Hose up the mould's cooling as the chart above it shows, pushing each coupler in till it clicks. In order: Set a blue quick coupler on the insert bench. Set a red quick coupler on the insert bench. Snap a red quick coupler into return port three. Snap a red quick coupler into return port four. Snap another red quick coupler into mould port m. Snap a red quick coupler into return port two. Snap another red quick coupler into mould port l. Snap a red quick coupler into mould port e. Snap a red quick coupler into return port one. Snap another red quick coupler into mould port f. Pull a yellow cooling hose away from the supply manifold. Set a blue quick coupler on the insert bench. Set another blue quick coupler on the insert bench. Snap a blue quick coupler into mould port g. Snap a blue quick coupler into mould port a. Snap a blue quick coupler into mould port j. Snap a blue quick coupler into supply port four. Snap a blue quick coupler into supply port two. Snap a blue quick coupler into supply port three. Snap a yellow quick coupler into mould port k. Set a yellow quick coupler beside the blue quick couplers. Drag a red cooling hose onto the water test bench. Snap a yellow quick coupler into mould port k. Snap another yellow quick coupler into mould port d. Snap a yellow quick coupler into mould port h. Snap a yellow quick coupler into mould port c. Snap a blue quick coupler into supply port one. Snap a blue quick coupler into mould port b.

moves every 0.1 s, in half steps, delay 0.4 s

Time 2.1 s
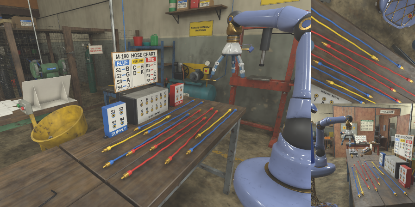C519 R594535482499600501444500417142t500418647i571541647m429541647e630489411

hold
R500502500t500506500i495497500m505497500
R500504500t500512500i490494500m510494500
R500504500t500511500i490494500m510494500
Rt500509499i491495499m509495499
Rt500506500i491495500m509495500
Rt500505500i490495500m510495500
Rt500506500i490494500m510494500
Rt500507500i490494500m510494500
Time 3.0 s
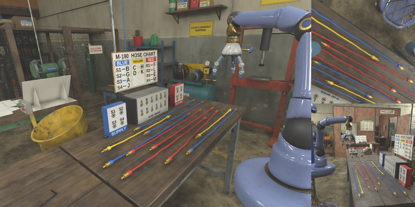C519 R594536482499600501444500417123t500430647i560535647m440535647e630489411

Rt500508500i490494500m510494500
Rt500508500i490494500m510494500
Rt500508500i490494500m510494500 B503496499
Rt500508500i490494500m510494500 B511488497
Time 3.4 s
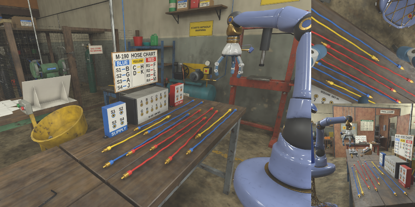C519 R594536482499600501444500417103t500437647i550529647m450529647e630489411

Rt500508500i489494500m511494500 B521478494
Rt500511500i489494500m511494500 B530469492
Rt500512500i489494500m511494500 B537462490
Rt500512500i494496500m506496500 B541458489
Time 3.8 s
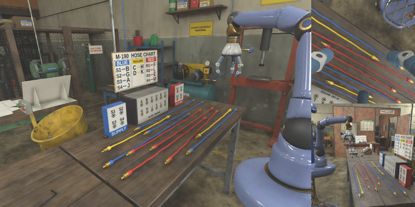C519 R594535483499600501443500418075t500448647i537521647m463521647e630488414

Rt500512500i495497500m505497500 B542456489
Rt500513500i496498500m504498500 B540458489
Rt500502499i497498499m503498499 B536462490
Rt500509497i486492494m514492494 B529470492
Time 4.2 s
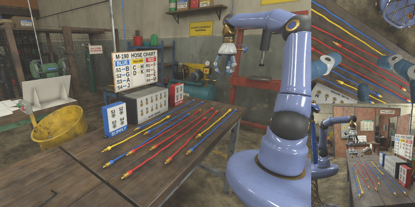C519 R594536500499600501442500419050t500459647i526515647m475515647e629488428

Rt500504500i499500500m501500500 B520479495
Rt500508498i492495497m508495497
Rt500498501i506503502m494503502
Rt500499501
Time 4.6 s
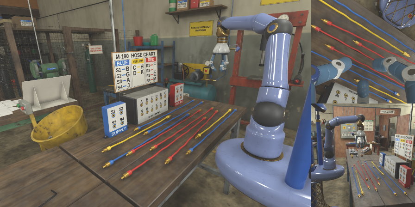C519 R594536527499600500439500421032t500472646i519511646m481511646e626489455

hold
Rt500501501i503502501m497502501
hold
hold
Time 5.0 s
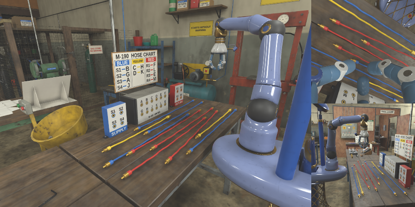C519 R595536532499600500439500421019t500479645i514508644m486508644e626489459

hold
hold
R500490500e500492500
R500474500e500476500
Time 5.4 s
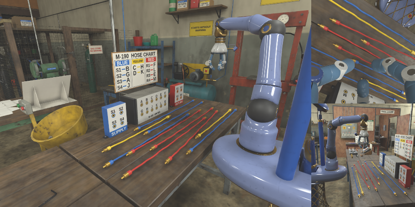C519 R595536532499600501439500421029t500477647i519511646m481511646e626489459

R500460500e500462500
R500450500e499456502
R500446500e499456502
R500452500e499456502
R500464500e501456498
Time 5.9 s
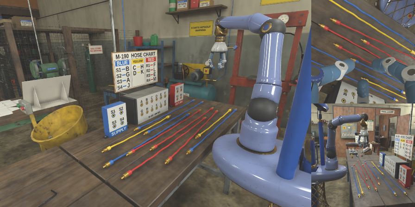C519 R595532532499600501439500421029t500478647i519511646m481511646e626484459

R500482500e502468497
hold
hold
hold
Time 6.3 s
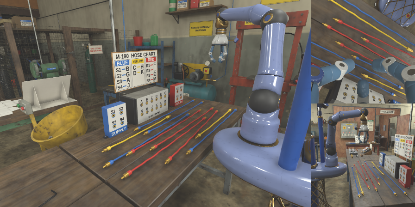C519 R595523532499600501439500421029t500478647i519511646m481511646e626477459

hold
hold
R495500501
R482508503501504503500
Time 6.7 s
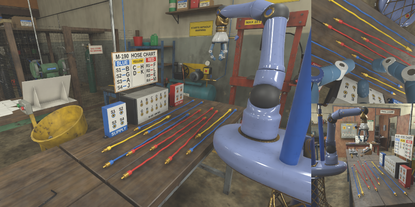C519 R595521532499600501439500421029t500478647i519511646m481511646e626473459

R461518507503510507500
R438528509504514509500e484498507
R415540509503520514500e476498509
R393550508505528519500e472500509
R373556501503534523500e467502508
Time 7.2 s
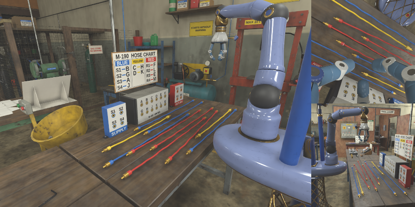C519 R592522533498600501437500422029t500478647i519511646m481511646e626474459

R354562491500542528500e461500507
R341566481498548531500e455500505
R335570468493556535500e451500501
R334570454487562537500e448500497
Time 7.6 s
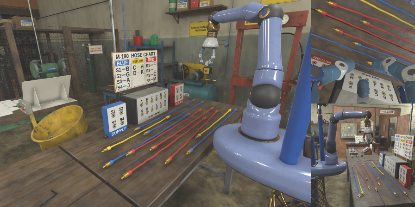C519 R573531534488599504425494434029t500478647i520511646m480511646e620474462

R337570441482568538500e444498492
R346568433478574540500e444498485
R360564427474576540500e444498480
R378560424469578540500e446500477
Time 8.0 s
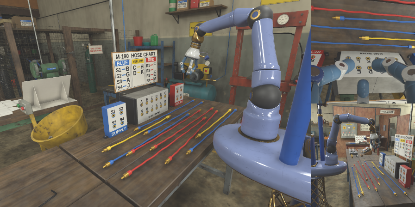C519 R544543531472596507412477459029t500478647i520511646m480511646e612474464

R397556426467580539500e448498471
R419550430467580539500
R439544435468578537500
R457538444471574536500
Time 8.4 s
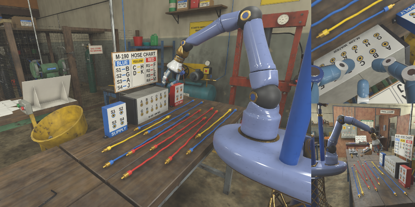C519 R509558516450586513416448519029t500478647i520511646m480511646e597475461

R472532450474568536500
R485524458477562535500
R498518468481556531500e475500464
R506512475483548527500e476500462
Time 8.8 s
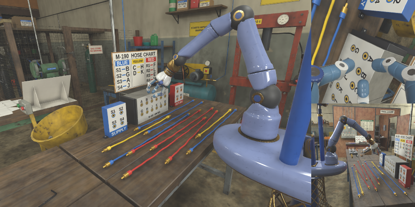C519 R493568503439575525457442570029t500478647i520511646m480511646e588475454

R505508480487540525500e480500467
R508504486492532521500e487500476
R510502492495522516500e490500482
R508500495497514510500e495500490
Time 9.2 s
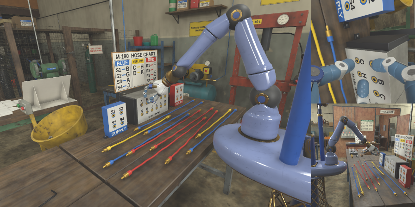C519 R490572496436567539500449586029t500478647i520511646m480511646e583475449

Re496500495
R500502500499502502500
R500500500
hold
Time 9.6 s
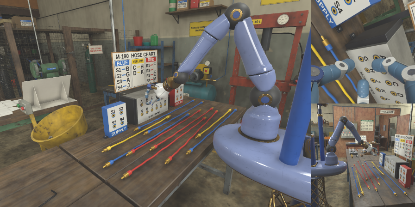C519 R492573493436560549527458587029t500478647i520511646m480511646e581474444

hold
R495500490496498500500
R486498473484498500500
R475506452469496498500
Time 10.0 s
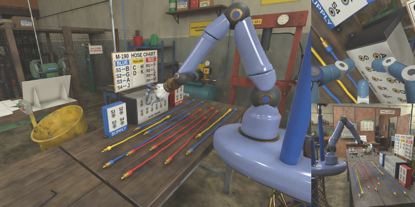C519 R492573493436559550531460586029t500478647i520511646m480511646e580474443

R465518434454496495500
R458530423446496493500
R454536414443498489500
R453538408444500488500
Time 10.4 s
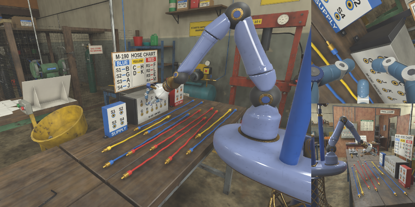C519 R489574487436564542529470591029t500478647i520511646m480511646e581474443

R450538405448500485500
R449538406452502483500
R449540406456504483500
R449540406460506485500
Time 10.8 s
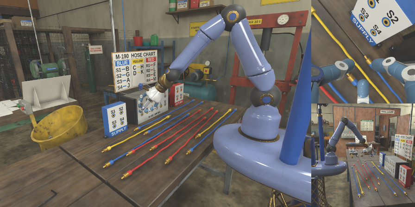C519 R480581469440579513527505596029t500478647i520511646m480511646e574477442

R451540407462508486500
R451540407462508486500
R448540408462506486500
R451542410460504485500
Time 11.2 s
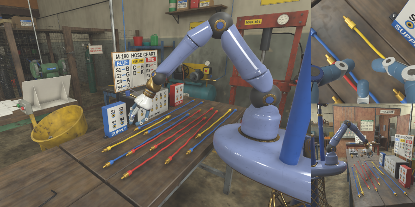C519 R469590449450586488532531589029t500478647i520511646m480511646e561485438

R453546416457506486500
R464550436463504487500
R478552466473502491500
R491538488484502495500
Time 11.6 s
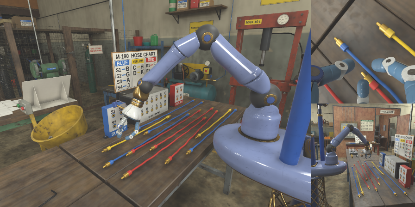C519 R460597431458585469539548579029t500478647i520511646m480511646e551493437

hold
hold
R502500501
hold
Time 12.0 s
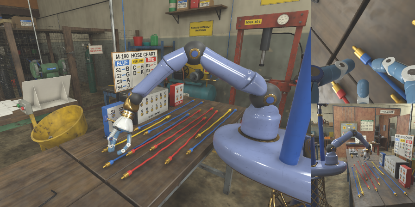C519 R454607419465580451546560565029t500478647i520511646m480511646e541508439

R495510492499502502500
R491522480499504502500
R487530476500504500500
R487528478500504500500
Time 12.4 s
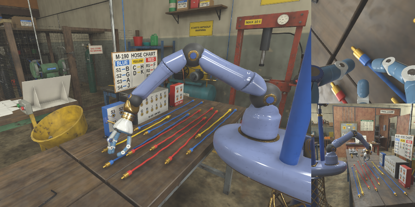C519 R454608419464579450546561564029t500478647i520511646m480511646e540510440

R489526484
R492524486t500501500
R495520490t500504500i496498500m504498500
R496514495t500505500i497499501
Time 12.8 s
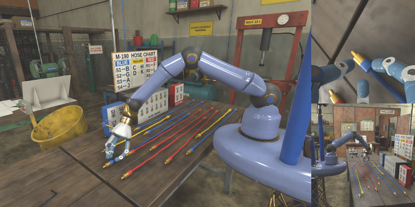C519 R452613415463579451548561563029t500478647i520511646m480511646e538513439

Rt500506500i497500501m503500501
Rt500501500i498501502m503501502
Rt500503498i499502500m501502500
Rt500507497i495499498m505499498
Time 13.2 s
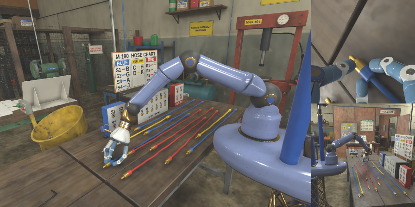C519 R451617413463579451548562562022t500480647i517508645m483508645e536516438

R501510498492500505500t500507497
R504508500482500515500m505500498
R505508503474500519500i495499498
R505506503470500522500i494500498m505500498
R503504502478500517500t500505498i492500497m506499498
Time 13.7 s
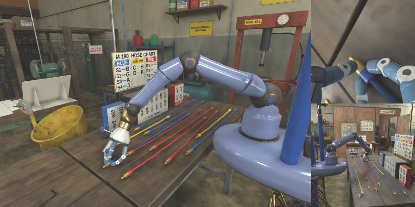C519 R450617413462578451548562562016t500483646i514506645m485506645e536517438

R501502503488500509500t500505498i490499496m507499497
Ri489499496m509498497
Rt500504498i488498495m511498495
Rt500505498i487497495m512497495
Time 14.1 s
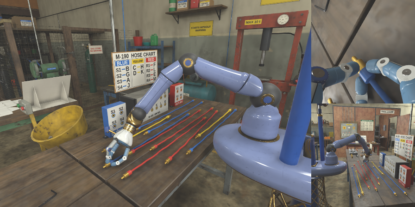C519 R451617413452563439538578550014t500486645i515505645m486505644e538520452

R492488493i486497494m513497494
R479470485t500506498i485497493m515496493
R458466470500502500500t500505498i484495491m516495492
R436480455500506500500i483495490m517495491
R420496443502508501500t500505497i482494489m519494490
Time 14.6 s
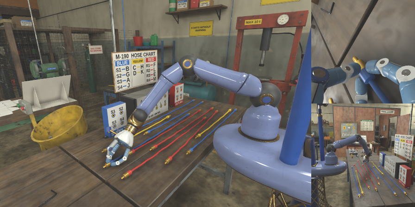C519 R451617414451560437537580548012t500488644i514505645m486505645e538522455

R415502439502510501500t500506497i481494489m520494489
R424504445502510501500i480494488m521494488
R436506455502508501500t500507496i479493487m522493487
R452512467i478493486m523493486
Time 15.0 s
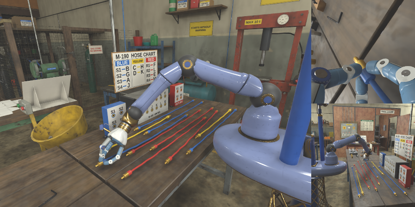C519 R440612406450560438538580547011t500490644i513506645m486506645e534526446

R467520478t500508496i476493485m524493485
R479520488i475492484m525492484
Rt500508496i474492483m526492483
Rt500508495i473491482m527491482
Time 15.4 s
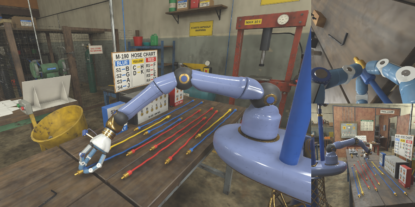C519 R426613395447561441540579545010t500490644i513506645m486506645e529538434

Rt500509495
R500500500t500508496i473492482m528492482
Ri472492481
Rt500505497i480492488m520492488
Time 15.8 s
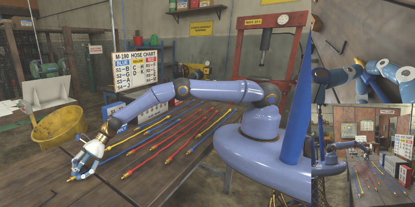C519 R422616393447561441540580545009t500491643i513506644m486506644e529544432

Rt500501499i494498497m506498497
Rt500499500i501500500m499500500
Rt500499500i501501500m499501500
Rt500498500i501501500m499501500
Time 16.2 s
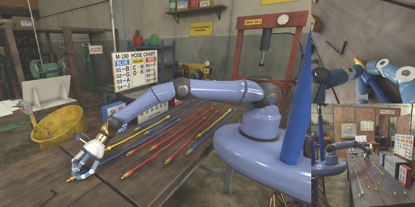C519 R422616393446560441540580545009t500492643i513506644m487506644e529543432

Rt500497500i501501500m499501500
Rt500496500i502502499m498502499
hold
Rt500497500i502501500m499501500
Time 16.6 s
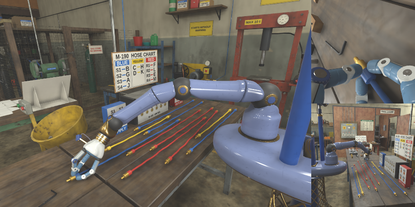C519 R422616393446560441540580545014t500490643i515507645m484507645e529543432

Rt500497501i501501501m499501501
hold
hold
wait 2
R500494500
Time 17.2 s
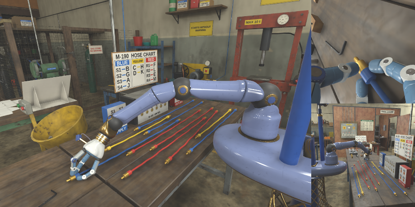C519 R422616393446560441540580545020t500484644i517508645m482508645e529543432

R502472501501500498500
R510450503502500497500t500498501m500501501
R544450508506500494500t500496502i501502501m499502501
R578462514510498492500t500496502i502502501
R601472519510498492500t500497501
R610480519508498491500t500498501m499501501
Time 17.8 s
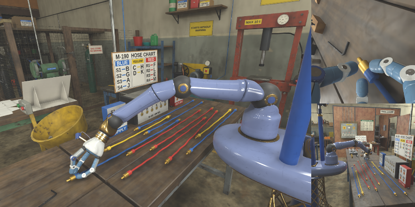C519 R422613393447561441541579545021t500483644i517509645m482509645e529541432

R612486519509498489500
R611486518509496489500t500499500
R611486518509496489500
R610488519509498489500
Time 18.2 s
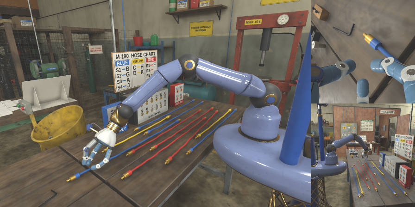C519 R439606396449567445544575550026t500479646i519510646m481510646e535520436

R606492517509498489500
R592502514509498489500
R556524504508498491500
R520538498
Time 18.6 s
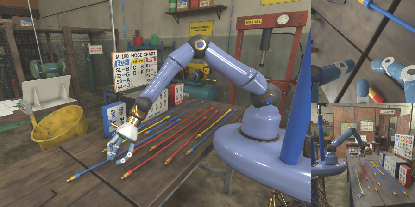C519 R462603401454573449548568555028t500478646i519510646m481511647e545502441

R502530497
R500510500501500498500
hold
R501500498
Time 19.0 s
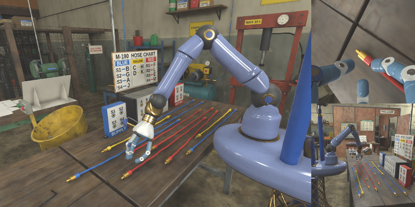C519 R477607403459579454552562559028t500478646i519510646m481511647e552495443

R498504499500498500500
R492516490500496500500
R485528482500494500500
R486532480500494500500
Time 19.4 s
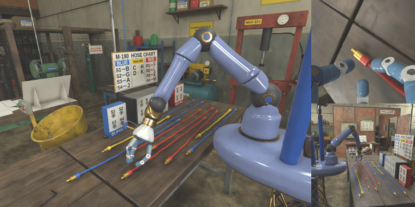C519 R477608403459579454552561559028t500478646i519510646m481511647e551495443

R487526483
R489522487
R493522489t500503501i498499501m503498500
R494516494t500501500i498499500m503498499
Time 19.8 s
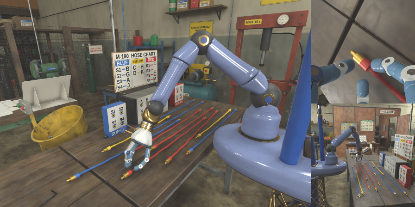C519 R475613400461579453550561561028t500478646i519510646m481511647e547500442

Rt500506498i494497498m508497497
R498508499t500510496i489496496m512495495
Rt500511495i488495494m513495494
Rt500509496i489496495
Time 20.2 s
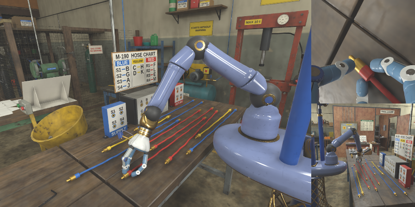C519 R473617398461579452550561562023t500479647i517508646m483507646e544504442

Rm511496495
hold
R501504498497498501500
R503506499488498509500e500524558
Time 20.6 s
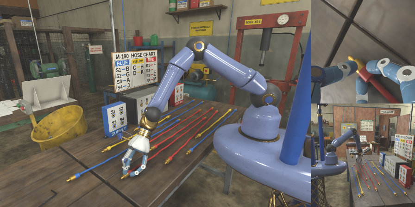C519 R473617397461579452549562561016t500483645i514506644m486506644e544504443

R503504502478500517500
R503500507472502523500
R501498505473500521500t500504499i488497495m511497495
R501498503482500515500t500501500m512497495
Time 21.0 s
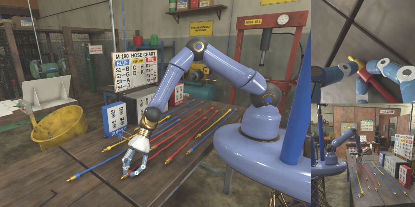C519 R473617397461577450548563561015t500484645i514506644m486506645e544504444

Ri488497494m513497494
Ri487498494
hold
hold
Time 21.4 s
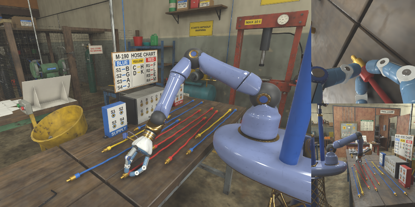C519 R474618398451561438538579548012t500488643i514505645m486505645e546516466

R498496499m513498494
R490480489t500507496i479493487m522493487
R479464473t500516490i469488476m531487476
R462470451t500517490i467487474m533487474
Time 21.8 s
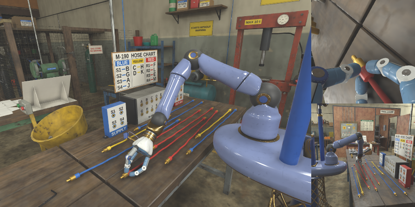C519 R474618398450560438538580547012t500488643i514505644m486505645e546517467

R446486435t500513492m533487473
R436498424500502500500t500511494i467487474
R436502424m534487473
R444504434i466488473
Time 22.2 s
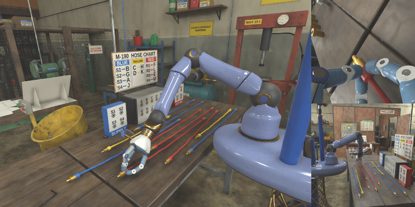C519 R471613394450560438538580547008t500492641i513505644m487504644e546515465

R456508450502502501500t500510494m534488472
R468516464t500510495
R478522478
R488516488500500500500t500509496
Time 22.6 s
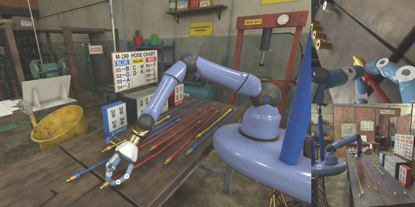C519 R458613378450560438538580547007t500492641i513505644m487504644e539520455

hold
Rt500507496i467490475m533490474
Rt500506497i469491477m532491476
Rt500504498i469492478m531492477
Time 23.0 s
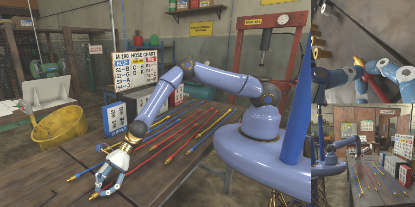C519 R452616371450560438538580547007t500493641i513505644m487505644e534526445

Ri469492479m531492478
Rt500502499i484494491m516494490
Rt500501500i499500500m501500500
Rt500499500i501500500m499500500
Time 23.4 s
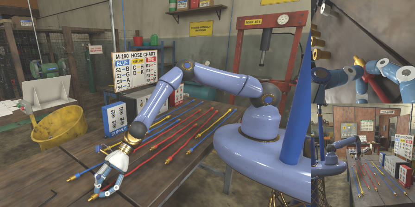C519 R452616371450560438538580547008t500492642i513505644m487505644e534526445

Rt500499500i501501500m499501500
Rt500497500i501501499m499501499
Rt500497500i501501499m499501499
Ri501501499
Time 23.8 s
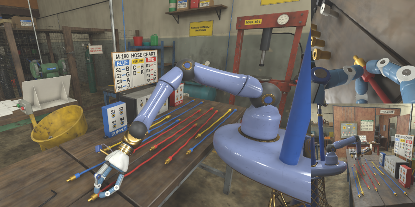C519 R452616371450560438538580547010t500492642i515506645m486505645e534526445

Ri501501500
Rt500496502i501501501m499502501
Rt500493503i501502502m498503502
Rt500492504i502503502m497503502
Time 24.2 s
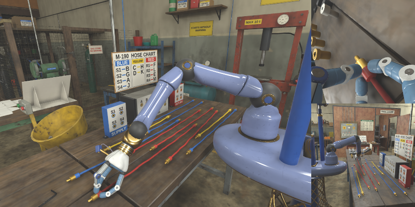C519 R452616371450560438538580547015t500489642i517507644m484507644e534526445

Rt500494502m497503501
R500488500501498498500t500496502i501502501
R500466500504494498500
R511454513511484493500
R529458545520468486500t500499500
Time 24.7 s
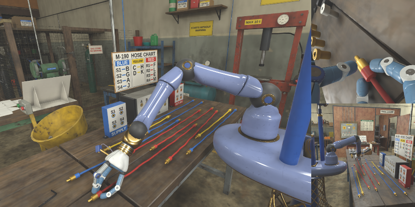C519 R452616371450560438538580547024t500481645i518509646m482509646e534526445

R544470573526458483500
R556484592529456483500
R562494598530456485500
R564496599529454487500
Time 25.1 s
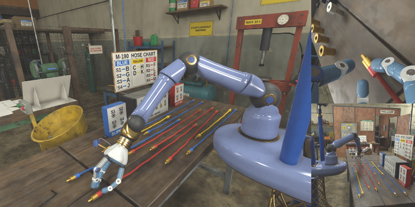C519 R454609375459566437535575556028t500478647i519511647m480511646e537514434

R562494598528452491500
R562494598526452495500
R562494598524454496500
R562496598521454496500
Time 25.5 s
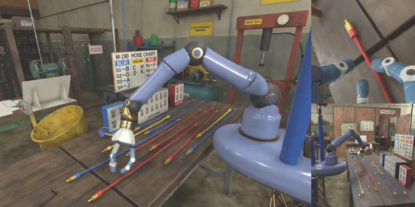C519 R465607392482580442523561576029t500478647i519511647m480511646e540508432

R563496597520454498500
R564496595518452501500
R563496597517452503500
R563496597515454502500
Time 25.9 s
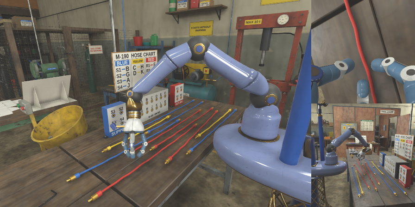C519 R478606412500589455497545589029t500478647i519511647m480511646e543504435

R563496597512454503500
R564496595510452503500
R566496596507452504500
R564496595507454504500
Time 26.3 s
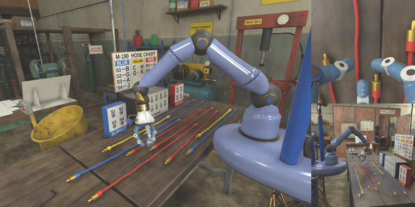C519 R493605435512595470463532587029t500478647i519511647m480511646e549497440

R563496597505454503500
R563496597503454502500
R565498598502454501500
R566498596501454498500
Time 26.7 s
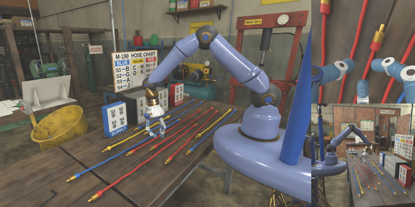C519 R507605455516597481436525573029t500478647i519511647m480511646e555492447

R564496595499454497500
R564496595499454497500
R563496597498454496500
R563496597499454495500
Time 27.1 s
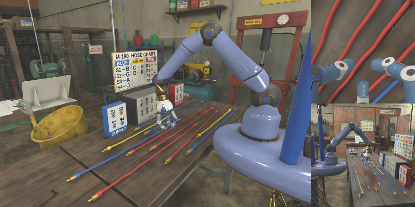C519 R518604473519598488417522552029t500478647i519511647m480511646e560490452

R562498595500456493500
R563498594499456490500
R564498595500456488500
R563496597503454488500
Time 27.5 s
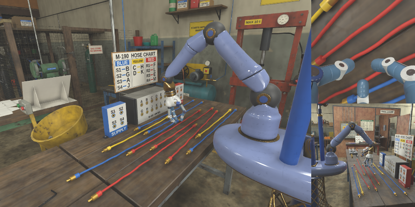C519 R532603494523597494405524522029t500478647i519511647m480511646e565489460

R562496595504454486500
R562498595505456484500
R562498595506456483500
R563496594508454484500
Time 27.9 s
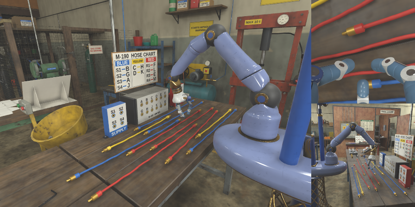C519 R545603514530595502405530491029t500478647i519511647m480511646e569490468

R563496594510454483500
R563498594513456482500
R558504589516456482500
R553512579518456483500
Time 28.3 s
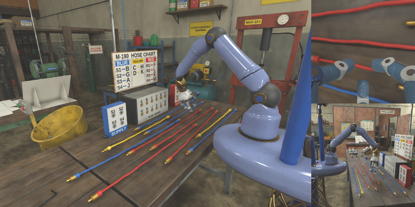C519 R558602534538591516417541463029t500478647i519511647m480511646e572493474

R539522559515464486500
R519534530511478490500
R505530510508488495500
R500516500
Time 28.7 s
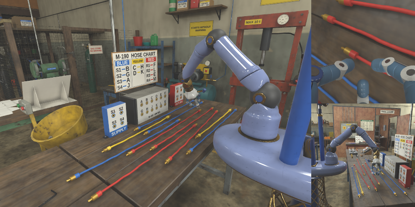C519 R573602556540583539441556442029t500478647i519511647m480511646e573496479

R501504498
hold
hold
R504514509
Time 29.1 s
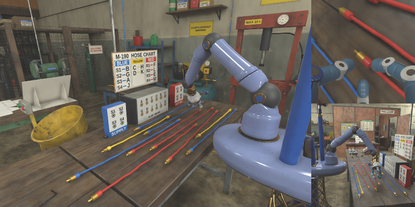C519 R575607560539579548450562439029t500478647i519511647m480511646e570499479

R509528520
R513532522
R511528516
R509524512
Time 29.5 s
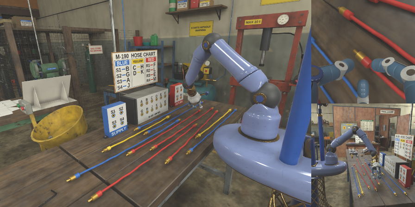C519 R575608560539578548450562440029t500478647i519511647m480511646e570499479

R510522511t500503500i497499500m502499500
R505516508t500504500i497498500m504498500
R501508503t500504500i497498500
R500504500t500503499i496498498m503499499
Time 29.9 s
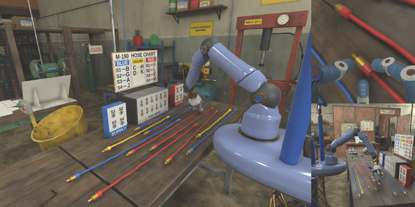C519 R578614564540578548450562440029t500478647i519511647m480511646e569504483

Rt500506497i492496496m507497497
Rt500500501i500501500m501500501
Rt500500501i502502501m498502501
Ri499500500m501501500
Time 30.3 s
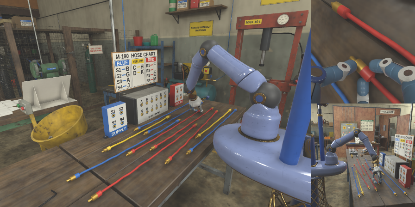C519 R579617566539578548450562440020t500482646i516508646m484509646e568507485

Rt500504498i493497497m506497497
Rt500508495i488494494m511494494
R500500500501500498500t500508496i488494494m512494494
R498500499511500490500
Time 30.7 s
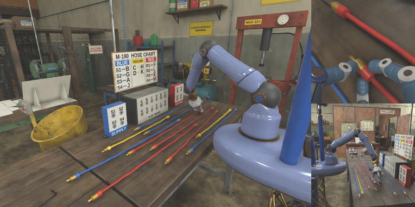C519 R579617566539578548450562440019t500483646i516508646m484508646e568507485

R498500496520500482500t500504498i488495494
R494500494528498477500t500502499i488496494m512496494e413548450
R495498497528498477500m512497494e419554449
R495496497518500485500
R498498499i487497494
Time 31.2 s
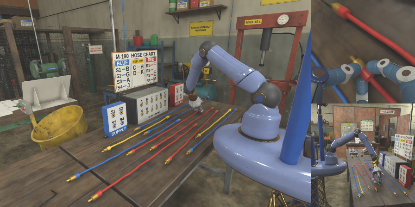C519 R579617566541576550451565441012t500488644i514506645m486506645e566508484

Rm513498495
hold
R500494500t500504498i483496491m517496491
R500472500499498502500t500512493i473490482m526490482
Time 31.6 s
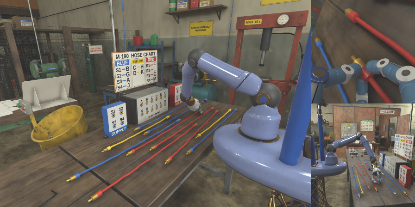C519 R578617565551560561461580453011t500489643i514505645m486506645e551517475

R497446505495494504500t500516490i469487476m531487476
R484438518491484506500t500513492i468487475
R471444532486474508500t500511494m532488476
R465456539487466506500t500508496i468488475
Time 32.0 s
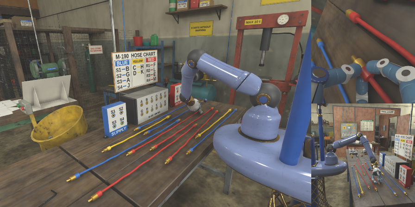C519 R578617565551560561462580454011t500489643i513506645m486506645e551517475

R465466539491462506500i467488475
R468476534495460504500i467489475
R471482529496460502500t500506497m532489476
R475484527497460501500i468490476m532490476
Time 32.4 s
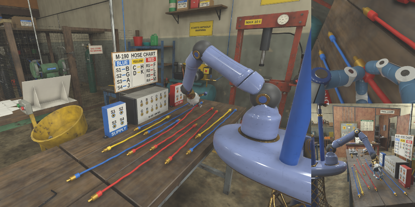C519 R575606568542566563464575445006t500494640i513505644m487505644e559506475

R477486526497460501500t500504498i469490477m531491478e484504488
R481488524497460501500e437536469
R480486521500460500500t500503499i469491477m531492478e419556463
R479482520500460500500e438554474
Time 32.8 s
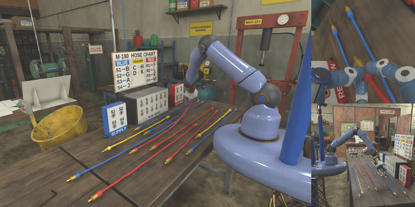C519 R567600576522569569479572434006t500494641i513505644m487505644e564501476

R479480523503458502500t500502500e472538497
R485488521502460501500i470492478m530493480
R488492521502460501500t500501500i470493479
R499500518503460502500t500500501i471493480m529494481
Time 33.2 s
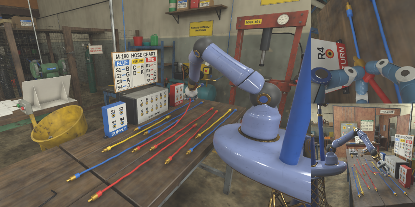C519 R562597581499570571501571430007t500494641i513505644m487505644e553508470

R509506517503460502500t500498502i472494481m529495482
R511514516503460502500t500497502m528495482
R509518512501460503500i473495482m528496483
R505522510501460503500t500497501i473495483m527497483
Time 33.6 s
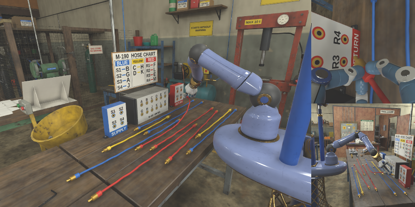C519 R558594585481569570519572433007t500494641i513505644m486505644e553511473

R499522509502460504500t500498501
R498522508501460505500
R494522510501462505500t500502499i469493478m531494479
R485522517501474503500t500503499i468492477m532493478
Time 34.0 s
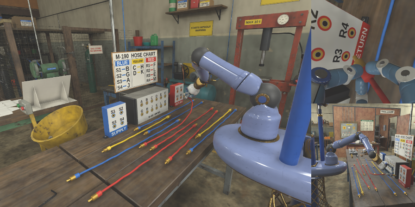C519 R559596589459567562538574445009t500491643i512505644m486505644e560517484

R476520521i470493479m531495480
R482512515m531495479
R494504506
Rt500501500i471494480m530496480
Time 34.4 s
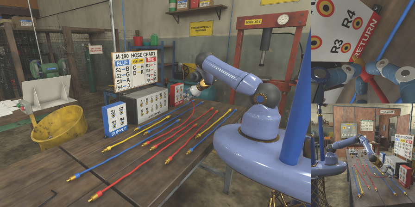C519 R557600591442565550549576458009t500490643i512505644m486505644e566523493

Rm530496481
Rt499500500i471495481m529496481
R493500503i472495482m529496482
R487500506
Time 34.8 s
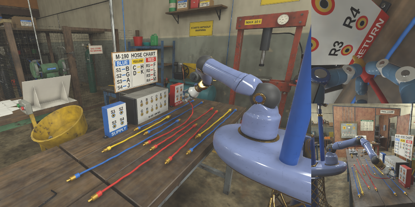C519 R554603593441565549550576459009t500490643i512505644m486505644e567526495

R483500509m528497482
R485500510m529496482
R489500507
R492500505i472495481m529496481
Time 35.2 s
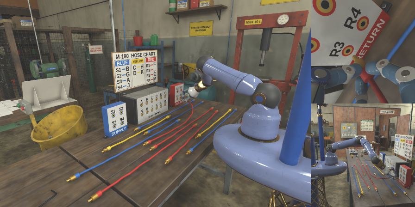C519 R552603594441565549550576459010t500490644i512505644m486505644e566526495

R493500503
R495500504502498501500
R495500504i471494481m530496481
R497500505t500501500i471494480m531496480
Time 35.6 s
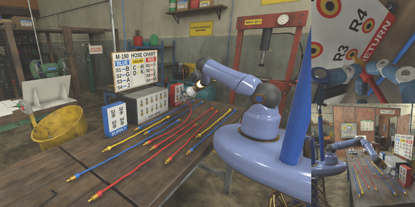C519 R550603595441565549550576459010t500490644i512505644m486505644e566527495

R497500505501496503500i470494480
R499500506502492504500
R500500504
Ri471494481
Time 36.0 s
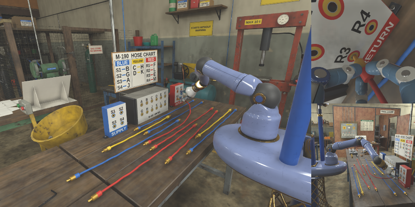C519 R549603596441564549550577460010t500490644i512505644m486505644e566528495

Rm530496481
hold
Ri472495482m529496482
R495500504502500501500
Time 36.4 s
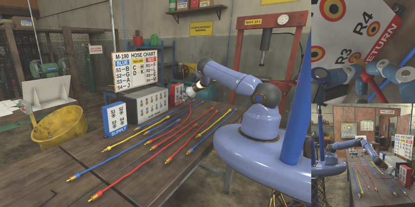C519 R549603597438563547550578463009t500490644i512506644m486505644e568529497

R491502506
R489502510502500501500
R487502511
hold
R492500505
R495500504m531495481
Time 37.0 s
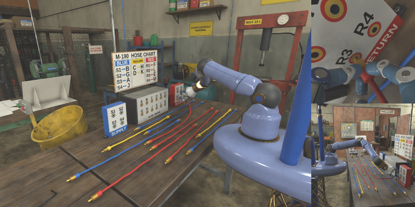C519 R548603597438562548550579463010t500490644i512506644m486506644e568530497

R496500502i480492487m523492486
R497500501i492498497m509499497
R500500500t500499500i500501500m500501500
R501500498t500499500i500501500m499501500
R501502498501500503500t500498500i501501500m499501500e496506500
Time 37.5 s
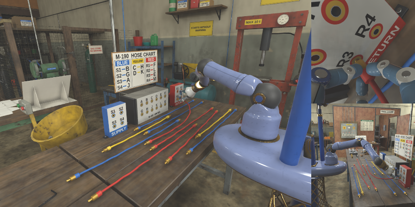C519 R547603598437562548550579463010t500490644i511507644m485507644e568530497

R502504497507502511500t500497500i501501500m499501500
R506506494515502521500t500496500i502502500m498502500
R508506491519502526500i502502499
R511506490519502526500t500499500m500500499
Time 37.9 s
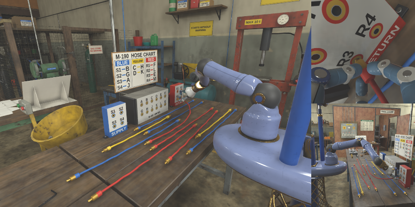C519 R548603598437561548549579463013t500490644i513508645m483507645e568530497

R512508488519502526500t500495502i501501501m501501501
R513508487519502526500t500495503i502501503m500502502
R514508485519502526500t500498501i501500501m501501500
R515508486519502526500t500507497i492495496m509496495
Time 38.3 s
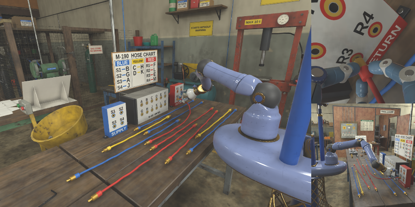C519 R549604597431549554539587470019t500486644i515509644m482508645e569531498

R511506490513500517500t500499501i500500501m501500501
Ri502501502
Rt500495502m496502503
Rt500502501i499499501m501500501
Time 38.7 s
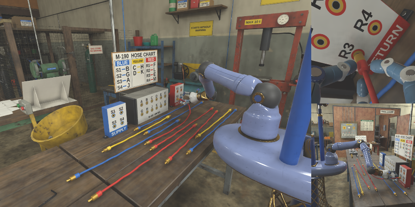C519 R552604594425525561520597484022t500482646i517510646m483510645e572536501

Rt500505500i496498500m504498500
Rt500505500i495497500m505497500
Rt500506500i495497500m505497500
Rt500505500i495497500m505497500
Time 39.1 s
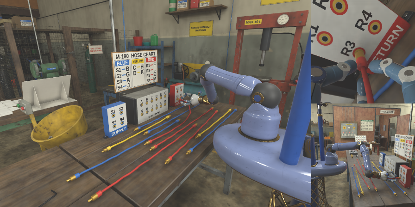C519 R552605593424519562515598488022t500481647i517510646m483509647e573538502

Rt500506500i495497500m505497500
Rt500506500i495497500m505497500
Rt500507499i494497499m506497499
R499500502t500508499i493496499m503498499
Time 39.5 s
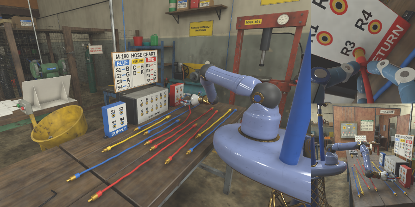C519 R552605593424519562515598488012t500487647i512507647m488507647e573538502

Rt500510495i488493494m511493494
Rt500522487i474485482m526485482
Rt500532478i463478467m537478468
R496500502t500534475i461477463m539477463
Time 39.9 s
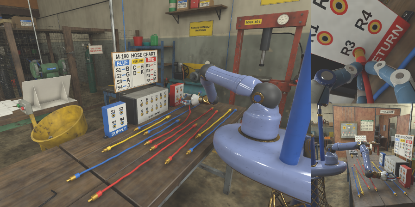C519 R553605593424519562515598488006t500490649i510506649m490506648e573538502

R494500506m539478464
R491498507i461478464
R490498508
R487498511
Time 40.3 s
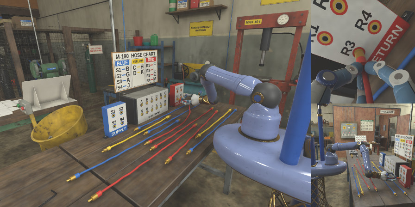C519 R553605593424519562515598488005t500491649i510505648m491505648e573538502

hold
hold
R487500506
hold
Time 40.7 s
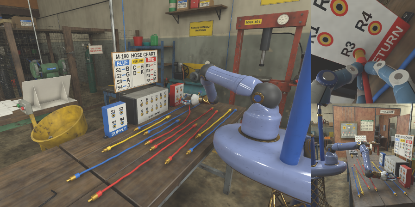C519 R553604593424519562515598488005t500491648i510506648m491505648e573538502

hold
R492498505
R493498503
R489498507
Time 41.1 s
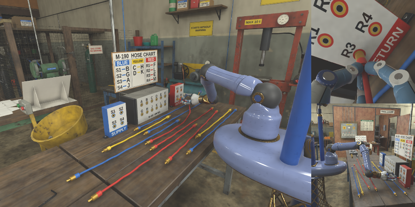C519 R553604594424519562515598488005t500491648i510506648m491505648e573538502

R481498512
R476498516
R473500518t500532478i463479467m537479467
R475502518t500532477i462478466m537478466
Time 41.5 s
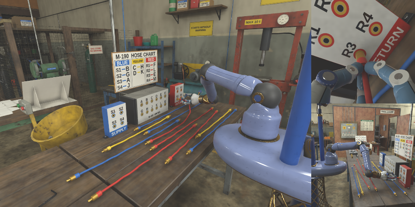C519 R553604594424519562515598488005t500491648i510506648m491505648e573537502

Rt500533477i462477465m538478465
Rt500533476i461477464
R484500511
R489500507
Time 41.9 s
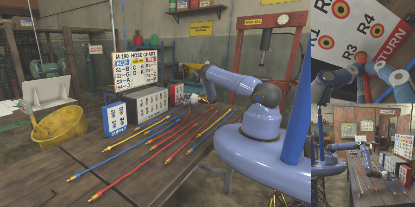C519 R552604595424519562515598488004t500492648i510506648m491506648e573538502

R492500502
R492500502
Ri462478465
Ri461477464
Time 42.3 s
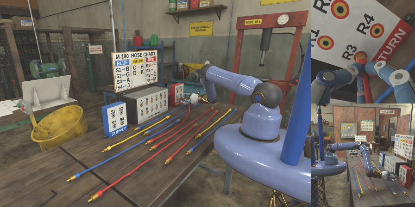C519 R552604595424519562515598488004t500492648i510506648m491506648e573538502

hold
Ri462478465
R495500501t500523484i471483476m529483476
R499500497t500503494i492495492m508495492
Rt500488498i508504498m492505498
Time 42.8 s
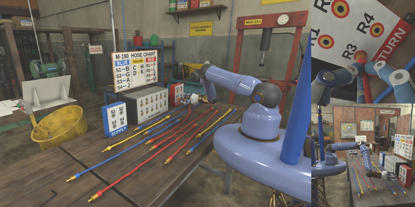C519 R552604594424519562515598488004t500491648i510506648m491506648e573538502

Rt500486499i510506499m489507499
Rt500487501i511507501m488507501
R503498499t500495501i506504501m494504501
Ri501501500m498501500
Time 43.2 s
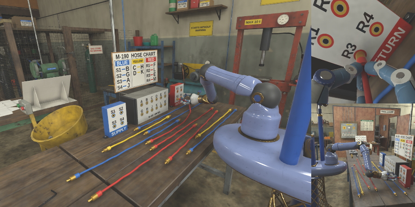C519 R551604594424519562515598488008t500489646i511506646m490506646e573538502

Rt500501500
R501502498m501499500
R502504497t500504499i498499500m502499500
Rt500505500i496498500m503498500
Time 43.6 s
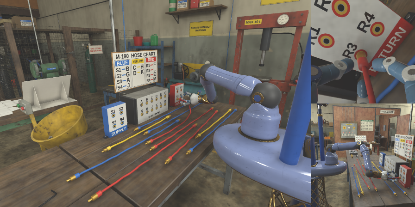C519 R552604594424519562515598488031t500477647i521512647m480512646e573537502

Rt500505500m504498500
Rt500504500i496498500m504498500
Rt500505500i496498500m504498500
Rt500505500i496498500m504498500
Rt500505500i496497500m504498500
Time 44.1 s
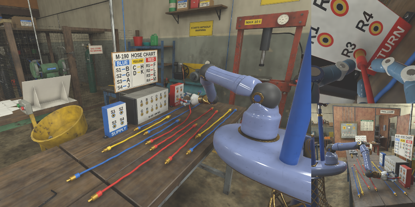C519 R552604594424519562515598488026t500480646i518511646m482511646e573538502

Rt500505500i496497500m504498500
Rt500505500i496497500m504497500
Rt500505500i495498500m504497500
Rt500506500i495497500m504497500
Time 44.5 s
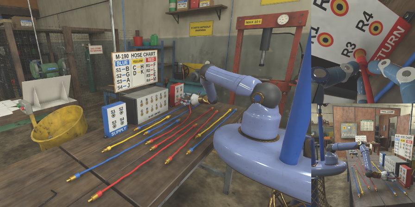C519 R552604594424519562515598488013t500487647i513508647m487508646e573538502

R500500500t500507499i494497499m505497499
Rt500502498i498499498m504497499
Rt500515492i483490489m516490490
Rt500526484i470482477m529483478
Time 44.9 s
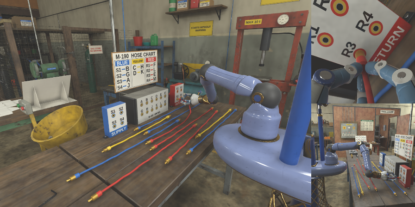C519 R552604594424519562515598488007t500490647i511506647m490506647e573538502

Rt500533476i462478465m536479466
Ri462479466
R496502502t500532477
R495500504m536479467
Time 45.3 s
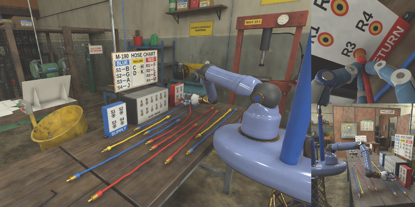C519 R552604594424519562515598488005t500491648i510505648m491506647e573538502

R492500505
R491500507
hold
R492500505
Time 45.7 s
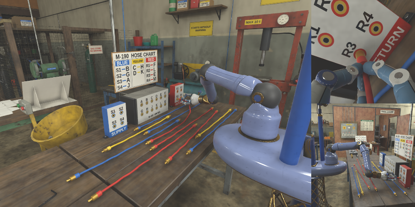C519 R552604594424519562515598489003t500492648i509503647m491506647e573538502

hold
hold
hold
R495500504
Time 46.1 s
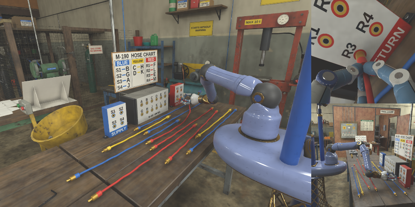C519 R552604594424519562515598488003t500492648i509504647m491506647e573538502

R497498505
R490498508
R483498513
R478500517
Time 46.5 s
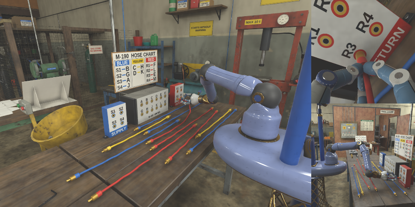C519 R552604594424519562515598488003t500492648i509504647m491506647e573538502

R473500521
R472500520
hold
R475502518
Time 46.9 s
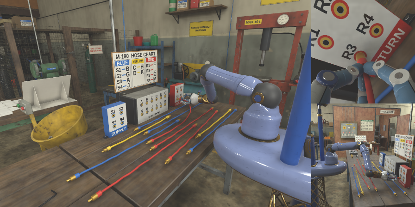C519 R552604595424519562515598488002t500493647i509504647m491507647e573538502

R479502515
R484502511
R490502505
R490500505
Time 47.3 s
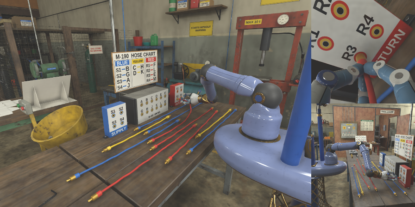C519 R552604595424520562515598488002t500494647i509504647m491507647e573538502

R487500506
hold
hold
hold
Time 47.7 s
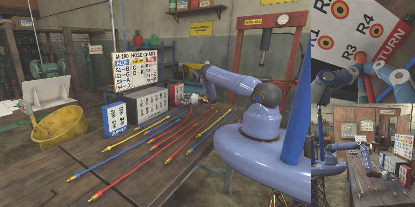C519 R552604595424519562515598488002t500493647i509504647m491507647e573538502

R493500503t500530478i464481468m535478468
R498500499t500521486i473486479m526483479
R498500499t500501495i493498493m506495493
R497500501t500487499i508507499m491504499
Rt500484500i511508500m489505500
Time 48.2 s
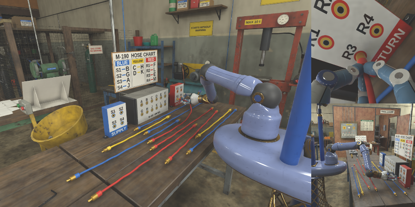C519 R552604595424519562515598488002t500493647i509504647m491507647e573538502

Rt500485502i511509502m488506502
Rt500494500i506505501m494503501
Rt500499500i501501500m499501500
R501502498t500501500
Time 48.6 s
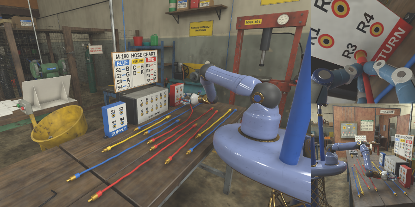C519 R552604594424519562515598488007t500490645i511504645m490507645e573538502

R500504496t500502500i498499500m502499500
Rt500505500i496498500m504498500
R501500498
Rt500504500i496497500m504497500
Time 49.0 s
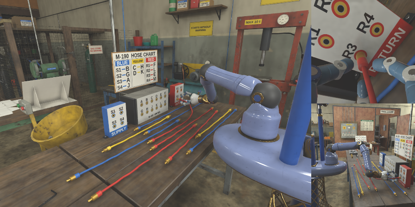C519 R552604594424519562515598488031t500476646i520512646m480512646e573538502

Rt500504500i496497500m504497500
Rt500504500i496497500m504497500
Rt500504500i496498500m504498500
Rt500504500i496498500m504498500
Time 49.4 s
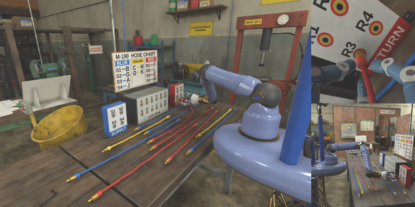C519 R552604594424519562515598488024t500481646i517510646m483510646e573538502

Rt500504500i496498500m504498500
Rt500504500i496497500m504497500
Rt500504500i495497500m504497500
Rt500504500i495497499m505497499
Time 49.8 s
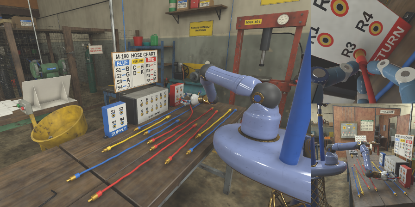C519 R552604594424519562515598488012t500486646i512507647m488507647e573538502

Rt500505500i498499499m506497499
Rt500506500m502500499
Rt500507497i490495495m509495495
Rt500517489i476486484m524486484
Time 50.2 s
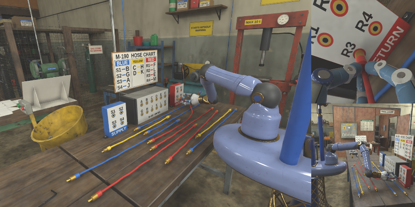C519 R553604594424519562515598488006t500490647i510505648m490505648e573538502

Rt500526481i465479471m535479470
Rt500530478i462478465m538478465
Ri462479466
R495502501
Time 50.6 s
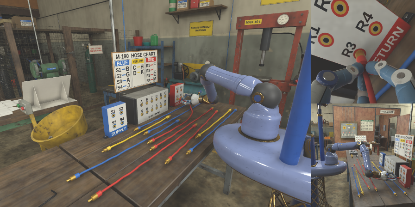C519 R553604593424519562515598488006t500492648i511507648m490507648e573538502

R493500503i464481467
R491500504
R489500507
hold
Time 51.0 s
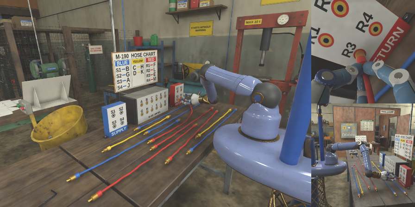C519 R553604594424519562515598489003t500492647i509503647m491506648e573538502

hold
hold
hold
R493500503
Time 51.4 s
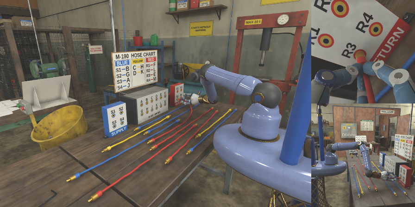C519 R552604594424519562515598488003t500493647i509503647m491506647e573538502

R495498504
R488498509
R482498515
R474500519
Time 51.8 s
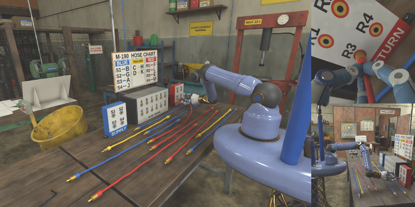C519 R552604594424519562515598488003t500493647i509503647m491506647e573538502

R468500523
R468500523m537477467
hold
hold
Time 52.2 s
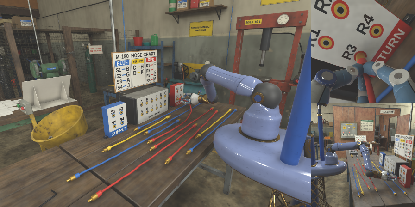C519 R552604595424519562515598488002t500493646i509503647m491506647e573538502

R474502517
R482502510
R488502504
R490500505
R487500506
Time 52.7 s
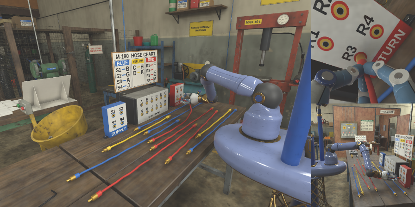C519 R552604595424520562515598488002t500494646i509503647m491507647e573538502

hold
hold
hold
hold
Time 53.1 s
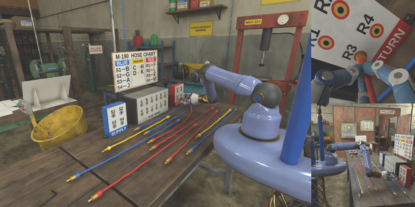C519 R552604595424519562515598488002t500494646i508502647m491507647e573538502

R492502505t500527481i466485469m536477468
R496502502t500518488i475490480m526482479
R497500501t500499497i495501495m506494494
R499496502t500485501i508512501m489503500
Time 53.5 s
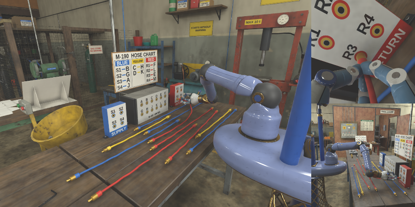C519 R552604595424519562515598488001t500494646i508499646m491508647e573538502

R502476501t500483502i510514502m486505501
R508454495500502500500t500485502i512515502m486504501
R519442488496514495500t500495501i507507501m493503501
R532444482492526490500i502502500m499501500
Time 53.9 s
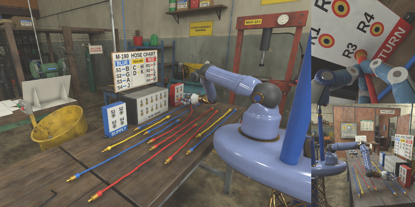C519 R552604594424519562515598488002t500494645i510498645m493507646e573537502

R546454481488538486500t500501500i499499500
R555468482483548485500
R561484481479552485500
R560496473478552487500
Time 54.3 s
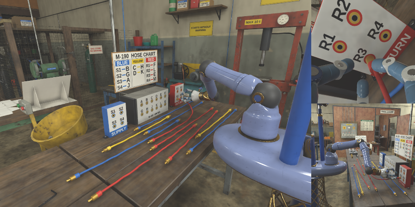C519 R554596593426520565516598487031t500477647i520512646m479511647e571530499

R561506469478552487500
R558514465478552489500
R557516464476554493500
R557518464475554494500
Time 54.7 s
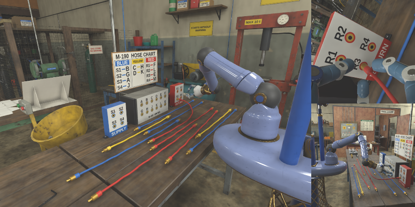C519 R565590589451535580518594470029t500478647i520511646m480512646e565514488

R559518463474554496500
R559518463475554499500
R558518465476554502500
R558520465475552503500
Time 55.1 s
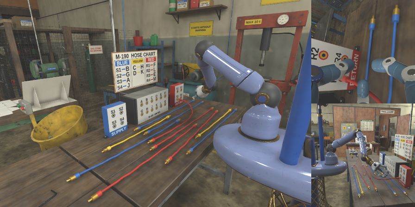C519 R578593583484550585509587451029t500478647i519511646m480512646e561506478

R555522470475552506500
R549528476477552507500
R532538486481542508500
R515542498487530506500
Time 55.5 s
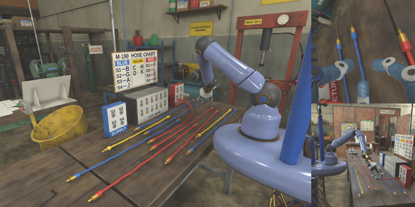C519 R593598574517566573484575436029t500478647i519511646m480512646e561501473

R506528501492516502500
R502510501
hold
hold
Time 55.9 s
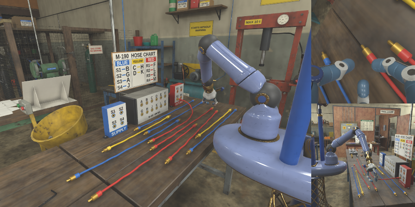C519 R602605570533577555459564435029t500478647i519511646m480512646e565503479

hold
hold
hold
R501498503
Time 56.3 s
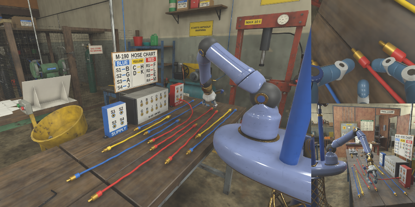C519 R602608570535579551456562435029t500478647i519511646m480512646e565504480

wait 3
R501512514500510500500
R502524527500518500500
R506530529500514500500
R510530522
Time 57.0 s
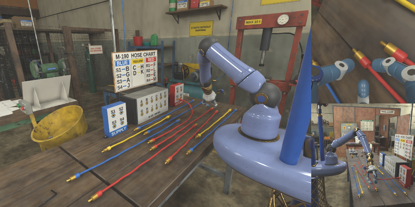C519 R602607570535579551456562435029t500478647i519511646m480512646e566504480

R514526515
R512524512t500503500i498499500m502499500
R505516508t500504500i496498500m504498500
R501510503t500501500i500499500m501499500
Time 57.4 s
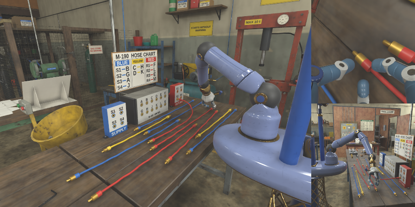C519 R603611574539579548450562439029t500478647i519511646m480512646e565510484

R500504500t500504498i495497498m505497498
Rt500508497i491495496m509495496
Rt500511496i487493494m513493494
Rt500505498i492496496m508496496
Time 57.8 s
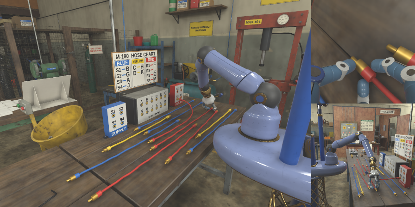C519 R605616577539579548450562439025t500480647i518510646m482511646e566514488

Rt500505498i489495495m511496495
R500502500503500499500t500504498
R499502497511500490500
R496502495520500482500
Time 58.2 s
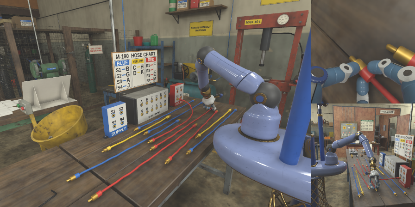C519 R605617577539579548450562439014t500487644i514507645m486507645e566514488

R494500494528500477500i489497495
R495498497528500477500t500502499i488497494m512497494
R497496498518498485500i488498494
hold
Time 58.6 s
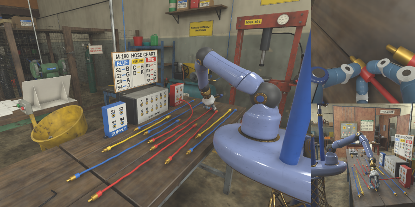C519 R605617577541576550452565441012t500488644i514506645m486506645e562516487

R502498501
Rm512498494
hold
R500496500t500504498i484496492m516496492
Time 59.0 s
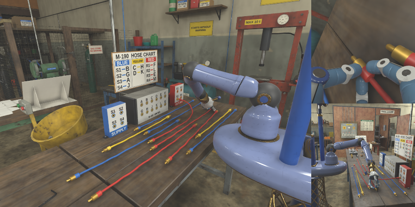C519 R604617576550561561461579452011t500489643i514506645m486506645e546532477

R500478500500498500500t500512493i474491483m526490483
R500460500499492502500t500517489i468487475m532487475
R496454502496480502500t500514491i468487475m532487475
R491458506492470505500t500510494
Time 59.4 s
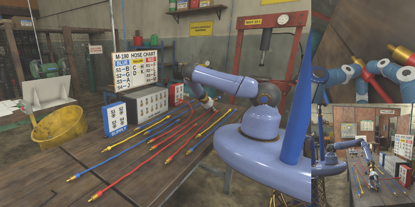C519 R604616576550560562462580453011t500489643i514506645m486506644e546533477

R484466511491464506500t500508495i468488475
R478472517492462505500t500508496m532488475
R470480522491460504500i468489475e564436522
R466482526492460502500t500507496i467489475m533489475e571440526
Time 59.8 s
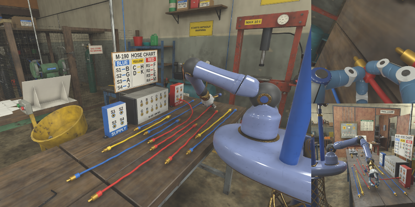C519 R604609577543562565466578448006t500495640i513505644m487505644e550521476

R466482529493460503500t500507497e575446527
R465482528493460503500t500505498i468490476m532490477
R463482527493460503500i469490477m531491478
R465482528496460502500t500503498i471492479m530492479
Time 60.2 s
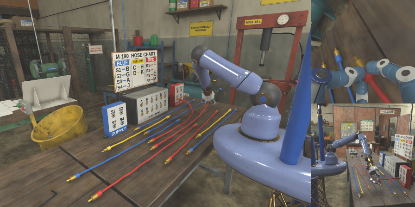C519 R599604580526566570478575438006t500495640i513505644m487505644e558511479

R465482528496460502500t500502499i472492480m529493480
R465482528498460503500t500501500i472493481m528493481
R466482529499460502500i470492479m530493479
R465484528499460502500t500501500i470492478
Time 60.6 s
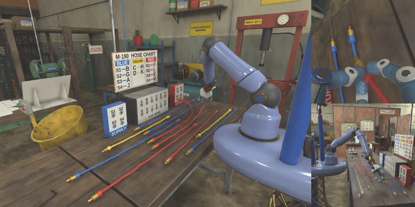C519 R591601586505569572496572431006t500495641i513506644m487505644e573502484

R465482528501460503500t500500501i472493481m529494481
R466480529502460504500t500499501
R465486528502460504500i472494482m528495482
R462496524502460504500t500498501i473495482
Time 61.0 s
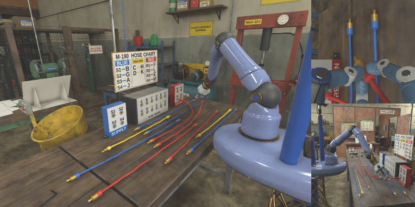C519 R583597591485570570516571432007t500494641i513506644m487505644e589497489

R461510518504460505500
R465516516504460505500t500498501
R474526517506460506500t500500501i469492478m531493479
R477534519505464508500t500502500i468491476m533492475
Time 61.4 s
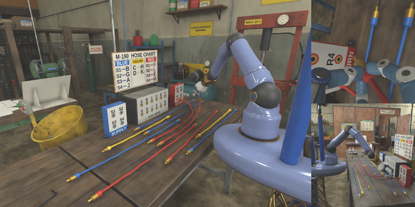C519 R575593597466569564533572440007t500493641i513506644m487505644e604499495

R477532523504478505500t500503499i467491475m534492475
R472524523t500502499i470493479m531495479
R479512515502498501500t500501500i471494480m530495480
Rt500499501i471494481m530496481
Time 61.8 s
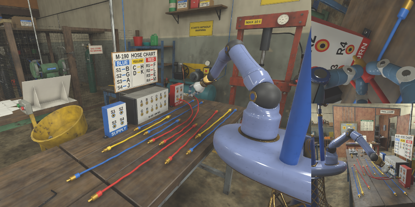C519 R566596600447566553547575454008t500492642i513506644m487505644e606508501

hold
Rt500498501i472495482
Rm529496482
hold
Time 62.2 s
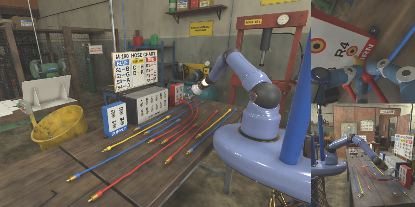C519 R561601604441564549550577460008t500492642i513506644m487505644e605518506

Rm529496481
Rt500501500i470494480m531495480
Ri470493479m532495479
R497502501i471494480m531496480
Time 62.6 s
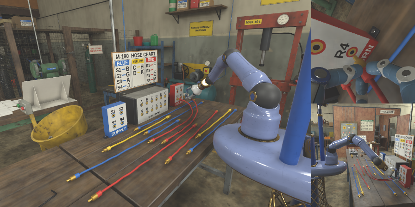C519 R561601604441564549550577460009t500490643i513506644m487505644e605518506

R490508505
R483512509i471495481m530496480
R486508508m530496481
R491502504t499500500i472495482
R493498503m529496481
R495498504
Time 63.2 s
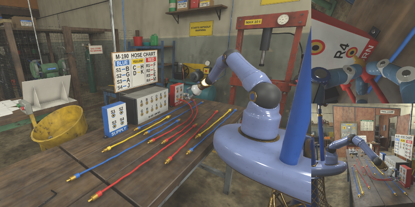C519 R561602605441564549550577460009t500491643i513506644m487505644e605519506

R495500504
R495500504500498500500i472495481m530496481
R497502505502494504500i471495481
R499504506503492507500m530496480
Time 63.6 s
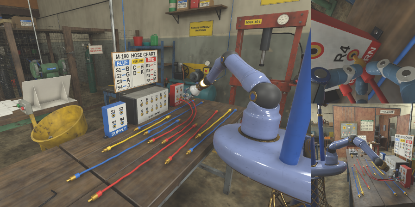C519 R558603606441564549550577460009t500491643i512506644m487505644e603521507

Ri471494481
R499498502502498501500m531496480
Ri470494479
Ri470494480m531495479
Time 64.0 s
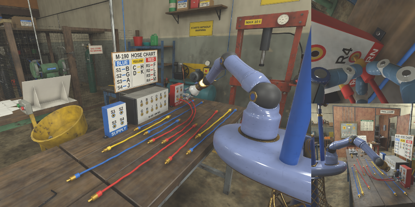C519 R557603607439563548550577461009t500490643i512506644m487505644e603523508

hold
R499500502502500501500
R495500504
R491502507
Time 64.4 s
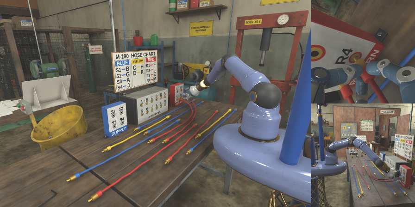C519 R557603607437562547549579463009t500491643i512506644m486505644e604524508

R489500510502500501500
R488500509t500501500m532495479
R490500508i470493479
R492500505m532495478
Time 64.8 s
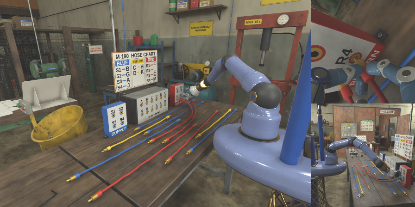C519 R557603608437561548549579464009t500491643i512507644m486506644e604525508

R495500504m532495479
R496500502i480492488m522494487
R497500501i495499498m506499498
R500500500t500499500i500501500m500501500
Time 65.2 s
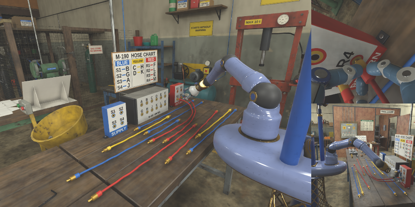C519 R556603609437561548549580464009t500491643i512507644m486506644e604526509

R501500498t500498500i500501500m499501500
R502502497502500504500t500497500i501501500m499501500
R503504495509502512500t500497500i501501500m499501500
R507506492515502521500i501502500m499502500
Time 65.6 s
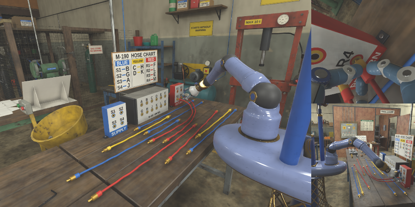C519 R556603608437560548549580464011t500491643i513507644m485506644e604526509

R508506491518502525500i501502499
R511506490519502526500t500499500m501500500
R512506488519502526500
R515506486519502526500t500493504i505503503m499502502
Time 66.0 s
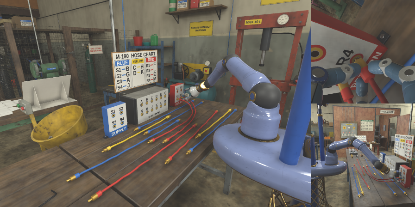C519 R557604608433552552542585469017t500487643i516508645m483508645e610526509

R515506486519500526500t500497502i500500501m501501500
R514506488518500525500t500505498i491495497m509496496
R510506492t500497501i499499501m499501501
R502502497504500505500
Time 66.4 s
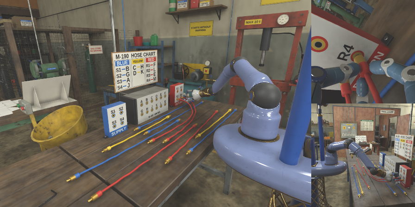C519 R559605606426532560526595480020t500485644i517510644m484508645e621531510

R498500499502500501500m495503503
Rt500503501i499499501m501499501
Rt500505500i497498500m504498500
Rt500506500i496498500
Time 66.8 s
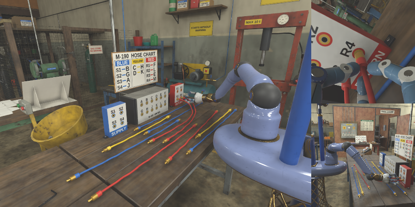C519 R561605604424519562515598488020t500482646i515509646m485509645e626536511

Rt500506500i496498500m504498500
Rt500505500i496498500m504498500
Rt500506500i496497500m504498500
Rt500506500i496497500m504497500
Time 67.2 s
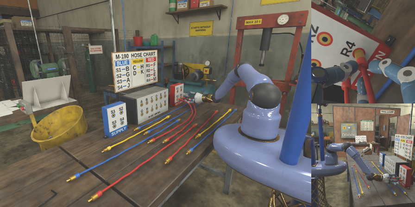C519 R561605604424519562515598488017t500484647i515509646m486508646e626536511

Rt500506500i496497500m504497500
Rt500507499i495497500m505497500
Rt500503498i494496499m506496499
Rt500507497i494496497m505496497
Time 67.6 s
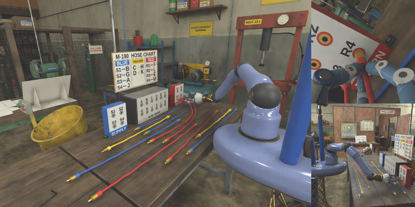C519 R561605604424519562515598488007t500490647i511507647m489506647e626536511

Rt500519490i480488487m520488487
Rt500529482i468482474m531482474
Rt500534476i462478465m537478465
R496500502
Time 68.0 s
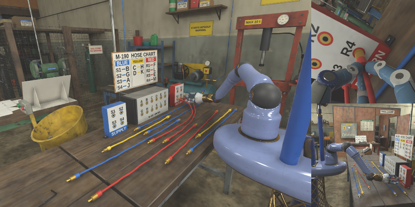C519 R562605604424519562515598488006t500491649i510506649m490506649e626536511

R493498503t500533476
R491498507
R489498510
R488498509e499508502
hold
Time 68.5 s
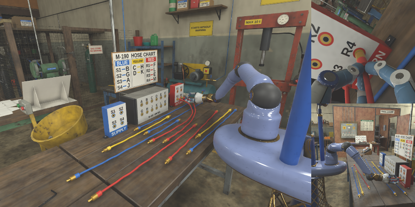C519 R562605604424519562515598489004t500493648i510506648m491506648e626536511

R489500507i463478466
hold
hold
hold
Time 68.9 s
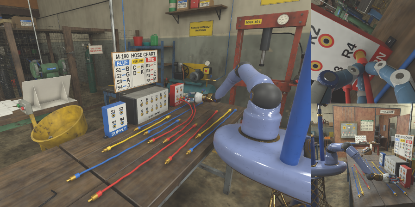C519 R562604605424519562515598488004t500493648i510506648m491506648e626536511

R492498505
R493496503
R488498509
R482498515
R477500519
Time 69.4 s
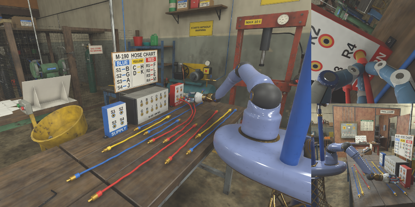C519 R562604605424519562515598488004t500493648i510506648m491506648e626536511

R473500518t500531478i464479468m535479468
R473500518
R477500514t500531478
R480502514t500532477i463477466m536478466
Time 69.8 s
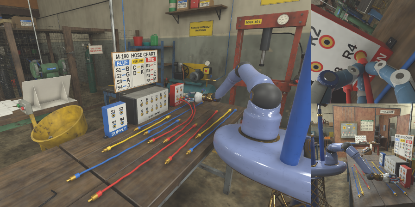C519 R562604605424519562515598488004t500493648i510507648m491506648e626536511

R482502510
R487500506
R491500504
R491500504t500531477i464478467m536478467
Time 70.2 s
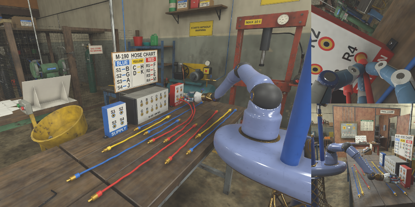C519 R561604606424519562515598488004t500494648i510507647m491507647e625537511

Rt500529480i466479471m533480471
Rt500530479i465479470m534479470
Ri464479469m535479469
Rt500531478i464478468m536478468
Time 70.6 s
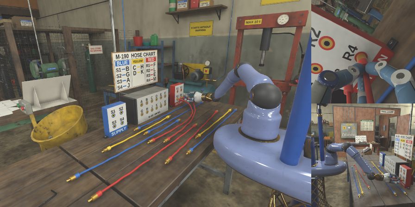C519 R561604606424519562515598488004t500493648i510507648m491506647e625536511

hold
R493500503t500521485i473483478m527484478
R497500501t500501495i492495493m507495493
R497500501t500486499i507503499m492504499
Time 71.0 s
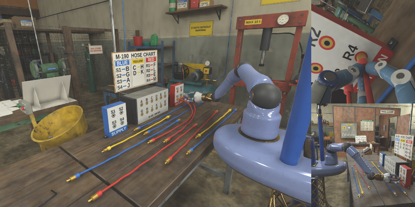C519 R561604606424519562515598488004t500493648i510507648m491506647e625536511

R500496500t500485500i510506500m489506500
R506478494498500499500t500486501i511507501m488507501
R511458490496500495500t500495500i506503500m494504500
R522436483493500489500i502501500m499501500
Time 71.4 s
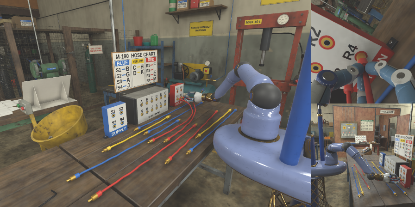C519 R561604605424519562515598488006t500491646i510506646m490505646e625536511

R535424472487500483500i499499500
R549424462484500481500e513388452
R557428455484500481500
R558434453484500481500
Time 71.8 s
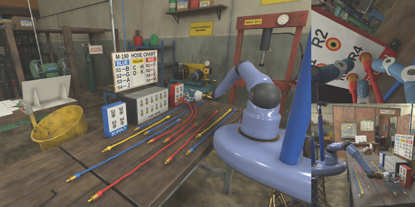C519 R561600604424521562516598487031t500477647i520512647m480512646e626531510

R555440456484498481500
R541450466486498485500
R530460478488500488500
R516478489
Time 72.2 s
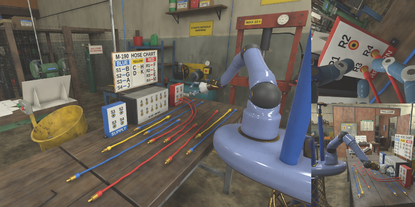C519 R572584596429537559529593477029t500477646i519511646m480511646e628505497

hold
hold
hold
hold
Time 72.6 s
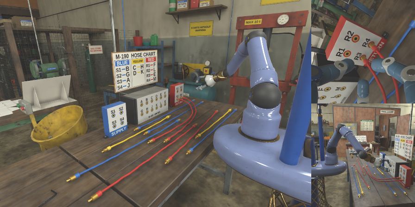C519 R580575590433548556537588469029t500477646i519511646m481511646e626496491

hold
R495500497501498498500
R475500487500492496500
R440500468501480494500
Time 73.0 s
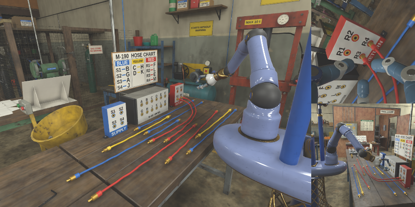C519 R581574589433550555538587468029t500477646i519511646m481511646e626495490

R401500443501468491500
R369500412500456488500e437478485
R346500379500444484500e416472477
R335500347501432482500e410470467
R342500321501426479500e410468455
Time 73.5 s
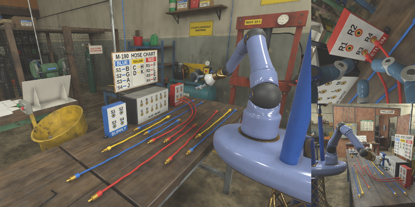C519 R575574586431551551543586472029t500477646i519511646m481511646e624494490

R356500297501422479500e413468443
R380500281501418479500e420468435
R412500279499418478500e430470430
R442498286499422478500e442472425
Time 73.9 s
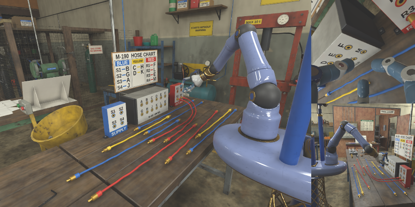C519 R540575556422560519560580496029t500477646i519511646m481511646e604487482

R468496301500428481500e457474428
R490494326500436484500e469478435
R507494357499444486500e480482444
R513496389498456487500e486488457
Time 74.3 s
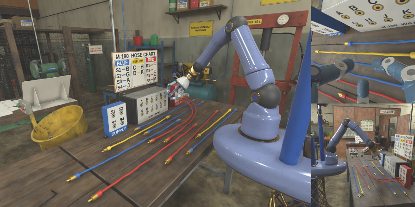C519 R520575516430570483564571529029t500477646i519511646m481511646e592481472

R514496422499468490500e493492470
R510498457499482495500e496496484
R504498481498492496500
hold
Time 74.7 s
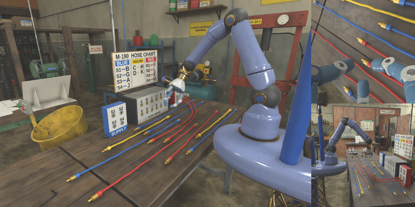C519 R517575479453577457552564557029t500477646i519511646m481511646e586476457

hold
hold
R501516503
R502538504
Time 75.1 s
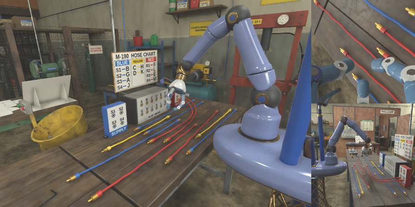C519 R519575467464579450546562564029t500477646i519511646m481511646e585475453

R502570504
R503596502
R503608502
R502606501502500501500
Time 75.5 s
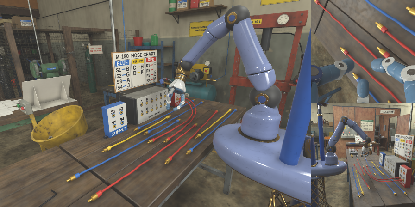C519 R519577468464579450546562564029t500477646i519511646m481511646e583476455

R501588498
R499566495
R499534495
hold
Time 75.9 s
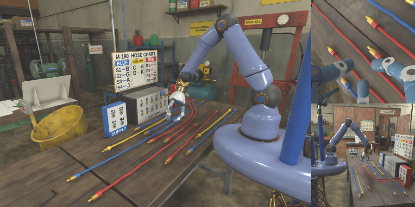C519 R520594468464579449546562564029t500477646i519511646m481511646e577483462

hold
hold
R492514490500502500500
R485528479500504500500
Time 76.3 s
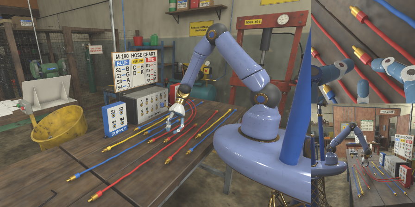C519 R519608468464579450546562564029t500477646i519511646m481511646e571490469

R483532478500504500500
R487526483500504500500
R490524485
R492522486t500502500i498499500m502499500
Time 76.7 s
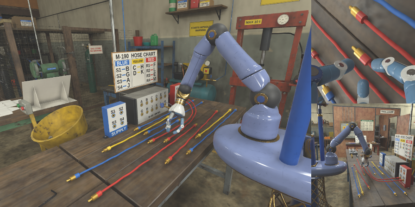C519 R518610466464579450547561564029t500477646i519511646m481511646e569491469

R494516491t500505500i496498500m504498500
R497510498
Rt500505500i496499500m504499500
Rt500505500i496499501m504500501
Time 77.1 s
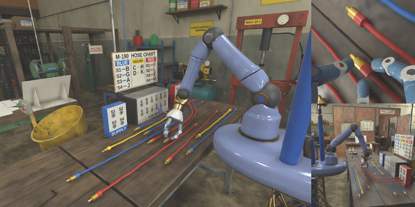C519 R516615463463579451548561563029t500477646i519511646m481511646e567494470

Rt500499500i499501501
Ri501502500m505500500
Rm504501500
R497506498t500506498i494498498m506500497
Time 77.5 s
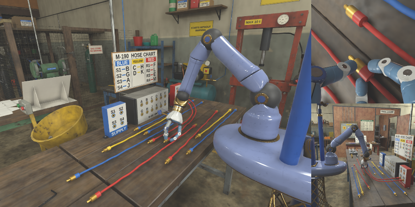C519 R515617462463579451548561563019t500482647i515507646m483507646e566495471

Rt500510497i489496496m510498495
Rt500510497i488495496m511497495
R500506500494500506500t500507498i492497497m508499497
R502506501482500515500
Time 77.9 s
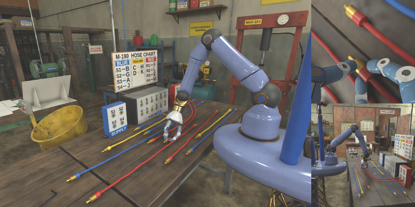C519 R515617462463579451548561563019t500481647i515506646m484506647e566495471

R503506502473500521500t500507497i491497496m509498497
R502506501472500523500t500506497i490496495m510498496
R500506500477500519500t500506497i488495494m512498495
Ri487495494m512498495
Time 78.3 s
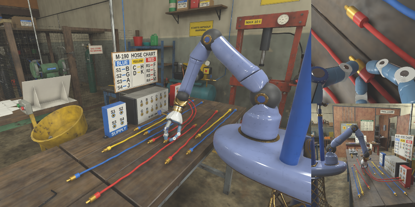C519 R515617462461576449547564561014t500485646i513506646m485505646e567497475

Rt500505498i486494493m513498495
Rt500505497m514499494
Ri485494492
hold
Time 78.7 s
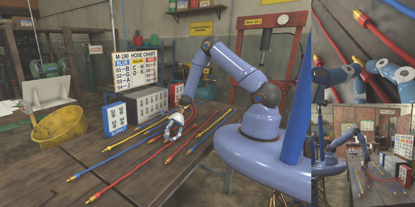C519 R516617463453562437538578550011t500489644i513505646m486502645e569503483

R497490498499504502500t500507497i482492490m517497492
R498464499499506502500t500508496i481492489m518497491
R503448511501516503500t500507497i481492489m518497491
R509448531502528501500t500506497i481492488m519496489
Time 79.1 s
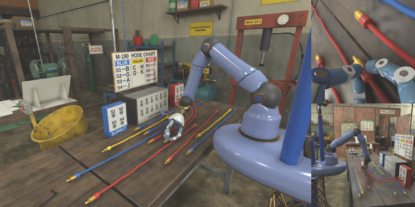C519 R516617463452561436537579548009t500491643i513505646m486501645e569504484

R514462555500536500500i480491487m520495488
R514476574500538500500t500507496i479491486m521494488e532478498
R517486585500538500500i478490485m522494486
R517488588501540498500t500508495i477490484m523493486
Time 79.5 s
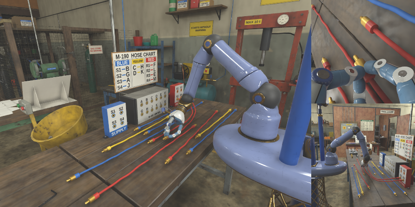C519 R516610464447560441540580545004t500495642i512504646m487501645e575497481

R518488586501540498500t500509495i476489484m524493485
R518488586501540498500t500509494i475488482m525492484
R517488585501540498500t500509494m526492483
R516488586501540498500
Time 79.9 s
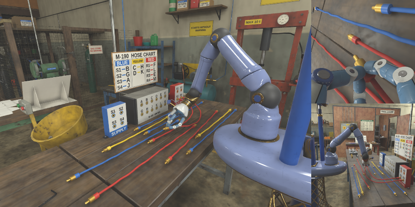C519 R518605480433561457551579533004t500495642i511504646m487501645e581493481

R516490586501538498500
R517490585501538498500t500506497i479488484m522495486
R517488585501540498500i479488485
R517488585503540499500t500488507i501501501m501507502
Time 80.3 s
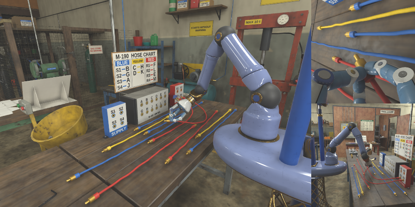C519 R522602499424562478559579517002t500498640i510505645m487499644e586491482

R516488586503540499500t500495504i492495496m510502497
R516488586501540498500t500489507i503502502m500507503
R514488585501540498500t500495503i494497497m507502498
R514488585501540498500t500492505i501502501m500504502
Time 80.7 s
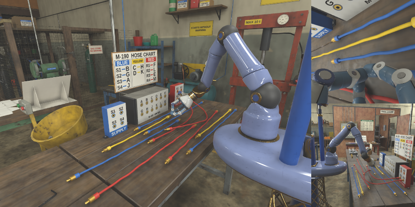C519 R525600518422563499563578500000t500499639i507505644m490498643e589490482

R512490573501536498500m499502501
R506494541
Ri502501501
R500498500
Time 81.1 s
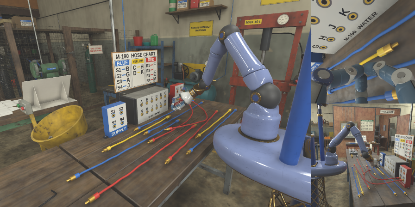C519 R528598534425563518561578485003t500491645i508504646m491504645e590490482

hold
hold
Rm500501500
Rt500494500i505503500m495503500
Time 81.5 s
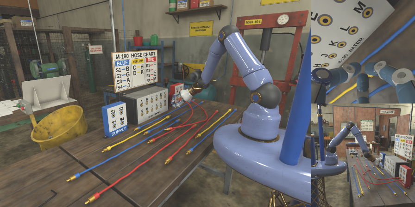C519 R530597544429563530558577475007t500488647i510506647m490505646e589490482

Rt500490500i509505500m491506500
Rt500491500
hold
hold
hold
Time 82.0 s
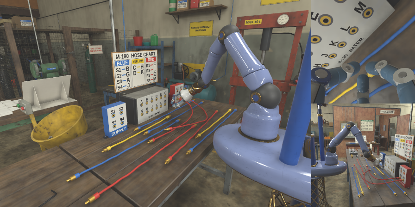C519 R530597544429563530558577475013t500485647i512507647m488507646e589490482

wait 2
R500496488498496499500
R500492469499492497500
R499494443499482495500
R497504416496470491500
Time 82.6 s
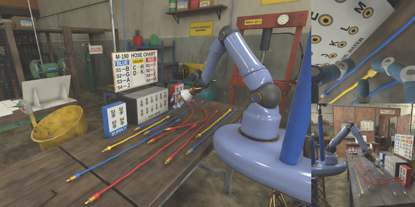C519 R530597544429563530558577475028t500478647i519511647m481511646e589490482

R497510400496462488500
R496514395497460486500
R497514393497458486500
R497514393498458487500
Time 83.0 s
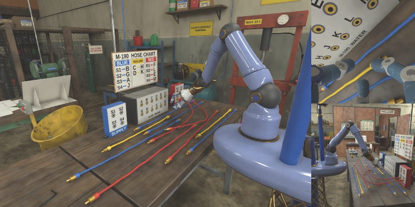C519 R530596536428566523563575480029t500478647i519511647m481512646e590487479

R495516396498458487500
R494522401499458486500
R493532426500464488500
R492542460500474493500
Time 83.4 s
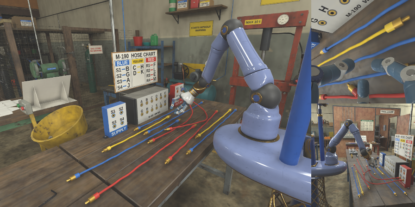C519 R529598516430572505572570496029t500478647i519511647m481512646e589484475

R492536486499486495500
R497518498499494497500
hold
hold
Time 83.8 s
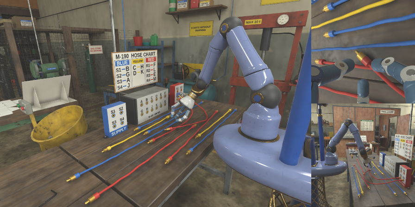C519 R528604495439578486576563518029t500478647i519511647m481512646e585485473

R497502501
R486514496502506497500
R475526494502510492500
R474530493502510492500
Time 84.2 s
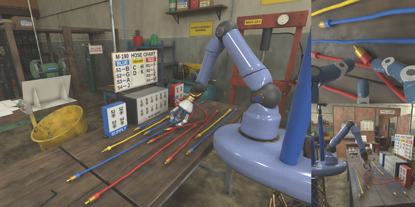C519 R527608494441579483576562521029t500478647i519511647m481512646e583487474

R477526495
R483522497501504498500
R488522497
R492514498
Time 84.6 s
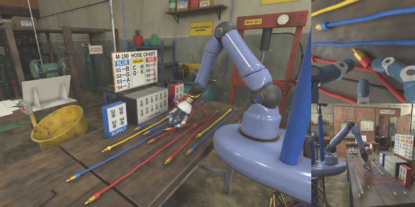C519 R525611494442580486578559519029t500478647i519511647m481512646e581488474

R494510499
Rm497504504
Rm496505504
Ri501501500m496506505
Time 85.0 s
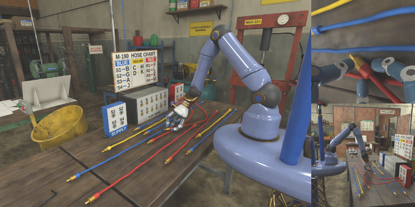C519 R521616493444582488580558517027t500478647i519511647m482509645e578491476

Rm495508505
R493506500501498503500i501502500m494508505
R488506500499494506500i500501500m493509505
R484508500499490509500t500503500i497499500m498505504
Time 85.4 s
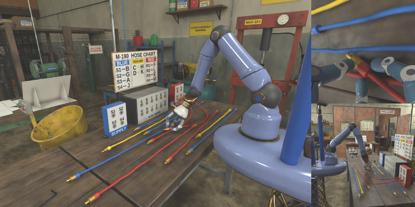C519 R521616493444582488580557517026t500478647i519510647m483507644e577491476

R487510499500492507500t500502499i498499499m499503502
R489512498500496504500t500506498i494496498m503500500
Rt500509496i489494495m508498497
Rt500510496i487494494m510497497
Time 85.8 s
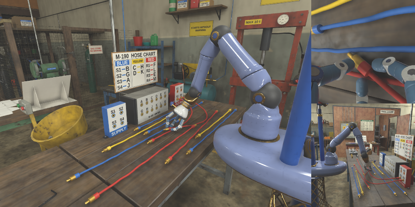C519 R521616493443581486579559518027t500478647i520512647m484508645e577492477

Rt500503499i494498498m503501501
R497506501499502502500i497499499m502502501
R497506501496500514500
R500506500493500526500
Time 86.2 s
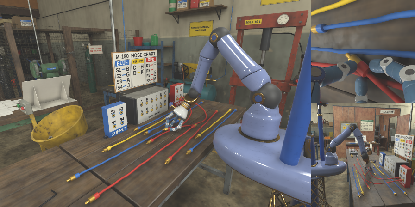C519 R519617493441579484576561521017t500483645i516508645m486505643e577493479

R502506501492500533500m502501501
R502506501492500533500
R499504502494500522500
hold
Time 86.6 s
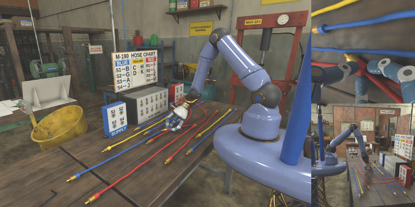C519 R519617492438577483574564520014t500484645i515507645m488505643e578494480

R497502501
Ri497500499
hold
R498500499
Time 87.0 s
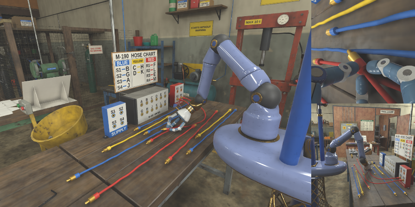C519 R520617493424562479560578516013t500484645i514506644m488505643e582501489

R498484496
R496468491499498502500
R498468480499486502500t500502500i497499499m501500500
R497480470500474500500t500502500m502499500
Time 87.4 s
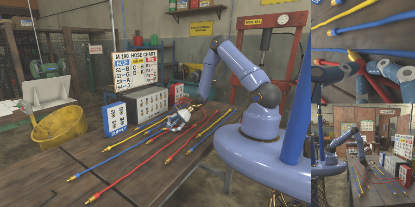C519 R520617493424561479559579516013t500484645i514506644m489505643e582501489

R496492467500468500500t500503499i497498499m503498499
R496496465499464502500t500497502i504502503m496502503
R497498463499464502500t500500502i502501503m499501503
R496500472500474500500t500500502i501501503
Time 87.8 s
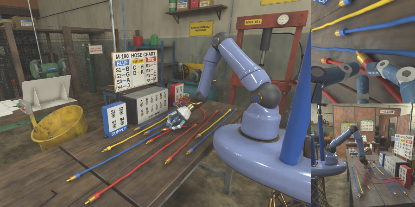C519 R519612490425561474558579520009t500486644i511506643m490506644e583497486

R498500487500488500500t500503501i498499501m503499501
Rt500504500i497498500m504498500
Rt500505500i496498500m504497500
Rt500505500i496498500m504497500
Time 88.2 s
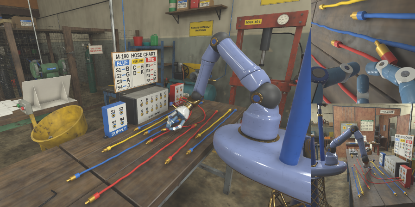C519 R518611482433561457551580533011t500486646i512507646m489506646e580498485

Rt500504500i496498500m504497500
R502492501499504497500t500493500i504503500m494503500
R505478503498512492500t500487500i510506500m489506499
R512472507495524485500t500487500i511506500m488507499
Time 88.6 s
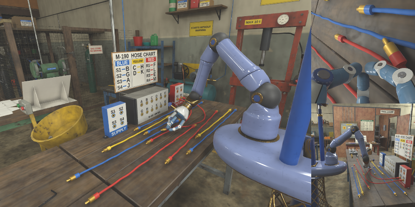C519 R518611481434561455550580534003t500491646i509505647m492504647e579498486

R519482511493538477500
R521494515493546473500
R523498516493550470500i502501500
R523498516493550470500
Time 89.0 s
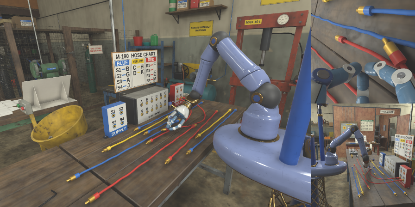C519 R519608481434563458555578530016t500483647i513508647m487507646e581494482

R520498517493548470500
R522498518493548470500
R522498518493550470500
R520498517491550469500
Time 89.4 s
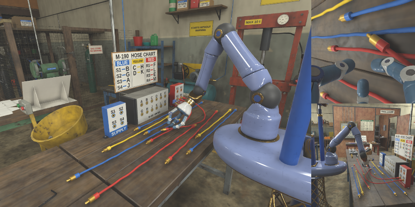C519 R524607485436573476575566504028t500478647i519511647m481511646e583486474

R520498517491548469500
R519498519493548470500
R519498519493548470500
R519498519493548470500
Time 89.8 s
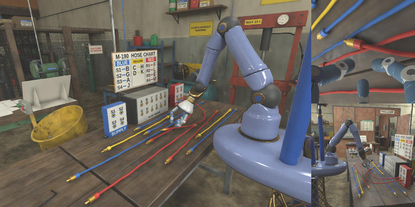C519 R529607489447584491583549472029t500478647i520511647m481511646e583481465

R519500519494548468500
R521500520494550468500
R521500520492550467500
R521500520494548468500
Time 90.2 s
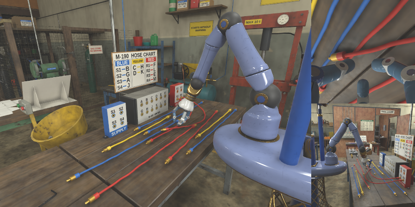C519 R533607493464593500575529441029t500478647i520511647m481511646e577480456

R519500519493546470500
R517500515494536475500
R509500508497520486500
hold
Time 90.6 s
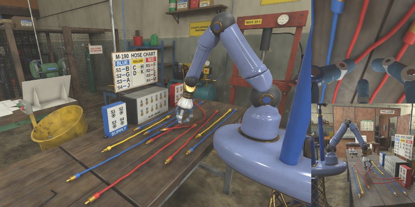C519 R538607497486599502554509416029t500478647i520511647m481511646e566484447

R502500501501500498500
hold
R500508500
R500526500
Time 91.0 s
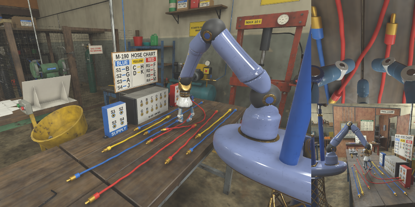C519 R541607499499600500535500406029t500478647i520511647m481511646e559488444

R500538500
R500536500
R500530500
R500528500
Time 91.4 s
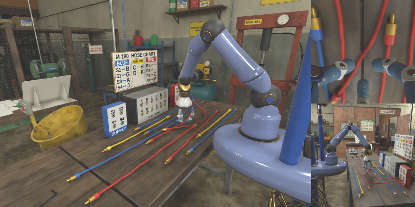C519 R541608499500600500536500407029t500478647i520511647m481511646e559488444

R500522500
R501510498
R503502499
hold
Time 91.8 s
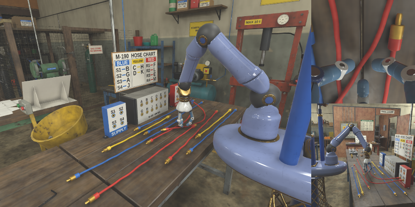C519 R541616499500600500536500407029t500478647i520511647m481511646e555493448

Rt500504500i496498500m504498500
R500502500t500506498i493496497m506497498
Rt500512495i486492493m513493494
R500502500t500516492i481489489m518490489
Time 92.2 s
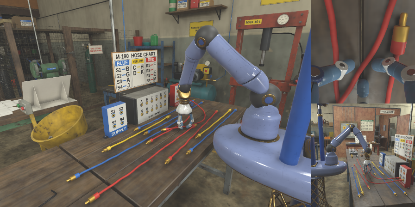C519 R541618499500600500536500407029t500478647i520511647m481511646e555493449

Rt500512495i486492492m514492492
hold
Rt500511495
Ri489492493m508493495
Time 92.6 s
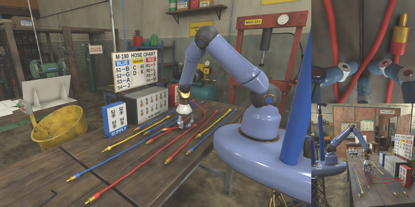C519 R541618499500600500536500407011t500485644i511507643m489507643e554494449

R500498500
Rt500512494i490492494
hold
Ri489492493
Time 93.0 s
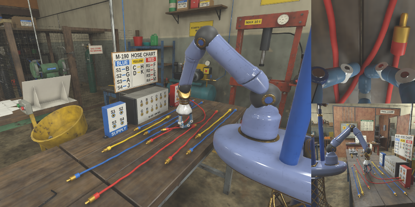C519 R541618499500600500536500407005t500486645i508506642m495506641e554494449

Rm506494496
hold
R500488500
R499464502t500513494
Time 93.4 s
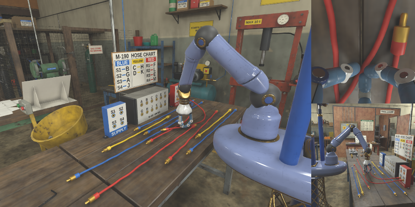C519 R541618499500600500536500407004t500486645i507506643m496505640e555493449

R500446500500496500500
R499442497498492499500m506493496
R498452492498486499500
R496472488500474500500t500513493i488491492m507493495e522478490
R495488485500466500500e518484497
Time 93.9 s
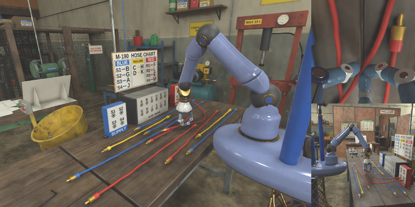C519 R541613499500600501536501407004t500487645i508506643m496505641e556492447

R496498484498462499500e511492497
R495504481498464499500e500500493
R496512484498464499500m507493495e492504493
R497522486500470500500
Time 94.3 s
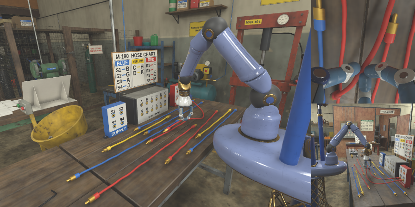C519 R541605497500600501549501413004t500487645i507506643m496505641e561486443

R498536492500482500500
R500546496
R500548500
R502538501
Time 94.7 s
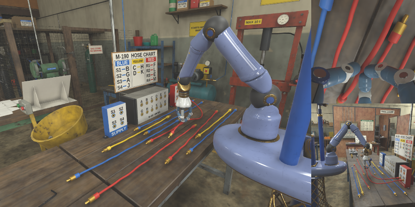C519 R540607494500600500570500428004t500487646i507506643m496505641e561486442

hold
R500504500
hold
R500500500
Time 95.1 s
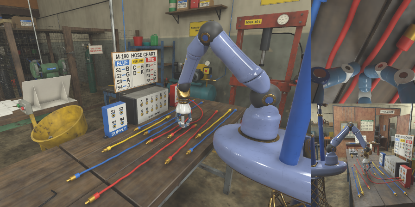C519 R540617493501600500573499432004t500487646i507506643m496505641e557491446

hold
hold
Ri488491492
Rt500509495i493494495m503495497
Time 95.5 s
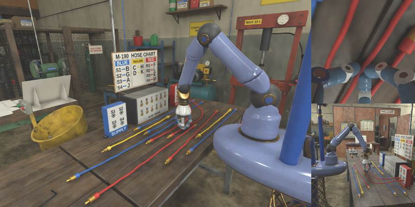C519 R540618493500600500573500432004t500487646i507506643m496505641e556491447

Rt500499499i503500500m493501502
Rt500492501i511504503m485505505
Rt500491501i513505504m484507506
Rm488506504
Ri504502501m495503501
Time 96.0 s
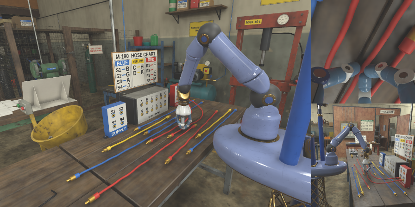C519 R540618493500600500573500432004t500486646i507506643m496505641e556491447

hold
hold
hold
R500496500t500501500m501500500
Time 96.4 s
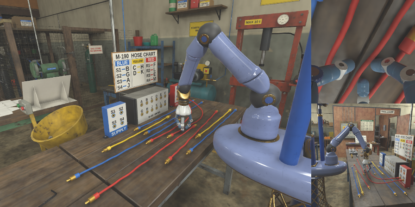C519 R540618493500600500573500432030t500477647i519511647m480512646e556491447

R498478499501494503500
R496458495500488504500
R493462489499474513500
R489480487498458520500
R486492485497450524500
R484496484497448524500
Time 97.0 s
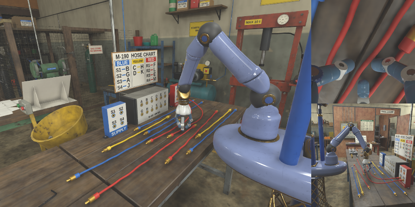C519 R539616493500600500574500433029t500478647i519511647m480512646e558490446

R485498482496448526500
R485498482496448526500
R486496485496448526500
R484496484496448526500
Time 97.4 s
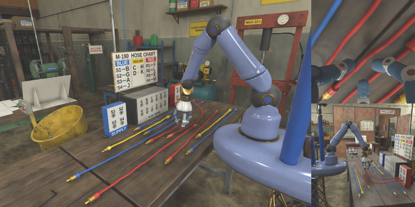C519 R536611490486599497590512458029t500478646i519511647m481512646e569482451

R484498484496448526500
R484498484496448526500
R484498484495446527500
R484498484495448527500
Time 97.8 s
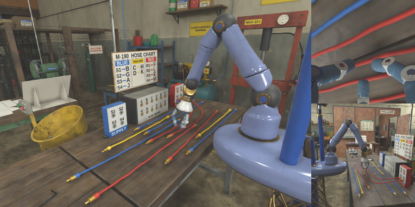C519 R533610486473596489596526489029t500478646i519511647m481512646e575482458

R484498484496448526500
R484498484496448526500
R483498485496450526500
R487498487498454522500
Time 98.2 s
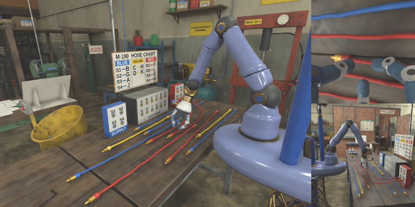C519 R529609482462589474585545529029t500478646i519511647m481512646e581485469

R492498490498470515500
R496498495499488506500
R498500499
hold
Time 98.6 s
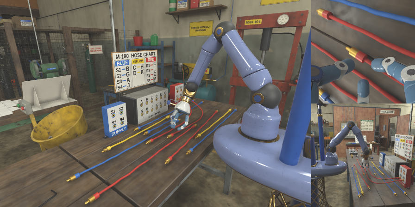C519 R526608479459582460563557552029t500478646i519511647m481512646e581488475

hold
hold
R490514494
R481528489
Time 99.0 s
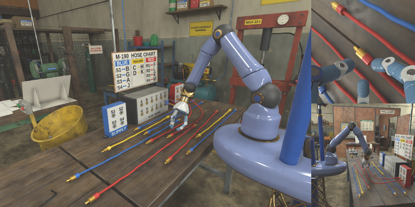C519 R525608477460579454552561560029t500478646i519511647m481512646e581490477

R478532487
R482528487500502500500
R487524487
R490522489t500503500i497499500m502498500
R495516492t500501499i498499499
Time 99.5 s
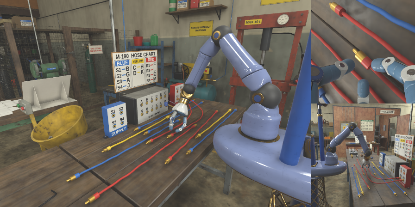C519 R523611476460579454552561560029t500478646i519511647m481512646e579492479

R499510497t500505498i494497498m506497498
Rt500509497i489496496m510496496
Rt500510496i488495495m511496495
hold
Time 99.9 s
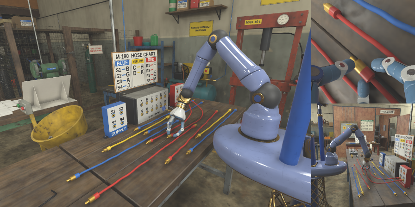C519 R520616474460579454553561559026t500479647i519510646m481510646e576496481

R500504500500500500500
Rt500507497
R500504500499500502500
R502504501490500508500
R503504502478500517500
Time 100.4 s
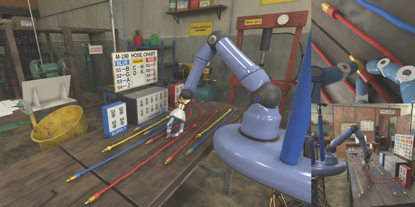C519 R520617473460579454552561559016t500483645i514506644m486506644e576497481

R505504503473500521500
R505502503475500522500t500503499i489497495m510497495
R503500502484500516500
Rt500504499
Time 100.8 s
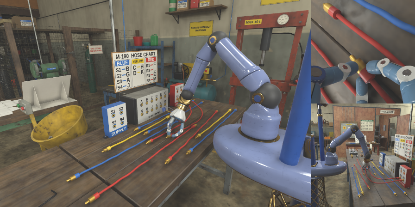C519 R520617473457576452550565557015t500484644i514506644m486506644e577498484

hold
Rm511497496
R500498500t500507497i485495493m515495493
R500476500500504500500t500515491i475489483m525489484
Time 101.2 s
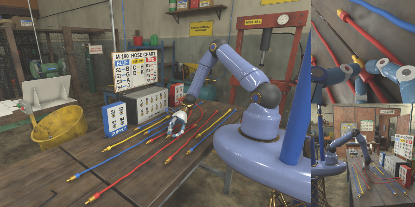C519 R520617474448561440541579546012t500487643i514505644m486505644e582506493

R498454503500508500500t500520488i469485477m531486477
R493442519500520500500t500516490i470486478m529487479
R486444538500530500500t500506496i474491482m526492482
R479454558500536500500t500499502i479494487m520496488
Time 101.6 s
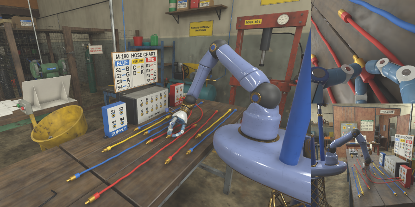C519 R520617474448561440540579545010t500490643i514505644m486504644e583505493

R476464572500538500500t500479514i508508506m492511507
R476470579501538498500i509509507
R480472584503538499500t500477514i508508505
R487480560502528501500
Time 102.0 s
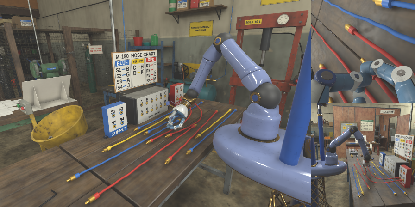C519 R518606480439561450547579539000t500508631i506497640m495495639e588496487

R495490527500514500500i500504500
R499498506500504500500t500499501i499503500m500501500
hold
R500500500t500498500i501502500m499502500
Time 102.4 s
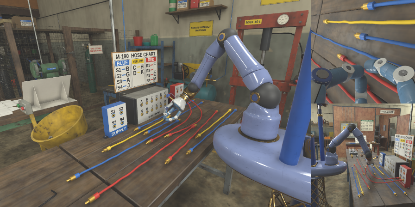C519 R513600494429562465556579527010t500489644i514504646m487505646e590494486

Rt500493500i506504500m494504500
hold
hold
Rt500499500
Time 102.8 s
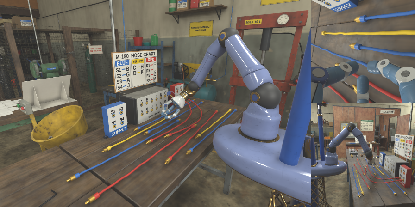C519 R513599498427562470557579523015t500484647i514507646m487507646e591493486

hold
hold
hold
R501498498
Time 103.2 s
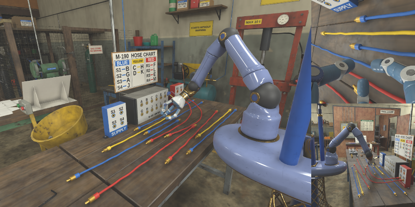C519 R513599498427562470557579523028t500478647i519511646m481511646e591493486

R508494486501496498500
R517492473501492494500
R528500449506484487500
R537510431510478480500
R540520426513472478500
R535526430513472478500
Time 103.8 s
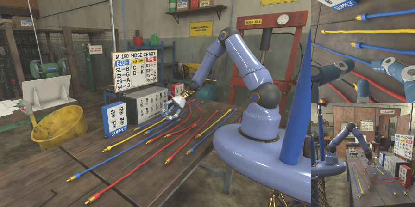C519 R514598495429563469558578525029t500477647i519511646m481511646e591491484

R519536453510478483500
R503542476507484488500
R498530492
hold
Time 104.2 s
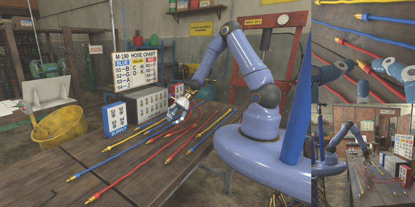C519 R522601483442573464562568540029t500478647i519511646m481511646e589487478

hold
hold
R486512492500496500500
R474522485500494500500
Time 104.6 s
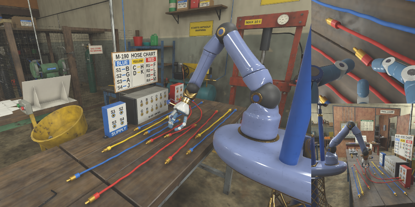C519 R523608478451579462562562548029t500478647i519511646m481511646e585488477

R472528481
R482524484
R497516482500496500500
R509508482500492500500
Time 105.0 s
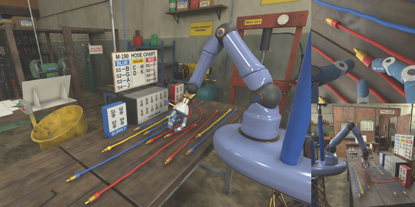C519 R521609476452579461561562549029t500478647i519511646m481511646e584489478

R506512490
R499520502t500503500i498499500m502499500
R496520507t500502499i498499499m502499499
R498512503t500505498i494496497m507496497
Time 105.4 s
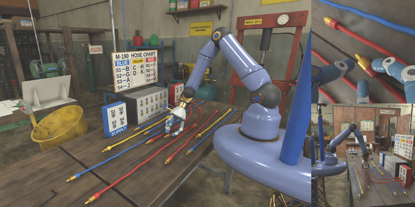C519 R519614473453579460560561551029t500478647i519511646m481511646e580493480

Rt500509497i490495496m511495496
Rt500510496i488495495m512495495
hold
hold
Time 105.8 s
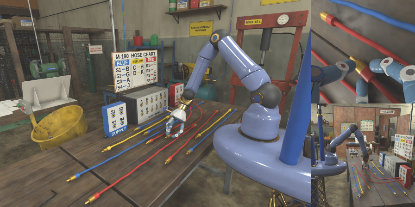C519 R519617473454579459559562552023t500480646i517509645m482508645e579495482

hold
R502504501497500505500
R503504502486500515500
R505502503478500524500
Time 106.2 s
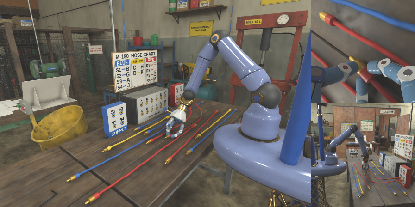C519 R519617473454579459559562552015t500484645i514507644m486506644e579495482

R505502503476500528500i490495495m510497495
R503500502481500524500t500502500i489496495m511497495
Rt500503499
hold
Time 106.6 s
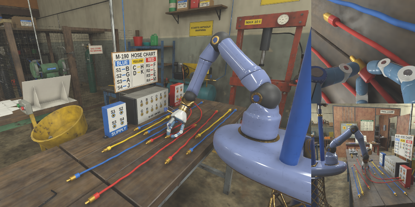C519 R519617473447570453553571546013t500487643i514506644m486506644e583500489

Rt500504499m511497496
hold
Rt500510495i481492489m520492489
R498498499t500519487i470485478m530486477
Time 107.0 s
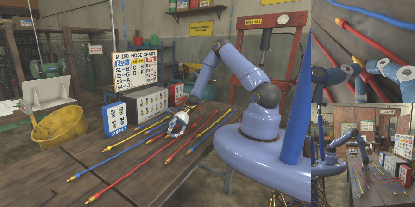C519 R519617473440561447545580540011t500488643i514505644m486505644e587505494

R498492499t500520487i469485477m531486476
R500486500t500517489
R500480500t500510494i471490479m529490479
R500472500t500504498i474491482m526492482
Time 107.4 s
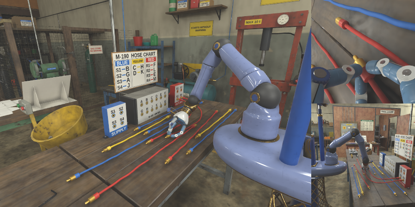C519 R519617473440561447545580540008t500492642i513504644m487504644e587505494

R500474500t500501501i479493487m522494487
Rt500483511i503507504m497508504
Rt500488508i495503500m505504500
Rt500484509i503505503m497505503
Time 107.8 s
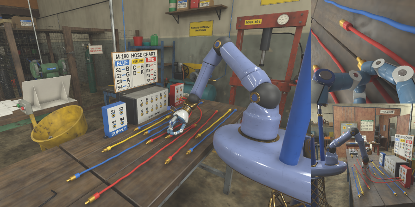C519 R519613473440560447545580540000t500502636i510500642m490499642e588502492

Ri502504502m498504502
hold
hold
R506496506509500489500t500496500i503503500m497503500
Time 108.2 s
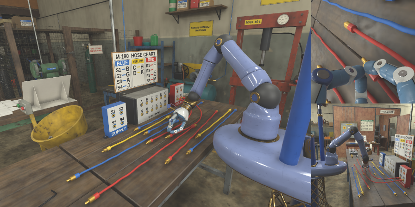C519 R519611473440560447545580540005t500490644i510504645m490504644e588500491

R511492509518502478500t500492500i507505500m493505500
R513490510524502472500i506504500m494504500
R512492512523502474500
R507494509515500483500
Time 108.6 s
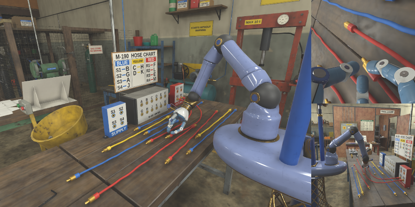C519 R519611473441561448546579541013t500485646i513507647m487507647e588501491

R502496504507500492500
hold
hold
hold
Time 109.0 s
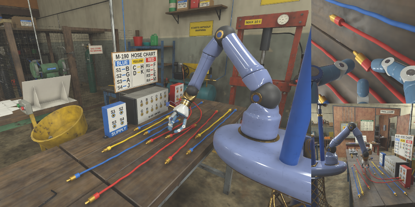C519 R522610476453578459559563551028t500478646i519511647m481511647e583490479

hold
hold
R499500497
hold
R500500500
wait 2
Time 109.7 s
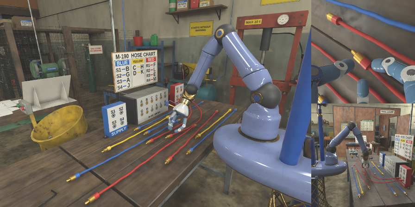C519 R522610476453579460560561552029t500477646i519511647m481511647e583490478

R493516489
R485530479
R482534480
R485528486t500502500i497498500m502499500
R492518490t500501500i498499499m502499499
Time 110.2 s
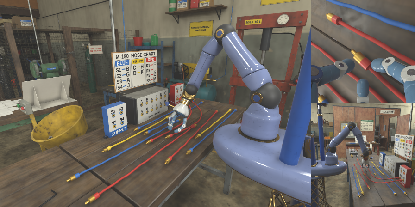C519 R522610476453579460560561552029t500477646i519511647m481511647e583490479

R498510496t500505498i493496497m507496497
Rt500509496i489495495m511495495
Rt500510496i488494495m512494495
hold
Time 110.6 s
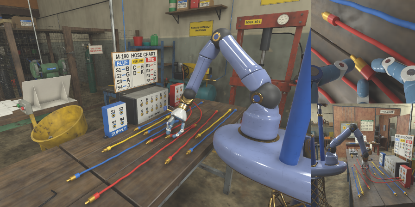C519 R519617472454579460560561552025t500478646i518509646m482510646e580495482

Rm511496496
R500502500498500503500i490496495
R502504501490500513500t500506498
R503504502480500521500i489496495m511497495
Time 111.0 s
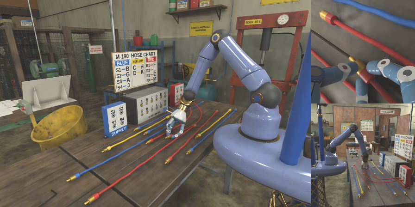C519 R519617472454579460560561552015t500484644i514507644m485506644e580495482

R502502504477500526500
R502502504477502526500i488495494m511497495
R502502501484502518500t500503499
Rm512498495
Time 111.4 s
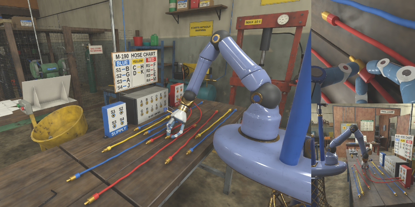C519 R519617472450574456556567549013t500486643i514506645m486505644e583499488

Rt500503499
hold
hold
R498492499t500503499
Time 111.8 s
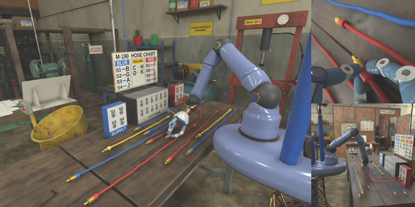C519 R520617473440561448547579539011t500488643i514505645m486502644e587505495

R498482499501498503500
R497476501502488501500i487496494m512498495
R495476504500480500500t500503499
R496486502500484500500
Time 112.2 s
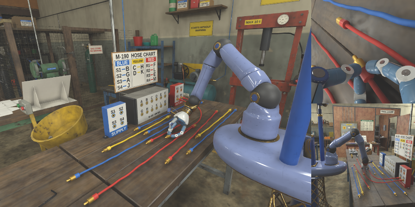C519 R520617472440560447546580539011t500489643i514505645m486502644e588505495

R499494502
R502498501
hold
hold
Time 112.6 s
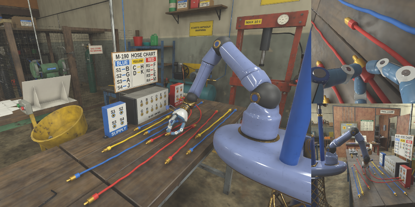C519 R519613472445560442542580543010t500489643i514506645m486503645e586503492

R500498500
R500496500
R500494500
R500494500
Ri488495494
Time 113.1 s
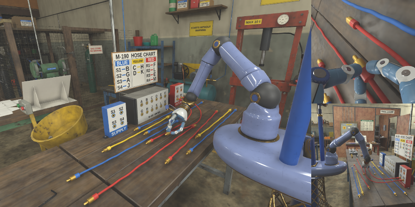C519 R519612473445560442541580544010t500490643i514506645m486503645e586503492

hold
hold
R500498500t500507496i482492490m518494490
R500496500t500508495i480491488m520494489
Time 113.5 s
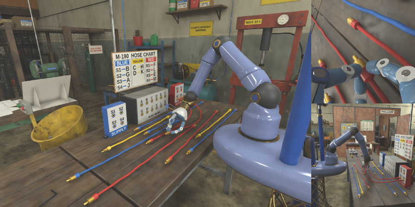C519 R519611473445560442541580544010t500490643i514506645m486503645e586502492

R500494500t500508495m520494489
R500494500t500507497i480491488
Rt500506497
hold
hold
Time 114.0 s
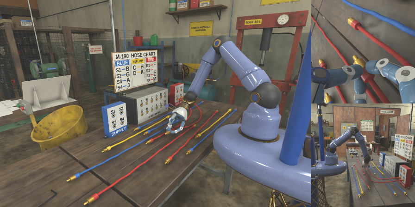C519 R519611473445560442541580544009t500491642i513505645m486503644e586502491

R500476500501502498500t500504498i481492489m519495490
R501452503501508498500i482493490m518496490
R504446516505520496500t500503499m518496491
R510456534506530494500i483493490m517496491
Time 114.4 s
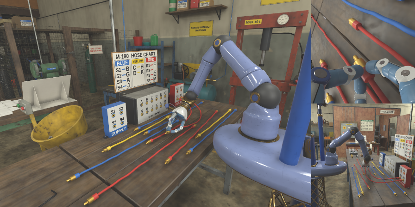C519 R519610473445560442541580544008t500492642i513505645m486503644e586501491

R511474556504534493500t500502499i483493491
R512486570504536493500i483494491m517496492
R513494580504538493500
R515494579504538493500m517497492
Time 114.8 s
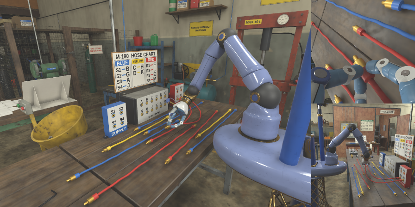C519 R519602475441563449547578541009t500491642i513505645m486503645e589494486

R514494578503538495500
R514494578503538495500t500502499
R514494578503538495500
R514494581502538497500
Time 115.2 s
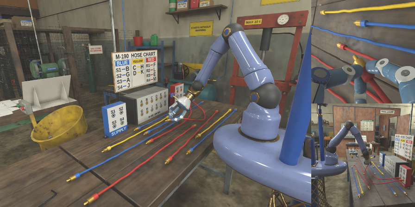C519 R522599490433567467560574529009t500491642i513505645m486503645e594489482

R514494581501538498500
R513496580501538498500
R514496578501538498500
R514494578500538500500t500501500
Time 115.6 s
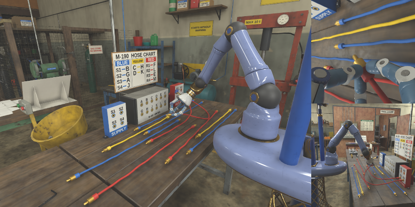C519 R524598507429570487568572512009t500491642i513505645m486503645e597487481

R513494580502538501500i483495491
R513494580502538501500
R513494580502538504500
R513494580502538504500m517498491
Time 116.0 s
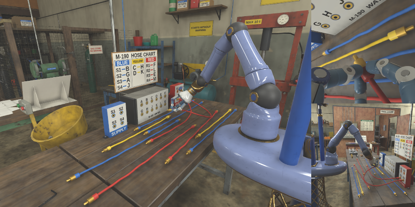C519 R527597525429570506570571493009t500491642i513505645m486503645e598488482

R512496577504538505500
R508500572504538505500
R496516556504536505500i483494491
R484532542504532505500
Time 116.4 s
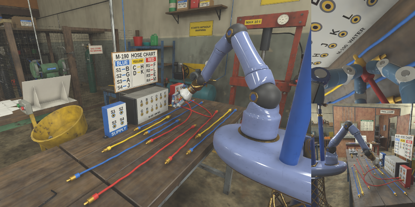C519 R530596542432569525564573475009t500491643i513506645m486503645e599489484

R474534531505520503500
R472524527504508500500e450526505
R481512516m518498491
hold
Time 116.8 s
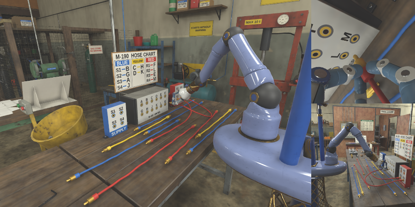C519 R531598556438566543553575461009t500491643i513506645m486503645e596492487

hold
hold
R492502505
R486506508
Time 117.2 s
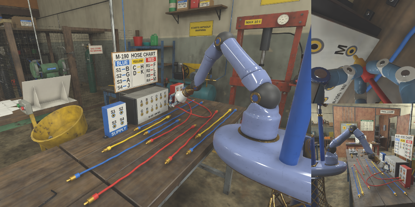C519 R526602561440564548550577459009t500491643i513506645m486503645e587498488

R486506508
R492502505
R495498504
R495498504
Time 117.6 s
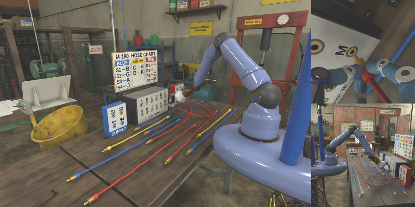C519 R525602562440564548550577459009t500491643i513506645m487503645e587498488

R495500504i482494490
R497500505
R499502506502496504500
R500504504506490506500
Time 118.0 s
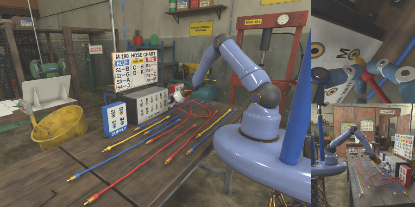C519 R523603563440564548550577460009t500491643i513506645m487503645e586499489

R501502503506492506500t500500501
R499500502502496504500
hold
hold
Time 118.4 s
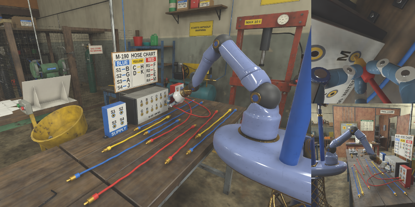C519 R523603564438562547550578463009t500491643i513506645m487503645e586501491

R495500504502502501500t500503498i479492487m521496488
R491502507502504501500t500511493i471487478m530491479
R489502507t500512492i469486476m531490477
R488500509t500513492i467485473m533489474
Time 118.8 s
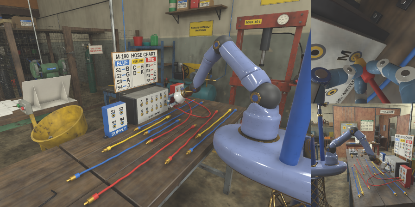C519 R523603564436561547549580464009t500491643i513506645m487503645e587502492

R489500507i466484472m534488473
R492500505
R495502504
R496502502t500509495i473487481m527490481
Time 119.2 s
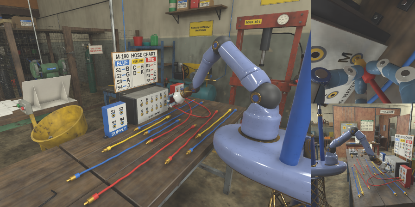C519 R522604565436560549548580464007t500493642i513506645m487503644e585502491

R498502499t500503498i490495495m510497495
R499502497t500499500i500501500m500501500
R501500498t500499500i501501500m499501500
R502500497501500503500t500498500i501501500m499501500
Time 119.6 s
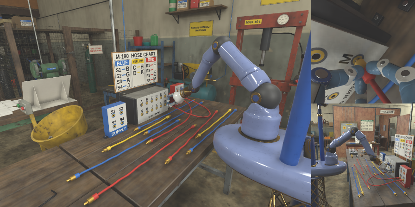C519 R522603565436560549548580464007t500493642i513506645m487503644e585502491

R503504495507500511500t500498500i501501499m499501499
R504506493515502518500t500497500i502501499m498502499
R508506491519502523500e470524503
R511508490518502525500t500498500m499501500e465530504
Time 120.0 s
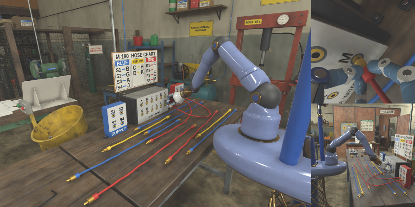C519 R522603565436560549548580464012t500492642i515507646m485504645e585502491

R513510489519502526500t500499500i500501500e464538509
R514510488519504526500t500492505i500502502m499504503e465546512
R515510486519504526500t500496503i497500499m503502500e467552513
R514510488519504523500t500506498i486493493m513495494e471552513
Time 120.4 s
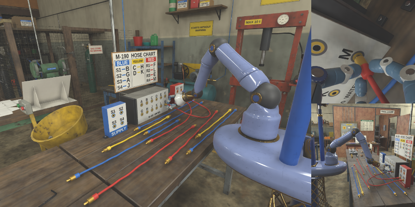C519 R523604563430546555536589472016t500488642i518508645m483506644e582505492

R511508493514502515500t500497501i500500501m500501501e482538510
Rm496503503
Ri507505504m493505504
Rt500501501i500501501m500500501
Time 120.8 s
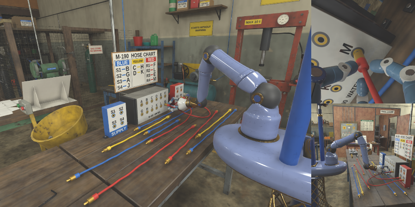C519 R526605561425526561520597484019t500483645i516509645m484508645e575513493

Rt500504500i496498500m503498500
Rt500505500m504498500
Rt500504500i496497500m504498500
Rt500504500i496498500m504498500
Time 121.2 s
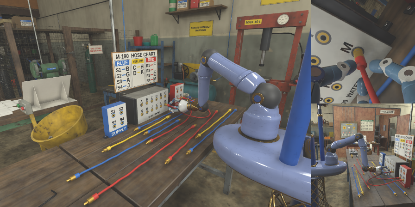C519 R527606561424519562515598488023t500480646i517510647m484510646e573518495

Rt500504500i496498500m504498500
Rt500504500i496498500m504497500
Rt500505500i495497500m504497500
Rt500506500m504497500
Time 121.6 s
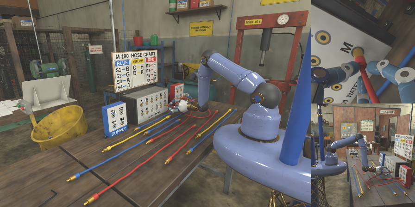C519 R527606561424519562515598488012t500486646i512507647m488507646e573518495

Rt500507499i498499499m505497499
R497500501t500502498m506496499
Rt500509496i490493495m509494495
Rt500520489i476486484m522486484
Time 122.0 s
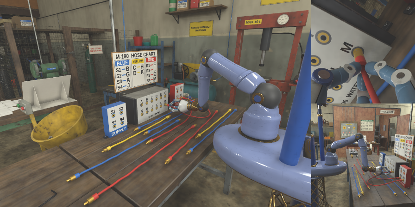C519 R527606560424519562515598488007t500488648i510506648m491505647e573518495

Rt500530481i465480471m532481471
Rt500533477i462478465m535479466
R495500504t500532477e492502498
R493498508e485504493
R490498508e482504491
R489498510e483504490
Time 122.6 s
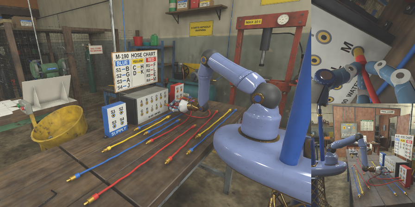C519 R527606560424519562515598488005t500490648i511506648m493505647e573518495

R488498509t500531478
hold
hold
hold
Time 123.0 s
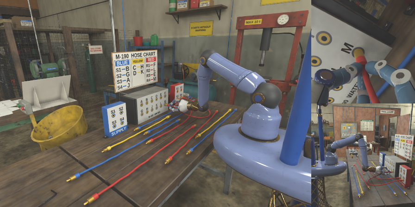C519 R527605561424519562515598488004t500491647i511506648m493505647e570518494

R492498505e491502495
R495496504e486500492
R488496509e483502490
R482498515e480508490
R475500518e478512489
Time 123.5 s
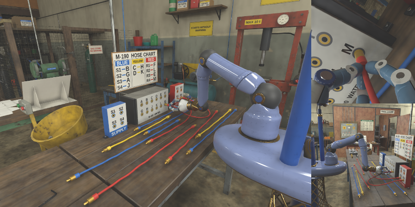C519 R527605561424519562515598488004t500491647i511506648m493503647e569518493

R474500520e480512490
R475502518m533484469e480510490
Rt500529480i462477467e482510491
R482502515
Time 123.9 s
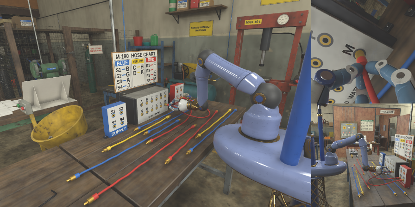C519 R526605561424519562515598488003t500492647i511507647m493501646e566519491

R483502513
R489502510
R494500506
hold
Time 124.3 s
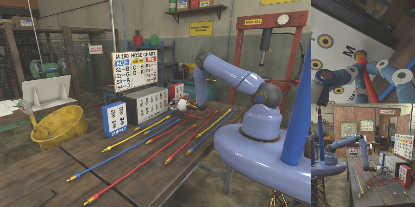C519 R525605562424519562515598488002t500493646i511508647m494500645e563520489

hold
R495500504t500529480
R497500501t500520487i471482478m524490480
R499500502t500501496i491494493m504501495
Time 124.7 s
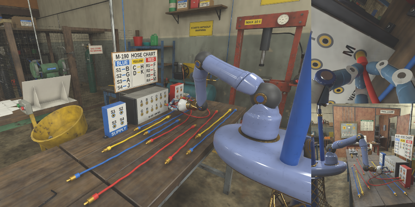C519 R525605562424519562515598488002t500492646i511507647m494500646e563520489

R500496500t500487500i506503499m489510501
R504478498499500497500t500485500i509504499m486512501
R510456492496500495500t500487501i510504500m486513502
R523436481492500490500t500495501m493505501
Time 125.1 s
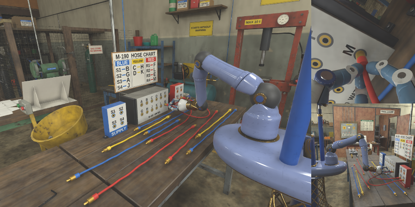C519 R525605561424519562515598488003t500492647i511507647m494500646e563520489

R534426471487500483500i502501501m498501501
R546424462485500479500t500501500i499500500m501499500
R555428456484500481500
R557434455484500481500
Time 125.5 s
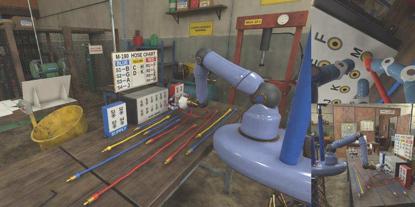C519 R527599560425522562517598486030t500477646i519511646m480512646e564515487

R554438458485500482500
R542446469489500484500
R529460480491500488500
R513478489494500491500
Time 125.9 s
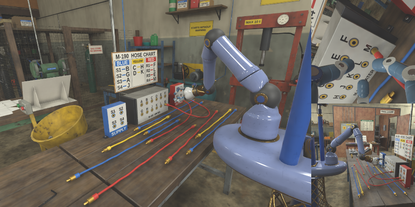C519 R537585552429538559529593476030t500477646i520512646m480512647e571495475

hold
R500498500
hold
hold
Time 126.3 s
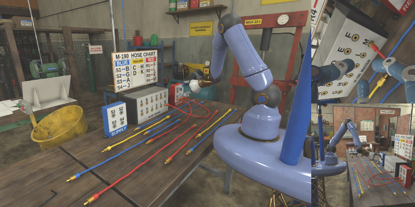C519 R545575546433549556538587469030t500478646i520512646m480512647e582481463

R498502499497500501500
R494508499491504499500e504498500
R487516494484512500500e505496496
R480524490476520497500e502496492
R474530482469526498500e501494487
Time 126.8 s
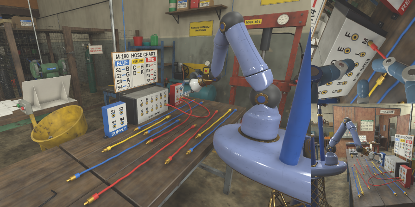C519 R545575546434550556539587468030t500478646i520512646m480512647e583479462

R471530475464534494500e500492484
R470530468462542493500e501490479
R471526459460550492500e500490477
R475520448463556492500
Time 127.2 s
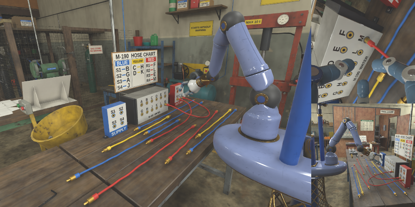C519 R543578544438556554536582456030t500478646i520512646m480512647e584479461

R482508438467562489500
R495504427472566485500e502488473
R513498417479568480500e500490472
R528490412488566477500e499492471
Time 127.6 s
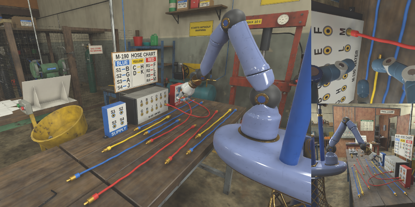C519 R536586537458575551518562424029t500478646i520512646m480512647e583477456

R538480411496564476500e500492472
R542472415502560478500e499494474
R539466423508554479500e497496477
R536464433510546480500e498498480
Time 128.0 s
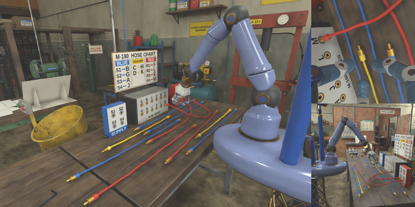C519 R537587523486586548489547413029t500478646i519512646m480512647e584475451

R531464444511538481500e498498485
R526468457511530486500e497498489
R519476472509520489500e497498493
R511488486506512494500
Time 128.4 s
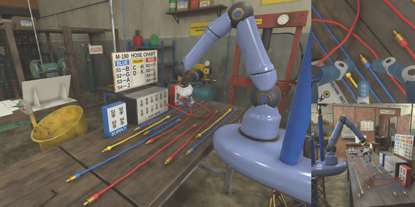C519 R546582505519586547460551424029t500478646i519512646m480512647e585473445

R503496495
hold
hold
R500516500
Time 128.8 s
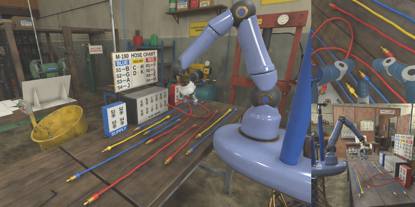C519 R552575495538579548450561439029t500478646i519512646m480512647e585473442

R499538497
R498570496498498499500
R498596496
R499610497
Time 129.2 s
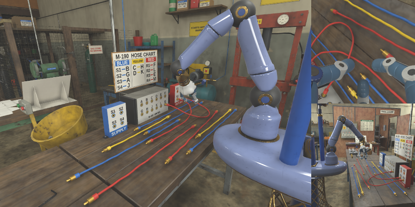C519 R553575495539579548449562440029t500478646i519512646m480512647e584473442

R501606498
R504588500
R505564503
R503534502
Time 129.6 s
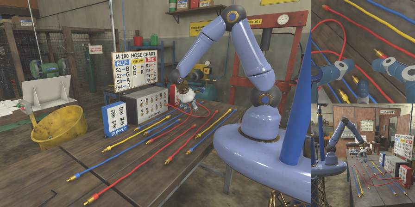C519 R552588494540579547450562439029t500478646i519512646m480512647e576477446

R502512501
hold
hold
R506514506500504500500
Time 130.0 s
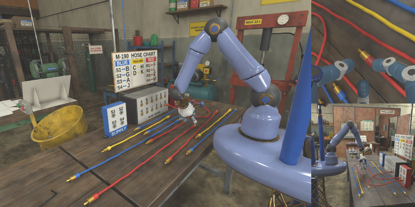C519 R553607495540578547450562439029t500478646i519512646m480512647e563486451

R512528512500508500500
R512532514
R512526512499504502500
R510522511
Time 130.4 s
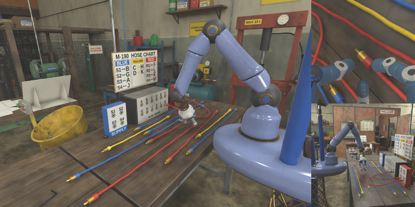C519 R553608495540579547450562439029t500478646i519512646m480512647e562487451

R508522510500500500500t500502500i499499500m502499500
R506516506t500504500i497498500m504498500
R502508501t500504500m504498500
R502504501t500501500i499499500m502500500
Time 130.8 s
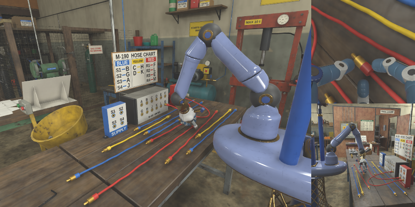C519 R555614497541579545447561441029t500478646i519512646m480512647e559491454

Rt500505499i494497498m506497498
Rt500508496i489495495m511495495
Rt500507497i491496496m509496496
Rt500506497i489495495m511495494
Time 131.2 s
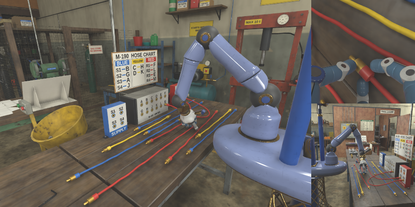C519 R556617498542579545447562441022t500481646i517509646m484508646e557493455

R500500500501500498500i488495494m512495494
R498500499511500490500
R495500497520500482500
R494500494526500476500
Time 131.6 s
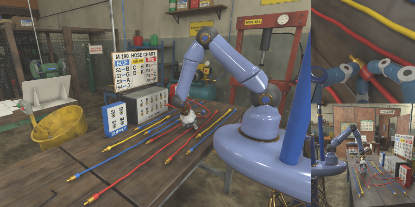C519 R556618498542579545447562441014t500486644i515507645m486507645e557494455

R496500495527498479500t500502499i488497494m512497494
R498500496517498487500
Rt500501500i487497494
R500498500501500498500m513498494
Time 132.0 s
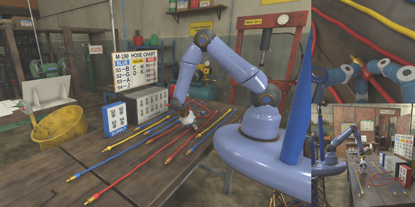C519 R556618498547573551452569446012t500488643i514506645m487505645e553497453

Ri487498494
hold
R500496500t500502499i486497493m515498493
R500480500499498502500i485497492m516497492
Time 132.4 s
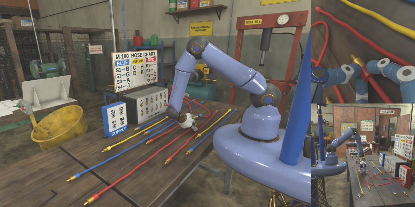C519 R556617498553561559460579455012t500489643i514506645m487505645e546503448

R501460503498492503500t500503499i484497492
R503452507492482505500
R506454513490472505500t500502499
R509462524489468507500i484497492m517497491
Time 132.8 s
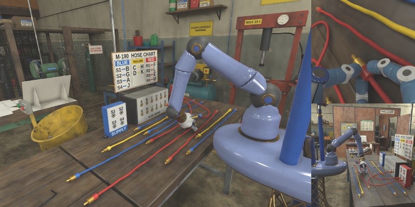C519 R556617498553561559460580455011t500489643i514506645m487506645e547502448

R510470534486466508500
R514474543486464508500t500501500i483497492
R516476547487464506500
R517476550486466503500i483496491m517498491
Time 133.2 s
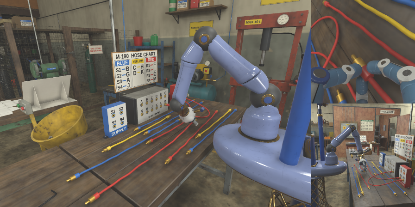C519 R556609499544565562463576446011t500490643i514507645m487506645e554493447

R515474553486466503500
R516474554486464503500t500500499m518498491
R518474555486464503500t500499500
R519472558487464502500
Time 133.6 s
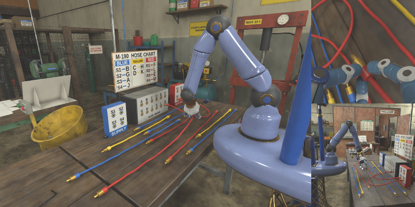C519 R558603509522574564477568430011t500489643i514507645m487506645e570481449

R518472562488464500500
R519470565491462499500
R520470568491462499500
R521466573491464499500t500499501e486506503
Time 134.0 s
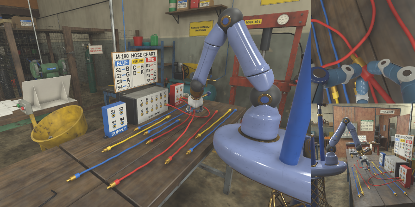C519 R561598519507579561493561421011t500489643i514507645m487506645e579477451

R519464577493464500500i483497491e472514509
R519460581496462500500
R525460587498462499500m518499491
R528460594500462500500
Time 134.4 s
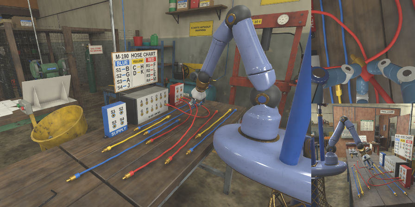C519 R564593532491584554515555418012t500489643i514507645m487506645e586475454

R526460597501464503500
R523460601504466505500
R520464603508470507500
R510478607510472511500
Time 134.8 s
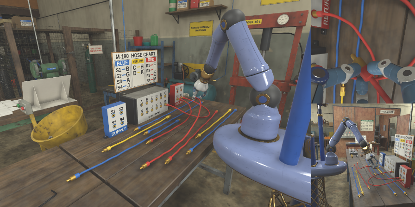C519 R568585549478585547537552423012t500488644i513507645m487506645e583478459

R498494608512476514500
R484512607515480518500t500499501
R474524601518484520500
R468542588521488524500
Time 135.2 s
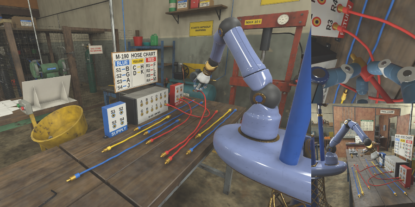C519 R572577569465584542554554436012t500488644i513508645m487506645e586485473

R465552574521492524500
R465546554515498518500
R465530535
R475512518504502505500
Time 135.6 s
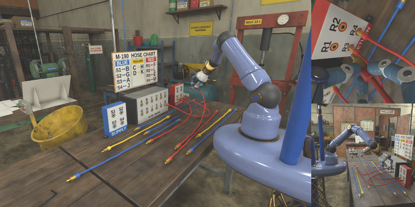C519 R570578591451576543557565450013t500487644i513508645m487506645e591499491

hold
hold
hold
hold
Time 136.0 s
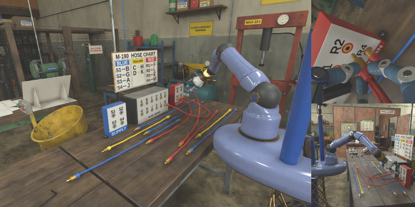C519 R563586603441566547551575459013t500487645i513508645m487506645e594511501

hold
hold
hold
hold
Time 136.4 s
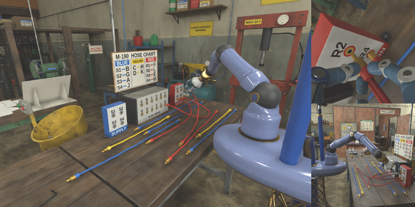C519 R561586604441565548550576459013t500487645i513508645m487506645e593512501

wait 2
R492504502
R485508505
R485506505
R491500506
R495498504
R495500504
R495500504
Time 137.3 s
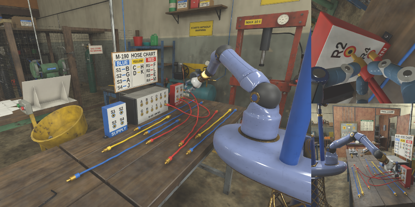C519 R559588605441565548550576459013t500487645i513508645m487506645e592514501

R495498504
R497498505499496497500
R499496506498492496500
R500494507496490495500t500507496i488493493m513494493
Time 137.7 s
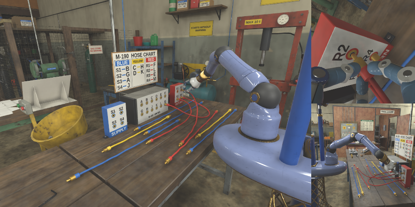C519 R558587606441565548550576459013t500487645i513508645m487506645e592515502

R501496505494490494500
R500498504t500505497
Rt500502499i487494493m515495492
hold
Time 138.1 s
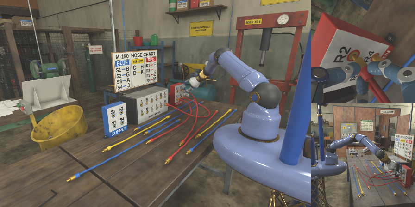C519 R557587607440566546552575460013t500487645i513508644m486507645e592517503

hold
R495498504499500497500t500509495i478489486m524490485
R491498507t500516489i470485476m532486475
R488500509i469485476
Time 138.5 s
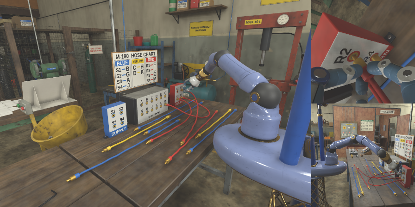C519 R557587607440569541556573460011t500490643i513507644m486506645e592520504

R487502511t500514491m532486475
Rt500512493i470484476m533487474
Rt500510494i472484477m530489477
R498500503500500500500t500508495
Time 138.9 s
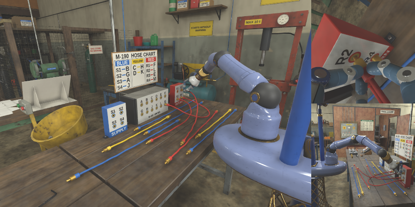C519 R557586608441570541557572460008t500493641i512507644m486505644e592520504

R499502502i473483478m530490478
R502502501t500501499i480487485m523494485
R503502499t500488506i496498497m508503497
R502502497t500479510i508506504m493513505
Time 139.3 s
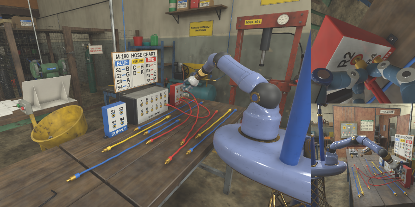C519 R556586608441570541557572460003t500499637i511508644m486499643e592522505

R503502495501500503500t500479509i510508504m491514505
R506504494509502512500t500486506i509507504m492513505
R509506494518504525500m495508502
R508508491524506531500m499504501
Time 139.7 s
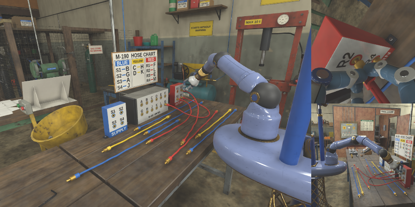C519 R556586608441570541557572460006t500492641i511504643m487498642e592521505

R509510489523504532500
R510512487523504532500m501500500
R513512487524504533500t500502500i498499500m503498500
R512514484524504533500t500505498i494496497m506496497
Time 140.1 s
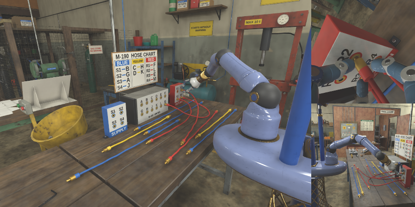C519 R557587607433556549545583467029t500478647i519511647m480511647e597517504

R514514485524504531500t500502500i498499500m502499500
R509508489516502519500
hold
R500500500
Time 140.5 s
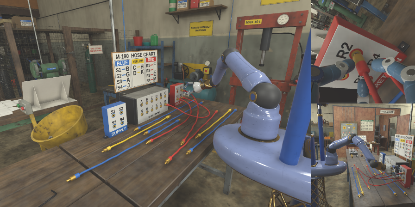C519 R559589605426533558526594479027t500479647i519511647m482511647e603517505

Rt500503500i498498500m503498500
Rt500505500i495497500m505497500
Rt500505500
Rt500505500i495497500m505497500
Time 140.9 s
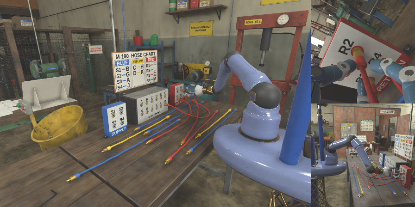C519 R561590604424519562515598488024t500480647i517510647m483510647e608521507

Rt500500499i495497500m505497500
Ri495497500m505497500
Rt500499499i495497499m505497499
Ri494497499m505497499
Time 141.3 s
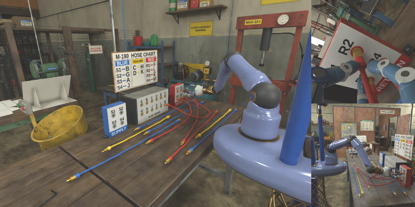C519 R561590604424519562515598488015t500484647i513507647m487508647e608522508

Rm506497499
Ri498500499
Rt500503499i493497496m507497496
Rt500512495i481491488m518491488
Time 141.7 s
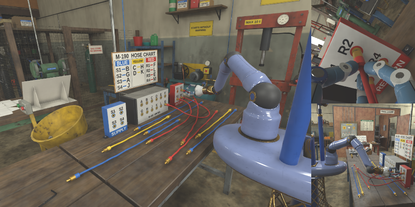C519 R561590604424520562515598488009t500483646i510505647m491505647e608522508

Rt500501501i497500499m503499499
Rt500501500i494500498m505499498
Rt500512494i480491487m519490487
Rt500522487i468484475m531483474
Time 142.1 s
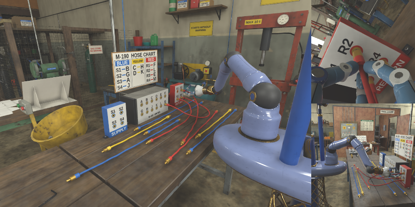C519 R561590604424520562515598488007t500485646i510503647m492503648e608521507

Rt500527482i463481466m537480465
R495498504
R494496506
R490496508m536480466
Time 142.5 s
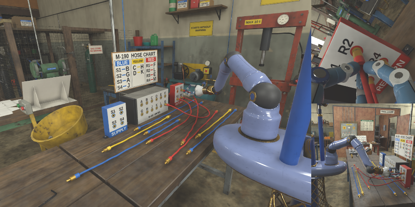C519 R561590604424520562515598488006t500486646i510503647m492503647e608521507

R488498509
R489500507
hold
hold
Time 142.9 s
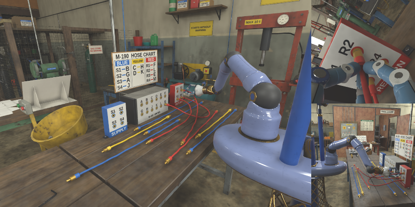C519 R561590604424519562515598488005t500487645i509503647m493503647e608522508

hold
R492502505
hold
R488502509
R482500515
R475502518
R473502518
R475504515
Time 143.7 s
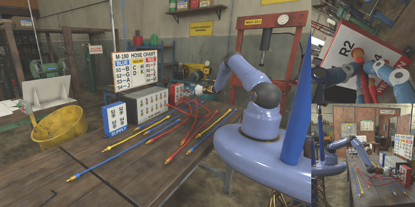C519 R561589604424519562515598488005t500487645i509504647m493503647e608522508

R476502516
R478502513
R481502512
R486504508
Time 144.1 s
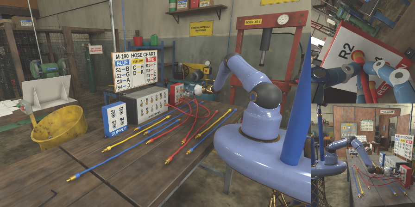C519 R560589606424519562515598488005t500487645i509504647m493504647e607523508

R491502504
R491502504
hold
Ri463481467
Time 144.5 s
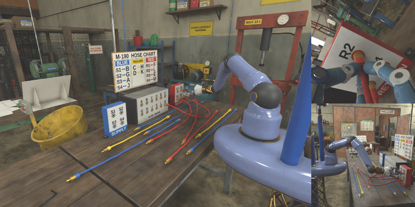C519 R560589606424519562515598488005t500487645i509504647m493504647e607523508

hold
Rt500526484i464481468m536480467
R492502502t500518489i473486478m526486478
R495502501t500503497i493498493m506498493
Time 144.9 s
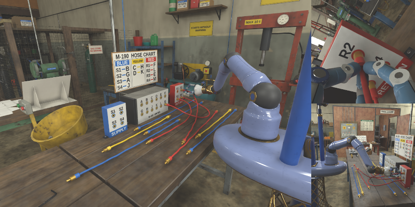C519 R560589605424519562515598488005t500487645i509503647m493503647e607523508

R496502500t500492501i508507499m490507499
R498498499t500490502i511508500m487508500
R506480494t500488503i512508501m486508501
R509458489498500499500i506504501m493504501
R513446463496498495500t500499501i501501501m498501501
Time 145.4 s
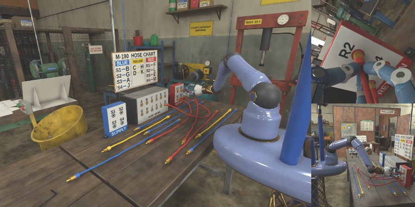C519 R560589605424519562515598488008t500487644i511505645m491505645e607522508

R510450436494496491500t500502500
R500472411492492490500m501499500
R489500398490488489500
R482514394489486487500
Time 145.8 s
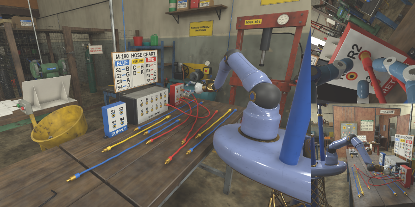C519 R562583602424521561517598487032t500475647i521512646m479512646e607515505

R481516393489482487500
R480518390491480488500
R480518390491476488500
R480518390492474486500
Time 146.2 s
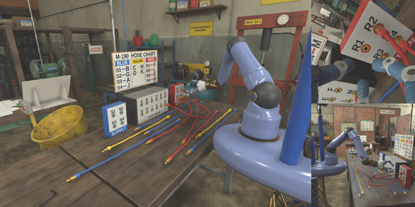C519 R561581585423529556524596483030t500477647i520512647m480511646e606503498

R482518391490472485500
R482518391492468486500
R481516393492466486500
R481516393493464484500
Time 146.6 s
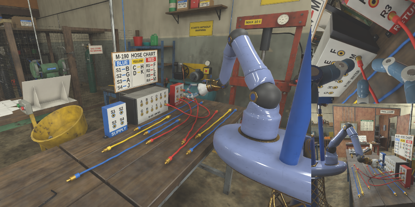C519 R557584562419539544535592482030t500477647i520512647m480511646e604494490

R482518391496460484500
R482518391496456484500
R481518393498456485500
R480518394498454485500
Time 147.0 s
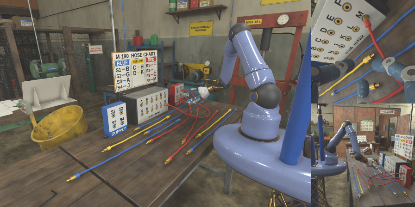C519 R553588539417550525548587486030t500477647i520512647m480511646e602488484

R480518394499450486500
R481518393500446484500
R480516394502444485500
R480516394504444486500
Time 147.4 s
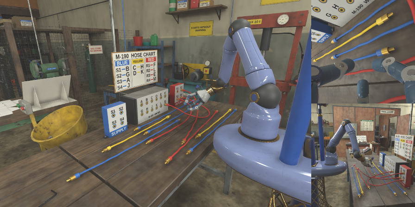C519 R549593513420560497560580503030t500477647i520512647m480511646e599484478

R480518397506444487500
R480516402506442487500
R480516406507442488500
R480520413509442489500
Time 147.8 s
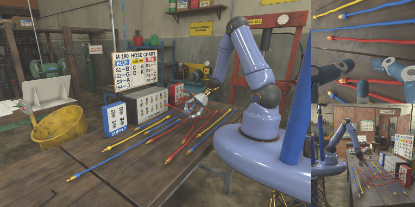C519 R545597491433569470562573528030t500477647i520512647m480511646e593482473

R482528426508446491500
R487536452506458494500
R492538479504474498500
R497524493501488498500
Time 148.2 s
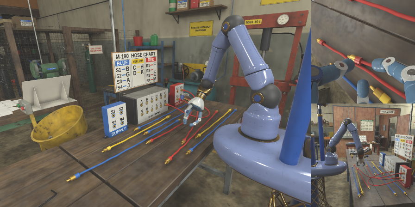C519 R542600472453575454553566553030t500477647i520512647m480511646e588481469

R499510497
hold
hold
R488508488502494501500
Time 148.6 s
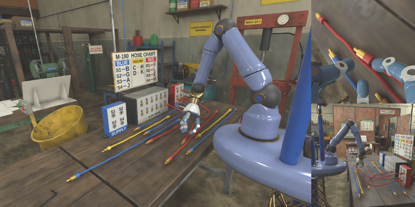C519 R540608463469578446540562567030t500477647i520512647m480511646e580485469

R478518475502488501500
R477526472500490500500
R485526479
R479516497500508500500
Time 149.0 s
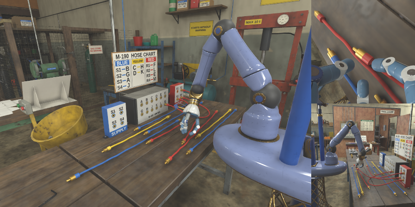C519 R539609462470579446538562569030t500477647i520512647m480511646e578486470

R468506511500516500500
R464500518500520500500
R467502515500520500500
R486510508502514501500
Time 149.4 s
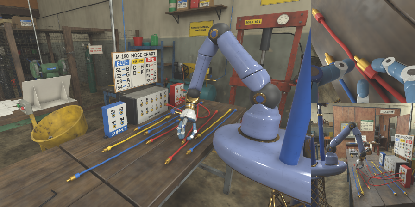C519 R536613458473579445536562570030t500477647i520512647m480511646e574489471

R503520499t500503500i497498500m502499500
R507520497t500505500i496497500m504499500
R504512498t500502500i499499500m502500500
R501508498t500503499i495499499m505499499
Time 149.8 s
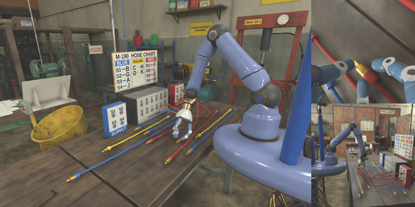C519 R529614461466579448545562564030t500477647i520512647m480511646e573490472

Rt500505498i492498498m507498498
Ri493499498
Rt500505498
R500502500497500501500t500506498i494499498m506499498
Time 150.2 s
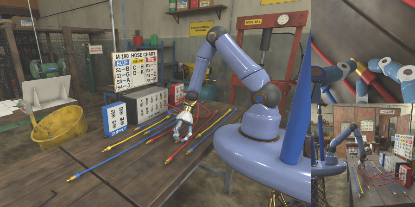C519 R530617461465579450546562564022t500481647i517507646m483508646e573492474

R502502501488500509500t500507497i493498497m507498497
R503502502476500516500i492497496m508497496
R505502503471500520500t500506498i490496495m510496496
R502502504471500520500i489495494m511496495
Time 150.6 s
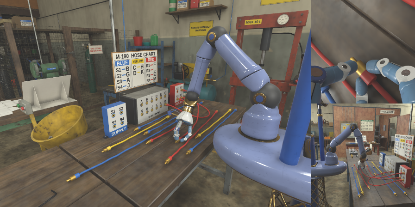C519 R529617461465579449546562564017t500482646i514506645m485506645e573492474

R501500503480500514500i487495493m512496494
R502500501
Ri487496493
Rm512497494
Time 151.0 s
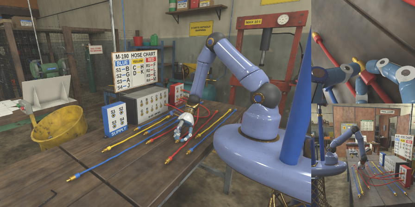C519 R530617461457566438538575553013t500487644i514505645m486506645e575498482

R500496500t500503498i486496493m514497494
R499474502t500504498i485496492m515496493
R497452505i484496492
R488448528501506498500m515496492
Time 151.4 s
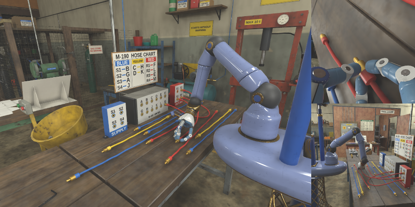C519 R530617462454560434535580549012t500488644i514505645m486505644e576503487

R475458553500512500500
R469474568500524500500m516496492
R468486569500534500500
R472492570501538498500i483496492m516497492
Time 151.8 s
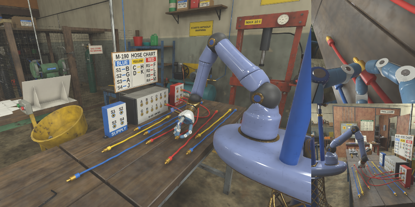C519 R529610464453560435536580548011t500489644i514505645m486505645e578497483

R474494571503540499500t500503499i483497491
R476494572503540499500
R480492572503542499500t500502499
R486492573501542498500m517497492
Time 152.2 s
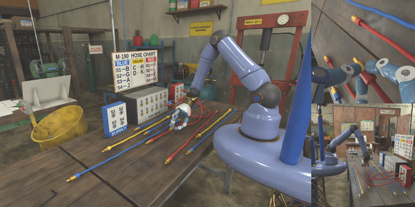C519 R522606478441561446546580540011t500489644i514505645m486506645e581496483

R489492573501542498500i482497491
R492490575503540499500m517497491
R494488576503540499500
R497488575501540498500m517497491
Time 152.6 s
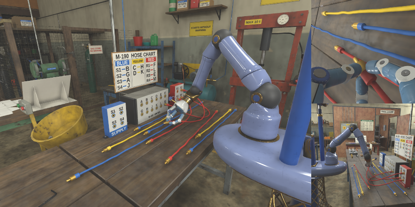C519 R517604494429562466556579526011t500489644i513505645m486506645e583495484

R497490575501542498500t500501499i483497491
R497490575501542498500t500501500
R495490574501540498500i482497491
R495490574501540498500t500501500
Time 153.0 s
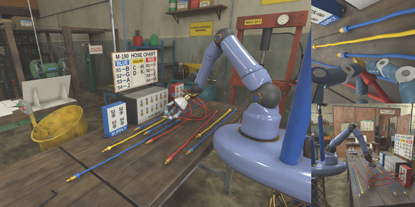C519 R516602510423562487562578509011t500489644i513506645m486506645e585493484

R497488575502542497500
R504488570502542497500m518498491
R515488565501540498500
R531488556501540498500
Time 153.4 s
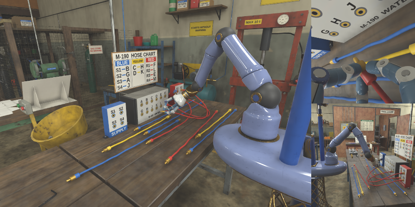C519 R515600525422563506562578493011t500489644i513506645m486506645e586493483

R544490547501540498500t500499500m517498491
R534506537502540497500i482498491
R512526531502538497500m518498491
R485532528501526498500
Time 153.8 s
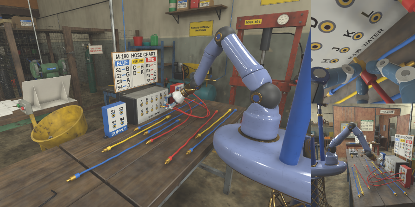C519 R517598540428564528559577475011t500489644i513506645m486507645e585492482

R473526526501512498500
R481514516
hold
hold
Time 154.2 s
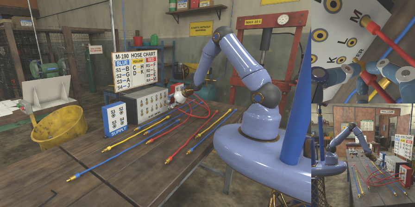C519 R522600548439565546551576461012t500488644i513506645m486507645e581492480

hold
R494502506
R489504510
R486506512i481498490
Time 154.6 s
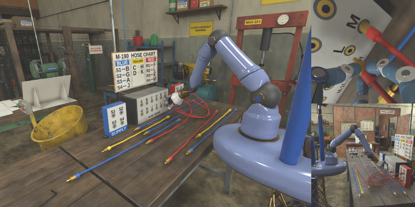C519 R519603551441565548550576459012t500488644i513506645m486507645e577495481

R487504511
R490502508500502500500
R493500508
R495500504
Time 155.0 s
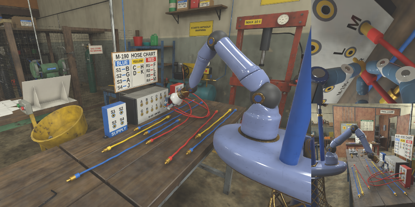C519 R517603552441565548550576459012t500488644i513506645m486507645e576496481

R495500504
R495498504
R495498504
R495498504497498498500
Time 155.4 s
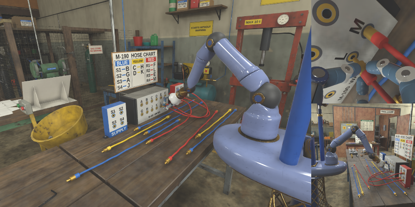C519 R515604554441565548550576459012t500488644i513506645m486507645e575498482

R495498504496498495500
R498496503496500495500
hold
hold
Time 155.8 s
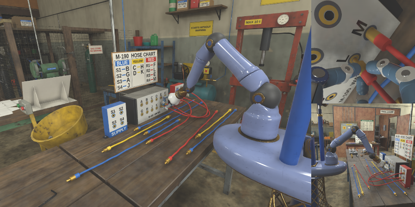C519 R514604555441565548550576459012t500488644i513506645m486507645e575499483

hold
R495498504499500497500t500507497i472492481m527491482
R491498506496500495500t500515492i465487471m535486472
R489498510i464487470m535486471
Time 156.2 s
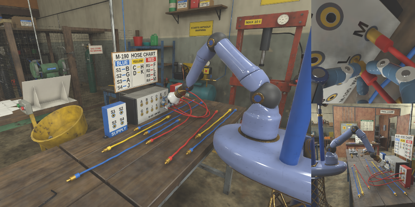C519 R514604555442568546552574457012t500488644i513506645m486507645e577498484

R488500512
Rt500511494i464487470
R494502506t500510495i465487471m534487474
R495502504
R496502502t500507497i472490480m527490482
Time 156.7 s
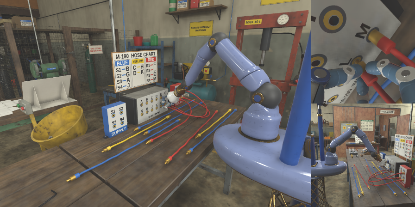C519 R513603556444570545554572456009t500491643i513506644m487507644e578499485

R499502502t500502499i489496495m510496495
R500502500t500499500i500501500m500500501
R501502498i501500500m499500500
R502502497502500501500t500498500i501501500m499500500
R504506493509498512500t500497500i501501499m499501499
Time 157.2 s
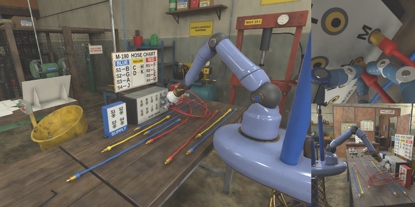C519 R513603556444569545554572456009t500491643i513506644m487507644e579499485

R506508490519498523500t500497500
R511508490525500529500e448526485
R513510489525502532500e445538490
R515512486525502532500m501499500e442552495
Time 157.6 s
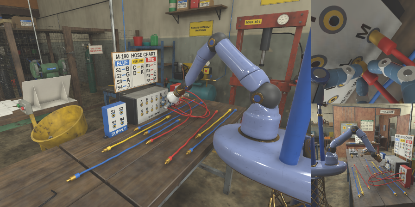C519 R513604555441567546552575458015t500489643i516508645m484508645e576499484

R516514484525502532500t500493504i503504502m498502503e440564499
R519514484527502533500t500495503i499502501m499501501e440578503
R519516484525500532500t500503500i491497497m507497497e446584505
R514512488515500521500t500497501i500502501m500500501e466560505
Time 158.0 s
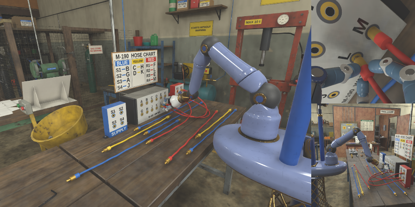C519 R515604554431547555536588470017t500487643i517508645m484509644e568503482

R508506495
Ri506506503m496502502
Rt500502501i500502502m501499501
Rt500505500i496499501m504498500
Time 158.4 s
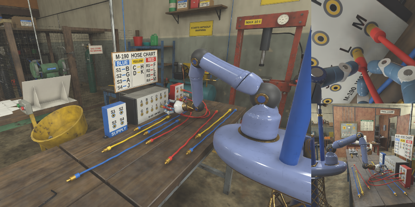C519 R518606551424522561517597486014t500485645i513506644m486508644e557517482

Rt500505500i495498500
R500500500502500501500t500506500i494497500m505497500
Rt500505500i494497499m505497500
Rt500505500i495497500m505497500
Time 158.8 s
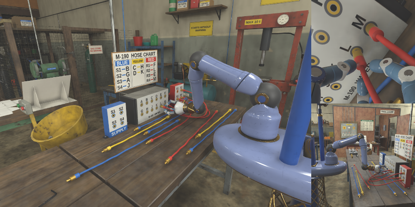C519 R519606551424520562516598487019t500483647i516509647m485509647e555520482

Rt500506500i495497500m505497500
Rt500507499i494496499m505497499
Rt500508498i498498498m506497499
Rt500503498i498498498m507496499
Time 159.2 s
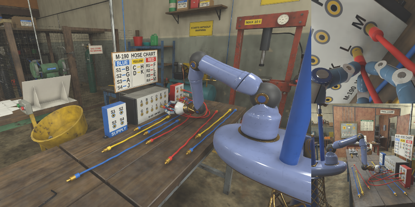C519 R519606551424520562515598488008t500487647i510506647m490506647e555520482

Rt500510495i490494494m508495495
Rt500521488i476486484m521487484
Rt500530480i464480470m532481470
Rt500533477i461478465m535479466
hold
R495500504e494502494
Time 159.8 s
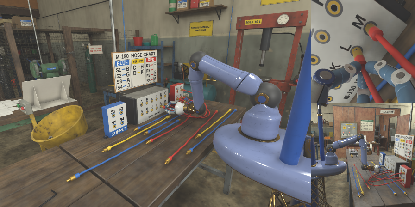C519 R519606550424519562515598488006t500489648i511506648m493505648e555520482

R491498506e488504488
R489498510e485506486
R488498512e485504486
hold
R488500509
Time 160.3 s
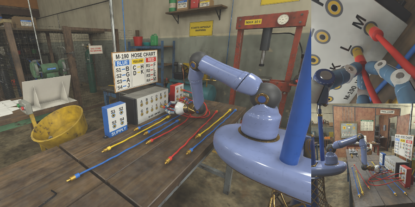C519 R519606550424519562515598488004t500490648i511506648m493504647e554521481

hold
hold
R492498505
R493496503
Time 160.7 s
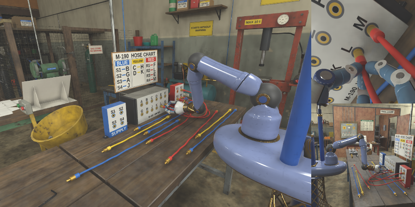C519 R519606551424519562515598488004t500491647i511506648m493505647e553521480

R489496507
R480498514
R477498519
R474500520t500530479
R478502517
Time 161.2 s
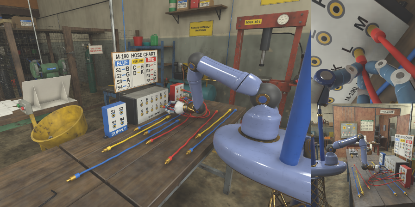C519 R519605551424519562515598488004t500491647i511506648m494504647e553521479

hold
hold
R483502513
R488502509
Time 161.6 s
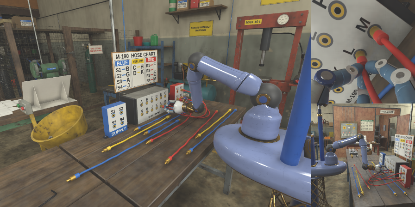C519 R517605552424519562515598488003t500492647i512505648m494504647e552521479

R492502505
hold
hold
R495500504i461479467m533481468
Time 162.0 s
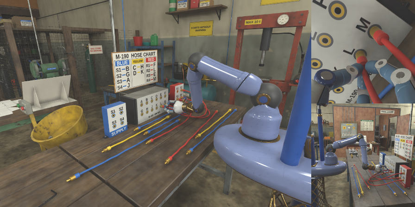C519 R517605552424519562515598488003t500492647i512505648m494504647e552521479

R499500502t500520486i470484477m524486478
R500500500t500501495i490496492m504497493
R500498500t500488499i506505498m488506499
R504478498t500485501i508507500m486508501
R508456491498500499500t500485502i508507500m484509502
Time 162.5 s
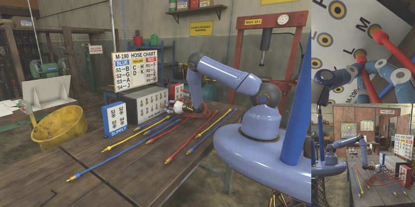C519 R518605552424519562515598488003t500492647i512505648m494504647e552521479

R498442480491498488500t500495501i507505501m493504502
R481444470482494475500i504502500
R451466457476490469500t500502500i500499500m501500500
R429490448476486467500
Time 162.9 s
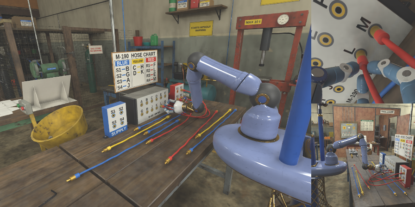C519 R518604551424519562515598488018t500482646i515509646m487507645e552519479

R429504432478480463500e517446452
R445504418479476464500i499499500
R462504405482472468500
R467506400484466472500
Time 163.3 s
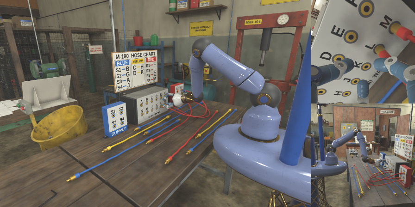C519 R514594545425536556528593478032t500477647i522513646m480512647e556503468

R469508400489462475500
R472508399491456476500
R473510397494452480500
R474508400494448482500
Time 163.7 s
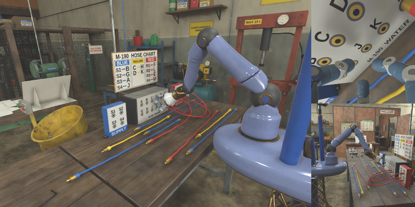C519 R501596525430562534556578473030t500477647i520511646m480512646e561492458

R481510400495446485500
R492510404498444487500
R501508409498444492500
R508506414499442495500
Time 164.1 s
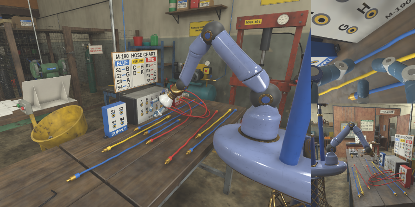C519 R495598506433573513572568487029t500477647i520511646m480512646e563489456

R515506418498442496500
R519506423497442498500
R519512430496442500500
R513520440495444501500
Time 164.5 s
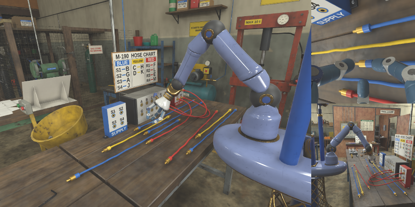C519 R493600486440579488577561517029t500477647i520511646m480512646e562488453

R505532461495456501500
R500538481495470501500
R500528493497484501500
hold
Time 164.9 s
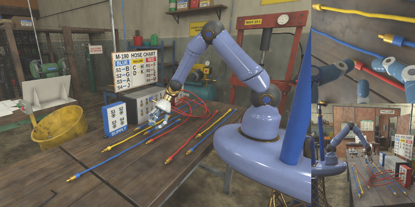C519 R497602468453580463563560550029t500477647i520511646m480512646e560490453

hold
hold
R488508486
R477518472
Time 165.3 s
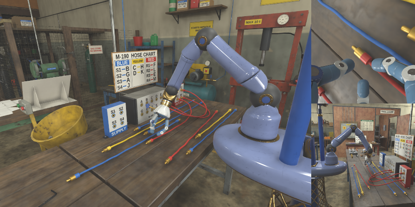C519 R497608464460579454552561559029t500477647i520511646m480512646e556495456

R474526470
R483526478499500502500
R500518481499496502500
R513508482500492500500
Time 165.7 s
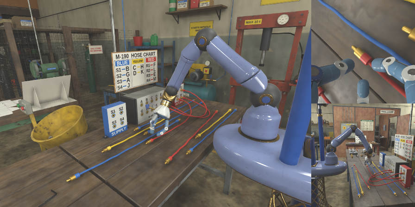C519 R497609463460579453552561559029t500477647i520511646m480512646e555495456

R510512492e493508496
R499520502t500503500i498499500m501499500e486518501
R495520504t500505500i496498500m503498500
R496512502t500504500
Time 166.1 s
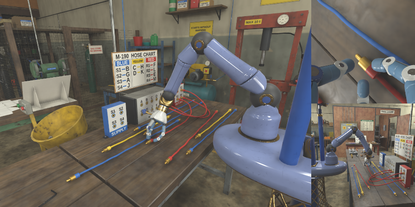C519 R494614457461578452551562560029t500477647i520511646m480512646e552499455

Rt500501500i500502501m500502501
R498508499t500504498i496500499m504501499
Rt500505497m505500498
R501508498497500501500t500506498i495500499m506500499
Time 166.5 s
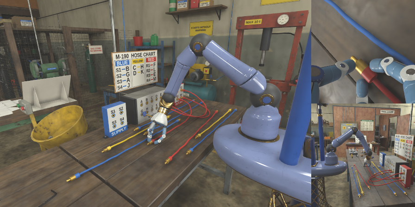C519 R494617457462579452550562561024t500480647i518508645m481508646e551501455

R503506499488500509500m504500499
R504506500478500517500
R505506503473500521500i495500498m503499499
R505506503473500521500t500504498i493499498m504499499
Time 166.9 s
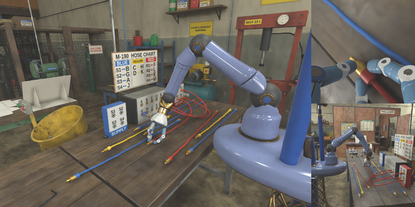C519 R494617457461578452550562561018t500481646i515506644m485507644e550501456

R503504502482500515500t500504498i492500497m505499498
Rt500505498i490499497m507498497
R500502500497500501500t500505498i489499496m509498496
Rt500505498i488498495m510498496
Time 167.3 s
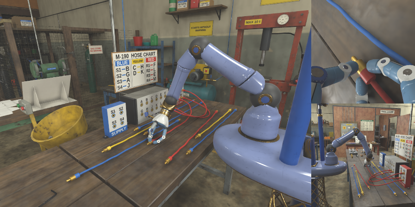C519 R494617457453566441541576551015t500485645i515505644m485506644e551507466

Rt500505498i488498494m511497495
R501496498t500506498i486498494m512497495
R500476500500504500500t500507497i485497493m513497494
R499452506500508500500t500506497m514496493
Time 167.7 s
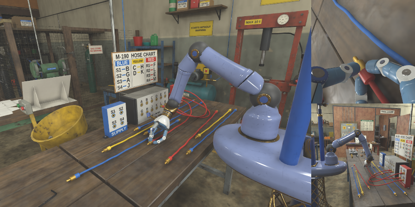C519 R494617457450560438538580547013t500487644i514505644m486505644e552509469

R496444526501520498500t500504498i485494492m515496493
R491450550501532498500
R487464576501538498500t500503499
R486474589501538498500m516497493
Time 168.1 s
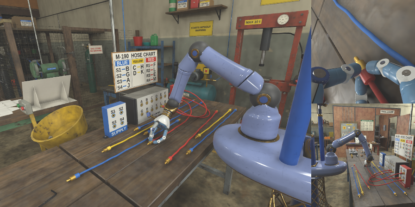C519 R494616457449560438538580546011t500489644i513506645m486505644e552507468

R490478594501540498500i484495491m516497492
R495476593503540499500
R506474595503540499500m516497492
R514474593503540499500
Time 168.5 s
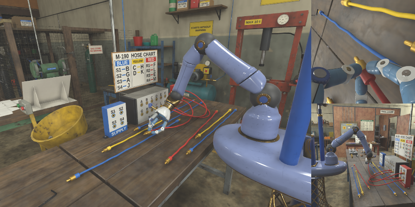C519 R492606467439561449547579538011t500489644i513506645m486505644e558499467

R522472591501540498500t500502499
R530472590501540498500i483496491m517498492
R531470591501540498500
R532470590501538498500
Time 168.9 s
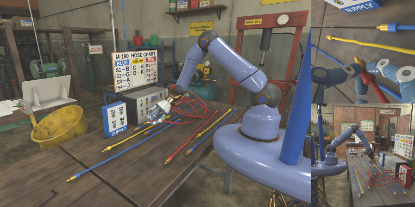C519 R491600490427562471558579522011t500489644i513506645m486505645e564495469

R532470590501538498500m517499492
R532472590503540499500
R532470590503540499500
R536470584501540498500t500501500e510488492
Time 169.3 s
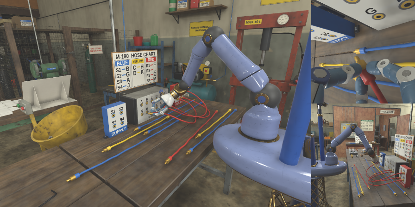C519 R496595507422562490562578506011t500489644i513507645m486505645e568492469

R545470576501540498500
R556470566501538498500i483494490m518500492
R569470556501538498500
R574476544499538497500
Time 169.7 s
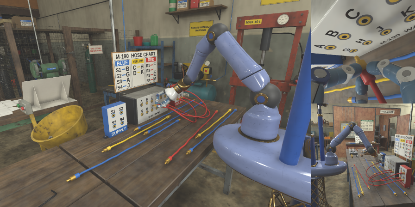C519 R504588529424563515562578487011t500489644i513507645m486505645e573489469

R553496536501538498500i483495490
R525518532501534498500t500500499m518500491
R494530529499522497500t500499500
R477524526501510498500
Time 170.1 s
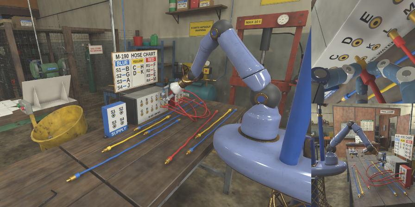C519 R515583541430564532557577472011t500489644i513507645m486506645e576486467

R481514516i484495491
hold
Rt500501500
hold
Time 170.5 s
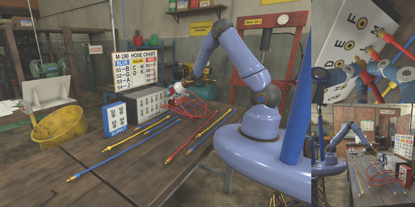C519 R521585549440564547550576459012t500489644i513507644m486506645e575486466

R498500499i483495490
R497500501
R493500503
R487500506
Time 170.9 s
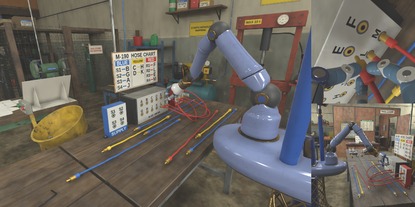C519 R519587551441564548550577459012t500488644i513507644m486506645e573488468

R484502507
R484502507
R487500506
R491500504
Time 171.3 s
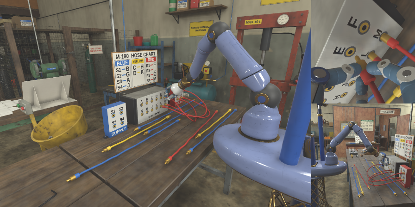C519 R517587552441564548550577459012t500489644i513507644m486506645e572489468

R495498504
R495498504
R495500504
R495500504500498500500
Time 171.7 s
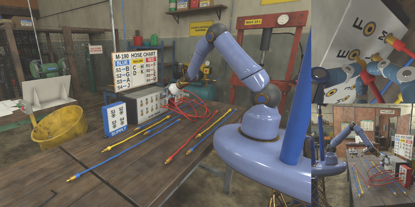C519 R515587553441564548550576459012t500489644i513507644m486506645e571490469

R500500504502494501500
R501502505502488504500
R503504507503484507500
R503504507505482508500
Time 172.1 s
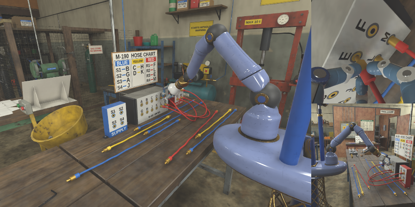C519 R513587554440564548550576459012t500489644i513507644m486506645e571490469

R501502505504488505500
hold
hold
R495500504497498498500t500503499i478492486m523497487
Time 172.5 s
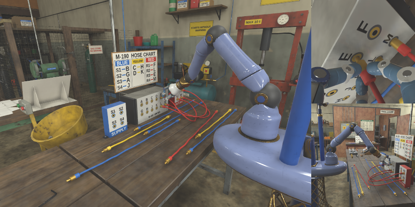C519 R514587555434561543551579466012t500489644i513507644m486506645e571492473

R492498509494500494500t500512494i469486476m532491477
R488498512t500515492i466484471m536489473
R487498511499500497500m536489472
Rt500512493i466484471
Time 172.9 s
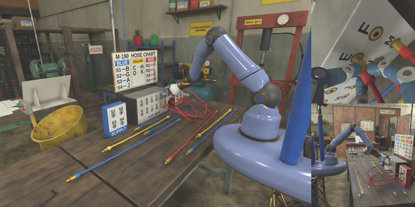C519 R514587555432560542551580468012t500489644i513507644m486506645e572493473

Ri466483470
Ri467483471m536490474
R496502502t500508495i473487480m528489481
R499502502t500503499i490495495m511497496
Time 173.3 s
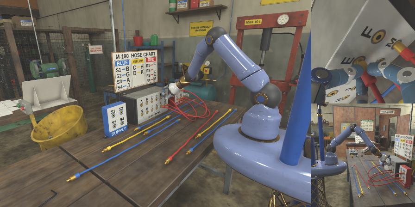C519 R513587556434563541554577466009t500492643i512508644m486506644e572493474

R500502500t500499500i500501500m500501500
R500502500t500499500i501501500m500501500
R501502498501500503500t500498500i501501500m500501500
R503504495507504511500t500498500i501501500m500501499
R506506490514506520500t500497500i502501500m499502499
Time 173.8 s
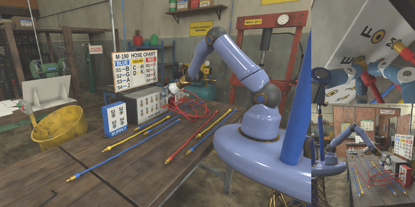C519 R513587556434563541553578467012t500491644i513509644m485506645e572493474

R507508488518508527500
R510510487520508529500i501501499m499501500
R513512487520508529500i500500499m501499500
R515512483520508529500t500493503i505502502m499502502
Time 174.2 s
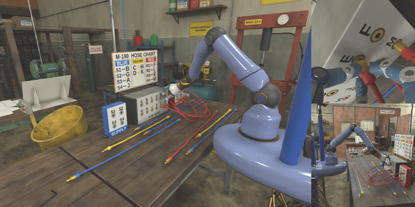C519 R513587555431558544549581468015t500489643i515510645m483507645e572493474

R518514483520510529500t500497502i501499501m501502501
R518514483518508527500t500507497i491494496m510496496e469548516
R512508488513506517500t500516492i480488489m519490489e475536511
R503504495i483490491m516491491e486518503
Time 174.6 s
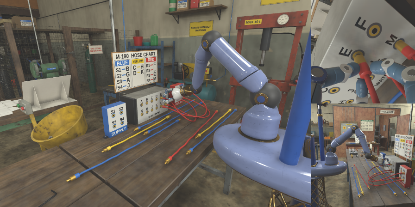C519 R516589553425537555530593478019t500486644i516511644m483508644e567497475

Rt500492503i508505506m492505505
Rt500497502i504503504m496502504
Rt500510495i490495495m511494494
Rt500524487i474485481m526485481
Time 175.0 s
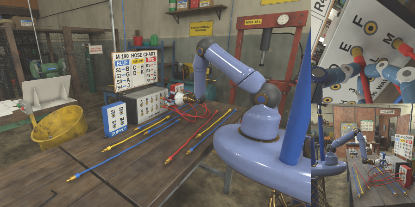C519 R518590551424520562516598487006t500488644i509505641m491505641e562505478

Rt500526484i473484477m528484477
Ri474485479
R499500502
R495500504
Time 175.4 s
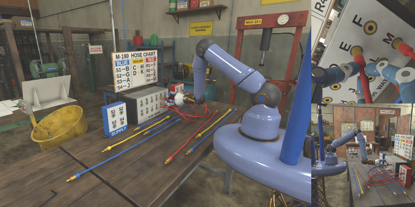C519 R518590551424520562515598488006t500487644i509505643m492505642e562505478

R494498506
R493498508m525485479
hold
R491500507
hold
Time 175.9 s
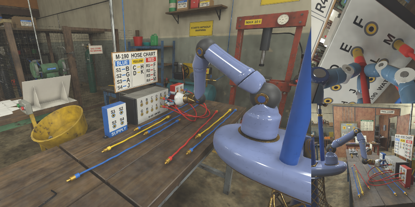C519 R518590551424520562515598488005t500488644i509506642m492505642e562505478

hold
R495500504
R496500507
R488500512
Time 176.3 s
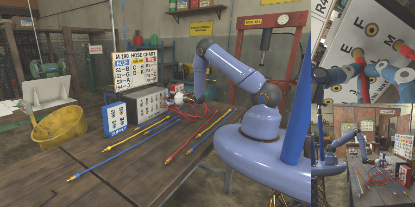C519 R518590551424520562515598488005t500489644i509506642m492505642e562505478

R478500517
R473502521
R470504522
R475504518
hold
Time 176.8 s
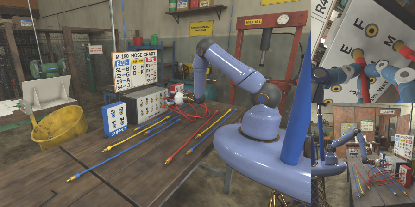C519 R518590552424520562515598488005t500489644i509506642m492505642e562505478

R478506517t500522486
R480506514
R485506510
R489506507
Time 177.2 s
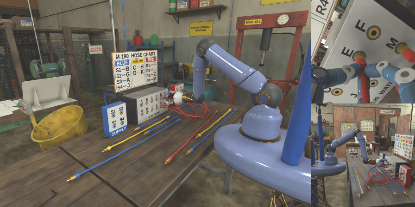C519 R517589553424519562515598488004t500489643i509506642m493505642e561506478

R490504505
R489504507
hold
hold
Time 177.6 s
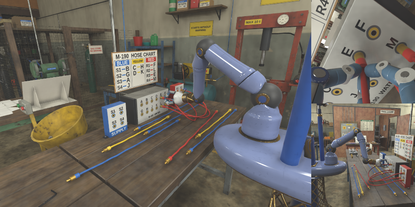C519 R517589553424519562515598488005t500489643i509506642m493505642e561505478

R492504505t500520488i477486483m522487483
R497504501t500508495i489493493m510494494
R497504501t500494501i504502502m494503502
R498500499t500490502i510506504m488506504
R501480498t500489503i512507505m487508505
R508458498m491505503
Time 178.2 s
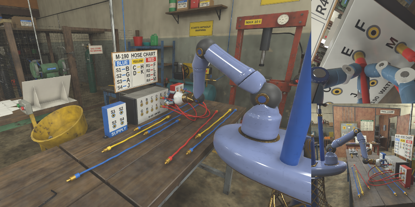C519 R517589552424519562515598488005t500489644i509506642m492505642e561505478

R521448503496512495500t500498501i503502501m497502501
R536456517492526490500
R552486534487536487500
R569516544483542485500e492488474
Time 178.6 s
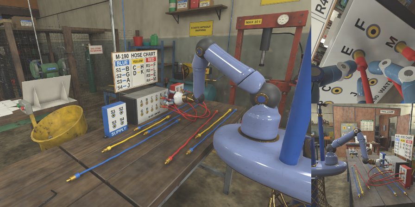C519 R517588552424520562515598487024t500479646i517510646m483510645e562504477

R585530533482544484500e482496473
R597528514483544485500e477498465
R605526505481546489500e484496469
R605526505480546490500
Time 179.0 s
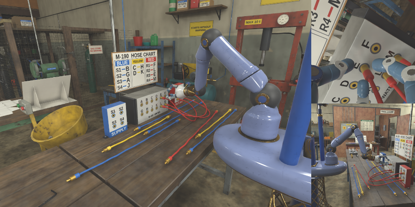C519 R525581556435527571518596479030t500477647i520512647m480512647e566494470

R605526505480546490500
R605528505479544492500
R605528500478544494500e487506494
R606524498477546495500
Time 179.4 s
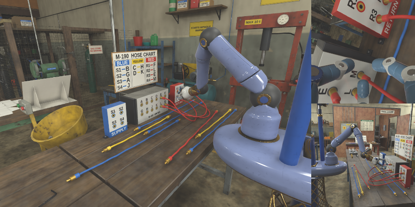C519 R545587560462542582517591461030t500477647i520512647m480512647e563494465

R606522491479546497500
R607522485478544498500
R606520480478544501500
R603518476477544503500
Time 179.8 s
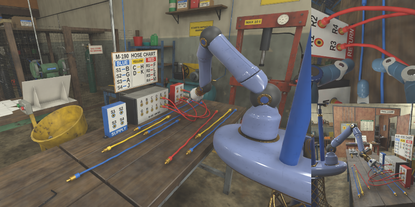C519 R567594561489556582506583444030t500477647i520512647m480512647e562493464

R597522474479544504500
R586528477481542505500
R556536489485532505500
R525540501491520504500
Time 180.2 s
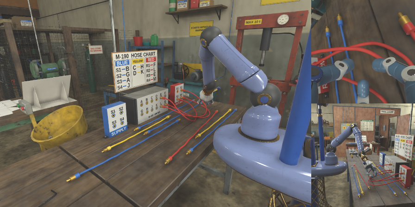C519 R589599558513568572487573433030t500477647i520512647m480512647e564493465

R507528504
R502510501
hold
hold
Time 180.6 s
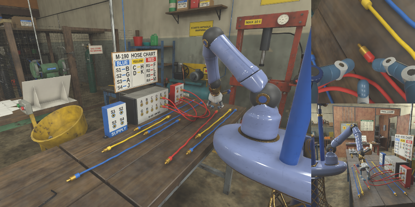C519 R607606553528578555464562431030t500477647i520512647m480512647e567495473

R501514514498506499500
R505528526498510499500
R507532530500510500500
R507528523
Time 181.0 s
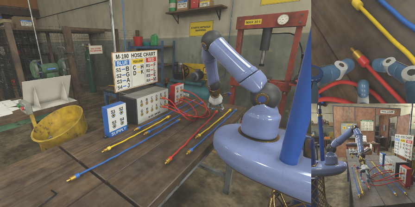C519 R607608554529579554463562431030t500477647i520512647m480512647e567496474

R509524517
R508522514500500500500t500503500i497498500m502499500
R505518508t500505500i496497500m504498500
R502512501t500504500m503499501
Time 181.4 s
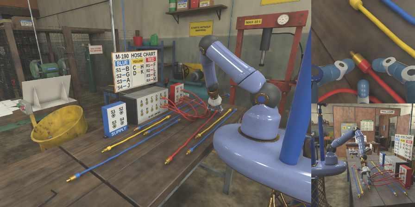C519 R608613558532579552459561432030t500477647i520512647m480512647e565502478

Rt500503499i496499499m503500500
R502506501t500505497i493499497m506499498
hold
R501506498507500497500t500505498
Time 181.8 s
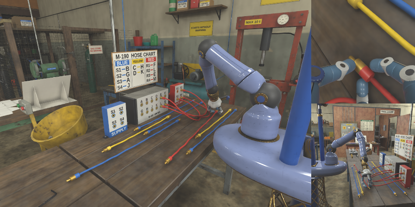C519 R609617561533579552458561433021t500481647i517507646m483507645e565506482

R499506497518500490500t500505499m505500499
R496506495526500483500t500506498i494498498m507499498e415568463
R496504495530500478500t500506498i493498498m508499498
R498502496525500482500t500506498i491498497m508499497
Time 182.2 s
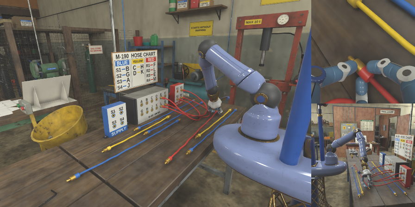C519 R609617561533579552458561433017t500482646i514506645m485506645e565506482

Rt500506498i490497496m509499497
Rt500506498i488496495m511498496
Rt500506497i487495494m512497494
R500500500501500498500m513496494
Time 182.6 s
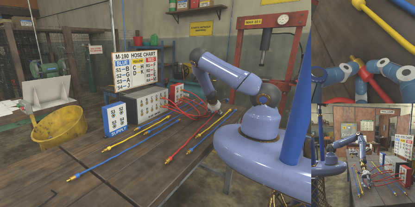C519 R609618560540566563465575444014t500485645i514505645m486504644e551518476

Rt500506497
R502486501t500507497i485494492m515495493
R502462501
R498434499i484494492
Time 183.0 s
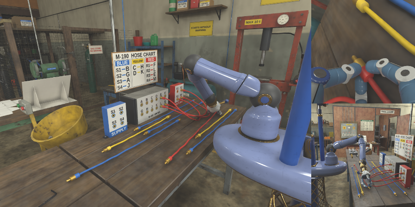C519 R609618560542561567468579448011t500489644i513505645m486504645e547523473

R491412495t500506497m516494492
R480414498500496500500
R467434508500490500500
R461456518500480500500
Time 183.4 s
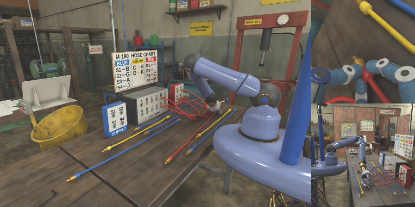C519 R609613560542561567468579448010t500491643i513505645m486505645e547518470

R458468524500470500500e543446502
R457472525499464502500i484493491
R457474525497462501500
R457476525497460501500
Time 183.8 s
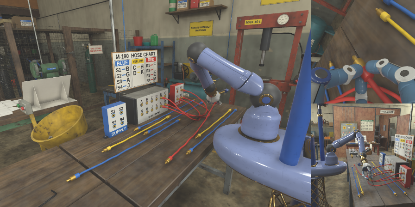C519 R605598560540561569470579447010t500491643i513505646m486505645e549508464

R456476527499460502500
R456474527498460503500
R454474526498460503500
R456474527499460502500
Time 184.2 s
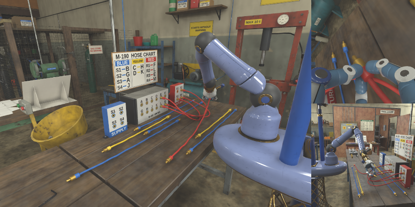C519 R595592566521562576485579440010t500491643i513505646m486505646e562495466

R456478527497460501500
R455480529496460502500
R456482530498460503500
R455486531498460503500
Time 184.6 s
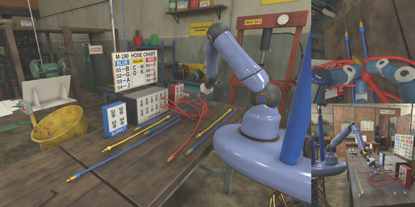C519 R586587571502562578500578438010t500491643i513505646m486505646e573488469

R453488532499460502500
R454490533499460502500
R454492533499460502500
R458494535499460502500e567530547
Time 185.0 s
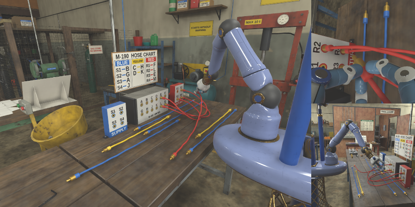C519 R576583577480563575517577439010t500491643i513505646m486505646e588485474

R458496535499460502500e542538546
R464508532499462502500e514544546
R468528525497462501500e499552548
R471534525497470501500m517495491
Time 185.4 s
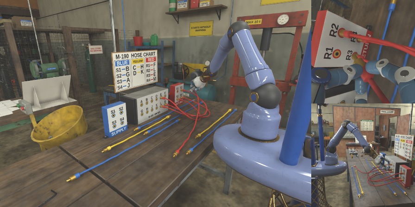C519 R564580584459564565536577447010t500491643i513505646m486505646e605489485

R471530525499484502500
R474516520i485493492
R485506510
R496500502500500500500
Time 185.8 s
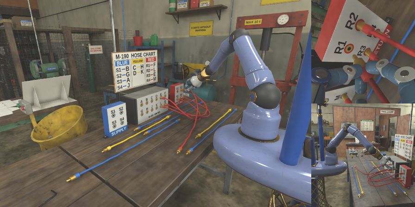C519 R557582589445565553547576456009t500491643i513505646m485504646e606496492

hold
hold
hold
hold
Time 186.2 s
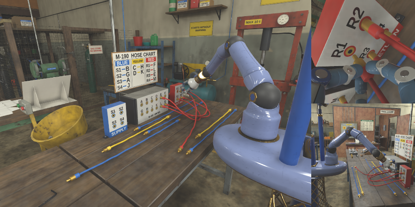C519 R552587593441565548550576459009t500491643i513505646m486505646e603502497

hold
hold
hold
hold
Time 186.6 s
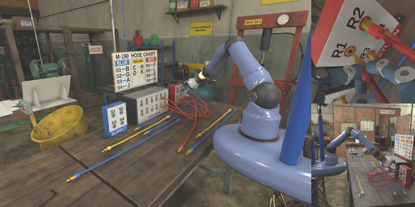C519 R552586593441565548550576459009t500491643i513505646m486505646e603502497

hold
R493502503
R487502506m518495491
R487502506
R491500506
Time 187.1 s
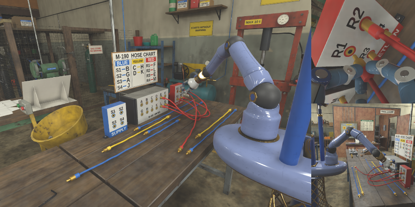C519 R552586593441565548550576459009t500491643i513505646m486505646e603502497

R495500504
R495500504i485492491
R495500504m518496490
R495500504500498500500
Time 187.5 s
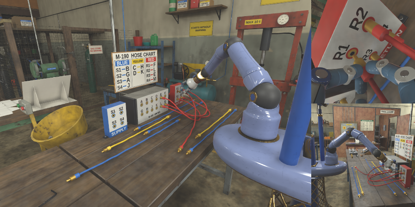C519 R550587594441565548550576459009t500491643i513506646m486504646e602503497

R499500506502492501500t500505498
R500500507502486504500
R501500505501488503500
hold
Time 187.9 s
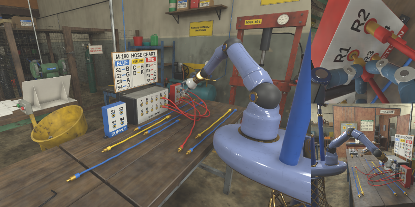C519 R549587595440565548550576459009t500491643i513505646m486505646e601505498

R499500502
hold
Rt500507497i481492489m520493488
R495500501500506500500t500513492i473488481m528488480
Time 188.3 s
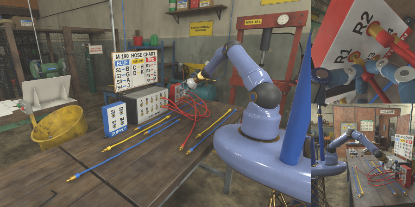C519 R549587596436564544552577463009t500492643i513505646m486505646e602507500

R489500503501508498500i472487480m528487479
R487500506501506498500m528487480
R486502508m528487479
R489502507t500512492i470487478m530487477
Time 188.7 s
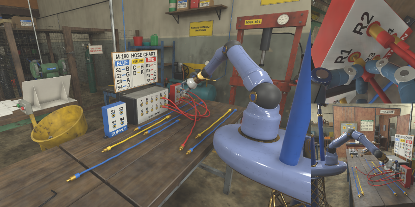C519 R549587596436563544552577463008t500492643i513505646m486505646e602508500

Rt500506496i474490481m526492482
R496500502t500504497i476491483m523494485
R501504498t500504498i477491484m521492486
R502504497t500498502i484495491m515496492
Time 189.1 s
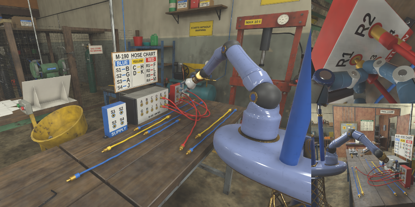C519 R547587597439564547551577462000t500500638i512501644m488501644e601507500

R505502496t500487506i498503499m502505500
R505502496t500479508i509509502m492512503
R505502496501500503500t500479508i510509503m492512504
R505504496507502511500i508509503m492509504
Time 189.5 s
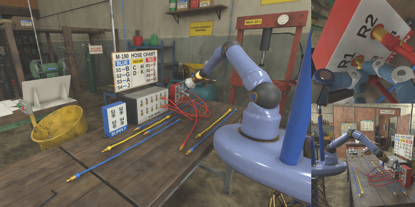C519 R547587597439564547551577462000t500500638i510500643m489499643e600507500

R506506494515502521500m495505502
R508508491519502526500i501503500m498502500
R509508489520500529500i500501500
R510510487520500529500m501500500
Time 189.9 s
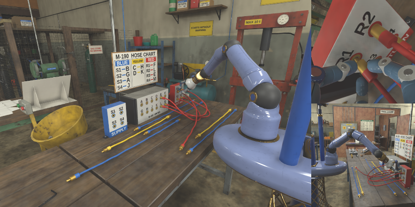C519 R548587597438562547550578462023t500480646i518507646m483509646e601507499

R513510487522502530500t500502500i498499500m503498500
R514512485523502528500t500506498i493496497m507496497
R513512487521502527500t500502500i498499500m502499500e539544517
R510508492513500517500t500506498i493496497m507496497
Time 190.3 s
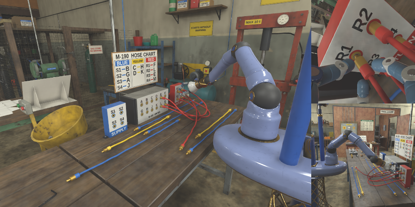C519 R549588595429543555534590473030t500478647i520511646m480512647e615509502

Rt500499501i502501501m498501501
Rt500498501i502501501
Rt500500501i501501502m499500502
Rt500504500i498499501m503498501
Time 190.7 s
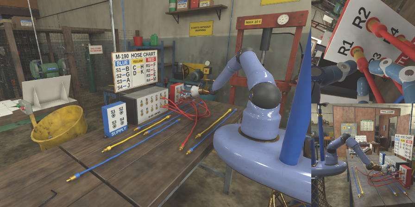C519 R552590593424521562516598486021t500481646i516509645m484509646e624517505

Rt500505500i497498500
Rt500505500i496497500m505497500
Rt500504500i496498500m505497500
Rt500505500i496498500m505497500
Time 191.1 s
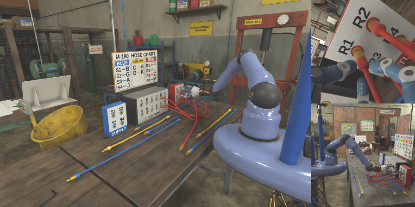C519 R552590593424520562515598487019t500483646i516509647m485509647e625518505

Rt500505500i495497500m505497500
Rt500499500i495497500m506497500
Ri494497499m507496499
Rt500502499i496498498m504498498
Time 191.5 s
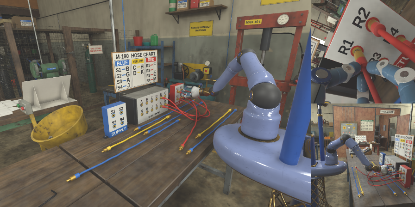C519 R553590593424520562515598487009t500488647i512507647m490506647e625518505

Rt500509497i489495494m511495493
R494498506t500509497m511495493
R491498507t500507497i488495494m512494493
R489498510t500507496i487494493m513493492
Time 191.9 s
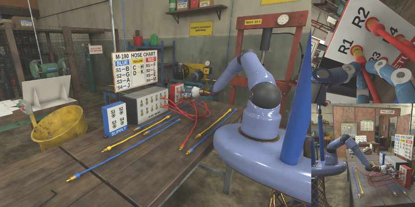C519 R553591592424520562515598487007t500488647i512505648m491504649e625518505

R488498512t500508496i486493492m514493491
R488498509t500508496i485492492m515492491
Rt500508496i484492491m516491490
Rt500509495i483491490m517491489
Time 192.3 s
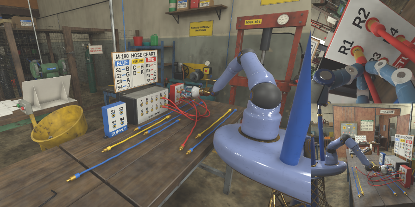C519 R553590593424520562515598487004t500492646i511506648m491504648e625518505

Rt500510495i482490490m518490489
R490500505t500511494i481490488m519489487
R494496506t500512494i480489488m520489487
R495494504t500512493i479489487m521488486
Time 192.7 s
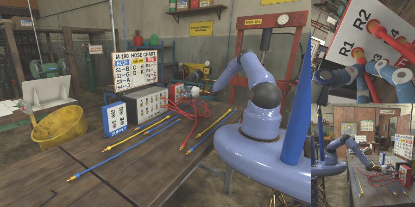C519 R552590593424520562515598487004t500493645i511506647m491505647e625519506

R489496510t500513493i478488486m522488485
R482498515t500514492i477488485m523487484
R477498519502500501500t500514492i476487484m524486483
R473500518t500514491i475486483m525486482
R473500518t500515491i474485482m526485481
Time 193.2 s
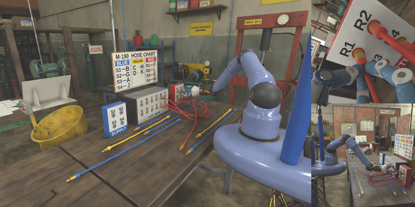C519 R553589593424520562515598487003t500493645i511506647m491505647e625518505

Rt500516490i473485481m527485480
Ri473484480m527484479
R484502511t500517489i472484479m528483478
R489502507t500518489i471484478m529483477
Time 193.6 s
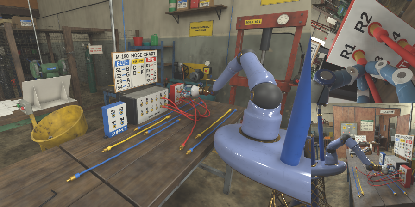C519 R552589594424520562515598487003t500494645i511506647m492505647e624519506

R492502505t500519488i470483477m530483476
R493502503i469483476m531482474
Rt500520487i468482475
Rt500521486i468482474m532481472
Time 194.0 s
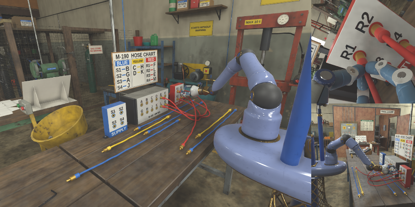C519 R551589595424520562515598487003t500494645i511506647m492505647e624519506

Rt500522485i467481472m533481471
R492500505i466481472m534481470
R492498505t500523484i465481470m534480469
R492494505t500524483i465480469m535480467
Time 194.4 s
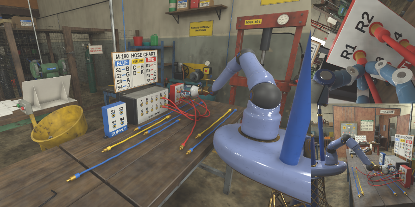C519 R551589594424519562515598488003t500494645i511506647m492505647e624519506

R489494507i464480468m536479466
R484496511
R482496515
R479498515
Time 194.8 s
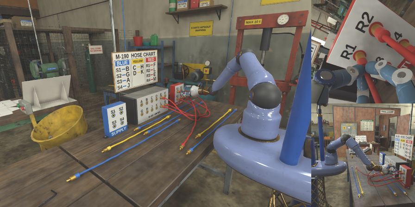C519 R551589594424520562515598487003t500494645i511506647m492505647e624518506

hold
hold
R482498515
R484498511
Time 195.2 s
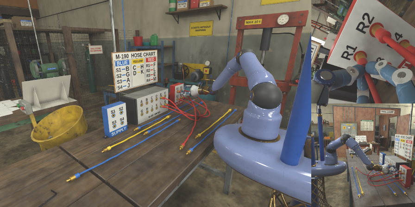C519 R551588595424520562515598487003t500494645i511506647m492505647e623518506

R489498507
R493498503
R493498503
hold
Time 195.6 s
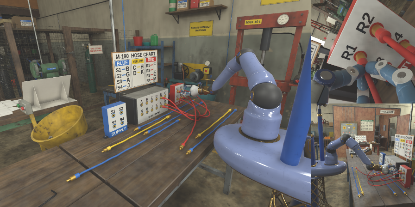C519 R551588595424520562516598487003t500494645i511506647m492505647e623518506

hold
hold
R496498502t500521485i467481472m533481471
R497498501t500507494i482490486m517490486
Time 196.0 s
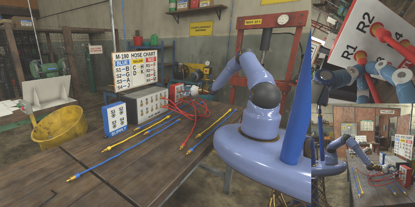C519 R551588594424520562515598487003t500494645i511506647m492505647e623518506

R500498500t500490500i501501497m497502497
R501494498t500484502i508506499m489507499
R505476496t500482504i509507501m488508501
R510456487502498501500t500490502e515470483
R501448468504488505500t500498501i503502501m496502501
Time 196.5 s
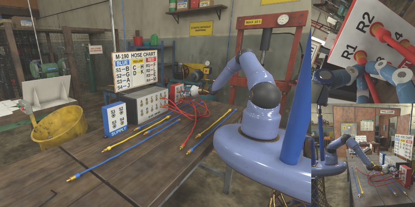C519 R551589594424520562515598487004t500493644i511506646m491504647e623518506

R488452446507474511500t500501500
R464476427508466514500i500499500m501500500
R446504416508462514500
R443518409504460509500
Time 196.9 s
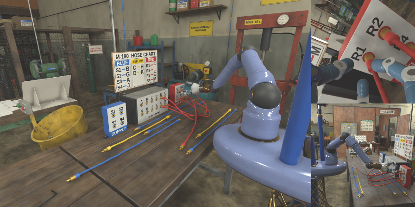C519 R552581591422518560514598489031t500476647i520512647m480512647e626513503

R454520402501460505500e499516509
R468520394501460503500e502508504
R476522392499460502500e501506503
R482522391499460502500
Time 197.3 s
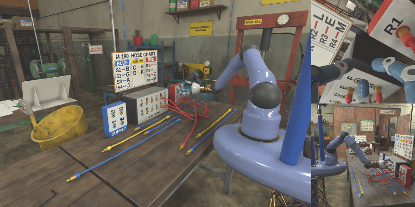C519 R544579577410509542508600496030t500477647i520511647m481512647e627513502

R484522390499462502500
R485522388500462500500
R484522390498460499500
R484520390499460495500
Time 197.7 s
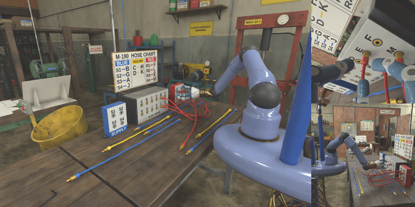C519 R537583555402507517507600498029t500477647i520511647m481512647e627514503

R484520390502460489500
R484518390504460486500
R484518390504460481500
R484518390506460478500
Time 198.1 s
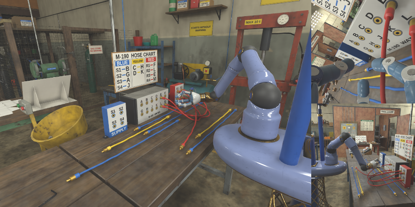C519 R534587531401508492508600500029t500477647i520511647m481512647e625515504

R487518390510460476500
R494518389514460473500
R499518390517460473500
R506516389519460472500
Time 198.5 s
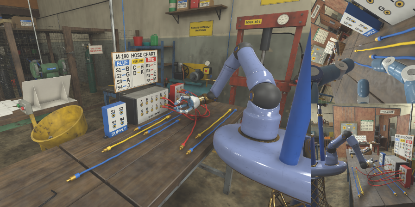C519 R531592508408519466518598506029t500477647i520511647m481512647e618510502

R511514390523460470500
R515514390529460468500
R518516392532462470500
R517520398534464471500
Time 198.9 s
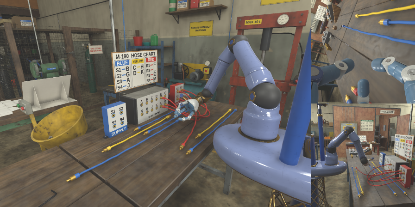C519 R531597482428541445533591525029t500477647i520511647m481512647e605499494

R513526412535466472500
R505534442527474479500
R499536474517484487500
R500524493508492495500
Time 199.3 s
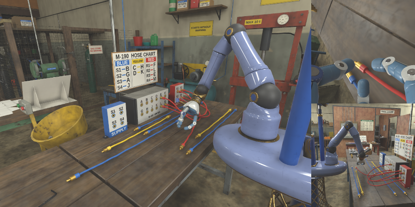C519 R535600462451563440540577549029t500477647i520511647m481512647e597489484

hold
R500500500
hold
R498504499
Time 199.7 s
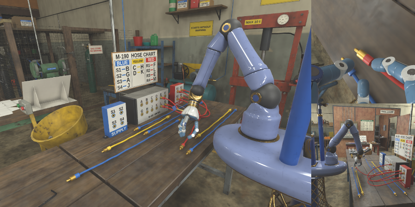C519 R536608452469578446540562568029t500477647i520511647m481512647e587485475

R495516490500494500500
R488528481500490500500
R486530480500490500500
R490526482500494500500e485524521
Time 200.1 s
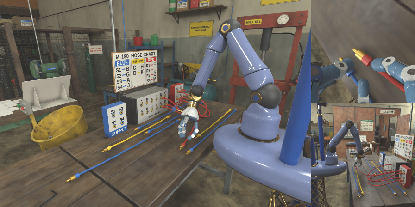C519 R536608452469578446539562568029t500477647i520511647m481512647e587485475

R493522484
R494520487t500503500i498499500m502498500
R496516491t500502499i498499499m502498499
R500510496t500506498i493497497m507496497
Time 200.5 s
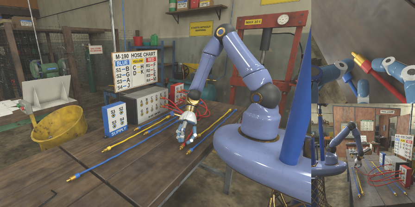C519 R534614448473578444535562570029t500477647i520511647m481512647e583489478

Rt500509496i489495495m511495495
Rt500510496i488495495m512494495
hold
Rm509496496
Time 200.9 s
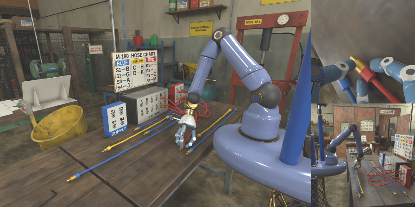C519 R533617446473578444535562570024t500479646i518508645m483508646e581493481

Rt500505498i489495495m509498496
R499502502493500503500
R501502503480500509500
R503502507473500514500
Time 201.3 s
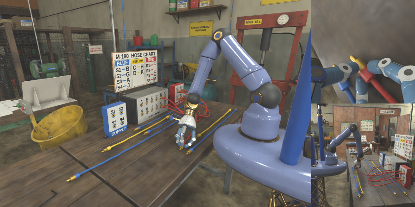C519 R533618446473578444535562570015t500485644i515507645m487505644e581494482

R503500507469500516500t500503499i488496494m510498495
R502500504474500512500t500501500m511499495
R502500501486500508500
hold
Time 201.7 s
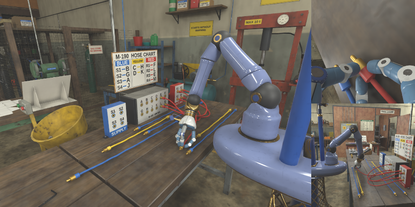C519 R533618446469570436531572562013t500487643i515506645m487505644e584499488

hold
Ri487497494
R499486502t500502499i485496493m513499494
R499462502i485496492m514499494
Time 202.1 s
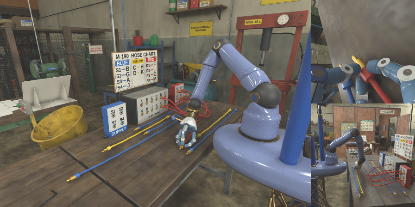C519 R534617447465560428526580554012t500488644i515506644m487505644e586505494

R502444520m514499493
R505440550i484496492
R507446581498500499500m515499493
R507456600
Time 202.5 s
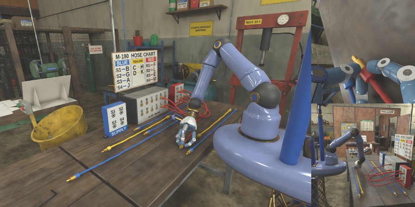C519 R533614447464560428526580554012t500488643i515506644m487506644e587502492

R508464603498504499500
R509472594500510500500t500501500
R510476581501520498500i483496491
R509478573501530498500
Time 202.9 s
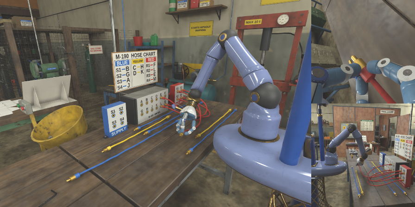C519 R534604458464560428527580554012t500488643i514506644m487506644e591495488

R508478568501536498500m516499493
R509478566500540500500t501500500m516499492
R507478565502540501500
R507478565503540499500i483496490
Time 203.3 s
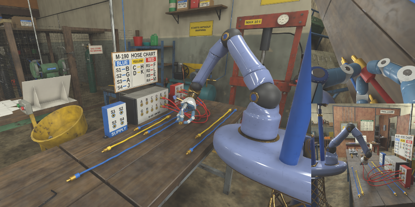C519 R536598477458560432533580551012t500488643i514506644m487506644e595494488

R507478565501540498500t500499500i482496490
R507478565501540498500i483496491m517499492
R507478565501540498500
R507478565501540498500t500499501
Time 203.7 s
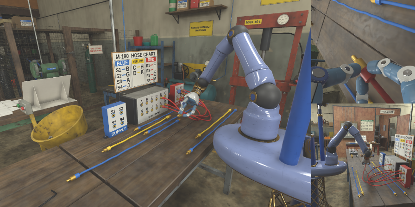C519 R537593492441561447546579540012t500488643i514507644m487506644e602491486

R507478565501540498500m517500492
R507478565503540499500
R506480564503540499500
R506478564501540498500
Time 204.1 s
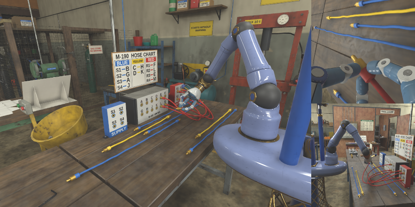C519 R538588508428562469557579523013t500487643i514507644m487506644e607486482

R503480565501540498500
R500482566501540498500
R496484565501540498500i483497491
R491488565501540498500
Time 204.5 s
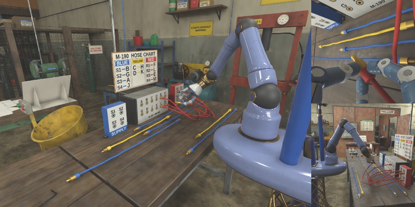C519 R539584520423563488562578509013t500487644i514507644m487506644e608484480

R485492563501540498500
R478496564501540498500
R476498563501540498500
R473500563501540498500t500499501
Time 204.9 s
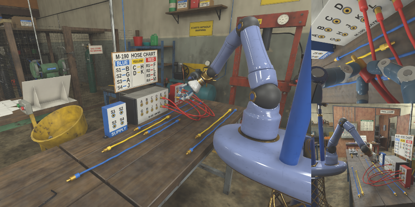C519 R539580535423563510563577491013t500487644i514507644m487506644e608482477

R472510558503540499500
R470526545503540499500
R470536534502532497500
R467532527500518496500
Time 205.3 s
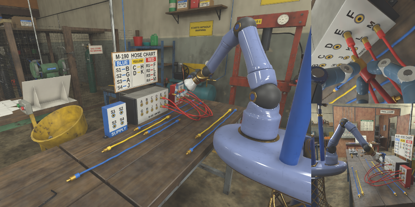C519 R535580550431564533557577471013t500486644i514507644m487506644e604484478

R471520520501508498500
R487508511
R495500501
hold
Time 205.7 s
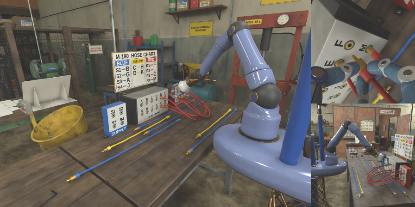C519 R530585558440565547551576460014t500486645i514507644m487506644e599487481

hold
hold
hold
Rm516499492e489498496
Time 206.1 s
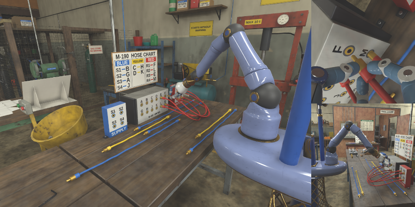C519 R527587560441564548550576459014t500486645i514507644m487506644e595489483

Re475498487
R500500500e465498484
R496502502i482496491m517499492e463502487
R488506509e467508497
R483508513e478514505
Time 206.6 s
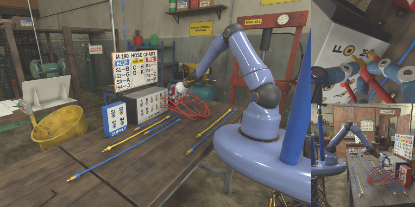C519 R527587560441564548550576459014t500486645i514507644m487506644e594489483

R487506511
R492500505
R495498504
R495500504
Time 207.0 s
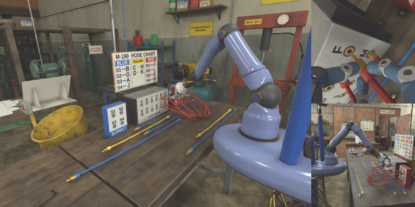C519 R525588562440564548550577459014t500486645i514507644m487506644e586490481

R495500504
R496500502498498499500
R495498504496496495500
R496494507494494491500
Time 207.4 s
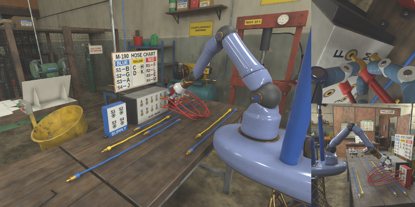C519 R523588563441564548550577459014t500486645i514507644m487506644e586491482

R499492506492494490500m516500493
R500492507494494491500i483497491e504502505
Ri482496490m516499492e505502503
Rt500507496i488494494m512493493
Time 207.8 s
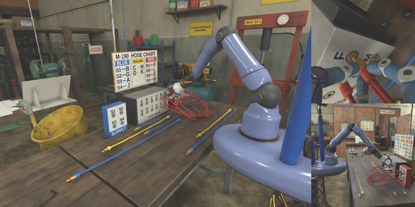C519 R522588563441566546551575459014t500486645i514507644m487506644e587492483

hold
Rt500505497
Ri487495493m514495493
Rt500502499
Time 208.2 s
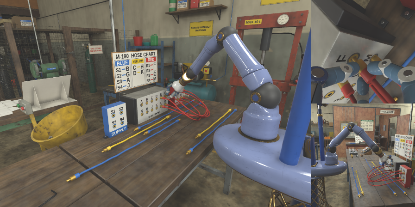C519 R522588564443571541557570458014t500486645i514508644m487508645e588492484

R496500502499502497500t500508496i480491487m521491487
R492498505496502495500t500516490i470485477m531486477
R489496507494504494500i470485476m531486476
R488500509m531486476
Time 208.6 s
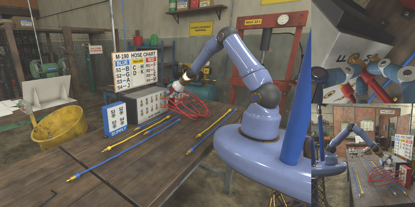C519 R522587564443571541557570458012t500489643i514507644m486506644e588492484

R488502509t500512493i470487477m532487476
R493504508501500498500t500510494i469488476m532487475
Rt500509494i472489479m529485477
R497502501
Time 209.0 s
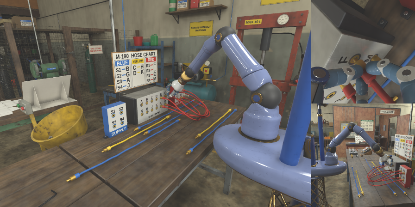C519 R522587565445573540558568455008t500492641i513505643m487506644e584492482

R498502499t500507496i474489481m526485480
R501502498t500497501i485495491m516492490
R502500497t500484508i501504501m500503501
Rt500479510i506510504m492508504
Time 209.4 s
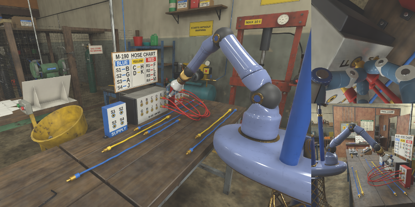C519 R521587565446574540559567455004t500497638i513502643m488507644e582493482

R502502497501500505500i508512504m491510504
R505504496507500511500i508510503m491510503
R505502496513500517500m497504501
R506504490514500520500i500501500m500501500
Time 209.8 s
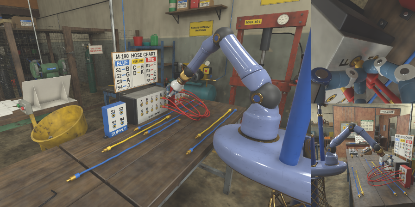C519 R521587565446574540559567455005t500494639i513501643m488502643e583493481

R508510486516500524500i499498500m501499500
R508510491521500527500i498498500
R511506493523502528500
R514510492523502528500
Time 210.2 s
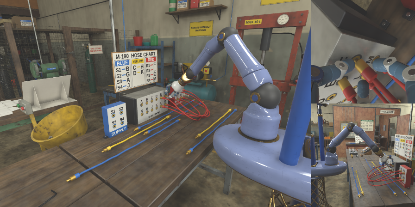C519 R521587564441567545553575459032t500478647i521513647m479513647e594493486

R513512489523502528500e469530516
R513512489523502528500t500502499i498499499m502499499e463538519
R514512485524502531500t500508497i492495496m509495496e463546522
R513510487519502526500t500503499i498498499m503498499e472544523
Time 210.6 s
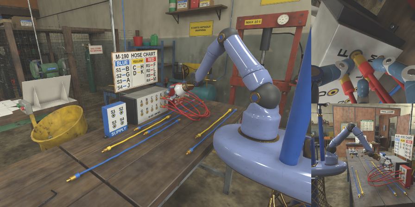C519 R523588563431550553539586469029t500478647i520512647m480511647e590494486

R507506492t500507497i492495496m508495496e485526514
Rt500497501i502502502m497502502e494510506
Rt500497502i503502502
R500500500t500500502i501501503m499500503
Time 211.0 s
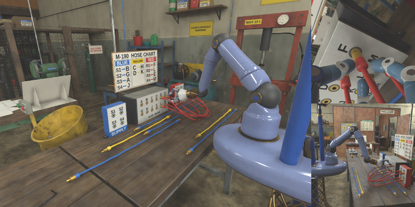C519 R526590561425527560521596483023t500480646i517510646m483510646e583500489

Rt500503501i498499501m502499501
Rt500505500i496498500m504498500
Rt500505500i495497500m505497500
Rt500505500m505497500
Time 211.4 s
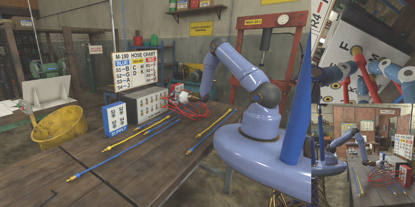C519 R527590560424520562515598487020t500481646i515509645m485509646e582504491

Rt500505500i496497500m505497500
Rt500506500i495497500m505497500
Rt500507499m505497499
Rt500502499i498498499m505497500
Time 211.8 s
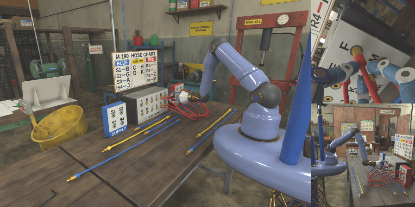C519 R527590560424520562515598487013t500486647i513507647m487507647e582504491

Rm506497499
Rm506496499
Rt500509496i491495495m508496495
Rt500520489i477487485m521488484
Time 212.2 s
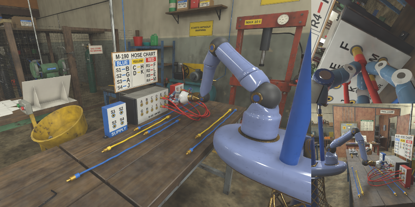C519 R527590560424520562515598487006t500488648i511507648m492504647e582504491

Rt500529481i466481472m531482470
R498500503t500532478i463479467m535480465
R495500504500500500500m535481466e489502496
R493498508e484504492
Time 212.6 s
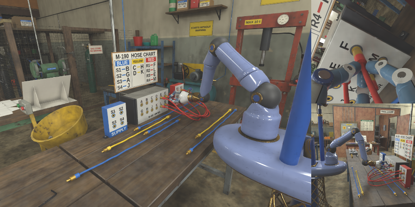C519 R527590560424520562515598487005t500488648i512506648m494503648e582504491

R490498508e482504491
R489498510e485502493
hold
Rt500530479
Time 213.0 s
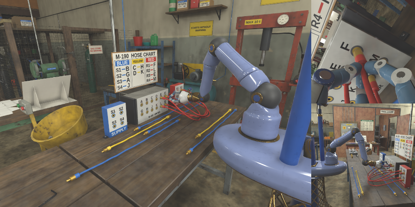C519 R527590560424519562515598488003t500490647i511505647m494502647e581504491

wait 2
R493502503
R495502501e485502493
R487500506e477504491
R481500512e476508493
R476500516e478510494
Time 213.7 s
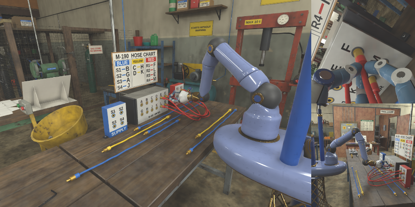C519 R527590560424519562515598488002t500490647i511505647m494502646e579504490

R474502520m534482467e478510494
R475504518e479510492
Re481510493
R482506515
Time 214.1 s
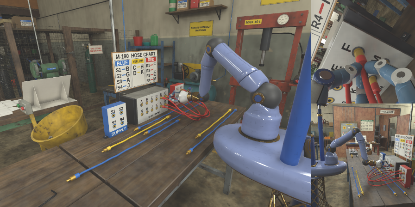C519 R526589561424519562515598488002t500490647i511505647m494502646e575505488

R484506511i464481469
R489506507
R492506505
R493504503
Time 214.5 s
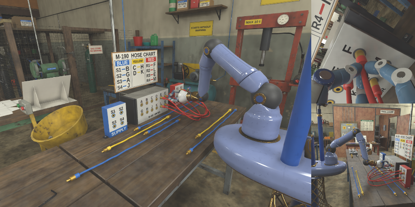C519 R525589561424519562514598488002t500491647i511505646m494502646e572506487

hold
R492504505
hold
Rm534482468
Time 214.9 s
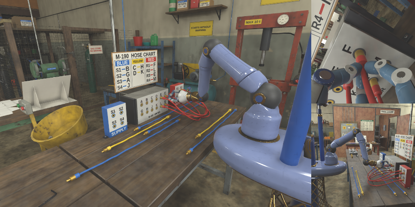C519 R525589561424519562514598488002t500490647i511505646m494502646e572506487

R496504502t500521486i473486479m525488479
R498504499t500502496i492497494m504499494
R501504498t500489500i506506500m488509500
R501498498t500487500i509507500m485510500
R507478497498500496500t500487501i509507501m485510502
R508458491494500491500t500495501i505503501m493504502
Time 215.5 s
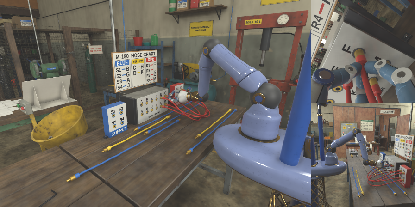C519 R526589561424519562514598488003t500490647i511505646m494502646e572505487

R511440478489500484500t500499500m498501501
R513432463483500478500t500502500
R506438440479500476500i499500500
R495452422481500477500
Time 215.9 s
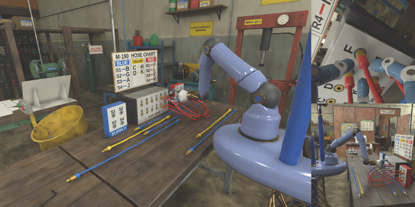C519 R526586560424522561517597486031t500476647i520512646m480512646e573501484

R486472410485500479500
R481492407489500484500
R482514410490500489500
R482526417
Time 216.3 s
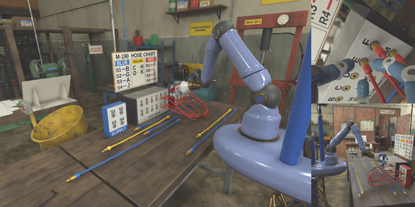C519 R528574548429541557531591474030t500478647i520512647m480512647e581483467

R486522438498498496500
R491512457
R496504479500500500500
hold
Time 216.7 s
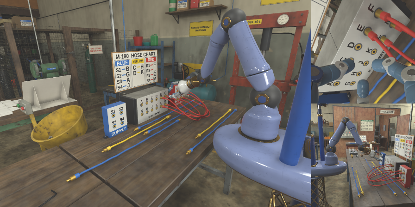C519 R524576530433550555538587468029t500478647i519512647m480512647e582477455

hold
R500500500
hold
B501506500
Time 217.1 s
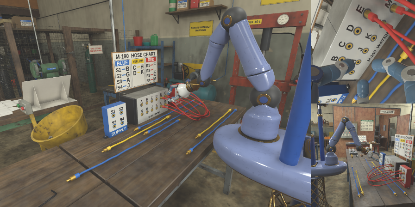C519 R523578524433550555539586468029t500478647i519512647m480512647e582477453

B502515499
B503526499
B505536499
B506544498
B507550498
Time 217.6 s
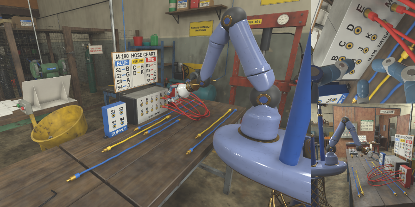C519 R523578524433550554539586468029t500478647i519512647m480512647e581477452

B507554498
B507555498
B507553498
B507549498
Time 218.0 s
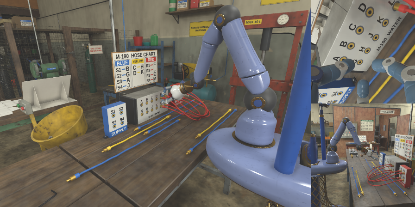C519 R511578513433550555539586468029t500478647i519512647m480512647e571477443

B506543498
B505535498
B503525499
B502513500
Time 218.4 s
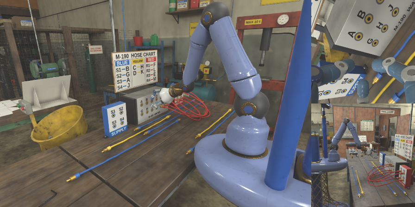C519 R496578497434550555539586468029t500478647i519512647m480512647e555477427

hold
hold
hold
hold
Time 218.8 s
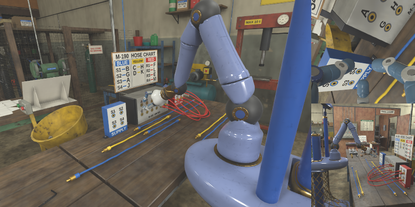C519 R486578488434550556539586468029t500478647i519512647m480512647e544477416

hold
R500502500497500498500i500499500m501500500
R496518500487500486500t500502499i497498499m503498499
R492532502478500471500t500510496i488493494m512493494
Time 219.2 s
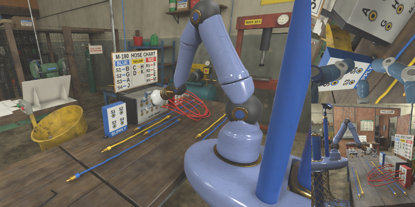C519 R486578489434550555538586467029t500478647i519512647m480512647e544477416

R491542504471500462500t500502499i497498499m503498499
R492542502468500463500t500508497i490494495m510494495
R496534502476500470500t500496502i505503503m495503503
R497524505484500479500t500502500i497498499m503498499
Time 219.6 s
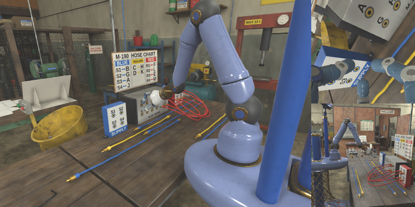C519 R485582489439561550547579461021t500481645i516509645m484509645e544477417

R495518504488500484500t500495503i507504504m494504504
R493510508489500487500e581536596
R493510505486500487500i505503502e560542584
R489522503480500479500t500499500e532556581
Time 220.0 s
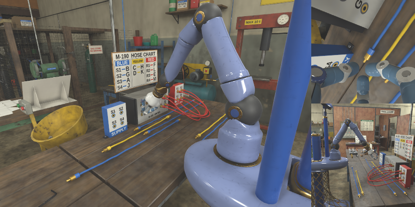C519 R484589489453580539561561449014t500483645i512507644m487507644e548478424

R487538502472498469500m499500500
R486546501468498463500
R487546502468500463500
R488546500470500464500
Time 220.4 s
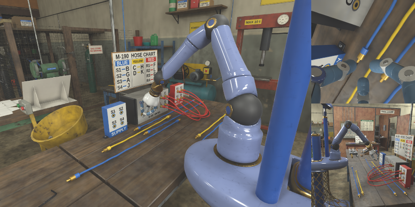C519 R484593490463587532567548444023t500480647i517510647m483510647e562484442

R490544501472498465500
R495528501483498478500
hold
R503498499501502498500
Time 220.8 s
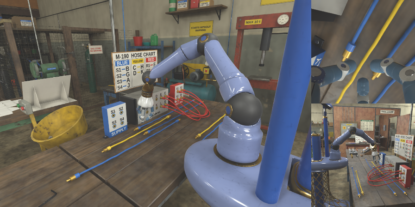C519 R482602489487599510576517437024t500480646i517510646m483510647e558500457

hold
hold
R500518500
R501536498
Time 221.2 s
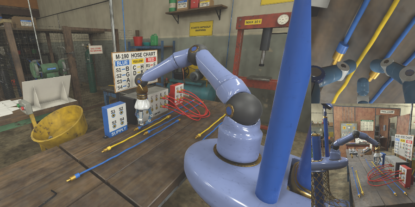C519 R481607489500600500577500437024t500480646i517510646m483510647e550511462

R501542498
R501536498
R500530500
R500526500t500502500i498499500m503499500
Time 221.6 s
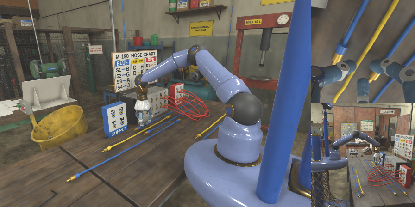C519 R481610489500600500577500436024t500480646i517510646m483510647e549513462

R500518500t500505500i496498500m505498500
Rm505497500
Rt500505500i496498500m504497500
Rt500505500i496498500m504497500
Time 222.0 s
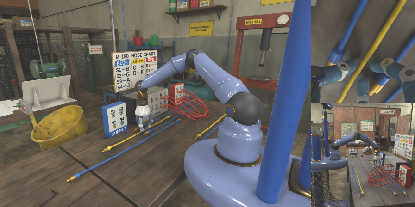C519 R481617489500600500577500436024t500480646i517510646m483510647e548516463

Ri496498500m504498500
Rt500505500i496497500m505497500
Rt500506500i495497500
Rt500507499i494496499m506496499
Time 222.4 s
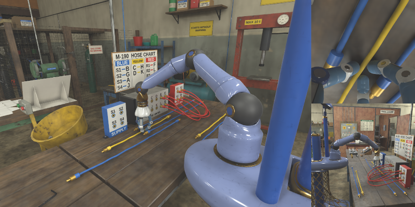C519 R481618489500600500577500436013t500486646i513508647m488507647e547516464

Rt500502499i493496499m503498499
Rt500509495i490494494m511494494
R502504501t500516492i483490489m518490489
R500484500t500521489i477487484m523487484
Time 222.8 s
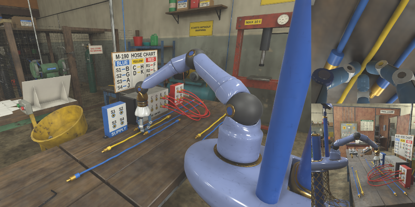C519 R481617489499600500577500436010t500488648i512507648m488507648e547516464

R500460500i478487485
R501440498i482488487m516487488
R503430495
R503416490
R503404488
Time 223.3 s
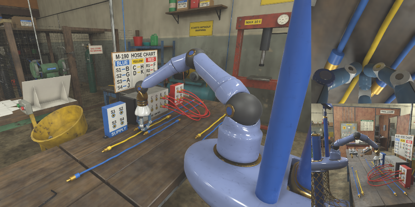C519 R481615489500600500577500436002t500490648i506505646m495506646e547516463

R502398485e520456477
R504398481
R505404471
R510412455
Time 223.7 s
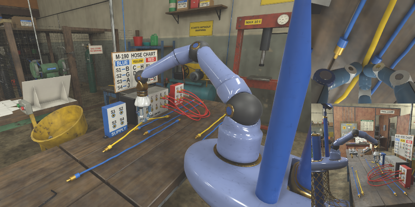C519 R481597487500600500577501436002t500490648i506505646m495506646e551505459

R512434433
R517458415
R519482404
R521496401t500518490
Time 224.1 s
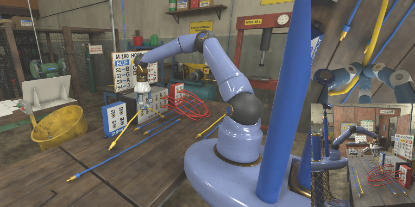C519 R483577481499600501577501437001t500490648i506505646m495506646e556495452

R520502398
R521504396
R521504396497498501500
R519508400
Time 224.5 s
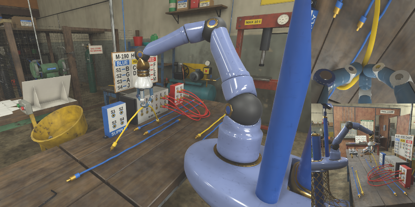C519 R486572465500600501577501437001t500490648i506506646m495506646e560486444

R518524406
R517542415
R513562434
R508576454
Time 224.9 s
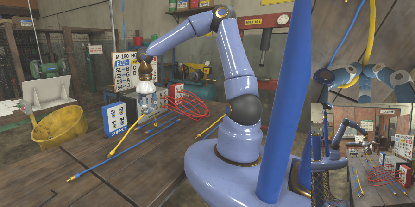C519 R491573444500600501578501437001t500490648i506506646m495506646e563478433

R504588473
R504592481
R504592486
R503588488
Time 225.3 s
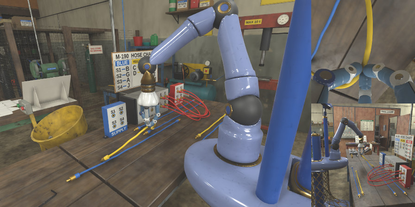C519 R494586427500600500578500437001t500490648i506505646m495506646e560476428

R502576489
R501562494
R502550497
R501542498
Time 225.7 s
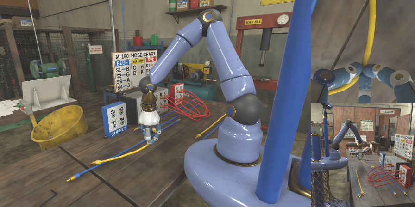C519 R495605424500600499577499437001t500490648i506505646m495506646e549483435

R500524500
hold
hold
hold
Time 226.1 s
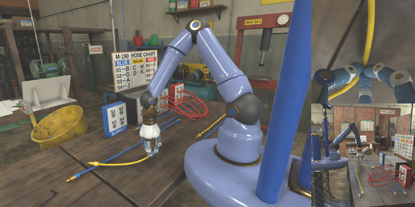C519 R495616423500600499577500437001t500490648i506505646m495506646e541488437

hold
hold
hold
hold
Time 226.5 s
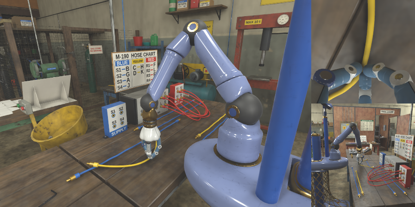C519 R495617423500600500577500437001t500490648i506505646m495506646e540489437

hold
hold
hold
hold
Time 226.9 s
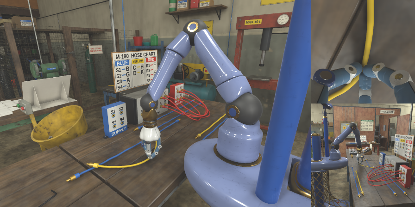C519 R495617423500600500577500437001t500490648i506505646m495506646e540489437

R497470501
R494440503
R491416504
R488408505
R488404505
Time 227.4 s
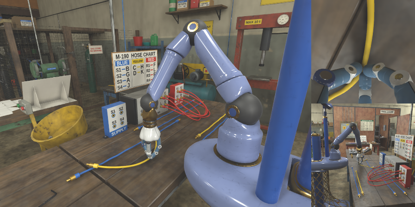C519 R495617423500600500577500437001t500490648i506505646m495506646e540489437

R490402506
R488402505
R489402503
R490402501
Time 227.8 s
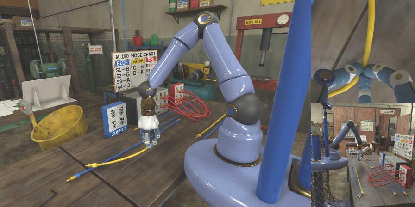C519 R492599424499600500577501437001t500490648i506505646m496506646e552480432

R492404498e530482464
R496414486e528484461
R503426474e524482451
R511438462
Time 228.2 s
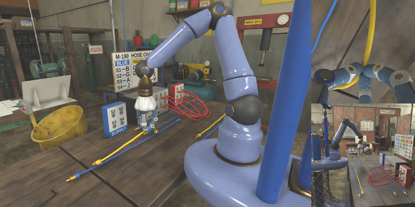C519 R490579424499600500578501437001t500490648i506505646m496506646e561474423

R513448454
R516458449e525488461
R517464447e530498501
R518468453
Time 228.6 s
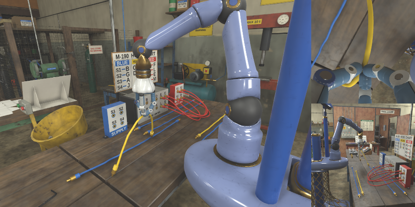C519 R490564422499600500578501437001t500490648i506505646m496506646e565471416

R516472456500500500500
R510482471
hold
hold
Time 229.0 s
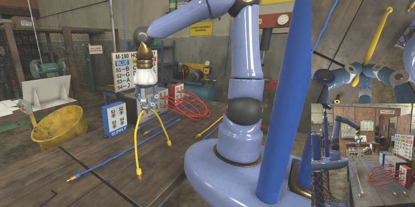C519 R493555411500600500578500437001t500490648i506505646m496506646e571468408

hold
hold
hold
hold
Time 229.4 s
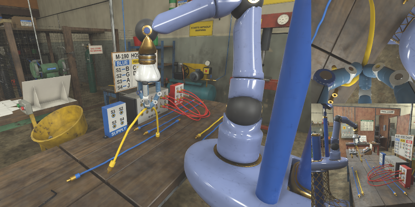C519 R495552405500600500578500437001t500490648i506505646m496506646e574469411

hold
hold
hold
hold
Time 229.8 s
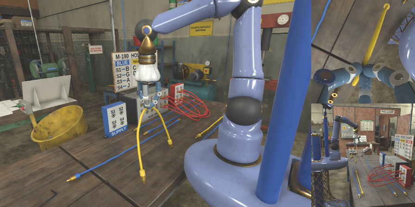C519 R495552405500600500578500437001t500490648i506505646m496506646e574469411

hold
hold
hold
hold
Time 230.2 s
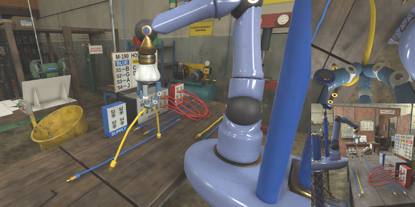C519 R495552405500600500578500437001t500490648i506505646m496506646e574469411

hold
hold
hold
hold
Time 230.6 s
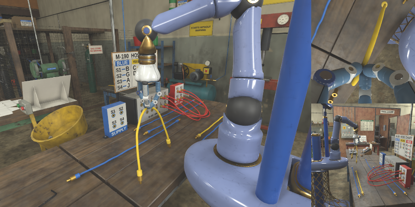C519 R495552405500600500578500437001t500490648i506505646m496506646e574469411

hold
hold
hold
hold
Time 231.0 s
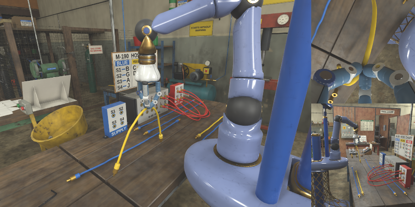C519 R495552405500600500578500437001t500490648i506505646m496506646e574469411

hold
hold
hold
hold
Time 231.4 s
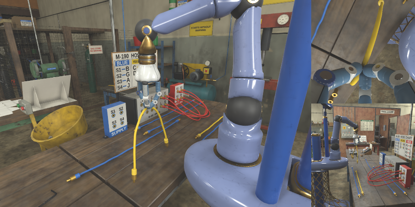C519 R495552405500600500578500437001t500490648i506505646m496506646e574469411

hold
hold
hold
hold
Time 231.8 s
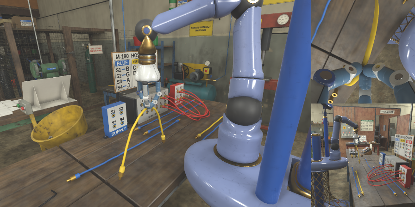C519 R495552405500600500578500437001t500490648i506505646m496506646e574469411

hold
hold
hold
hold
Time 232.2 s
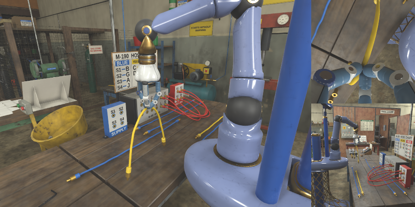C519 R495552405500600500578500437001t500490648i506505646m496506646e574469411

hold
hold
hold
hold
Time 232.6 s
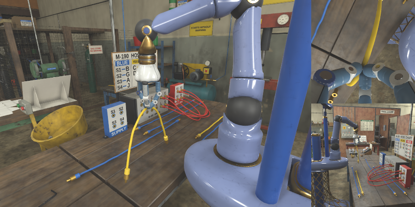C519 R495552405500600500578500437001t500490648i506505646m496506646e574469411

hold
hold
hold
hold
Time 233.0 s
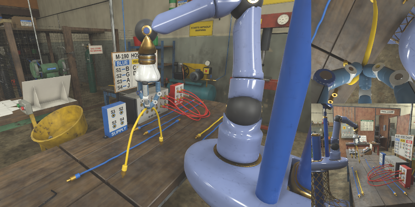C519 R495552405500600500578500437001t500490648i506505646m496506646e574469411

hold
hold
hold
hold
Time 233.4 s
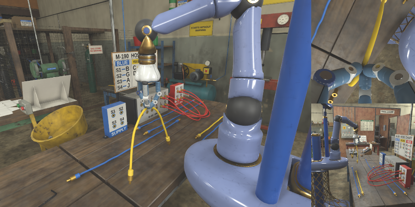C519 R495552405500600500578500437001t500490648i506505646m496506646e574469411

hold
hold
hold
hold
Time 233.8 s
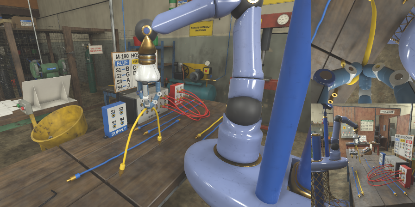C519 R495552405500600500578500437001t500490648i506505646m496506646e574469411

hold
hold
hold
hold
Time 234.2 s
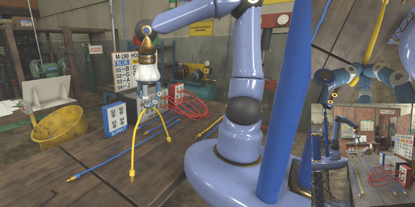C519 R495552405500600500578500437001t500490648i506505646m496506646e574469411

hold
hold
hold
hold
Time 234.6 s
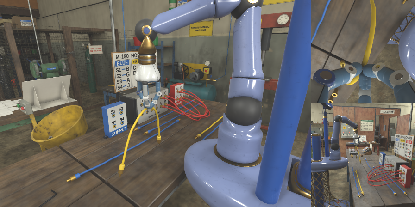C519 R495552405500600500578500437001t500490648i506505646m496506646e574469411

hold
hold
hold
hold
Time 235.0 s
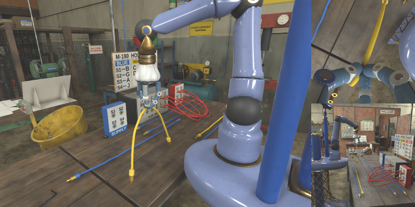C519 R495552405500600500578500437001t500490648i506505646m496506646e574469411

hold
hold
hold
hold
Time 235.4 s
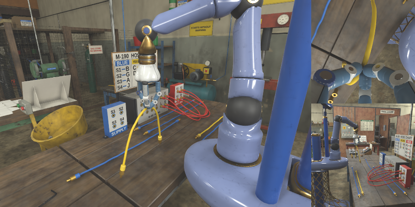C519 R495552405500600500578500437001t500490648i506505646m496506646e574469411

hold
hold
hold
hold
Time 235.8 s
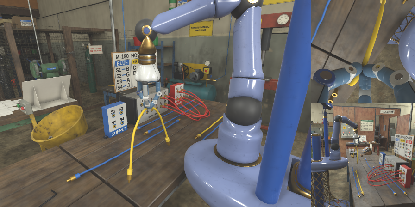C519 R495552405500600500578500437001t500490648i506505646m496506646e574469411

hold
hold
hold
hold
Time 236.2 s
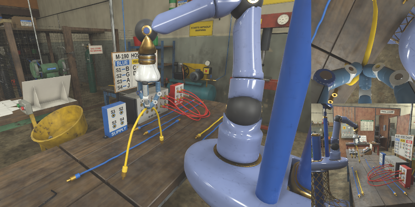C519 R495552405500600500578500437001t500490648i506505646m496506646e574469411

hold
hold
hold
hold
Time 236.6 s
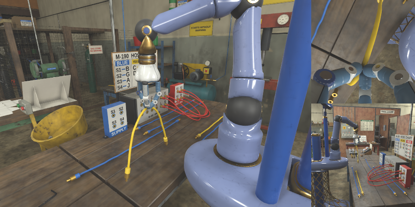C519 R495552405500600500578500437001t500490648i506505646m496506646e574469411

Re499502509
Re499506525
R500500500e499510534
R495506485e490506517
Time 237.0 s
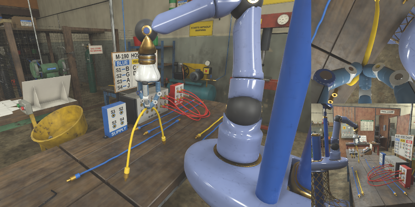C519 R495552405500600500578500437001t500490648i506505646m496506646e574469411

R487514467e482496487
R485522454e476490465
R487530455e476490458
R495544465e478494459
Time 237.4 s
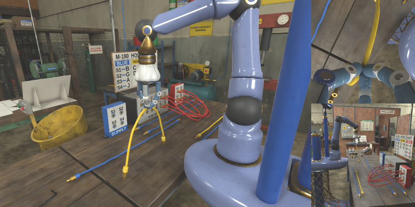C519 R495552405500600500578500437001t500490648i506505646m496506646e574470415

R501558475e479496460
R508566482e481496466
R511570485e478500487
R515576486e472506516
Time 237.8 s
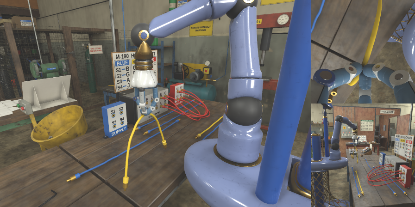C519 R492556397500600501578500437001t500490648i506505646m496506646e569469410

R519582483e464512534
R521584480e458514536
R524584479e454518531
R524582479e448520525
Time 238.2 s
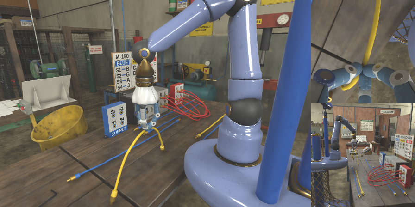C519 R494570393500600501578500437001t500490648i506505646m496506646e565468403

R523582481e442522520
R520576482500500500500e440522511
R517566487e445522503
R513560489e448522498
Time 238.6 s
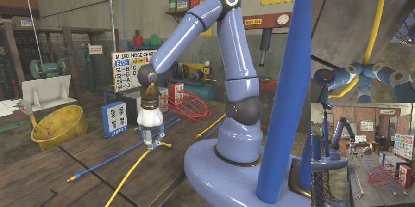C519 R498587390500600500577500437001t500490648i506505646m496506646e556471411

R511558493e446524494
R508556493e447524488
R508554493e450522482
R506536494e466516483
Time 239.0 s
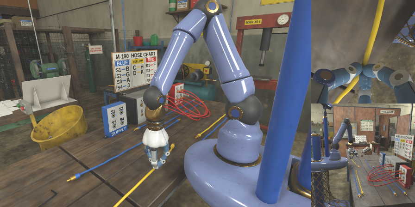C519 R503604386500600500577500437001t500490648i506505646m495506646e540477414

R504514498e487506490
Re499500497
hold
hold
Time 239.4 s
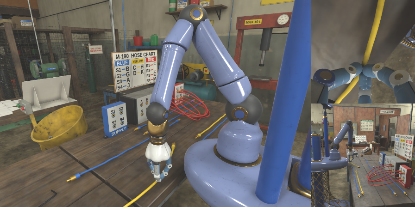C519 R504616384500600500577500437001t500490648i506505646m496506646e530482411

R508498521
R517498542
R523498553
R523498553
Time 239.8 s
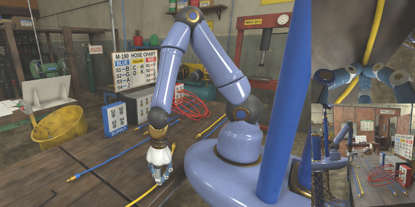C519 R504617384500600500577500437001t500490648i506505646m496506646e530482411

R522498550
R515498546
R509498528501500498500
hold
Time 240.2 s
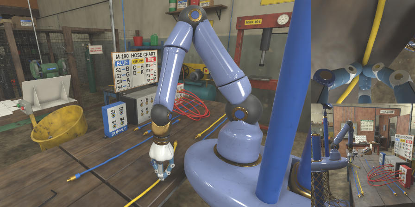C519 R507617391500600500577500437001t500490648i506505646m496506646e534481414

hold
hold
hold
hold
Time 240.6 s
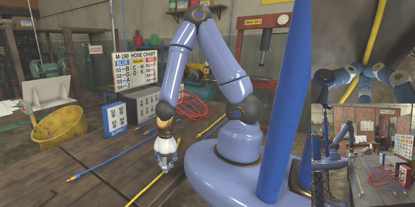C519 R511616400500600500577500437001t500490648i506505646m496506646e538480418

hold
Rt500516491i485490489m513489489
Rt500505495i496497495m502495495
Rt500492498i509504500m490502500
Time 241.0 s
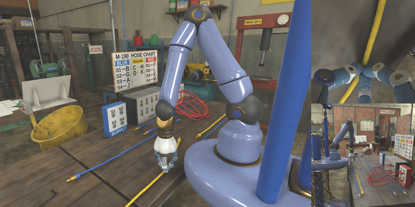C519 R511616400500600501577500437001t500490648i506505646m496506646e538480418

Rt500488499i513507501m485505501
Rt500488500i514507502m484506503
Rt500494501i508504502m492504502
Ri503501501
hold
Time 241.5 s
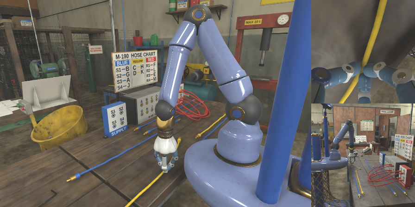C519 R511616400500600501577500437014t500483646i512507645m488507645e538480418

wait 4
R499486502
R494460506499500502500
R492442509
R492440509
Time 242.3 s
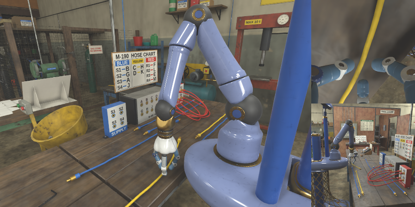C519 R511616400500600501577500437030t500477647i520511647m480511647e538480418

R491452511498504496500
R488464516493514492500
R487478522490530489500
R484490528489544487500
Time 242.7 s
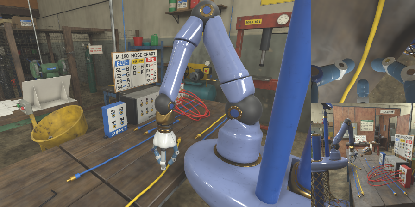C519 R510608401499600501577501437029t500477647i520511647m480511647e549475418

R485498530491554488500
R484502532493556489500
R484502532494556487500
R484500532494556487500
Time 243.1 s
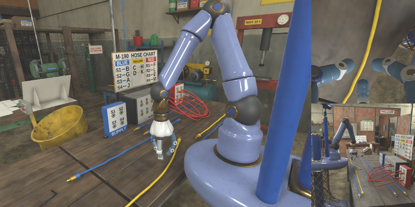C519 R508602404503600497570495429029t500477647i520511647m480511647e553475421

R484500532494556487500
R486500531493556489500
R484502532493556489500
R483502534494556487500
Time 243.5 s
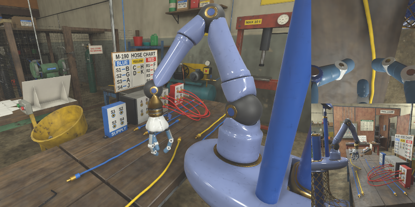C519 R504601411510599486531484406029t500477647i520511647m480511647e550479429

R485500533494554487500
R485500533494554487500
R487500534492556486500
R486502536492556486500
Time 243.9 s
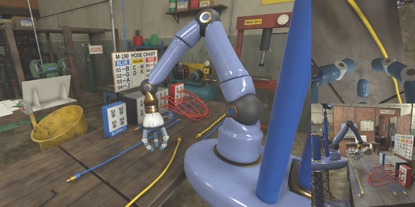C519 R501601417511597478495478403029t500477647i520511647m480511647e549482432

R488502537492556486500
R489500535493554484500
R490500536493554484500
R489502538493554484500
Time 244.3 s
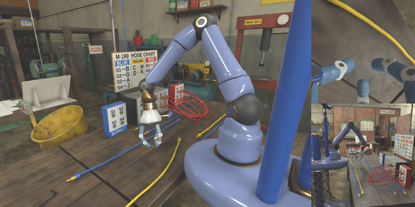C519 R498601423509594468456476414029t500477647i520511647m480511647e548485437

R491500539492554486500
R491500539490554485500
R491500539491556483500
R492502542489554482500
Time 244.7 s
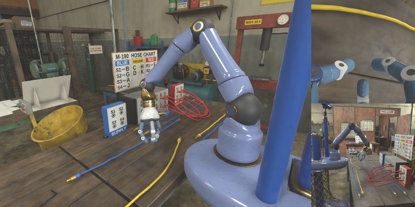C519 R495601432504591459420479444029t500477647i520511647m480511647e548489441

R492502542489554482500
R494500543489554482500
R495500541489554482500
R494502543489552482500
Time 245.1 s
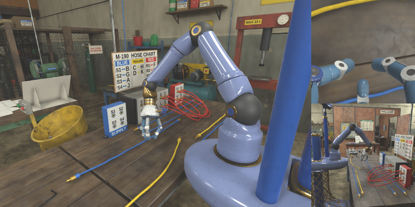C519 R493601439498588453404485476029t500477647i520511647m480511647e548491444

R493502544489552480500
R494500545489552480500
R494500545487552479500
R494502545486552480500
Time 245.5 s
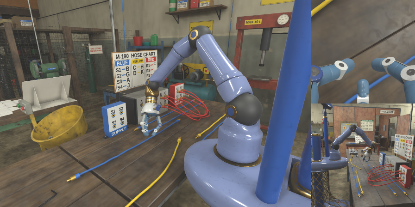C519 R491601447490585448401498516029t500477647i520511647m480511647e547494448

R492502546486552480500
R493500547487552479500
R493500547485552478500
R492500549485550478500
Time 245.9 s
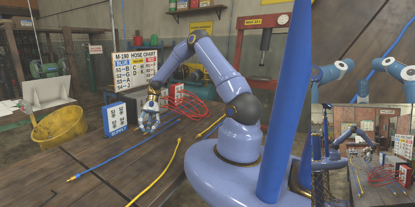C519 R489601457483582446415515550029t500477647i520511647m480511647e547497451

R491502551485550478500
R491502551486550476500
R497502549485550475500
R504500549485548475500
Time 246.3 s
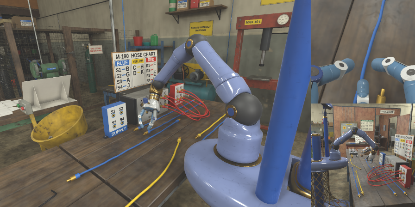C519 R487601467474580445443533575029t500477647i520511647m480511647e545502454

R514500548485548475500
R523500544483548474500
R529504538483550474500
R530510532484548472500
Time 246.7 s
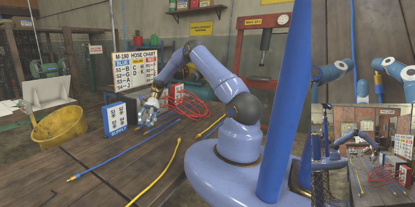C519 R486601477469578446479550584029t500477647i520511647m480511647e543507456

R523522520486542473500
R509534505489532480500
R499532497494520487500
R499518497
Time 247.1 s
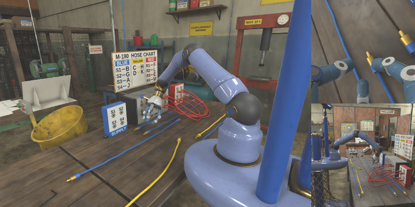C519 R490602487465578448519560578029t500477647i520511647m480511647e544510459

hold
hold
hold
R493514489500506500500
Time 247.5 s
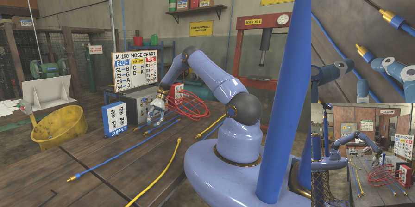C519 R492608489464579450546562564029t500477647i520511647m480511647e542513460

R484530479500514500500
R481536477500514500500
R483532481500508500500
R486526485
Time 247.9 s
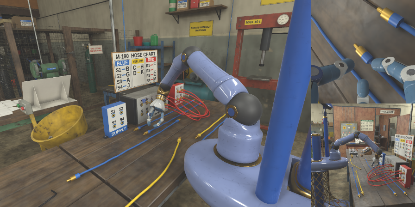C519 R492608489464579450546562564029t500477647i520511647m480511647e542513460

R489522487t500503500i497498500m503499500
R493516492t500502499i497499499m503498499
R496514495t500506498i493498498m507498498
R497512498t500509497i489497496m510497496
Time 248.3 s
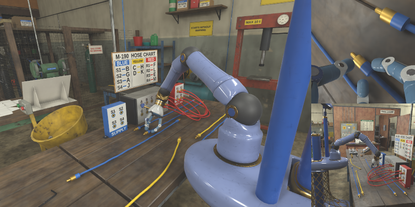C519 R488615485460579453551562560029t500477647i520511647m480511647e541514460

Rt500508497
R500508500494502506500i492499497
R502508501483502513500t500507497m508499497
R503508502475500520500t500507497i491498497m509498497
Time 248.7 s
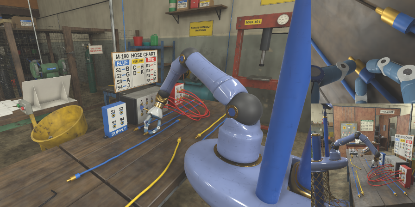C519 R487618484460579453551562560018t500481646i515505644m485505644e540515460

R503506502473500523500t500507497i490498496m510498496
R503504502479500520500
R502504501488500512500i489499495m511498495
Rt500503499
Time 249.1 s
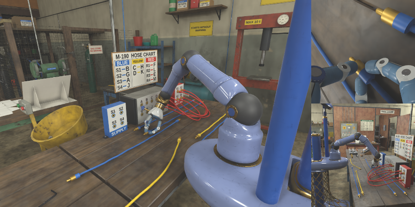C519 R487618484454570446546571553014t500484644i514504644m486504644e544520464

Rt500502499i488499495m511499495
hold
R494492494t500504499i486498494m514498494
R483472481t500504498i486498493
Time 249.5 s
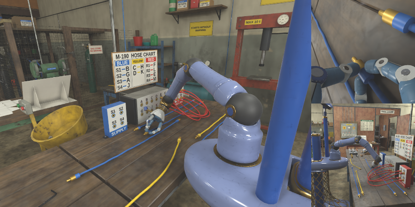C519 R488618484448560439539580546012t500486644i514503644m486504644e547527468

R464466463i485497493
R445476443t500502499m515497493
R433490428i485497492
R427496423m515497492
R426498420500502500500i484497492
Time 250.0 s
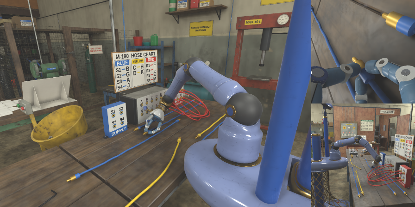C519 R485615481448560439539580546012t500488643i513504644m486505644e546522466

R425498419i484498492m516497492
R425498419
R424498421t500501500
R425500419
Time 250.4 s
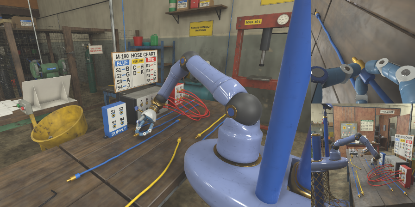C519 R473613469448560439539580546011t500488643i513504644m486505644e540518461

R425500419500502500500
R425500419i483498492m516498492
R425498422
R425498422502502501500
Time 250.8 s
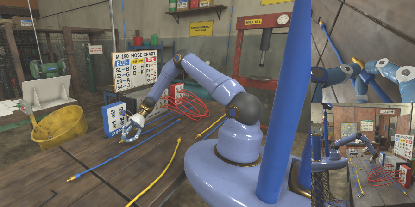C519 R457613452448560439539580545011t500488643i513505644m486505644e532515456

R426500420i483498491m517498492
R425500419t500500501
R424500421
R424500421
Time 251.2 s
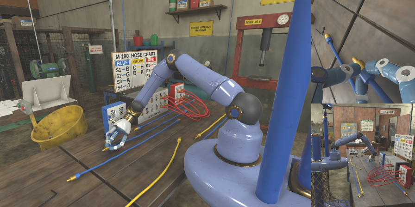C519 R442613435447560439540580545011t500488643i513505644m486506644e524516449

R425498419502502501500
R433500428i483498491
R444504442
R460512458500502500500t500499499
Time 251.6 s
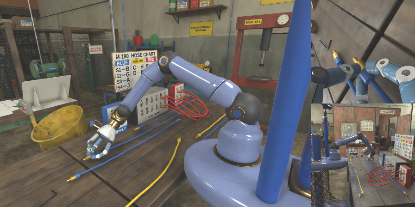C519 R424613416447560440540580545012t500488644i513505644m486506644e512520439

R471522469t500499500
R483520481i483499491
R492510493
hold
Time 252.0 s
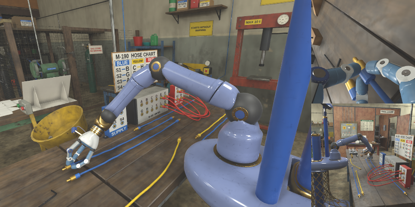C519 R411613402447560440540580545012t500488644i513505644m486506644e505524430

hold
R502500501m517498491
Ri491499496m509499496
Ri499500500m501500500
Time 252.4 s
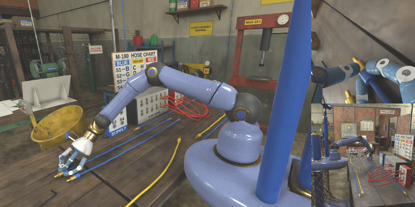C519 R408617398447560440540580545012t500487644i513506644m486506644e503527429

Rt500499500i501500500m499500500
R500500500t500498500i501501500m499501500
Rt500497500i501501499m499501499
Rt500497500
Ri501501500m499501500
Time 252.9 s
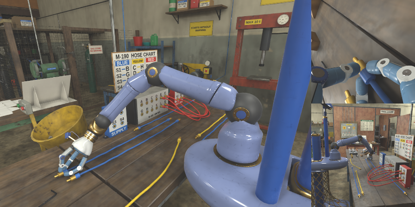C519 R408617398447560441540580545014t500487644i514506645m485506645e503527429

hold
hold
Rt500497501i501502501m499501501
hold
Rt500498501
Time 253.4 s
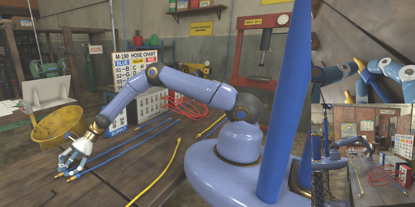C519 R408617398447560441540580545020t500482644i516507645m483508645e503527429

R502488501502498501500m499502501
R501464503504496505500i501502501
R512452519513488510500t500499501i502502501
R531456546524478519500t500498501m499501501
R549470570528472523500m499501501
R559482585530470524500i501501501
R563490590530470524500t500499500m499501500
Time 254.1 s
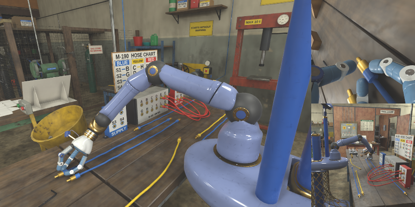C519 R408612399446560441537580547024t500480645i517509645m482509646e505522429

R564492593530470524500
R564494593531468523500
R565494591529468522500
R565494591529470522500
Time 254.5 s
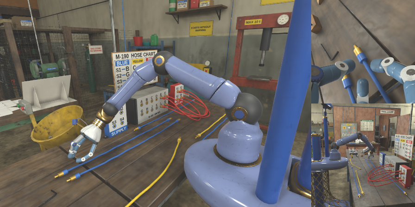C519 R417607412447563444517573566027t500479646i519510646m481510647e511516435

R565494591529470522500
R564494593530470520500
R562494592530470520500
R562494592528470519500
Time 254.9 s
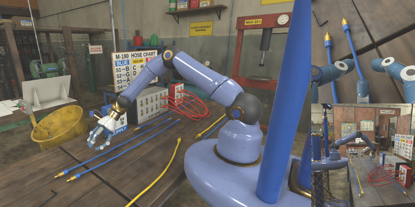C519 R430606431448567447490557581028t500478646i519511647m481511647e521512444

R563494590528470519500
R563494590529470517500
R563492590529470517500
R563494590529472517500
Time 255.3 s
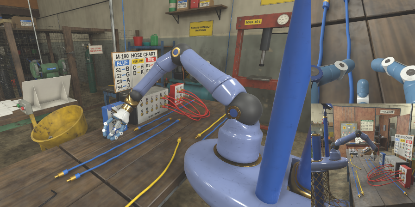C519 R443605450448570451465535587028t500478646i519511647m481511647e531510451

R563494590528472516500
R563494590528470516500
R562494592529470514500
R561498586529472514500
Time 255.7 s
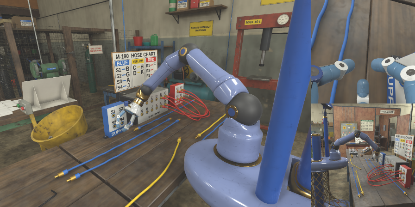C519 R456603469449573455443510582028t500478646i519511647m481511647e540510457

R555504581529472514500
R539516560525476512500
R516534528517484507500
R501534505510492503500
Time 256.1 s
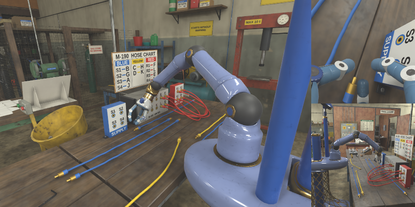C519 R471602491449577461426484565028t500478646i519511647m481511647e550514464

R498518496
hold
hold
hold
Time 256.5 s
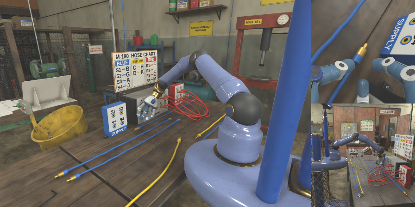C519 R478606501449578465419470551028t500478646i519511647m480511647e553518466

R489514491500504500500
R477528484500508500500
R473532482500508500500
R477528484500506500500
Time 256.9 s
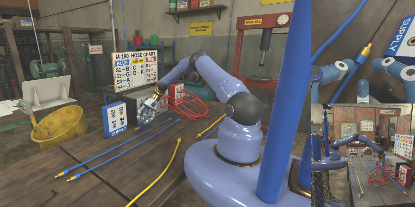C519 R478608501449579465419469549028t500478646i519511647m480511647e553519467

R480522486
R485520489500500500500
R500512493500490500500
R512508495500478500500t500499501
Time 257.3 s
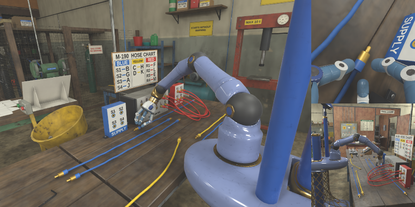C519 R474613498448579467421469552028t500478646i519511647m481511647e551520467

R516506493500472500500t500497502
R517504491500470500500
R515504490500470500500t500494502m497498501
R512506491498472499500t500493503
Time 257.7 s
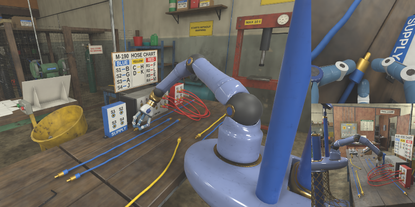C519 R472616496449578465419469550026t500480645i519511647m482512646e549524467

R507508495498482499500t500492503m497498501
R503512499t500498502i497499500m500497501
R500514500t500499501i497498499m501497500
R500516500t500503499i492495496m506494497
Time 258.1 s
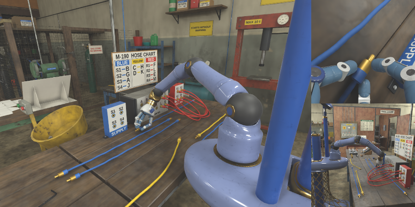C519 R475616494456578456411468532026t500481645i519511647m482512646e547528468

Rt500507497i487493493m511491494
R499514502499500502500t500507497i488494494
R501514503490500508500t500501500i494497498m503496498
R502514504481500517500
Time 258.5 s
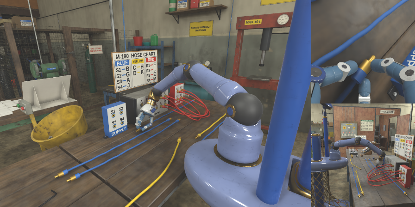C519 R475616493459578453409469527022t500483645i517510647m484512646e546530468

R502512504475500523500m503495498
R502512504475500523500t500501501i494497498m504494498
R501510503484500516500t500502500m505493497
Rt500503499i496498498m506492496
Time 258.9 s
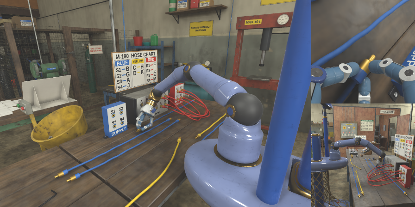C519 R475617494457576451410467528017t500486644i515509645m487510645e547532469

Rt500505499i496497498m508491495
R498508499500502500500t500505498i495497497m509490494
hold
hold
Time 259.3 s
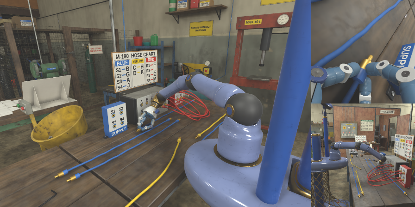C519 R476617494448560439415460533013t500486644i511506644m487511645e550544472

R489488487
R478470471
R460466446500502500500i499499500m507490496
R448478426500506500500t500505498i502501502m506492497
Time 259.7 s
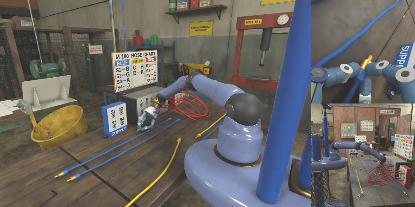C519 R476617494447559439415459534012t500487644i510506644m487511645e551545473

R438490415t500507497i501500501m507491495
R435494413503504499500t500508496i499499499m509490494
R432496414i497498498
R429496415500502500500
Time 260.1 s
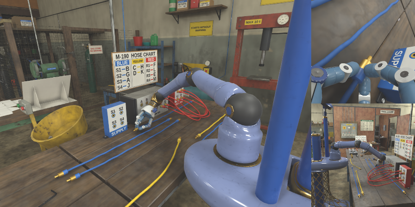C519 R471613488447560440415460535011t500485644i508505642m487510645e551537472

R429498415t499509496i498499499
R428498416
R429500415
R429500415500502500500
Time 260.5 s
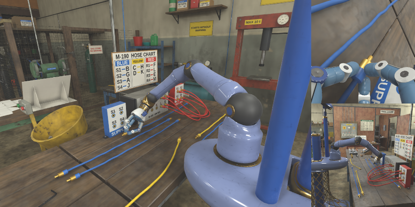C519 R456612468445560442416460537012t500485645i509505643m487510645e544527467

R429500415t499509496i499499500m509489494
R428498416
R428500416
R427500418
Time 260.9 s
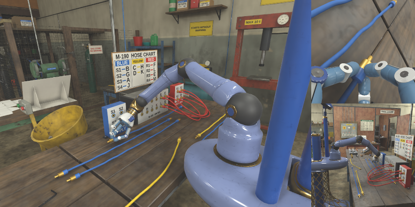C519 R441612450445560442416460538011t500485645i509505643m487510645e535526462

R425500419t499509495i501499500
R424502421502500501500
R423504422
R424504428
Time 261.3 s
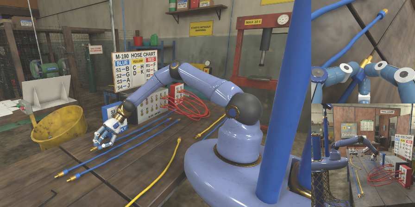C519 R426612433445560442416461538011t500485645i509505643m487510645e524528455

R435506437
R448510451t499510495i500500501m509488493
R464518467
R475524479502500501500
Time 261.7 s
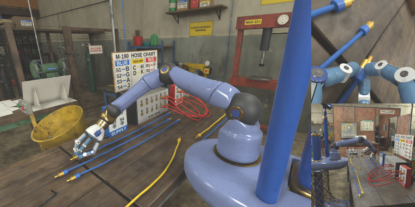C519 R412612418445560442416460538012t500486644i510505643m487510645e514531447

R490518489t499507496i501501500m507489494
R498506496t499505498i502502501m505490496
Rt499505498
Rt500504499i498500499m503494498
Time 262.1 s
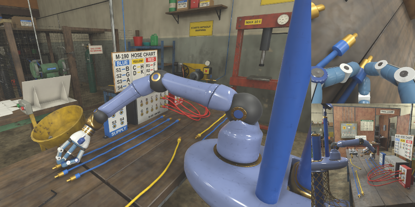C519 R401614407445560442416460538012t500486644i510505644m487510645e505537438

Rt500502499i499500499m502496498
Rt500501500m501499500
Rt500499500i501500501m500500499
Rt500498500i502501501m499500500
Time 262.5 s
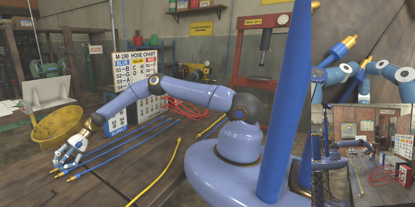C519 R399616405445560442416460537014t500485645i512506645m486509645e504539437

Rt500497500i503501501m499500500
Rt500496500i504502500m498500500
hold
Rt500496501m497500500
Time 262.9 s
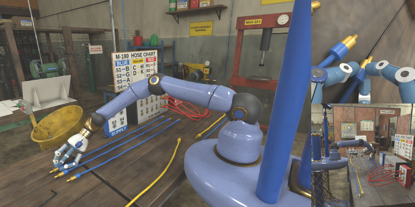C519 R399616405445560442416460537015t500485645i511506645m486511646e504539437

hold
hold
Rt500496501
Rt500496502m497500500
R500498500t500496502
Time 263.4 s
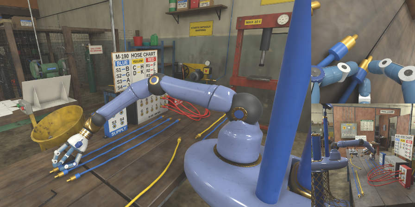C519 R399616405445560442416460537020t500483644i515508645m484512645e504539437

R500478500506500501500t500496502
R505458503515500502500t500496502
R523450511533500503500t500499501i502501501m501499501
R548458525547500502500i503502501m500499501
R570472539557498498500i503502501
R586482548559494495500t500499500i503502501m499500501
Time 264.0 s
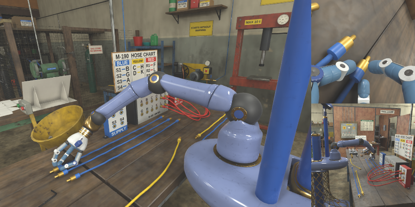C519 R400613406445563445417457535024t500479646i515508645m481512645e505534436

R592486556555490488500
R594488562551488484500
R590488569547488479500
R585488573544486477500
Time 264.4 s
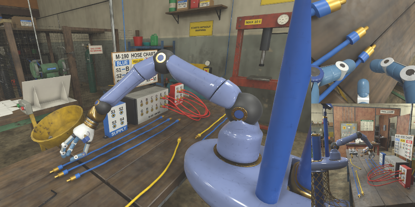C519 R413607414445578471417447517026t500479646i518510646m481511646e512510431

R581488580537484476500e514462448
R576490584531482474500e512474468
R575490586526482476500e513482486
R574490587523480476500
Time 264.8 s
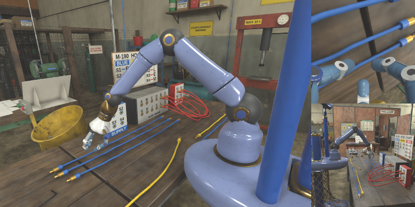C519 R430605426454589492411454495028t500478646i519511646m481511647e517497422

R573490589519480476500
R573490589517480480500
R571490588514480480500
R574490587513480482500
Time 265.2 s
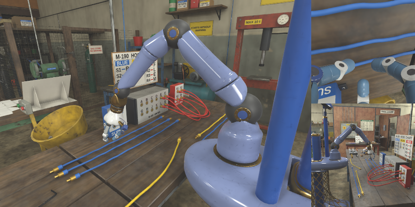C519 R446603443468595506408471476028t500478646i519511646m481511647e521491416

R574490587512478484500
R574490587513478486500
R572490586513480486500
R572490586514480487500
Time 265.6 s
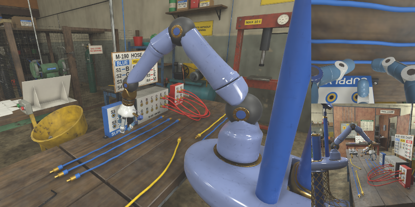C519 R461601462480597513409487460028t500478646i519511646m481511647e525489420

R571490588515480486500
R568492590518480485500
R562492592519480483500
R556490595521480480500
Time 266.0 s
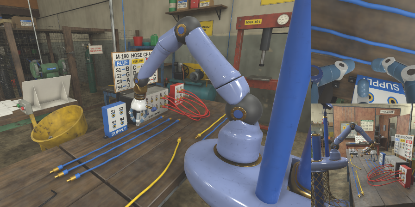C519 R478599482487597521417501444028t500478646i519511646m481511647e533487428

R551490599521480475500
R544492602521482473500
R540494602522484466500
R535500599522484462500
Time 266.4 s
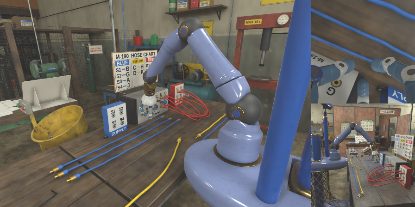C519 R490597499494595530426516435028t500478646i519511646m481511647e536488432

R526528575521486457500
R516556549519488456500e421582505
R505562524513492466500e429574498
R498550508508496479500
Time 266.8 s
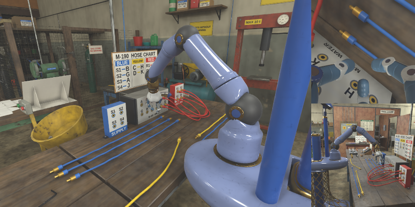C519 R500596521509590543441540430028t500478646i519511646m481511647e533494437

R499528502
hold
hold
hold
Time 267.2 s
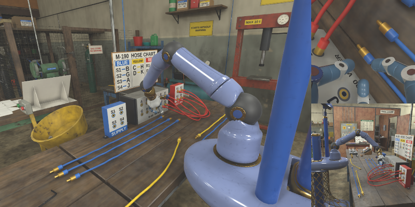C519 R504607531529580553460560431028t500478646i519511646m481511647e519510440

R506516510501502498500
R510532522501506498500
R511536525
R509530519500504500500
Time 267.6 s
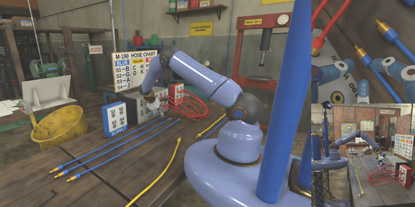C519 R504608531530579554461561431028t500478646i519511646m481511647e518512440

R510524515
R509522512t500502500i498499500m503498500
R505516507t500501500m502498499
R502512504t500505499i494497498m506498498
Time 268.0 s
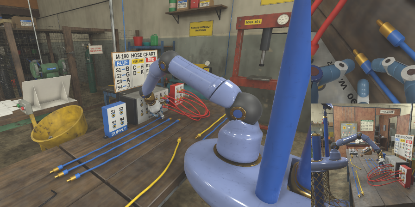C519 R506614535532579553459562433028t500478646i519511646m481511647e517519444

Rt500508497i489496496m510496496
Rt500510496i488496495m512495495
hold
R501504498i489496495
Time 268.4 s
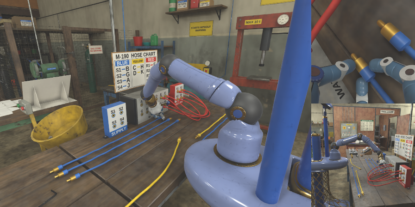C519 R507617537532579553459562433023t500479646i517508646m483507645e517521446

R501506498503500499500m510497495
R499506497511500493500
R498504496522500485500m511497495
R496504495529500482500
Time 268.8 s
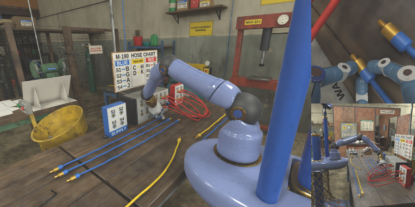C519 R507618537532578553459562433016t500483645i515506644m487505644e517521446

R496502495529498482500
R498500496520498489500t500503499i488497495m512498495
Rt500502500
Rt500501500
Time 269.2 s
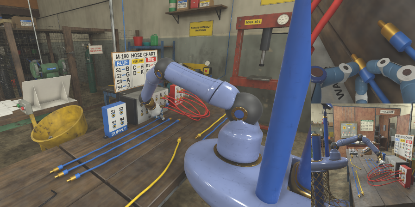C519 R507618537537570561463571440013t500486644i515505644m487505644e512524442

Ri487498494
R498496499t500502499i485497493m514498493
R500478500497498501500m515498493
R500458500494494503500i484496492m516498492
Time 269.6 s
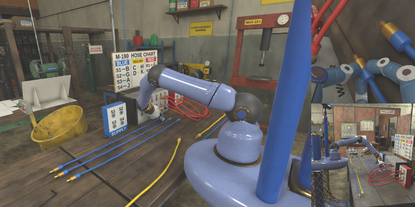C519 R507618536541560568468580449012t500488644i515505645m487504644e505530435

R503448499487484506500
R504448500481476509500i484497492
R505450499475472511500
R505452496473468510500i483497492m516498492
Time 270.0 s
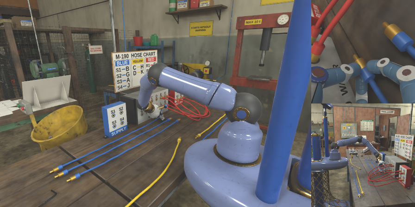C519 R506614536539562568469579447012t500488643i514505645m487505644e506526435

R505454491477466507500
R504456486478466506500t500501500m517498492
R504460477479466504500i483497491
R505464471482464503500m517498491
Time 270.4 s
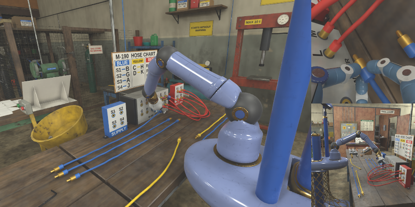C519 R507605536524572565475569432011t500488643i514506645m487505644e514512436

R507468460485462503500m518498491
R507472453487460502500t500499500
R505476447492460502500
R501482447496460500500m517499491
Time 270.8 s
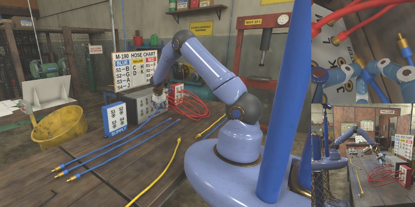C519 R507596531505582557494557418011t500488643i514506645m487505645e534494439

R493490449500460500500
R485498454502460501500t500499501
R477506461504460505500i483497491m518499491
R469514466508462507500
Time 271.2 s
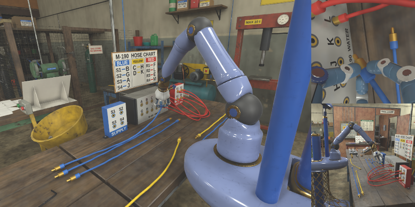C519 R507590521489584552518554417012t500488643i514506645m487506645e547485436

R463520472511462509500
R457524475515464511500
R460526481515466514500i483498491e447520492
R465528489517466515500
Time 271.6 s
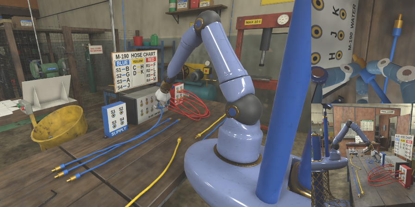C519 R503591513473582551539558428013t500487644i514506645m487506644e550482434

R477532500518468517500
R480536507515470518500t500499500i482497491
R477532516509482512500
R474524522504492505500
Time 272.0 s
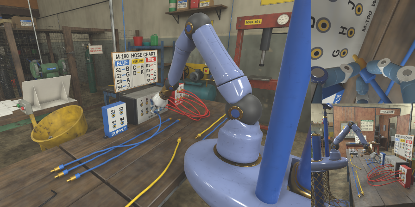C519 R494595509456574550548567444013t500487644i514506644m487506644e542484431

R481512517i482498491
Rt500507497i487494494m512494494
hold
Rt500505497m513495493
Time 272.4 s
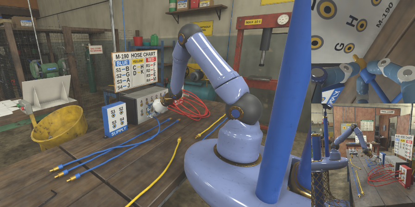C519 R489601511441565548550576459013t500486644i514506644m487506644e536492438

Rt500503499i486495493m514496493
Rt500502499i486496493
R497500501
R487504502m514497493
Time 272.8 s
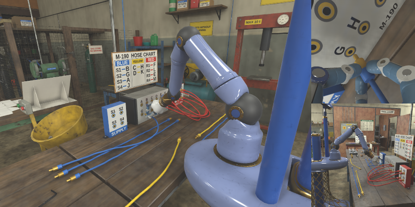C519 R487602512440564548550577459011t500489643i514505645m487505645e534494440

R477510503i485496493
R482508503m515497493
R489504503
R495498504i485497492
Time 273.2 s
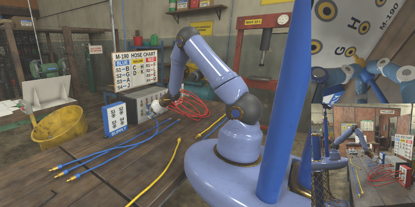C519 R487603513441564548550577459011t500489643i514505645m487505644e534495440

R495500504m515498492
R495500504
R495500504
R497498505500494500500t500501499i484497492
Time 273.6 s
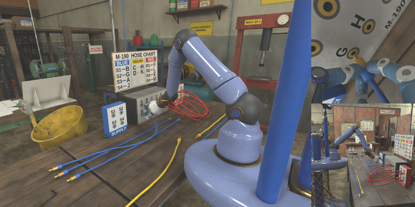C519 R483604514440564548550577459011t500489643i514505645m487505645e532497440

R499498506498490499500m516498492
R502498508498484499500t500501500
R505498507499482497500
R503498506498488499500
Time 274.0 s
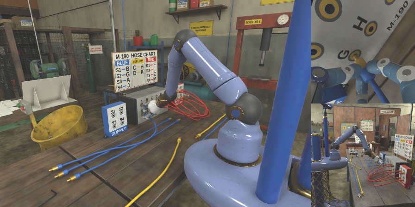C519 R483604514440564547551576460011t500489642i514506645m487505644e533497441

R501500503
R500500500500498500500m517498492
Rt500499500
Ri483496491
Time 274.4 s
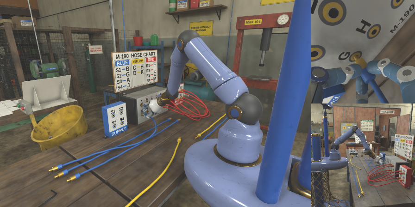C519 R483604515437566541555575465011t500489643i514506645m487506644e536497444

R499500502t500503499i480495489m521496489
R495498504498500496500t500512494i471489480m530490479
R492496507496502495500t500515491i467487474m533488474
R488498509i467486474
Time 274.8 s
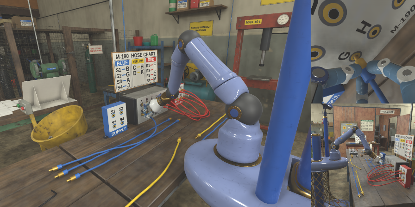C519 R483604515436566540556575465011t500489643i514506645m487506645e536498445

R488500509t500512493i467486474m534488474
R489502507498500499500t500510494m534488473
Ri466486473
R495502504t500509495
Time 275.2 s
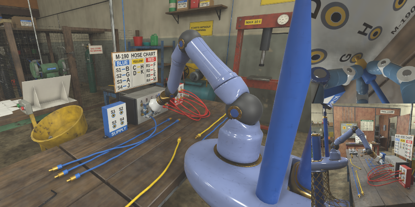C519 R482603516438568539557574463008t500492641i513506644m488506644e537497445

R496502502t500507497i473488482m527490481
R499502502t500502499i490496495m510496495
R500502500t500499500i500501500m500501500
R501502498i501501500m499501500
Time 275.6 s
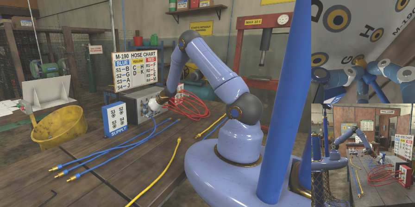C519 R482603517438568539557573463008t500493641i513507644m488506644e537498445

R502502497502500501500t500498500i501501500
R502504492509502512500t500498500i501500499m500501499
R505506491516504523500t500498500
R508508491521508531500
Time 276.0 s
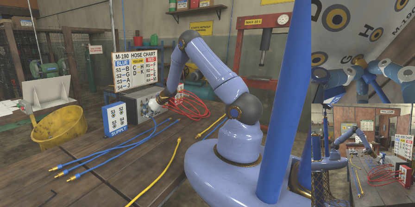C519 R482603516438568539557573463011t500492641i515508645m486507645e537497445

R511510490523508532500
R514512487525508533500i499501500e467548518
R515512486525508533500t500490506i503504502m497502503e452562514
R516512484525510533500t500496503i494498499m505498499e444576509
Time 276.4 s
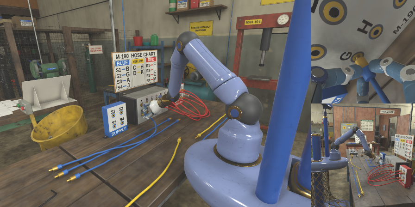C519 R483604515431555547545583469015t500490641i517508644m485508644e534500445

R515512486523508532500t500507497i484492492m515491492e446580505
R511508490516506521500t500516492i478488487m521488487e466560506
R505504496t500493503i506503503m493504503e485526503
Rt500489505i508506505m490507505
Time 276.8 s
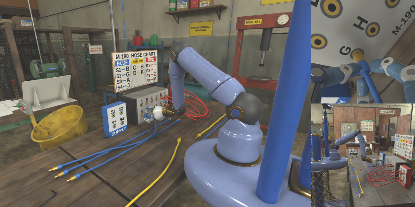C519 R486605513425530559524595482020t500483645i517510645m485509646e525512448

Rt500495503i502502502m498502502
Rt500513494i484491491m516491491
Rt500526485i470483478m530483478
Rt500501502i501501503m498501503
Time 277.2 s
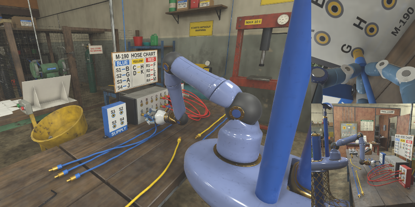C519 R487606512424519562515598488011t500486644i512506644m489506643e521519448

Rt500502499i496499499m503499499
Rt500513493i483491489m516491490
Rt500525484i471483476m529484476
Rt500525484i471484475m529484476
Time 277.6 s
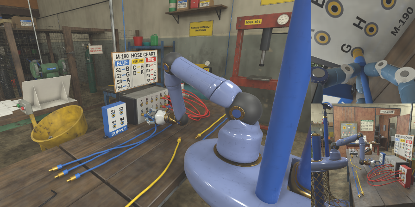C519 R487606512424519562515598488006t500488644i510505643m492504642e521519448

hold
R498500503
R494498506e489504491
R493498508e483506485
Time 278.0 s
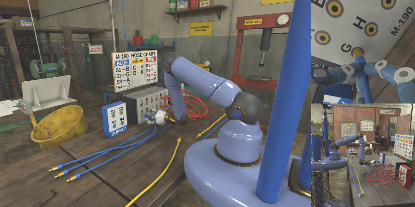C519 R487606512424519562515598488005t500489645i510505644m492504643e521519448

R492498509e483504485
R490498508e491504492
Re495502497
hold
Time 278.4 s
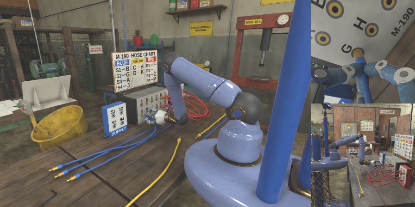C519 R487606512424519562515598488005t500489644i510505644m492504643e520519448

hold
R494500503
R494502503e489506491
R488502509e482512487
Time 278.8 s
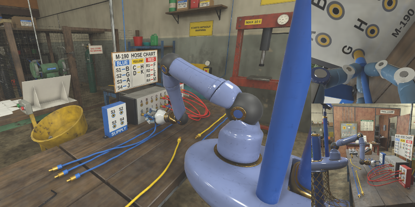C519 R487605513424519562515598488005t500489644i510505643m492504643e518520446

R479500516e484514488
R475500520t500523485i471483476e489508491
R474502522
R478502517
R478504517
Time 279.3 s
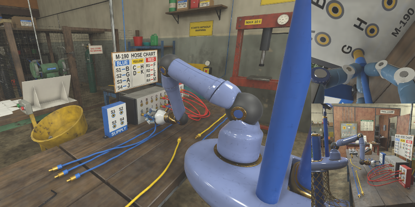C519 R487606513424519562515598488005t500489644i510505643m492504643e516521445

R479504516
R483504513
R488504509
R492504507
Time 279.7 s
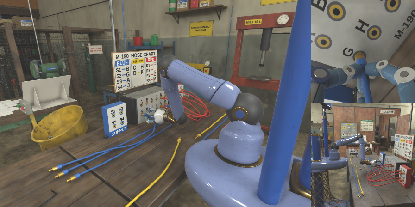C519 R486605514424518562514598488005t500490643i510506643m492505643e515522444

R492504507
hold
hold
R494502503t500520488i473485480m525486480
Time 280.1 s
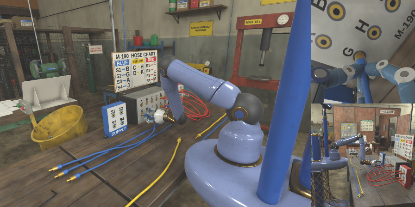C519 R486605514424518562514598488004t500490643i510506643m492504643e515522444

R497502501t500508496i486492492m512494492
R499502502t500493501i503502501m495504501
R500498500t500488503i509506503m489507503
R504476498t500487503i511507503m487509504
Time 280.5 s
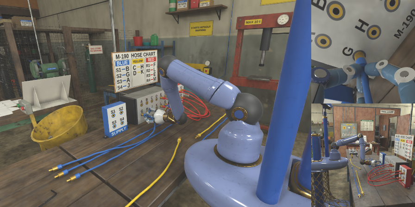C519 R486605514424519562514598488004t500490643i510505643m492504643e515522444

R508454493498500499500t500492502m491506503
R520442489491502488500t500498500i503502501m497502501
R530444488482506476500t500501500
R544452489471512467500
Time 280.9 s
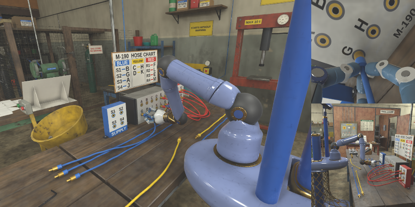C519 R486605513424519562515598488013t500484645i513507644m488506644e515521444

R554460490466520464500
R562466492466530464500
R565470496466536466500
R560478500469544473500
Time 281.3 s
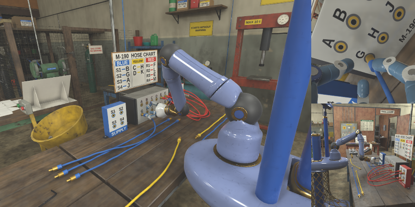C519 R490596511427529562522596481031t500477646i520512647m480512647e518507437

R553486508473550479500
R540498519476554486500
R530508529478556490500
R521518535483558493500
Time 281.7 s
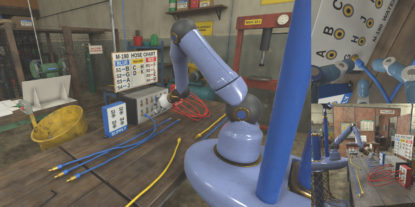C519 R504589509452561563537579451030t500478647i520512647m480512647e532485421

R514524536487560495500
R507528532492560498500
R504532528495560497500
R504534521498560499500
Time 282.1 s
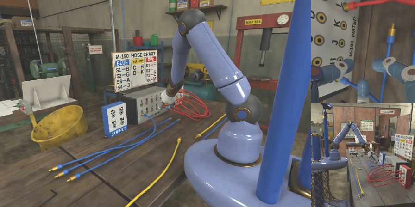C519 R512590513478574563523567429030t500478647i520512647m480512647e534483420

R501536514500560500500
R501536510501558498500e437572505
R499538506504556498500e442576508
R498538503504546498500e456570512
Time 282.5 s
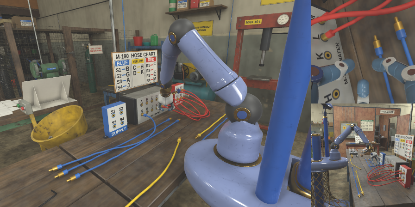C519 R515595519506579560491561421030t500478647i520512647m480512647e524491423

R501536503504536498500
R502524501501520498500
hold
hold
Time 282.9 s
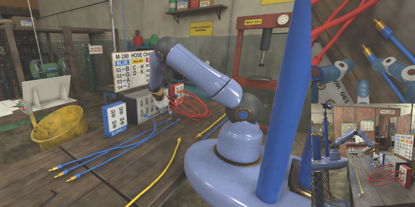C519 R516604521533579551457561433030t500478647i520512647m480512647e510509426

hold
R505516512500502500500
R508532521
R510536522500502500500
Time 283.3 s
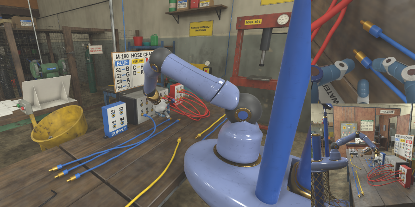C519 R516608521540579547450562439030t500478647i520512647m480512647e508514427

R510530515
R511526513502502501500
R509524512t500503500i497498500m502498500
R505516507t500502499i498499499m502499499
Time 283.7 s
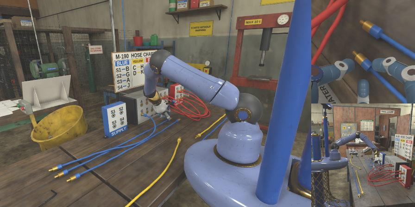C519 R517613524540579547449562440030t500478647i520512647m480512647e508518431

R503512502t500505498i493498498m506498498
R503510502t500509497i489496496m511496496
Rt500510496i488496495m512496495
hold
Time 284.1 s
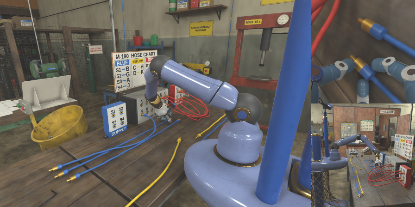C519 R519617527541579547448562441024t500479647i518508646m482508646e507521433

hold
hold
R501506498503500495500
R499506497515500486500
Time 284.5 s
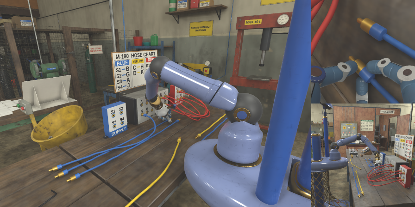C519 R519618527541578547448562441016t500482645i514506644m486506644e507522433

R498504496524500479500
R496504495528500477500
R497502498521498480500t500503499
Ri489497496m510498496
R500500500505500496500t500501500
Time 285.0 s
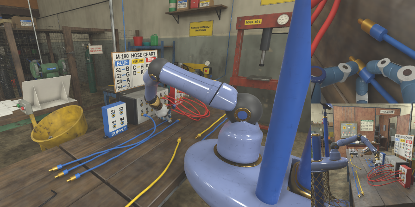C519 R519618527545572552452569446014t500485644i514505644m486505644e502528428

R500500500i489498495m511498496
hold
Rm511499495
R500486500499498502500t500503498i487498493m513498493
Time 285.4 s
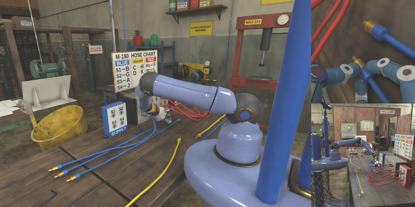C519 R519618526552561560460579454012t500487643i514505644m486505644e497536422

R500464500499494502500i486497493m514498493
R501446498496484502500t500503499
R503440499494474503500t500502500
R501440498493466505500i485497493m514498493
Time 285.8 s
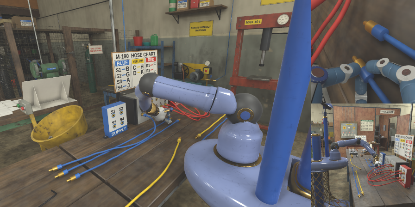C519 R519618526553560560461580455012t500487644i514505644m486504644e497535422

R497442498493462505500m515498493
R489446498491460504500
R483450502492460502500t500501499i485497492
R476454502492462502500m516498492
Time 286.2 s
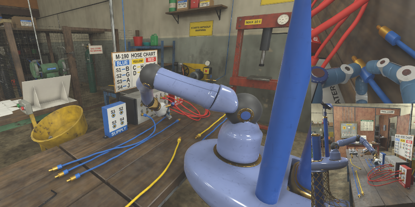C519 R519607526542563565466578447011t500488643i514505644m487505644e500521418

R468458500495462501500
R461462500495460501500
R456464500495460501500t500500501
R456466500496460502500
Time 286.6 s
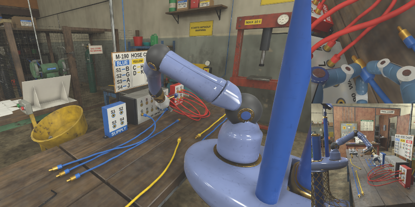C519 R516598526524567571479574437011t500489643i513506644m486505644e506509417

R456468500497460501500i485497492m517498491
R456470495497460501500
R462470489499460502500i484497492m517498491
R470476480499460502500t500499500
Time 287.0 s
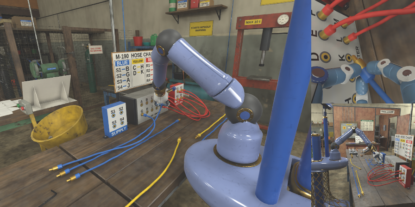C519 R508590526503569572497572431012t500488643i513506644m486506644e516497418

R477482468499460502500
R485486459501460503500i484496491
R493492449501460503500e547470499
R496498447501460503500t500499501e544474500
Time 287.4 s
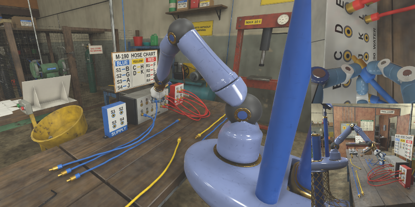C519 R498583525483570570517572432012t500489643i514507644m487506644e526489421

R497502450502460504500i484497492m517498491e537482503
R494514462504460505500
R489528482503460506500m517499491
R484536504501470505500
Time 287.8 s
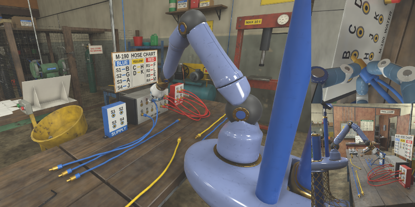C519 R494580517463568563535573441012t500488643i514507644m487506644e536482421

R476532521499484502500
R476522518
R487510511
hold
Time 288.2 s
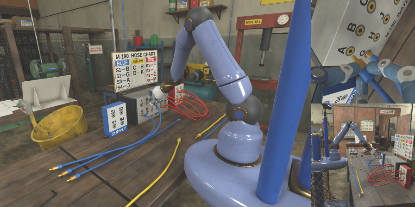C519 R491583509443564551548576457013t500487644i514507644m487506644e539483426

Rt500499500
hold
R499502502
R494504503
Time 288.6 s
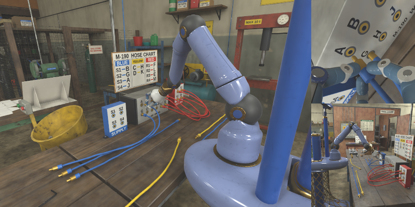C519 R487586512441564548550576459013t500487644i514507644m487506644e536486429

R488508505
R485508505
R488506505
R491504504
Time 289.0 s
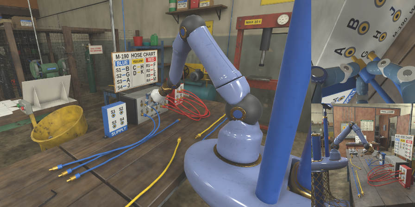C519 R487587512441564548550576459013t500486644i514507644m487506644e536486429

R494500503
R495498504
R495498504
R495500504
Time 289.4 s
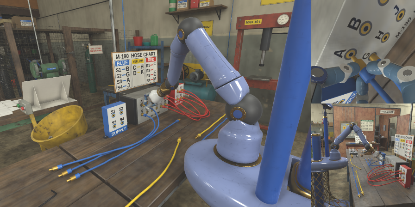C519 R485588514441565548550576459013t500486644i514507644m487506644e534488430

R495500504500498500500
R497498505498496496500
R497496505494494494500
R499494506492492493500
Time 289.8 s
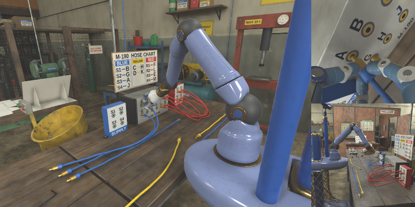C519 R483588514441564548550576459013t500486644i514507644m487506644e534489431

R500496504494494494500i484497492
R500498504498496496500
Rt500506497i489494494m511494494
hold
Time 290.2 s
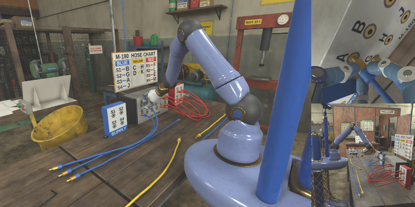C519 R483588515441567545553574459014t500486644i514507644m487507644e536489433

Ri488494494m512495494
R497498501499502497500t500510494i479490487m521491487
R495496501496504495500t500517490i471485478m530486478
R494496503496504495500t500517489i471485477m531486476
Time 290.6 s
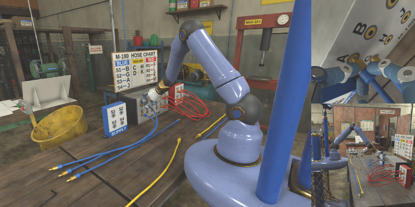C519 R483588516442569542556572459012t500488643i514507644m486506644e536489433

R493498505498502496500t500516490i471486477
R490502508t500514492i470486477
R487502511t500512493m531487476
R488504509t500510494i470487476
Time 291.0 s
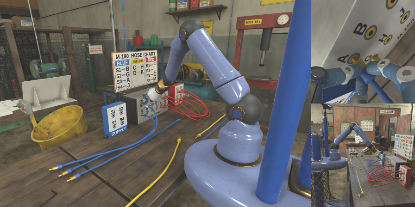C519 R483587515443571542556571457010t500490642i513506644m486505644e536488433

Rt500509494i472488479m528488479
hold
R496500502
R500500500t500503499i475490482m525489482
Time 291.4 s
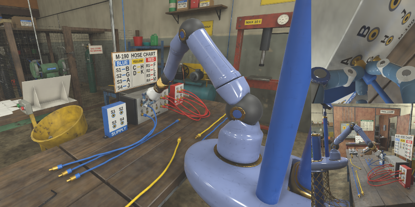C519 R481587517445572542557569456002t500499637i512503643m487502643e535489433

R501500498t500493504i487496492m514496492
R502500497t500482509i502505501m498505501
R504500498t500479510i508508504m492508504
R503502495503500506500t500484506i509510504m492512504
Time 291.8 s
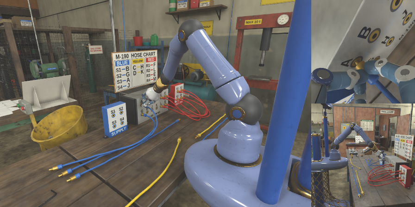C519 R481587517445572542557569456001t500500636i512502643m487501643e535489433

R504506493512500516500t500493502i508510503m492510503
R505508491518502524500i502504501m498505501
R508506493522502526500i499500500m500501500
R510508492522502526500m501499500
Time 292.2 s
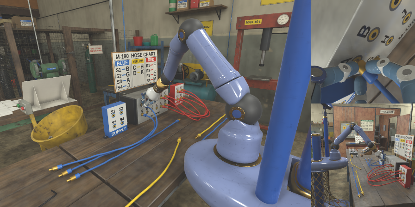C519 R482587516444571542556570457024t500480646i518508646m482508646e536489433

R511508493522502526500
R512510491522502529500m501499500
R512510488522500529500
R512512488521500528500t500501500i499499500m501499500
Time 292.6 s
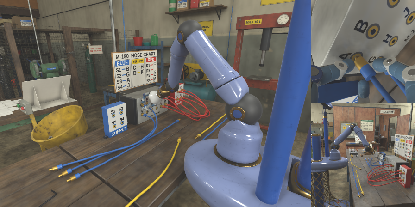C519 R483588515433554552542584467030t500477646i520512647m480512647e533491434

R513512489521502528500t500507497i491495496m509495496
R511510490517502522500t500502500i498499500m502499500
R506504494509500512500t500505498i492496497m508495497
R500500496t500512495i485491492m515491492
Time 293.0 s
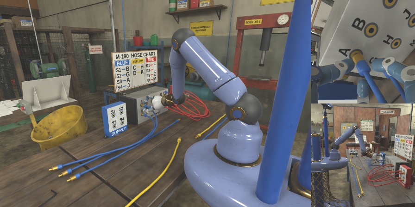C519 R485589513427534559527594479029t500477646i519511647m481511647e529496437

R499500497501498503500t500499501i503502501m497501501
Rt500499503i502501503m497502504
Ri505504503m494504504
Rt500502501
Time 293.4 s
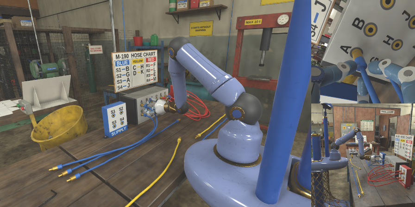C519 R487590512424519562515598488009t500486644i510506643m490506643e526504442

Rt500504498i494497497m506497497
hold
Rt500504498i493496497m507496497
Rt500503499i495497498m505497498
Rt500504499i495497498m504497498
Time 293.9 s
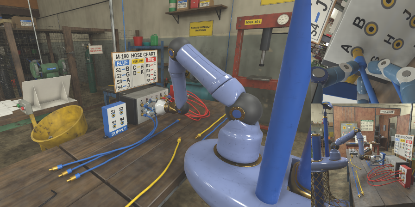C519 R487590512424519562515598488017t500485646i514509646m485508647e526504443

R499500502t500505498i493496497m505497497
R495498504t500506497i492495496m507496496
R493498508t500507497i491495495m508496496
R490496508t500507497i490494495m509495495
R489498510t500508496i489493494m510495494
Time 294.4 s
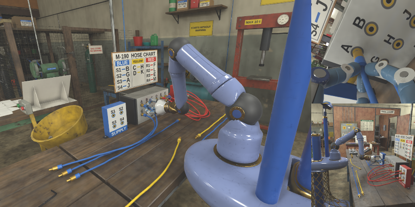C519 R487590512424519562514598488007t500487645i510506645m491505644e526504443

Rt500508496i488493493m511494494
Rt500509495i487492492m512493493
Rt500510495i486491492m513493492
Rt500511494i485491491
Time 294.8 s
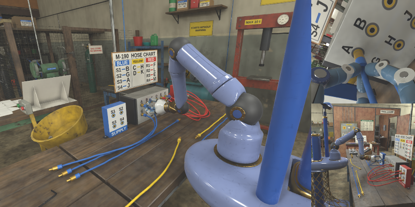C519 R487590512424519562514598488006t500488645i510506644m491505644e526504442

R493500505i484490490m515492491
R494502503t500512493m516491490
R492502507t500513493i482489489m517491489
R483502513t500514493i481489488
R477500519t500515492i480488487m518490488
R472502521i480488486m519489487
R472502521t500516491i479487485m520489486
R476504518i478487485m521488486
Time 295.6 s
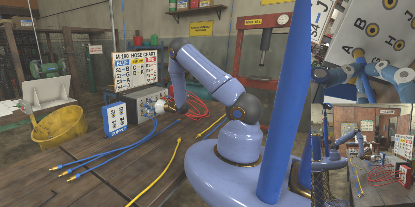C519 R487590512424519562514598488006t500489644i510506644m492504643e526504443

Rt500517490i477486484m522488484
R478506515m522487484
R482506511t500518489i476485482m523487483
R487504506t500519489i475485482m524486482
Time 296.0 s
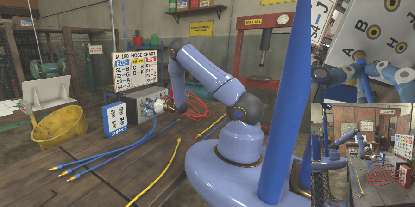C519 R486589514424518562514598488005t500489644i510506644m492504643e526505442

R490504506t500520488i474484480m525486481
R490504506t500521487i473484479m525486480
Ri472484478m526485479
Rt500522486i472483477m527485478
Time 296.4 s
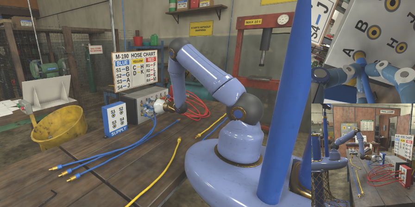C519 R486589513424518562514598488005t500489644i510506643m492504643e526505442

Rt500523485i471483476m528485477
R491504504t500520488i474484480m525486481
R495504501t500508495i487492492m512494492
R496504500t500494501i503502501m495503501
R498502499t500489502i510506503m489507503
R501488498t500488503i511507503m487509504
R506464494t500490503m491506503
R515446495495502493500t500497501i503502501m497502501
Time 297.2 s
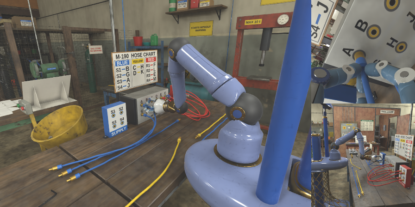C519 R486589513424518562514598488006t500488644i510505644m492504643e526504442

R527440502486504480500t500501500
R537450519474510469500i499499500
R548466540467518465500
R557484545466526464500
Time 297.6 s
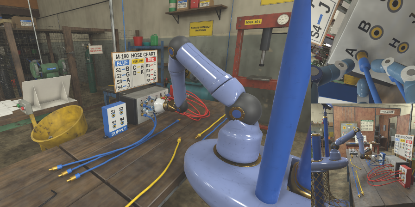C519 R486587513424519562514598488030t500476647i519511646m480511646e527502441

R565502536465534465500
R570514515469542470500
R571524497472548477500
R569532485475550483500
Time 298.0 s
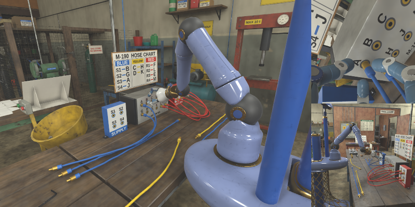C519 R493578516433541562530591471030t500477647i520511647m480511647e537486430

R566534483479554488500
R560534484482556492500
R556534484484558495500
R549534487490558497500
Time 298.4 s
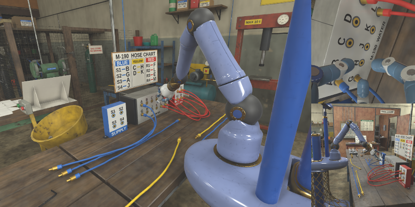C519 R510582520465569564532573439029t500477647i519511646m480511647e543480425

R540534491492558498500
R529538494497560498500
R522544499498560499500
R509546501501558498500
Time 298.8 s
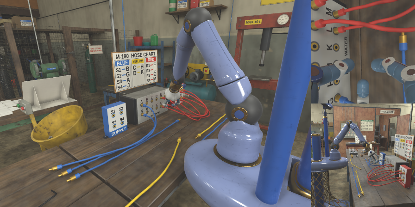C519 R524589517493578562507563423029t500477647i519511646m480511647e535483421

R503548502501558498500
R502550501502554497500
R499548502504542498500
R499536502503526499500
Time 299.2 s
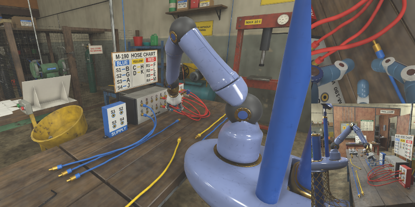C519 R530597516518580557475560424029t500477647i519511646m480511647e521493422

R501518503500512500500
R502504501
hold
hold
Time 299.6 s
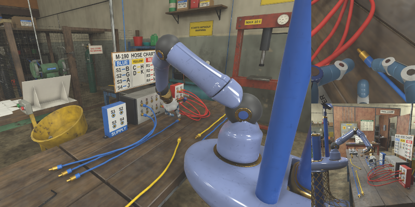C519 R531606516537579549453561437029t500477647i519511646m480511647e513504424

R504516509
R507532520
R507536523
R508530518
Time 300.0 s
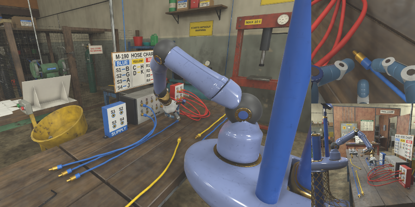C519 R531608516539579547449561439029t500477647i519511646m480511647e511506425

R509526512
R510524511t500503500i498499500m502499500
R508516507t500502499i498499499m502499499
R505512503t500506498i494497498m506498498
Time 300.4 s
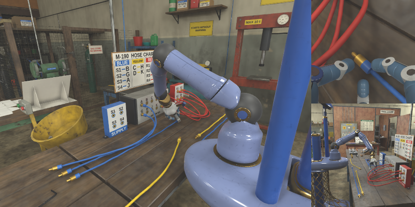C519 R532613519539579547450561439029t500477647i519511646m480511647e511510429

Rt500509496i490496496m509497496
Rt500509496i489496496m511497496
Rt500504499i496500499m503501500
R500504500500500500500t500504499i496500499m504500500
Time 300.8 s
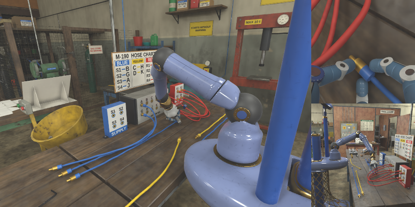C519 R533618521539579547450561439023t500479646i517508645m483507645e510514432

R500506500506500494500t500505499i495499499m505499499
R499506497515500486500t500506498i493498498m506499498
R498506496524500479500t500507497i491497497m508498497e432578435
R498504496528500477500t500507497i490497496m509498496
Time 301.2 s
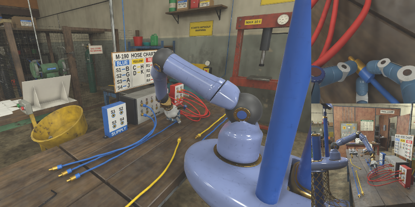C519 R534618521539579548450562439017t500482645i514506644m486506644e510514432

R497502498524500482500t500507497i489497495m510498496
R498500499513500489500m511498496
hold
hold
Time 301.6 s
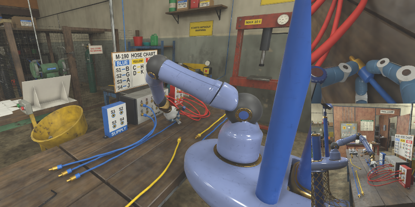C519 R533618521545571554455571446014t500485645i514505644m486505644e502522425

R491482495499498502500t500504498i488496494m512496494
R483468493495498504500i487496493m513496493
R482464492487496511500t500504498i486495493
R482470494476492518500m514495493
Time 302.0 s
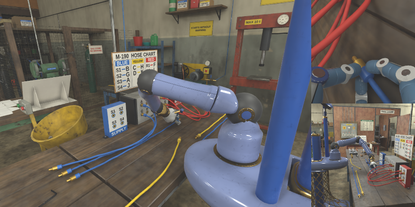C519 R533618521551560561461580454011t500488643i514505645m486505644e496533417

R481474496472486521500
R479474500473480519500i486496493
R475476504477474516500
R471480506479470513500m514496493
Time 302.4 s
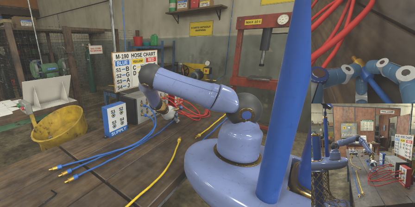C519 R530613520548565559459576450011t500489643i514505645m486505644e499525418

R473484507483466509500
R473486507490464506500
R475486506494462503500
R478488506496462502500
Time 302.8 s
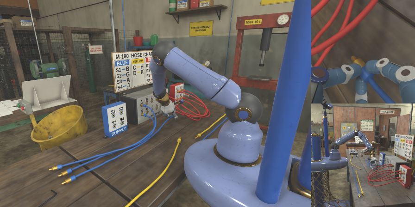C519 R525608519529581551460559429011t500489643i514505645m486505644e516503428

R481490505499462502500
R481490505502462501500
R483490506504462500500t500503499
R485492505506462501500
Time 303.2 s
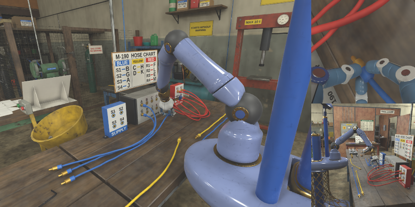C519 R519606521515585551477553419011t500489643i514505645m486505644e523497431

R485494505506462501500m515496492
R487494506508462502500
R488494509509464505500
R489494507509464505500
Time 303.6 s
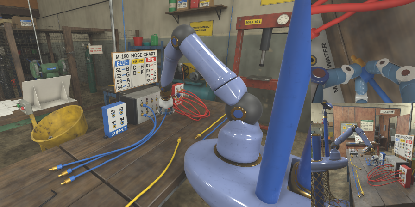C519 R515603522501584554500554416011t500489643i513505645m486505645e529493434

R489496507509462505500
R492496507510462506500
R493498508511464509500e541502529
R493500508511464509500e544506532
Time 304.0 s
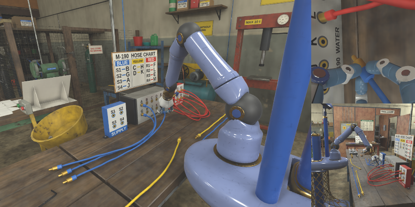C519 R511602524485580558521560422011t500489643i513505645m486505645e535491436

R495502509511464509500m516496491
R497504510510464511500
R496508511509464512500t500502499
R494508515509466512500
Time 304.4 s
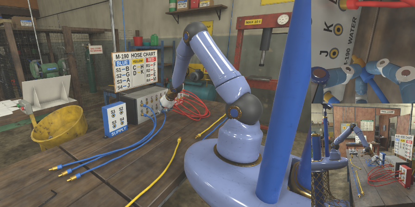C519 R508601525465574557539567437011t500489643i513505645m486505645e544491443

R487510522507478508500
R479508527502490504500
R482506519
hold
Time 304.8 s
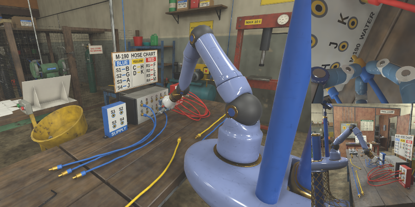C519 R507601528446567551548575454011t500489643i513506645m486505645e551495450

hold
hold
R493502505m517497491
R484506507
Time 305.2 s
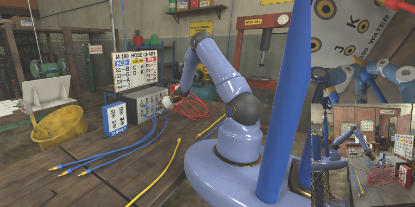C519 R503603532441564549550577459011t500489643i513505645m486505645e551498453

R484506507
R491502504
R495498504
R495498504
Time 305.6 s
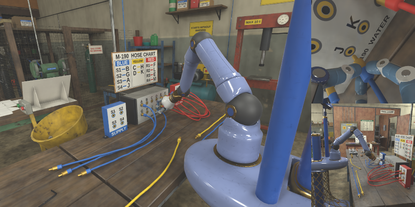C519 R503603532441564549550577459011t500489643i513505645m486505645e551499453

R495500504
R495500504500498500500
R497498505500494500500t500502500
R500500504500492500500
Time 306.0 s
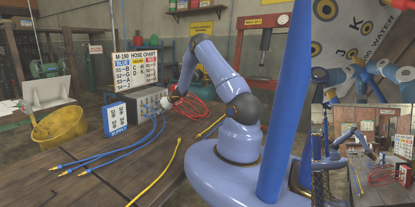C519 R500604533441564549550577459011t500489643i513505645m486505645e550500454

R501500505501488503500
R501500505501486503500i486495492
Rm518497490
hold
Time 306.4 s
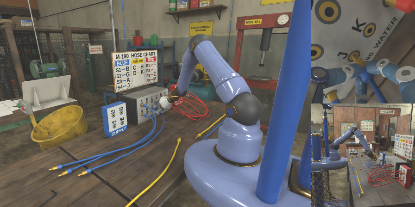C519 R499604534440564547551577461011t500489643i513506645m486505645e550501455

Rt500501499
hold
Rt500504498i483492490m521495488
R499498502498500496500t500513493i473487481m530490478
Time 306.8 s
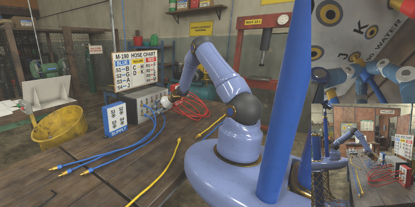C519 R499604535436563543552577464011t500489644i513506645m486505645e552503457

R496496502495502493500t500516490i469485475m533487473
R495496504
R493500505m533487473
R490502508t500514492
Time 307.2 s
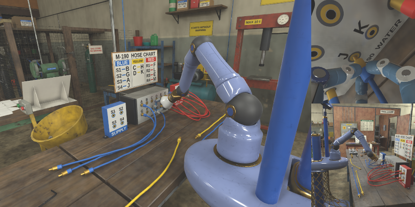C519 R499604535436564543552577464010t500490643i513505644m486505644e552503457

R488502509
Rt500513493i469485475m533487473
R494502506500502500500
R495502504e505502503
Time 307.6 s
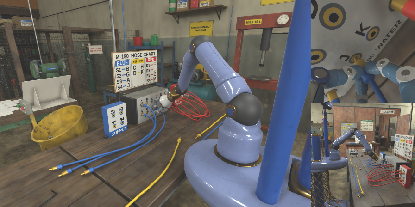C519 R499603535438566542554575462008t500492642i513505644m487505644e551502456

R496502502t500508495i475489483m526488481
R500502500t500503499i491496496m510496495
R501502498t500499500i500501500m500500501
R503502499t500499500i501501500m499501500
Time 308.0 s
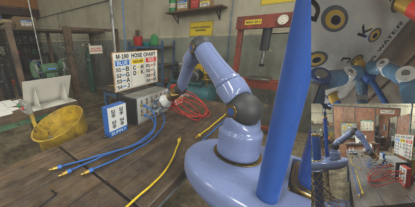C519 R498603536439566543554575462007t500493641i513505644m487505644e550503456

R502502497501500503500t500498499i501501499
R503504495507500511500t500497500i501501500m500501499
R505506491516502523500i502501500m500501499
R508508491521504528500
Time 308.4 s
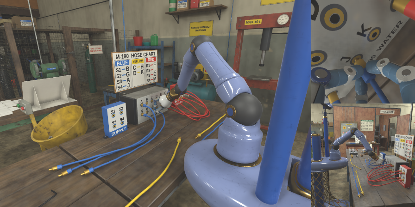C519 R498603536439566543554575462011t500492642i514506645m485506645e551502456

R511508490522506529500
R512510488524506530500
R514512487523506532500t500491505i501503502m499503503e499548530
R515514486523504532500t500494504i498502501m501502501e490556529
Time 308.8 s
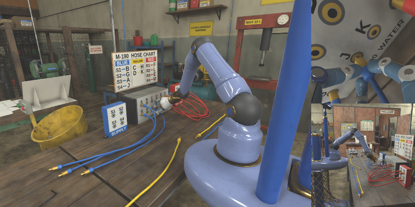C519 R499604535433556548545583467015t500489642i516506645m484507644e553503458

R515512486522504529500t500501500i492498497m507498497e484562528
R511508490516504521500t500497501i500501501m499501501e490540517
R503504495507502508500e495520509
hold
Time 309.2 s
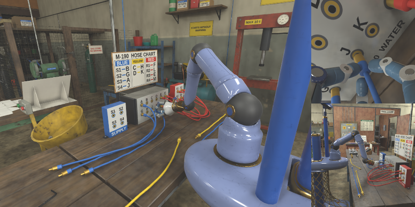C519 R502605533425530559523596482021t500483646i517509646m483509646e553513464

Rt500501501i499500501m501499501
Rt500504500i496498500m504498500
Rt500505500m505497500
Rt500505500i495497500m505497500
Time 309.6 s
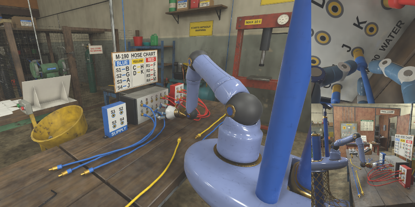C519 R503606531424519562515598488023t500480646i516509646m483510647e551518466

Rt500505500i496497500m505497500
Rt500500499i496497500m505497500
Rt500499500i495497500m505497500
R500500500i495497500m505497500
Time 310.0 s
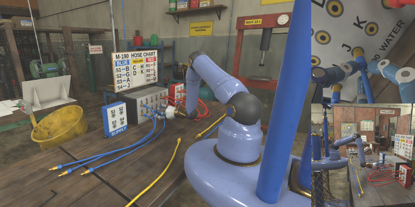C519 R503606531424519562515598488014t500485647i513508647m487508647e551518466

Ri494497499m506497499
Ri497499499
Rt500508496i487494492m513494492
Rt500503500i495499498m504499498
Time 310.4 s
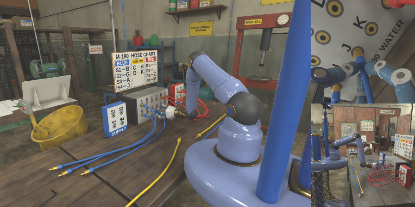C519 R503606531424519562515598488008t500486647i510505648m491505648e551518466

Rt500504500i496500498
R497498505t500508496i485493491m515493491e492502498
R493496508t500518489i471484479m529485479e484502495
R490496508t500527481i462478465m538479464e481502493
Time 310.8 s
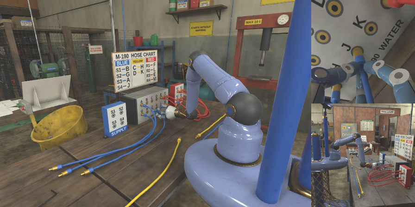C519 R503606531424519562515598488006t500487646i510504648m491503648e551518466

R489496510e480506495
R489498510i462479465
hold
hold
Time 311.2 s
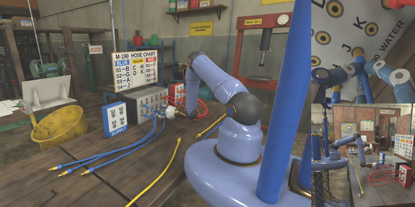C519 R503606532424519562515598488005t500488646i510505648m492504648e550518465

hold
R493500505
R494500503e484504495
R489500507e476506493
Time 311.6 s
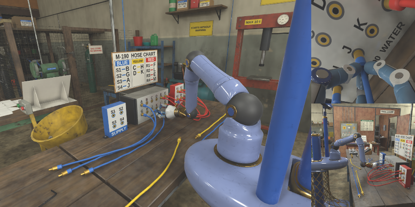C519 R503606532424519562515598488005t500489646i510505648m492504647e548518465

R481498512e476506493
R478498517e484504495
R475500520
R478502517
hold
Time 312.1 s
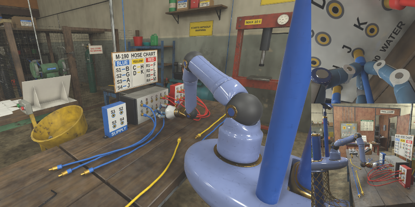C519 R503605532424519562515598488005t500489645i510505648m492504647e544519464

Re488506497
R484502512
R489502507e481506493
R494502503e481506493
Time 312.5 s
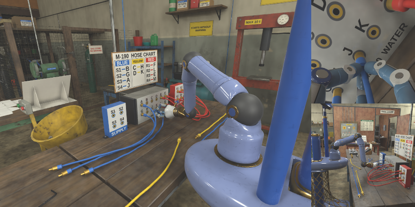C519 R502605533424519562515598488005t500489645i510505647m492504647e544519464

R494502503e489502496
Re494502499
hold
hold
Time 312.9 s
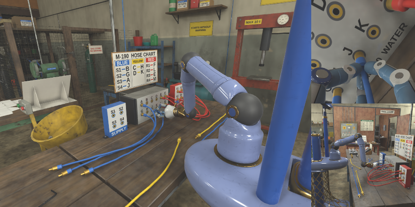C519 R502605533424519562515598488005t500489645i510505648m492504647e542520463

R496500502t500526483i462479466m537480466
R497500501t500518489i471484477m528485477
R499500502t500502497i492496492m507497493
R500498500t500490501i507505499m491506499
R504478498t500488501i510507499m488508499
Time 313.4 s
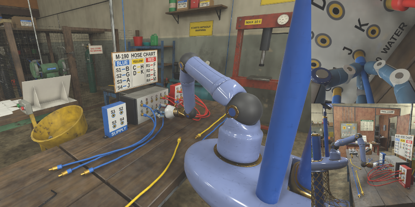C519 R502605533424519562515598488005t500489645i510505648m492504647e540520462

R512456488500498500500t500487502i511507500m486508500
R510434471498484496500t500495501i506504501m493504501
R502426453495468493500t500500501i501501501m498501501
R485430434493458489500
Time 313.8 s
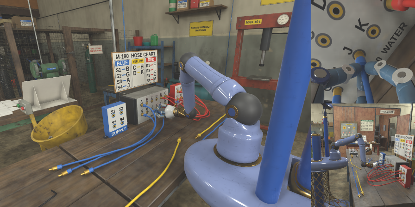C519 R502605533424519562515598488008t500488644i511506646m491505646e540520462

R466442420492452486500t500501500i499499500
R454452413494450487500
R448460410495450485500
R448470407496452484500
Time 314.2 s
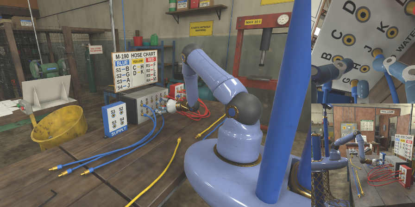C519 R503593527418522554518598488031t500476647i520512647m479512646e543509457

R445480403496454484500
R445492403497456485500
R445500403499458486500
R444504402500462484500
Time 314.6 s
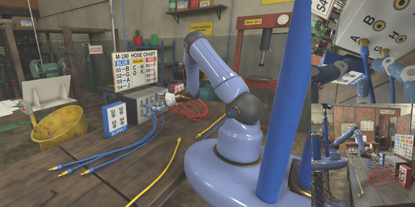C519 R495583508408532524531595493029t500478647i520511647m480511647e543497448

R443504400502464485500
R443504400502466485500
R444504402504468486500
R444504402505472484500
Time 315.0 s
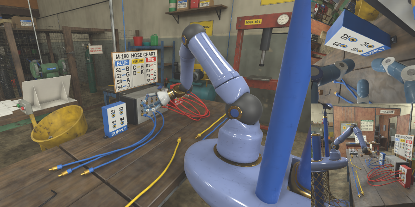C519 R482582485410544492543590504029t500478647i520511647m480511647e538491438

R444504402505474484500
R445504401506476485500
R444504402505476487500
R445510401507480488500
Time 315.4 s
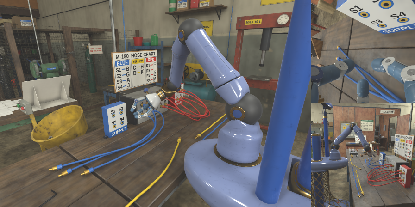C519 R472583466418552476550585515029t500478647i520511647m480511647e535488431

R445518403508482486500
R445526403508484486500
R448534407508486486500
R448544410510488487500e459518455
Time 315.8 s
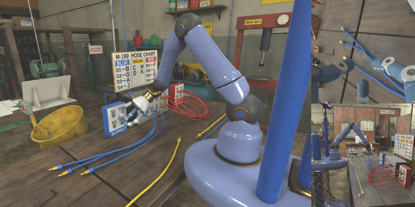C519 R459585442431562463555578529029t500478647i520511647m480511647e530485419

R451552413509490489500e455526455
R454556420509492489500e456530460
R461558431509494489500
R475554455507498492500
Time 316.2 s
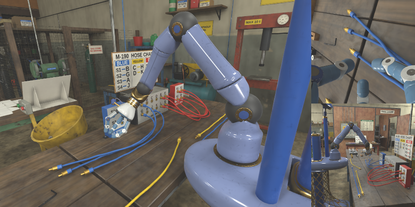C519 R449590425441570460558572539029t500478647i520511647m480511647e525486413

R486544480504500498500
R496526495503500499500
hold
hold
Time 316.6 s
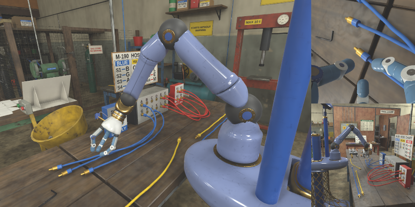C519 R440602408450577461561564547029t500478647i520511647m480511647e516492405

hold
R491514492499496502500
R482528483499490502500
R479532481500490500500
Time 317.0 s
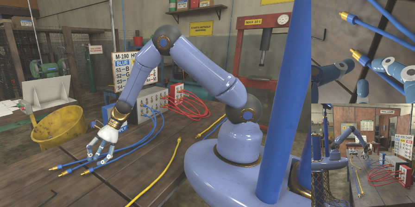C519 R438608405452579462562561548029t500478647i520511647m480511647e512496404

R482526483500494500500
R487524486
R490522489t500503500i497498500m503499500
R492516493t500502499i497498499m503499499
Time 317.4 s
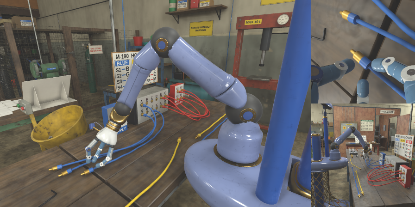C519 R436611404452579461560562550029t500478647i520511647m480511647e510499404

R496512495t500505498i493497497m507496498
Rt500508497i489495495m510494496
Rt500510496i488494494m511494496
R501506498494500506500t500507497i491494496m509497497
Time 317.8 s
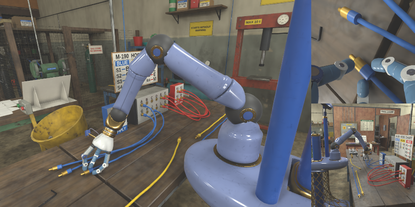C519 R434616401454579459559562552027t500478647i519510647m481511646e506503404

R503506499484500516500
R504506500477500524500m509498496
R503506499475500527500i490495495m510498495
R502504497481500521500t500503499m511499495
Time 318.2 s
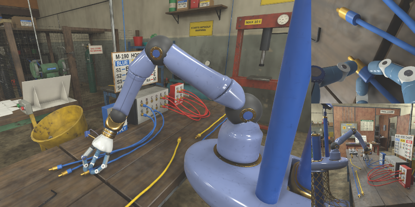C519 R433617401453578459559562552017t500482645i514508645m486506644e506504404

R500502496490498513500i490496496
Ri489497496
Rm511500496
Rt500501500i488499495
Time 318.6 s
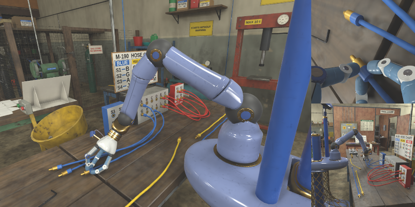C519 R434617401441563449548578541013t500487643i514506644m487505644e506508415

R500488500498502499500t500503499i486498493m513499494
R499464502498506499500i485498493m514499493
R496448514500514500500
R492448537503526499500t500497501i489499495m510501495
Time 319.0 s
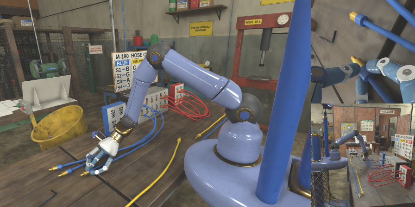C519 R434617401440560447544580540012t500487643i515505645m487505644e506509416

R490462561501534498500
R488478581501538498500t500498501i488499495m512500495
R489486591501538498500t500503498i490496495m508496496
R497488593501538498500t500505497i489495494m510495495
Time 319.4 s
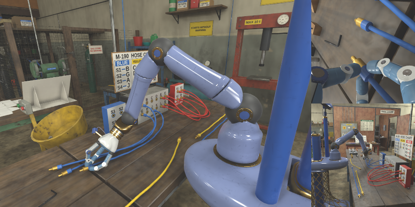C519 R433611402437560450547580537012t500488643i514506645m487506644e509504415

R508488593503538499500t500506497i487494493m512494494
R522488589503540499500t500504499m513496494
R530486587501540498500t500503499
R536486588501540498500m513497494
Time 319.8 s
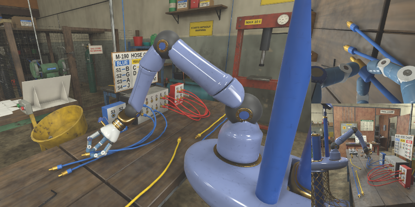C519 R430605420427561470557579523013t500487643i514506645m486506644e513499416

R539484588501538498500i487496494
R540486586501538498500
R540484586501538498500t500502499
R543486585501538498500i486496493m514498493
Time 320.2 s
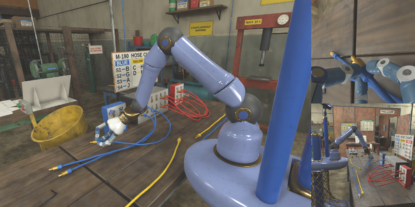C519 R434603437422562489561579508012t500488643i514506644m486505644e516496417

R547486578501540498500
R557486566501540498500
R569486549501538498500
R580486537501538498500
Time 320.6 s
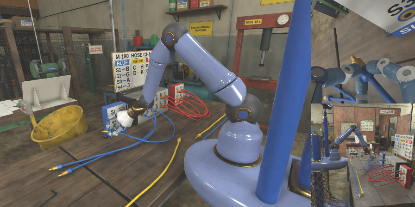C519 R444600458423563513562578489012t500488643i514506644m486505644e521492418

R569500529499538497500m514498493
R541520524499536497500
R508532526499528497500m515499493
R482530527501516498500
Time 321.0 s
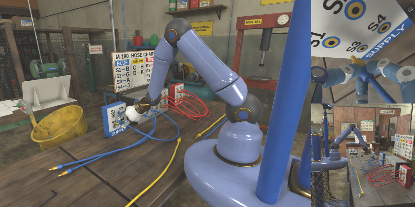C519 R454597471429563531557578474012t500488643i514506644m486506644e523489416

R476518521t500501500i486497493
R487508511
Rt500499501i487498494m513499494
Rt500497502i490499496m510501496
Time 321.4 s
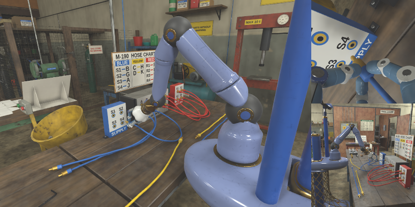C519 R464601478440564547550577459012t500489642i514506644m487506644e518492412

hold
R497502501t500498501
R491506504
R489508507
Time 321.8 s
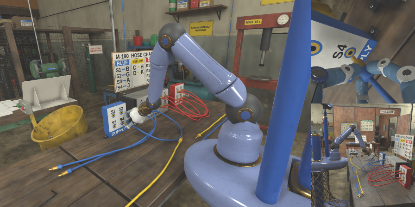C519 R461603480441564548550577459012t500488643i514506645m487506644e517493412

R492504507t500502498i492497496m507497497
R495500504
R495500504t500501499i494498497m505498498
R495500504t500501500i492497496m508498497
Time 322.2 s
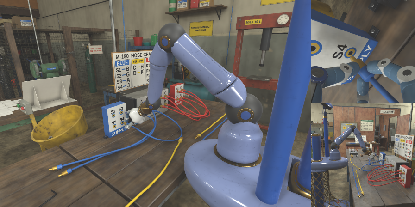C519 R460604481441564548550577459014t500486644i514507645m487507644e515495413

R495500504
R496498502i492498496
R495498501500504500500
R495498501
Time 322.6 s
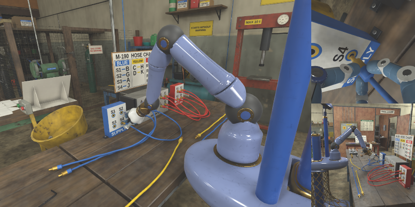C519 R459604482440564548550577459013t500487643i514506645m486506644e515495413

hold
R499498502500502500500i492497497
R499500502t500502499i491496496m509497496
Rt500503498i489495494m511496494
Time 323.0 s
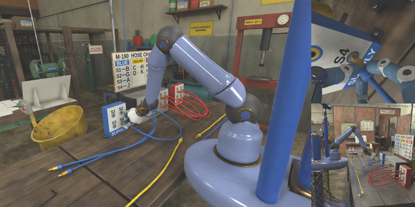C519 R458604482441564549549577458013t500487643i514506644m486506645e514496413

Rt500504498i487495494m512495494
hold
Ri487495494
R498498503500498500500t500509495i479490486m521491487
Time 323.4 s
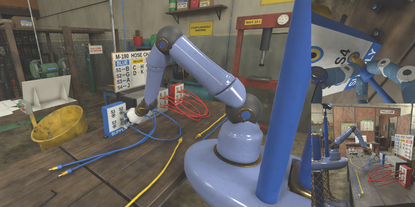C519 R457604482442564550549576458013t500488643i514506645m486506644e514496412

R496498507498496496500t500516490i471485477m529486478
R492498509498496496500t500516490i470485476m530486477
R489500510t500514491i470487477
R489502510
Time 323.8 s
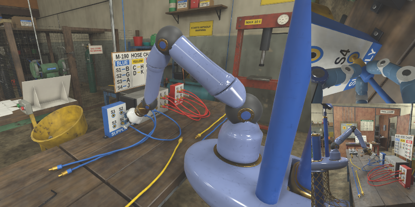C519 R457604482442564550549576458011t500489642i514506644m486505644e514496412

Rt500506496i472490479m528489479
R495498504t500503498
hold
R500500500t500500501i475490482m525490482
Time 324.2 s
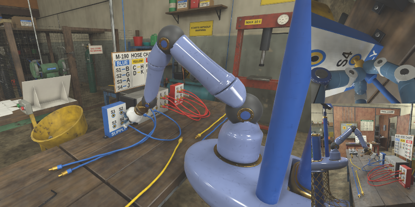C519 R456604484442566548551575458001t500500636i513501643m487502643e515496414

R501500498t500491506i487497493m513496493
R504500498t500481510i502505501m498505501
Rt500477511i508509504m492508504
R505502496504500505500i510511504m490510504
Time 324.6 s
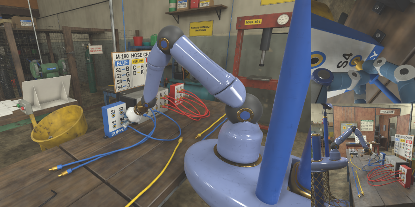C519 R456604484442566548551575458002t500501635i513500643m487501643e515496414

R506506494513498517500i509511504m492510504
R507508492520498525500i502505501m498505501
R511510493522500529500i499501500m501501500e449554472
R512510491524500530500e444564472
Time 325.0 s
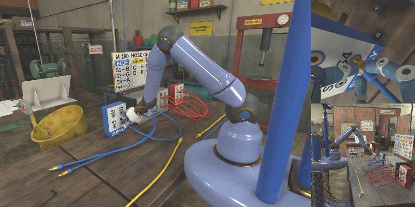C519 R457604483442566548551576458020t500481645i516505645m484506645e515496414

R513510489524500530500
R515512490524500530500t500501500i498499499m502499499
R518512489524500530500t500507497i491495496m510494495
R515512490521500524500t500502500i498499500m502499500
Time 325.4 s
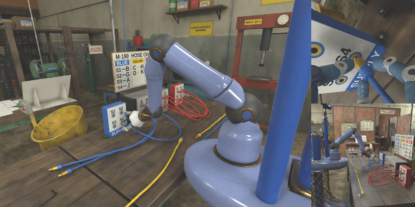C519 R458605482432548555537588469031t500477647i521512647m479512647e508502410

R508506493t500506498i493496497m507496497
R503502499504500505500t500512495i485491492m515492492
Rt500501500i498499500m502499500
Rt500505498i493496497m507496497
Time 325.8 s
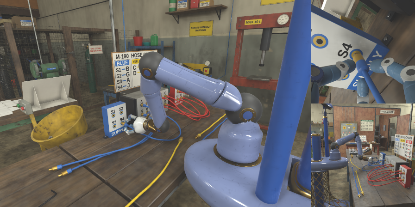C519 R461606480424522561517598486019t500481645i515509645m485508645e498520408

Rt500497504i506505504m494505504
hold
R500500500t500499503
Rt500501499i498499499m502499499
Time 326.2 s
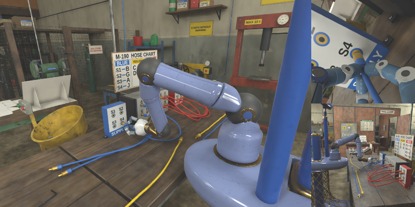C519 R462606480424519562515598488009t500487644i511505643m489505643e497521409

Rt500504498i493496497m507496497
Rt500504498i492495497m508496497
Ri495497498m505497498
Rt500503499i496498499
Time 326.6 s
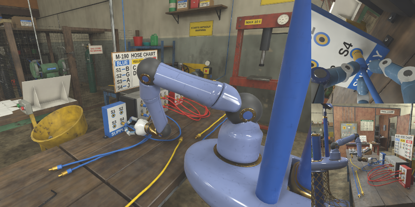C519 R462606480424519562515598488017t500486647i516509646m485509646e497521409

Rt500503499i495497498m505497498
Rt500504498i494497497m506497497
Rt500505498i493496496m507496496
R497498501t500506498i492495496m508496496
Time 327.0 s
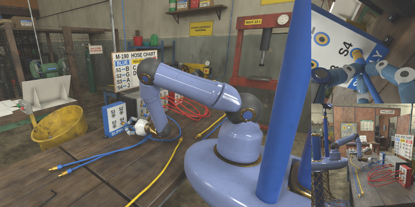C519 R462606480424519562515598488007t500489645i511506645m490506644e497521409

R495498504t500507497i491495495m509495495
R492498507i490494494m511494494
R490498508t500508496i488493494m512493494
R489498507i487493493m513493493
R492498507t500509495i486492492m514492492
Rt500510494i485492491m515492491
Rt500511494i484491490m516491490
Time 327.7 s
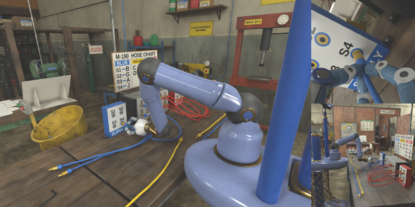C519 R462606480424519562515598488005t500491645i510506644m490506644e497521409

Rm517490490
R494498506t500512493i483490489m518490489
R495496504t500513493i482489488m519490488
R493496508t500514492i481489487m520489487
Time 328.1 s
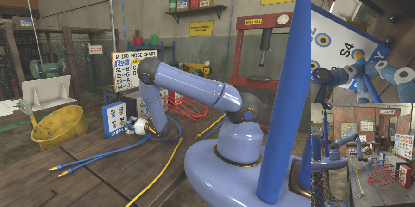C519 R461606480424519562515598488005t500491644i510506644m490505644e498521409

R485496514t500515491i480489486m520489486
R478498517i479488486m521488486
R476500521t500516491i478487485m522487485
R476500521t500516490i478487484m523487484
R481500517t500517489i477486483m524486483
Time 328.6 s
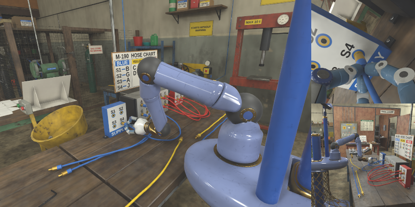C519 R461605480424519562515598488005t500491644i510506644m490505644e498521409

Rt500518489i476486482m525486482
R482502515t500518488i475485481m525485481
R486502513t500519487i474485480m526485480
R492502507t500520487m527485479
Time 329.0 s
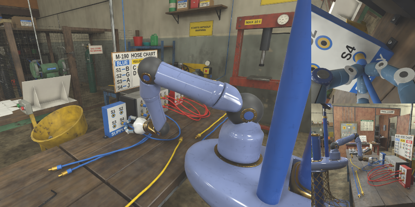C519 R460605481424519562515598488005t500492644i510506644m490506644e498521409

R494500506i473484478m528484478
R494500506t500521486i472484477m528484477
Rt500522485i471483476m529483476
Rt500523484i471483475m530483475
hold
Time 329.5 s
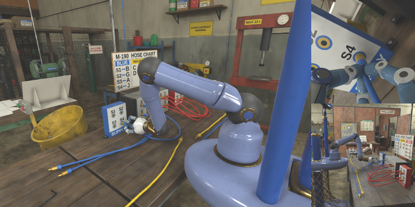C519 R460605481424519562515598488004t500492644i510506644m490505644e498521409

R495500504t500520487i473485479m527485479
R498500503t500507495i486492491m514492491
R499500502t500492501i503502500m497502500
R499500502t500486503i510506503m491506503
R503486499t500485503i511507503m489508503
R508464493t500492502
R504448477498492496500i503502501m497502501
R492444454492480490500t500501500e538422483
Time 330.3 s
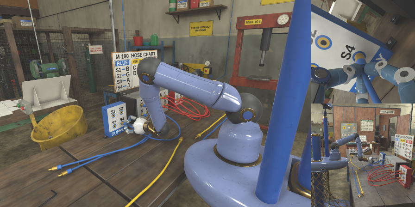C519 R460605481424519562515598488008t500488644i511506644m489505644e498521408

R470458436488468484500e542422483
R447484425489462480500e534442481
R430502418490460478500
R426508417490460478500
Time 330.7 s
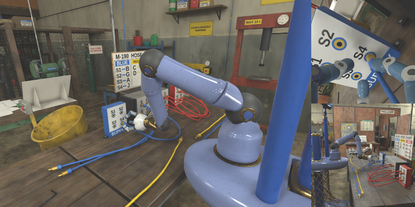C519 R460596476421523557519597487031t500477647i520512647m480512647e502510405

R426508417491460476500
R425508419494460475500
R423508418496460475500
R424508416496460475500
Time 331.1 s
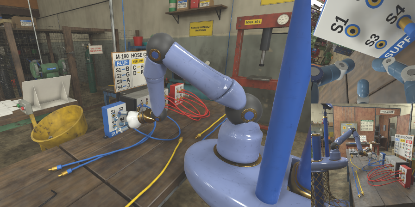C519 R447595459413538532536592487030t500477647i520512647m480512647e508501401

R425508419498460476500
R425508419500460477500
R423508418502462476500
R421506417502462476500
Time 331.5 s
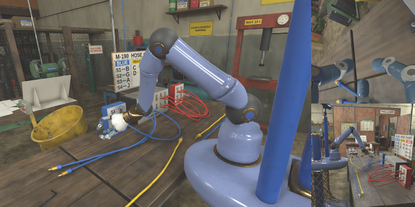C519 R431598441416554506554584497030t500477647i520512647m480512647e509498399

R424508421504462477500
R427516427507462476500
R444526442507468481500
R468540467505478487500
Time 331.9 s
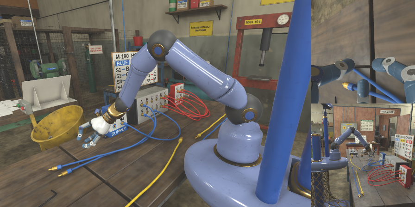C519 R417600425426566487565575512030t500477647i520512647m480512647e508500399

R488536488504488493500
R498520499501494498500
hold
hold
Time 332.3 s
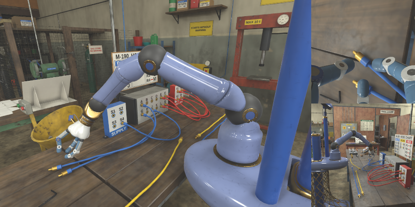C519 R403606410444578473571563533030t500477647i520512647m480512647e499513396

hold
hold
R490514489
R483528478
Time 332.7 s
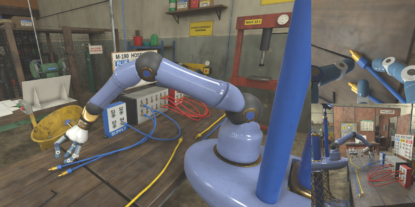C519 R403608410445579472570562536030t500477647i520512647m480512647e498516396

R481532477
R484526484
R485524489
R486522492t500503500i497498500m503498500
R491518495t500503499i497498499m503498499
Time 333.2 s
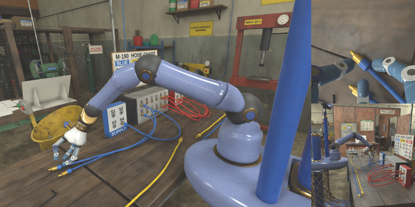C519 R401611408445579472570562536030t500477647i520512647m480512647e497518396

R497514498t500506497i493497497m507497497
Rt500510496i489496495m511496495
Rt500505499i495499499m505500499
R501506498t500504499i496500499m504500499
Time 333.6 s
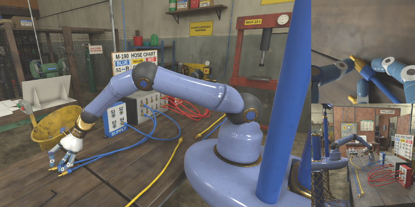C519 R398616405445579472570562536027t500478647i519510646m481509646e495524395

R503506499496500507500t500504499i495499499m505499499
R505508499489500519500t500505498i493498498m506498498
R507508500484500528500t500506497i492498497m507498497e506492545
R507508500484500532500t500507497i491498496m508498497
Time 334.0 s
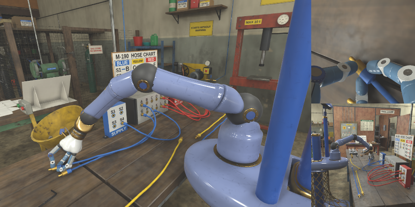C519 R397617405445578472570562535016t500483645i515506644m486506644e494525395

R504506500488500525500i489498495m509498496
Ri488497494m510501496
Ri488496494m511503496
Rm511504496
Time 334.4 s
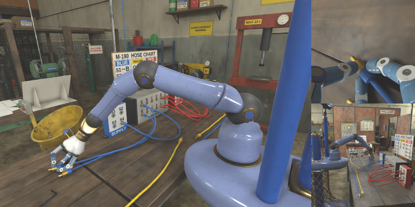C519 R398617405436569467562572531014t500485645i515505645m486505644e496523401

Rm512505496
R502492501t500503499i486495493m514504495
R502468501501504503500i486494492m515504494
R515446514501514503500i485494492
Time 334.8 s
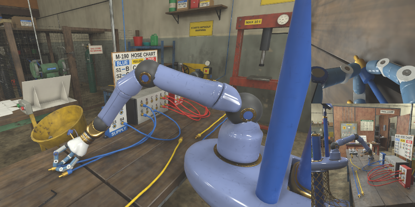C519 R398616405429561464555580527011t500488643i514506644m486501644e496523405

R540436535501524503500m515500493
R562444557502532501500i484496492
R573456570501534498500
R578464576501534498500i483496492m515500493
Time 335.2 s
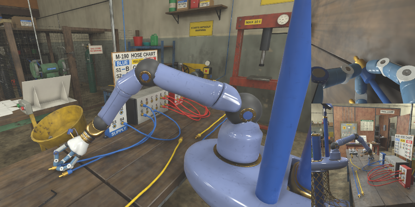C519 R398614405429561465555580526011t500489643i515505645m487504644e497520405

R580468577502534497500i483496491
R580468577500534496500t500501500
R579468579499534497500t501500500i483496491m516500492
R579468579501534498500
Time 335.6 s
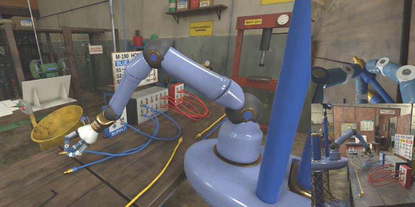C519 R411602418422560483559580513010t500489643i515505645m488505644e507502404

R579466579501534498500i483497491
R580466577500534496500t500499500
R579466579499534497500
R579468579499534497500m517501492
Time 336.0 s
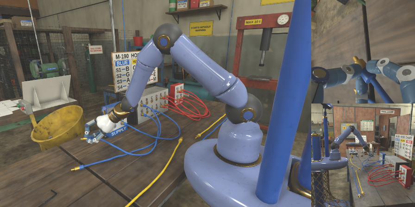C519 R426596433421561500561579500010t500489643i514505645m487505644e514494403

R579468579501534498500t500499501
R577466578502536497500
R577466578499536497500t500505498i487494494m512496494
R565480575499534497500
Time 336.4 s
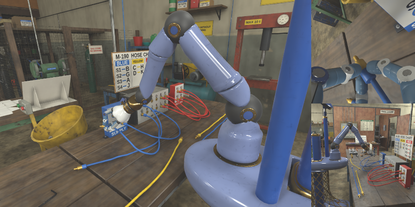C519 R444589452424562521560578483011t500488643i514506644m487505644e525484403

R546502568499534497500
R514518555499528497500t500502498i488493493m514499493
R486524540501516498500
R478520526t500502499m515500493
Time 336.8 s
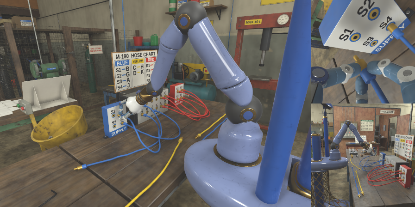C519 R459583466431563536555578470011t500488644i514507644m487504644e531480403

R486510513
Rm515501494
hold
hold
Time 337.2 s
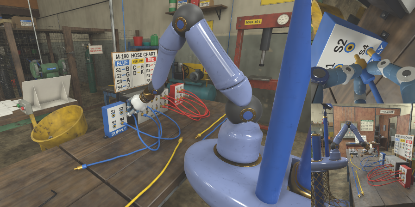C519 R463585478440564548550577459010t500490642i513507645m486502644e527483404

Rm516501493
Rt500502499i487494493
Rm516501493
hold
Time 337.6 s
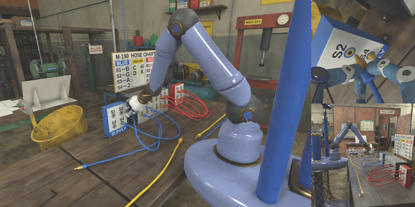C519 R462587480440564548550577459010t500490643i513506644m486503644e525484405

Rm516502493
hold
R498500499
R494502499t500501500
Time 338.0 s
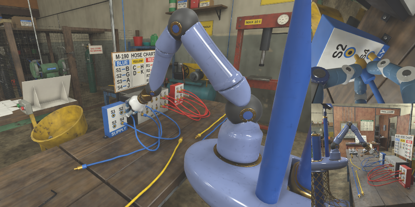C519 R462587480440564548550577459010t500490643i513507645m486503644e525484405

R488502500i486494492
R483504502m517502492
R483504502
R487504502
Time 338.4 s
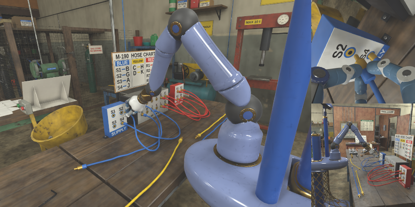C519 R461587480440564548550577459010t500490642i514507645m486504644e524485404

R493500505
R497498505
R497498505
R495500504i485494492
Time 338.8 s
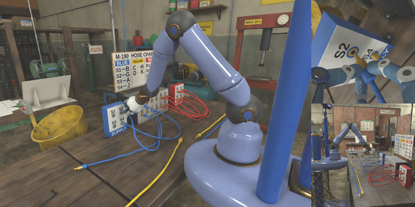C519 R458588480440564548550577459010t500490643i514507645m487504644e523486405

R495500504t499500500i484494491
R499500506500494500500
R503500506502486501500
R505500507501478503500m517502492
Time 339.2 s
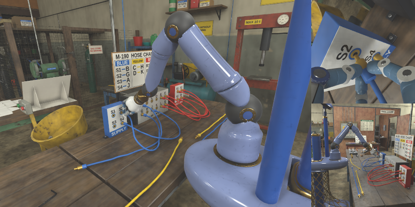C519 R457587481440564548550577459010t500490643i514507645m487504644e522486405

R505502507501474503500t500499500
R503500506501480503500
R501500503
hold
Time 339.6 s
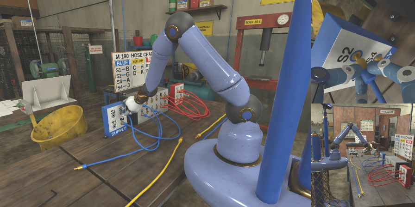C519 R457588482438564546551577462010t500490643i514507645m487505644e523487408

Ri485494492
R500500500498500499500t500502499i482492489m520500490
R496498502498502496500t500511494i472487480m529494481
R493496505496502495500t500515491i468484474m534491475
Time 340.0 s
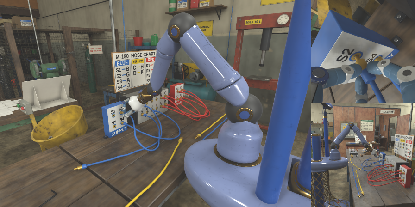C519 R457588483432562539554578470011t500489643i514507644m487505644e525487414

R490496508496502495500i468484474m534491475
R487498511t500511493i468484473m534491474
Rt500510495
R494502506t500509496i467484473
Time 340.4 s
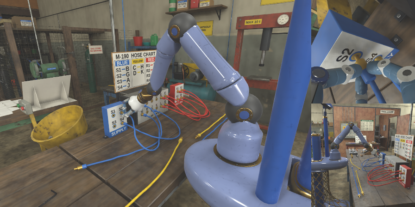C519 R457588483433564538555577469009t500491642i513506644m487504644e525486414

R495502504t500508496m535491473
R498504503t500506497i472486480m530490479
R500504500t500502499i488494494m512497494
R501504498t500499500i500500501m500501500
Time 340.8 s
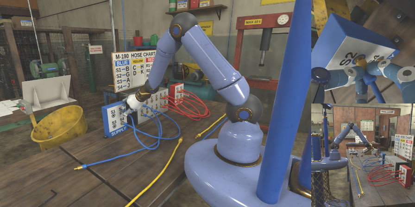C519 R456587484435566538557575467007t500494640i513507644m487505644e526486415

R503502499i501501500m499501500
R504502498500502500500t500498500
R506504494506504510500t500498500i501501499m500501499
R505508491515506522500t500498500i501501499
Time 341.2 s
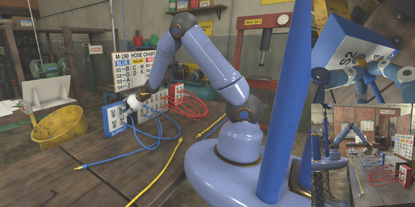C519 R456587483434565538556576467009t500493641i514508645m486505645e526486415

R508508491521510528500
R511508490521512531500i501500500m500501500
R513510489523510532500
R514512487523510532500t500490505i503502502m498504502e447554488
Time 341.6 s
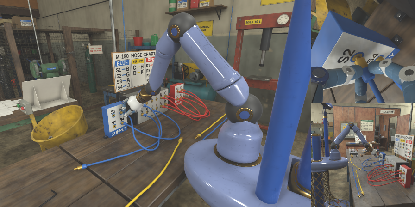C519 R456588483432561540552579468013t500491641i515508644m484505644e525487413

R517514487524512530500t500493504i500501501m501503501e448560493
R517514487522512529500t500498502i497499499m504500499e450564494
R512508491516508521500t500504499i494497498m506497498e464548495
Rt500505498i494497497m506496497
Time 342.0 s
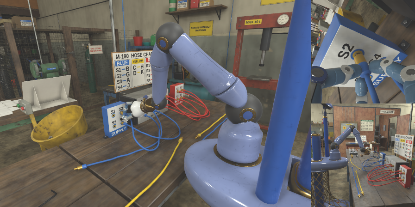C519 R458589481425539553532592477016t500488642i517509644m484506644e514494407

Rt500496502i503501503m496503503
Rt500497502i504502503m496502503
Rt500500502i501501503m500500503
Rt500504501i497499501
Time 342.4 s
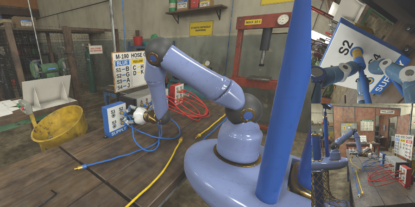C519 R461590479424519562515598488012t500486644i513507643m488506644e505505406

Rt500504500i496498500m505498500
R500500500t500499500i495497500m505497500
Ri496497500m505497500
Ri496497500m505497500
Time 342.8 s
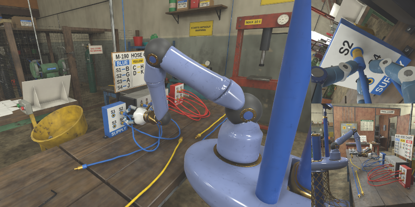C519 R461590479424519562515598488018t500484646i516509647m486508647e505506406

Ri495497500m506497499
Ri495497500m506497499
Ri495497500m506496499
Ri494497499m503499499
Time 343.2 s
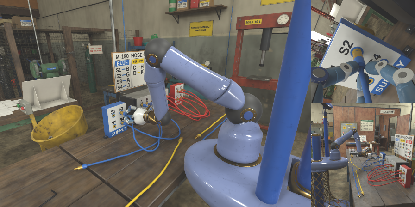C519 R461590479424519562515598488009t500484647i510506647m491505648e505506405

Rt500505498i492497496m509496495
Rt500516493i479489485m523488484
Rt500504500i497499499m505499498
Rt500506497i488495494m513494493
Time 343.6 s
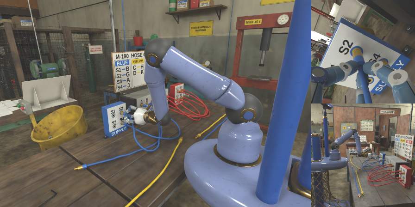C519 R462590479424519562515598488007t500483647i508503648m492503649e505506405

Rt500517491i475486482m527486481
Rt500527483i464480467m537480466
Rt500529481i463479464m539479463
hold
R495498504
R493496508e495506493
R491496511e492510486
R488498512e492510486
Re493508492
Ri463479465
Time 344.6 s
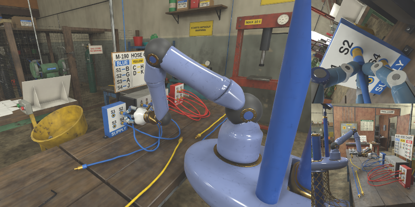C519 R462590479424519562515598488004t500486646i507503647m492503648e505506405

hold
hold
R494500506
R496502507
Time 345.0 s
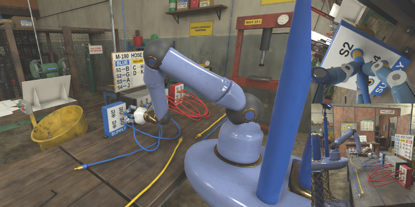C519 R462590480424519562515598488004t500486646i507503647m492504648e503507403

R489502510
R482500515
R477500519t500527482i464480466m537479465
R476500521i463479465m538479464
R478502517t500528482
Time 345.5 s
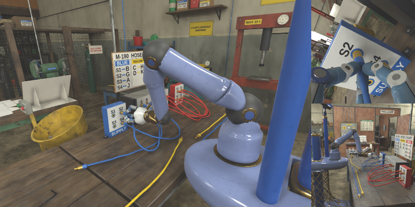C519 R462590480424519562515598488004t500486646i507503647m492504648e503507403

hold
R481502517
R485502514
R489502510
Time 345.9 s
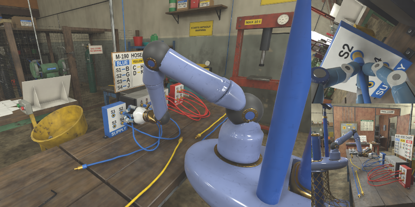C519 R461590481424519562514598488004t500486646i507504647m492504648e503508403

R494502506
hold
hold
R495500504t500527483i464480466
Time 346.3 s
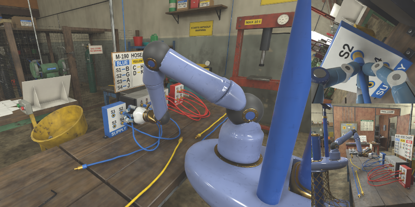C519 R461590481424519562514598488004t500486646i507504647m493504648e503508403

R498500503t500520488i473485477m528485476
R499500502t500504496i494497493m507497492
R500496500t500493500i510507499m490507498
R504478498t500491501i513508500m487508499
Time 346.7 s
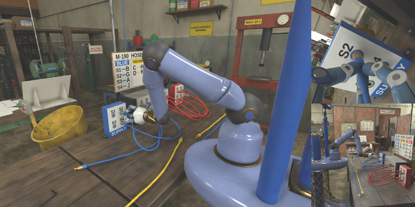C519 R461590481424519562514598488004t500486646i507503647m492503648e503508403

R509456489498498499500t500490503i515508501m486508501
R505448464495496493500t500496501i507504501m492504501
R496454440490494485500m498501500
R477480420486488480500t500501500i499500500m501499500
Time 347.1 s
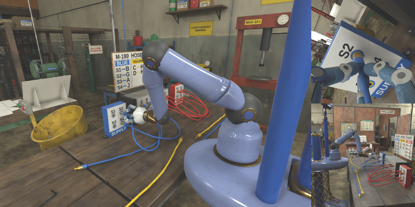C519 R461590481424519562515598488012t500483645i510506645m489507645e503508403

R464508412484484479500e544454468
R456526409485478478500
R453528410486472476500
R455528411486468476500
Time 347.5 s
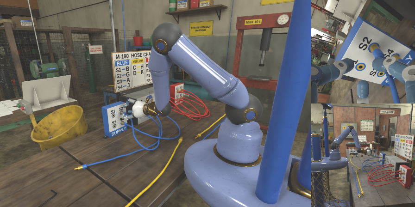C519 R460581469423529557524596483031t500477647i520512647m479512646e515492394

R455530411488464477500
R455530411491458476500
R454530413492452474500
R456530416494450475500
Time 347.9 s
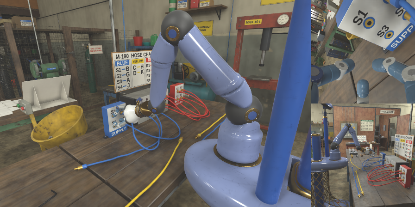C519 R452586452421545542540589480030t500477647i520512647m480511646e519488391

R459528423496448475500
R462528427498448476500
R462528434499448478500
R464532442500448479500
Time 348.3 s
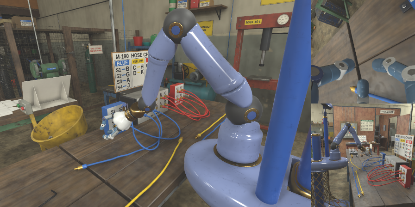C519 R442593433422560514559580490030t500477647i520512647m480511646e520487392

R470536452503448483500
R480542470504458486500
R489544487502470489500
R496528495
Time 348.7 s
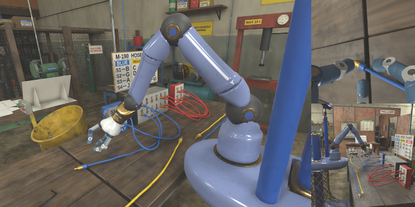C519 R433600415434574485572567518030t500477647i520512647m480511646e517490401

hold
R500500500
hold
R498504499
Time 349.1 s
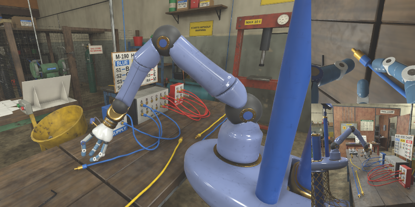C519 R430608411445579473571561535030t500477647i520512647m480511646e512496403

R491514492
R481526484500502500500
R478530482
R481526484499502502500
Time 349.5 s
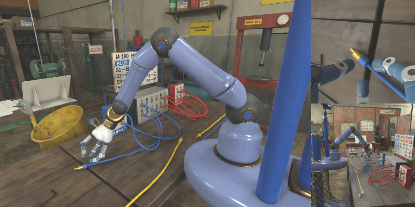C519 R430609410445579472570562535030t500477647i520512647m480511646e511498404

R484522491
R487522495t500503500i498498500m502499500
R491516495t500505500i496497500m504498500
R498512496t500502499i499500500m502501500
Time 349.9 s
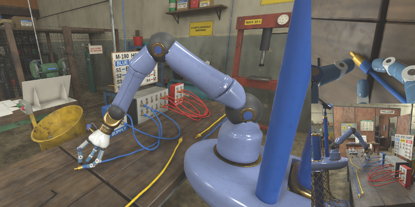C519 R426613408445579473571562535030t500477647i520512647m480511646e508501403

Rt500505498i494498498m505500499
R498508499t500505497i493498497m505500498
Rt500505498i494498498m505500499
hold
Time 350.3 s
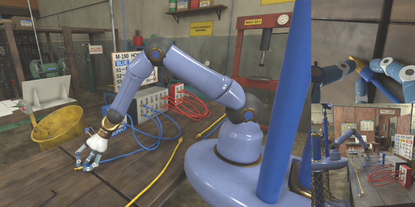C519 R424617406444578473571562534022t500481647i517509646m484507645e505505403

hold
R501506498497500505500
R504508498490500517500m502500499
R505508496484500528500
R505508496484500532500
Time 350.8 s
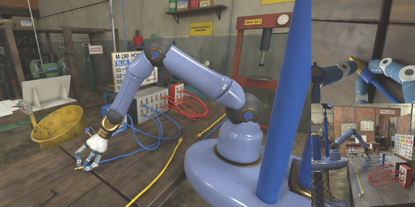C519 R424617407444578473570562534018t500482645i516508645m486506644e505505403

R502506497487498527500i494500498m503500499
Rt500502499i492500498m504500499
Rt500503499i491499497m506499498
R499504495497500501500t500504499i491498497
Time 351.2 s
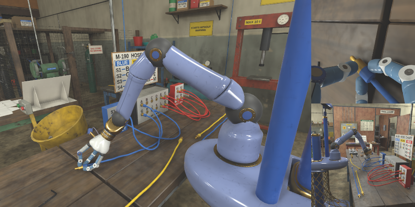C519 R425617407436570469563571530016t500484645i516507645m487505644e505506408

Rt500504498i490497496m508498497
Rt500505498i488496495m509497496
R499488495500502500500t500505498i487496495m510497496
R498464499503506499500t500506498i486496495m511497495
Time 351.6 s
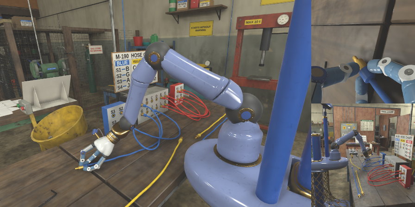C519 R425617407428560466554580527014t500486644i516506644m487505644e504508411

R502446508505514499500i485495493m512496493
R513448521511524497500m513495493
R524462537515532495500t500504498i485494492
R535476551516536493500e522460446
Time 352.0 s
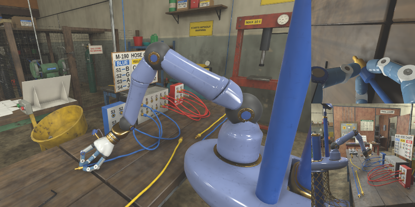C519 R425616407428560466554580526012t500488643i515506644m487505644e505508410

R540482563516538493500m514496493e513474431
R540484567515538495500e508484423
R540486567515538495500e505494424
R539484569515538495500e503500423
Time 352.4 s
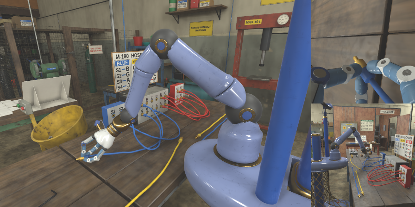C519 R428606413425564485561576521011t500489643i514506645m487504644e512496402

R539484569515540497500e497510422
R538486571515540497500m514497493e493518424
R535490571515540497500
R532492572517538498500
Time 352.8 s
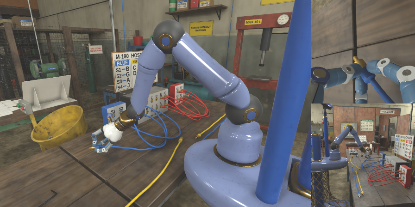C519 R437604427427567511568572511011t500489643i514506645m487505644e513494387

R532494572518538497500m515497492
R530496571518538497500t500503498
R530502571518538497500
R529508570520538498500
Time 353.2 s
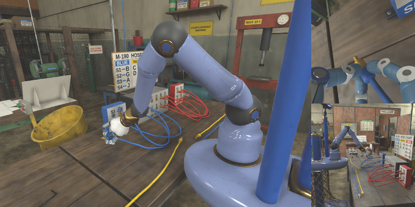C519 R443601440433567533571571500011t500489643i514506645m487505644e512496378

R518510564517532498500
R503510555513520498500
R496506542m515498493
R497502521t500503499
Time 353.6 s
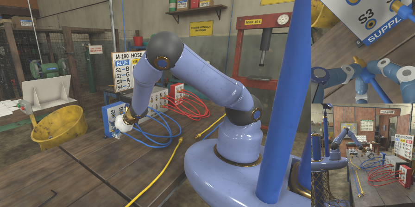C519 R450601455446563556571570489011t500489643i514506645m487505644e508504369

R500500504i485494492
hold
Rm516498492
R495502504
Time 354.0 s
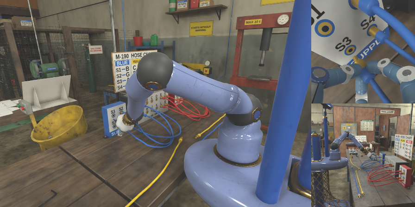C519 R452603468457559568569570484011t500489643i514506645m487505644e502515366

R484506507
R482508508i484495491
R487504506
R493500505t500499501i489497495m511501496
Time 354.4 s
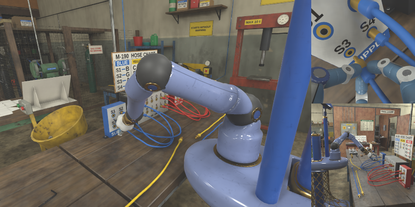C519 R452603468457559569569570484011t500489643i514506645m487505644e502516366

R497498505m512501495
R497500505
R495498504
R495500504502498501500
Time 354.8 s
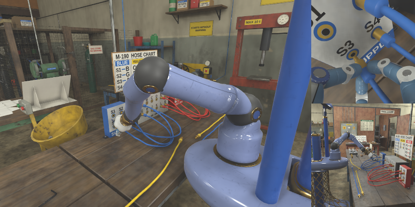C519 R449604469457559569570570484011t500489643i514507645m487505644e501517368

R499502506504492505500i488497494
R500504504503490506500
R500502504
Rm512499494
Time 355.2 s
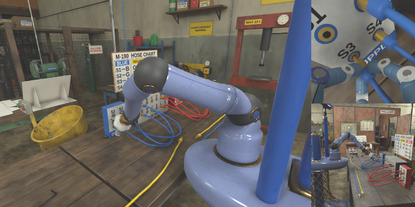C519 R448604470457559569569570484012t500488644i515507645m487506645e500518369

Rt499502499i486494493m514498493
Rt499503498i485493491m515497492
R498498499499504497500t499511494i476488484m524492485
R496496500495510493500t499518489i468484474m532487475
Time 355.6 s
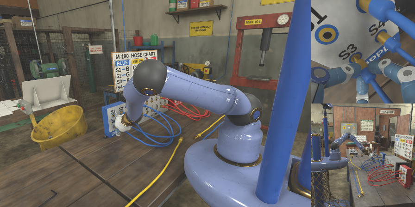C519 R448605471452556568568573488012t500488644i514508645m487506645e500519369

R493494500495510493500t499517490i467484474m532487475
R494496503t499513492i470486477m530489478
R492500507t499514491i467484473m532487474
R489502510t499514491
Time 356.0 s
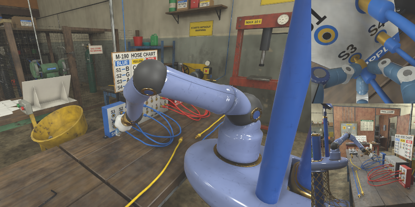C519 R448605471454557568569572487010t500491643i514507645m488505644e500518369

R489502510t499513492
Rt499513492i467485473
Rt499512493
R495502504
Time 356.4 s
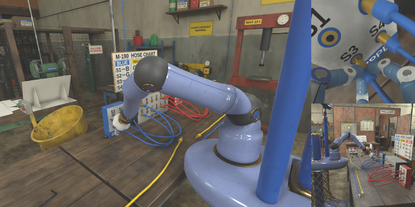C519 R447604471458559569570570483008t500492642i514507644m488506644e500517370

R498502503t500506497i481492489m518493489
R500502500t500500499i499500500m501500500
R502502501t500499500i501500500m499500500
R503500499t500498500i501501500m499501500
R505502499504498505500t500497500i501501499
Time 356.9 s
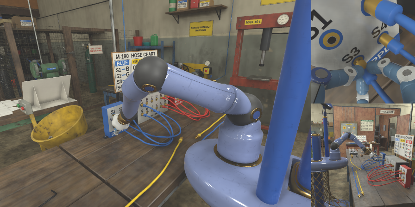C519 R446604471458559569570570483008t500493642i514506644m488506644e500518371

R507504495510492515500i501501499m500501499e493540468
R510508494517488522500t500498500i501501500m500501499e489566459
R515508495520486525500e490584450
R516510493522484526500e490598453
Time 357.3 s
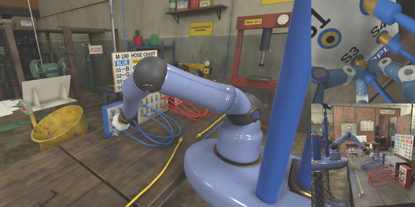C519 R446604471457559569570570483013t500491642i516507645m485507645e500518371

R517510491522484526500e493602464
R521512492522484526500t500491505i502503502m496503503
R521514492522484526500t500498502i493498498m505498499
R518512492517488522500t500508497i483492491m515492492
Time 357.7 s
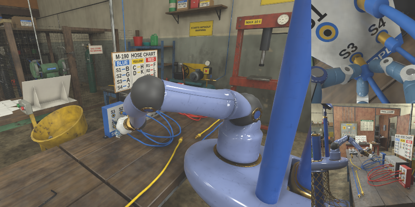C519 R449606470442541570557582500016t500489642i517508645m485508644e498534361

Rt500517492i478488487m522488487
Rt500493503i506504504m493504504
R503500499502500501500t500490504i509506506m490506506
Rt500503499i495498499m504498499
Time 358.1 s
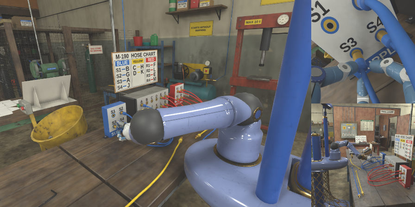C519 R452607468429520568541589517010t500487644i511506643m489506643e498553356

Rt500519490i478487485m522487485
Rt500528483i468481474m532481474
Rt500497502i503502502m497502502
Rt500507497i490494495m510495495
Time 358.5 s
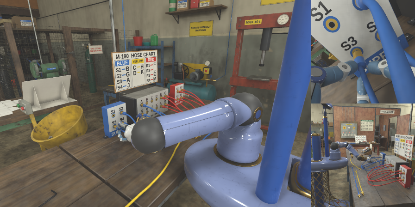C519 R453607468429517568540590519018t500482646i514508646m485508646e498555355

Rt500517490i478488484m522488484
Rt500523485i472484476m528484476
hold
R499500502m528485477
R497498505
R494498506
R493496508
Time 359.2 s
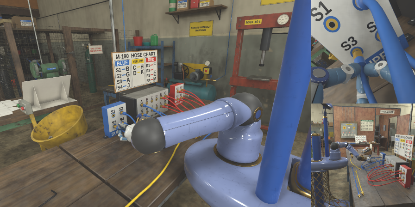C519 R453607468429517568540590519005t500488644i509505643m491504643e498556355

R490498508
hold
hold
R495498504
hold
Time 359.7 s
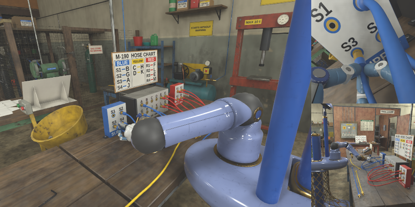C519 R452606469429517568540590519005t500489643i509505643m491505643e498555356

R488498512
R480498518
R476500521
R474502522
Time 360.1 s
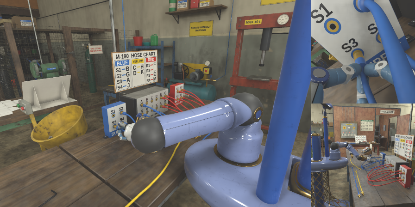C519 R452606469429517568540590519005t500489643i509505643m491505643e498555356

R478502517t500521487
Ri473484478m527484478
hold
R484504516
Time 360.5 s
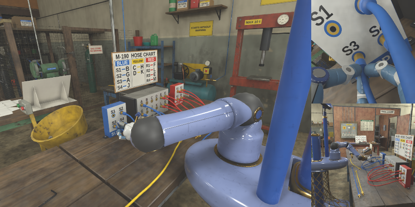C519 R451606470429517568540590519005t500490643i509506643m491505643e497555357

R488504512
R493504508
hold
R492502509
hold
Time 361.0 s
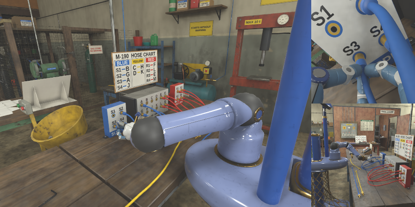C519 R451606470429517568540590519005t500490642i509506643m491505642e497555357

hold
R494502506t500519489i475485481m525486481
R498502503t500507496i488493492m512493492
R499502502t500494502i504502502m496503502
R500498500t500489504i510506504m490506504
R496482491498500499500t500488504i512507504m488507504
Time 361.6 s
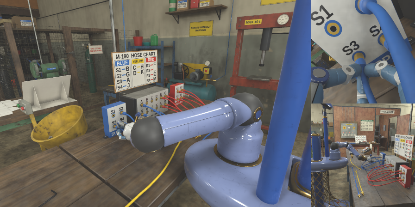C519 R451606470429517568540590519005t500489643i509505643m491505643e498555357

R494464475496500495500t500492502
R502444457490500489500t500498500i503502501m497502501
R516430445486500485500e533366471
R535426444482500483500
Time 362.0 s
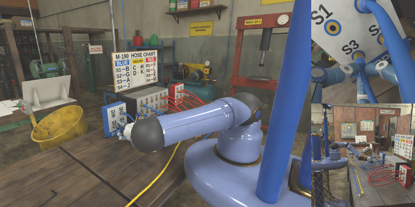C519 R451606469429517568540590519019t500481646i514508645m486508645e498554356

R547428447483500481500
R553432450483500481500
R550436455483500481500
R527448474486500485500
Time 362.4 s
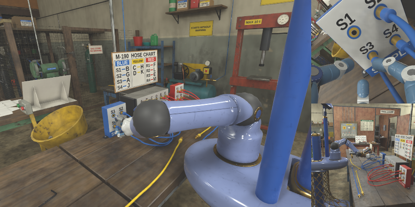C519 R453594460431528566547587512030t500477647i520512647m480512647e505529350

R501460494488502488500
R489476503
R495490501498500496500
hold
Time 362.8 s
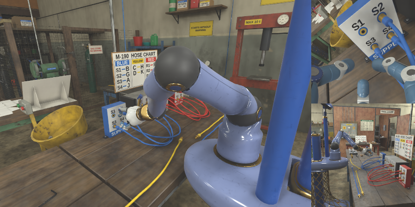C519 R462583451434543562557582503030t500477647i520512647m480512647e517507348

hold
hold
B497496500
B492489500
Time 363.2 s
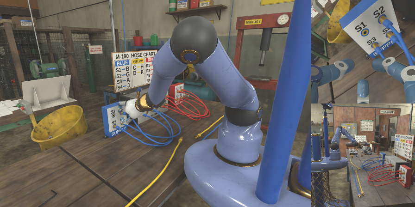C519 R462578450437550560561579499030t500477647i520512647m480512647e524496353

B486480499
B480473499
B475467499
B472463498
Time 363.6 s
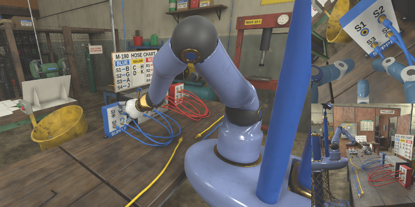C519 R463578450437550560562579499030t500477647i520512647m480512647e524496353

B471459498
B470458498
B470459499
B472462499
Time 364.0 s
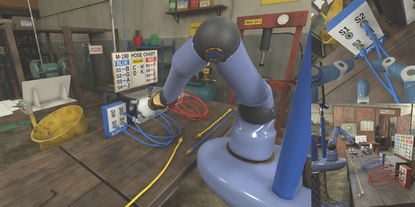C519 R478578454437550560561579498030t500477647i520512647m480512647e537496356

B476467499
B480473499
B485480499
B491488499
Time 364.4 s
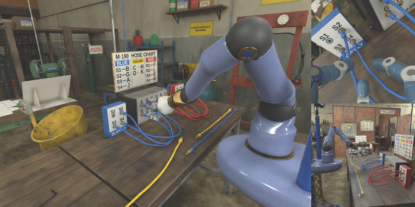C519 R498578460438550560561579498030t500477647i520512647m480512647e557496362

hold
hold
hold
hold
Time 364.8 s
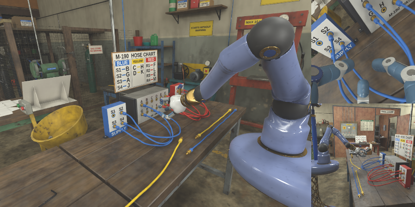C519 R512578464438550560561579498030t500477647i520512647m480512647e572496366

hold
R498500499499500502500
R498502499494504506500
R494504499489508512500
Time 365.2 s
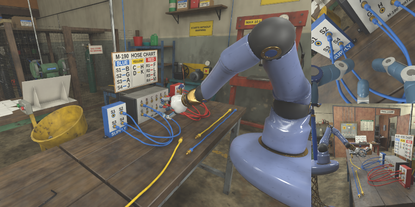C519 R512578464438550560561579498030t500477647i520512647m480512647e572496366

R489506499482512520500
R486508497476518526500
R484508496468524532500e495496513
R482510495461528540500
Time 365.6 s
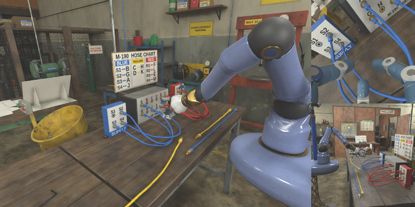C519 R511578464438550560559581495030t500477647i520512647m480512647e572496366

R479510493455532546500
R476510493450536552500
R474510492443540560500e492492530
R474508492437544566500e492494530
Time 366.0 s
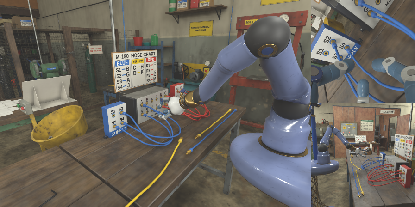C519 R507580463436548560535588467030t500477647i520512647m480512647e570495370

R474506492433548570500e493490533
R478504494427554576500e494486538
R479502497422558580500e496486539
R482500499420560584500e498488540
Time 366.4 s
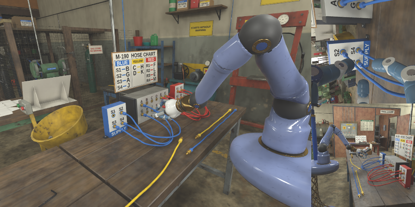C519 R502582461433544560485571431030t500477647i520512647m480512647e569494376

R486496501417562589500e500488541
R491496504418564591500e499488543
R495496509419568594500
R502496513420570597500
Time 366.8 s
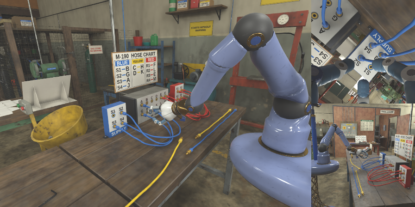C519 R498582461434540564431503427030t500477647i520512647m480512647e568491383

R509496517420572600500
R514496520425572600500e503490543
R519498520428574602500e503492543
R524500518433578602500e504494541
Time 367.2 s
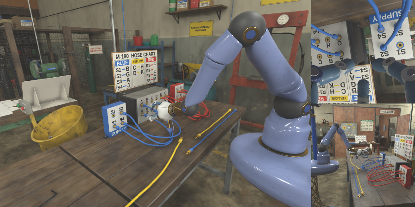C519 R497581463441537572435425486030t500477647i520512647m480512647e567489392

R530500517436580604500e505494540
R533502514442580603500e506494538
R535504511447580601500e509494537
R536504505451582599500e510494535
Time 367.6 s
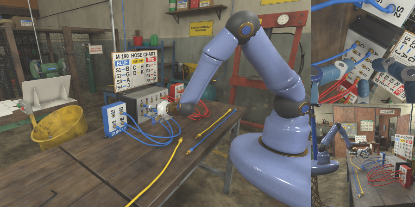C519 R501581466453538580500410543030t500477647i520512647m480512647e568488398

R538504498456584594500e511494534
R538506494460584590500e509494533
R537506491465584586500e510494531
R536504486471584580500e511494529
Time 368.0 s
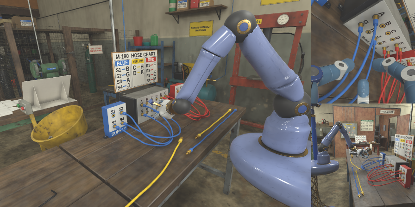C519 R509582469474545585586472542030t500477647i520512647m480512647e570486408

R533504482474582575500e512496528
R531504478478578568500e513496526
R527502476482574561500e512496523
R525500475485572554500e511496520
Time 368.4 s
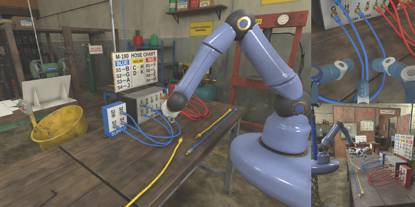C519 R517583467490555583595530491030t500477647i520512647m480512647e572485413

R524500474487568548500e511496518
R521498475490562542500e512496516
R518498476491556536500e510496515
R515498478492548530500e508498514
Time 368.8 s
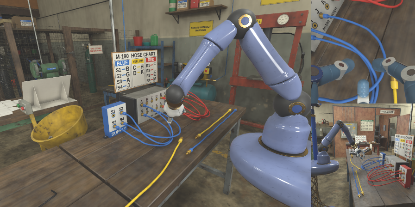C519 R524584462505566575553562442030t500477647i520512647m480512647e575484418

R511498481493542524500e507498511
R510496483495534518500e506500510
R508496486497526514500e505500507
R505498491499518511500
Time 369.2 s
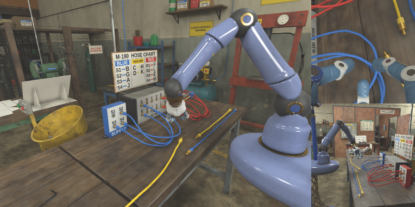C519 R528584456516575564499565424030t500477647i520512647m480512647e578482422

R503500495499512506500
hold
hold
hold
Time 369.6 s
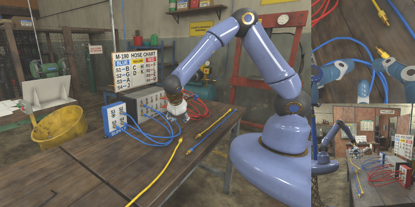C519 R530584453519578559478562425030t500477647i520512647m480512647e579482423

hold
R502530501
R504562500498502499500
R504586500
R505592498
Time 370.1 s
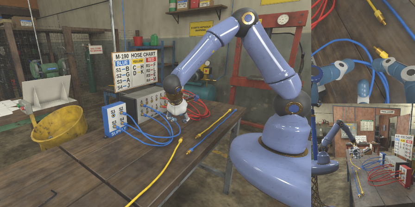C519 R530584452520579558474562426030t500477647i520512647m480512647e579482423

R505582498500500500500
R503564499
R502536501
hold
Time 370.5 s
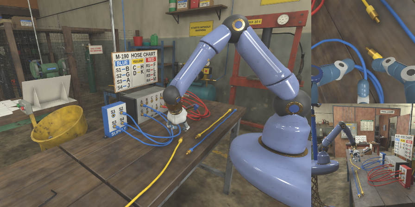C519 R531599453521579558474561426030t500477647i520512647m480512647e570489426

hold
hold
hold
hold
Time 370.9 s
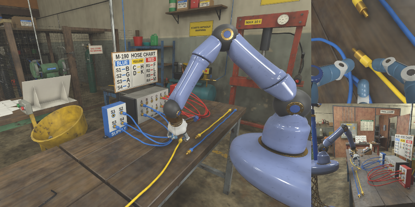C519 R532608453521579558473562426030t500477647i520512647m480512647e565494427

hold
R502498501
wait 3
R503514511500502500500
R506528522
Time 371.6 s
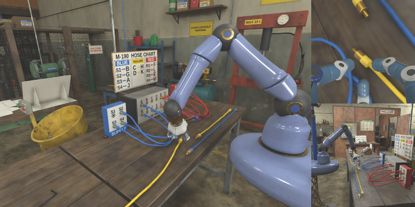C519 R532608453521579558473561426030t500477647i520512647m480512647e566494427

R508532527
R506528522
R507524516
R506522513t500503500i497498500m503498500
R504516509t500502500i497498499m503498499
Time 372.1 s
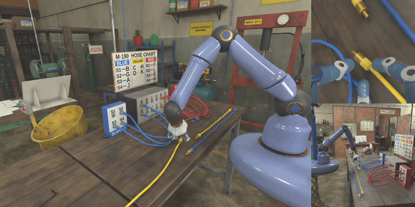C519 R532612456522579557473562426030t500477647i520512647m480512647e564497429

R501510503t500505498i492495497m507496497
Rt500509496i488494494m512494494
Rt500510496i487494494m513494494
hold
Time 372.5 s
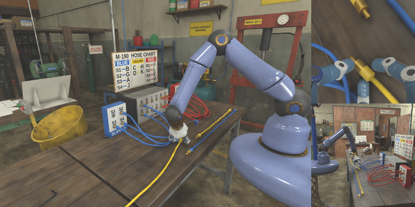C519 R534616459522579558473562426026t500479647i518510647m482510647e562499430

hold
hold
R500502500501500498500e497506505
R499502497513500494500e482518492
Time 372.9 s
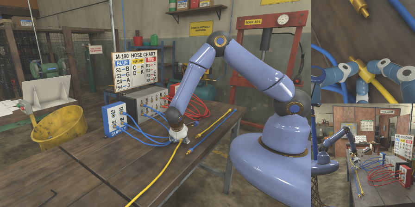C519 R534617459522579558473562426015t500484644i514506645m486507644e562499430

R498502495527500490500
R498502495532500488500
R498500495532500488500t500502499i488497494m512497494
R499500497522500494500i487497494
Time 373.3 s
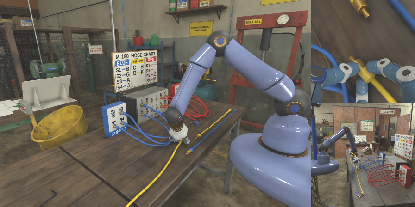C519 R534617459523578559473563427014t500486644i514506645m486506645e561501430

hold
Rt500501500i487498494m512498495
hold
hold
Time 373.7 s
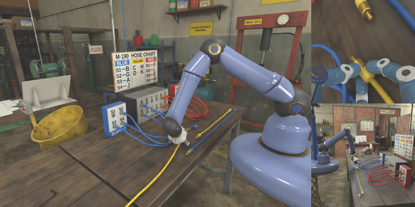C519 R534617459528564572478577440012t500488643i514505645m486506644e554507424

R505474512t500502499i486497493m514498493
R510450527499498497500i484497492m516497492
R517448547498484495500t500502499
R522462563497472489500
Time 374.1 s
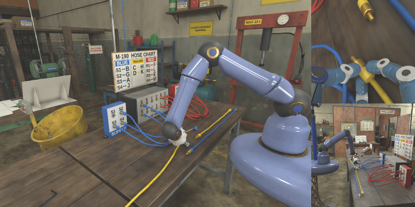C519 R533617459528560575479580444012t500488644i514506645m486506645e553508422

R525474577498464487500m516497492
R526480584499462486500i484497492
R519484584499462486500
R511484587499462486500t500503498i488493493m514494493
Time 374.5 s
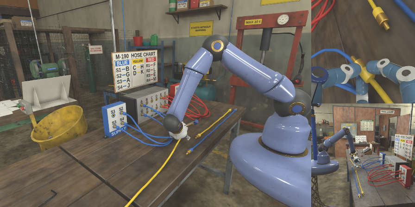C519 R536609465524560576485580441012t500488643i513506645m486506644e560499425

R500484592501462487500
R489486588501462487500t500504499i494494497m509496496
R474484582501462487500
R467484582502462488500t500495505i507504506m494505506
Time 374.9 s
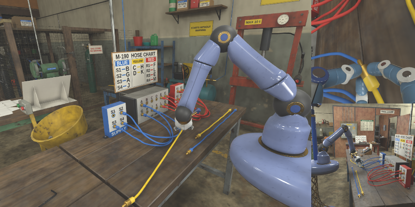C519 R539605480511560579506579439012t500489643i511509644m484506645e566495429

R465484581502462488500t500496503i503502503m498503503
R476490555502472492500t500496503i506503504m495504504
hold
hold
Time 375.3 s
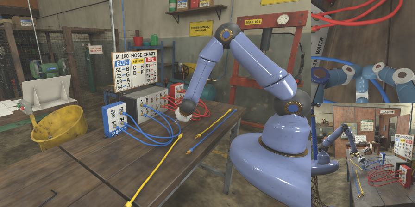C519 R536602500494559580533577445000t500491643i505503642m493502642e572492437

R500500500500500500500t500499500
Rt500494500i506503500m494504500
Rt500492500i508505500m493505500
Rm494504500
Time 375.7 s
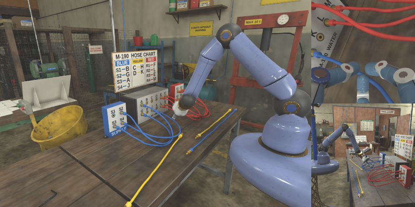C519 R531600509485559579545575452010t500486646i511506646m489506646e574492439

hold
hold
hold
hold
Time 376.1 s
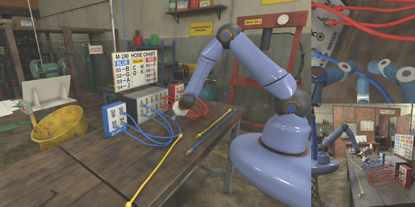C519 R531600509485559579545575452024t500480647i517510646m483510646e574493439

hold
R500492488498500499500
R499484469496500500500
R499480442490498501500
R497484413481496501500
R495486396477494501500
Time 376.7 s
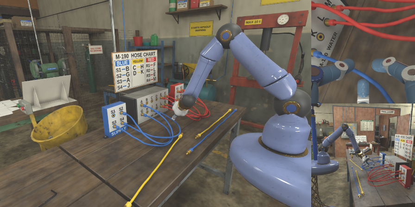C519 R531600509485560579545575452029t500478647i520512646m481511647e574492439

R493488388478490499500
R489490386478486499500
R485494385478484499500
R479496387480480498500
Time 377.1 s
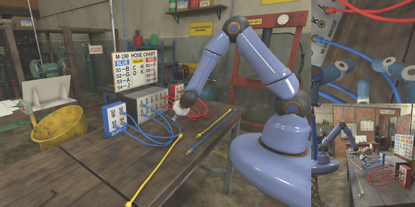C519 R531597492483568572546570445029t500478647i520512646m481511647e579485431

R474498388483476497500
R468500390483472497500
R464502390484468496500
R463502391486464497500
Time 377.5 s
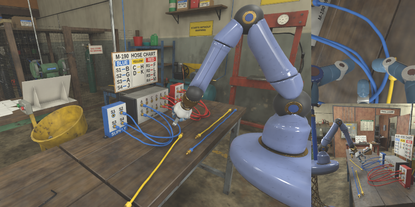C519 R527595469475577559553562442029t500478647i520512646m481511647e585479423

R463502391488460498500
R463502391490456497500
R462502393492454498500
R462502393491450500500
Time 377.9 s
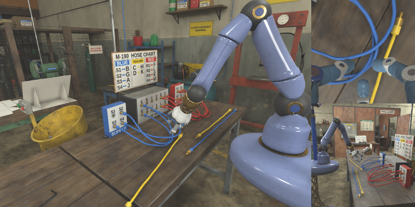C519 R521596448467582547565555448029t500478647i520512646m481511647e586477419

R464502394493446501500
R464502394495444502500
R464502397495442502500
R463502403495440502500
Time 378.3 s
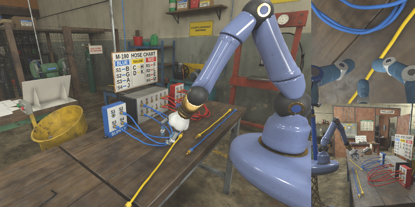C519 R513596426457585530579551467029t500478647i520512646m481511647e586477415

R464502410495440502500
R460504417494440503500
R456506424494440506500
R452508431494440506500
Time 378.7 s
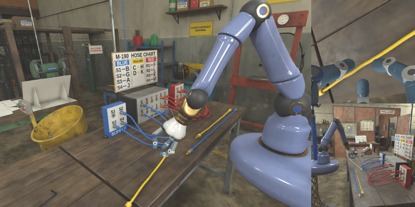C519 R505597403449586508586551499029t500478647i520512646m481511647e583478413

R449508436493440505500
R447510440493440505500e451536472
R446512446493442505500e447544484
R450516451492442502500e441554499
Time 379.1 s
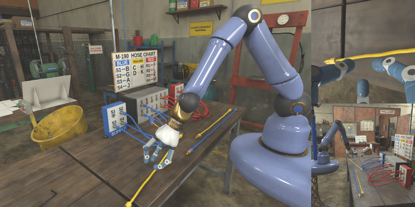C519 R496598384450584481576554537029t500478647i520512646m481511647e575483412

R456522456492442502500e438562508
R467532472492450502500
R481540485492464502500
R491534495495480502500
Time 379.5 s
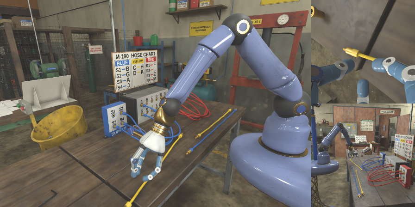C519 R486600372459582460556557560029t500478647i520512646m481511647e567488408

R498516499497492501500
R500504500499498502500
hold
hold
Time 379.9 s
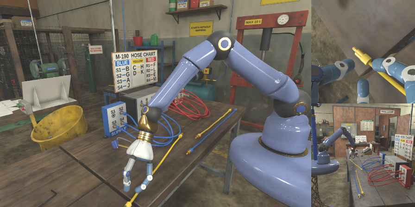C519 R481608366474579445534561571029t500478647i520512646m481511647e555502410

R501502498
R496512486500502500500
R493526475500504500500
R492530474500506500500
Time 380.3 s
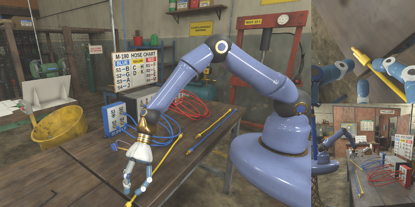C519 R481608366474579444533562572029t500478647i520512646m481511647e554503411

R492526477
R494524483
R494522487t500503500i498499500m502498500
R495516493t500504500i496497500m504498500
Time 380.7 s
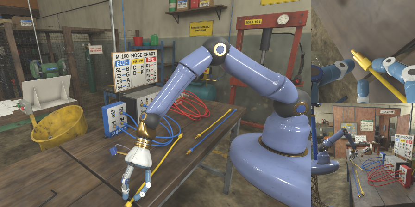C519 R480612362473579444534562571029t500478647i520512646m481511647e553505409

R499510497
Rt500503499i497499499m504499499
Rt500507497i492497497m509497497
Rt500510495i488496494m512495494
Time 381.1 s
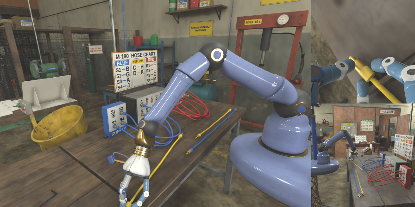C519 R478616359472579445535562571023t500480647i518509646m483509646e550510408

Rt500510496i489496495
Rm511495494
R502504501492500502500t500508497i489495495
R503506502480500507500
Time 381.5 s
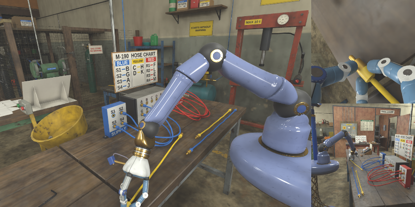C519 R478617359472579445535562571016t500483645i514506645m486506645e550510408

R502504504472500514500
R502502504468500516500
R502498504473500515500t500505498i488497495m512497495
R501496503484500507500i488497494m512497494
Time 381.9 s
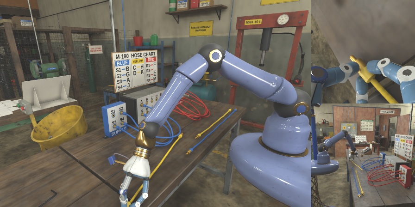C519 R478617359470574440533567566014t500485645i514506645m486505645e549512414

Rt500502499m513497494
Ri487497494
Rm513497494
Rm514498494
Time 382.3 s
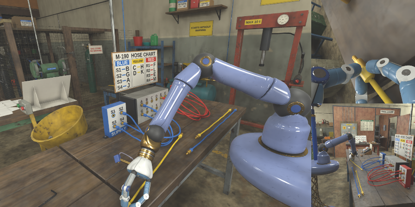C519 R478617359465561429527579555011t500489644i514505645m486505645e549519429

hold
R502492508t500503499i485497492m516497492
R509476521i484496492
R517472535m517496492
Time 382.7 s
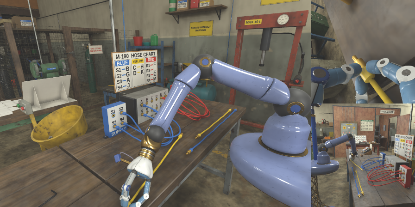C519 R478617359465560428527580554011t500489644i514505645m486505645e549520430

R525484549500502500500
R527496557i483497491m517497491
R528500560500502500500t500502499
R528502560
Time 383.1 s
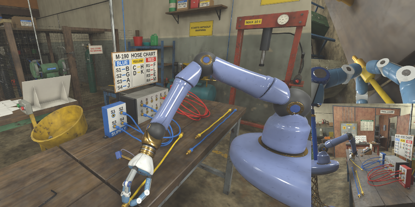C519 R480613363464560429527580554011t500489644i514506645m487506645e552517432

R528502560
R528502560498502499500
R529500558t500501499
R526504552m518498491
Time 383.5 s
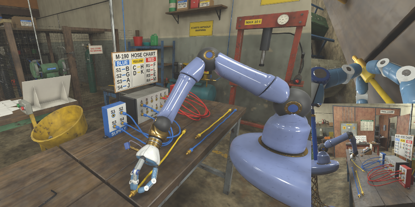C519 R485613374463560429528580553011t500489644i514506645m487506645e555514438

R522512542t500501500i482497491
R514514528i483498491
R505508515t500501500m517498491
hold
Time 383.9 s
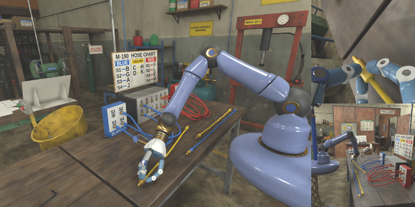C519 R491614387462560429528580553011t500489643i514506645m487506645e562512447

Ri482498491
Rm518498491
Rt500499500
Rt500499500i491498496m509498496
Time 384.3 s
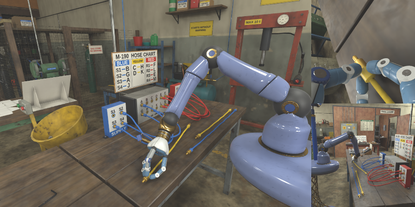C519 R493616391462560429528580553011t500489644i514506645m487506645e562513449

Rt500501500i500499500m500499500
Rt500499500i501500500m499500500
Rt500498500i501501500m499501500
Rt500497500i501502499m499502499
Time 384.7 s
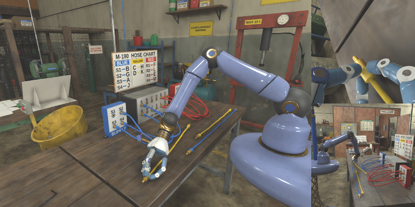C519 R493616391463560429528580553011t500489644i514506645m487506645e562513449

Rt500497500i502502499m498502499
Rt500495501i502502500m498502500
Rt500494501i502502501m497502501
Rt500494502i502502502m498502502
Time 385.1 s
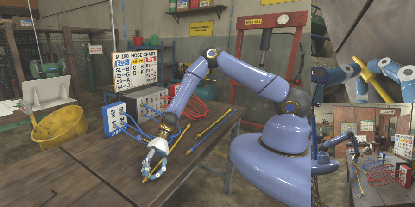C519 R493616391463560429529580553015t500487644i516507645m485507645e562513449

Rm498502502
Rt500497501i501502501
Rm499501500
R500486500503504499500
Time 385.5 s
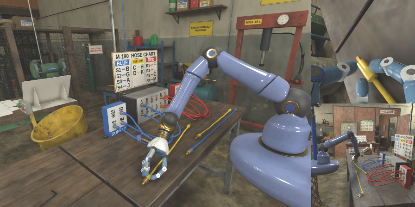C519 R493616391463560429529580553024t500480645i518509645m482509646e562513449

R501464498509510496500
R510452503515522490500
R522456510522536485500
R536466522525544480500e549416454
R548478529525548477500e551424455
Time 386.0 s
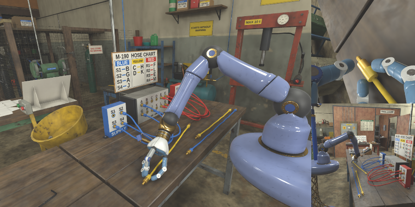C519 R493614391461561431530579553028t500478646i519511646m481511646e564509447

R556486534523550476500e546436455
R558492540519550474500e541442448
R551492543517550475500e541466489
R546494545513550477500e539486520
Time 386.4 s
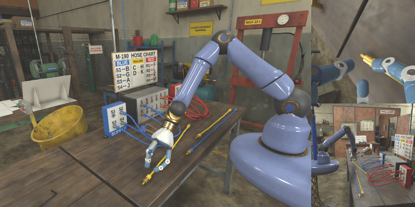C519 R497607394455573449549568554029t500477646i519511646m480511646e571496441

R547496552508550477500e533488519
R542496556507550476500e527488506
R537496560504552477500e523490504
R535496568502556480500e522492506
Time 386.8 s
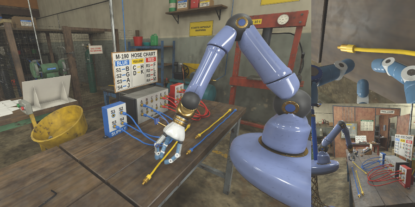C519 R510604404456587480579549536029t500477646i519511646m480511646e583484436

R535496573501558482500e519492506
R534496574500558484500e518494505
R534496574498558487500e519494504
R534496577496558491500e520494502
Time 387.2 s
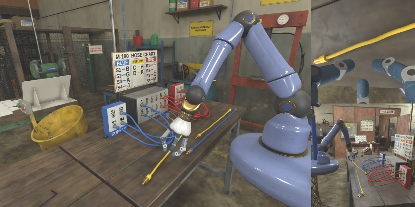C519 R519604417466594497594534505029t500477646i519511646m480511646e589482437

R536496578497558494500e519492499
R537496576500558496500e515492497
R537496576501560498500
R538496575502560501500
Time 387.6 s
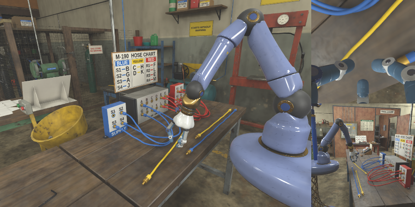C519 R526603431475597508592526470029t500477646i519511646m480511646e592480438

R536496574505558503500
R534496574508558502500
R529498574512558502500
R525498577514556503500
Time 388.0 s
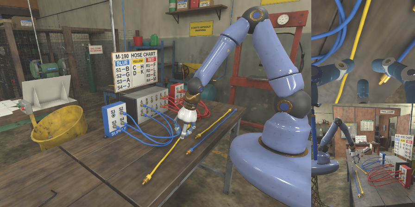C519 R534602447483597515572523434029t500477646i519511646m480511646e596479438

R518498577517556503500
R514500577520556502500
R508502576522554501500
R503500575526554499500
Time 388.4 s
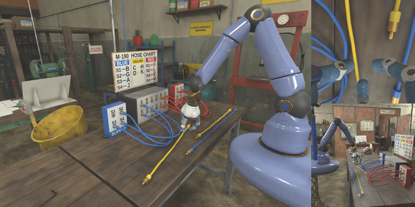C519 R541602463489596525538528412029t500477646i519511646m480511646e596478436

R501504574528552495500
R500510569529552493500
R501520556527546492500
R502534533523536492500
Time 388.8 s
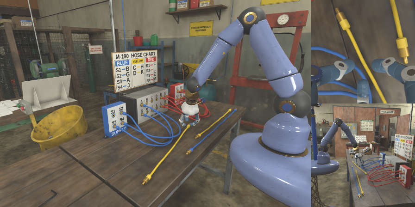C519 R544601479500592539500539408029t500477646i519511646m480511646e591480436

R501538514516522493500
R500524504509510496500
hold
hold
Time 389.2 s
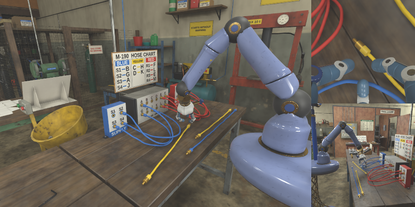C519 R546604494522582552468557424029t500477646i519511646m480511646e576491440

hold
hold
hold
R498500499
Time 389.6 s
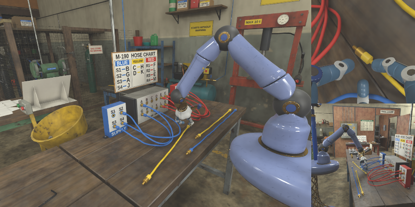C519 R546608495528579555464562430029t500477646i519511646m480511646e572494440

hold
hold
hold
R510514510500498500500
R519528520500496500500
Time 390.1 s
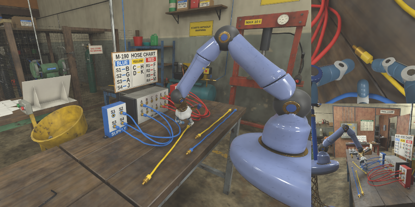C519 R546608495528579555464562430029t500477646i519511646m480511646e572494440

R519532523
R514526520
R509524517499498502500
R508524514t500502500i498499500m502499500
R505516507t500504500i497498500m504498500
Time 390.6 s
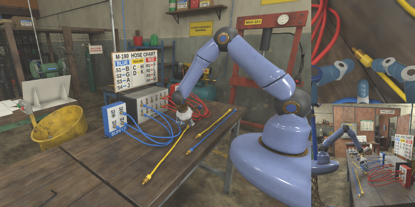C519 R548611497528578555465562430029t500477646i519511646m480511646e571496442

R502508504
R502506501i497500499m503500499
Rt500505498i493497497m507498497
R502504501t500506498i492497497m508497497
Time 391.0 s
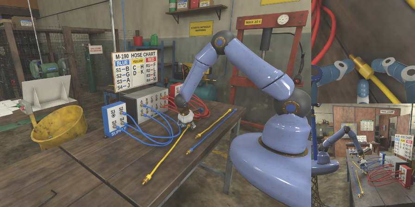C519 R550616501527579555466561429028t500478646i519511646m481511646e570499444

Rt500509496i488495495m512495495
R500502500501500498500
R499502497511500493500
R500504496524500486500e462528478
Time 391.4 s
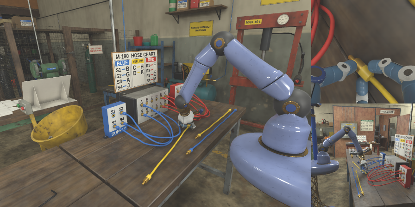C519 R550617501526579555466561429017t500483645i514507645m485507645e570500445

R497504494532500484500i488495494m512495494
R498502496531500486500t500505498
R498500496521500491500
hold
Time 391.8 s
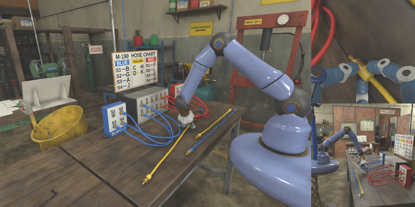C519 R550617501528577558467564431014t500485644i514506645m486506645e568500443

hold
hold
R496476500501498498500t500505498i486495493m514495493
R490454501499494497500i485495493m515495493
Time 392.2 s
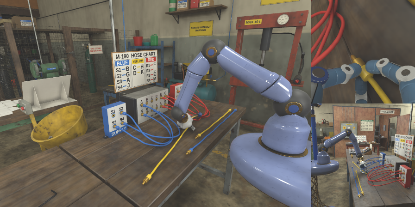C519 R550617501534561571474579445011t500489643i514505645m486505645e560507438

R485448503498484495500t500505498
R482456508498472492500
R473464515497466489500
R468470521496464486500i485494492
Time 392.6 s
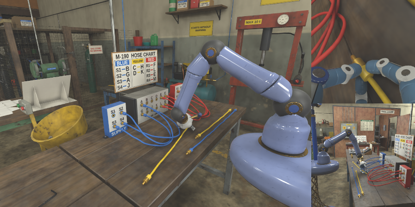C519 R549616501535560572474580446011t500489643i514505645m486505645e560506437

R463476525498464487500
R461480528500464488500
R463482529500462488500
R463484532498462487500
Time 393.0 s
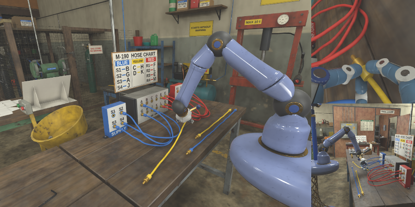C519 R545606502525560576488580441010t500490643i513505645m486505645e565499435

R465486533500464488500
R464488535501464489500
R465492538501462489500
R467494539500462488500
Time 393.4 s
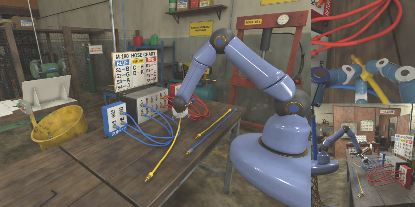C519 R537602508510559580512579440010t500490643i513505645m486505645e567497435

R467494541501464489500
R467496541503464490500m516495492
R469498542504464489500
R470498541504462489500
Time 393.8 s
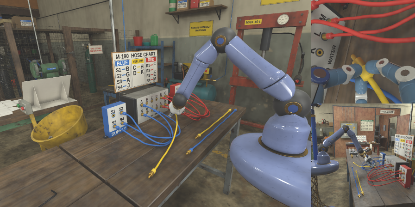C519 R528600517493559581536577447010t500490643i513505645m486505645e569497438

R469500542504462489500
R472502541503462490500
R476512542505464491500
R482518543505466491500
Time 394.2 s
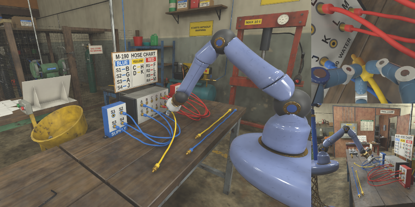C519 R521599524479558579553574459010t500490643i513505645m486504645e570498442

R478520543503478495500
R476516539501490498500
R483510522
Rt500505498i485494492m516495492
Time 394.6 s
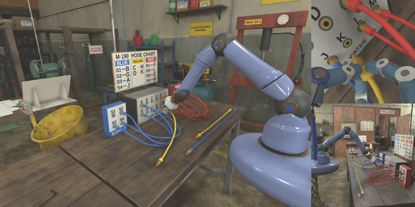C519 R515600533464558573568570477010t500490643i513505645m486504645e573501450

R500498500501500503500
hold
Rt500505497m517494491
R499502502i484493492
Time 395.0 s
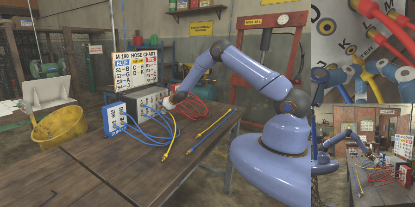C519 R510603540459558570572568485010t500490643i513505645m486504645e573507456

R494504506
R491506511t500505498
R490504510
R493502508
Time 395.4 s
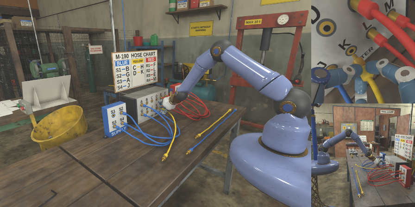C519 R510603540459558570571569485010t500491643i513505645m486504646e574507457

R494502506
R494502506
R494502503
R494500503
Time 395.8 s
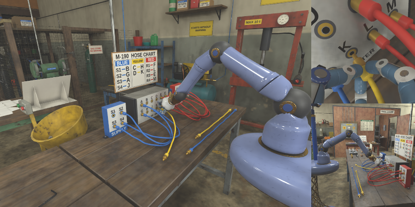C519 R509604542458558570571569485009t500491643i513505645m486504646e573509457

R497500505499496497500
R498498508498492496500
R500496509496490495500
R501498507496490495500
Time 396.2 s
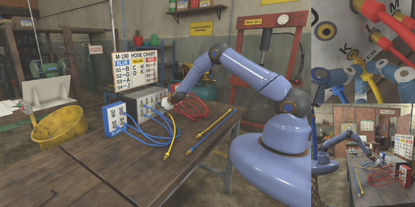C519 R508604543458558570571569485009t500491643i513505646m486504646e572510458

R500498504498494496500t500505498
hold
hold
hold
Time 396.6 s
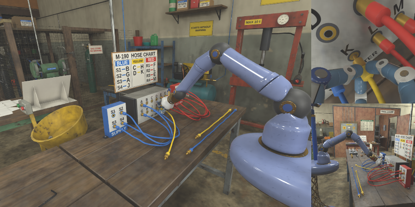C519 R507603544456561566574566488009t500491643i513505646m485504646e575510459

R499504502502500504500t500507497i482491490m520493490
R499506502505500507500t500507496i482491489m520493489
R495504504
R492502507t500506497i483492490m519493490
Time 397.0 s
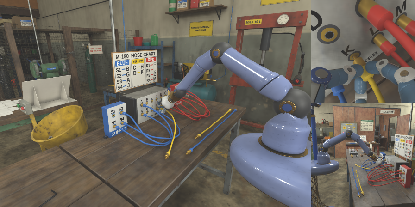C519 R507603544456562565575565489009t500492643i513505646m485504646e575510460

R487502511
R486502513
R490502510
Rt500503499i484492491m518494491
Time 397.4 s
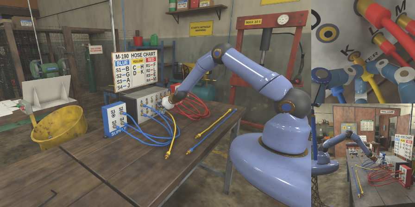C519 R507604544454559566573568490008t500492643i513506646m486505646e576511462

Rt500500501i486495493m515497493
R499504502t500499501i487496494m513496494
R502504501t500495502i492499496m508499496
R503504499t500488504i501504500m499504500
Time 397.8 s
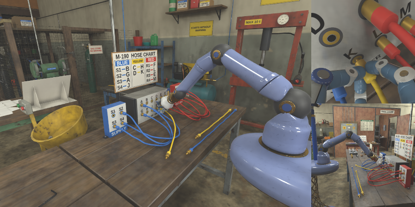C519 R506603545454559566573568490003t500496641i511503645m487501645e576512462

Rt500484505i508508502m493508502
R504504498502500501500t500487503i509509502m492509502
R507506495508498509500i508509502m492510502
R510506494514492520500i503503501m495510501
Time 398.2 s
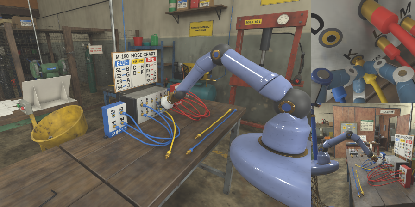C519 R506604545454559566573568491007t500491643i511502644m487500645e576511462

R511506493517490526500m497509501e557524553
R509506492518488529500
R509508489520488530500m501500500
R513508489520488530500t500502500i497498500m502496500
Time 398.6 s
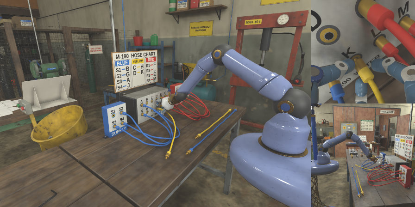C519 R507604545451554568570571494029t500478646i520512646m480509646e578512464

R517510487521488528500m504495500
R515510486519488527500t500503499i495497498m504496498
R510508490512492519500t500511496i486492493m513492493
Rt500500501i501500500m501499500
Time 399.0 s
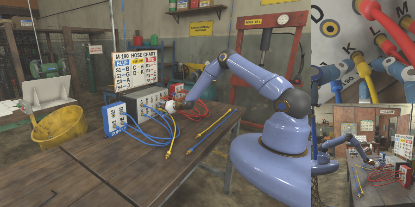C519 R509605543438535570556583509032t500478646i520512647m479515647e588518474

hold
Rt500498502i503502503m496502504
Rt500504500i498499501m502499501
Rt500506500m504498500
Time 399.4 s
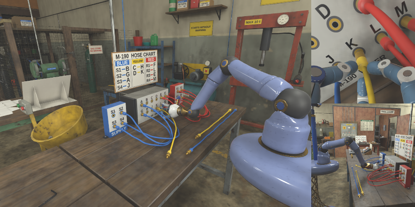C519 R511606541430518569543588521013t500485644i512507644m487508643e594526480

Rt500505500i495497500m505497500
Rt500505500i496498500m504497500
Rt500505500i496498500m505497500
Rt500505500i495497500m505497500
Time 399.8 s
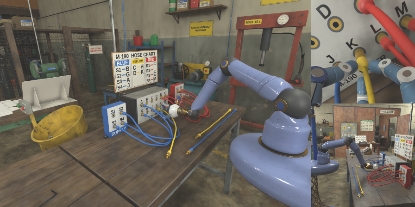C519 R511606541429518569542588521016t500485647i514508647m486508647e594527480

Rt500505500i495497500m505498500
Rt500506499i494497499m506497499
Rt500507499i497498499m507496499
Rt500508498m503499498
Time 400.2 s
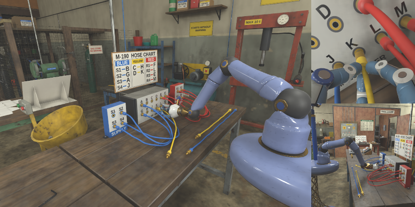C519 R511606541430518569542588521007t500490647i511506647m490506647e594527480

Rt500514492i482490489m517490489
Rt500524484i468482476m530482476
Rt500532476i460476463m539477463
Ri461477464m538478464
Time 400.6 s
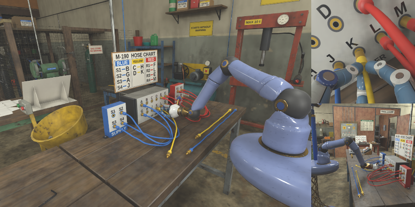C519 R511606541429518569542588521006t500492649i511507649m490506649e594527480

R497500505
R493498508
R492496509
R489496512
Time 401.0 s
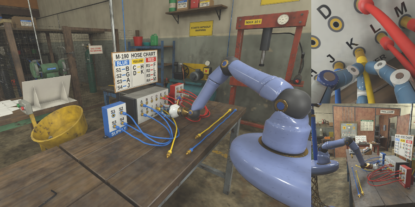C519 R511606541429517569542588521004t500493648i510506648m491505648e594527480

Rt500531477m538478465
hold
hold
R493498508
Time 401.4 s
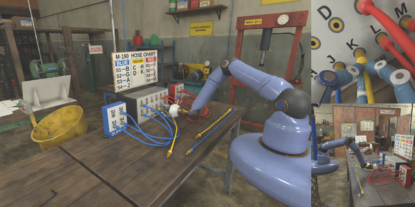C519 R511606541430518569542588521004t500493648i510506648m491505648e594527480

R494494506
R490494510
R482496515
R477498519
R476500521
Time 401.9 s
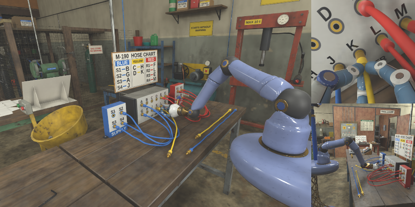C519 R511605541430518569542588521004t500493648i510506648m491505648e594526480

R480500519
R480500519
R481500517
R485500514t500527482i465479471m534479471
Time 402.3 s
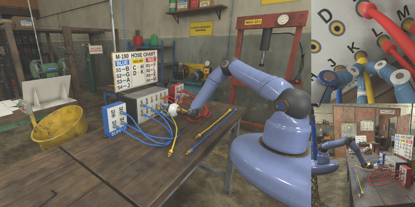C519 R510605542430517569542588521004t500493647i510506648m491506648e594527480

R490500510t500527481i464479470
R493500508t500528481m535479470
R494500506t500529480i463478469m536479469
Rt500530479i462478467m536479467
Rt500530478i462478466m537478466
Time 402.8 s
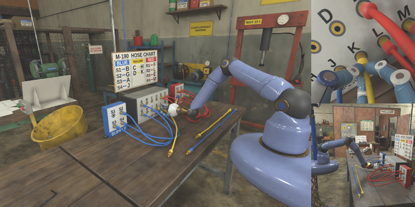C519 R510605542430518569542588521004t500493647i510507648m491506648e594527480

Rt500531477i461477465m538478465
hold
R495500504t500521485i471483477m528484477e494502499
R498500503t500501495i491495492m508495492e495498497
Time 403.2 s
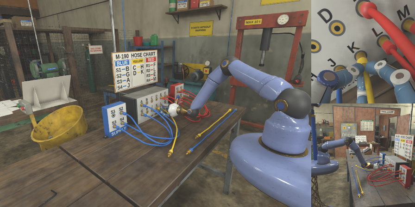C519 R510605542430518569542588521004t500493648i510506648m491505648e594527480

R499498502t500486499i507504498m492505498
R501494498t500485499i510506499m489507499
R501476487t500486501i510507500m488508500
R500458475498498499500t500495501i506504501m490506501
R504448461487498490500i501501501m496503501
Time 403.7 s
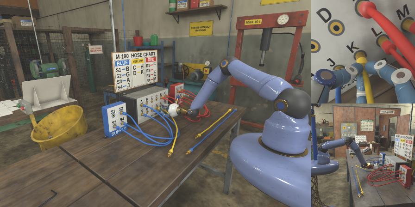C519 R510605542430518569542588521005t500491646i511505647m490504646e594526480

R513448450472498480500t500501500m500500501
R520458436462496469500m502498501
R528470426456492464500
R532480419455488461500m502499500
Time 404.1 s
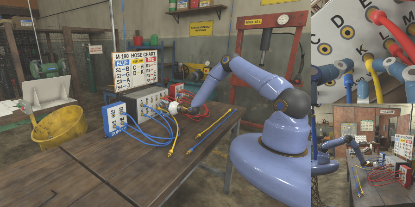C519 R510598538430521568544588518033t500477647i520512647m478513646e595517477

R533482413456486461500
R531486405456480459500
R526490397461474459500
R523496396467468461500
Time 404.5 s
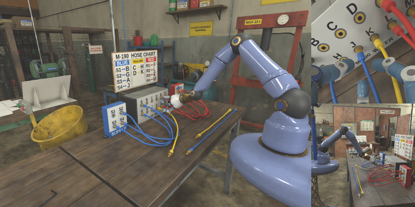C519 R515593525434550556561580500030t500477646i520511647m480512647e599500467

R516500392474462465500
R512504390480456470500
R510506389486450476500e511494497
R509508390489446482500e517500507
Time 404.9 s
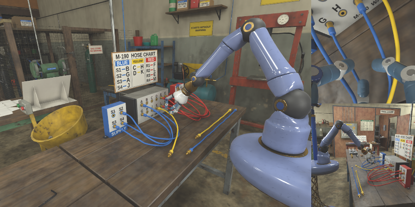C519 R521591504446579529580559492029t500477646i519511647m480512647e603487455

R508508392492442491500
R507508398492440498500
R507506407492440502500
R501510418490440506500
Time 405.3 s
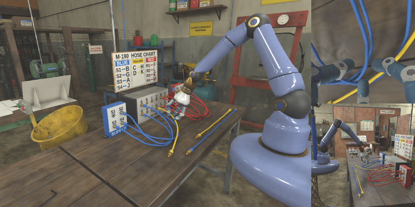C519 R524593480457590504590542513029t500477646i519511647m480512647e605483451

R491516426488440509500
R481522436485440510500e499568575
R473526443482442511500
R471532454481444510500
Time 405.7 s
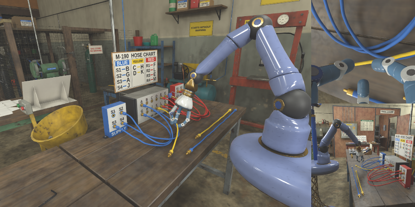C519 R526595459462591484578541547029t500477646i519511647m480512647e609484454

R474538460479446509500
R483544474481456505500
R492544486486470504500
R498528495492484502500
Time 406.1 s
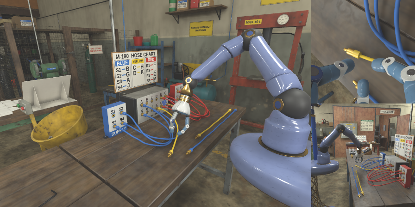C519 R522599445468586460550551570029t500477646i519511647m480512647e608496467

R499510497
hold
hold
R498514487502504501500
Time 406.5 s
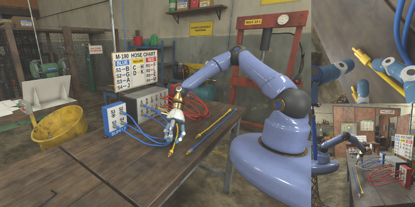C519 R519608439480579442526562574029t500477646i519511647m480512647e601516478

R496526475502508501500
R492530473500508500500
R492526477
R494526483500502500500e489514503
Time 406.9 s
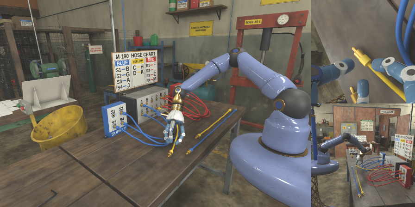C519 R519609438479579442527562574029t500477646i519511647m480512647e600516478

R495522484t500502500i497498499m503498499e491516504
R497516489t500501500
R499510497t500505498i493496497m507496497
Rt500503500i498500500m502499500
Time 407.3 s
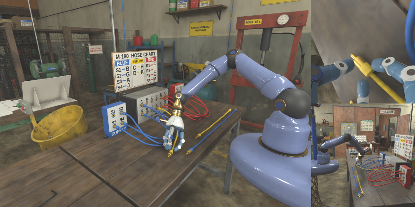C519 R518615434477579443529562573029t500477646i519511647m480512647e597519478

R500502500t500503499i497499499m503499499
Rt500504498i494498497m507498497
Rt500508497i489495495m511495495
R500500500497500501500t500507497i489495495m511495495
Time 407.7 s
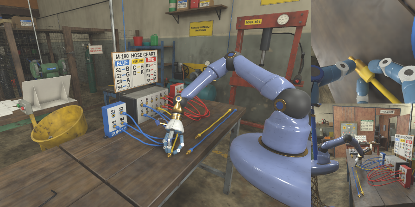C519 R517617432477579443529562573020t500481645i515508645m484508645e596520478

R501500503485500505500m511495495
R502502505473500510500m512495494
R503502506467500513500i489498495
R502500504470500513500t500501500
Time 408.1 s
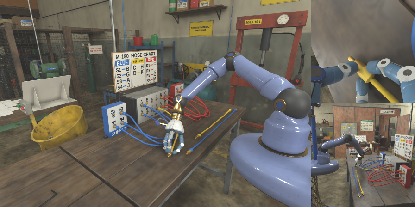C519 R517617432477579443529562573015t500485644i514506644m485507645e596520478

R501500503481502510500
Ri488499495m513497494
R500500500497500501500t500504499i489496495m512496495
hold
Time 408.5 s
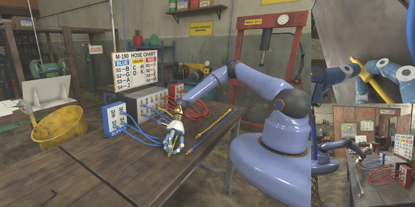C519 R517617433472565430524576561012t500488643i514505644m486506645e602531484

hold
R500472500t500505498i487496494m514495493
R501446507t500506497i485495493m515494492
R504436537e524466498
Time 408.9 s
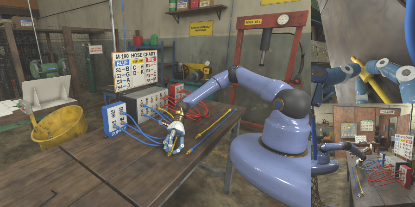C519 R517617433470560426522580556011t500489643i514504644m486506645e605538486

R505440567e528478500
R509450590e522488501
R508460594501502498500e518492501
R509470586504514498500m516494492
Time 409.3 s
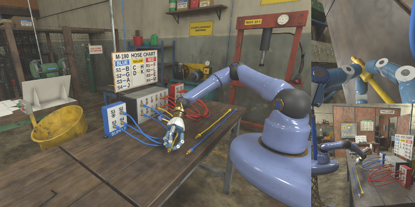C519 R518610434470560426522580556010t500490643i513504645m486505645e606534486

R509476574506528497500
R509476565506536497500
R508476562506540497500
R508476562507540495500
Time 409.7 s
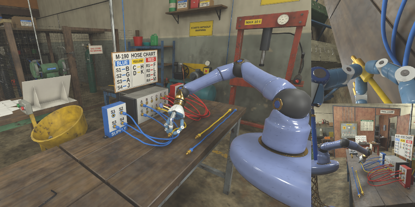C519 R519600454468561428525579556010t500490643i513505645m485505645e613529486

R507476564506540494500i486494493
R507478564505538496500
R506478563504538498500e531470486
R508476562504540498500m517495491e528468484
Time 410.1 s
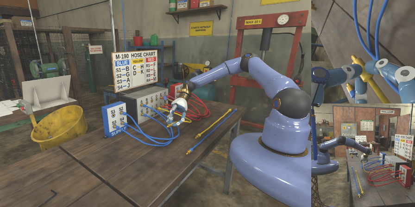C519 R520595468451565442542576550010t500490643i513505645m485505645e622521483

R507476561502540497500e523466481
R507476561502540497500e516466479
R506476563502540497500m517496491
R507476564502540497500t500504498
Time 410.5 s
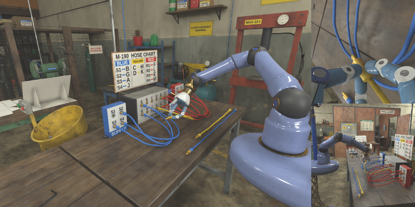C519 R521591480441568457555573540010t500490643i513505645m485505645e626515481

R507478564501540498500i486493492
R506478563502540501500
R504478562502540501500
R501480563502540501500
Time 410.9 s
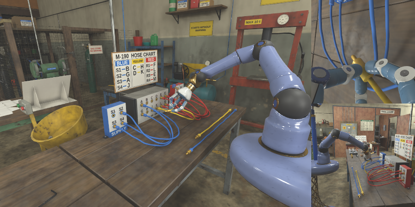C519 R522586494433570476566571523010t500490643i513505645m485505645e630508477

R497484563502540501500
R494488563502540501500
R489490563502540501500
R483496562502540501500
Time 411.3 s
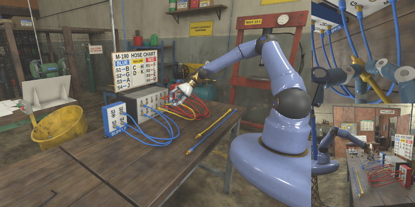C519 R523581509428570499570572501010t500490643i513504645m485505645e630501472

R479498562502540504500m518496491
R477502561502540504500
R476506558502540504500
R473520547505540503500
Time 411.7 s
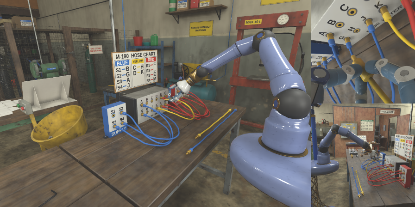C519 R522579521430569517567573483010t500490643i513504645m485505645e625498470

R473534535505538503500
R470534529503526502500
R469526526504512500500m517497491
R479516516503504499500
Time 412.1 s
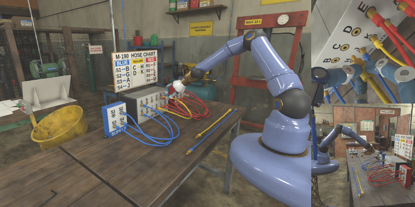C519 R517580535435566537557575466010t500490643i513504645m486505645e613497468

hold
Rm518497491
hold
hold
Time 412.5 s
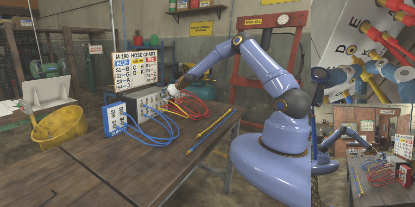C519 R511586541440564548550577460010t500490643i513504645m486505645e600500467

hold
R496502507
R493504512
R491504511
R494502506
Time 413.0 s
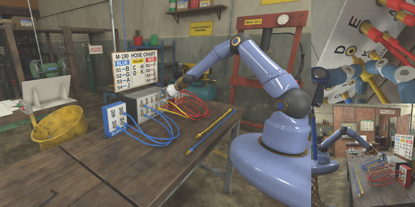C519 R511586541441564548550577460010t500490643i513504645m486505645e598500467

R495502504
R495500504
R495500504
R495500504
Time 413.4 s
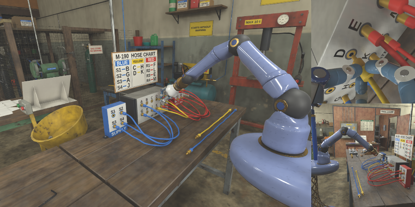C519 R510587543441564548550577460010t500490643i513504645m486505645e597502468

R495500504499496497500
R497498505498492496500
Rt500503499
hold
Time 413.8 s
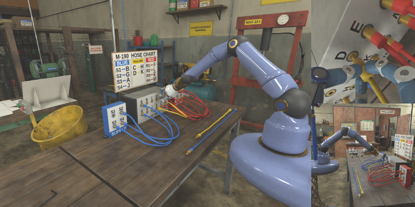C519 R509587544440564548550577460010t500490643i513504645m486505645e596503468

hold
hold
R496500502502504501500t500509495i478489485m525492485
R493502505502506504500t500514492i473487480m530489479
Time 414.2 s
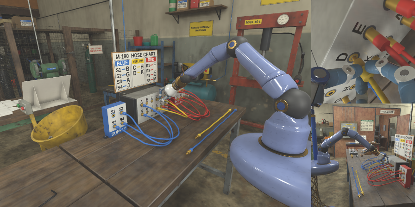C519 R508587545440566546553575460010t500490643i513504645m486505645e595504468

R486502508
R487502511i473491481m529488479
R487500506i474492483m524486482
Rt500504498i478498488m518486486
R501502505500502500500t500502500i479499490m516486488
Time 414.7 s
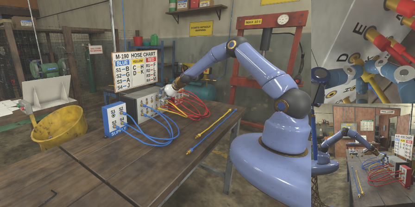C519 R507587545440564548550577460004t500495640i513500644m488506644e594504468

R502502504i481497491m515488489
R503502502t500497502i487500494m509491493
R504502500t500487505i499507500m497499499
R507502499t500480507i508513504m488504503
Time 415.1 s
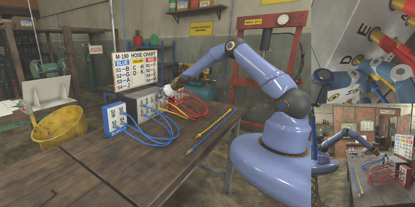C519 R506587545440564548550577460000t500499638i511496641m494507643e593505468

R505502498502500501500i509513504m488506503
R506504497510500510500i507510503m490506502
R506506494518500522500m496503501e570528547
R508506493521500528500e587546557
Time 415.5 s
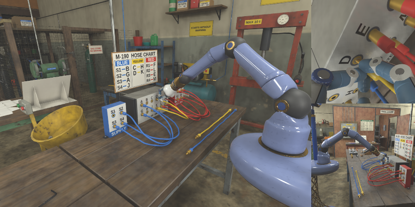C519 R506587545440564548550577459002t500496640i512496642m491505644e593504468

R508506491523500529500i501503501
R511506488523500529500i501504501
R514508487522498531500t500502500i499502501m503498500
R515510486522498531500t500505498i493498497m507496497
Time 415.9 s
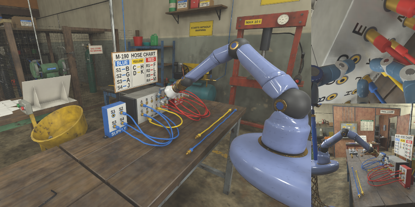C519 R508588545435555553543584466028t500478646i518509646m480511647e605509475

R515510486520500530500t500501500i499501500m502499500
R509508489514500520500t500505498i494497497m507496497
Rt500510496i488494494m513493493
R501502498t500499501i504503502m498501501
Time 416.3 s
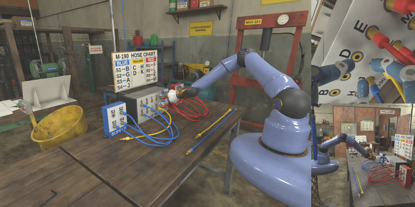C519 R510589543427533560526595480026t500479646i518509646m481511647e619523484

Rt500497503i505504504m496502503
Rt500498503i503502504m497502504
R500500500499500502500t500503501
R500500500t500505500i496499500m503498500
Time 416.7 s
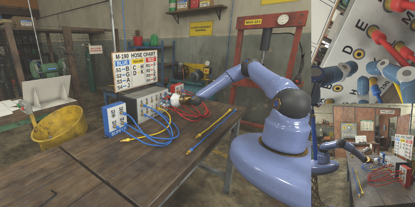C519 R511590541424520562516598488005t500487643i508504642m492505642e623530486

Rt500505500i496499500m504498500
Rt500505500i496499500m504498500
Rt500505500i496499500m504498500
Rt500505500i496498500m504497500
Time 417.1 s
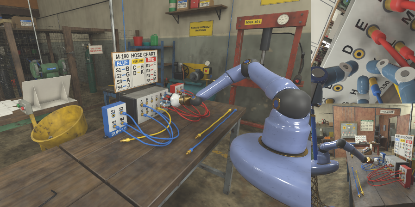C519 R511590541424520562515598488013t500485647i512506646m488507646e623531487

Rt500505500i496498500m504497500
Rt500505500i495498500m504497500
Rt500506499i494497499m505497499
R496498502t500507499i493497499m506496499
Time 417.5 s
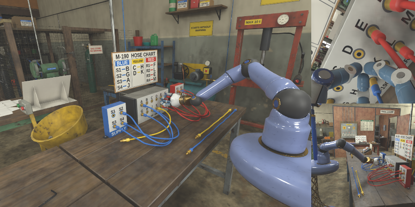C519 R511590541424520562515598488003t500491647i508504646m492505646e623531487

R494498506i493496498m507496498
R494498506t500512494i487492492m513492492
R494498506t500523486i474484480m526484480
Rt500532477i464479466m536479466
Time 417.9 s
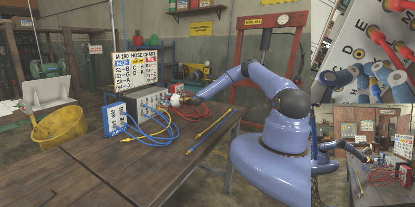C519 R511590541424520562515598488000t500493648i507504648m493504648e623531487

Rt500533475i462477462m537477463
Rt500533475m537477463
hold
hold
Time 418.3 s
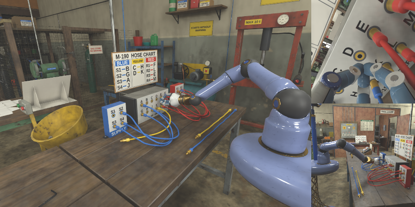C519 R510589542424519562515598488000t500495649i506504649m495504648e622531487

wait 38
R509492492496500495500
R519486483489498487500t500524482i469482472m529481472
R523484481481496473500t500502494i490493489m509493489
R517488482471496463500t500486498i510505497m489504497
R513488482466494458500t500485499i514508499m486508499
R510488478467492456500t500486501
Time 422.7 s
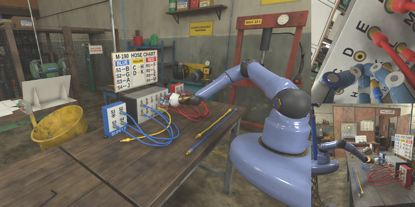C519 R511588541424522562517597486000t500496648i505504649m495504648e623526485

R509490475468490454500m492505502
R504488472470488455500
R503486470472486456500
R504490468473482455500
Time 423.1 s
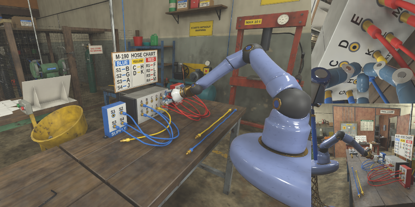C519 R515587537432552551541586469018t500482646i514508646m486508645e614504474

R506494465477476455500e438504472
R507498463481470457500
R510502462485466462500
R507506460489460466500
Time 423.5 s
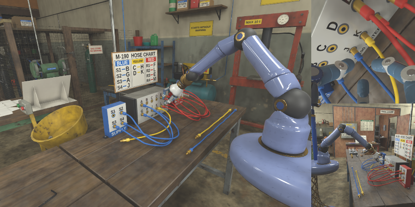C519 R516586531446578532567562459029t500477647i519511647m481511647e595494460

R503514467493456475500
R503520479496456482500
R503518490497472489500
R499508497498488496500
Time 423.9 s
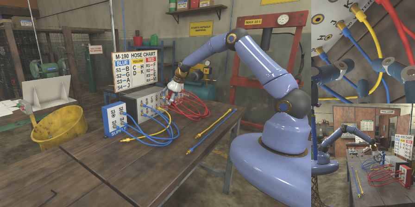C519 R518586523463592514586539468029t500477647i520511647m481511647e589496458

hold
hold
R502512513500486500500
R503522527500470500500
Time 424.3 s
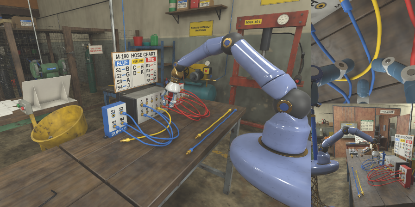C519 R519589518474597502596526492029t500477647i520511647m481511647e586500460

R503528536500464500500
R503528536500464500500
R503530531500464500500
R503534531499466502500
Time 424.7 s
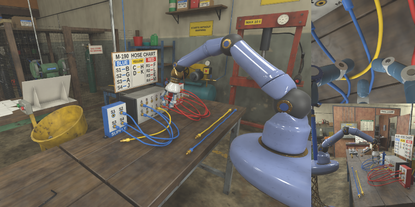C519 R519590518474597501597526497029t500477647i520511647m481511647e586502462

R501536523499474502500
R499538513500484500500
R499538506
R498540503
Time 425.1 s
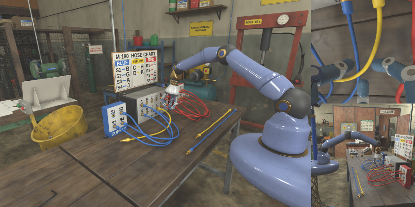C519 R519596525476597494594525522029t500477647i520511647m481511647e585514470

R497542501
R498540499
R498526499499500502500i499501500
Ri499501500
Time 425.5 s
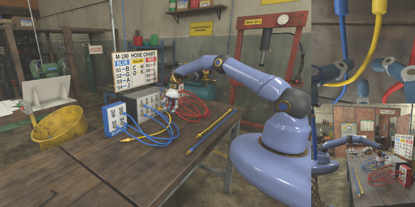C519 R519603529477597491590525534029t500477647i520511647m481511647e583524474

hold
Rt500503500i497499500m502499500
Rt500505500i496497500m504497500
Rt500505500i496497500m504497500
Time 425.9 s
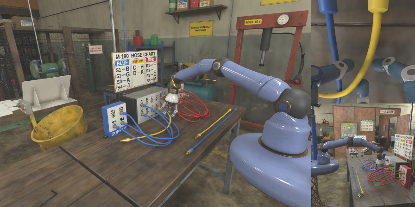C519 R519611529476597491590525534029t500477647i520511647m481511647e582527474

Rt500505500i496497500m505497500
Rt500505500i495497500m505498500
Rt500505500i495497500m505498500
Rt500505500i495497500m505497500
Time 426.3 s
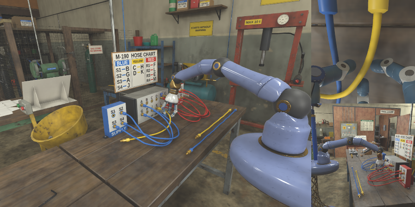C519 R519611529476597491590526534021t500482647i516509647m484509647e582527475

Rt500505500i495497500m505497500
Rt500505500i495497500m505497500
Rt500505500i495497500m505497500
Rt500505500i495497500m505497500
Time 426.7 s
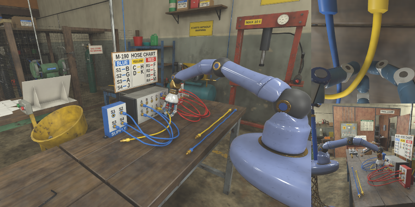C519 R519611529476597491590526534009t500488647i511506647m489507647e583527475

Rt500506499i494497499m506496499
Rt500507499i493496498m507496498
Rt500505497i493496496m506496496
Rt500510495i487492492m513493492
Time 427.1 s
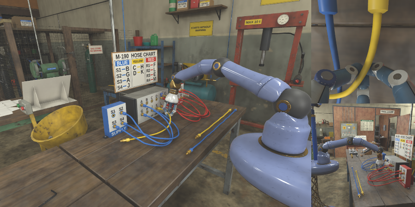C519 R519611529476597491590526534000t500492647i507504648m493504648e582527475

Rt500514492i482489488m518490488
Rt500515492i481489487m519490488
R504500498500502500500
R511492485501512498500
R520484472502524497500
R526480462500530496500
R529478461500530496500e520428472
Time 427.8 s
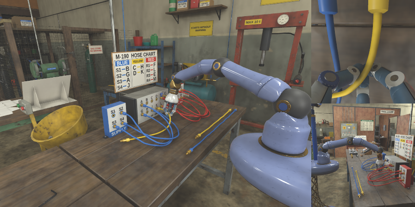C519 R519611529476597491590526534000t500494648i506504649m494503648e583527474

R531480462500528496500
R534480460501526494500
R539480455500524496500
R545480454500522496500
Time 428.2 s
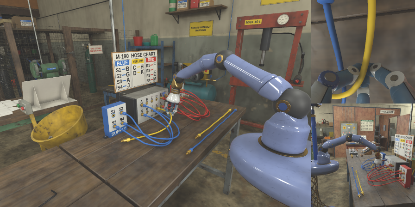C519 R522608524477597495595523519000t500494648i506503649m495503648e586513470

R549480454498518496500
R550480452498516496500
R551480451498516496500i480491488
R552480449498518495500
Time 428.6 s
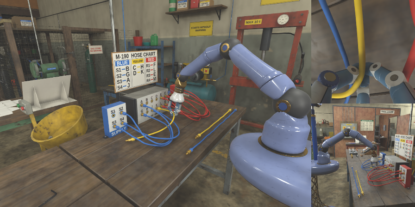C519 R528605518479598500598521503000t500493648i506502648m495503648e588504465

R552480449500516496500
R548482452499514497500
R527488476
hold
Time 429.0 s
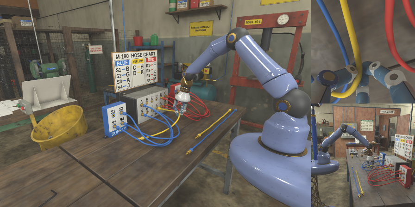C519 R536602510481598502598519491000t500490649i507500648m497501647e592494458

R500500500
hold
hold
hold
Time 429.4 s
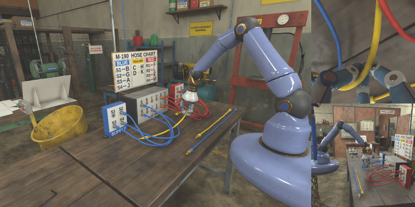C519 R545599502483598504597518481000t500492649i507502649m496502648e595486450

hold
hold
hold
hold
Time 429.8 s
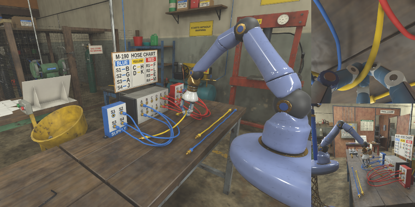C519 R545599502483598503597517481000t500492649i507502649m496502648e595486451

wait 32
R511476501500506500500
R520452505499510497500
R527438506499512497500e525474477
R527438509499512497500
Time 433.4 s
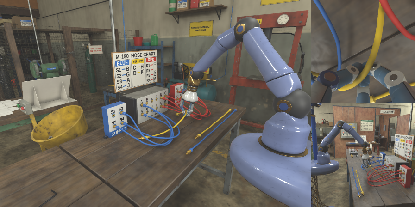C519 R545599502483598503597517481000t500492649i507502649m496502648e595486451

R527436509499512497500
R527436506499512497500
R523436504499510497500
R523436504499510497500
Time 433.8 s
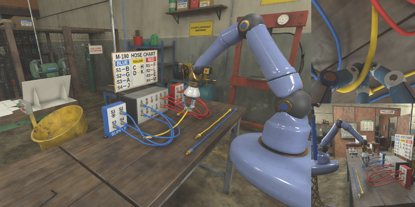C519 R548591502484599504596516476000t500492649i507502649m496502648e598483447

R521436500499512497500
R520436497499512497500
R519436495498510499500
R517436494498510499500
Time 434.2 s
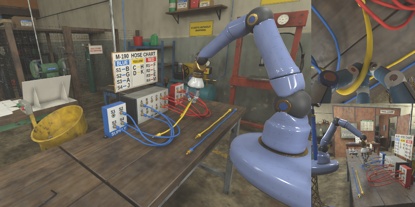C519 R554576504486599505593515467000t500493648i507501649m496502648e603477440

R517434491500512500500
R515434490501512498500
R513434489501510498500
R513434489498510499500
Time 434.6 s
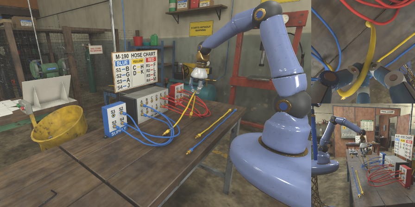C519 R559563503487599505590514460000t500493648i507502649m496503648e607474434

R513440489498510499500
R512448491500508500500
R506468494
hold
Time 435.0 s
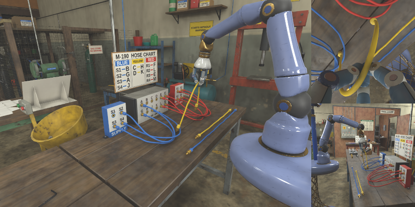C519 R561551501488599507587514454000t500493648i507502649m496503648e609472429

hold
hold
hold
hold
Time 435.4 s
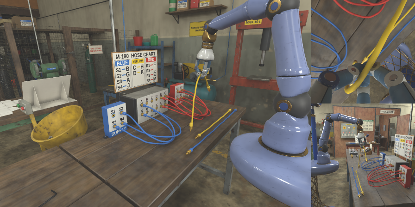C519 R564541499488599508585514449000t500493648i507502649m496503648e611470425

hold
hold
hold
hold
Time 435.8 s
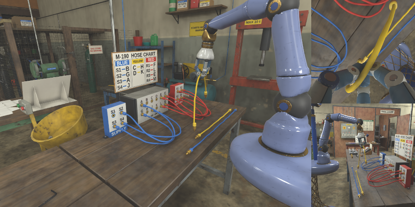C519 R563541499488599507585514449000t500493648i507502649m496503648e611470425

hold
hold
hold
hold
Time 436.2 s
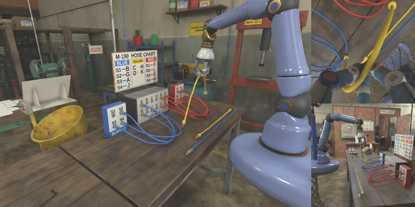C519 R563541499488599507585514449000t500493648i507502649m496503648e611470425

hold
hold
hold
hold
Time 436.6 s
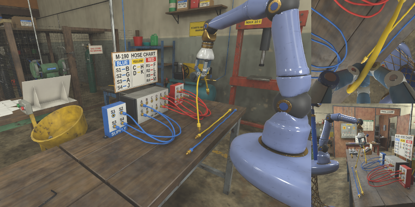C519 R563541499488599507585514449000t500493648i507502649m496503648e611470425

hold
hold
hold
hold
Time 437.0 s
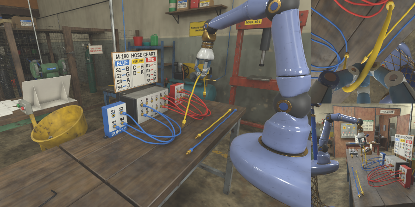C519 R563541499488599507585514449000t500493648i507502649m496503648e611470425

hold
hold
hold
hold
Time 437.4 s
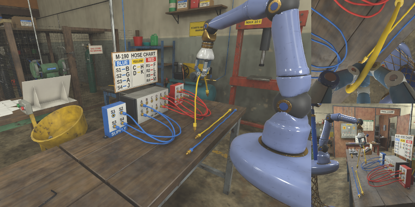C519 R563541499488599507585514449000t500493648i507502649m496503648e611470425

hold
hold
hold
hold
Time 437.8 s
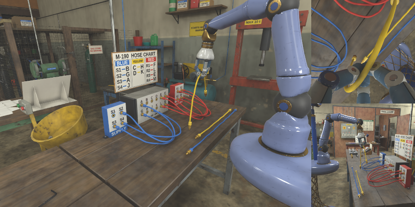C519 R563541499488599507585514449000t500493648i507502649m496503648e611470425

hold
hold
hold
hold
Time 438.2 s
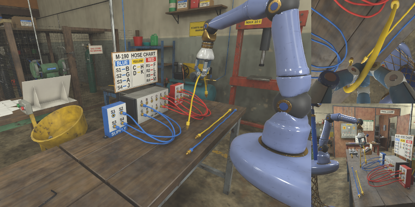C519 R563541499488599507585514449000t500493648i507502649m496503648e611470425

hold
hold
hold
hold
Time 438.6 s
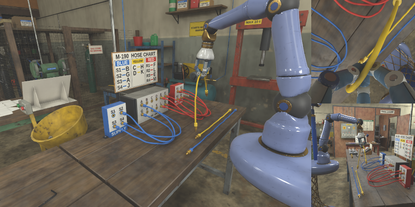C519 R563541499488599507585514449000t500493648i507502649m496503648e611470425

hold
hold
hold
hold
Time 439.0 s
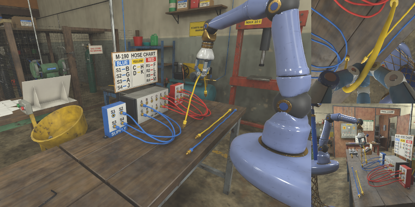C519 R563541499488599507585514449000t500493648i507502649m496503648e611470425

hold
hold
hold
hold
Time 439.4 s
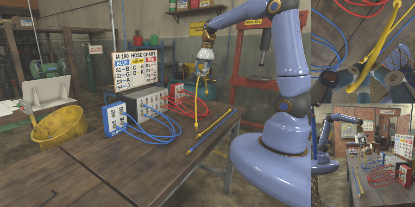C519 R563541499488599507585514449000t500493648i507502649m496503648e611470425

hold
hold
hold
hold
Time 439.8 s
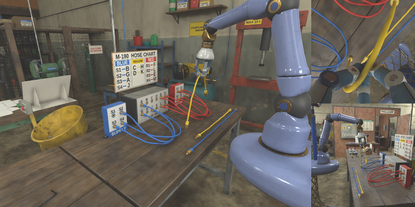C519 R563541499488599507585514449000t500493648i507502649m496503648e611470425

hold
hold
hold
hold
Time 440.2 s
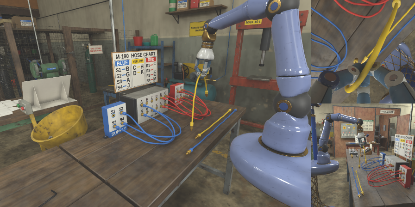C519 R563541499488599507585514449000t500493648i507502649m496503648e611470425

hold
hold
hold
hold
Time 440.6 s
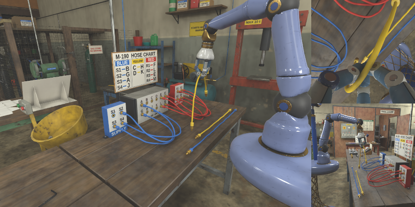C519 R563541499488599507585514449000t500493648i507502649m496503648e611470425

hold
hold
hold
hold
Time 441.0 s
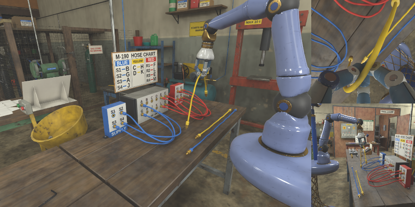C519 R563541499488599507585514449000t500493648i507502649m496503648e611470425

hold
hold
hold
hold
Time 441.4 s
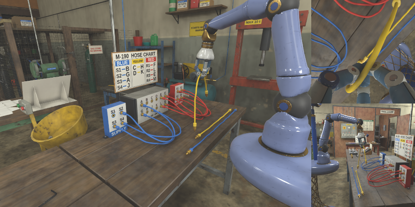C519 R563541499488599507585514449000t500493648i507502649m496503648e611470425

hold
hold
hold
hold
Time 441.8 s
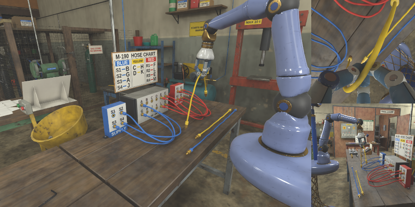C519 R563541499488599507585514449000t500493648i507502649m496503648e611470425

hold
hold
hold
hold
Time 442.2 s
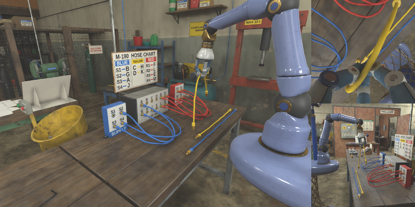C519 R563541499488599507585514449000t500493648i507502649m496503648e611470425

hold
hold
hold
hold
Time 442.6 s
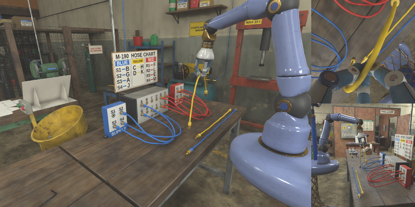C519 R563541499488599507585514449000t500493648i507502649m496503648e611470425

hold
hold
hold
hold
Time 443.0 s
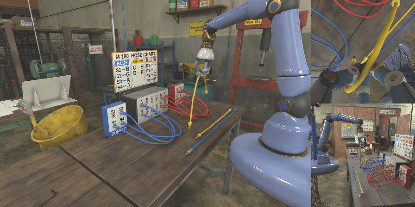C519 R563541499488599507585514449000t500493648i507502649m496503648e611470425

hold
hold
hold
hold
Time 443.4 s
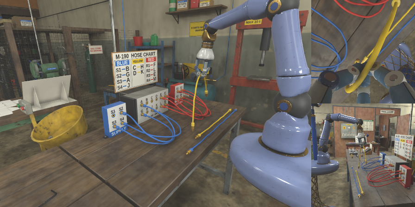C519 R563541499488599507585514449000t500493648i507502649m496503648e611470425

hold
hold
hold
hold
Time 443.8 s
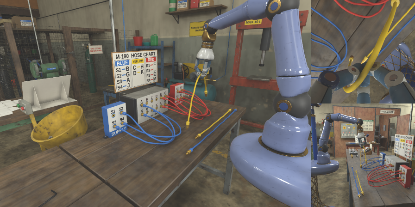C519 R563541499488599507585514449000t500493648i507502649m496503648e611470425

hold
hold
hold
hold
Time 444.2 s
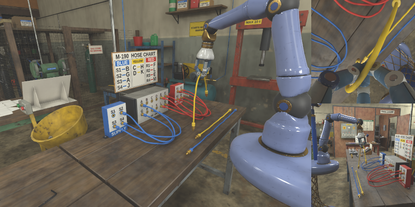C519 R563541499488599507585514449000t500493648i507502649m496503648e611470425

hold
hold
hold
hold
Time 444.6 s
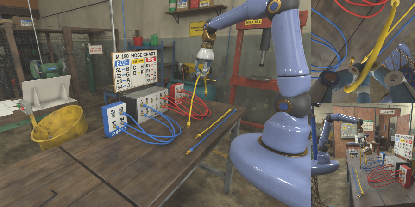C519 R563541499488599507585514449000t500493648i507502649m496503648e611470425

hold
hold
hold
hold
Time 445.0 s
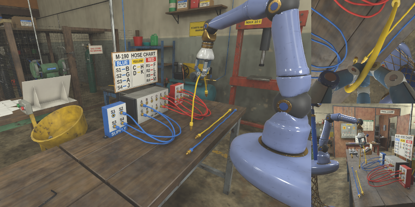C519 R563541499488599507585514449000t500493648i507502649m496503648e611470425

hold
hold
hold
hold
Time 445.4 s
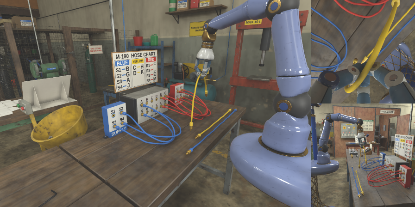C519 R563541499488599507585514449000t500493648i507502649m496503648e611470425

hold
hold
hold
hold
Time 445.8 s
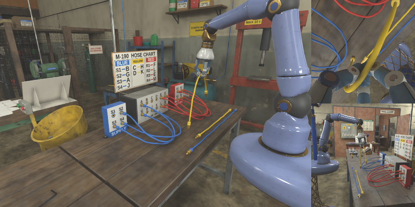C519 R563541499488599507585514449000t500493648i507502649m496503648e611470425

hold
hold
hold
hold
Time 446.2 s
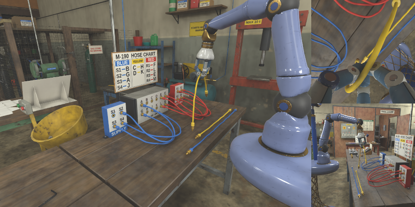C519 R563541499488599507585514449000t500493648i507502649m496503648e611470425

hold
hold
hold
hold
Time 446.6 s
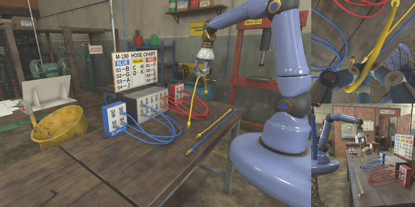C519 R563541499488599507585514449000t500493648i507502649m496503648e611470425

hold
hold
hold
hold
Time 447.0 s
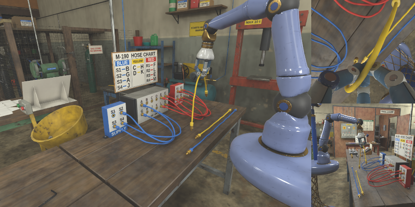C519 R563541499488599507585514449000t500493648i507502649m496503648e611470425

hold
hold
hold
hold
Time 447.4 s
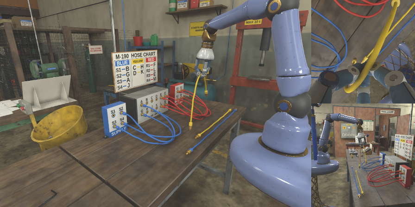C519 R563541499488599507585514449000t500493648i507502649m496503648e611470425

hold
hold
hold
hold
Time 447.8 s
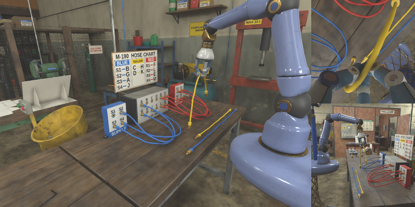C519 R563541499488599507585514449000t500493648i507502649m496503648e611470425

R483498481500496500500
R464496461500492500500
R451496445500490500500
R449496441500490500500
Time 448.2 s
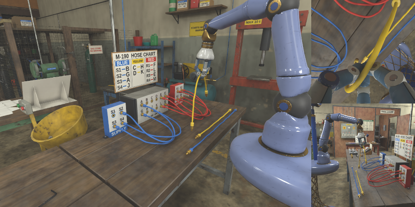C519 R563541499488599507585514449000t500493648i507502649m496503648e611470425

R449496441500490500500
R447496440500488500500
R447496440498488499500
R447496440497488501500
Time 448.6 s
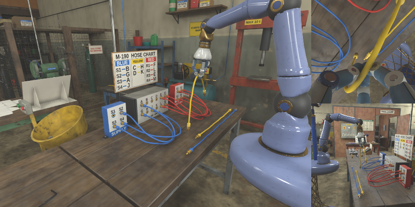C519 R557540492488599507587514453000t500493648i507502649m496503648e611470423

R448496443499488502500
R446496442499488502500
R446494442500488500500
R447496440500488500500
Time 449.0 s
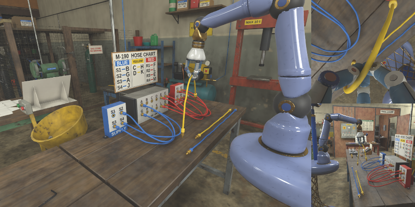C519 R545540478488599506591513461000t500493648i507502649m496503648e610469419

R447496440499488502500
R447496440499490502500
R448496443500490500500
R446496442500488500500
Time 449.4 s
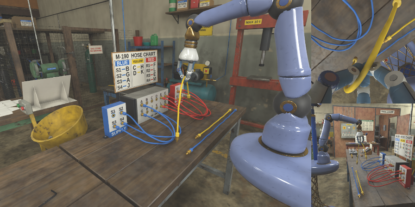C519 R534539466487599505594513469000t500493648i507502649m496503648e608469417

R446496442499488502500
R449498441499488502500
R451500445499490502500
R457506450500492500500e470510488
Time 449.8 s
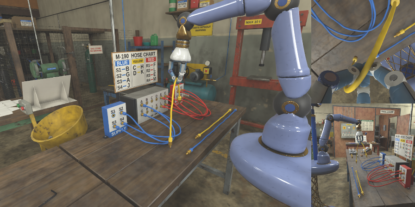C519 R523538453487599504596513477000t500493648i507502649m496503648e603470417

R476522470e480506482
R499536490500500500500e495500485
R517540510499506502500
R526540519499508502500
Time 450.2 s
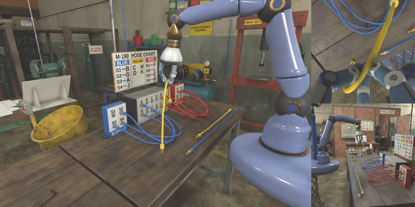C519 R512538441487599502598514484000t500493648i507502649m496503648e597472417

R532540525500510500500
R536536530500510500500
R539530533502510501500
R540526534502510501500
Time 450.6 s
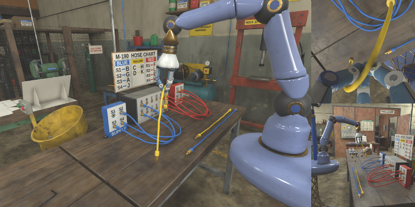C519 R512546440487599502598514483000t500493648i507502649m496503648e597472415

R543526534500512500500
R542526535500512500500
R542526535500512500500
R542526535501510498500
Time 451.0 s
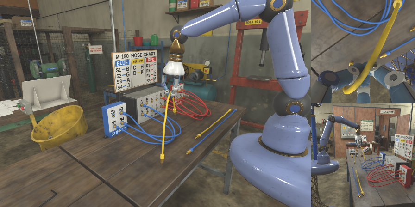C519 R520553446486599504596514476000t500493648i507502649m496503648e601471415

R541524533501510498500
R534520529500510500500
R522512517
R508504507
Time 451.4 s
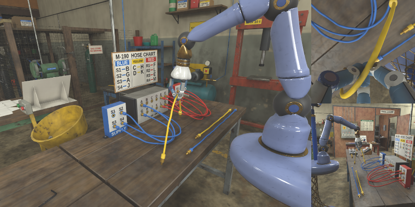C519 R528559454487599504593514467000t500493648i507502649m496503648e604470415

hold
hold
hold
hold
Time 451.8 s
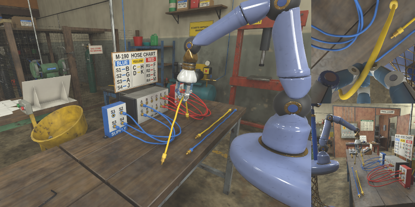C519 R534563459487599505592514462000t500493648i507502649m496504648e605470416

hold
hold
hold
hold
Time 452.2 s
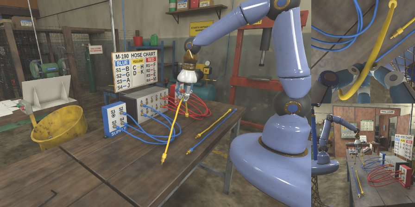C519 R534563459487599505592514462000t500493648i507502649m496504648e605470416

hold
hold
hold
Ri480490487
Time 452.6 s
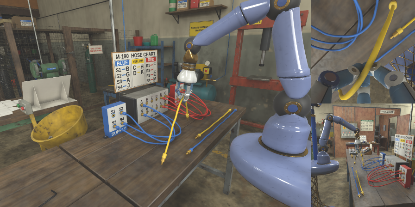C519 R534563459487599505592514463000t500494648i507502649m496504648e605470416

hold
hold
hold
hold
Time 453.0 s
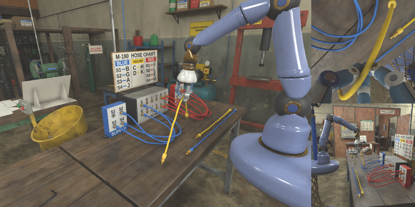C519 R534563459487599505592514463000t500494648i507502649m496504648e605470416

hold
hold
hold
hold
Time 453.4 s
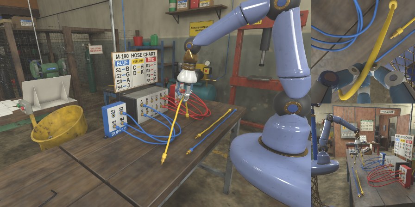C519 R534563459487599505592514463000t500494648i507502649m496504648e605470416

hold
hold
hold
hold
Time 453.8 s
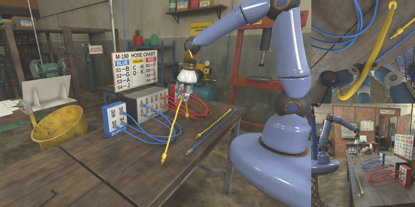C519 R534563459487599505592514463000t500494648i507502649m496504648e605470416

R501520498
R502540497500502500500
R501550494
R500550491
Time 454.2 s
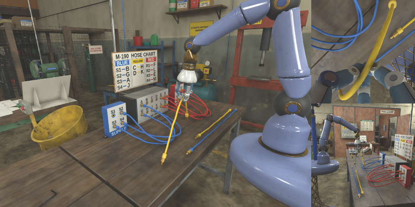C519 R534563459487599505592514463000t500494648i507502649m496504648e605470416

R495548488
R490546485
R488546481
R486544480
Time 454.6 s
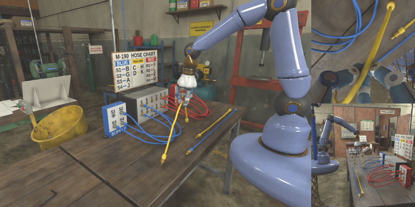C519 R534569458487599505591514462000t500494648i507502649m496504648e603470417

R485544482500498500500
R488546484
R493550489e463514497
R495554493e460516493
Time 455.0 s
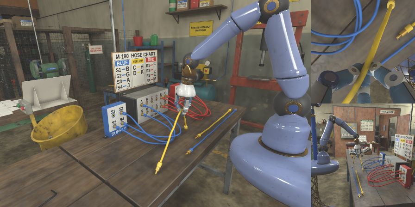C519 R532581455487599505591514462000t500494648i507502649m496504648e597472419

R496554495e459518495
R498554499e461520501
R498554499e461522501
R499556497e460524502
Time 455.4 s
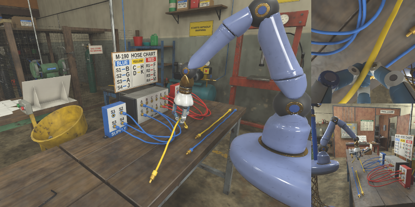C519 R530589452488599505592513462000t500494648i507502649m496504648e591475420

R499556497502502501500e460524502
R500554500e461526503
R499552497e463528504
R499546497e468526505
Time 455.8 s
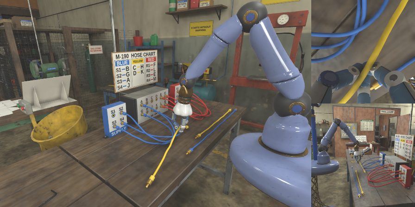C519 R529601451488599505592513462000t500494648i507502649m496504648e582479420

R500528500e480516503
Re493506501
hold
hold
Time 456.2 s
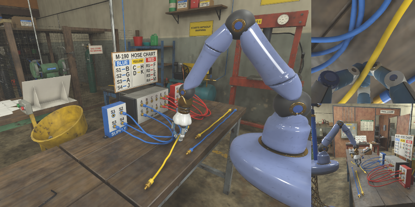C519 R529613451488599506591513461000t500494648i507502649m496504648e574485420

Rm516489489
R500500500t500507494i487495491m509493492
Rt500494498i502503496m495501497
Rt500485499i511508497m486507498
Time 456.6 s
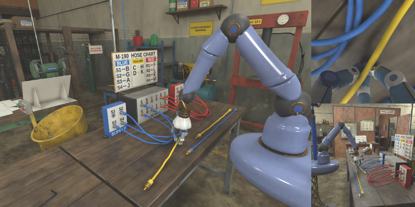C519 R529616451488599506591514461000t500494648i507502649m496504648e571487420

Rt500486500i512509499m486507500
Rm489506501
hold
hold
R500496500
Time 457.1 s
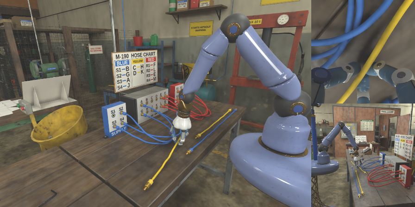C519 R529616451487599506591514461013t500484646i512506646m489507645e571487421

R500476500e509488484
R500456500e519480471
R500450500e523478472
R501454503
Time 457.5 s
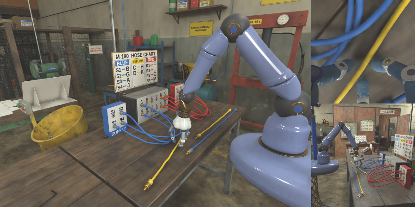C519 R529616451487599506591514461028t500478647i519511647m481511646e571487421

R507462516504502509500
R514472528507506520500
R520486541511512529500
R523496548515518534500
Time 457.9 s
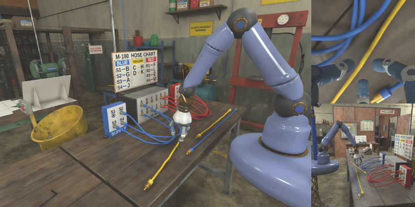C519 R529607451487599506591514461029t500478647i520511647m481511646e576482415

R528498553520528534500
R530496556521536532500
R527496554521544528500
R521496551518550522500
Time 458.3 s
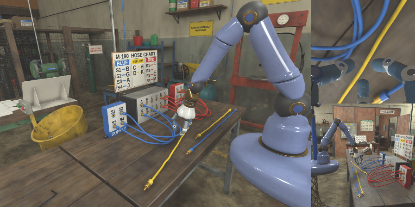C519 R531603458473595513585530457029t500478647i520511647m481511646e583478419

R517498547514552515500
R517498547513554510500
R516498544512556507500
R514500540510558503500
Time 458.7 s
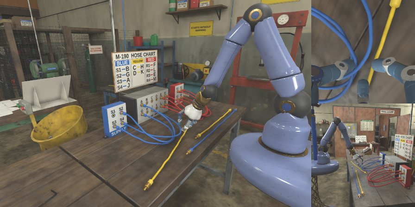C519 R537603470461585536563553443029t500478647i520511647m481511646e595477434

R512500539506558501500
R512500536504558500500
R509500533503558499500e459520495
R507502529501558498500e459524500
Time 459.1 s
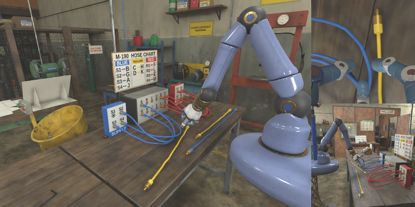C519 R542602480473578556533562429029t500478647i520511647m481511646e592479435

R504508525500558500500
R503516520497558501500
R501524514497552501500
R500530509497540501500
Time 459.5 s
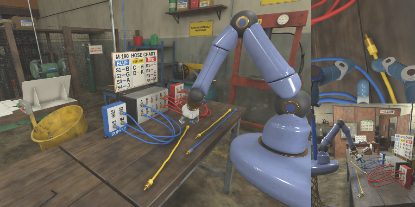C519 R545602488502577564498564423029t500478647i520511647m481511646e582484434

R502524505500524500500
R501512503500510500500
hold
hold
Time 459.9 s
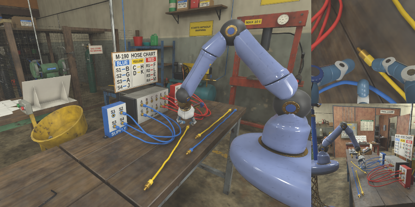C519 R546606491522578558472562427029t500478647i520511647m481511646e577489438

R501502503
R504520514500496500500
R505538524500492500500
R508542527
R509536521499496502500t500503500i497498500m502499500
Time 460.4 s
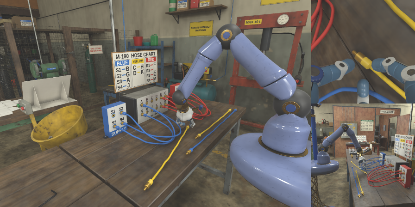C519 R547608491527579556467562429029t500478647i520511647m481511646e574493440

R505522512t500502499i497498499m502499499
R502512504t500506498i493496497m507496497
Rt500509496i489495495m511495495
Rt500510496i488495495m512495495
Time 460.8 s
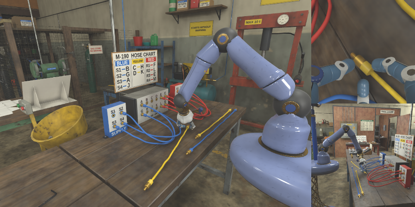C519 R547614495525579557469562428029t500478647i520511647m481511646e571497443

hold
hold
Ri490496495
R500502500503500499500t500507497m510495495
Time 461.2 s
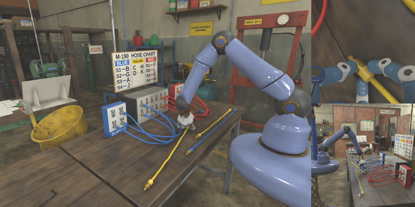C519 R548617497524579557470561427017t500483645i514507644m485507644e571499444

R499502497513500494500
R498502495525500489500
R497502494531500486500
R497502494532500488500
R498500496521500491500t500504499i489496495m511497496
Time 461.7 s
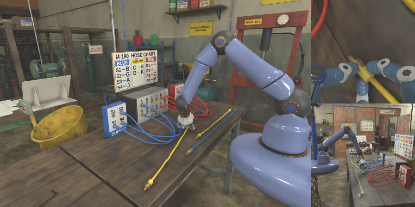C519 R548617497524578558470562428015t500485644i514506645m486507644e570499444

hold
hold
Rt500503499i488496495m512496495
R500496500t500505498i487495494m513495494
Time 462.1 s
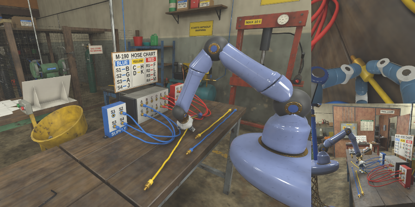C519 R548617496530563571475577441011t500489643i514505644m486505644e561505438

R496474502500498500500i485495493m514495493
R493452505501492498500t500506497i485494492m515494492
R487446511498480495500
R481454517497470489500
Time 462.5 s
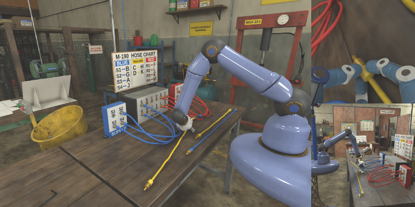C519 R548617496531560573477580444010t500490643i514505645m486505645e560506437

R474464526496464486500t500505498
R467472534499462486500
R464478539498462487500
R464480539498462487500
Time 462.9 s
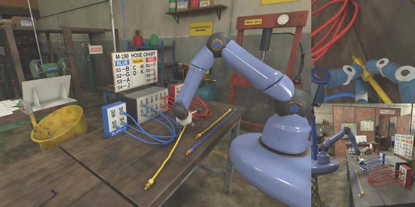C519 R546608498526560576485580442009t500491643i514505645m486505645e563501435

R463482541501462487500i485494492
R463484541501460487500
R464488544501462487500
R465490545502462488500
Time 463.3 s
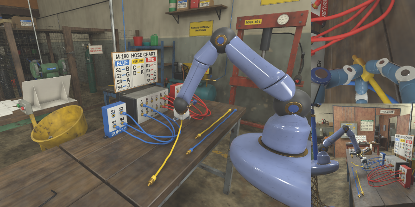C519 R538603505511560579509579439009t500491643i514505645m486505645e567496435

R463494545502460488500
R464496546502460488500
R464496546502460488500
R466496547504462489500
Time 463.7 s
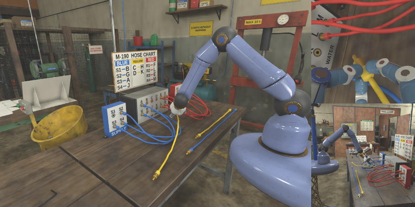C519 R529600515493559581535577447009t500491643i513505645m486505645e570496438

R466498547504462489500m516495492
R466502547504460489500t500505497
R472510549506460490500
R477518549507464492500
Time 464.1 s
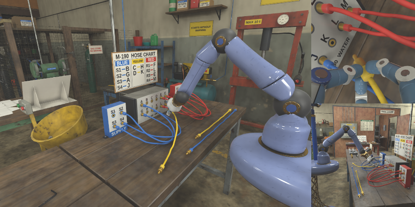C519 R521599525477558578555574461009t500491643i513505645m486504645e571498443

R476520546503476495500
R475518541501488498500
R482510524
hold
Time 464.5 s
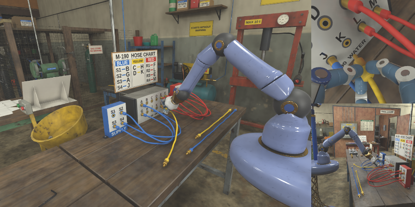C519 R515600533464558573568570479009t500492643i513505645m486505645e573501450

R499498502i485494492
hold
hold
R494500503
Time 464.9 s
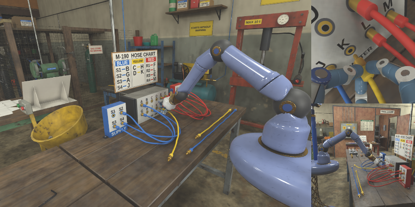C519 R511603540459558570571569485009t500492643i513505645m486505645e574507457

R486500508
R486502508
R492502507
R497502505
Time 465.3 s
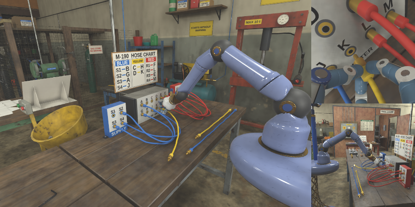C519 R510603540459558570571569485009t500492643i513505645m486505645e574507457

R495502504
R495500504
R495500504500498500500
R497500505500496500500
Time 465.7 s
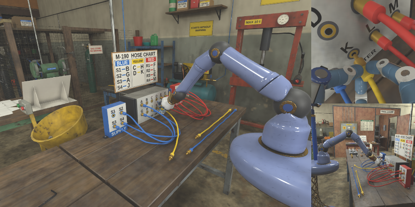C519 R508603542459558570571569485009t500492643i513505645m486505645e573509457

R498500508500492500500
R501500507500488500500
R503500506500486500500
R502500505500490500500
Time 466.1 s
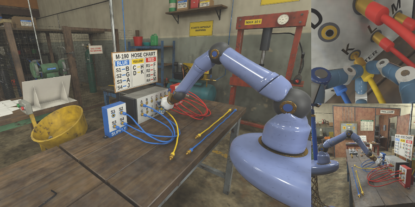C519 R507603543458558570571569486009t500492643i513505645m486505645e572510458

hold
hold
hold
R495500504502500501500
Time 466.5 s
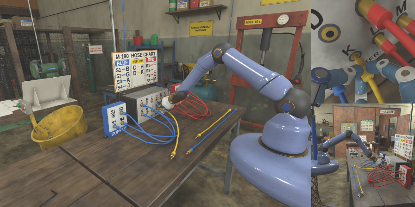C519 R507603544453558566572568491009t500492642i513506645m486504645e577510462

R492500507502502501500
R489500507
R488500509
Rm516495492
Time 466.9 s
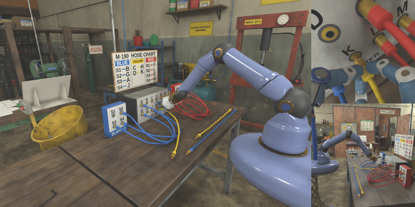C519 R507603544452558566572568492009t500492642i513506645m486505645e578510463

R494500506
Rt500501500
hold
hold
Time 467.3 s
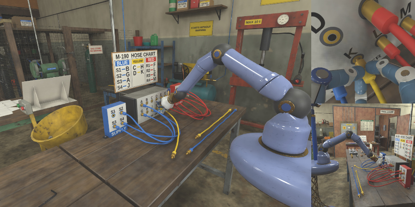C519 R506603545453558566572569492005t500495641i512504644m486504645e577511463

R498500503t500503499i483493491m519493490
R499500502t500506497i480491488m522491487
Rt500501500i486494492m516495492
Rt500490504i498501499m503505499
Rt500483505i507506501m495510502
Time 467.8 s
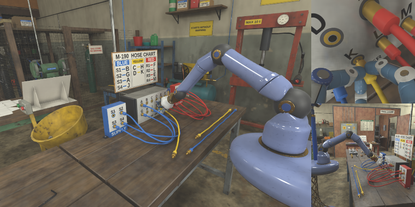C519 R506603545453558566572569492005t500495641i512504644m486504645e577511462

Rt500484505i508507502m493511503
Ri509507502m492510503
Ri504503501m494508502
Rm496506501
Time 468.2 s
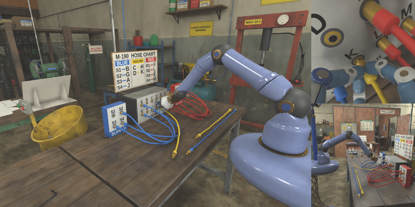C519 R505603545453558566572569492007t500491643i512505645m487501644e577511463

R501502498501500503500i499500500
R504504498507498508500
R506504497512494516500
R507504495514492520500m499501500e545518542
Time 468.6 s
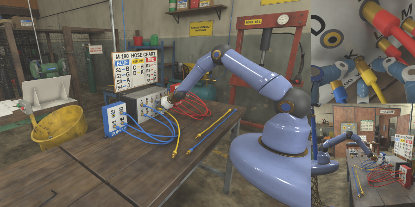C519 R505603545453558566572569492029t500478647i520512646m480512647e577512463

R508504493515492522500m499500500e542524540
R509506492517492523500m500499500e538528538
R512508491515490522500m501498500e535532536
R513508489515490522500e532534532
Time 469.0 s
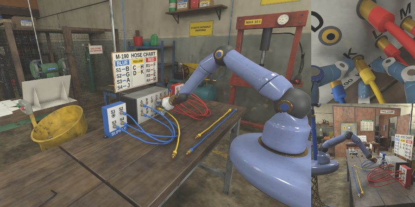C519 R507604545446549568566575498030t500478647i519512646m479514647e583514469

R514508487515492522500t500502500i498498500m502498500
R516508488517492523500t500503499i497498499m504497498
R518508489516492521500t500510496i489493495m512493494
R511506493511494513500t500502499i498499499m503498499
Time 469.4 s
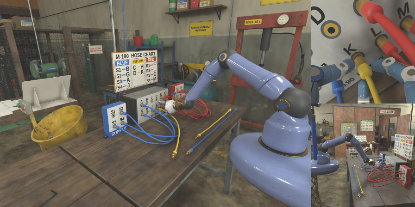C519 R508605543437535569556582509030t500478647i519512646m479513647e588518474

Rt500505498i493496497m507496497
Rt500495502i505503503m495503503
Rt500498502i503501503m497501503
Rt500501502i500500503m499500503
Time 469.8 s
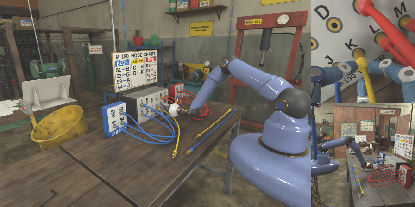C519 R511606541430519569544588520015t500485645i513507644m486508644e593525479

Ri497498501m502498501
Rt500505500i495497500m505497500
Rt500505500i495497500m505497500
Rt500505500i495497500m505497500
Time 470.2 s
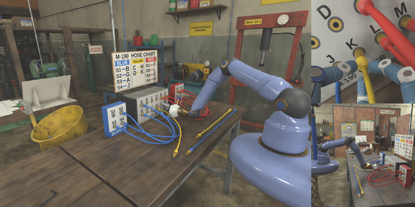C519 R511606541429517569542588521019t500483646i515509647m484509647e594527480

Rt500505500i494497499m505497499
Rt500505500i494496499m506497499
Rt500506500i497499499
R496498502t500507499m503499499
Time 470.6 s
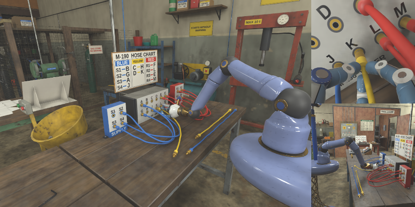C519 R511606541429517569542588521007t500489647i510506648m489506647e594527480

R493498508t500509496i488493494m511494494
R492498509t500519488i474484482m525485483
R490498510t500528480i463477468m536478469
R490498510t500530477i461476463m538477465
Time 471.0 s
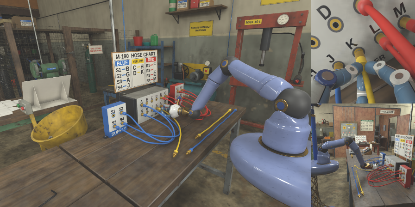C519 R512606541429517569542588521006t500491648i510506649m490506648e594527480

Ri461477464
Rt500529478
Rt500528479i463478465m537477466
Rt500525483i467481472m533479473
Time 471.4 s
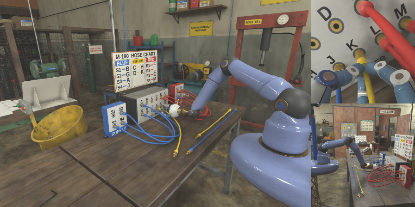C519 R511605541430517569542588521004t500493647i510507648m490507648e594527480

Rt500521486i471483477m529482478
R493496505t500518489i475486482m525484483
R494494503t500514492i480489487m520487488
R489494507t500510495i485492492m514490492
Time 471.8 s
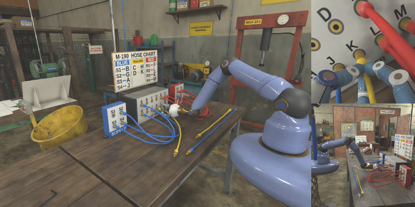C519 R511605541430517569542588521003t500494647i508505648m490507647e594527480

R483496513
R478498518t500508496i487493493m512492494
R476498518t500507497i488494494m511492495
R478500518
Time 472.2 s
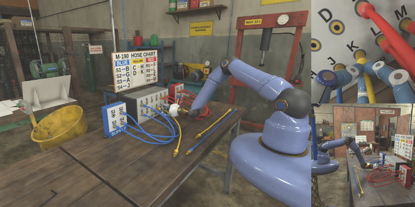C519 R511605542430517569542588521003t500493647i509505648m490507648e594526480

Rm512492494
Rt500508496i487492493m513491494
R486500513t500509496i485492492m514490493
R491500508t500510495i484491491m515490492
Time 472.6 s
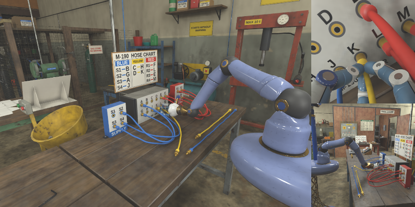C519 R510604542430517569542588521004t500493647i509505648m490507648e593527480

R495500504i483491490m516489491
R495500504t500509495i485492491m515490492
Ri486492492m514491493
Rt500510495i485492491m515490492
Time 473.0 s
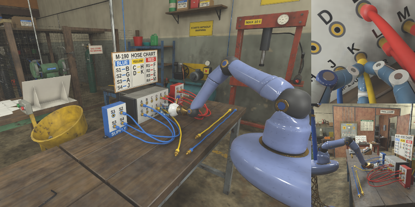C519 R510604542429517569542588521004t500493647i509505648m490507648e594526480

Rt500511494i483491490m516490491
Rm517489491
Rt500512494i482490489m517489490
R496498502t500505496i489494492m511492493
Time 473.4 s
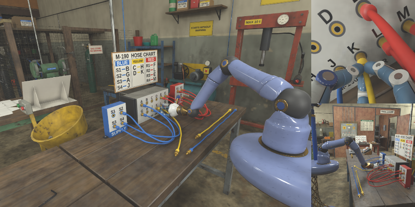C519 R510605542429517569542588521004t500493647i509505648m490507648e594526480

R500498500t500494498i500501496m500499497
R500498500t500486500i509506499m492504499
R499498502t500486500i509507499m490505499
R492498507i509506500m491505500
R483500513t500497500i504503500m496502500
R487502511m499500501
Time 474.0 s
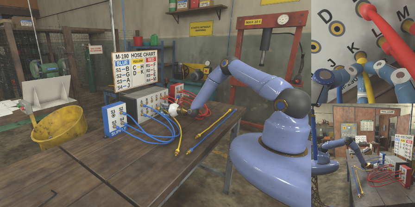C519 R510605542429517569542588521011t500487646i512506646m488508646e594526480

R495502504
hold
Rt500502500i498499500m502499500
Rt500504500i494496500m505497499
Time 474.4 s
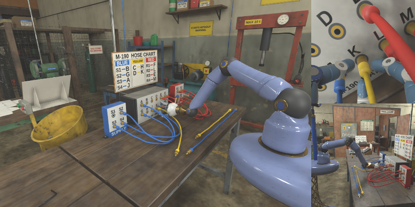C519 R508605544429517569542588521029t500478646i519511646m480512646e593528480

Rt500504500m505497499
Rt500504500m504498500
Rt500504500i496498500m501499500
Rt500504500m499501500
Rt500501499i497498498m504498498
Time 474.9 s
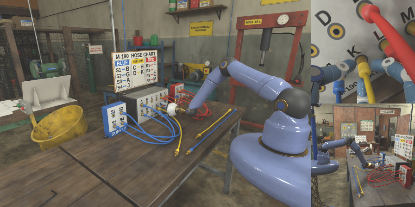C519 R508605544429517569542588521025t500480646i518510646m482510647e593528480

Rt500504498i492496496m509495496
Rt500507496i488493493m514492493
Rt500507496i487493493
Rm513493493
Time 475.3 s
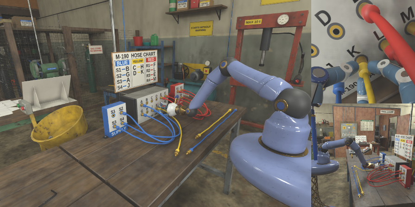C519 R508605544429517569542588521016t500486646i513508647m484509646e593528480

Ri488494493
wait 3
Rt500504498
R502496497
hold
Rm514494493
Ri488495493
hold
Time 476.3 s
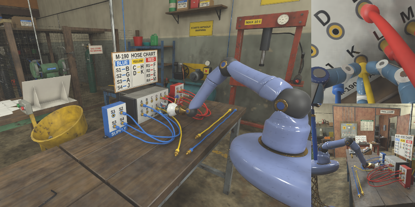C519 R508605544429517569542588521012t500488644i512506646m486507646e593528480

hold
R503498495
R506498494
Ri487495493
hold
Rm514493492
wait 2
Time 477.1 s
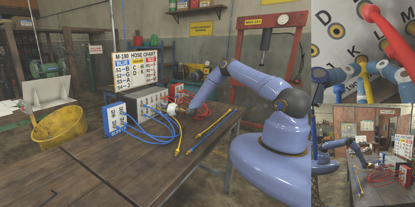C519 R508605544429517569542588521012t500488644i512506646m486508646e593527480

R502498497
R501498498t500503499i490496495m511495494
Rt500501499i497499498m504498498
Rt500499500i501500500m499500500
Rt500498500i501501500m499501500
Rt500498500i501501500m499501500
Rt500497500i502501499m498501499
Rt500496500i503502499m497502499
Rt500497500i503501500m497501500
Rt500497501i503502501
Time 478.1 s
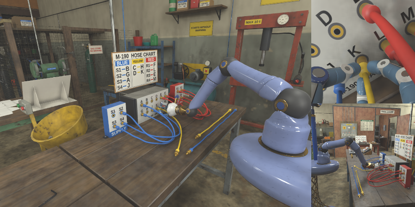C519 R508604544429517569542588521015t500487644i514508646m484509647e593527480

Rt500496502i503502501
R501498498t500496502
R512494486t500497501m500501500
R522484473
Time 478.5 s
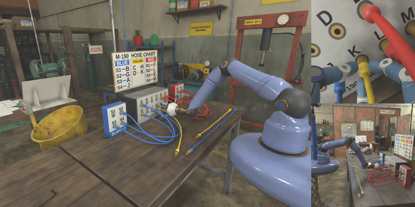C519 R508604544429517569542588521022t500483644i516509645m481510646e593527480

R523460460496500500500e512444484
R515436453494500499500t500499500e512420470
R515432449484500496500
R520440452473502491500
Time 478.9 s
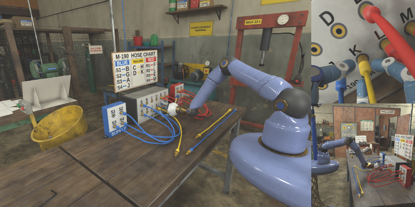C519 R510604542429517569542588521028t500479646i519511646m481511646e594526480

R523450456466502490500
R523458460465502489500
R524462461465502489500
R526462462466502487500
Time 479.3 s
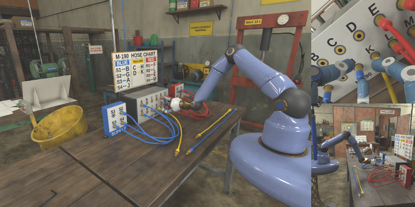C519 R514591531430527567545589511029t500478646i519511646m481511646e599507472

R524462465467500488500
R520466470471500490500
R514480480481500494500
hold
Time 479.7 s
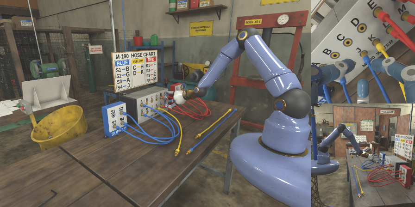C519 R519584524434544560550586492029t500478646i519511646m481511646e604495464

hold
hold
hold
hold
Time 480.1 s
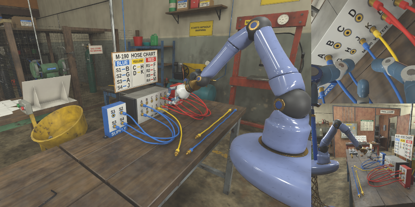C519 R523580518436557552555581478029t500478646i519511646m481511646e610485456

R499500502
hold
hold
R500500500
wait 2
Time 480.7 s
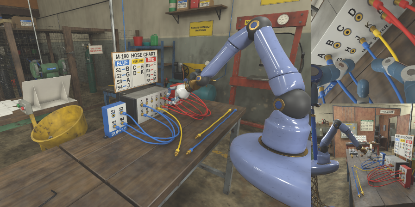C519 R522580518436557552555581478029t500478646i519511646m481511646e610485456

hold
R500498500504498498500
R497496501510492494500
R493496501517486491500
R490494501523480488500
R487490499530474483500
R483488497538468478500
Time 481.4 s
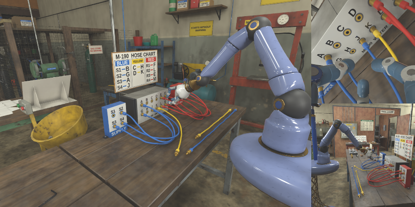C519 R522580518436557552556580480029t500478646i519511646m481511646e609485456

R481486496546462476500e490500497
R478484494553456472500e494502499
R474484492559452469500e490502497
R470482488567448467500e485500494
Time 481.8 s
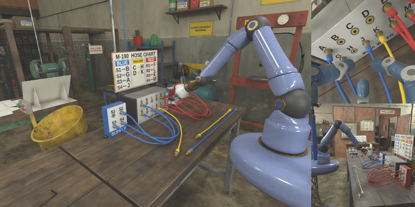C519 R519578518434554552567574510029t500478646i519511646m481511646e607485454

R468480484573442465500e485500494
R465480480579438462500e483500493
R462478474586436462500e483500493
R460478468592434463500e482500492
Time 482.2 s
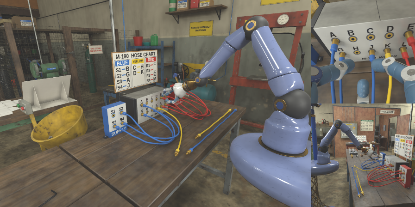C519 R514574516428548550569543559029t500478646i519511646m481511646e605485454

R460480461599430464500e482500492
R459482454603426464500e480500491
R461484448607426466500e481500489
R465488441612424469500e482500487
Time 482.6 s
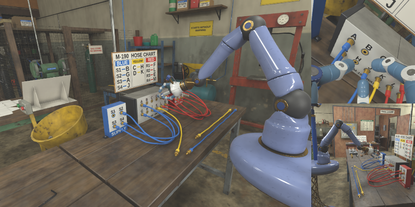C519 R507570512420542543542488590029t500478646i519511646m481511646e602485452

R469492434614422473500e480500486
R472494429617418477500
R476498424618416482500
R483504421617416488500
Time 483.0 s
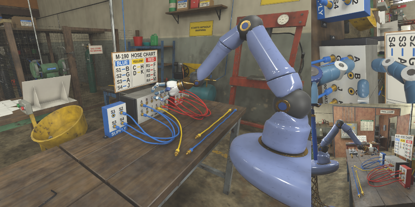C519 R497566499410535526482416551029t500478646i519511646m481511646e597485449

R490508421616414495500
R499512421614412498500
R506514421611410503500e480498482
R514518423606408507500e479498481
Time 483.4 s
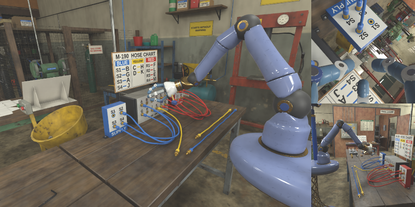C519 R493565485407536505465412467029t500478646i519511646m481511646e594484447

R521522427599408512500e482500483
R529524433592408516500e484500484
R535524439586408519500e485500482
R539522444579408522500e487498483
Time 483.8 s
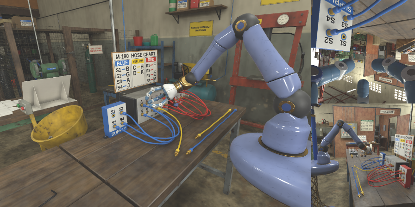C519 R493569466414544476516480403029t500478646i519511646m481511646e589484442

R541522452572410523500e487500483
R544522458563412522500e487500486
R548522465555414520500e487500486
R548520472548418520500e489500487
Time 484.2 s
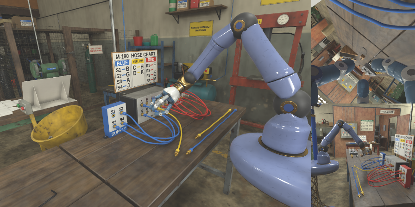C519 R500574453427554458565535432029t500478646i519511646m481511646e587484439

R545516477541424521500e489500487
R542514483535430520500e491500488
R540512486530436517500e491500488
R537510491524442514500e492500491
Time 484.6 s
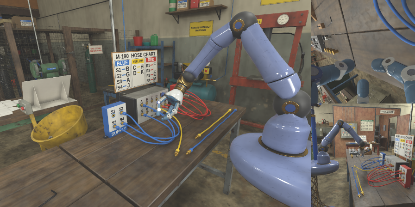C519 R510579445448566446578563502029t500478646i519511646m481511646e585483436

R533506494519448511500e493500492
R528506495516456509500e494502494
R523504497510464506500e494502494
R519502499508474507500e496502495
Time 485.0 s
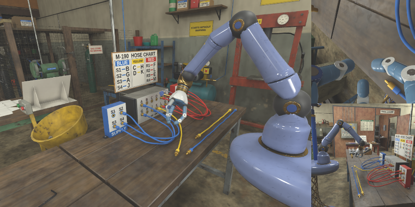C519 R520582441467575442551566556029t500478646i519511646m481511646e583483433

R513502501504482505500
R507500499503490502500
hold
hold
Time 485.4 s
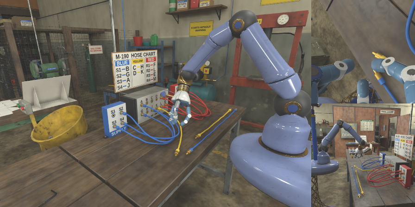C519 R526583440478578442530562572029t500478646i519511646m481511646e582483431

R498530499498498499500
R499564497498496499500
R499586497500496500500
R501590498500496500500
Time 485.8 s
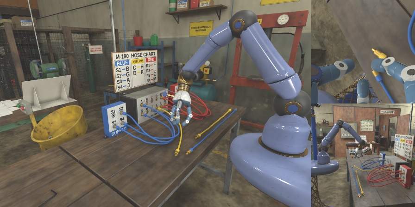C519 R527583440480579442526561575029t500478646i519511646m481511646e582483431

R501582498500496500500
R501566498
R501536498502498501500
hold
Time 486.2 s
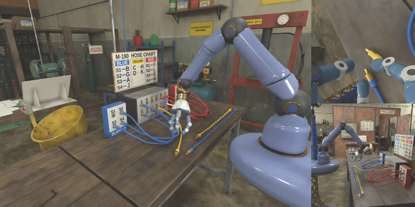C519 R526597439481579441524562575029t500478646i519511646m481511646e577488435

R500500500
hold
R499502497
R499514490500502500500
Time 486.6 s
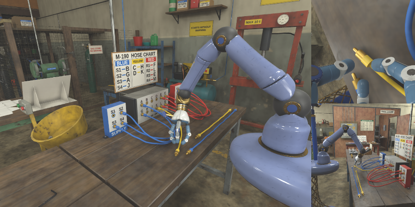C519 R526608439483579441523562575029t500478646i519511646m481511646e571496440

R497526480
R495530476500502500500
R496526479
R497524485
R496522486t500502500i498499500m502499500
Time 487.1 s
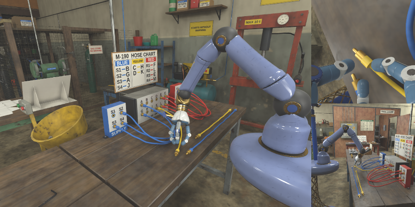C519 R526609438482579441523562575029t500478646i519511646m481511646e570496440

R496516491t500504500i496498500m504498500
R500510496
Rt500501500i498500500m502500500
Rt500505498i493499498m506498498
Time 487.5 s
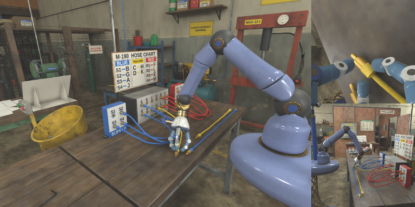C519 R525616434482579441524562575029t500478646i519511646m481511646e568499440

Rt500509496i488497495m511496495
R498504499497500501500t500510496i488496495m511496495
R499504502486500504500
R502504504473500508500t500507497
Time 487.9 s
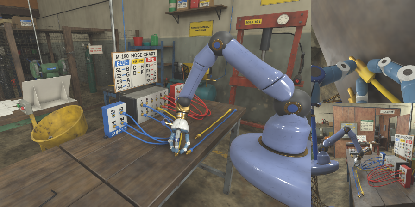C519 R525617433482579441524562575020t500480646i516506646m484507645e567499441

R504504505466500511500
R502504504466502511500i489497495m511497495
R501502503478502506500t500503498m512497494
Rt500502499
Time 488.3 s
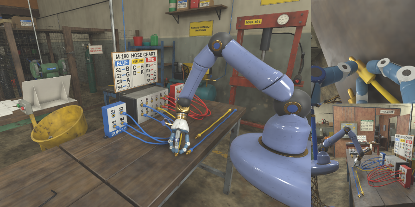C519 R525617433481575436522567571016t500483645i514506645m485506645e567503445

Ri488499494m513498494
Rt500501500
R502496501t500502499i487499493m514497493
R501474503t500503499i486499494m515497493
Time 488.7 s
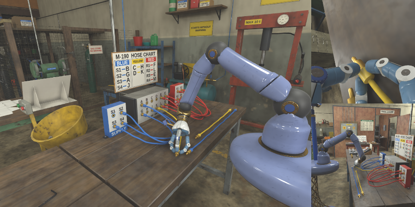C519 R525617434477561424519579558013t500487643i514504645m485505645e568509452

R500450509i485499493m516497492
R499436534
R500434564t500501500
R499442591m516497492
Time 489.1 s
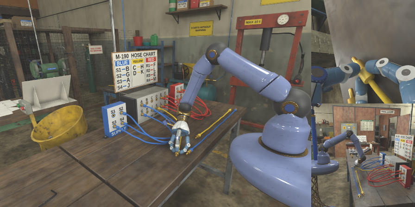C519 R525617434476560424519580557013t500487643i514504644m485506645e568510453

R498452600i485499493
R498460596500506500500m517497492
R503466584500514500500
R503470571500526500500t500499500i485499493
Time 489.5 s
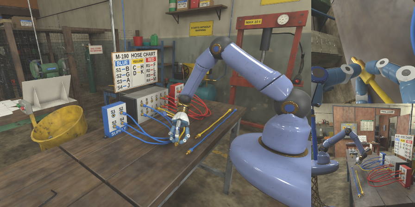C519 R525604443476560424519580557012t500488643i513505644m486506644e573503453

R502474561500534500500m518497491e521486507
R501474558502538501500
R502474557502540501500
R502476557503540499500i485498493
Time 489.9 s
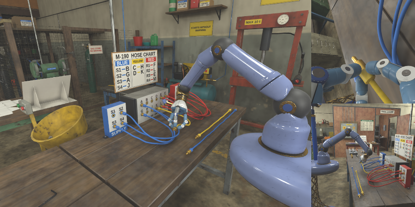C519 R525596460473560425521580557012t500489643i513505644m485506645e576505457

R502476557501540498500m518498491
R501476556501540498500t500499501
R502474557503542499500i484498492m519498490
R503474555503540499500
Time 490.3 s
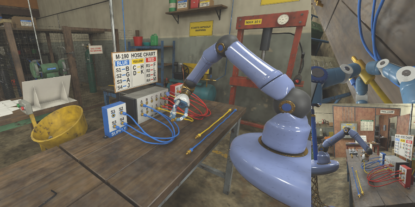C519 R525591473454561435535580549012t500488643i513506644m485506645e581501458

R503474555502540501500m518499491
R502476557500540500500i485499493
R501476556501540498500
R499474555503540499500m519499491
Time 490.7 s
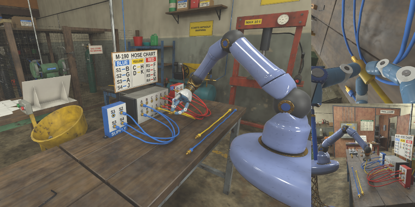C519 R525586485438562451549579538013t500487644i513506644m485506645e586497457

R499474555503540499500
R500478557501540498500t500499500
R496484555501540498500
R494488554503540499500i484497492
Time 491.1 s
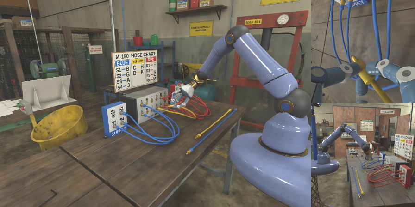C519 R525581497427562470558579522013t500487644i513506644m485506645e590493455

R492492555504540498500t500506497i489494494m513495493
R489498556502540497500
R485504556501542498500i488494494
R483510555503542499500t500502499i487495493m514497493
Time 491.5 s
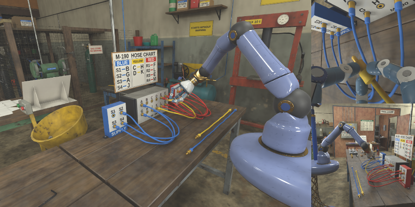C519 R524576510422563492562578505014t500486644i513507644m485506645e591489452

R481514554503540499500t500502500i488495494m513498495
R478516552501540498500
R476520551501542498500
R475528541503542499500
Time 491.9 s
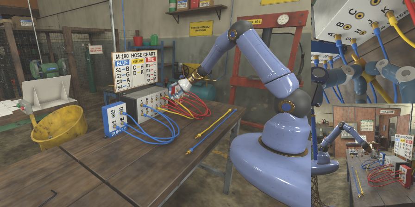C519 R522576524425564518562577484008t500491641i512505644m487502643e588489450

R475538532503538499500
R471536527501526498500
R467526525501512498500
R478512518
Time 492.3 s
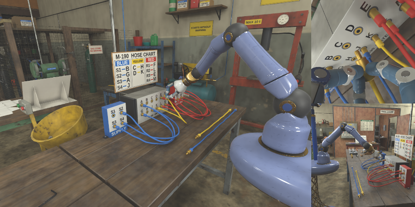C519 R518579534432564535556577469006t500492642i511506644m488500643e584492450

R492504507
hold
hold
R497498501496488495500
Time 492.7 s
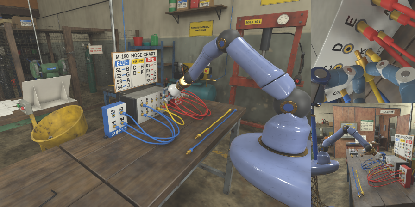C519 R512586540441565548550576459006t500492642i511506644m488500643e578498452

R498496503492476491500
R501498507489472487500
R499500506488470484500
R498500503488470484500
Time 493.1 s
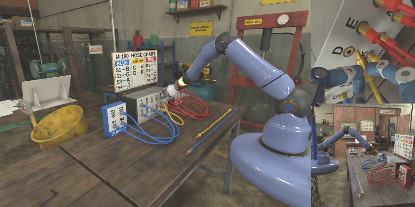C519 R511587541440565547550576459006t500492642i511506644m488500643e578499453

R498500503487470486500t500503499i489493494m512499495
R497498505487472486500
R497500505487474486500t500493505i507503505m496506504
R500500504492482491500t500495503i504502503m499504502
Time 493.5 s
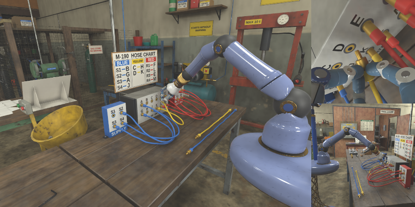C519 R511586542439573532563569465004t500492642i509506643m489500643e577503456

Rt500501500i496497499m506499498
Rt500498501i504502502m497502502
Rt500497502
hold
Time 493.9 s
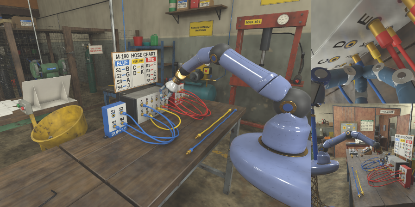C519 R510587542443581513577558474001t500491643i506504643m491502643e575512462

Rm498502501
hold
hold
hold
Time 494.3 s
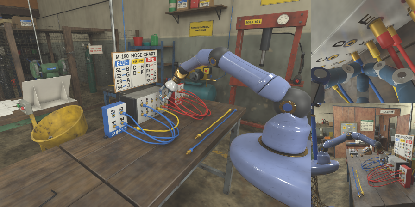C519 R510587542444582510579557475008t500487646i510505645m490505645e575514463

R513490489500494496500t500496500i504502500m496502500
R526482478500486488500t500492500i507504500m492504500
R535480471500480484500m493504500
R534488469499474481500
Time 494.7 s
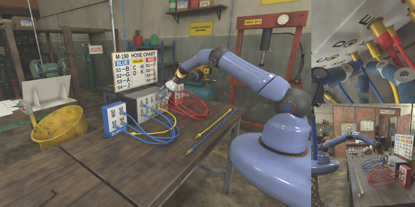C519 R510587542444582510578557475012t500486647i512507646m488507646e575514463

R532498468500472479500
R532506468501472478500i501501500
R533512466501472478500
R531516465501472478500
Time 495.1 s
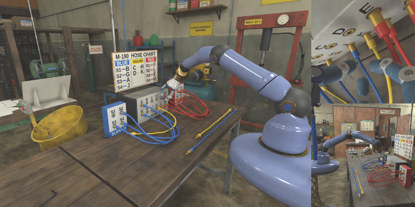C519 R515584538448585506584552482025t500479647i518510646m482510646e576511461

R530518467503472479500
R528522470505472480500
R518528480504472481500
R509532489503476483500
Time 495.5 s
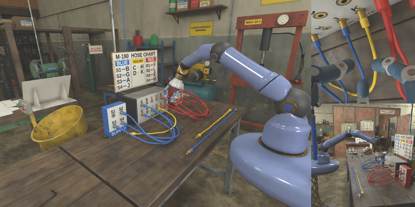C519 R522585531461592498592539500029t500478647i519511646m480511646e575509459

R502524497501486489500
hold
R501500498501498498500
hold
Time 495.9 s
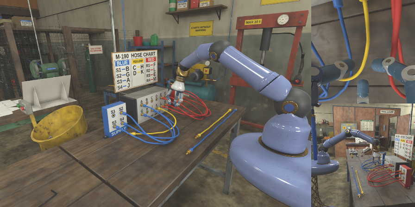C519 R528590525475597495594526520029t500478647i520511646m480511646e572508456

R500498500500500500500
R499502502500500500500
R489522507502492492500
R479542513505484487500
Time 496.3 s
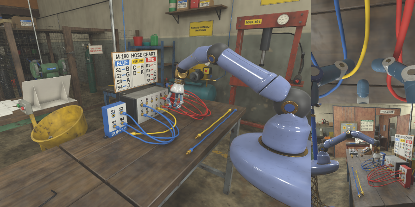C519 R528593525480598494594521527029t500478647i520511646m480511646e571510456

R477554512505482487500
R483550509504486489500
R493546505e480544503
R497544501502498497500
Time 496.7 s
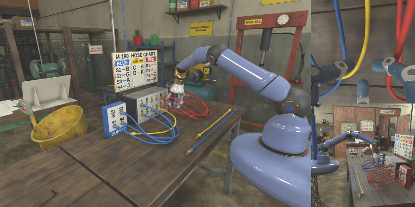C519 R527596526484599495594517531029t500478647i520511646m480511646e568516458

R502544497
R508540493501500498500
R519530483501502498500i500500501
R529518473
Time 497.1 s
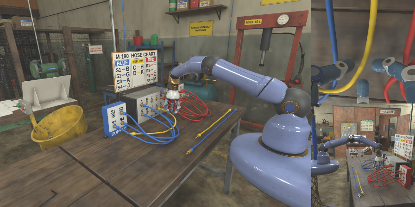C519 R524606527491600496592510538029t500478647i520511646m480511646e564526459

R536510465500502500500
R539508464501504498500i499500500
R539506464
R540504465499504497500
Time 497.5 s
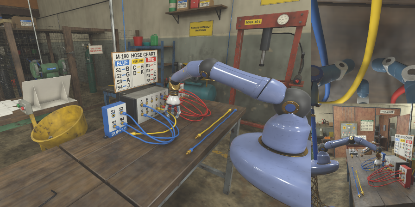C519 R527614525492600497592508538029t500478647i520511647m480511646e563523456

R543504465i499500499
R543504465498504499500
R544502463500504500500
R546500464500504500500
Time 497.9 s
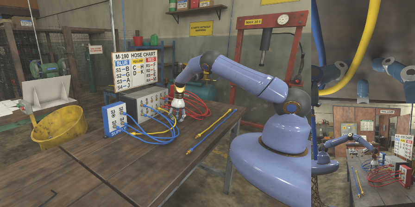C519 R533616519493600498593508536029t500478647i520511647m480511646e563517452

R546500464
R548500465498504499500
R548500468499504497500i501501500
R548500472499504497500i501500500
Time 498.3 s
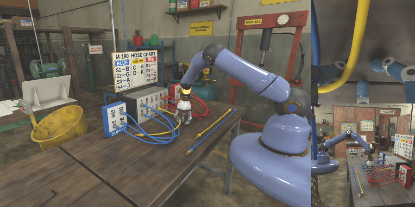C519 R542617511493600498594507534029t500477647i519511646m480511646e564509448

R547500478500504500500
R548500481500504500500
R547498483t500502499
R544498484500502500500t500503499
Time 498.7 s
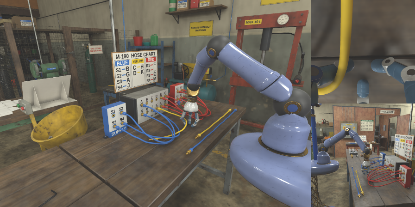C519 R553617504493600498595507531029t500477647i519511646m480511646e568501444

R529498489
hold
R505500498
R503500499t500504499
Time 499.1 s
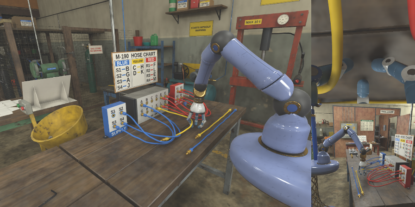C519 R561617501494600498596507528030t500476647i520511646m480511646e571498444

hold
Rt500504500
hold
hold
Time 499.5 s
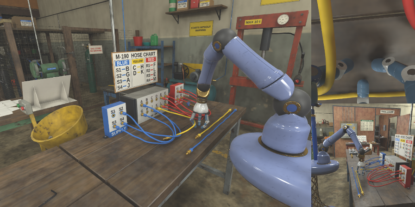C519 R564617499494600498596506527030t500476647i520511646m480511646e572497444

hold
hold
R495496504t500502499
R489496507i498499500m502499500
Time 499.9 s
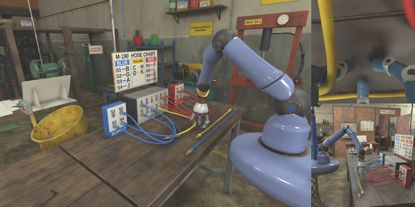C519 R564617499494600498596506527029t500478647i520511646m480511646e572497444

R490496506t500501500i496498500m504498500
R494498503
Ri496498500m504498500
Ri496498500m504498500
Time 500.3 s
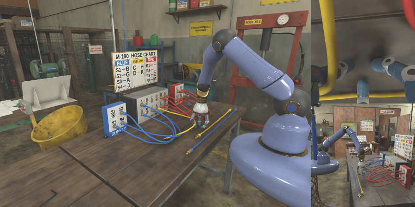C519 R564617500494600498596506527028t500479647i520511646m480511646e572497444

Ri496498500m504498500
Ri496498500m504497500
Ri496498500m504497500
Ri496498500m504497500
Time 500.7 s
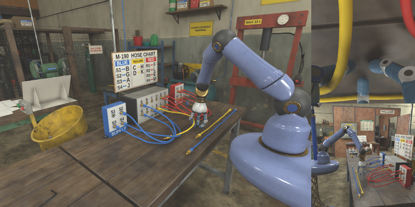C519 R563617501494600498596507527022t500479647i516509646m484509646e572498444

Ri496498500m505498500
Ri496497500m505498500
Ri496497500m505497500
Ri495497500m505497500
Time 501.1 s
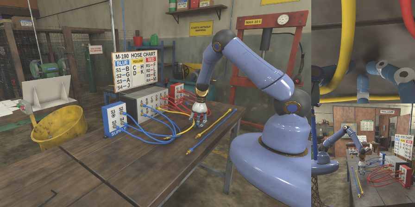C519 R563617501493600498596507527015t500479647i511507647m489506647e572498444

Ri495497500m506497500
Ri493497499m506497499
Rt500503499i495498497m506498497
Rt500507498i489496494m511495494
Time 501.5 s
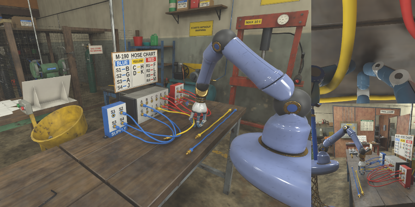C519 R563617501493600498596507527009t500479647i508504647m493504647e572498444

Rt500505500i493499498m506499498
Rt500504501
Rt500503501
R500496500t500505500
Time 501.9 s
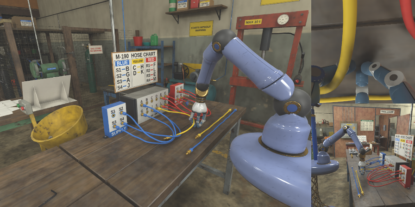C519 R563617501493600498596507527005t500481646i507501648m495501648e572498444

R499486502499502502500t500506499
R498474503t500506499m506499497
R497468505501502503500t500506499
R495468504501502503500t500506499
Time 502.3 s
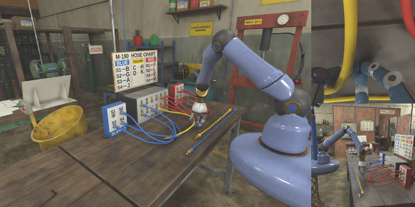C519 R562616501494600498596507527002t500486647i506501649m494501649e572498444

R497468505498504503500t500506499i494498497
R497466505t500507499
R496464507499502502500t500507499
R494462506501502503500t500508499
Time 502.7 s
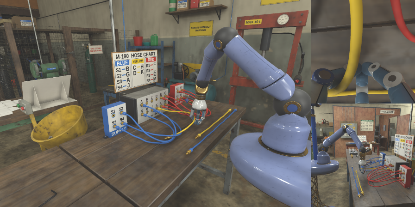C519 R562612501492600498596508526000t500490647i506502649m494502649e573496443

R492454509500504504500t500506497i491495495m509495495
R491448511498504503500t500510494i486492491m514492491
R489442515498504503500t500514492i481488488m519489488
R489442515501504503500t500515492i480488486m521488486
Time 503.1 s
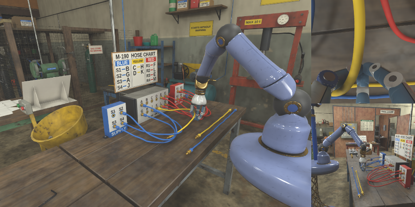C519 R561604502491600498597510524000t500492649i506503650m494503650e574493441

R488442514501504503500
R485442514499504502500
R486444517499504502500
R485444519499504502500
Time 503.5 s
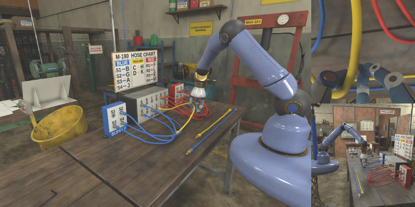C519 R558592505488599498597512521000t500494648i505503649m494503649e578489438

R483444518
R480444519500504500500
R480444519
R480444519501502503500
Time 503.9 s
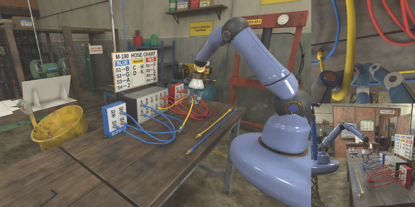C519 R555582508487599498597513518000t500494648i505503649m494503649e579487437

R483448518501502503500
R485454514
R491470508
hold
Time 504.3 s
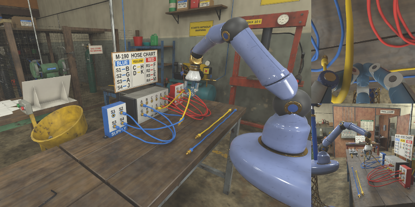C519 R551571512487599498598513516000t500493648i505503649m494503649e579488438

hold
R503496499
hold
hold
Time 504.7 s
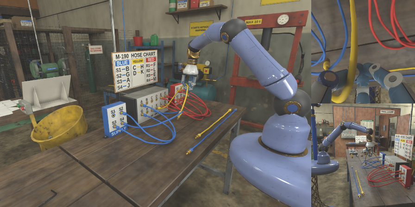C519 R548564515487599498598513515000t500493648i505503649m494503649e578489439

hold
hold
hold
hold
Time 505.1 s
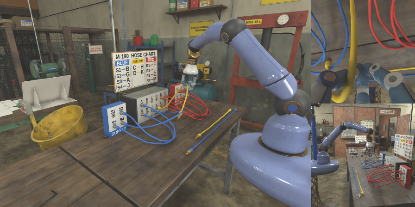C519 R548563515487599498598513515000t500493648i505503649m494503649e578489439

hold
hold
hold
hold
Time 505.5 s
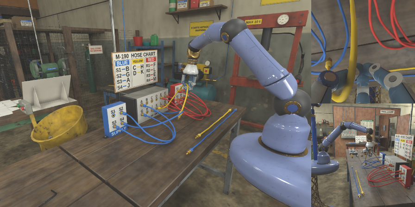C519 R548563515487599498598513515000t500493648i505503649m494503649e578489439

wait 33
R492506509501502503500
R482514520501504503500
R476520526500504500500
R476520526500504500500
R475516525502504501500
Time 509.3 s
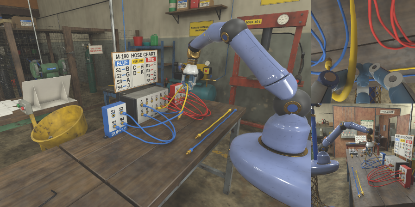C519 R548563515487599498598513515000t500493648i505503649m494503649e578489439

R474514526501504503500
R473510528501504503500
R472508530500504500500
R471506527500504500500
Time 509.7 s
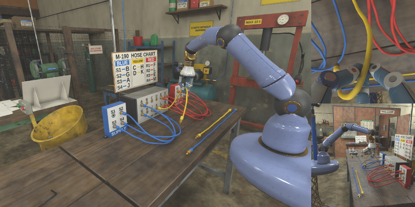C519 R543567520487599498598513512000t500494648i505503649m494503649e575495445

R475506525
R484502516502502501500
hold
hold
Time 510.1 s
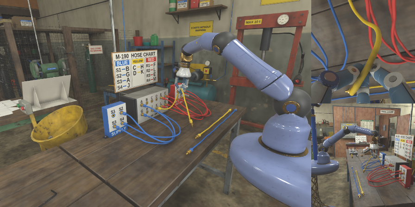C519 R538569525487599498599514510000t500494648i505503649m494503649e573501450

hold
hold
R492498482
R484498463500498500500
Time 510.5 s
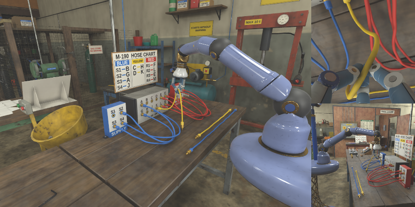C519 R534570528487599499599513509000t500494648i505503649m494503649e572505454

R481498452500496500500
R483498453500494500500
R482498455
R480496454500496500500
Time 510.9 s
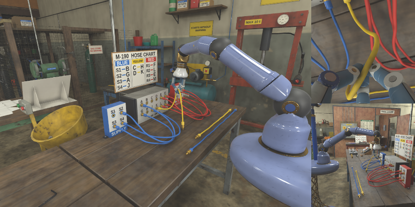C519 R534570527486599499599514509000t500494648i505503649m494503649e572504452

R481496452498496499500
R483498453498494499500
R483500453
R483502453
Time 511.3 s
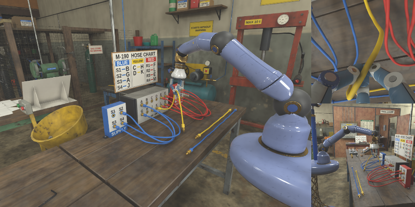C519 R530569518486599499598514511000t500494648i505503649m494503649e570499444

R489510455
R497522461500504500500
R506532469500510500500
R511538476500512500500
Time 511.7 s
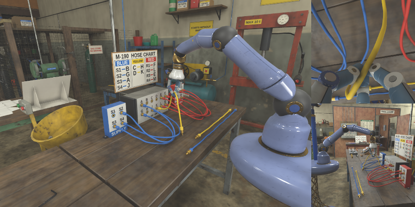C519 R526569508486599498598514515000t500494648i505503649m494503649e570495437

R514542480500514500500
R514544483500514500500
R514544483500514500500
R514544483500514500500
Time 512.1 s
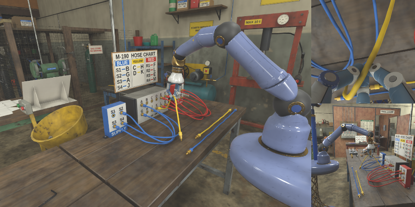C519 R526575499486599499599514510000t500494648i505503649m494503649e569491430

R512544484500514500500
R511546485500512500500
R510546487500512500500
R509546489500512500500
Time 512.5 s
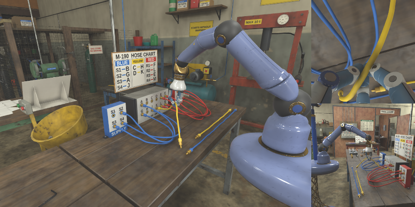C519 R528584495486599500599514500000t500494648i505503649m494503649e568491427

R509548489500512500500
R506548490500512500500
R505548491500510500500
R507548492500510500500
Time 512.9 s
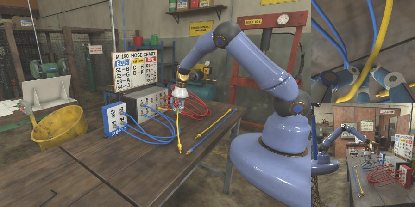C519 R530593493486599501599514492000t500494648i505503649m494503649e567492427

R508546491502510501500
R506542490502510501500
R503524495500506500500
hold
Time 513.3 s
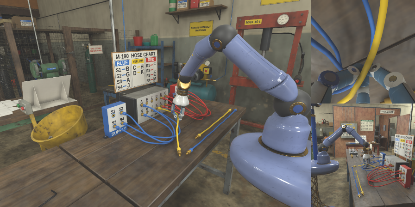C519 R532603491486599502598514484000t500494648i505503649m494503649e564495427

hold
hold
Rt500511493i483490488m517490488
Rt500500497i495497494m505497494
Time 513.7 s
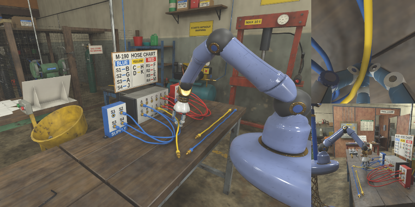C519 R533611489486599503596514477000t500494648i505503649m494503649e562498428

Rt500488499i509505497m491505497
Rt500485499i514508498m486508498
Rt500486500m486508499
Rt500493500m491505500
Rt500498500
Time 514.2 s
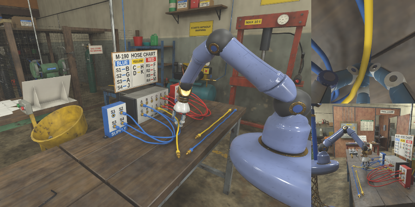C519 R533611489486599503596514478000t500493647i506503649m494503649e562498428

Ri501501500m499500501
R500488500
R500468500
R500454500
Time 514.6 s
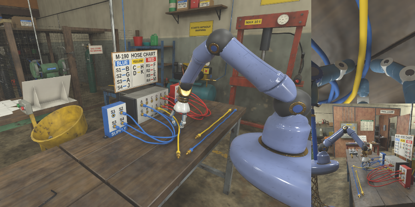C519 R533611489486599503596514477028t500477646i519510646m481511646e562498428

R500452500
R494458494502496501500
R484460484501486503500
R472466473501472507500
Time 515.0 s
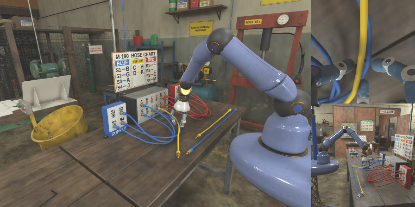C519 R533607489486599503596514478029t500477646i519511647m480511647e564495427

R462472462500456512500
R460478457498446515500
R461480455497444517500
R467484453496444516500
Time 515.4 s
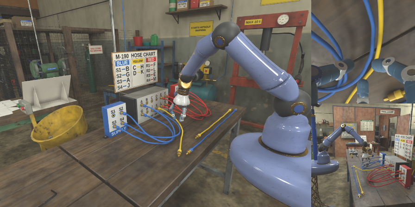C519 R531599488485599503597515482029t500477646i519511647m480511647e566492424

R473490450494444515500
R484498447491444516500
R494504446489444515500
R502512444488444514500e504504518
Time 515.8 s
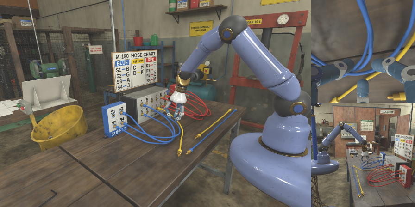C519 R522593478474597495594526521029t500477646i520511647m480511647e573486424

R507518439486444513500
R510520439486444513500
R513520441485444510500
R514520439484444507500
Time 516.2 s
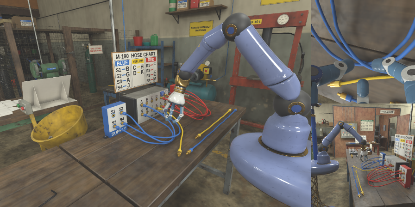C519 R519593466470593479575537554029t500477646i520511647m480511647e575486428

R512522438484444507500
R512522442483446506500
R513526445482446504500
R507534456483450502500
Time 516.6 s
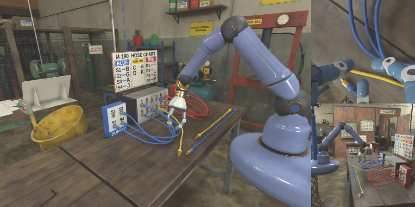C519 R521597454474588461549547574029t500477646i520511647m480511647e575488431

R502544471488460500500
R501538487493476501500
R501520494496490500500
hold
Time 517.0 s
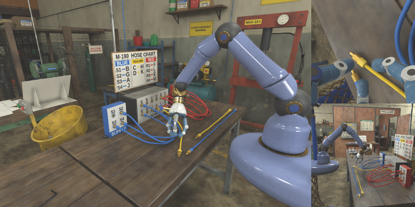C519 R524602440492581443511558581029t500477646i520511647m480511647e568495436

R500500500500500500500
hold
R503500502500506500500
R511502501500518500500
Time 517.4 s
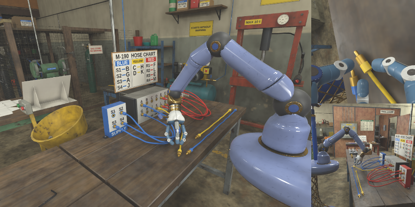C519 R525608437501579438499562579029t500477646i520511647m480511647e565500438

R518504501500528500500
R521506500500532500500
R516508493500526500500
R505512482502514501500
R498516476
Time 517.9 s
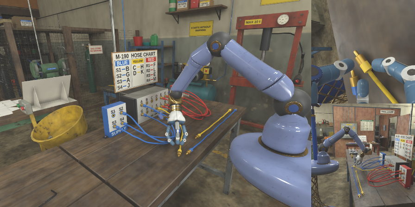C519 R525608438497579438503562579029t500477646i520511647m480511647e566500438

R495520476
R492518486500504500500
R481508496500508500500
R475502504500510500500
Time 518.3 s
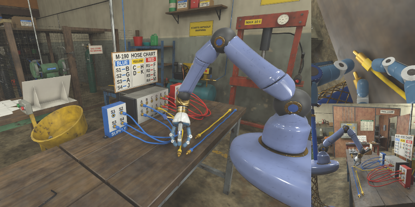C519 R528610436486579440517562577029t500477646i520511647m480511647e569496438

R475500507500510500500
R486506504500510500500
R503516499
R508520498t500504500i496498500m501500500e492510502
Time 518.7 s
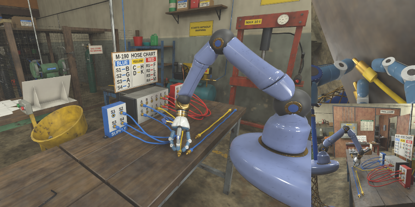C519 R525614433484579440520562576029t500477646i520511647m480511647e567498438

R505516498
R503510499t500502500i499500500m501501500
R501508498t500503499i496500499m506499499
Rt500505498i494499498m509498498
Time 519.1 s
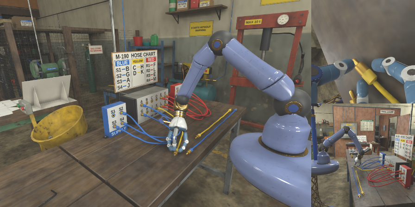C519 R523615434482579441524562575029t500477646i520511647m480511647e566499439

Rm508499498
R500504500492500502500
R501504503480500507500t500505498i495499498m506499498
R502504505469500510500i494498498m507498498
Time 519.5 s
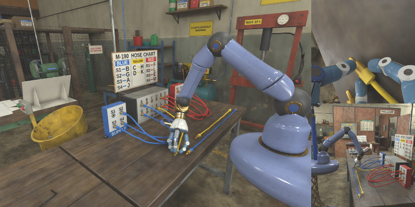C519 R524617434481579441524562575021t500481646i516507645m482507645e565500439

R502504504465500510500t500504498i493498497m508498497
R502502504472500509500t500504499i492497497m510497496
R501500503485500505500t500503499i490497496m511497495
R500500500t500503499i489497495m512497494
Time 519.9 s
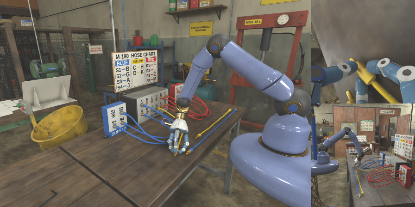C519 R524617434480575436523567571016t500483645i514506645m485506645e565502442

hold
Rm512496494
Ri488498494
R501490507496506502500t500504498i486497493m514496493
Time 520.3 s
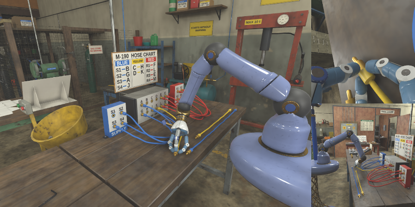C519 R524617434476561424518580558013t500487644i514504645m486505645e566510451

R504472521491518504500m515495492
R506460533488528505500i486497493
R506462538487534506500
R506472538486536508500i485497493
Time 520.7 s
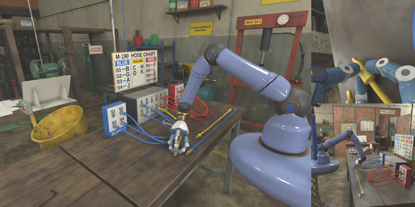C519 R524617434476560424518580557012t500487644i514504645m486505645e566510451

R506480538486536508500t500503499m516496492
R506486538486538508500
R504488537489538507500
R503490539491538508500t500502499i485497492
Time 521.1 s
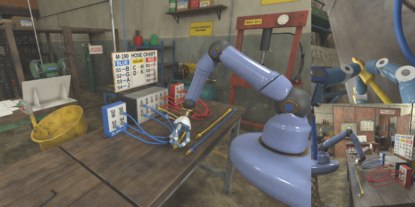C519 R524611440461554425525584548012t500488643i513504644m486505645e572507455

R503490539492536509500e524500518
R505490540492538509500i484497492
R504490541495538509500
R504488546496540507500i484498492m516496491
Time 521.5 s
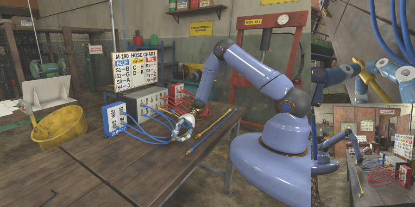C519 R525607449439544434530590532012t500488644i513505645m486505645e579506461

R504488550495540504500
R505486556494538503500m517496491
R505486560494538503500
R505486565492540502500
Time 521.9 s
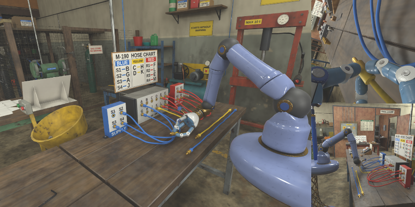C519 R525604459419536454531593518012t500488644i513505644m486505645e586505465

R505486567492540502500t500501500
R504484574490538501500
R499480578490538501500i483498492
R496478583491538500500i483499492
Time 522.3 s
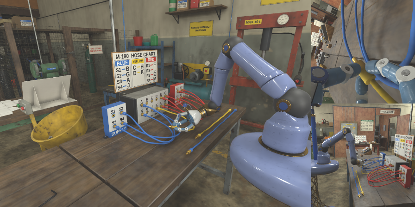C519 R525602470409533474532594506012t500488644i513505644m486505645e590504466

R494476588490540497500
R489474593488538493500
R485472595486538492500
R483470599485536489500m518496491
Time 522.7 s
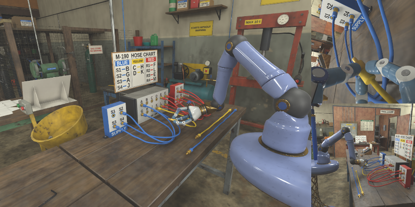C519 R526598486405531497531595490012t500488644i513505644m486505645e594502467

R481470598486536488500
R483472591487534483500
R482474584482530478500m518496490
R477476581482526476500t501500500
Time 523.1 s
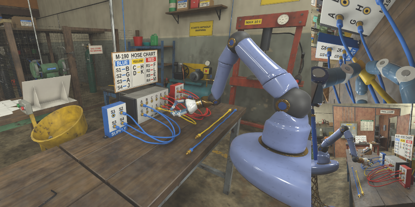C519 R524594506408535519529592474012t500488644i513505644m486505645e595498464

R469480586481520473500
R463484580485514478500
R462492563i484497491
R469498535500504496500m519497490
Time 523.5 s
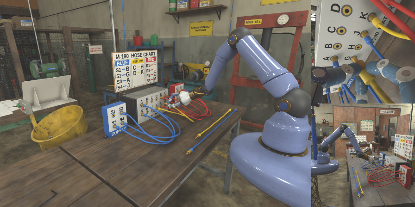C519 R521588525419547534531584456012t500488644i513506644m486506645e594495460

R483500513
Ri483497491
R500498500
Ri484497492
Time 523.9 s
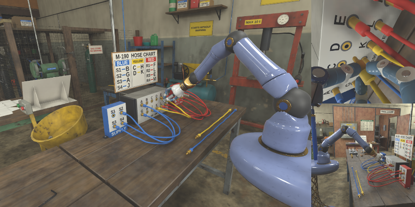C519 R513586541429562535537574444012t500488644i513506644m485505645e589500463

Rt500499500m519498490
hold
hold
Rm520498490
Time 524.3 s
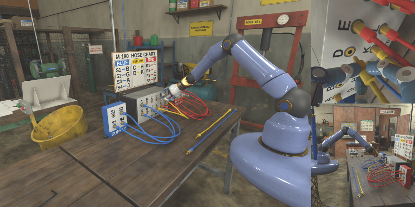C519 R512586542430562536537574444012t500488644i512506644m485505645e589501463

Ri485497492
hold
Ri484496492
R499500502i483496491
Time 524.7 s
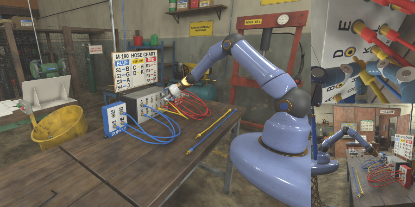C519 R512586542430562536537574444012t500487644i512506644m485505645e589501463

R490502506i484496492
R481504510
R481506510
R487502506
R494500503i484496491
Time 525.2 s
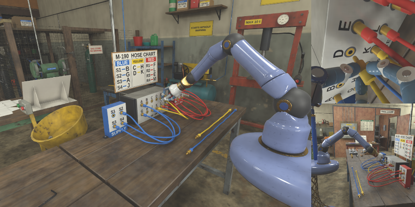C519 R512586542430562536537574444013t500487644i513506644m486505645e588501463

R495500502t500501500
R495500504i484496492
R495500504
R497498505500494500500i485496492
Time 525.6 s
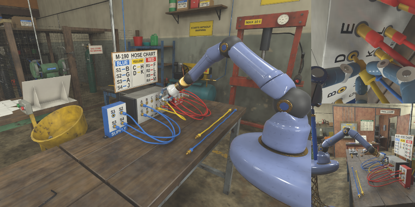C519 R508587544430562536537574444013t500487644i513506644m486505645e586504464

R499498506498488499500i484496492
R502500508499484497500
R504500509499484497500
R503498506498490499500t500507497i487493494m515494493
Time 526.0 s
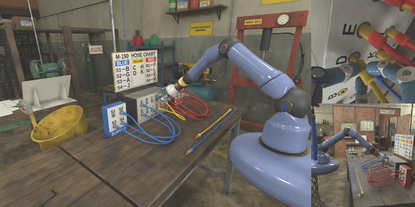C519 R507587544430562535537574444012t500487644i513506644m486505645e585505464

hold
Rm516494492
R501500503t500505498i486493493
hold
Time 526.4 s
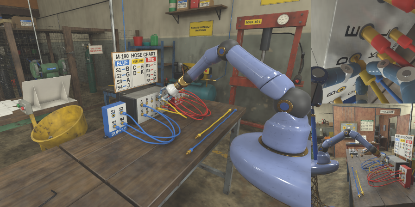C519 R507587545428563528543573448012t500487644i513507644m486506645e585507466

Rm518494491
hold
Ri486492492
Rt500505497
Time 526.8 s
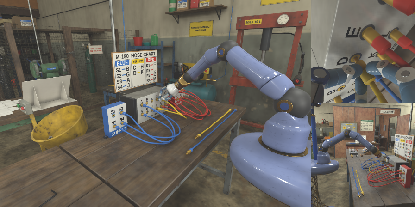C519 R507587545427563527544573448010t500490643i512506645m485505646e585508466

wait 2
R496500507500496500500t500505498
R494500510499494497500
R494500510
R492500509
R493502508
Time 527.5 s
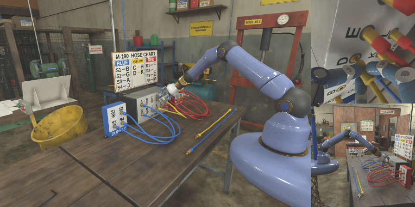C519 R507587545427563527544573448010t500491643i512506645m485505646e585509466

Rm518494491
hold
hold
hold
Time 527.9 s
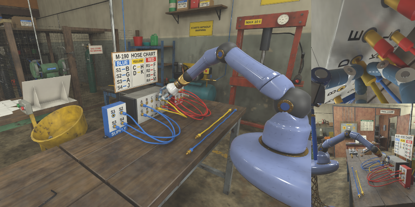C519 R506587546427564524546572448009t500492642i511508645m484505646e584510467

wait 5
R498502503
R499502502t500506497i484489490m521492489
Rt500501499i489492493m515495493
Rt500493502i499499499m505501498
Rt500487504i507503501m497506501
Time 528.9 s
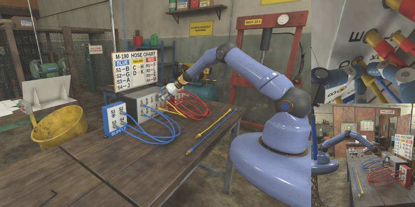C519 R506587547427564525546572448009t500492643i511508645m484504646e583510467

Rt500487504i508504501m496507501
R501502503i508504501m497507500
Ri508503502m498505500
Rm500502500
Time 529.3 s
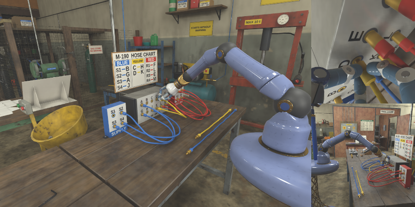C519 R506587546427564525546572448016t500485645i513508645m483506646e583510467

R502502501501500503500i507503502m501500500
R503504499506504510500i507503502m501499500
R505504498510508515500
R507506495512512519500
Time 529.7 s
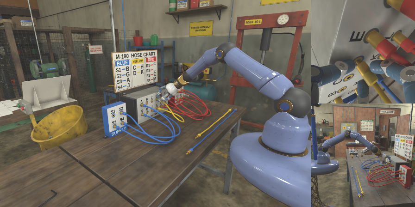C519 R506587546427564525546572449027t500478646i517510646m480512647e583510467

R509508492514512520500
R511510488513512521500i505505501
R511512485511512520500i504506501
R511512485511514520500i503507501
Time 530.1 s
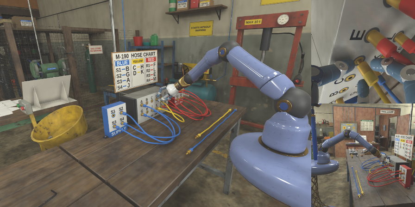C519 R506586546424557530539578451028t500478647i519509646m481511647e586508467

R511510485514514520500
R511510485514514520500i501505501
R511512485513514521500t500502500i498501500m502499500e489514503
R511512485513512521500t500504499i495497498m504498499e490520506
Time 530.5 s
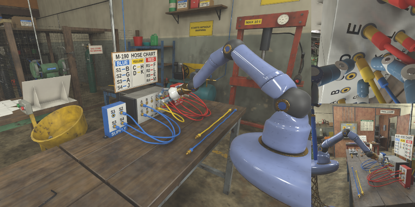C519 R508588544420541544521588457030t500478647i522511647m481511647e592506469

R512510486512512519500t500511496i485491493m513492494e487520506
R508506491509508512500t500502499i498498499m502499499
Rt500497501i501501502m497502502
Rt500495502
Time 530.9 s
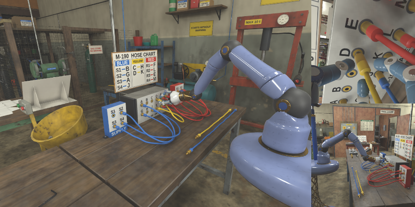C519 R510589542420525554505593465027t500479647i520512647m482510646e589509469

Rt500500502i501500502m499501502
Rt500504500i496498500m504498500
Rt500505500i495497500m505497500
Rt500505500i495497500m505497500
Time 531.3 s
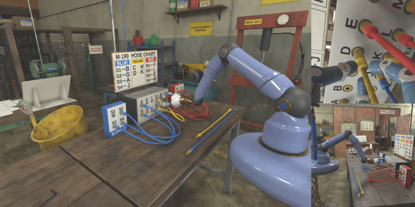C519 R511589541421519558499595468022t500481646i516510646m484510646e587510469

Rt500505500i495497500m505497500
Rt500505500i495497500m505497500
Rt500505500i495497500m506496499
Rt500505500i495497499m506496499
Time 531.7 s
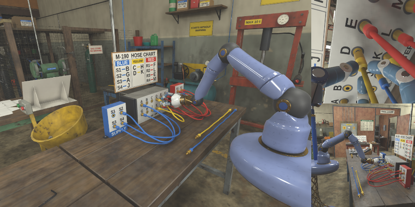C519 R511590541421519558499595468015t500485646i513508647m487508647e587510469

Rt500505500i493497499m503499499
R499500502t500506499i497499498
Rt500507499i497499498
Rt500512493i483490489m518489489
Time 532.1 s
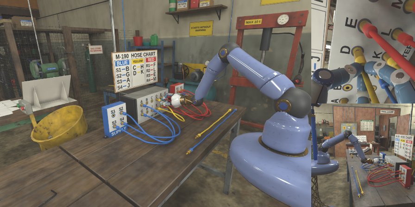C519 R511590540421519558499595468006t500490647i510505648m489506648e587510469

Rt500522485i470482477m531481477
Rt500529477i462476464m539475464
hold
R496498502i464479466m538477465
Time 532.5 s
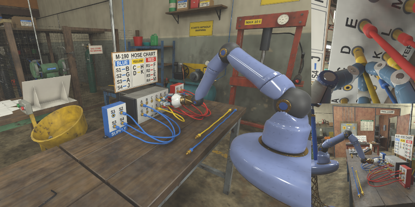C519 R511589540421519558499595468006t500494648i510507648m489508649e588510469

R494498506
R492496509t500529478
R490496510
hold
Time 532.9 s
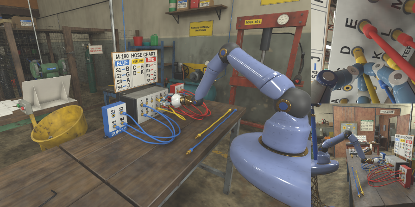C519 R511589541421519558499595468003t500493647i508504647m490507648e588510469

R489500507
hold
hold
R494498506
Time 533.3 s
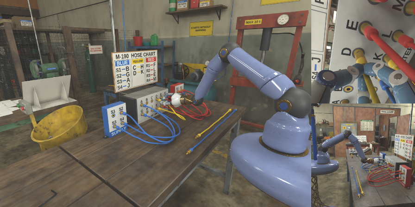C519 R511589541421519558499595468003t500493647i508505647m490507648e588510469

R496496507
R491496511
R482496515
R478498518
R475500520
R477502517
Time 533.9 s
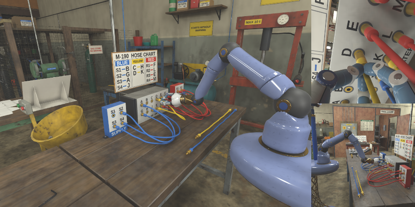C519 R511589542421519558499595468003t500493647i508505647m490507648e588510469

R478500515t500529479
R480500511
R482500511
R487500506
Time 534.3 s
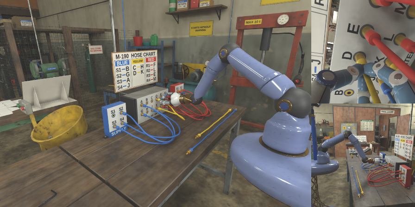C519 R511588543421519558499595468003t500494646i508505647m490507648e587511470

R492500502
R492500502
hold
hold
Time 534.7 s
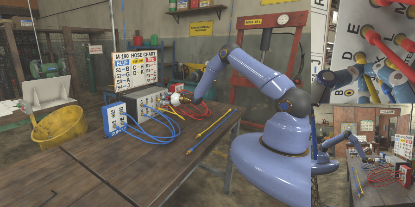C519 R511588543421519558499595468003t500494646i508505647m490507648e587511469

R495500501t500525482i467481471m535479470
R497500501t500510491i483490486m519488485
R498500499t500491498i504502497m499500496
R499496497t500485500i511507500m491505499
R504476493t500484502i513509501m490506500
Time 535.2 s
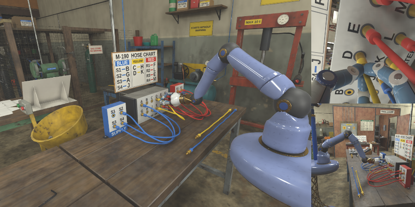C519 R510588543421519558499595468003t500494647i508505647m490507648e587510469

R510456487t500491502i512508501m491505501
R512450479502490501500i508505500m496502500
R515462469503476499500t500501500i505503500m499500500e539472497
R525496457505464496500i500500501e543492513
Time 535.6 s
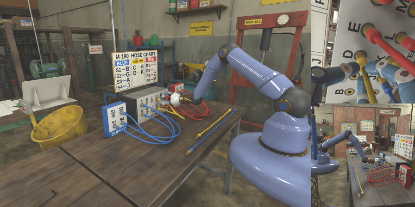C519 R510588542421519558499595468018t500482646i514508646m485508646e587510469

R536526445506456494500i497498501
R552538433507450492500i496497500m501500500
R566538425505446491500
R573536420503442486500
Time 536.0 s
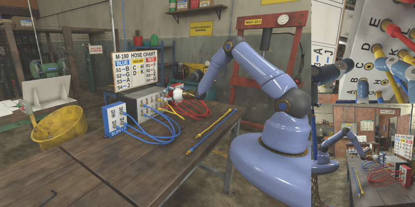C519 R514580535414518547504595471033t500477647i524514647m480511646e594503467

R573534420505442482500
R571532423506444481500
R570532425507444479500
R569528427509444475500
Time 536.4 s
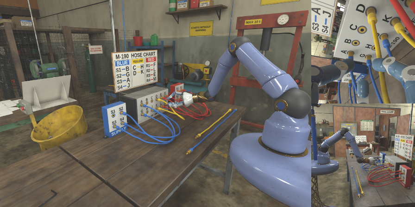C519 R524587522405522520518596478029t500478647i520511647m480511646e599504470

R567524427513446473500
R566520429516446472500
R565518434518448473500
R563514437520450472500
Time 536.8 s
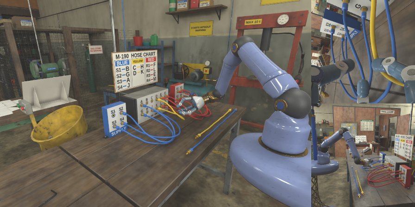C519 R538594505408536485537593494029t500478647i520511647m481511646e603504471

R562512439523450472500
R556516442525450473500
R548522449525454475500
R526532466521464480500
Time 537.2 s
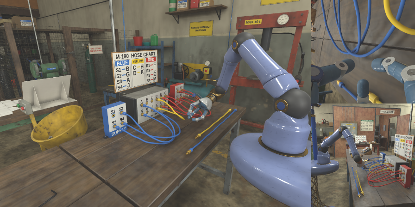C519 R554599488429558459552582525029t500478647i520511647m481511646e601498466

R506538481516474484500
R499530493
hold
hold
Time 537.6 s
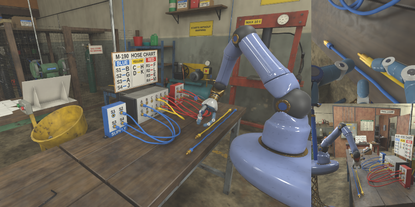C519 R563603478451574453553567551029t500478647i520511647m481511646e598493460

hold
R481510489500496500500
R468520479500492500500
R467526477
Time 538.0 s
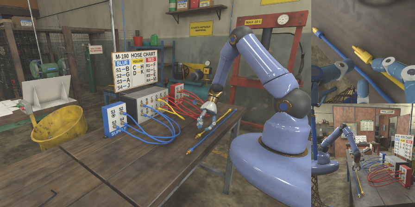C519 R564608477459578454552562559029t500478647i520511647m481511646e594494459

R479526481
R485516494500502500500
R484506507502504501500
R485500510502506501500
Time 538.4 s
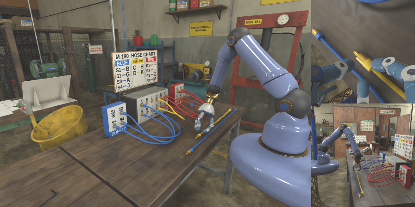C519 R559611474461579452550562561029t500478647i520511647m481511646e592495459

R491502508500508500500
R499510502
R506520497t500503500i497499500m501499501
R507520495t500504500i496498500m504499501
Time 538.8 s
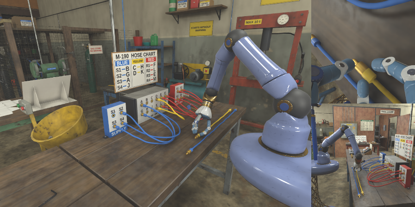C519 R556614473460579453551562560029t500478647i520511647m481511646e590497460

R504512498t500503499i496498499m504498499
R499508497t500507497i491497497m508497497
Rt500511495i487495494m512495494
Rm512495495
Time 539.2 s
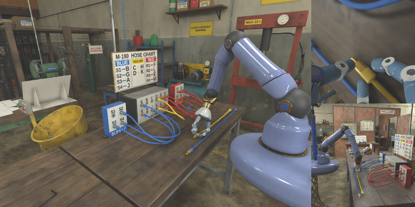C519 R556616474459579454553562558026t500479647i518509646m481510646e590498461

hold
hold
R500504500499500502500
R502504501491500508500i490496495
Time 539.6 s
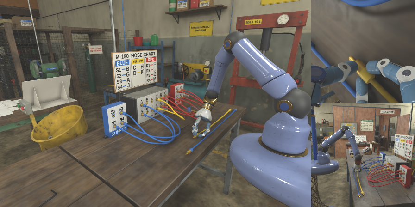C519 R556617473459579454553562558016t500483645i514506645m485506645e590499462

R503504502481500517500
R502504504474500522500
R503502502473500524500t500505498i488496494m511496494
R503500502484500516500t500503499m512497494
R502500501493500508500t500502500
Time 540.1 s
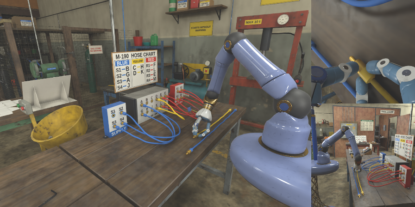C519 R556617473455574450550567555014t500486644i514506645m486506645e592502466

Ri487497494
hold
R500494500t500502499i486496493m514497493
R500474500t500503498i485496492m515497492
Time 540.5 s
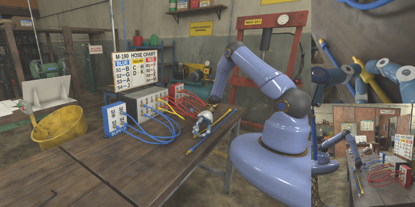C519 R556617474447561441541579545011t500489643i514505644m486505645e595509472

R499448502i484496492
R490422513m515497492
R477412528t500502499
R457432547i483497492m516497492
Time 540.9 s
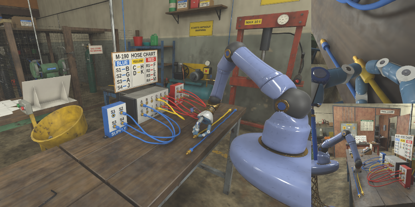C519 R556617474446560440540580545011t500489644i514505644m486505645e596509472

R440460560500502500500
R437482558500512500500
R448488547500522500500
R459490539502532501500i483497491m516497492
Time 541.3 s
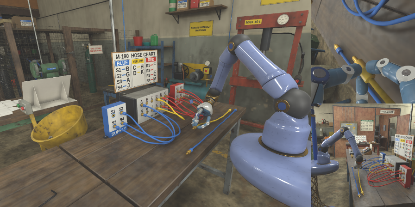C519 R554603477446560441540580545011t500489643i514505644m486506644e597500467

R460492537504538500500t500501500
R461492536504542500500i482497491
R462492534503542499500m517498491
R462492534503542499500
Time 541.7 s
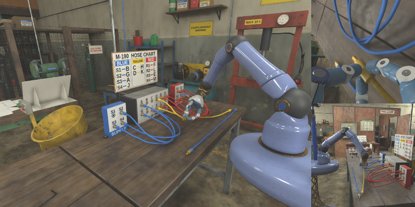C519 R543596488443560444543580542011t500490643i514506645m487506645e594503467

R461494536503542499500i483497491
R460494535503542499500
R460496535503540499500t500500501i483498491
R460498535503540499500
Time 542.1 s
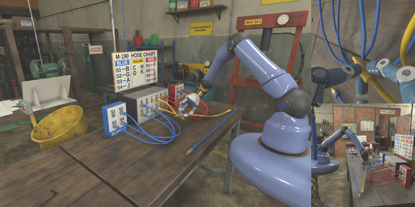C519 R534595496430561463553579530011t500489643i513506645m486506645e594499464

R460500535504542498500i482498491
R461502533504542498500t500507497i485493493m514493493
R461504533504542498500t500507496
R460506535504542498500
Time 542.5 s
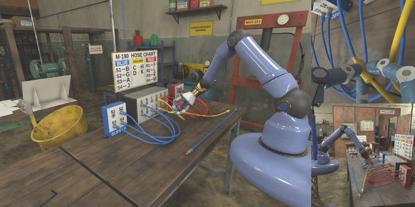C519 R526593503423562484560579514011t500490644i514506645m487507644e593496461

R458506534504542498500t500506497i484493492e469502482
R458508534504542498500m515493492e462506481
R457510531504542498500
R459514523502542497500
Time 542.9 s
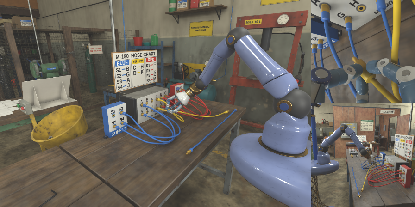C519 R517593511422563507563578497010t500491643i514506645m486506645e590495458

R461520512502542497500
R461528501502540497500i483494491
R460532493502538497500
R462528499501526498500
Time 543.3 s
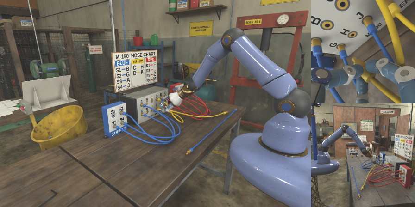C519 R508595519428563530560577481009t500492643i514505646m487506645e583496455

R464518507
R479512509
hold
R498500499
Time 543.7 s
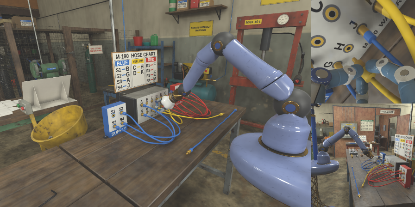C519 R499600520441564549553576463009t500492643i514505646m487506645e567502444

hold
hold
R494500510
R486500520
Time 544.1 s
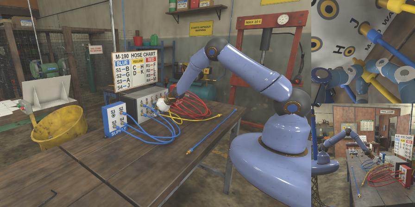C519 R495602522442564551552576462009t500492643i514505646m487506645e565505444

R487502518
R492502509
R495500504
R495500504
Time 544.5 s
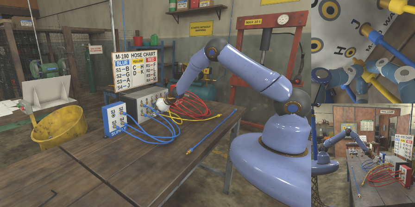C519 R494602524443564551552576462009t500492643i514505646m487506645e565506445

R494500503
R494500503500502500500
R493502501502508501500
R492502498503514502500
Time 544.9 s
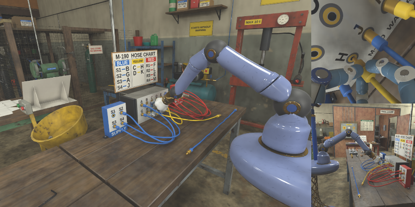C519 R493603525443564551552576462009t500492643i514505646m487506645e565507447

R494500499502512501500
hold
hold
R497500501
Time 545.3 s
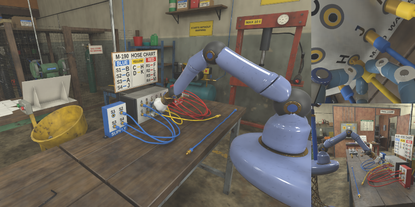C519 R492603525444564553551577461009t500492643i514504646m487506645e563508446

R497500501502504501500
R497504498502512504500
R493504496506518506500
R491502500505514503500
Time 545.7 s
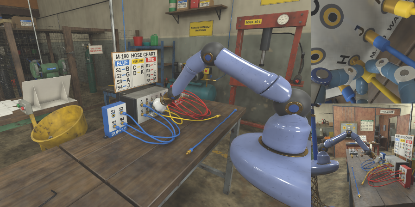C519 R491603525446563555549577459008t500492643i514504646m487506645e560509442

R489500503
R491500508
R489500507
hold
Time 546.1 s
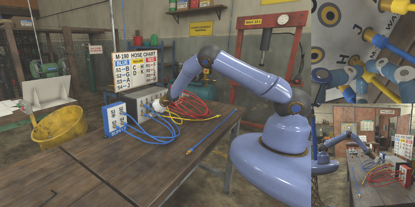C519 R491603525449560561543580458008t500493643i514504646m487506645e555513435

R493502505
hold
hold
R496500502t500506497i480493489m518491490
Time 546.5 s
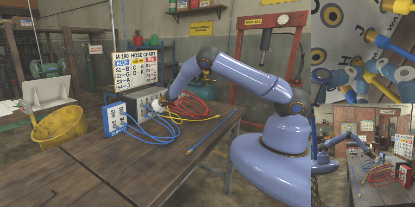C519 R490603525449560561543580457008t500493642i514504646m487506645e554513435

R497500501t500508496i478491487m520489488
Rt500503498i484494491m514493492
Rt500493502i496501497m503500498
Rt500486504i504506501m495504502
Rt500485504i505507501m494505502
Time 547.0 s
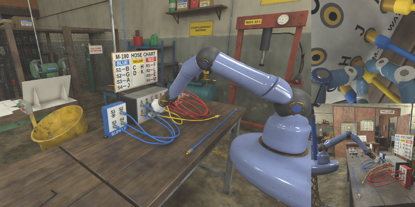C519 R490603525449560561543580458008t500494642i514504646m487506645e554513435

Ri505508501m493505502
Rt500496501i503504501m494505502
Ri501501500m495504501
R499502497502500501500m495504501
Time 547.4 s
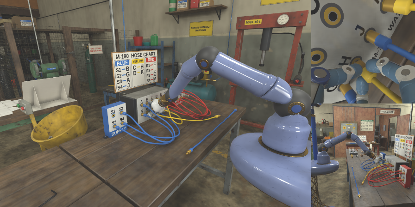C519 R490603526449560561543580458014t500487644i516505646m486507645e554513435

R500504496507498508500t500501500i499499500
R503506495513494514500
R507508492516490516500e478526478
R510508490518490517500m497504501e479530481
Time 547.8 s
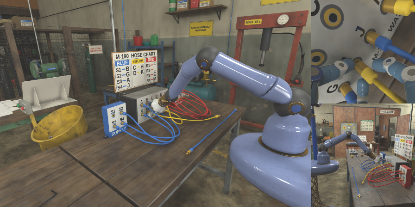C519 R490603526449560561543580458029t500477647i520512647m482510647e554513435

R513510489520490518500e480534486
R514510487520490518500m497505501e481538489
R516512488520488518500
R518514489520488518500t500502500i498499500m501502501
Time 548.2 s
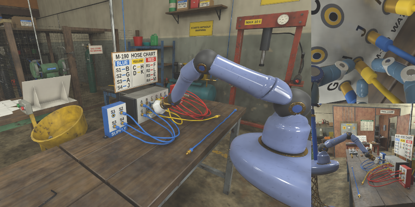C519 R490603525442551563538586465028t500478647i519511647m480510646e551517432

R518514489520490518500t500504498i494497497m505498498
R518512489520490518500t500501500i499500500m502499500
R514508492514494512500m501500500
hold
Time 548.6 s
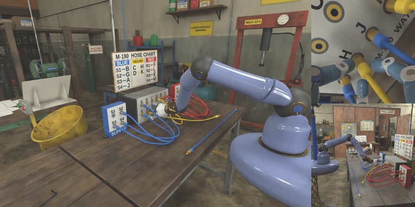C519 R492604524432535564528593478028t500478647i519511647m480511647e548523430

R503504499m500502501
Rt500503500i499499500m502500500
Rt500505500i496498500m504498500
Rt500505500m505498500
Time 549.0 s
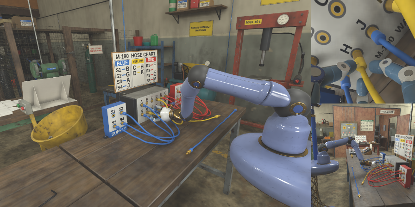C519 R496606522425520563519598491023t500480646i516509646m483509646e546531431

Rt500505500i496498500m504498500
Rt500505500i496498500m505498500
Rt500505500i496498500m505498500
Rt500505500i496498500m505498500
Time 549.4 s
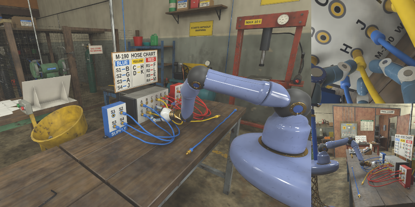C519 R496606522425519563518598492018t500483647i515508646m485508647e546531431

Rt500506500i495497500m505498500
Rt500507499m505497500
Rt500504498i498499499m506497499
Rt500505497i497498498m503498498
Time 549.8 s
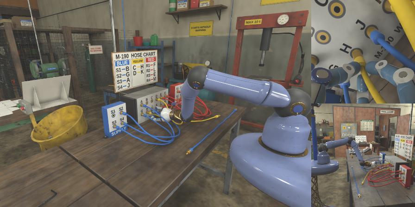C519 R496606522425519563518598492008t500488647i511506647m490505647e546532431

Rt500516491i483490489m517490489
Rt500527484i470483477m528484477
Rt500534477i462479466m536479465
Rm536479466
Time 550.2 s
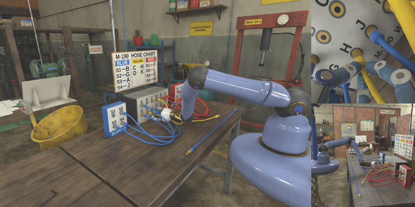C519 R496606522425519563518598492006t500488649i511506648m492505648e546532431

R495500504
R492498507
R489498507
R486498508
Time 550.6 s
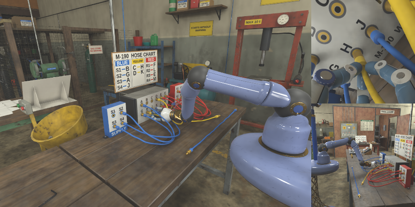C519 R496606522425519563518598492005t500490648i510506647m492505647e546532431

hold
hold
hold
hold
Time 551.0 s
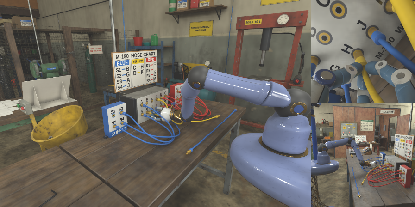C519 R496605522425519563518598492005t500490648i510506647m492505647e546532431

R493498505
R492498502
R487498506
R481498512
R477500517
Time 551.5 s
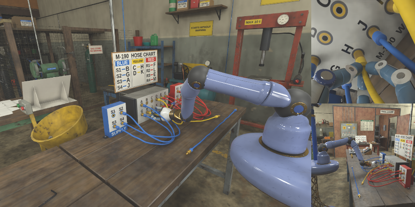C519 R495605522425519563518598492005t500491648i510507647m492505647e546531431

R475502520
R477502517
R479502516t500530479i465479469m534480469
R480502514t500531479i464478468m535479468
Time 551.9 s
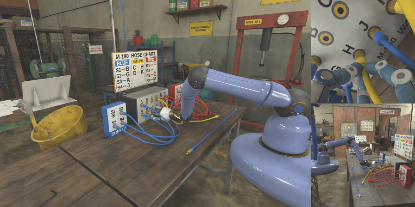C519 R495605522425519563518598492005t500491647i510507647m492505647e546531431

R484502512t500531478i463478467m535479467
R489502507
R493502505
R494502503
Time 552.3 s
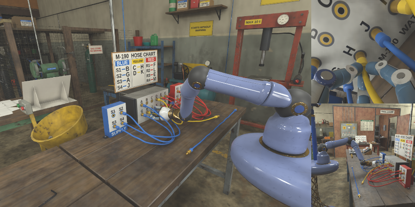C519 R494605523425519563518598492005t500491647i510507647m492505647e546532431

Rt500532478
hold
hold
R495502504t500528481i466480471m532481471
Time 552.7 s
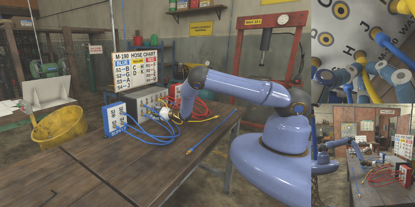C519 R494605523425519563518598492004t500491647i510507647m492505647e546532431

R499502502t500513490i481489486m517490486
R500500500t500494497i501500497m496502497
R500496500t500488499i509505499m488507499
R510480499t500487501i511506501m487508501
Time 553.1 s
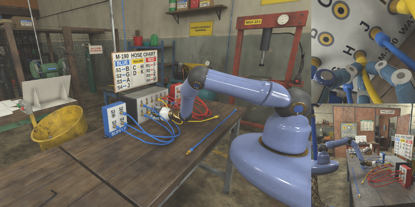C519 R494605523425519563518598492005t500491648i510506647m492505647e546531431

R523460497498500499500t500491501i511506501m487507502
R540438495493502492500t500498501i508504501m491505502
R556422495486504485500i502501500m494503501e542388487
R567414499478508478500t500501500i498499500m501499500
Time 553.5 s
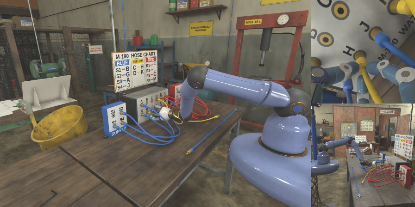C519 R495603523425519563518598492022t500480646i516509646m485509645e546530431

R574414508474514474500m504498500
R580422509475518472500
R588430511474524474500
R599448512473530475500
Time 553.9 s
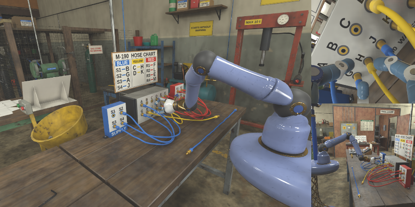C519 R503592521428528563524596485035t500477647i522513647m476514647e550517429

R605466514475534479500
R606486512475538483500
R606498512477542487500
R608504513479546488500
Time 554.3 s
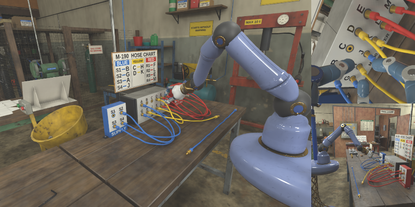C519 R521578523444552564537585463030t500478647i520511646m480512647e567492425

R607506510482548492500
R604506511482552495500
R602510510484554496500
R594516509488556498500
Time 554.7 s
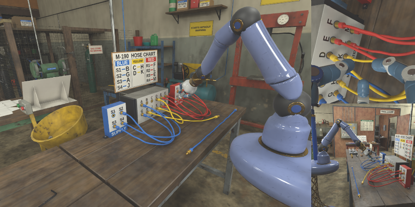C519 R543576525467568566532574440029t500478647i520511646m480512647e582481426

R585522509492558498500
R573532509494558499500
R568540509496558500500
R560548509497556501500e442544525
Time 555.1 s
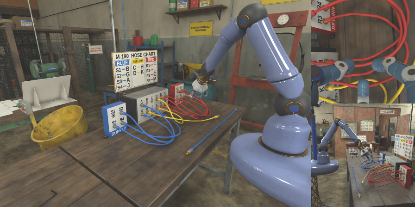C519 R565578527493576564509565424029t500478647i520511646m480512647e588478428

R554552506498556499500e440552528
R547556506500556500500e445560533
R544558507501556498500
R540556507501556498500
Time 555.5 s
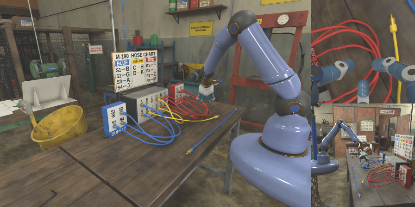C519 R581586529518579558477561424029t500478647i520511646m480512647e582483431

R534556505503554499500
R522552506503542499500
R513546505501528498500
R505526503501514498500
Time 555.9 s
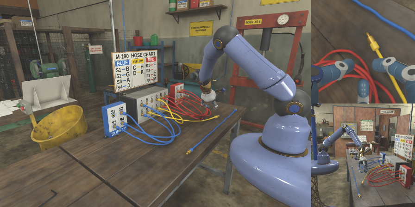C519 R591598530539580546449560439029t500478647i520511646m480512647e571494438

R502510501
R500500500
hold
R502502501500500500500
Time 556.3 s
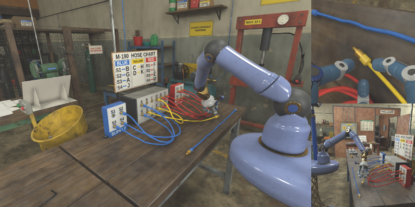C519 R596608531551579534434561456029t500478647i520511646m480512647e564508447

R510512510500504500500
R517526519500508500500
R519530520500508500500
R517528514
R516524509500502500500
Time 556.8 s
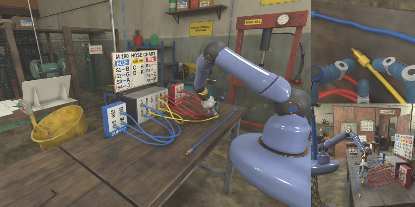C519 R596608531551579534434562456029t500478647i520511646m480512647e564508447

R514522508t500503500i498499500m503498500
R509516505t500504500i496498500m504497500
R503510502t500502500i498499500m501499500
Rt500504499i495497498m505498498
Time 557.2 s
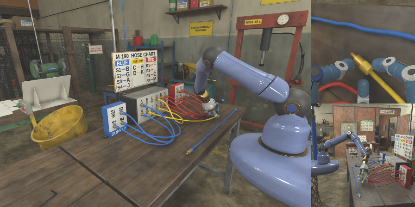C519 R600614535553579532433562459029t500478647i520511646m480512647e565514452

Rt500508497i491496496m510496496
Rt500507497
Rt500509496i488494495m512494494
R501500498501500498500i488494494m513494493
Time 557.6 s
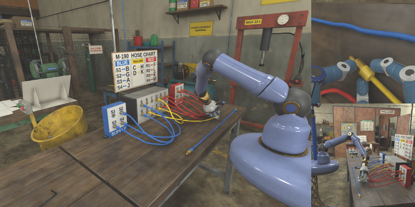C519 R601617536553579531432562460022t500481647i517509646m483508646e565516454

R499502497507500488500m512494494
R497502498513500477500i489496495
R492500498519500471500
R494498499520500470500t500505498m513495494
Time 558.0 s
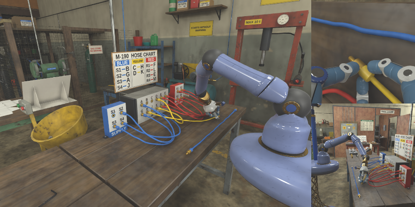C519 R601617536553579532433562460014t500486645i514507645m486507645e565516454

R497498498514500480500i488496495
R498500499505498491500
Rm513496494
Rm514496493
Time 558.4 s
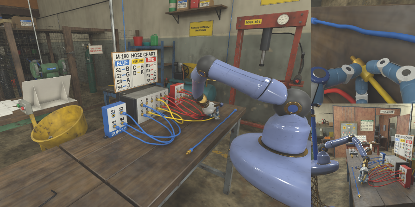C519 R601617536565566538443575466011t500490643i514505645m486505645e554528447

R500496500t500505498i486495493m515495492
R499476497501496498500t500506498m516494492
R495454493502490497500i485494492e490476469
R484450484503480495500m517494491
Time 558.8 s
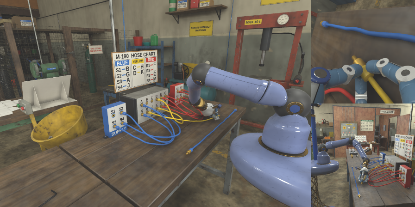C519 R601617535568561541448580469010t500490643i514505645m486504645e552531445

R469458478504470493500t500505497
R459472475505466491500
R453480473507464492500
R452486475506462494500
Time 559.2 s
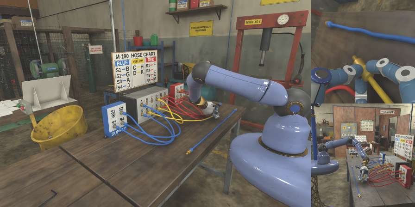C519 R600613535567560544450580468009t500491643i514505645m486504646e551528442

R450488474505462496500
R449486476504462498500
R448484478502462497500
R447482479500462496500
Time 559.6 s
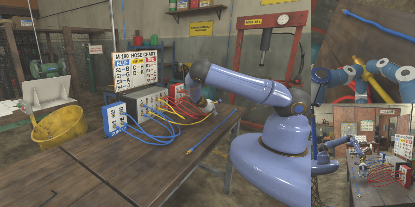C519 R593606530558555560462584461009t500492643i514505645m486504646e546525427

R445484480499464493500
R442484481499464493500
R440482484499462490500
R440482484499462490500
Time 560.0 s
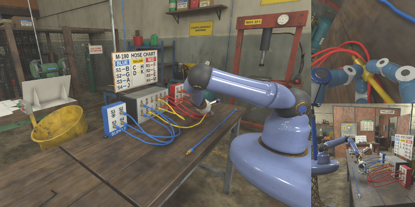C519 R581603526540552576476586454009t500492643i514505645m487504646e542528411

R439482486499464490500
R437480485500464491500
R434478486500462491500
R432478487499462490500
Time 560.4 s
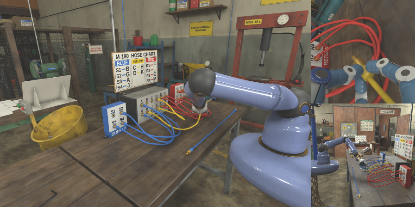C519 R569599522522550584494586450009t500492643i514505645m487504646e542530399

R432476489499464490500
R431476493499462490500i484495492e504492489
R430476494499462490500
R430478502500464491500m516493491
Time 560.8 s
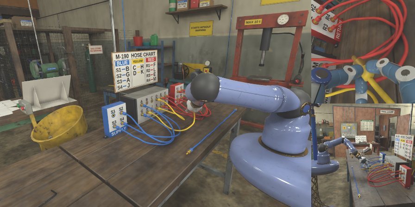C519 R555595519502550587514586451009t500492643i514505645m487504646e542533391

R430482506501464489500
R433484513501464487500
R435484518497464485500
R433486524497464485500
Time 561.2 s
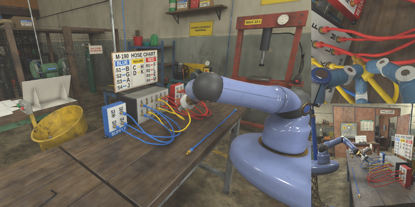C519 R538589517481551584535584457009t500492643i514505645m487505646e543531388

R430490529497466485500
R424496537495468485500
R422502543493472489500t500504498
R435504541494482494500
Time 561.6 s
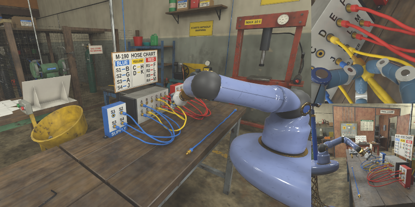C519 R524586520466554577553579469009t500492643i514505645m487504646e542529395

R453506533
R476502518
R492500507
hold
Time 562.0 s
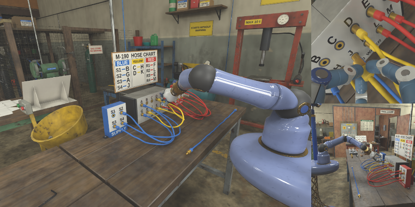C519 R509586526456559568565573478009t500492643i514505645m487504646e543527406

R500500500
hold
R494502506
R488504509
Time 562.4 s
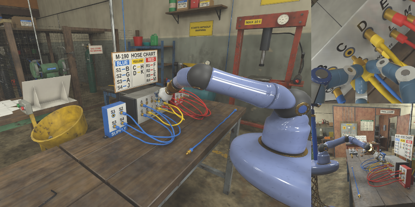C519 R503586531455561566566572479009t500492643i514505645m487504646e543527412

R488504509
R490502506
R495500504
R495500504
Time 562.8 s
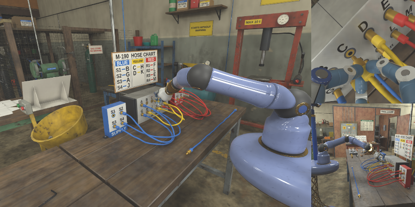C519 R502587532455560566566572479009t500492643i514505645m487504646e543528413

R495500504
R495500504
R494500503498502499500
R495498502i483495491
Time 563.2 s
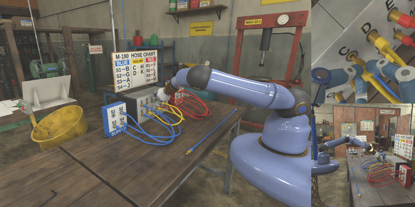C519 R500587533455560566566572479009t500492643i514505645m487504646e543528415

R496498500499502497500
hold
hold
hold
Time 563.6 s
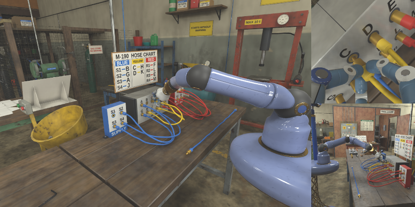C519 R499587534456561565566572478009t500492643i514505645m487504646e543528416

hold
R497502501502504504500
R496502500505508507500
R493502501505506507500t500503499
R493502505
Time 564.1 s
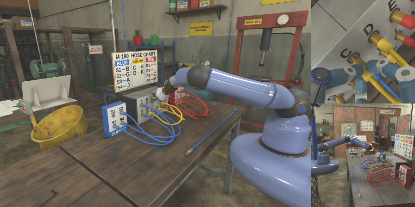C519 R499587533457562566567571478009t500492643i514505645m487504646e543528416

R492502507
R491500508i483494491
Rm517493491
hold
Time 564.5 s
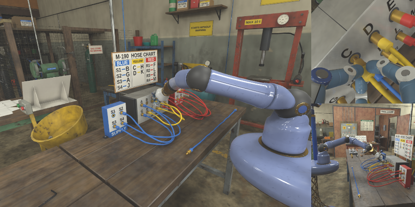C519 R498587533457558569563574477008t500492643i514506645m487504646e542530414

hold
hold
hold
R496502502
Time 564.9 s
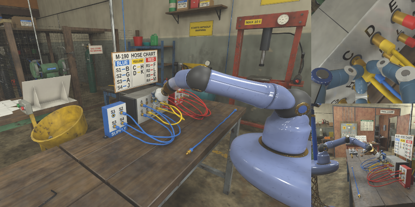C519 R498587534457558569563574477008t500493643i514506645m487504646e542530415

R497502501t500503498i484494491m516493491
Rt500501500i494498498m505498498
Rt500499500i501500500m499500500
Rt500498500i501501500m499501500
Rt500497500i501501500m499501500
Rt500497500i501501499m498502500
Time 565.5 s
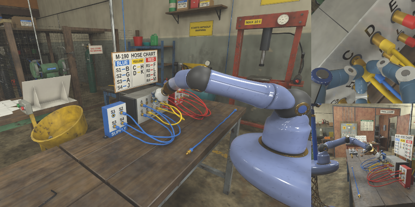C519 R498587534457558569563574477009t500493643i514506645m486504646e542530415

Rt500493501i503503500m496503500
Rt500491502i504504500m496504500
Rt500492503i503504501m497504501
Rt500494503i501502501
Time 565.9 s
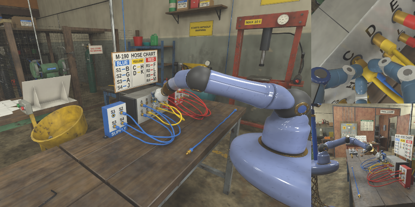C519 R497588534457558569563574477013t500490643i517507646m485505646e542530415

R503500499i499501501
R504504498506496506500m500501500
R506506497513490514500t500499500
R509506496515488518500
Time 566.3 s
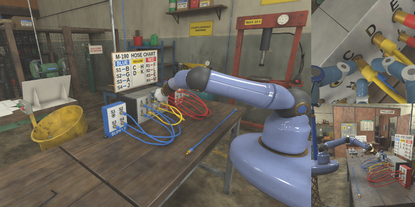C519 R497588534457558569563574477026t500481645i520511646m481509646e542530415

R509504496517488519500
R512506495517488519500
R513508494517486519500
R515508495516486521500
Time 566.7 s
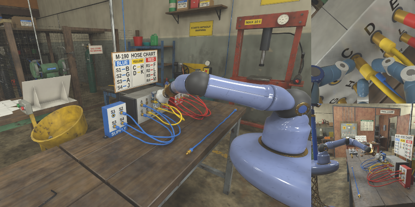C519 R498588534450551570559579484028t500479647i519511647m481511646e541534413

R516508493518486522500t500502500i498499500m502499500
R516510493519486520500t500504498i494496497m505497498
R517510494517488519500t500501500i499500500m501499500
R514506496509492512500
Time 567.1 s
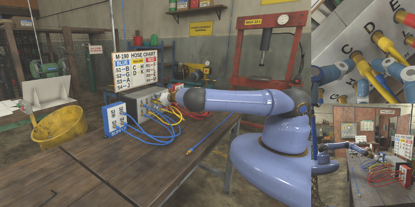C519 R500589532437534570548588500028t500478647i519511647m481511646e539551409

hold
Ri502503501
R500502500t500502500i498501500m502499500
Rt500505500i496499500m504498500
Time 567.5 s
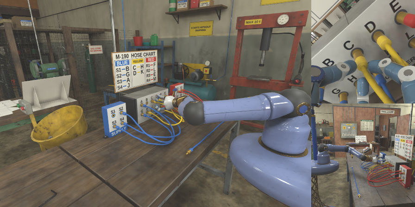C519 R503590531429519567537592513022t500480646i516508646m483509646e540563409

hold
Rt500505500i496499500m504498500
Rt500505500i496499500m504498500
Rt500505500i496499500m504498500
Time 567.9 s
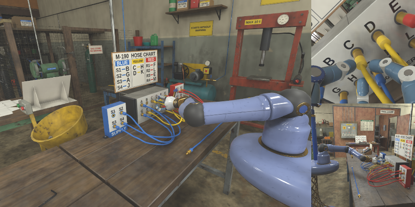C519 R503590531428518567536592514021t500481646i516508646m484509646e540563410

Rt500505500i496498500m504498500
Rt500506500i495498500m504498500
Rt500506499m504498500
Rt500502499i499499499m504497500
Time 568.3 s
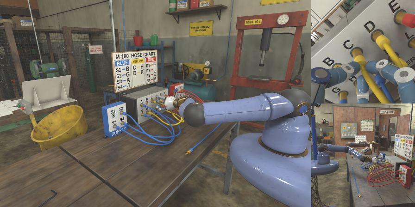C519 R503590531428518567536592514010t500487647i512506647m489506647e540563410

Rm505497500
Rm505497500
Rt500509496i490495495m507496496
Rt500520489i475487484m519488484
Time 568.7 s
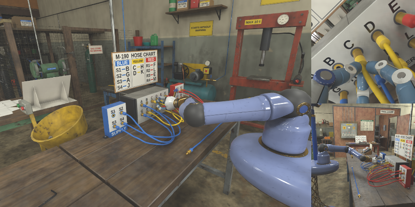C519 R504590531428518567536592514006t500489648i512507648m492504647e540563409

Rt500529481i464481471m529482471
Rt500530478i462480467m533481467
Rm533482469
R498500503t500530479
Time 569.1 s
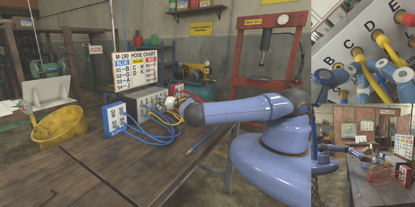C519 R503590531428518567536592514004t500490647i513505648m495503647e540563409

R494498506500500500500
R491498508
R490500510
hold
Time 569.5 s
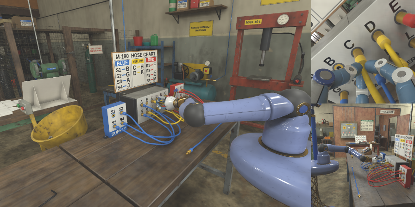C519 R503590531428518567536592514003t500491647i512504647m495502646e540563409

R491502508
hold
hold
R490504501
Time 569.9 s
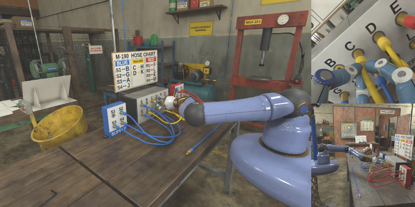C519 R503589531428518567536592514003t500491647i512504647m495502646e540563410

R489504499
R485504503
R480502511
R477502517
R473504519i463481469
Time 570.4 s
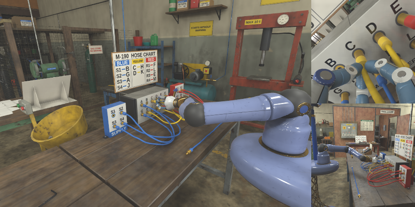C519 R503589531428518567536592514003t500491647i512504647m495502646e540563410

R477504517
Rt500528480
R480504514
R484504512
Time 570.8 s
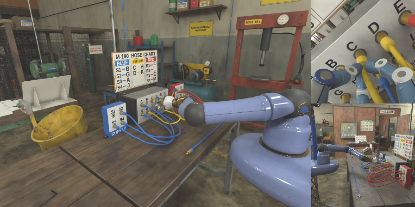C519 R501589531428518567536592514002t500492646i512505647m495502645e540563410

R489504507
R493504505
R494504503
hold
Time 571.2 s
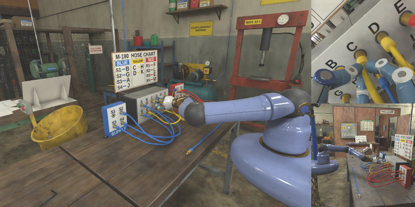C519 R501589531428517567536592514002t500492646i512505647m495502645e540563410

hold
R495502502i463482469m532483470
R497502501t500519486i472487479m523488480
R498502499t500501496i491497494m503499495
R499498497t500488500i505506500m488508501
R500476488t500486501i507507501m485510502
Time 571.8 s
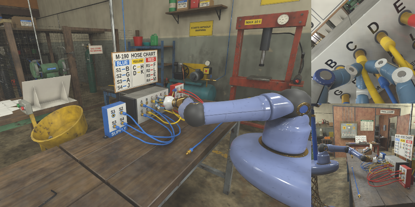C519 R501589531428518567536592514002t500491646i512504647m495502645e540563410

R504450477499500502500t500487502i508507501m485510503
R514438460490502506500t500495501i506504500m493504501
R526440450479506509500t500500501i502501500m498501500
R530454448470506504500t500502500i499500500
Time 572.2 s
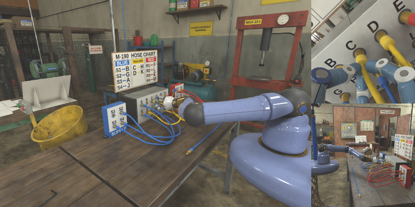C519 R501589531428518567536592514013t500485645i515507646m490505645e539562409

R528470454465506496500i498499500
R526480462463506488500
R525482468463508484500e520402486
R521484471463506479500m501500500e525406493
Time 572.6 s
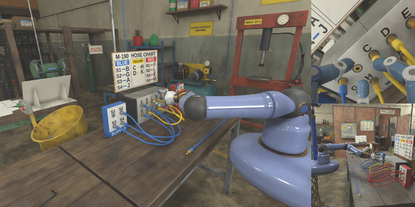C519 R504579524429520567533594507032t500476647i521512647m480512647e539552402

R518486476464506478500
R516488479465508476500
R514486480467508477500
R511482485467508477500
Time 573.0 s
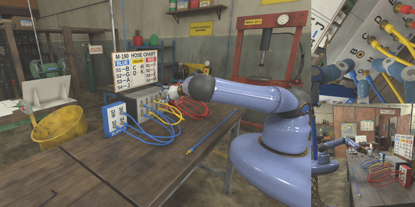C519 R510575515433540563538591482029t500478647i519512647m480512647e542532397

R508482493470506476500e513470521
R505488498481504485500e505490516
R503498499492502493500
R501500498
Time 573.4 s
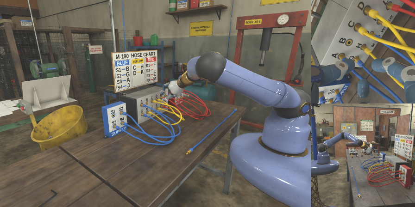C519 R514573509445566551551575457029t500478647i519511647m481512646e549512399

hold
hold
R500498504500504504500
R497494514499512513500
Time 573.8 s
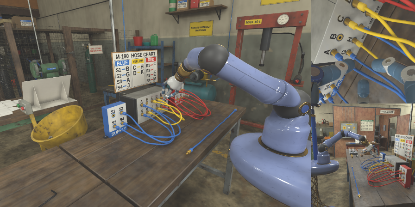C519 R515571508453576544555565448029t500478647i519511647m481512646e549511401

R494486527497526526500e510482510
R496480539493542540500e517470514
R506474550490558554500e522462517
R519472559485574567500e528458520
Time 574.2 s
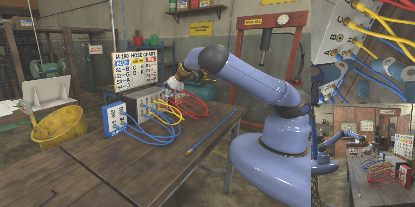C519 R514571509452576545553565446029t500478647i519511647m481512646e549511401

R540474564478588579500e535452524
R566484558471602587500e541446525
R592504541461616593500e548442525
R610532512448626595500e555442524
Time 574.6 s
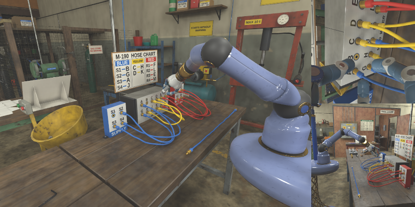C519 R515565520448561560500570429029t500478647i519511647m481512646e554504405

R619562473438634593500
R612584424427640587500
R589596367418640580500
R558592317411636571500e582444514
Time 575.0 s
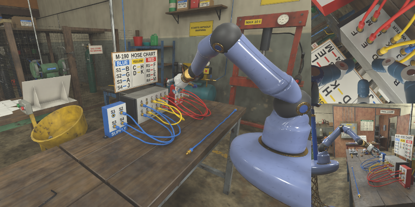C519 R530565529464552578423531444029t500478647i519511647m481512646e561495409

R528574281404630560500
R503544265399622548500
R484510273399614537500e571468517
R477484301402604527500e560478520
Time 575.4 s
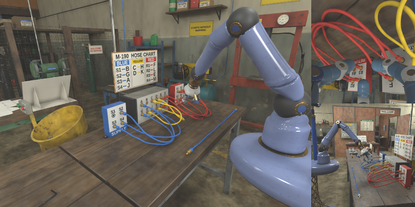C519 R552583510496580560413468538029t500478647i519511647m481512646e574483414

R476466344409596519500e544486523
R476460392419588514500e530492524
R479462435432580507500e520498525
R484468468446566506500e512500523
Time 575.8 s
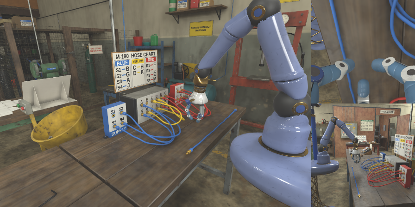C519 R551590458489599491493508599029t500478647i519511647m481512646e593473416

R489476487459550504500e507502520
R493486496473532503500e503502515
R496494500486516501500
hold
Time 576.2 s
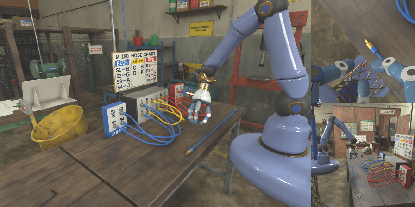C519 R547583441470587460539549578029t500478647i519511647m481512646e598472419

hold
hold
R502504501
R503518502502500497500e496504511
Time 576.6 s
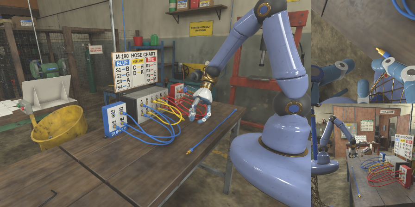C519 R545580440460579454552561559029t500478647i519511647m481512646e599472422

R506538506503500495500e490510526
R509558508502500492500e483516541
R510570506502500492500e485522556
R510576503501500494500e491526568
R507572499e502530577
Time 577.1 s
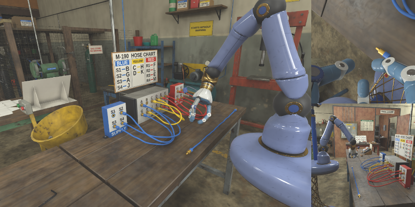C519 R545581440460579454552561560029t500478647i519511647m481512646e599473423

R502562497499500502500e515534580
R495550493499500506500e525534577
R491534492499500511500e531530566
R489520496499502511500e532524553
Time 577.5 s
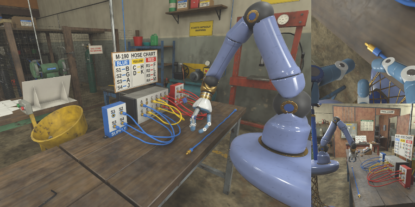C519 R547595442465582455556557560029t500478647i519511647m481512646e595477434

R489510499500502509500e528518536
R494504499e518510522
hold
hold
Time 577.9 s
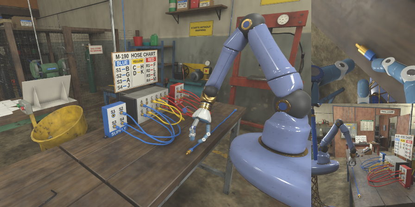C519 R546607441462580453553560560029t500478647i519511647m481512646e601485452

hold
R491516495499498502500
R485530489499496502500
R484534488
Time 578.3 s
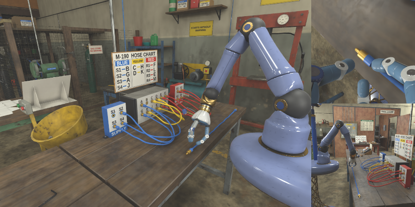C519 R545608440460579454552561560029t500478647i519511647m481512646e603486455

R487528490500498500500
R491524488
R491522488t500503500i497498500m502498500
R493516492t500502499i498498499m502498499
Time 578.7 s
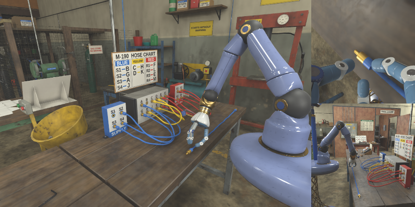C519 R544611439460578453551562560029t500478647i519511647m481512646e602489458

R497508498t500506498i493496497m506496497
Rt500509496i489495495m511495495
R500502500t500510496i488494495m512494495
Ri490495495
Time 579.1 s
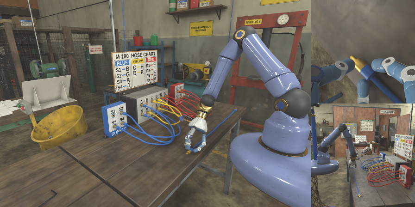C519 R541617437461578452550562560028t500479647i519511647m481511647e599494462

Ri490496495m511495495
Ri489496495m511496495
R500502500495500504500
R503502502483500513500i489497495
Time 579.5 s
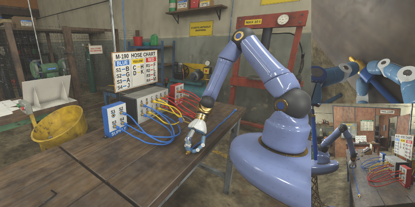C519 R541618437460578452550562560015t500485644i514507644m485507644e598495463

R504500505475500520500
R503500506473500524500t500502499
R502500504477500519500t500501500i488497494m512497495
hold
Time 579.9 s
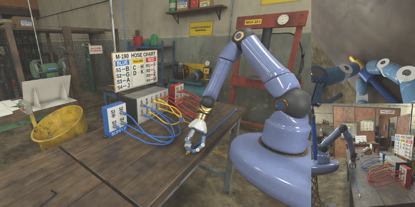C519 R541618437460577451549563560014t500486644i514506645m486506644e599496464

Rm512498494
R500498500
Ri487498494
R500486500t500502499i485497493m514497493
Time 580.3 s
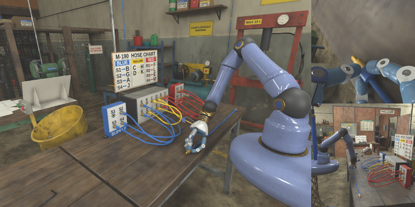C519 R541618437450561439539579547012t500488643i514506645m486506644e606506474

R500460500i485497492m515497493
R488436505i484497492
R464420512m516498492
R438416520
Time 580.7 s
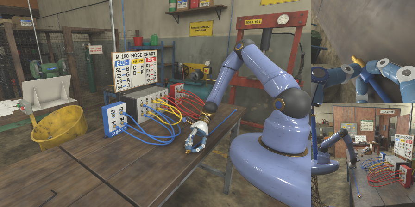C519 R541617437449560438538580546012t500488643i514506645m486506644e607506474

R423420525
R415432528
R410444529t500501500i483497492
R413456527502506501500
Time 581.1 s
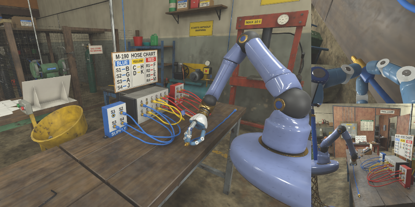C519 R538606438449560439538580546011t500489643i513506644m486506644e607497467

R428468521505520498500i483497491m517497491
R442476518508532498500
R448480514510538499500t500499500
R448482514511540497500i483497491
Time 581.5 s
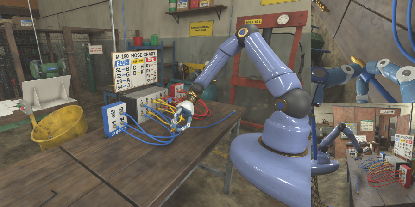C519 R521591444449560438538580546011t500489643i513506644m486507644e600492460

R448482514509540496500
R448482514509540496500i483498491
R448482514508542498500
R446482513508542498500t500499501
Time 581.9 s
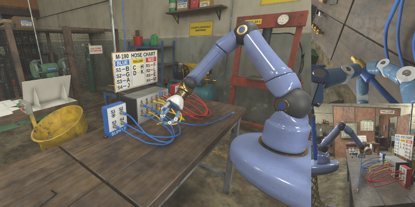C519 R507585448440563451547577542011t500489643i513506645m486507644e597489455

R446482513508542498500
R445482515508542498500
R445482515508542498500m517498491
R445484515508542498500
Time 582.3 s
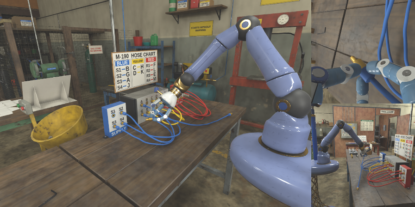C519 R494581452430567475561574529012t500488643i513506644m486507644e594484447

R445488515505542498500
R444494517507542499500e446506449
R444498517507542499500e443514454
R444502514509542500500t500499501i482499491e444524468
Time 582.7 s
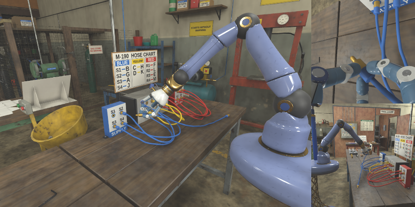C519 R484578455428569496568572516012t500488644i514506644m487507644e590483443

R446510518509542500500e442534481
R446516518509542500500
R447520516509542500500
R453526515511542501500
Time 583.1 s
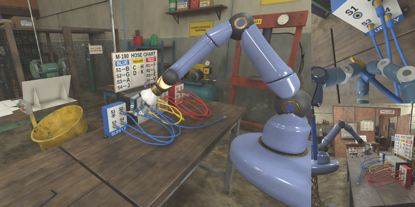C519 R472576459430569519570572498012t500488644i514506645m487507644e580485433

R462536518512542502500i483498491
R468540521511534501500
R470534524506520501500
R477522524
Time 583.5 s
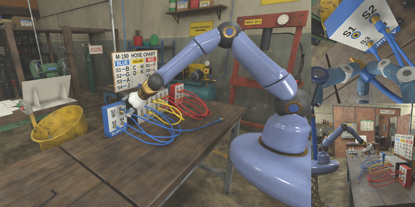C519 R461578462438567541566573482013t500487645i513507645m487508644e568493430

hold
R500502504
hold
hold
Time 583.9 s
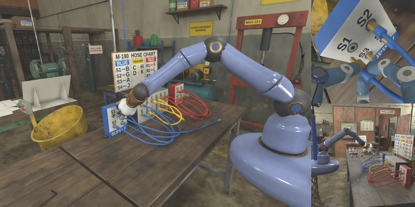C519 R453586467449563558560575471013t500487645i514507645m487508644e555507427

hold
hold
R500500500
R500500500500502500500m516497492
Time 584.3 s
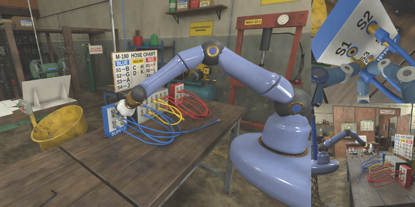C519 R452586468449563558560575471013t500487645i514507644m487508644e555508427

hold
hold
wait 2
R495508509
R491516516
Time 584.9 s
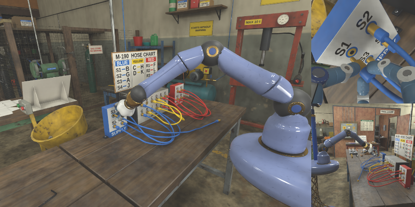C519 R452586468449563559559575471013t500487645i514507644m487508644e555508427

R492516514
R495504509
R497500505
R495498504
R495500504
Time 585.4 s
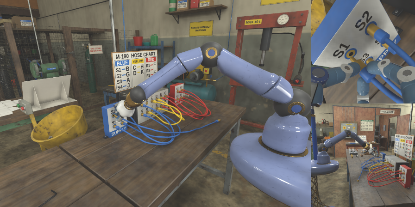C519 R451588470449563559560575471013t500487645i514507644m487508644e554510428

R495498504
R494496506498502496500
R494494503495506493500
R492492502491508488500i482499492
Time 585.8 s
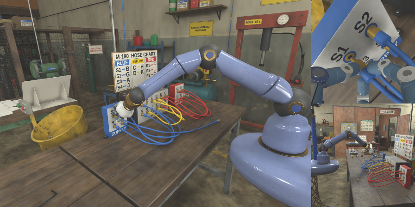C519 R450589471449563559560575471013t500487645i514507644m487508644e553511429

R493492501489510487500m516496492
R496496502492506491500
Rt500507496i487493493m511492494
hold
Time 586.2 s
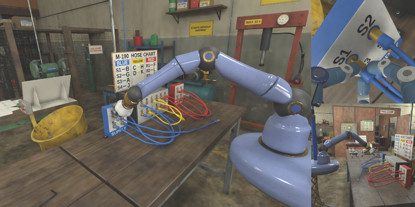C519 R449588472452565558561573469014t500487645i514507644m487508644e552513430

Rt500505497m512492494
Rm513494493
R500500500i486495493
R507500492t500503499
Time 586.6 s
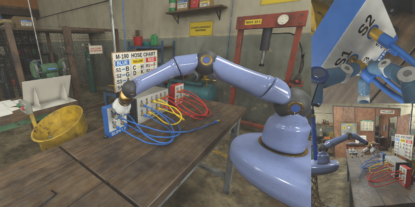C519 R449588472459572556564567462013t500488644i514507645m487509644e551517431

R515500486
R523500481i485496493
R522498482i485497493m514496494
R513500489m514496493
Rt500502499m515497493
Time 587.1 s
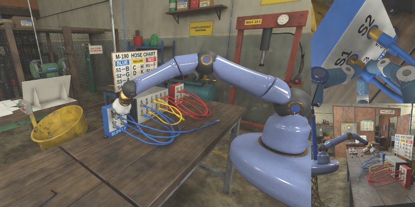C519 R450588471459572556564567462011t500489643i514506645m486507644e552515431

hold
Ri485497492
hold
Ri484497492
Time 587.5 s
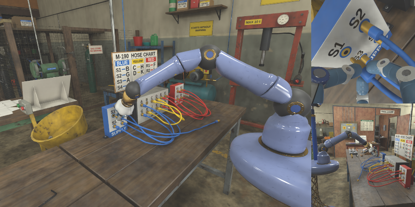C519 R453588468458571556564567462011t500490643i514506645m486507644e553512430

hold
Rt500501499m516497492
hold
R498498503t500501500
R490498510
R485498514i483498491
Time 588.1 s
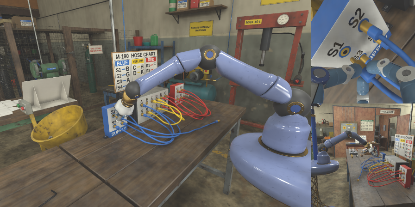C519 R453588468459572556564567462011t500490643i514506645m486507644e553512430

R489498512t500501500
R494496506t500499500
R495498504m517496491
R495500504
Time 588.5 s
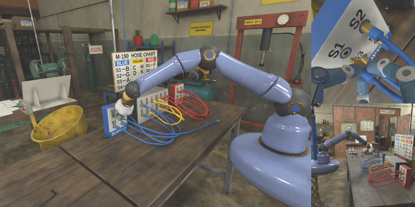C519 R452588469459572556564567462011t500489643i514506645m487508644e552514431

R495500504
R495498504500502500500
R494498503500504500500m517497491
R495500502500504500500
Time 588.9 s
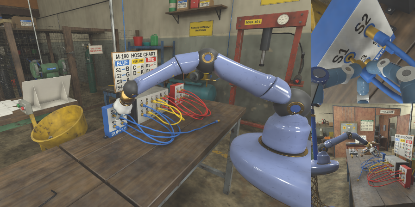C519 R450587471459572556564567462012t500489643i514506645m487508644e552515431

Rm516497492
Rt500499501i483499492
hold
hold
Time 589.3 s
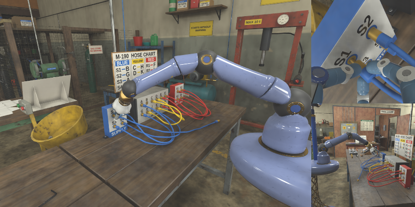C519 R449587471460572557564566461012t500489643i514506645m487508644e551517431

R496498502500506500500
R491500504502510501500
R490500506
R492500507t500506497i487493493m511492494
hold
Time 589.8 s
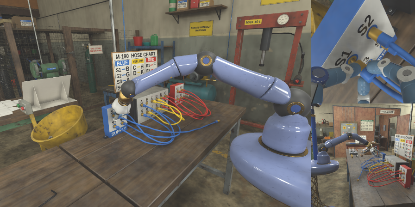C519 R449587471460572557563567461013t500488644i514507645m487508644e550518431

hold
Rt500502499i486496493
Rm512493493
Ri486497493
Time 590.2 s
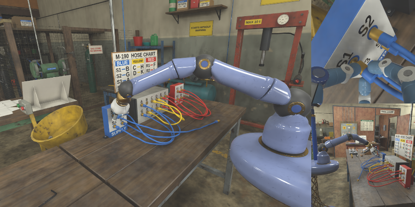C519 R448587472463571559562567458012t500490643i515506645m487509644e549521430

R495500504
hold
R495500504
Ri485497493m513493493
Ri485498493
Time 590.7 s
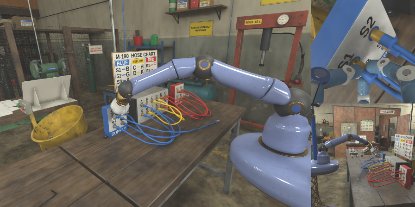C519 R447587472462571559562567459011t500491642i514505644m487508644e549521430

Rm513494493
Rt500503498i481496490m517492490
Rt500511493i472490481m526486481
R499502502i476489484m523487484
Rt500503499i491497496m508495496
Rt500498501i501501500m499501500
Rt500494503m498502501
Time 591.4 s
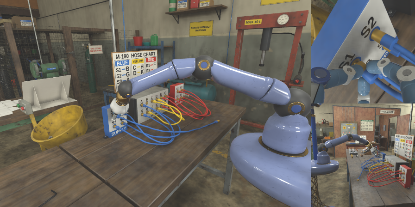C519 R447587472462571559562567459010t500492642i514506644m487509644e548522430

Rt500494502i503505501m497503500
Rt500496501m498502500
Ri502504501
Ri501503501
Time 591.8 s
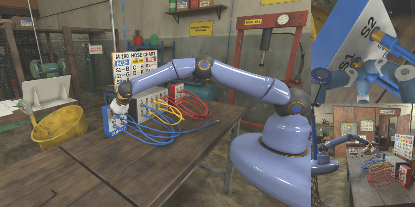C519 R447587472462571559561567459006t500495640i514502643m488507644e548521430

Rm501500500
R501500498507496508500i500502500
R505502496515492518500
R508502493518488522500
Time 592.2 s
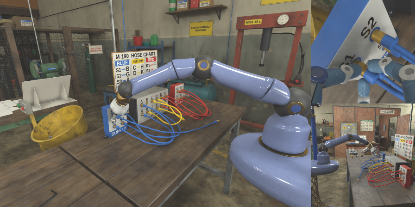C519 R447588473462571559562567459016t500489642i517507645m485510644e548522430

R509504492519488520500i499500500
R511506493519490520500i499499500
R512508491519490520500
R515508490518490522500
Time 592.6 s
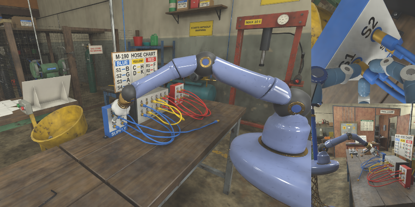C519 R447588473455563563557575466016t500488642i518509645m486510644e549518428

R515508490518490522500i499499499
R514508492518490522500
R515510490519490520500t500491504i499502501m497500502
R515510490519490520500t500497502i496500499m501498500e490516494
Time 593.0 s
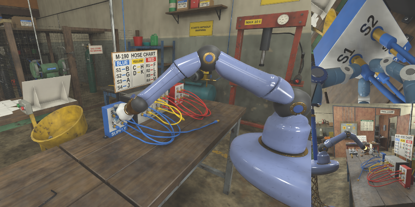C519 R449588471442547566548586481016t500488642i518508645m486510644e551512422

R514508492518490522500t500501500i493498498m504496498e490520494
R508506493512492516500t500505498i493497497m507496497
Rt500496502i503504503m497502502
Ri506505504
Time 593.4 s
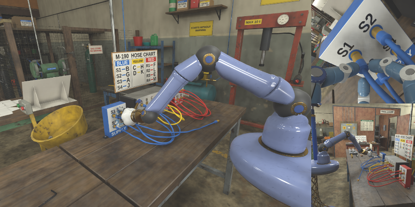C519 R452590470431529567535593496020t500483645i517508645m484510645e550512420

Rt500497502i502503503m496502503
Rt500503501i497499501m501499502
Ri495498500m503498501
Rt500505500i494497499m504497500
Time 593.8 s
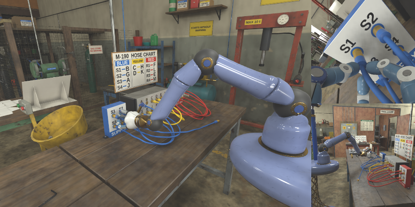C519 R453590468426519565527596504019t500482646i516508646m485509645e549515420

Rt500505500i494497500m505497500
Rt500505500i495498500m505497500
Rt500505500i494497500m505497500
Rt500506500i497499499m505497500
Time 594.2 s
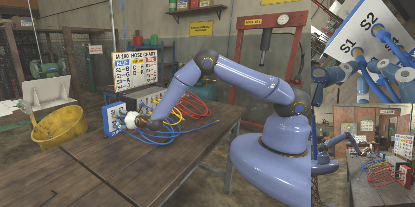C519 R453590468426519565527596503014t500485647i513507647m487508647e549515419

Rt500507499m505497499
Rt500503498m506497499
Rt500505498i495496497m503497498
Rt500516492i481488489m516490489
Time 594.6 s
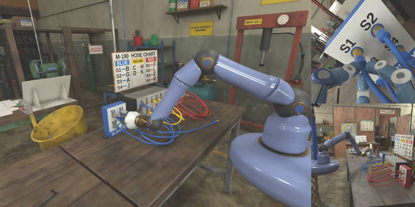C519 R454590468426519565527596504006t500489648i511506648m492505647e549515419

Rt500526484i469482476m528483476
Rt500532477i462478465m535479466
R498500503
R497498505
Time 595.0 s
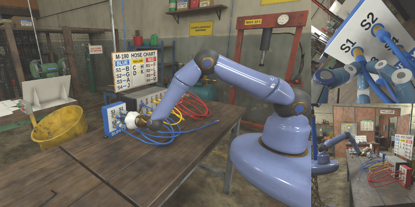C519 R454590468426518565527596504005t500490648i511507648m493505647e549515419

R494498506
R491498508
R490498510
hold
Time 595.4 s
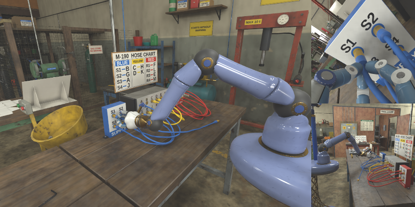C519 R453590468426518565527596504003t500491647i512506648m494503647e549515419

R492500509
hold
Rt500530479
hold
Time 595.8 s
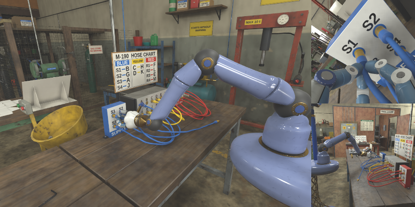C519 R453589468426518565527596504002t500492647i512505648m494503646e549515420

R494498506
hold
R490498510
R482498515
R479500520
R477502524
R481502521
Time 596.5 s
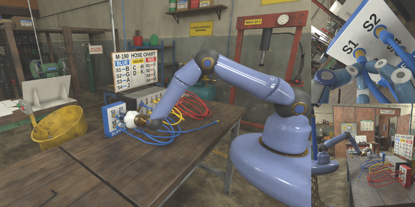C519 R453589468426518565527596504002t500492647i512505648m494503646e549515420

hold
hold
R486500517
R490500513
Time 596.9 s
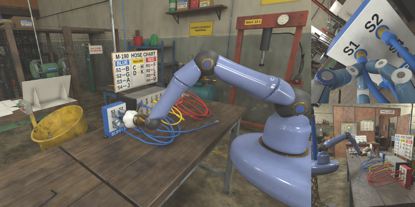C519 R451589469426518565527596504002t500493646i512506647m494503646e548516420

R495500509
R495500509
R495500509
hold
hold
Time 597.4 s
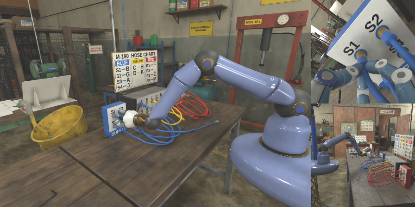C519 R451589469426518565527596504002t500493647i512506647m494503646e548516420

R496500507t500526482i465481471m530483472
R500500504t500511491i480490486m515492487
Rt500492498i500501497m494503498
R501496503t500486500i507506499m486508500
R507478495t500484502i508506500m484509502
R515458486500502500500t500490502i509506501m488507502
R529436473504512505500t500497500i506504501m496502501
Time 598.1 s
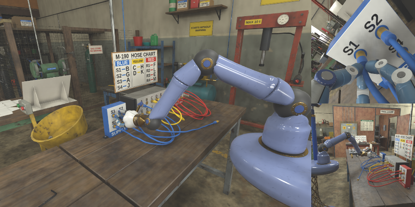C519 R452589469426518565527596504003t500492646i512506647m494503646e548515420

R547430467507526511500t500501500i501500500
R570452482508538514500i499499500m501499500
R591482506508544514500
R602508528506544510500i499499500e494504478
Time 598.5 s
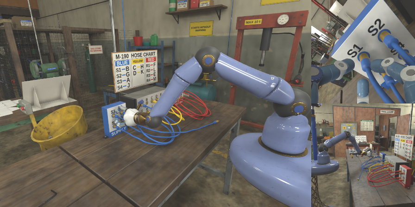C519 R453585468427518565527596503030t500476647i519511646m480511646e550512419

R605518534503544506500
R603522538500542504500
R603524538498542503500
R604524540500542504500
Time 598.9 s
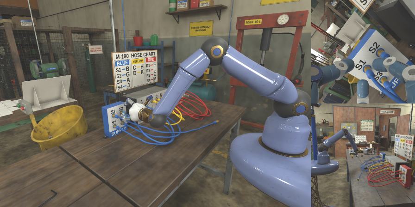C519 R467575465442509581520598503030t500477647i520512646m480511646e553506413

R604524540500544504500
R604526540500544504500
R605524539498542503500
R604524540494542503500
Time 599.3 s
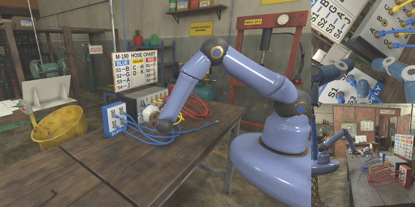C519 R489579473467508594516599498030t500477647i520511646m480511646e552506412

R604524540488542505500
R604522540485542505500
R604522540482542508500
R604522540478542510500
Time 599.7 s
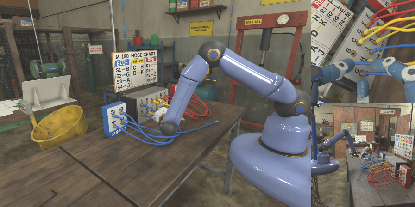C519 R511584481494508600512599493030t500477647i520511646m480511646e552508416

R604520543477542512500
R604520543474542513500
R605520541472542516500
R605518541470542520500
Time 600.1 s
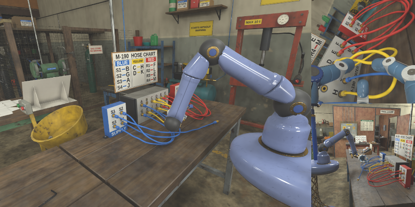C519 R533589489522518596504598481029t500477647i520511646m480511646e555506423

R604518543470544524500
R604518543470542529500
R601520541471540532500
R596522538471540534500
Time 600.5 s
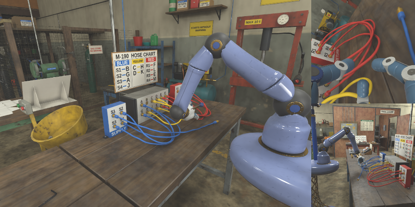C519 R555594497545537581487593465029t500477647i520511646m480511646e563500434

R581528535474536534500
R553534523481526526500
R525538512488516516500
R507526504493508508500
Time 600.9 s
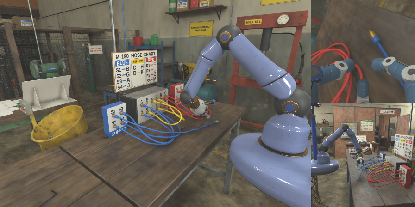C519 R577599505556561556458579455029t500477647i520511646m480511646e577493445

hold
hold
hold
R510514506
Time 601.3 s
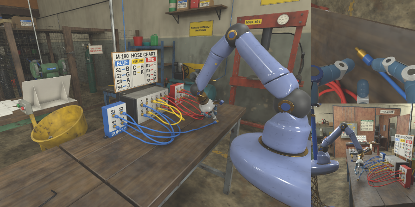C519 R589607510552578535436563456029t500477647i520511646m480511646e588492453

R518528513
R522532515500498500500
R518528513
R516524509
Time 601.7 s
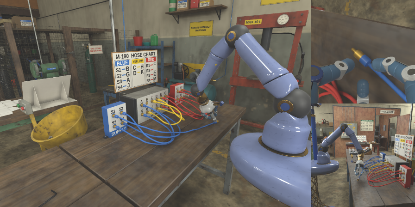C519 R589608510551579534434561456029t500477647i520511646m480511646e588493455

R512522507t500503500i498499500m502499500
R507516504t500505500i496498500m504498500
R503510502t500501500i499500500m501500500
Rt500504498i495499498m505499498
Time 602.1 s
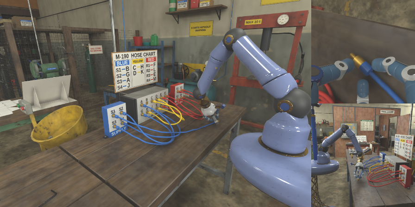C519 R593615513551579534435561456029t500477647i520511646m480511646e587497458

Rt500508496i490497496m510497496
Rt500511495i487495494m513495494
Rt500508497i492496497m509497497
R498502499504500493500t500508497i492496496m509496496
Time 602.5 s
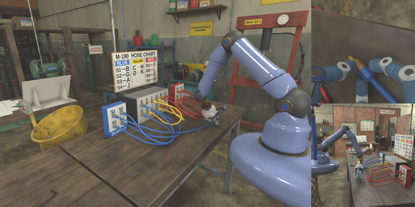C519 R594617514551579534435561456022t500481647i517507645m483507645e586498459

R497504498513500482500t500508497i490495496m510495495
R495504497518500473500i490495495m511495495
R495502497520500470500
R497500498516500477500t500504499i489497495
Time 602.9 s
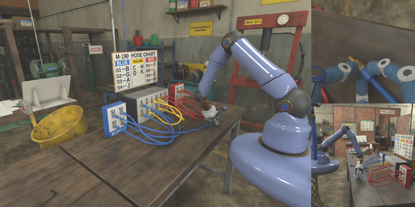C519 R595617514551578535435562456015t500484645i514506644m486506644e585499459

R497500498510500487500t500502499m511497495
Ri488497494m512497494
hold
Ri488498494
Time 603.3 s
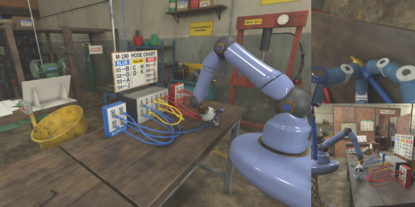C519 R594618513564563543448577464012t500488644i514505644m486505644e574506457

R497484498500498500500t500503499i486497493m514496493
R492460493500494500500i485497493m515496493
R478446485500486500500
R461446480503474499500m515496492e508454461
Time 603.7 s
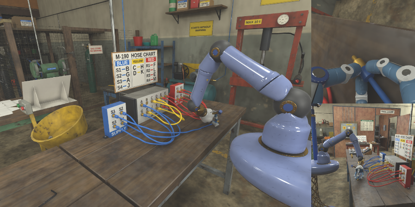C519 R594617513567560544450580466011t500488644i514505644m486505644e573508457

R447458479505466496500i484497492
R443470479506462494500m516497492
R442478481506462494500
R443480484505462496500
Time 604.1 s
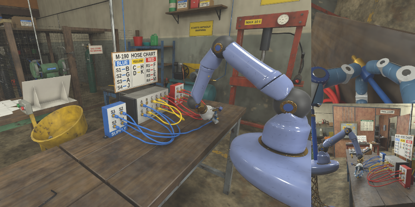C519 R591610512563560549453580463011t500489644i514505644m486505645e575499451

R443480486504460498500t500502499
R445480487503460499500
R444478489503460499500i483498492
R446478490500460500500
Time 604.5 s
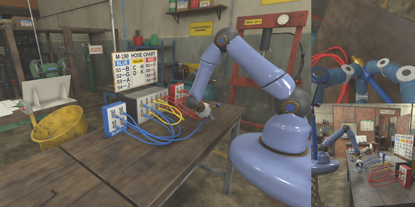C519 R579603508549556567467583455011t500489644i514505644m487505644e573495442

R447478493500460500500m517497491
R444478493502460501500t500501500i483497491
R443478495502460501500
R442478497500460500500i483498491
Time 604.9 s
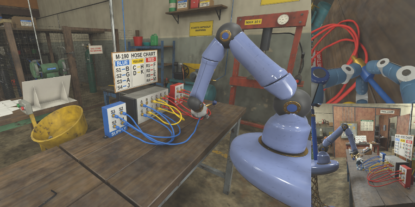C519 R566599506529554579482584449011t500489643i514506644m487505644e574490436

R442478497500460500500
R438476499498460499500m517498491
R437476501499460497500t501500500
R435474502498460495500
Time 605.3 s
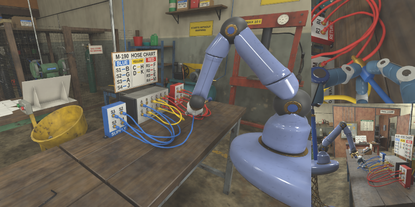C519 R554594505505553584497585447011t500489644i514506644m487506645e577486433

R433476505498460495500
R431476509498460495500t500499500
R428482514498460495500i482498491
R425486519497460494500t500499501
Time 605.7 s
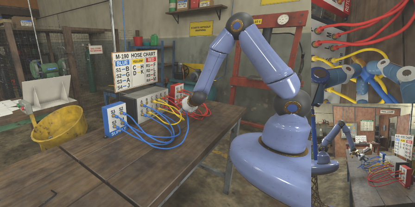C519 R541590505482554582514584448011t500489644i514506644m487506645e581483432

R421490529495460493500
R416490535495460493500
R414496543492462493500i483498491
R414506550491464492500
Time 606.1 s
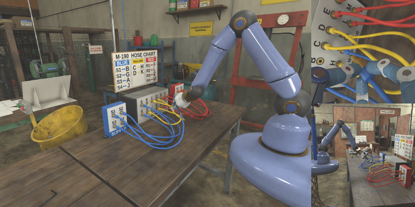C519 R525585507463556574532583454012t500488644i513506644m487506645e583483435

R423510551492474493500
R440508544497486498500
R460504530
hold
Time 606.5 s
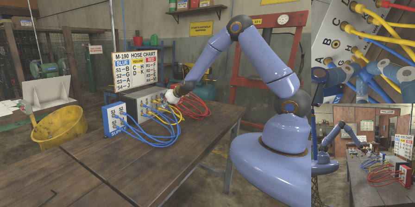C519 R507585514448562559549578461012t500488644i513506644m486506645e582489444

hold
hold
hold
R497500501
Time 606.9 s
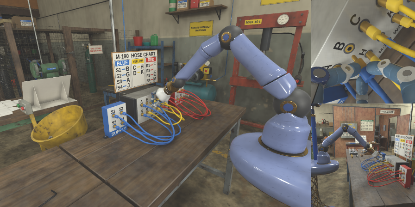C519 R496586521445564553554576464012t500488644i513507644m486506645e578494448

hold
hold
hold
hold
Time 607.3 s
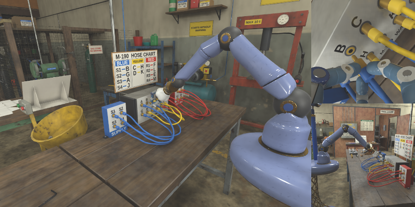C519 R495586521444564553553577464012t500488644i513507644m486506645e578495449

hold
R493506505
R486510513
R486508513
R492502509
R495500504
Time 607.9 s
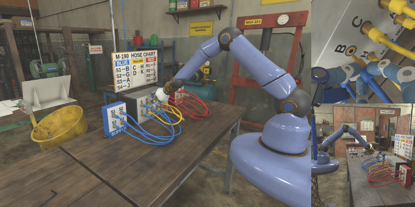C519 R495586521444564553553577464012t500488644i513507644m486506645e578495449

R495498504
R495498504
R495498504
R497498505499496497500
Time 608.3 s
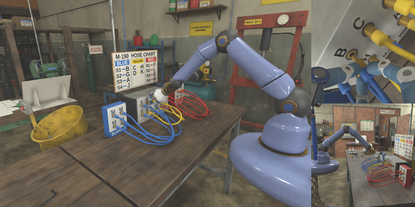C519 R493588524444564553553576464012t500488644i513507644m486506645e576498450

R497498505498492496500
R501496507496490495500
R501496507496490495500
R500498504498494496500i483497491
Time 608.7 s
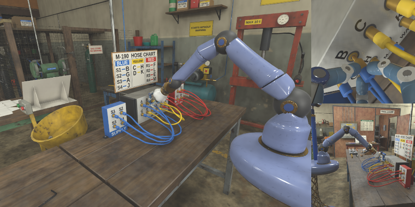C519 R492588524444564553553576464012t500488644i513507644m486506645e575498450

Ri484497492
hold
hold
R501498503496500495500
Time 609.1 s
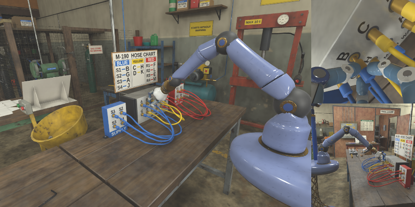C519 R491587525443567548558574466013t500488645i513508644m486507645e577499452

R498496503493502492500
R495496504495502493500i483496491m519497490
R493496508
R492498509i484496492
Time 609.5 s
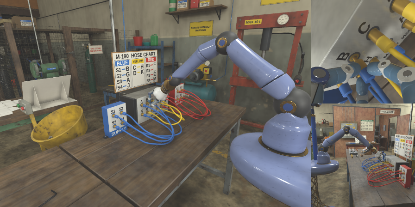C519 R491587525443567547559573466013t500488645i513508644m486507645e577499452

R492500509
Rt500506496i489492494m514492493
hold
hold
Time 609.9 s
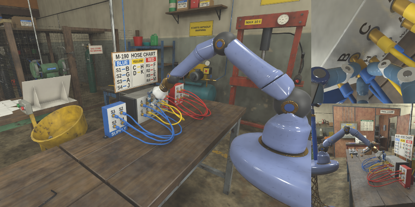C519 R491587526446571545562569463013t500488645i512508644m486508645e573500450

Rt500501500i487495494m515494493
Rt500504499i483493491m519492490
Rt500512493i473488481m529487480
R499500502i476489484m525488483
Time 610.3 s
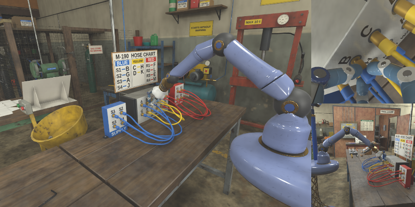C519 R490587526446571545562569463010t500491642i513506644m485507645e573501450

Rt500503498i492496496m509496496
Rt500498501i501501500m499501500
Rt500497501i502501500m499501500
Rt500496501i502501500m499501500
Rt500496500i502501500m499501499
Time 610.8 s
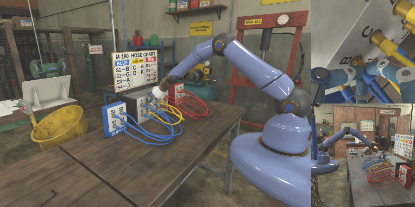C519 R490587526446571545562570463008t500493641i512506644m486506645e573500450

hold
Rt500499500i500501500
R501500498499500502500m500501500
R502502497506500510500
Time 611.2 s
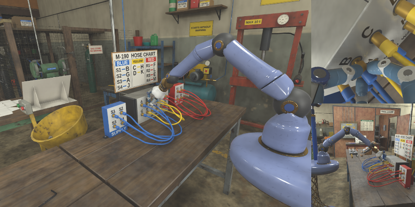C519 R490587527446571545562570463013t500490642i514507644m483507645e573501450

R505504496513500517500t500497501i501500500
R507504495518500522500t500495502i502501501m500500501
R507504492517500523500t500494503m500501501
R507504492517500523500t500495502i502502501
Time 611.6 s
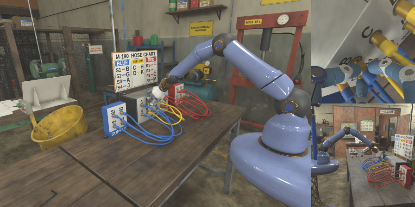C519 R490587526446571545561570463017t500488642i515508644m482508645e575500451

R507504492517500523500t500496502i502502501m499502501
R509506492516500525500t500497502
R510506490516500525500t500498501i502501501
R511508488517500523500m499502501
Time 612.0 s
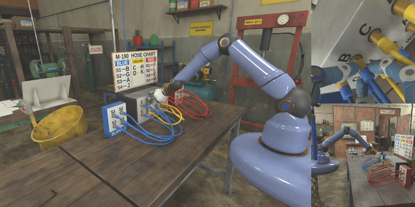C519 R491588525437556553550582472022t500483645i516509645m482509646e585501461

R511510488518500524500t500501500i499500501m501501501
R512512486518500524500t500504498i496498498m505498498
R511512488515500522500t500501500i499499500m501500500
R508508491511500513500
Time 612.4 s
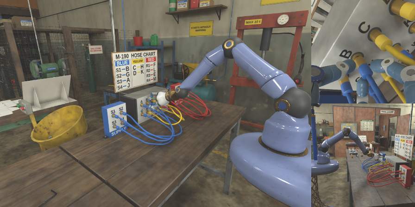C519 R493588524431541559537591481026t500479646i518510646m482510646e590505467

Rm497503501
Rm497503502
R500504500t500502500i498499500m501501501
Rt500504500i496498500m504499500
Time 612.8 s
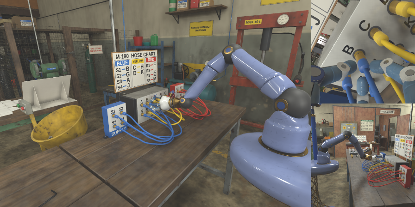C519 R495589522426522563522597492020t500481645i516509645m485508645e592513473

Rt500504500m505498500
Rt500504500i496498500m505498500
Rt500504500i496498500m504498500
Rt500504500i496498500m505498500
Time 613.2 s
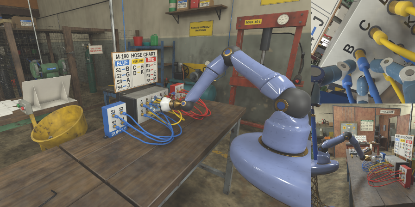C519 R496589522425519564520598494021t500481646i517509646m484508647e592514474

Rt500504500i496498500m505497500
Rt500504500i496497500m505497500
Rt500504500i495497499m506497499
Rt500504500i494497499m503499499
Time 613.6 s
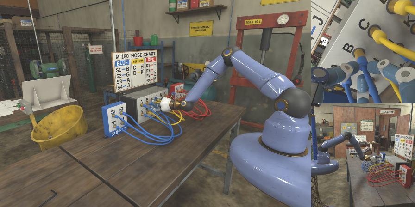C519 R496590521425520564521598494011t500487646i512507647m489506647e592514474

Rt500504501i497500499
R494498506t500505500
R492498509t500506499
R491498511t500506496i488493494m511492493
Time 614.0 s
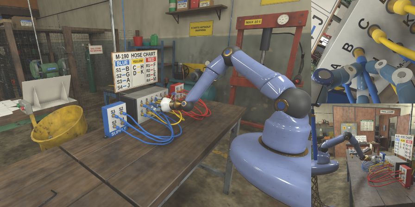C519 R496590521425520564521598494006t500491646i512506648m491504648e592514474

R489498512t500516489i475484483m525484482
Rt500525482i465477470m535478469
Rt500527480i462476467m537478465
Rt500524483i466478472m533481471
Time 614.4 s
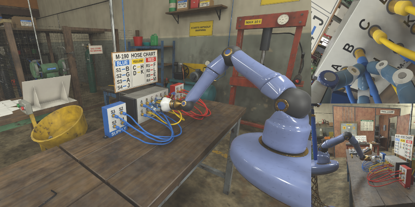C519 R496589521425520564521598494005t500495647i512508648m491507648e592514474

Rt500520487i470481478m528485478
Rt500516490i475483483m523487483
R493496508t500512493i479486488m518490488
R494494506t500508496i485489492m514493492
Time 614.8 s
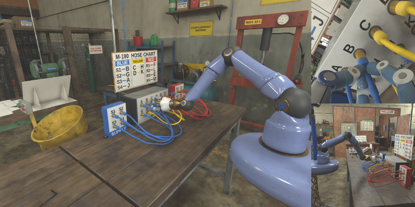C519 R496589522425520563521598494001t500496646i511508647m494503647e592514474

R488494509t500506497i487491494m511495494
R479496516t500507496i486490493m512494493
R476498521t500508496i485489492m514493492
R475500523t500509495i484489491m515493491
R479500520t500510494i483488490m516492490
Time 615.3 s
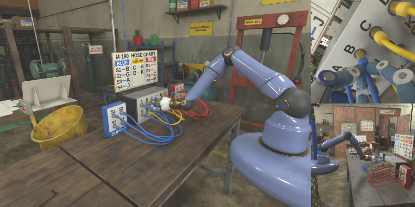C519 R496589522425520564521598494002t500495646i511508647m493503647e592513474

hold
Rt500511494i482487489m517491489
R484500516t500512494i481487489m518491489
R489500512t500512493i480486488m519490488
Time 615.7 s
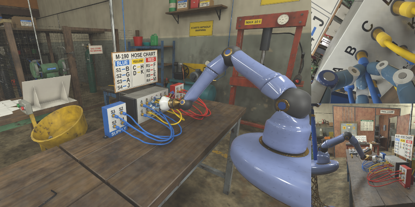C519 R494588522425520563521598494002t500495646i511508647m492503647e592514474

R493500508t500513493i479485487m520490487
R493500508t500514492i478485486m521489486
R493500508501500503500t500515491i477484485m522489485
Rt500516491i476484484m523488484
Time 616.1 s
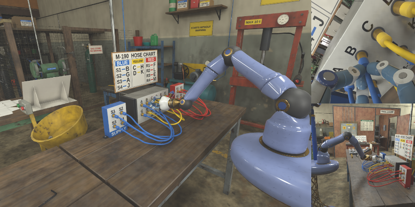C519 R494588523425520563521598494002t500495646i511508647m492503647e592514474

Rt500516490i475483483m524487483
hold
R495498504t500509494i482488489m516492489
R498498503t500494499i497496496m501501496
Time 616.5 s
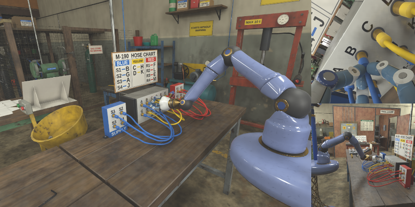C519 R494588523425520563520598494002t500495646i511508647m493503647e592514474

R499500502t500484500i507502499m489508499
R500496500t500482501i509504500m488510500
R502478497t500487502i510503501m488510501
R504460493501500498500t500496501i505502501m490508501
R506456490501496489500i501500500m493505501
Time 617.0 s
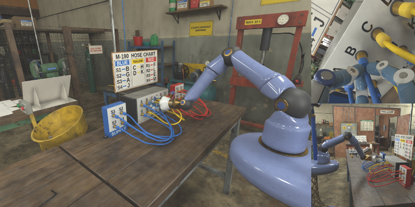C519 R494588523425519563520598494005t500492645i511508646m491503646e592514474

R506460490502492480500m497502501
R506466490501490473500m502498500
R503472486502488469500m503497500
R501474482503486467500m503497500
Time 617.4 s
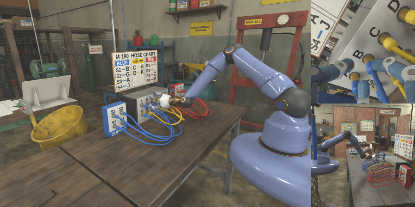C519 R495582521425521563523597495032t500477647i520511647m478514646e594508471

R497478480504486465500
R495480476504486465500
R492482473501486466500
R492484474501486466500
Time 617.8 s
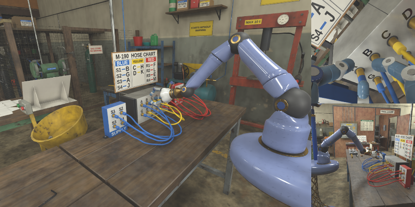C519 R496577519425533558540592498030t500477647i520511647m479512647e595499465

R491484476502486469500
R493488484500492479500
R498494495
hold
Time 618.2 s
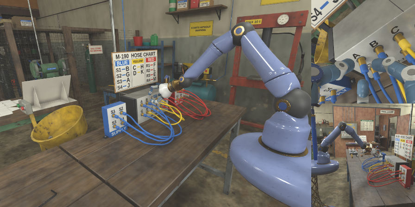C519 R495574514430550551560580505029t500478647i520511647m480511647e593490455

hold
R486512504495512502500
R470522508488526505500
R460528510485534505500
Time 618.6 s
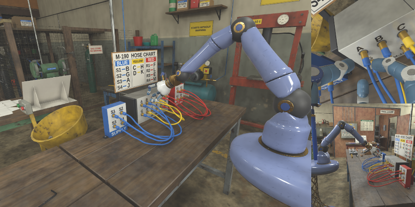C519 R494572511434558548569572509029t500478647i520511647m480511647e590487447

R463528509485536505500
R466526511485534505500
R466526511487532506500
R473526510491522504500
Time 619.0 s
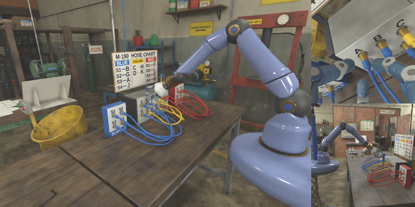C519 R490575512438559551568574497029t500477647i520511647m480511647e583488445

R486526508496512502500
R496528511
R499528511
R497520505
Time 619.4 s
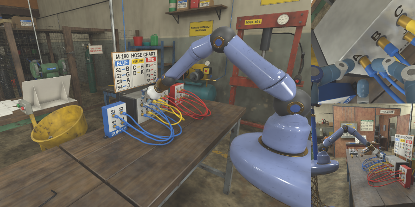C519 R483581514447563557561575474029t500478647i520511647m480511647e566496433

hold
hold
hold
R499502502
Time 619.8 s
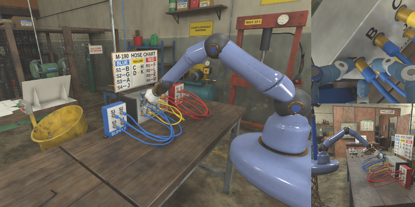C519 R482587516449563559560575471029t500478647i520511647m480511647e561502432

Rt500502500i498499500m503499500
R497502501t500505500i496498500m505498500
Ri496498500m505497500
Rt500505500i496498500m505497500
Rt500505500i496498500m501499500
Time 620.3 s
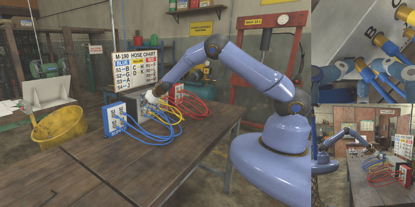C519 R482587517449563559560575471029t500479646i520511647m480511647e561502433

R502500501i495498500
Rt500501499i496498498m505497497
Rt500504497i492496495m511494495
Rt500507495i488493492m516492492
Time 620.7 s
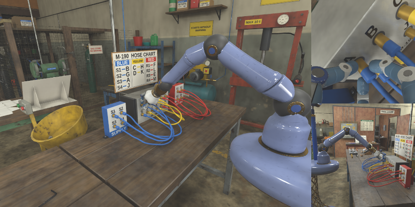C519 R481587517449563559560575472018t500485646i515509647m484509647e560502433

Rt500507496i487493492
hold
Rt500503499m515495493
Ri487495493
Rt500501500i488499495m515496493
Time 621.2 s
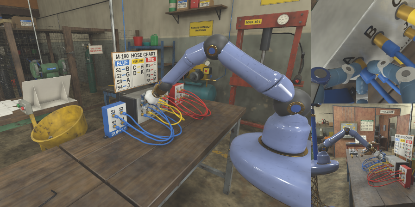C519 R481587517449563559560575471011t500490643i514507646m486506646e560502433

hold
Ri488501496
hold
Ri488501495m515497492
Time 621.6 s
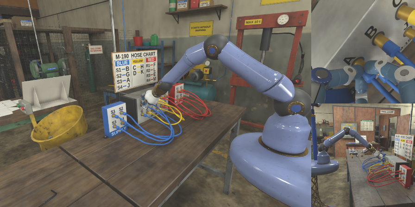C519 R481587517449563559560575472007t500492643i512503644m487504646e560502433

R504500498
R505500496i487502495
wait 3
R500500500
R498500503t501500500i486502494
R495502504m515497492
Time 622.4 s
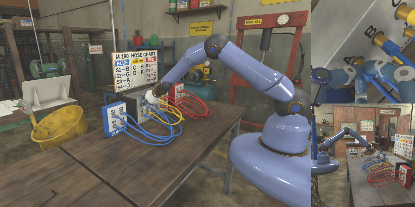C519 R482587516449563559559575472007t500492643i512503645m487504645e561502433

R493502505i486502494
R494502506t500499500i487503495m515497493
Rm514497493
Rt500502499i489496495m512495494
hold
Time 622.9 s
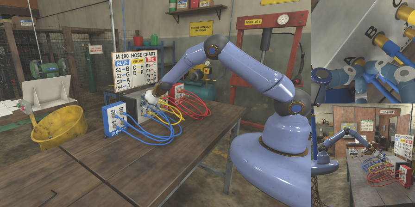C519 R481587517449563559560575472007t500492643i512504644m487504645e560502432

hold
R498502503t500499500i491498496m511497495
R499502502t500494502i497502499m504501498
Rt500487504i504506502m496506501
R502502501t500486504i507508502m493507502
Ri507508502m493507502
R500496500i505507501
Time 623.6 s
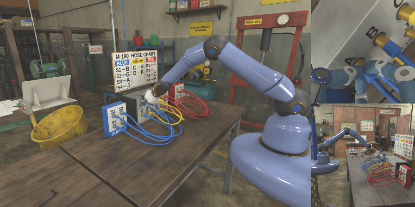C519 R481587517449563559560575471007t500492642i513504644m487504645e560503432

R498476495i502502501
R499456486t500496501m499500500
R501446473503494495500i499498500m501500500
R502448464507486492500t500499500
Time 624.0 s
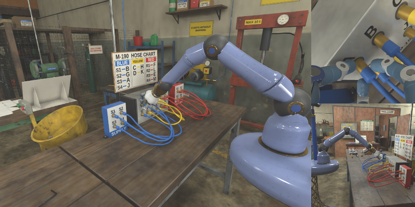C519 R481587517449563559560575471027t500480646i519511646m481511647e560503433

R501456454509478489500
R499466449512472486500t500501500
R495476444513470485500
R495486444512470486500
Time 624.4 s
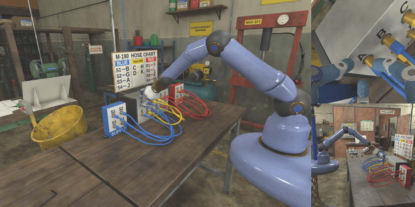C519 R481579513448563558562574474031t500477647i520512647m480512647e561499427

R495496444512468486500
R496506442514468487500
R495516444514468487500
R495524444513470489500
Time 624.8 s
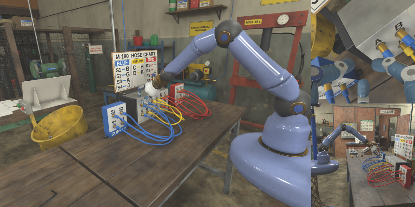C519 R481572502443563553572569494029t500477647i520511647m481512647e567491423

R495524451512472491500
R496518459512476491500
R499510474506484494500
hold
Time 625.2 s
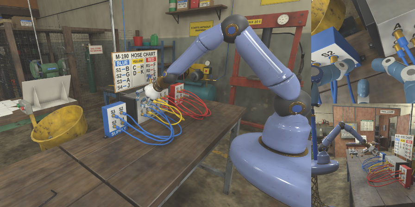C519 R479575488438563546577561521029t500477647i520511647m481512647e573487425

hold
R500500500500500500500
hold
hold
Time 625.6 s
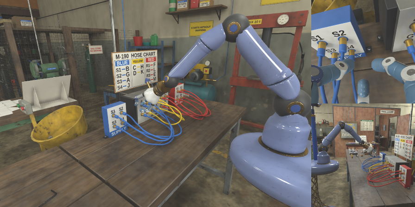C519 R479578482435564542576556533029t500477647i520511647m481512647e574486427

R507482495503506511500t500498500i502501500m498501500e510490487
R518466485505510519500t500492500i507504500m493504500
R532456472505514524500t500491500i508505500m492504500
R545456466502518524500
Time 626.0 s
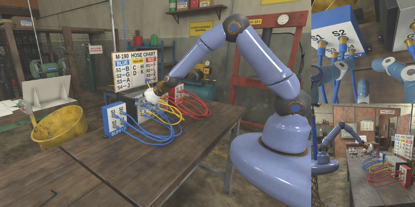C519 R479578482435564542576556533029t500477647i520511647m481512647e574486427

R554454457495520518500
R559452453487520506500
R553454459482516495500
R545462466479512488500
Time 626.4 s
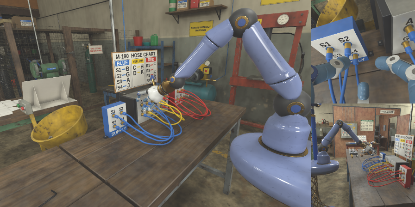C519 R484571479431554549571565529044t500470647i526515647m475515647e578482424

R533474478480510486500
R520482486484506488500
R509488492487504490500
R508492493488502493500
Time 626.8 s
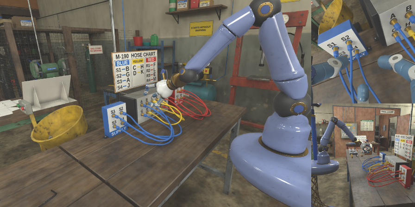C519 R495562470436556552571569514048t500468647i528516647m473516647e590474414

R510496494490502494500
hold
hold
hold
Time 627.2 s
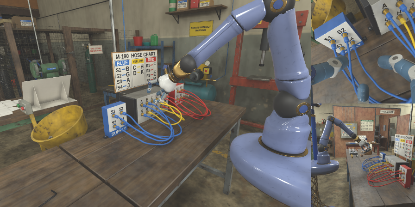C519 R500558467443567548577564503048t500468647i528516647m473516647e595472407

hold
hold
hold
hold
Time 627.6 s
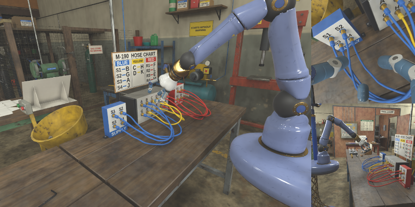C519 R501558466444569546578563500048t500468647i528516647m473516647e598471410

hold
hold
hold
hold
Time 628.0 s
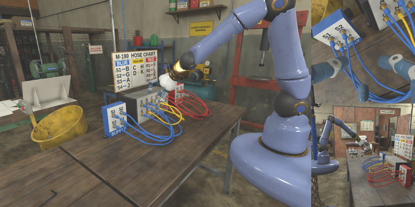C519 R501558466444569546578563500048t500468647i528516647m473516647e598471410

hold
hold
hold
hold
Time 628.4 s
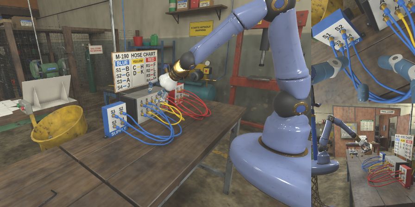C519 R501558466444569546578563500048t500468647i528516647m473516647e598471410

done
